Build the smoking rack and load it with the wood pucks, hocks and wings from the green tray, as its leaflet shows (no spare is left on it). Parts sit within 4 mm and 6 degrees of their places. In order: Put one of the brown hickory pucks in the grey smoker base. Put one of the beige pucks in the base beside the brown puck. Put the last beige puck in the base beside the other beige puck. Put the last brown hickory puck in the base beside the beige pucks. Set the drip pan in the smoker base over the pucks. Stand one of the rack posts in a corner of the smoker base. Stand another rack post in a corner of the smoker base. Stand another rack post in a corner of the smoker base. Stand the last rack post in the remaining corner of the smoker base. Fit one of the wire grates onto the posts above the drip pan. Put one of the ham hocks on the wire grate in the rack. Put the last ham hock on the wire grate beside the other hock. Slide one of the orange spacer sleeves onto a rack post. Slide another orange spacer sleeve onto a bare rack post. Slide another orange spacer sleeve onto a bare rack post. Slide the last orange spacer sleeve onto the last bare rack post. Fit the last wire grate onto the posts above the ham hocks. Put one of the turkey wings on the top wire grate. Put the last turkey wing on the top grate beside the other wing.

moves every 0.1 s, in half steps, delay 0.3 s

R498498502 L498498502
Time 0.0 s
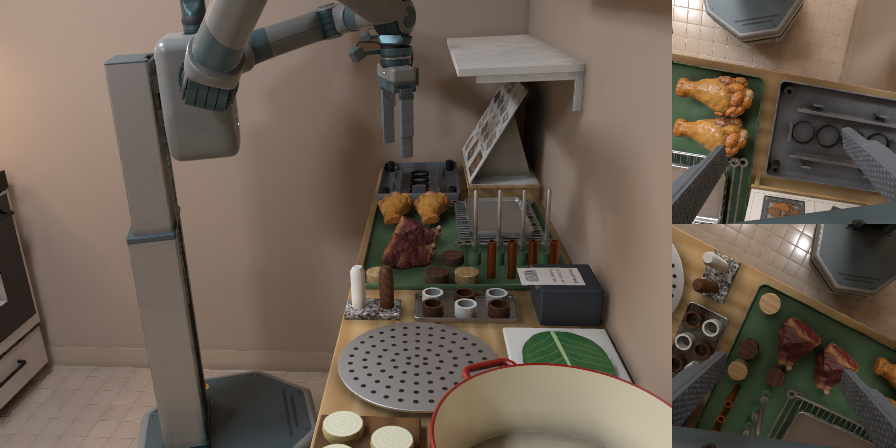C521 R524587584500600500482500598128e465484531 L536588709500600500482500598128e489528780

hold
R496496500
R496496496
R495494492500502498500
R493494487500504498500 L496498502
R491492481500506498500
R489492477500506498500
R490490473500508498500e479502489
R488490469500508498500e475502486
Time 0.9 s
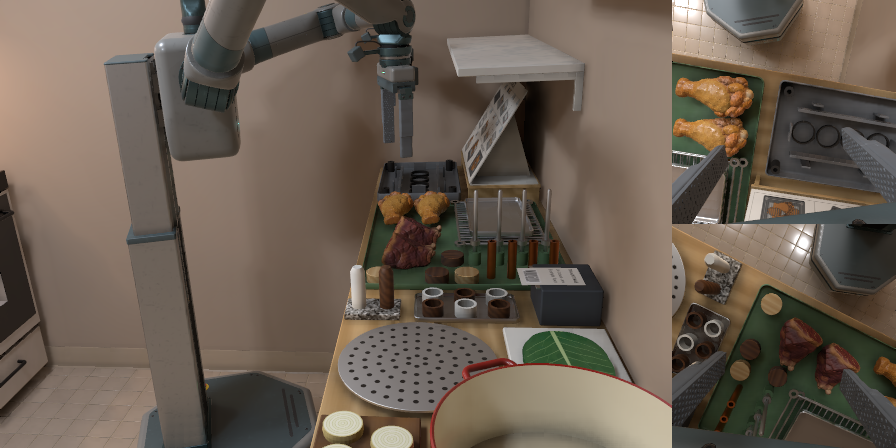C521 R523586582501600500483500599128e464485530 L536588709500600500482500598128e489527780

R484490467500510498500e471502484
R482490463500510498500e467508478
R481490461502512498500e464512476
R479492459502512498500
R477494456502514498500
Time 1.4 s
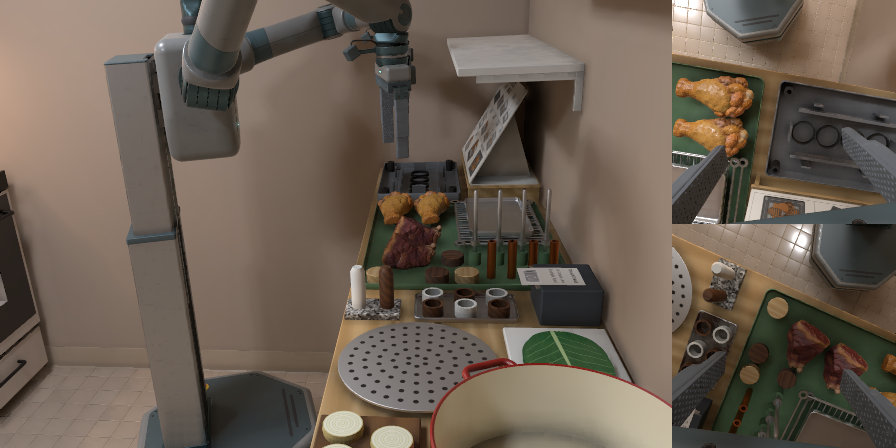C521 R522585577502600501488499599128e459486526 L536588709500600500482500598128e489528780

R475496456502514498500
R473498456504514498500
R471500458504512498500
R468504462506512498500
R466506464506512500500
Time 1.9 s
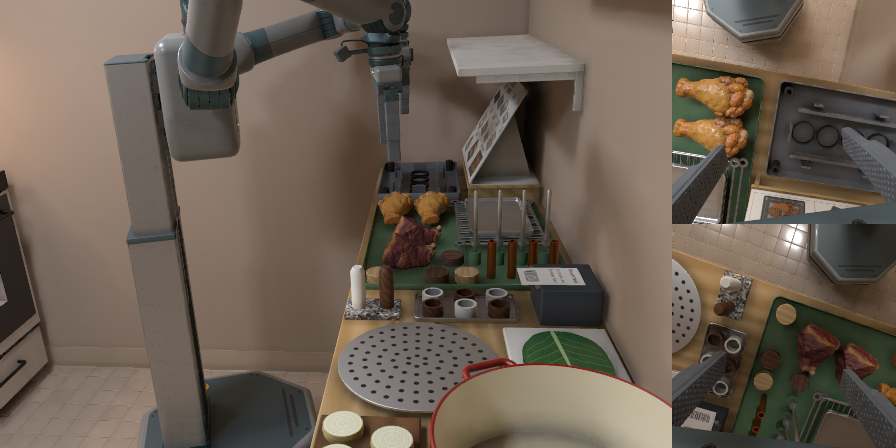C521 R518584568504600502497498600128e450489520 L536588709500600500482500598128e489528780

R466510468508512501500e456542465
R466512470508512501500e458550463
R468516474510512501500e460558461
R467520480510510501500e464562464
R469524486510508503500e470564466
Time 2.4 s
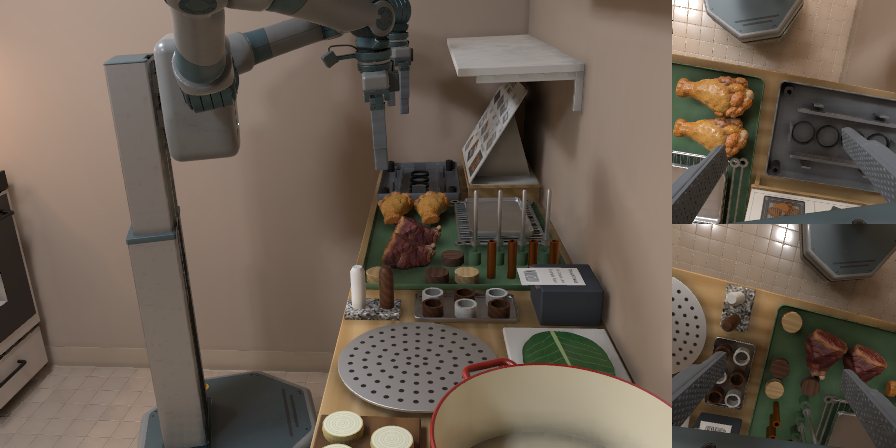C521 R512585561504600507505493600128e440496513 L536588709500600500482500598128e489528780

R468526492510506503500e476570468
R472528498510506503500e480574469
R474530504512504503500e482578469
R475530510512502503500e488580471
R479530517512500503500e500582476
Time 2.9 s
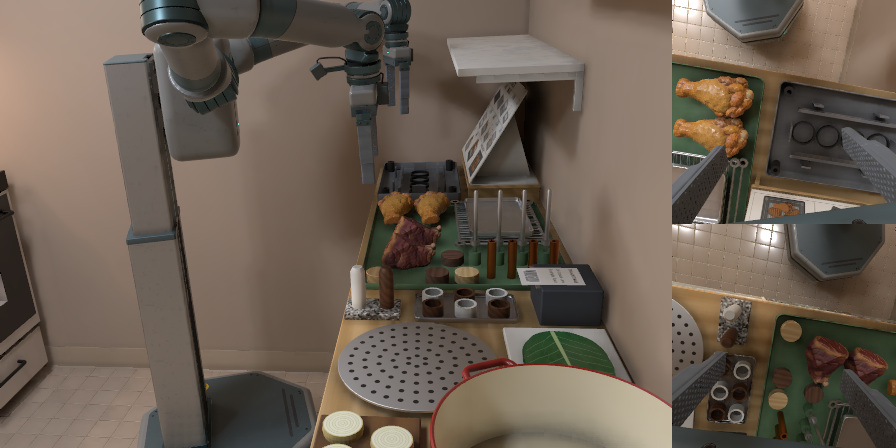C521 R507589557504599514511486598128e432507506 L536588709500600500482500598128e489528780

R482532523512498503500e505584478
R486530529510496503500e513582481
R488530533510494503500e517582483
R490528537510492503500e527582488
R493526542508490503500e533574490
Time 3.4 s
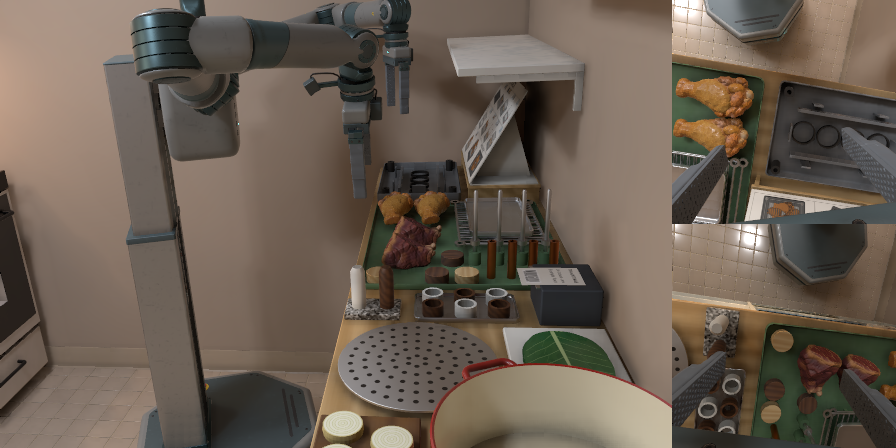C521 R503596559503598522512478597128e428521501 L536588709500600500482500598128e489528780

R495522544508488503500e540572495
R499520544506486502500e544564497
R501516546504486502500e550562499
R503514548502484502500e554552502
R503510548500484500500e558546504
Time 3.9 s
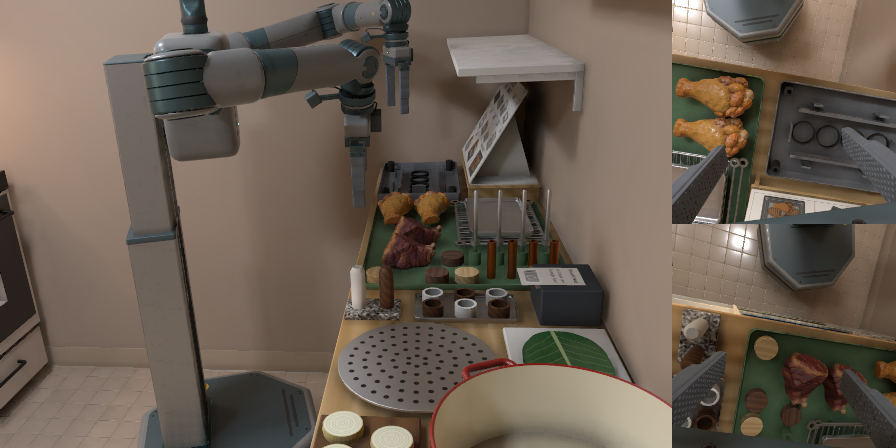C521 R502601566500596527507473596128e432535499 L536588709500600500482500598128e489528780

R503508546500482500500e558538506
R505504544498482500500e559534510
R505502542496482500500
R507498541494484498500
R508496537494484498500e561514516 Le500502496
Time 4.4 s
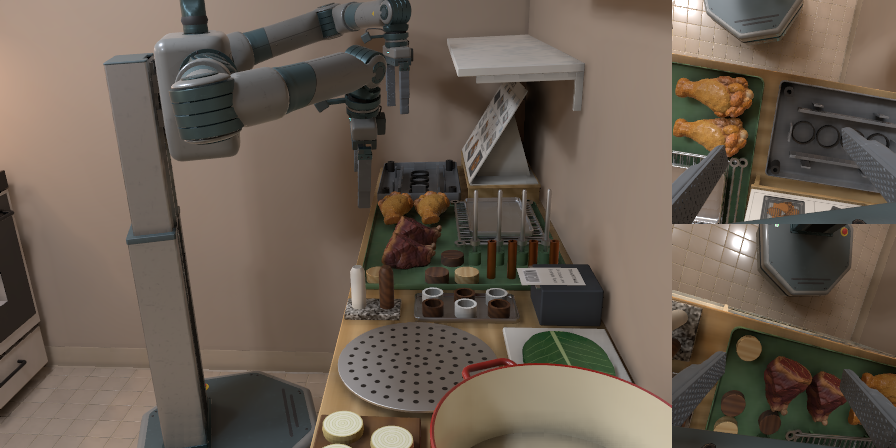C521 R503604574496596528497472596128e441544499 L536588709500600500482500598128e489528780

R508494535492484497500e559508516
R508492531492484497500e559498518 Le502500496
R508490529490482497500e559494522
R508488525488484495500e555490522
R507486520488484495500e551484519 Le502504498
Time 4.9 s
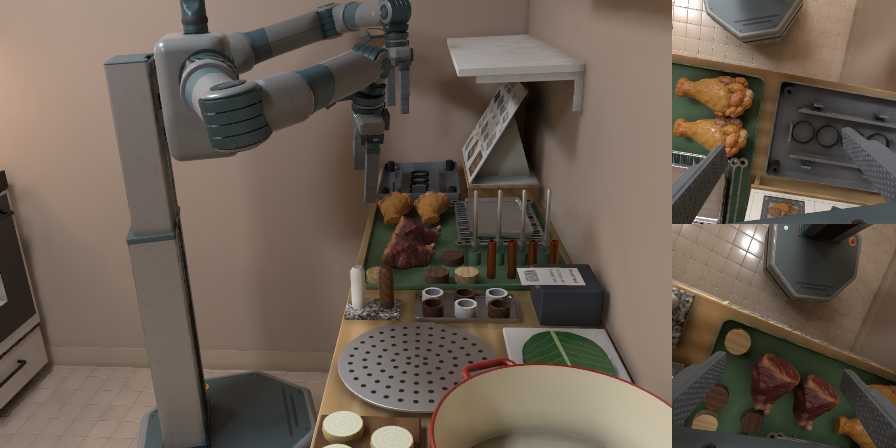C521 R505604581494597524487475596128e451548502 L536588709500600500482500598128e489528780

R507486516488486495500e547480521
R507486514488488495500e545476521
R507484511488490495500e539474519
R507484511486490495500
R507484509488490495500
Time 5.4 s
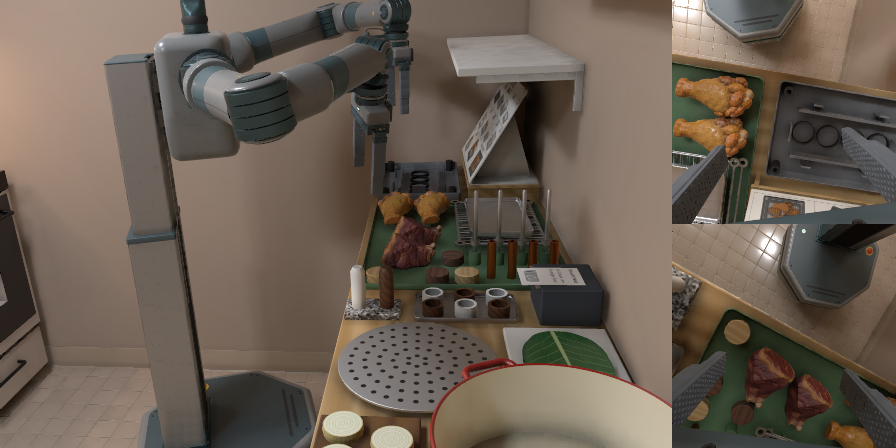C521 R507602585494598517477482596128e461546505 L536588709500600500482500598128e489528780

R506484506488492495500e531474516
R506484502488492495500
R506484502488494495500
R504484500490494495500
R504486502490494495500e521478513
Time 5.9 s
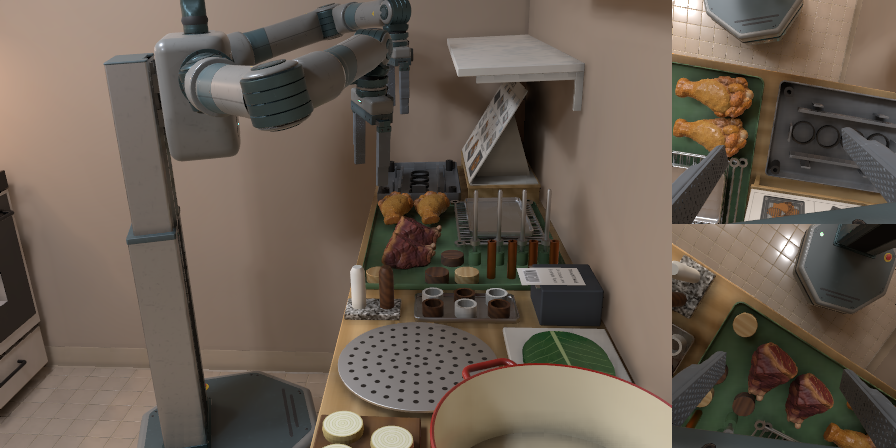C521 R509600587496600509470490595128e468542508 L536588709500600500482500598128e489528780

R502488500e515476513
R502490500492496497500
R500490500
R500492500496498498500
hold
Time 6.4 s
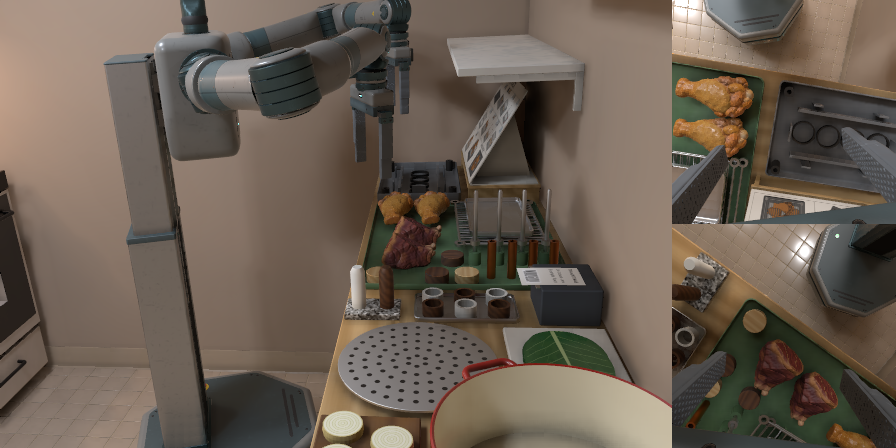C521 R510597587499600503466497594128e471538510 L536588709500600500482500598128e489528780

hold
R498496502498500500500
hold
hold
hold
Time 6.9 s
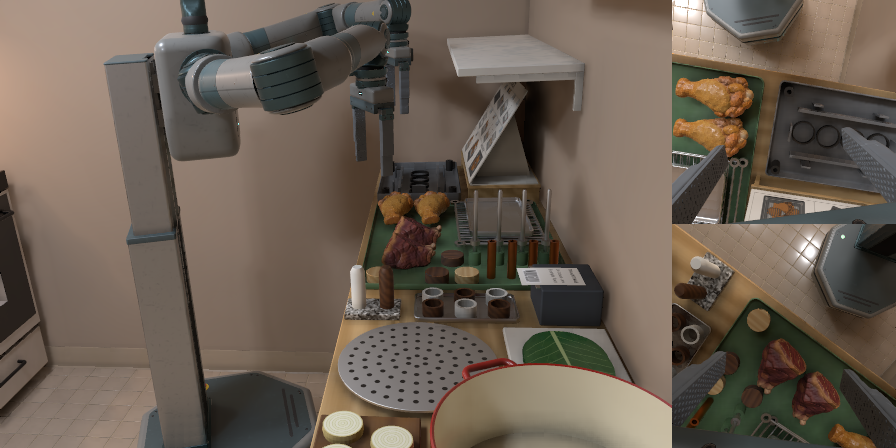C521 R511597586500600501465499594128e472536511 L536588709500600500482500598128e489528780

hold
hold
hold
R496498502
R494496504
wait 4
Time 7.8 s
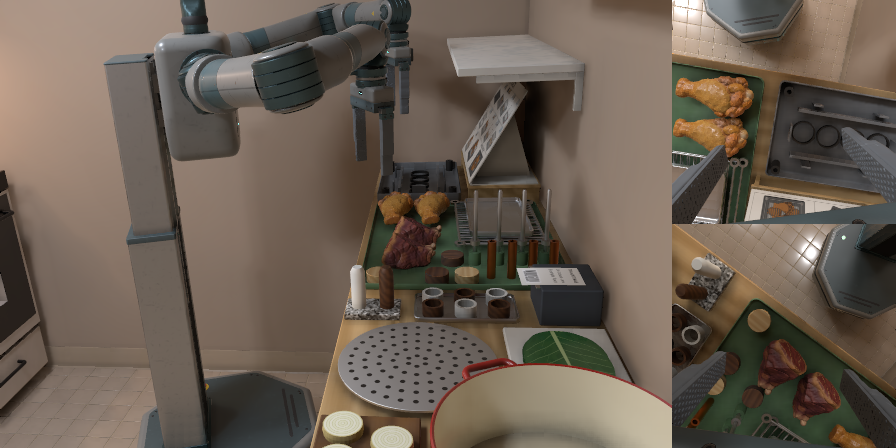C521 R510596586500600500466500594128e472536511 L536588709500600500482500598128e489528780

B499497496
B495487486
B490472472
B484458458
B479449447
B476443440
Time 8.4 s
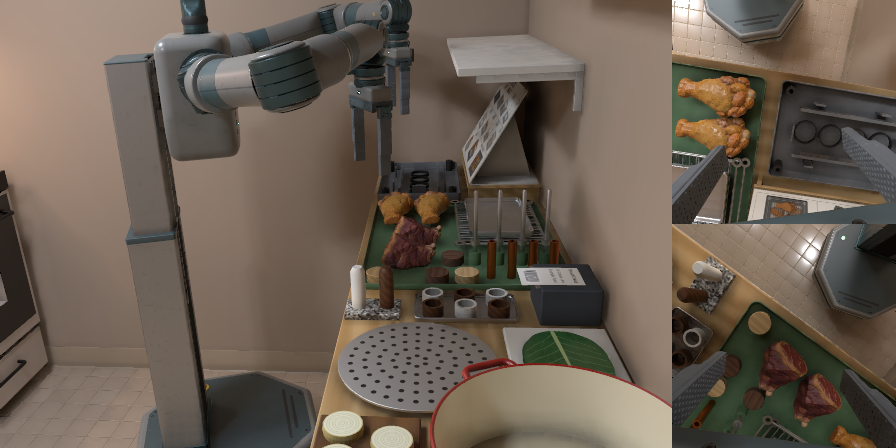C521 R509596584500600499467501594128e470536508 L536588706500600499484501599128e490528777

B476442439
B478446443
B481454451
B486465462
B492479476
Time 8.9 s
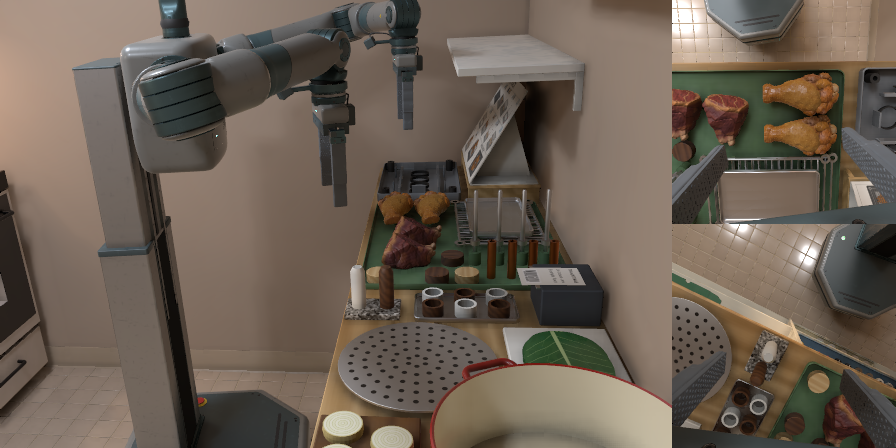C521 R486596536500600500485500599128e434536470 L535588650500600500502500600128e503527730

hold
hold
hold
hold
hold
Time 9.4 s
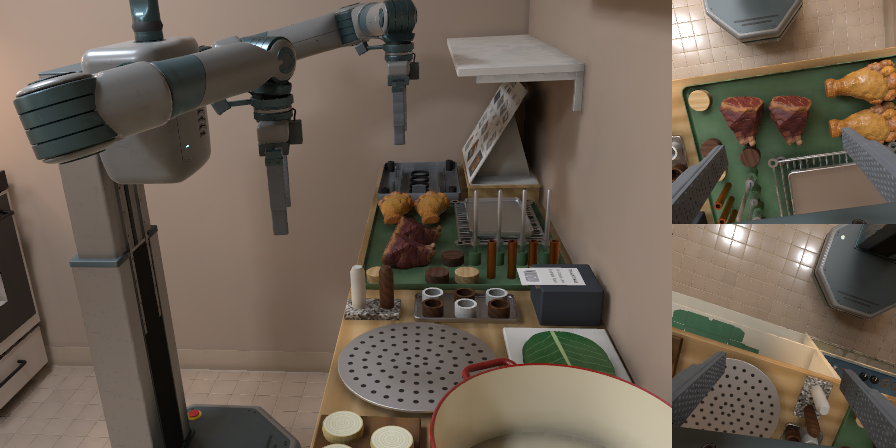C521 R466596510500600501496499600128e409536451 L529588618500600501514499599128e507528701

hold
hold
hold
hold
hold
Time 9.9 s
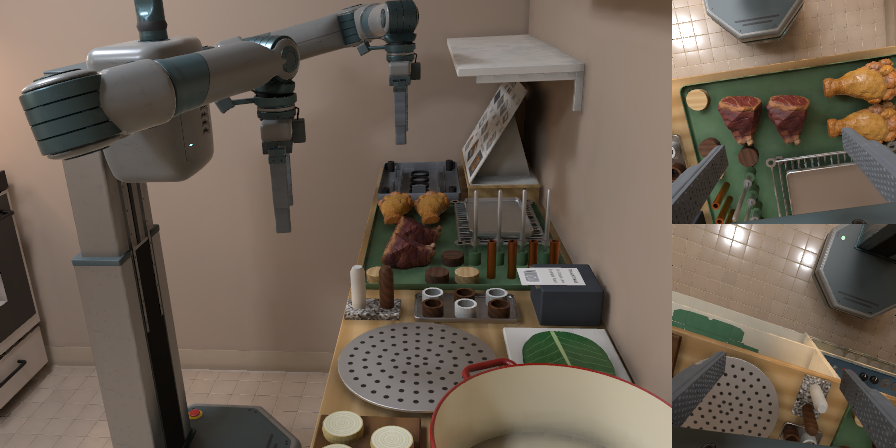C521 R467596511500600500496500600128e408536451 L529588619500600500514500599128e507528701

hold
hold
E501500
E514504
E540510
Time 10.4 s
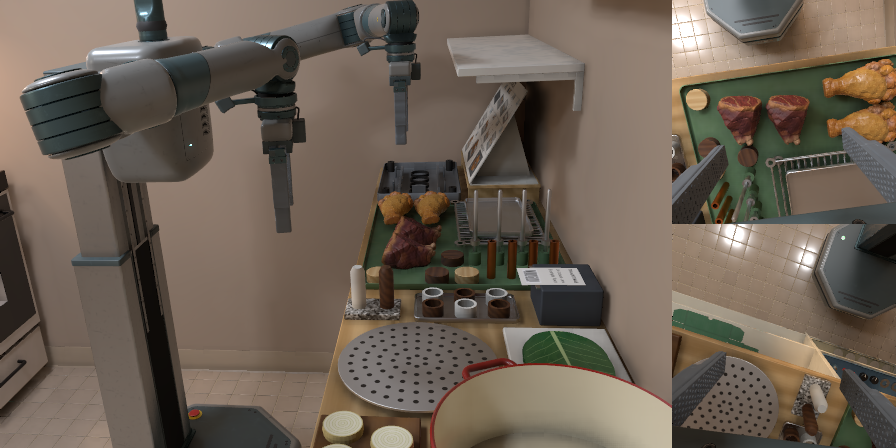C521 R468596511500600500496500600128e408536451 L530588620500600500514500599128e507528701

E569518
E584522
E577520
hold
hold
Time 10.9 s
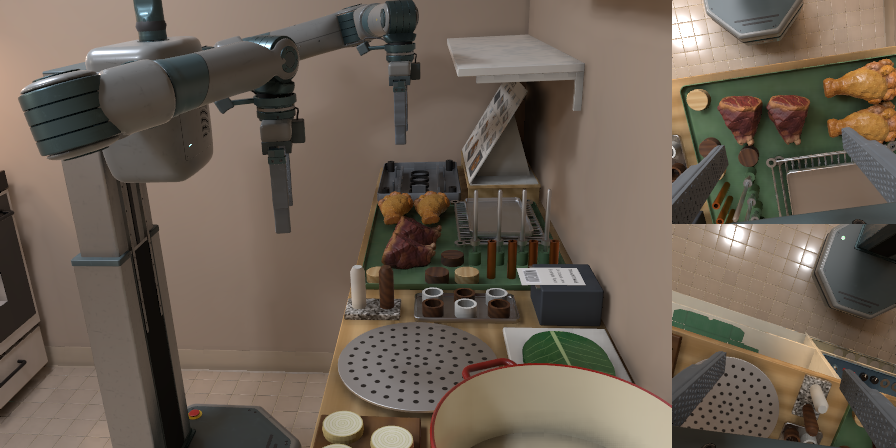C521 R467596511500600500496500600128e408536451 L529588619500600500514500599128e507528701

hold
hold
hold
hold
hold
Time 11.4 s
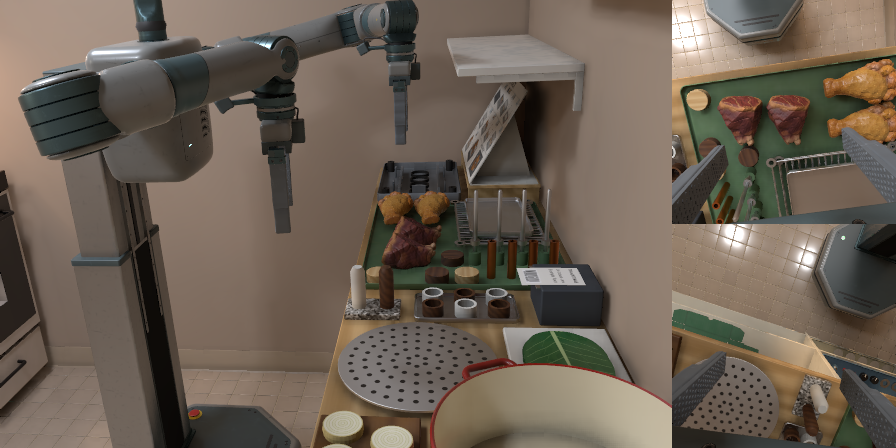C521 R467596511500600500496500600128e408536451 L529588619500600500514500599128e507528701

R502496502500504500500 L505512495500498498500
R508496503500510500500 L510526485498496498500
R537496497500514500500 L520550471499492496500
R572498492500516500500 L530568458499490494460
R603500488 L538590445499486490460
R621500487500504500500e583482524 L545604436499486490460
R615500488498496498500e583482528 L548612432500484488478
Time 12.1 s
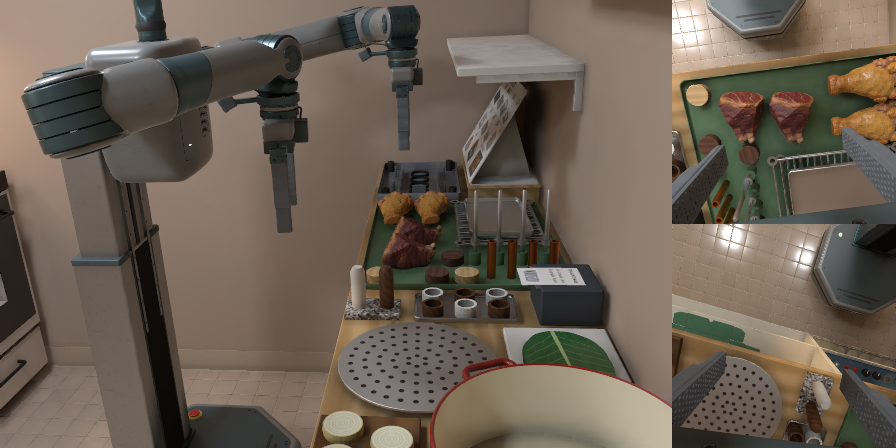C521 R470596511500600500501500600128e409536451 L531592617501600500511500599123e508529700

R596498489498490498500e567484524 L550614430500484488500
R559496494498488498500 L548616430498484486500
R527496498498488498500 L548616432498484486500
R506496501 L546614434498484488500
R498498502500494498500 L543610437500484488500
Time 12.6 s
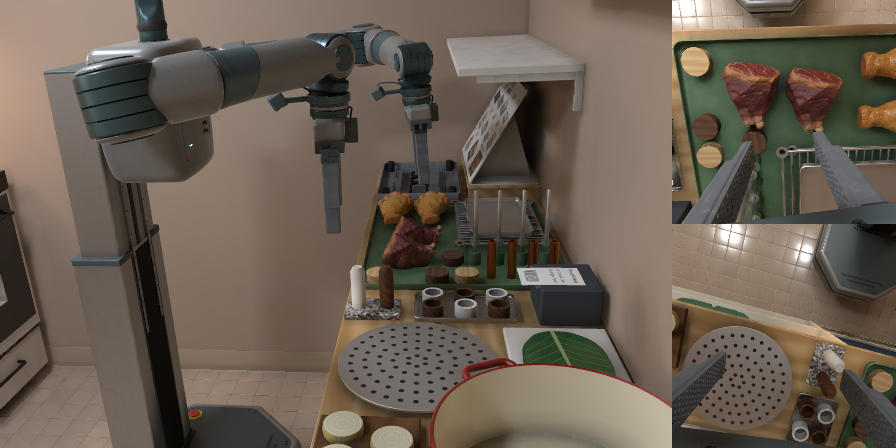C521 R490596508499600500502500600128e423533455 L540612604507600501502499600066e511539687

R497498504 L538598445499486490500
L533584454499488490500
L525564465499492492500
L518546476499494494500
R497496504 L510526487
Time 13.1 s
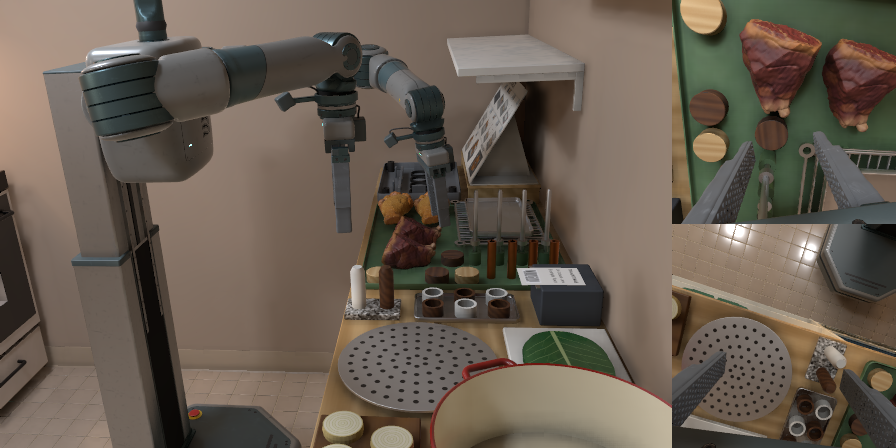C521 R492596507500600500497500600128e425532456 L549633592514599502491499600066e513552672

hold
hold
hold
hold
L498498502
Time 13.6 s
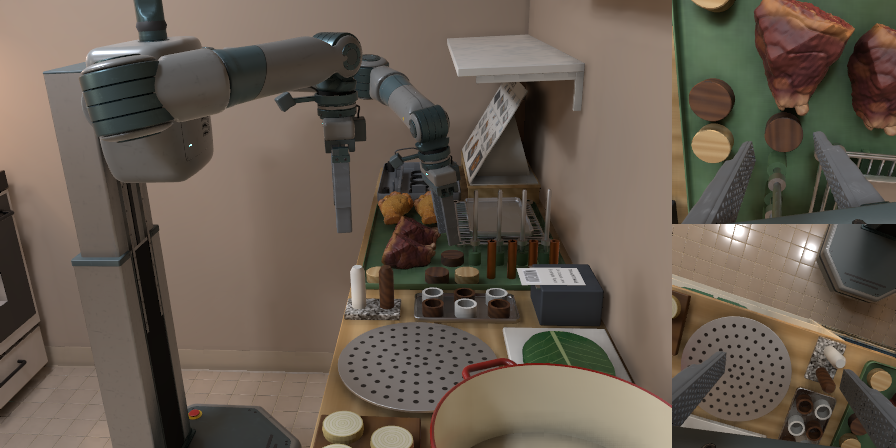C521 R492596508500600500497500600128e425532456 L552641588517599502488500599066e512558665

hold
L495496503
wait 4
L499514504
L503530505
L505550505
L509560505
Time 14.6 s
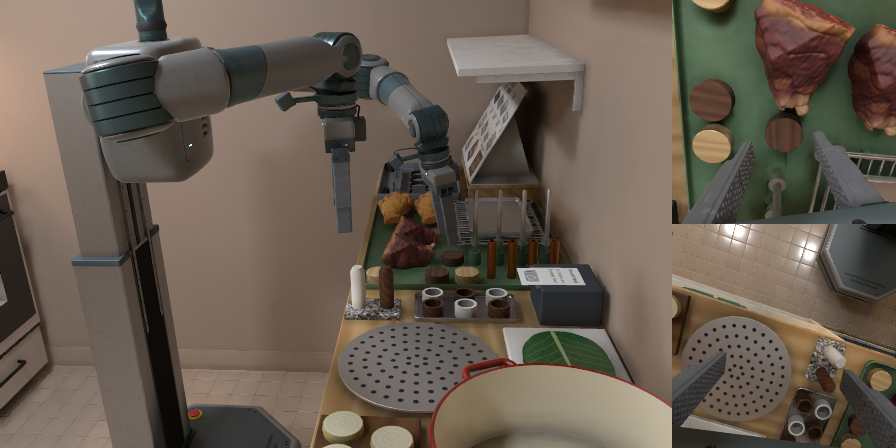C521 R492596508500600500497500600128e425532456 L552641588517599502488500599066e512558666

L507558505
L506548503
L503530505
hold
hold
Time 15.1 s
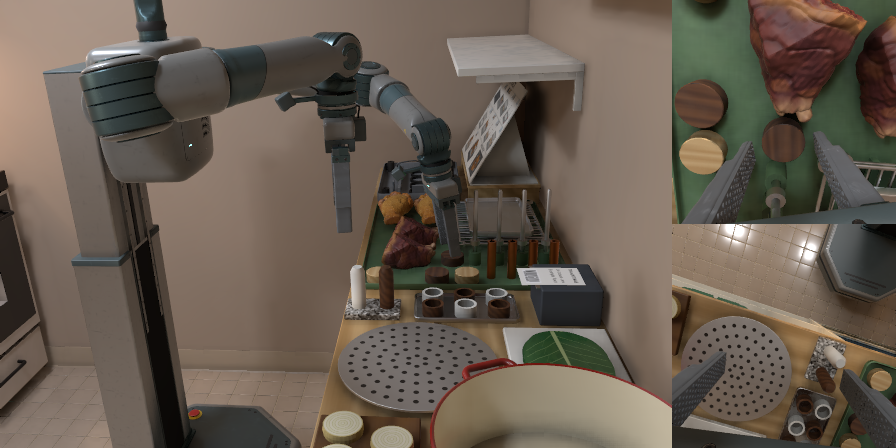C521 R492596508500600500497500600128e425532456 L553649588517599502488500599066e511563664

L500500502500500498460
L498498502500500500460
L498498502500500500460
L498498502500500500490
L498498502500500500490
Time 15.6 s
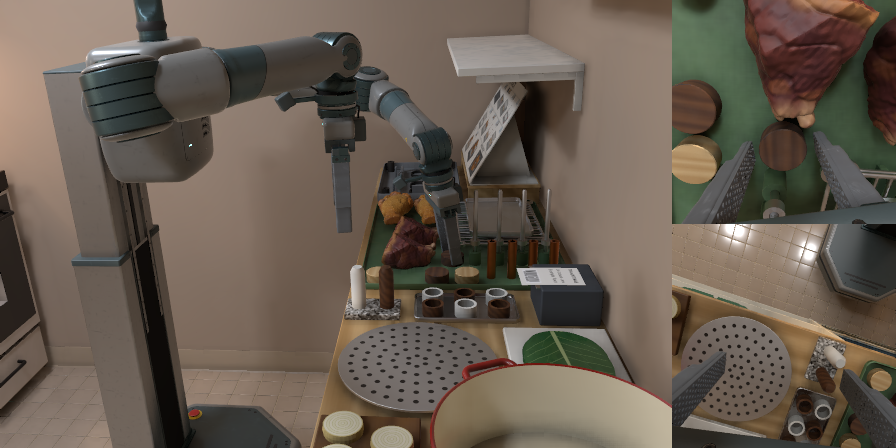C521 R492596508500600500497500600128e425532456 L554653588517599502488500599064e511565664

L498498502500500500490
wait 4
L497480504
L499458506500498500500
L499426520500494500500
L496406540502490500500
L493400576504486501500
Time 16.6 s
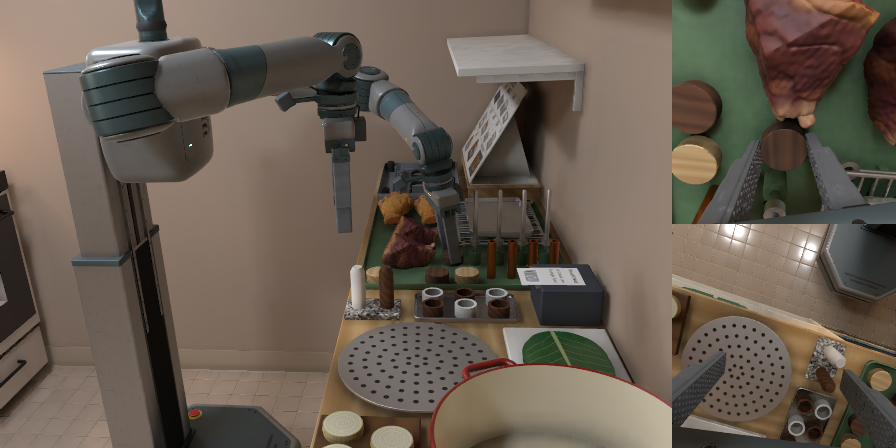C521 R492596507500600500497500600128e425532456 L554653588517599502488500599049e511565663

L493404606504484501500
L493422634504482501500
L493440650504482503500
L492458658504482503500
L491472662504482503500
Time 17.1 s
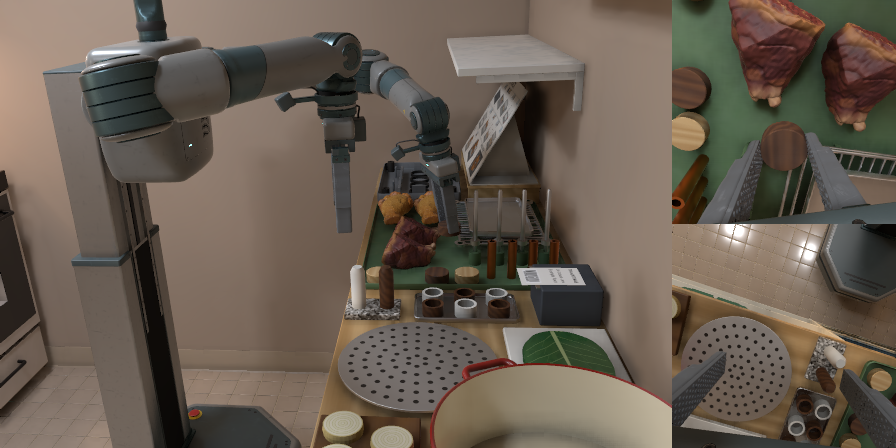C521 R492596507500600500497500600128e425532456 L554636599517598505481498598049e513555672

L491482664504482503500e473480632
Re506496503 L491490666502482502500e468484629
L491494666502482502500
L493498667502482500500
L493502667502482500500
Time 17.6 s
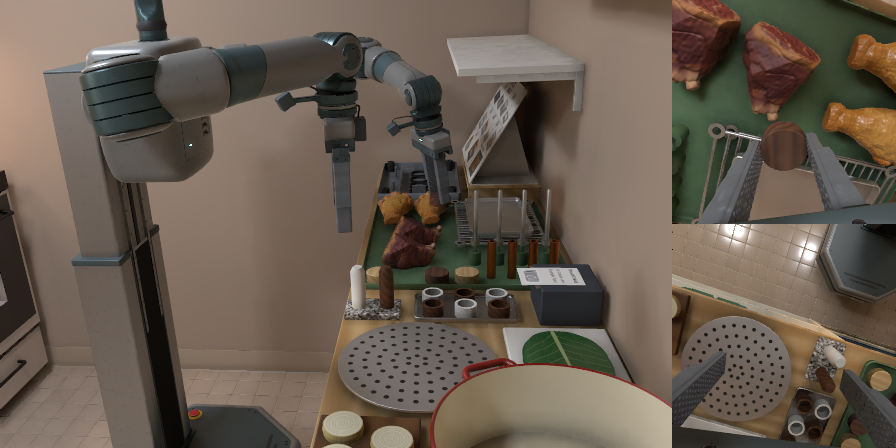C521 R492596508500600500497500600128e425532456 L553629628515598508470497595049e510549698

L495506665502482500500
L495508665502480500500
L495508665502480500500
L497508665500480500500
L499510663500480500500
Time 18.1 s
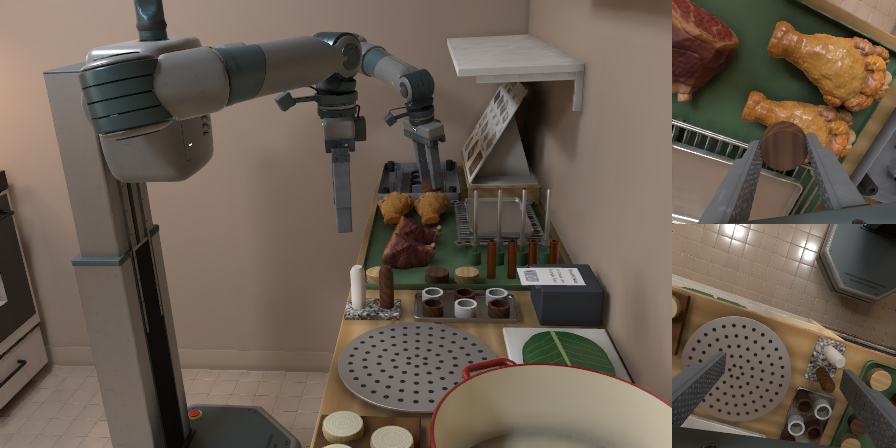C521 R492596508500600500497500600128e425532456 L552630659514598511459496591049e501547722

L505512662500482500500e438504584
L507512663500480500500e439502572
L507516663500480500500
L501518662500480500500
L497522663500480498500
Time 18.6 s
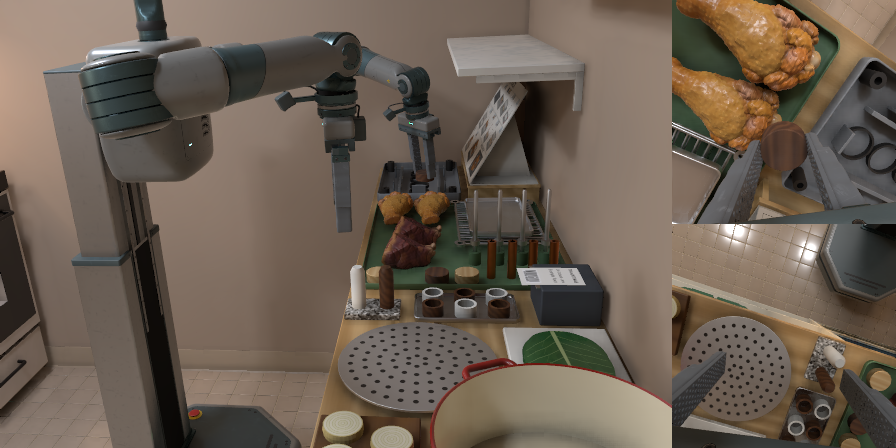C521 R492596508500600500497500600128e425532456 L552632690512598512448496585049e489549742

L495524663500480498500
L495526661500480498500
L499526662498480498500
L506526660498480498500
L512524659499480496500e468508524
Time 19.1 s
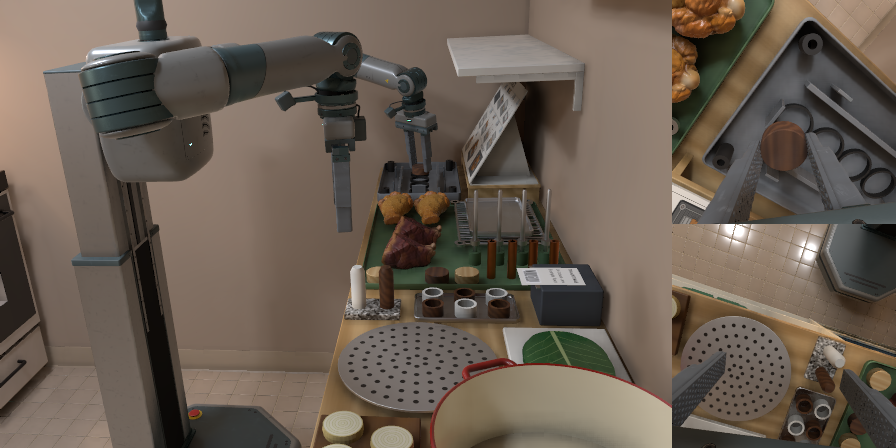C521 R492596508500600500497500600128e425532456 L553636720511599513437496578049e476550755

L516522656501480496500e484506512
L521518650501480496500
L521512636501482496500
L520508618499486496500
L517504591501488496500
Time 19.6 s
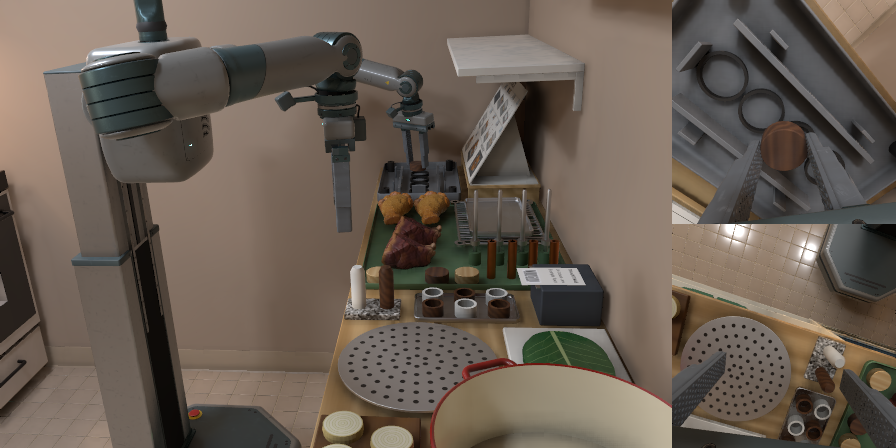C521 R492596508500600500497500600128e425532456 L555641750510599513427498569049e468552761

L513500564500492498500
L509498538
L503498519
hold
hold
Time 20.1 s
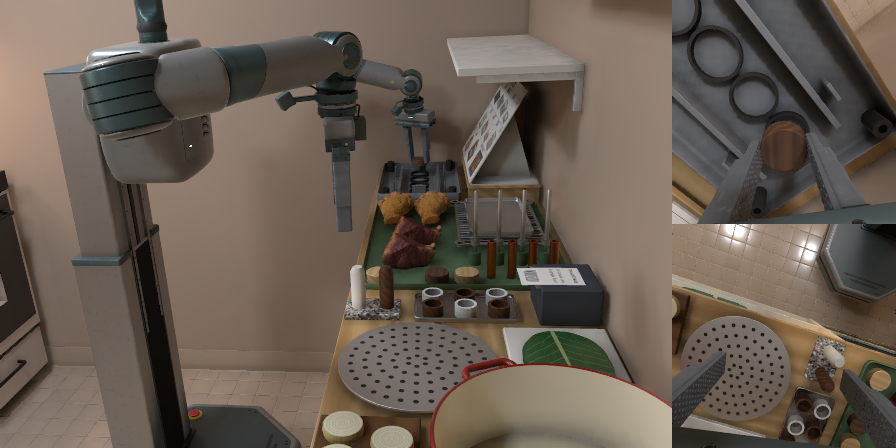C521 R492596508500600500497500600128e425532456 L559643770510599513422500562049e468554761

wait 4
L496496497
hold
hold
L498496498
hold
hold
L498510498
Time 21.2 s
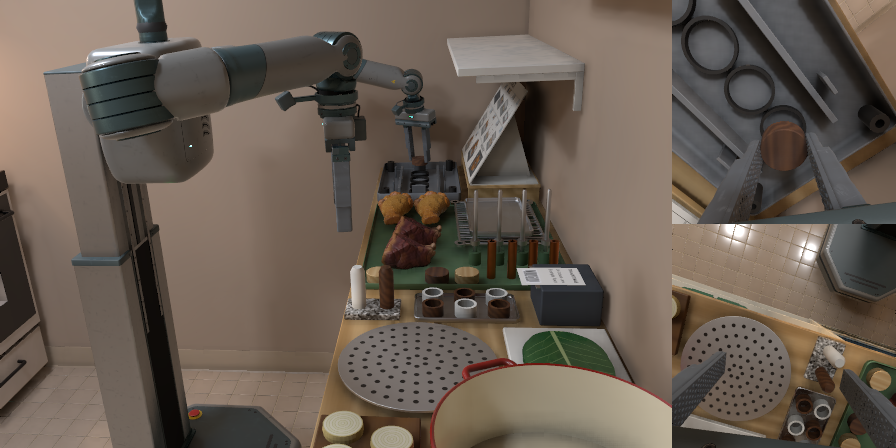C521 R492596508500600500497500600128e425532456 L559643771510599514421500562049e469555760

L496524499
L496536499
L496542499
L496542499
L498538498
L498526498
hold
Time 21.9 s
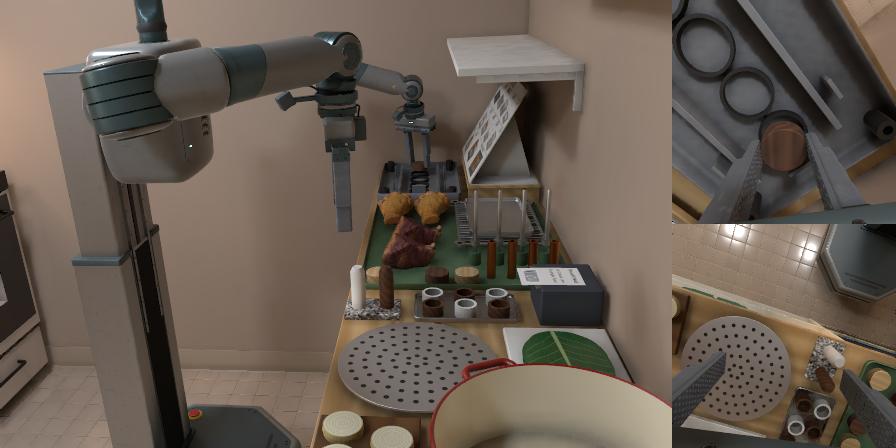C521 R492596508500600500497500600128e425532456 L559649771510599514421500562049e470557760

hold
L496498499
hold
hold
L498498500498498500513
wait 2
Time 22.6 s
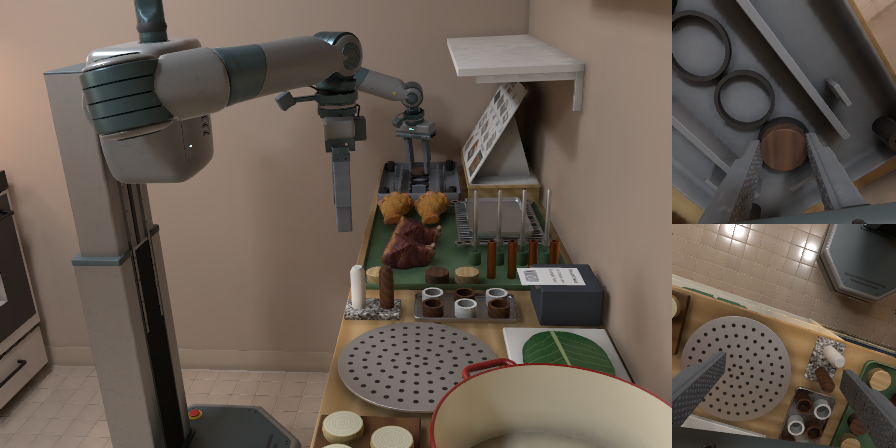C521 R492596508500600500497500600128e425532456 L559653771510599514421500562049e471559759

L498496500500500500500
L496494497
L494480497
L492462489
L487450462500494498500
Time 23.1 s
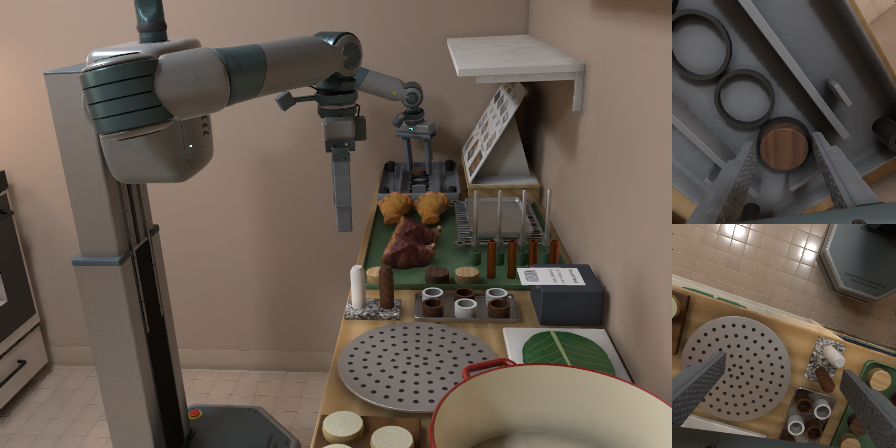C521 R492596508500600500497500600128e425532456 L559653771510599513421500561062e471559759

L480444428500490498500
L473450393500484500500
L470456370500480500504e502472500
L466464356500478500500
L467468348500478500500
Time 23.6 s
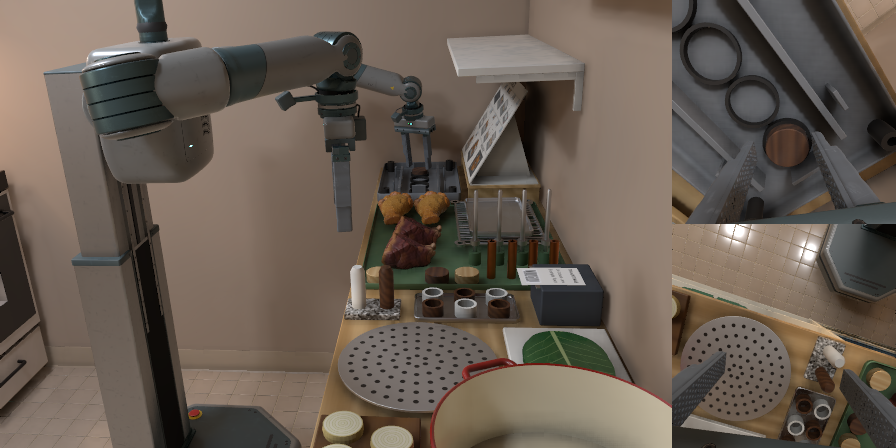C521 R492596508500600500497500600128e425532456 L558647767511599513420500560062e468556761

L463472345500478500500
L465474346500478500500
L463476347500476502500
L463478345500476502500
L463480345500476502500e557492452
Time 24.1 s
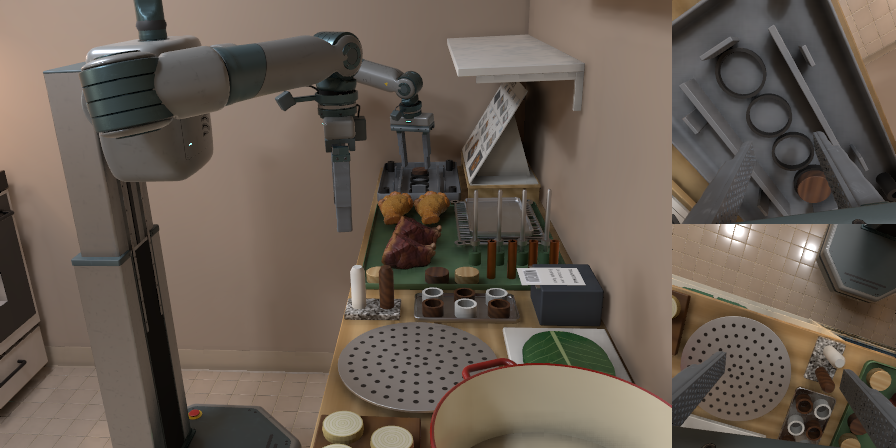C521 R493596508500600500497500600128e425532456 L552641741509598515413501549066e469552761

L463480345500478500500e562490444
L461480347498478500500
L461482347498478500500
L459482347498478500500
L459484347500478502500
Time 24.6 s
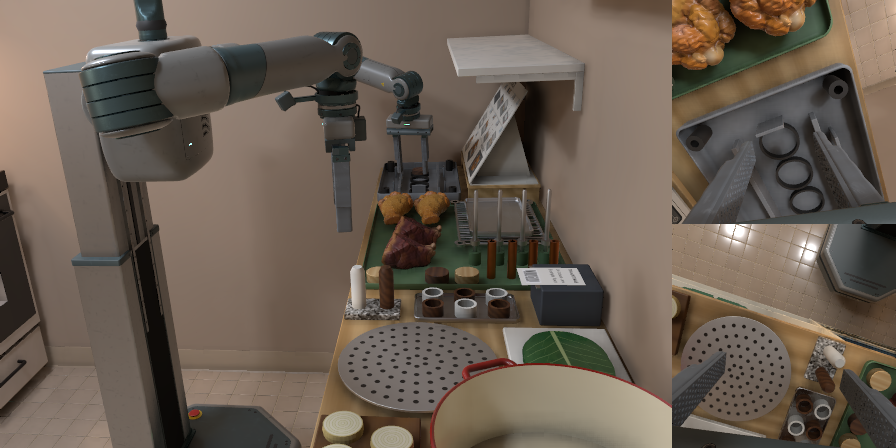C521 R493596508500600500497500600128e425532456 L546637712506598517406500535066e477551754

L459486345500476502500e573500409
L459486345500476502500e572500403
L461488347500476500500e571498395
L459488347500478500500e568502388
L461488347500478500500e565504382
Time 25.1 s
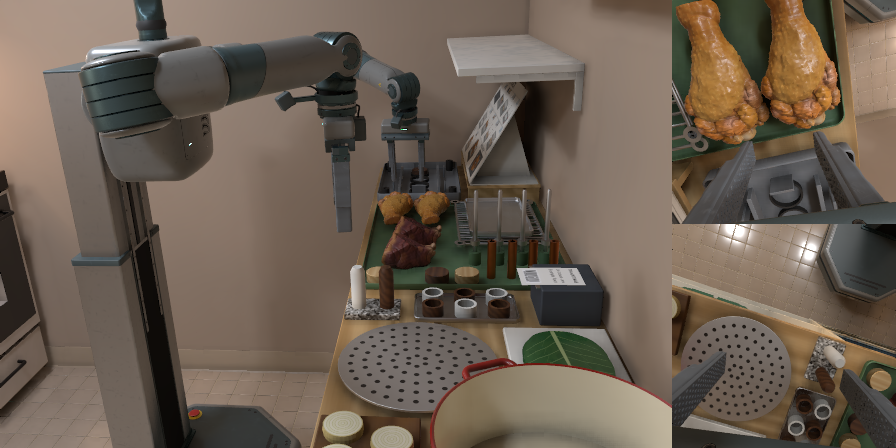C521 R492596508500600500497500600128e425532456 L539634683504598517402500521066e489550741

L461488345498478500500e559506381
L461490345498478500500e557502371
L461492345498478500500e551504366
L461492347500478500500e544506363
Re504500501 L461494347500478500500
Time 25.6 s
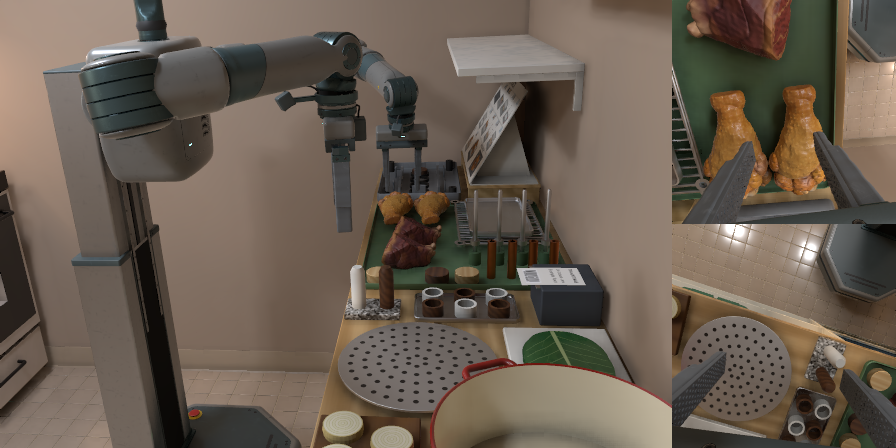C521 R492596508500600500497500600128e425532456 L532632654501598518400500506066e502550720

L459496347498478500500
L459502347498478500500
L459504347498478500500
L459508347498478500500
L459514349498478500500
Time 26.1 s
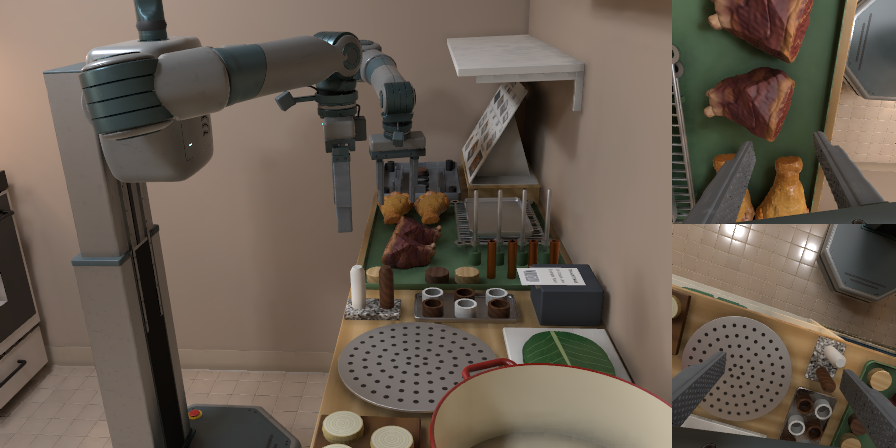C521 R492596507500600500497500600128e425532456 L525631625498598518400500491066e511551695

L459520349498478498500
L460526353498478498500
L459532359498480498500
L463534376498482500500
L468532395498484500500
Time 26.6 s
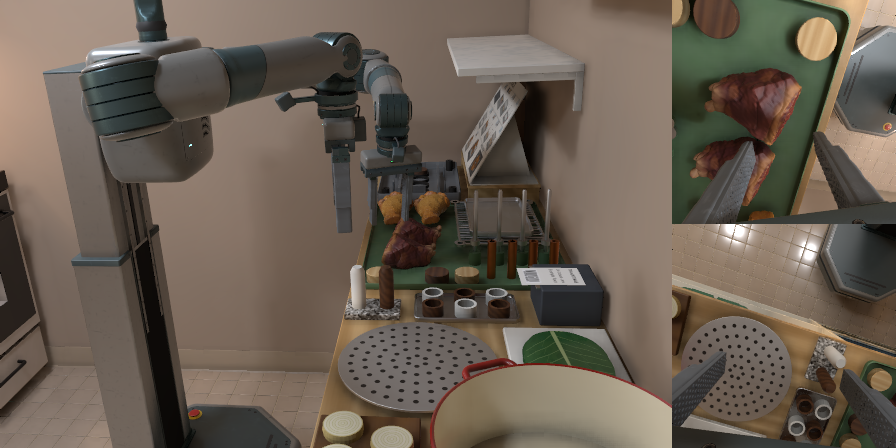C521 R492596507500600500497500600128e425532456 L518633596496598517403500477066e512555668

L475526420498486500500
L482520443
L488512468
hold
hold
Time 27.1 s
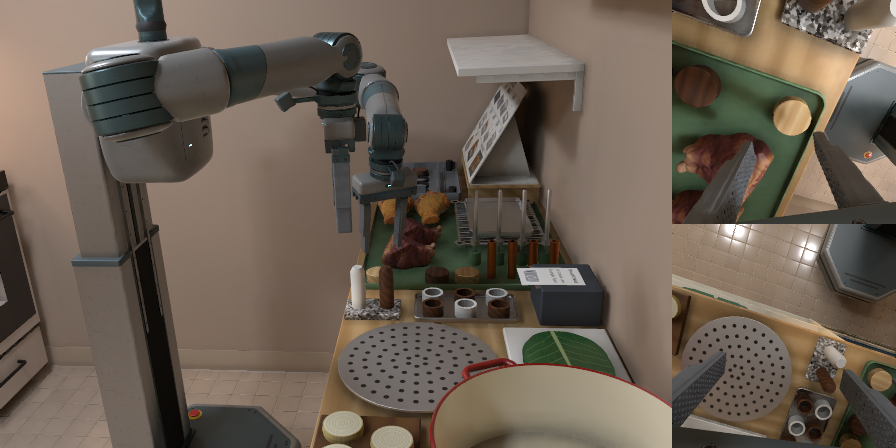C521 R492596507500600500497500600128e425532456 L512639572493598517406500465066e508561645

L496498499
hold
hold
L498498502
hold
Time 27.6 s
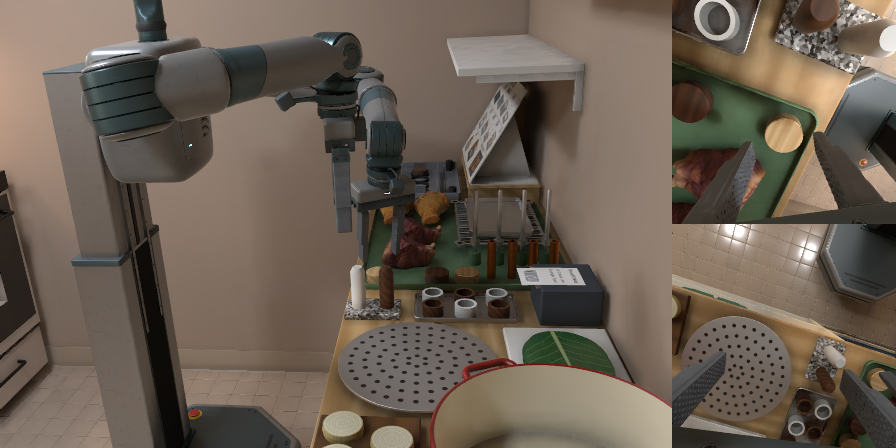C521 R492596508500600500497500600128e425532456 L511641568493598516407500463066e507562641

L499500506
hold
hold
L499498504
hold
hold
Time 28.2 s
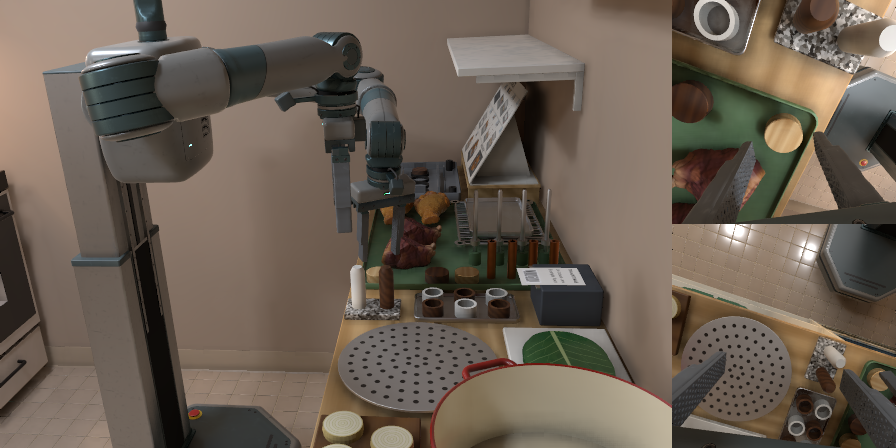C521 R492596507500600500497500600128e425532456 L511641568494599516407500463066e507562641

L497514506
L495530509500498500500
L492550513
L492560513
L494556511
L495546509
L495530507
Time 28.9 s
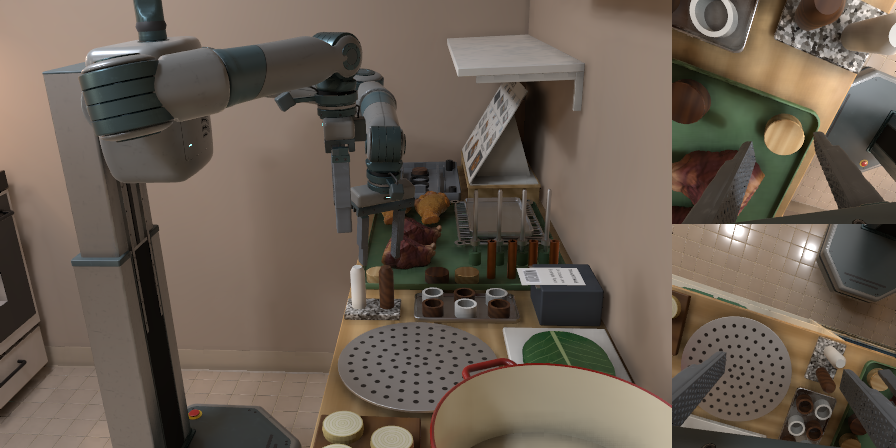C521 R492596507500600500497500600128e425532456 L510645569493598516407500463066e507564642

hold
hold
L497500504500500498460
L500498502500500498460
L500498502500500500460
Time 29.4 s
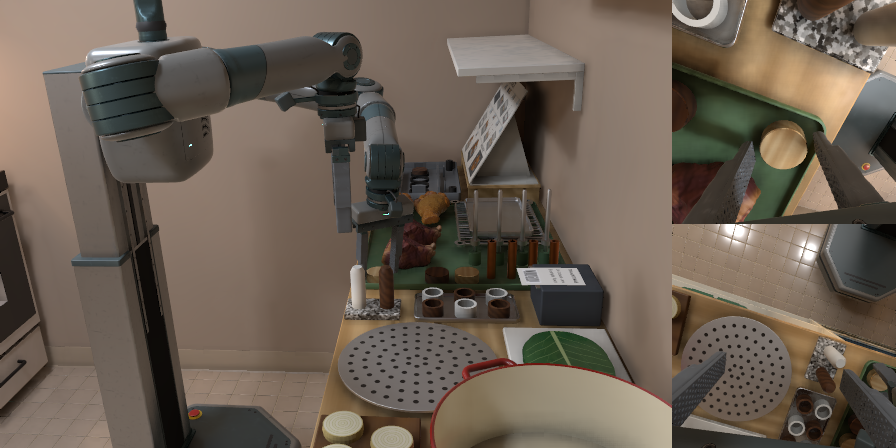C521 R492596508500600500497500600128e425532456 L510653570493598516407500462066e506569643

L500498502500500500490
L498498502500500500490
L498498502500500500490
hold
hold
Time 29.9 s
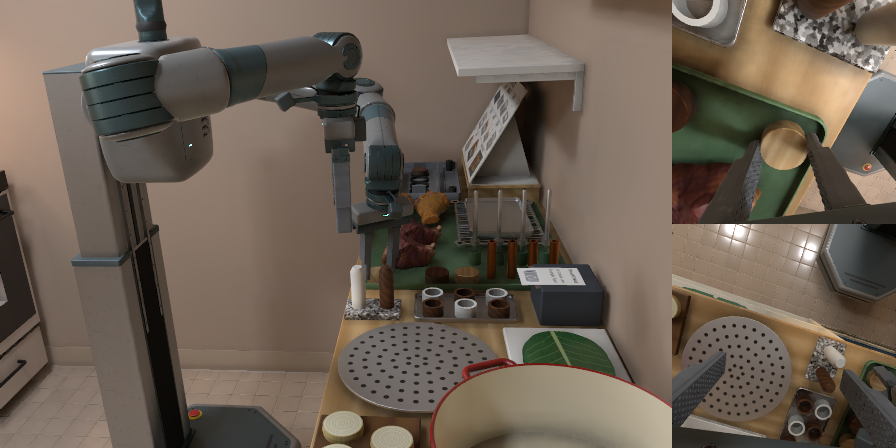C521 R492596507500600500497500600128e425532456 L510653570494598516407500462049e506569642

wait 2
L497480504
L497460506
L499430520
L500410540
L504402573
L507408604
L512424631
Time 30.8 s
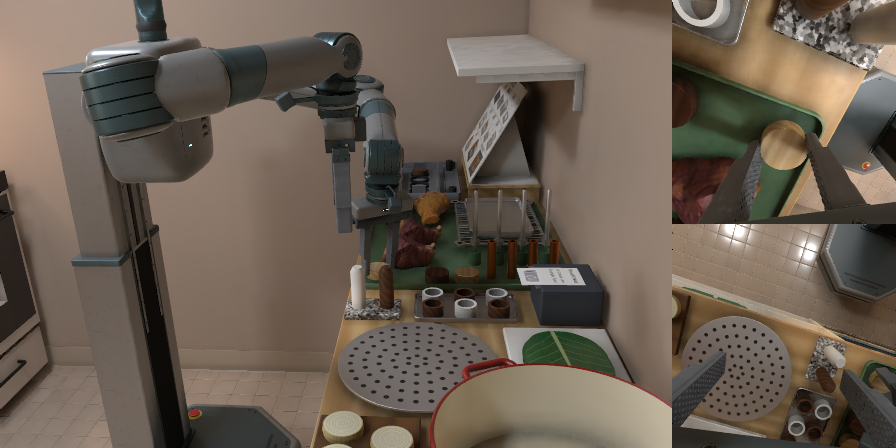C521 R492596507500600500497500600128e425532456 L510649571494598516407500463049e507567643

L516440646e521456638
L519456654e512466641
Re504502501 L522468657e506472646
L526476657e497480647
Re506508503 L530484658502498502500e489486646
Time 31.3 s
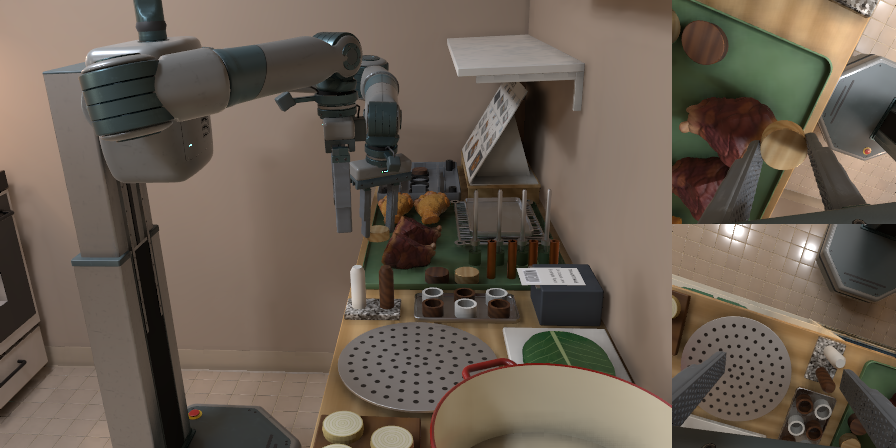C521 R492596508500600500497500600128e425532456 L512634589494599516407500462049e512557663

L536486657e482486641
L541488655
L545494656
L547496654
L549498654
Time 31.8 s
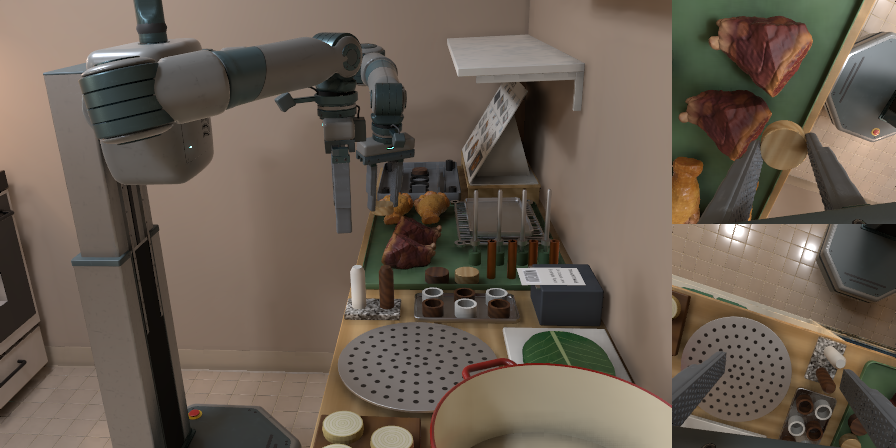C521 R492596507500600500497500600128e425533456 L517629617493599516407500462049e511552691

L549502652500500500500
L549504654
L547506654e447496606
L545508656
L543510656
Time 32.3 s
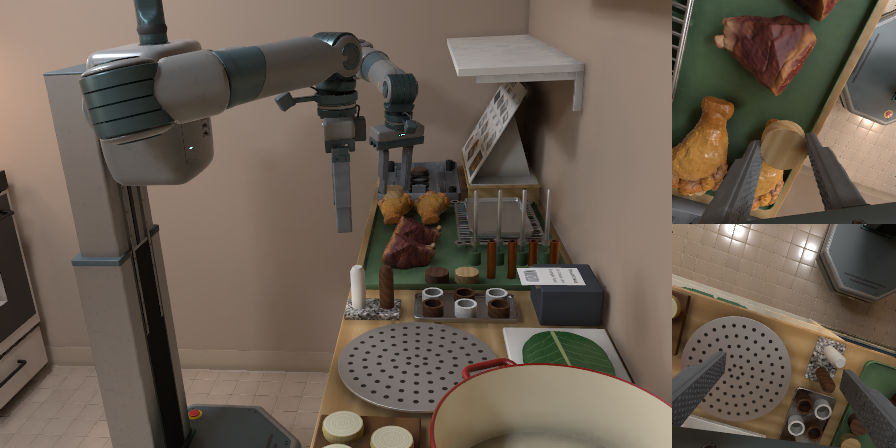C521 R492596508500600500497500600128e425533456 L526628646493598516408499462049e504551715

L538514657
L536514657
L536514657
L534516656
L534518656e452504556
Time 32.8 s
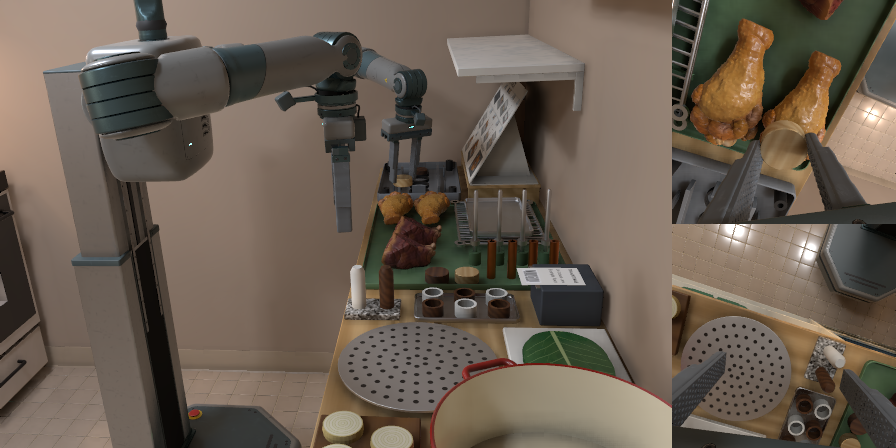C521 R492596508500600500497500600128e425532456 L535630675493598516408499462049e494551735

L534520656e455500550
L535522654
L535522654
L537522653502502498500
L539524653
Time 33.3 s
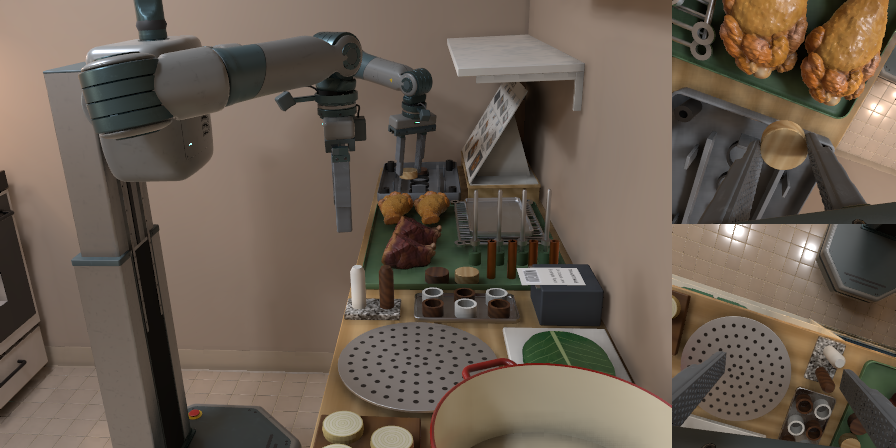C521 R492596508500600500497500600128e425532456 L542634704492598516408499462049e483552748

L539526651
L538526645
L534522628
L531518609
L524514584
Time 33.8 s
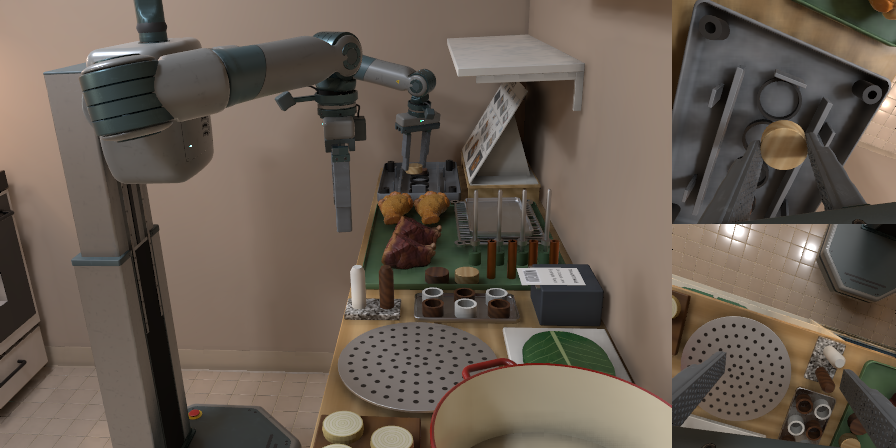C521 R492596508500600500497500600128e425533456 L550639733492598516407499462049e477554754

L518508559
L509504536
hold
hold
L500498502
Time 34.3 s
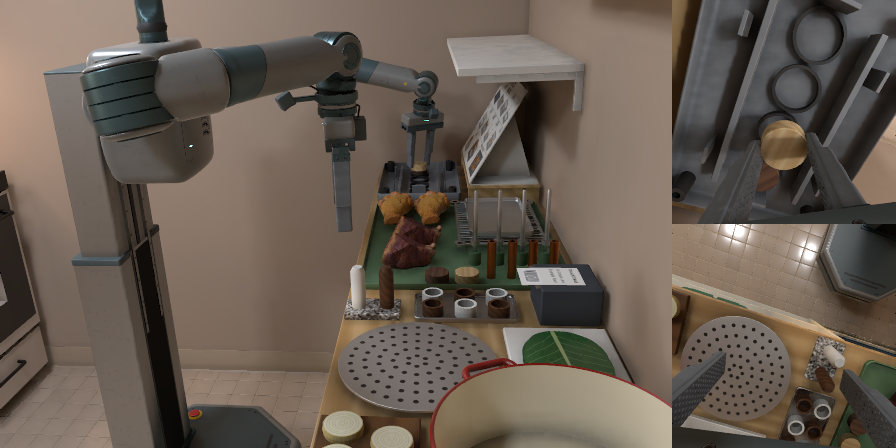C521 R493596508500600500497500600128e425533456 L556643753493598516407499462049e478556753

hold
hold
L498512498
L499524496498500498500
L497538495
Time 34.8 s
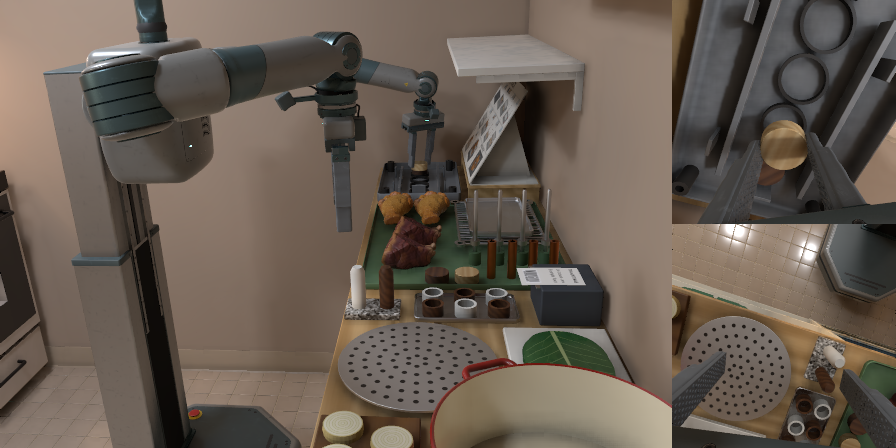C521 R492596508500600500497500600128e425533456 L556643756493598517407500463049e478557753

L498542498e512514488
L496542499e510516487
L498538500
L498526498
L498514498
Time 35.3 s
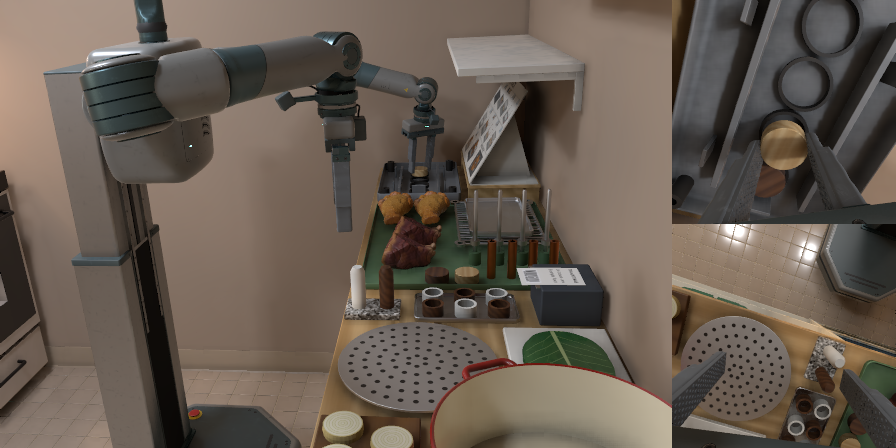C521 R492596508500600500497500600128e425533456 L557649755494599516407500463049e479559752

hold
hold
hold
hold
hold
L496498497
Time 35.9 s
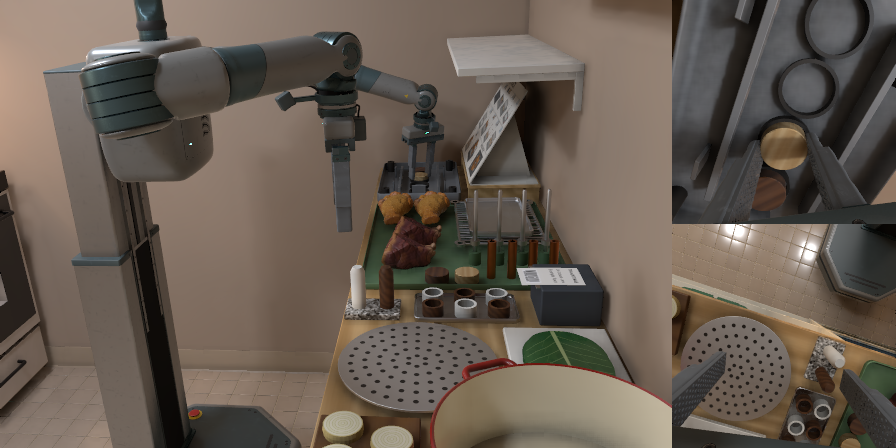C521 R492596508500600500497500600128e425532456 L557653755494599516407500463049e479560751

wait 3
L498498498500500500513
hold
hold
L498498500
L498494500
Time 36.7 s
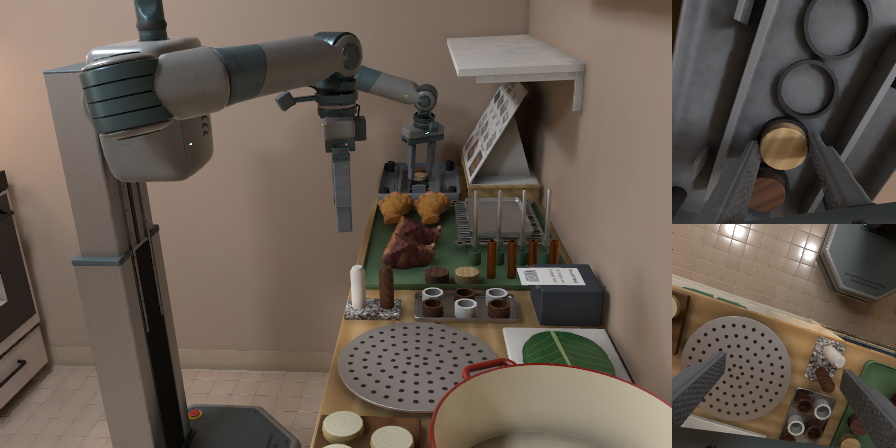C521 R492596508500600500497500600128e425532456 L556653755494599516407500463062e479560751

L498480498
L500462488500502500500
L498446459500512500500
L497440425500524500500
L493444390500534500500
L491450363500540500504
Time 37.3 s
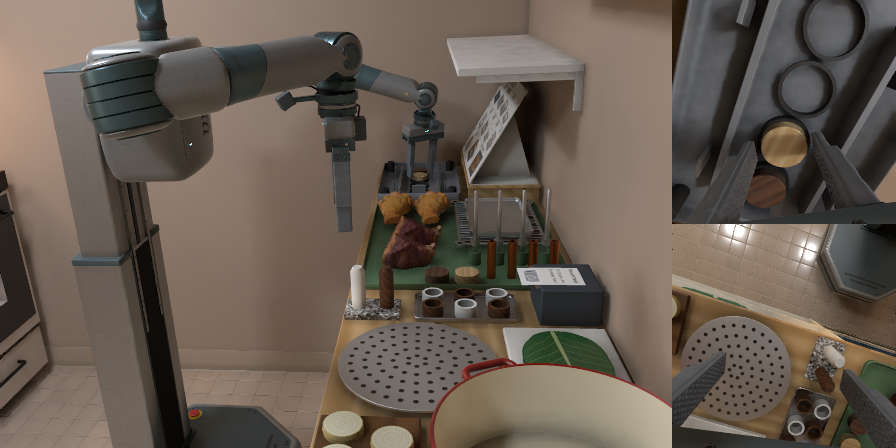C521 R493596508500600500497500600128e425532456 L557650754494599516407500463062e479560751

L491456349500542500500
L490462343500544500500e532480470
L490466341500544500500
L490470339500544502500
L490472339500544502500
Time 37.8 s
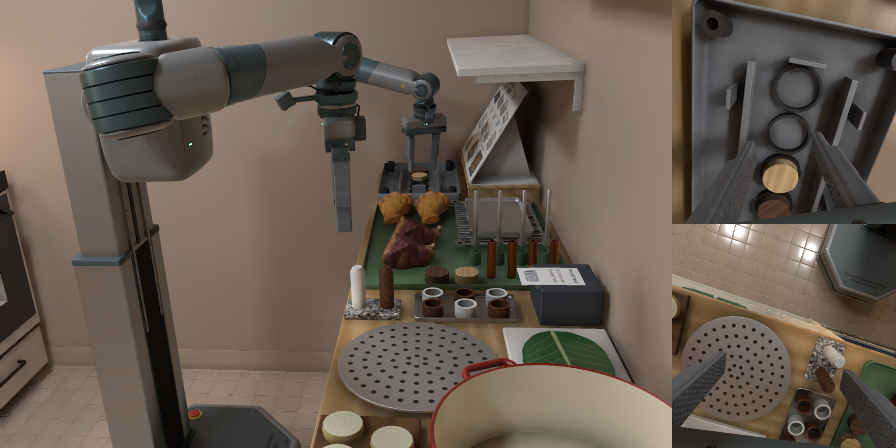C521 R492596508500600500497500600128e425532456 L556641732498598517401501485062e479555752

L493476337500544502500
L495478338500544500500
L495482338498544500500
L495486336498546500500e560494416
L495488336498546500500
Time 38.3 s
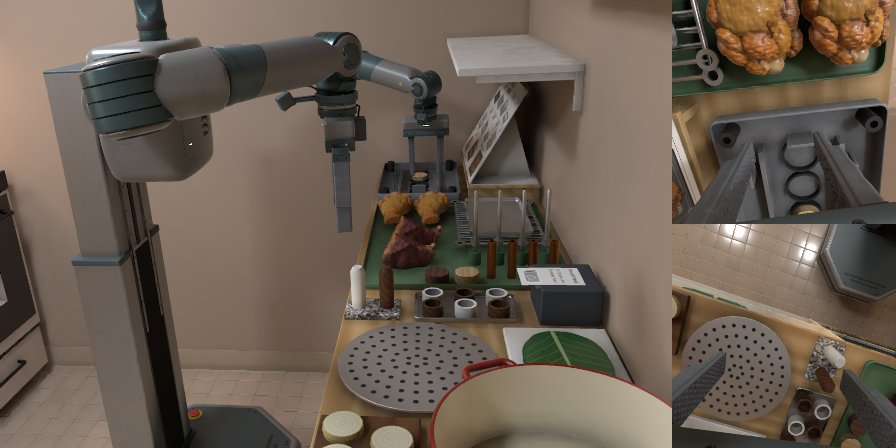C521 R492596508500600500497500600128e425532456 L555636702503598518401500513066e487552744

L495492336500546500500
L495494336500544500500
L495496336500544500500
L495498336498544500500
L495498336498544500500
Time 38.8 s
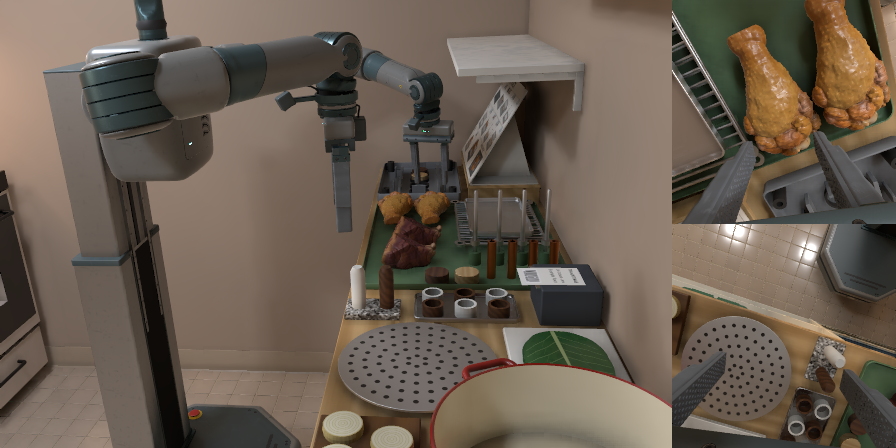C521 R492596508500600500497500600128e425532456 L555634671508598516409500542066e497551729

L493500337498544500500
L493502337500544500500e538502372
L493504337500544500500
L493504335500546500500
L493506335498546500500
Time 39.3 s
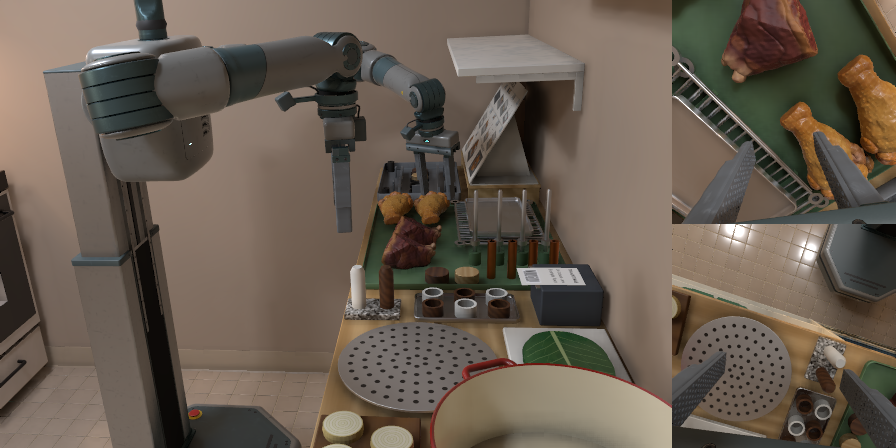C521 R492596508500600500497500600128e425532456 L554634640512598513425500566066e507552709

L493508335498544500500
L495512338498544500500
L497516338498544498500
L499518338498544498500
L500518340498544498500
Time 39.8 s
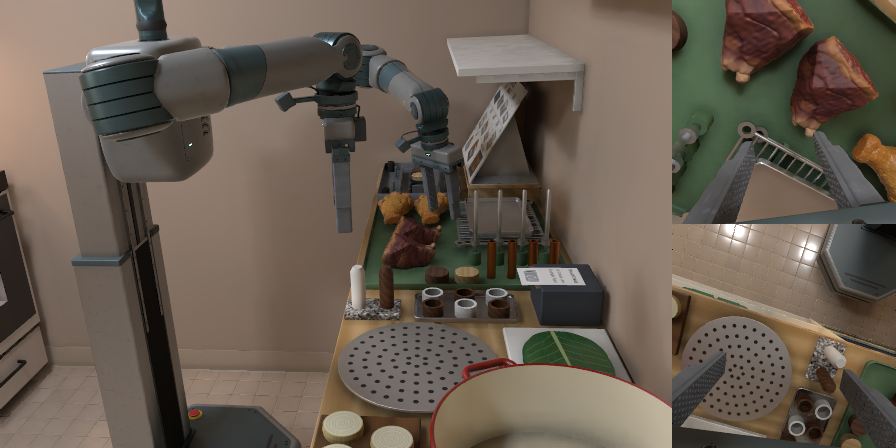C521 R492596507500600500497500600128e425532456 L553635609515598509447500585066e512553684

L502518345498542500500
L505516361500538500500
L507514382500534498500
L509508408498526498500
L507506434498520498500
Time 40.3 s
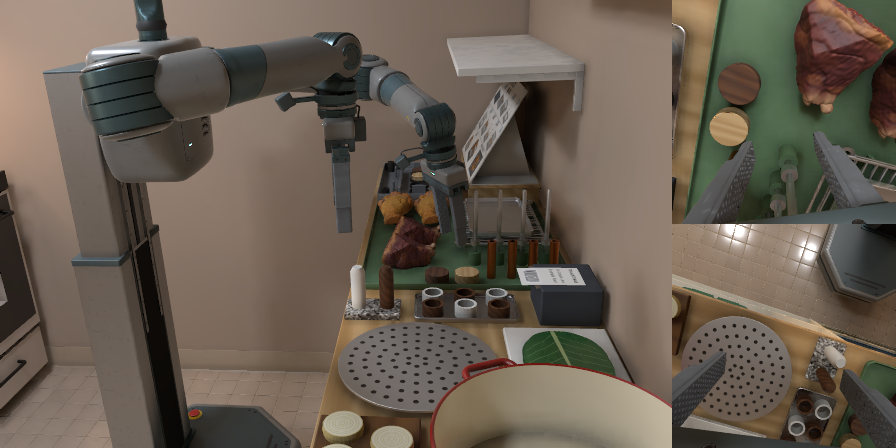C521 R492596507500600500497500600128e425532456 L554639579516599505473500596066e511557656

L505502462
hold
hold
hold
hold
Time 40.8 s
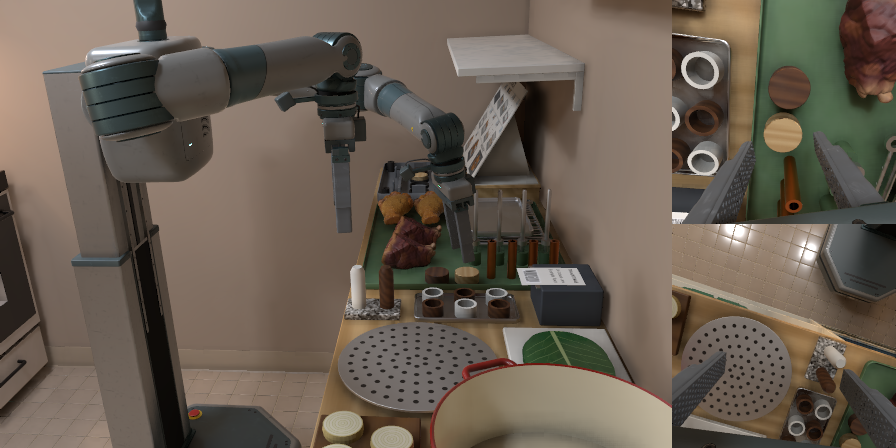C521 R492596507500600500497500600128e425532456 L555641563517599502488500599066e506560637

hold
hold
L497496506
hold
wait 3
L499514506
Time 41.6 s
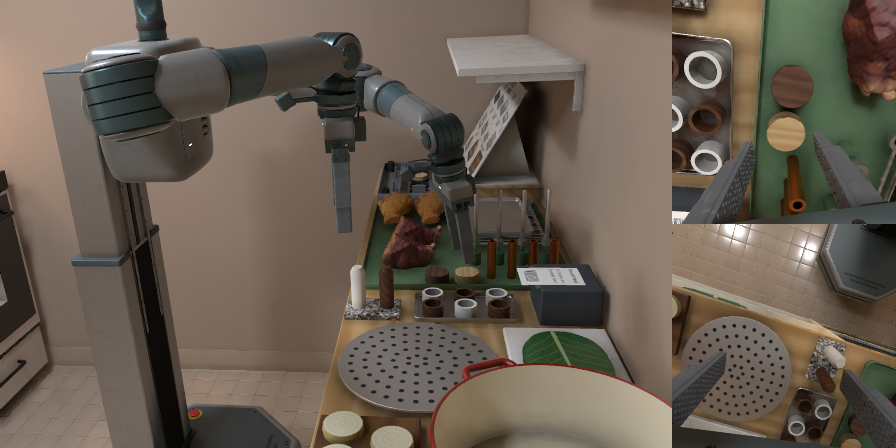C521 R492596507500600500497500600128e425532456 L556641563517598502488500599066e505560637

L503530507
L505550507
L507560507
L507558505
L505548505
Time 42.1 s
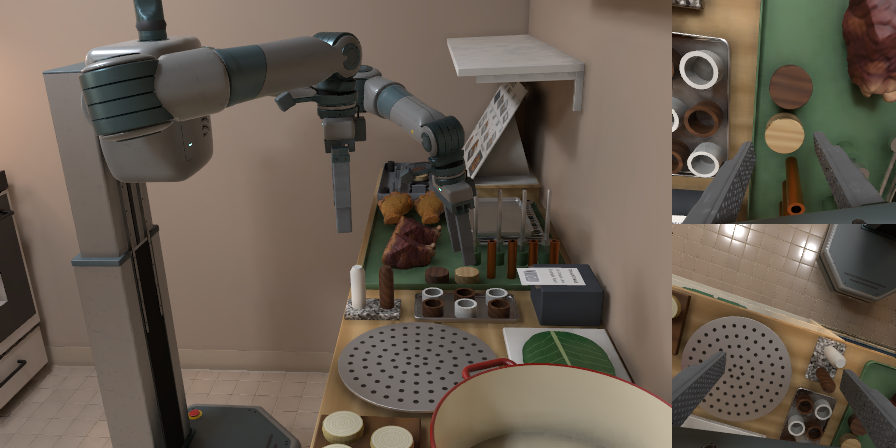C521 R492596508500600500497500600128e425532456 L556643563517598502488500599066e505561637

L504528503
L499514504
hold
L497500504500500500460
L497500504500500500460
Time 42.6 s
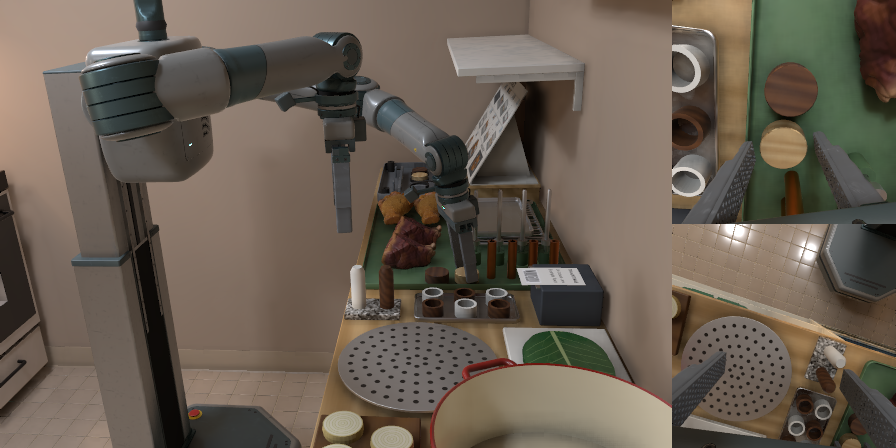C521 R492596507500600500497500600128e425532456 L557653564517598502488500599066e503567634

L497500504500500500460
L497500504500500500490
L497500504500500500490
L497500504500500500490
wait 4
L497480504
L495462509500498500500
L489438535500496500500
L479424566500492500500
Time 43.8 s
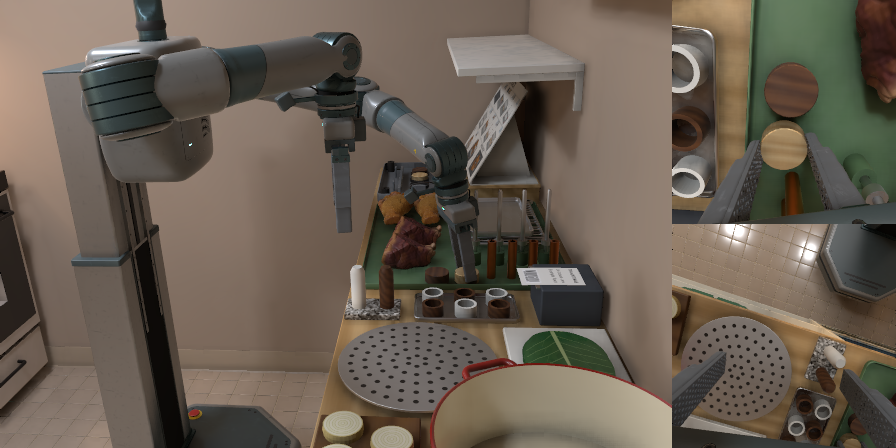C521 R492596508500600500497500600128e425532456 L557653564517598502488500599048e503567634

L470424601500490502500
L464428628500488502500
L461440646500488502500
L460448654500486502500
L465456659500486502500
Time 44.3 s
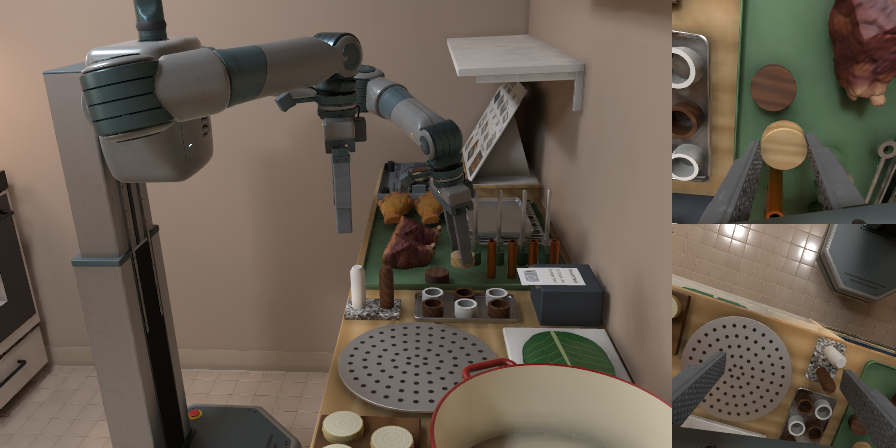C521 R492596507500600500497500600128e425532456 L556644570518598502485500599048e508560645

L469462661500486502500
L479466665500486502500
L487472666500486502500
L497476667500486502500
L504480668500486502500
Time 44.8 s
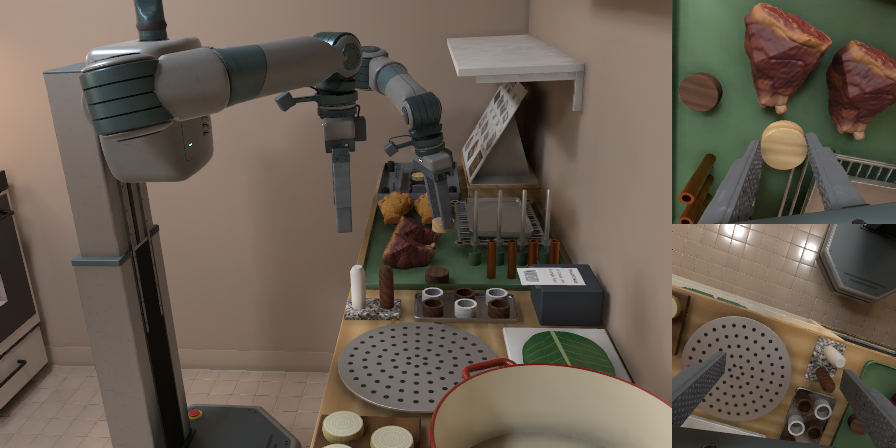C521 R492596508500600500497500600128e425532456 L549634598518598503477501597048e513552676

L511484667502486502500
L515488666502486500500
L517494666502488500500
L517498666500488500500
L513500667500486500500e445496615
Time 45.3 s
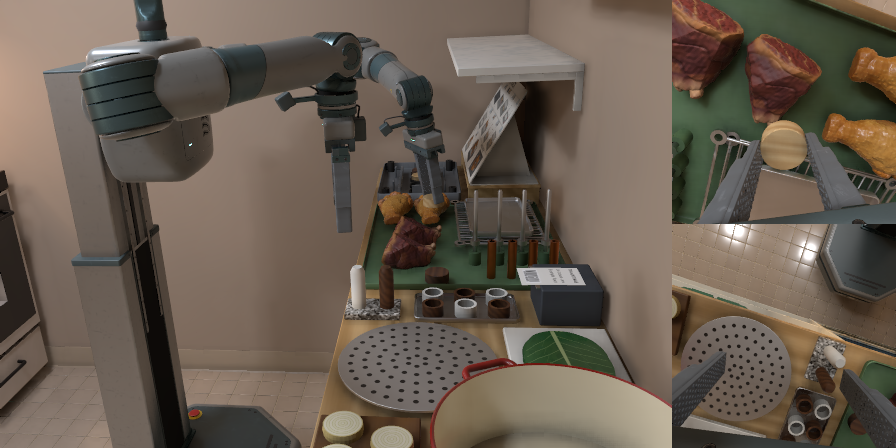C521 R492596508500600500497500600128e425532456 L549630629517599504468502595048e508549705

L509504667500486500500e440498611
L503506666500486500500e436500606
L499508665502486500500e433502600
L495510665502486500500e430504595
L493514665502486500500e429508587
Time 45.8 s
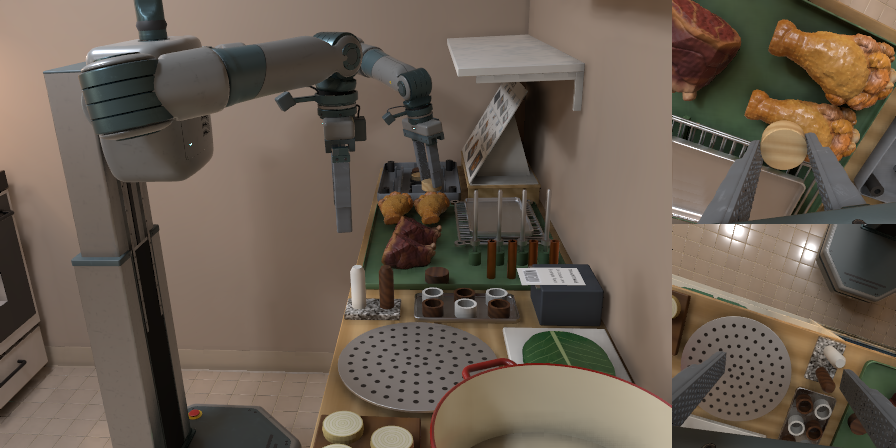C521 R492596508500600500497500600128e425532456 L552629659516599506460501592048e498548728

L493518665502486500500e425508584
L495520665502486498500e429510575
L501524664502486498500e434508565
L505528662502486498500
L510534659500486500500
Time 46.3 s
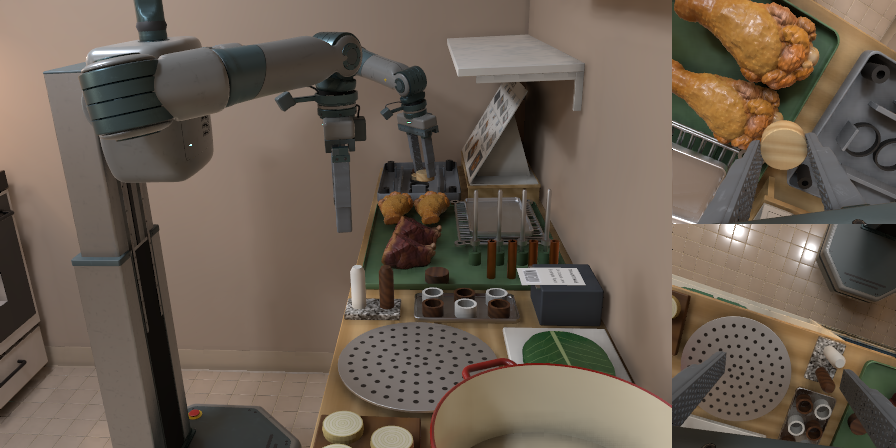C521 R492596508500600500497500600128e425532456 L552632690515599507453501588048e485549747

L511536653502486500500
L509534637502488500500
L506530618502490498500
L501522591502492498500
L497516566
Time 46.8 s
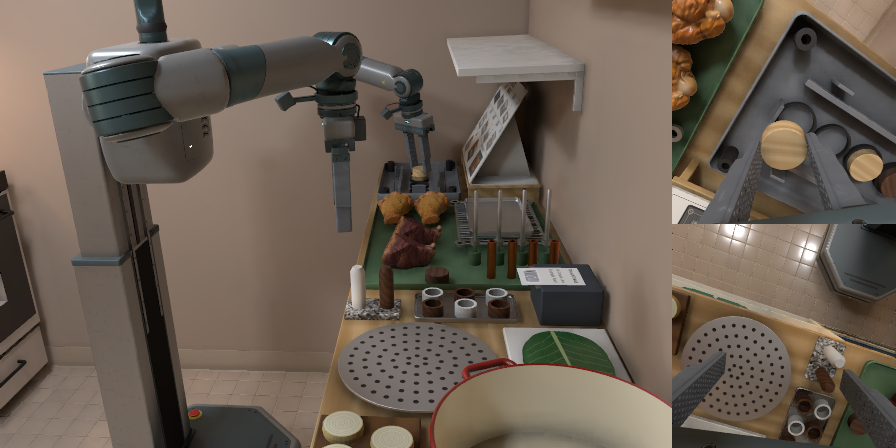C521 R492596508500600500497500600128e425533456 L553638720515599509445501583048e473551758

L496510540
L497504522500498500500
L499500508500498500500
hold
hold
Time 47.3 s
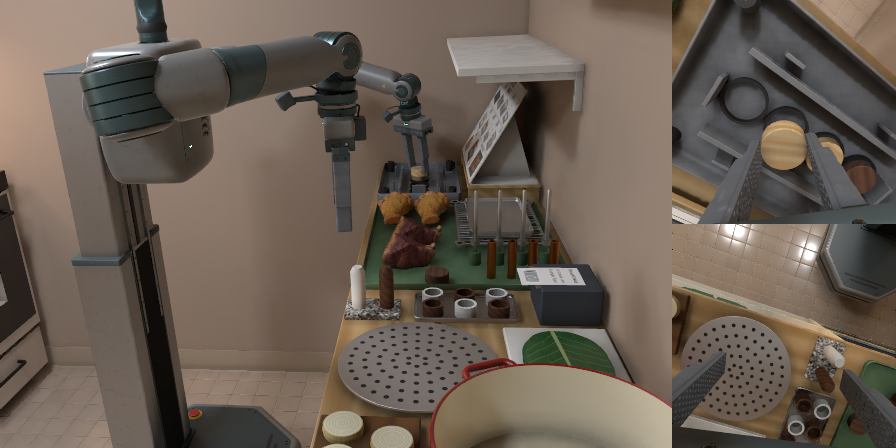C521 R492596508500600500497500600128e425533456 L554643738514598511441500580048e468554761

hold
hold
hold
L497496495
hold
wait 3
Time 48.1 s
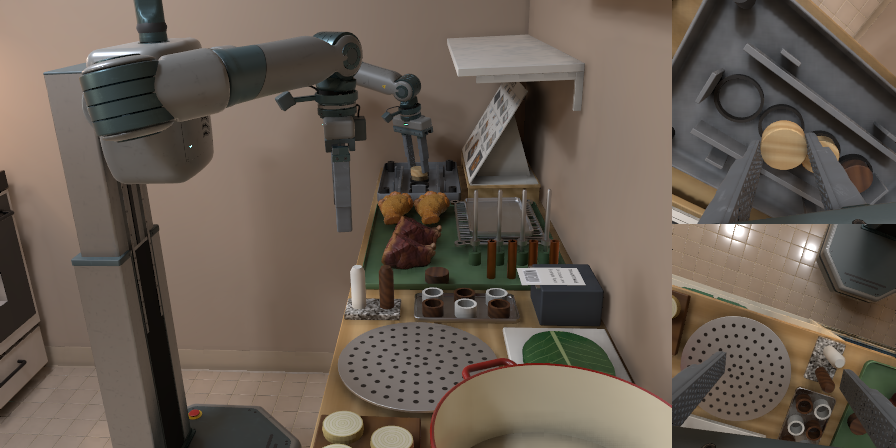C521 R492596508500600500497500600128e425533456 L554643739514598511440500580048e468554761

L498512500
L500526500498500500500
L500538500
L498544500
L498542498e512512490
L498538500e512510490
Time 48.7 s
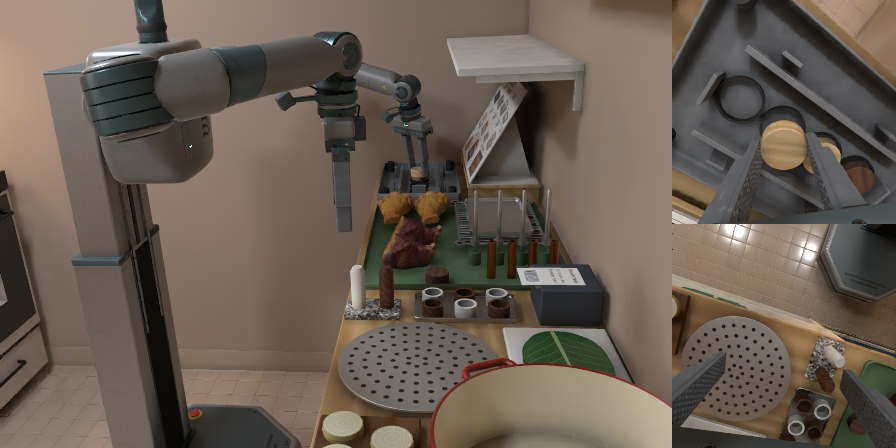C521 R492596508500600500497500600128e425533456 L554644738514598511440500580048e468554761

L498526500
hold
hold
hold
hold
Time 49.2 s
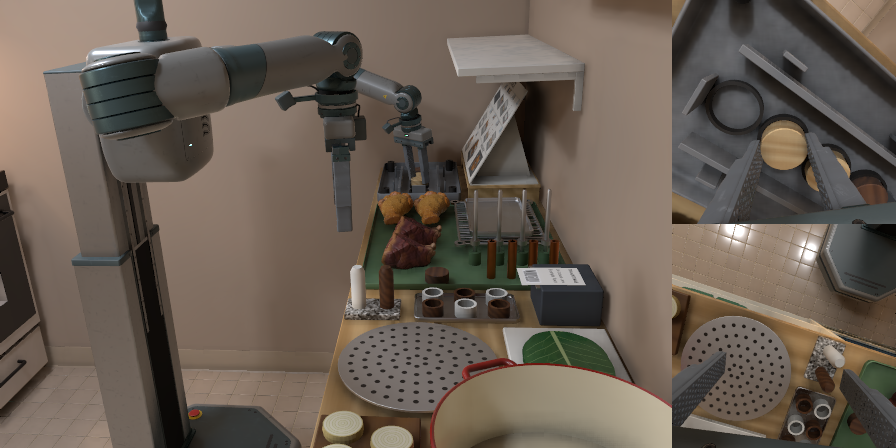C521 R493596508500600500497500600128e425532456 L554652739514599510440500580048e469557760

L498498500500500500513
hold
hold
hold
L496496497
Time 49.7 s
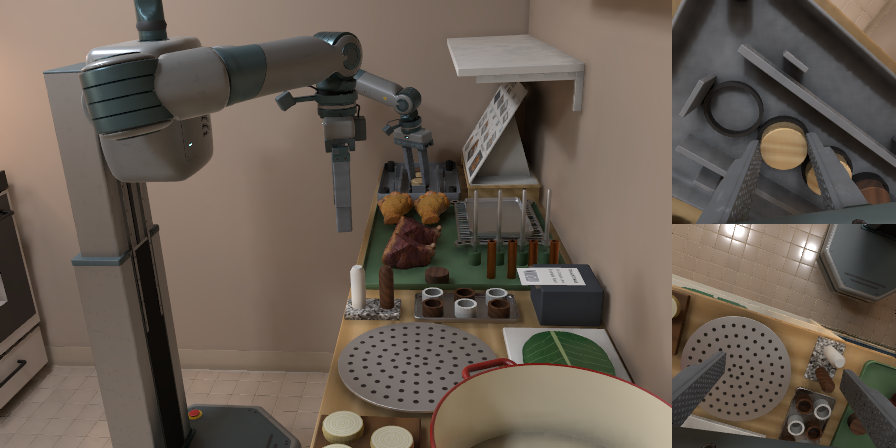C521 R492596508500600500497500600128e425532456 L554653739514599510440500580061e470557760

L494480497
L491462491
L491448462500498500500
L490442430500496502500
L489446391
L489452367499494504505
L489458351497494504500e559486452
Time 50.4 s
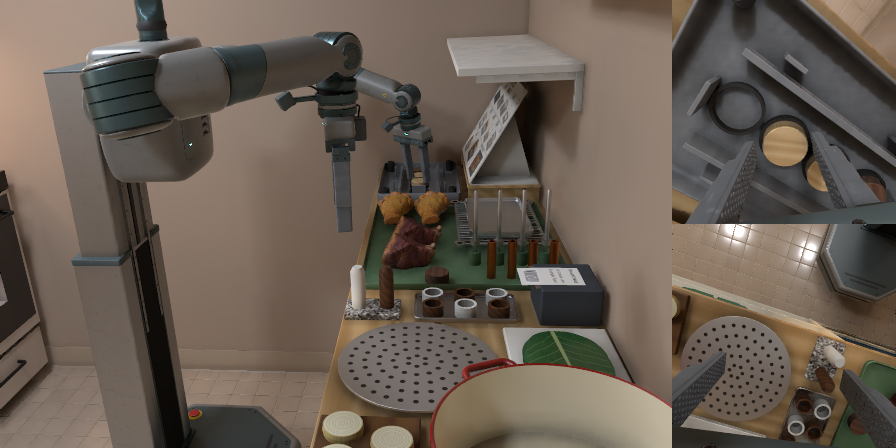C521 R493596508500600500497500600128e425532456 L554649737514599510440500580061e469555761

L489462347497492504500e564486444
L488466345497494504500e567486439
L488468343497494504500e570486431
L486472342497494504500
L486474340497494504500
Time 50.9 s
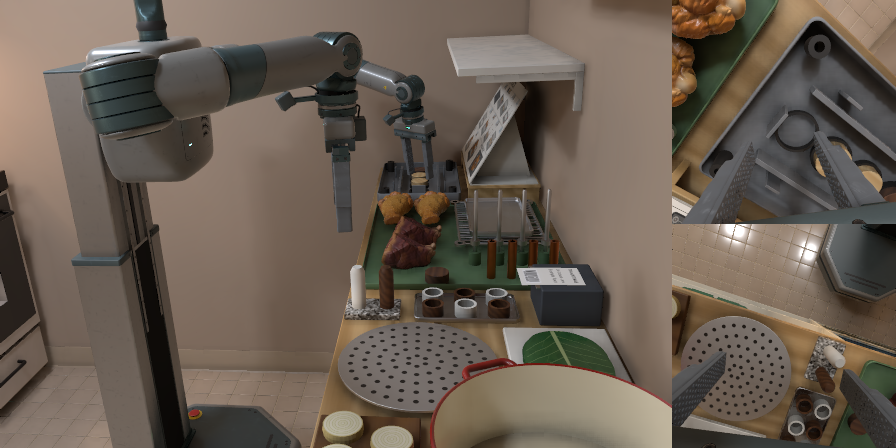C521 R493596508500600500497500600128e425532456 L552640714512599510437500578066e476553755

L486478342497492504500
L484480340495492503500
L480486342495494503500
L478490341495494503500
L476496343495494503500e562506394
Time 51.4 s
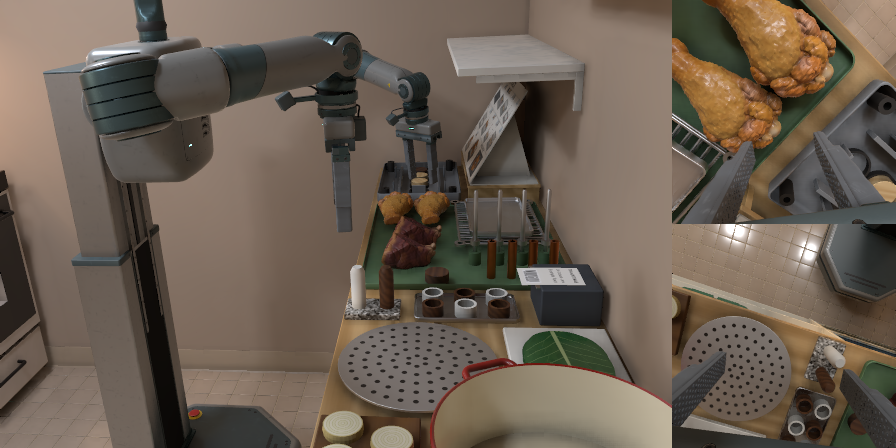C521 R492596508500600500497500600128e425532456 L550635684509599509434500575066e489551741

L476496341495494503500e561502383
L476496341495494503500
L476492341495494503500
L478490341495492503500
L480490342
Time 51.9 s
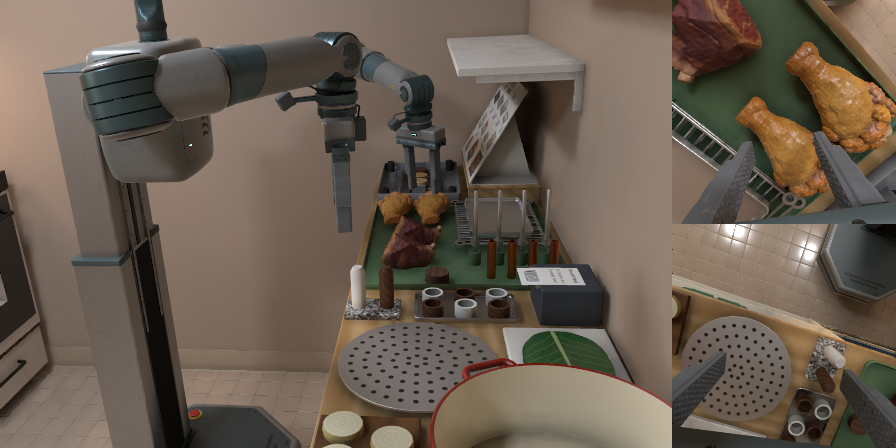C521 R492596508500600500497500600128e425532456 L547634654507600507430500572066e501551723

L484492342495492503500
L488494341
L494496342496492501500
L496502340496494501500
L500508342496492501500
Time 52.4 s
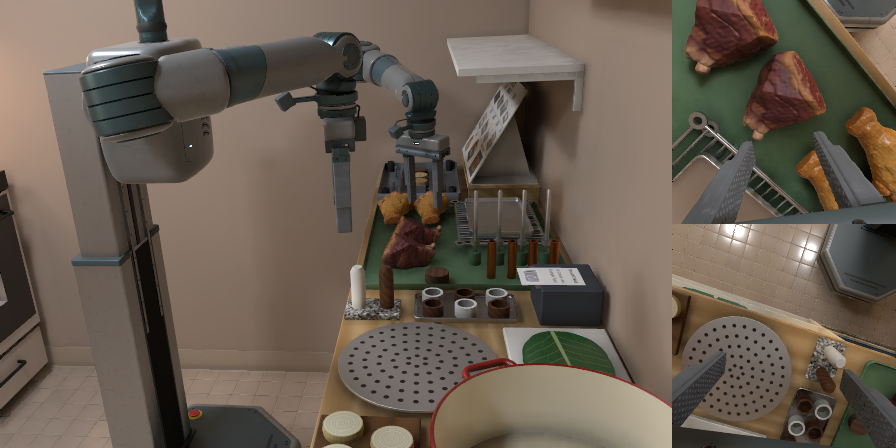C521 R492596508500600500497500600128e425533456 L543633624504600505427499569066e510552699

L502514343493494503500
L501520347494494501500
L501526353494494501500
L494530370
L489530389496496499500
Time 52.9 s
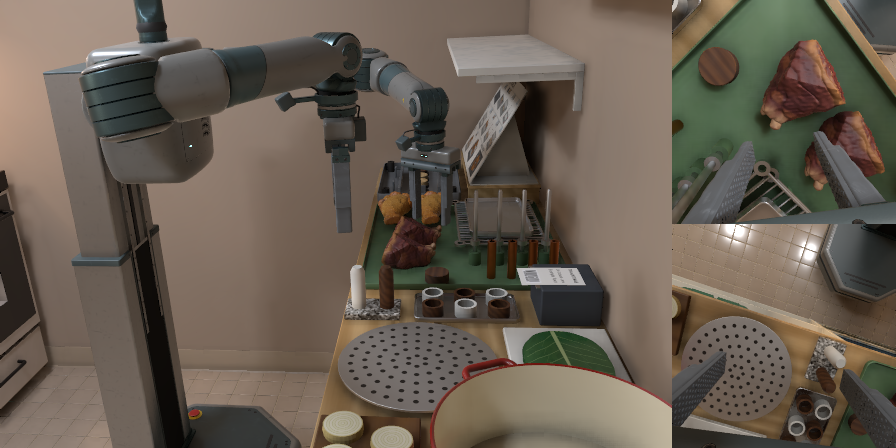C521 R492596507500600500497500600128e425533456 L543634594502600503424499565066e513555671

L487526417496496499500
L488520442
L490514468
L494506485
hold
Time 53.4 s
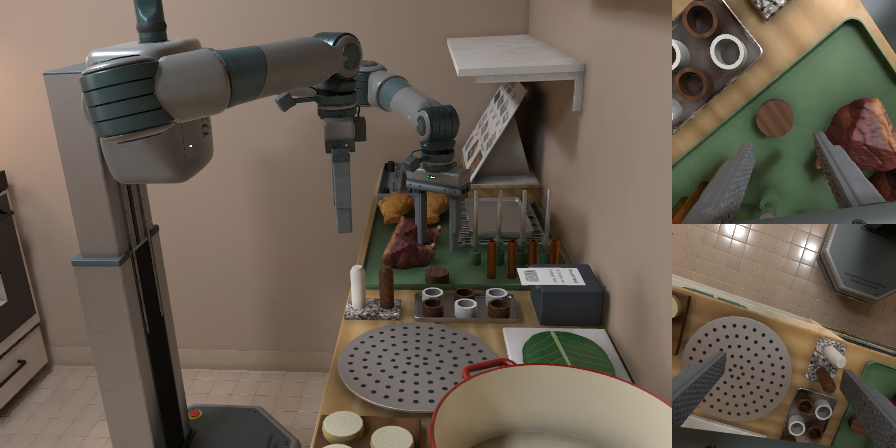C521 R492596507500600500497500600128e425532456 L543639569500600501422499563066e509560647

hold
hold
hold
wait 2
L499498506
hold
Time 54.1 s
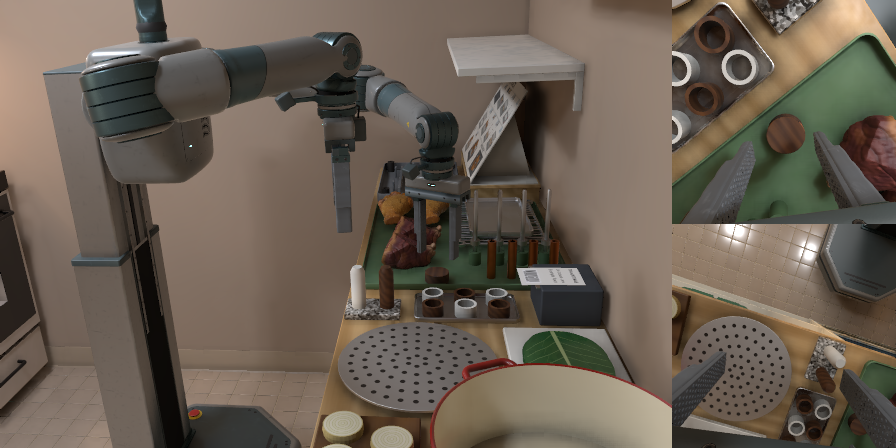C521 R492596507500600500497500600128e425532456 L542641565500600500421500562066e507561643

hold
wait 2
L495512503
L495530505
L495550505
L495560505
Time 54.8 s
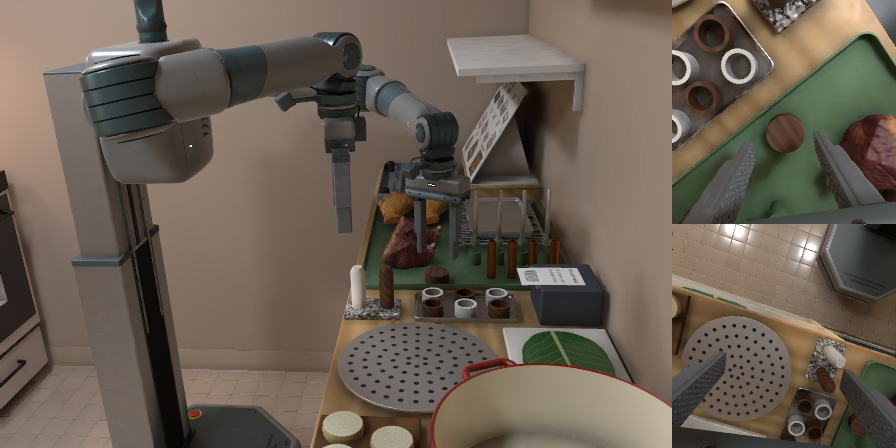C521 R492596508500600500497500600128e425532456 L542641565500600500421500562066e507561643

L495558503
L495548503
L498530502
hold
hold
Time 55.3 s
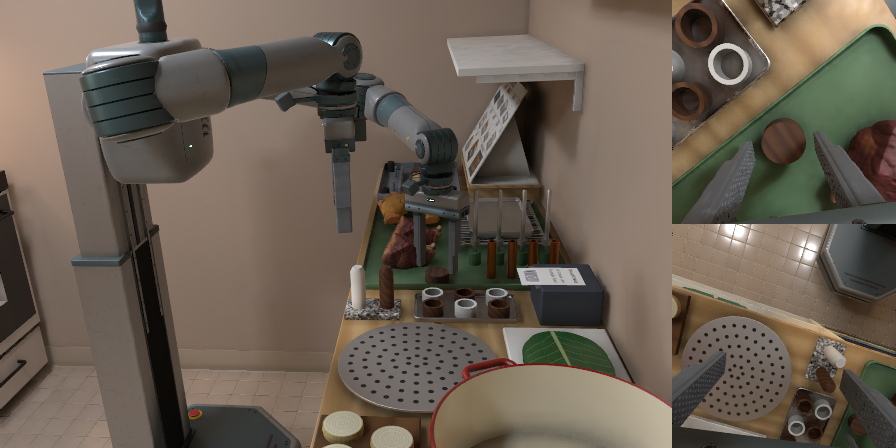C521 R492596508500600500497500600128e425532456 L542650566500600500421500562066e507566642

L497500504500500500460
L497498504500500502460
L497498504500500502460
L498498502498500500490
L498498502498500500490
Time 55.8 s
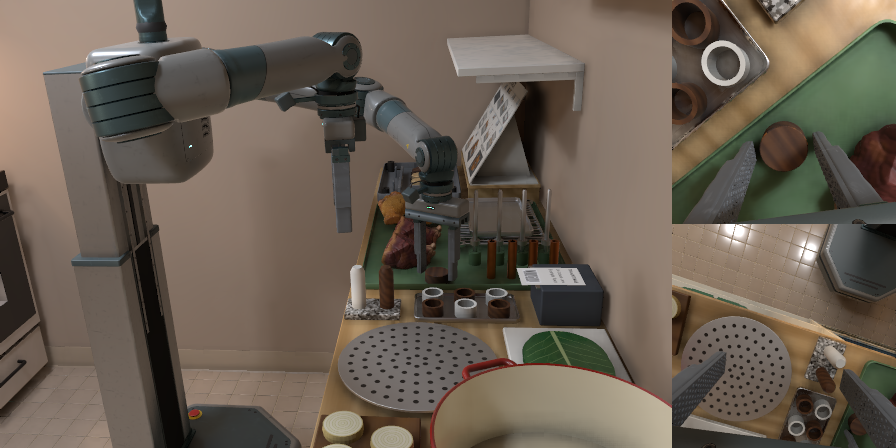C521 R492596508500600500497500600128e425532456 L542653566500600500421500562051e506568642

L498498502500500500490
L498498502500500500500
hold
hold
hold
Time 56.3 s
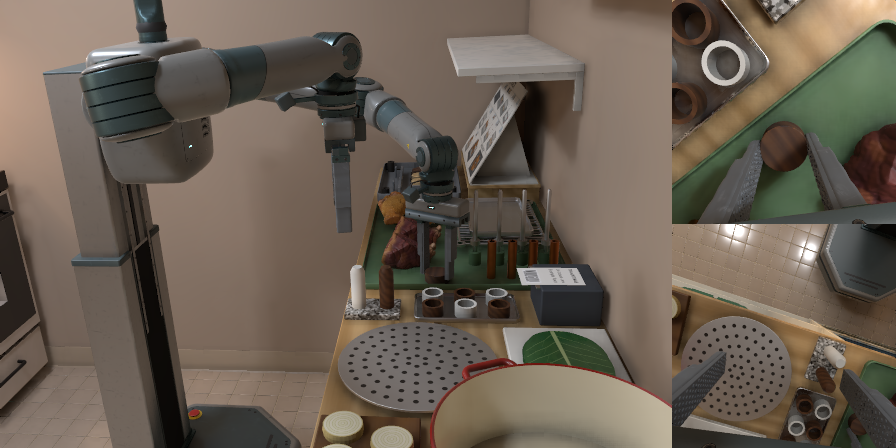C521 R492596508500600500497500600128e425532456 L542653566500600500421500562049e506568642

L497498504
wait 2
L497480504
L497460508
L498432526
L499412550500500498500
L500406585
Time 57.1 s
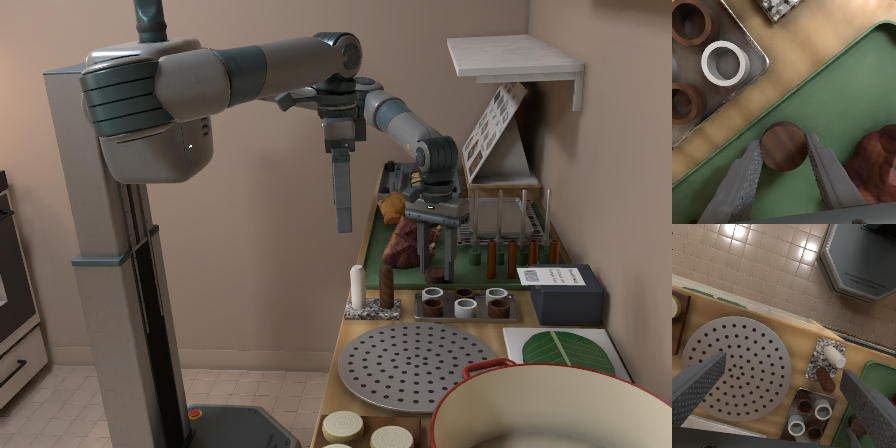C521 R492596507500600500497500600128e425532456 L541653566500600500421500562049e506568642

L500410613
L501422635500500500500
L501432648
L502444654500502500500
L502456658500502500500e499464651
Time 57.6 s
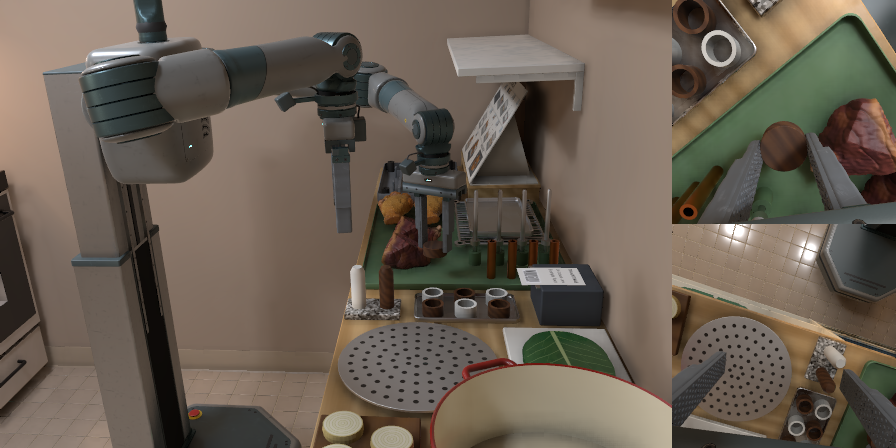C521 R492596507500600500497500600128e425532456 L542639575501600500421501562049e510559655

L504468660e491472646
L505476662500500500500
L507486665
L509494665
L511500665
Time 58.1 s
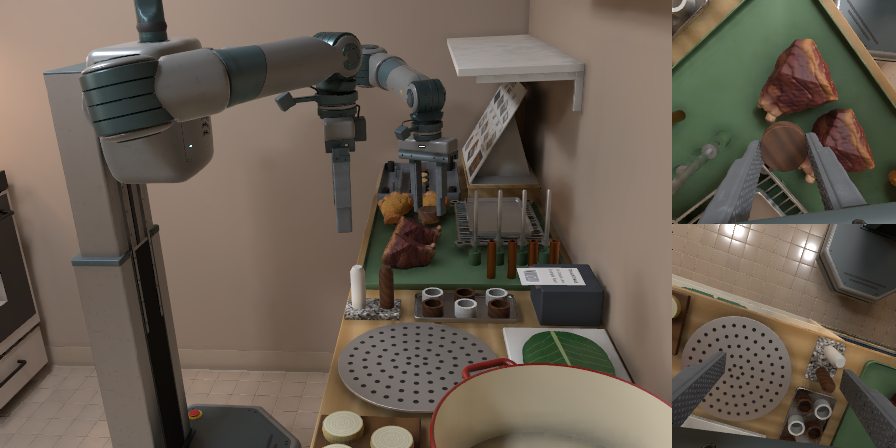C521 R492596508500600500497500600128e425532456 L543629603502600499422502563049e512552684

L511506663
L511508663
L511510663
L513510663
L513508663e443498603
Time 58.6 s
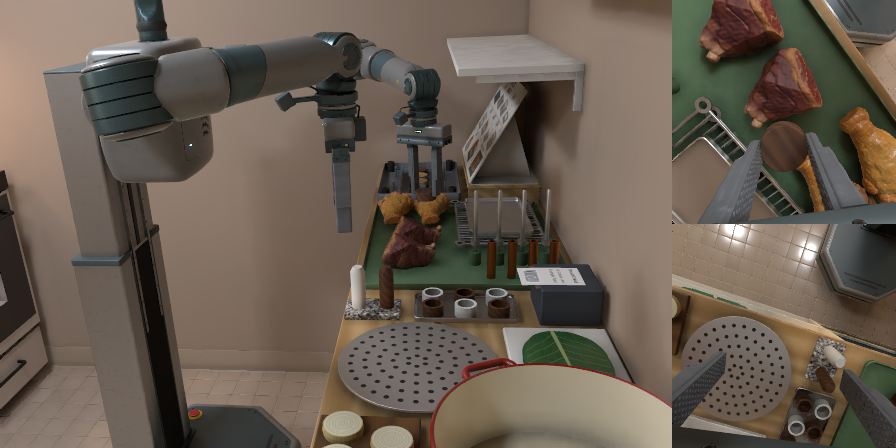C521 R492596508500600500497500600128e425532456 L545628634502600499422502562049e506551711

L513508663
L513506663
L512506661
L510510661
L508518661
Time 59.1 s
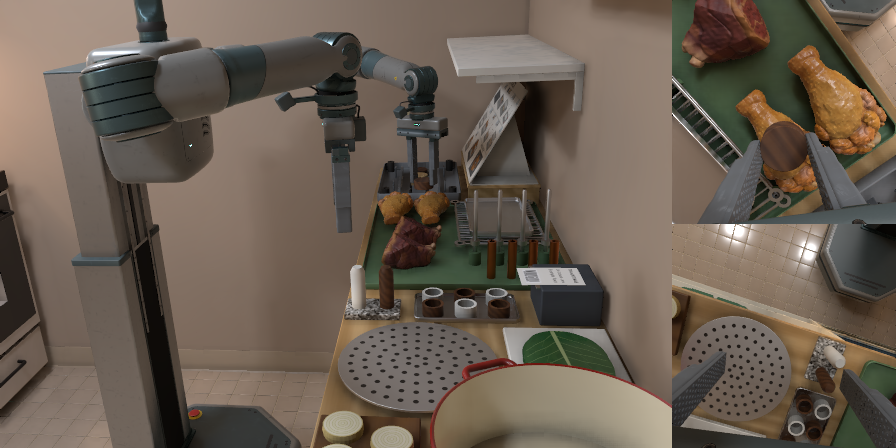C521 R492596508500600500497500600128e425533456 L548630664502600499422502563049e496551732

L508524661502498502500e445508559
L506532656e453506550
L507540648
L506546630
L505542610502500500500
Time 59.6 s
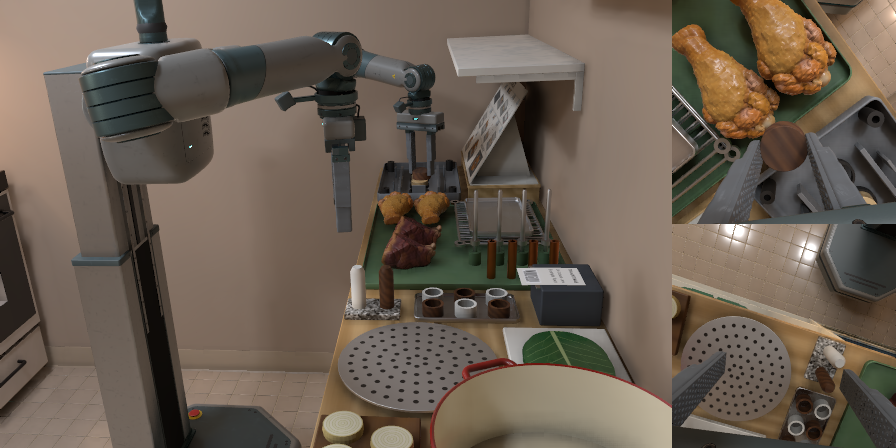C521 R492596508500600500497500600128e425533456 L550632694502600499422502562049e483552748

L504536583
L501530561
L499518536
L499508518
hold
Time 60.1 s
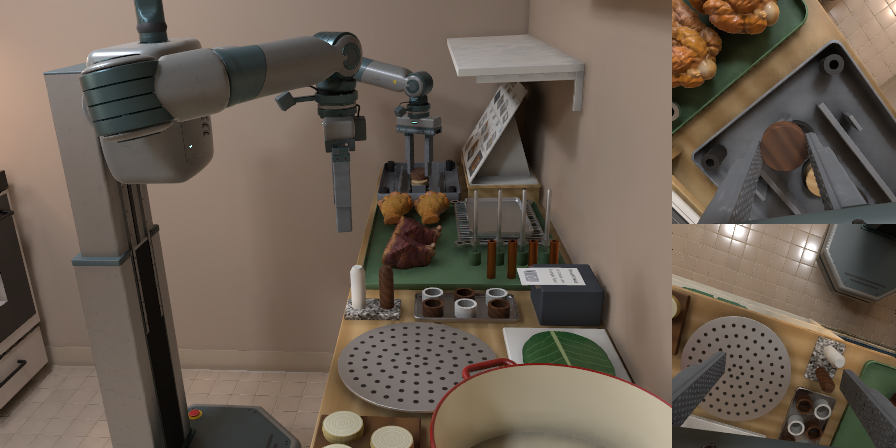C521 R492596508500600500497500600128e425533456 L552640718500600499422501562049e476555755

hold
hold
hold
hold
L496498497
hold
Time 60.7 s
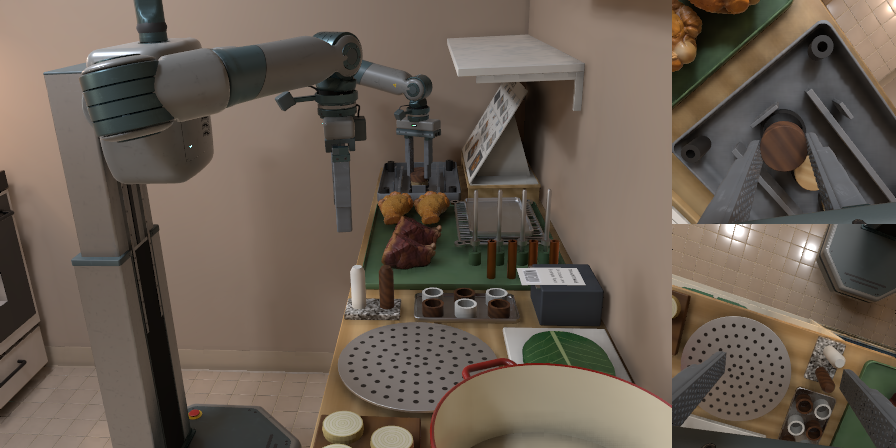C521 R492596508500600500497500600128e425533456 L552643723500600500422500562049e475556755

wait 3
L498512498
L498526498
L498538498
L498544500
L498542500
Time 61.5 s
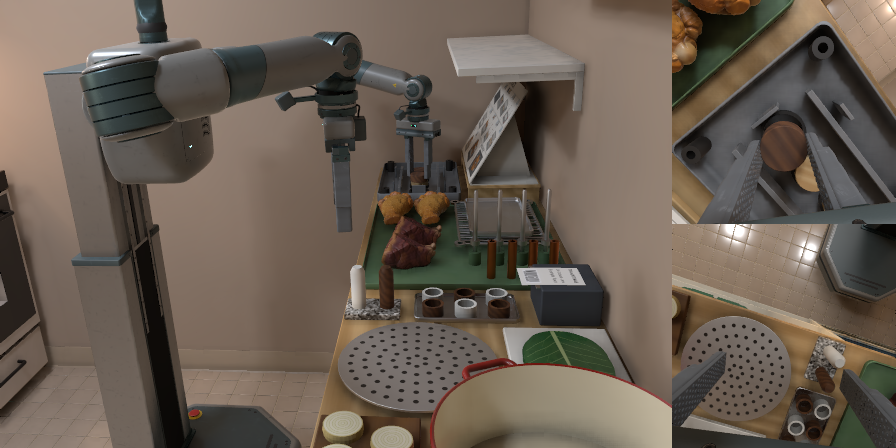C521 R492596508500600500497500600128e425533456 L552643722500600500421500562049e475556755

L498538500
L496526499
hold
L498504500
hold
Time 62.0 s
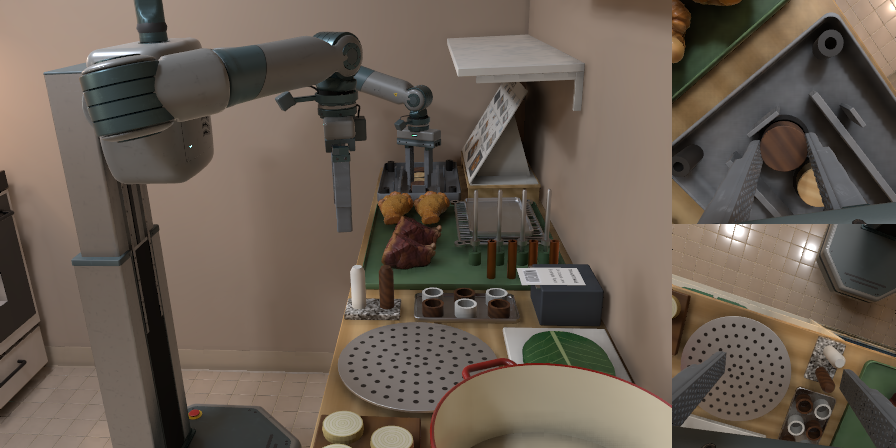C521 R493596508500600500497500600128e425533456 L552651722500600500422500562049e476559754

hold
hold
L498498500500500502513
hold
hold
hold
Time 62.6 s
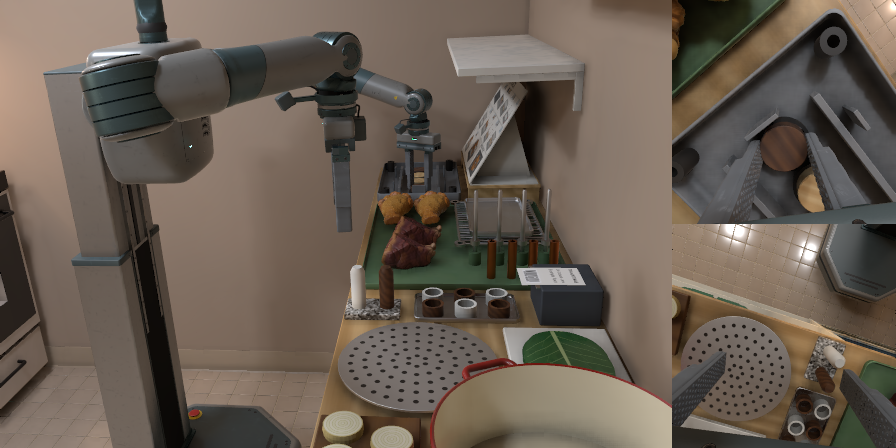C521 R492596508500600500497500600128e425533456 L552653722500600500422500562049e477560754

L498488500
L498470500500498498500
L500446488501496494500
L505424464502490488500
L514418431503484482500
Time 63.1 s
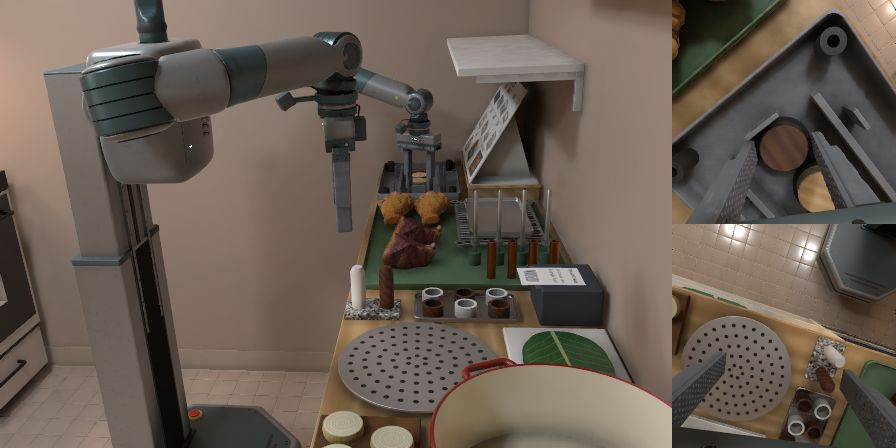C521 R492596508500600500497500600128e425533456 L552653722499600500422500562062e477560753

L521426396505478477500
L527442368507476477464e546480458
L531458353509476479500e566482437
L534468345511476481500
L536474344512476486500
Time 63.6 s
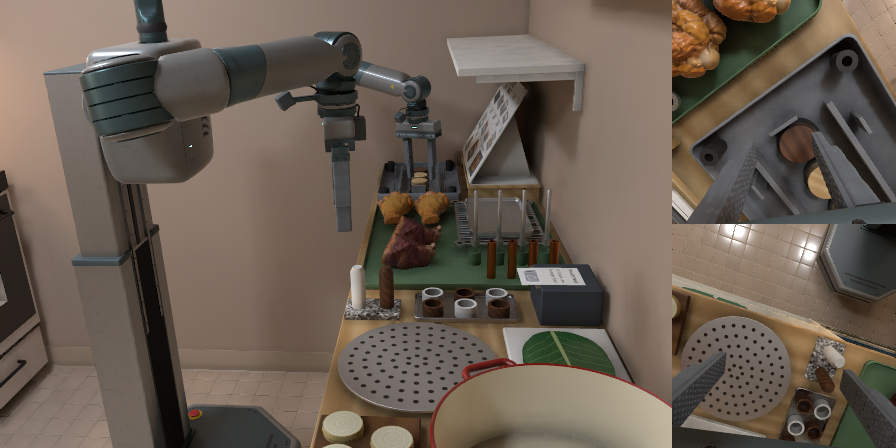C521 R492596508500600500497500600128e425533456 L554641715507600501418505556062e476556754

L536478344514474488500
L534484345515474492500
L532496345515474494500
L532510347516474498500
L530522349516474502500
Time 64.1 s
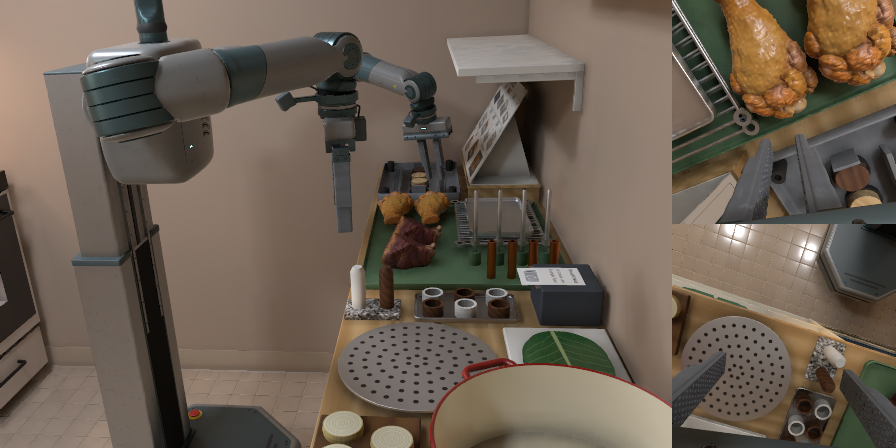C521 R493596508500600500497500600128e425533456 L561635686518598511411511543026e490553739

L531528353515474506500
L530526363515474508500
L529516379513476508500
L526504401509480507500
L521496426507486507500
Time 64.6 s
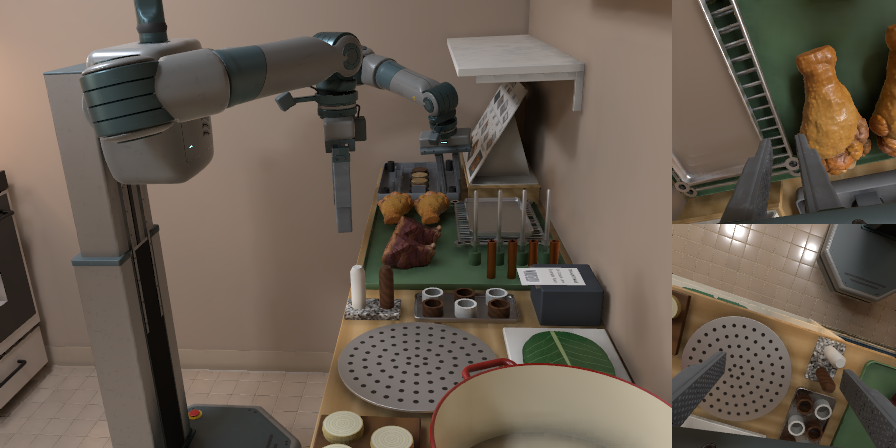C521 R492596508500600500497500600128e425533456 L567637658515596524404508528026e507555709

L515492454503490505500
hold
L503494492
L500496498
hold
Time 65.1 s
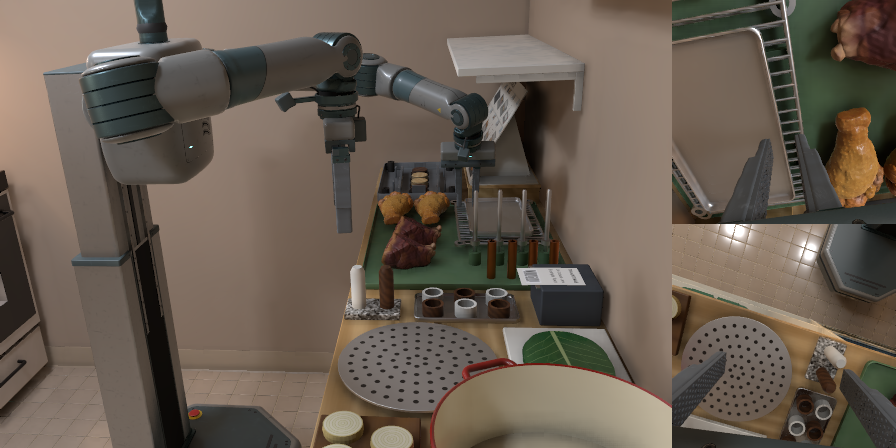C521 R492596507500600500497500600128e425533456 L572639639505595532401500516026e512558680

hold
hold
hold
hold
L499498506
hold
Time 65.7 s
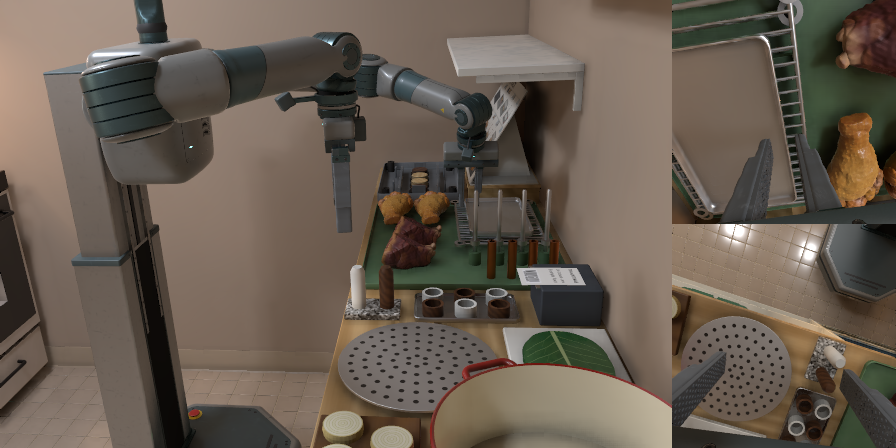C521 R492596507500600500497500600128e425533456 L573638637505595532401500515026e512558677

hold
hold
L497498504
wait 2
L495510507
L494524513
L495540518
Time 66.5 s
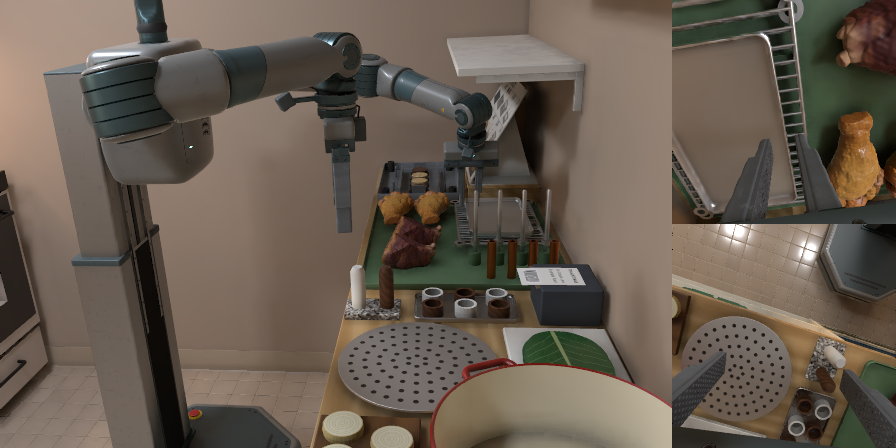C521 R492596507500600500497500600128e425533456 L573638638505595532401500515026e512558678

L497546520
L497544518
L498536516
L496522512500500500500
L497512508
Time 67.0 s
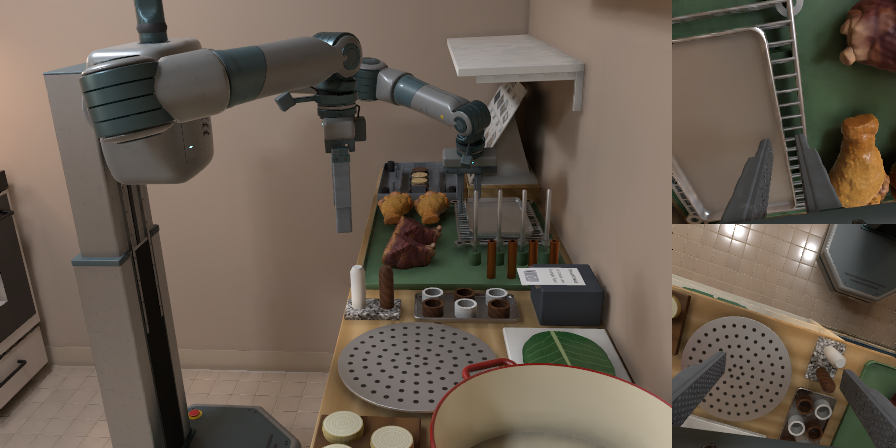C521 R492596508500600500497500600128e425533456 L573644640505595532401500515026e512561679

hold
L497500504500500500474
hold
hold
hold
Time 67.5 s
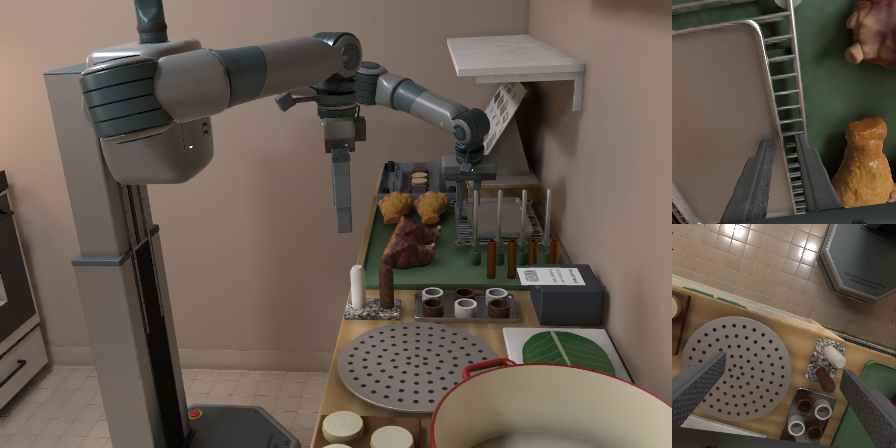C521 R492596508500600500497500600128e425533456 L573648641505595532401500515026e512564679

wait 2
L495482503500502500500
L487464506500504500500
L465446519500512500500
L436434537500520500500
L409430556500526500500
L391432571500528500500
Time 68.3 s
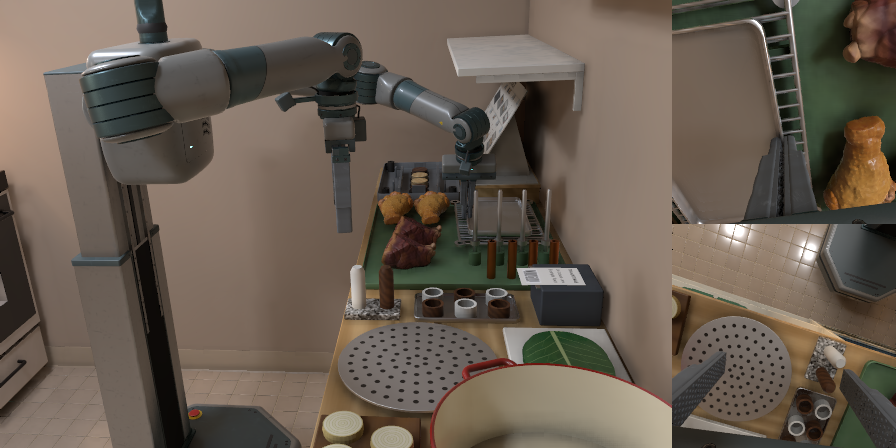C521 R493596508500600500497500600128e425533456 L573647642505595532401500516002e512563680

L381438584500528500500
L380444594500526502500
L386454607500522502500e447462644
L394462620500518502500
L409474632500514502500
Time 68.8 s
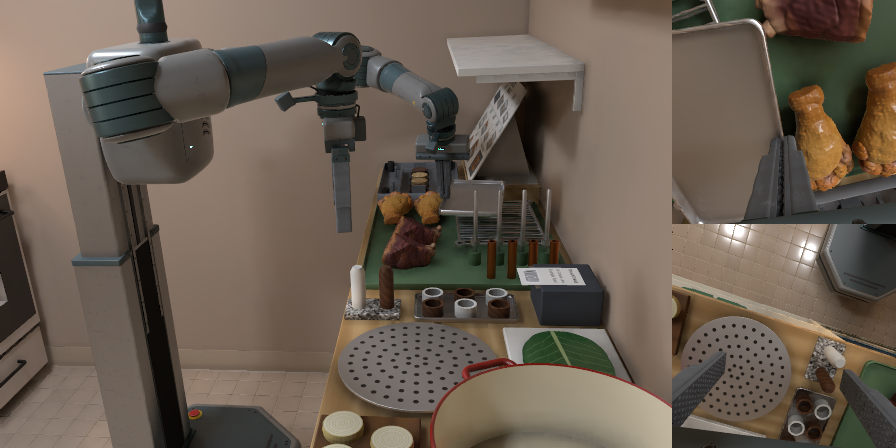C521 R492596508500600500497500600128e425533456 L558635651511594531405501531002e509554702

L421488642
L440498651
L456506657
L469510659500498500500
L479514661500494500500e404504606
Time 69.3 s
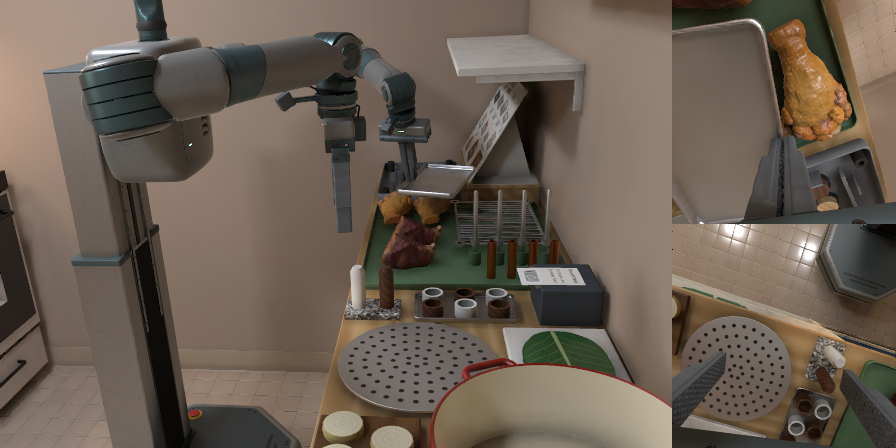C521 R492596508500600500497500600128e425532456 L539628672514595529409501542002e497548730

L489516660502490498500e408502592
L499518662502486498500e416500577
L508522661502482498500
L514526660502478498500
L514530656500474498500
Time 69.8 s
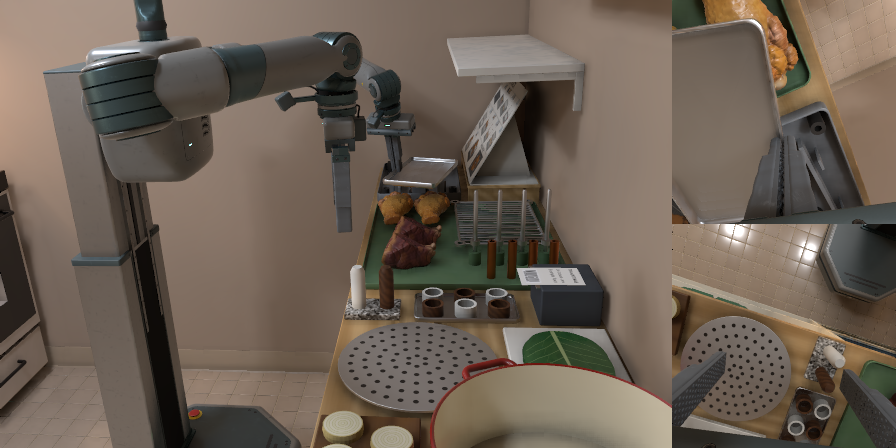C521 R492596508500600500497500600128e425532456 L533631702513595529409500541002e479549752

L513530649500472498500
L511528635500472498500
L508524616500474498500
L505518590502480498500
L503512565502484498500
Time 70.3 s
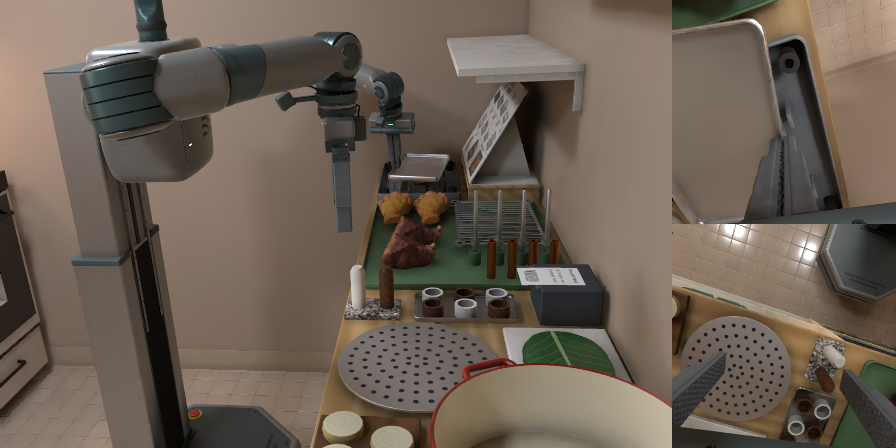C521 R493596508500600500497500600128e425532456 L536636731509595531404500528002e466551763

L501506538
hold
L499498508
hold
hold
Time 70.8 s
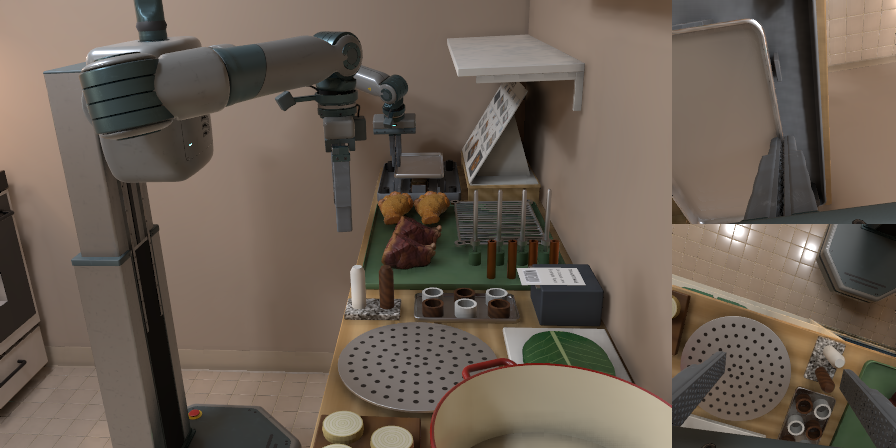C521 R493596508500600500497500600128e425532456 L537640749505594533401500514002e462552765

hold
hold
hold
L496496497
L497496495
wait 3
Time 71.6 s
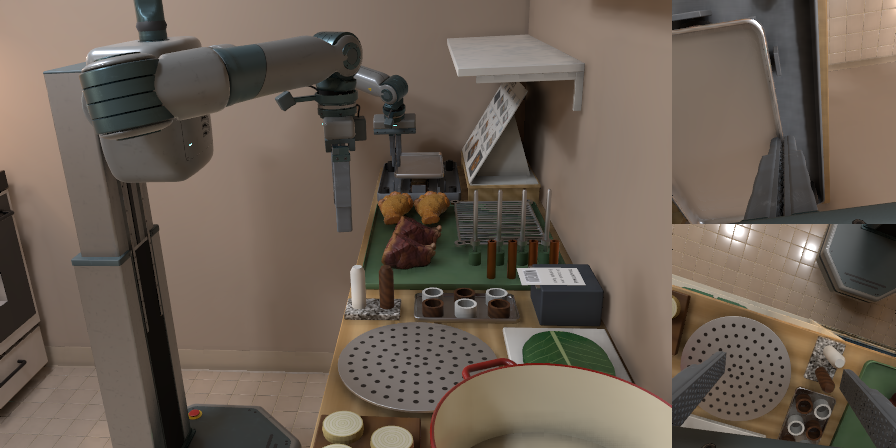C521 R493596508500600500497500600128e425532456 L537640750505594533401500514002e462552766

L498496498
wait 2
L498506500498500498500
L498516500
L498526500499500496500
L498530500
L498530498
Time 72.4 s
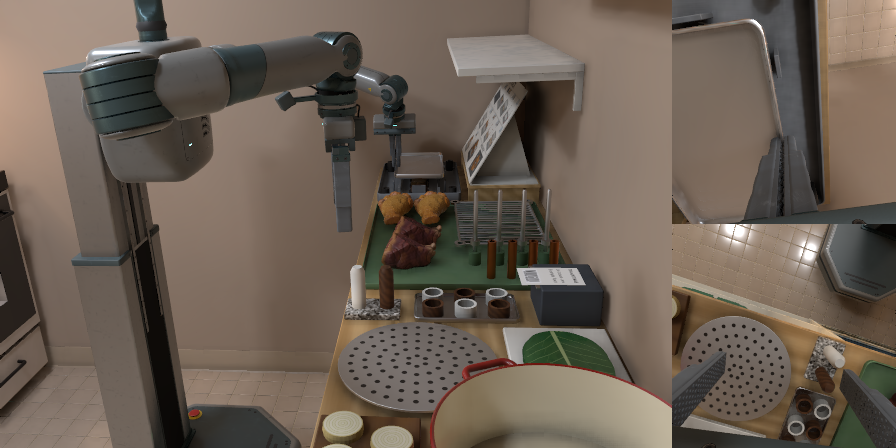C521 R492596508500600500497500600128e425532456 L537641749505594533401500514002e462552766

L498528500
hold
hold
L498502500
hold
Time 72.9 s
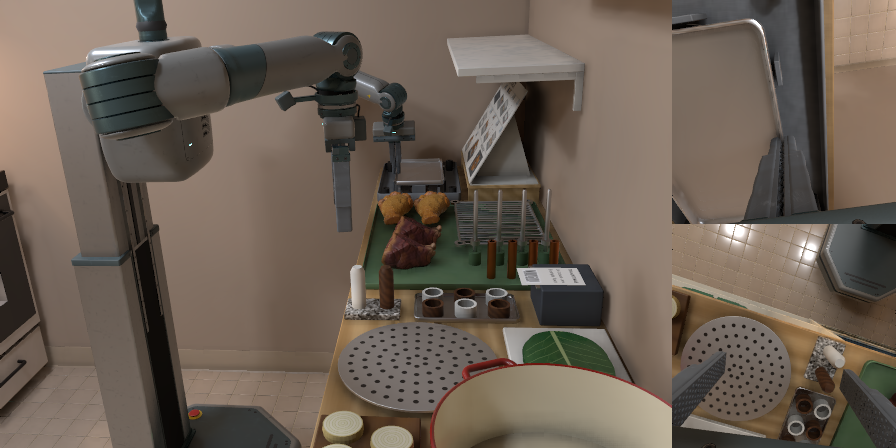C521 R493596508500600500497500600128e425532456 L537646749506594532401502514002e462554765

hold
hold
L498498500500500500514
hold
hold
hold
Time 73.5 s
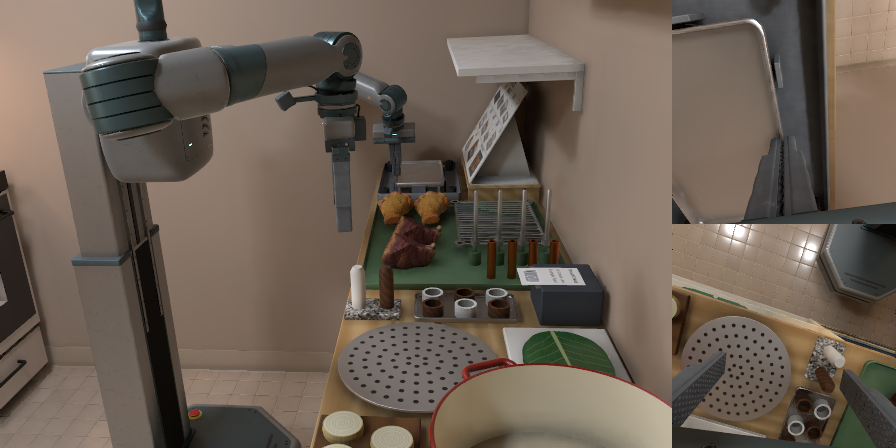C521 R492596508500600500497500600128e425532456 L537647749506595532401502514002e462555765

L498494498e509492495
L497480493
L496464483
L498452457502504500500
L498448427504510501500
L503454391504516499500
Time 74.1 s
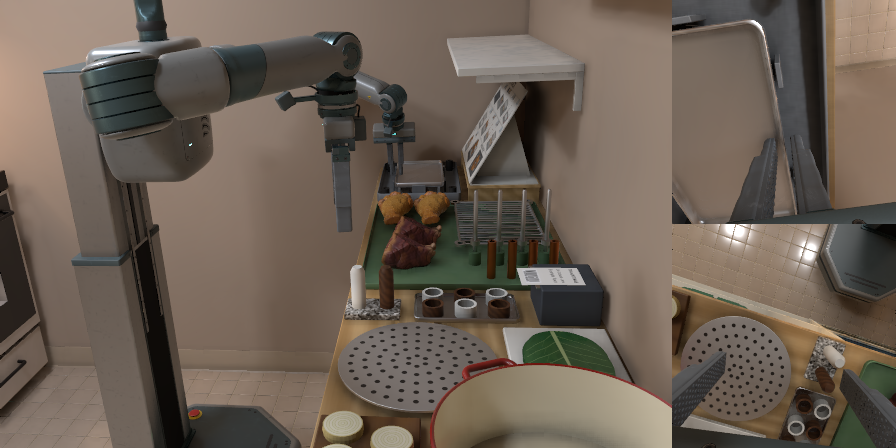C521 R493596508500600500497500600128e425532456 L537646749506595532401502514016e462554765

L507462368506520499518
L509470352508522499500
L510474346508522497500e586492431
L508476346508522497500
L508478346508522497500
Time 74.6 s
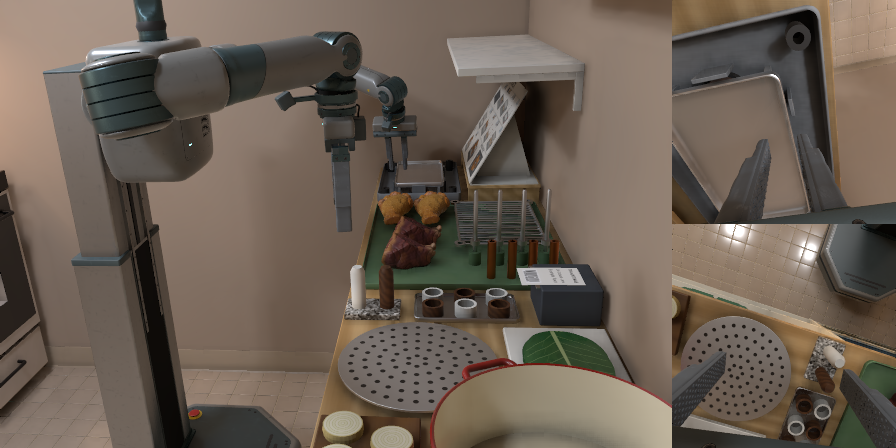C521 R492596508500600500497500600128e425532456 L538638733509594534402502522034e467552762

L508478346508522497500
L508478344507522497500
L508478344507522497500
L510480344507522497500e587494383
L510482344508522497500
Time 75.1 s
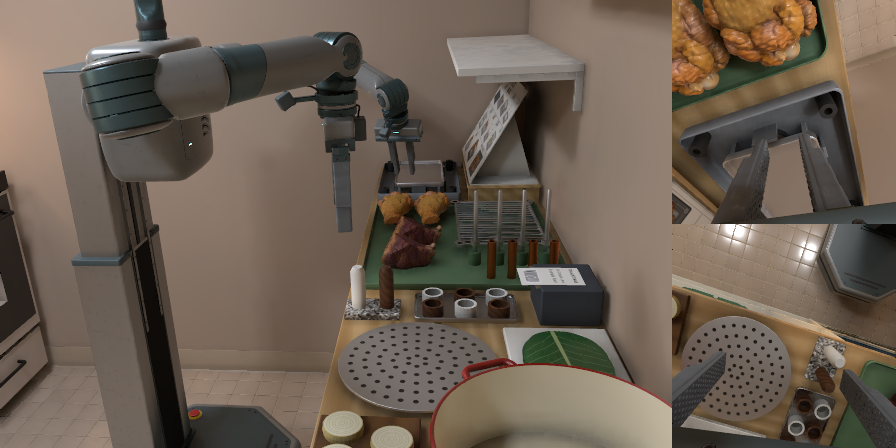C521 R492596508500600500497500600128e425532456 L540634704516591538407502535034e482551749

L512484342509522495500
L514486342509522495500
L514488342507520495500
L514490344507520495500
L514492344507520495500
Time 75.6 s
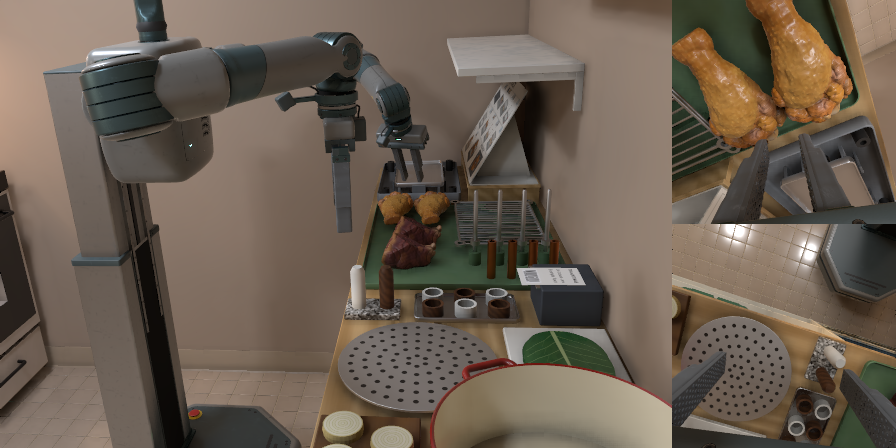C521 R492596508500600500497500600128e425532456 L543631674523589540413501548034e498550728

L514492344507522495500
L514492344509522493500
L512490342507520493500
L510490342507520493500
L508490344507520493500
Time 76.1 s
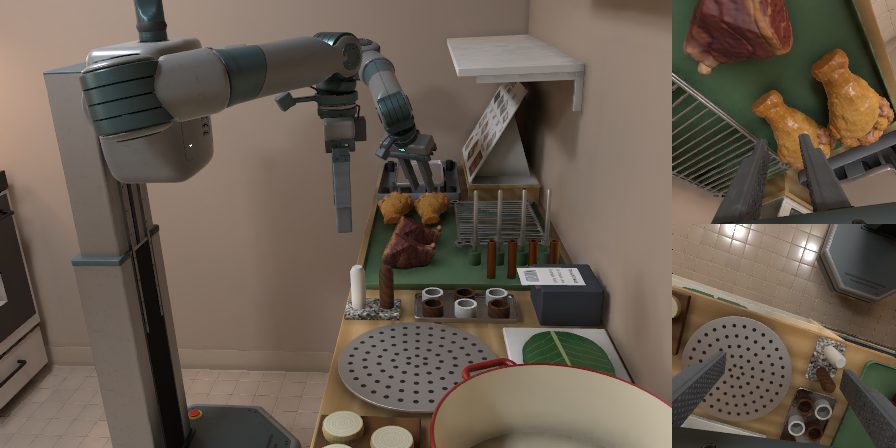C521 R492596508500600500497500600128e425532456 L546629645531586541420501560034e509550701

L508488344507520493500
L508488344507520493500
L512488344507520491500
L521488350507520491500
L534490359505518491500
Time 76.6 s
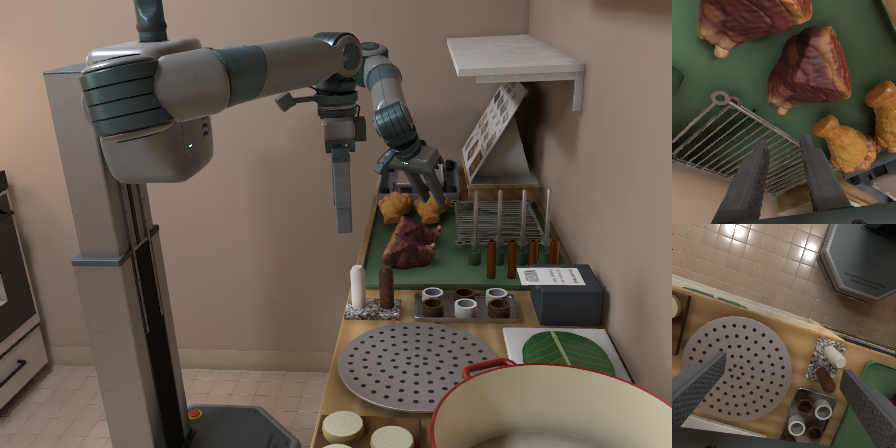C521 R492596507500600500497500600128e425532456 L548628615540582541428500569034e513551672

L551492384505516493500
L561494412503514492500
L562496444503512494500
L553496469
L534498489501506496500
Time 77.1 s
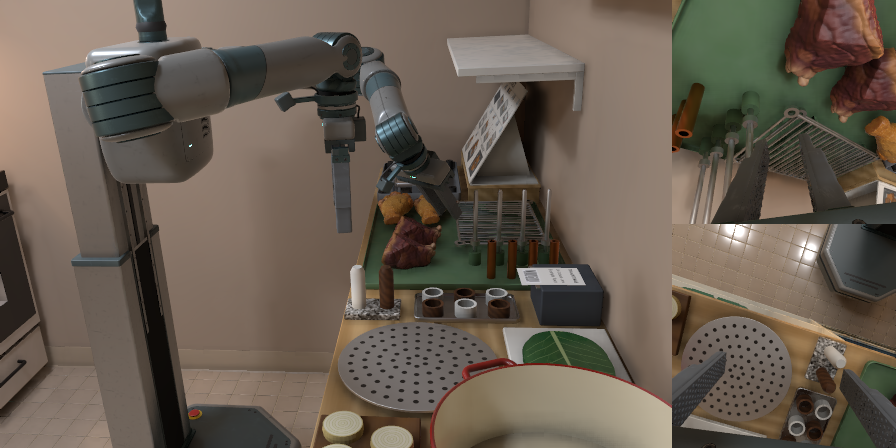C521 R492596507500600500497500600128e425532456 L554627588548578540436499577034e508551644

L519496497
hold
hold
hold
hold
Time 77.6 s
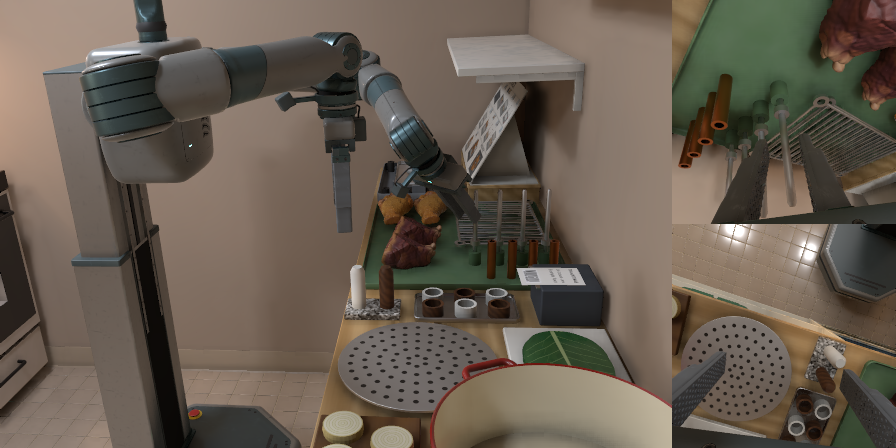C521 R492596508500600500497500600128e425532456 L562627582551577539440500580034e505552635

hold
hold
L499500506
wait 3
L497498504
hold
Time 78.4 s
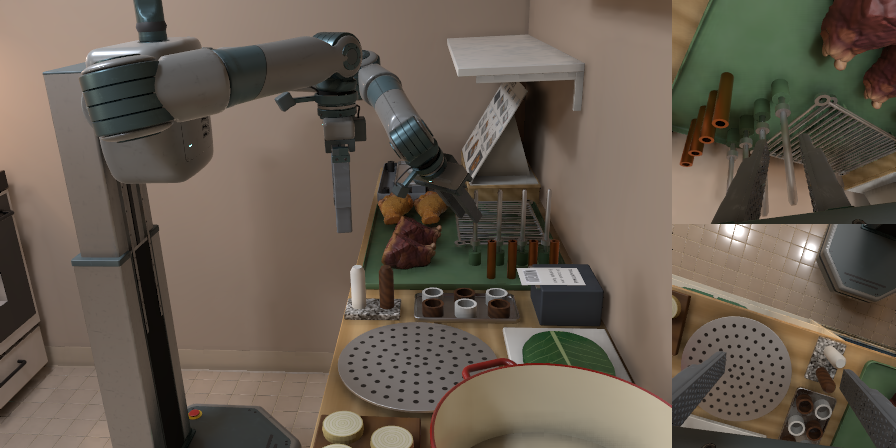C521 R492596507500600500497500600128e425532456 L563626582552576539440500580034e506552636

hold
L503508510
L512520516500500502500
L519534523
L527542526
L525540526
L519534521
L512518516
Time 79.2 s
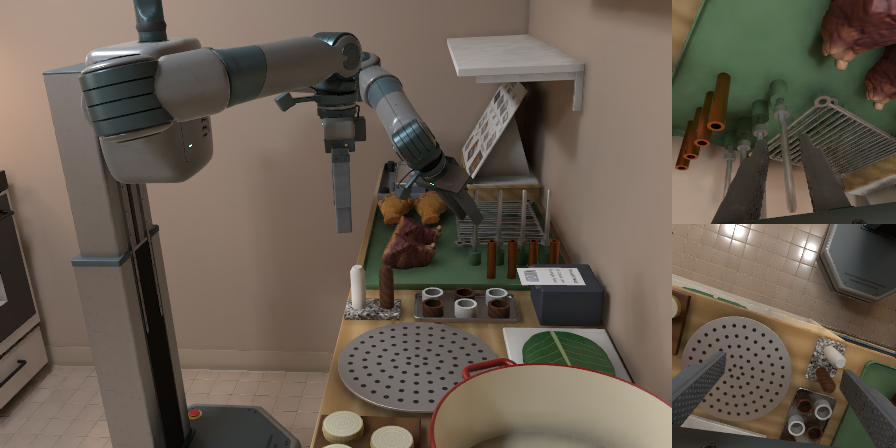C521 R492596507500600500497500600128e425532456 L564629584551577539440500580034e506554637

L505508509
hold
L499500504500500500466
hold
hold
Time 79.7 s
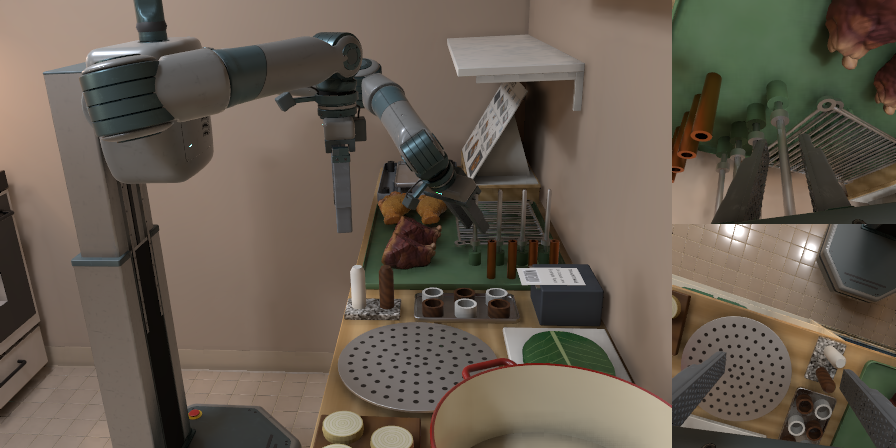C521 R492596508500600500497500600128e425532456 L568635587551577539440500580034e506557638

hold
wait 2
L498482502
L498460502
L497428504
L498406514
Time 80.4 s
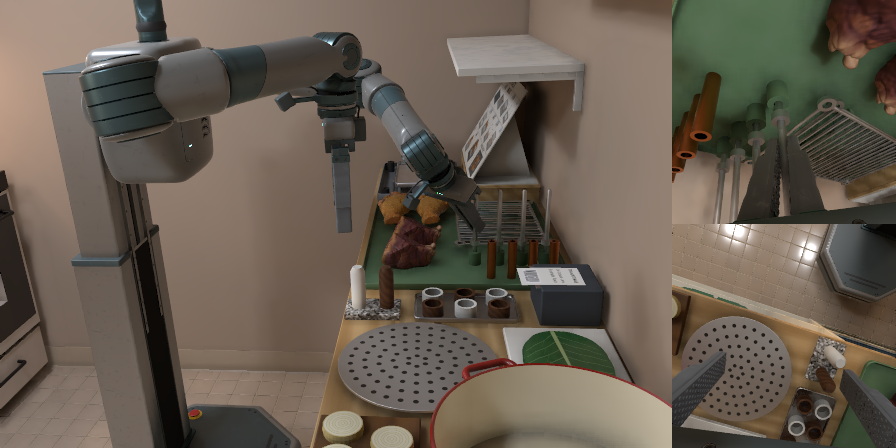C521 R492596507500600500497500600128e425532456 L568635587551577539440500580009e506557638

L501412551
L507434596
L512460631498500500500
L513476651
L512484657
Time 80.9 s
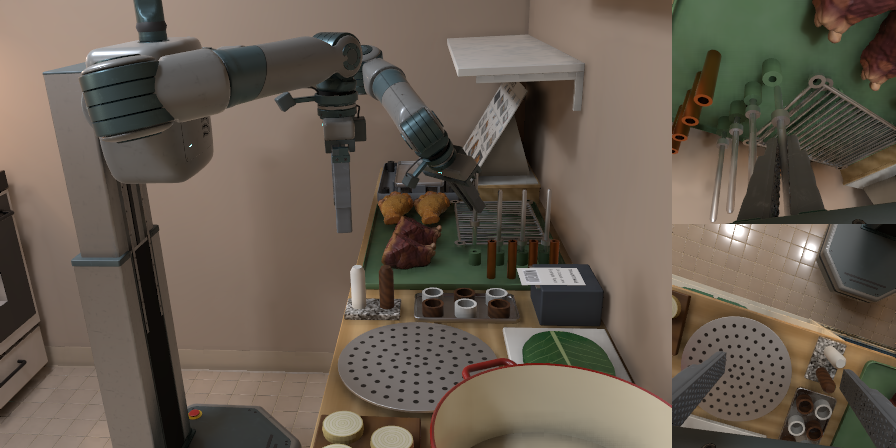C521 R492596507500600500497500600128e425532456 L568623590551577539440500580009e507550641

L510488657
L510490657
L510490657
L510490659
L510492659
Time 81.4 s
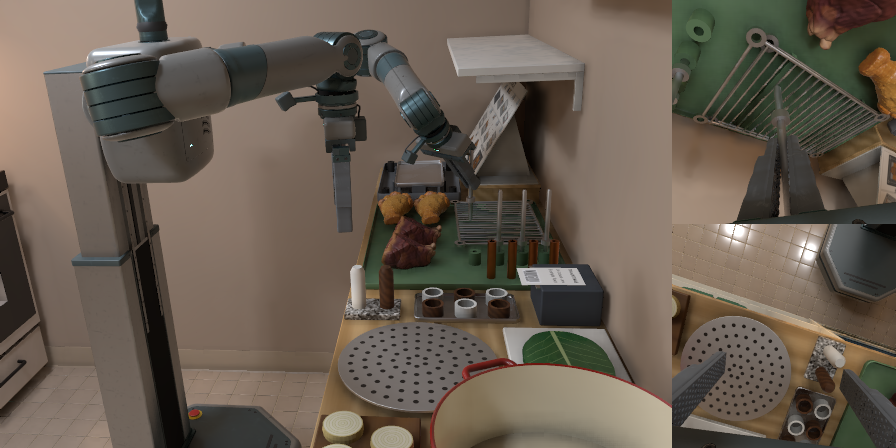C521 R493596508500600500497500600128e425532456 L571619617551577537441501580009e512543668

L508492659
L508492659
L508490657
L508490657
L508490657
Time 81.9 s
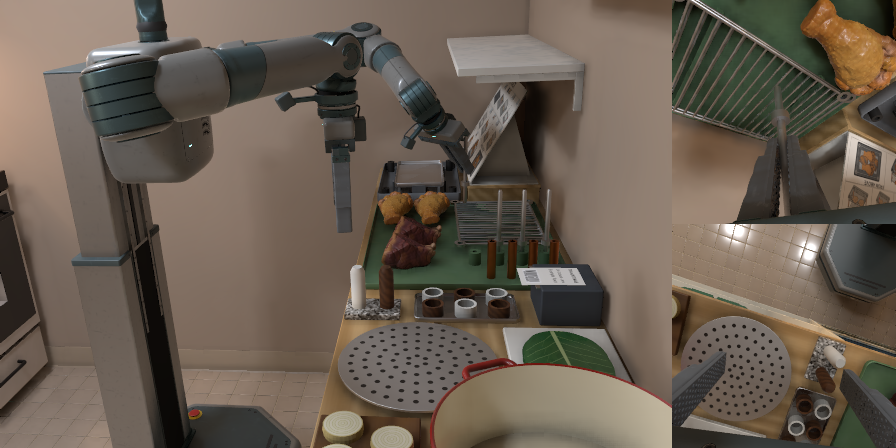C521 R492596508500600500497500600128e425532456 L574617647551577538440500580009e510540695

L508492659
L508494659
L508496659
L510500657
L512502657
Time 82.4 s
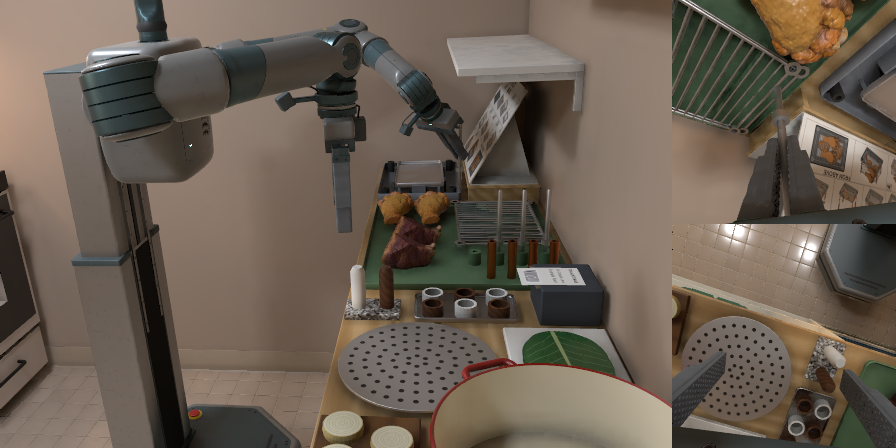C521 R492596508500600500497500600128e425532456 L576616676551577538440500580009e502538719

L514506656
L514510656
L516510656
L516510656e445514563
L518508656e448510555
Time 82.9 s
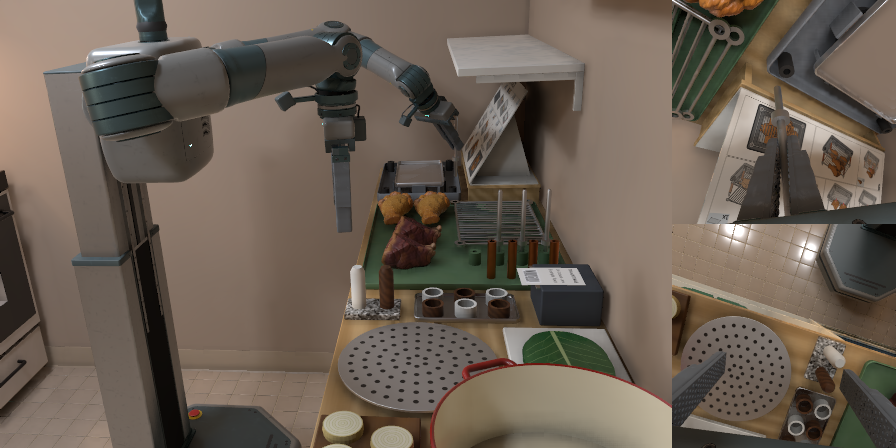C521 R492596508500600500497500600128e425532456 L578617705551577538440500580009e490540739

L517508654e453510548
L517506654e456510542
L517506654e463514535
L516506656e470512528
L516506656
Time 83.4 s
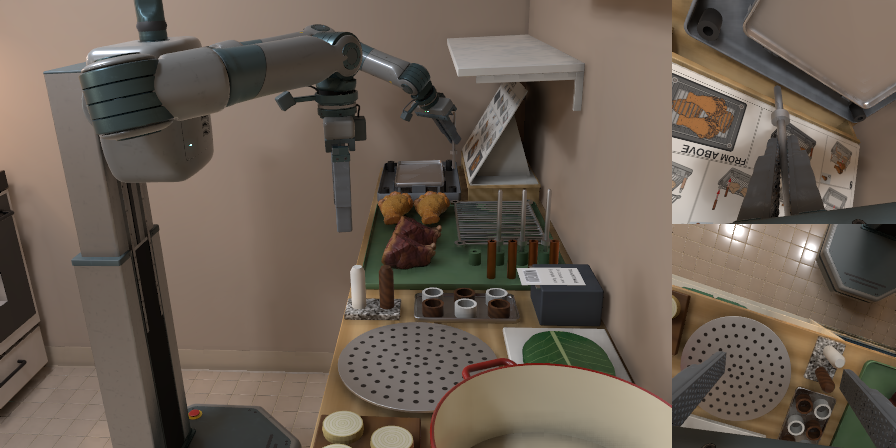C521 R492596508500600500497500600128e425532456 L582619734551577538440500580009e479542752

L515504652
L512504645
L510504631502498498500
L506504612
L504506585
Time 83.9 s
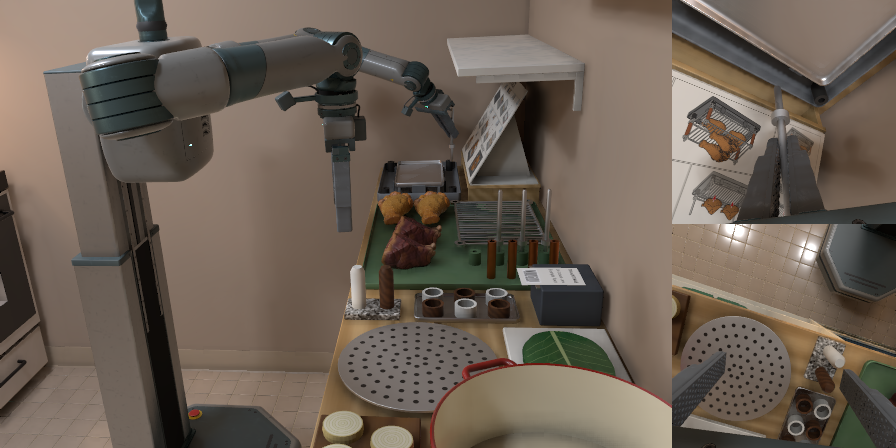C521 R493596508500600500497500600128e425532456 L586621763551578538440500580009e472544758

L501502563
L499500536
L497498518
hold
hold
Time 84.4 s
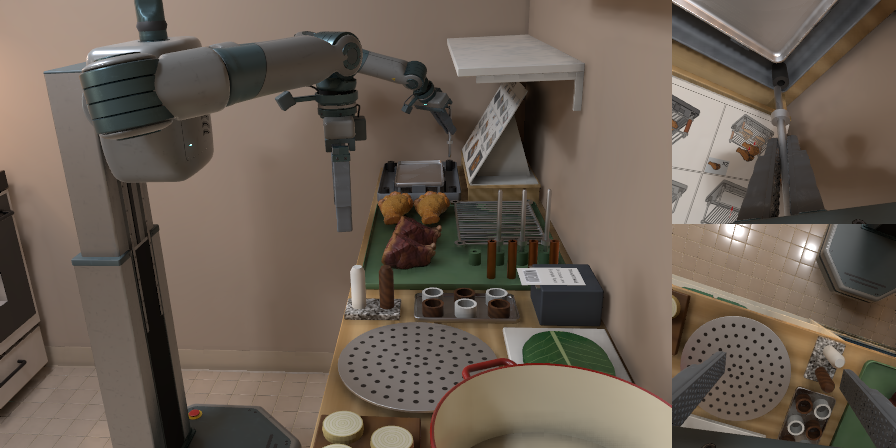C521 R493596508500600500497500600128e425532456 L588623782551577539440500580009e471547759

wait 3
L497496495
hold
L497494493
hold
L496496497
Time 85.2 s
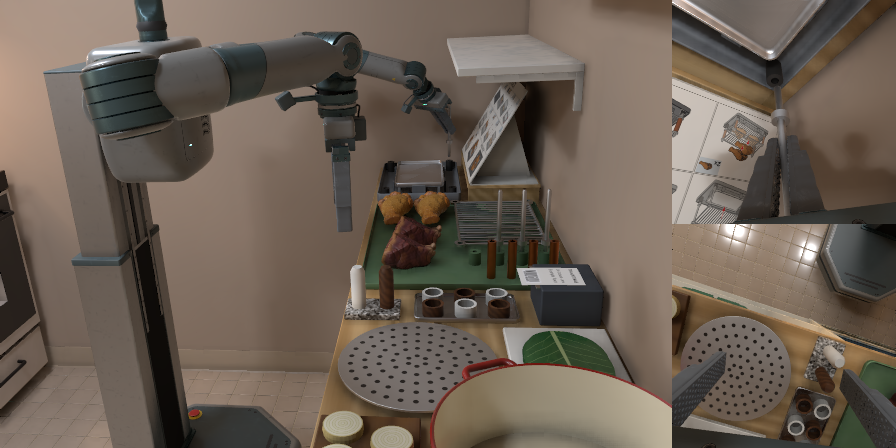C521 R493596508500600500497500600128e425532456 L588623784551577539440500580009e471547759

hold
hold
L496506497
L496516497498502500500
L496524497
L496526497
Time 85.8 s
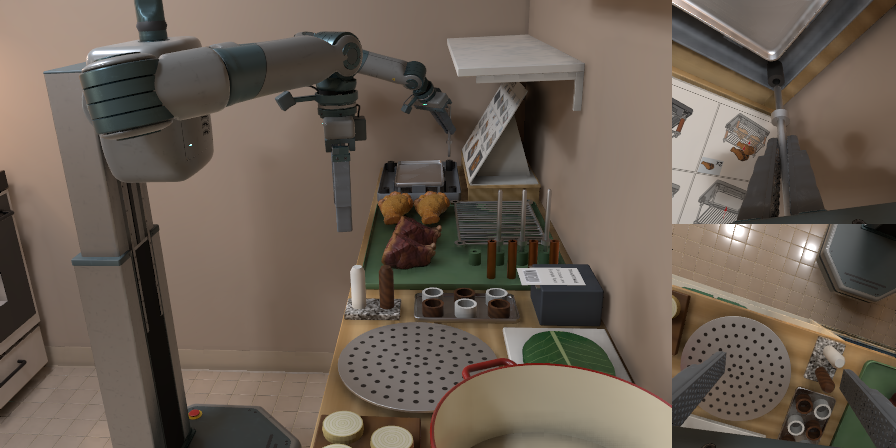C521 R493596508500600500497500600128e425532456 L587623783551577539440500580009e471547759

hold
L496510497
hold
hold
hold
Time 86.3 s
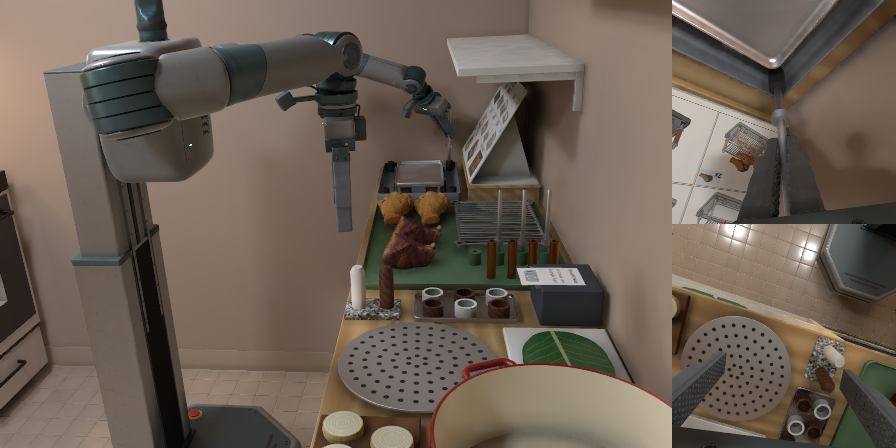C521 R493596508500600500497500600128e425532456 L587627783551577538440500580009e471549759

L496512497
L496528497
L496538497
L496538497
L496526499
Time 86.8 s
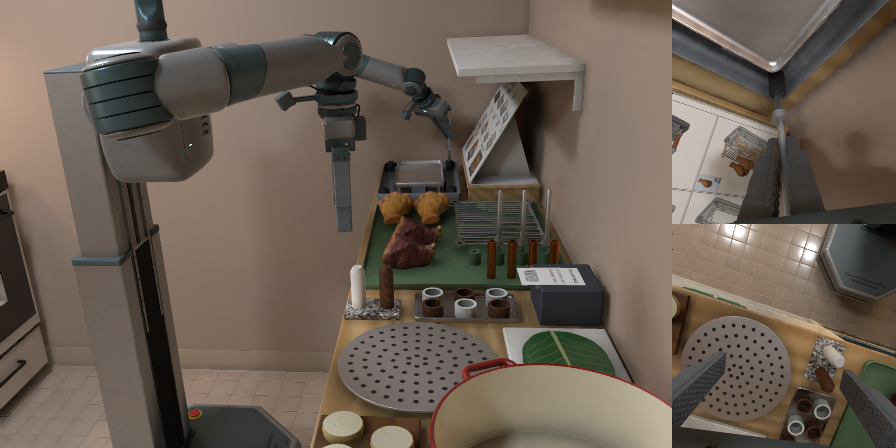C521 R492596508500600500497500600128e425532456 L587629783551577538440500580009e471549759

hold
hold
L496498497
hold
hold
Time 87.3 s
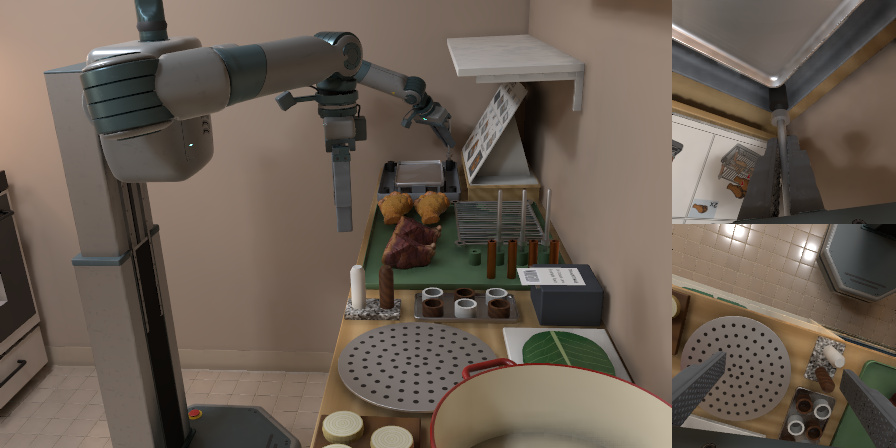C521 R493596508500600500497500600128e425532456 L587635783551577538440501580009e472552758

L496498497500500500521
hold
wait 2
L493490495
L485476490e495482505
L471456478
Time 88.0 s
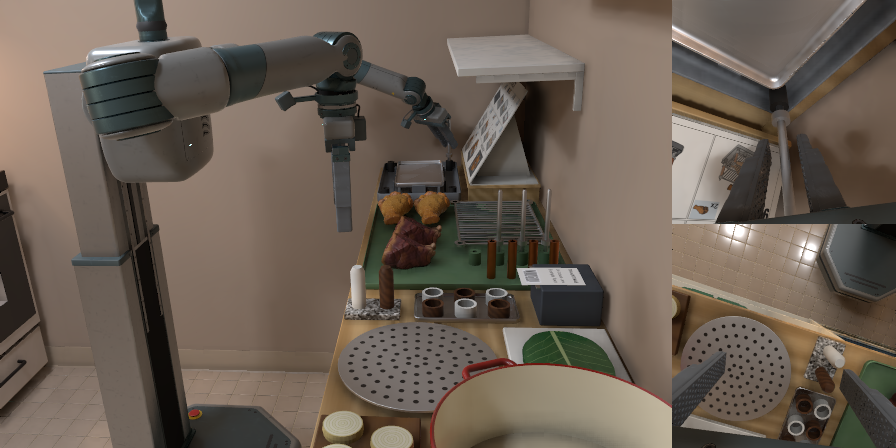C521 R492596508500600500497500600128e425532456 L587635783551577538440500580030e472552758

L456432468
L448430442
L450444408500502500500
L457468375500504502500
L466488356500506502500
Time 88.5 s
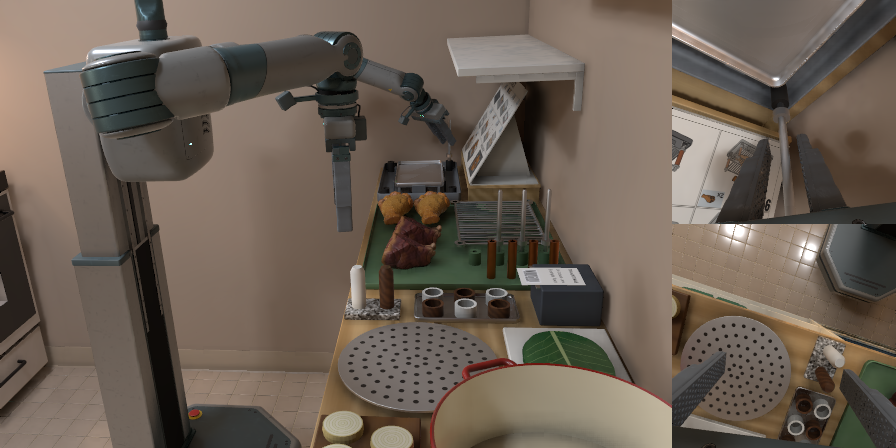C521 R493596508500600500497500600128e425532456 L584630780551577538440501580030e469549761

L471498344500506502504
L474504343500506500500e536496475
L474506343500506500500e545496468
L476506343500506500500e550494463
L476506341498506500500e557496456
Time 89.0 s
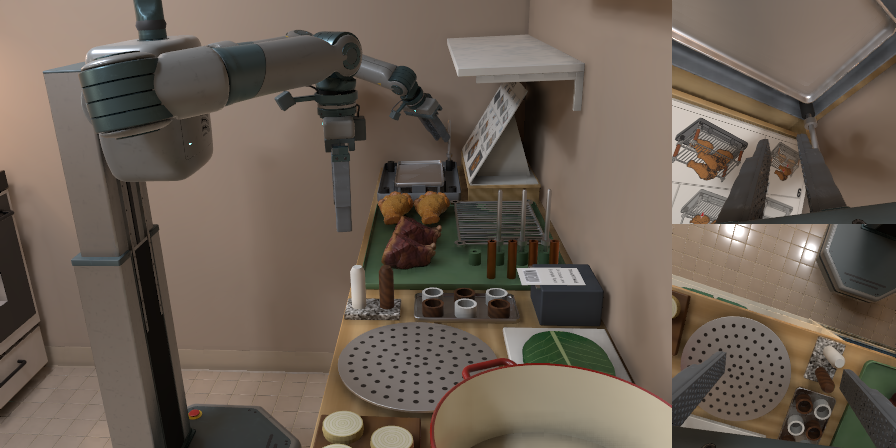C521 R492596508500600500497500600128e425532456 L577624759552577537442500582034e465546763

L478506341498506502500e564496446
L480504342498506502500e567496441
L482500342500506502500e570494435
L482496342500506500500e573496428
L484494342500506500500e576494418
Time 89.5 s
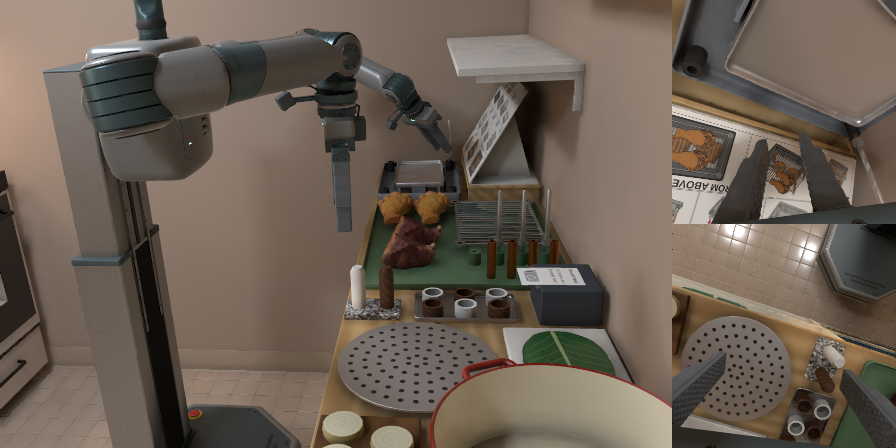C521 R492596508500600500497500600128e425532456 L572625730553577535445501584034e474545757

L488492343500506500500
L492492341500508500500
L494492342
L494494342500506500500
L492496341500506500500
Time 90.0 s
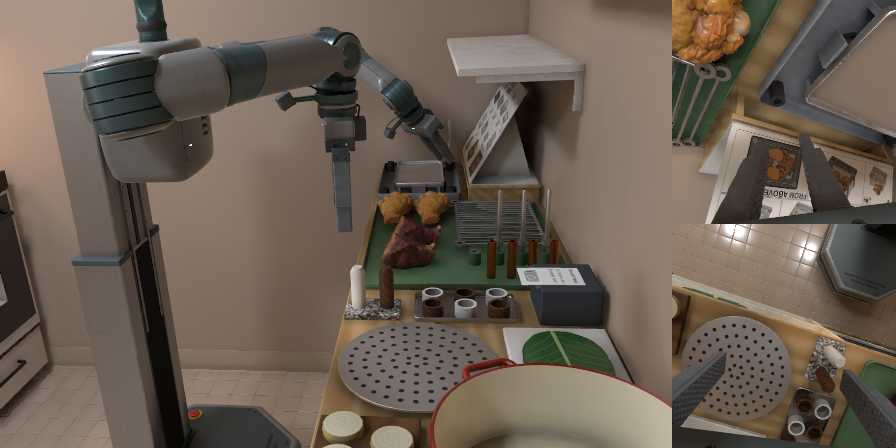C521 R492596508500600500497500600128e425532456 L570625700554577532448500586034e487544744

L492498341500506500500
L492498341500508500500
L490498343e554506372
L486500342498506500500e549508368
L482502342498506500500e541508366
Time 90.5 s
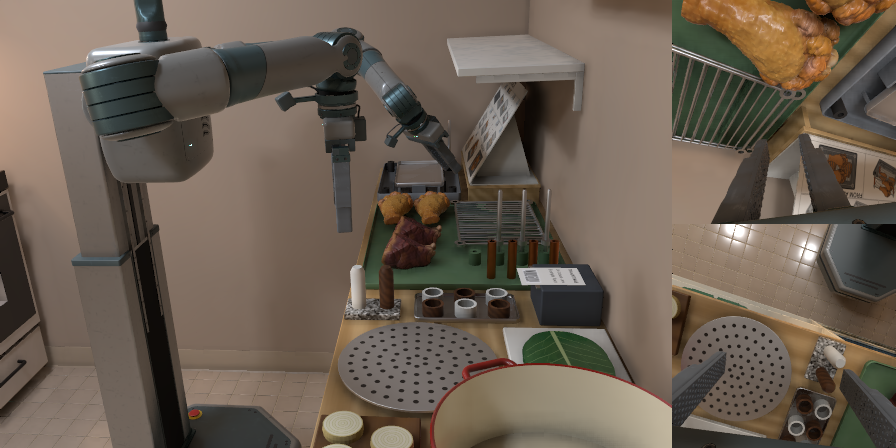C521 R492596508500600500497500600128e425532456 L569625670556577530452500588034e500544724

L480504344498506500500
L477504345500506500500
L477502345500506498500
L477504345500506498500
L482506344500508498500
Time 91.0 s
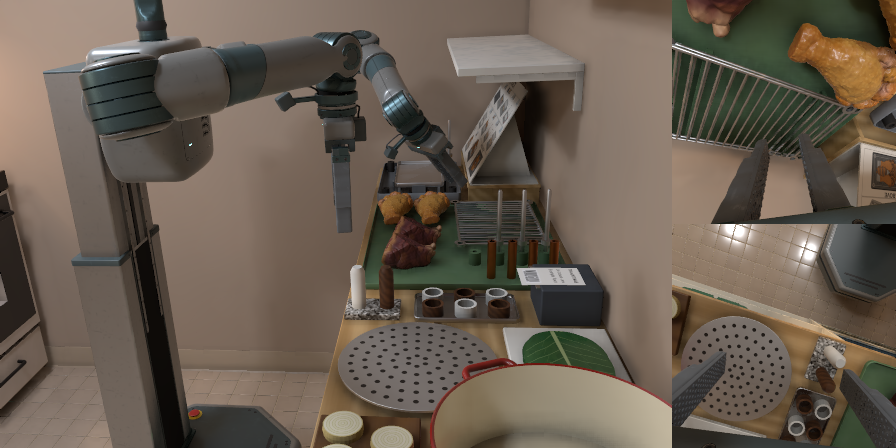C521 R492596508500600500497500600128e425533456 L567625640557577528455500589034e510546700

L492504343
L507504348500506500500
L523502354500506500500
L537500370500506500500
L546496389498506498500
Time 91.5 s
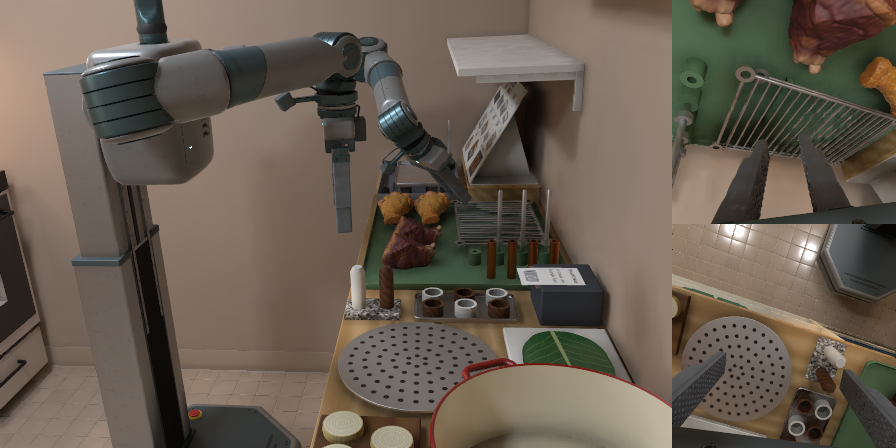C521 R492596507500600500497500600128e425533456 L564626610558577526459500591034e513548673

L548494416
L543494441498504498500
L531496464
hold
hold
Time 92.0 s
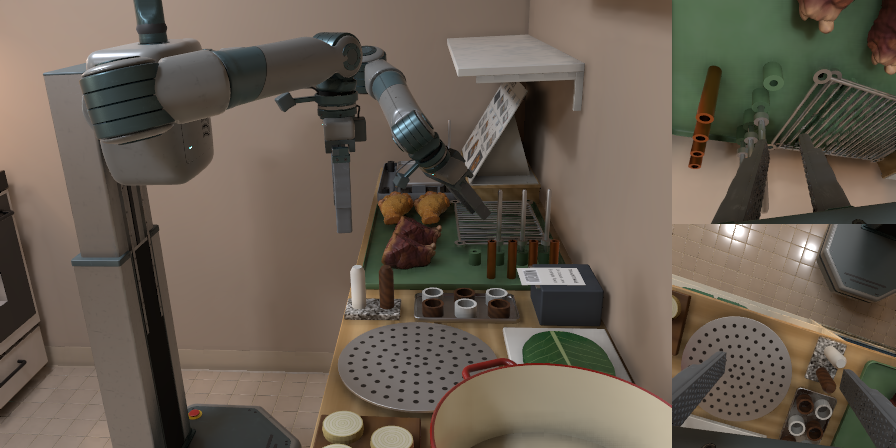C521 R492596507500600500497500600128e425533456 L570627586559577525461499592034e510551649

hold
hold
hold
hold
hold
L501498506
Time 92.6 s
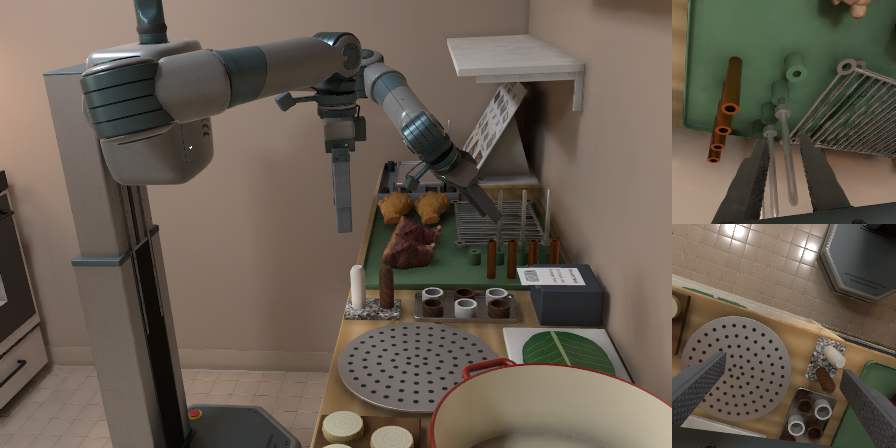C521 R492596508500600500497500600128e425533456 L575627581559577524463500593034e508553643

hold
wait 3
L505508509
L512520512
L524534518
L530542518
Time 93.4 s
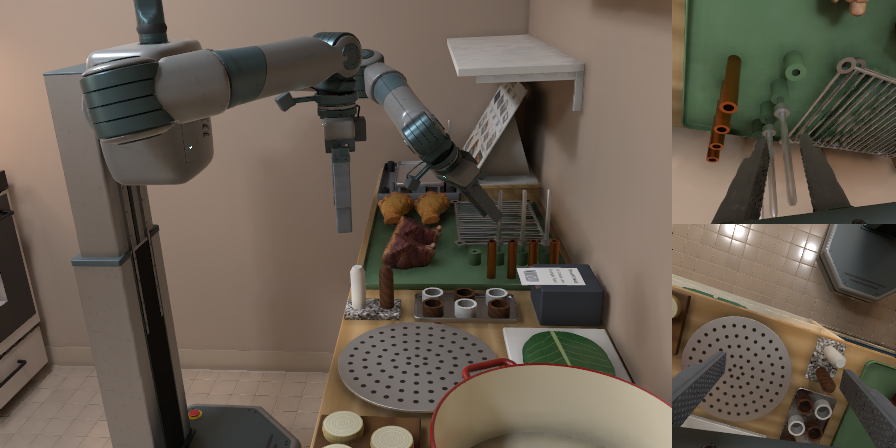C521 R492596508500600500497500600128e425533456 L575627582559577524463500593034e508553644

L528540516
L522532513
L515520508
hold
L501502504
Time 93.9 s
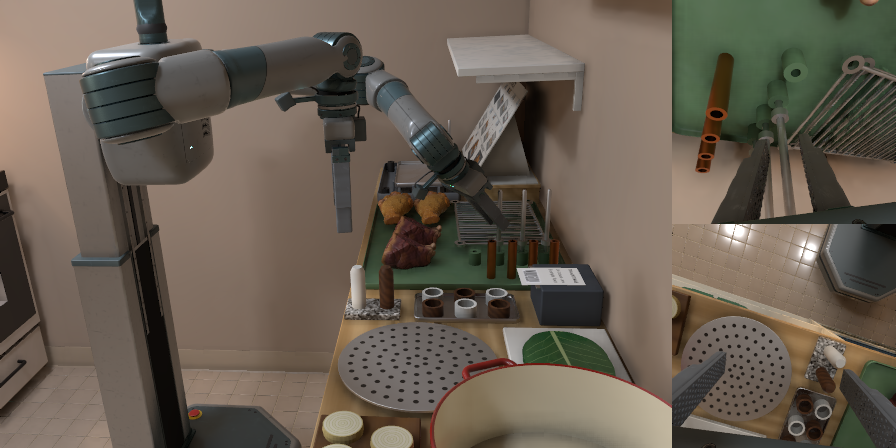C521 R492596508500600500497500600128e425533456 L580633584559577524462500593034e508557644

L497500504500502500466
L497498504
hold
hold
hold
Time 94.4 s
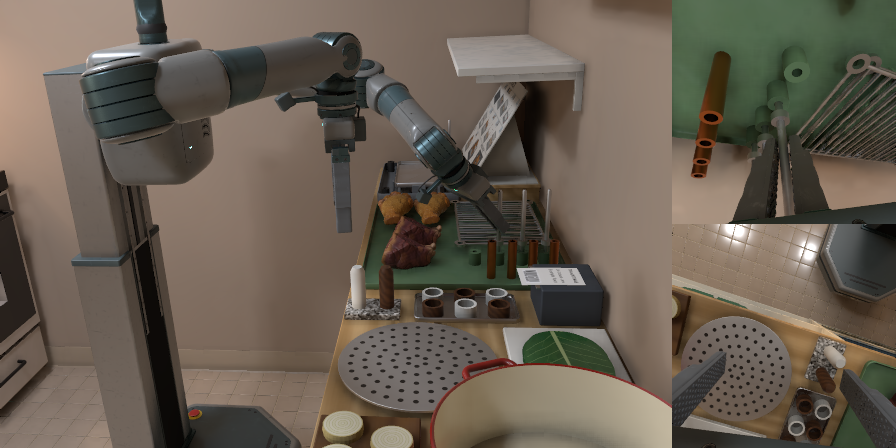C521 R492596507500600500497500600128e425533456 L581635585559577524463500593009e508558643

hold
L497480504
L497458504
L497424508
L495404520
L492410559
L487432603500500500500
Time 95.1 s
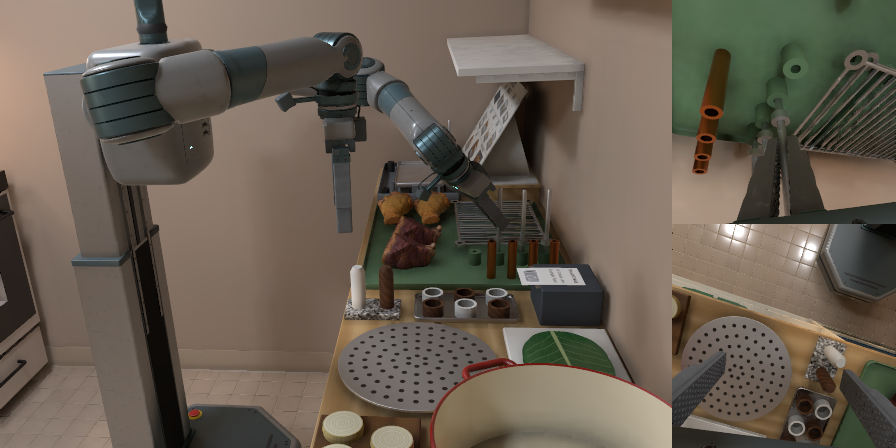C521 R493596507500600500497500600128e425533456 L581633585559577524463500593009e508557644

L484458639498500500500
L482474657
L481484665498502500500
L481490665
L483496665
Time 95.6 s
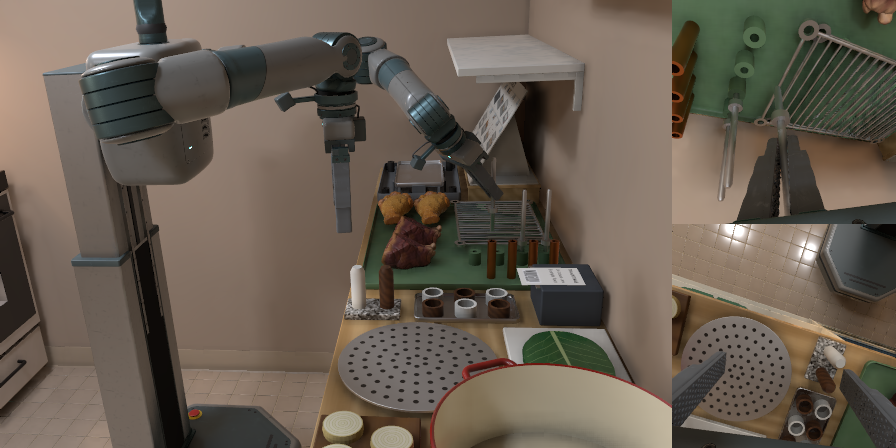C521 R492596508500600500497500600128e425533456 L580619599560577523464500593009e511547658

L485500665
L489506666
L491508664
L493508665
L493504665
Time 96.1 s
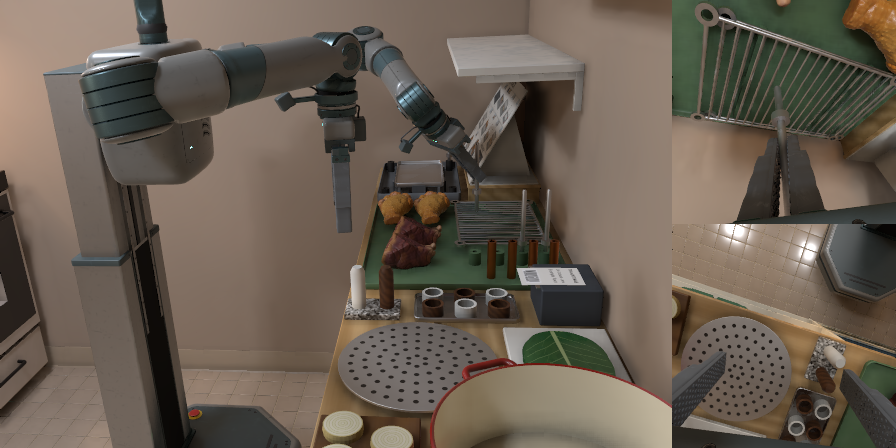C521 R492596507500600500497500600128e425533456 L577618629561576522465501594009e511542689

L491502666
L491498666502498500500
L493498667
L495500665
L497502663
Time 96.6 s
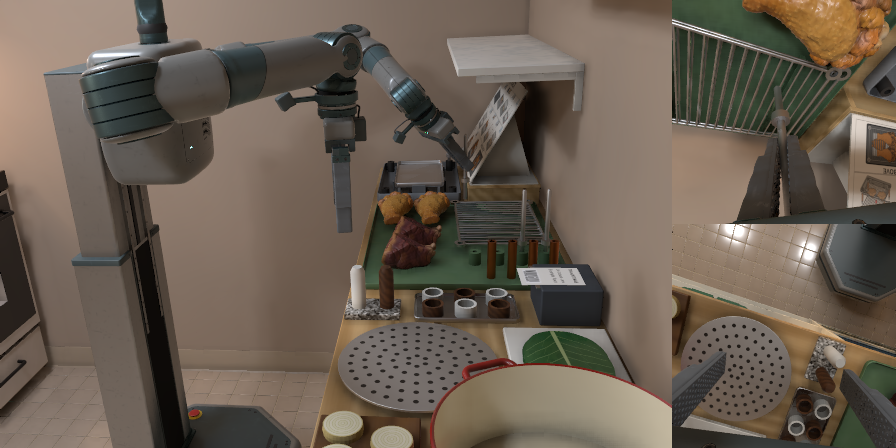C521 R492596508500600500497500600128e425533456 L576619660560577522465501594009e504542717

L498504657500498500500
L498508641
L499512621502498500500
L501514593502498500500e464508541
L501512567e479504523
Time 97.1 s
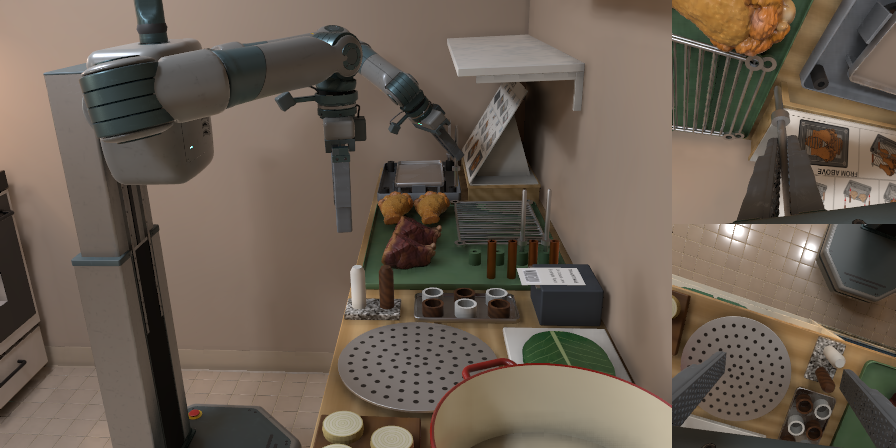C521 R492596508500600500497500600128e425533456 L576620690560577523464500593009e490543740

L501508538
hold
hold
hold
hold
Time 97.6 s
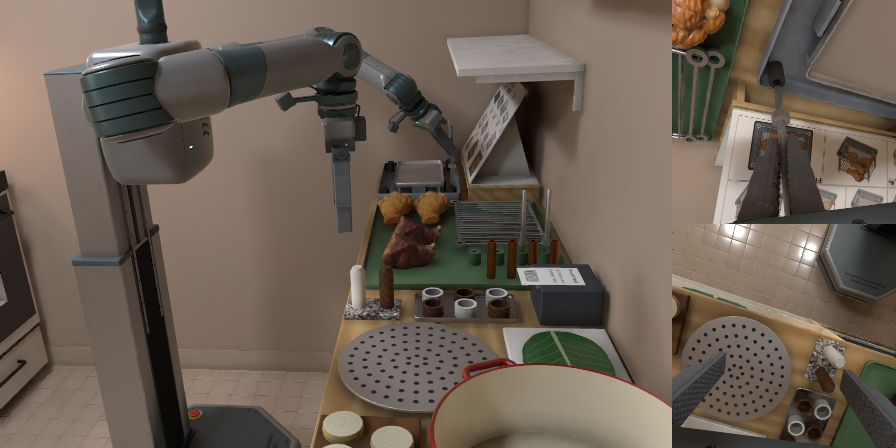C521 R492596508500600500497500600128e425533456 L577623706559577524463500593009e482544749

hold
hold
hold
L496496497
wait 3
L498498500
hold
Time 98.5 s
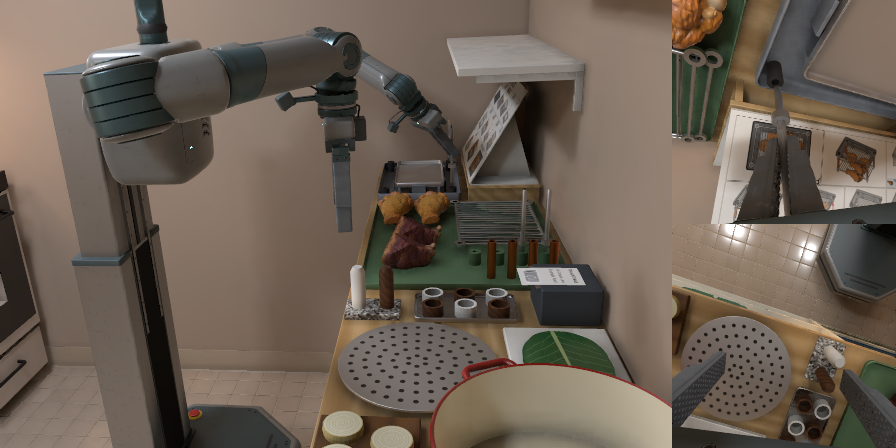C521 R492596508500600500497500600128e425533456 L577623706559577524463500593009e482544749

hold
L498508500
L500518500498500502500
L500526500
L500528500
L498520500500500500500
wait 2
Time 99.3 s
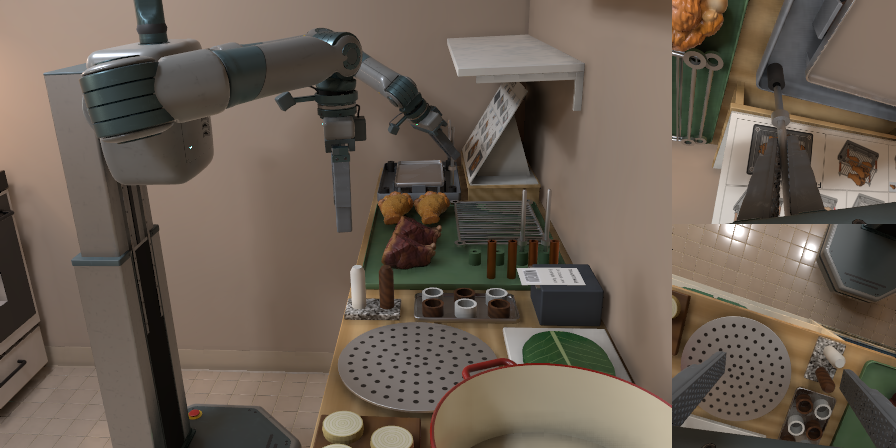C521 R492596508500600500497500600128e425533456 L577625706559577524463500593009e482545749

hold
hold
L498514500
L498530500
L498540500
L496540499
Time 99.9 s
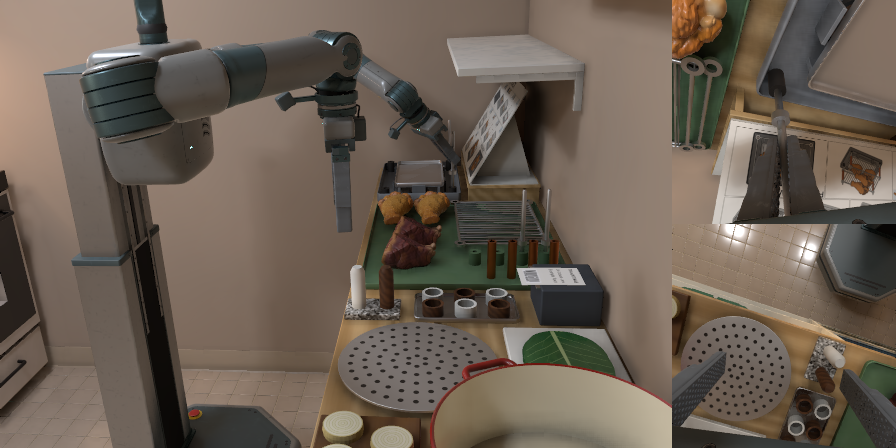C521 R492596508500600500497500600128e425533456 L577628706559577524463500593009e483546749

L496526501
L496514501
hold
hold
hold
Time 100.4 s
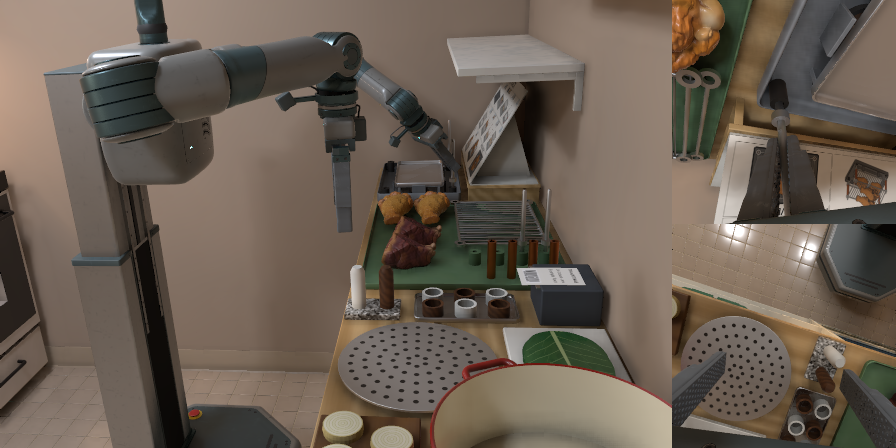C521 R493596508500600500497500600128e425533456 L577634705559577524463500593009e484549748

L498498500500500500521
hold
hold
hold
L492492499
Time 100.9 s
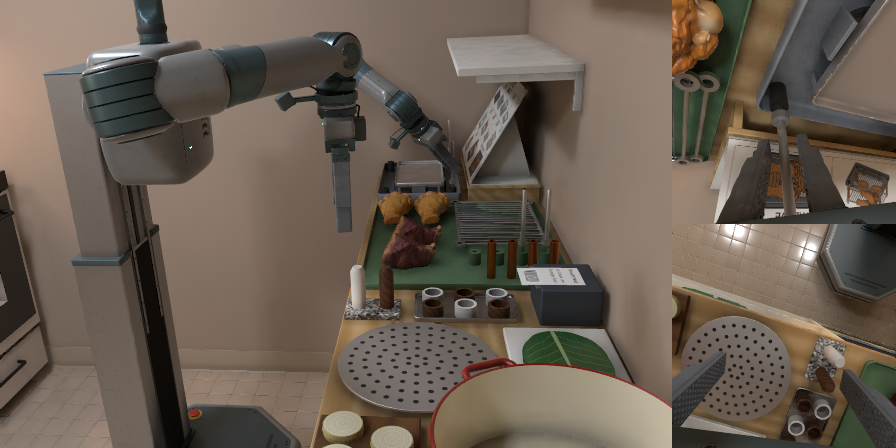C521 R492596508500600500497500600128e425533456 L577635706559577524463500593030e484550748

L483478494
L465458487
L448434481
L446428456e495464503
L455438419e524470473
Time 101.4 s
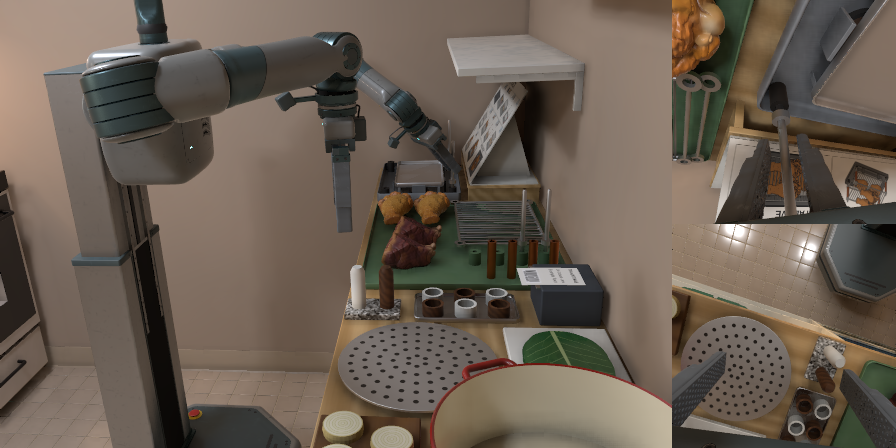C521 R493596508500600500497500600128e425533456 L576634705559577524463500593030e483550748

L472460381500502502500e555476437
L488480357e575486412
L498492346500502502504e584494393
L502498343e583498384
L502500343e580502376
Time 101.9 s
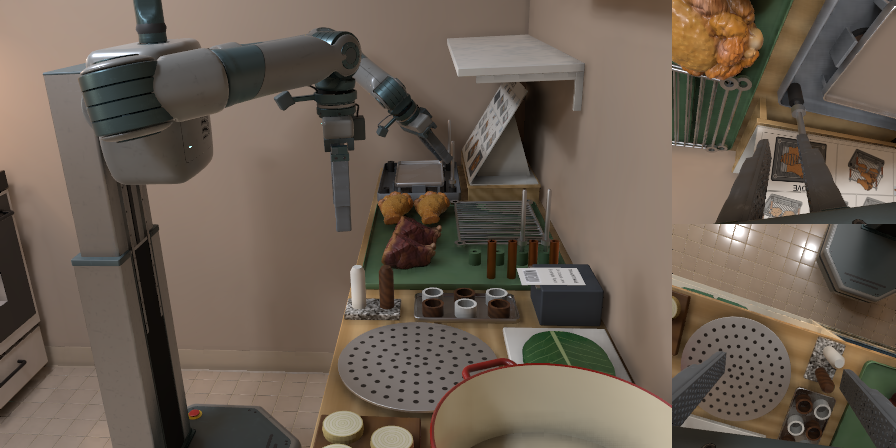C521 R492596508500600500497500600128e425533456 L568623693559577523463500593030e484544747

L502500343e575506371
L504500343e570508364
L508500344500502498500e562506359
L512502344e554512358
L516504345e547516355
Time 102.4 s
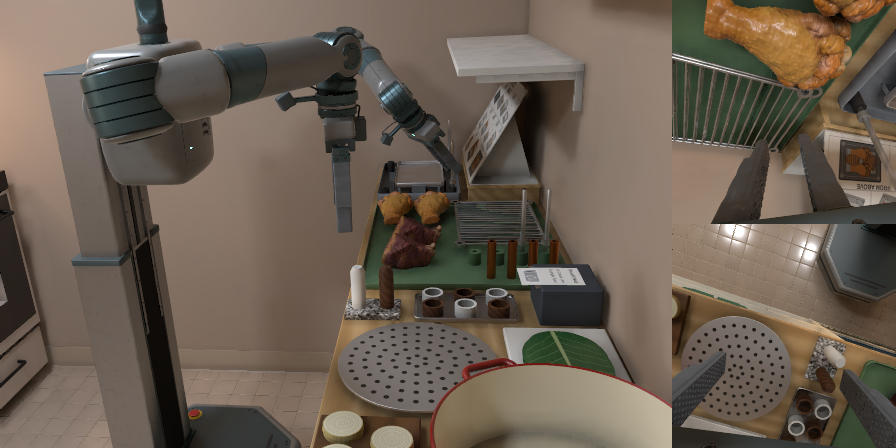C521 R492596508500600500497500600128e425533456 L569623663559578523464500593034e499543726

L518506345e539518352
L520506345
L518506345
L516504345
L514502346
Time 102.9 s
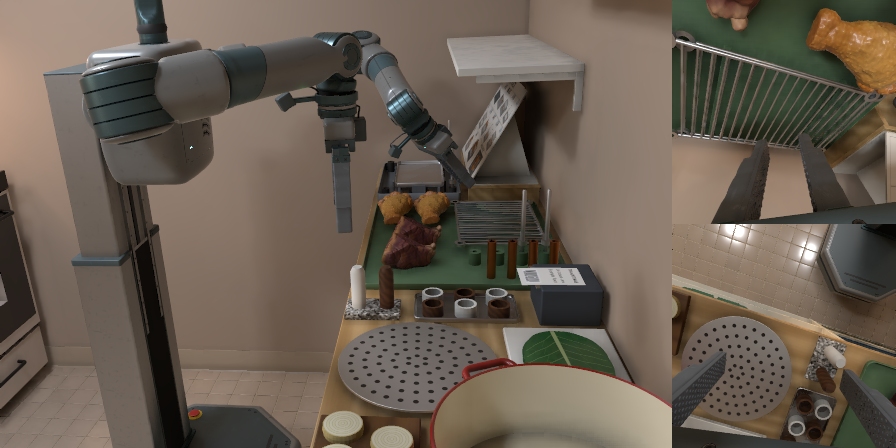C521 R492596507500600500497500600128e425533456 L572624634559577523464500593034e510545699

L514500346
L519500349498498498500
L529500355
L538502372
L549502396500500498500
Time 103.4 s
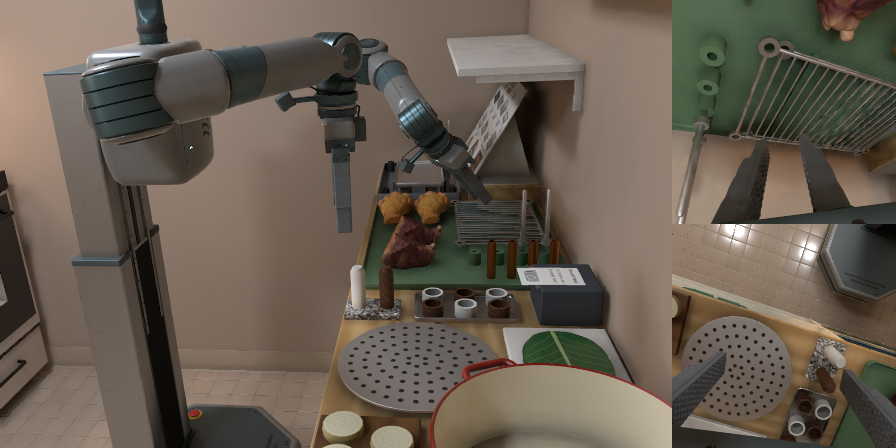C521 R492596507500600500497500600128e425533456 L576625604559577523464500593034e513549671

L551504422500500498500
L547504450
L536502471
hold
L510498497
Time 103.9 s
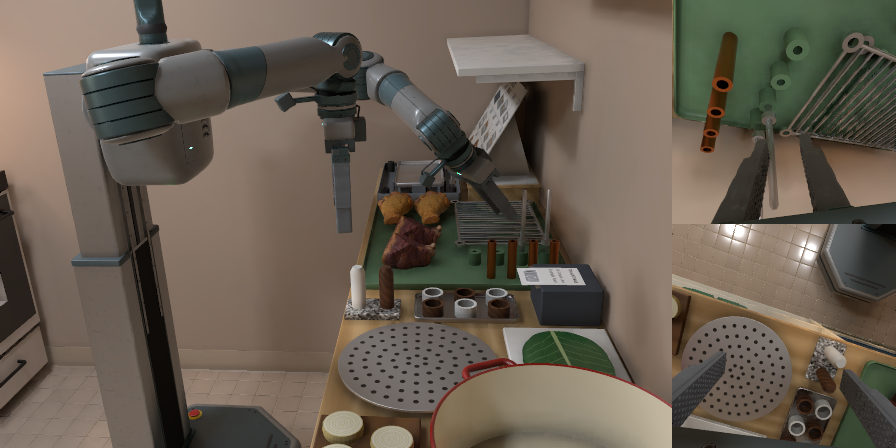C521 R492596507500600500497500600128e425533456 L584626582559577524463499593034e508554643

hold
hold
hold
hold
hold
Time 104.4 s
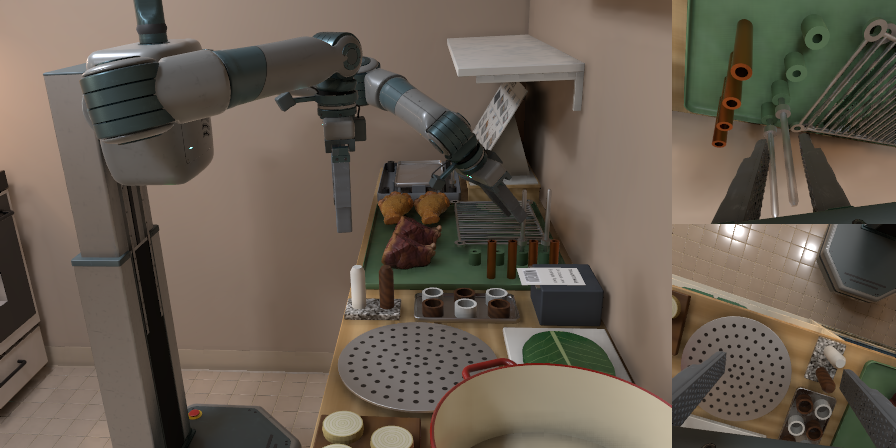C521 R492596508500600500497500600128e425533456 L588627579559577524463500593034e505556636

hold
L497498506
L497498508
hold
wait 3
L505508507
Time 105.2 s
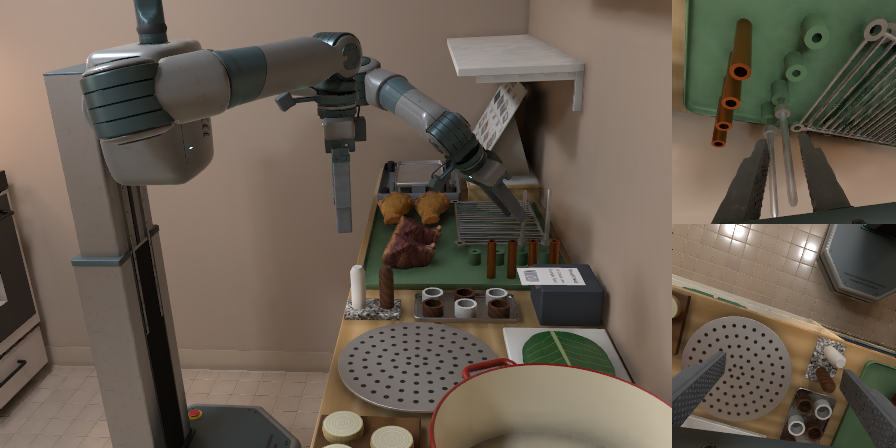C521 R492596507500600500497500600128e425533456 L588627580559577524463500593034e506556636

L512520512
L524534516
L530540518
L528538516
L522532515
L515518510
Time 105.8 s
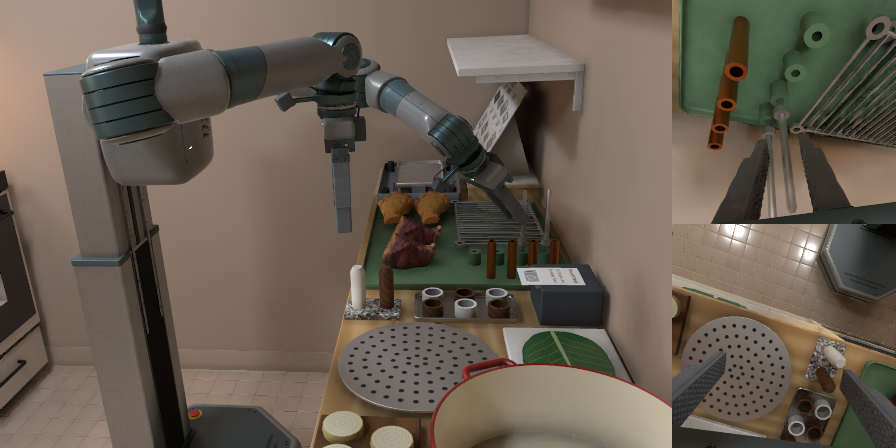C521 R492596507500600500497500600128e425533456 L589629581559577524463500593034e505558636

hold
hold
L497498504500500498466
hold
hold
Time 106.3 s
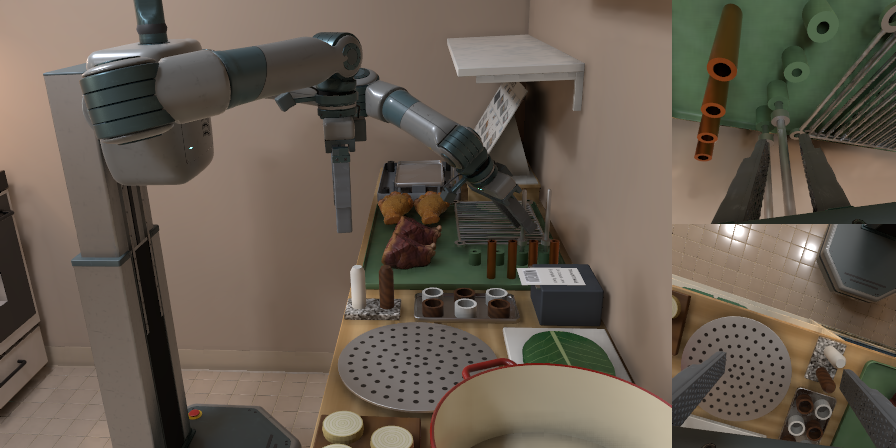C521 R492596508500600500497500600128e425533456 L594635583559577524463500593034e504562633

hold
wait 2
L497480504
L497458504
L497426508
L492406517
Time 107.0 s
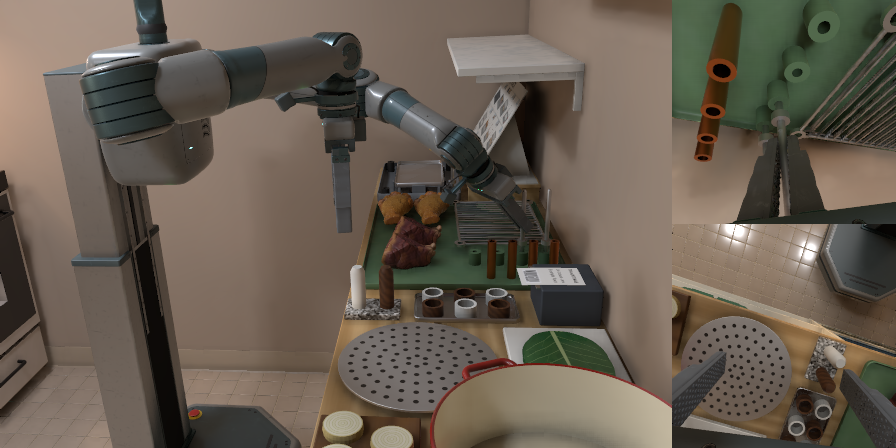C521 R492596507500600500497500600128e425533456 L594635583560576524463500593009e504562633

L481414552
L469438591
L458464623500500498500
L451480645
L448488654e523476667
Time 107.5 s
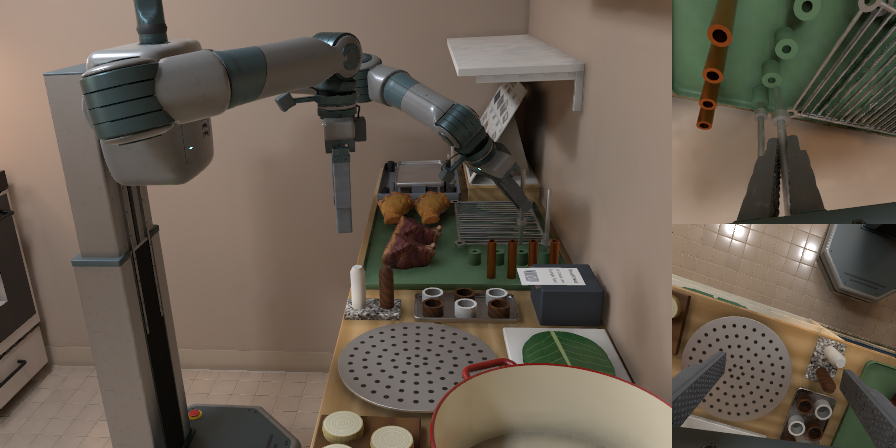C521 R492596507500600500497500600128e425533456 L593623586560576524463500593009e507554638

L446490656
L448492656500498498500
L448492656
L447494658
L447492658500500500500
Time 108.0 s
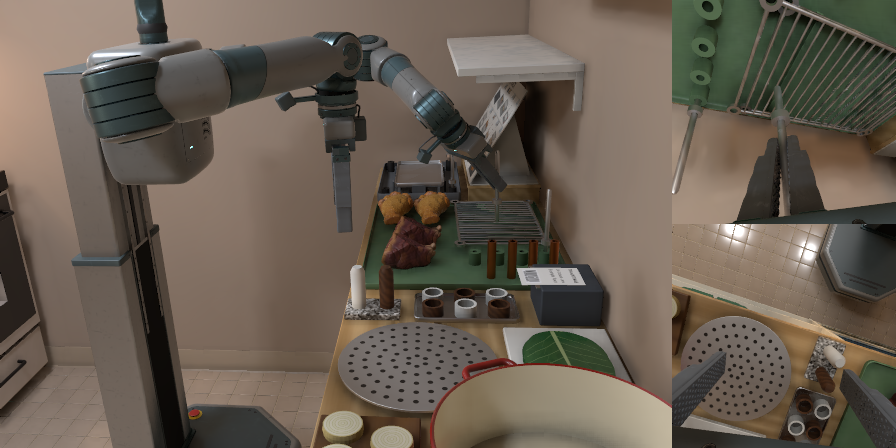C521 R493596508500600500497500600128e425533456 L585619612561575524463501593009e513546669

L449490658500500500500
L449488658
L452486657
L452486657
L454484655502500498500
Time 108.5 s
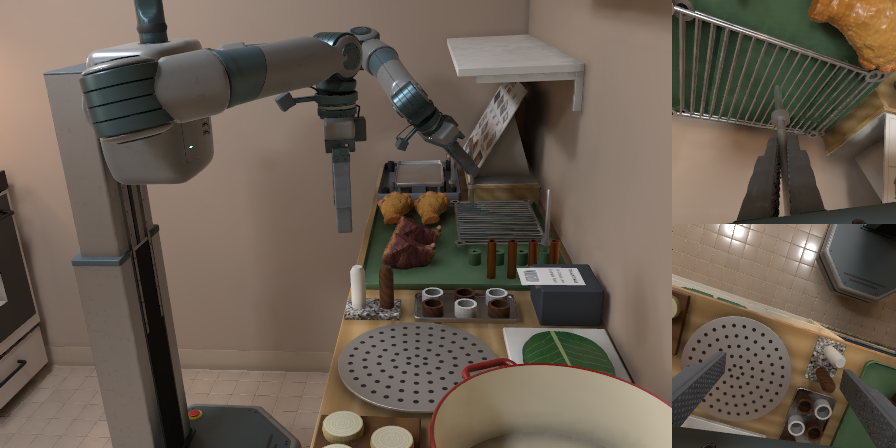C521 R492596508500600500497500600128e425533456 L576617640562575523463501593009e509543700

L456482657
L456482655e417490632
L458482656e409492627
L460486656e402498621
L459490658e394508618
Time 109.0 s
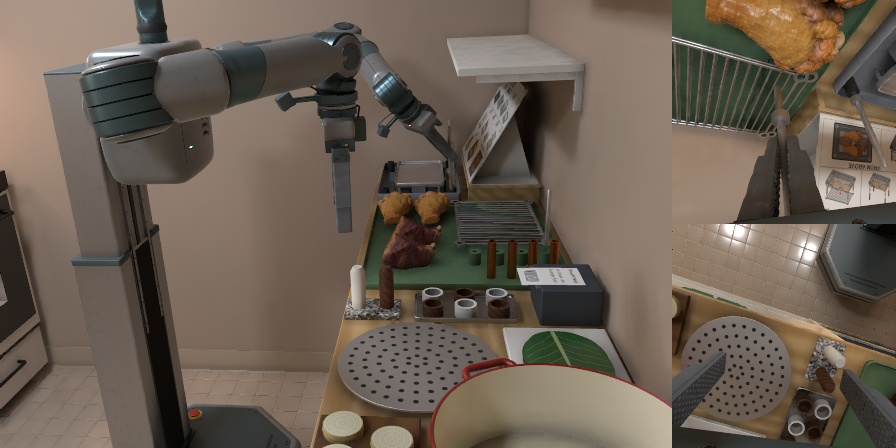C521 R492596508500600500497500600128e425533456 L568615670563574524464501593009e498541728

L461494658e387510613
L461500658
L464504656500498500500
L464508654
L464508656
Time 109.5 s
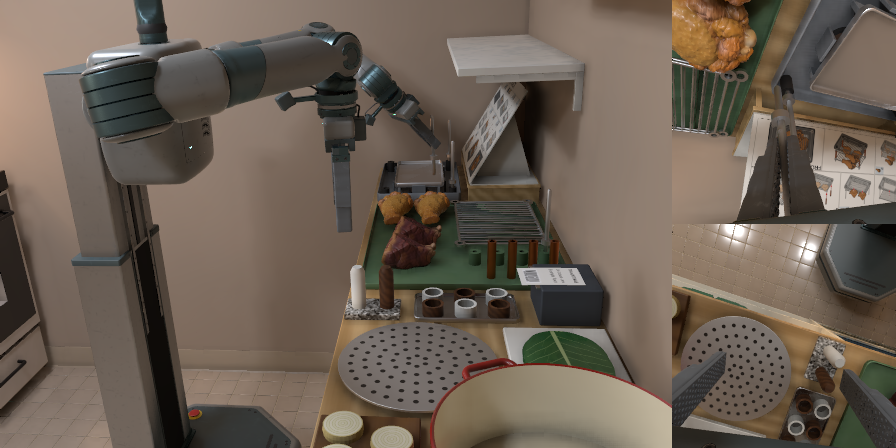C521 R492596508500600500497500600128e425533456 L561613699563574524464501593009e479540752

L464510656
L460508656500500502500
L458508656
L456506655
L454506653
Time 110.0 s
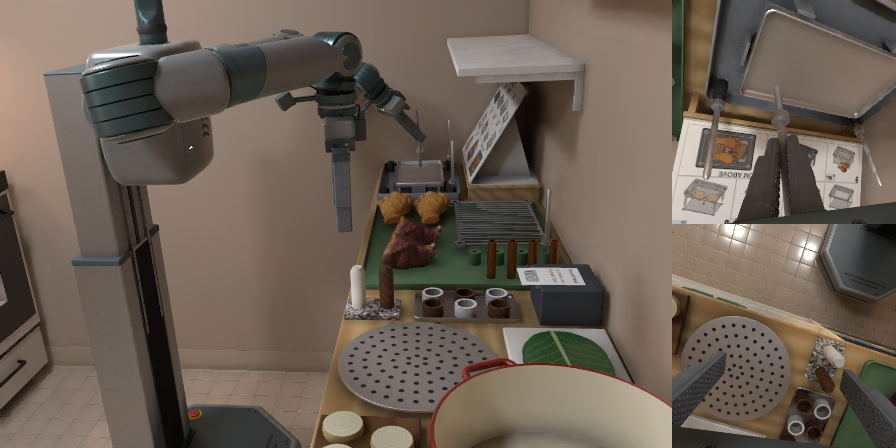C521 R492596508500600500497500600128e425533456 L554615728563574524463501593009e455545769

L454506653
L454506653500498500500
L454510651500498502500
L457512647
L463518634e440518508
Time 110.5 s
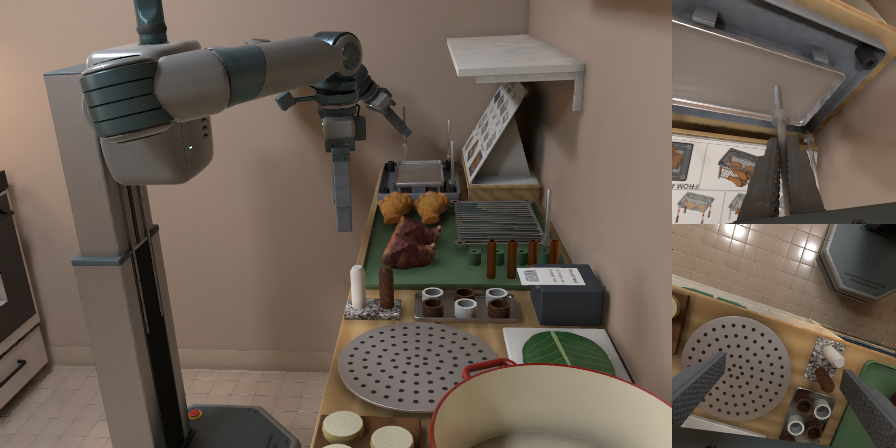C521 R492596508500600500497500600128e425533456 L547617757562575524463501593009e432551778

L470522615502500502500e455516504
L477522590
L485518565
L490514539
hold
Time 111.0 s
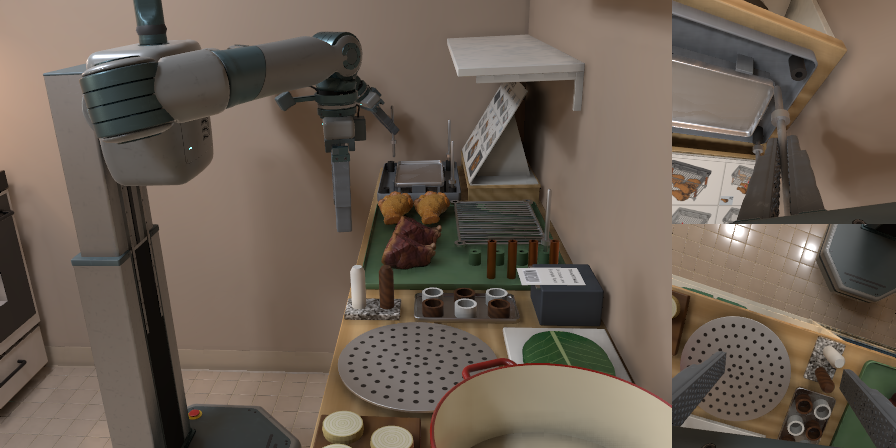C521 R492596508500600500497500600128e425534456 L540620783561576524463501593009e417555781

hold
hold
hold
hold
hold
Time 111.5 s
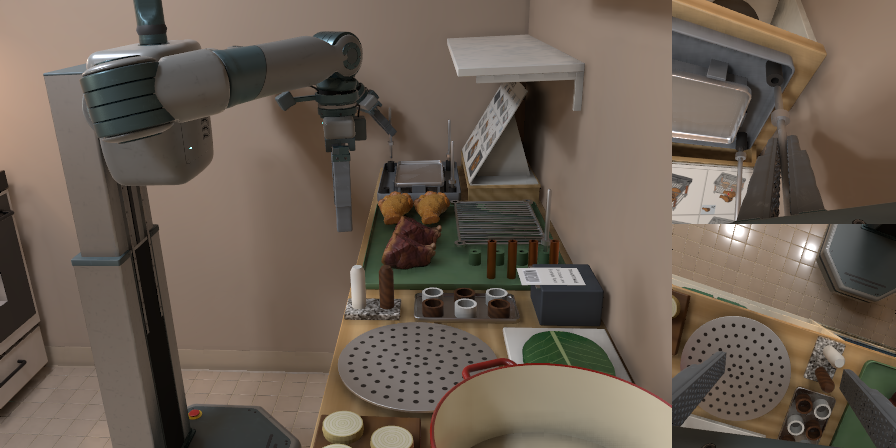C521 R493596508500600500497500600128e425533456 L538623790560576524463500593009e414555781

hold
L499496494
hold
L499496494
hold
hold
L496496497
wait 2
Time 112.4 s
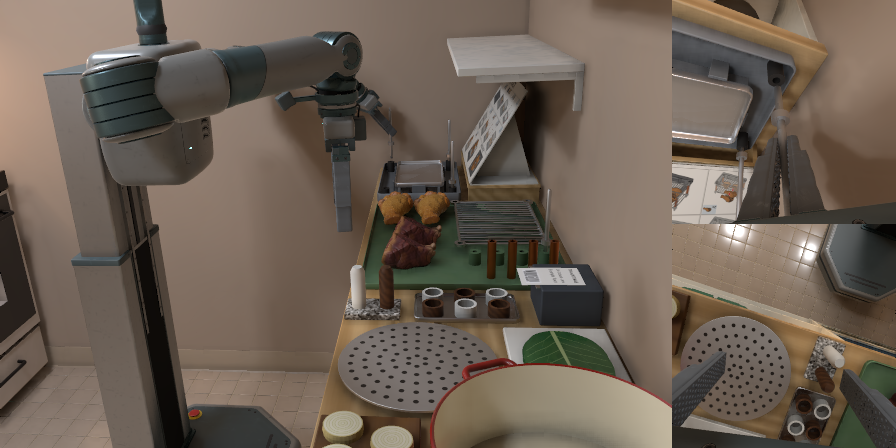C521 R492596508500600500497500600128e425533456 L539623789560576524463500593009e415555781

L496504499
L494514499498500500500
L494522499
L494526497
L496518497
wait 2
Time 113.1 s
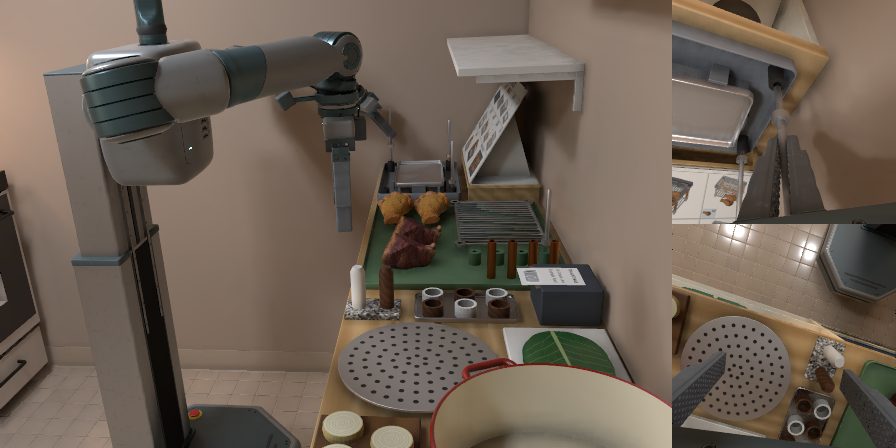C521 R492596508500600500497500600128e425533456 L538626789560576524463501593009e415555781

hold
hold
L496514499
L496528499
L496540499
L498538498
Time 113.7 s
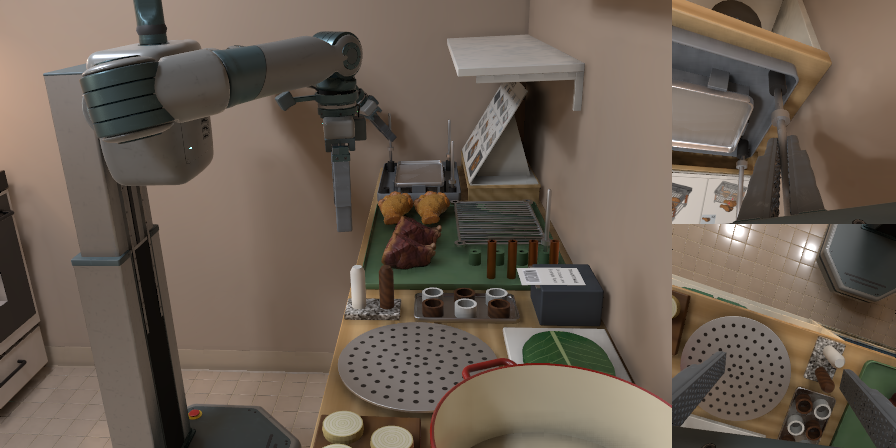C521 R492596508500600500497500600128e425533456 L538628789560576523463501593009e415555781

L498526498
hold
hold
hold
hold
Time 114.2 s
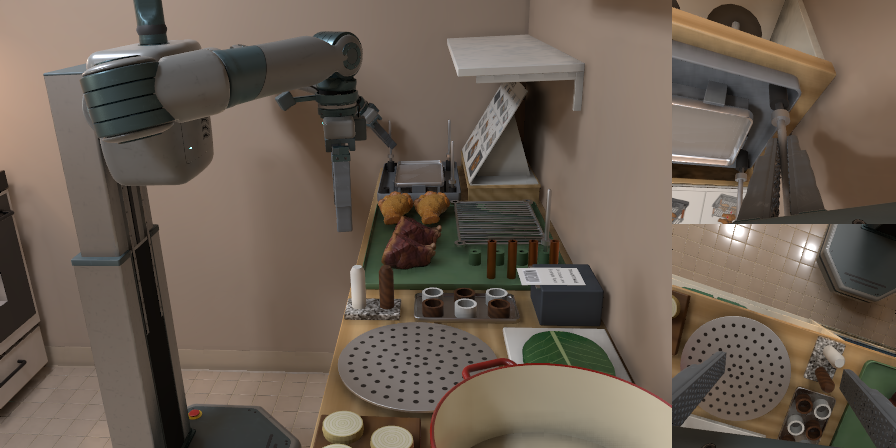C521 R493596508500600500497500600128e425533456 L538634789560576523463501593009e417555781

L498498500500500502521
hold
hold
hold
L491490495
L481476491
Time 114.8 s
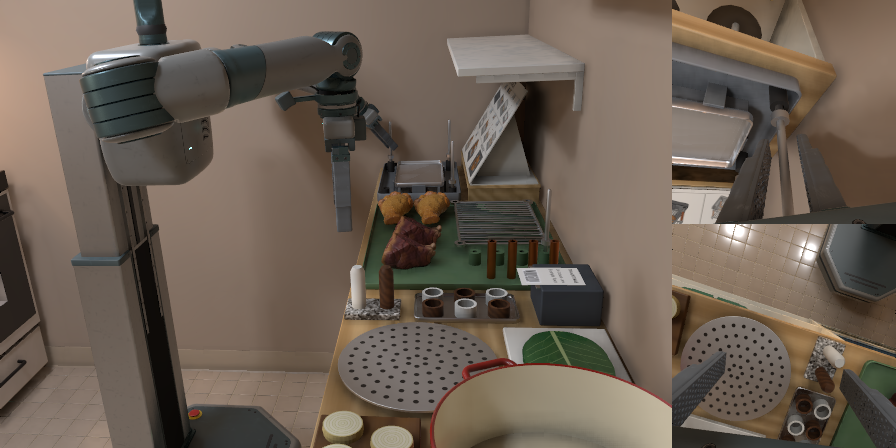C521 R492596508500600500497500600128e425533456 L538635789560577523463500593030e418555781

L466454485
L447432476e433518503
L446428450500502498500
L464440410500506498500
L491464376502508498500
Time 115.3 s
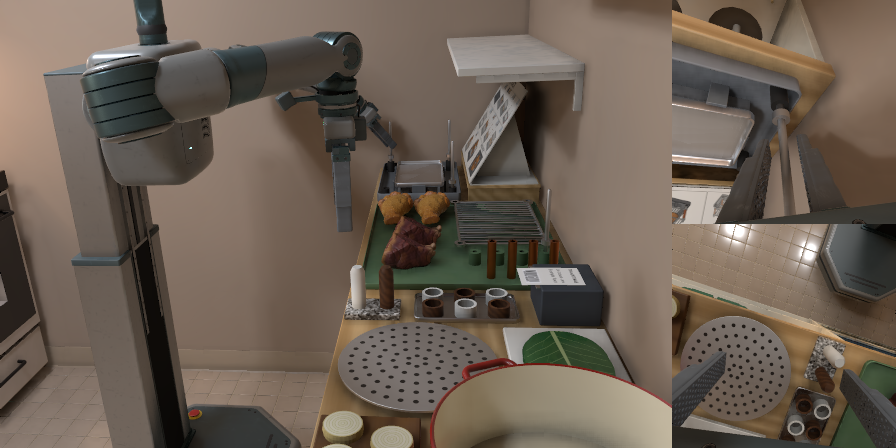C521 R493596508500600500497500600128e425533456 L536633788559577523463500593030e415555781

L513484352502510498500
L526496344500510498504
L533504341500512500500
L535506341500512500500
L537506342500512498500
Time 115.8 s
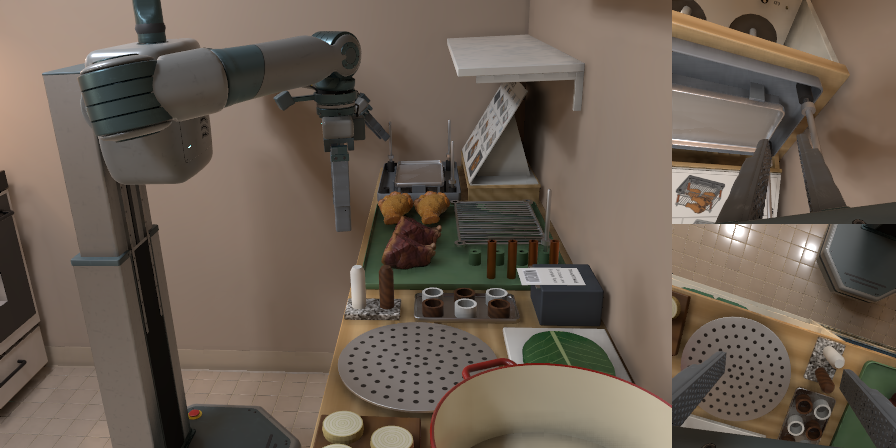C521 R492596508500600500497500600128e425533456 L531623773561576522466500594030e410557781

L539508342500512498500
Re502502500 L543506342500512498500e634472464
L545506343500512498500e642470455
L548502343498512498500
L550500347500512498500
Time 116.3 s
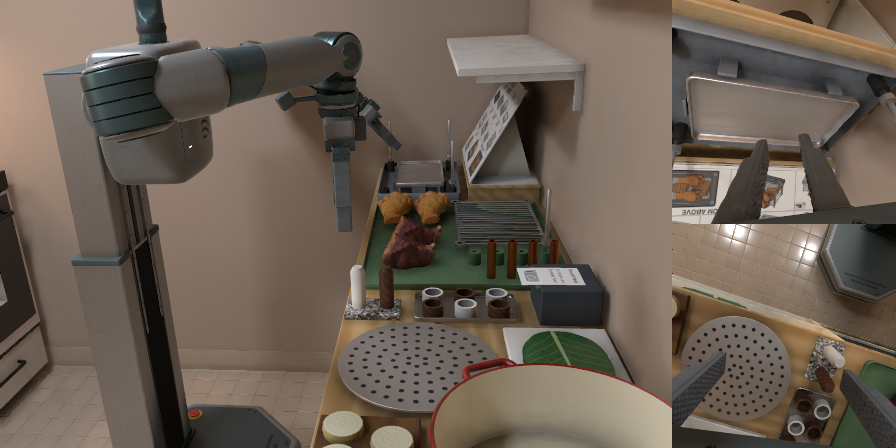C521 R492596508500600500497500600128e425533456 L538624743563575518473500596034e428552779

L552498346500512498500
L554496348500512498500
L558494347500512498500e640482407
L560494349498512498500e631480403
L560494349498512498500
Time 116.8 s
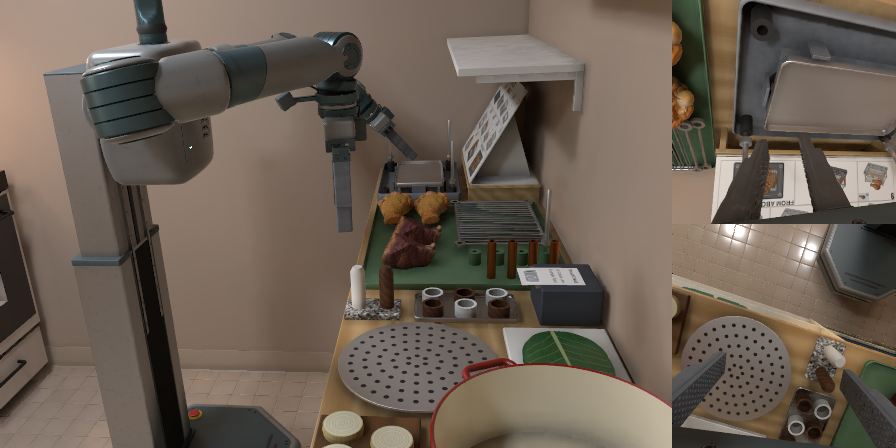C521 R493596508500600500497500600128e425533456 L548625714565575514480500598034e455547769

L558494349500512498500
L556496348500512498500
L554498346500512498500
L554498346498512498500e597498374
L554502348498510498500
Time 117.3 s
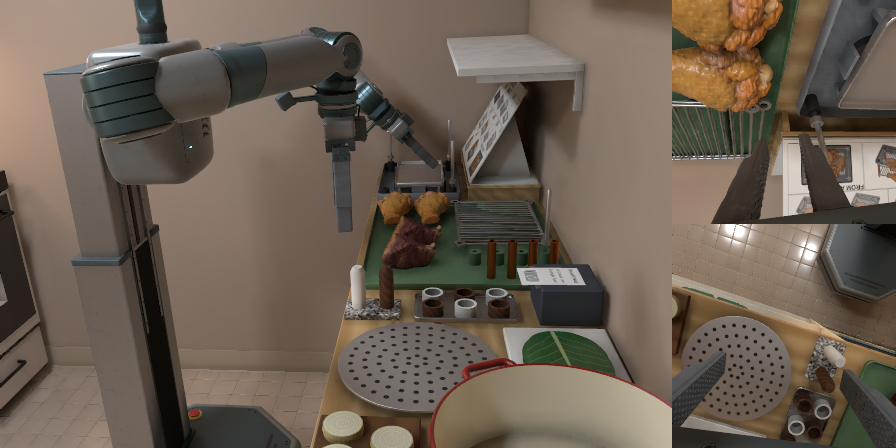C521 R493596508500600500497500600128e425533456 L559625686567574509487500599034e479544752

L554500348498510498500
L552502348500512498500
L550502346500512498500
L550502346500512498500
L552502348498512498500
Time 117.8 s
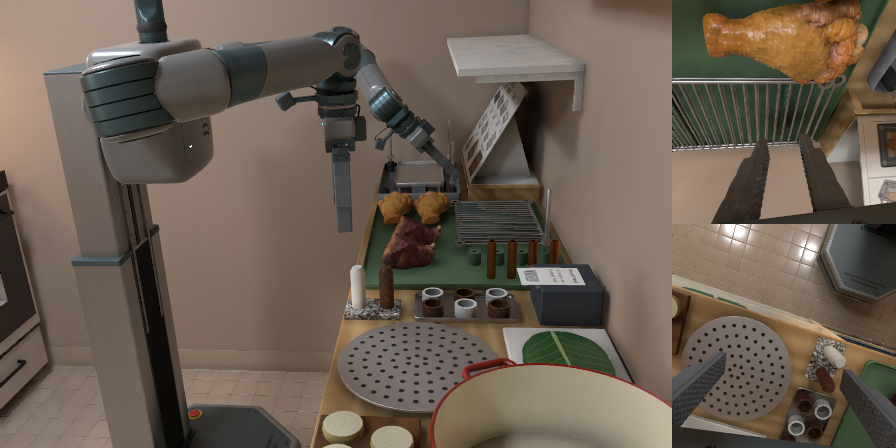C521 R492596508500600500497500600128e425533456 L570625657568573504494500600034e497544729

L554502348499512496500
L556502350499512496500
L556502350499512496500e530518359
L558500351498512498500
L557498353499512496500
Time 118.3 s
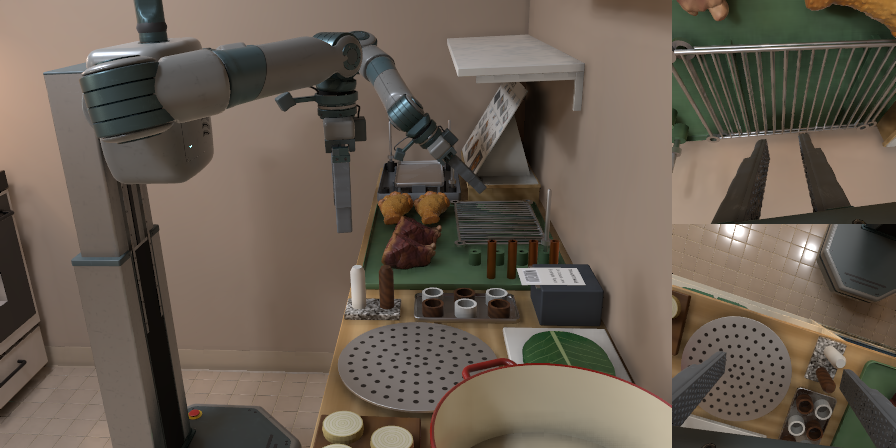C521 R492596508500600500497500600128e425533456 L580626628568573499501500600034e508546704

L557500355498512498500
L553500366499510496500
L547498381498510498500
L537498406
L528498429498506498500
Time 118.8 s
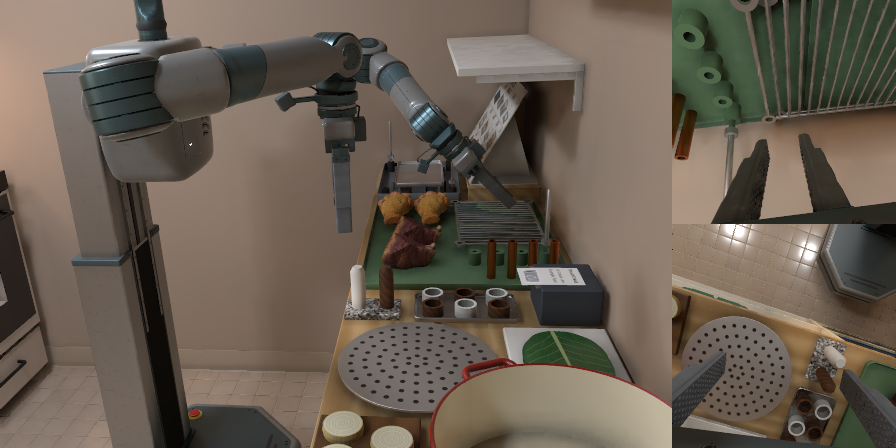C521 R492596507500600500497500600128e425532456 L591627600569572494509500600034e513549678

L518496456
L510498475
L503498492500502498500
hold
hold
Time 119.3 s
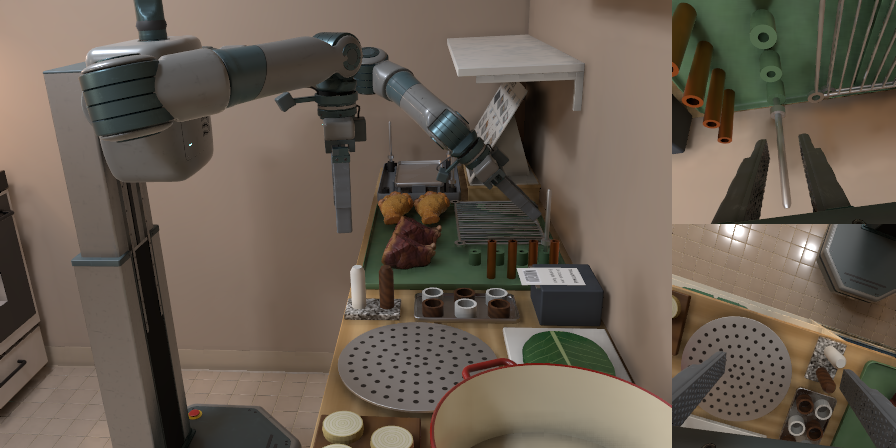C521 R492596507500600500497500600128e425532456 L599627581569571490513500599034e512553659

hold
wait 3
L497498508
hold
hold
hold
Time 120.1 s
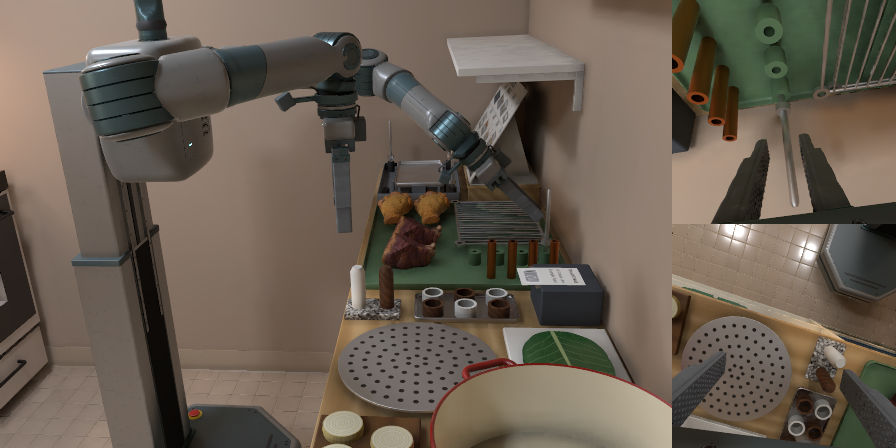C521 R492596507500600500497500600128e425532456 L600627580570571490514500599034e511554657

hold
hold
L508508501
L518518501
L530532500
L536536499
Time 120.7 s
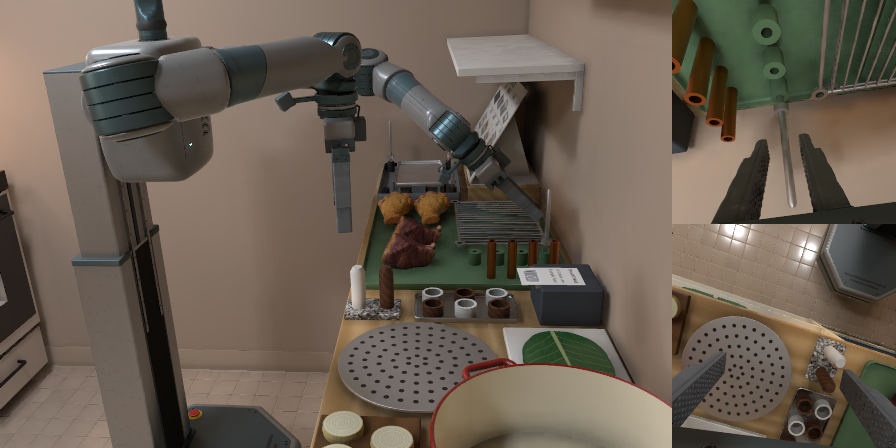C521 R492596508500600500497500600128e425532456 L600627580570571490514500599034e511554658

L535534499
L529528498
hold
L508508501
hold
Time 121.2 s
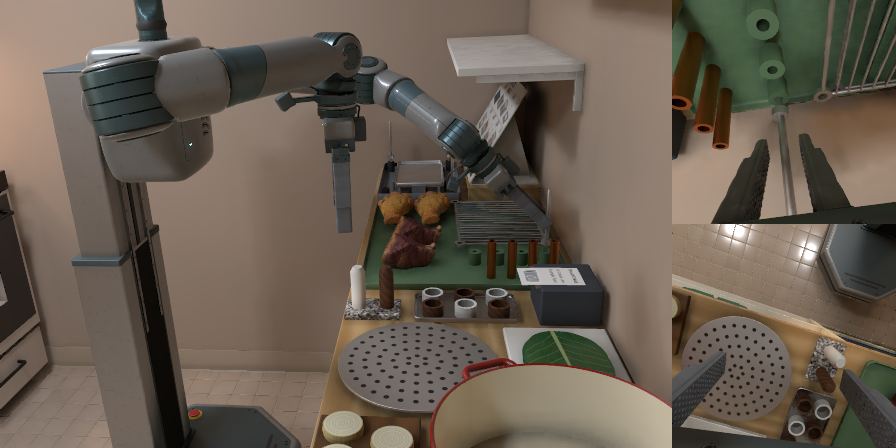C521 R492596507500600500497500600128e425532456 L605633580570571490514500599034e510559653

L499500504498500500466
L497498504
hold
hold
hold
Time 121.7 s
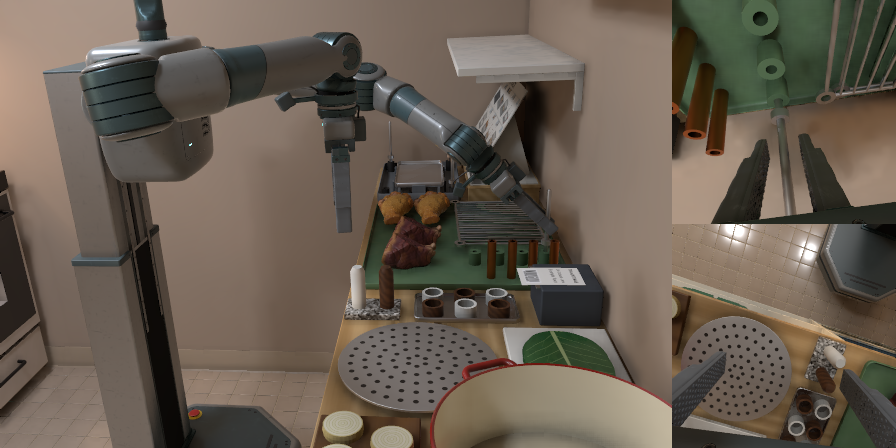C521 R492596508500600500497500600128e425532456 L608635580570571490514500599029e509561650

hold
L497478504
L495458503
L493424507
L486408516500500498500
L466420544501500496500
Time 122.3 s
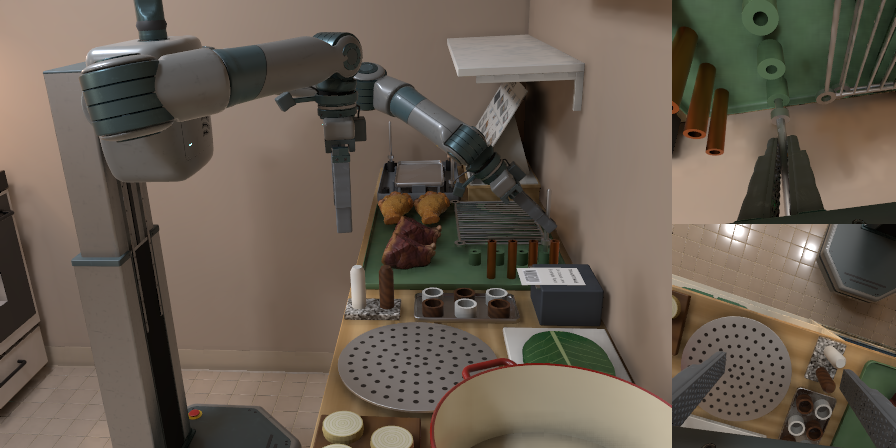C521 R492596507500600500497500600128e425532456 L608634580570571489514501599009e509561651

L441452576501502492500
L421480604501502492500
L410498621501504490500
L405504630501504492500
L404502634499504492500
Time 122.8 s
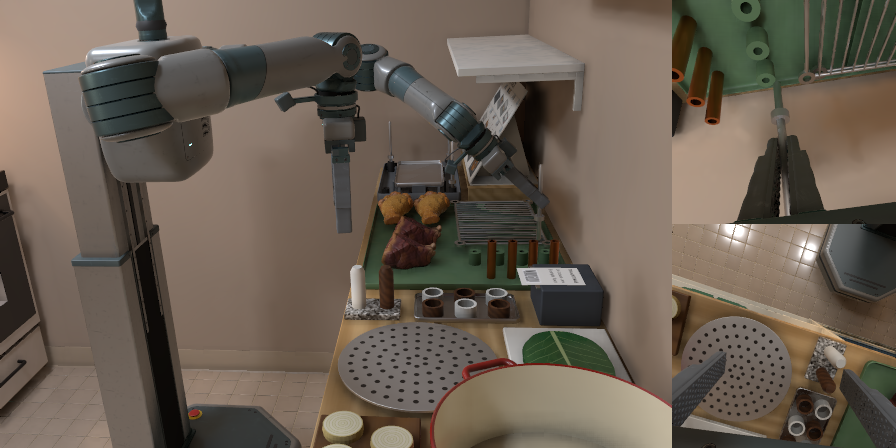C521 R492596507500600500497500600128e425532456 L603622586572569490515500599009e512551661

L406494634499504494500
L410486637499504494500
L414476639501504494500
L418468640501506496500
L422462640501506496500
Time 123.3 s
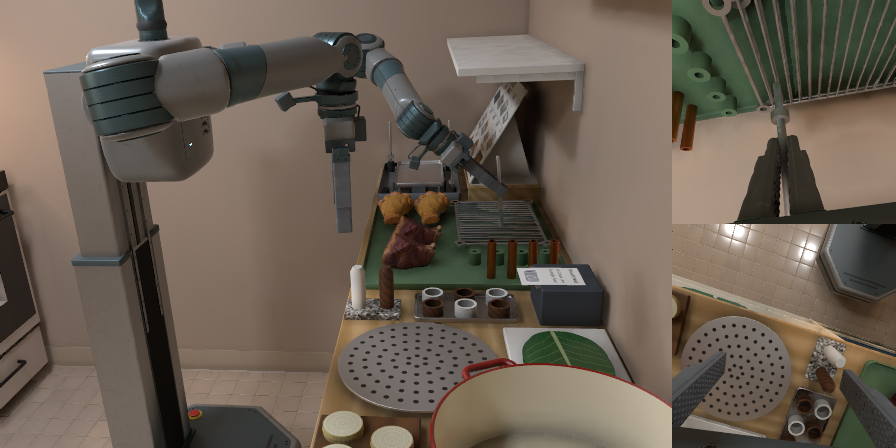C521 R492596508500600500497500600128e425532456 L586622609575565488517499598009e511547691

L426460641500506498500
L427460643500506498500
L429462643500508500500
L427472645500508500500e396484649
L427482645500508502500e387488642
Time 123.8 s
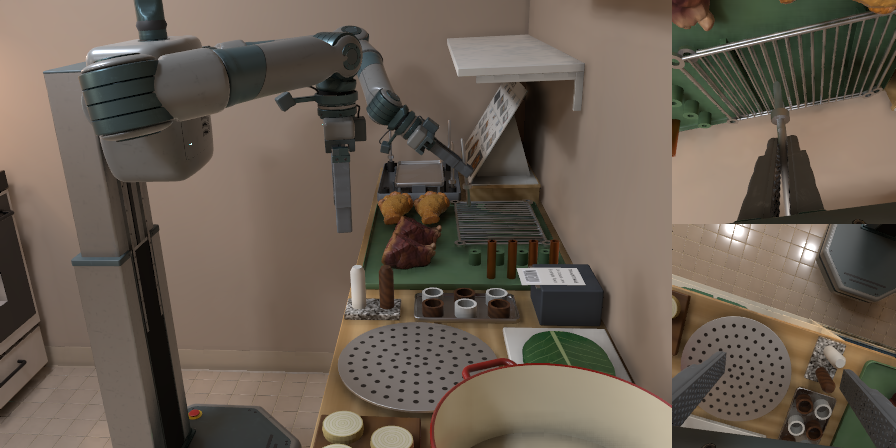C521 R492596508500600500497500600128e425532456 L572615635577563485521498598009e502543720

L423494645500508502500e375496638
L421504642499510504500e362514634
L420512640499510504500e351534626
L418522638501510506500
L416526636501510506500
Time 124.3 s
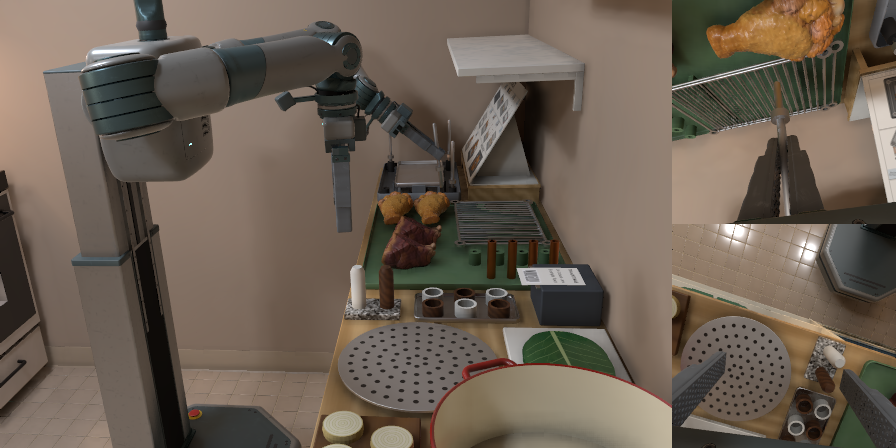C521 R492596508500600500497500600128e425532456 L558611662575563481526498597009e483540748

L414528635501510506500
L413530631501510508500
L413530627501510508500
L419530614501510508500
L429526599501510508500
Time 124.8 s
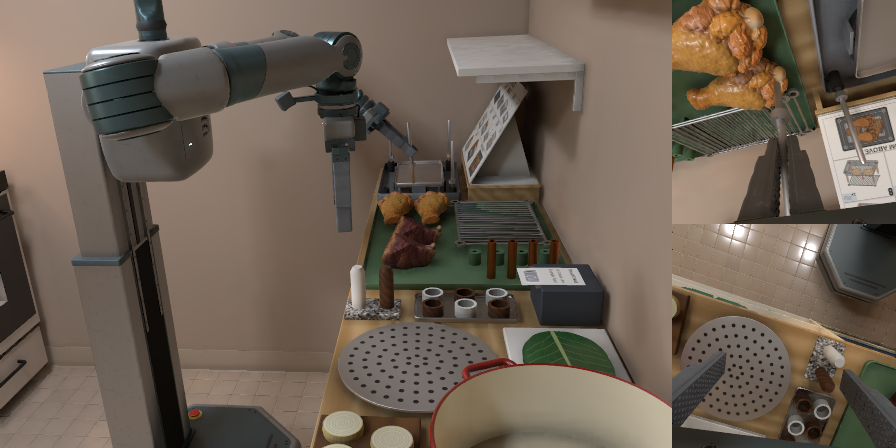C521 R492596508500600500497500600128e425532456 L543616688571566476532499595009e453546770

L445522577501508506500
L460516557501506504500
L473510535
hold
hold
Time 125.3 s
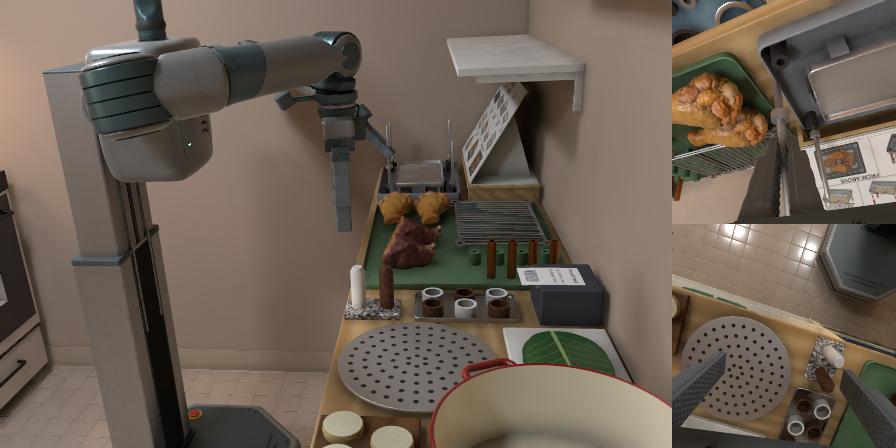C521 R492596508500600500497500600128e425532456 L530621708566570472538500592009e424552780

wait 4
L498498498
L499498496
hold
hold
hold
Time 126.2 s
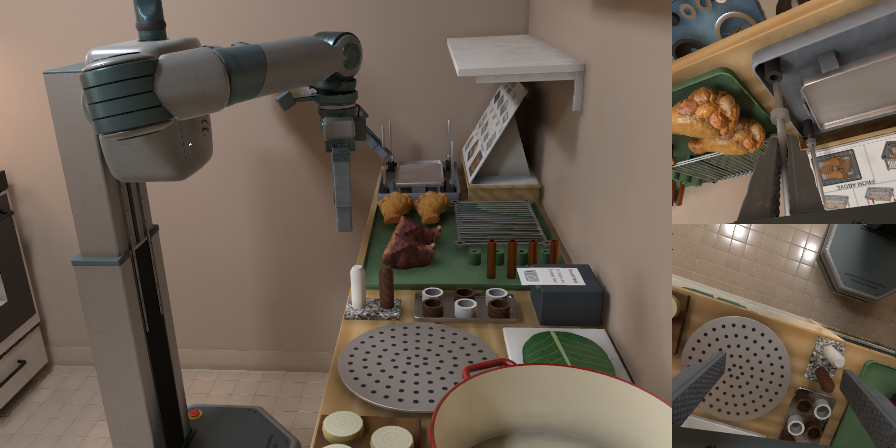C521 R492596508500600500497500600128e425532456 L527623711566570472539500592009e418553781

hold
L496506497500500502500
L498516498
L498526498
L498526498500500502500
L498520498
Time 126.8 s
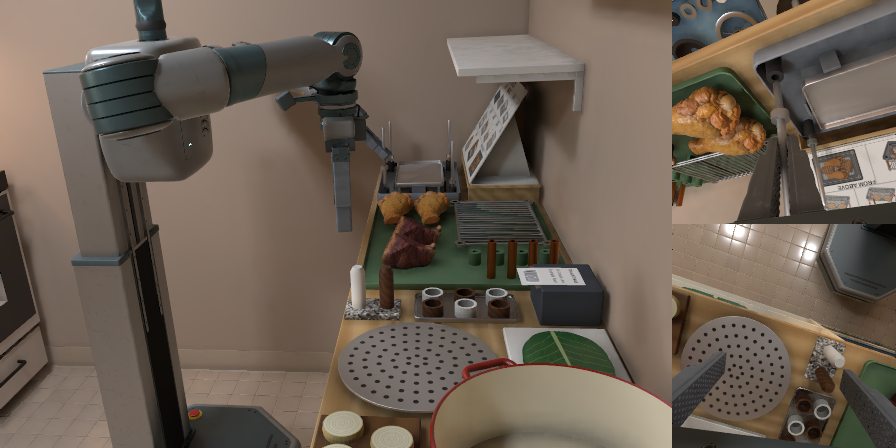C521 R492596508500600500497500600128e425532456 L527623711565570472539500592009e419553781

hold
L496502499
L496498499
hold
hold
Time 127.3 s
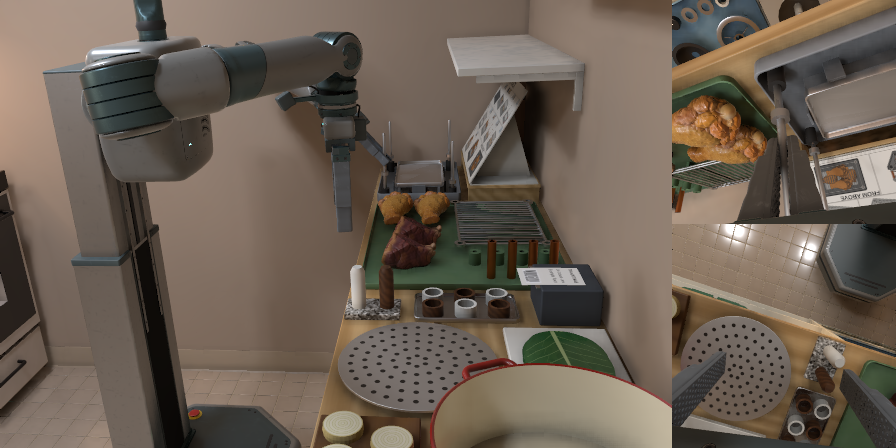C521 R493596508500600500497500600128e425532456 L528628711565571472539501592009e421553780

L496514499
L496530499
L498540500
L498540500
L498528500
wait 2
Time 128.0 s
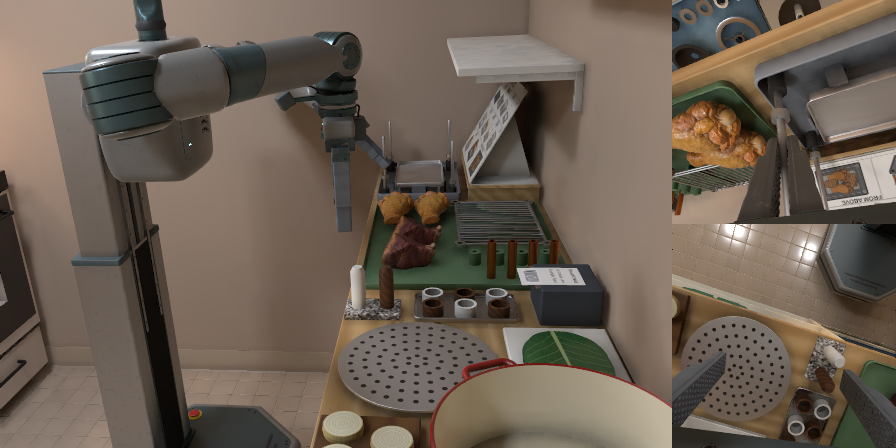C521 R492596508500600500497500600128e425532456 L528631711565571472539501592009e422553780

hold
hold
R508506513500498500500 L496498499500500500521
R520514529500496498500 L496496499
R539526556500492498500 L485484504
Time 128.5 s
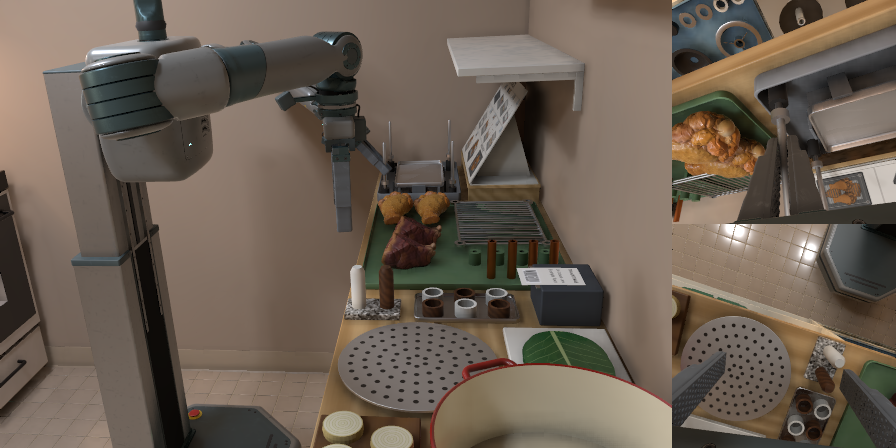C521 R492596508500600500497500600128e425532456 L528635711564571472539501592009e424553780

R556536579499490496460 L472470510
R569546599499488496460e606498551 L449452521
R577552612501486494460e616502563 L425442528500500500508
R580554620501484494460e623506574 L410448526
R581556625501484494460e622514580 L404464521
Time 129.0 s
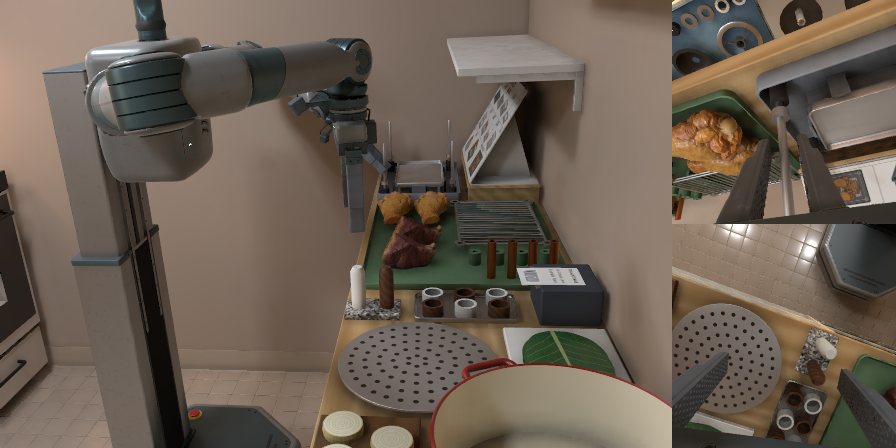C521 R499600516501600500493500600107e432532459 L526632711564571472539501592030e422553780

R583556627501482494483e621520588 L415480514
R585558627503482492500e616524593 L434492509e432496498
R587558627503484492500 L459496504
R587558625503484492500 L478498501
R586558623503484492500
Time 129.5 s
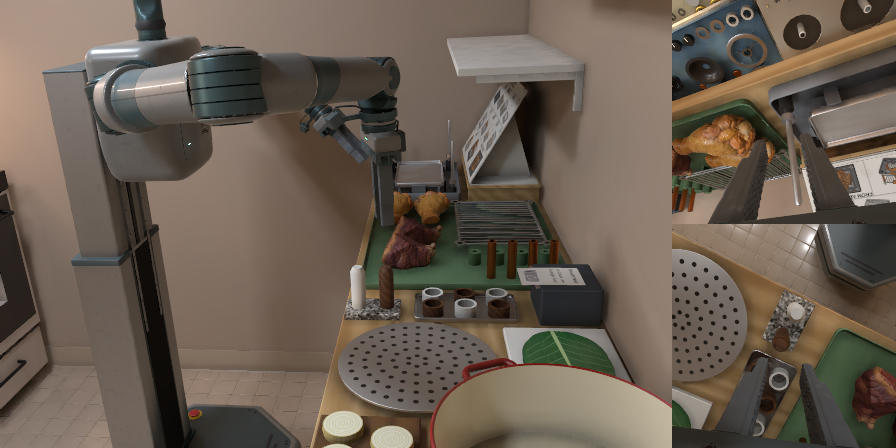C521 R514610539503600500483501598036e455533472 L510625716565571472539501592038e401555781

R586558623503484492500
R586558623503484492500
R588558622503484492500e581540625
R588560620501482494500
R590560620503482492500
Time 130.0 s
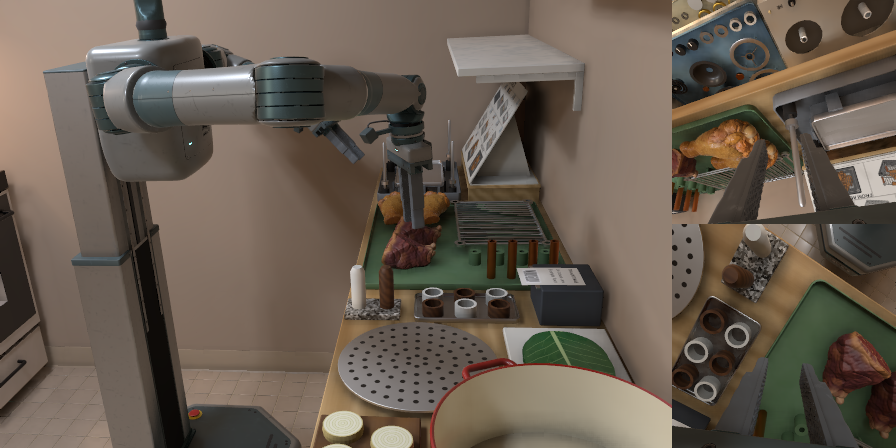C521 R531622562507600502472500596036e474539491 L507625716564571472539501592038e395554781

R588558618503484492500
R587554613503484492500
R580546602503486494500 L496496497
R570536589501488494500
R555526568501490494500
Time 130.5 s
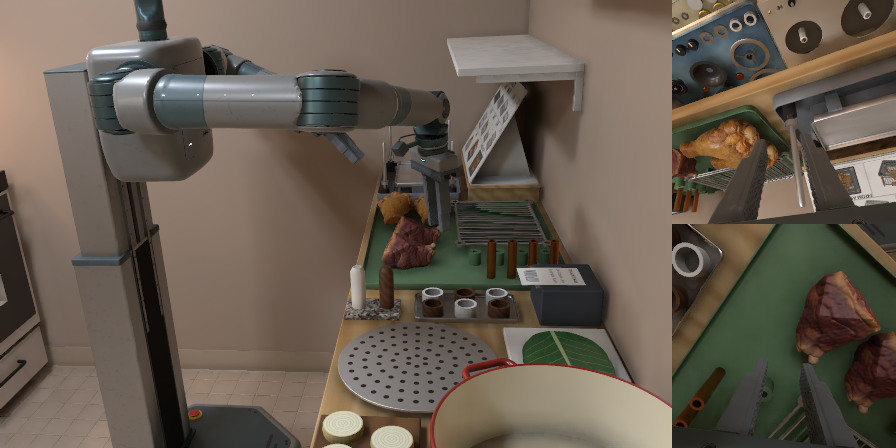C521 R548633585509599504462500592036e488548514 L507625716564571472539501592038e395554781

R540516548
R522508527
hold
hold
R500498500
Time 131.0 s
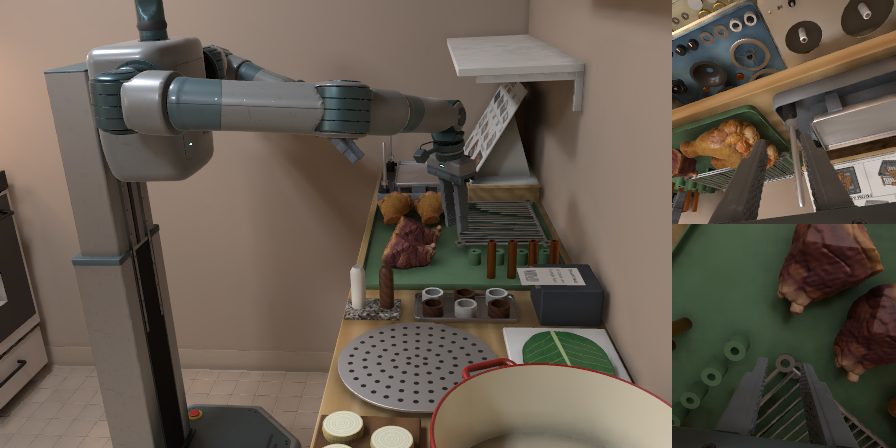C521 R559640600511599505455500590036e494555535 L506625716564571472539501592038e395554781

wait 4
R499498496
R499498494
hold
hold
hold
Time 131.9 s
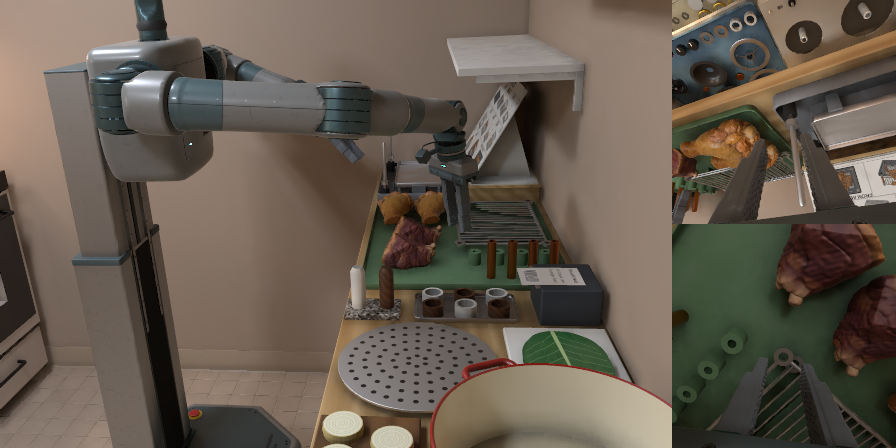C521 R561640602512599506455501589036e495556537 L506625716564571472539501592038e395554781

R496498497
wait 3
L499496494498500500500
L500496484492498501500
L504494472483496504500
L506492456475494507500
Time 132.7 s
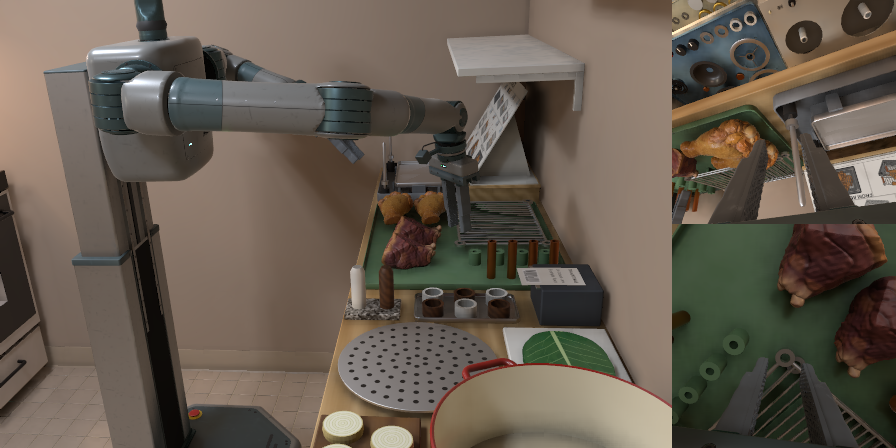C521 R561640601512599506455501589036e494556537 L506625716564571472539501592038e395554781

L510488443466492511500
L512484429456488514500
L514480417447486517500
L515474405438482522500e562490503
L517468393432480527500e575488500
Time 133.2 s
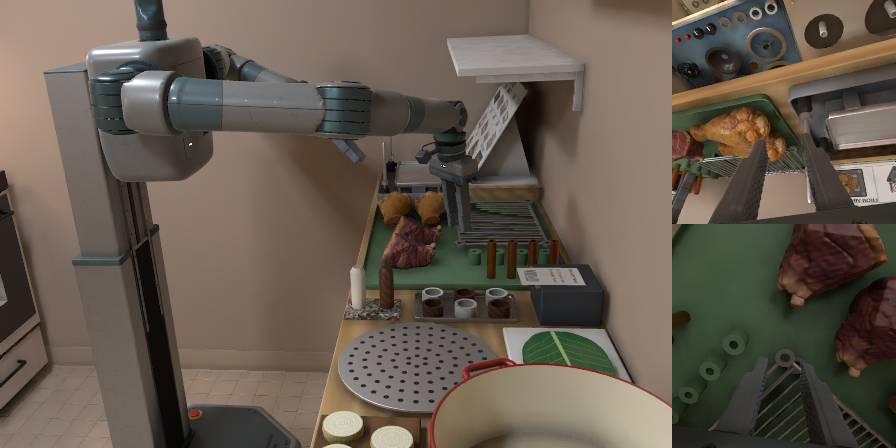C521 R561640601512599505455501589036e494556537 L508624710563569464536515592038e398554781

L520460386425478534500
L523454380418476539500
L528444377413472546500
L532438377408470554500
L535434378403468559500
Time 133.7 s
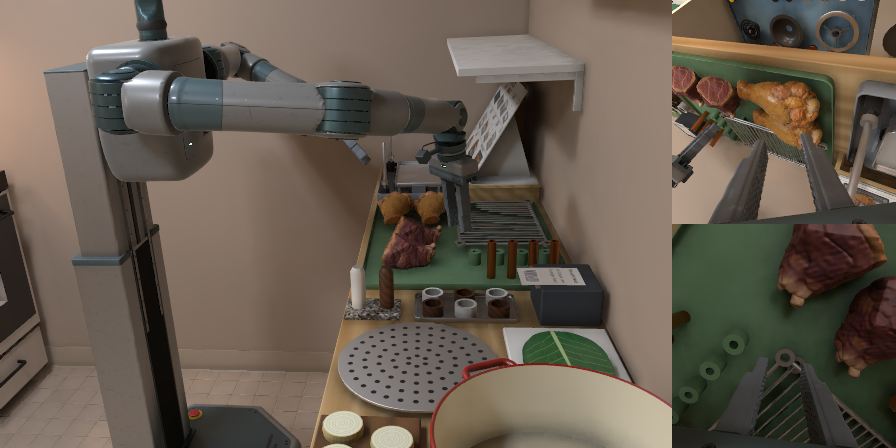C521 R561640601512599505455501589036e494555537 L511619692558560445519556580038e409553781

L543430381400466567500
L550426386397464572500
L558426393396462578500
L565430400393462584500e618506462
L571436409393460588500e621502457
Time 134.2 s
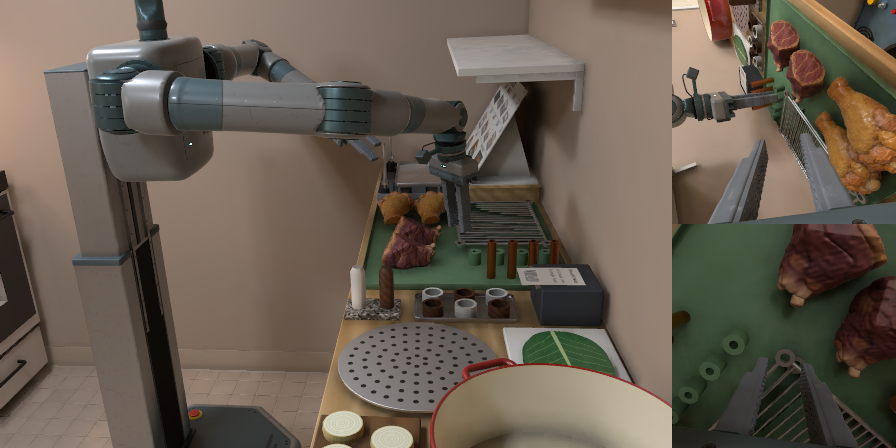C521 R561640601512599505455501589036e494555537 L518608670553539425478592532038e426552779

L580444420392460590500e620506450
L585454429394460592500e617510446
L591468440396458592500e613510443
L592484450398458595500e610514435
L591500458400456593500e607516430
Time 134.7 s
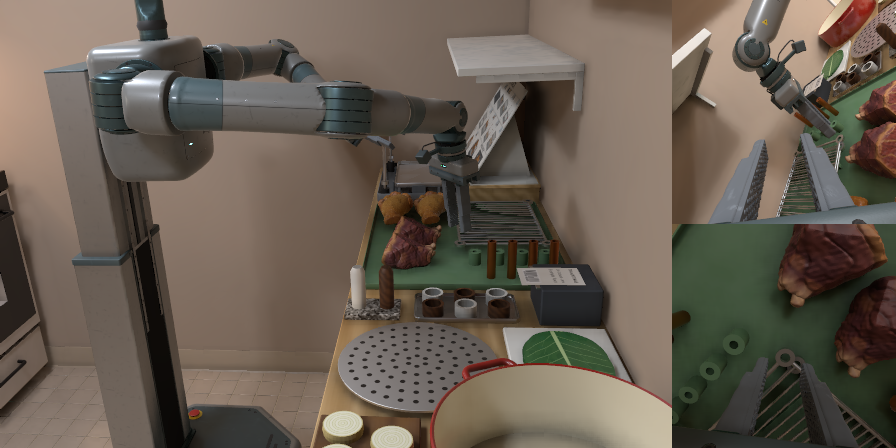C521 R561640601512599505455501589036e494555537 L532596652558515420432563462038e448552773

L588518466403454589500e603518426
L585532472407454586500e597518425
L578544477412452582500e592520422
L567556481416452577500e586518421
L557564486421450572500e580520420
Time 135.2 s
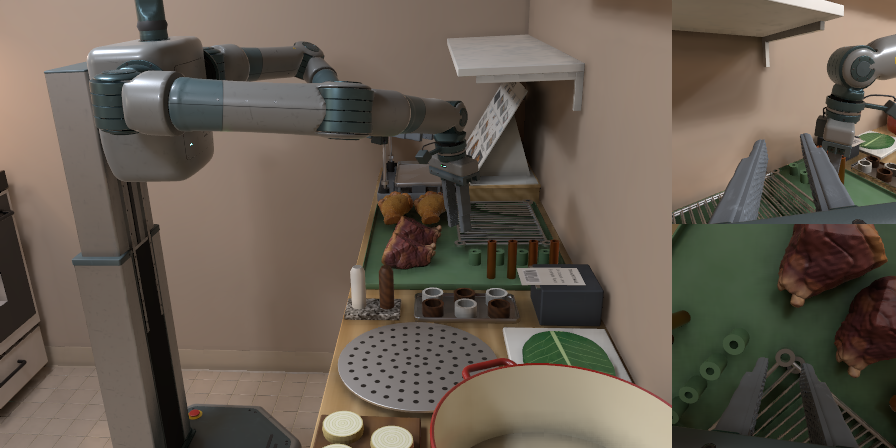C521 R561640601512599505455501589036e494555537 L549594644574505433435480427038e468555761

L546570488426448566500e576520418
L536574491433448561500e567522423
L525574493440450554500e561520424
L515572496447452549500e555516427
L507568497452454542500e548518432
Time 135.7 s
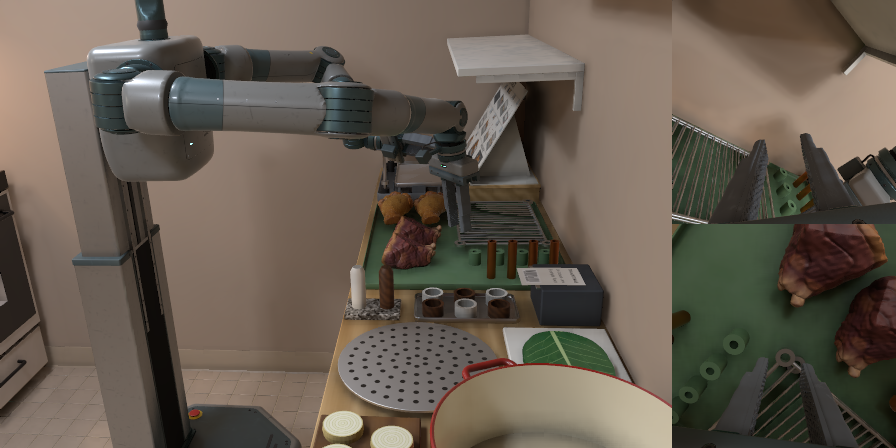C521 R561640601512599505455501589036e494555537 L562605641587514454482421442038e483558747

L500564500458458537500e541516437
L496558499463462531500e536512443
L492550501470466526500e532510446
L490542499477470521500e527512453
L490534501481474518500e522510461
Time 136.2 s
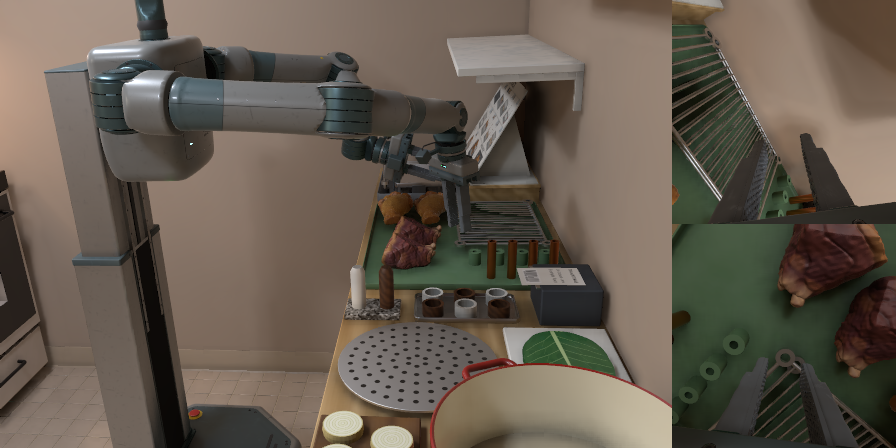C521 R561640601512599505455501589036e494555537 L565619640592528473521406473038e493562735

L492524501486480512500e516506470
L494516499491486509500
L494508499
hold
hold
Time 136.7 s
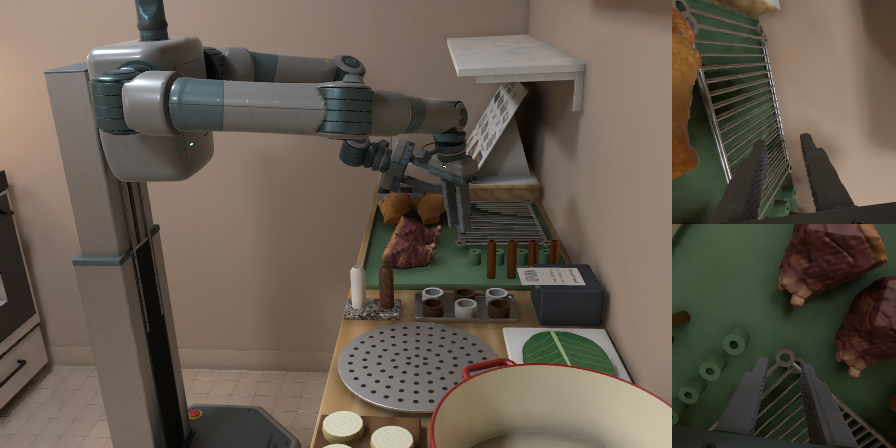C521 R561640601512599506455501589036e494555537 L564627640592537485536407492038e498564727

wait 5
L499498496
hold
hold
hold
hold
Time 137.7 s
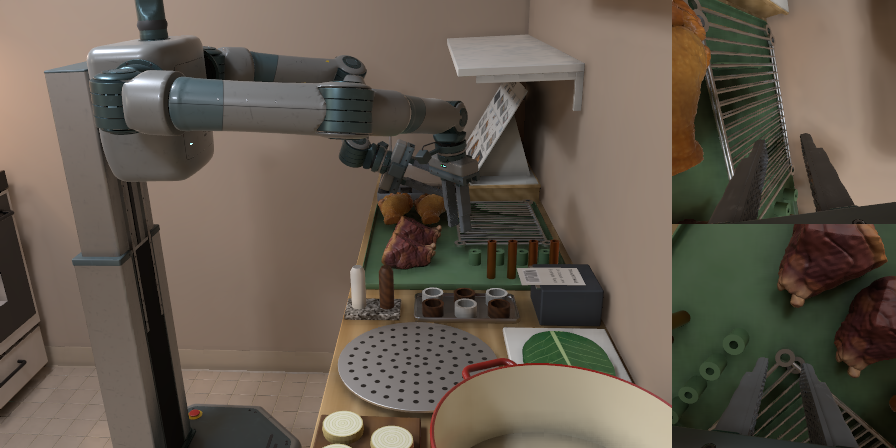C521 R561640601512599506455501589036e494555537 L564628640591538486538408494038e498564725

R496504497499500504500
R494512497497500510500
R492522497494498515500
R490532497491498519500
R490540499492498517500
R492544497494500513500
R494540497
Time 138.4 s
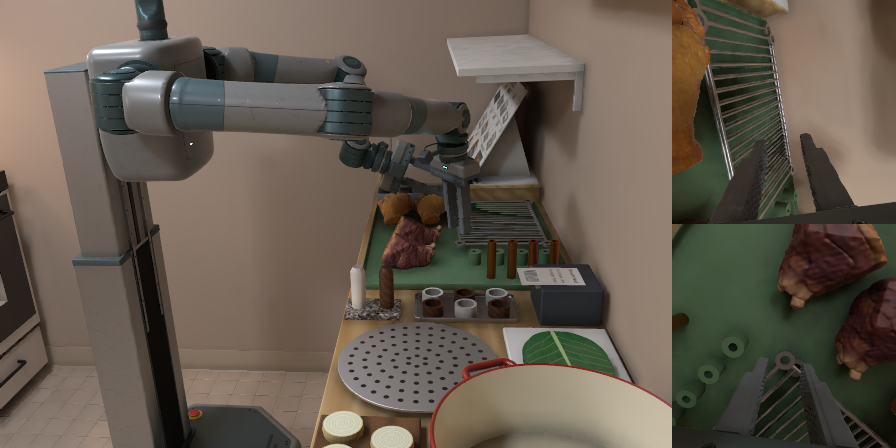C521 R560642601509600504455500589036e495556539 L564628640591538487538408494038e499564725

R494534497497500504500 L496496497
R496522497
hold
hold
R496500499500500500464
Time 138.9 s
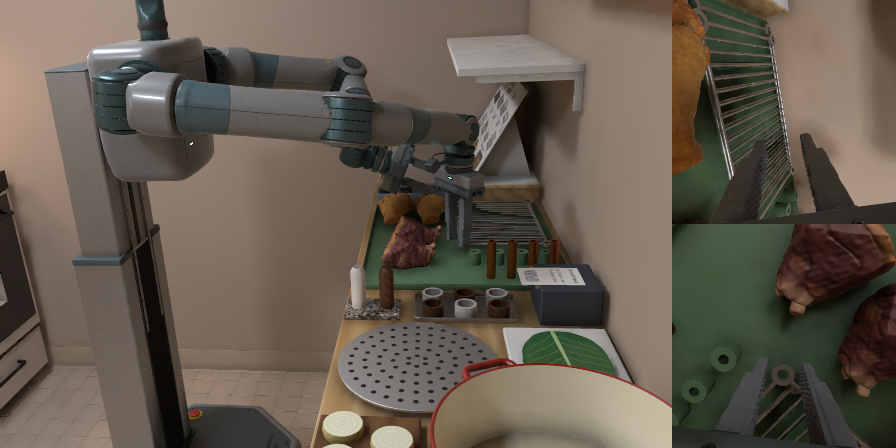C521 R560650601500600501455499589036e495562547 L564628640591538487538408494038e499564725

hold
hold
hold
hold
hold
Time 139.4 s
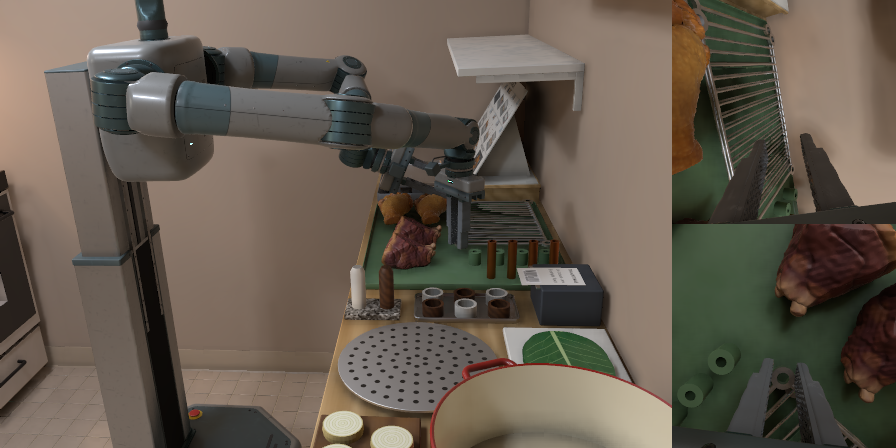C521 R560651601500600500455500589025e495563548 L563627640591538486538408494038e499564725

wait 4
R496482499506500501500
R498466500512500500500
R500446498521502497500
R507434497527502492500
R508428497533504484500
R510430497535506481500
R512436498533508478500
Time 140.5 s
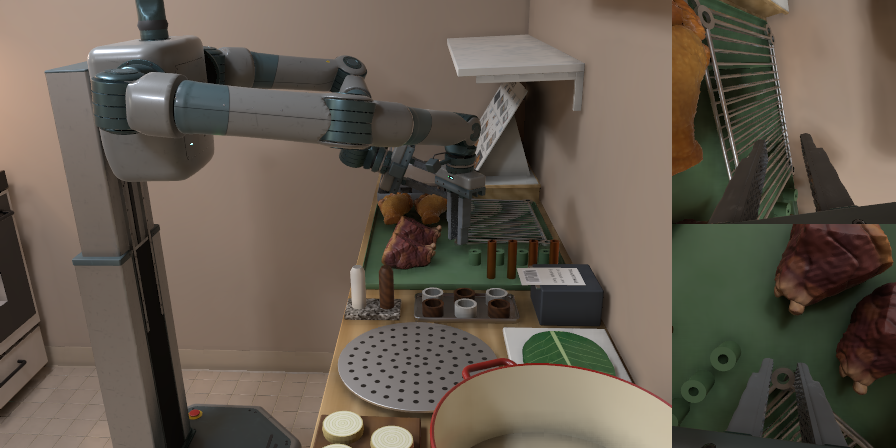C521 R560647601500600506455495589025e495562545 L564628640591538486538408494038e499564725

R512440498531510478500
R512448498529510478500
R512454500525510479500
R510466499521508483500
R506474499516504488500
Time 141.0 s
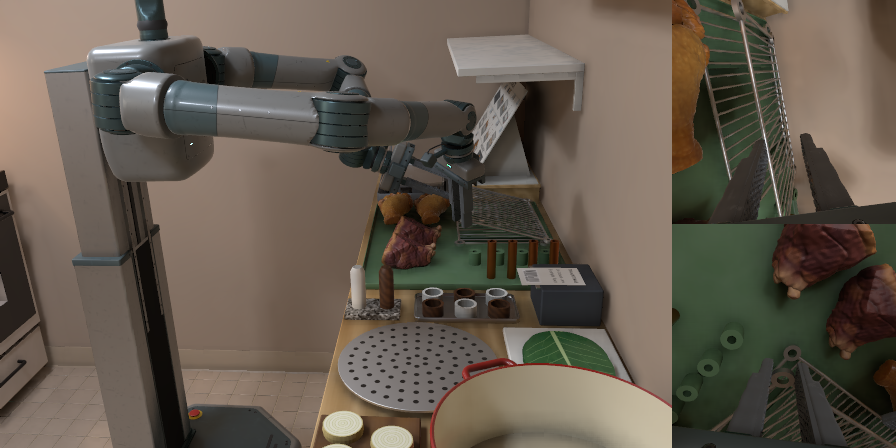C521 R562636601513596525458482589025e492558527 L564627640591538486538408494038e499564725

hold
R500490500
R498494502505498497500
hold
R496496501
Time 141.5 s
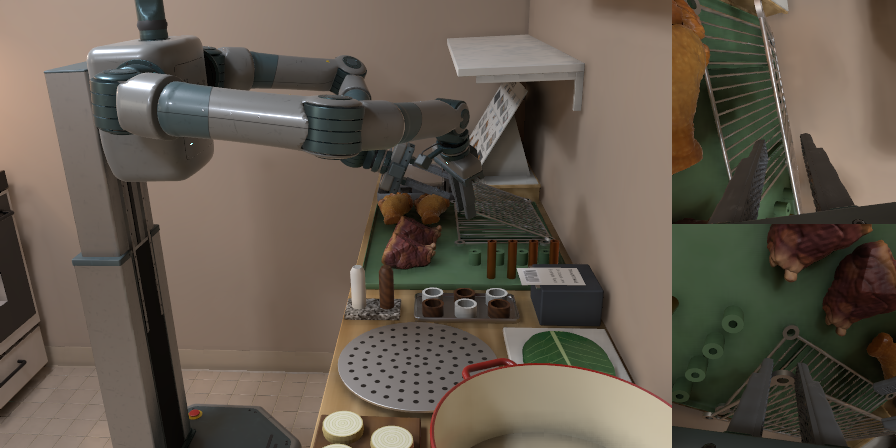C521 R565630600523591535461476589025e489558518 L564628640591538486538408494038e499564725

hold
hold
R496496499502496500500 L498496500500496502500
L502494498501492506500
L511496495503486508500
L519498495503484510500
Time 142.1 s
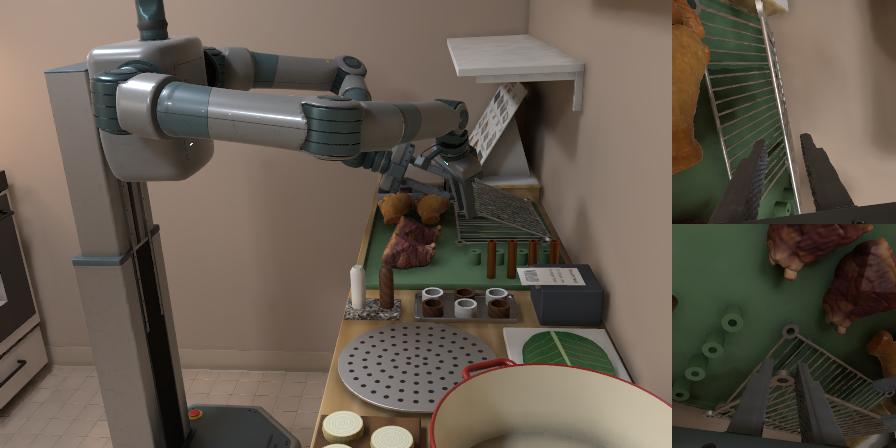C521 R565630600524591535461476589025e489558517 L564628640591538487538408494038e499564725

L533508495503486508500
L543516494
L545518496
L539516497e509502481
hold
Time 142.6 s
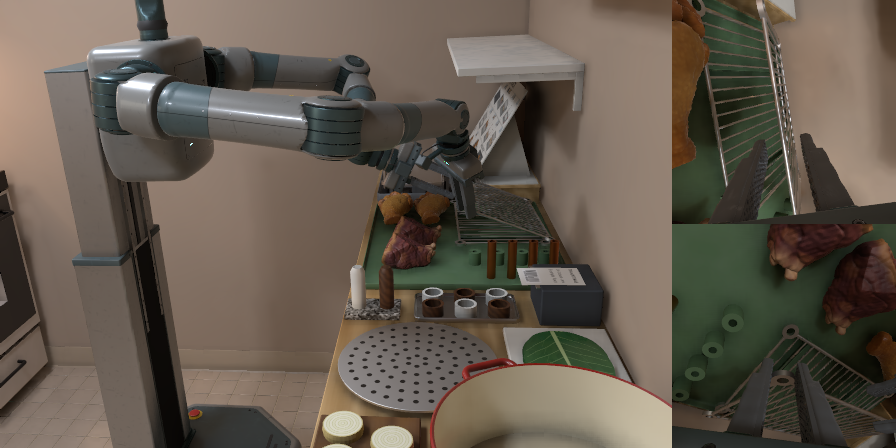C521 R565630600523591535460476589025e489558517 L567628639590543494543410496038e501563721

L510504497
hold
L498500500500500500462
hold
hold
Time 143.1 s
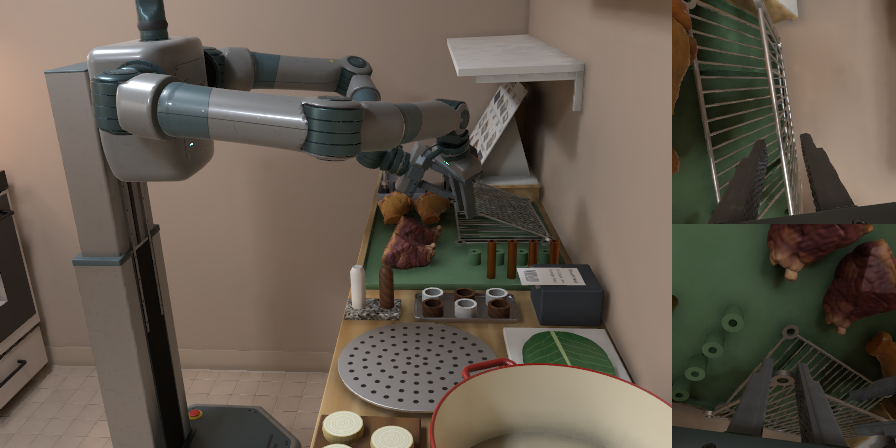C521 R565630600523591535460476589025e489558517 L573631639590544495544410497038e502563718

hold
hold
hold
hold
hold
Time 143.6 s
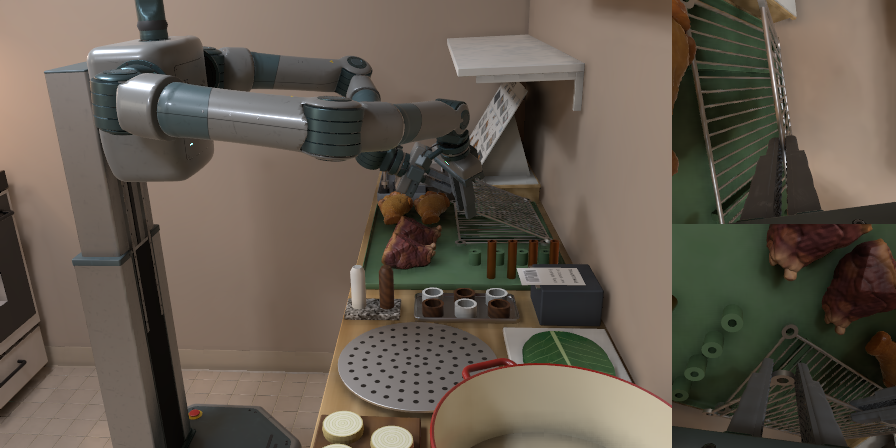C521 R565630600523591536460475588025e489559517 L573631639590543495543410496006e502564718

L498500502
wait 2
R496498499500500498515
hold
R496498499 L498500502
hold
R498496500
R495482493
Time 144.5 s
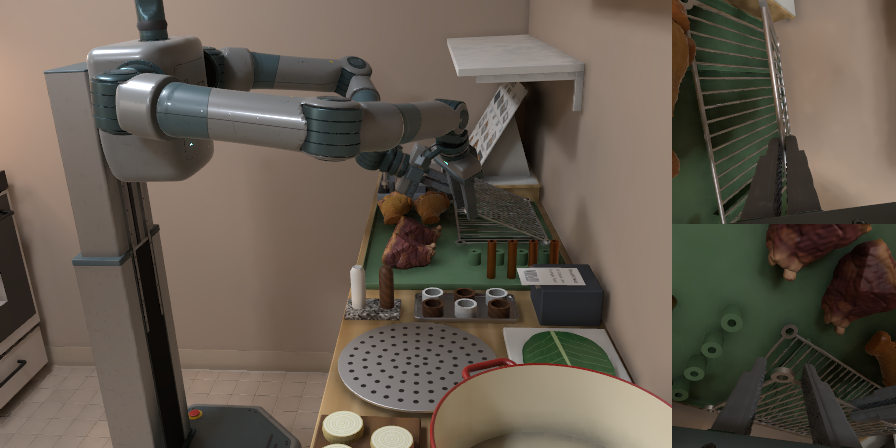C521 R564630600524590536460475588040e488559517 L573631639590543495543410495006e502564718

R488464484 L498496502
R473446464498502502500 L496484501498500502500
R454434441493504505500e481450449 L492466503498502500500
R431436416491508507500e468440425 L478448511499510492500
R412442397489512508540e456446411 L461432519502518484500
R400452381488514510540e443448401 L443418532504530472500
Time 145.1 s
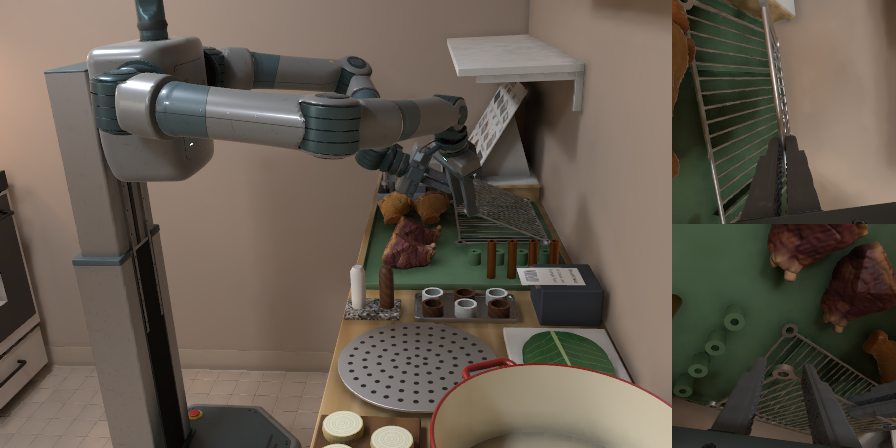C521 R563627599524590536460476588040e488556514 L573631639590543495543410495006e502564718

R397456374486514512540e437458400 L425412544505536466500e433478614
R395462370486514512540e433462404 L413410558503538464500e413480631
R397462370486514514530e428464409 L407408572501538464500e389480640
R397464370486514514500e426466411 L405412584499534464500e372486646
R397464368486514514500e421468416 L406418594497532465500e348492646
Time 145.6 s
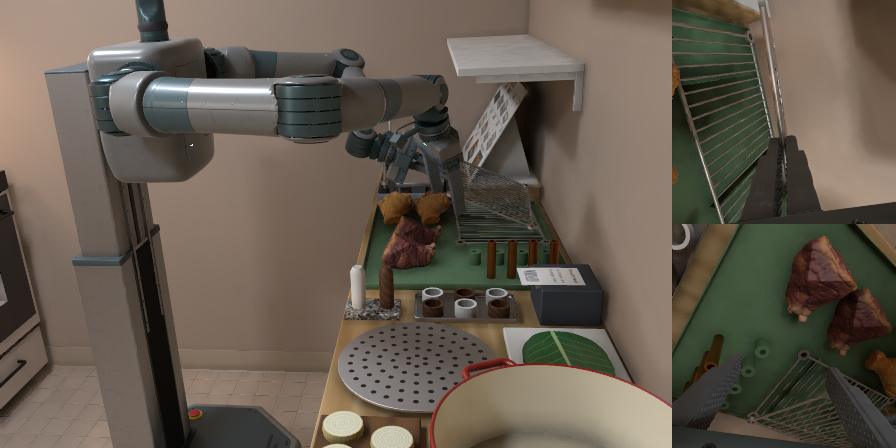C521 R549616580522594528468480593098e479546497 L566620643592535483534406489006e496559731

R397464368486514514500e416470419 L414426607494526469500e333494636
R395464368486514514500e412474421 L423436618494522471500e323494626
R395464370486514514500e411478427 L437448632493516475500
R393464370486514514500e405480428 L450462642493510477500
R393464370488514514500e402480434 L465476649495504481500
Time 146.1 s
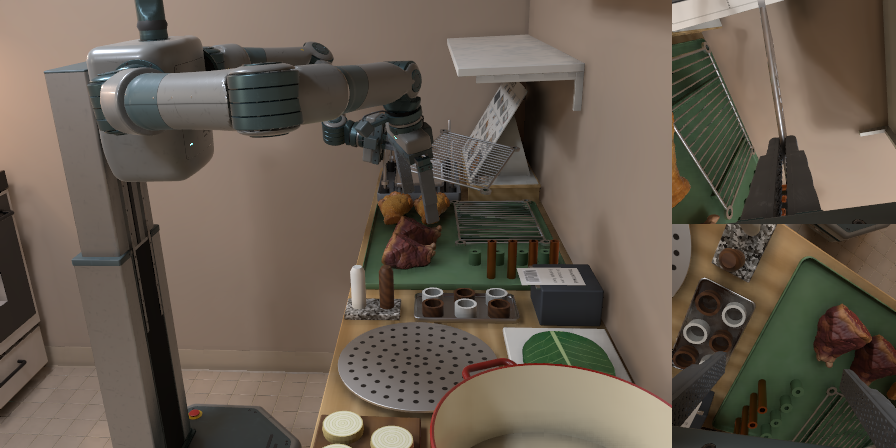C521 R530610556516597518478486597128e464539479 L550605659591515461510402485006e471555759

R395464370488514514500 L474486654494500485500
R397464372488514516500 L484494655493494489500
R401462375488512516500 L488498658493490491500
R409466386488510514500 L487502660491484493500
R423470402490510513500 L486506660491480495500
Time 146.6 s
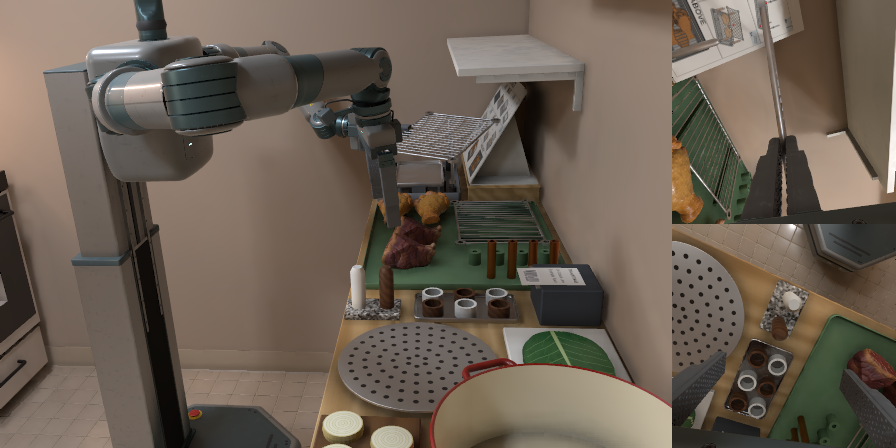C521 R511603532510599509488493599128e445535465 L541598685588502452496401489006e438554776

R440476423 L481512661490476497500
R458482443495506507500 L482518659490470499500
R473490464 L480528657490466503500
L481532651489464505500e457496502
L481534635491466505500e471496502
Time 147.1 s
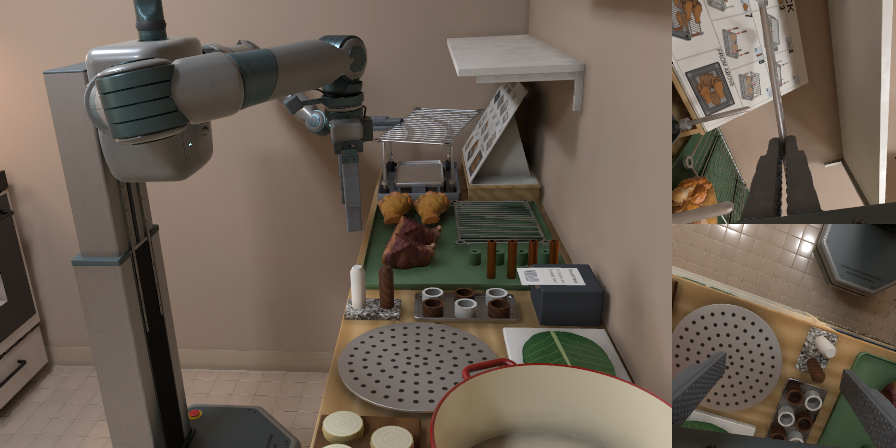C521 R495597512502600502495499600128e428534457 L538599715592497460494400493006e418553781

L482530613491468505500e484496502
R496498497 L484524585493474503500
L486518559494480501500
L491508533496488499500
L494502517
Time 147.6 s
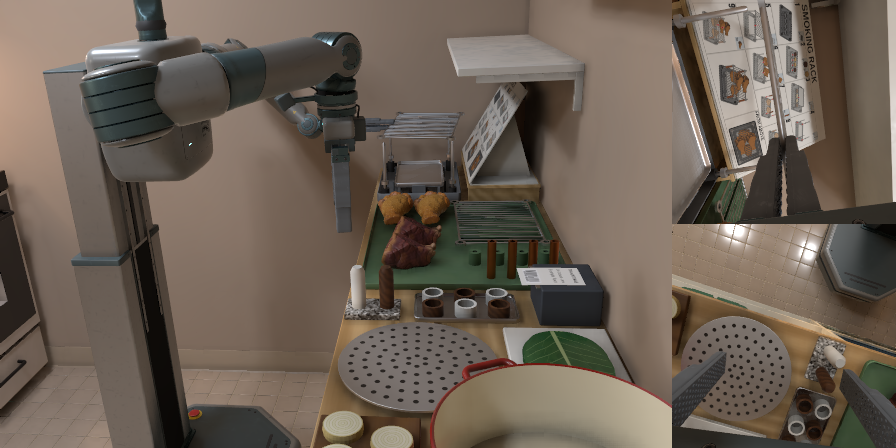C521 R492596508500600500497500600128e425535455 L535606742598499481499400498006e410551781

hold
hold
L498494500501500494500
hold
L498494498
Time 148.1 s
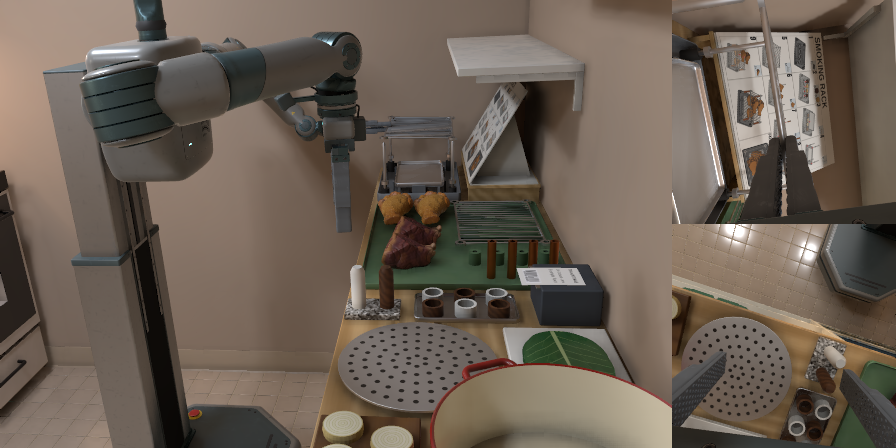C521 R492596508500600500497500600128e425535455 L534609750600501490501400500006e409551781

hold
L496494497499500496500
hold
L498498498
L500506498
L500516498
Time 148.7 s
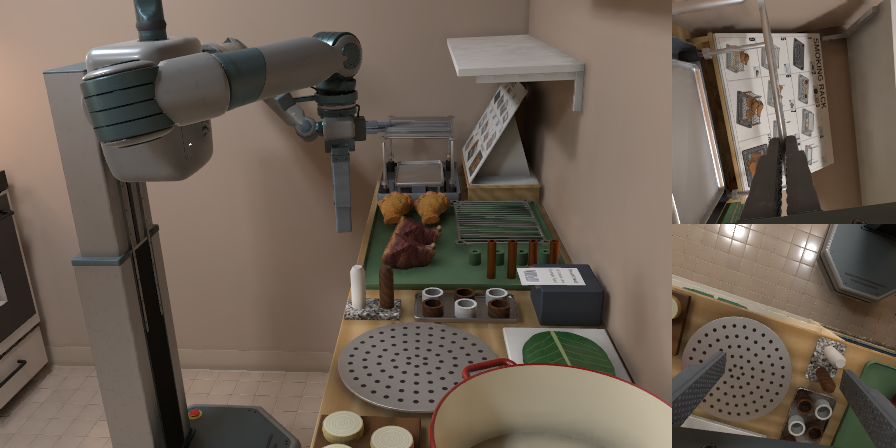C521 R492596508500600500497500600128e425535455 L534609750600500490500400500006e409551781

L500520498
L498522498
L498524498
L498522498
hold
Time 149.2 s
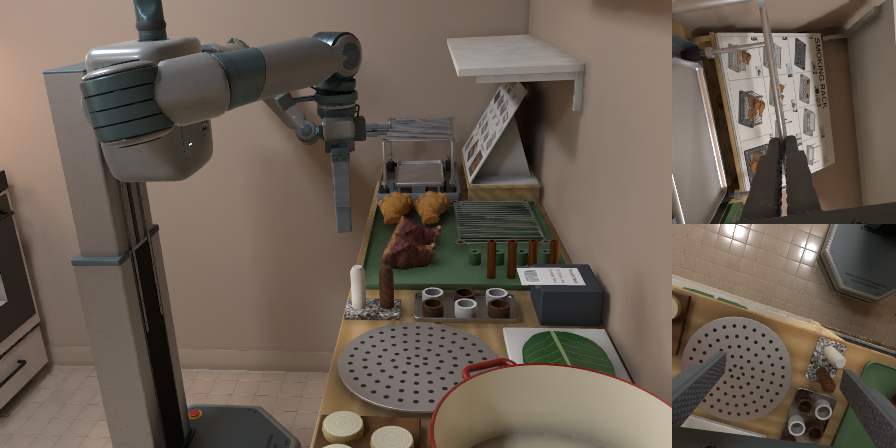C521 R492596508500600500497500600128e425535455 L534611750600499491499400500006e412551781

hold
hold
hold
hold
L496484499
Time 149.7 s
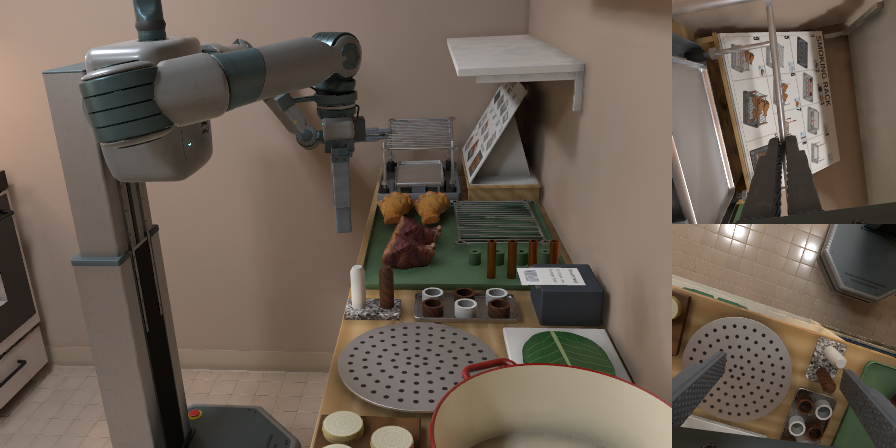C521 R492596507500600500497500600128e425535455 L534614750600499490498400497007e415552781

L496470499
L496458499
L496458499
L498466500
hold
hold
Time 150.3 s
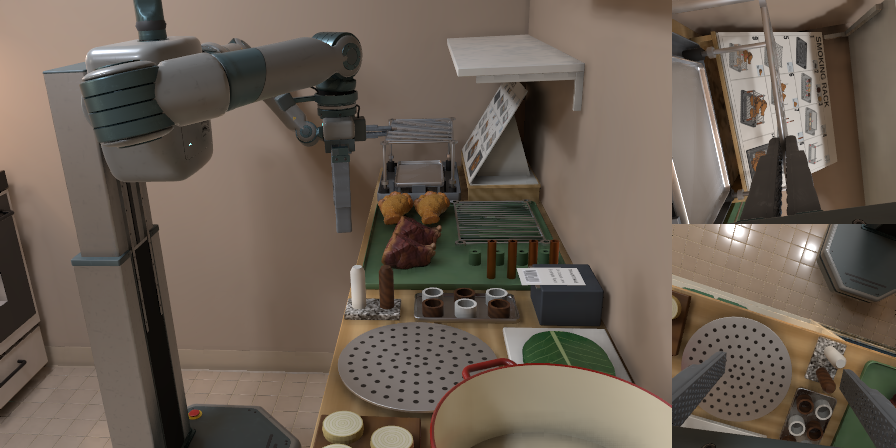C521 R492596507500600500497500600128e425535455 L534611750600500490500400500006e413551781

L498490498
hold
hold
hold
hold
L498492498
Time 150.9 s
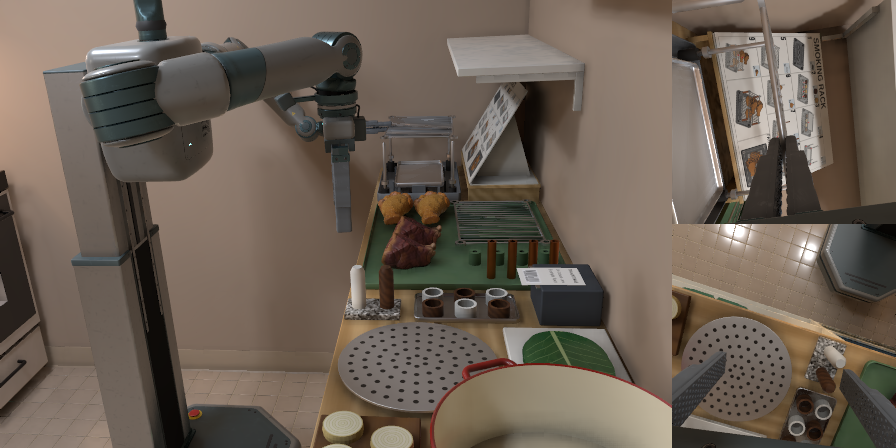C521 R492596508500600500497500600128e425535455 L534608750600500490500400500006e409551781

hold
L498490498
hold
L498492498
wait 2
L496504501499500494500
L493514503
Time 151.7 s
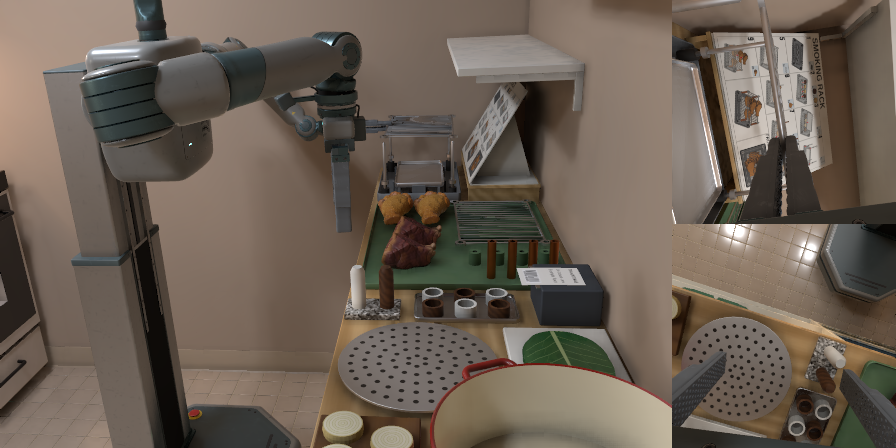C521 R492596508500600500497500600128e425535455 L534608750600500490500400500006e409550781

L493522503
L496526501501500496500
L496526499
L496524497
L496524499
hold
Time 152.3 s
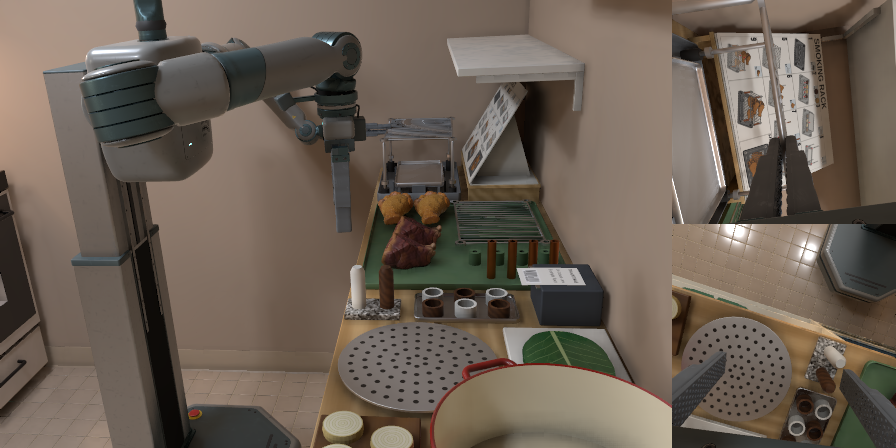C521 R492596508500600500497500600128e425535455 L534611751600499490499400501006e412551781

hold
hold
hold
hold
L495508503
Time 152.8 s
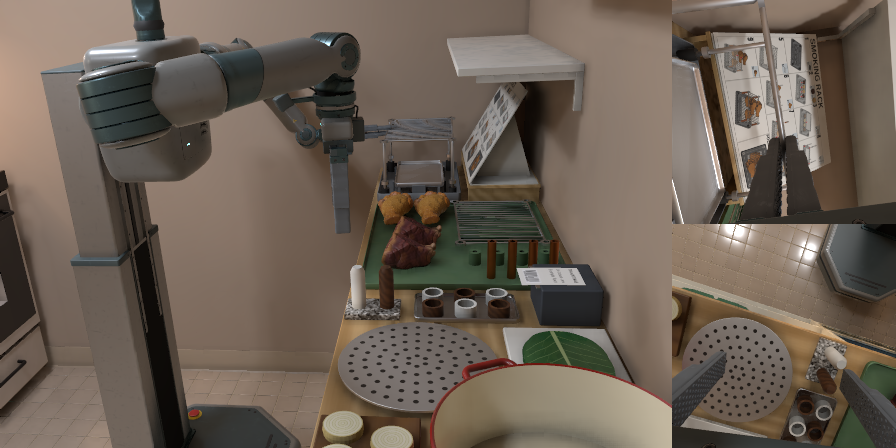C521 R492596507500600500497500600128e425535455 L534611750599495490495400500006e415552781

L495494503
L495482503
L496472501
L496470499
hold
hold
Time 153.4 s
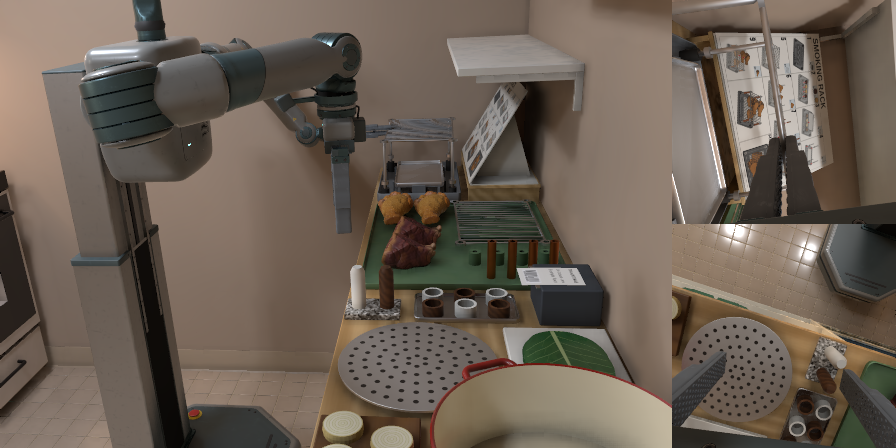C521 R492596507500600500497500600128e425535455 L534611750600498490498400500006e413551781

L496490497
hold
hold
L498504500499498496500
L498512500
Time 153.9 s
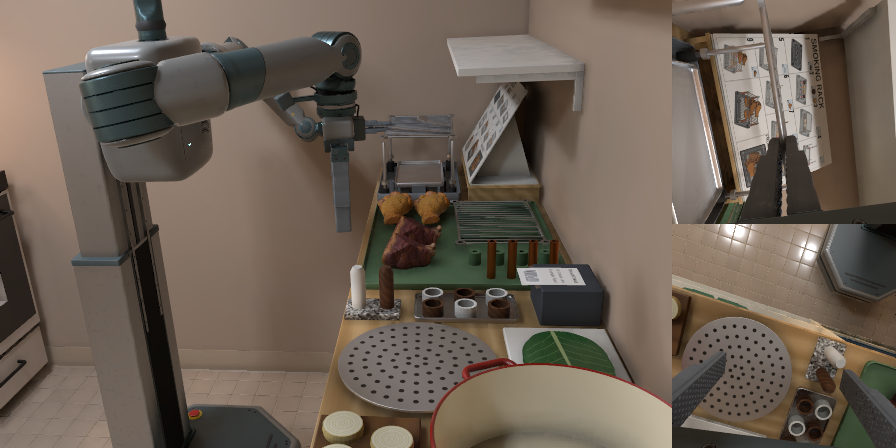C521 R492596507500600500497500600128e425535455 L534608750600499490499400500006e410550781

L498522500
L498524498500498498500
L498524498
L496524497
hold
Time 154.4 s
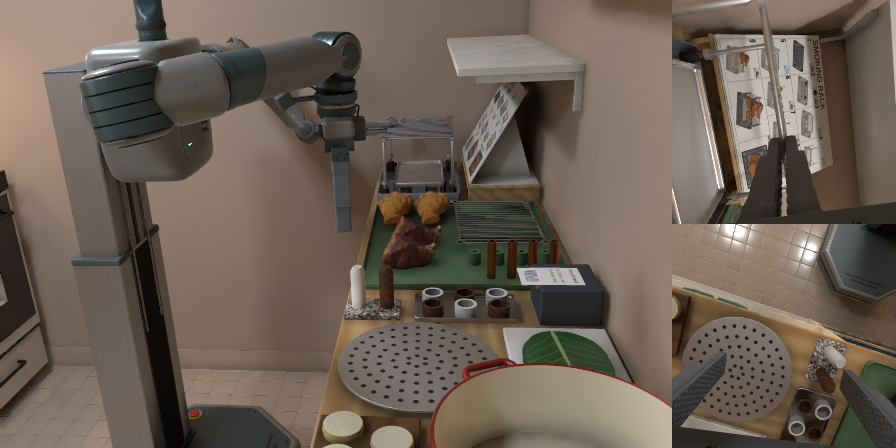C521 R492596508500600500497500600128e425535455 L534610751600499491499400501006e412551781

L496524501
hold
hold
hold
hold
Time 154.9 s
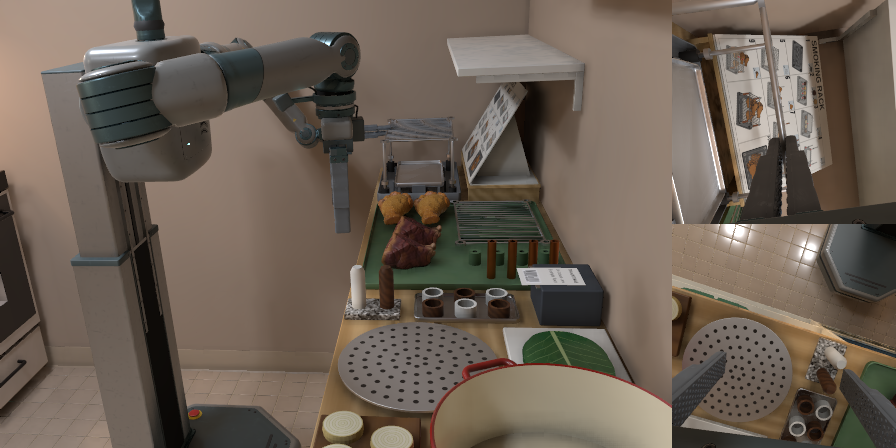C521 R492596507500600500497500600128e425535455 L534611750600496492496400500006e415552781

L493508503
L493494503
L495482503
L496472501
L496470501
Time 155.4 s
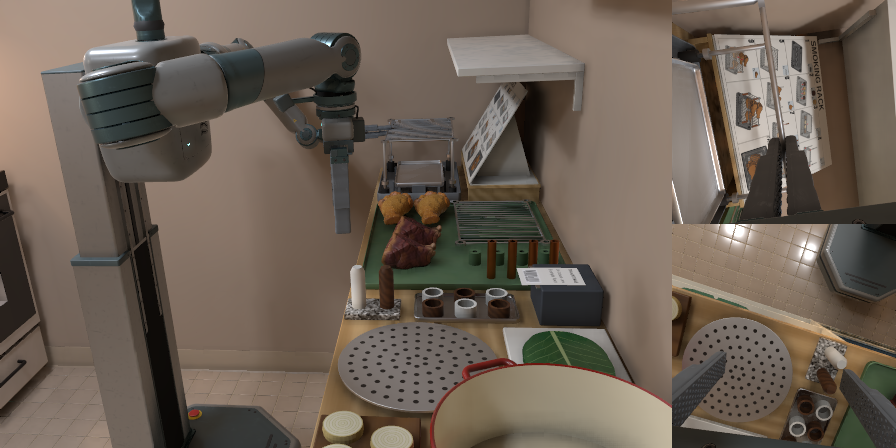C521 R492596507500600500497500600128e425535455 L534611750600496492496400500006e416552781

hold
hold
hold
hold
hold
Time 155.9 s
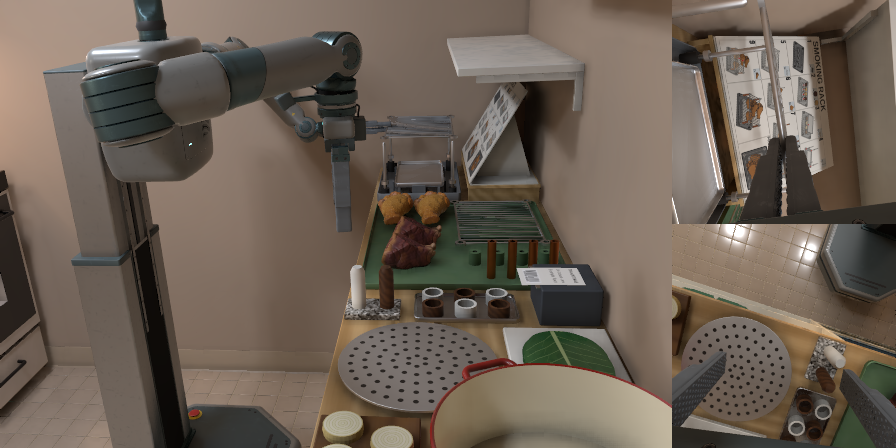C521 R492596508500600500497500600128e425535455 L534608751600500492500400500006e410550781

hold
L496494497
L496498497
L496508497501500494500
L496518497
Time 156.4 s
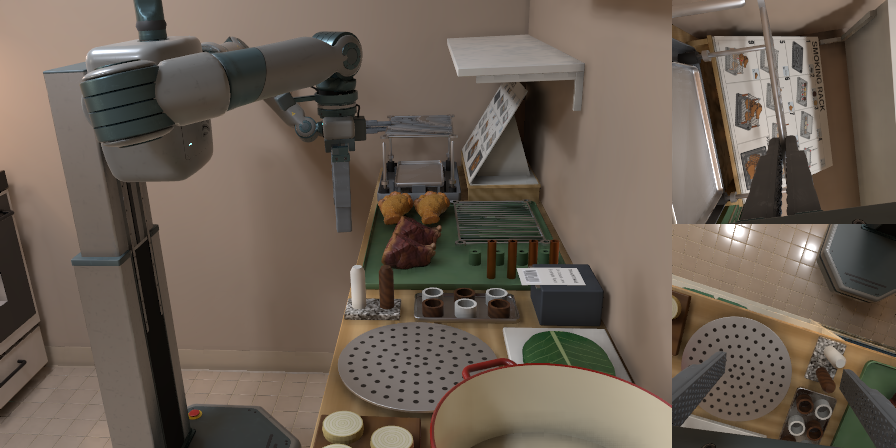C521 R492596508500600500497500600128e425535455 L534608751600500492500400500006e410550781

L496524497
L496526497
L497524495
L496524497
hold
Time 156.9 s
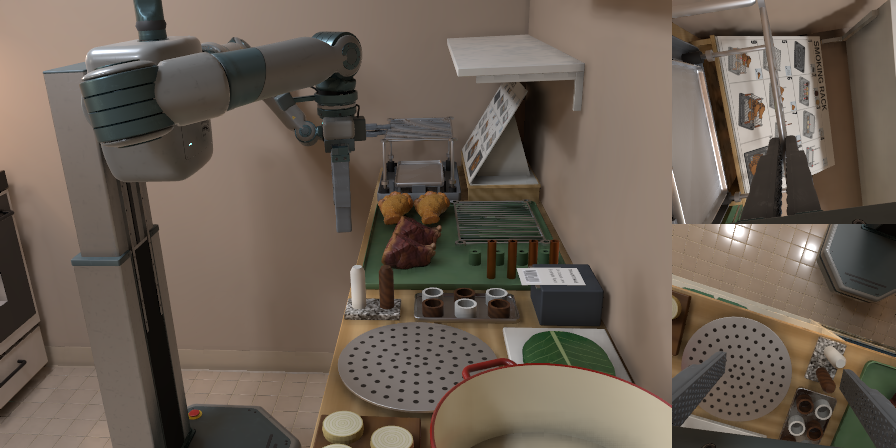C521 R492596508500600500497500600128e425535455 L534611751600498492498400500006e412551781

hold
hold
hold
hold
hold
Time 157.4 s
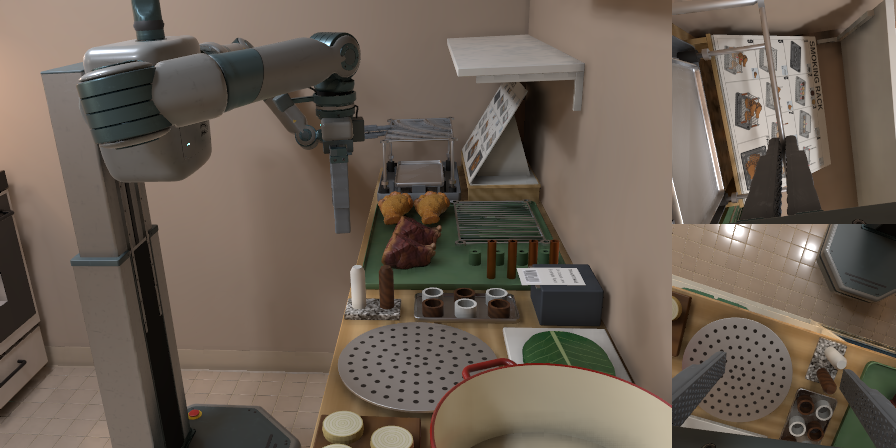C521 R492596507500600500497500600128e425535455 L534611750600495492495400500006e416552781

L495510503
L495494503
L495482503
L496472501
hold
L494474497
hold
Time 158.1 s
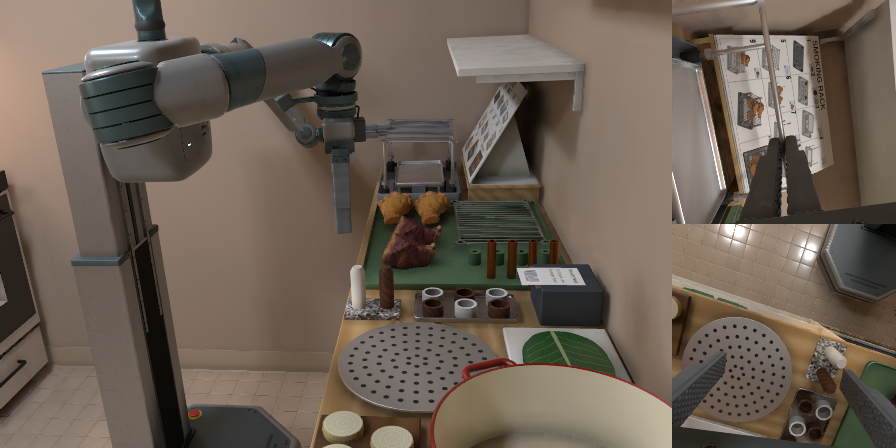C521 R492596507500600500497500600128e425535455 L534611750600498492498400500006e414551781

hold
hold
hold
hold
hold
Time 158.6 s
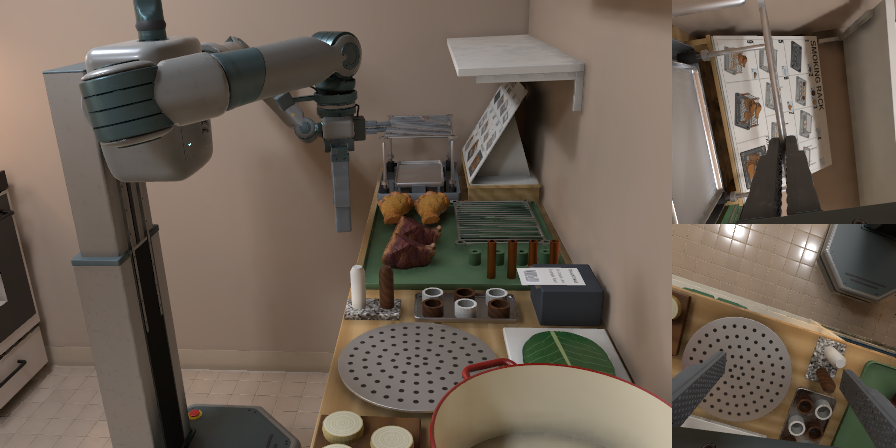C521 R492596507500600500497500600128e425535455 L534608750600499492499400500006e411550781

R497500495502494498500
R500500500503488494500
R506504531507478491500e502498500
R513506568510468487500e523496509
R521506610512460484500e546494519
R525502635515454482500e561490527
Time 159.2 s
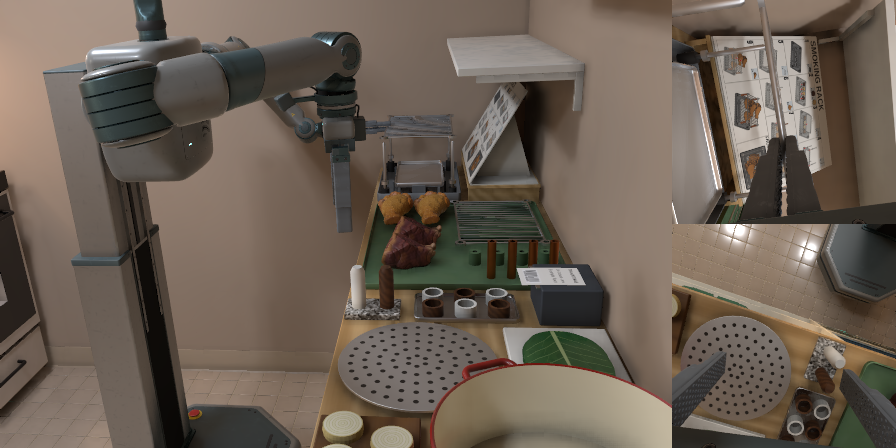C521 R492596507501600501495499600128e425535455 L534608750600499492499400500006e411550781

R529496654517452480500
R528492659519452480500
R527490663519452480500
R527488665519454482500e592496551
R527486665520454485500e595496558
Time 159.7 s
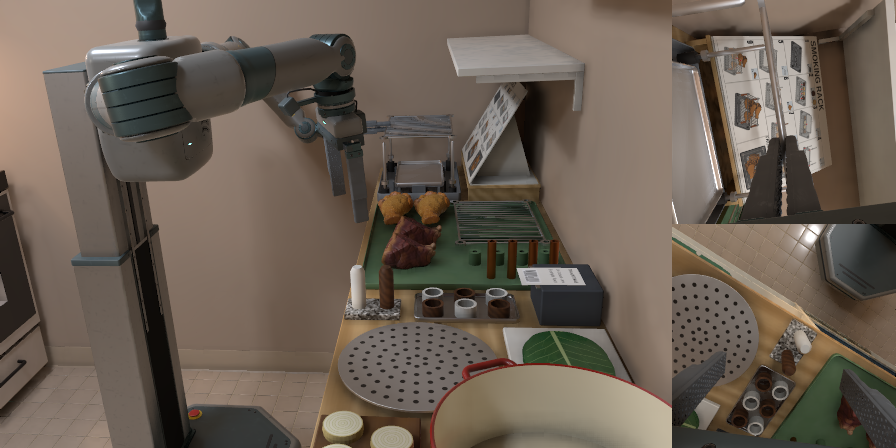C521 R497597526509599509470494595128e432534458 L534608750600499492499400500006e411550781

R527484665520456485500e594500562
R527484665520458485500e595504568
R525484665520460485500e595506574
R525482665520462485500e594508580
R525482665520464485500e593508588
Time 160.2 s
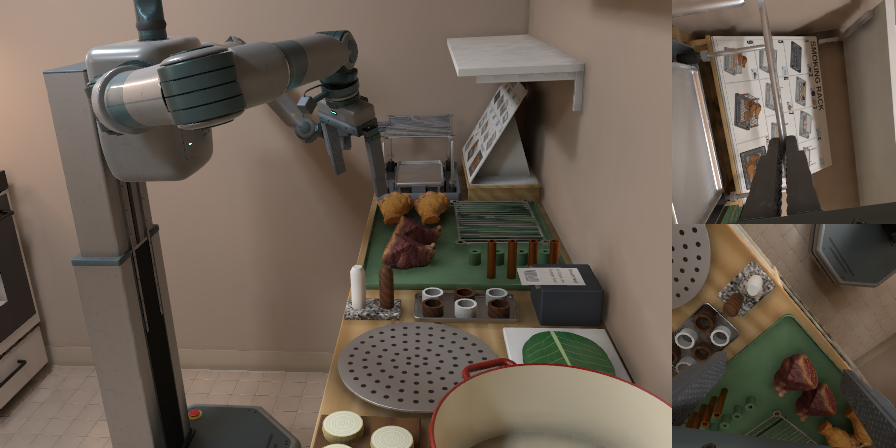C521 R502595557515596524442489581128e449532468 L534608751600499492499400500006e411550781

R525482665520466487500e590510592
R525482665520468487500
R525482663520470487500
R525482663518472486500
R526482661518474486500e574516607
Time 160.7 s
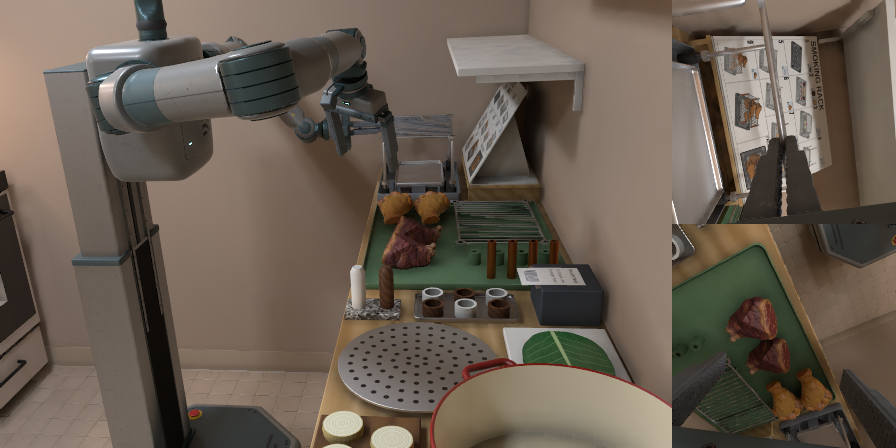C521 R508592589515591539423486562128e467533483 L534608751600499492499400500006e411550781

R526482661518478486500
R525482663518480486500
R527482663518482486500
R528482661518484486500
R530484662518486486500e547522624
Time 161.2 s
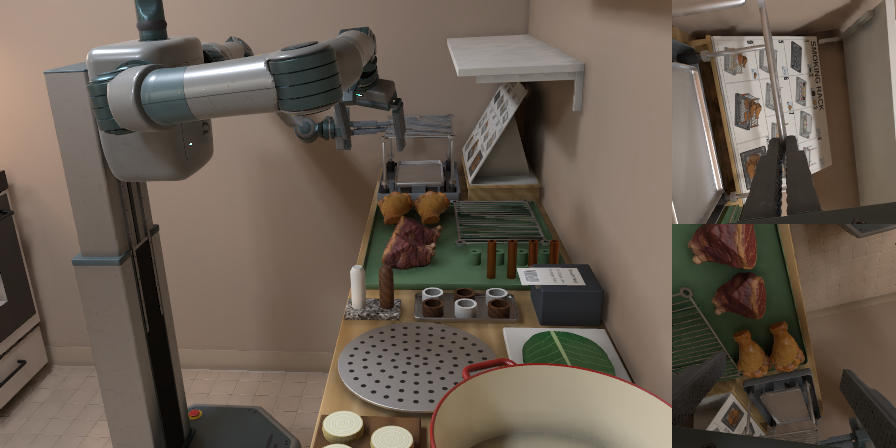C521 R513589619514585552412487545128e481536503 L534608751600499492499400500006e411550781

R530486660518488486500e541518627
R532486660518492486500
R532486660516494486500
R534488660516496486500
R536492659516500486500
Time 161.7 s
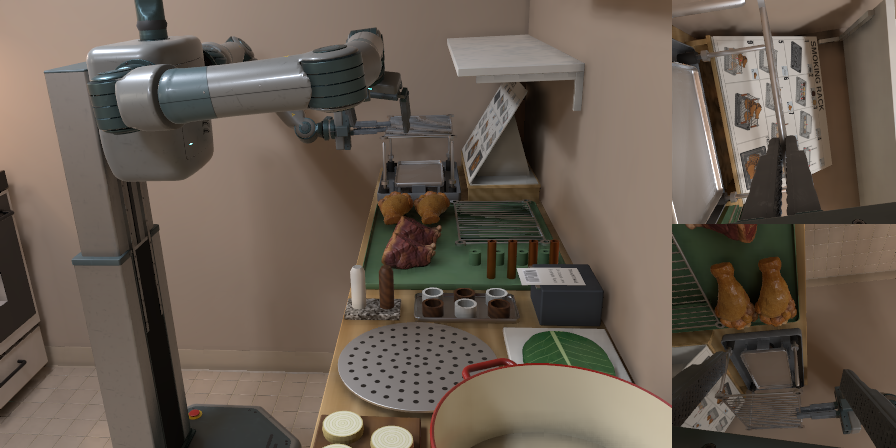C521 R519586650514577562406489534128e492539526 L534608751600499492499400500006e411550781

R538496657516502486500
R541500653516504486500
R542504647514506484500
R540512631514508486500
R537516608512510488500
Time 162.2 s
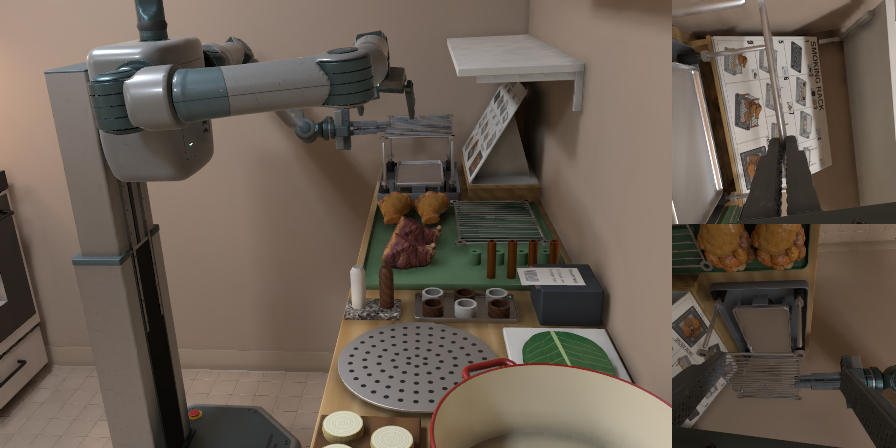C521 R526585681517570570405494530128e496543551 L534608751600499492499400500006e410550781

R526514570509508491500
R515506534507508493500
R507502511
hold
hold
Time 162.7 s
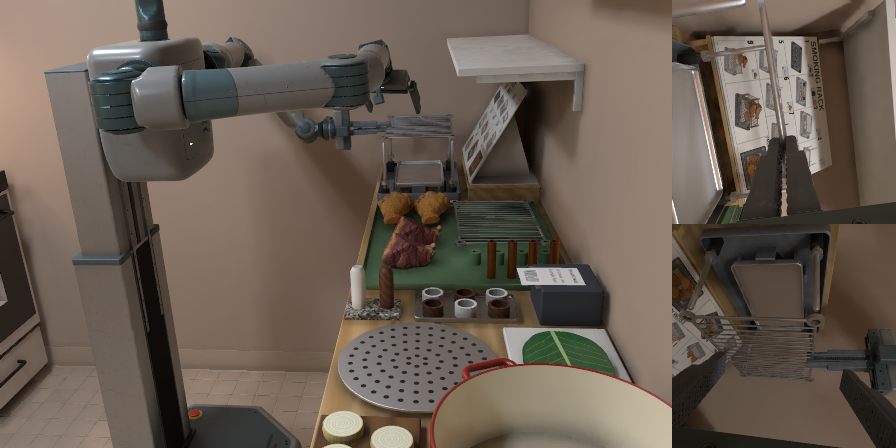C521 R533587706525562574406498533128e495548573 L534608751600499492499400500006e410550781

R498498498
hold
hold
hold
hold
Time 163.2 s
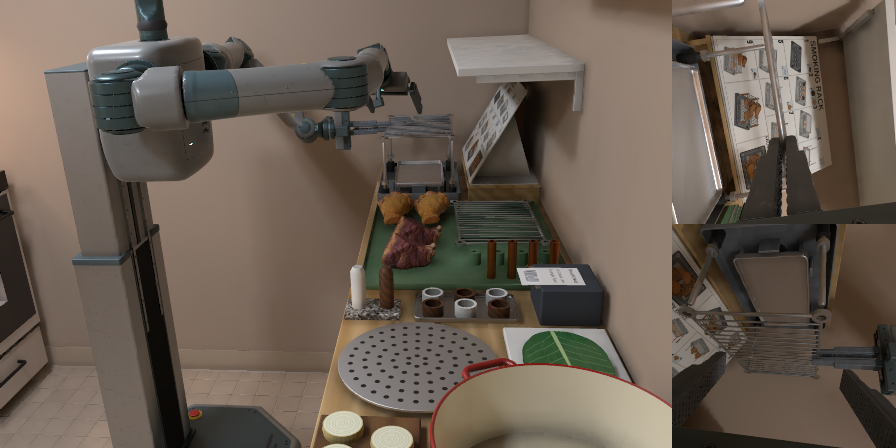C521 R535588707528560575406500535128e495549574 L534608750600499492499400500006e410550781

R497496495
R497496493
hold
hold
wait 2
L497500495499500496500
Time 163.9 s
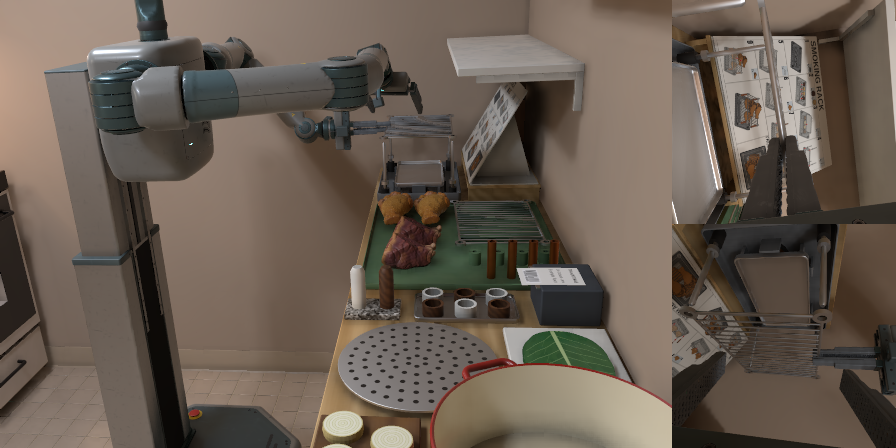C521 R535588707528560575406500535128e495549574 L534608751600499492499400500006e410550781

L495508493497498495500
hold
L495504493
hold
hold
hold
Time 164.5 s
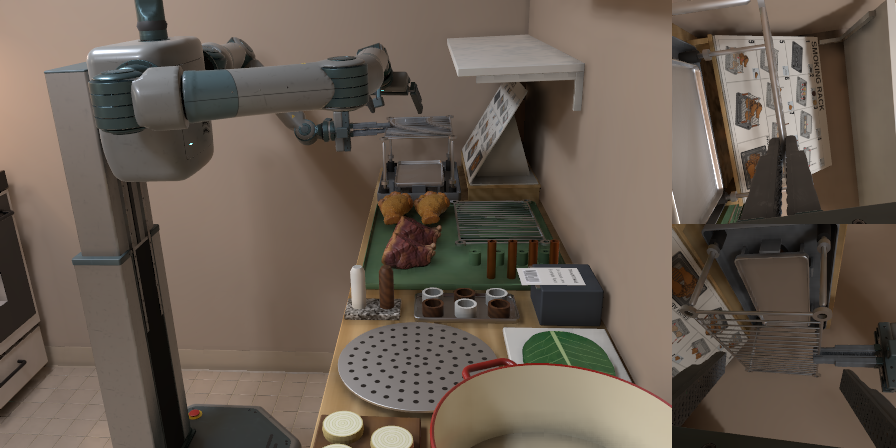C521 R535588707528560575406500535128e495549573 L533610750600498492498400501006e412550781

hold
L498504498
L498512498
L496520497
L496522497
L496514497501500496500
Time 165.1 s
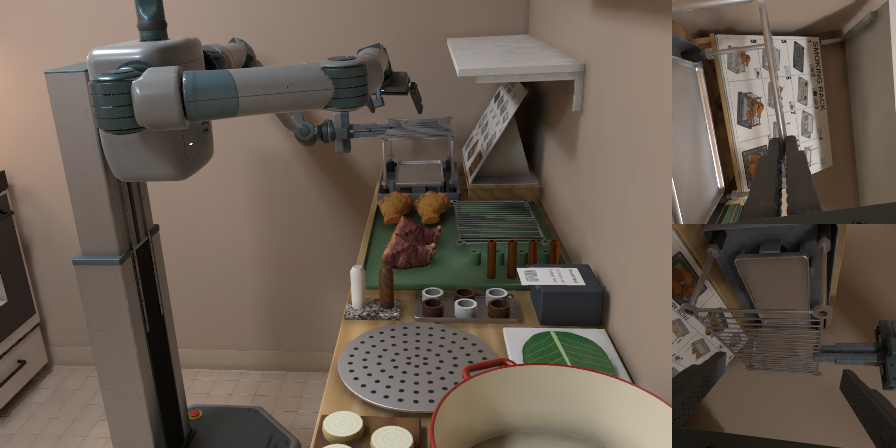C521 R535588707528560575406500535128e495549573 L533610750600498493498400501006e412551781

hold
hold
R496496497
hold
hold
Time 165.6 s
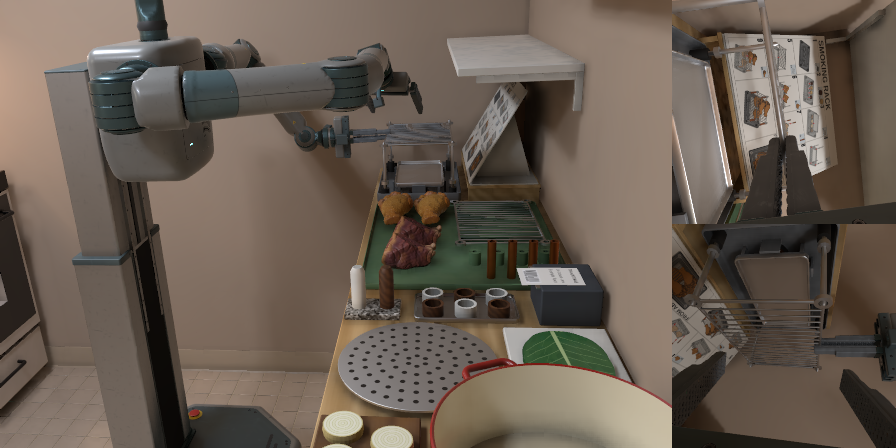C521 R535588707528560575406500535128e495549573 L533615750600498493498400501006e416552781

L498510498
L498528498
L498554498
L498570500
L498582498
L496588497
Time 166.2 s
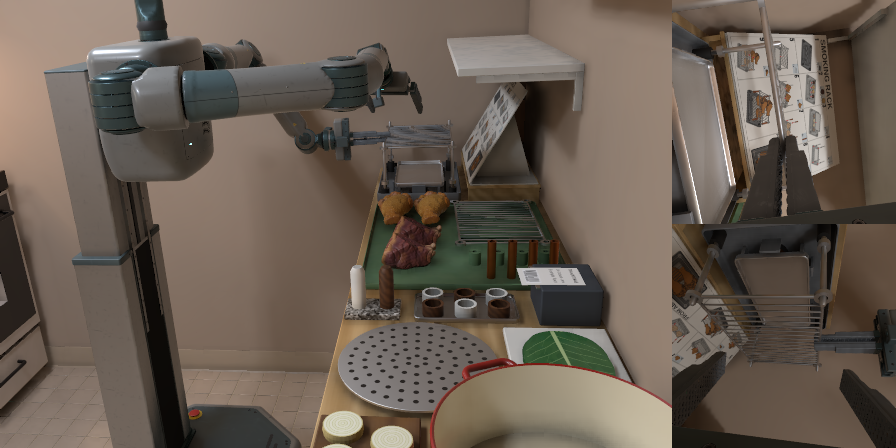C521 R535587707528560575406500535128e495548574 L533617750600498492498400501006e417552781

L496582497
L496574497
L496558497
L498542498
L498524498
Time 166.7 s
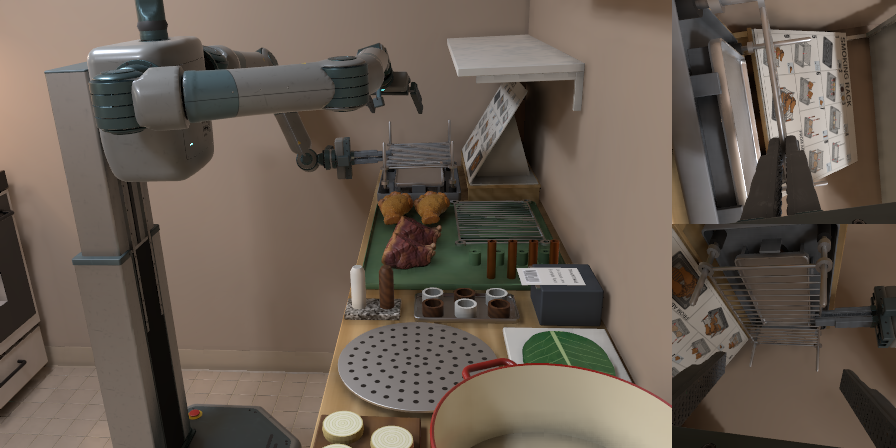C521 R535588707528560575406500535128e495548574 L533633750600498492498400501006e431559778

hold
hold
hold
hold
R495498493498498500500 L496498497500500500510
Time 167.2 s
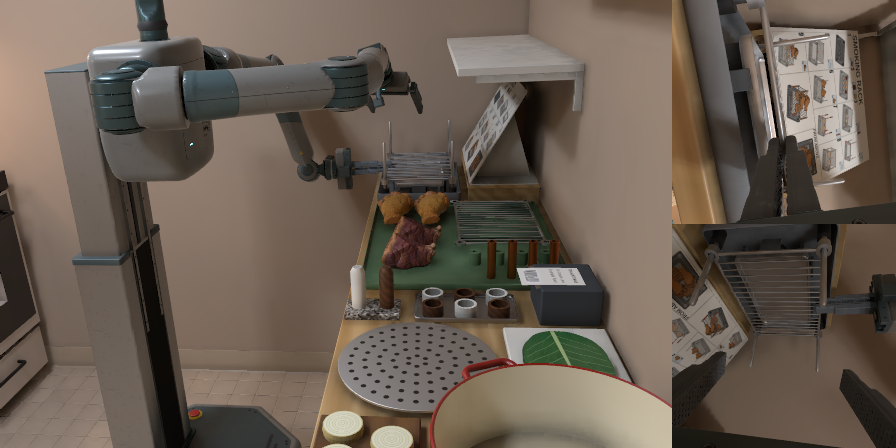C521 R535587707528560575406500535128e495548574 L533641750600498493498400500006e437565775

R492496485496498501500 L494498497
R485494451492496503500 L480498499e483506504
R478492412487496504500 L460498500
R469490374483496506500 L431500504499498504500
R464488352483498506500 L404500507499494508500
R460490339481500507500 L383504514500486516500
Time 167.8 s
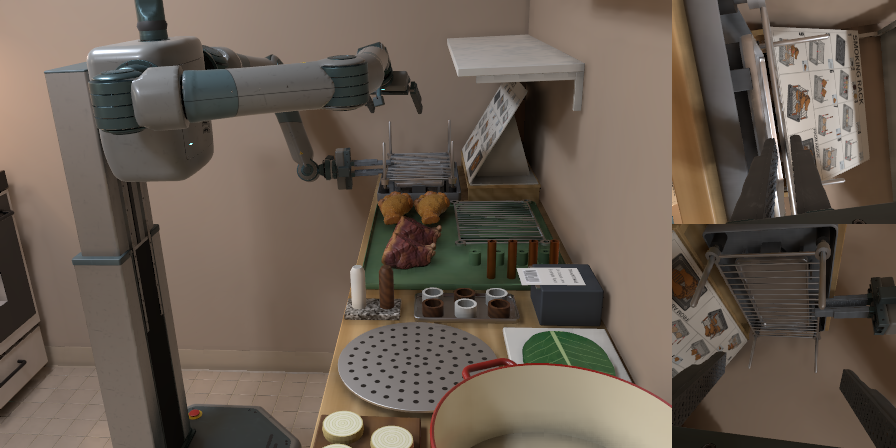C521 R534587705527562574406500535128e495548572 L533641750600498493498400500016e437565776

R459492335481500507500 L370512522500478526500
R461492333479502507500 L365522538501472535500
R461492333479504509500 L376532551501470538500
R461490331479506509500 L417544571498468540500
R461492331479508509500 L470550583496466540500
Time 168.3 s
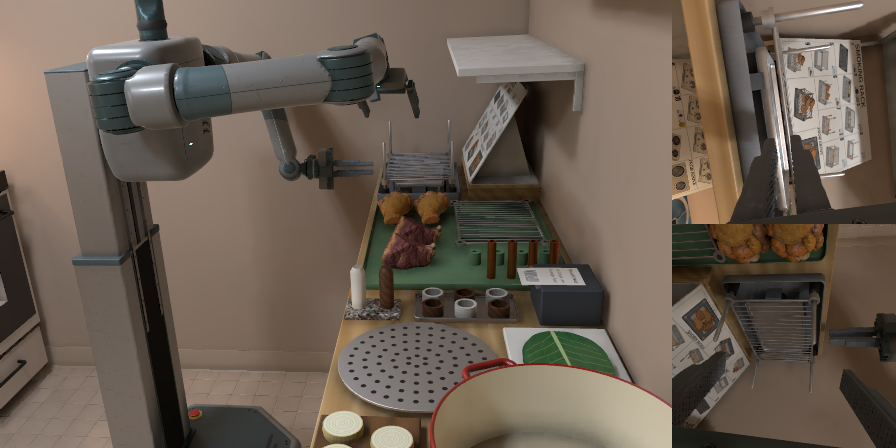C521 R529586680524570567406500534128e496541551 L516642752600505498505400501016e427561779

R463492331479512509500e463456380 L534536573494466540500
R463494331479514509500e458456385 L576512545492464539500
R463494333480516509500e453458390 L587478500488464539500
R463494333480516509500e449464392 L581450459487464537500
R463496333480518511500e444468393 L561432424485464536500
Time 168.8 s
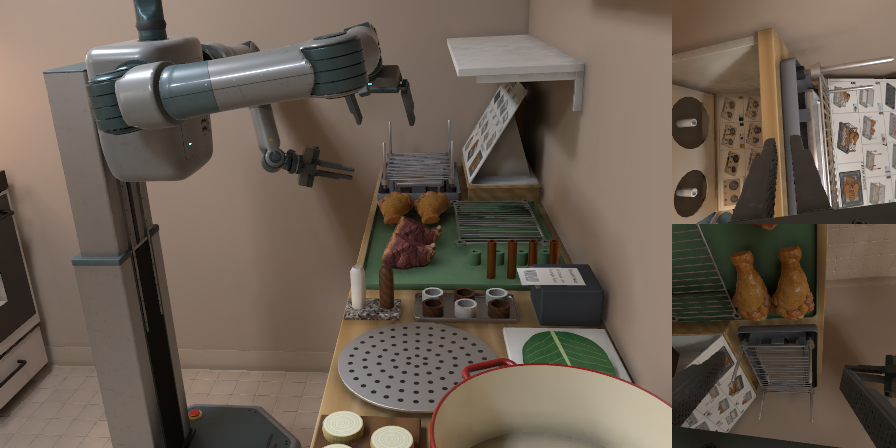C521 R522585649523579556407500538128e491534527 L503650764594530519529405505016e419553781

R463496331480520511500e440472397 L546426402485464536500
R463498331480524511500e435474400 L534430388483464536500
R461498331480526511500e429476399 L525434380481464536500
R461500331482528514500e425480403 L520440374481464534500
R462500329482530514500e421486404 L517446369479462533500
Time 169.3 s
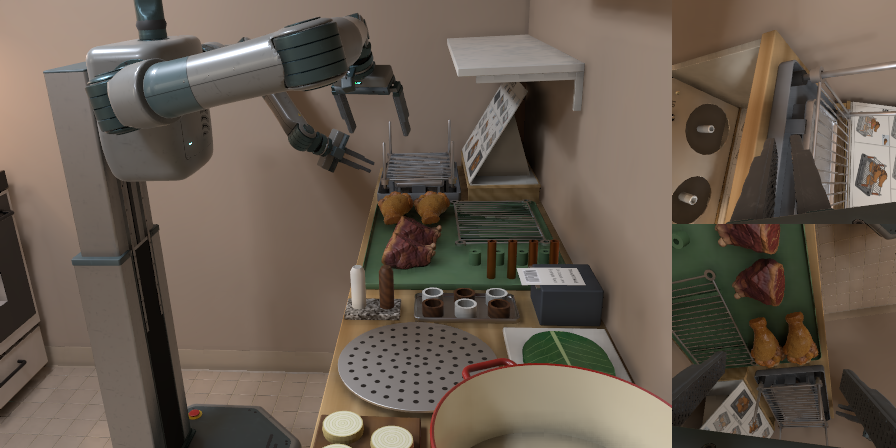C521 R516584618524587544412500548128e481527505 L518642759577552536547415522016e421551780

R462502329482532516500e418490408 L517452363479462531500e664528438
R462504329482536516500e415492413 L518458359478460529500e673518421
R462506329484538516500e413496417 L520466355478460527500e676510410
R462510329484540516500e411504419 L523474352476458525500
R461512331486540516500e410508425 L523482350477458523500
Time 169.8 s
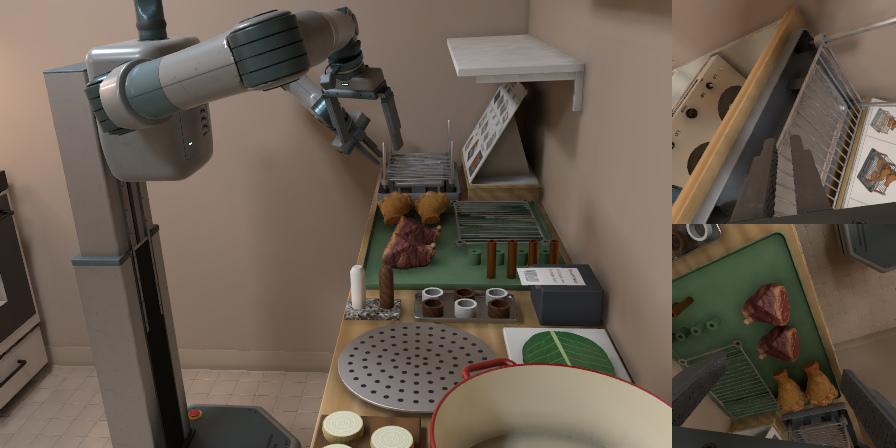C521 R510584587524593529422500563128e467523486 L523631736554572544556430545016e442558775

R459516333485542518500e411516429 L526486348475458521500
R461518333487544518500e409518432 L532490335473458518500
R462522329489548519500e410522439 L534494331471458516540e625498378
R462526329489550519500e411524445 L537498329472458514540e608496380
R461528335491550519500e416526452 L542498330470458510540e598498383
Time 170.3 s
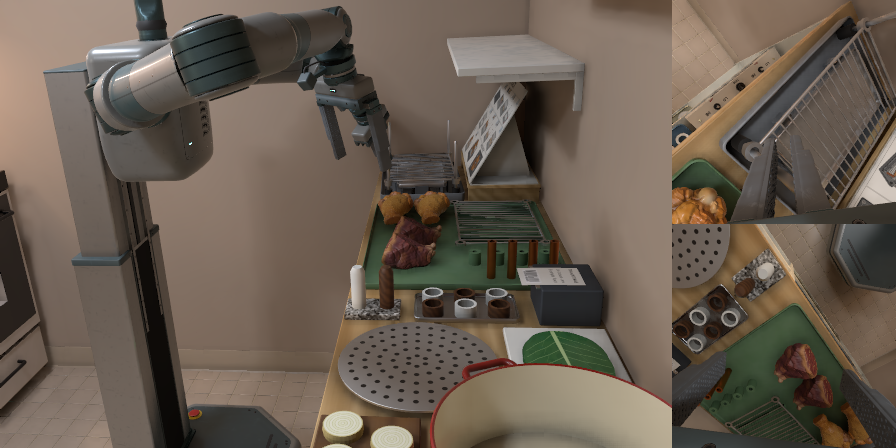C521 R503586556519597515440500580128e450524470 L528628711529585543550448569016e472560758

R464530343491550519500 L556498324469460504540e588508379
R471536350493550519500 L571504320469462502540
R482538374495546518500 L584506326470464498527
R489534407496540516500 L587512319468470495500
R496524443498530512500 L575518319467474493500
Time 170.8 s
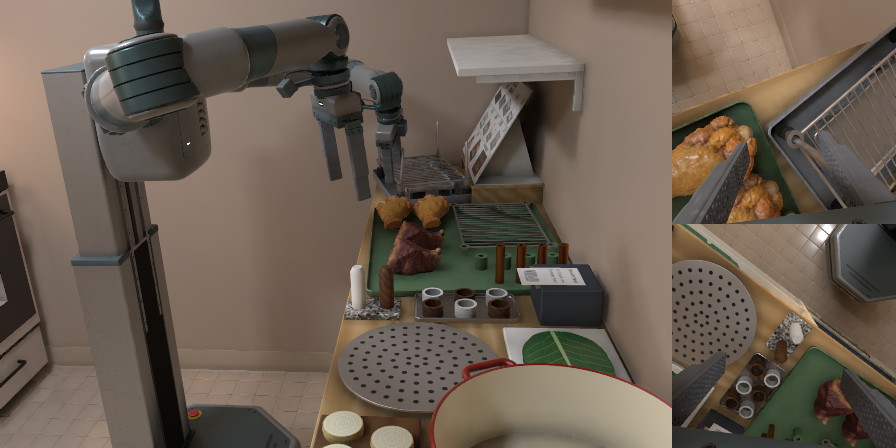C521 R495590526511599504468500595128e432529459 L530629683506594533530466589093e492561736

R503514468499522510500 L553530316467480493500
R507508483499514506500 L523536311465484493500e529538413
L475528345472474496500e514536439
L449514374476470495500
L441508399479470493500
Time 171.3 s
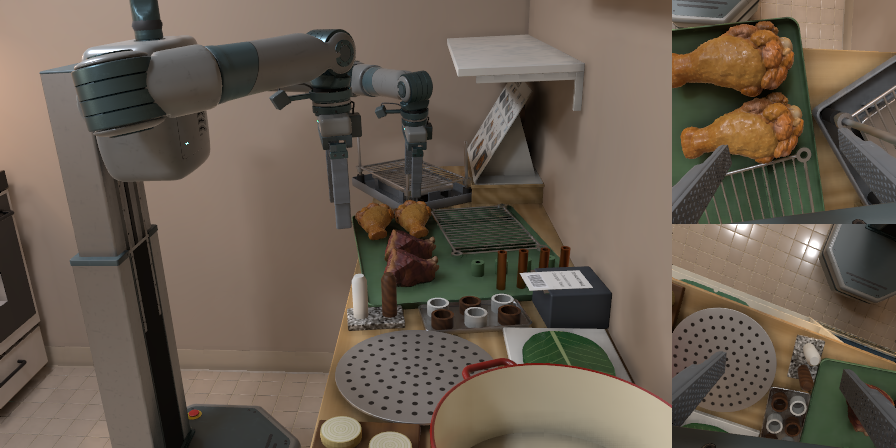C521 R492595508502600500493500600128e424532456 L541630652498598518498482598120e504566714

L456510423484476496500
L470512441488482496500
L485508462492488499500
hold
hold
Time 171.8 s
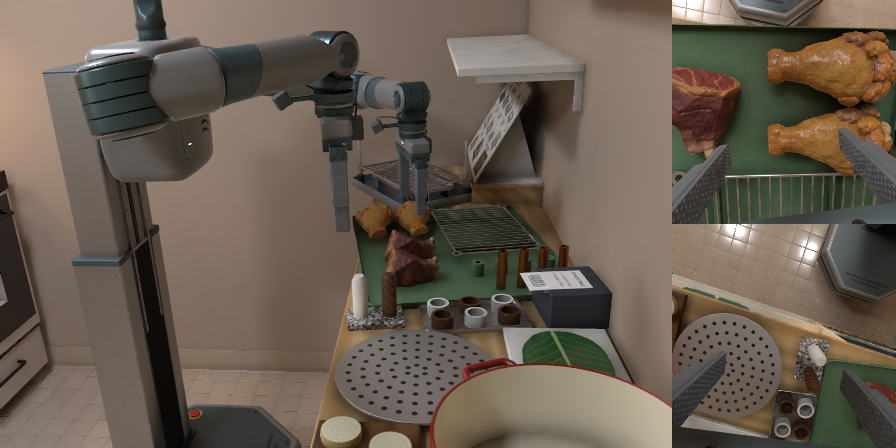C521 R491595507501600500497500600128e424532455 L535634627500600503480497598120e506572704

L494498501
hold
hold
hold
hold
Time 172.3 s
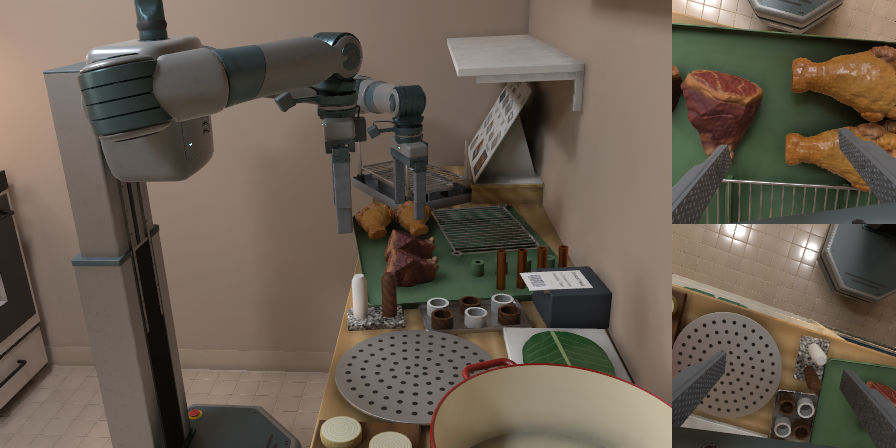C521 R492596507500600500497500600128e424532455 L533635622500600500474500597120e506574703

R497498504
R499498508 L499500504
L499502504
hold
hold
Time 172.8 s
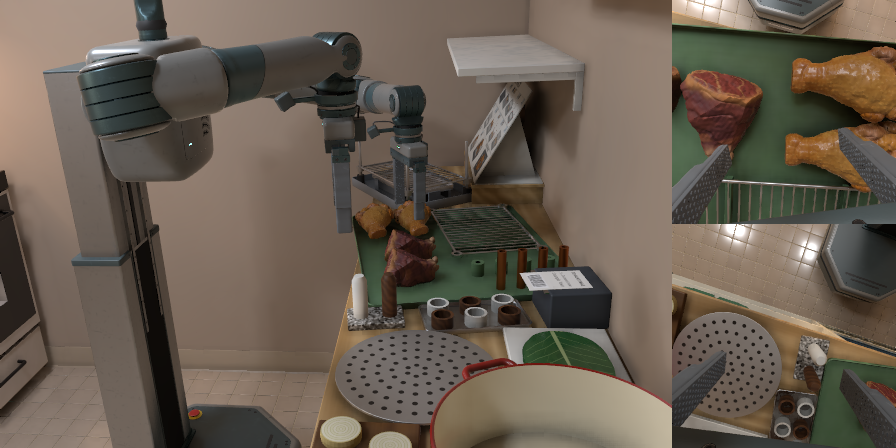C521 R492596507500600500497500600128e424532455 L533635622500600500474500597120e506574703

hold
hold
R497498504 L494494487500496500500
L488490468500490500500
L478488440498480500500
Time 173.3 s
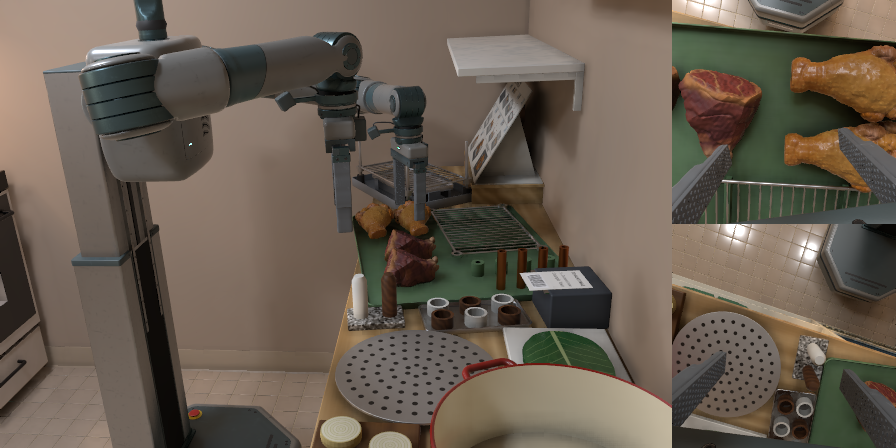C521 R493596507500600500497500600128e425532456 L533636622500600500474500597120e506574703

L471490419498474500500
L466496410500470500500
L466502410500472500500e512510417
L472504427500476500500e510504429
L479504447500482500500e506504444
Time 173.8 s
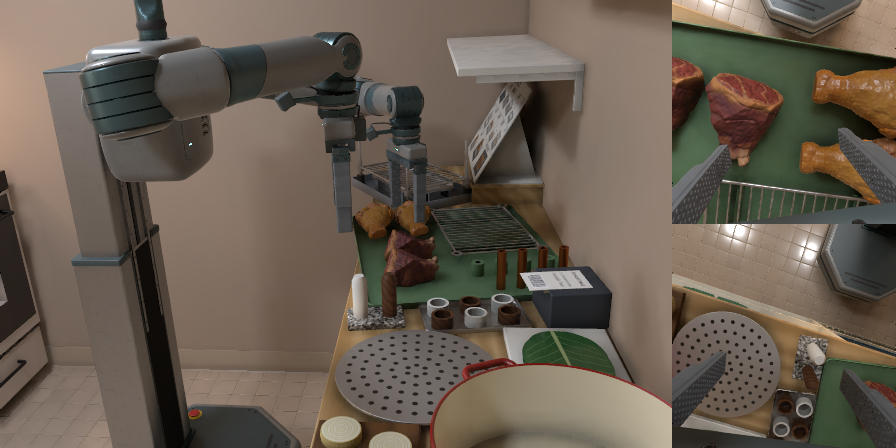C521 R493596508500600500497500600128e425532456 L531635614500600499465501594120e507575697

L486502468
L492500485500494500500
L495500495
hold
hold
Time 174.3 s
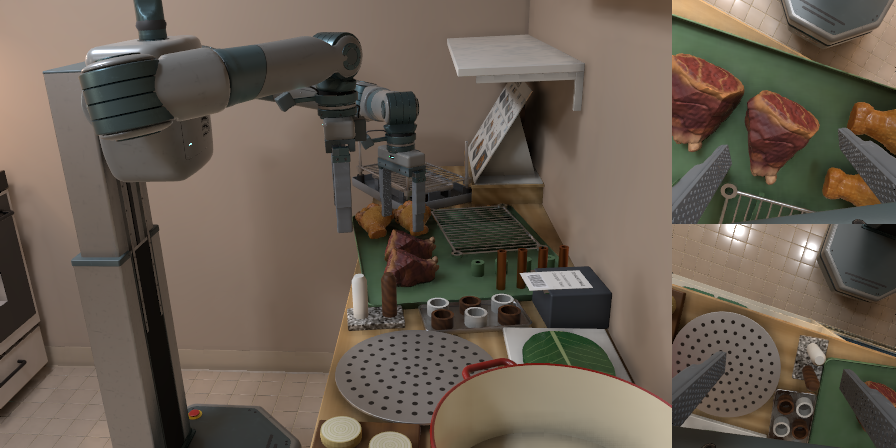C521 R493596508500600500497500600128e425532456 L526635601500600500453500588120e509576685

hold
L498514502
L498532502
L498558502
L498576502
L496584501
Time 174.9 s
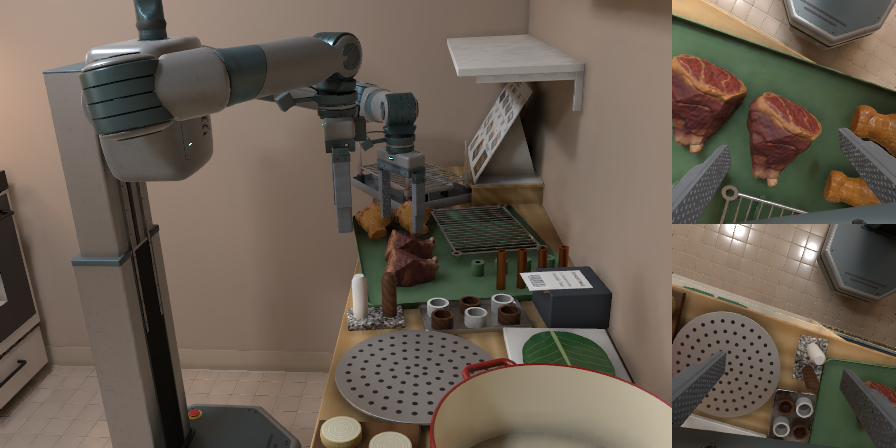C521 R493596508500600500497500600128e425532456 L526636601500600500452500588120e508576684

L498580502
L496566501
L498550502
hold
L498514502
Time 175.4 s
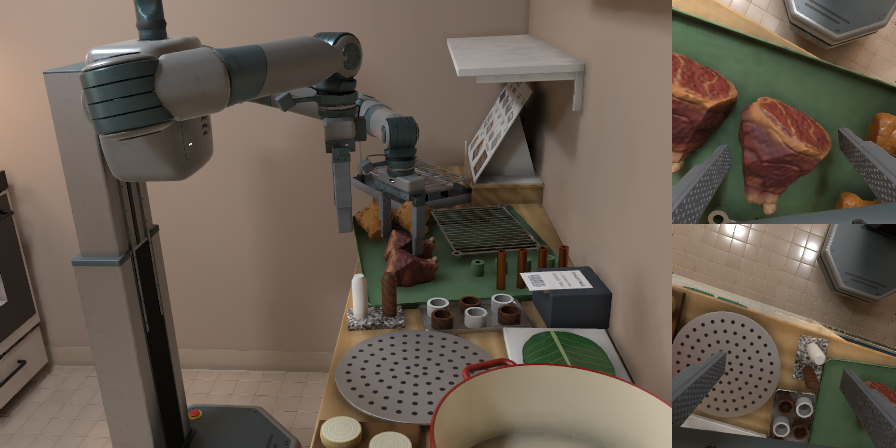C521 R493596508500600500497500600128e425532456 L526650601499600500452500588120e506584683

hold
L498500502500502500497
hold
L498498502500500500497
hold
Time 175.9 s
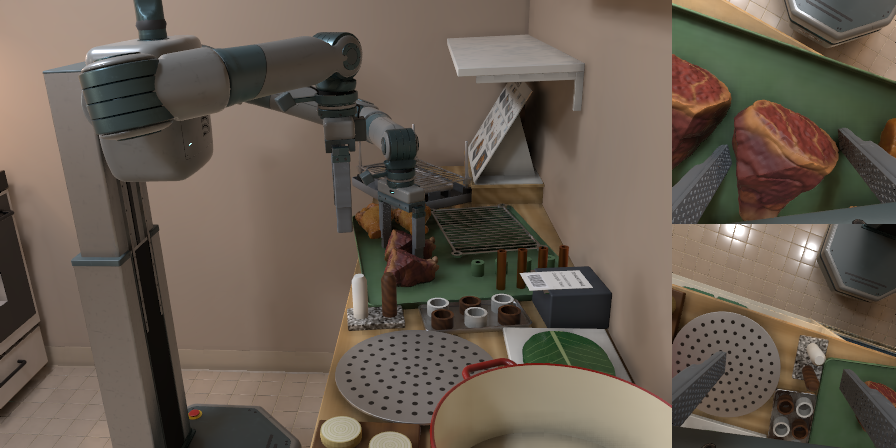C521 R493596508500600500497500600128e425532456 L526655601500600500452500588120e505587683

L500498502498500500497
hold
L500498502500500500497
hold
L498498502500500500497
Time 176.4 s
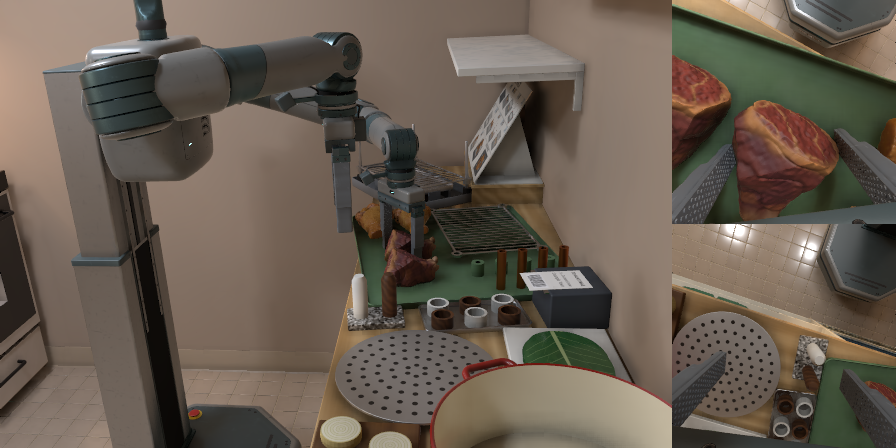C521 R493596508500600500497500600128e425532456 L526656601500600500453500588111e505587683

hold
L497498504500500500497
L497498504500500500497
L497498504500500498497
L498498502500500498497
L498498502500500500497
L498498502500500500497
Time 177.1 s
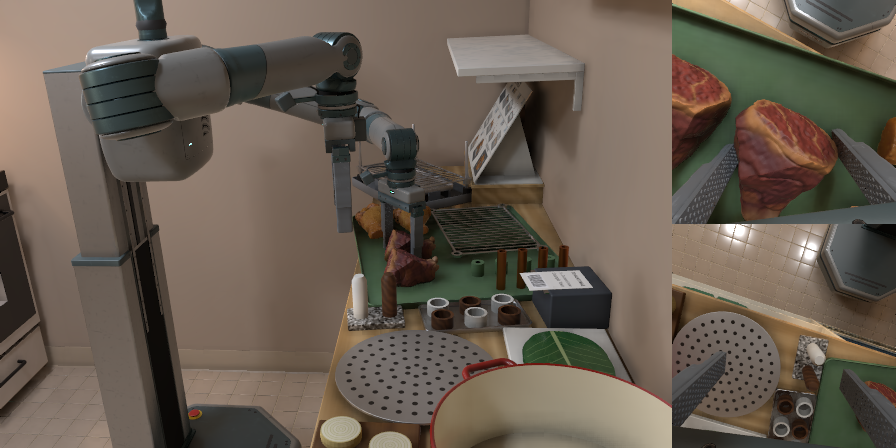C521 R493596508500600500497500600128e425532456 L526656601499600500453500588106e505587683

L498498502500500500497
L498498502500500500497
L498498502500500500497e502494498
L498498502500500500497
L498498502500500500497
L498488502500500500497
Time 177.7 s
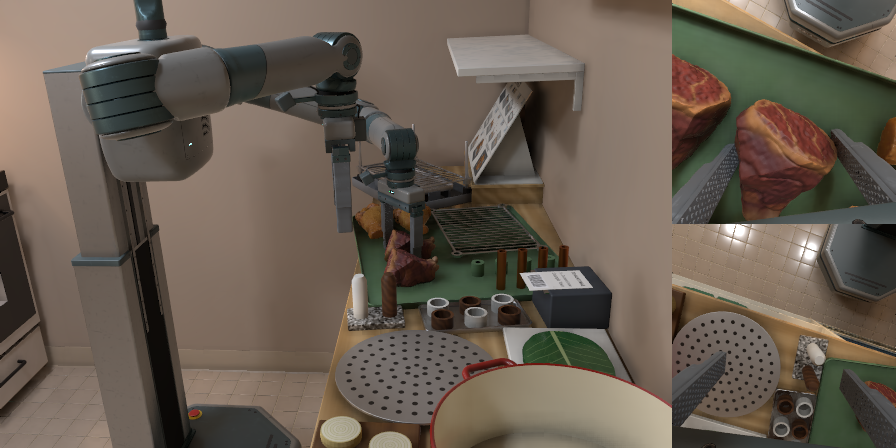C521 R493596508500600500497500600128e425532456 L526656601500600500453500588104e505587683

L498472502500500500497
L504448517498506500497
L514428540498516500497
L524416574498526500497
L534418604500534500500
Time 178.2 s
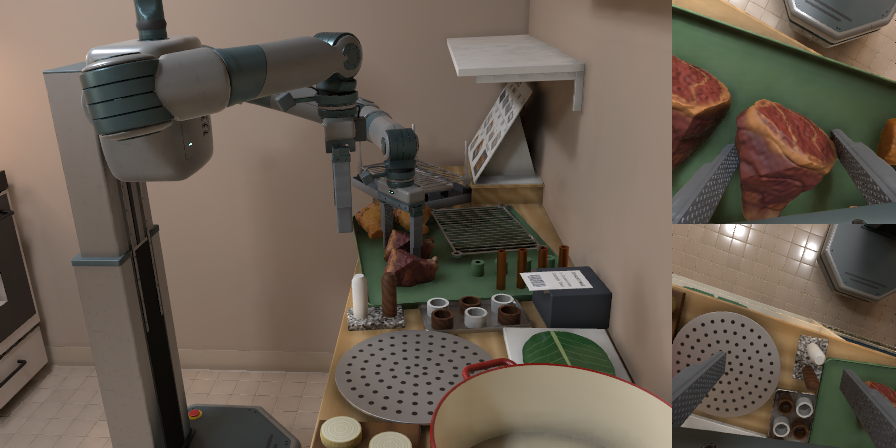C521 R493596508500600500497500600128e425532456 L526655601499600500453499588104e505586683

L539424625500540500497e497442605
L539434639500544500500e488448613
L538442647500544500500e479452620
L535452650500544500500e471458619
L533460654500544500497e463464618
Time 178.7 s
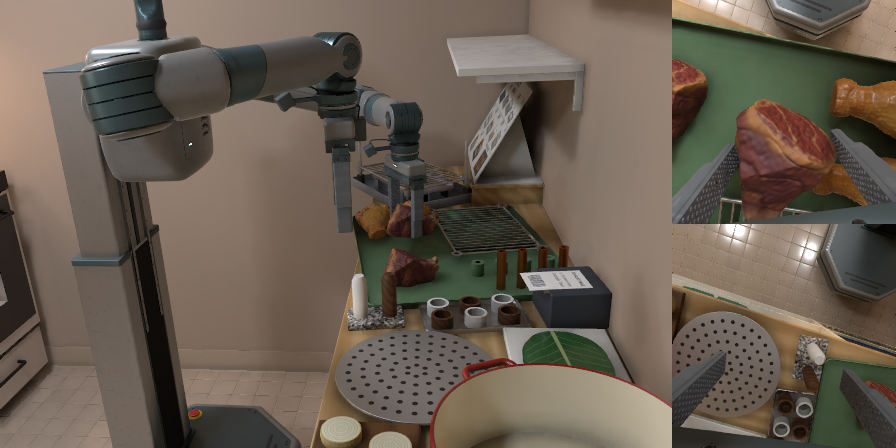C521 R493596508500600500497500600128e425532456 L531642613500600500467500594104e506578695

L528468656500544500500e457466615
L526474657500544498500e452470610
L524480659500544498500e446474608
R498498502 L522484661500546500500e443478601
L522488661500546500497e440478597
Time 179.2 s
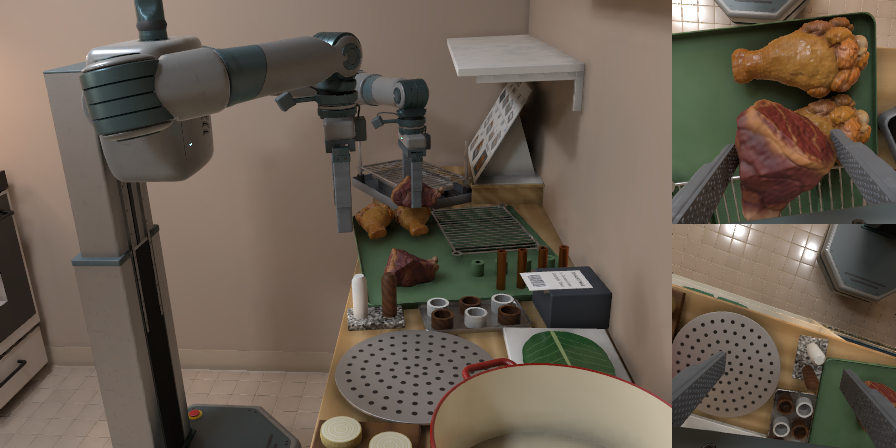C521 R493596508500600500497500600128e425532456 L538633641499600499496501600104e501570718

L520492660500546500500e439478590
L520494660500544500500e438478584
L520496660500544500500
L518500676506544501500
L518500676504546501497
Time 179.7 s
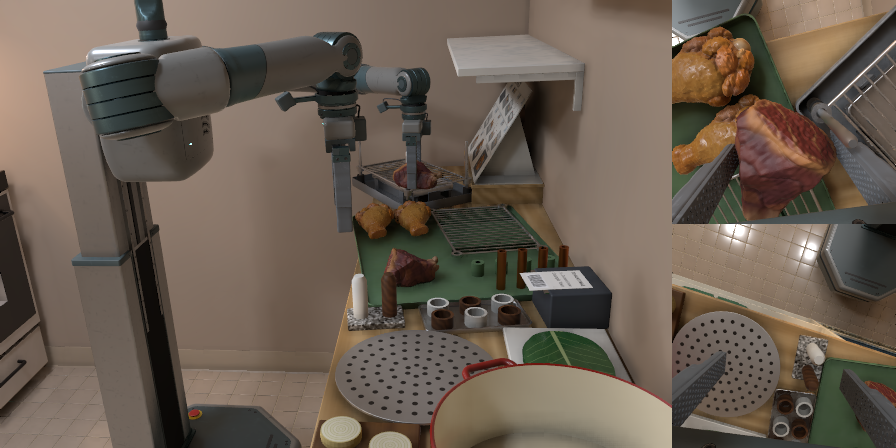C521 R493596508500600500497500600128e425532456 L542631671499600499525501597104e490565738

L518504676504548501497
L523504667502548498497
L525508663504548499500
L529506648502544498497e477488523
L521498606502532498500
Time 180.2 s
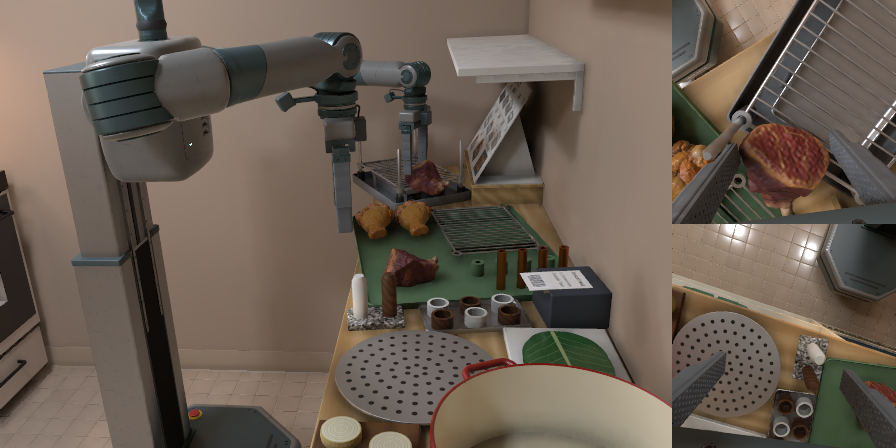C521 R493596508500600500496500600128e425532456 L547630700500600498552502586100e478562752

L510496560502518498497
hold
L499498506502502500497
hold
L500498500500500500497
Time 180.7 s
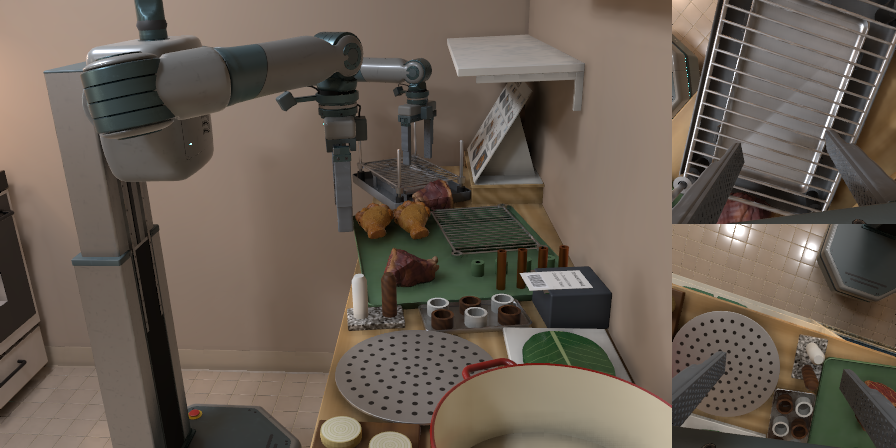C521 R493596508500600500497500600128e425532456 L551631725499600499571501570092e472560757

L498498500
L496498499500500498497
L496498499
L498498500500500500497
L498498500
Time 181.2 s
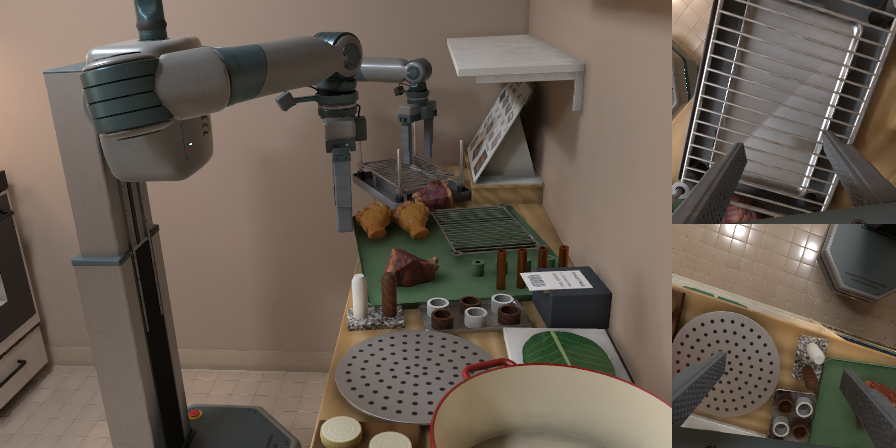C521 R493596508500600500497500600128e425532456 L552631726499600500572501569086e472560757

L498498500500500500497
hold
L496498499500500498497
hold
L498498500500500500497
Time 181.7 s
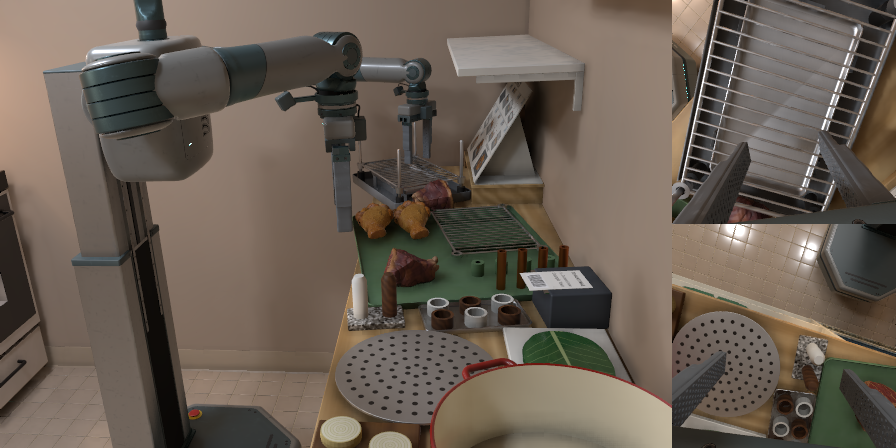C521 R493596508500600500497500600128e425532456 L552631726499600500572501569077e472560757

hold
L498498500500500500497
hold
L498498500500500500497
hold
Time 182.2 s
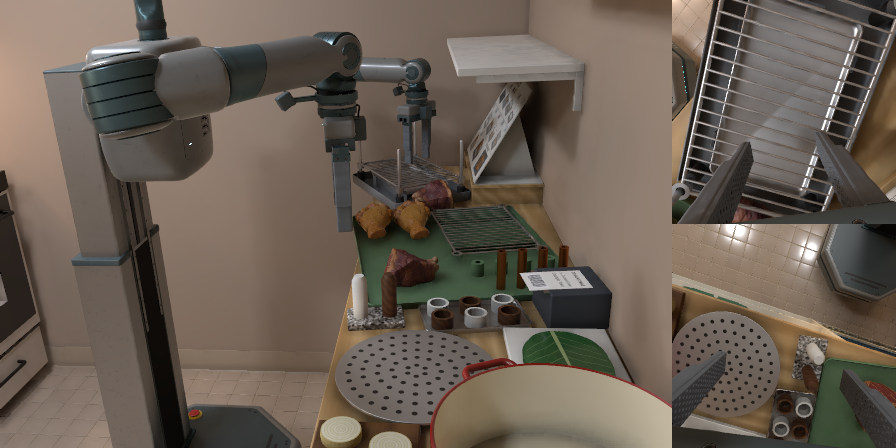C521 R493596508500600500497500600128e425532456 L551631726500600500572500569071e472560757

L498498500500500500497
hold
L498496500500500500497
hold
L498496500500500500497
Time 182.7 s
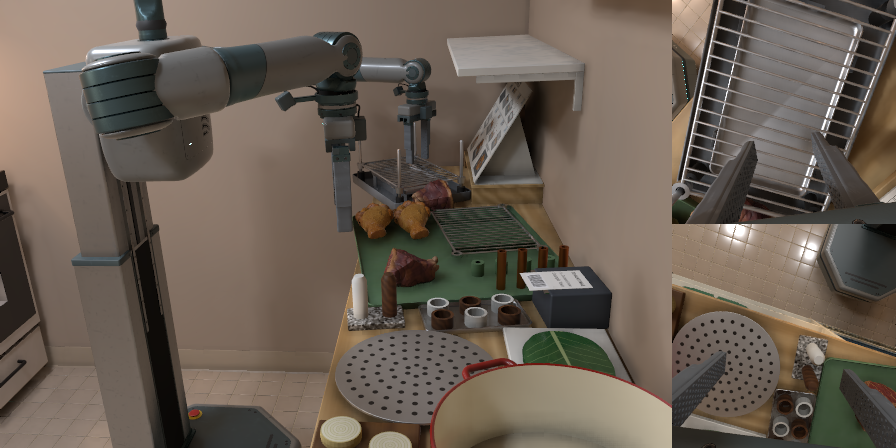C521 R493596508500600500497500600128e425532456 L551631726500600500572501569062e472560757

hold
L498498500500500500497
hold
L496498499500500500497
hold
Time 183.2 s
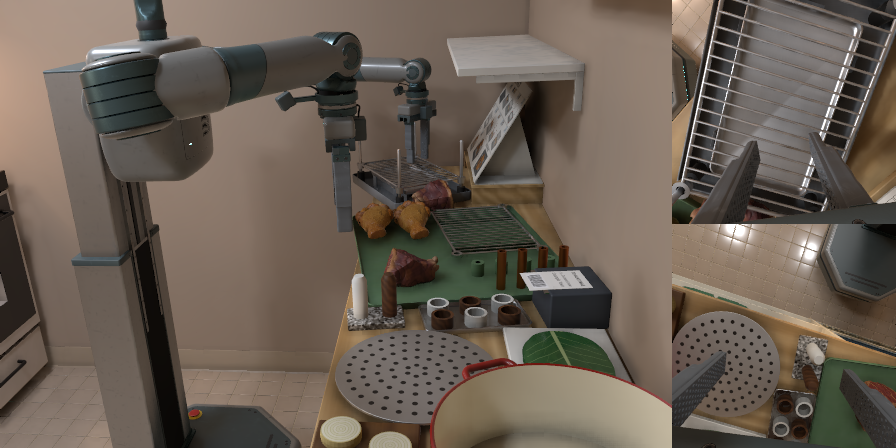C521 R493596508500600500497500600128e425532456 L552631726500600500572501569056e472560757

L496498499500500500497
L498498500
L498498500500500500497
hold
L498498500500500498497
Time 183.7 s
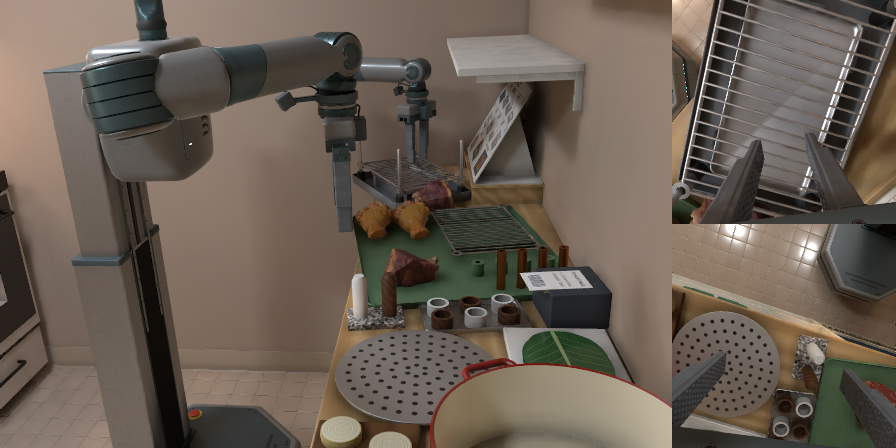C521 R493596508500600500497500600128e425532456 L551631726499600500572501569047e472560757

hold
L498498500500500500497
L498498500500500500500
L498498500500500500497
hold
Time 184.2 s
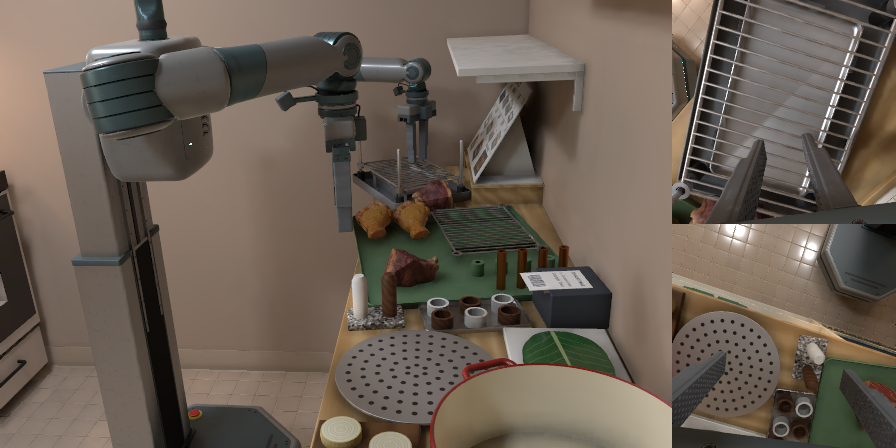C521 R493596508500600500497500600128e425532456 L551631726500600500572500569041e472560758

L498498500500500500497
hold
L498498500500500500497
hold
L498498500500500500497
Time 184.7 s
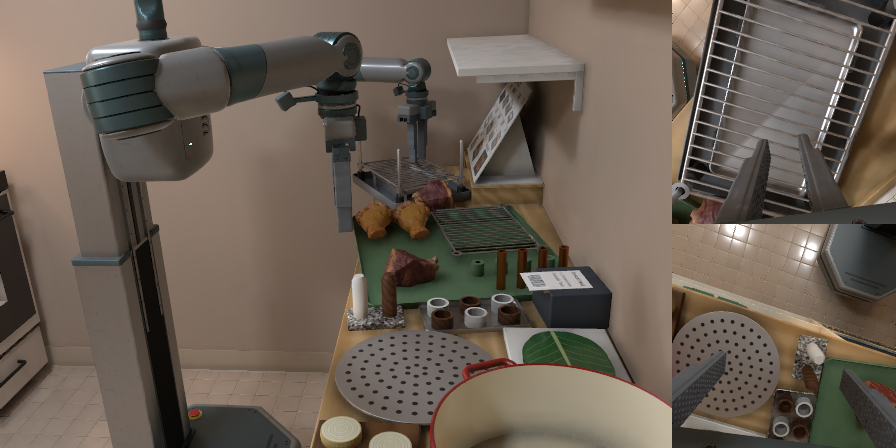C521 R493596508500600500497500600128e425532456 L552631726500600500572500569032e472560757

hold
L496498499500500500497
hold
L496498499500500500497
L498498500
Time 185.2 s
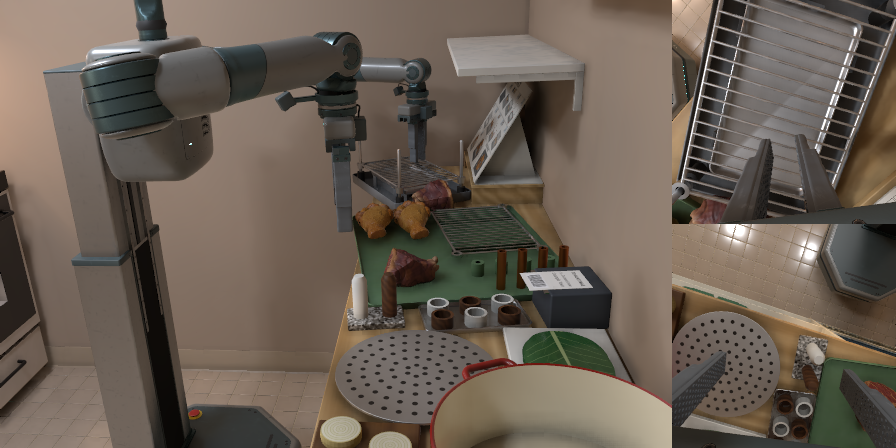C521 R493596508500600500497500600128e425532456 L552631726500600500572501569026e472560757

L498498500500500500497
hold
L498496500500500500497
hold
L498496500500500498497
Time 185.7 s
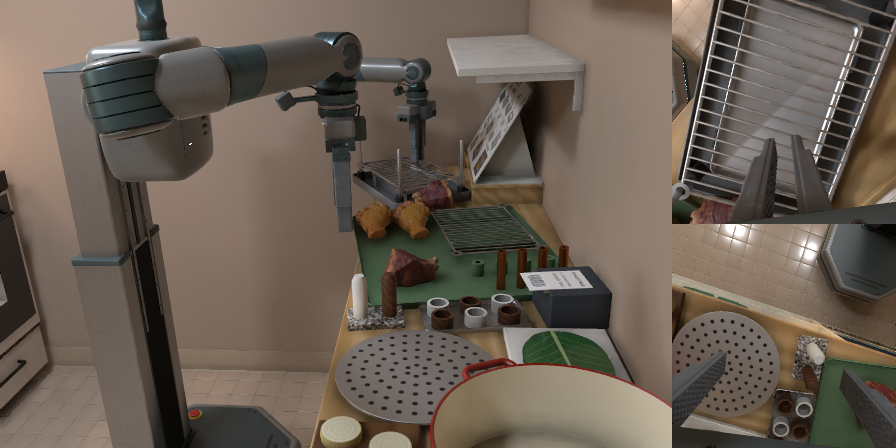C521 R493596508500600500497500600128e425532456 L551631726499600500572501569017e472560757

hold
L498498500500500500497
L498498500500500500500
L494496499500502500509
L484490500502506498500
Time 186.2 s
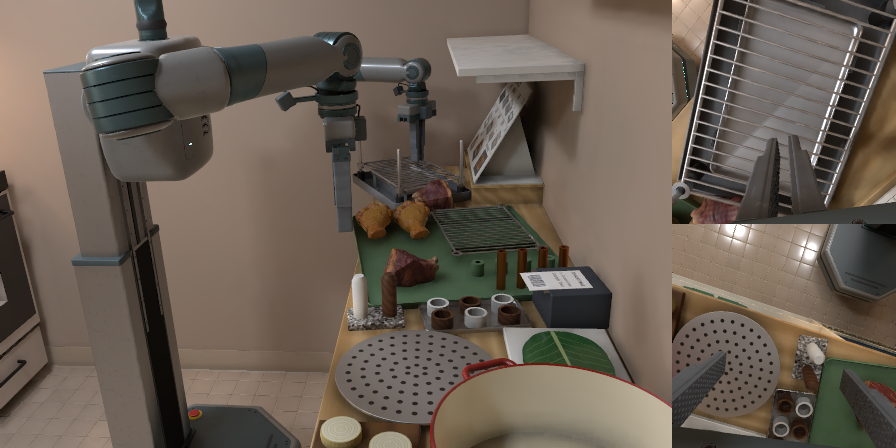C521 R493596508500600500497500600128e425532456 L551631726500600500572500569011e472560758

L467482501503510496500
L441476502505518495500
L415478502507526491500
L389492500508534489500
L373508498508538487500
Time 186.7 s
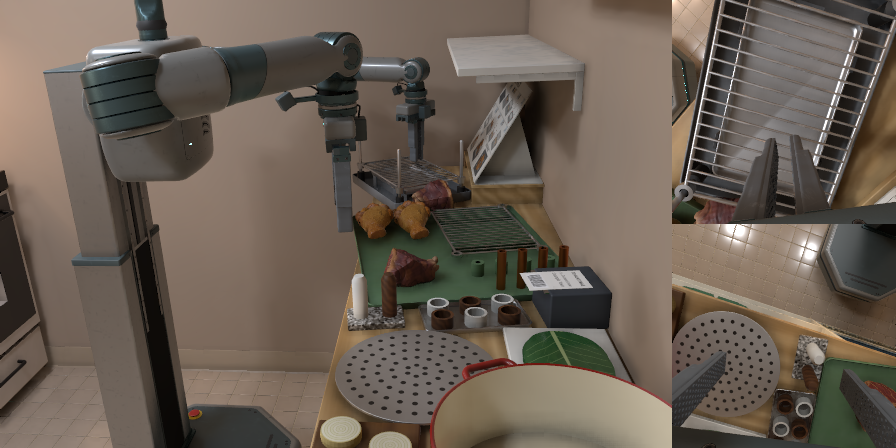C521 R493596508500600500497500600128e425532456 L550630726500600500574500568014e471560759

L367522495508540487500
L372530494508538489500
L386532492506534489500
L404532492503530490500
L426524494503522492500
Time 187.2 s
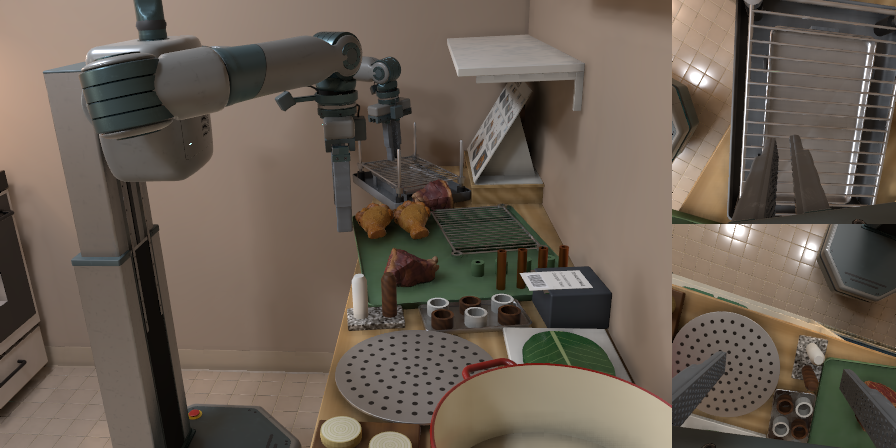C521 R493596508500600500497500600128e425532456 L531630726509600505585490551014e454557769

L446518496501516496500
L468510497500510498500
hold
hold
hold
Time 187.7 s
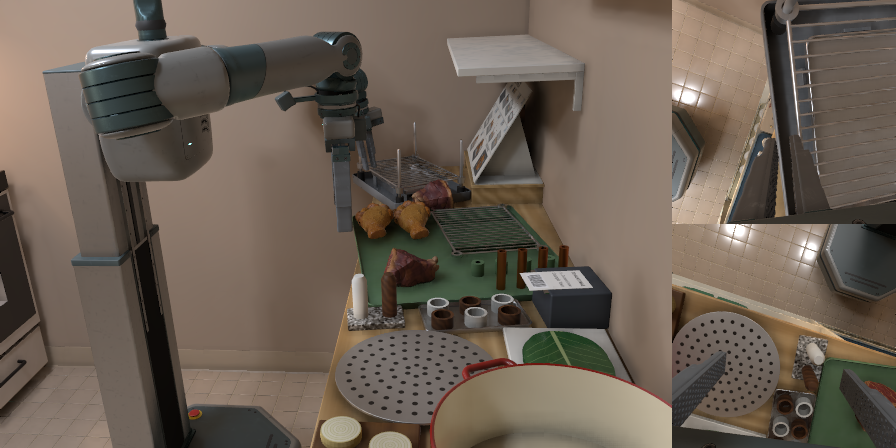C521 R493596508500600500497500600128e425532456 L514635725516599506592483534014e439555776

L496498499
hold
L496502499
L500518502
L504536503
L508558503
L512568504
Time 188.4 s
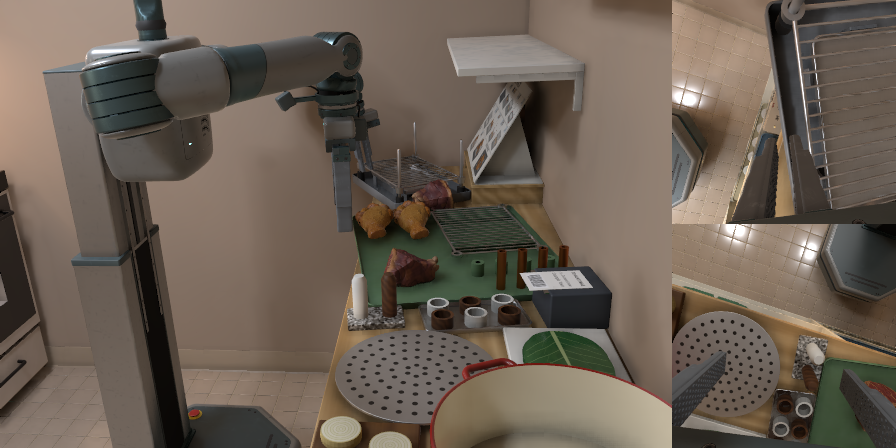C521 R493596508500600500497500600128e425532456 L512636725516598506593483532014e438554776

L510568503
L508560503
L506548503
L504538503
L502524502
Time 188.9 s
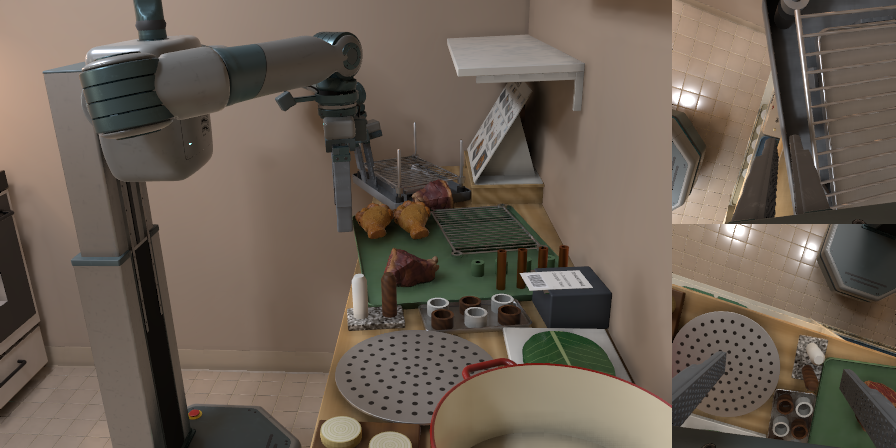C521 R493596508500600500497500600128e425532456 L514646726516599506593483532014e440557775

hold
hold
L498500500502500500486
hold
hold
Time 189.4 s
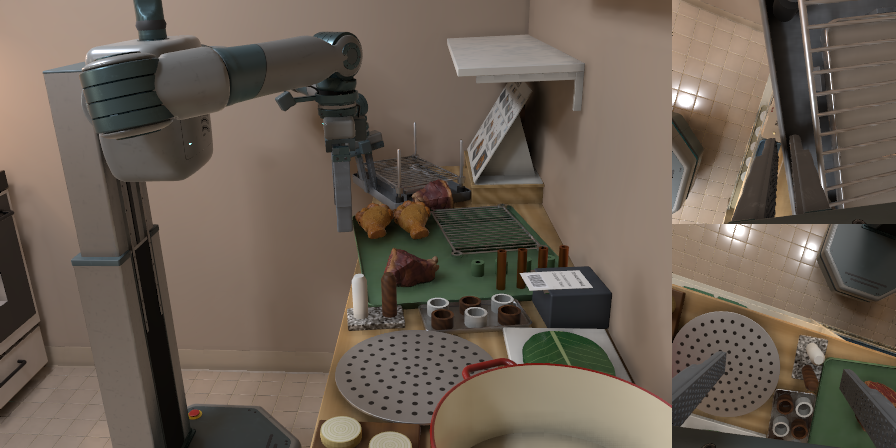C521 R493596508500600500497500600128e425532456 L515653726516599505593483532014e442560774

hold
hold
hold
L499498508500504498500
L499498518500508498500
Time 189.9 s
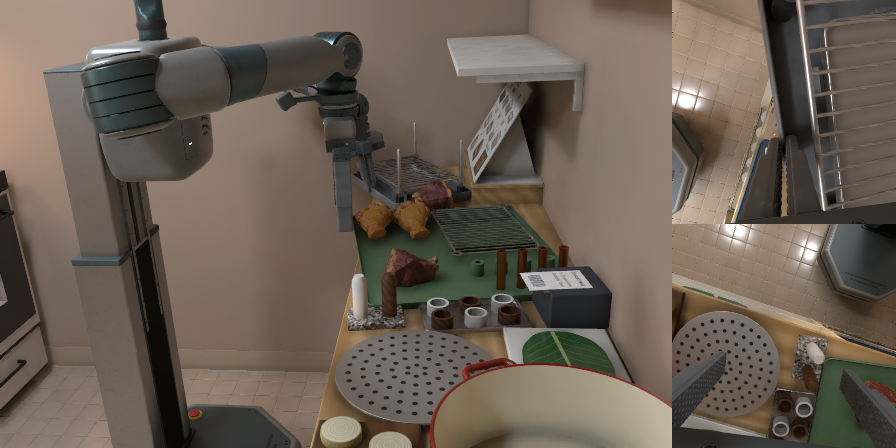C521 R493596508500600500497500600128e425532456 L515653726515599506593484532006e442560774

L500498528501514496500
L503498539503516496500
L505498547503520494500
L504498545503520496500
L504498541503520496500
L504498541503518496500
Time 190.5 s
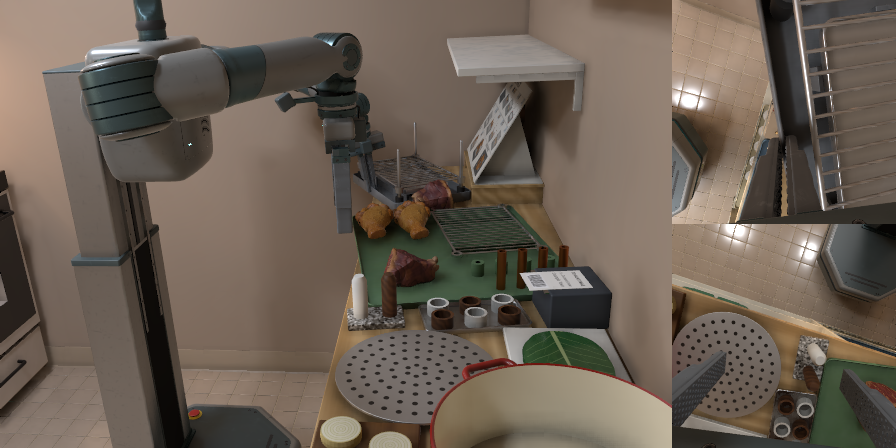C521 R493596507500600500497500600128e425532456 L515653728515599504594484529006e441559775

L507498539503520496500
L507498539503520496500
L509498540503520496500
L508498542503520496500
L508498542503520496500
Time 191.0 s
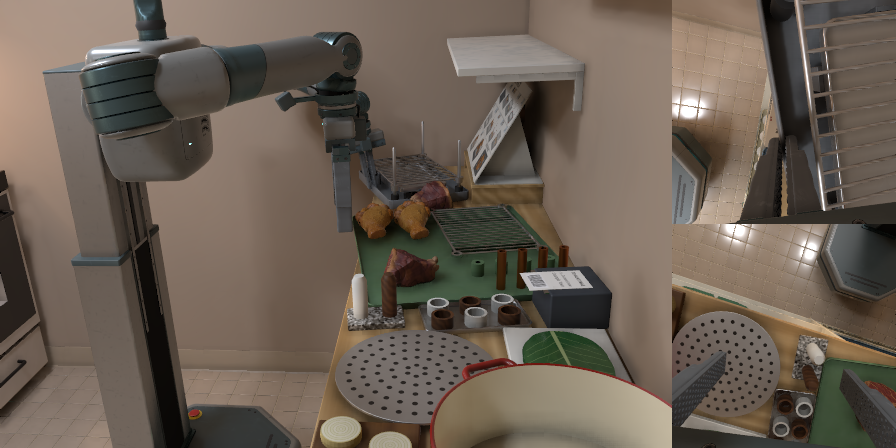C521 R493596508500600500497500600128e425532456 L517653735516599502597484519006e438558776

L509498540503520496500
L509498540503520496500
L509498538502520498500
L509498540504520499500
L511498538504520499500
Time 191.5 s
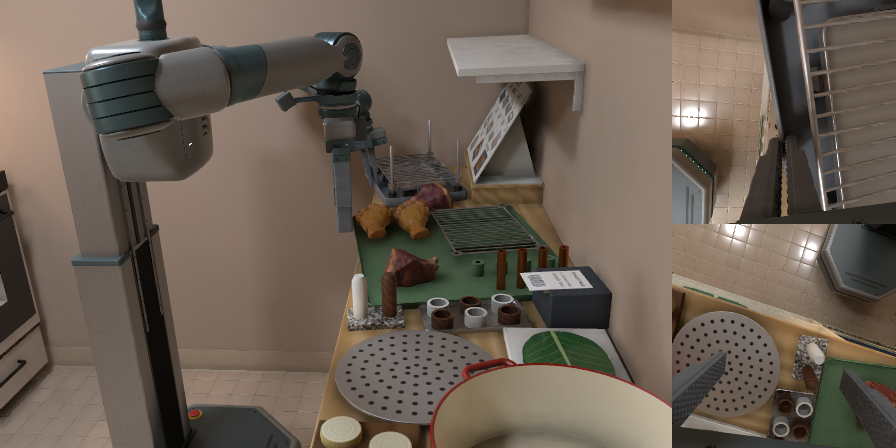C521 R493596508500600500497500600128e425532456 L519653741516599501598484510006e436557777

L511498538505522497500
L513498538503522496500
L513498538503522496500
L513498536503522496500
L513498534503520496500
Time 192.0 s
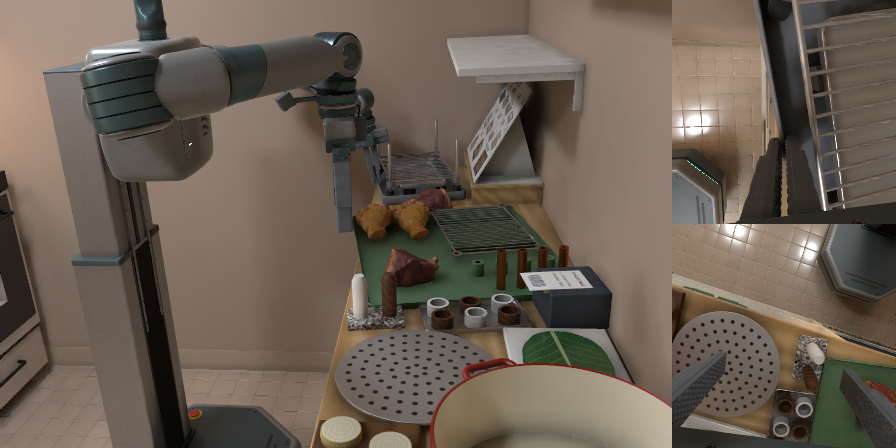C521 R493596508500600500497500600128e425532456 L521653748516599499599484501006e436556777

L512498532503518496500
hold
L502498516503512496500
hold
hold
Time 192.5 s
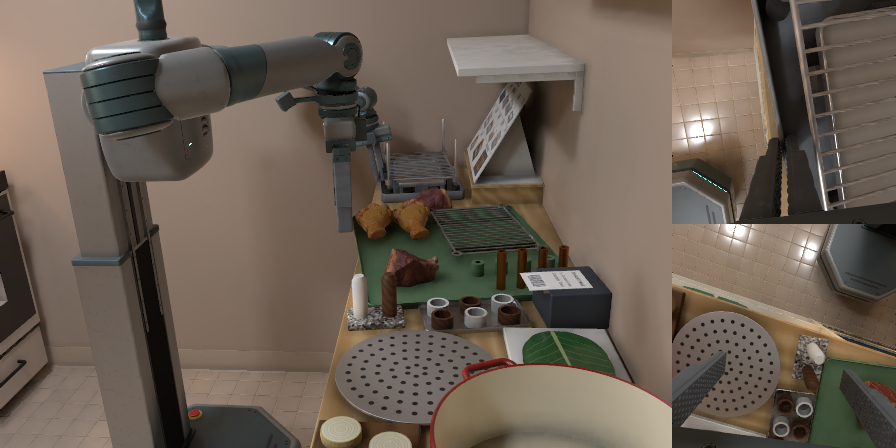C521 R493596508500600500497500600128e425532456 L524653753516599497598484491007e436557777

hold
hold
L498498512503506496510
L498498512503506496505
L499498508
hold
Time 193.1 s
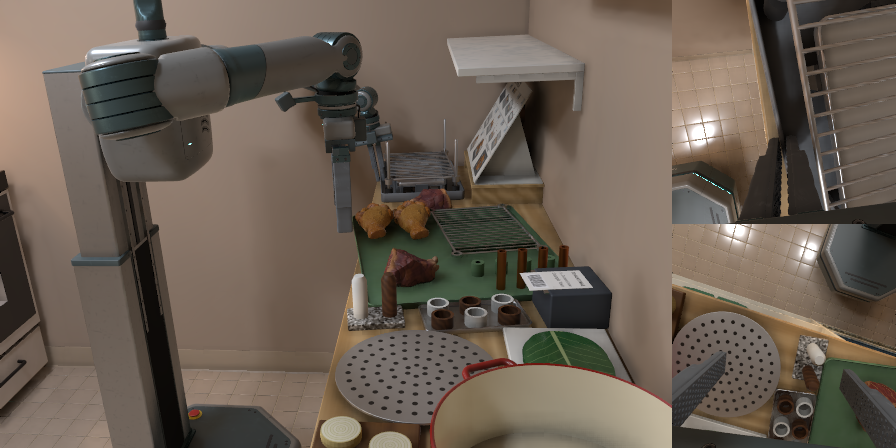C521 R493596508500600500497500600128e425532456 L525653754516599497598484489007e437557776

L498494498
L496480497
L492460499
L486428500
L484404498500502500500
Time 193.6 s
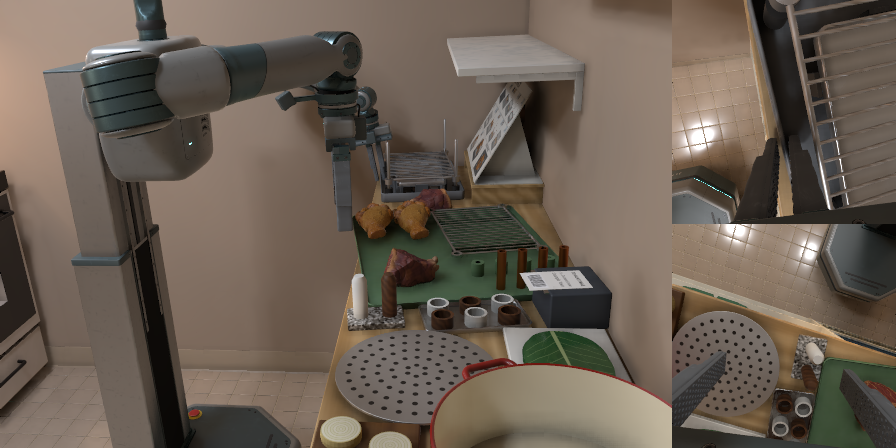C521 R493596508500600500496500600128e425532456 L525653756517599497598483486012e436556777

L502398470502510500500
L527408437502518502500e533496493
L554430405502528502500e574508478
L575446387502532502540e600516466
L584462377502534502540
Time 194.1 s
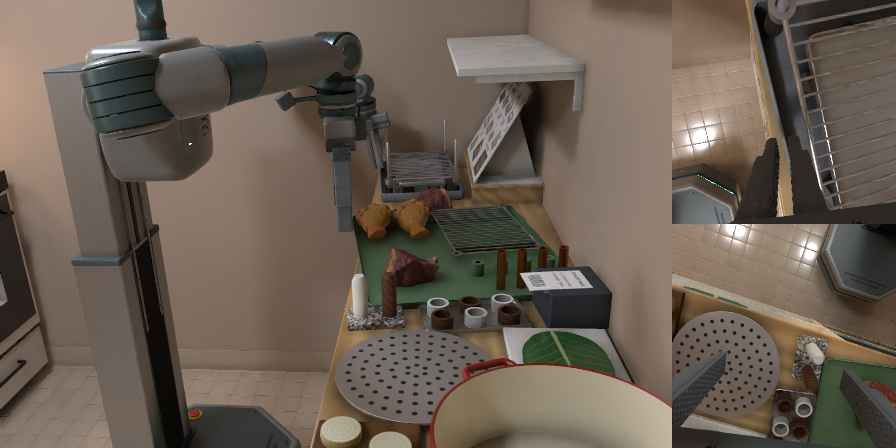C521 R493596508500600500497500600128e425532456 L523641755517598498597482485012e432553778

L587470373502532502540
L583480368502532502540
L582488366500532502540
L578494364500530502537
L576498361500530502500
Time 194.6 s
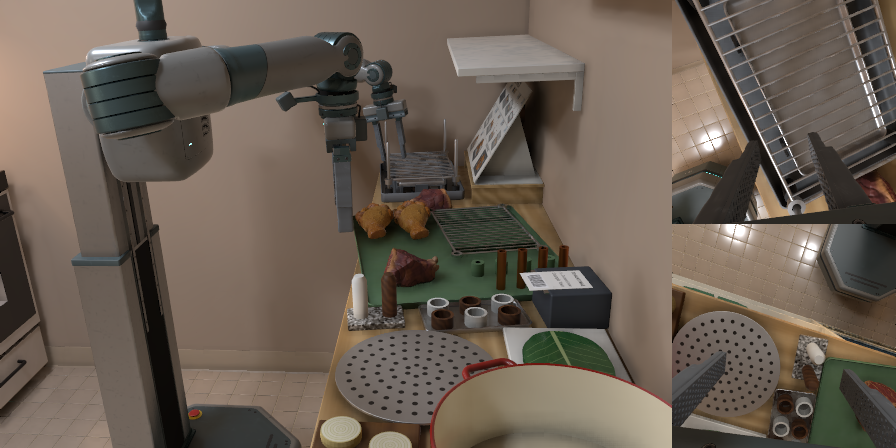C521 R493596508500600500497500600128e425532456 L536631735515599496593484466054e448555772

L566504360502528502500
L554510360502526502500
L538514372502524500500
L528516389500520500500e568512433
L516516415500514500500e550508448
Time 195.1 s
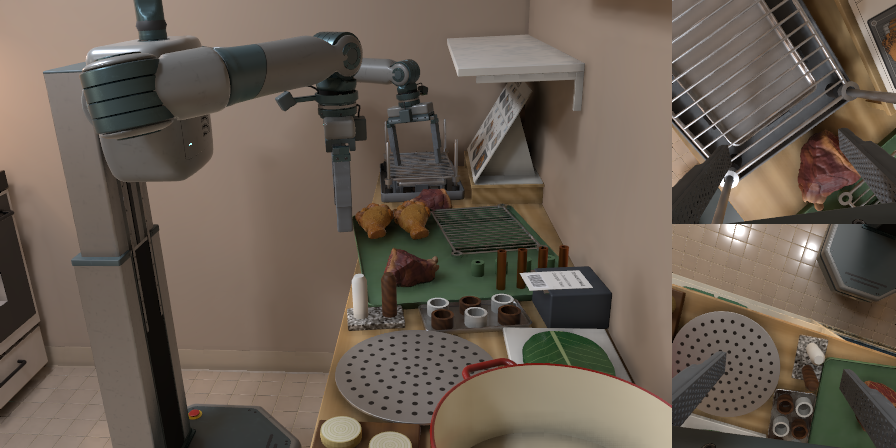C521 R493596508500600500497500600128e425532456 L552630710512599493585486449120e470560759

L511514439500510500500e536506461
L505508462e522506475
Le512510484
hold
hold
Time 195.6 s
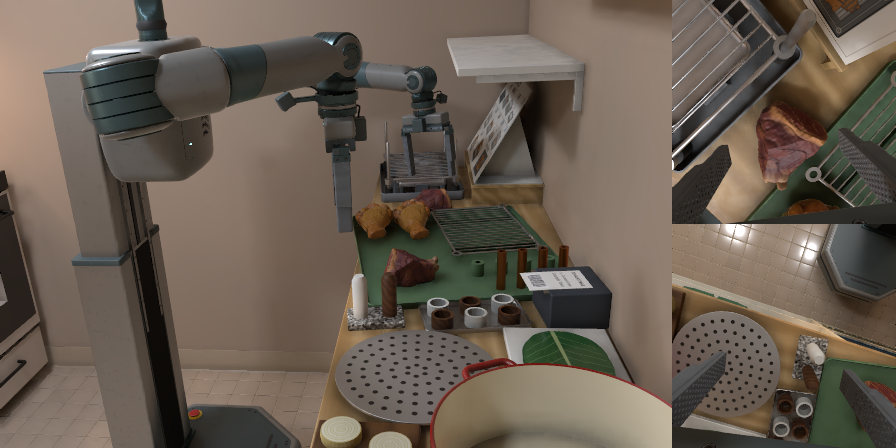C521 R493596508500600500497500600128e425532456 L557634690510599493578488438120e483563747

hold
hold
hold
hold
hold
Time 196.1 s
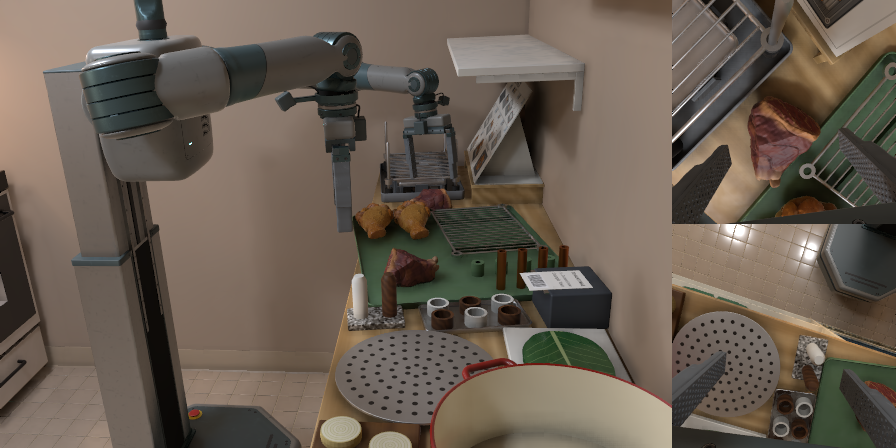C521 R493596508500600500497500600128e425532456 L558634687510599492577488437120e484564745

L496498499
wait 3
L498514498
L497530495
L499556492498500500500
L499574490
L503582490
L503580492e509532481
L503566494
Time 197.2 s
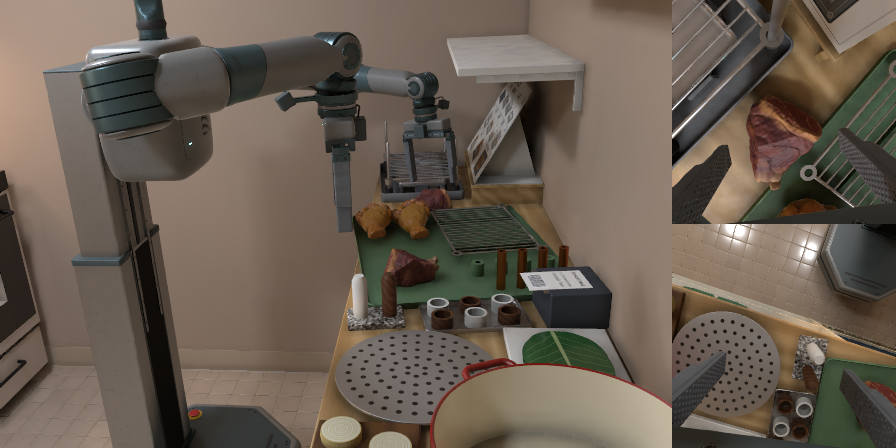C521 R493596508500600500497500600128e425532456 L558638686510599492577487437120e484565745

L503550496
L502530498500500498500
hold
hold
L498500500500500500497
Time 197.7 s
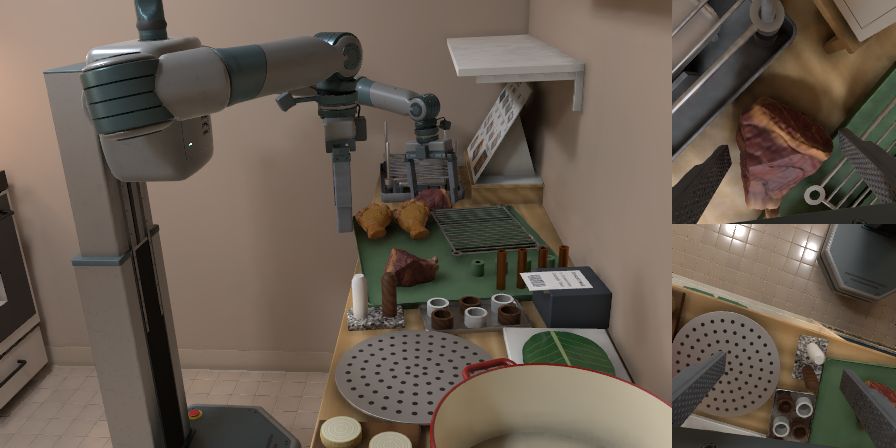C521 R493596508500600500497500600128e425532456 L559652685510599492577487438120e485571742

hold
L496498499500500500497
hold
L498498502500500500497
L498498502
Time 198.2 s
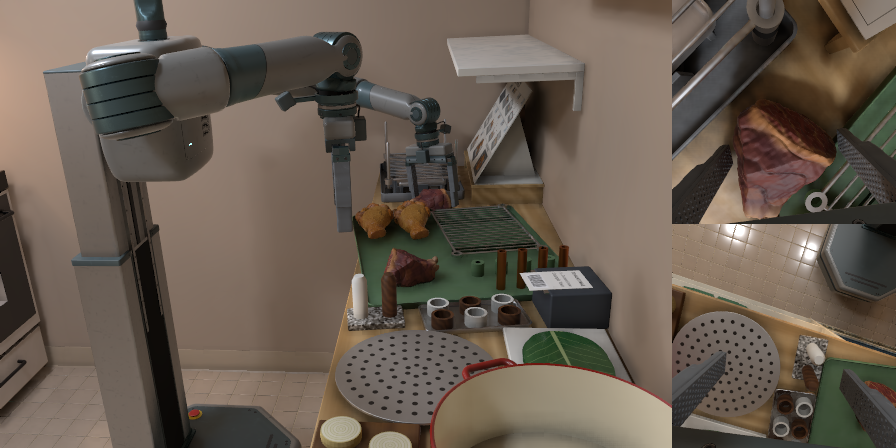C521 R493596508500600500497500600128e425532456 L559654685510599492577487437117e485572742

L498498502500500500497
L498498500
L498498500500500500497
hold
L498498500500500500497
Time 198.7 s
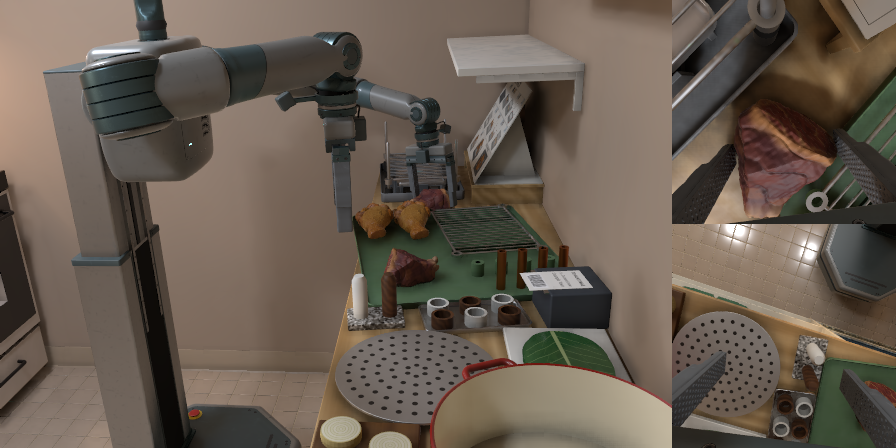C521 R493596508500600500497500600128e425532456 L559654685510599492577487437109e485572742

L498498500500500500497
L498498500500500498497
L498498500500500498497
L498498500500500500497
L498498500500500500497
L498498500500500500497
L498494500498500500497
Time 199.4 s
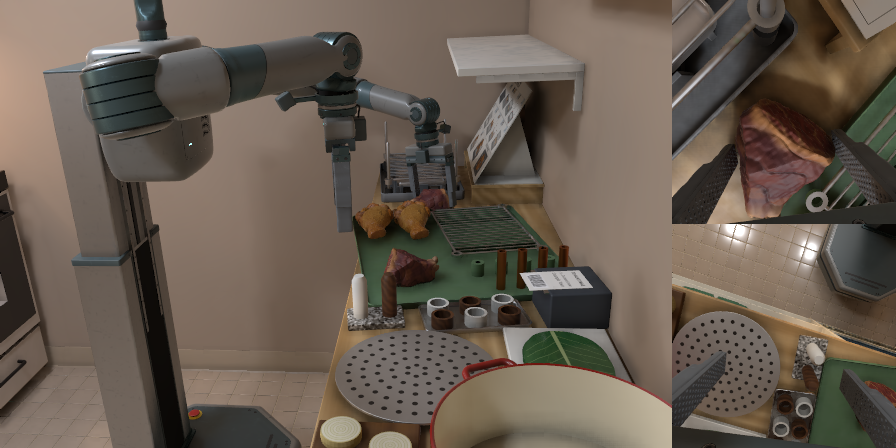C521 R493596508500600500497500600128e425532456 L559654685510599492577487437106e485572742

L498482500498500500497
L498462500498498500497
L497430506500490500497
L496404516500480498497
L490386541502468498497
L484384568502460500497
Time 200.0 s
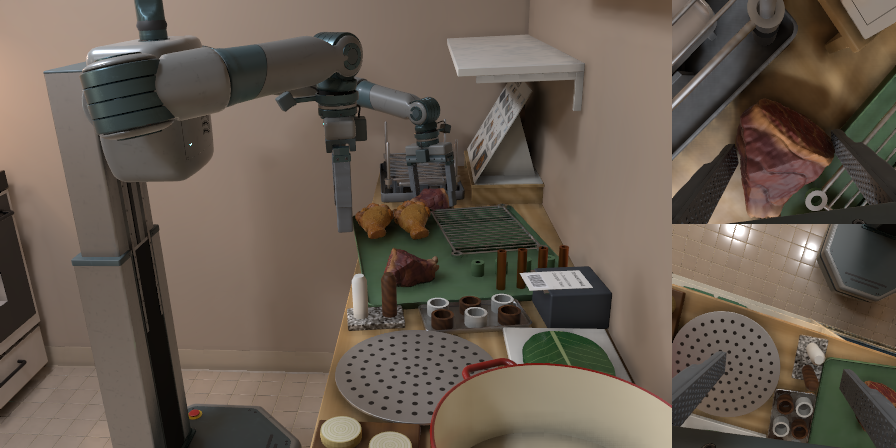C521 R493596508500600500497500600128e425532456 L559653685510599492577487438105e485572742

L480404598502454500497
L476428624500452500500
L478454640500450500497e441468560
L481472649500450500500
L489482652500450500497
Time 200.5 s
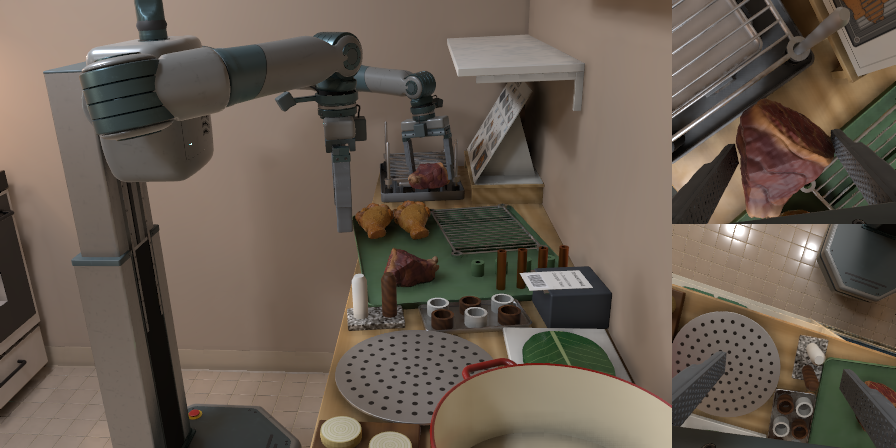C521 R493596508500600500497500600128e425532456 L557635693512599495587487453104e481564748

L495488653502450500500
L502492654502450500500
L506492654502450500497
L508492655502450500500
L509490653502450500500
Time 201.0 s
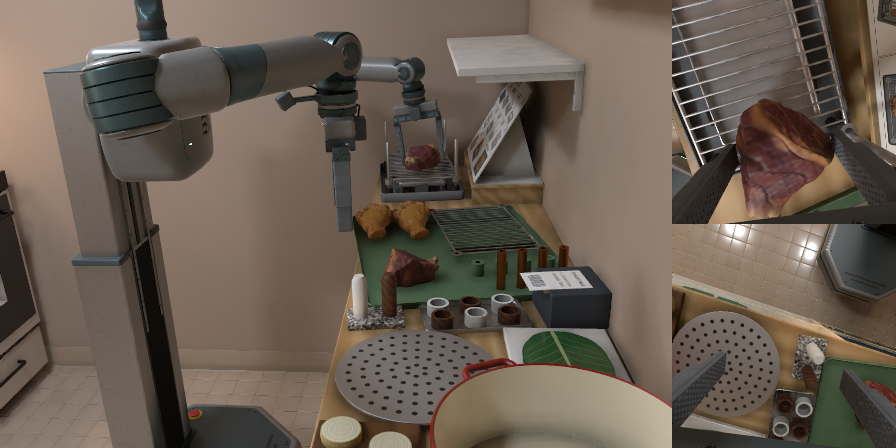C521 R493596508500600500497500600128e425532456 L555629720513599499598487484104e470559759

L505494648502450500500e495490505
L504498642502452500500
L500504627502458500500
L499508607502464500500
L497510580502472500500
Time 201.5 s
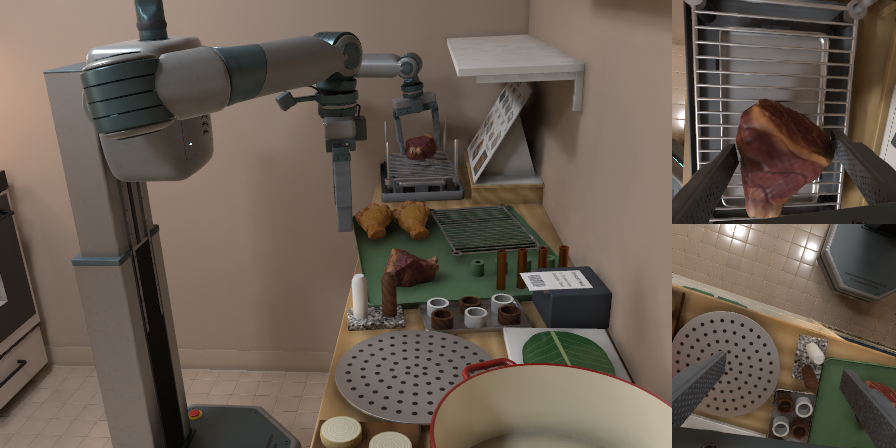C521 R493596508500600500497500600128e425532456 L557629749512599503598488516104e465558763

L496508558502480498500
L495504534502488498500
hold
hold
hold
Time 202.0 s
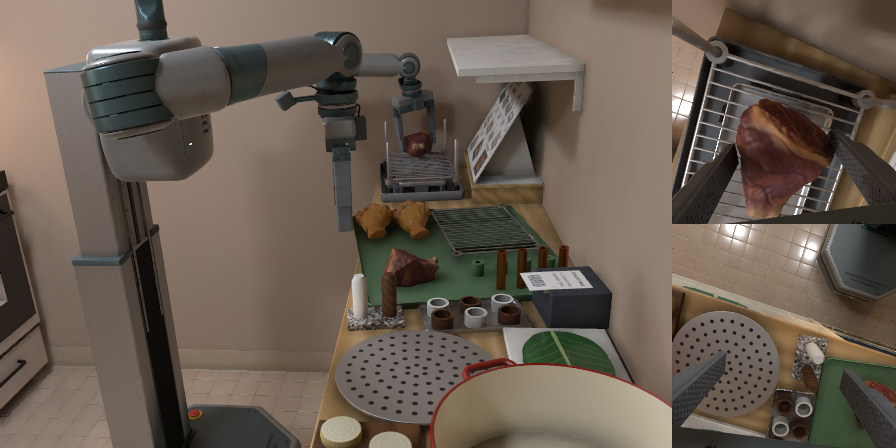C521 R493596508500600500497500600128e425532456 L557631769510599507592488538104e465558763

hold
hold
hold
hold
L497492495
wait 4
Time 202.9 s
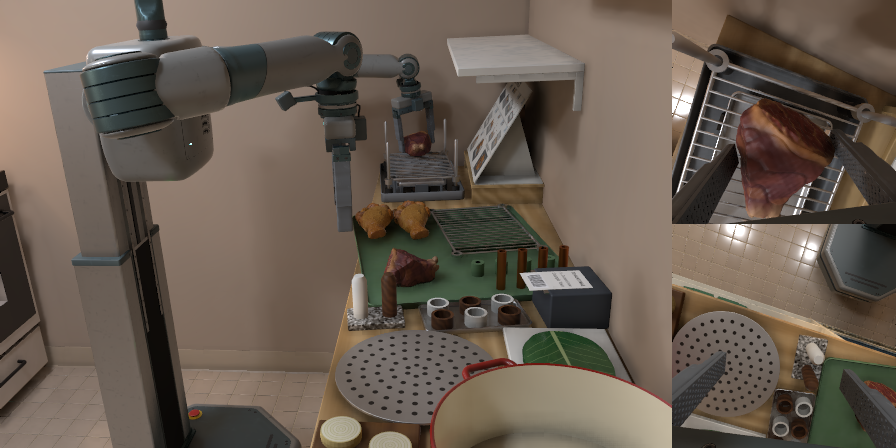C521 R493596508500600500497500600128e425532456 L557632771511599508591487540104e464558763

L498504498
L498514498
L498524498500500502500
L498524498500500502497
hold
hold
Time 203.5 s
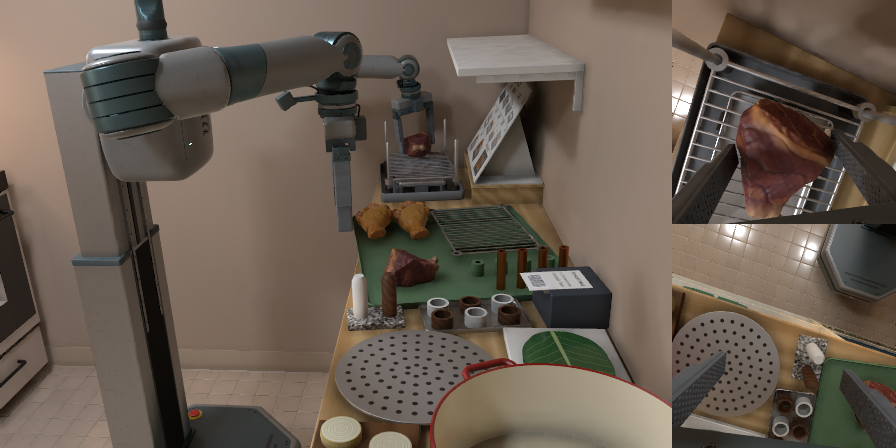C521 R493596508500600500497500600128e425532456 L557633771511599508591487540104e464559763

L496498497
hold
hold
hold
hold
R499502508500506500500 L496494499
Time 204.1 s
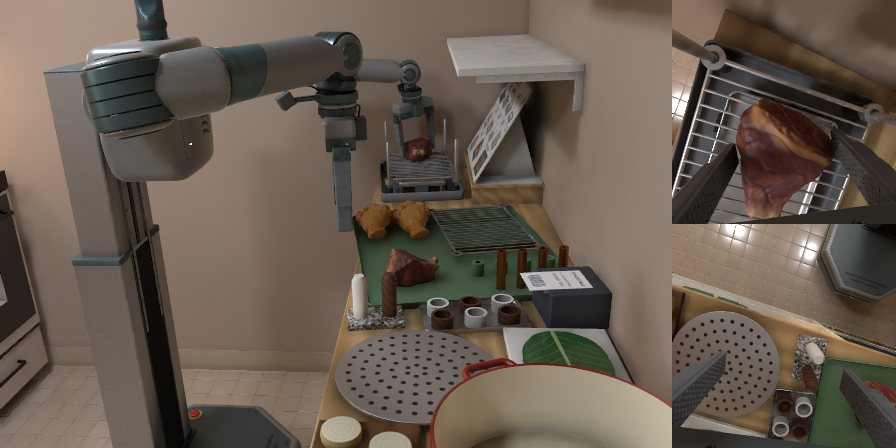C521 R493596508500600500497500600128e425532456 L557636771510599508591488540104e465560762

R501506518500514500500 L496496501500500498514
R503512535500524500500
R507518549500534500460 L496494501
R511524562500542500460 L494482499
R516528571500548500460 L492462497
R518532575500552500460 L491438495
R517534577500554498460e568492536 L489424492
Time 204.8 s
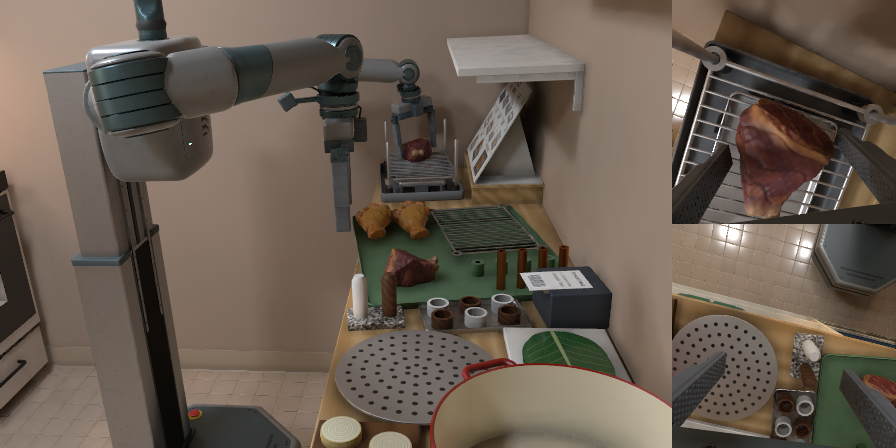C521 R493597512500600500506500600126e428532457 L557636771511599508591487540118e465560763

R520536575500554498460 L489424492
R522536574500554498460 L491436493
R522538574500556500500 L494458497
R522540574502556500460
R520544572502556500474
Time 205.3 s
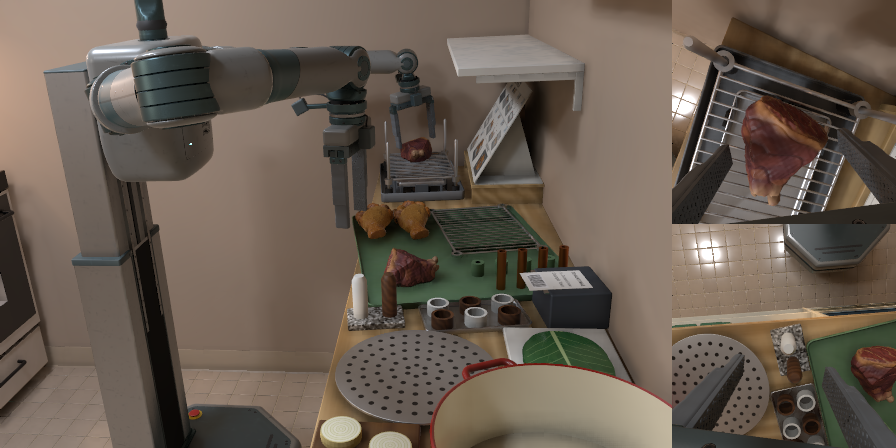C521 R497604526500600499538501592088e440531463 L556626771511599508591487540118e463557764

R518548569502554498500 L496494497
R517552565500554498500
R514558561500554498500
R509564554500554498500e553526542
R506572545500554498500
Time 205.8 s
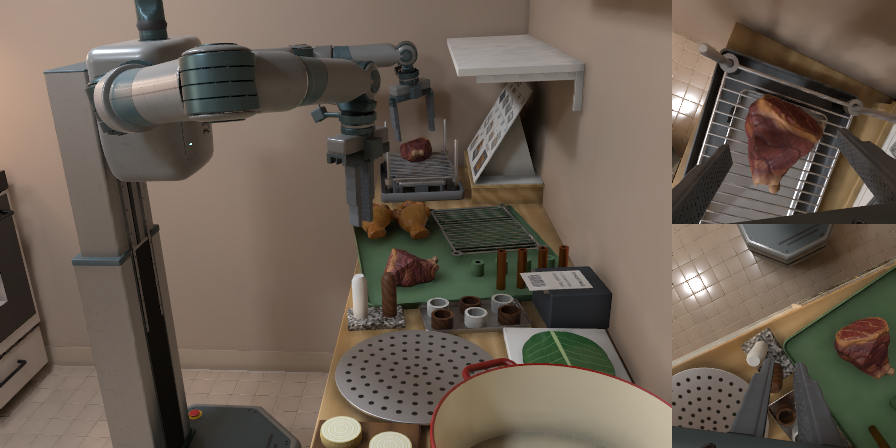C521 R502612540500600500569501573022e453532471 L555622770511599508591487540118e462555765

R499578532500554498500
R495582520500554500500
R493584505502554498500
R493582495502552498500
R492574487502548498500
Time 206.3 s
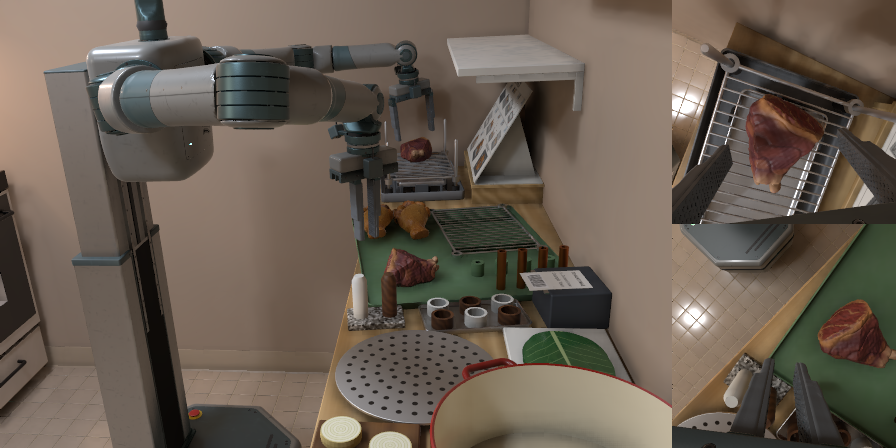C521 R504624550500600499589500545022e463537478 L555621770511599508591487540118e462555765

R492562483500540500500
R494546483500532500500e498524498
R496532485500522500500
R497518490
R497510493
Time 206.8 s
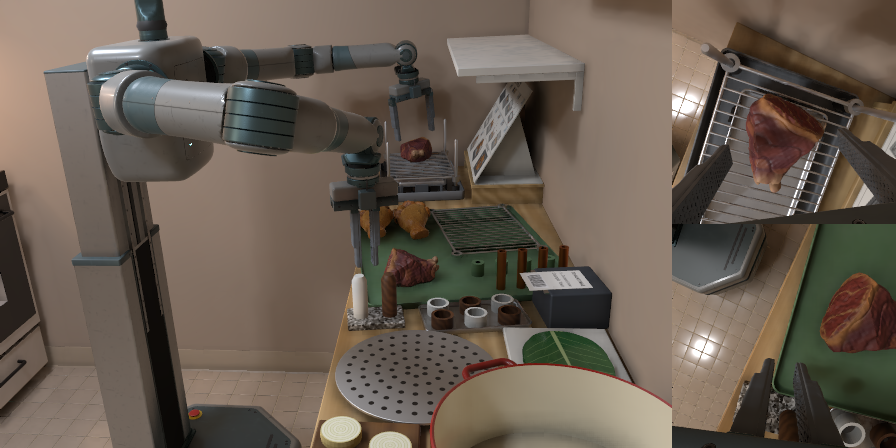C521 R503639550500600500599500513022e464547478 L555621770511599508591487540118e462555765

hold
hold
hold
hold
hold
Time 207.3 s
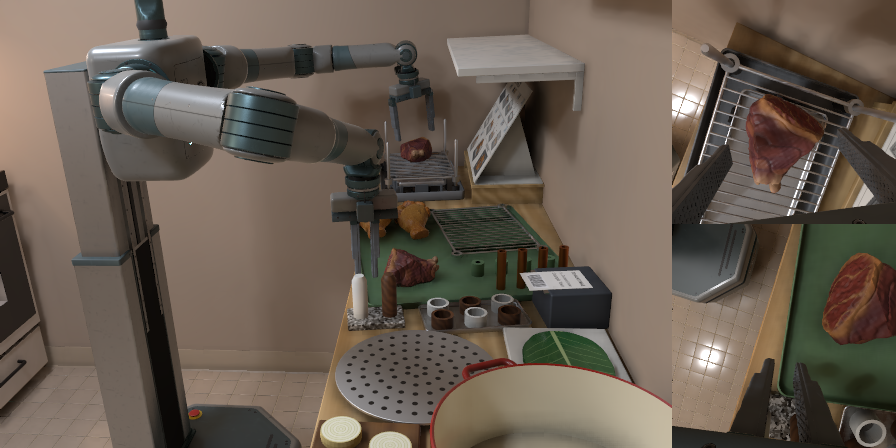C521 R503643548500600500600500504022e463548478 L555621770511599508591487540118e462555765

R496498497
R497498495
hold
R497498495
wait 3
R496518499500502500500
R494536497
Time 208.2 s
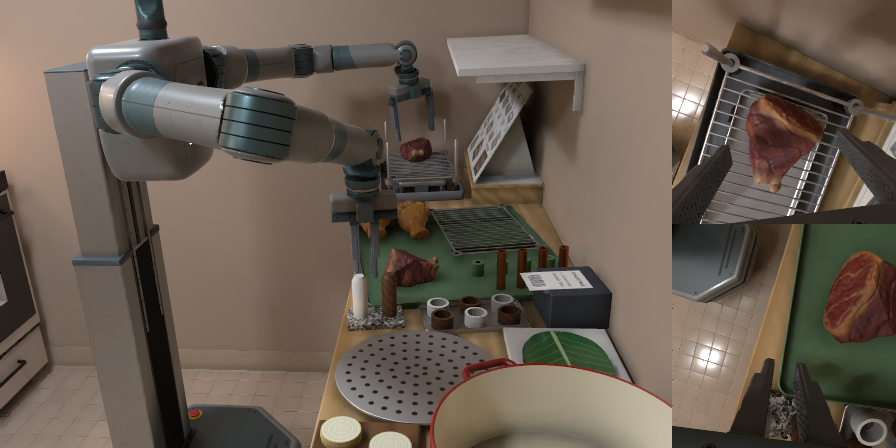C521 R503643548500600500600500504022e463548478 L555621770511599508591487540118e462555765

R494554497
R494558497
R494556497
R496546499
R496530499
hold
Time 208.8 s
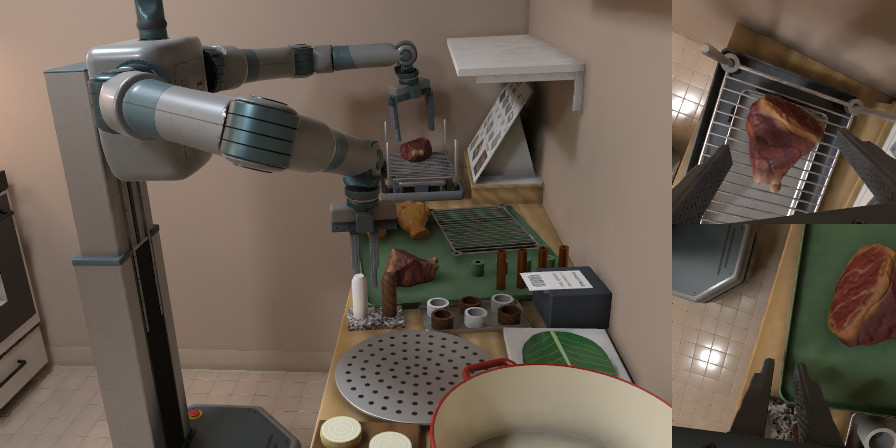C521 R502650548500600500600500503022e463552478 L555621770511599508591487540118e462555765

R496506497
R496502497500500500494
hold
R498500498500500500494
R498498500
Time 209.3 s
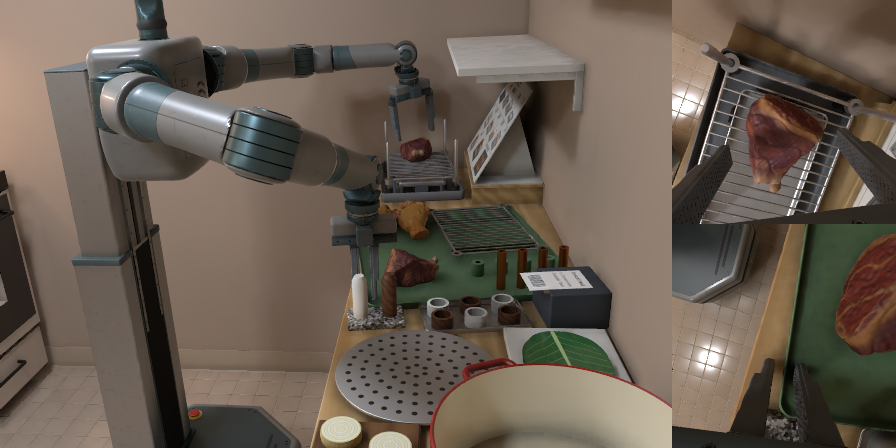C521 R502656548500600500600500503022e464556479 L555621770511599508591487540118e462555765

R498498500500500498497
hold
R498498500500500500497
hold
hold
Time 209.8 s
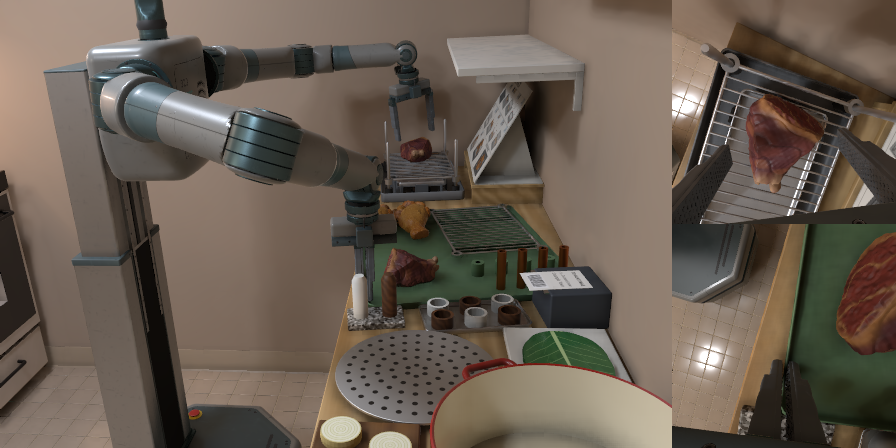C521 R502656548500600500600500503005e464556479 L555621770511599508591487540118e462555765

hold
R495498509500504500500
R493498521500506500504
R491498533500508500500
R492498541500510500500 L498498500
R494498544500510500500e528504530
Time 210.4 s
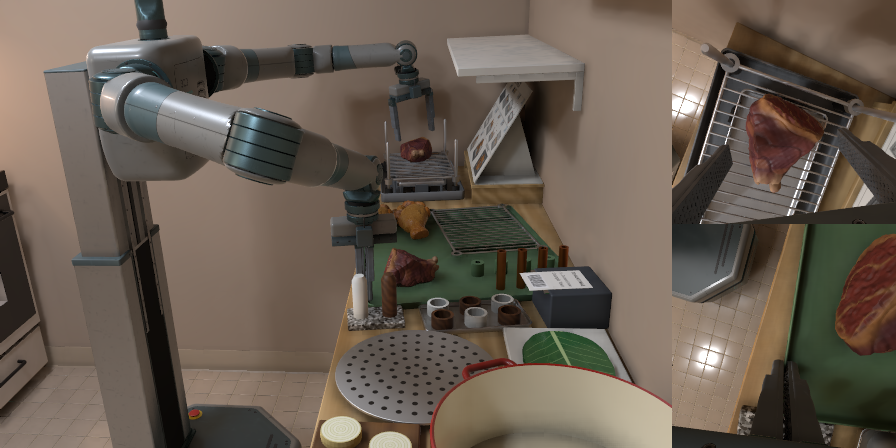C521 R502656548500600500600500503003e464556479 L555621770511599508591487540118e462555765

R494498542500508500500e528502530
R494498542500508500500
R492498541500508500500
R492498541500508500500
R494500544502508500500
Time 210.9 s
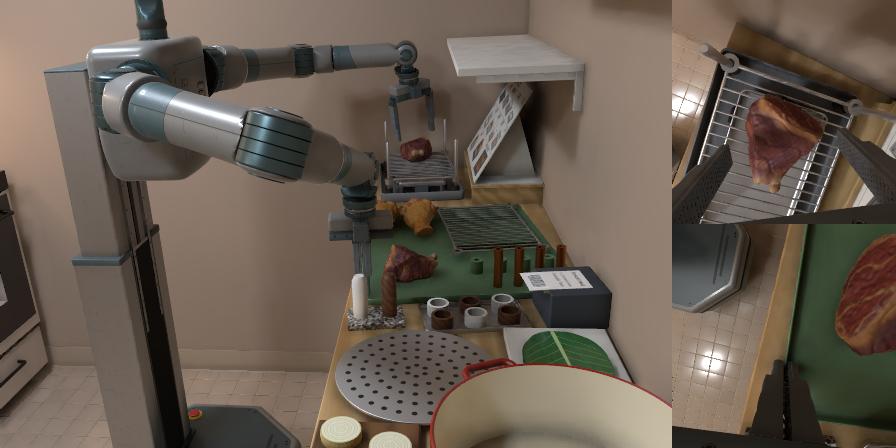C521 R501656555500600500600500497003e468557483 L555622770510599508591487540118e462555765

R496500544502508500500
R498500546502508500500
R498500544502508500500
R496500542502506500500
R496500540502506500500
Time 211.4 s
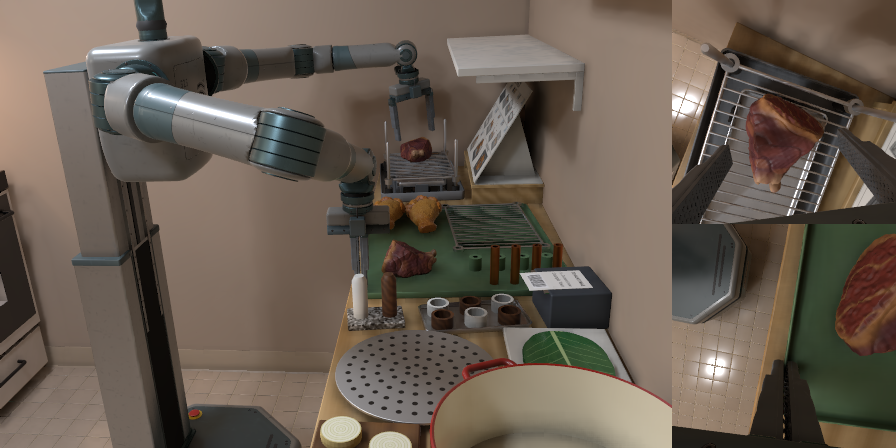C521 R500656563500600499600500491003e472558488 L555621770511599508591487540118e462555765

R497498536
R498498528502504500500
hold
hold
hold
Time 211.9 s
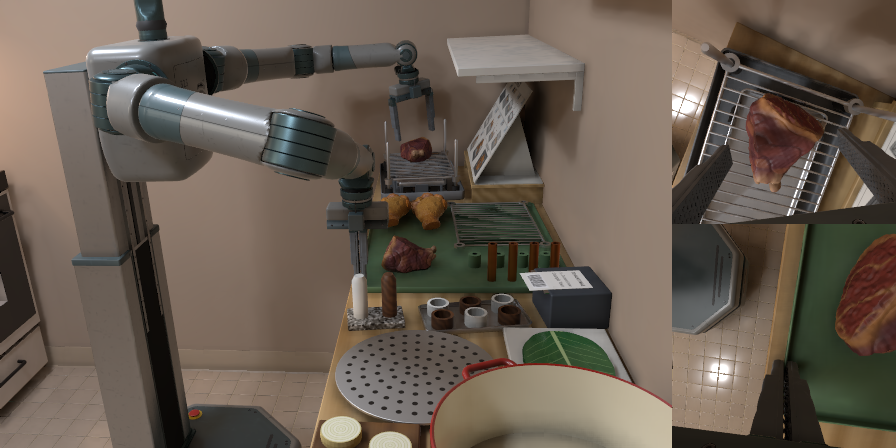C521 R500656570500600499599500487003e476560494 L555621770511599508591487540118e462555765

hold
hold
R497498504502500498517 L495498481500496500500
R497496504 L493498461500490502500
R498482500 L490498426500482502500e513500492
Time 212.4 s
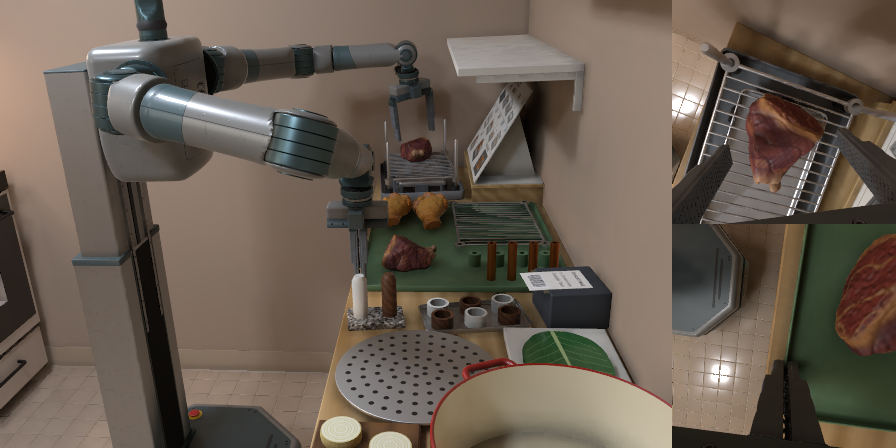C521 R500656571500600499599500486003e477560495 L555621770511599508591487540118e462555765

R499462496500500500500 L491498396498476502503e518500488
R504432488 L486500369498470502500e524498485
R513412478e494440485 L485500352498466502500
R539412451e482436469 L480502344497464504500
R566426422 L478504339497462504500
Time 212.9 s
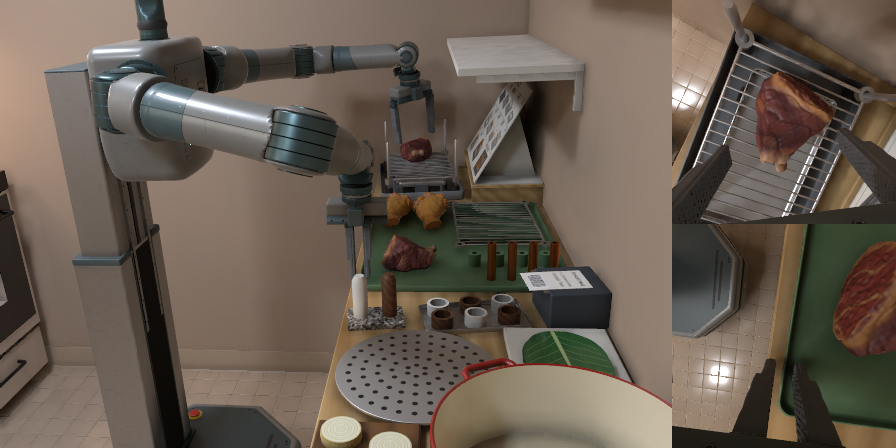C521 R500653572500600500599500487020e477559495 L554622760509599508587488548121e463555765

R585444399 L476506339497462504500
R595458384500500500494 L474506339498462502500
R600466379 L472506339496462501500
R600472377 L468506340496462501500
R597480374 L466508340496462501500
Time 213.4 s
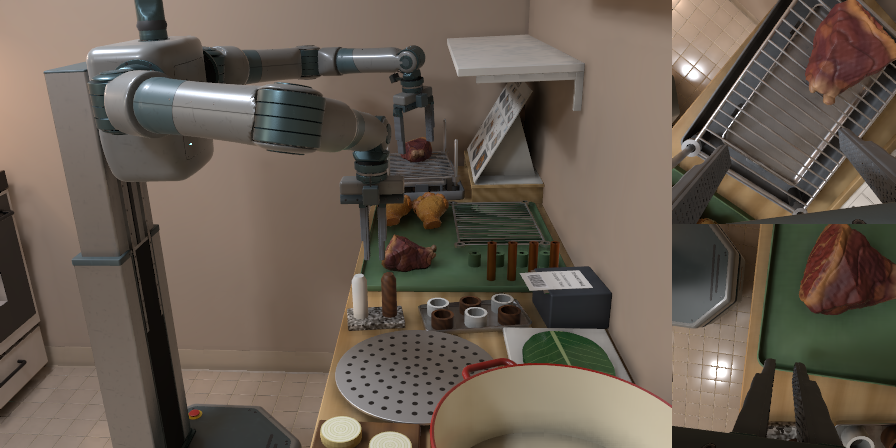C521 R510639561500600500599500487020e473549489 L551623731506599509573490568121e469556761

R595488372 L466508342496462501500
R591496368e490504488 L464508339496462501500e564520434
R586504365500500498497e495508495 L464510341495462503500e567518427
R582510364500500498497 L462510339496462501500e568518421
R575514369 L464510341496462501500e566522416
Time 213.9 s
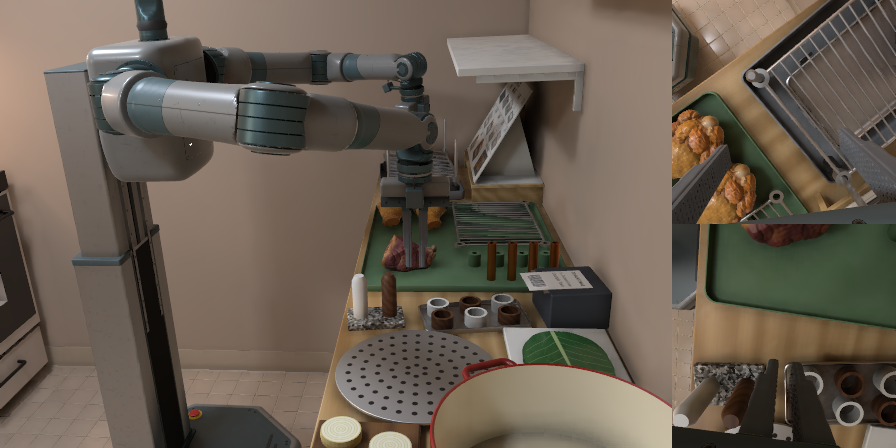C521 R529635538500600500599500487014e468547483 L546624701503600508554491584121e478560752

R567518382 L464510341496462501500e565526410
R559520399 L464510341496462501500e564526404
R545518424 L464512341496462501500e563524398
R532516446 L464512341496462499500
R517510468 L466512342496462499500
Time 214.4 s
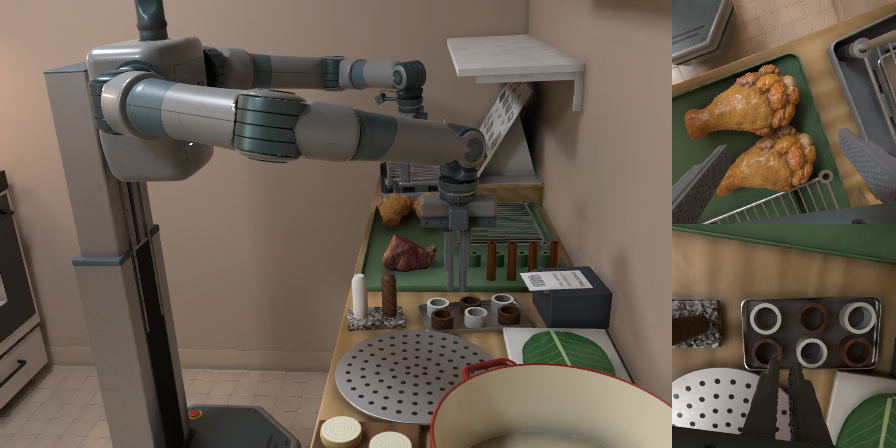C521 R544637513500600501599500487011e467549482 L540627671501600507532494595121e490563739

L466512344496462499500
L466512344496462499500
L466512344496462499500
L466514342496462499500
R498498502500502500500 L466514342494462497500
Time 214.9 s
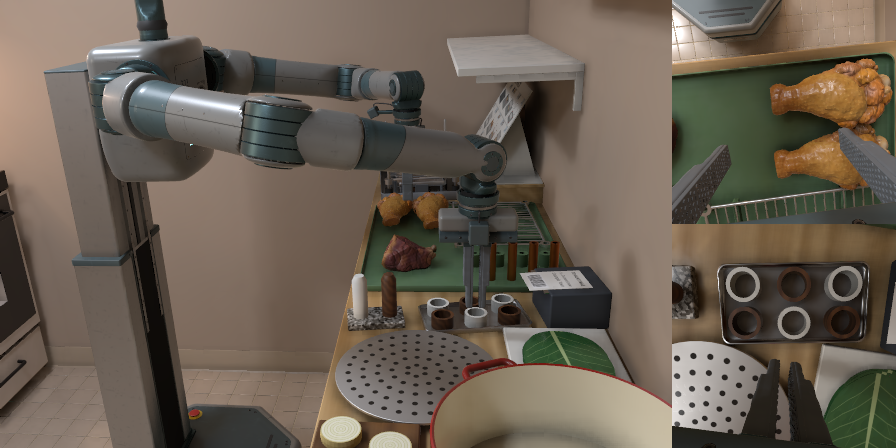C521 R550640504500600500599500487011e469552484 L534629642499600505507496600121e501568719

L468516344494462497500e525520368
L469514350494464497500e518518371
L472514367496466497500
L478512386496472497500
L482512413498478498500
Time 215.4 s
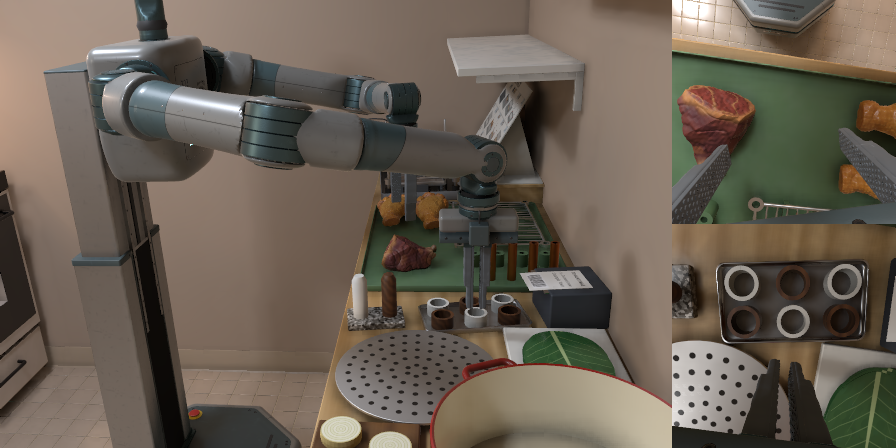C521 R550640504500600500599500486011e469552484 L528633612499600502482498598121e508573695

L487510438498484500500
L491506464
L494502483
hold
hold
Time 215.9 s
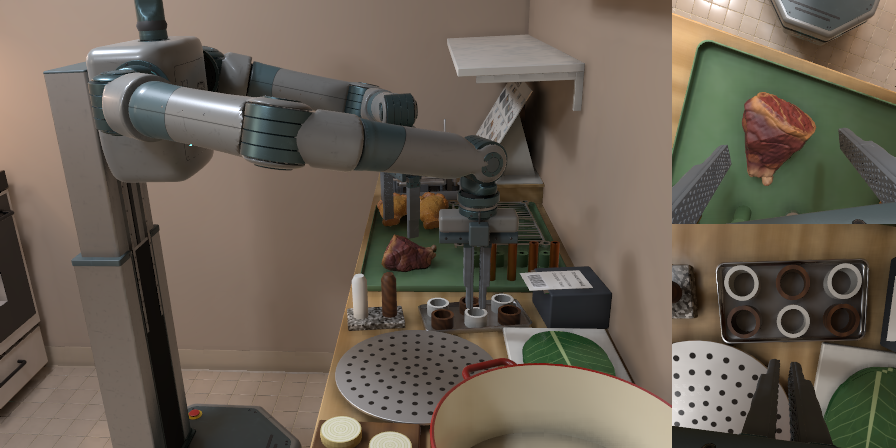C521 R550640504500600500599500486011e469552484 L525635592500600501466499594121e509576676

hold
hold
hold
R497496504 L499498504
R499496506 L499500508
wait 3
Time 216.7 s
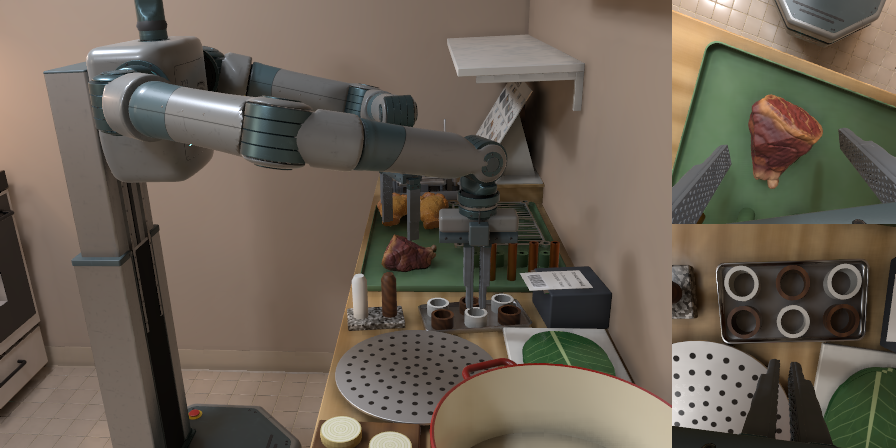C521 R550640504500600500599500486011e469552484 L524635591499600500465500594121e509576674

hold
R498516502
R498534500
R500558498
R500568498
R502568498
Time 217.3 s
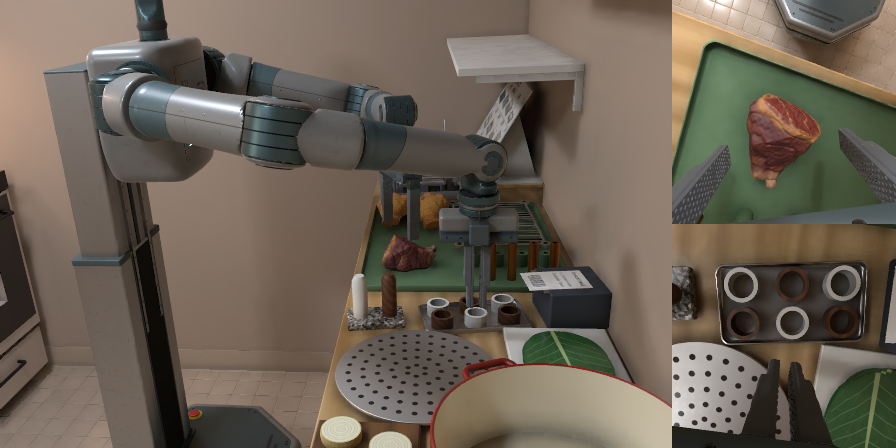C521 R550640505500600500599500486011e469552484 L524636591500600500465500594121e509577674

R500560500
R499544506
R498530514
R499516524
R500506530
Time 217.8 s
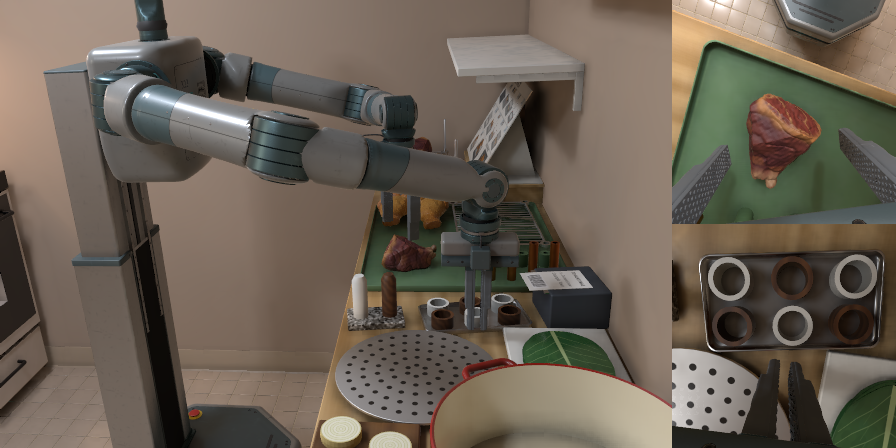C521 R550652504500600500599500486011e470559486 L525636591499600500465500594121e509577674

R499502534
R501500535
R501498535
R501498535
R499496534
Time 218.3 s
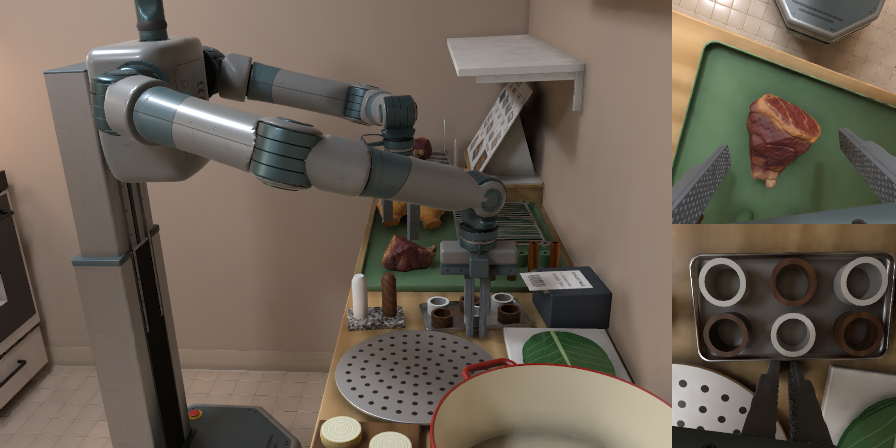C521 R551656507500600500599500486011e471561488 L524636591500600500465500594121e509577674

R499496532
R499496524
hold
hold
hold
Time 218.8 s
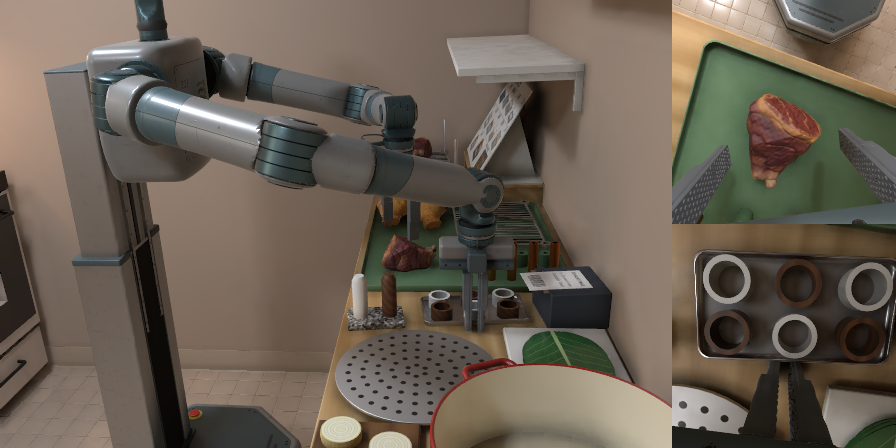C521 R551657513500600500599500486011e473561490 L525636591499600500465500594121e509577674

hold
R498480498
R497460493
R497426492
R495400491500498500500
R493384495500492500500e496436487
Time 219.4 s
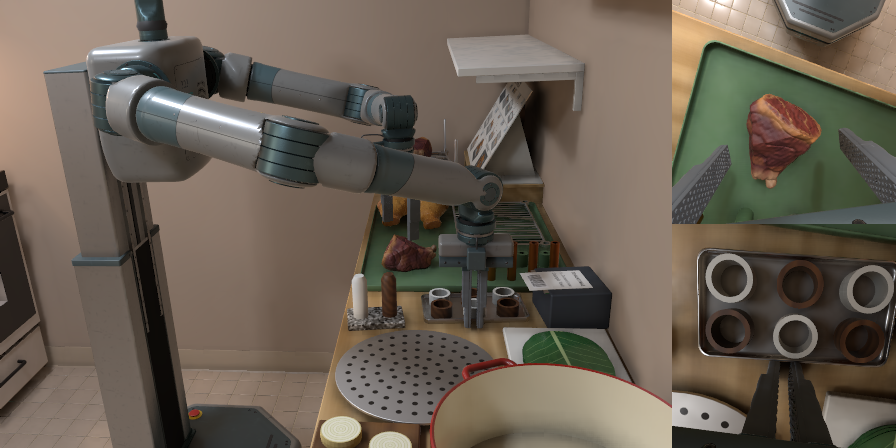C521 R551656515500600500599500486011e473561490 L524636591499600500465500594121e509577674

R486382498500482500500
R476396501500470500500
R465412501500458502500
R456426500500452502500
R451432501500448502540
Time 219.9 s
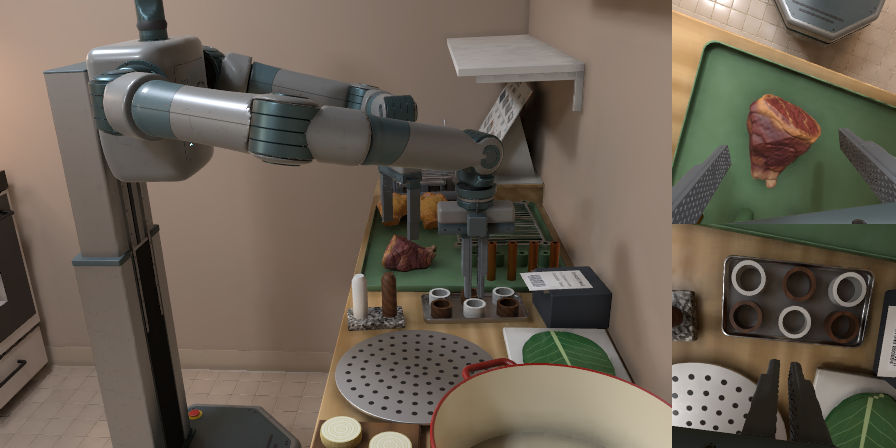C521 R550638513501600500600499491011e471551487 L524636591499600500465500594121e509576674

R445436500500446500540
R443438502500446500540
R441442500500446500540
R439444500500446500540
R437448499500446502540
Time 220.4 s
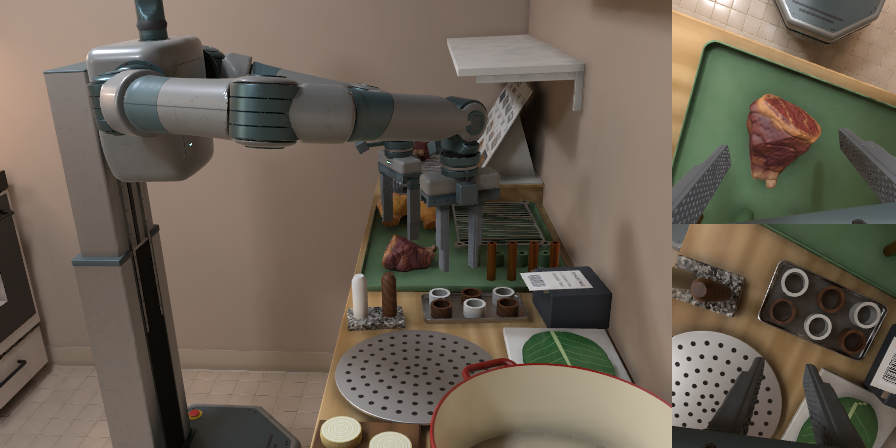C521 R542624513500600500598500522053e465543480 L524636591499600500465500594121e509576674

R436450499500446502535
R432454498500446502500
R430456496500446500500
R428458494500446500500
R428462494500446500500e452482469
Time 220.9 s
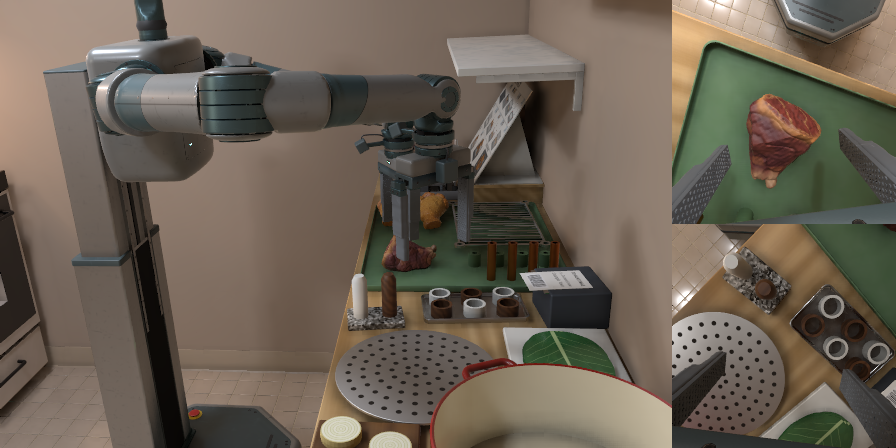C521 R531614512501600500584500555128e457539473 L524636591499600500465500594121e509576674

R428462494500446502500e454484471
R426464494500446502500
R426464494500446502500
R426464494500446502500
R426466492500446502500
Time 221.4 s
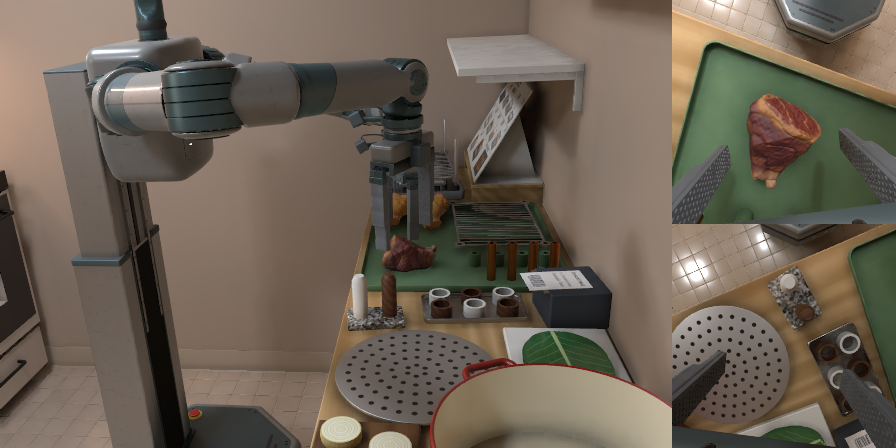C521 R518607511501600500559499580128e447536466 L524636591499600500465500594121e509577674

R426466492500446502500
R426468494500448500500
R428470494500450500500
R434474495500456500500
R444476496500460502500
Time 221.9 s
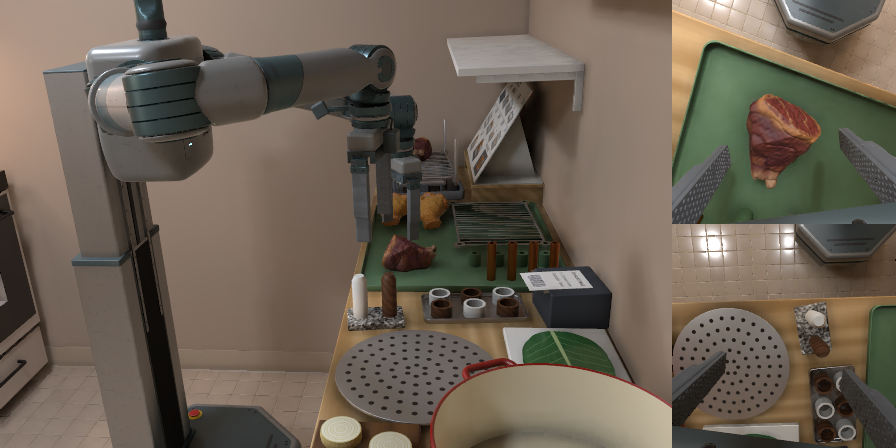C521 R505601509501600500528500596128e436534460 L524636591499600500465500594121e509576674

R458480498500470502500
R470484500500478502500
R480490499
R488494500500492500500
hold
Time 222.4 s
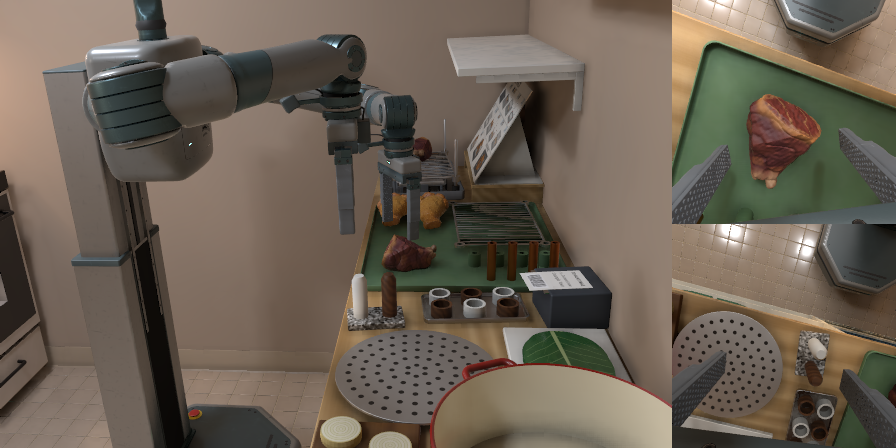C521 R494597508501600500501500600128e427535456 L524636591499600500465500594121e509576674

hold
R497498504500500500500
hold
L498500502
L500512502
L500530502498502498500
L500556502498504500500
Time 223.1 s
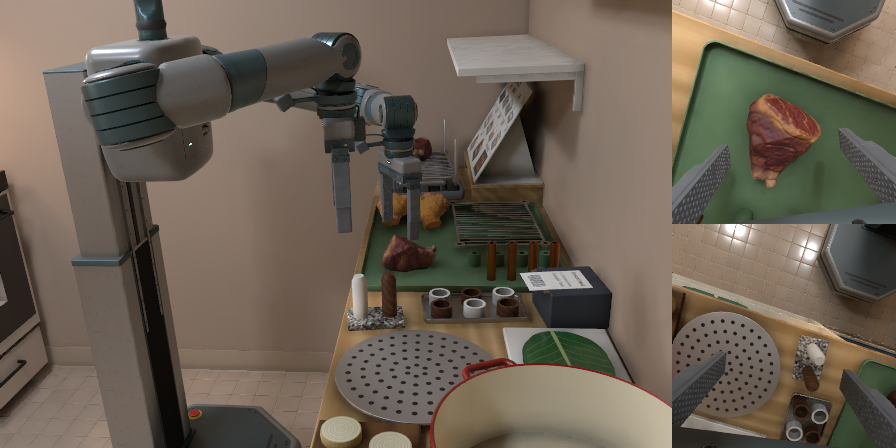C521 R492596508500600500496500600128e425535455 L524636591499600500465500594121e509576674

L500576502
L500584502500504500500
L500580502
L500566502
L497550504
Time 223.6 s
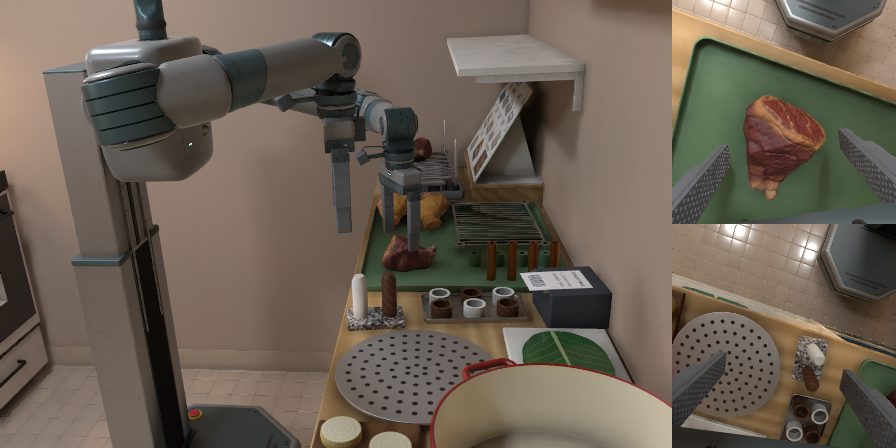C521 R492596508500600500496500600128e425535455 L525644591499600500467500594121e508580675

L498530502
hold
hold
L500500502498500500497
hold
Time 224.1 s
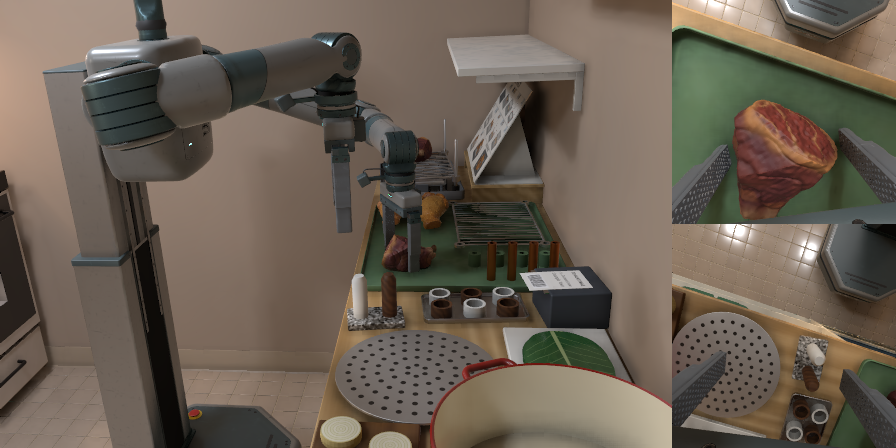C521 R492596508500600500496500600128e425535455 L525655591500600500468500595121e505587674

hold
L498498502500500500497
hold
L498498502500500500497
hold
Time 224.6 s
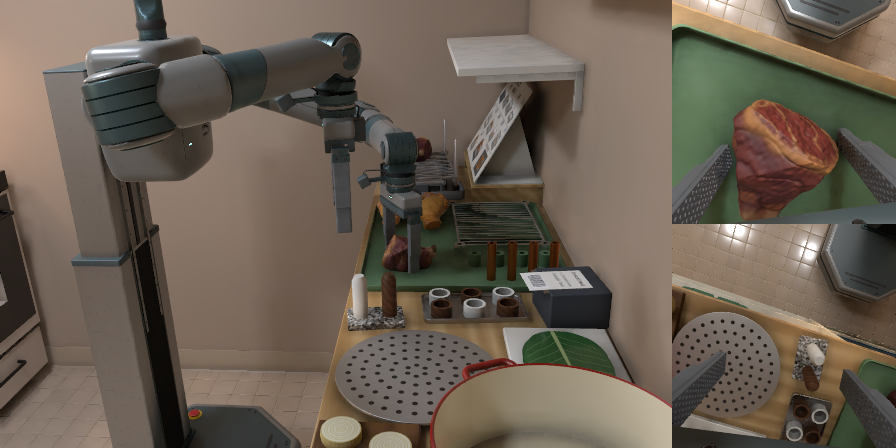C521 R492596508500600500496500600128e425535455 L525656591500600499468500595115e505588675

L497498504500500498497
hold
L497498504500500500497
hold
L500498502500500500497
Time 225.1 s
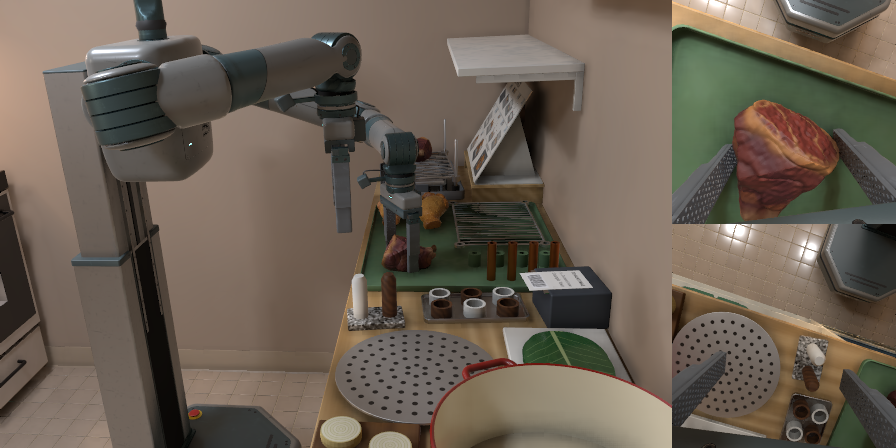C521 R492596508500600500496500600128e425535455 L525656591500600500468500595109e505587674

hold
L500498502500500500497
L500498502500500500497
L498498502500500500497
L498498502500500500497
L498498502500500500497
L498498502500500500497
L498498502500500500497
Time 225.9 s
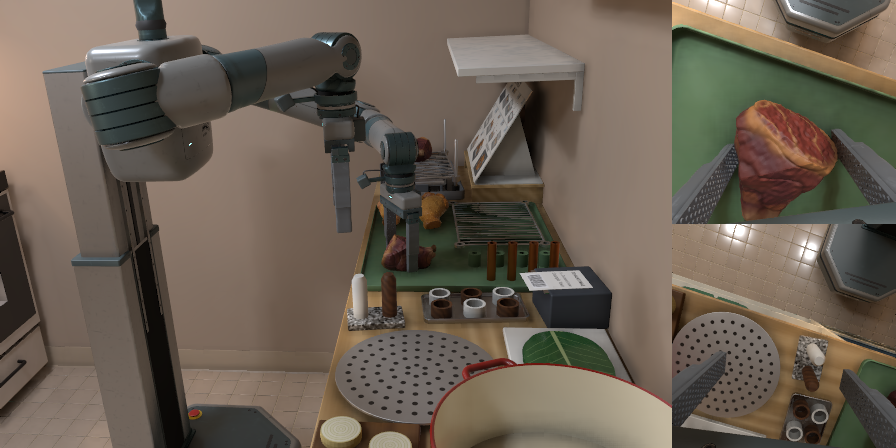C521 R492596508500600500496500600128e425535455 L525656591500600500468500595105e505588674

L498498502500500500497
L498498502500500500497
L498498502500500500497
L498494502500500500497
L498480502500500500497e507484497
Re504492503 L499462508500500500497
R498496502 L505448535500510500497
L511442568500520500497
L517444605500530500500
L520450630498538500497
L524458645498542500500
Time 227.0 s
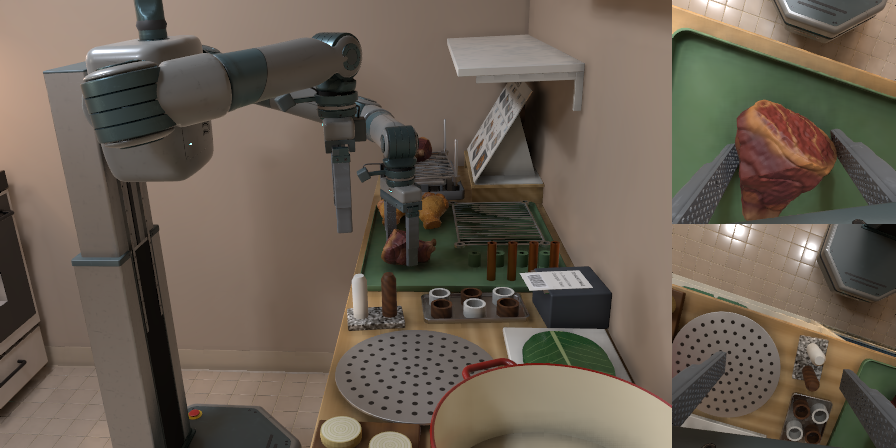C521 R492596507500600500496500600128e425534455 L525651593500600500470500595104e506585675

L523464653500544500500
L525464653500544500500e478464630
L525464653500544500497e472460629
L527464653500544500500e466458624
L527464655500544500500e461460620
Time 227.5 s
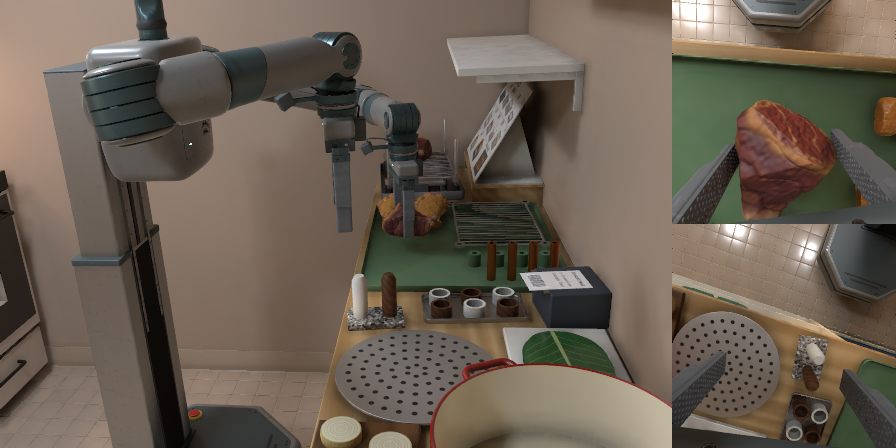C521 R493596508500600500496500600128e425534455 L530643617500600499494501600104e506579697

L527460655500544500500e455460615
L529458654500544500500e453462606
L531462652500544500500e452464596
L535470652500546500500e451466588
L537478653500546500500e450470582
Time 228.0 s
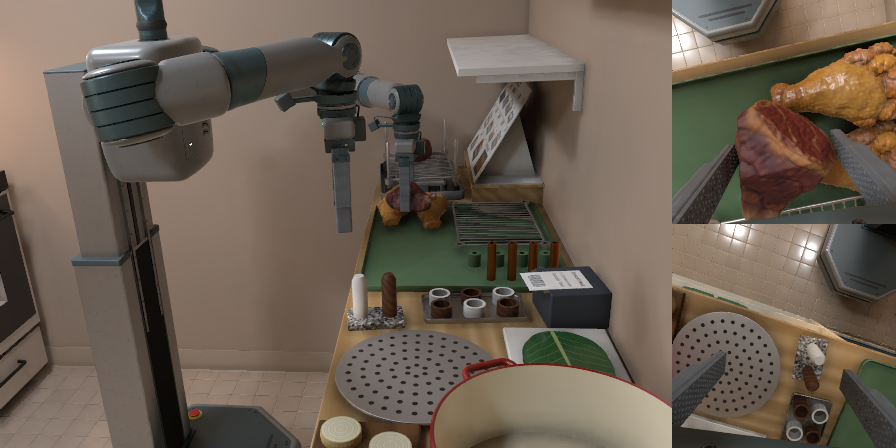C521 R492596508500600500496500600128e425534455 L535637646500600499523501597104e499572721

L539486653500546500500e451476572
L537492655500546500500e450480568
L537494655500546500500e453480560
L537496655500546500500
L537496655500546500500
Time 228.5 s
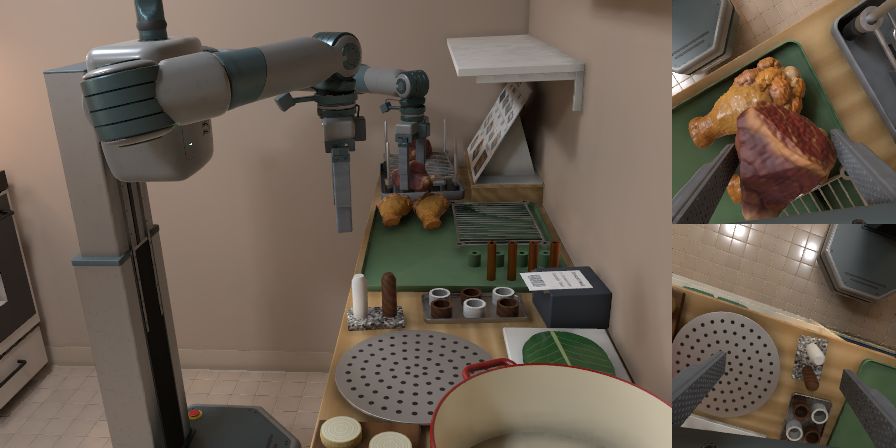C521 R492596508500600500496500600128e425534455 L542633674499600499551501586104e489565739

L535494654500546498500
L533492654502546498500
L529492654502546498500
L524494647502544498500
L517498634500540500500
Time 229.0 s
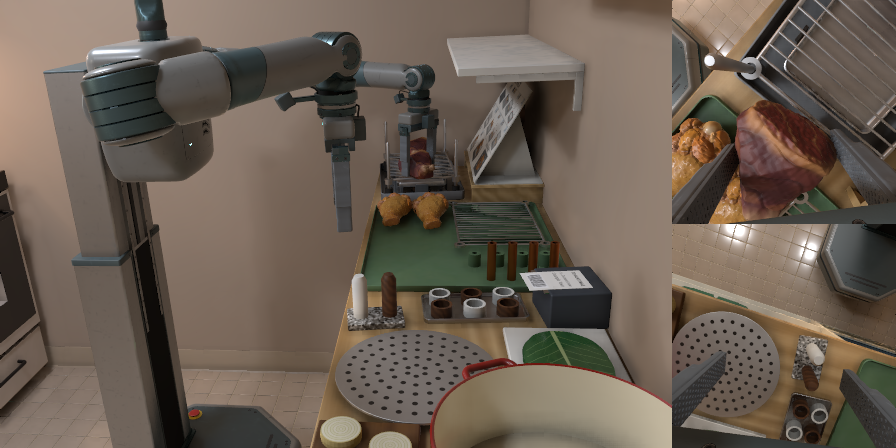C521 R493596508500600500496500600128e425534455 L549633703498600499574502567104e480562750

L512502613500536500500e484492514
L506504588500528500500e491494509
L503504563502520498500e495494505
L501500536
hold
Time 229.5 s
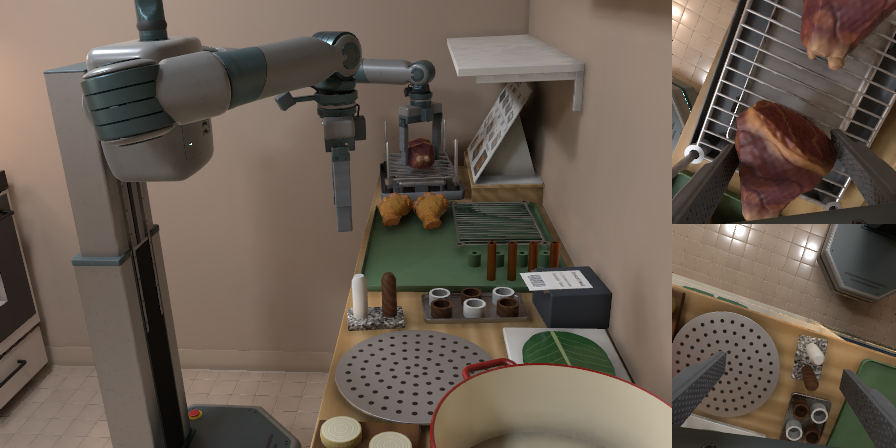C521 R493596508500600500496500600128e425534455 L554633729498600500589502545104e474561756

L497494508500502500500
L498494502
hold
hold
L498506498
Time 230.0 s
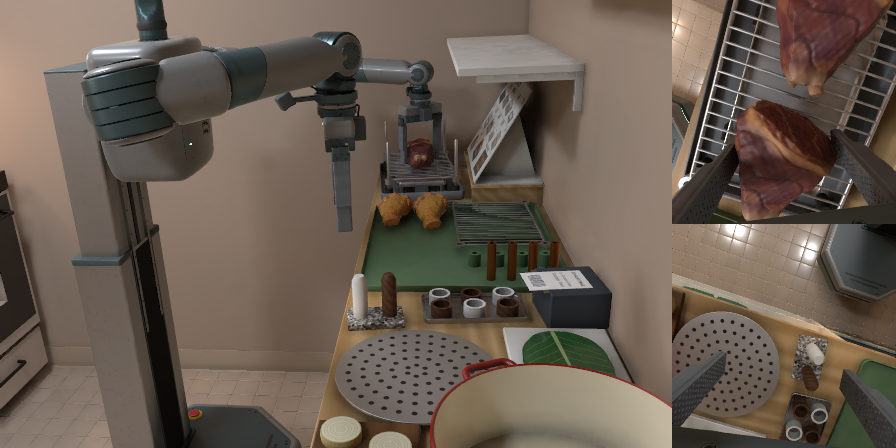C521 R493596508500600500496500600128e425534455 L554634736498600501592501539104e473560757

L498516498
L498524498
L498524498
hold
L496506497
L496498497500500498497
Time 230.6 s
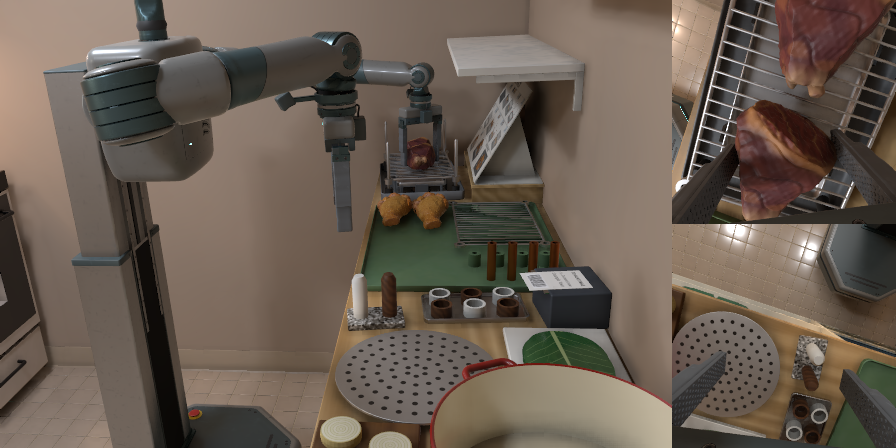C521 R493596508500600500496500600128e425534455 L554636736498600500592502539104e473561756

hold
hold
hold
hold
hold
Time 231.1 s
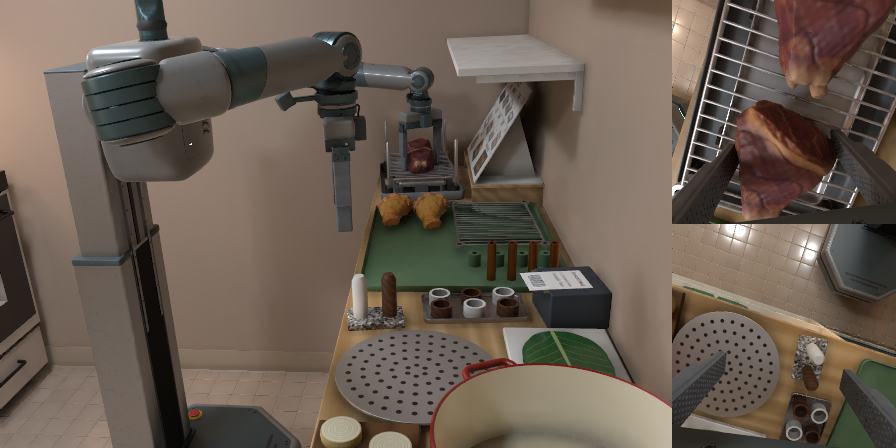C521 R493596508500600500496500600128e425534455 L554639735498600501592501539104e473562756

hold
hold
L496494497
hold
hold
L498494498
hold
hold
L498494500
L500496502500500500514
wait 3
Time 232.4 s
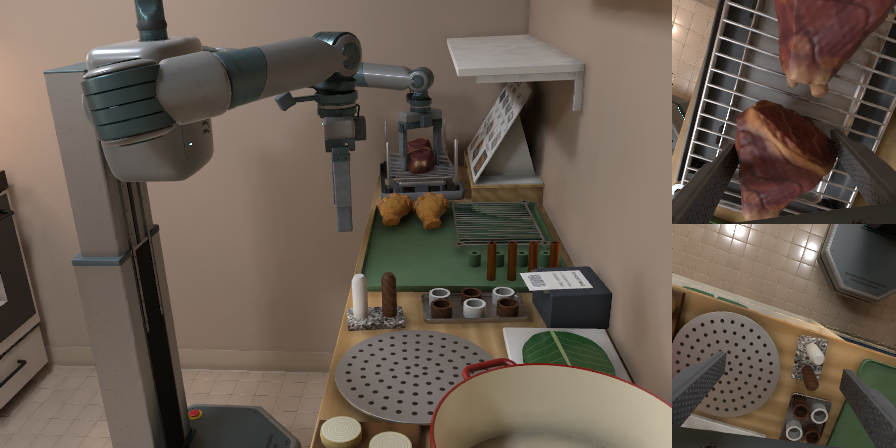C521 R493596508500600500496500600128e425534455 L554639735499600501592501539104e473562756

L498496500
L498482500
L498460500
L498426498
L497404492
L496406455494496497500
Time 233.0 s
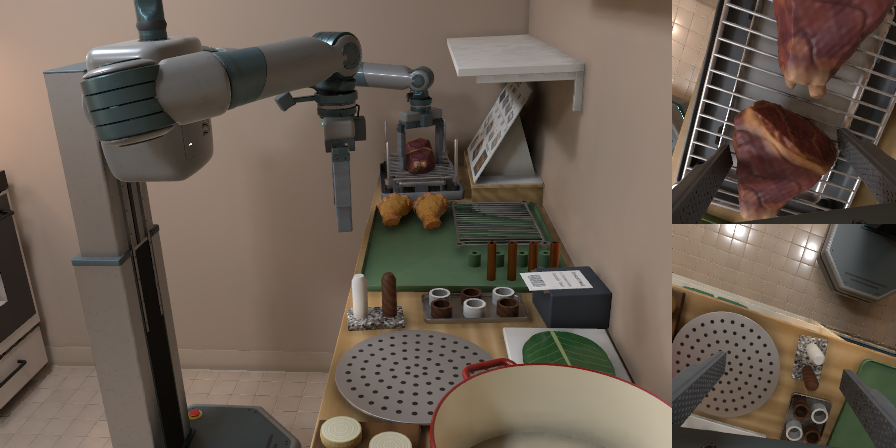C521 R493596508500600500496500600128e425534455 L555638735499600501592501539118e473562756

L496426411488494496500e516478490
L496452370485490494500e520490485
L495472348483488494500e521502481
L494486340483488492500e525506477
L495492336481488491497
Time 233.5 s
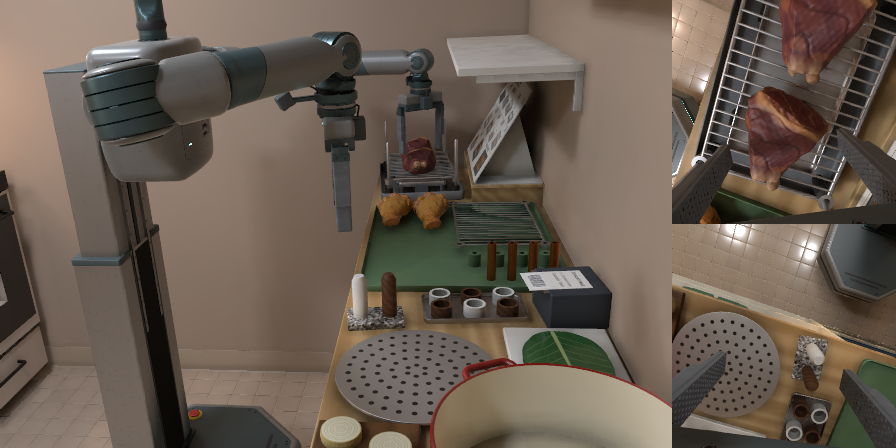C521 R492596508500600500496500600128e425534455 L555624731500600499592501540118e473557757

L495496334481488491500
L495498334479486489497
L497500334481486489500
L499500334481486489497
L503504335481486489500e546522448
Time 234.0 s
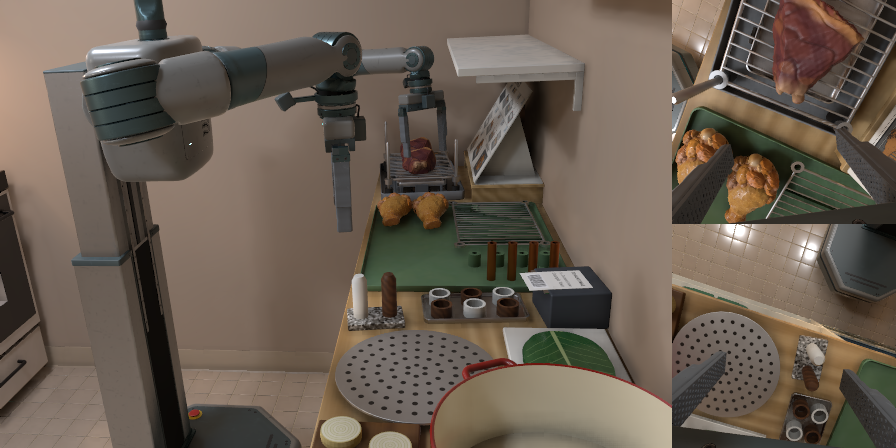C521 R492596508500600500496500600128e425534455 L555621702506599488588500547115e477558753

L505506335481486489497
L507508337481486489500
L509512338482488487497
L509512338484488488500
L509514338484486488497
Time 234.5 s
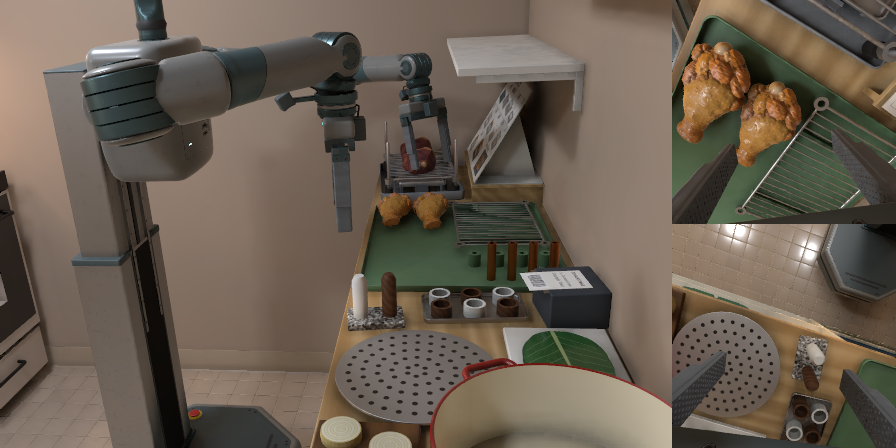C521 R492596508500600500496500600128e425534455 L555622671514596478583500555106e485562745

L509514338484486488500e551532410
L509514338484486488497
L511514338484486486500
L511516340484486486497
L513516340486486486500
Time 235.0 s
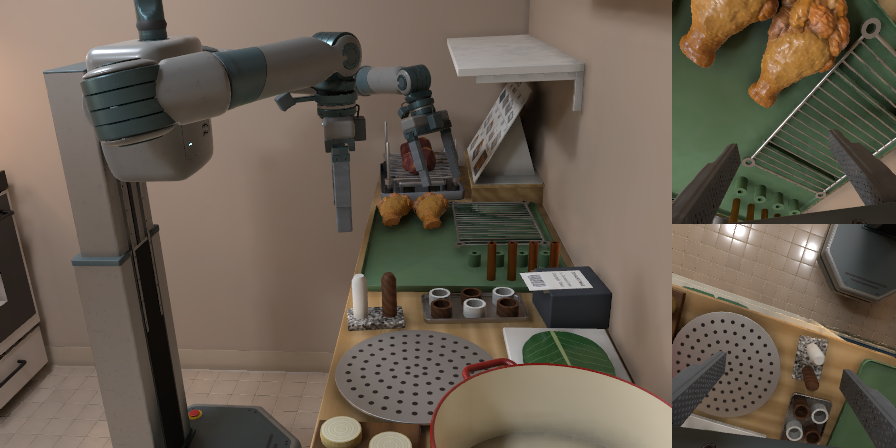C521 R492596508500600500496500600128e425534455 L558624640524592470578500562100e494568731

L515516340486486486497
L516516341486486486500e534536374
L516516343486484486497
L518514345486484484500
L517514351488486484497
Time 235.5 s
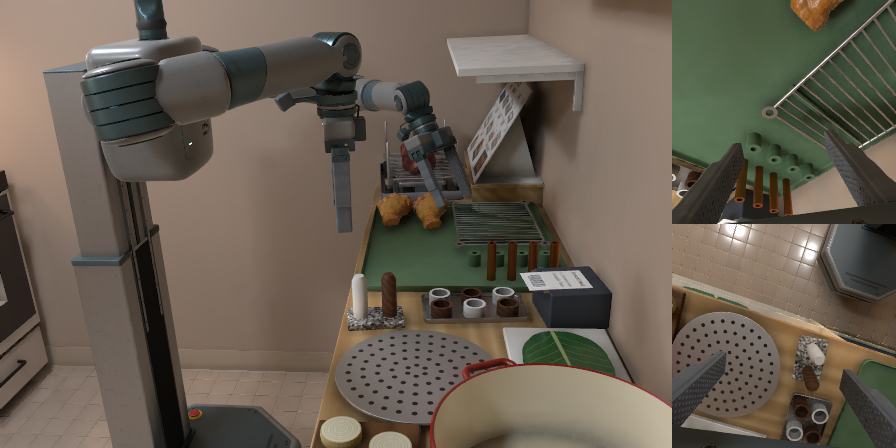C521 R492596508500600500496500600128e425534455 L560628609534587464572500569091e502575711

L517512367488488486500
L514510387490490488497
L510506415491490491500
L507502438495492493497
L503500464e500502460
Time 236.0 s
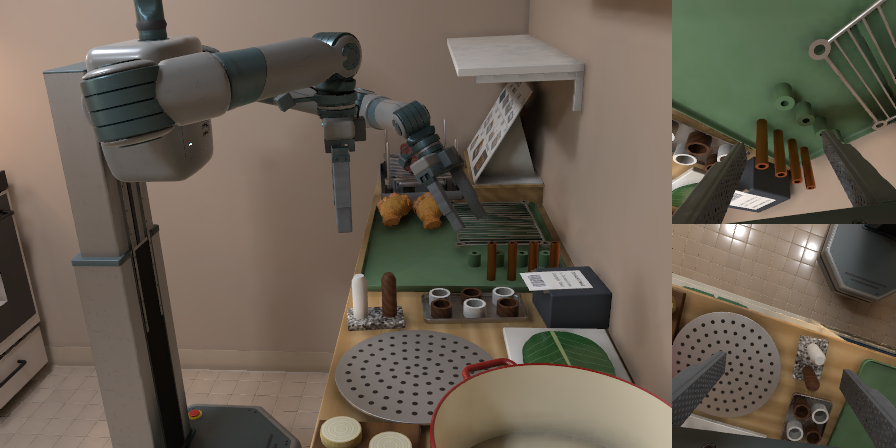C521 R492596507500600500496500600128e425534455 L564631580545580461565500576085e506582687

L501500482498498498497
hold
L498498500498500498497
hold
L498496502500500500497
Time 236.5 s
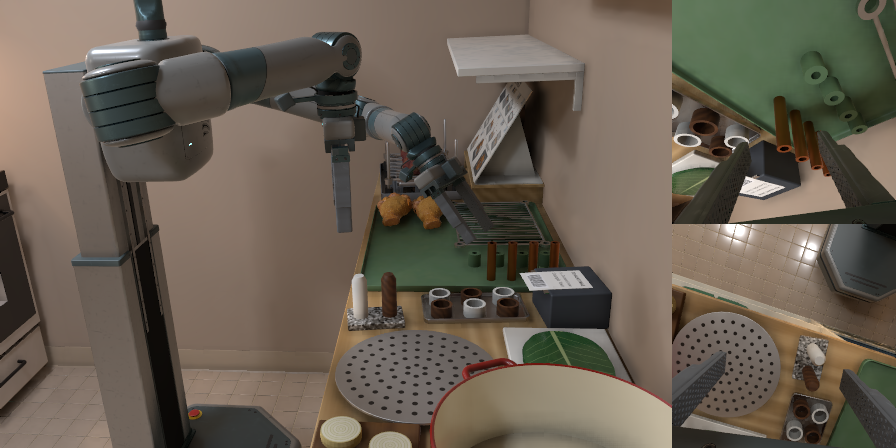C521 R492596507500600500496500600128e425534456 L566632568550577461562500579076e506584676

L497496504500500500500
L498496502500500500497
hold
L497498504500500500497
hold
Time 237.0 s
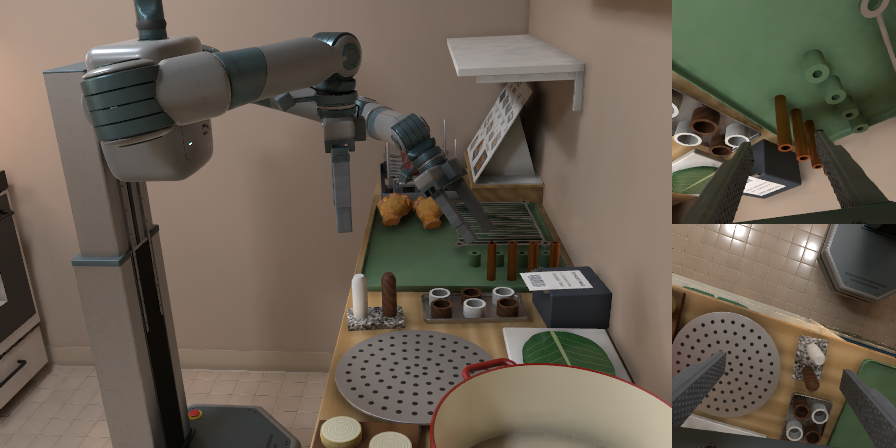C521 R492596508500600500496500600128e425534455 L566632567551577461561500579070e506584675

L497498504500500500497
hold
L498498502500500500497
hold
L498498502500500500497
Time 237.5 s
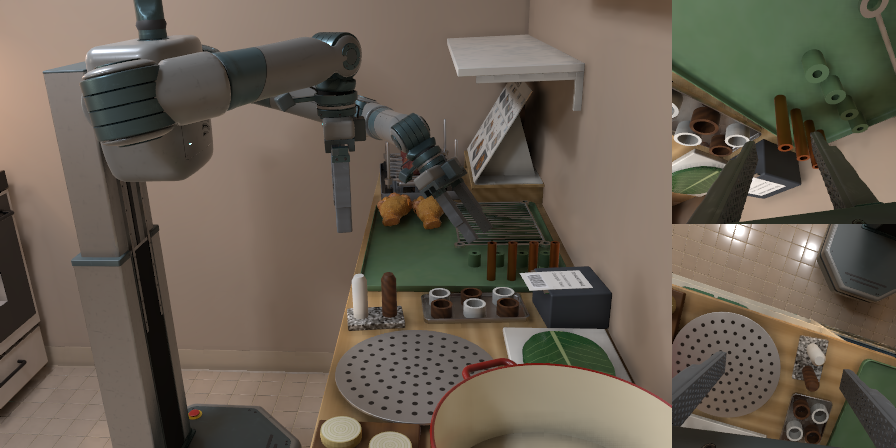C521 R492596508500600500496500600128e425534455 L566632568551577461561500579061e506584676

hold
L500498502500500500497
hold
L498498502500500500497
hold
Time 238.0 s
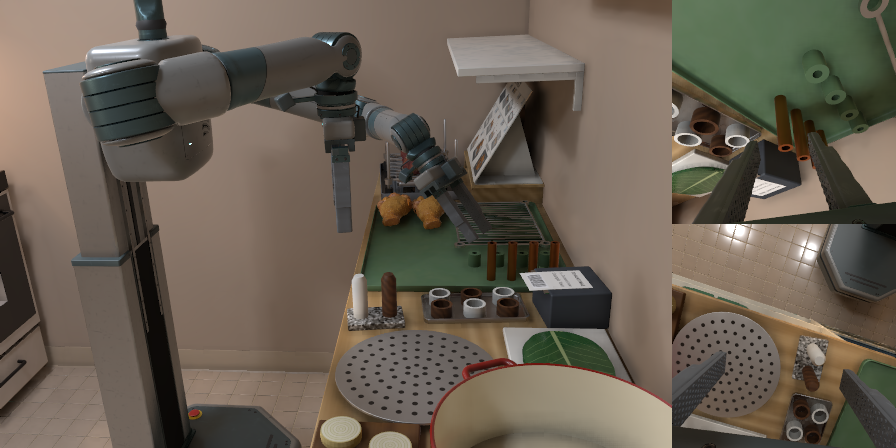C521 R492596508500600500496500600128e425534455 L566632567550577461561500579055e506584675

L497496504500500500497
hold
L497496504500500500497
L504504499
L513516492498500500497
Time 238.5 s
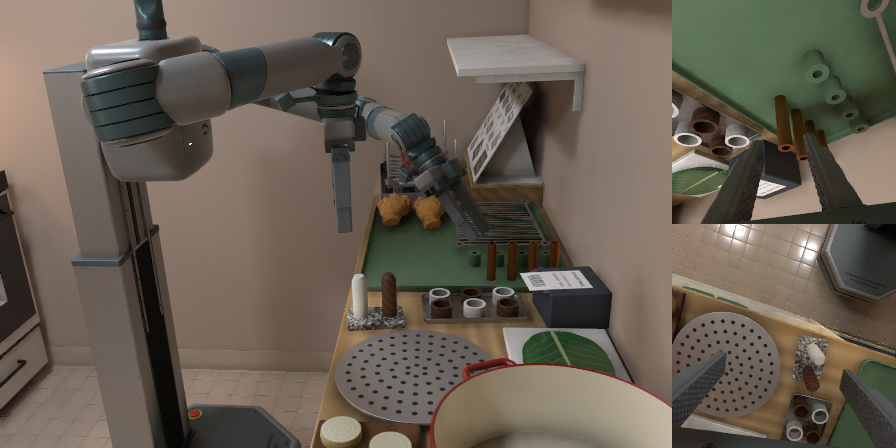C521 R492596508500600500496500600128e425534455 L566632567550577461561500579046e506584675

L523530483
L529542478
L531546478
L527542480
L520530487500500498500
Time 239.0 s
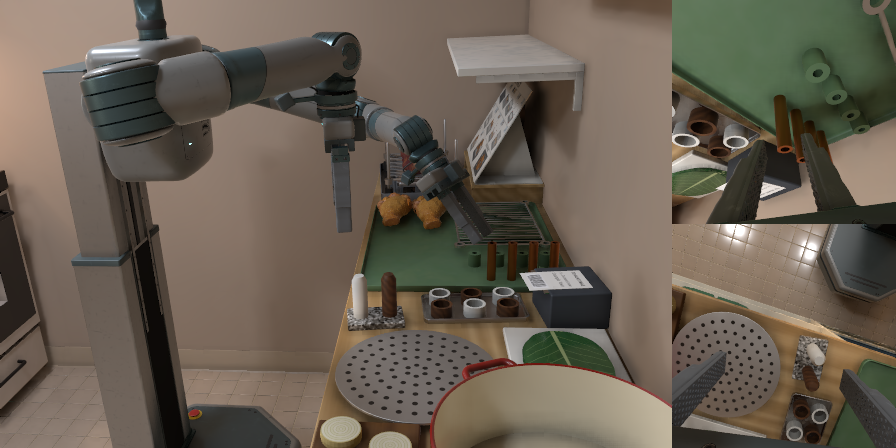C521 R492596508500600500496500600128e425534455 L567634566550577460562500579040e506585674

hold
hold
hold
L498498502500500500497
L498498502500500500497
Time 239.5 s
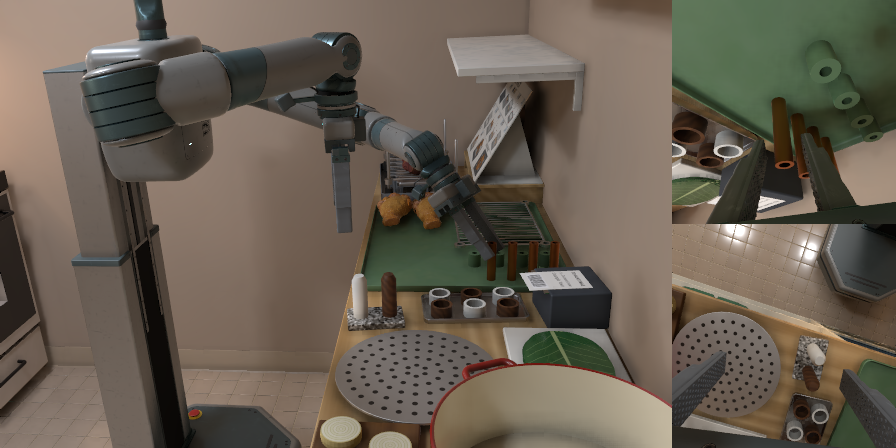C521 R492596507500600500496500600128e425534455 L572642562550577460562500579040e505588668

L498498502500500500497
hold
L498498502500500500497
hold
L498498502500500500497
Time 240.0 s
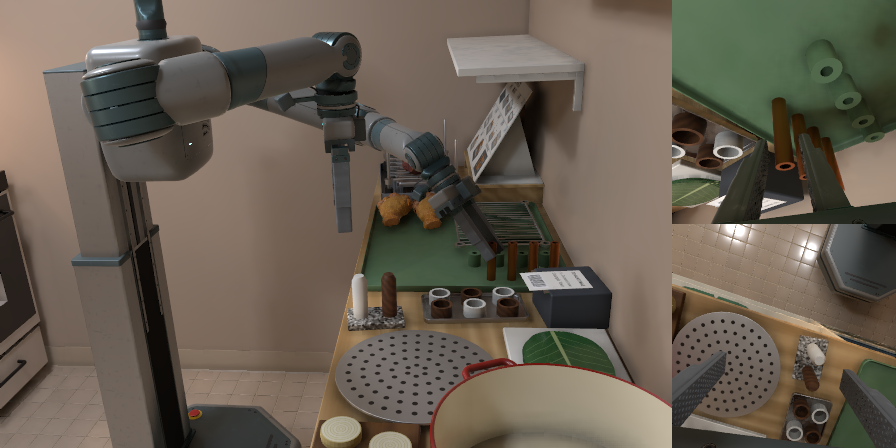C521 R492596508500600500496500600128e425534455 L573642562550577460562500579034e505588667

hold
L497496504500500500497
hold
L497496504498500500497
hold
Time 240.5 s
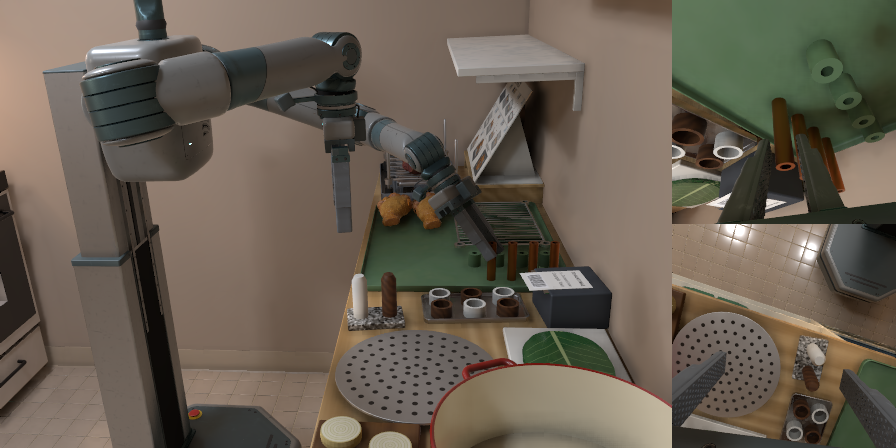C521 R492596508500600500496500600128e425534455 L573642562550577461562500579028e505588667

L500498502500500500497
hold
L498498502500500500497
L498498502
L498498502500500500497
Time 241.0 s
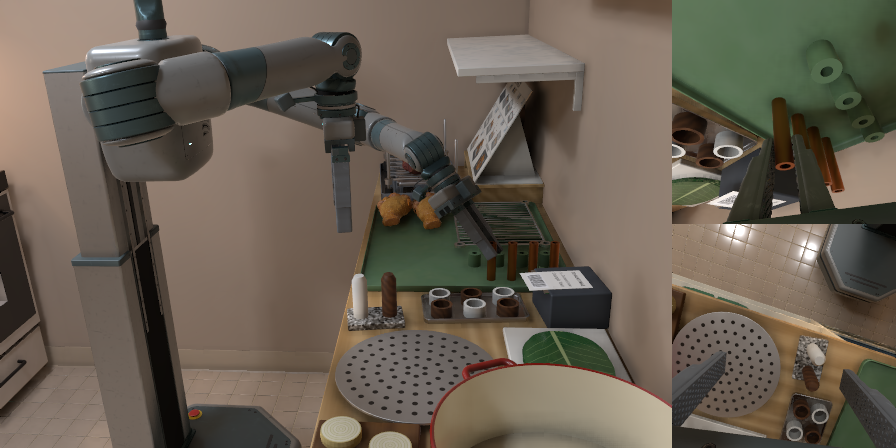C521 R492596508500600500496500600128e425534455 L573642562550577460562500579019e505588668

hold
L498498502500500500497
L497498504500500500497
L497498504500500500497
L497498504500500500497
L498498502500500500497
L498498502500500500497
L498498502500500500497
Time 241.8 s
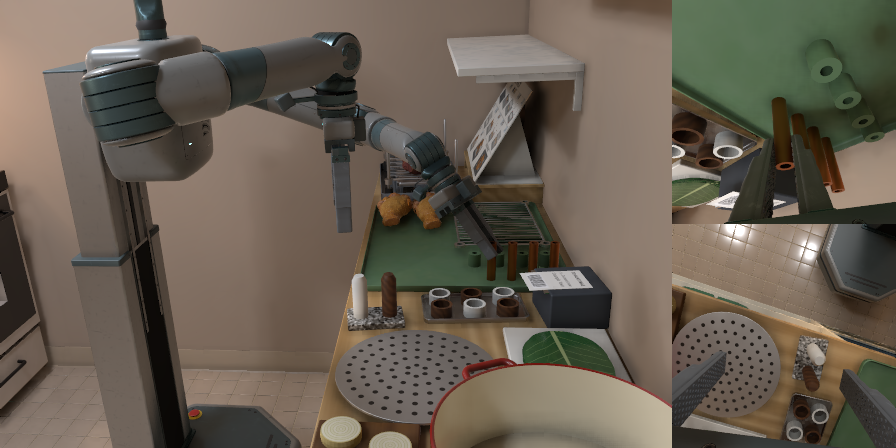C521 R492596508500600500496500600128e425534455 L573642562550577461562500579018e505588667

L498498502500500500497
L498498502498500500497
L499498504498500500497
L499500504498500500497
L499500504500500500497
L499500504500500500497
L499500504500500500497
L497500504500500500497
L497500504500500500497
L497496504500500500497
L497482504
L499462504e510476499
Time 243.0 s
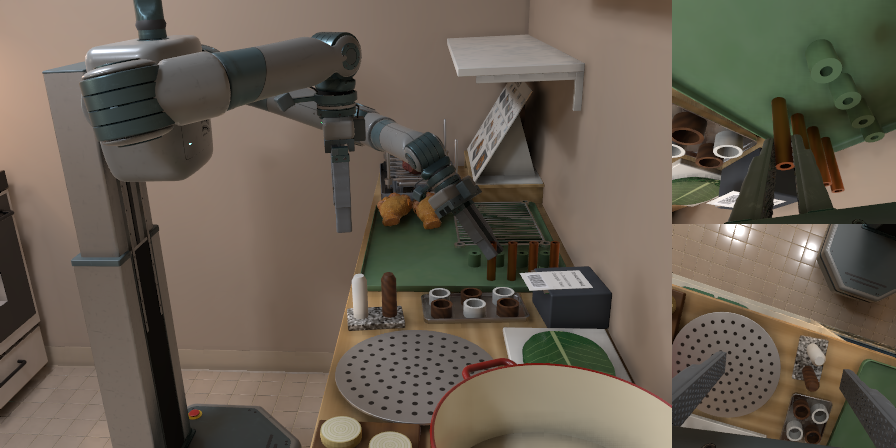C521 R492596507500600500496500600128e425534455 L573642562550576460562501579018e505588668

L499430508e515462506
L499408520500498500497e520450517
L500410559500492500497e515458549
L500426599500488500497e511466578
L501446635500482500497e503478605
L503458652500482500497
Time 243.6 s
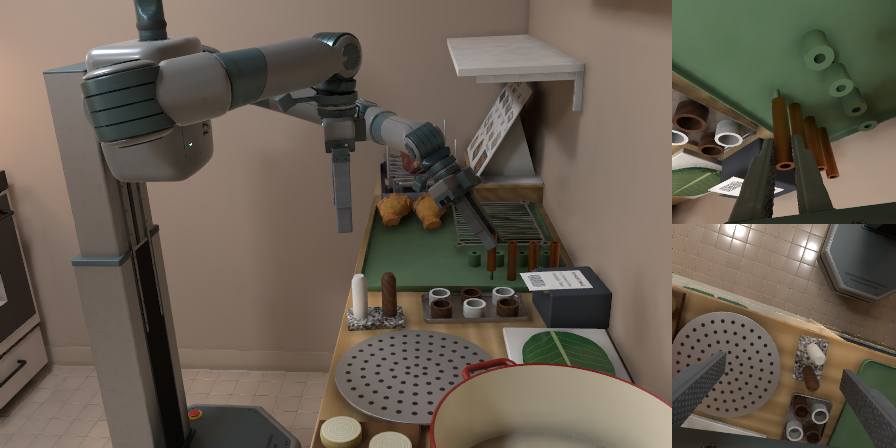C521 R492596507500600500496500600128e425534456 L573635563550577460562501579018e506584670

L502464658500480500497
L502464658500480500497
L500466660502480500497
L498464659500480502497e475480618
L496462659500480502497e471474617
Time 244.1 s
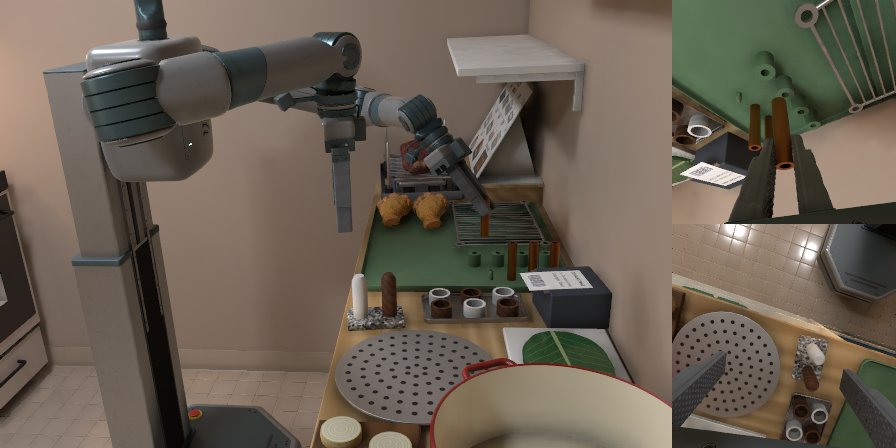C521 R492596508500600500496500600128e425534456 L573624585554576465554501584017e507579689

L496460659500480502497
L494458659500480500497
L494456657500480500497
L492454656500480500497
L492454656500480500497e449470600
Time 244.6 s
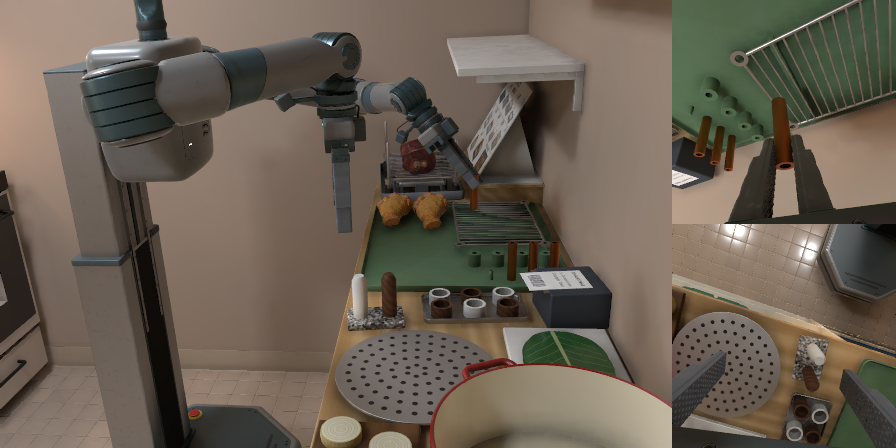C521 R492596508500600500496500600128e425534455 L573617615558577472542501591017e502576712

L492452656500478500497e448464596
L492452656502478500497e444462593
L490452656500478500497e441464589
L492454656500478500497e437464586
L494456657500480500497
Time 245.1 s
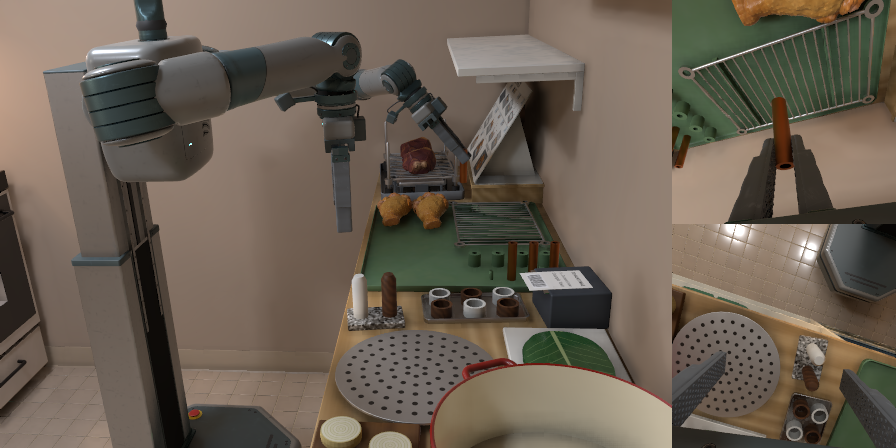C521 R492596508500600500496500600128e425534455 L573609644561577480530501595017e493571732

L496458657500480500497
L498462657500478500497
L500464660500478500497
L502470660500478500497
L506472660502478500497
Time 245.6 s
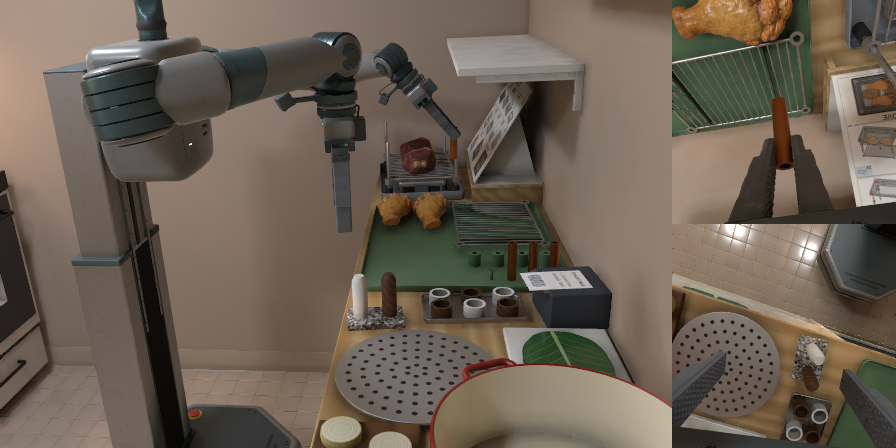C521 R492596508500600500496500600128e425534455 L572601673563577489516501599017e480564749

L508476661502478500497
L510480661502478500497e446476541
L512484659500478498497
L514486660500478498497
L516488660500476498497
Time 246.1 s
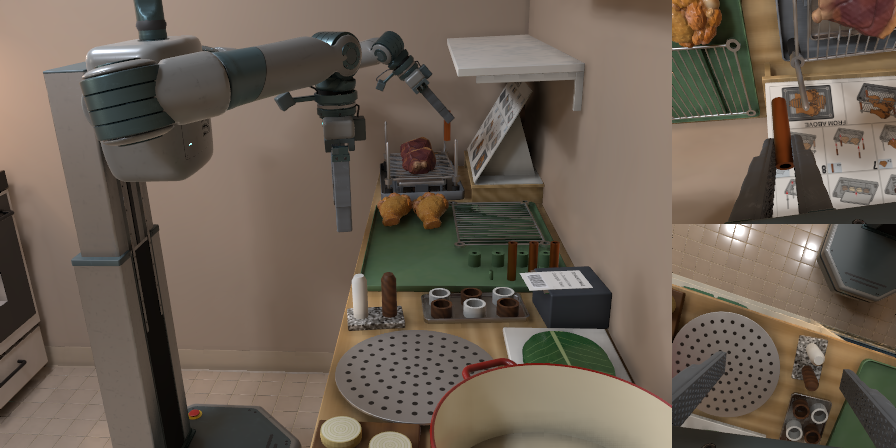C521 R492596508500600500496500600128e425534455 L573595703564577498502501600017e468560761

L518490660502476498497
L520494660502476498497
L522496661502478498497
L522496661500478498497
L522496661500478498497e500492502
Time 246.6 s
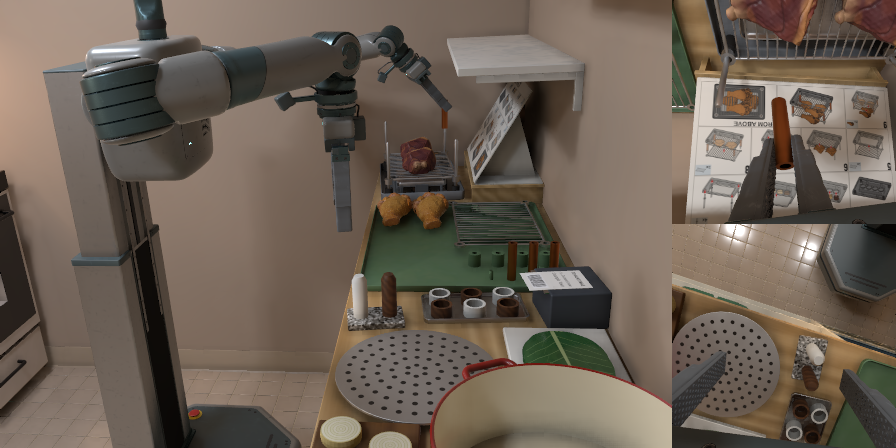C521 R492596508500600500496500600128e425534455 L576593733564577507488501599017e458557767

L522498657502478498497
L521500650502478498497
L519500634502480498497
L516502613502482498497
L512500587502486498497
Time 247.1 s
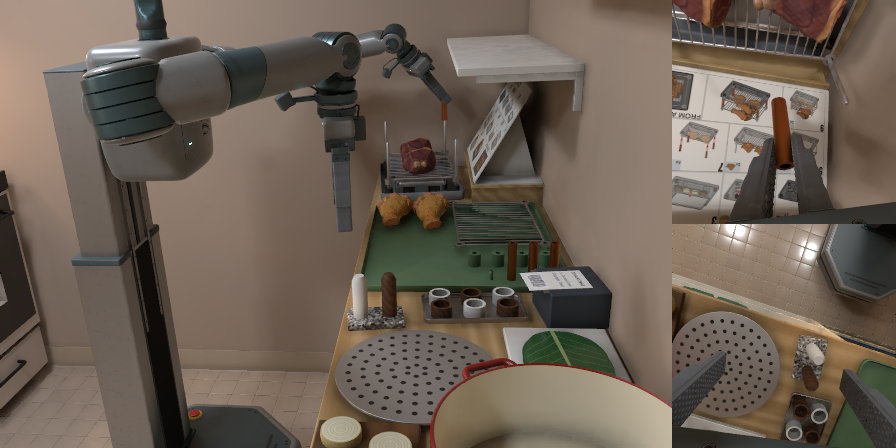C521 R492596508500600500496500600128e425534455 L580593763562576516474501597017e456556769

L507500562502490500497
L503498537502494500497
L499498518500496500497
L497498506500498498497
L498496502500498498497
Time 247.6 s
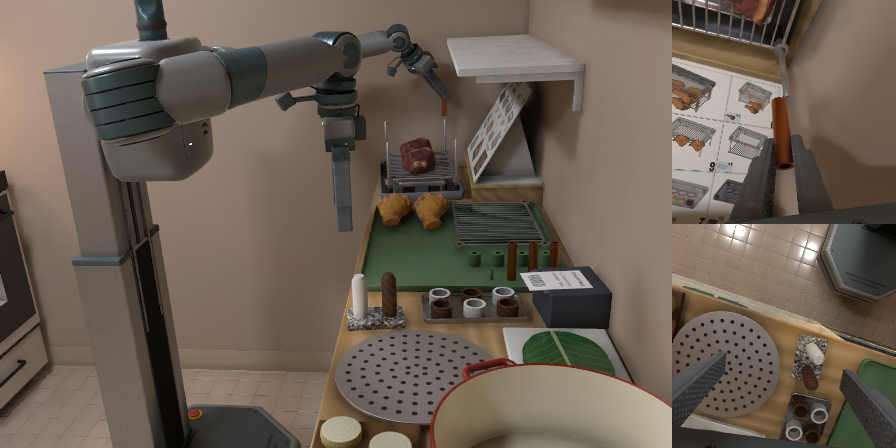C521 R493596508500600500496500600128e425534456 L584594785561576523464500593017e458556767

L496496499500500498497
L498496500500500500497
L498496498500500500497
L498496498500500500497
L496496497500500500497
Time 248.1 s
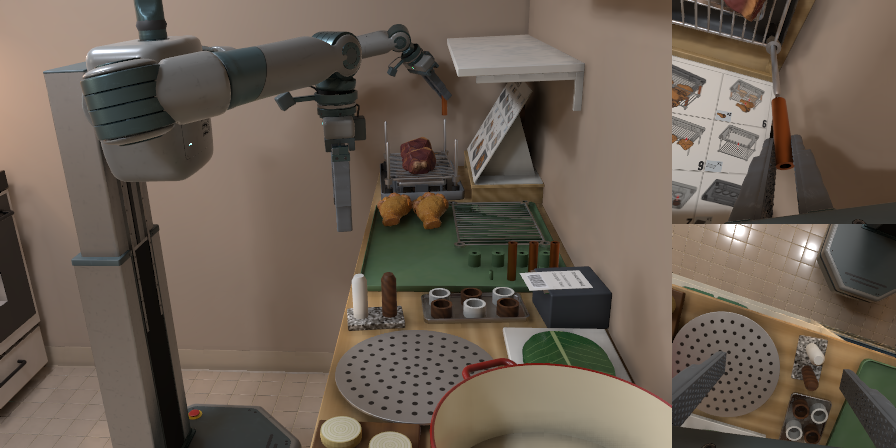C521 R492596508500600500496500600128e425534455 L584594787560576524462500593017e459556767

L496496499500500500497
L496504499500500500497
L496514499500500500497
L498526500500500500497
L498530500500500500497
L498526500500500500497
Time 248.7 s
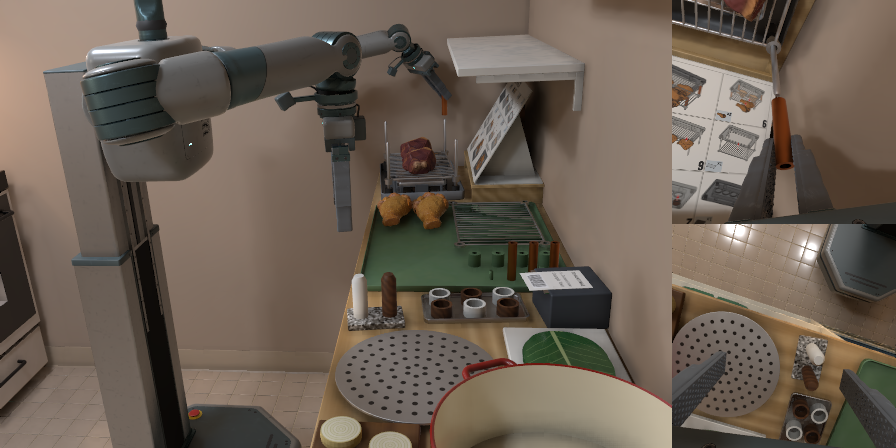C521 R492596508500600500496500600128e425534456 L584595787560576524462500593017e459556767

L496516497500500500497
hold
hold
L496498499500500500497
L498498500500500500497
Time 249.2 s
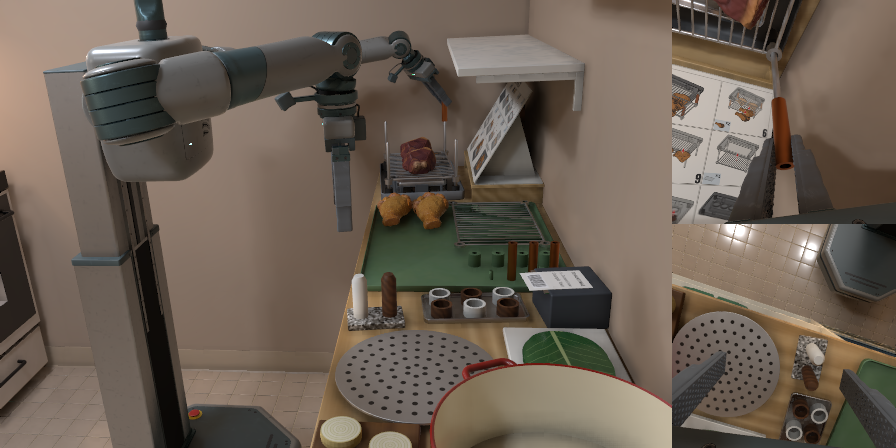C521 R493596508500600500496500600128e425534456 L584600787560576524462500593017e459558767

L498496500500500500497
L498496498500500500497
L496506497500500500497
L496524497502500500497
L496554497502500500497
L498584498500500500497e501520496
L498602498
L498606498500500500500
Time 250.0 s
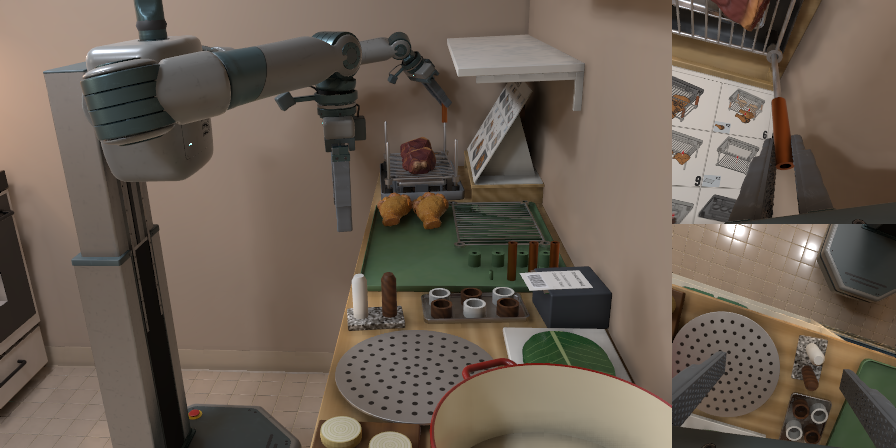C521 R492596508500600500496500600128e425534456 L584601787560576524463500593017e459558767

L496596497500500500497
L496576497500500500497
L496550497500500500497
L496528497500500500497
L496510497500500500497
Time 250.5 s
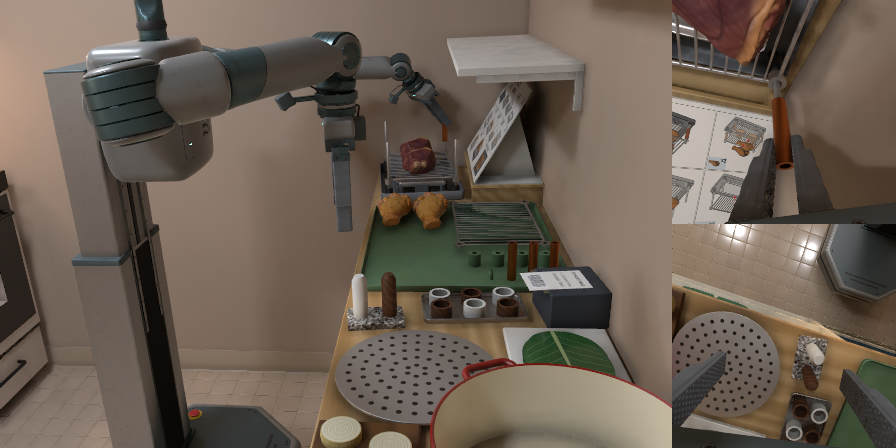C521 R493596508500600500496500600128e425534456 L584619787560576524462500593017e459563766

L496502497500500500497
L496498497500500500497
L498496498500500500497
L498496498500500500497
L498496498500500500521
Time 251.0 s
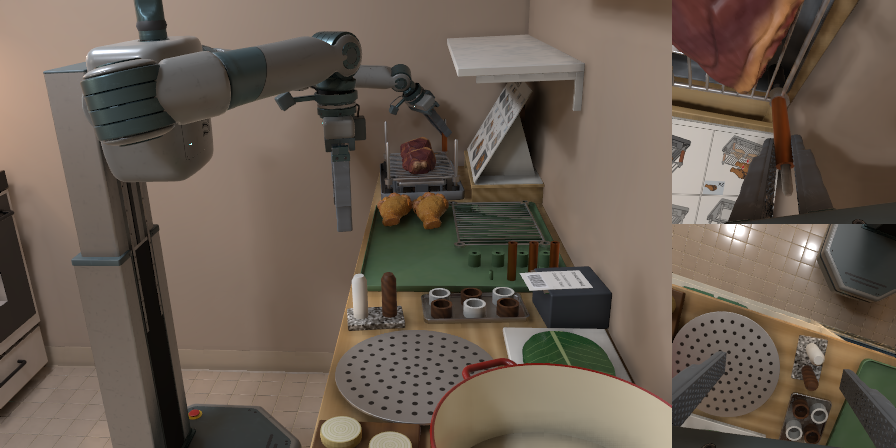C521 R492596508500600500496500600128e425534456 L584626787560576524462500593017e459565766

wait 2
L496498499
L490490497
L481478493
L465456487
L448434479
L440428455500502500500
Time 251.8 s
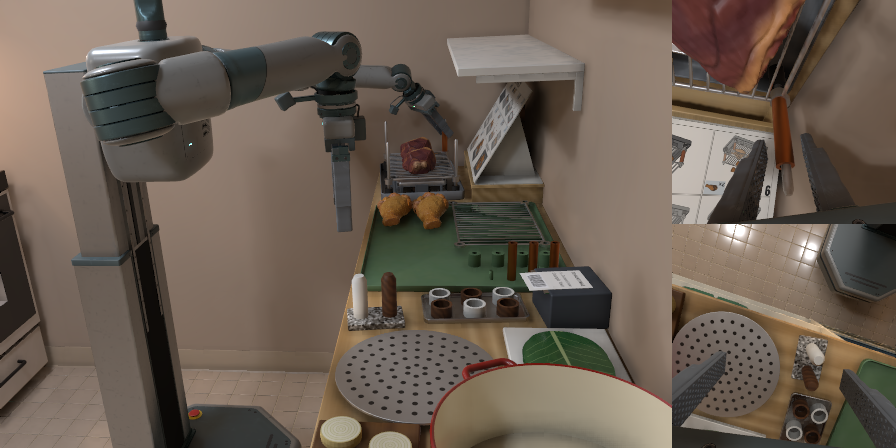C521 R492596508500600500496500600128e425534456 L584625787560576524462500593038e459565766

L441440417
L450462382500504500500
L460480357500506500500
L465494348500506500500
L470500342500506500500
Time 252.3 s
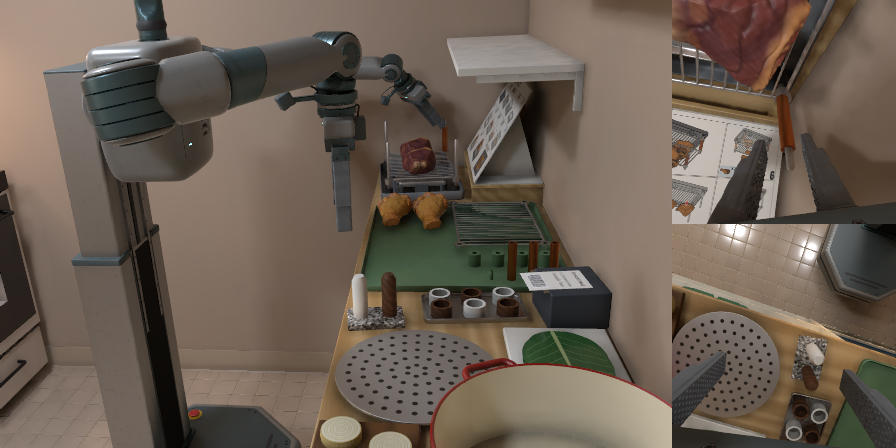C521 R492596508500600500496500600128e425534456 L576616781560576524463500593038e450560771

L472504341500506500500e528508486
L476504341500506500500e539514479
L478504341500506500500
L480508342500506500500
L482510342500506500500
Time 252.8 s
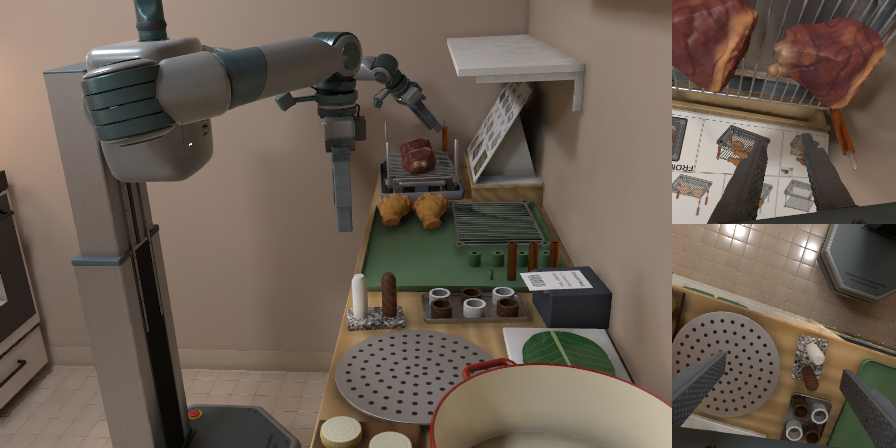C521 R493596508500600500496500600128e425534456 L570614754561576523466500594038e450561771

L484510342
L488512341498506500500
L490512341e584540433
L494514342500506500500e587536427
L496516342500506500500
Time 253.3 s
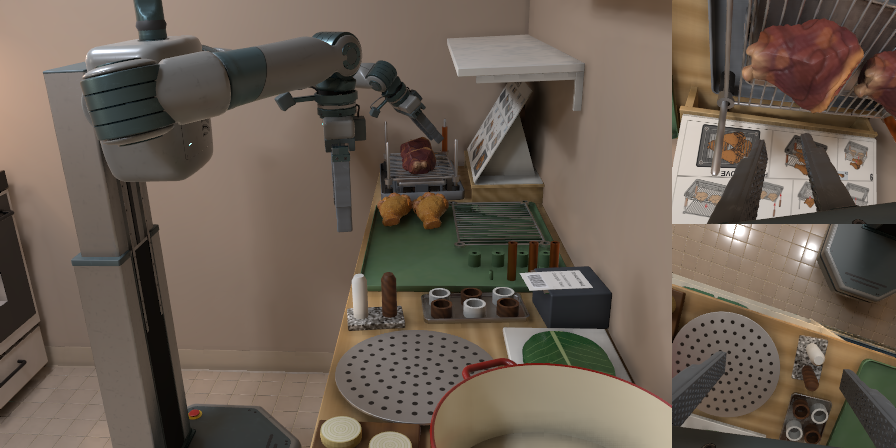C521 R492596508500600500496500600128e425534456 L566616724562576521469499595038e460565765

L500516344500506500500
L500516342500506500500
L500516342500506500500
L502516343500506500500e582536388
L502518343500506500500e579532384
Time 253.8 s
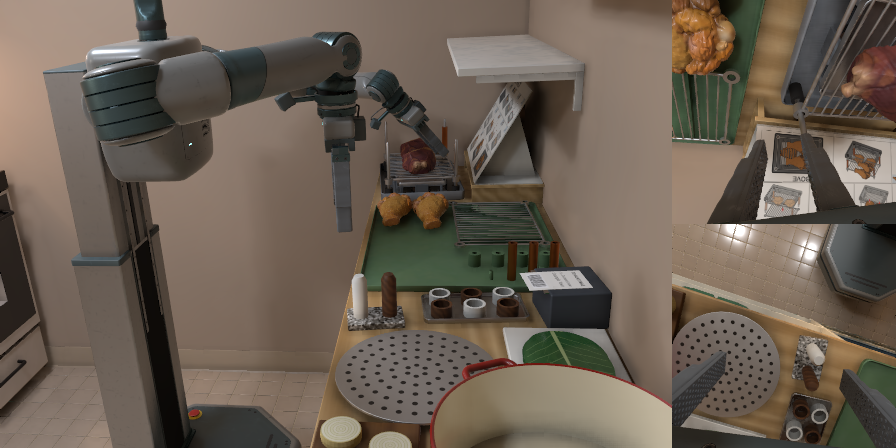C521 R492596508500600500496500600128e425534456 L566619695562576518472500596038e475572752

L502518343500506500500e574530379
L502518343e568530374
L504514343500506500500e563526370
L504514343e557522367
L504514343498506500500e549522366
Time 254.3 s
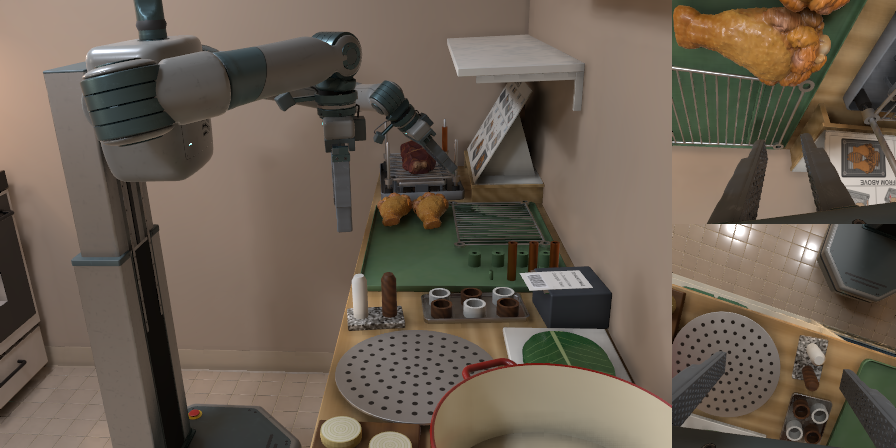C521 R492596508500600500496500600128e425534455 L567623665563576516476499597038e490579732

L504514345498506500500e544518363
L506514345e538514360
L508514346500506500500e530512357
L508514344500506500500e525508354
L510512344500506500500e517504353
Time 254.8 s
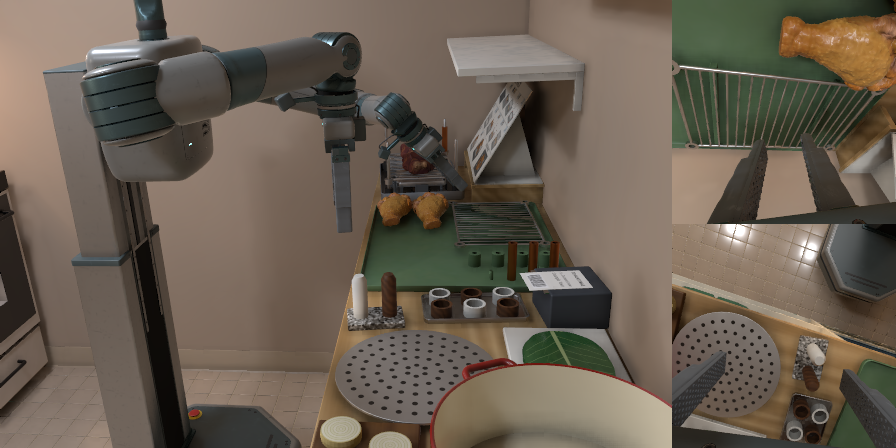C521 R492596508500600500496500600128e425534455 L568626635563576514479500598038e501584707

L510512344498506500500e511500352
L512510344498506500500e505494351
L512510346498506500500
L513510348498506500500
L515510351498506498500
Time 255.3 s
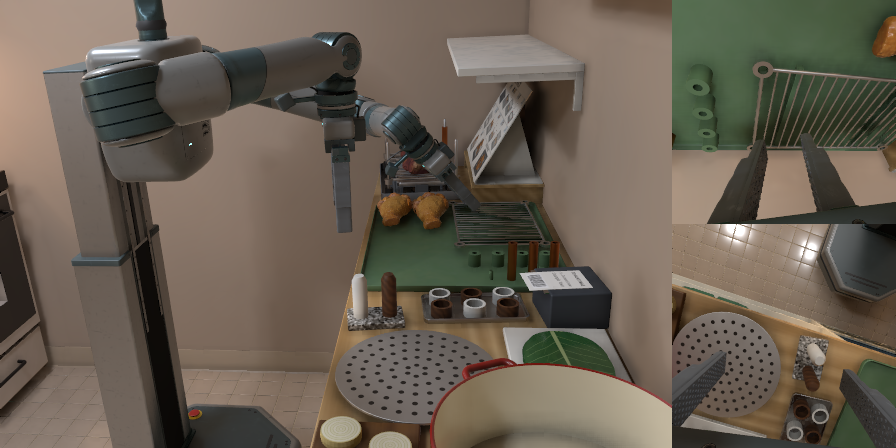C521 R492596507500600500496500600128e425534455 L570629606563577512482499598038e506585680

L515508363500506498500
L513506379500506498500e474478369
L512504403
L508502428498504500500
L504500454
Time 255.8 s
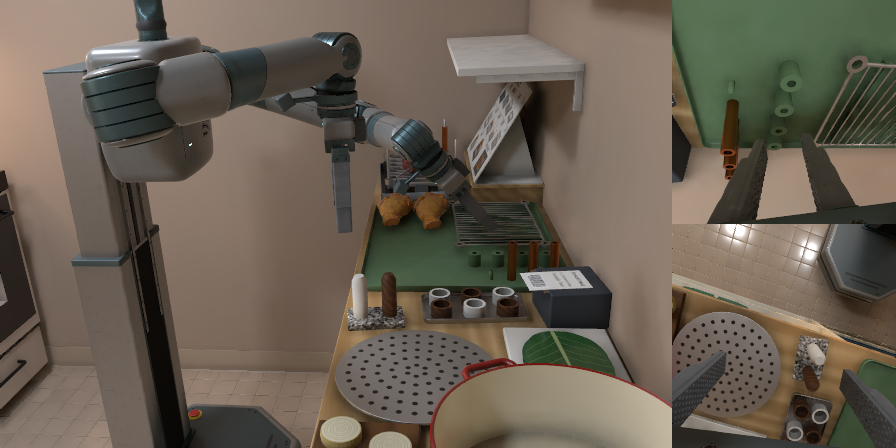C521 R492596507500600500496500600128e425534456 L573632577563577510485499599038e504583652

L501498476
L501498490
hold
hold
hold
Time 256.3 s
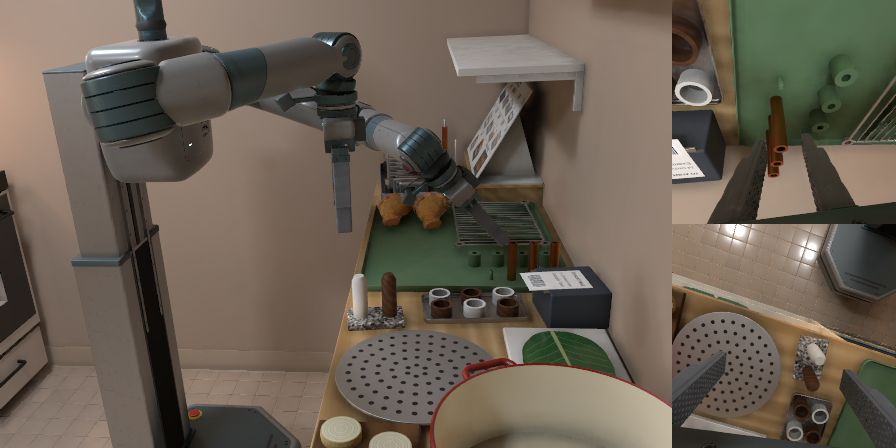C521 R492596507500600500496500600128e425534456 L575633563563577509487499599038e501580637

hold
L508510503
L520522505
L531536506
L540544506
L537544507
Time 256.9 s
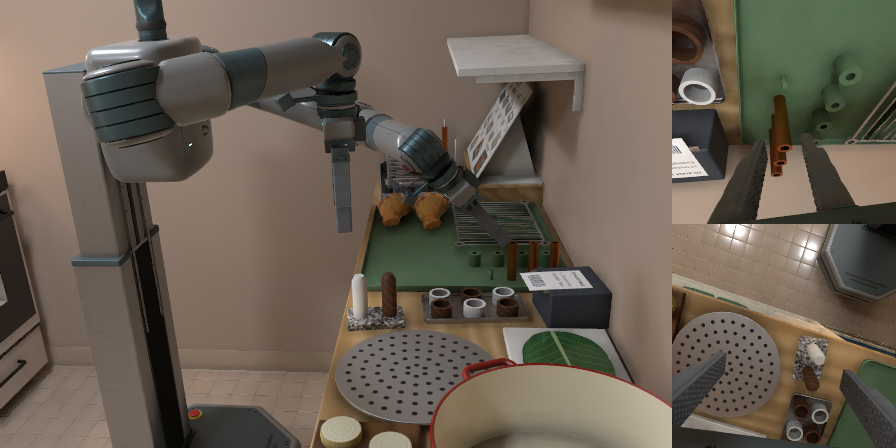C521 R492596507500600500496500600128e425534456 L576633562564577508488500599038e500580636

L529536506
L517522506
hold
hold
L498498502500502500497
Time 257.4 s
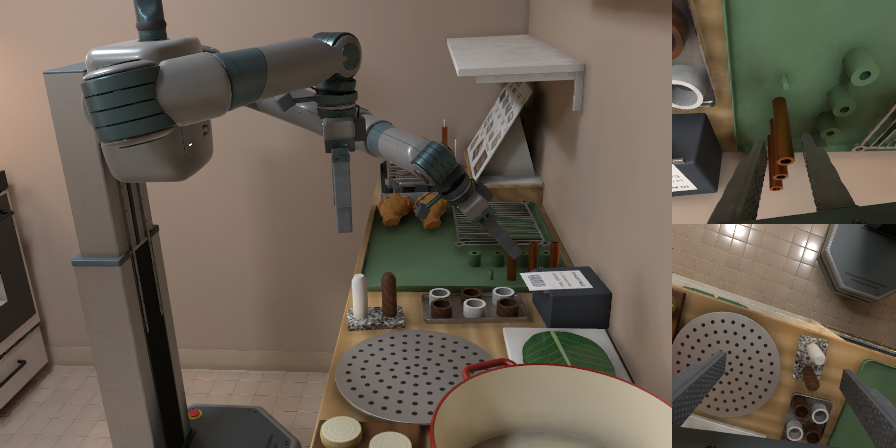C521 R492596507500600500496500600128e425534456 L582641562563577508488500599038e498582632

L498498502500500500497
L497498504500500500497
hold
L497496504500500500497
hold
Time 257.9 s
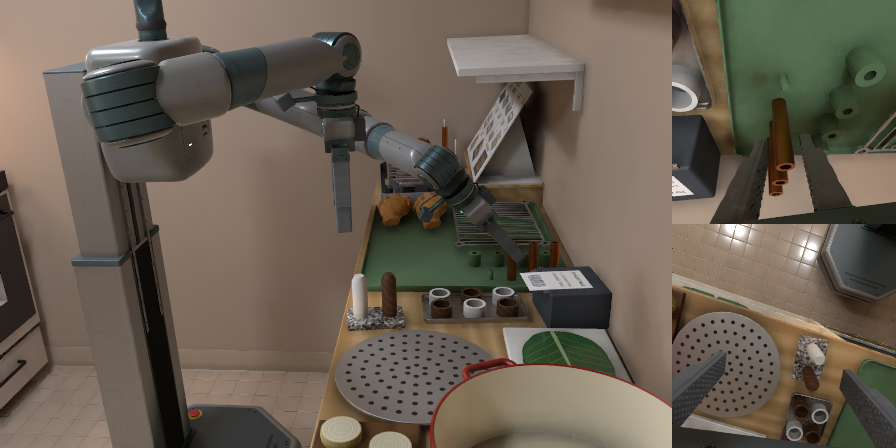C521 R492596508500600500496500600128e425534456 L584642563563577508488500599035e498582631

L497496504500500500497
hold
L498496502498500498497
hold
L497498504500500500497
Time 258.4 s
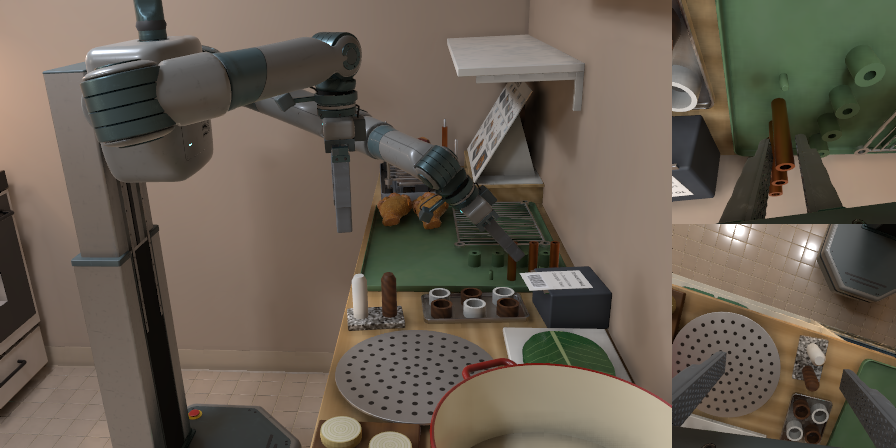C521 R492596508500600500496500600128e425534456 L584642563563577508488500599027e498582631

L497498504500500500500
L497498504500500500497
hold
L498496502500500500497
hold
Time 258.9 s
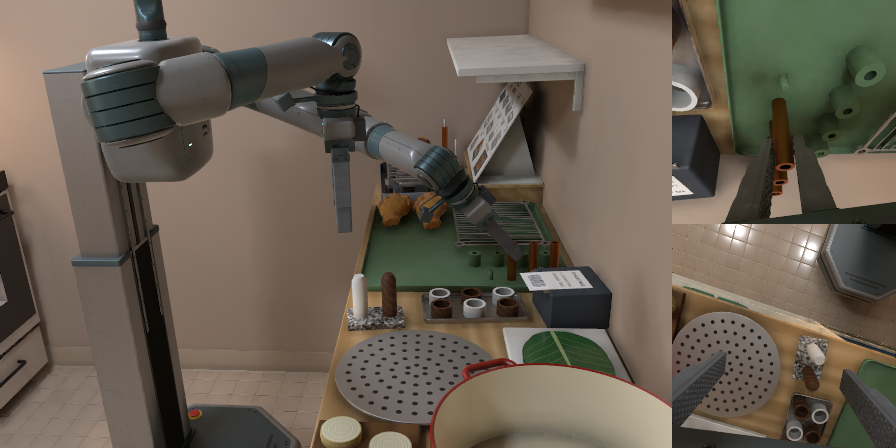C521 R492596508500600500496500600128e425534456 L584642563564577508488500599021e498582631

L497496504500500500497
L497496504500500500497
L495496503500500500497
L495498503500500500497
L496498501500500500497
L498498502500500500497
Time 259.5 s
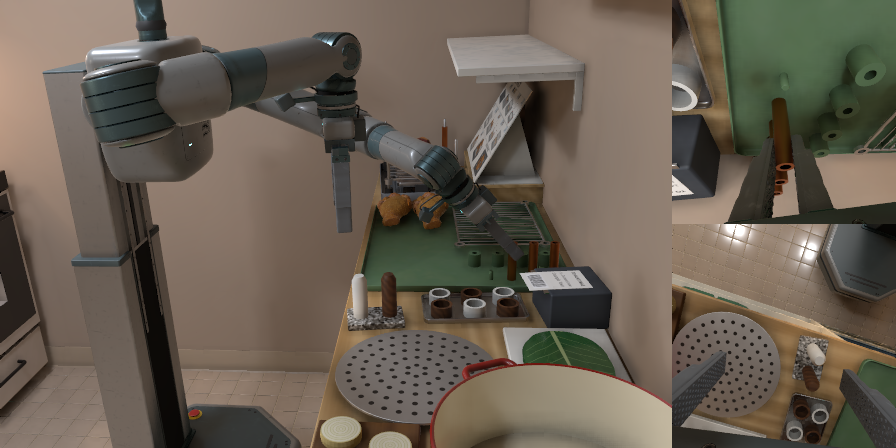C521 R492596507500600500496500600128e425534456 L584642563564577508488500599018e498582631

L498496502500500500497
L497496504498500500497
L497496504498500500497
L497498504500500500497
L497498504500500500497
L498498502500500500497
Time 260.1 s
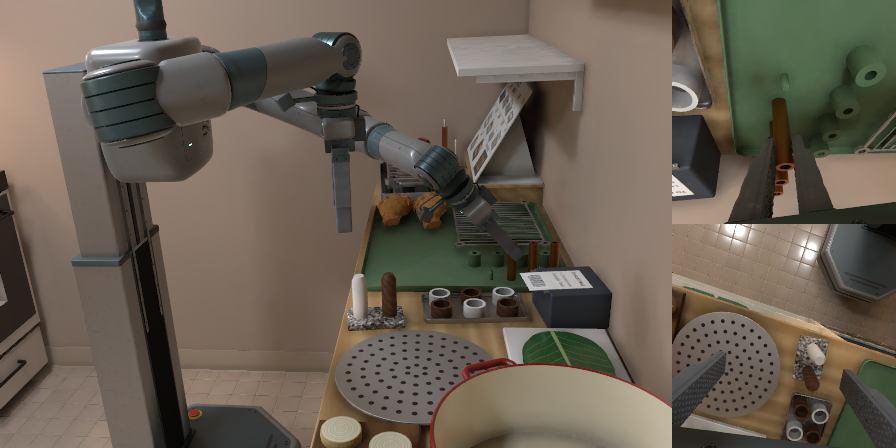C521 R492596507500600500496500600128e425534456 L584642562563577508488500599018e498582631

hold
hold
L497480504500500500497
L497460504500500500497
L497428508500500500497e514466512
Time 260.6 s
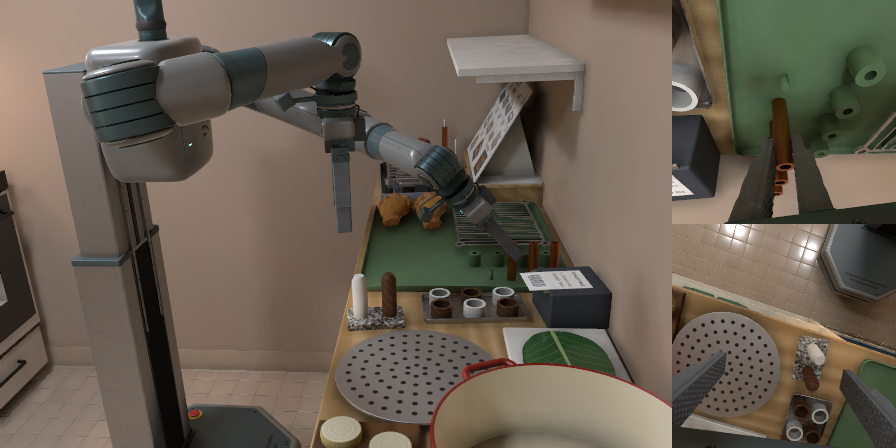C521 R492596508500600500496500600128e425534456 L584642562563577508488500599018e498582631

L497408518500500500497e522458527
L496410554500500500497e535466568
L497422592500500500497e541480607
L498440629500500500497e543494639
L497450647498500500497e539500651
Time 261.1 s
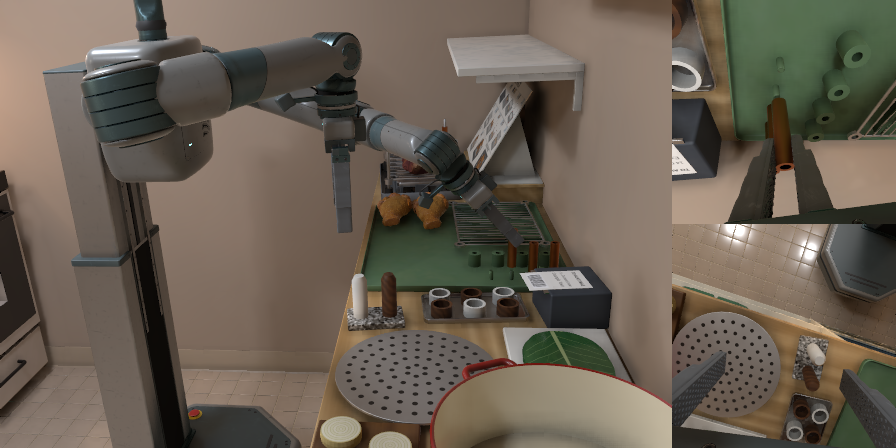C521 R492596507500600500496500600128e425534456 L584633564564577508488500599018e500579633

L497456653500500502497
L494458655500500502497
L492460654500500502497
L492462654500500500497e503496648
L490462656500500500497e498490643
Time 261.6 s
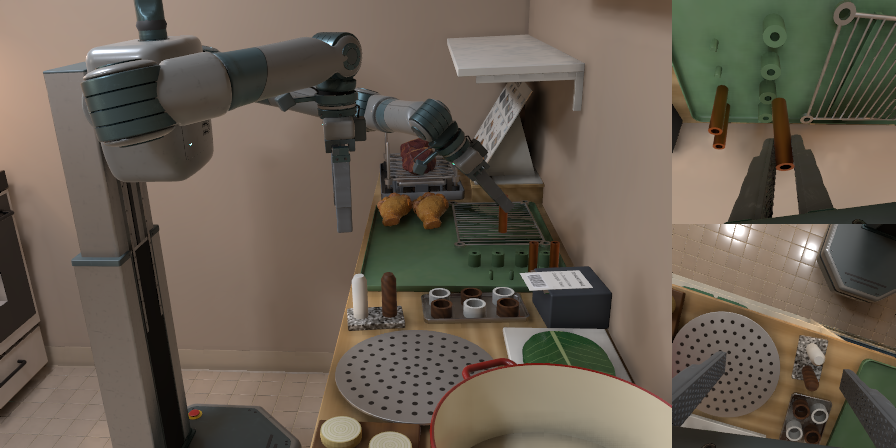C521 R493596508500600500496500600128e425534456 L584622587564577507488501599018e508577658

L490464656500500500497e490488644
L488464656500500500497e482488643
L486464656500500500497e476484638
L484466655500500500497
L484466655500500500497
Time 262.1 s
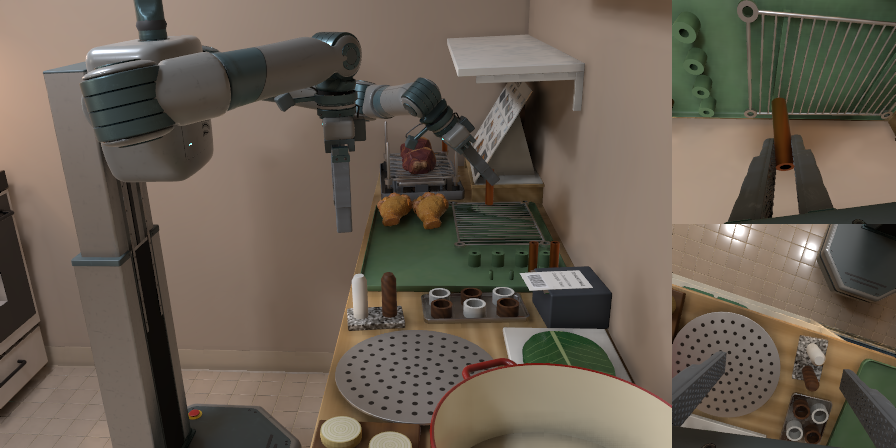C521 R492596508500600500496500600128e425534455 L582615615564577507489501599018e508576686

L486470656500498500497
L490472654502498500497
L494476655502498500497e447480620
L498476655502500500497
L498472655500500500497
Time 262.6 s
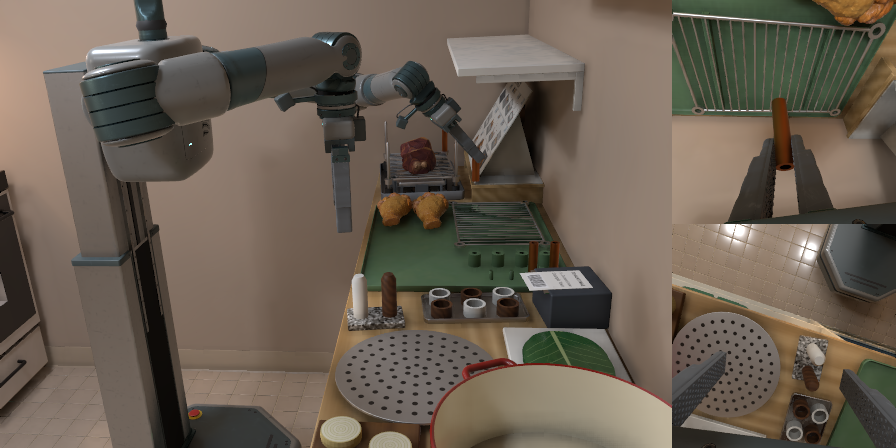C521 R492596508500600500496500600128e425534455 L580609644564577506489501599018e502574713

L500466656500500500497
L499460653500498500497
L499456651500498500497e435468590
L497454647500498500497e433462586
L496454641500498498497
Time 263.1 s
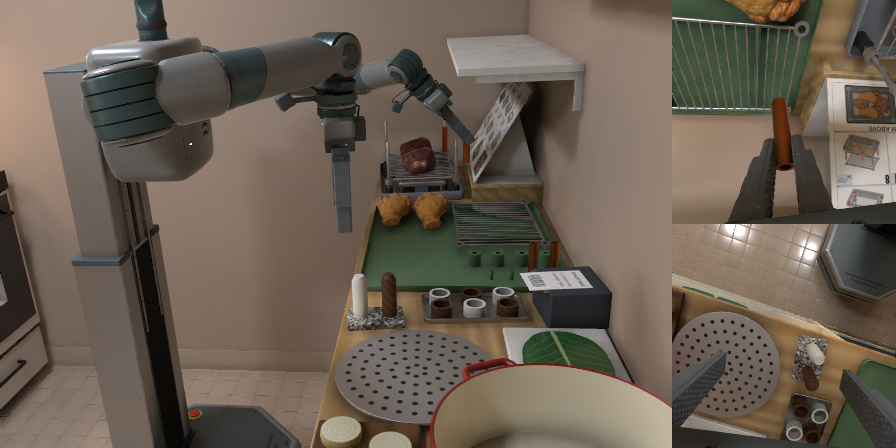C521 R492596508500600500496500600128e425534455 L580604672564577507489500599018e491570735

L494462626502500498497
L495468608502500498497
L496478586502500498497
L495484562500498500497
L497492538500498500497
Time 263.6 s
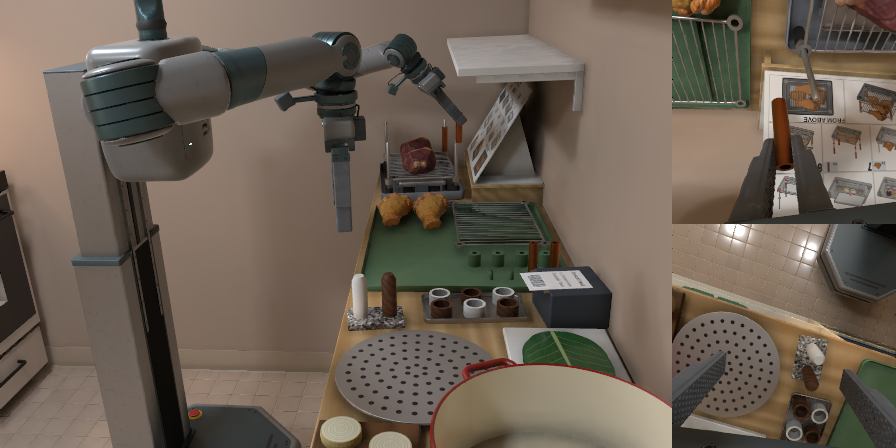C521 R492596508500600500496500600128e425534455 L580597699564576508488500599018e479563751

L497494520500500500497
L497496508500500500497
L497496504500500500497
L496498501500500500497
L496498499500500500497
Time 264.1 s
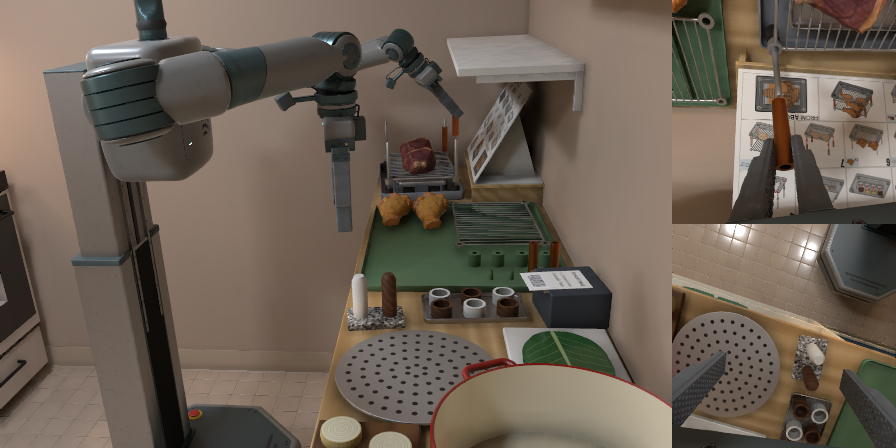C521 R492596508500600500496500600128e425534455 L580594709564576508488500599018e473561757

L496498499500500498497
L498498500500500498497
L498504500500500500497
L498516500500500500497
L498526500500500500497
L498532500500500500497
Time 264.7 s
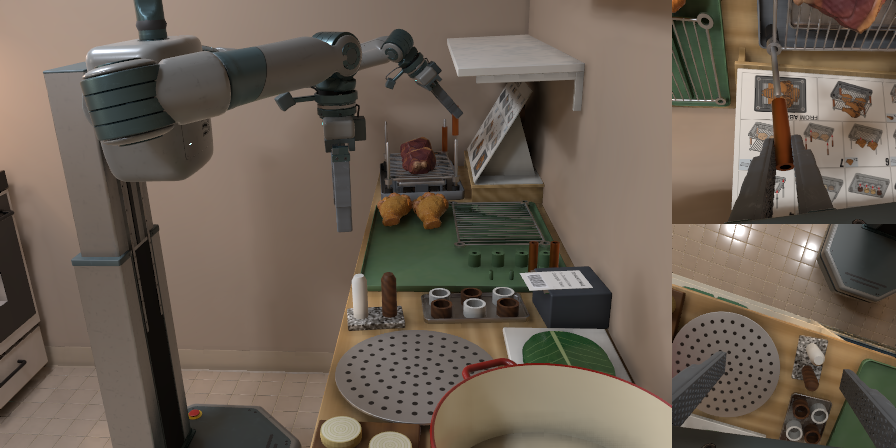C521 R492596508500600500496500600128e425534455 L579594709564576508488500599018e472562757

L498528500500500500497
L498516500500500500497
hold
L496502499500500500497
L496500499500500500497
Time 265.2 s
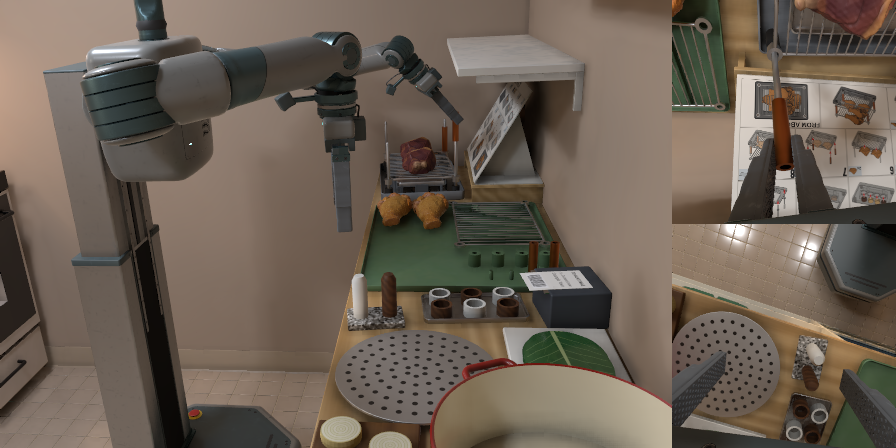C521 R492596508500600500496500600128e425534455 L580599709564576508488500599018e472563757

L496498499500500500497
L496498501500500500497
L498508502500500500497
L498526502500500500497
L498554500500500500497
L496584499500500500497
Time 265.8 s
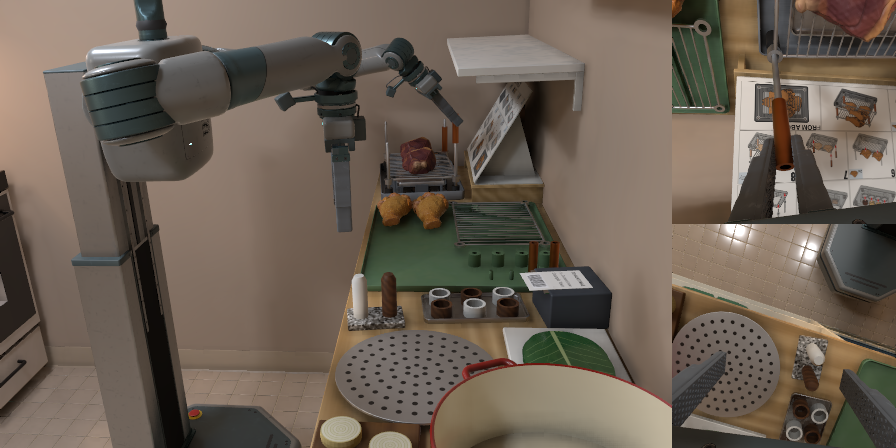C521 R492596508500600500496500600128e425534455 L580600709564576508488500599018e472564757

L496602499500500500497e494534497
L496608499
L496596499
L496576499500500500497
L496550499500500500497
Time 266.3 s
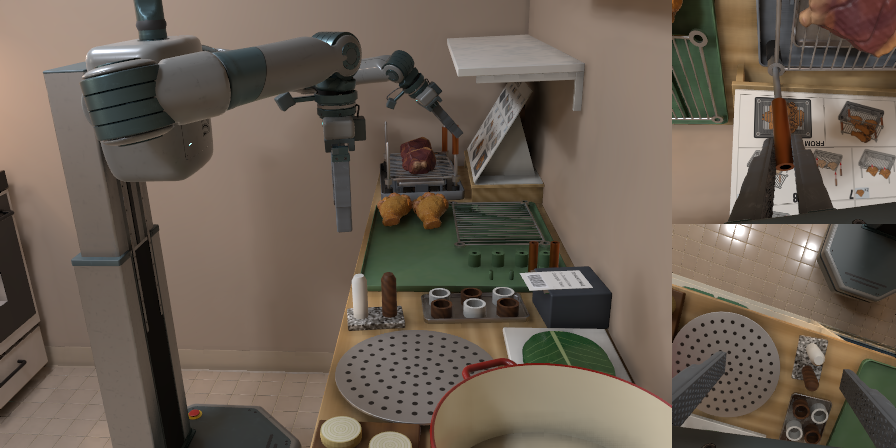C521 R492596508500600500496500600128e425534455 L580611709564576508488500599018e471568757

L496528499
hold
hold
hold
hold
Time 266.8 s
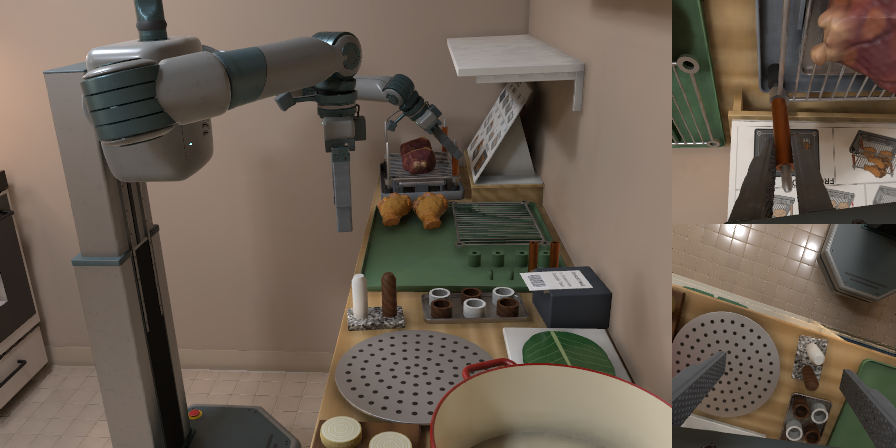C521 R492596508500600500496500600128e425534455 L580625709564576508488500599018e470573757

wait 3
L496498497
hold
hold
L496500497498500500520
hold
hold
L498496500500500500500
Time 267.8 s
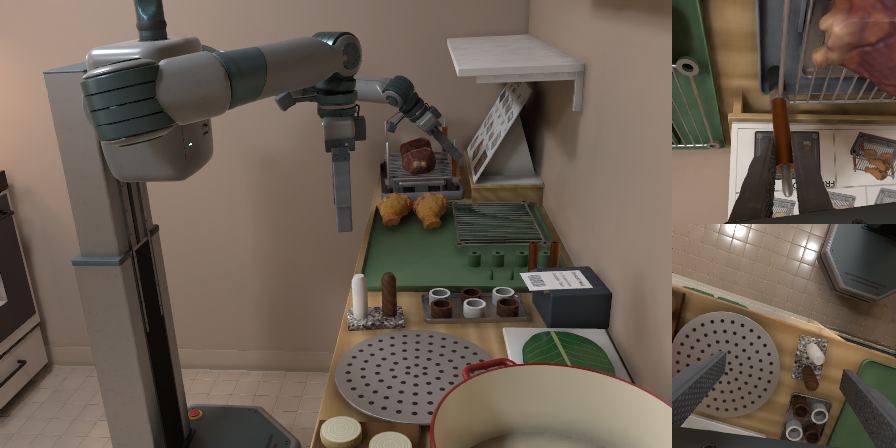C521 R492596508500600500496500600128e425534455 L579626709564576508488499599018e470573757

L492488501
L482476499
L462454495
L443432490
L437430463500502500500
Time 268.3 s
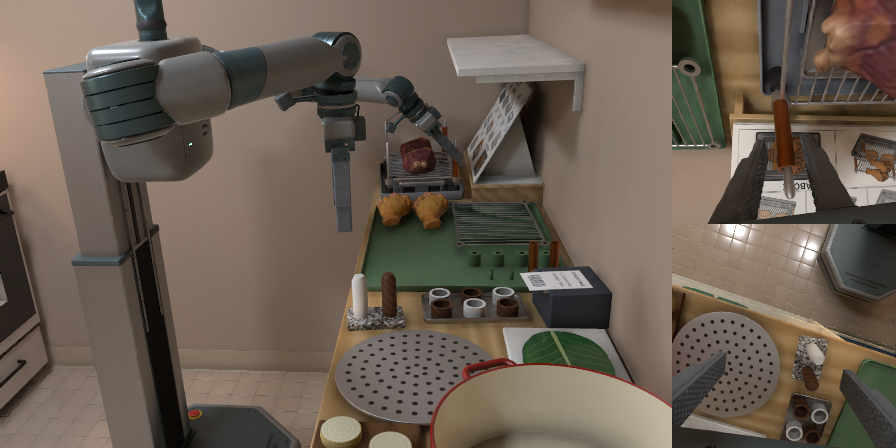C521 R492596508500600500496500600128e425534455 L579626709564576508488500599038e469573757

L449448418500504500500
L467474378500506502500e555510453
L485496350500508502500e577524430
L495508338502508502503e587532413
L501514335500508500500e589536401
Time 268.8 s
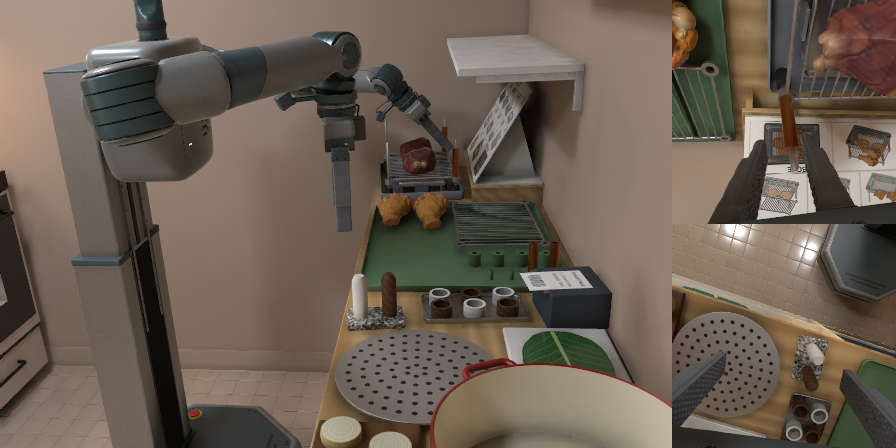C521 R492596508500600500496500600128e425534455 L571616704565576507488500599038e467570759

L505516335500508500500e590536390
L509518338500508500500e585534387
L517518339500508500500e582532378
L523518338500510500500e577530371
L529518338500510500500e571526367
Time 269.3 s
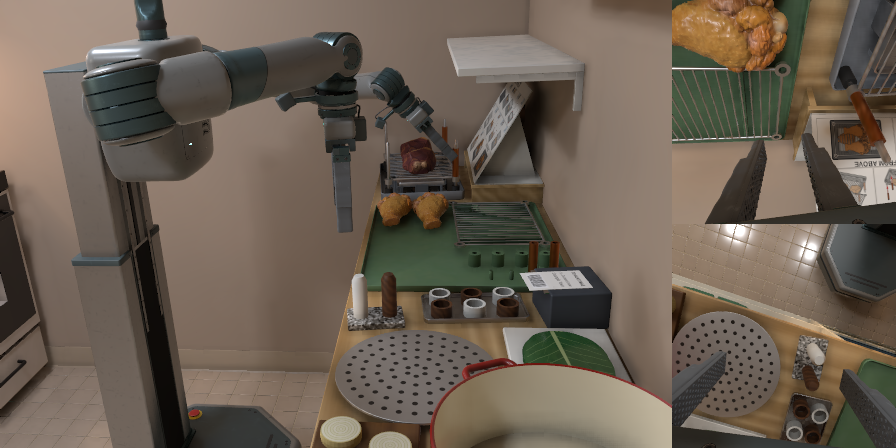C521 R493596508500600500496500600128e425534455 L570617675564577505493500600041e482575744

L529518338500510500500e566522364
L529518340500508500500e558518361
L527518340500508500500e550518360
L523518340500508498500e545512355
L521518337500510498500
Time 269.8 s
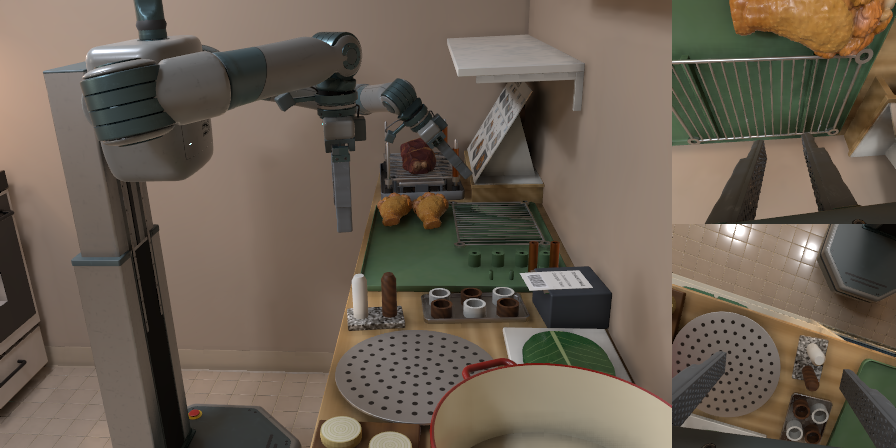C521 R493596508500600500496500600128e425534455 L574621645564577501499499600041e497580721

L519518337498510498500
L519516339498510500500
L519518339498508500500e515502349
L518518341498508500500e510496346
L520518341498508498500e502492345
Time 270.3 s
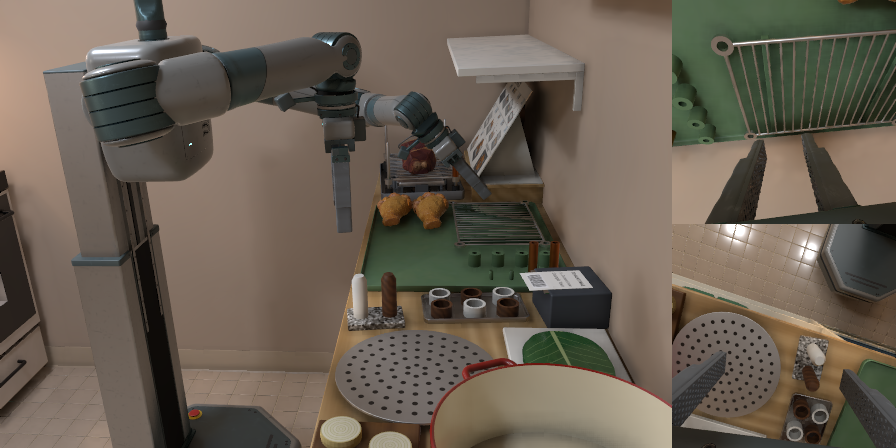C521 R492596507500600500496500600128e425534455 L579625614564577498504499600041e505583694

L520518343498510498500e494488344
L517518355
L512518370500508498500
L507514396
L503510422498506498500
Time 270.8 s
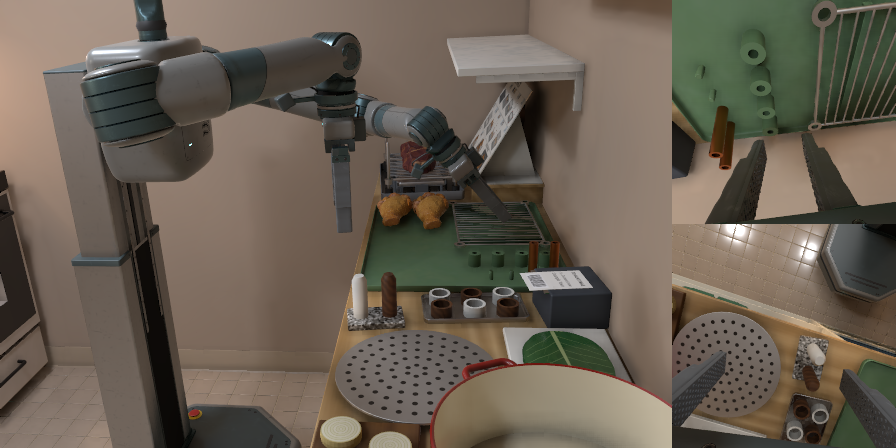C521 R492596507500600500496500600128e425534455 L584629583563577494509500600041e507582666

L501506450
hold
hold
L498500500500500500500
hold
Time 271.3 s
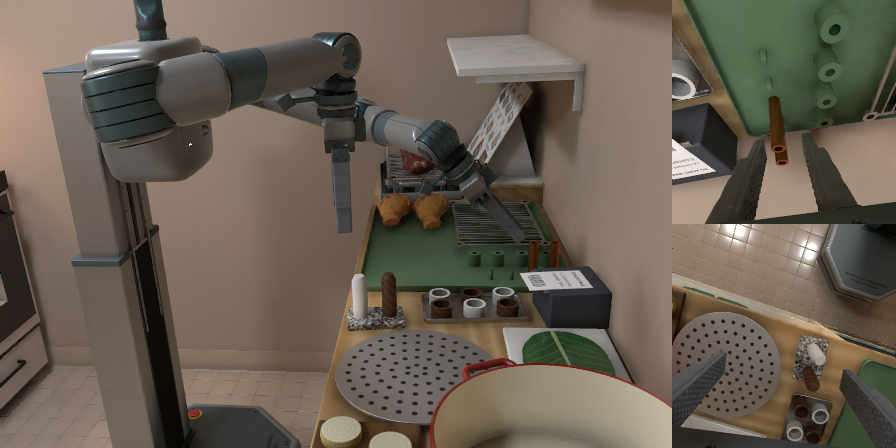C521 R492596507500600500496500600128e425534456 L586632563564577492513499599041e504581645

L498498502
hold
hold
L510508501
L520520501
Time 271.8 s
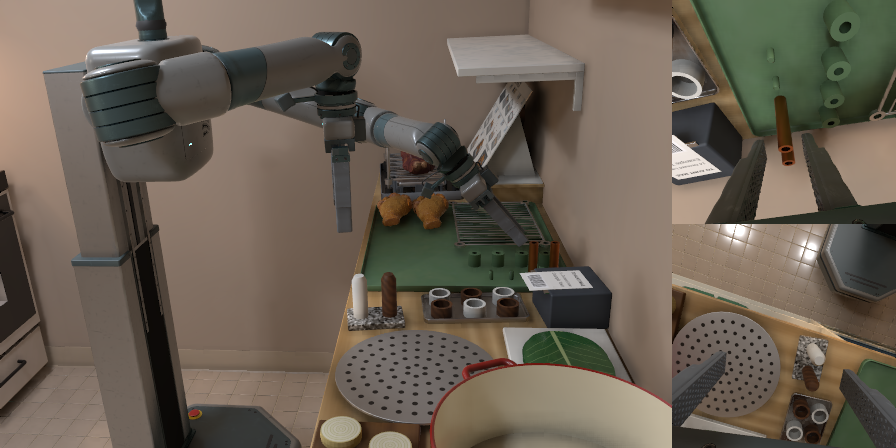C521 R492596508500600500496500600128e425534456 L586633562564577491514500599041e503581643

L533536499
L539544495
L537542497
L531536498
hold
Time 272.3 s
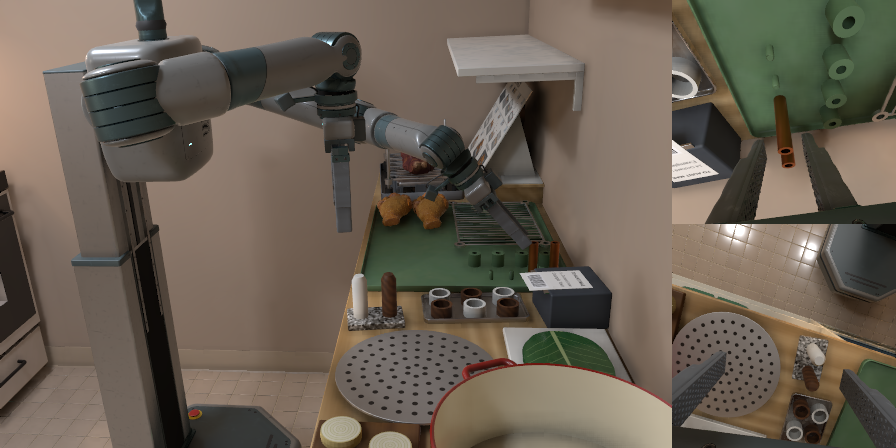C521 R492596508500600500496500600128e425534456 L588635561563577491514500599041e502581641

hold
L501502504
L497498504498502500497
L498498502
L497498504498500500497
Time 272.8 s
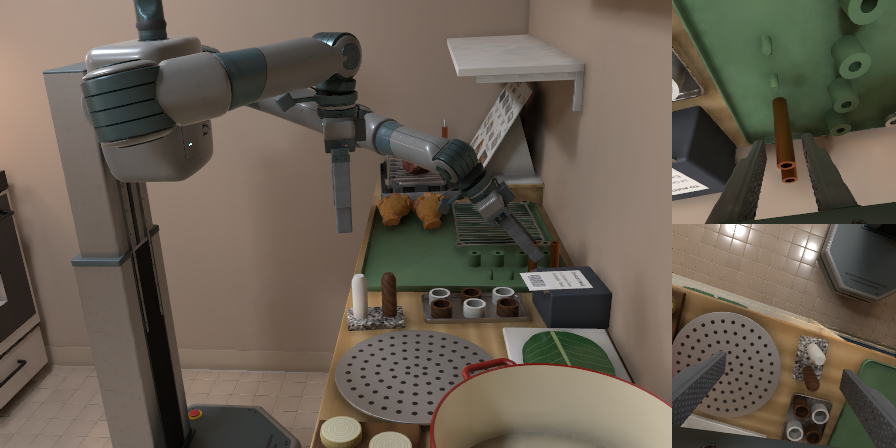C521 R492596507500600500496500600128e425534456 L594642560563577492514500599041e499581634

L498498502500500500500
L497498504500500500497
hold
L495496503500500500497
hold
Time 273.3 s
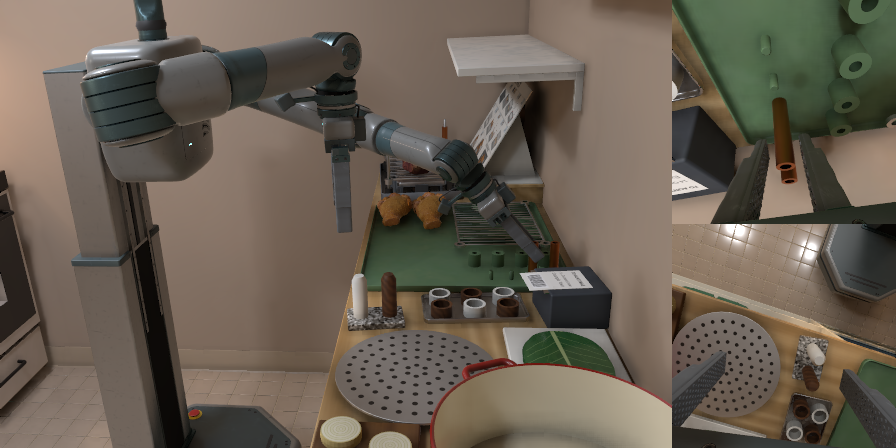C521 R492596508500600500496500600128e425534456 L594642560563577491514500599035e499581634

L495496503500500500497
hold
L497496504500500500497
hold
L497496504500500500497
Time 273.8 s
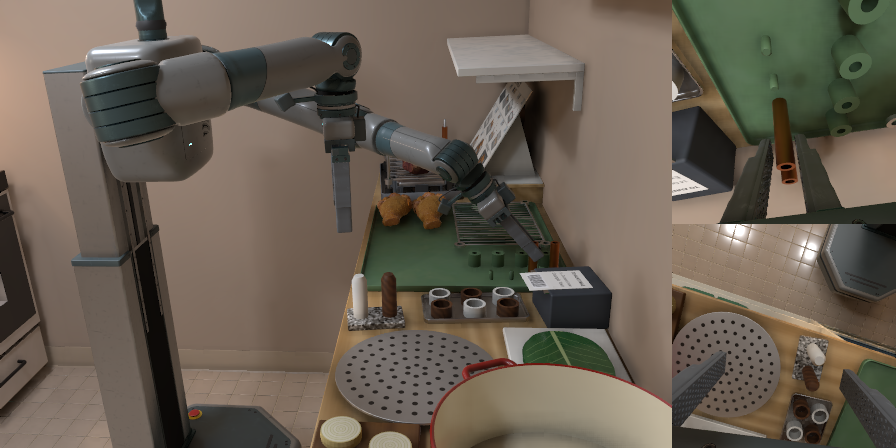C521 R492596508500600500496500600128e425534456 L594642560563577491514500599026e499581634

hold
L498498502500500500497
hold
L498498502500500500497
hold
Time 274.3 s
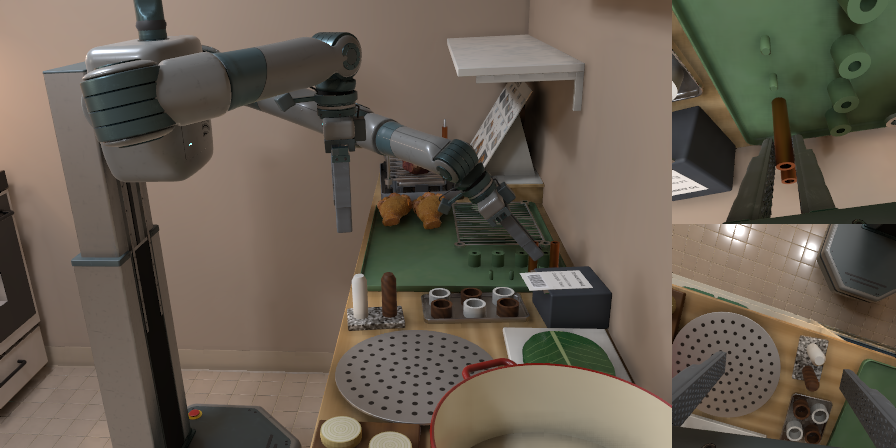C521 R492596508500600500496500600128e425534456 L594642561563577491514500599020e499581634

L495498503498500500497
L495498503498500500497
L495498503498500500497
L497498504500500500497
L497498504500500500497
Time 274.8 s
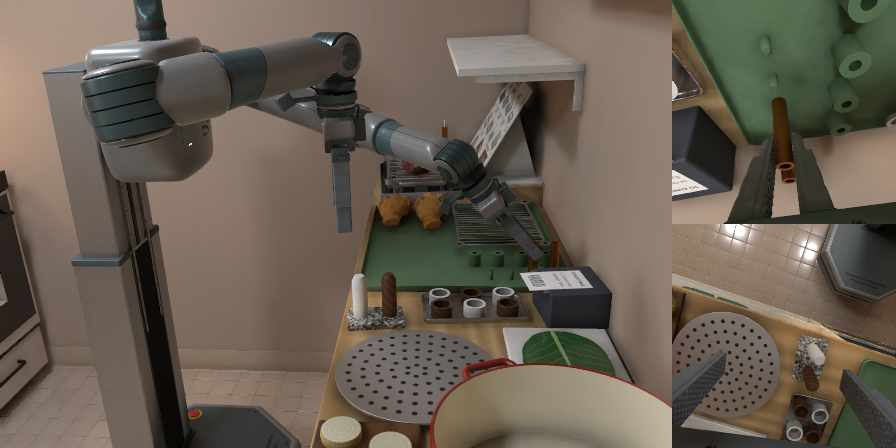C521 R492596508500600500496500600128e425534456 L594642560563577491514500599018e499581634

L497498504500500500497
L497498504500500500497
L497494504500500500497
L497480504500500500497
L497460506500500500497
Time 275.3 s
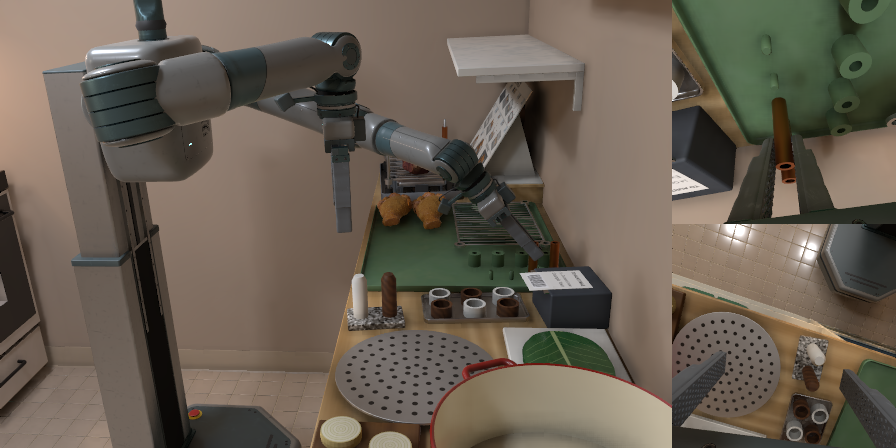C521 R492596507500600500496500600128e425534456 L594642560563577491514500599018e499581634

L495430509500500500497
L491410521500498500497e524462532
L484414558500496500497e534474575
L474432597500494500500e538490616
L465456632500492500500e534510648
L461468650500490500500e524518659
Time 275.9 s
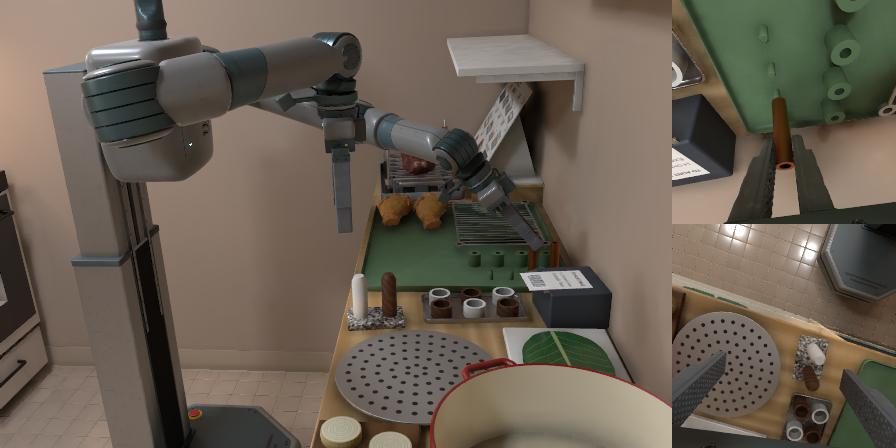C521 R492596507500600500496500600128e425534456 L594635561563577491514500599018e501579637

L459476658500490500500e516516656
L457478658500488502500
L457480658500488502497
L457478658502488502497
L457478660502490500497
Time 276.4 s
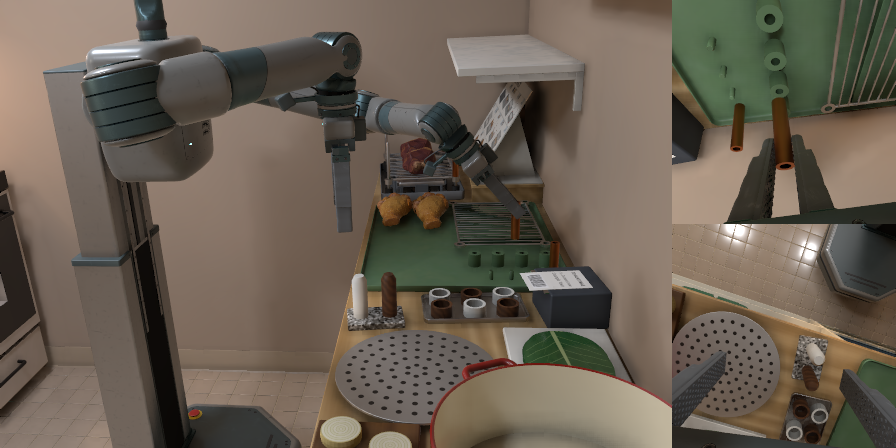C521 R493596508500600500496500600128e425534456 L589625583564576494510500600018e508579663

L457478660502490500497e480498639
L457476660500490500497
L459474658500490500497
L457472658500488502497
L458472656500488502497
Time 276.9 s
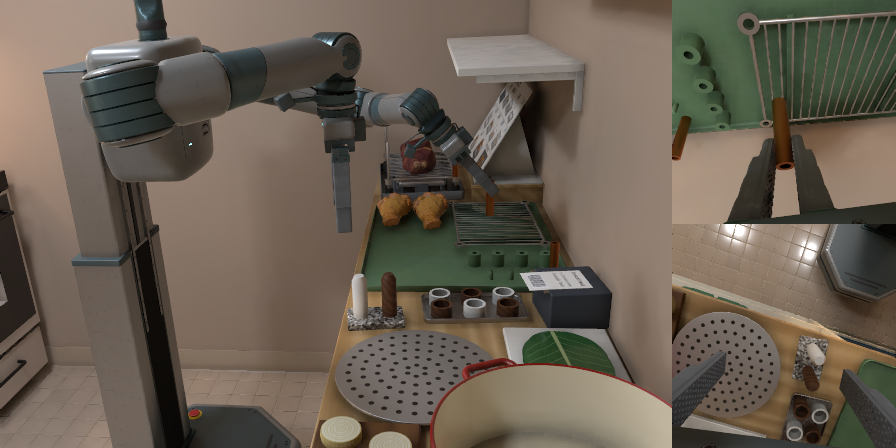C521 R492596507500600500496500600128e425534455 L581621611564577498503500600018e506581691

L458470656500488502497e452482626
L458470656502490500497e448474622
L458468656502490500497
L460466656502490500497
L458468654500490500497
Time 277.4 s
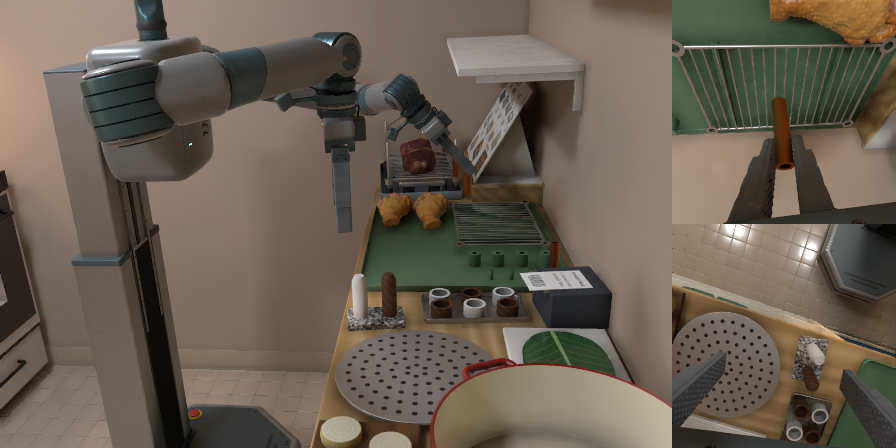C521 R492596508500600500496500600128e425534455 L574616640564577502496500600018e499579716

L460468654500488500497
L458470654500488500497e418464610
L460472654500488500497
L458474654500490500497
L458474654500490500497
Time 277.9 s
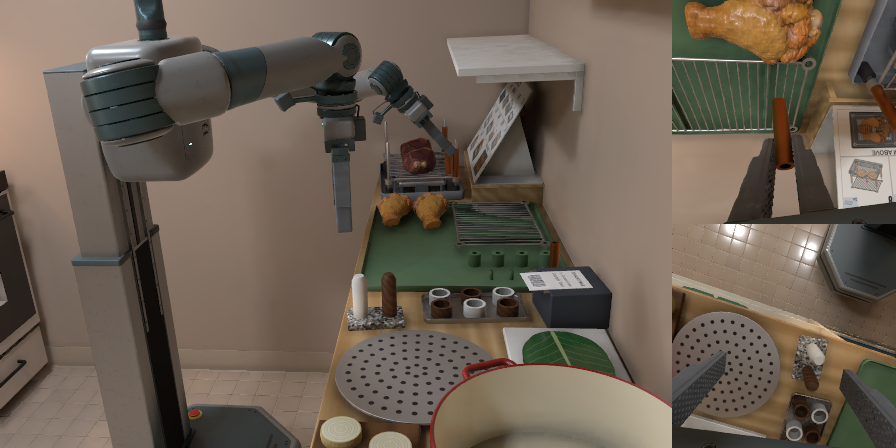C521 R492596508500600500496500600128e425534455 L566610669564577507490500599018e486574740

L458474654500490500497
L458474654500490500497
L460476654502490500497
L458476654502490502497
L458476654500490500497
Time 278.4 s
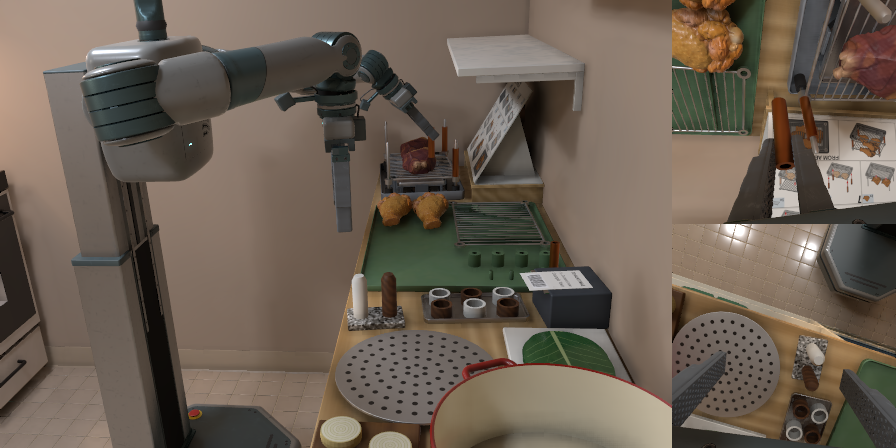C521 R492596508500600500496500600128e425534455 L559606698564576511483500599018e468567759

L458476654500488500497
L456478653500488500497
L456478653500488500500
L456476653500490500497
L456478653500490500497
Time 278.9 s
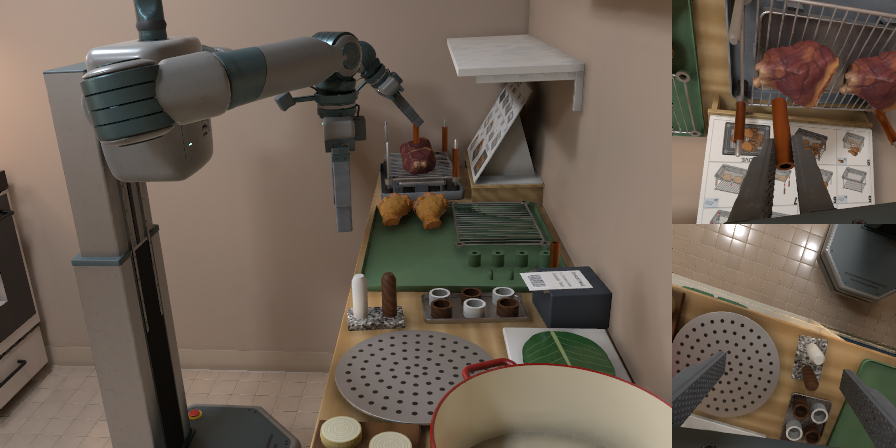C521 R492596508500600500496500600128e425534456 L552602727562577515477500597018e446558773

L454476653500490498497
L454478651500490498497
L453478649502490498497
L455478643502490500497e432464507
L459482630502490500497e443474504
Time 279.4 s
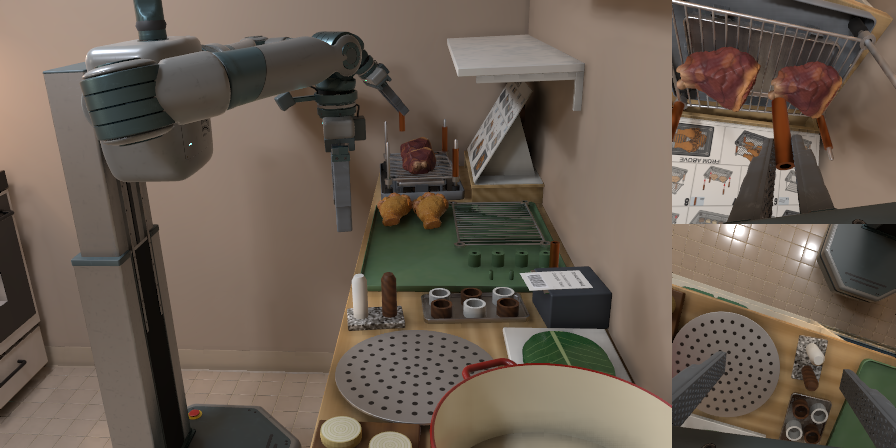C521 R492596508500600500496500600128e425534456 L544598755561577519470500595018e426547779

L466484610500492500497e457482502
L474488585500494500497e467488501
L479492562500496500497
L486494538500496498497
L491496519500498500497
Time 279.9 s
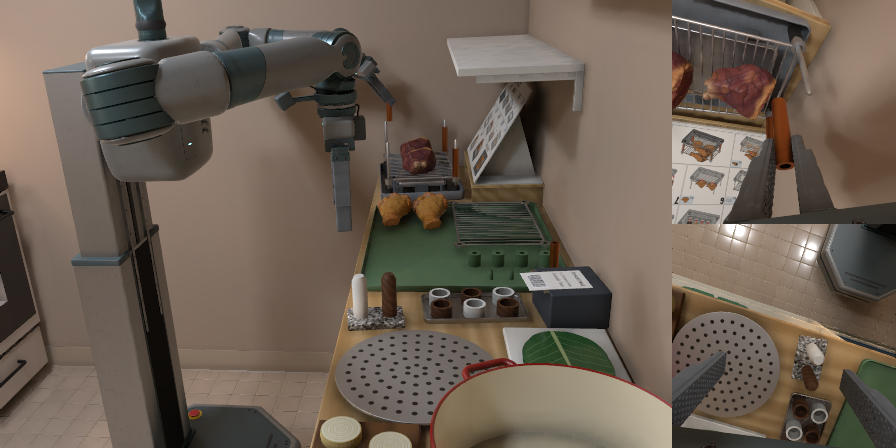C521 R492596508500600500496500600128e425534456 L537595782560577523464500593018e412540781

L495496507502498500497
L496496499502500500497
L498496498500500500497
L498496498500500500497
L498496500500500500497
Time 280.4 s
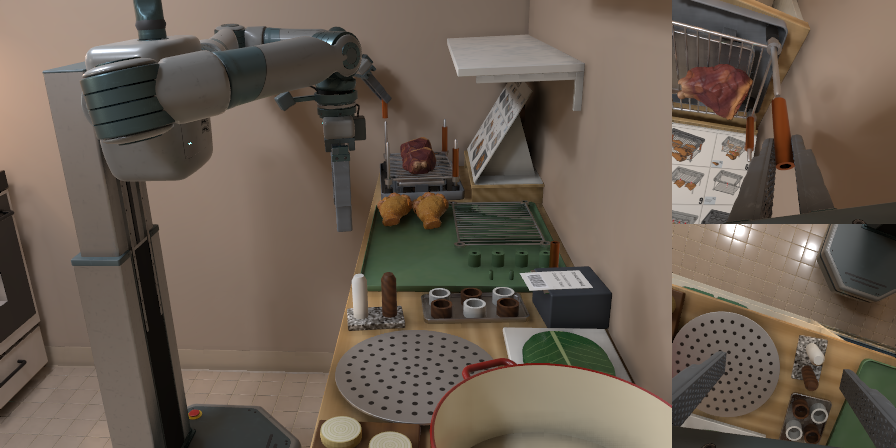C521 R492596508500600500496500600128e425534456 L534594790559577524462500593018e409538781

L496498499500500498497
L496510499500500498497
L496522497500500500497
L498530498500500500497
L498530498500500500497
L498522498500500500497
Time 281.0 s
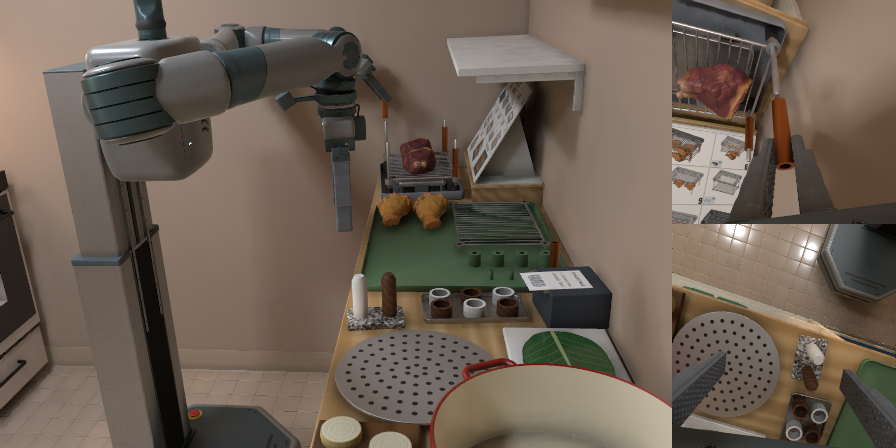C521 R492596508500600500496500600128e425534456 L534595790560577524462500593018e409538781

L498512498500500500497
L496504497500500500497
L496500499500500500497
L496498499500500500497
L498496500500500500497
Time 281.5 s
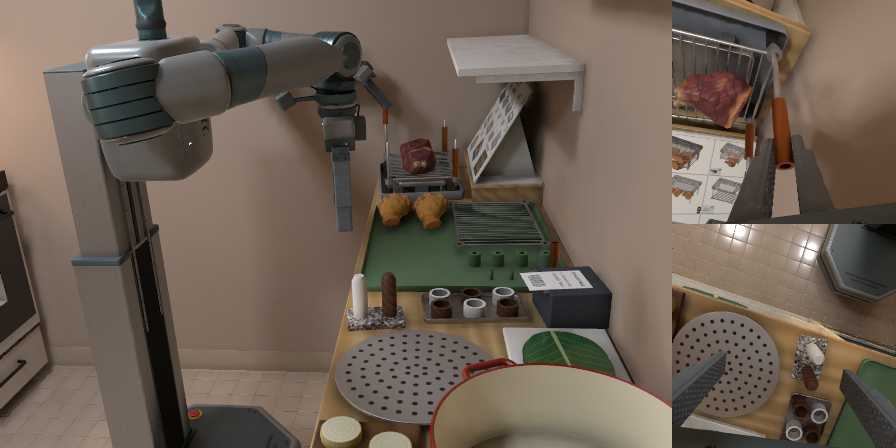C521 R493596508500600500496500600128e425534456 L534600790560577524462500593018e410538781

L498500500500500500497
L498516498500500500497
L498538498500500500497
L498568498500500500497
L498594498500500500497
L498604498500500498497
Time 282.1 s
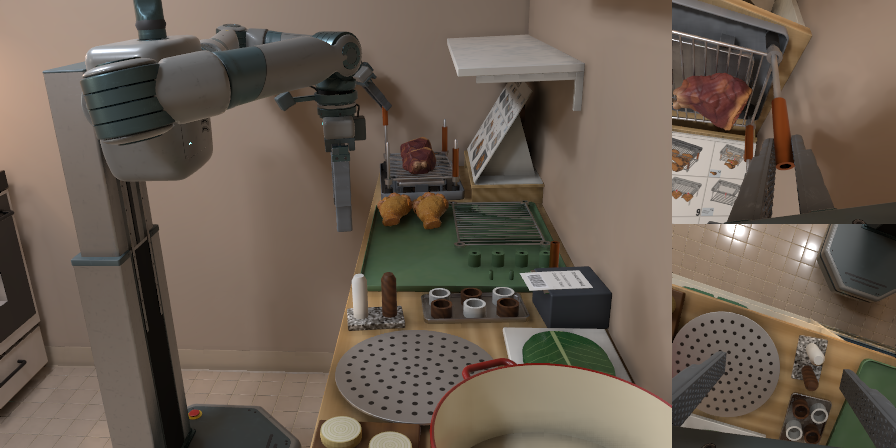C521 R492596508500600500496500600128e425534456 L534601790559577524462500593018e410539781

L496604497500500500497
L496586499500500500497
L494564499
L496538497
L496518497
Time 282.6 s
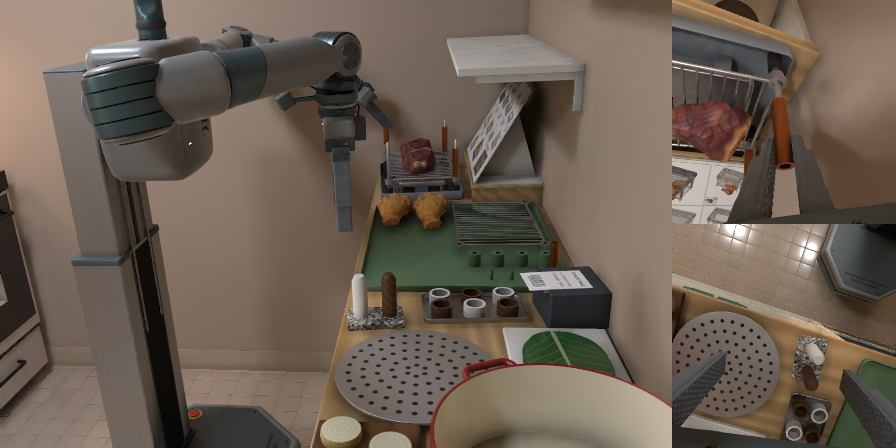C521 R493596508500600500496500600128e425534456 L535619790560577524462500593018e413541781

hold
L496500499500500500497
L498498500500500500497
hold
L498498500500500500520
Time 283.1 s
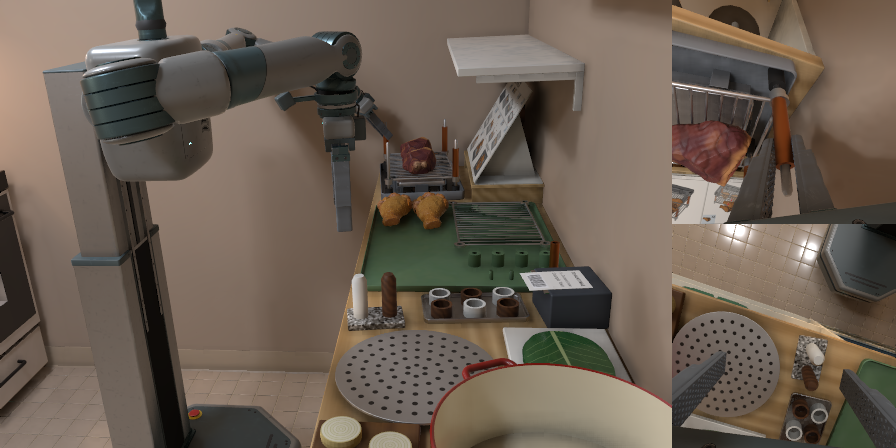C521 R492596508500600500496500600128e425534456 L534626790559577524463500593018e415542781

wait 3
L496494497
L487482494
L473466488
L454440479
L442422466500502498500e437462499
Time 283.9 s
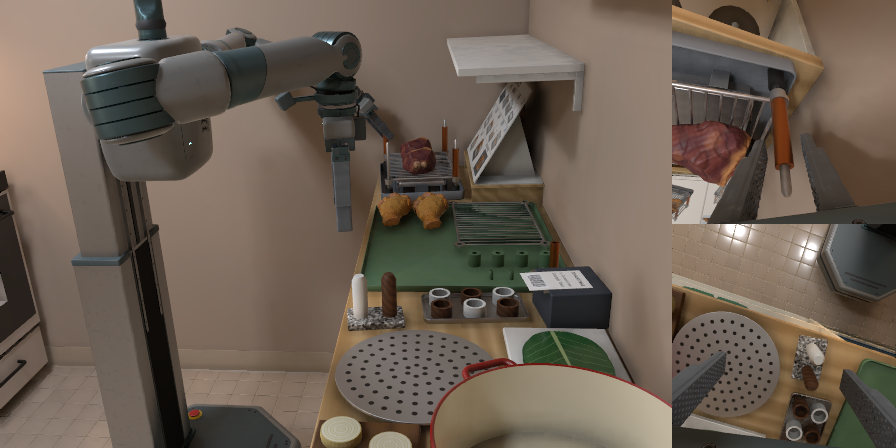C521 R492596508500600500496500600128e425534456 L535626790559577524463500593038e415542781

L454426429500506498500e452476499
L477446390500510498500
L506472357500514500500
L526490344500516500500
L539502340500516500500
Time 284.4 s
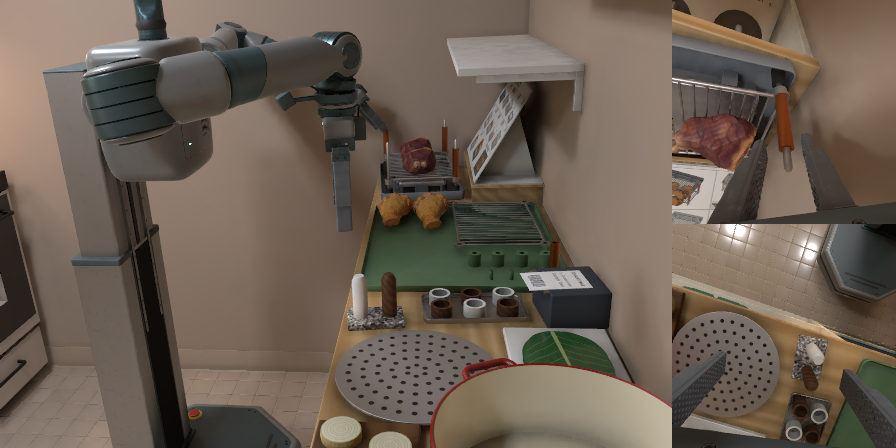C521 R492596508500600500496500600128e425534456 L527616786560576524463500593038e407537781

L543506338500516498500
L545508341500516498500
L545510341500516498500
L547510341500516498500
L549512339500516498500
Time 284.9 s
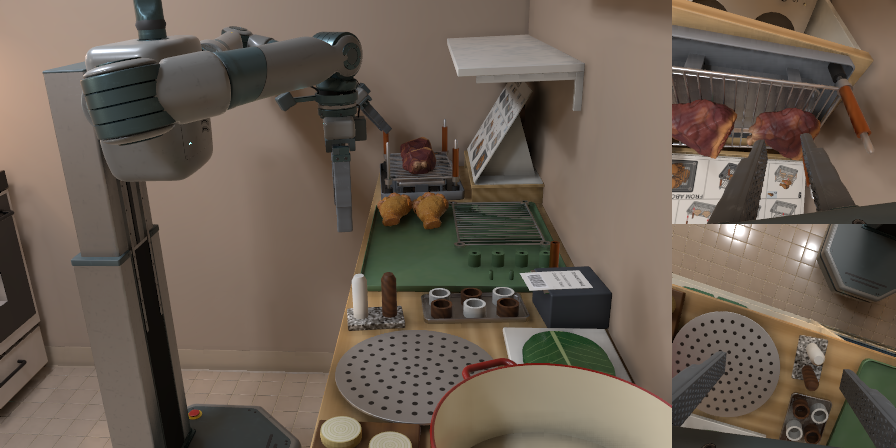C521 R493596508500600500496500600128e426534456 L532614758562576518472500596038e415542781

L551510340500516498500
L553510342500516498500
L553510342500516498500e629564446
L553508342498516498500e631560434
L555508342500516498500
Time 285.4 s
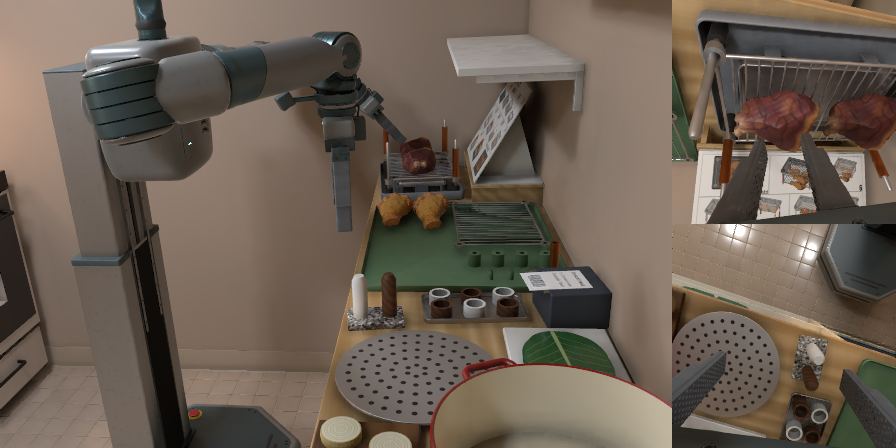C521 R492596508500600500496500600128e425534456 L541616728564576512482500598038e435554777

L555508342500516498500
L555508342500516498500
L554508344500516498500
L552510344500516498500
L552512344500516498500e604542395
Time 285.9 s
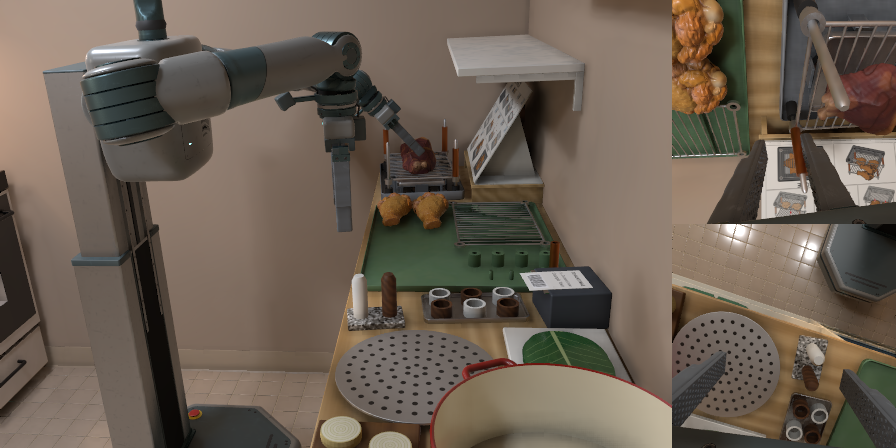C521 R492596508500600500496500600128e425534456 L552618699566575505492500600038e459566765

L553512342500516498500e598538391
L551512342498518498500e593530384
L551514342498516498500e586530381
L548516343498516498500e578530378
L548516343499516496500e572526375
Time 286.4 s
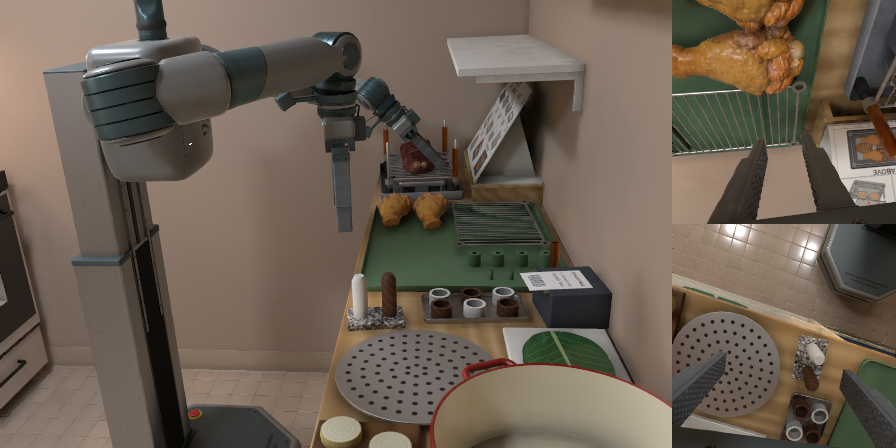C521 R492596508500600500496500600128e425534455 L562621669567575499502500600038e480575746

L548516343501516496500
L548516343501518496500
L546516343498518498500
L546516343498516498500e547512365
L546516343498516498500e542508362
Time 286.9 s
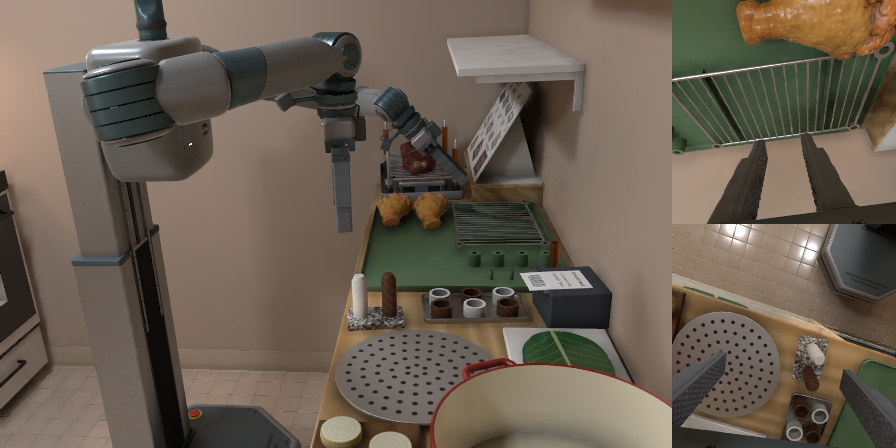C521 R492596508500600500496500600128e425534455 L572624640567574492512500599038e495580724

L546516343499516496500e536506360
L546516343499516496500e528504359
L544516345499516496500e522502356
L544516345499516496500e515498353
L544514347499516496500
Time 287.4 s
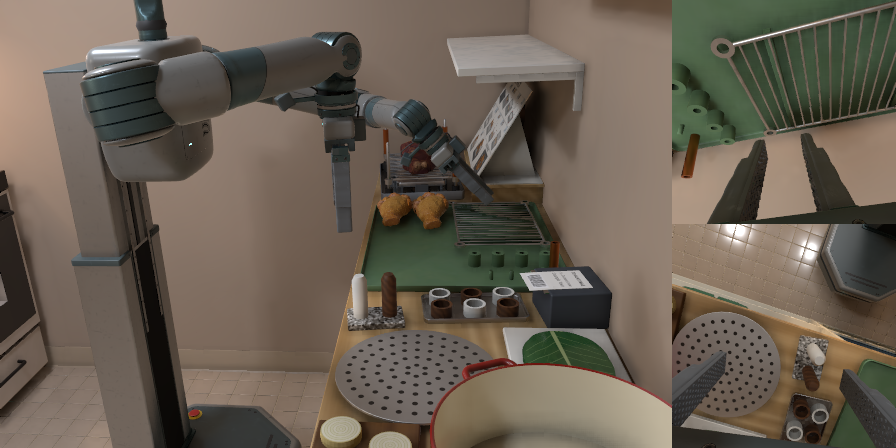C521 R492596508500600500496500600128e425534455 L582628610566573485523500597038e504583699

L543514353499516496500
L539512366498514498500
L532510385498512498500
L524506413498510498500
L517502438
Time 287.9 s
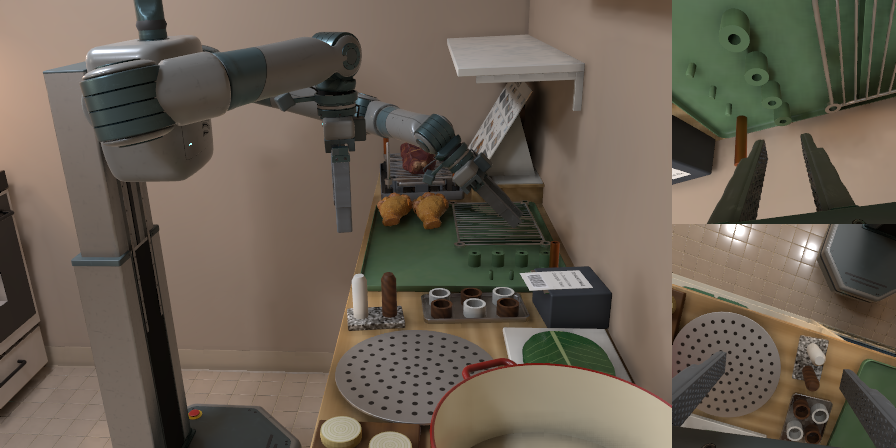C521 R492596507500600500496500600128e425534455 L591631580566572477533500594038e507582671

L511500465498504498500
hold
hold
L498496500
hold
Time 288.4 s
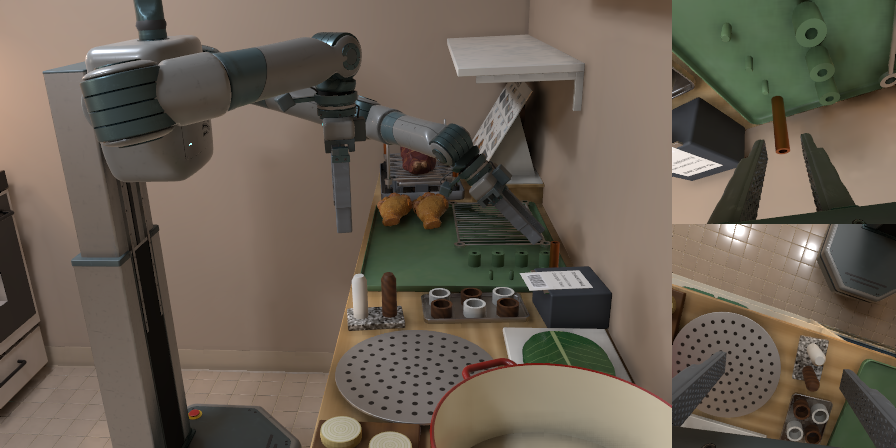C521 R492596507500600500496500600128e425534456 L596633563565571473539500592038e505581653

hold
hold
hold
L497496506
hold
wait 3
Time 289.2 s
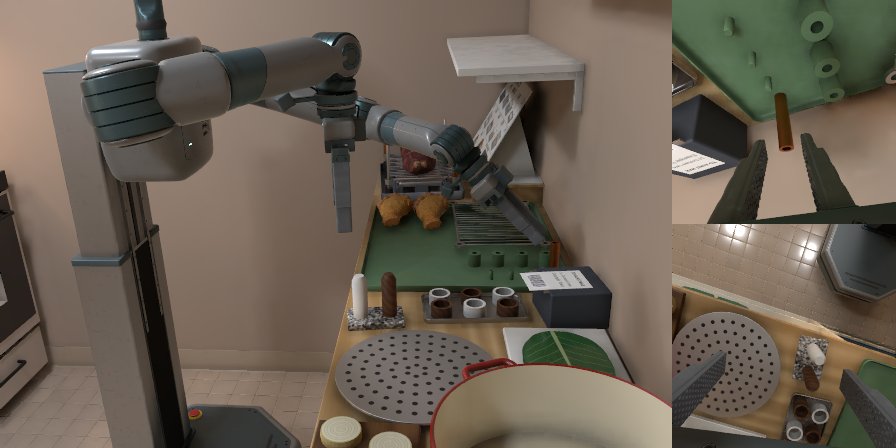C521 R492596507500600500496500600128e425534456 L596633562565571473539500592038e505581652

L510508497
L521520493
L534534487
L543542484
L538540485
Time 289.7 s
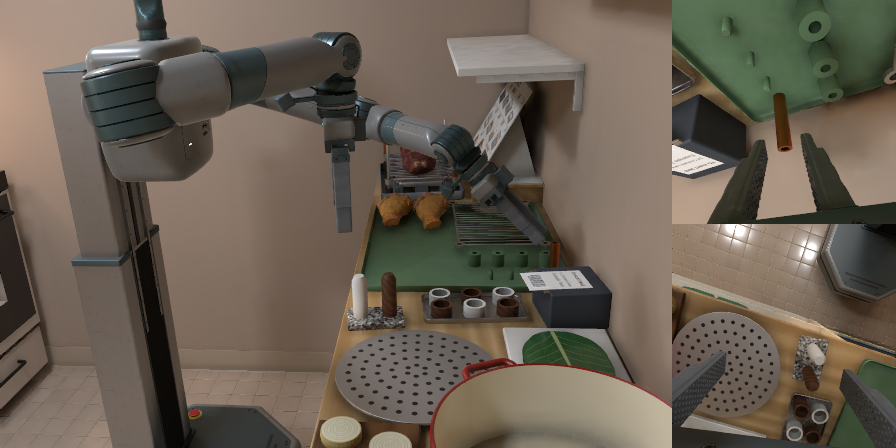C521 R492596508500600500496500600128e425534456 L597633562565571473539500592038e505581652

L530532490
L517520496
hold
hold
L498498502498500500497
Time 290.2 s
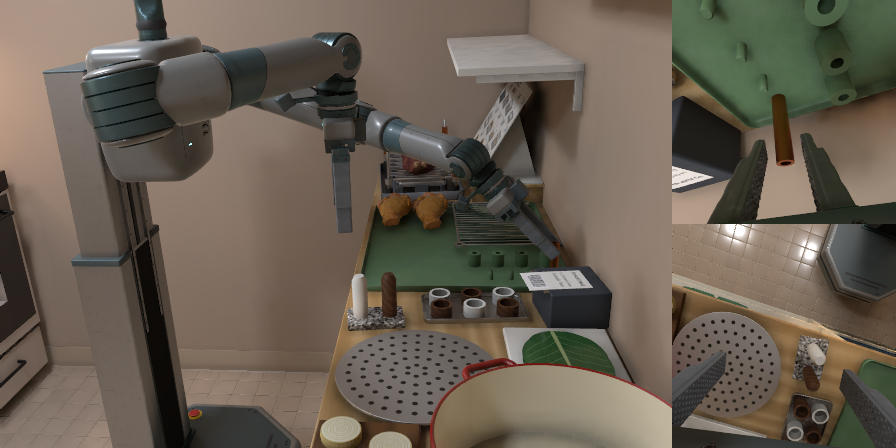C521 R492596507500600500496500600128e425534456 L604641559565571473539500592038e502581639

L497496504498500500497
L495496503500500500497
L495496503
L495496503500500500497
hold
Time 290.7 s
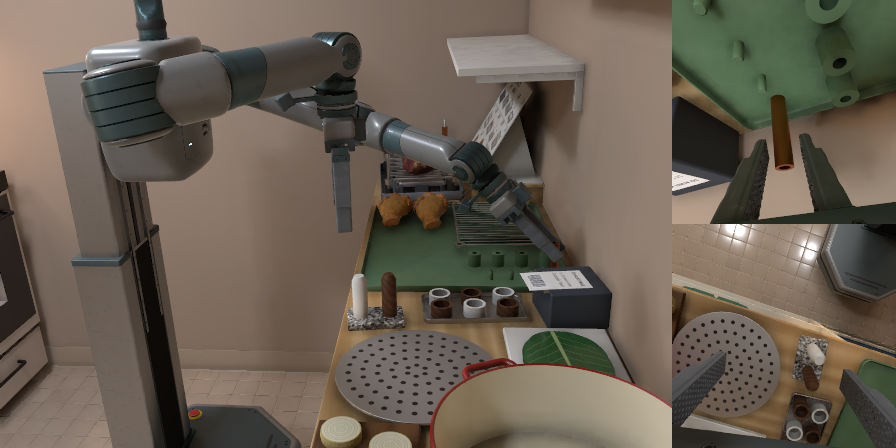C521 R492596508500600500496500600128e425534456 L605642558565571472539500592033e500580636

L495496503500500500497
hold
L495496503500500500497
hold
L495496503500500500497
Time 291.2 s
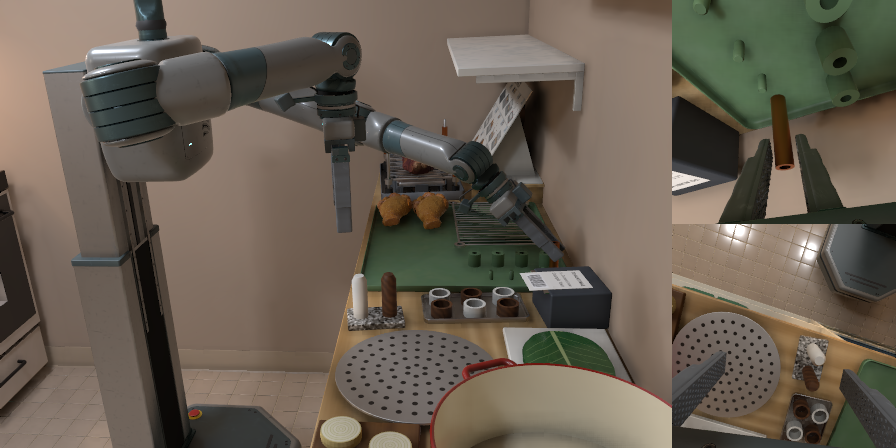C521 R492596508500600500496500600128e425534456 L605642558565571472539500592027e500580636

hold
L495496505500500500497
hold
L495496505498500500497
hold
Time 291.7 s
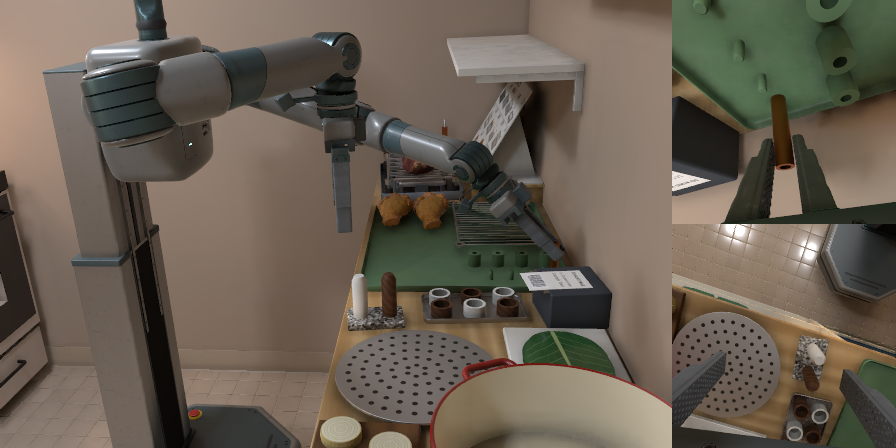C521 R492596508500600500496500600128e425534456 L605642558565571473539500592018e500580635

L495496503500500500497
L495496503500500500497
L495496503500500500497
L495496503500500500497
L495496503500500500497
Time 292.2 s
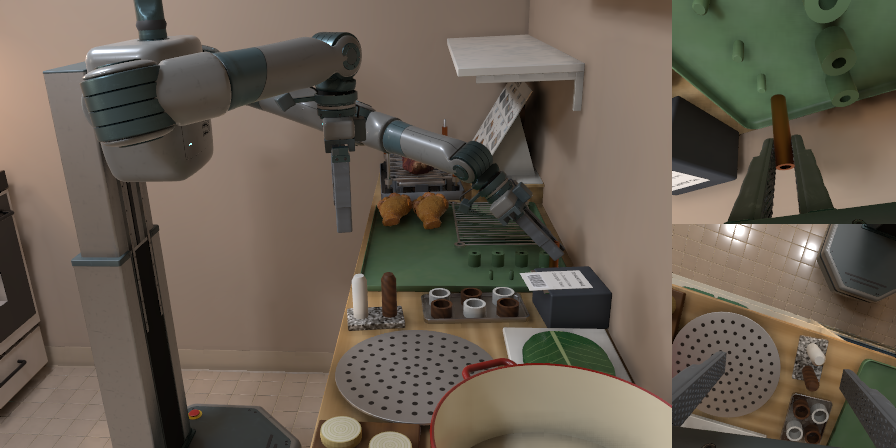C521 R492596508500600500496500600128e425534456 L605642558565571472539500592018e500580636

L495496503500500500497
L495496503500500498497
L495496503500500498497
L495496503500500500497
L495496503500500500497
L495496503498500500497
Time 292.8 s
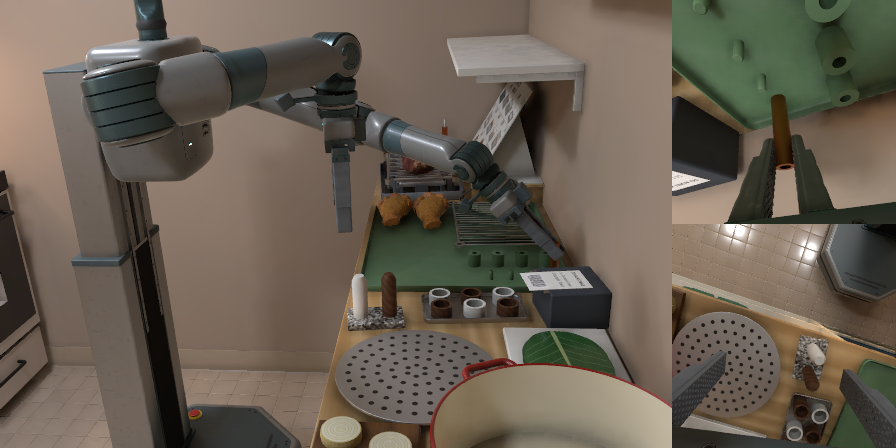C521 R492596508500600500496500600128e425534456 L605642558565571473539500592018e500580635

L495496503498500500497
L495498505500500500497
L495496505500500500497
L493494503
L493478503500500500497
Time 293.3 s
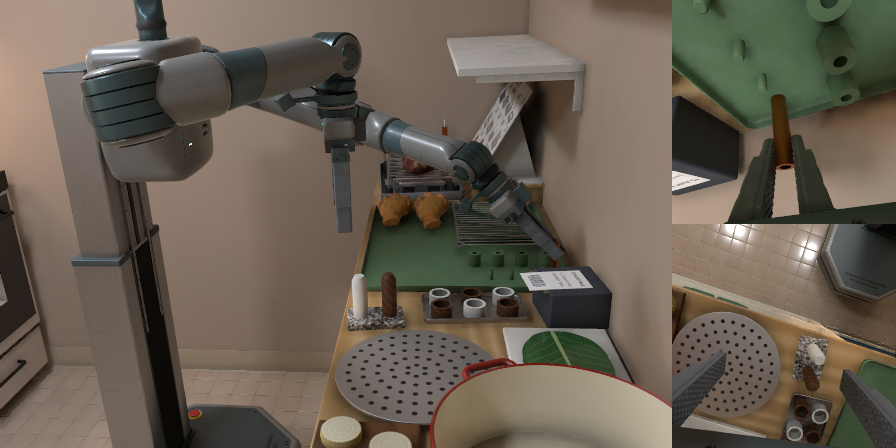C521 R492596507500600500496500600128e425534456 L605642558565571472539500592018e500580636

L493458505500502500497
L492426513500502500497e523470538
L486408526500500500497e530466561
L474410557e538476602
L457430587e535492638
L447448618e529506666
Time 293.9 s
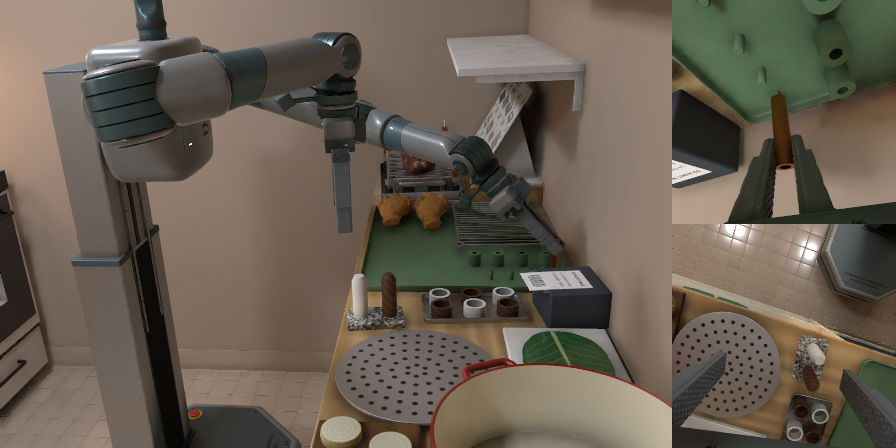C521 R492596507500600500496500600128e425534456 L605638558565571472540500592018e502579638

L438460637e519508676
L433466646
L430468650
L430468650
L430468650
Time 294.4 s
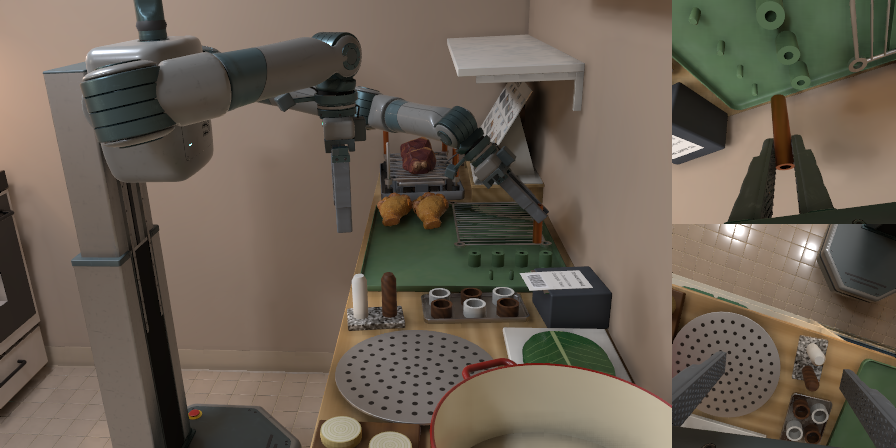C521 R492596508500600500496500600128e425534456 L599624573565571473539500592018e508577664

L430468650e472490658
L430466652
L430464650
L428462649
L427462647
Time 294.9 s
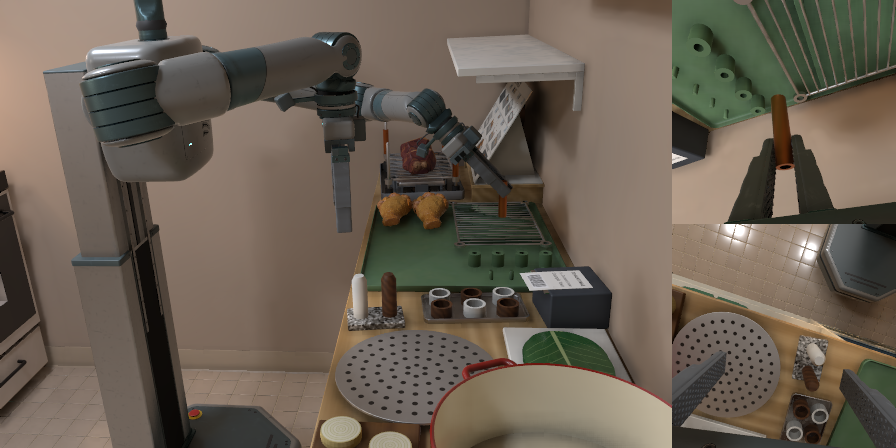C521 R492596508500600500496500600128e425534455 L586618601565571472539500592018e506578696

L429460647
L429460647e426466639
L429460647
L427462647
L425464647
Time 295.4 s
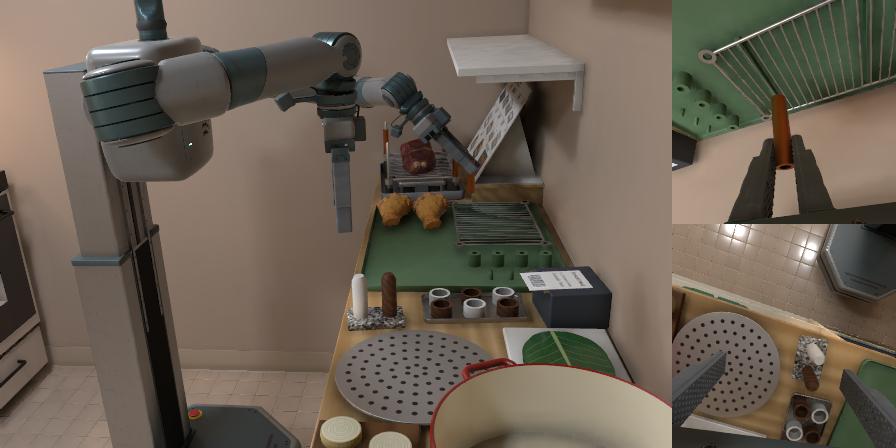C521 R492596508500600500496500600128e425534455 L573612628565571472539500592018e496574725

L425468647
L423468645
L423468645
L423466645
L423464643
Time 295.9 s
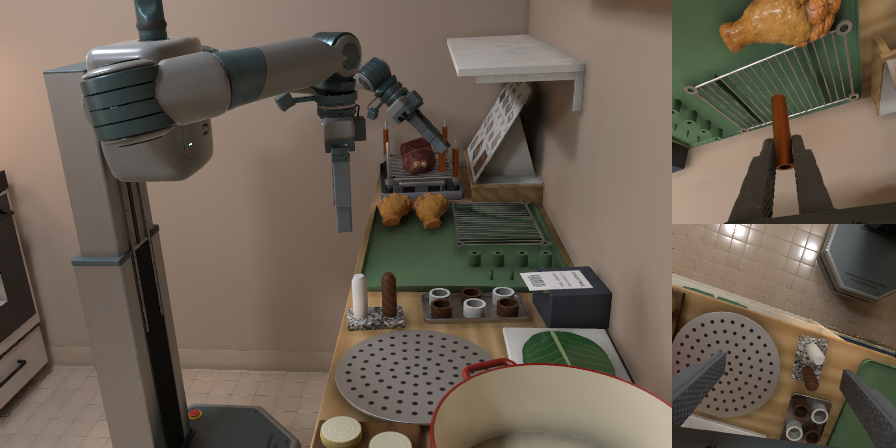C521 R492596508500600500496500600128e425534455 L560605655565571472539500592018e479567750

L421464642
L422466640498500500497
L422468636498500500497
L427474627500500500497
L436478610500500500497
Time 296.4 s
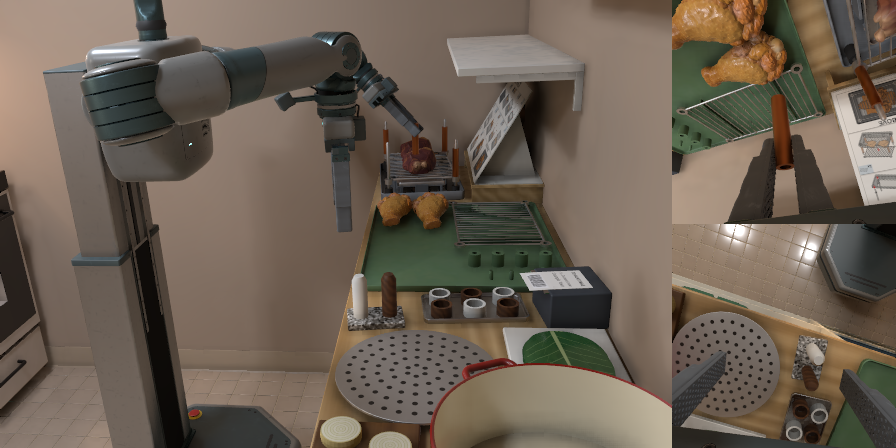C521 R492596508500600500496500600128e425534455 L546599682565571472539500592018e453558770

L449484588500500500497
L460490565500500500497
L474494543500500500497
L484496524500500500497
L492498511500500500497
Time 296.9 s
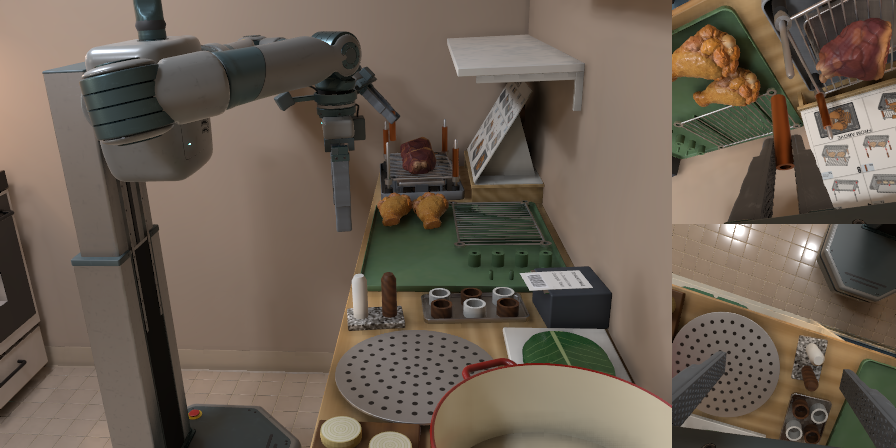C521 R492596508500600500496500600128e425534456 L533594705565571472539500592018e425547780

L495498503500500500497
L498498500500500500497
L498498500500500500497
L498498500500500500497
L498506500500500498497
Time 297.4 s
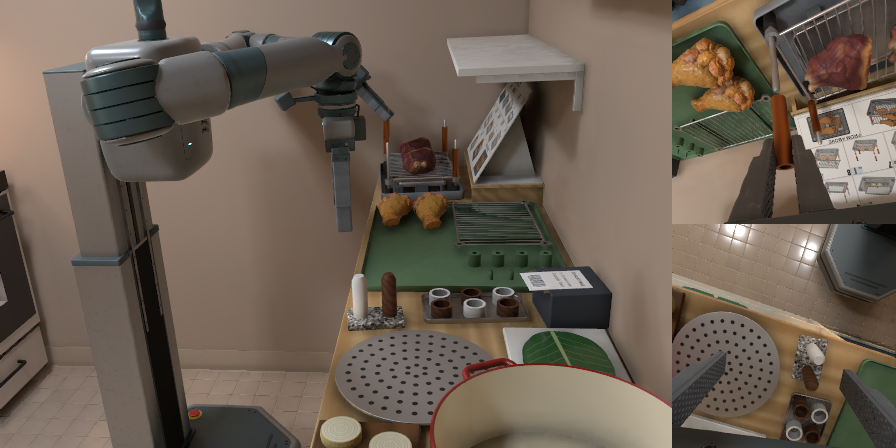C521 R493596508500600500496500600128e425534456 L530594711565571472539501592018e418544781

L498518498500500498497
L496530497502500500497
L496534497502500500497
L496528499500500500497
L498516500500500500497
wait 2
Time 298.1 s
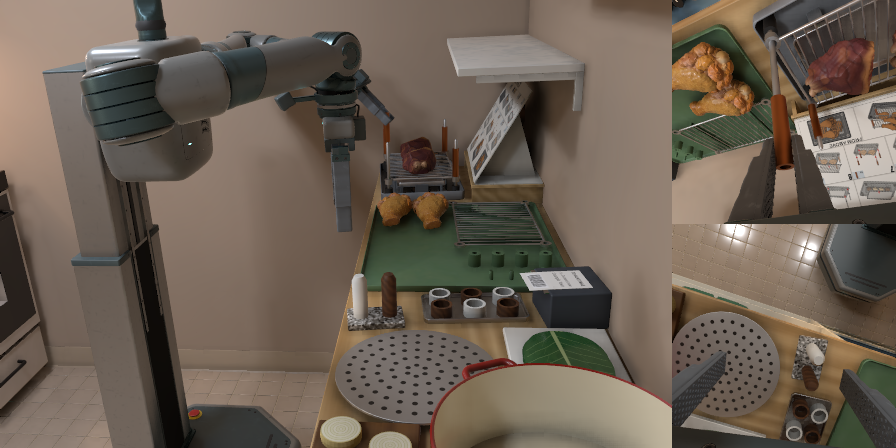C521 R492596508500600500496500600128e425534456 L530598711565571472539500592018e418544781

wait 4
L496498497
hold
hold
L498498498
hold
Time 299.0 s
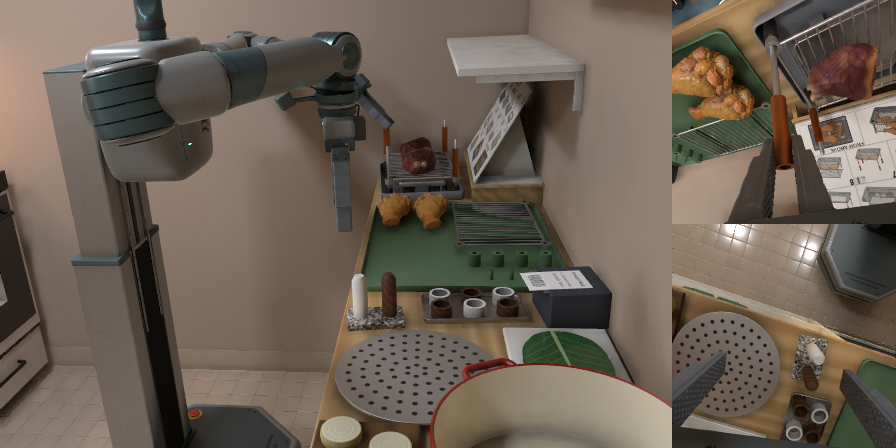C521 R492596508500600500496500600128e425534456 L530600711565571472539500592018e419544781

hold
L498518500
L496540499
L496572499
L496596499
L496606499
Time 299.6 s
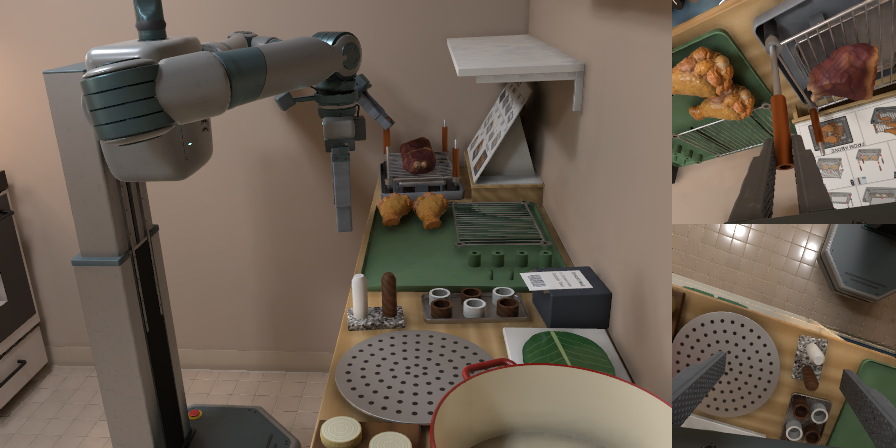C521 R492596508500600500496500600128e425534456 L530601711565571472539500592018e419544781

L496604499
L496586501
L496566499
L496540499
hold
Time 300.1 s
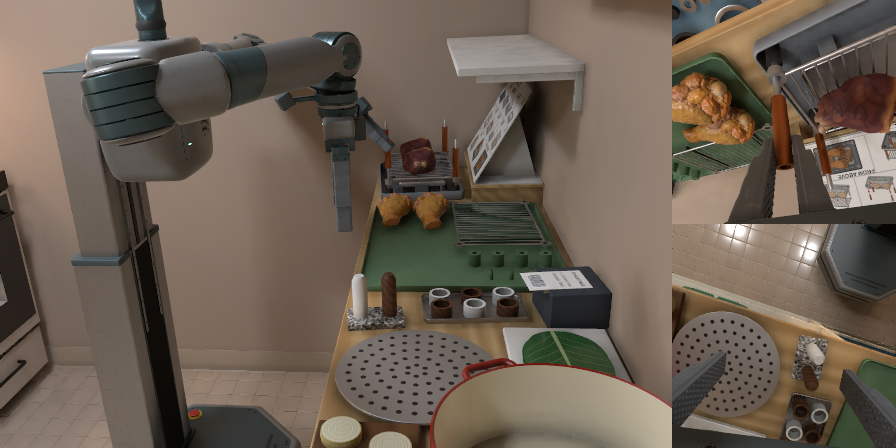C521 R493596508500600500496500600128e425534456 L530619711565571472540500592018e422547780

hold
hold
hold
R506506513500498498500 L496500499500500500520
R518514531501496496500 L496498501
R537526556501492492500 L485486504
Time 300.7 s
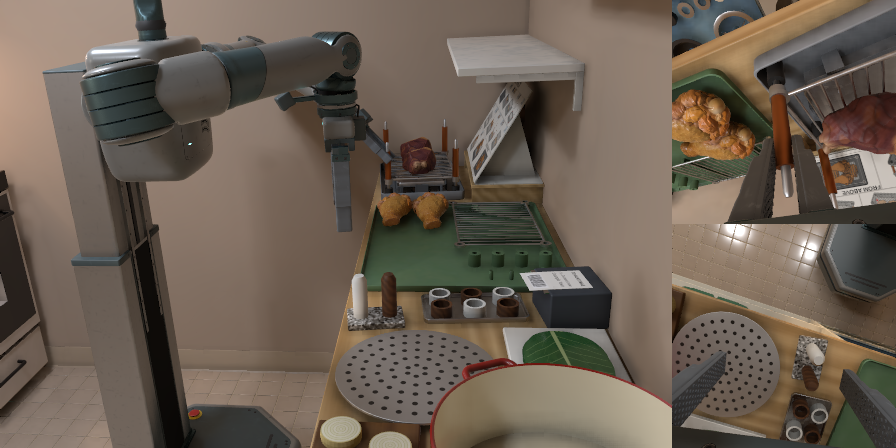C521 R492596508500600500496500600128e425534456 L530626711565571472540500592018e424549780

R552538578502488488494 L474472510
R565548598502486486500 L455450520e444466508
R573554613503484482500e598508548 L442430524502500500500e426460506
R578556622503482480494 L455418516510504503500
R579556626503482480500 L480414501518508505500
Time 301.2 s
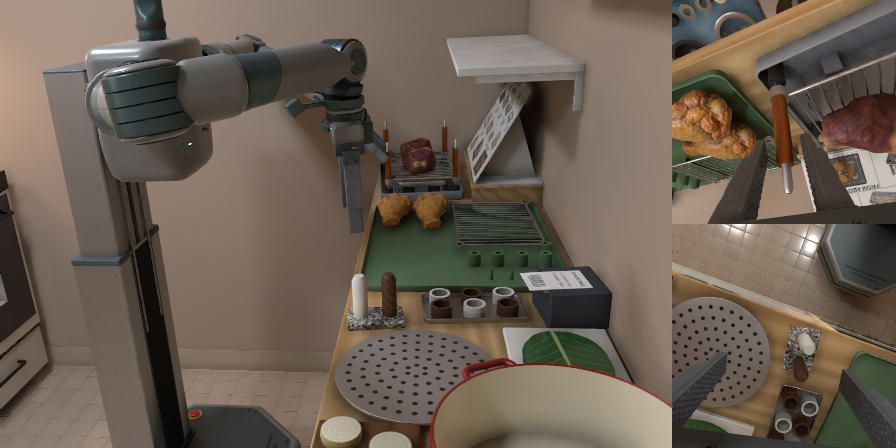C521 R498600516504600500492500600122e431535458 L528624711565571472539500592038e422548780

R581556627503480480494 L510418485525514508500
R585558625505482480500 L532424472529516508500
R585558627505480480494e597528574 L546432462531518506500
R581558627507482481500 L551438455532518504500
R579558626507482481494 L554448447534518501500
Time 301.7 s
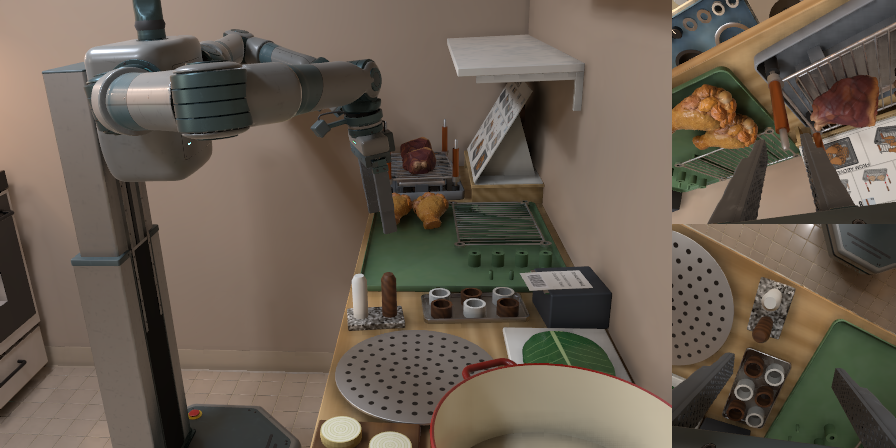C521 R513610539515599502481501598110e450537468 L523609713562574476543493590038e415543781

R577560626507482481500 L555460439535518499500
R579562624507482479494 L556476431535518497500
R580566622507482479500 L553494425535518495500
R582566623507482481494 L551508422535520493500
R580566620509482481500 L546520420536520491500
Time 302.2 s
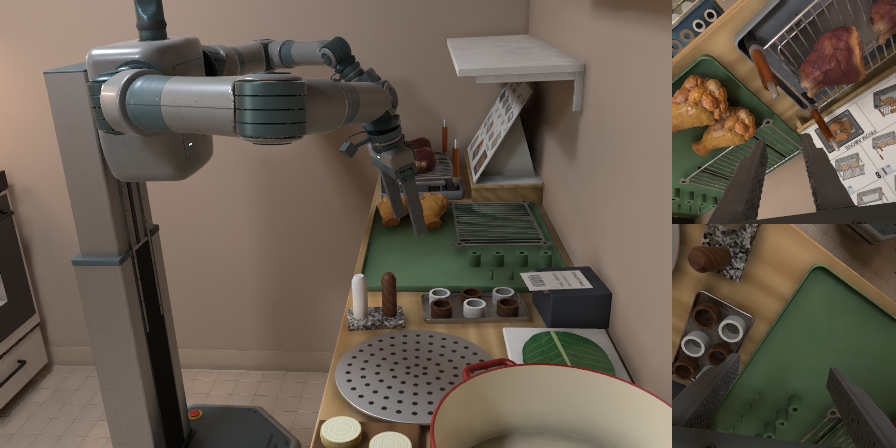C521 R529622563525596508469500595092e468543483 L534600704558580486554476581038e435551777

R580564618509482481494 L541530421536522489500
R577562614509482481500 L538536420534522487500e600540433
R569556601508484483494 L536540420534524485500
R558550587506486485500 L534540420533524482500
R545538565506490489494 L534542420533524480500
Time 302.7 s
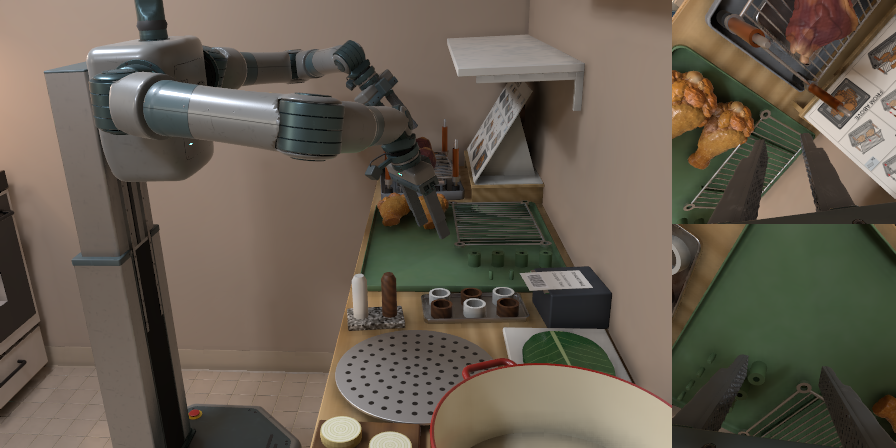C521 R544635586535592516458500591080e480554499 L543603690561580496562456565038e458559767

R532528547503492490500 L532542420531526478500
R518514527503496494494 L530542417532526476500
R508506513 L528544417530528476500
R503500505502500498494 L528544417528528474500
L528544417526528471500
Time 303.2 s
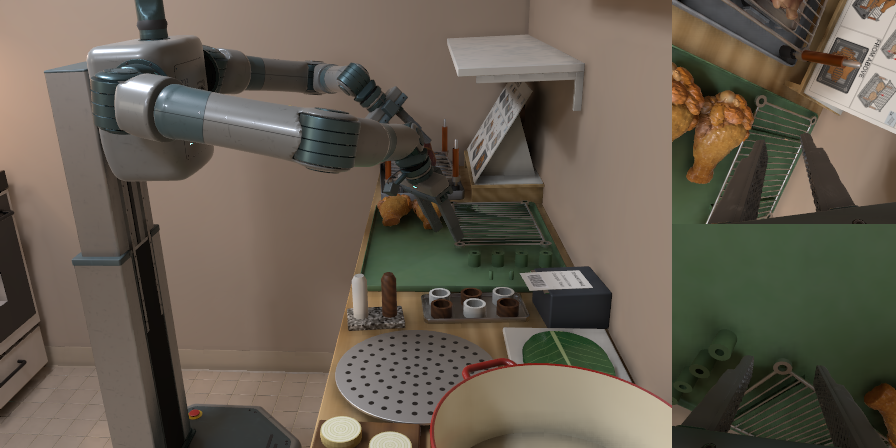C521 R554643600540589522451500587062e486563513 L550611676569572502564437544038e474567755

R498498500500500498494 L528546417527530469500e534548444
L528544415525530469500
R496498497500500500494 L528544415523532469500
L526542419521530469500
R498498498500500500494 L523536426518528470500
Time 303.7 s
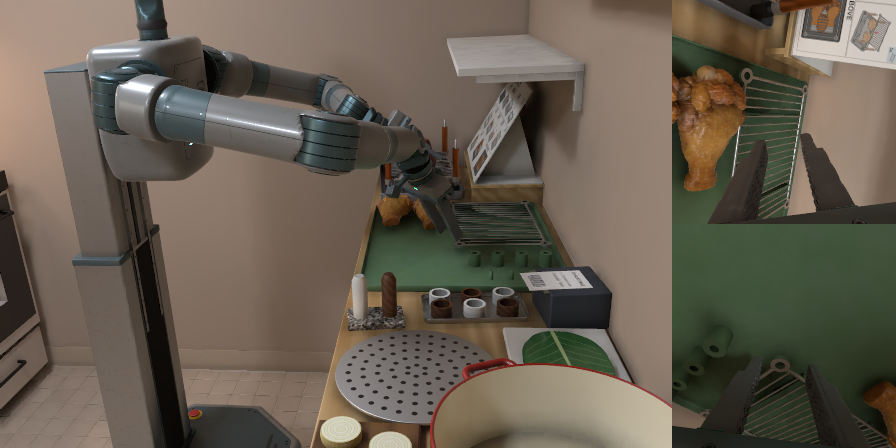C521 R555644602541588523451500587050e487564514 L556620661581559501557420519038e482577743

L517530436516524474500
L513524449511520479500
L509516463508516485500
hold
hold
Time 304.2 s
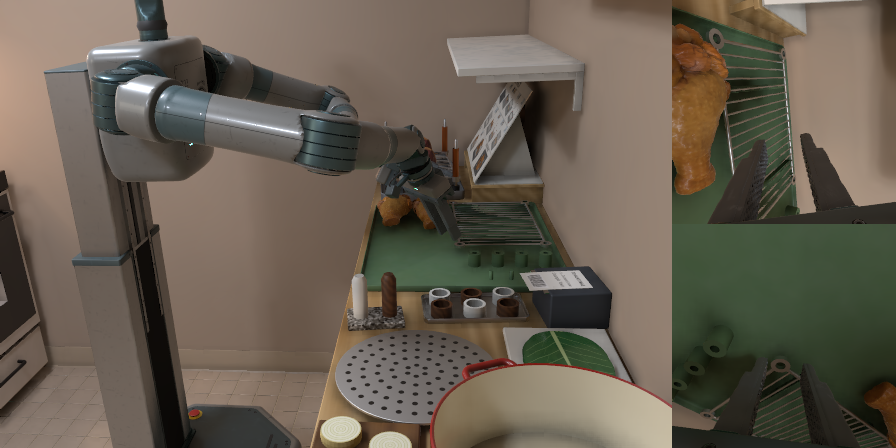C521 R555644602541588523451500587038e487564514 L562627647590543492543410499038e485586735

R496498499500500500497
R496498499500500500497
L498498498
hold
hold
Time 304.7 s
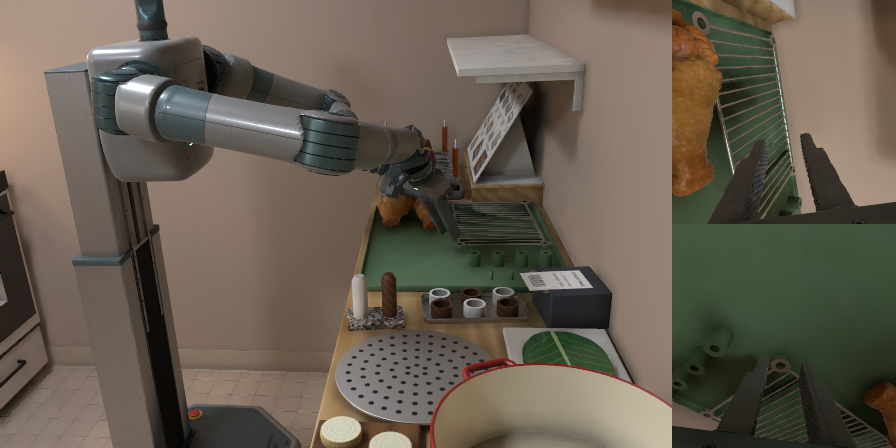C521 R555644602541588523451500587035e487564514 L563629643591539488538408495038e486588733

hold
hold
R498498498
R499498496
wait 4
Le508488497
Le519468495
Le530448490
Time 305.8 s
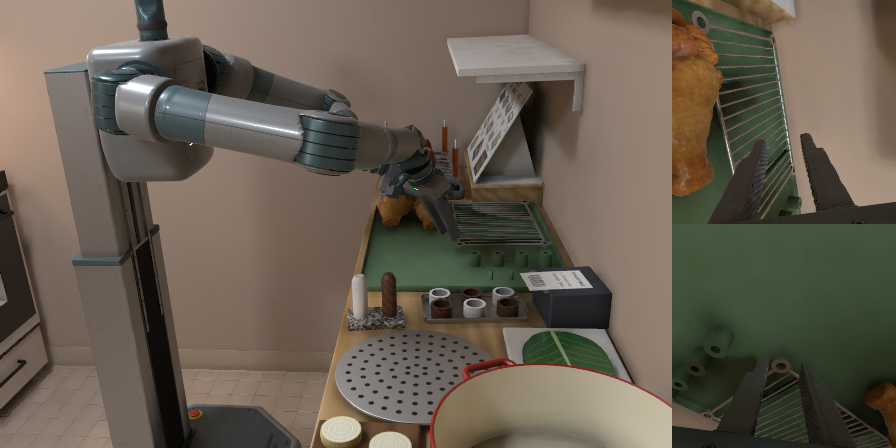C521 R555644601541588523451500587035e487564514 L563629643591539488538408495038e486588733

Le534438487
Le537432483
Le537430481
Le538428477
Le536430473
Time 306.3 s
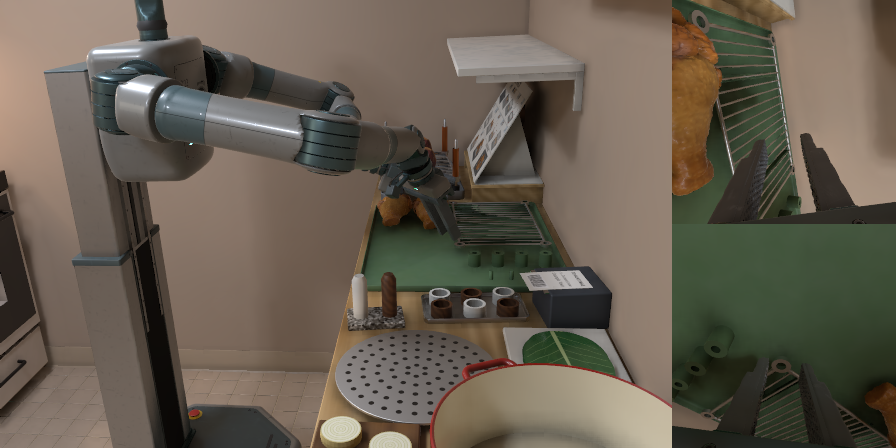C521 R555644601541588523451500587035e487564514 L563629643592538488538408495038e489583732

Le532436474
L498498500
hold
hold
hold
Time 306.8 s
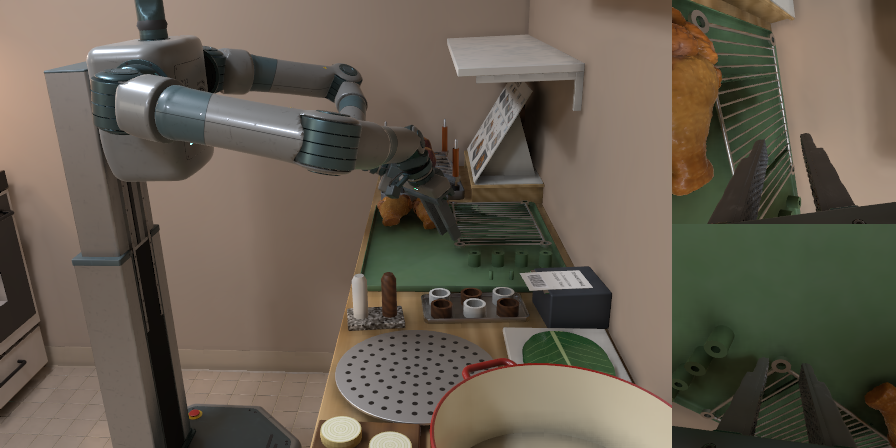C521 R555644601541588523451500587035e487564514 L563629643592538488538408495038e495570729

hold
R506512501
R514526504
R519542507
R523548509
R519544509
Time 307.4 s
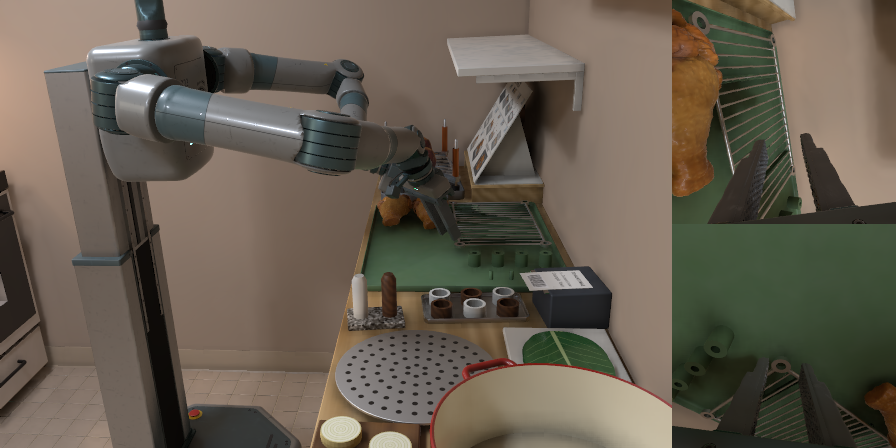C521 R555644601541588523451500587035e487564514 L563629643591539488538408495038e496567728

R515534508
R508522503
hold
R500504500
R498498500502500500465
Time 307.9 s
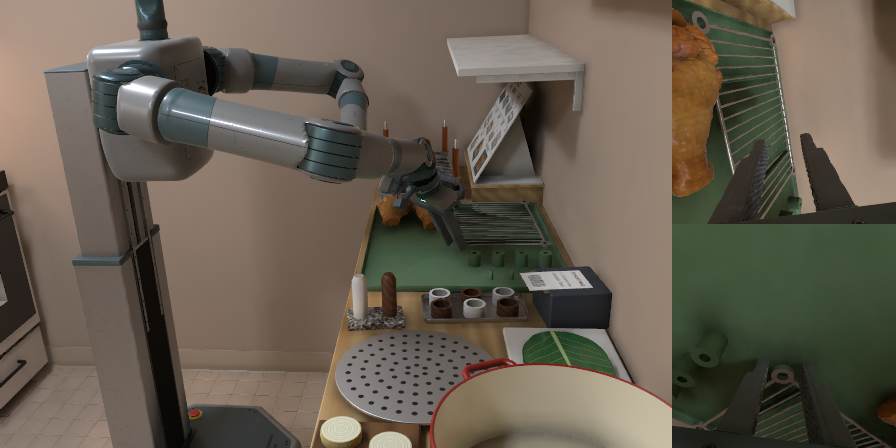C521 R560652603541588523451500587035e488569519 L563629643591539488538408495038e497567728

R498498500
hold
hold
hold
hold
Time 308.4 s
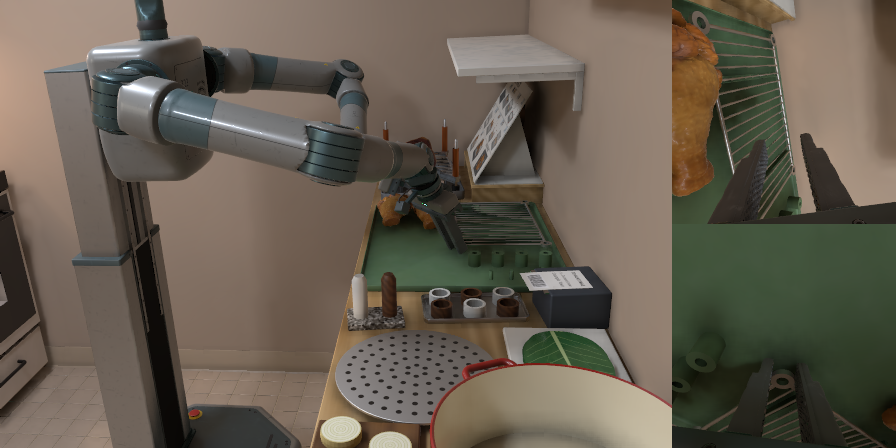C521 R560654603541588523451500587025e488570519 L563629643591539488538408495038e497567728

R498486500501500504500
R498474500503500510500
R500454500505500519500
R504438501509502525500
R508422499512502530500
R512412500514502532500
R514416498514502532500
R516422498512504528500
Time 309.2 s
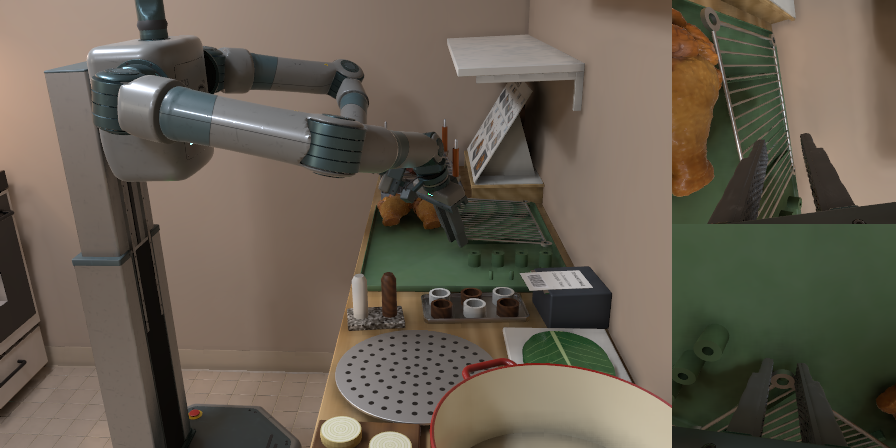C521 R561648603532592525451493587025e489567520 L563629643591539488538408495038e497567728

R514438500511504524500
R512452500508502517500
R506468499
hold
R498490500502500500500
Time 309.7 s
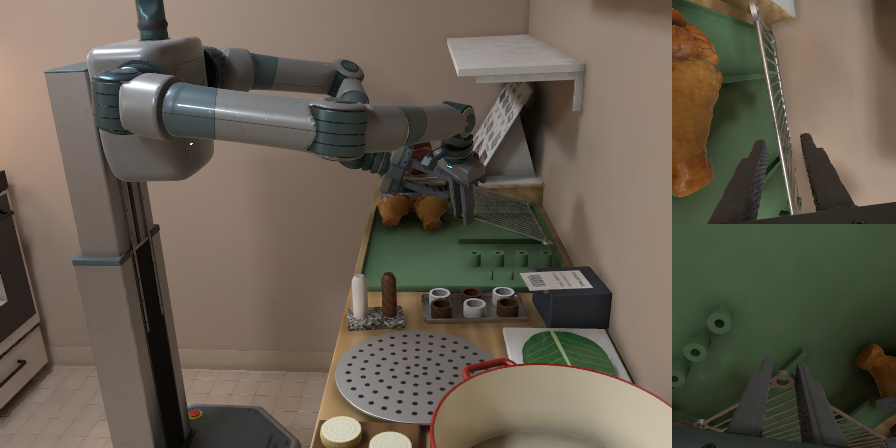C521 R564635603514594531456478587025e491561525 L563629643591539488538408495038e497567728

hold
R496496497504500499500
hold
hold
L514498498500498502500
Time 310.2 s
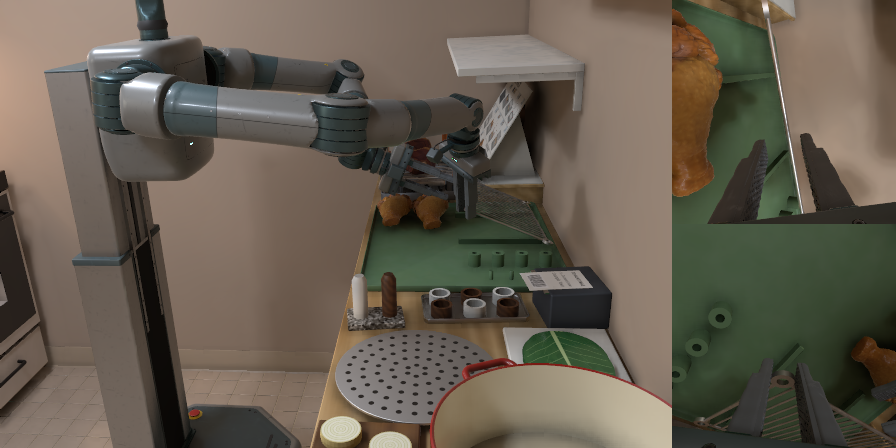C521 R565632603511594532457476587025e492559527 L563629643591539488538408495038e497567728

L533502497497496506500
L553510493
L564518491e516500470
L560520490500498502500
L549518493
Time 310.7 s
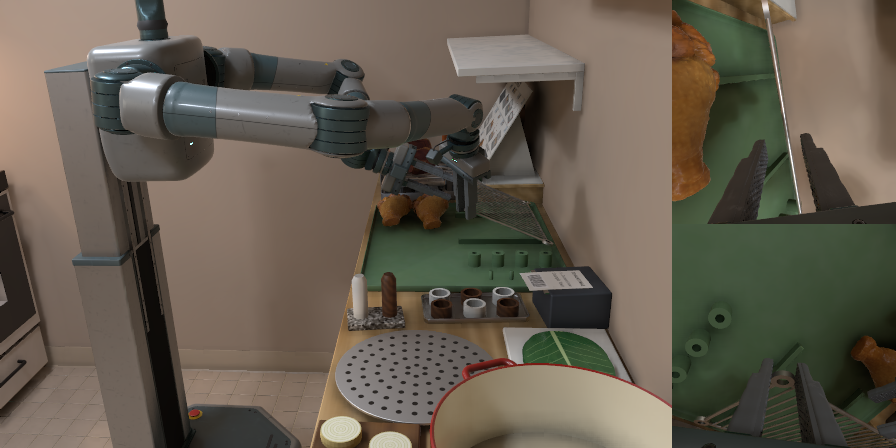C521 R565632603512594533457475587025e492560526 L566630643591540489540408496038e497567727

L531512494
hold
hold
L498498498500500500462
hold
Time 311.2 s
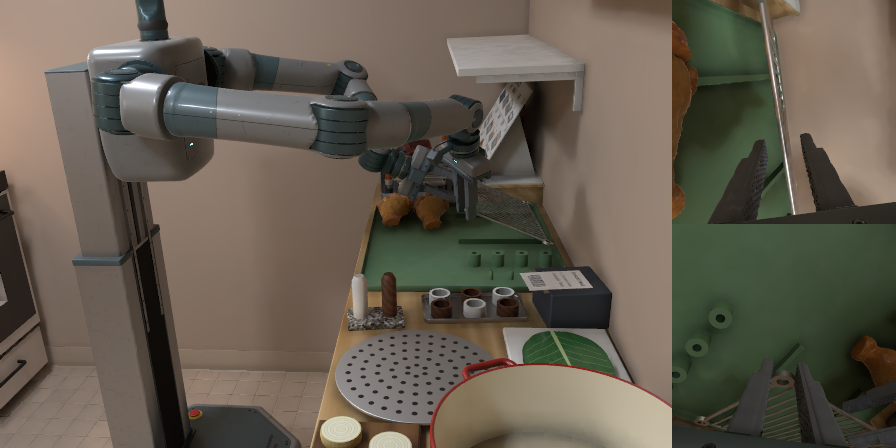C521 R565632603511594533457475587025e492560526 L576633642591541490541409497038e499567723

hold
hold
hold
hold
hold
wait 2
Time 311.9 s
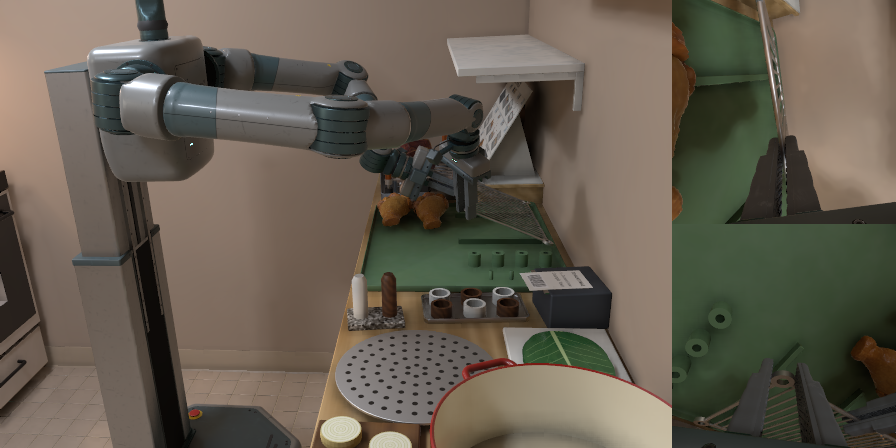C521 R565632603512594533457475587025e492560526 L576634642591541490541409497006e499567723

L496498497
hold
hold
R498496500500500500515
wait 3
R495490495
R493474489
R481454475
R466438455
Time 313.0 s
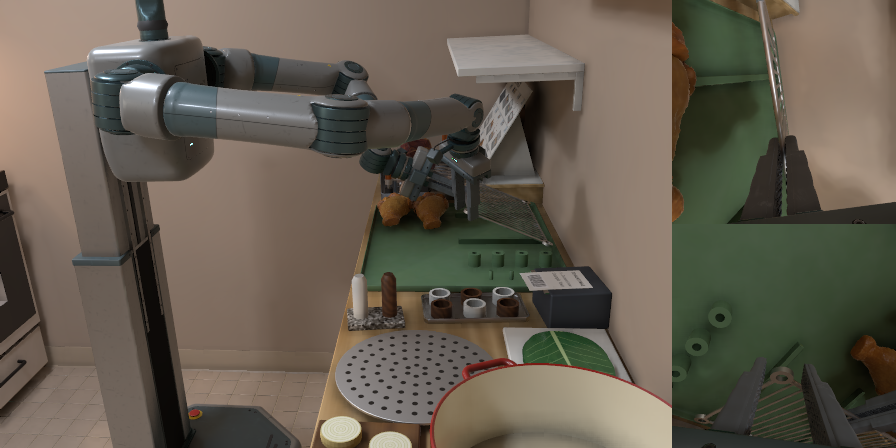C521 R565632603511594533457475587040e492560526 L576634642591541490541409496006e499567722

R444432440500498500500e475460420 L496486497498502500500
R427432433500496498500e465456404 L494472497
R429442444 L480450497499508494500
R447462462 L462426501498516484500
L436410507498526473500e462476571
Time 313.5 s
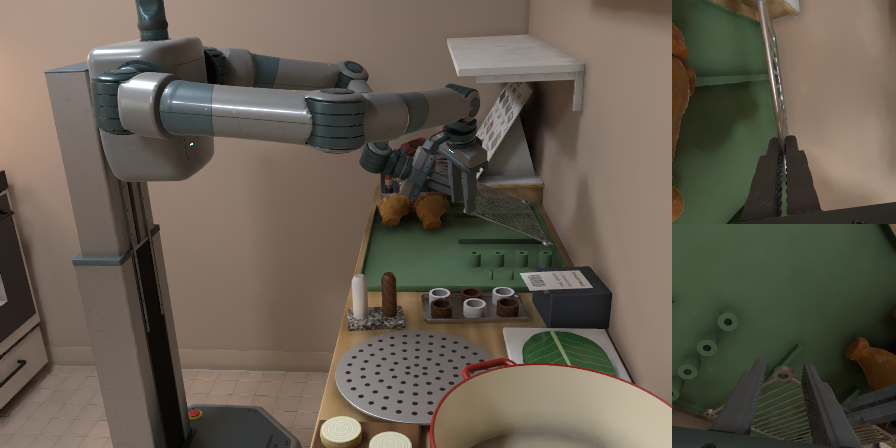C521 R562624598512594533457475587040e490555519 L576634642591541490541409496006e499567723

L413400516497532467500
R494496499 L399394530495534467500
L391394543493534467500
L394396562493532467500e387482629
R496496497500500498500 L404402581492528469500e368480631
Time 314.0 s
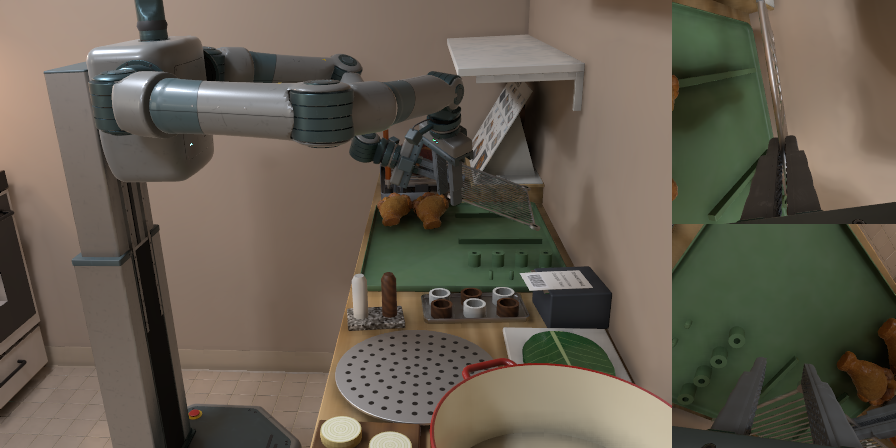C521 R553618591512594533455475586040e485550507 L569622642592533479533406493006e494563732

L419410602492522471500e353478629
L433424620491516475500e337480624
R491494523501496496500 L447436634491512477500e333482608
R481484566500488488500 L459448644493506481500
R472476609501482480500 L469460651492502483500
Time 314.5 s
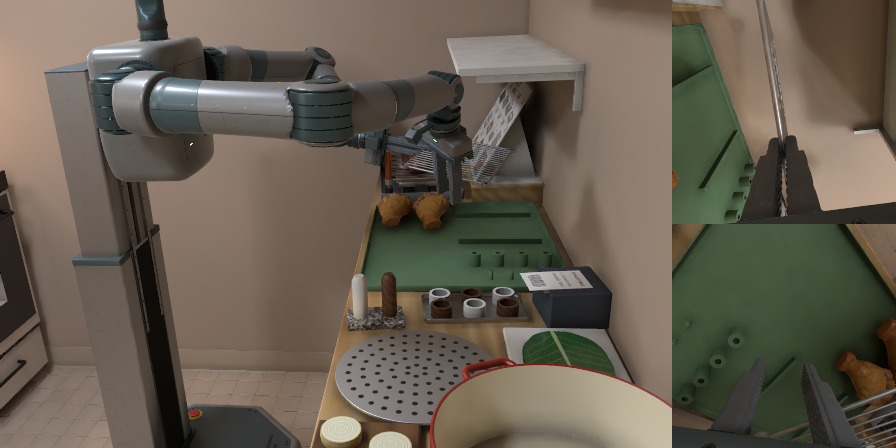C521 R553617591512594533455475586040e485550507 L550604654590514458512401493006e473559757

R469470637502478474500 L474472656494496485500
R469468649504476472540 L474488658494492487500
R472466654506476473540 L474504658495488489500
R474464654508474473540 L476516656495484491500
R478458654510474473540 L476528656497480493500
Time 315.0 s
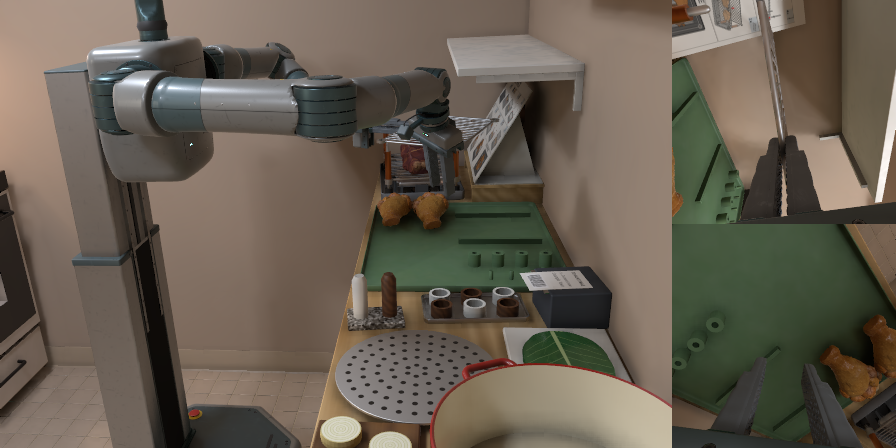C521 R550615603517592534447479582040e487549512 L543594680588501452500400498006e441555775

R478456654510474475536 L480534657499476496500
R478456656512474475500 L486532660498472498500
R476456658514474476500 L489528660498468500500
R476458658514474476500e518494602 L492526658498464502500
R476456658516474476500e514500599 L489524648500462502500
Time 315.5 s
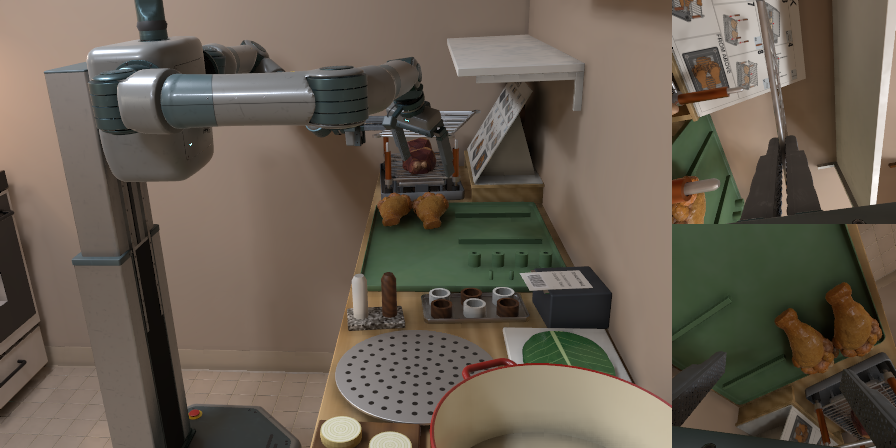C521 R546608633527587541432487572128e492547527 L539598710592496461496400500006e421553780

R476456658516474476500e512500603 L486526629499464504500e472498500
R478454658518474476500 L483522605500470502500
R480452659519474478500 L483518574500478502500
R480452657521474479500 L485512548498484500500
R480452653521474481500
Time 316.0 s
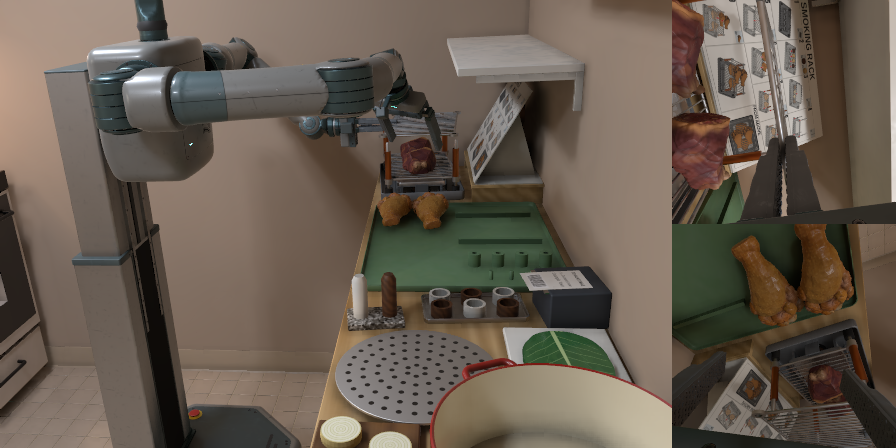C521 R542601663531579553419493558128e496546545 L537605740599499483499400499006e413550781

R480454641521476483500
R482458625518478486500
R484466601516482488500 L498494498501500496500
R487474577511486492500
R489480551509492493500
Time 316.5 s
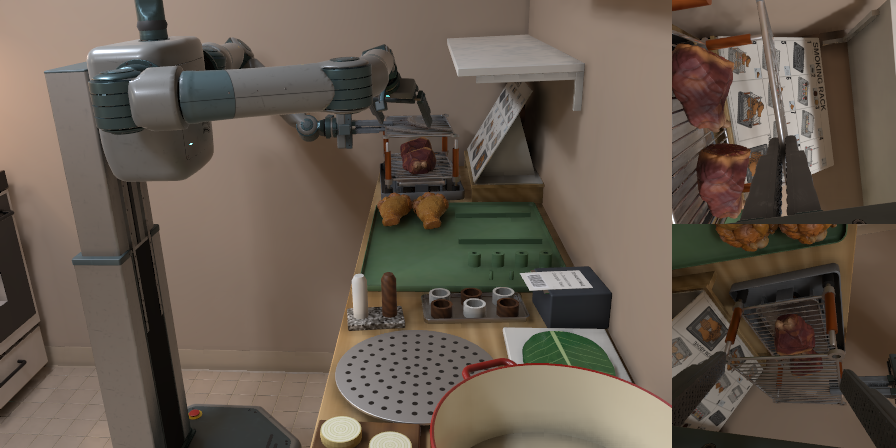C521 R539592693530568567410498543128e496548564 L535608750600501494501400500006e410550781

hold
L496494497
hold
hold
hold
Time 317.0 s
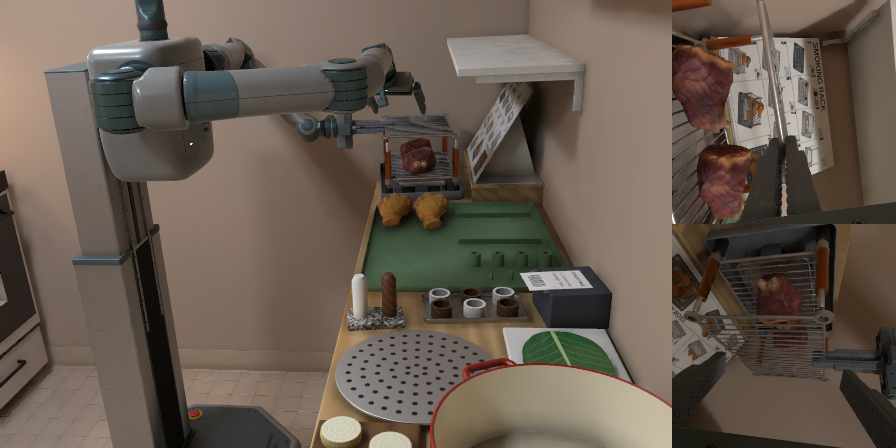C521 R537588708527561574406500534128e495550575 L535608750600501494501400500006e410550781

hold
hold
L498492498499500494500
R494496497 L498490498
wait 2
L498494498500500498500
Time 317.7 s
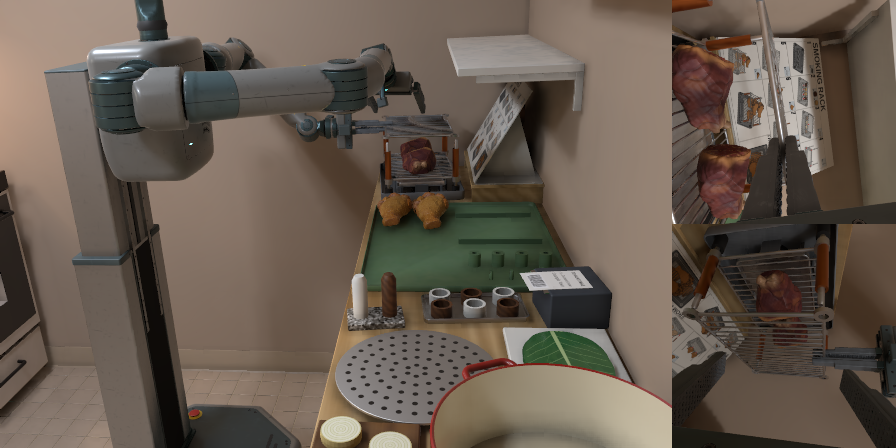C521 R537588708528560575406500534128e494550575 L535608750600500494500400500006e410550781

hold
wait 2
L498500498501498496500
L500508500
hold
hold
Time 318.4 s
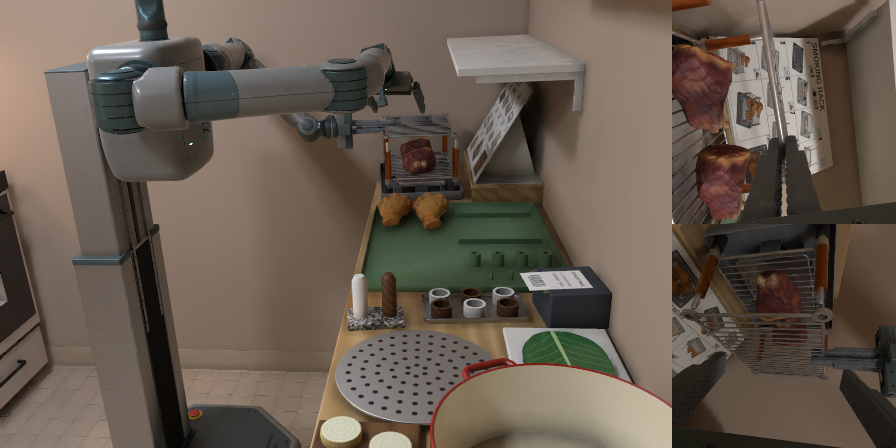C521 R537588708528560575406500534128e494550575 L536608750600500494500400500006e411550781

L498498498
hold
hold
hold
L498500498
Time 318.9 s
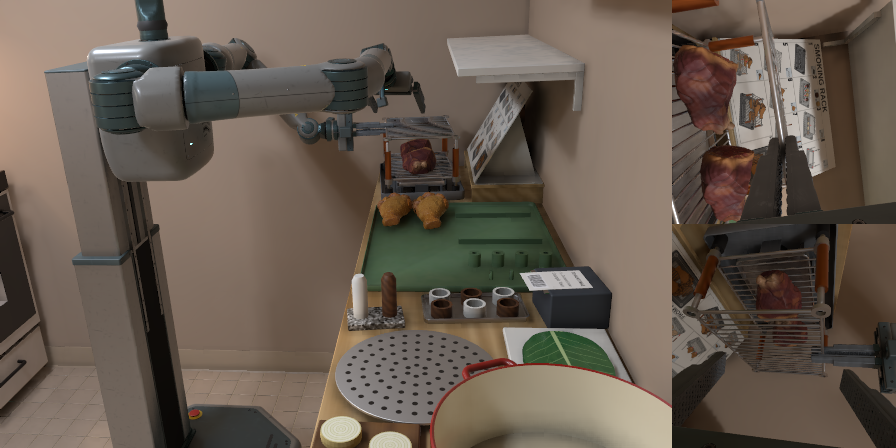C521 R537588708528560575406500535128e494550575 L536610750600500494500400500006e412551781

L498508498
L498514498
L498516498
L498516498
L496516497
hold
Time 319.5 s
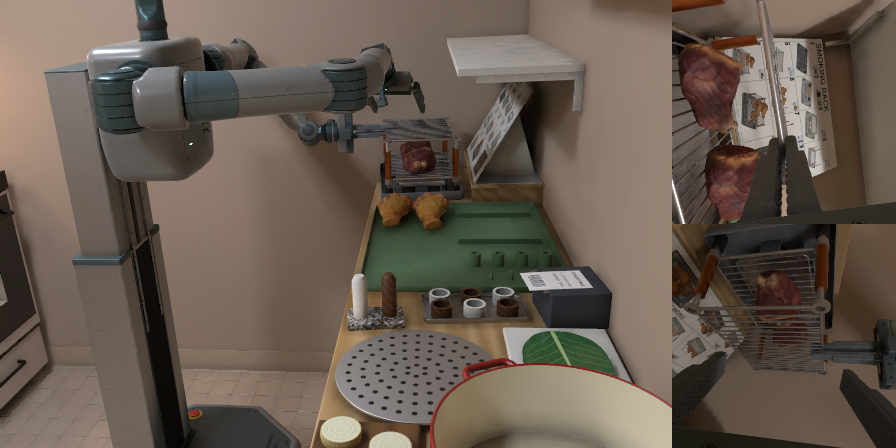C521 R537588708528560575406500535128e494550575 L536612750600500494500400500006e414551781

hold
hold
L498494498
hold
L498494498
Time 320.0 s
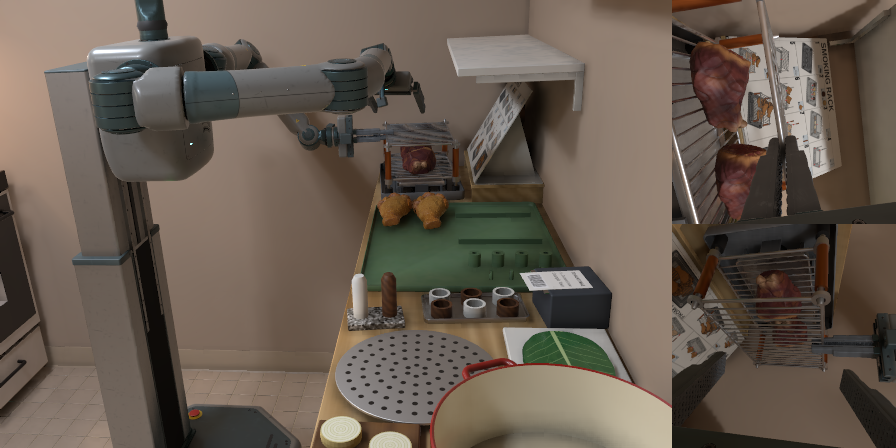C521 R537588708528560575406500534128e494550575 L536615750600500494500400500006e417552781

hold
L498502498
L498508498
L496514497
L496514497
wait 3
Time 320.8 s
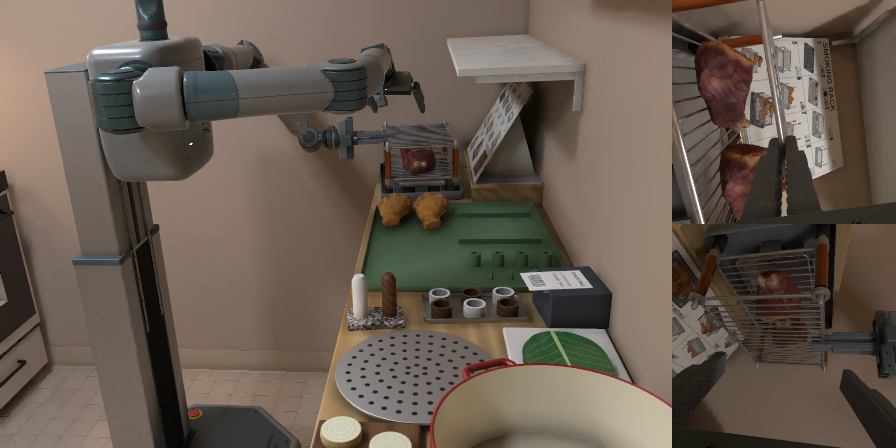C521 R537588708528560575406500535128e494550575 L536617750600500495500400500006e418553781

L498498498
hold
hold
R500498500498504502500 L496498497500500500510
R500498498496510501500 L494498497
R493500467492518503500 L480498499
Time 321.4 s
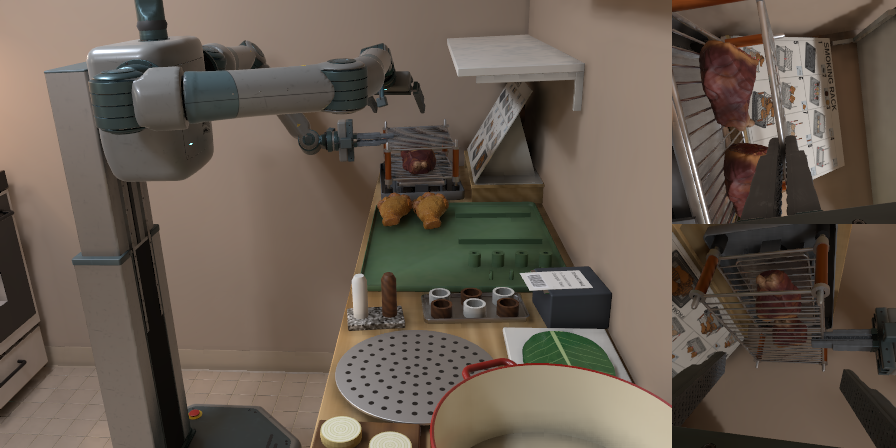C521 R537588708528560575406500534128e494550575 L536618750600499495499400500006e420553780

R482500427489526505500 L460496500
R472500383487534506500 L434488499499498504500
R468500356485538508500e509464406 L422474495501498510500
R467500350484536510500e507468410 L441450486501496522500e401456502
R466500354484534510500 L471428476499496532500
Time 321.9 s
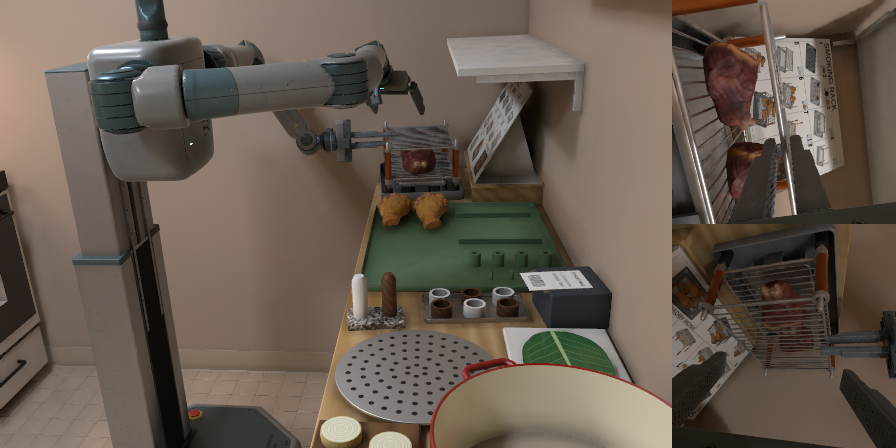C521 R536588703533564570410500543128e495547574 L533618751600500495500400500016e419553781

R468500366486532510500 L501416464499498536500
R471502379486528510500 L519418454499500536500e462444497
R474502387489526509500 L525424449499500534500e496436497
R475502393489524509500 L532432444499500534540e527440496
R474500395491522509500 L537442441499500534540e543450496
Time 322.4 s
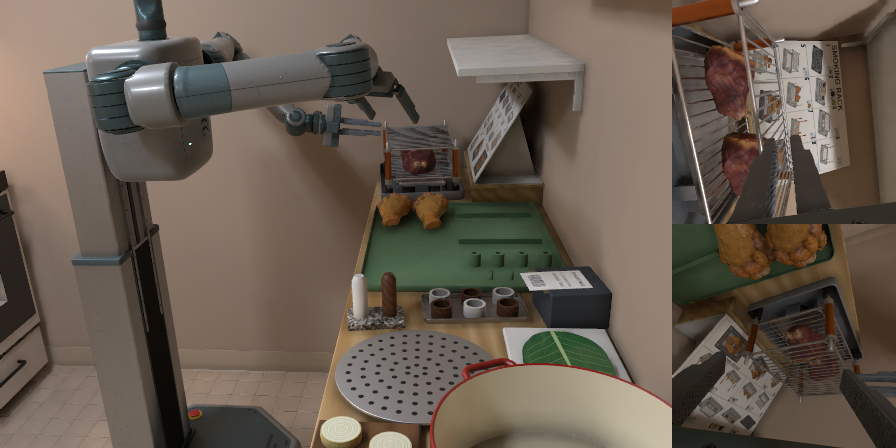C521 R530588677544571555422500562128e496541556 L526608748599516498516401500016e402546781

R474500397490522511500 L540450435499500534540
R474500395490522511500 L542458429499498534540
R473500391490522511500 L547470422499498536540
R470500387490522511500 L553484415499498538515
R469502376490524513500 L556498405498498542500
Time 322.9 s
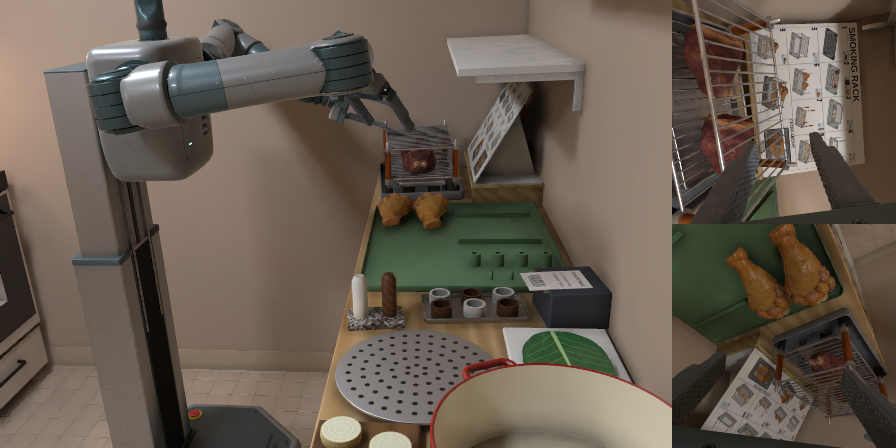C521 R526589657547577543432500574128e495536544 L533597738593538499538407501073e405535781

R466502366490526515500 L559512395498496546500
R464502356490528515500 L559526385497496550500
R461502347490528517500 L556540375499498552500e702654426
R460502343490528517500 L551552370498498554500
R458502339489526519500 L539562368498498554500
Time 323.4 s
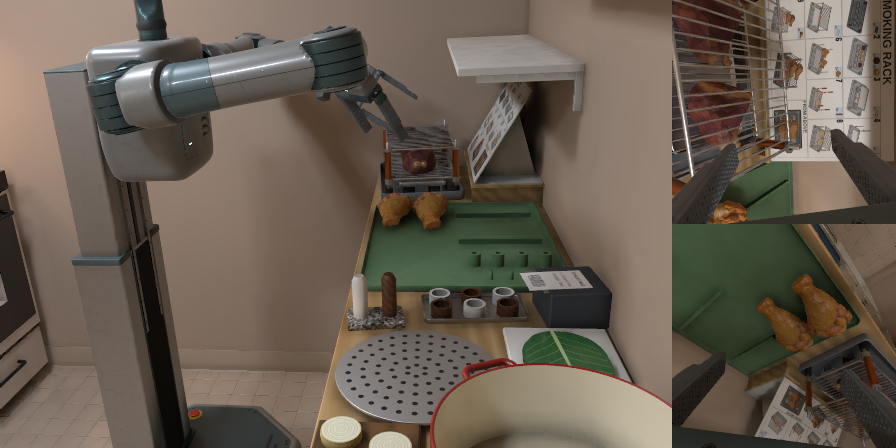C521 R521589635546583531444500583128e492532531 L544595723580560501560420503104e425546780

R458504339489526519500 L527572368498496554500
R458504339491526519500 L514582373500494555500
R458504341491524519500 L508588376500494555500
R460504341493524519500 L505592380498494554500
R460506341493522519500 L505592380499494552500
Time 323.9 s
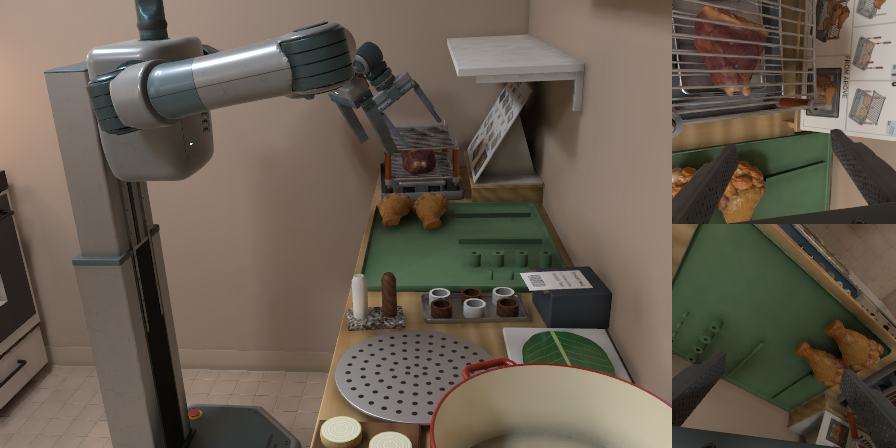C521 R514590606541589518460500592128e485529511 L553607699554584501584446506104e460570764

R460506341493522521500e415504389 L505590381497494552500
R460506341493520521500e408506392 L502582387497494548500
R462506341495520522500e402508395 L496570398498494542500e571524385
R462506343495518520500e397514401 L490558416499496534500e555508409
R462506343495518520500e394518406 L487542438498496526500e540496435
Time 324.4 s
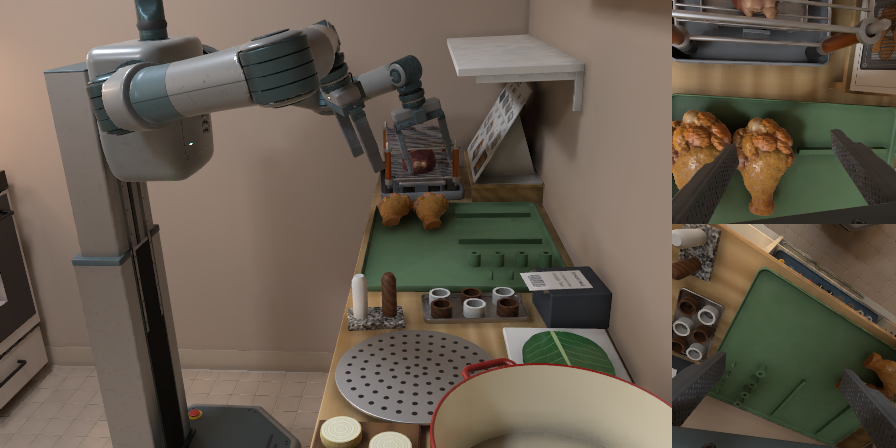C521 R507591576532594509474500597128e471530489 L555625677522598501597478510104e484580740

R461506345495516520500e393520414 L488528458499498518500e526492457
R461506345497514520500e394522424 L491514477499498510500
R463508345497514520500e393520430
R465508346497512520500
R465510348497512520500
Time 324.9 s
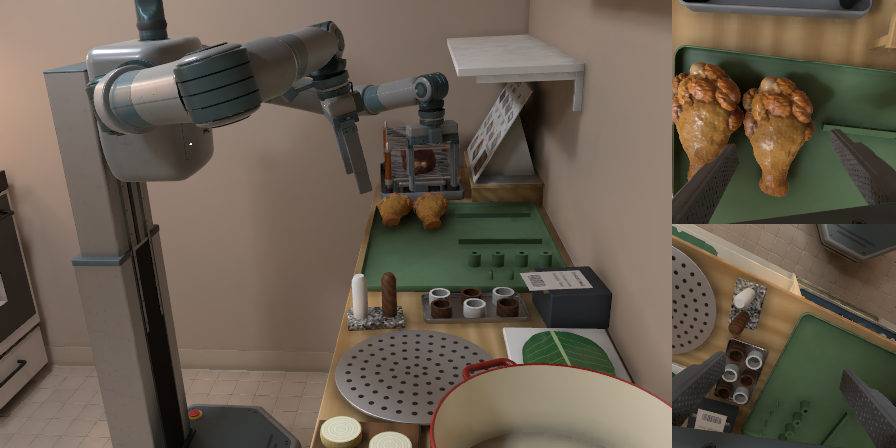C521 R501593546521598503485500599128e451532470 L554635663501600501599499513104e494583723

R467508350497510520500
R470508370497510518500
R479506408498508516500
R485504447498506512500
R492502473497504510500
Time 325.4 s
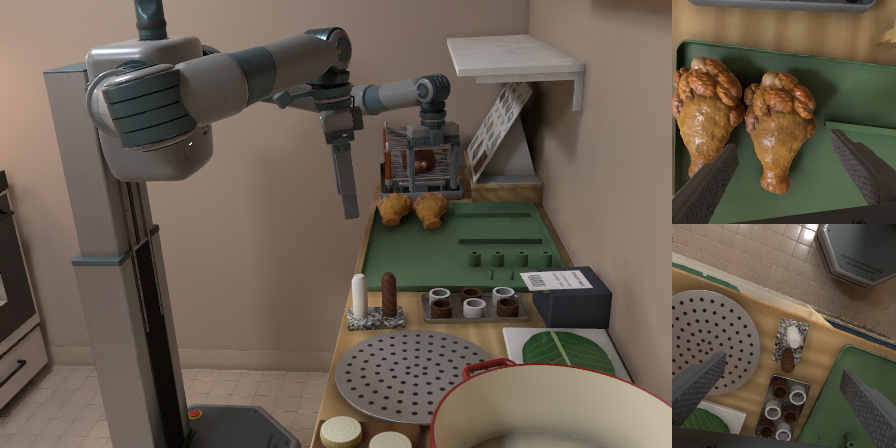C521 R495595517508600501493499600128e431536458 L554635662500600500599500513104e495582722

R494500487
R495498493497502504500
hold
hold
hold
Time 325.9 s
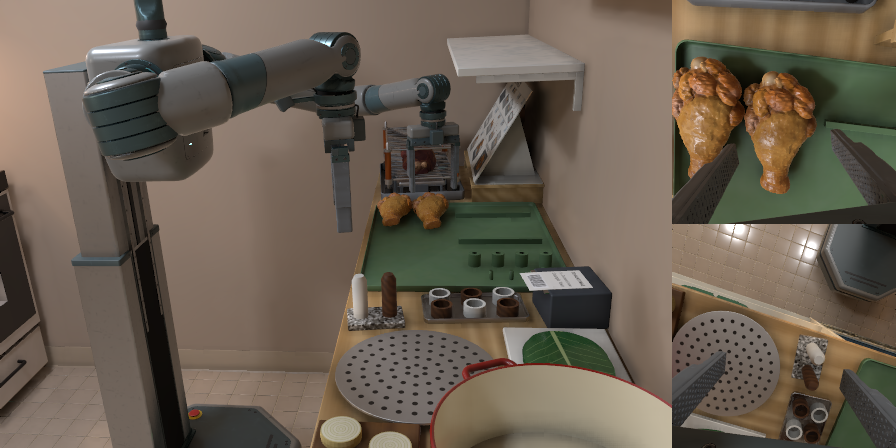C521 R492596508501600500496500600128e425538455 L554635662500600500599500513104e495582722

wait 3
R499498504 L498500502
L497502504
R501498506
R499498504
hold
hold
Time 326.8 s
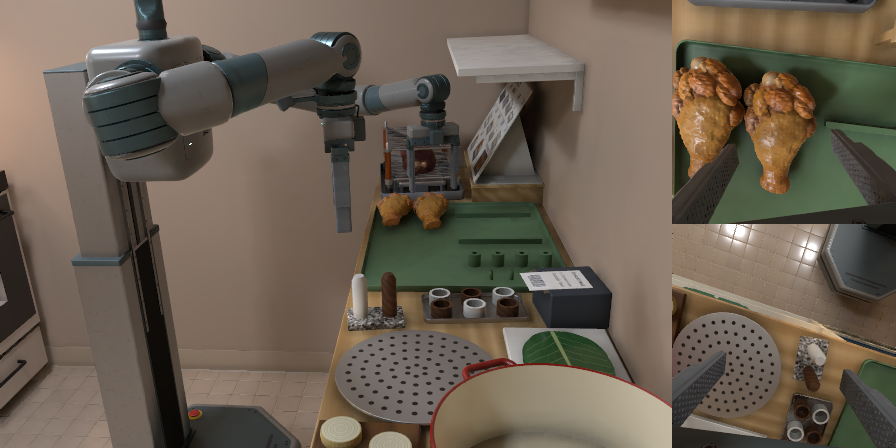C521 R492596507500600500497500600128e426538455 L554635662500600500599500513104e495582722

L498510502500496500500
L498524502500492500500
L498546502500488500500
L498562502500488500500
L498566502
L498564502
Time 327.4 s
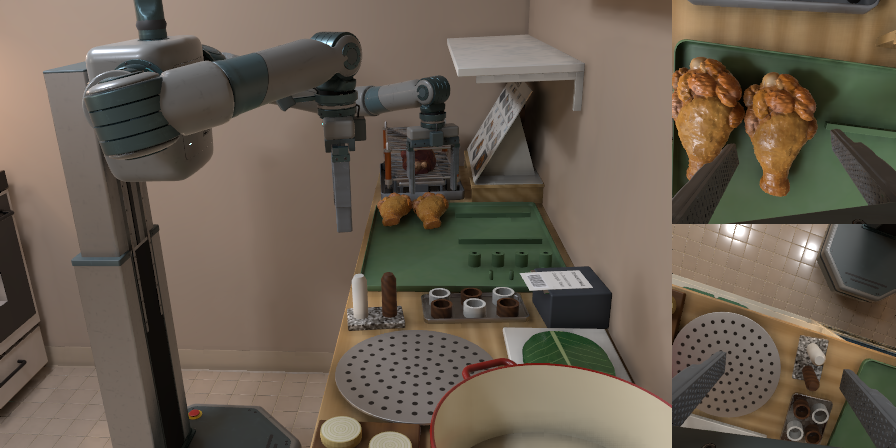C521 R492596508500600500497500600128e426538455 L554637663500600500599500515104e495583722

L498552502
L498540502
L498526502
hold
hold
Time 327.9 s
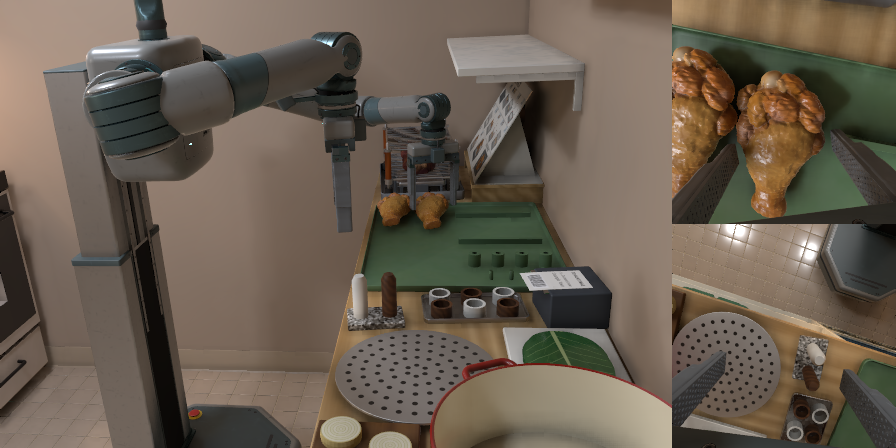C521 R493596508500600500497500600128e426538455 L554648663499600500598500520104e493588722

L498500502500500500496
hold
L498498502500500500496
hold
L498498502500500498496
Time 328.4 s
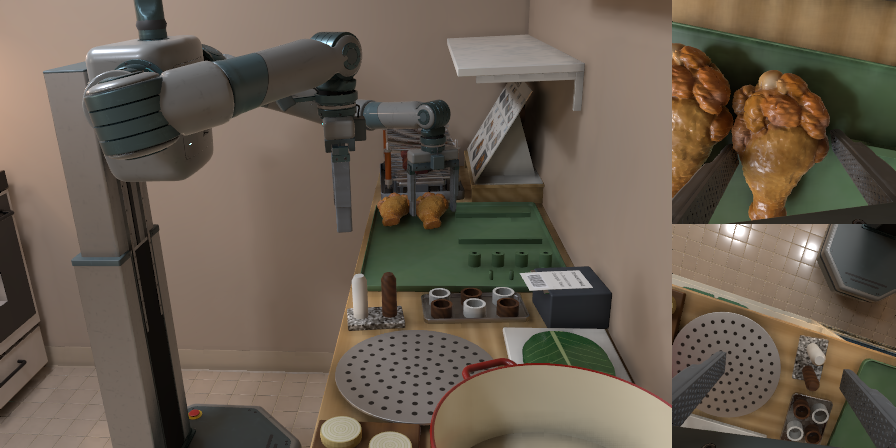C521 R493596508500600500497500600128e426538455 L554652663500600500598500520100e492590721

hold
L498498502500500500496
hold
L498498502500500500496
hold
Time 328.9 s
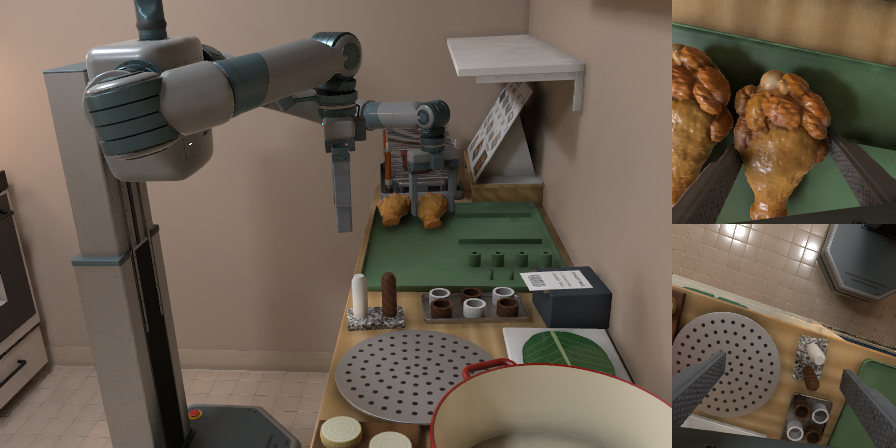C521 R493596508500600500497500600128e426538455 L554652663500600500598500520093e492590721

L498498502500500500506
hold
L498498502500500500506
hold
hold
L498480502500500500506
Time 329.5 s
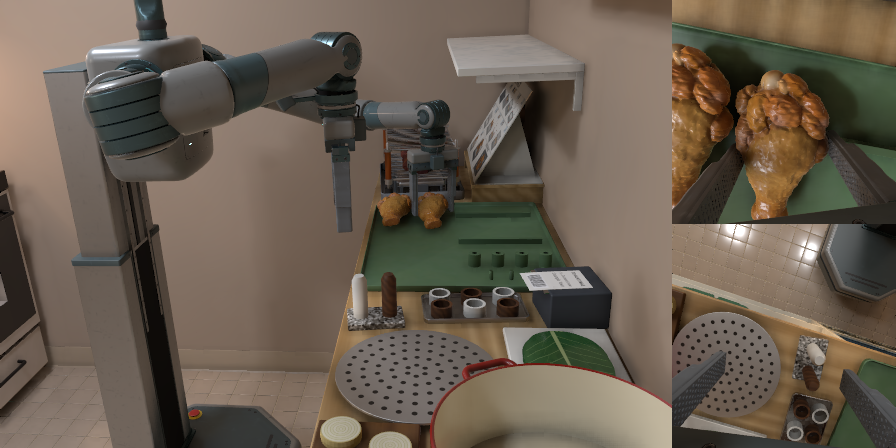C521 R493596508500600500497500600128e426538455 L554652663500600501598500520090e492590721

L497462504
L496432512498504500500
L494408525498508498500
L489390551500512498500
L486382573500514498500
L487378589500514500500e487422567
L491376592500512500500e487408567
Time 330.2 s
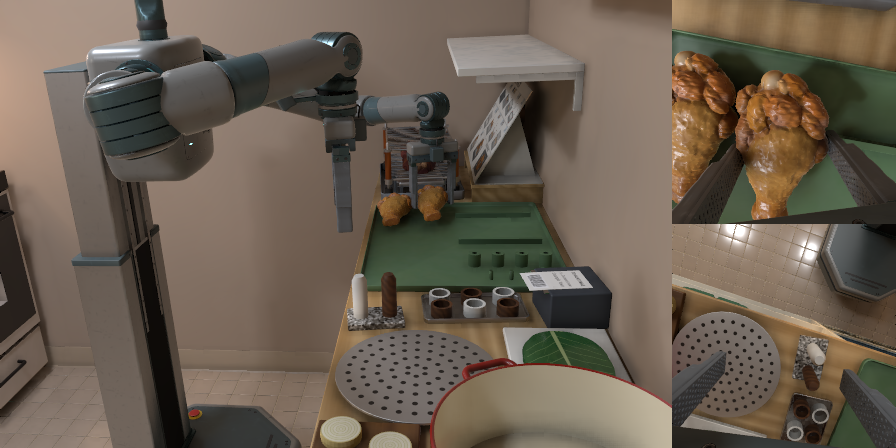C521 R493596508500600500497500600128e426538455 L554645664500600500598500518090e493587723

L497376594500510500500e485400565
L498378597500510500500e479402562
L497392609e469418562
L493410622500504498500e459438565
L487436635e448458567
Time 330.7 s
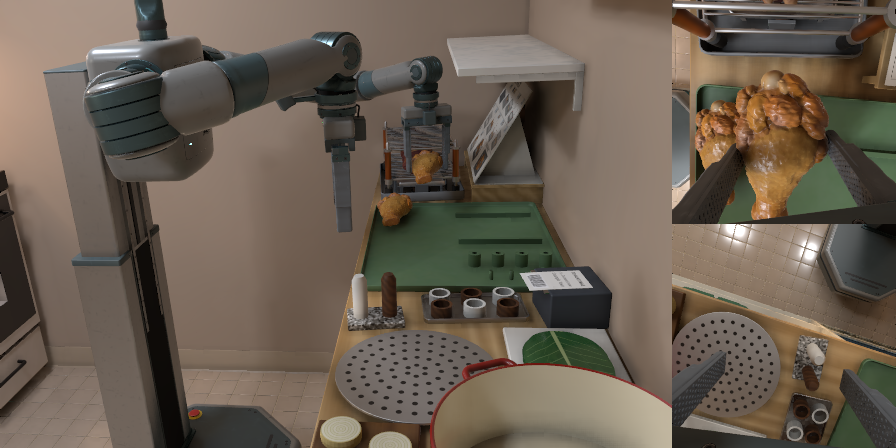C521 R493596508500600500497500600128e426538455 L552623679501600500599499510090e490573735

L484458645e438472570
L481476649500498498500e436476568
L478488652500496498500
L478496652500492498500
L476498652500490498500
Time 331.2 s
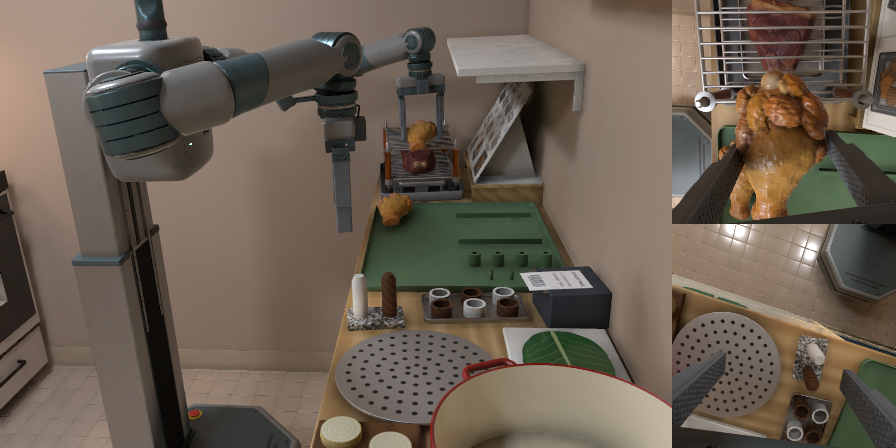C521 R493596508500600500497500600128e426538455 L551607701502600500600498507090e482561749

L479498649500488498500
L480498641502488498500
L480500624502488498500
L479504606502488500500
L481508580502490500500
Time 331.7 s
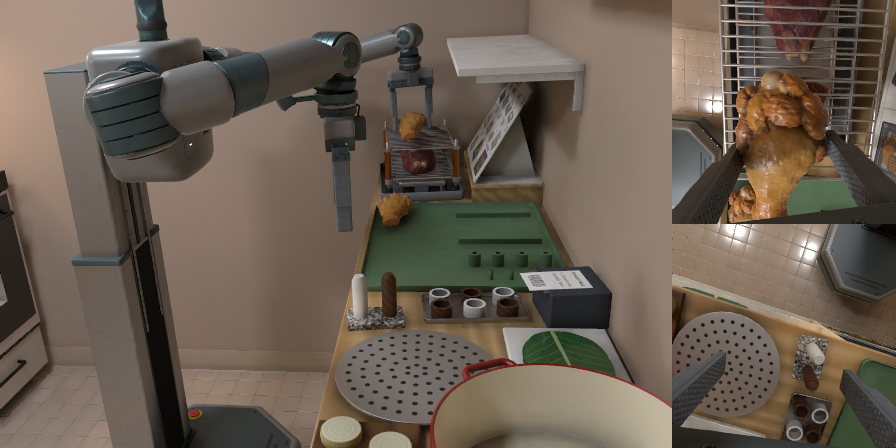C521 R493596508500600500497500600128e426538455 L548607730503600499599497511090e468558761

L484508558500492500500
L487504535
hold
hold
hold
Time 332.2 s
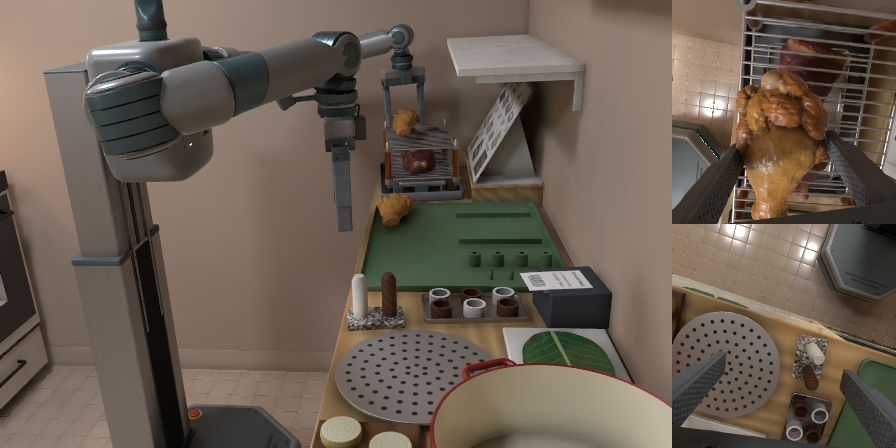C521 R493596508500600500497500600128e426538455 L545608750503600500598497518090e460557766

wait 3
L496494497
L497494495
hold
L497494495
hold
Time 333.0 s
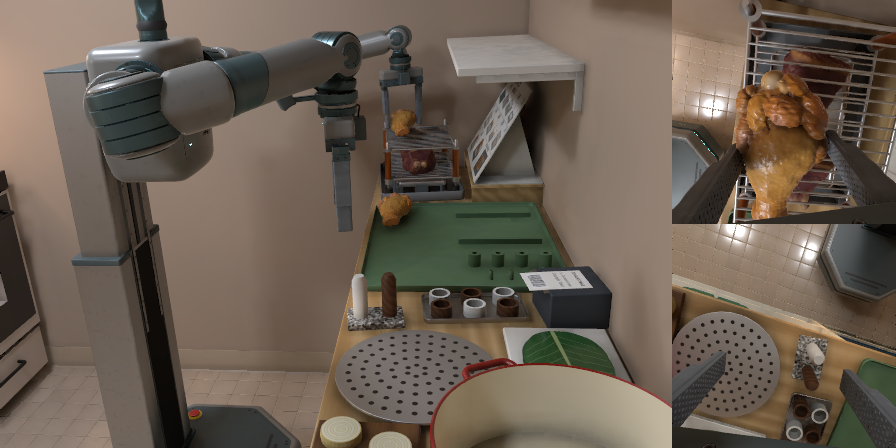C521 R493596508500600500497500600128e426538455 L544609752503600500598497519090e459557767

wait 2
L496504499
L496512501
L496518501
L496518499
hold
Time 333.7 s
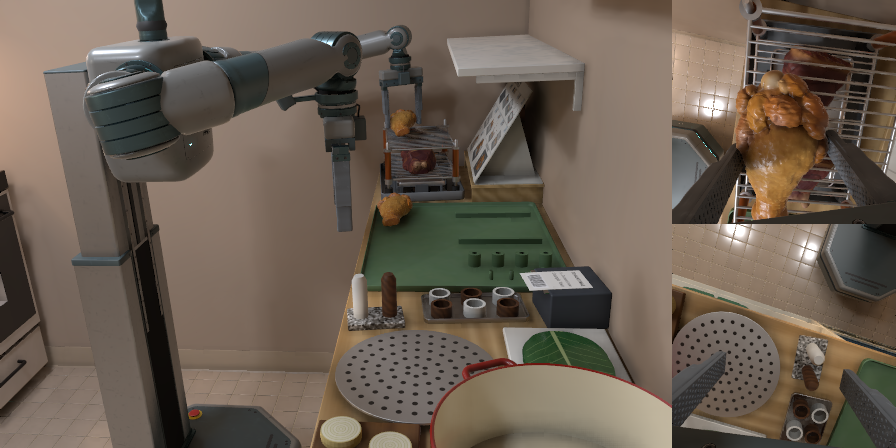C521 R493596508500600500497500600128e426538455 L544609751503600500598497519090e459557767

hold
L496498499502500500500
hold
hold
hold
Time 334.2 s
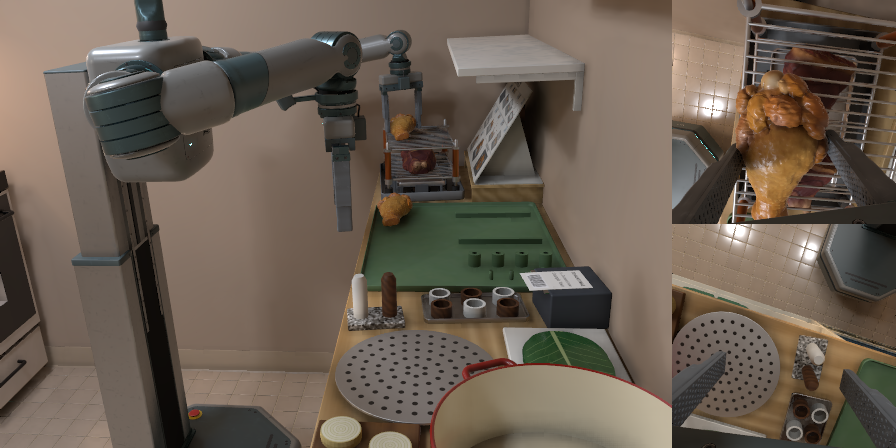C521 R493596508500600500497500600128e426538455 L544612752503600500598497519090e458558767

L500496498
L500498498500500500511
hold
hold
hold
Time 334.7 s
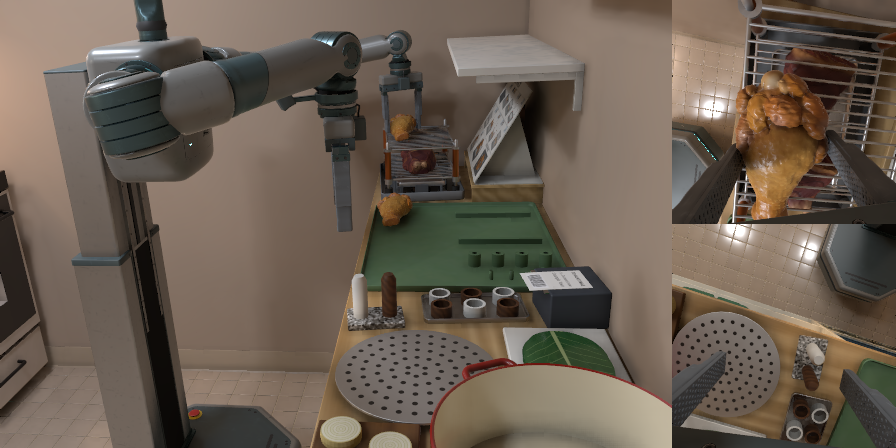C521 R493596508500600500497500600128e426538455 L543613752503600501598497519091e458558767

L498496500500500498500
L496484499499500494500
L496468499498500488500
L494444499497500477500
L493426491494500469500
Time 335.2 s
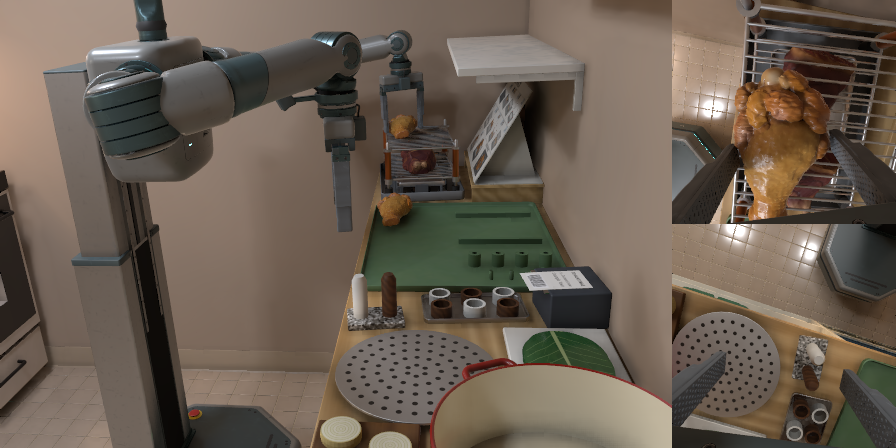C521 R493596508500600500497500600128e426538455 L544612752503600500598497519101e459558767

L480434459491500475500e445472529
L463454418488502486500
L456482381486504498500
L457502359485504504503
L463516347485506506500
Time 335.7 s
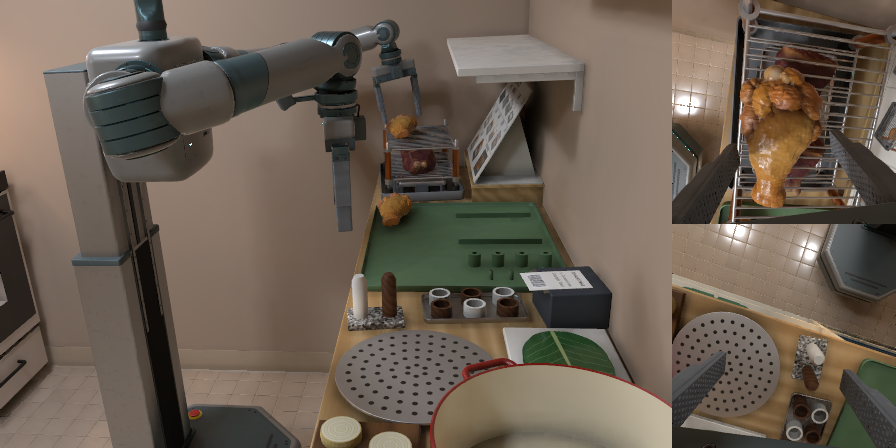C521 R492596508500600500497500600128e426538455 L542603749517598498597483520101e451555771

L466522342485506508500
L470530344485506508500
L473540347485506508500
L478558354485506508500
L479570360485506506500
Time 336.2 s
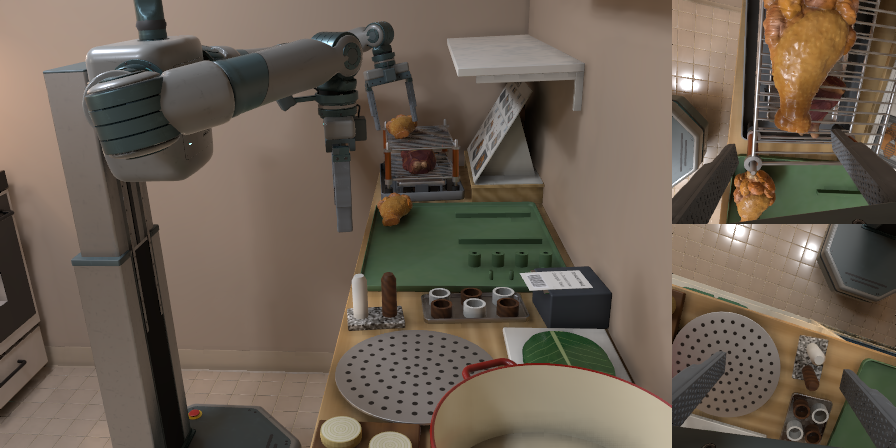C521 R493596508500600500497500600128e426538455 L536604723516598489597487518104e451555771

L479582366485506506500
L474586369485508506500e543546466
L473590375485508504500e542548463
L476588382487508504500e540550463
L480584396490506503500e535550465
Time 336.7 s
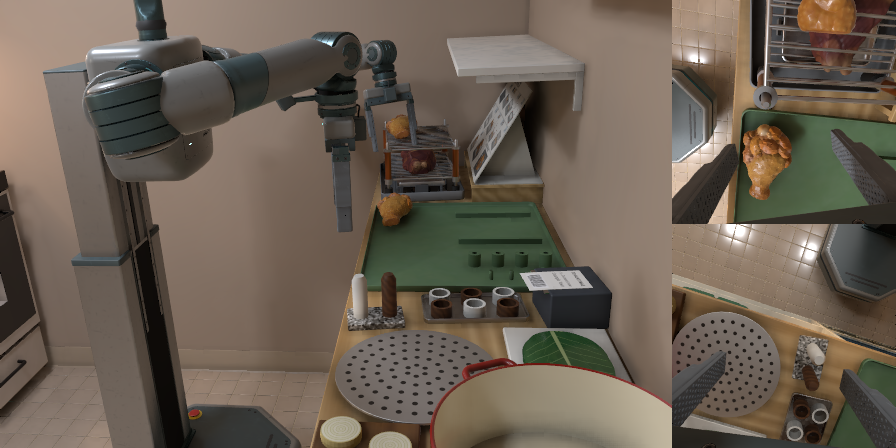C521 R493596508500600500497500600128e426538455 L532616696511597479599493515104e460562765

L486572411490504503500
L489556432492504501500
L493540451494502501500
L494524471
hold
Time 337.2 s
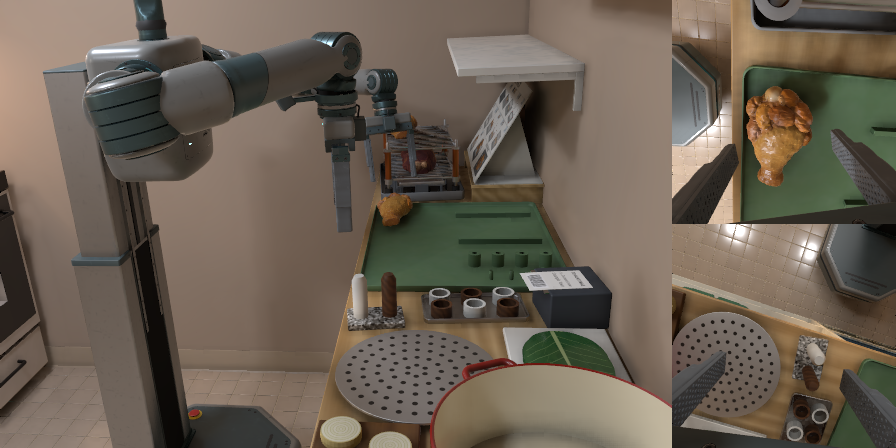C521 R493596508500600500497500600128e426538455 L529632676507596472599496512104e467571759

hold
hold
hold
hold
hold
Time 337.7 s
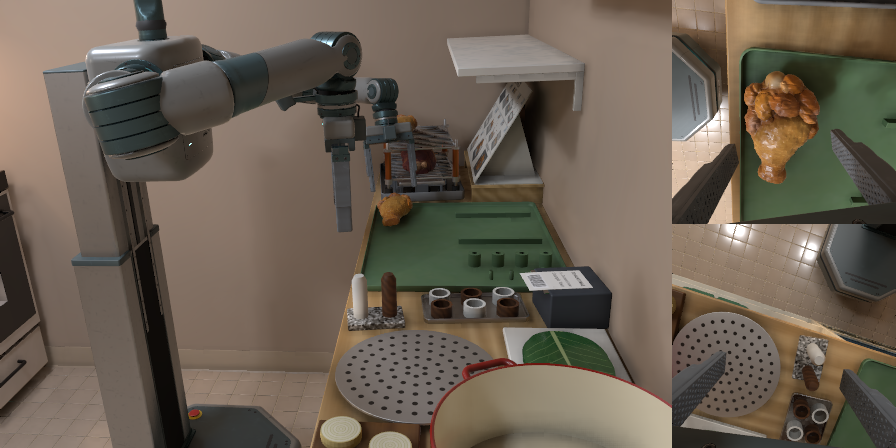C521 R492596508500600500497500600128e426538455 L528636671506595470599497511104e469574756

L500498502
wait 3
L498512498
L499526492
L500546486
L503558480500498500500
L503562480
L503560480
L502550484
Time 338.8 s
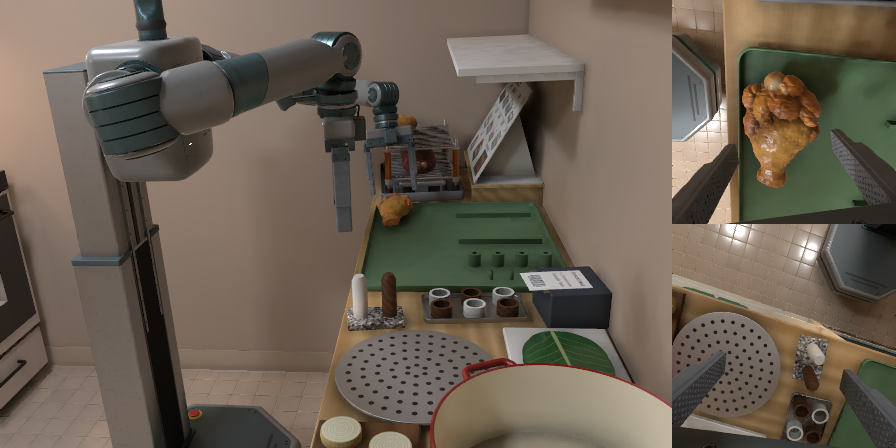C521 R492596508500600500497500600128e426538455 L528639670506595470599497511104e470576756

L500538488
L499524494
hold
hold
L498500500500500500496
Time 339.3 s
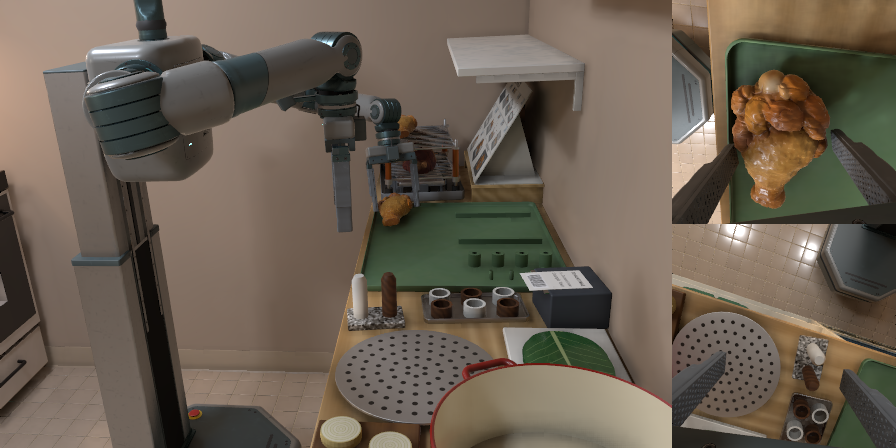C521 R493596508500600500497500600128e426538455 L529650666506595470599497512104e471581752

hold
L498498500500500500496
hold
L498498500500500498496
hold
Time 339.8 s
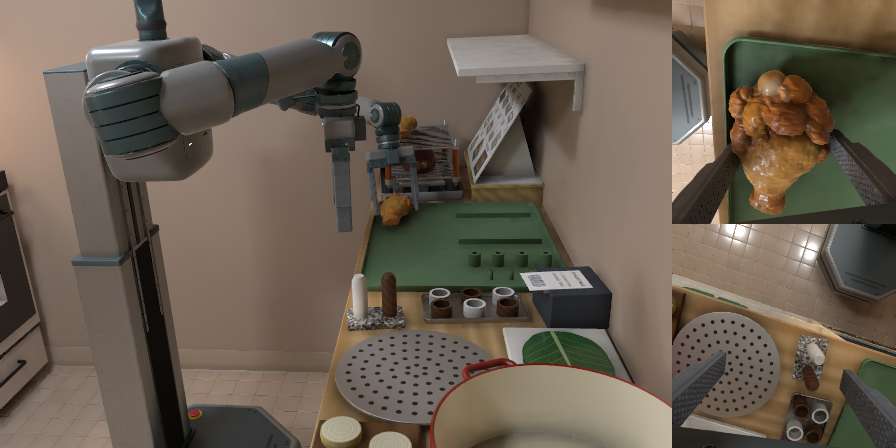C521 R493596508500600500497500600128e426538455 L529652666506595470599497512100e471582752

L498498500498500500496
hold
L500498500500500500496
hold
L498498500500500500506
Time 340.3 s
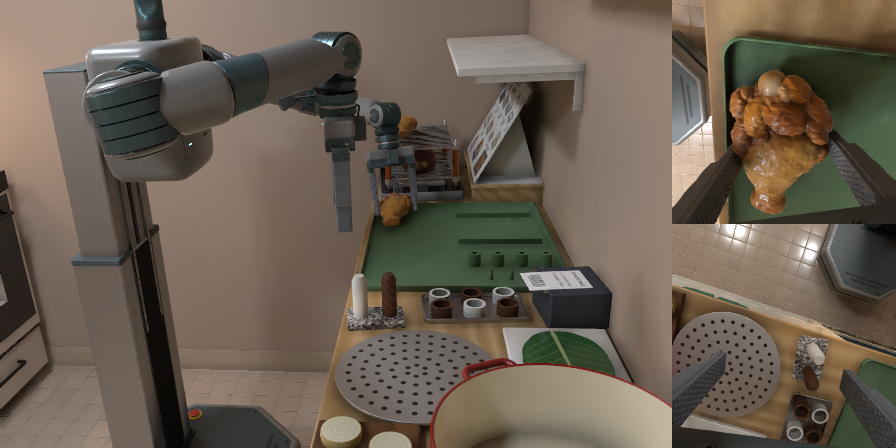C521 R493596508500600500497500600128e426538455 L529652666507595470599497512093e471582752

hold
L498498502500500500506
hold
hold
L498480502500500500506
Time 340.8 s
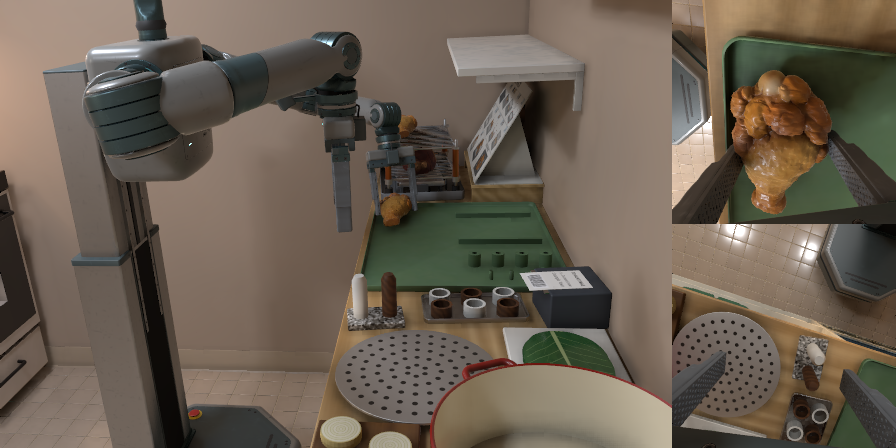C521 R493596508500600500497500600128e426538455 L529652666506595470599497512091e471582752

L502460502
L519430511
L539408522500498500500
L563394537500496500500
L580386546500494500500
L591384553500494500500
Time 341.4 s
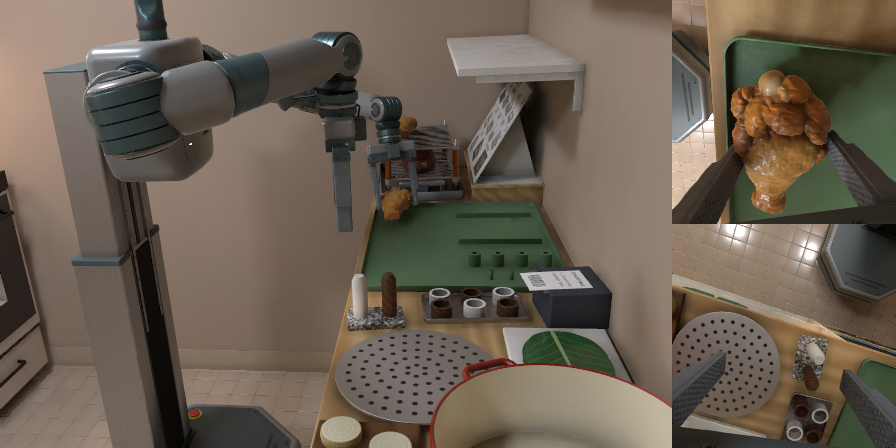C521 R493596508500600500497500600128e426538455 L531646667506595470599497512090e471581752

L597386556500494500500
L600388561500492500500e544448474
L602392567502492500500
L598400580502492500500
L588412595502492500500
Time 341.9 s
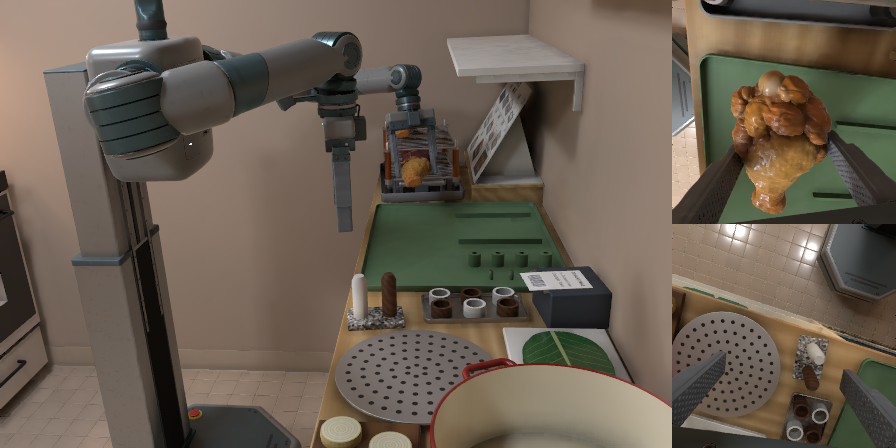C521 R493596508500600500497500600128e426538455 L546626676507595470599498515090e476573751

L568434619
L549456636
L531476652
L518488658
L513494661e483478520
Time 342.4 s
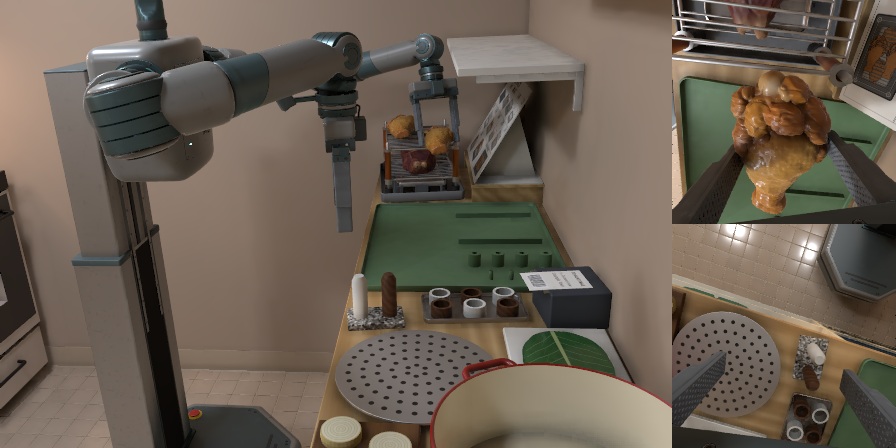C521 R493596508500600500497500600128e426538455 L564610692507595471598499520090e483564747

L510496661
L510498659
L508496655
L507498638
L506496618
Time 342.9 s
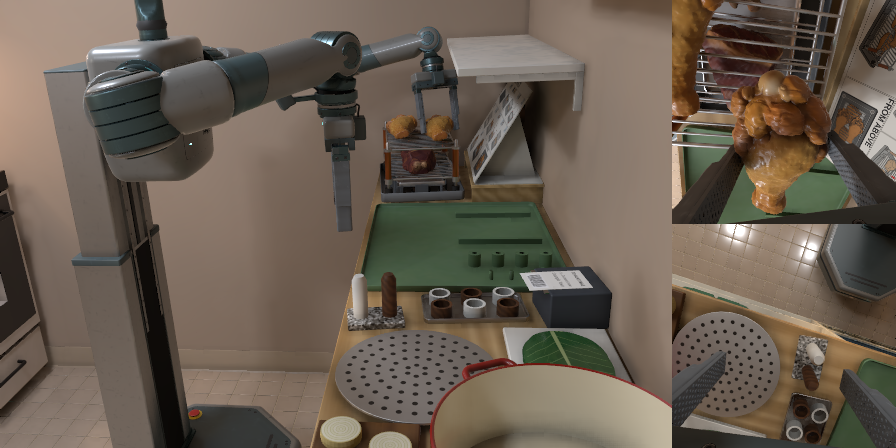C521 R493596508500600500497500600128e426538455 L568608722507595470598499520090e480560751

L504498589
L501496565
L499496538
L497496518
hold
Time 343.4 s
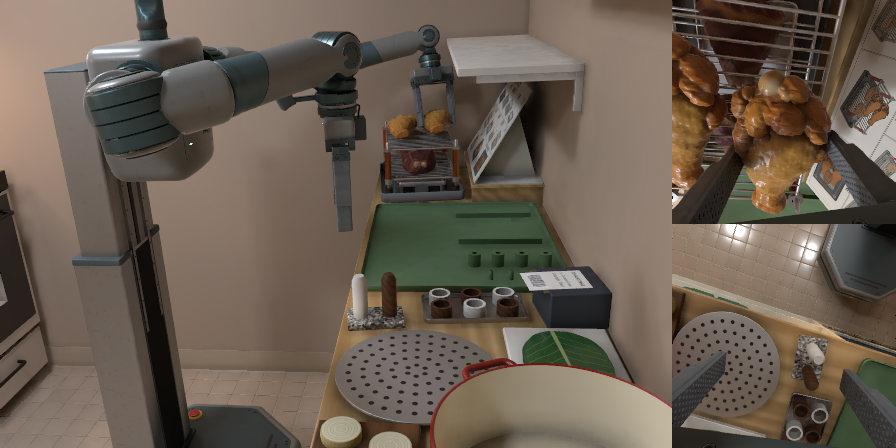C521 R493596508500600500497500600128e426538455 L570608746507595470598499520090e481556750

hold
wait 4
L495494495
hold
hold
L496494497
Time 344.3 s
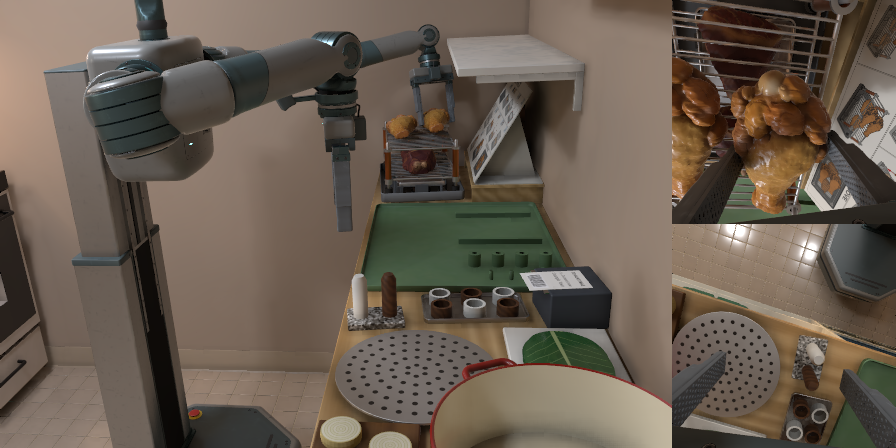C521 R493596508500600500497500600128e426538455 L570609749508595471598498520090e482555749

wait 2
L496502499
L496510499498498500500
L496518499
L496518499
L496512499500500500500
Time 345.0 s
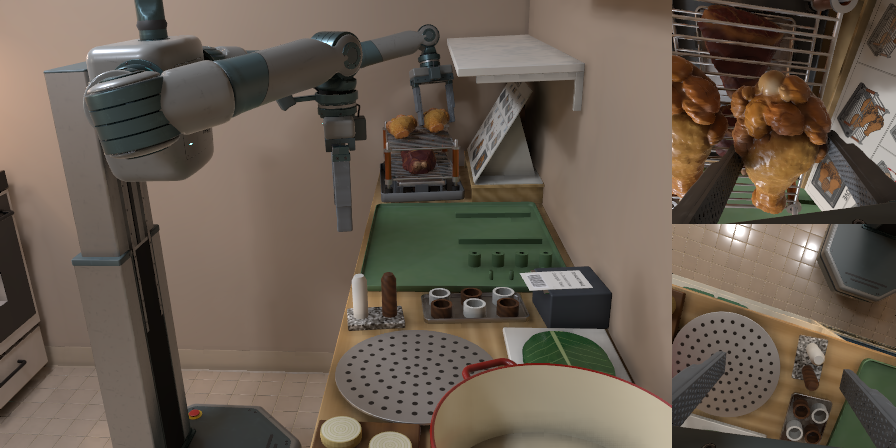C521 R493596508500600500497500600128e426538455 L570609749508595471598498520090e482555749

hold
hold
hold
L496496497500500500511
hold
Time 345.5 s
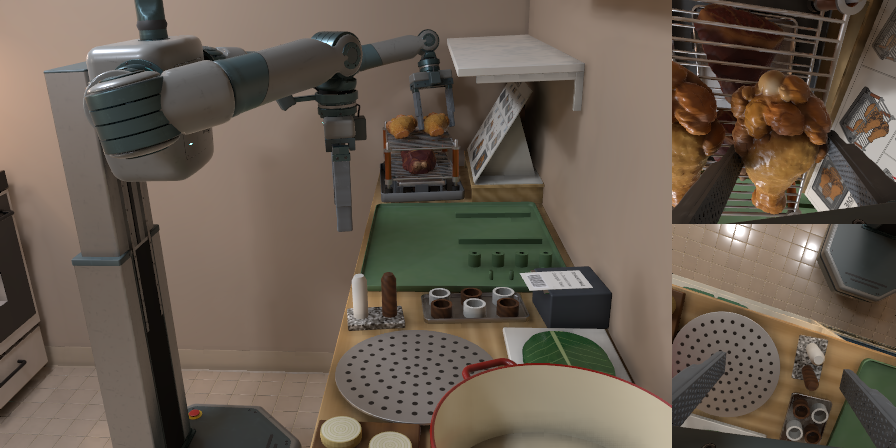C521 R493596508500600500497500600128e426538455 L570612749508595470598499521090e482557749

L496498497
hold
L496498499
L496488501501500496500
L495476505499500490500
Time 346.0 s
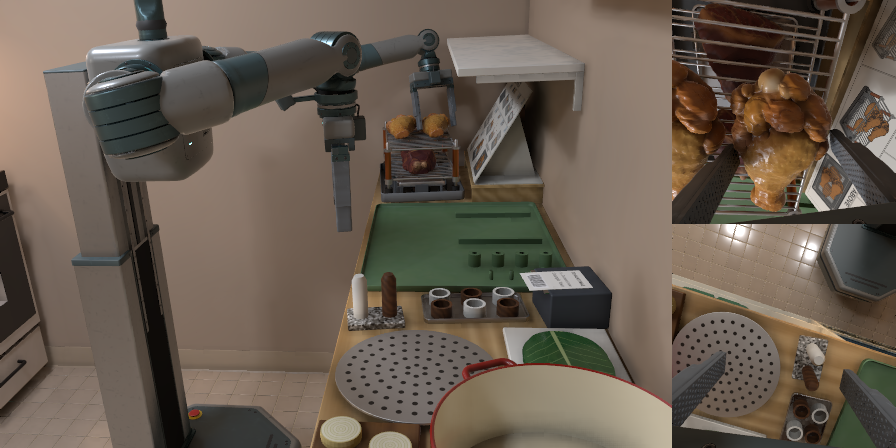C521 R492596508500600500497500600128e426538455 L570612749508595470598499521101e482557749

L492456511499500480500
L488440514496500473500
L474422510496496473500e426488566
L456410498495494479500e416480567
L432404478496492485500
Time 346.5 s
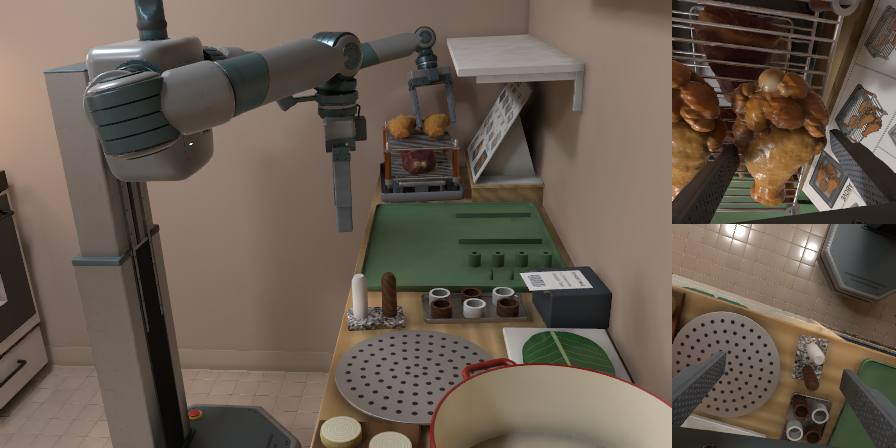C521 R493596508500600500497500600128e426538455 L570609750513595470598493521101e479557751

L413406461
L391422456498494498500
L377438456500498500527
L370454459
L372466460498504502500
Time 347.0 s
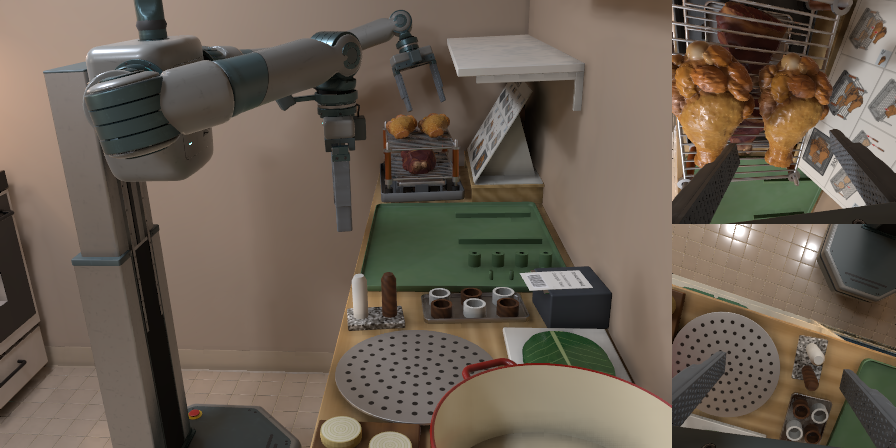C521 R493596508500600500497500600128e426538455 L560593748526592470595482525101e463554765

L384476461498506502500
L400482466498508502500
L421488473498508502500
L442490480
L463494489
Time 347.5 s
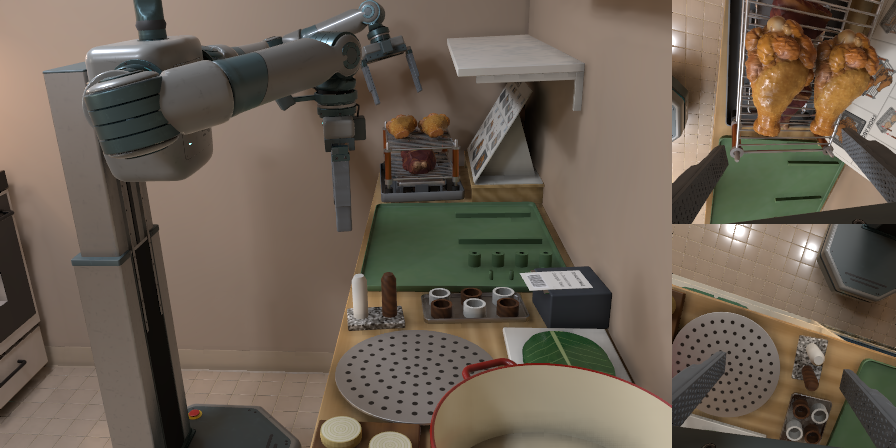C521 R492596508500600500497500600128e426538455 L538585741526592470595481524128e442550775

hold
L490498497500502502500
hold
hold
hold
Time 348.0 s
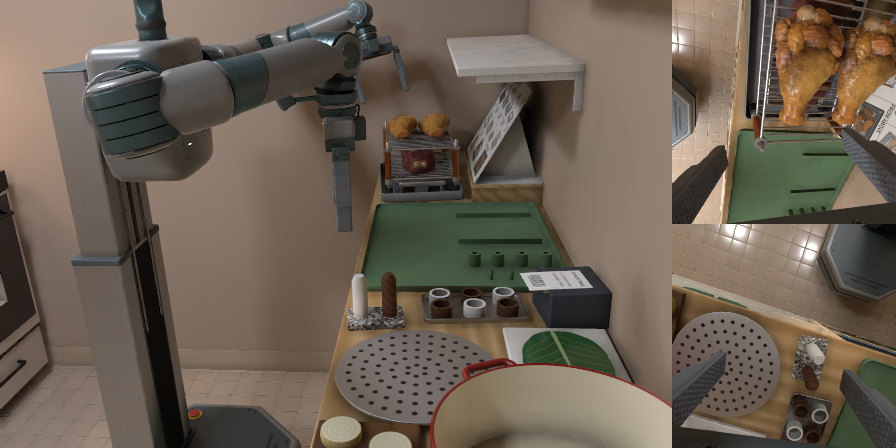C521 R493596508500600500497500600128e426538455 L529584738525592468596482522128e434548778

hold
hold
hold
hold
hold
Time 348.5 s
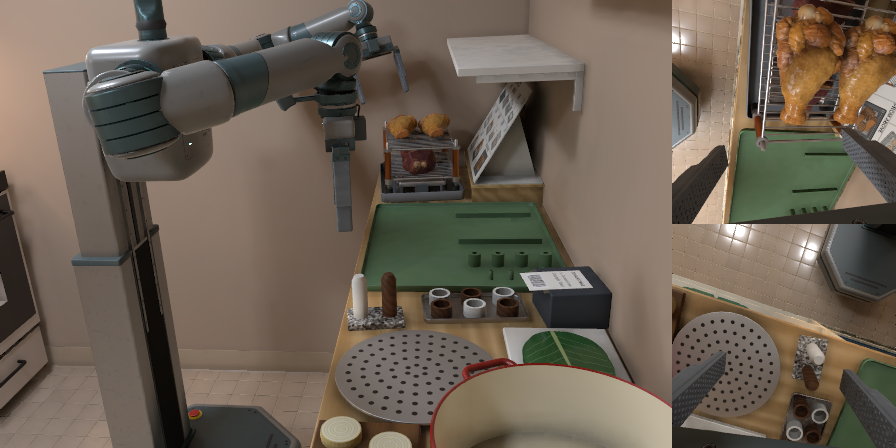C521 R493596508500600500497500600128e426538455 L529584738524592468596483521128e434548778

hold
hold
hold
hold
hold
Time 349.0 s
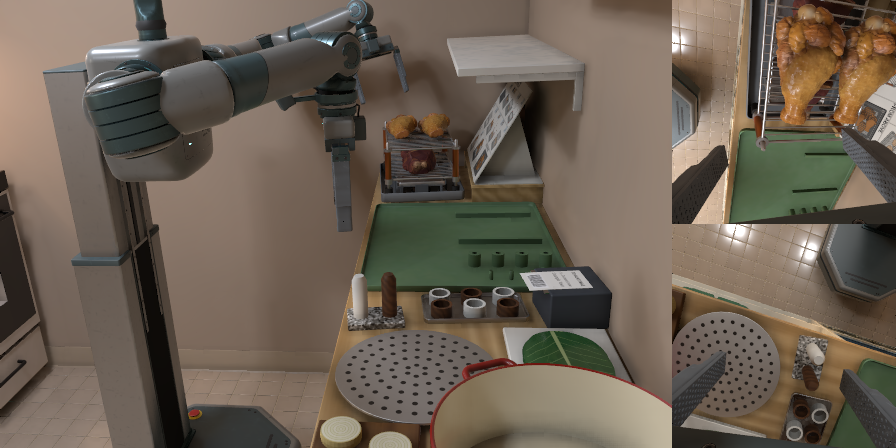C521 R493596508500600500497500600128e426538455 L529584738524592468596483521128e434548778

done
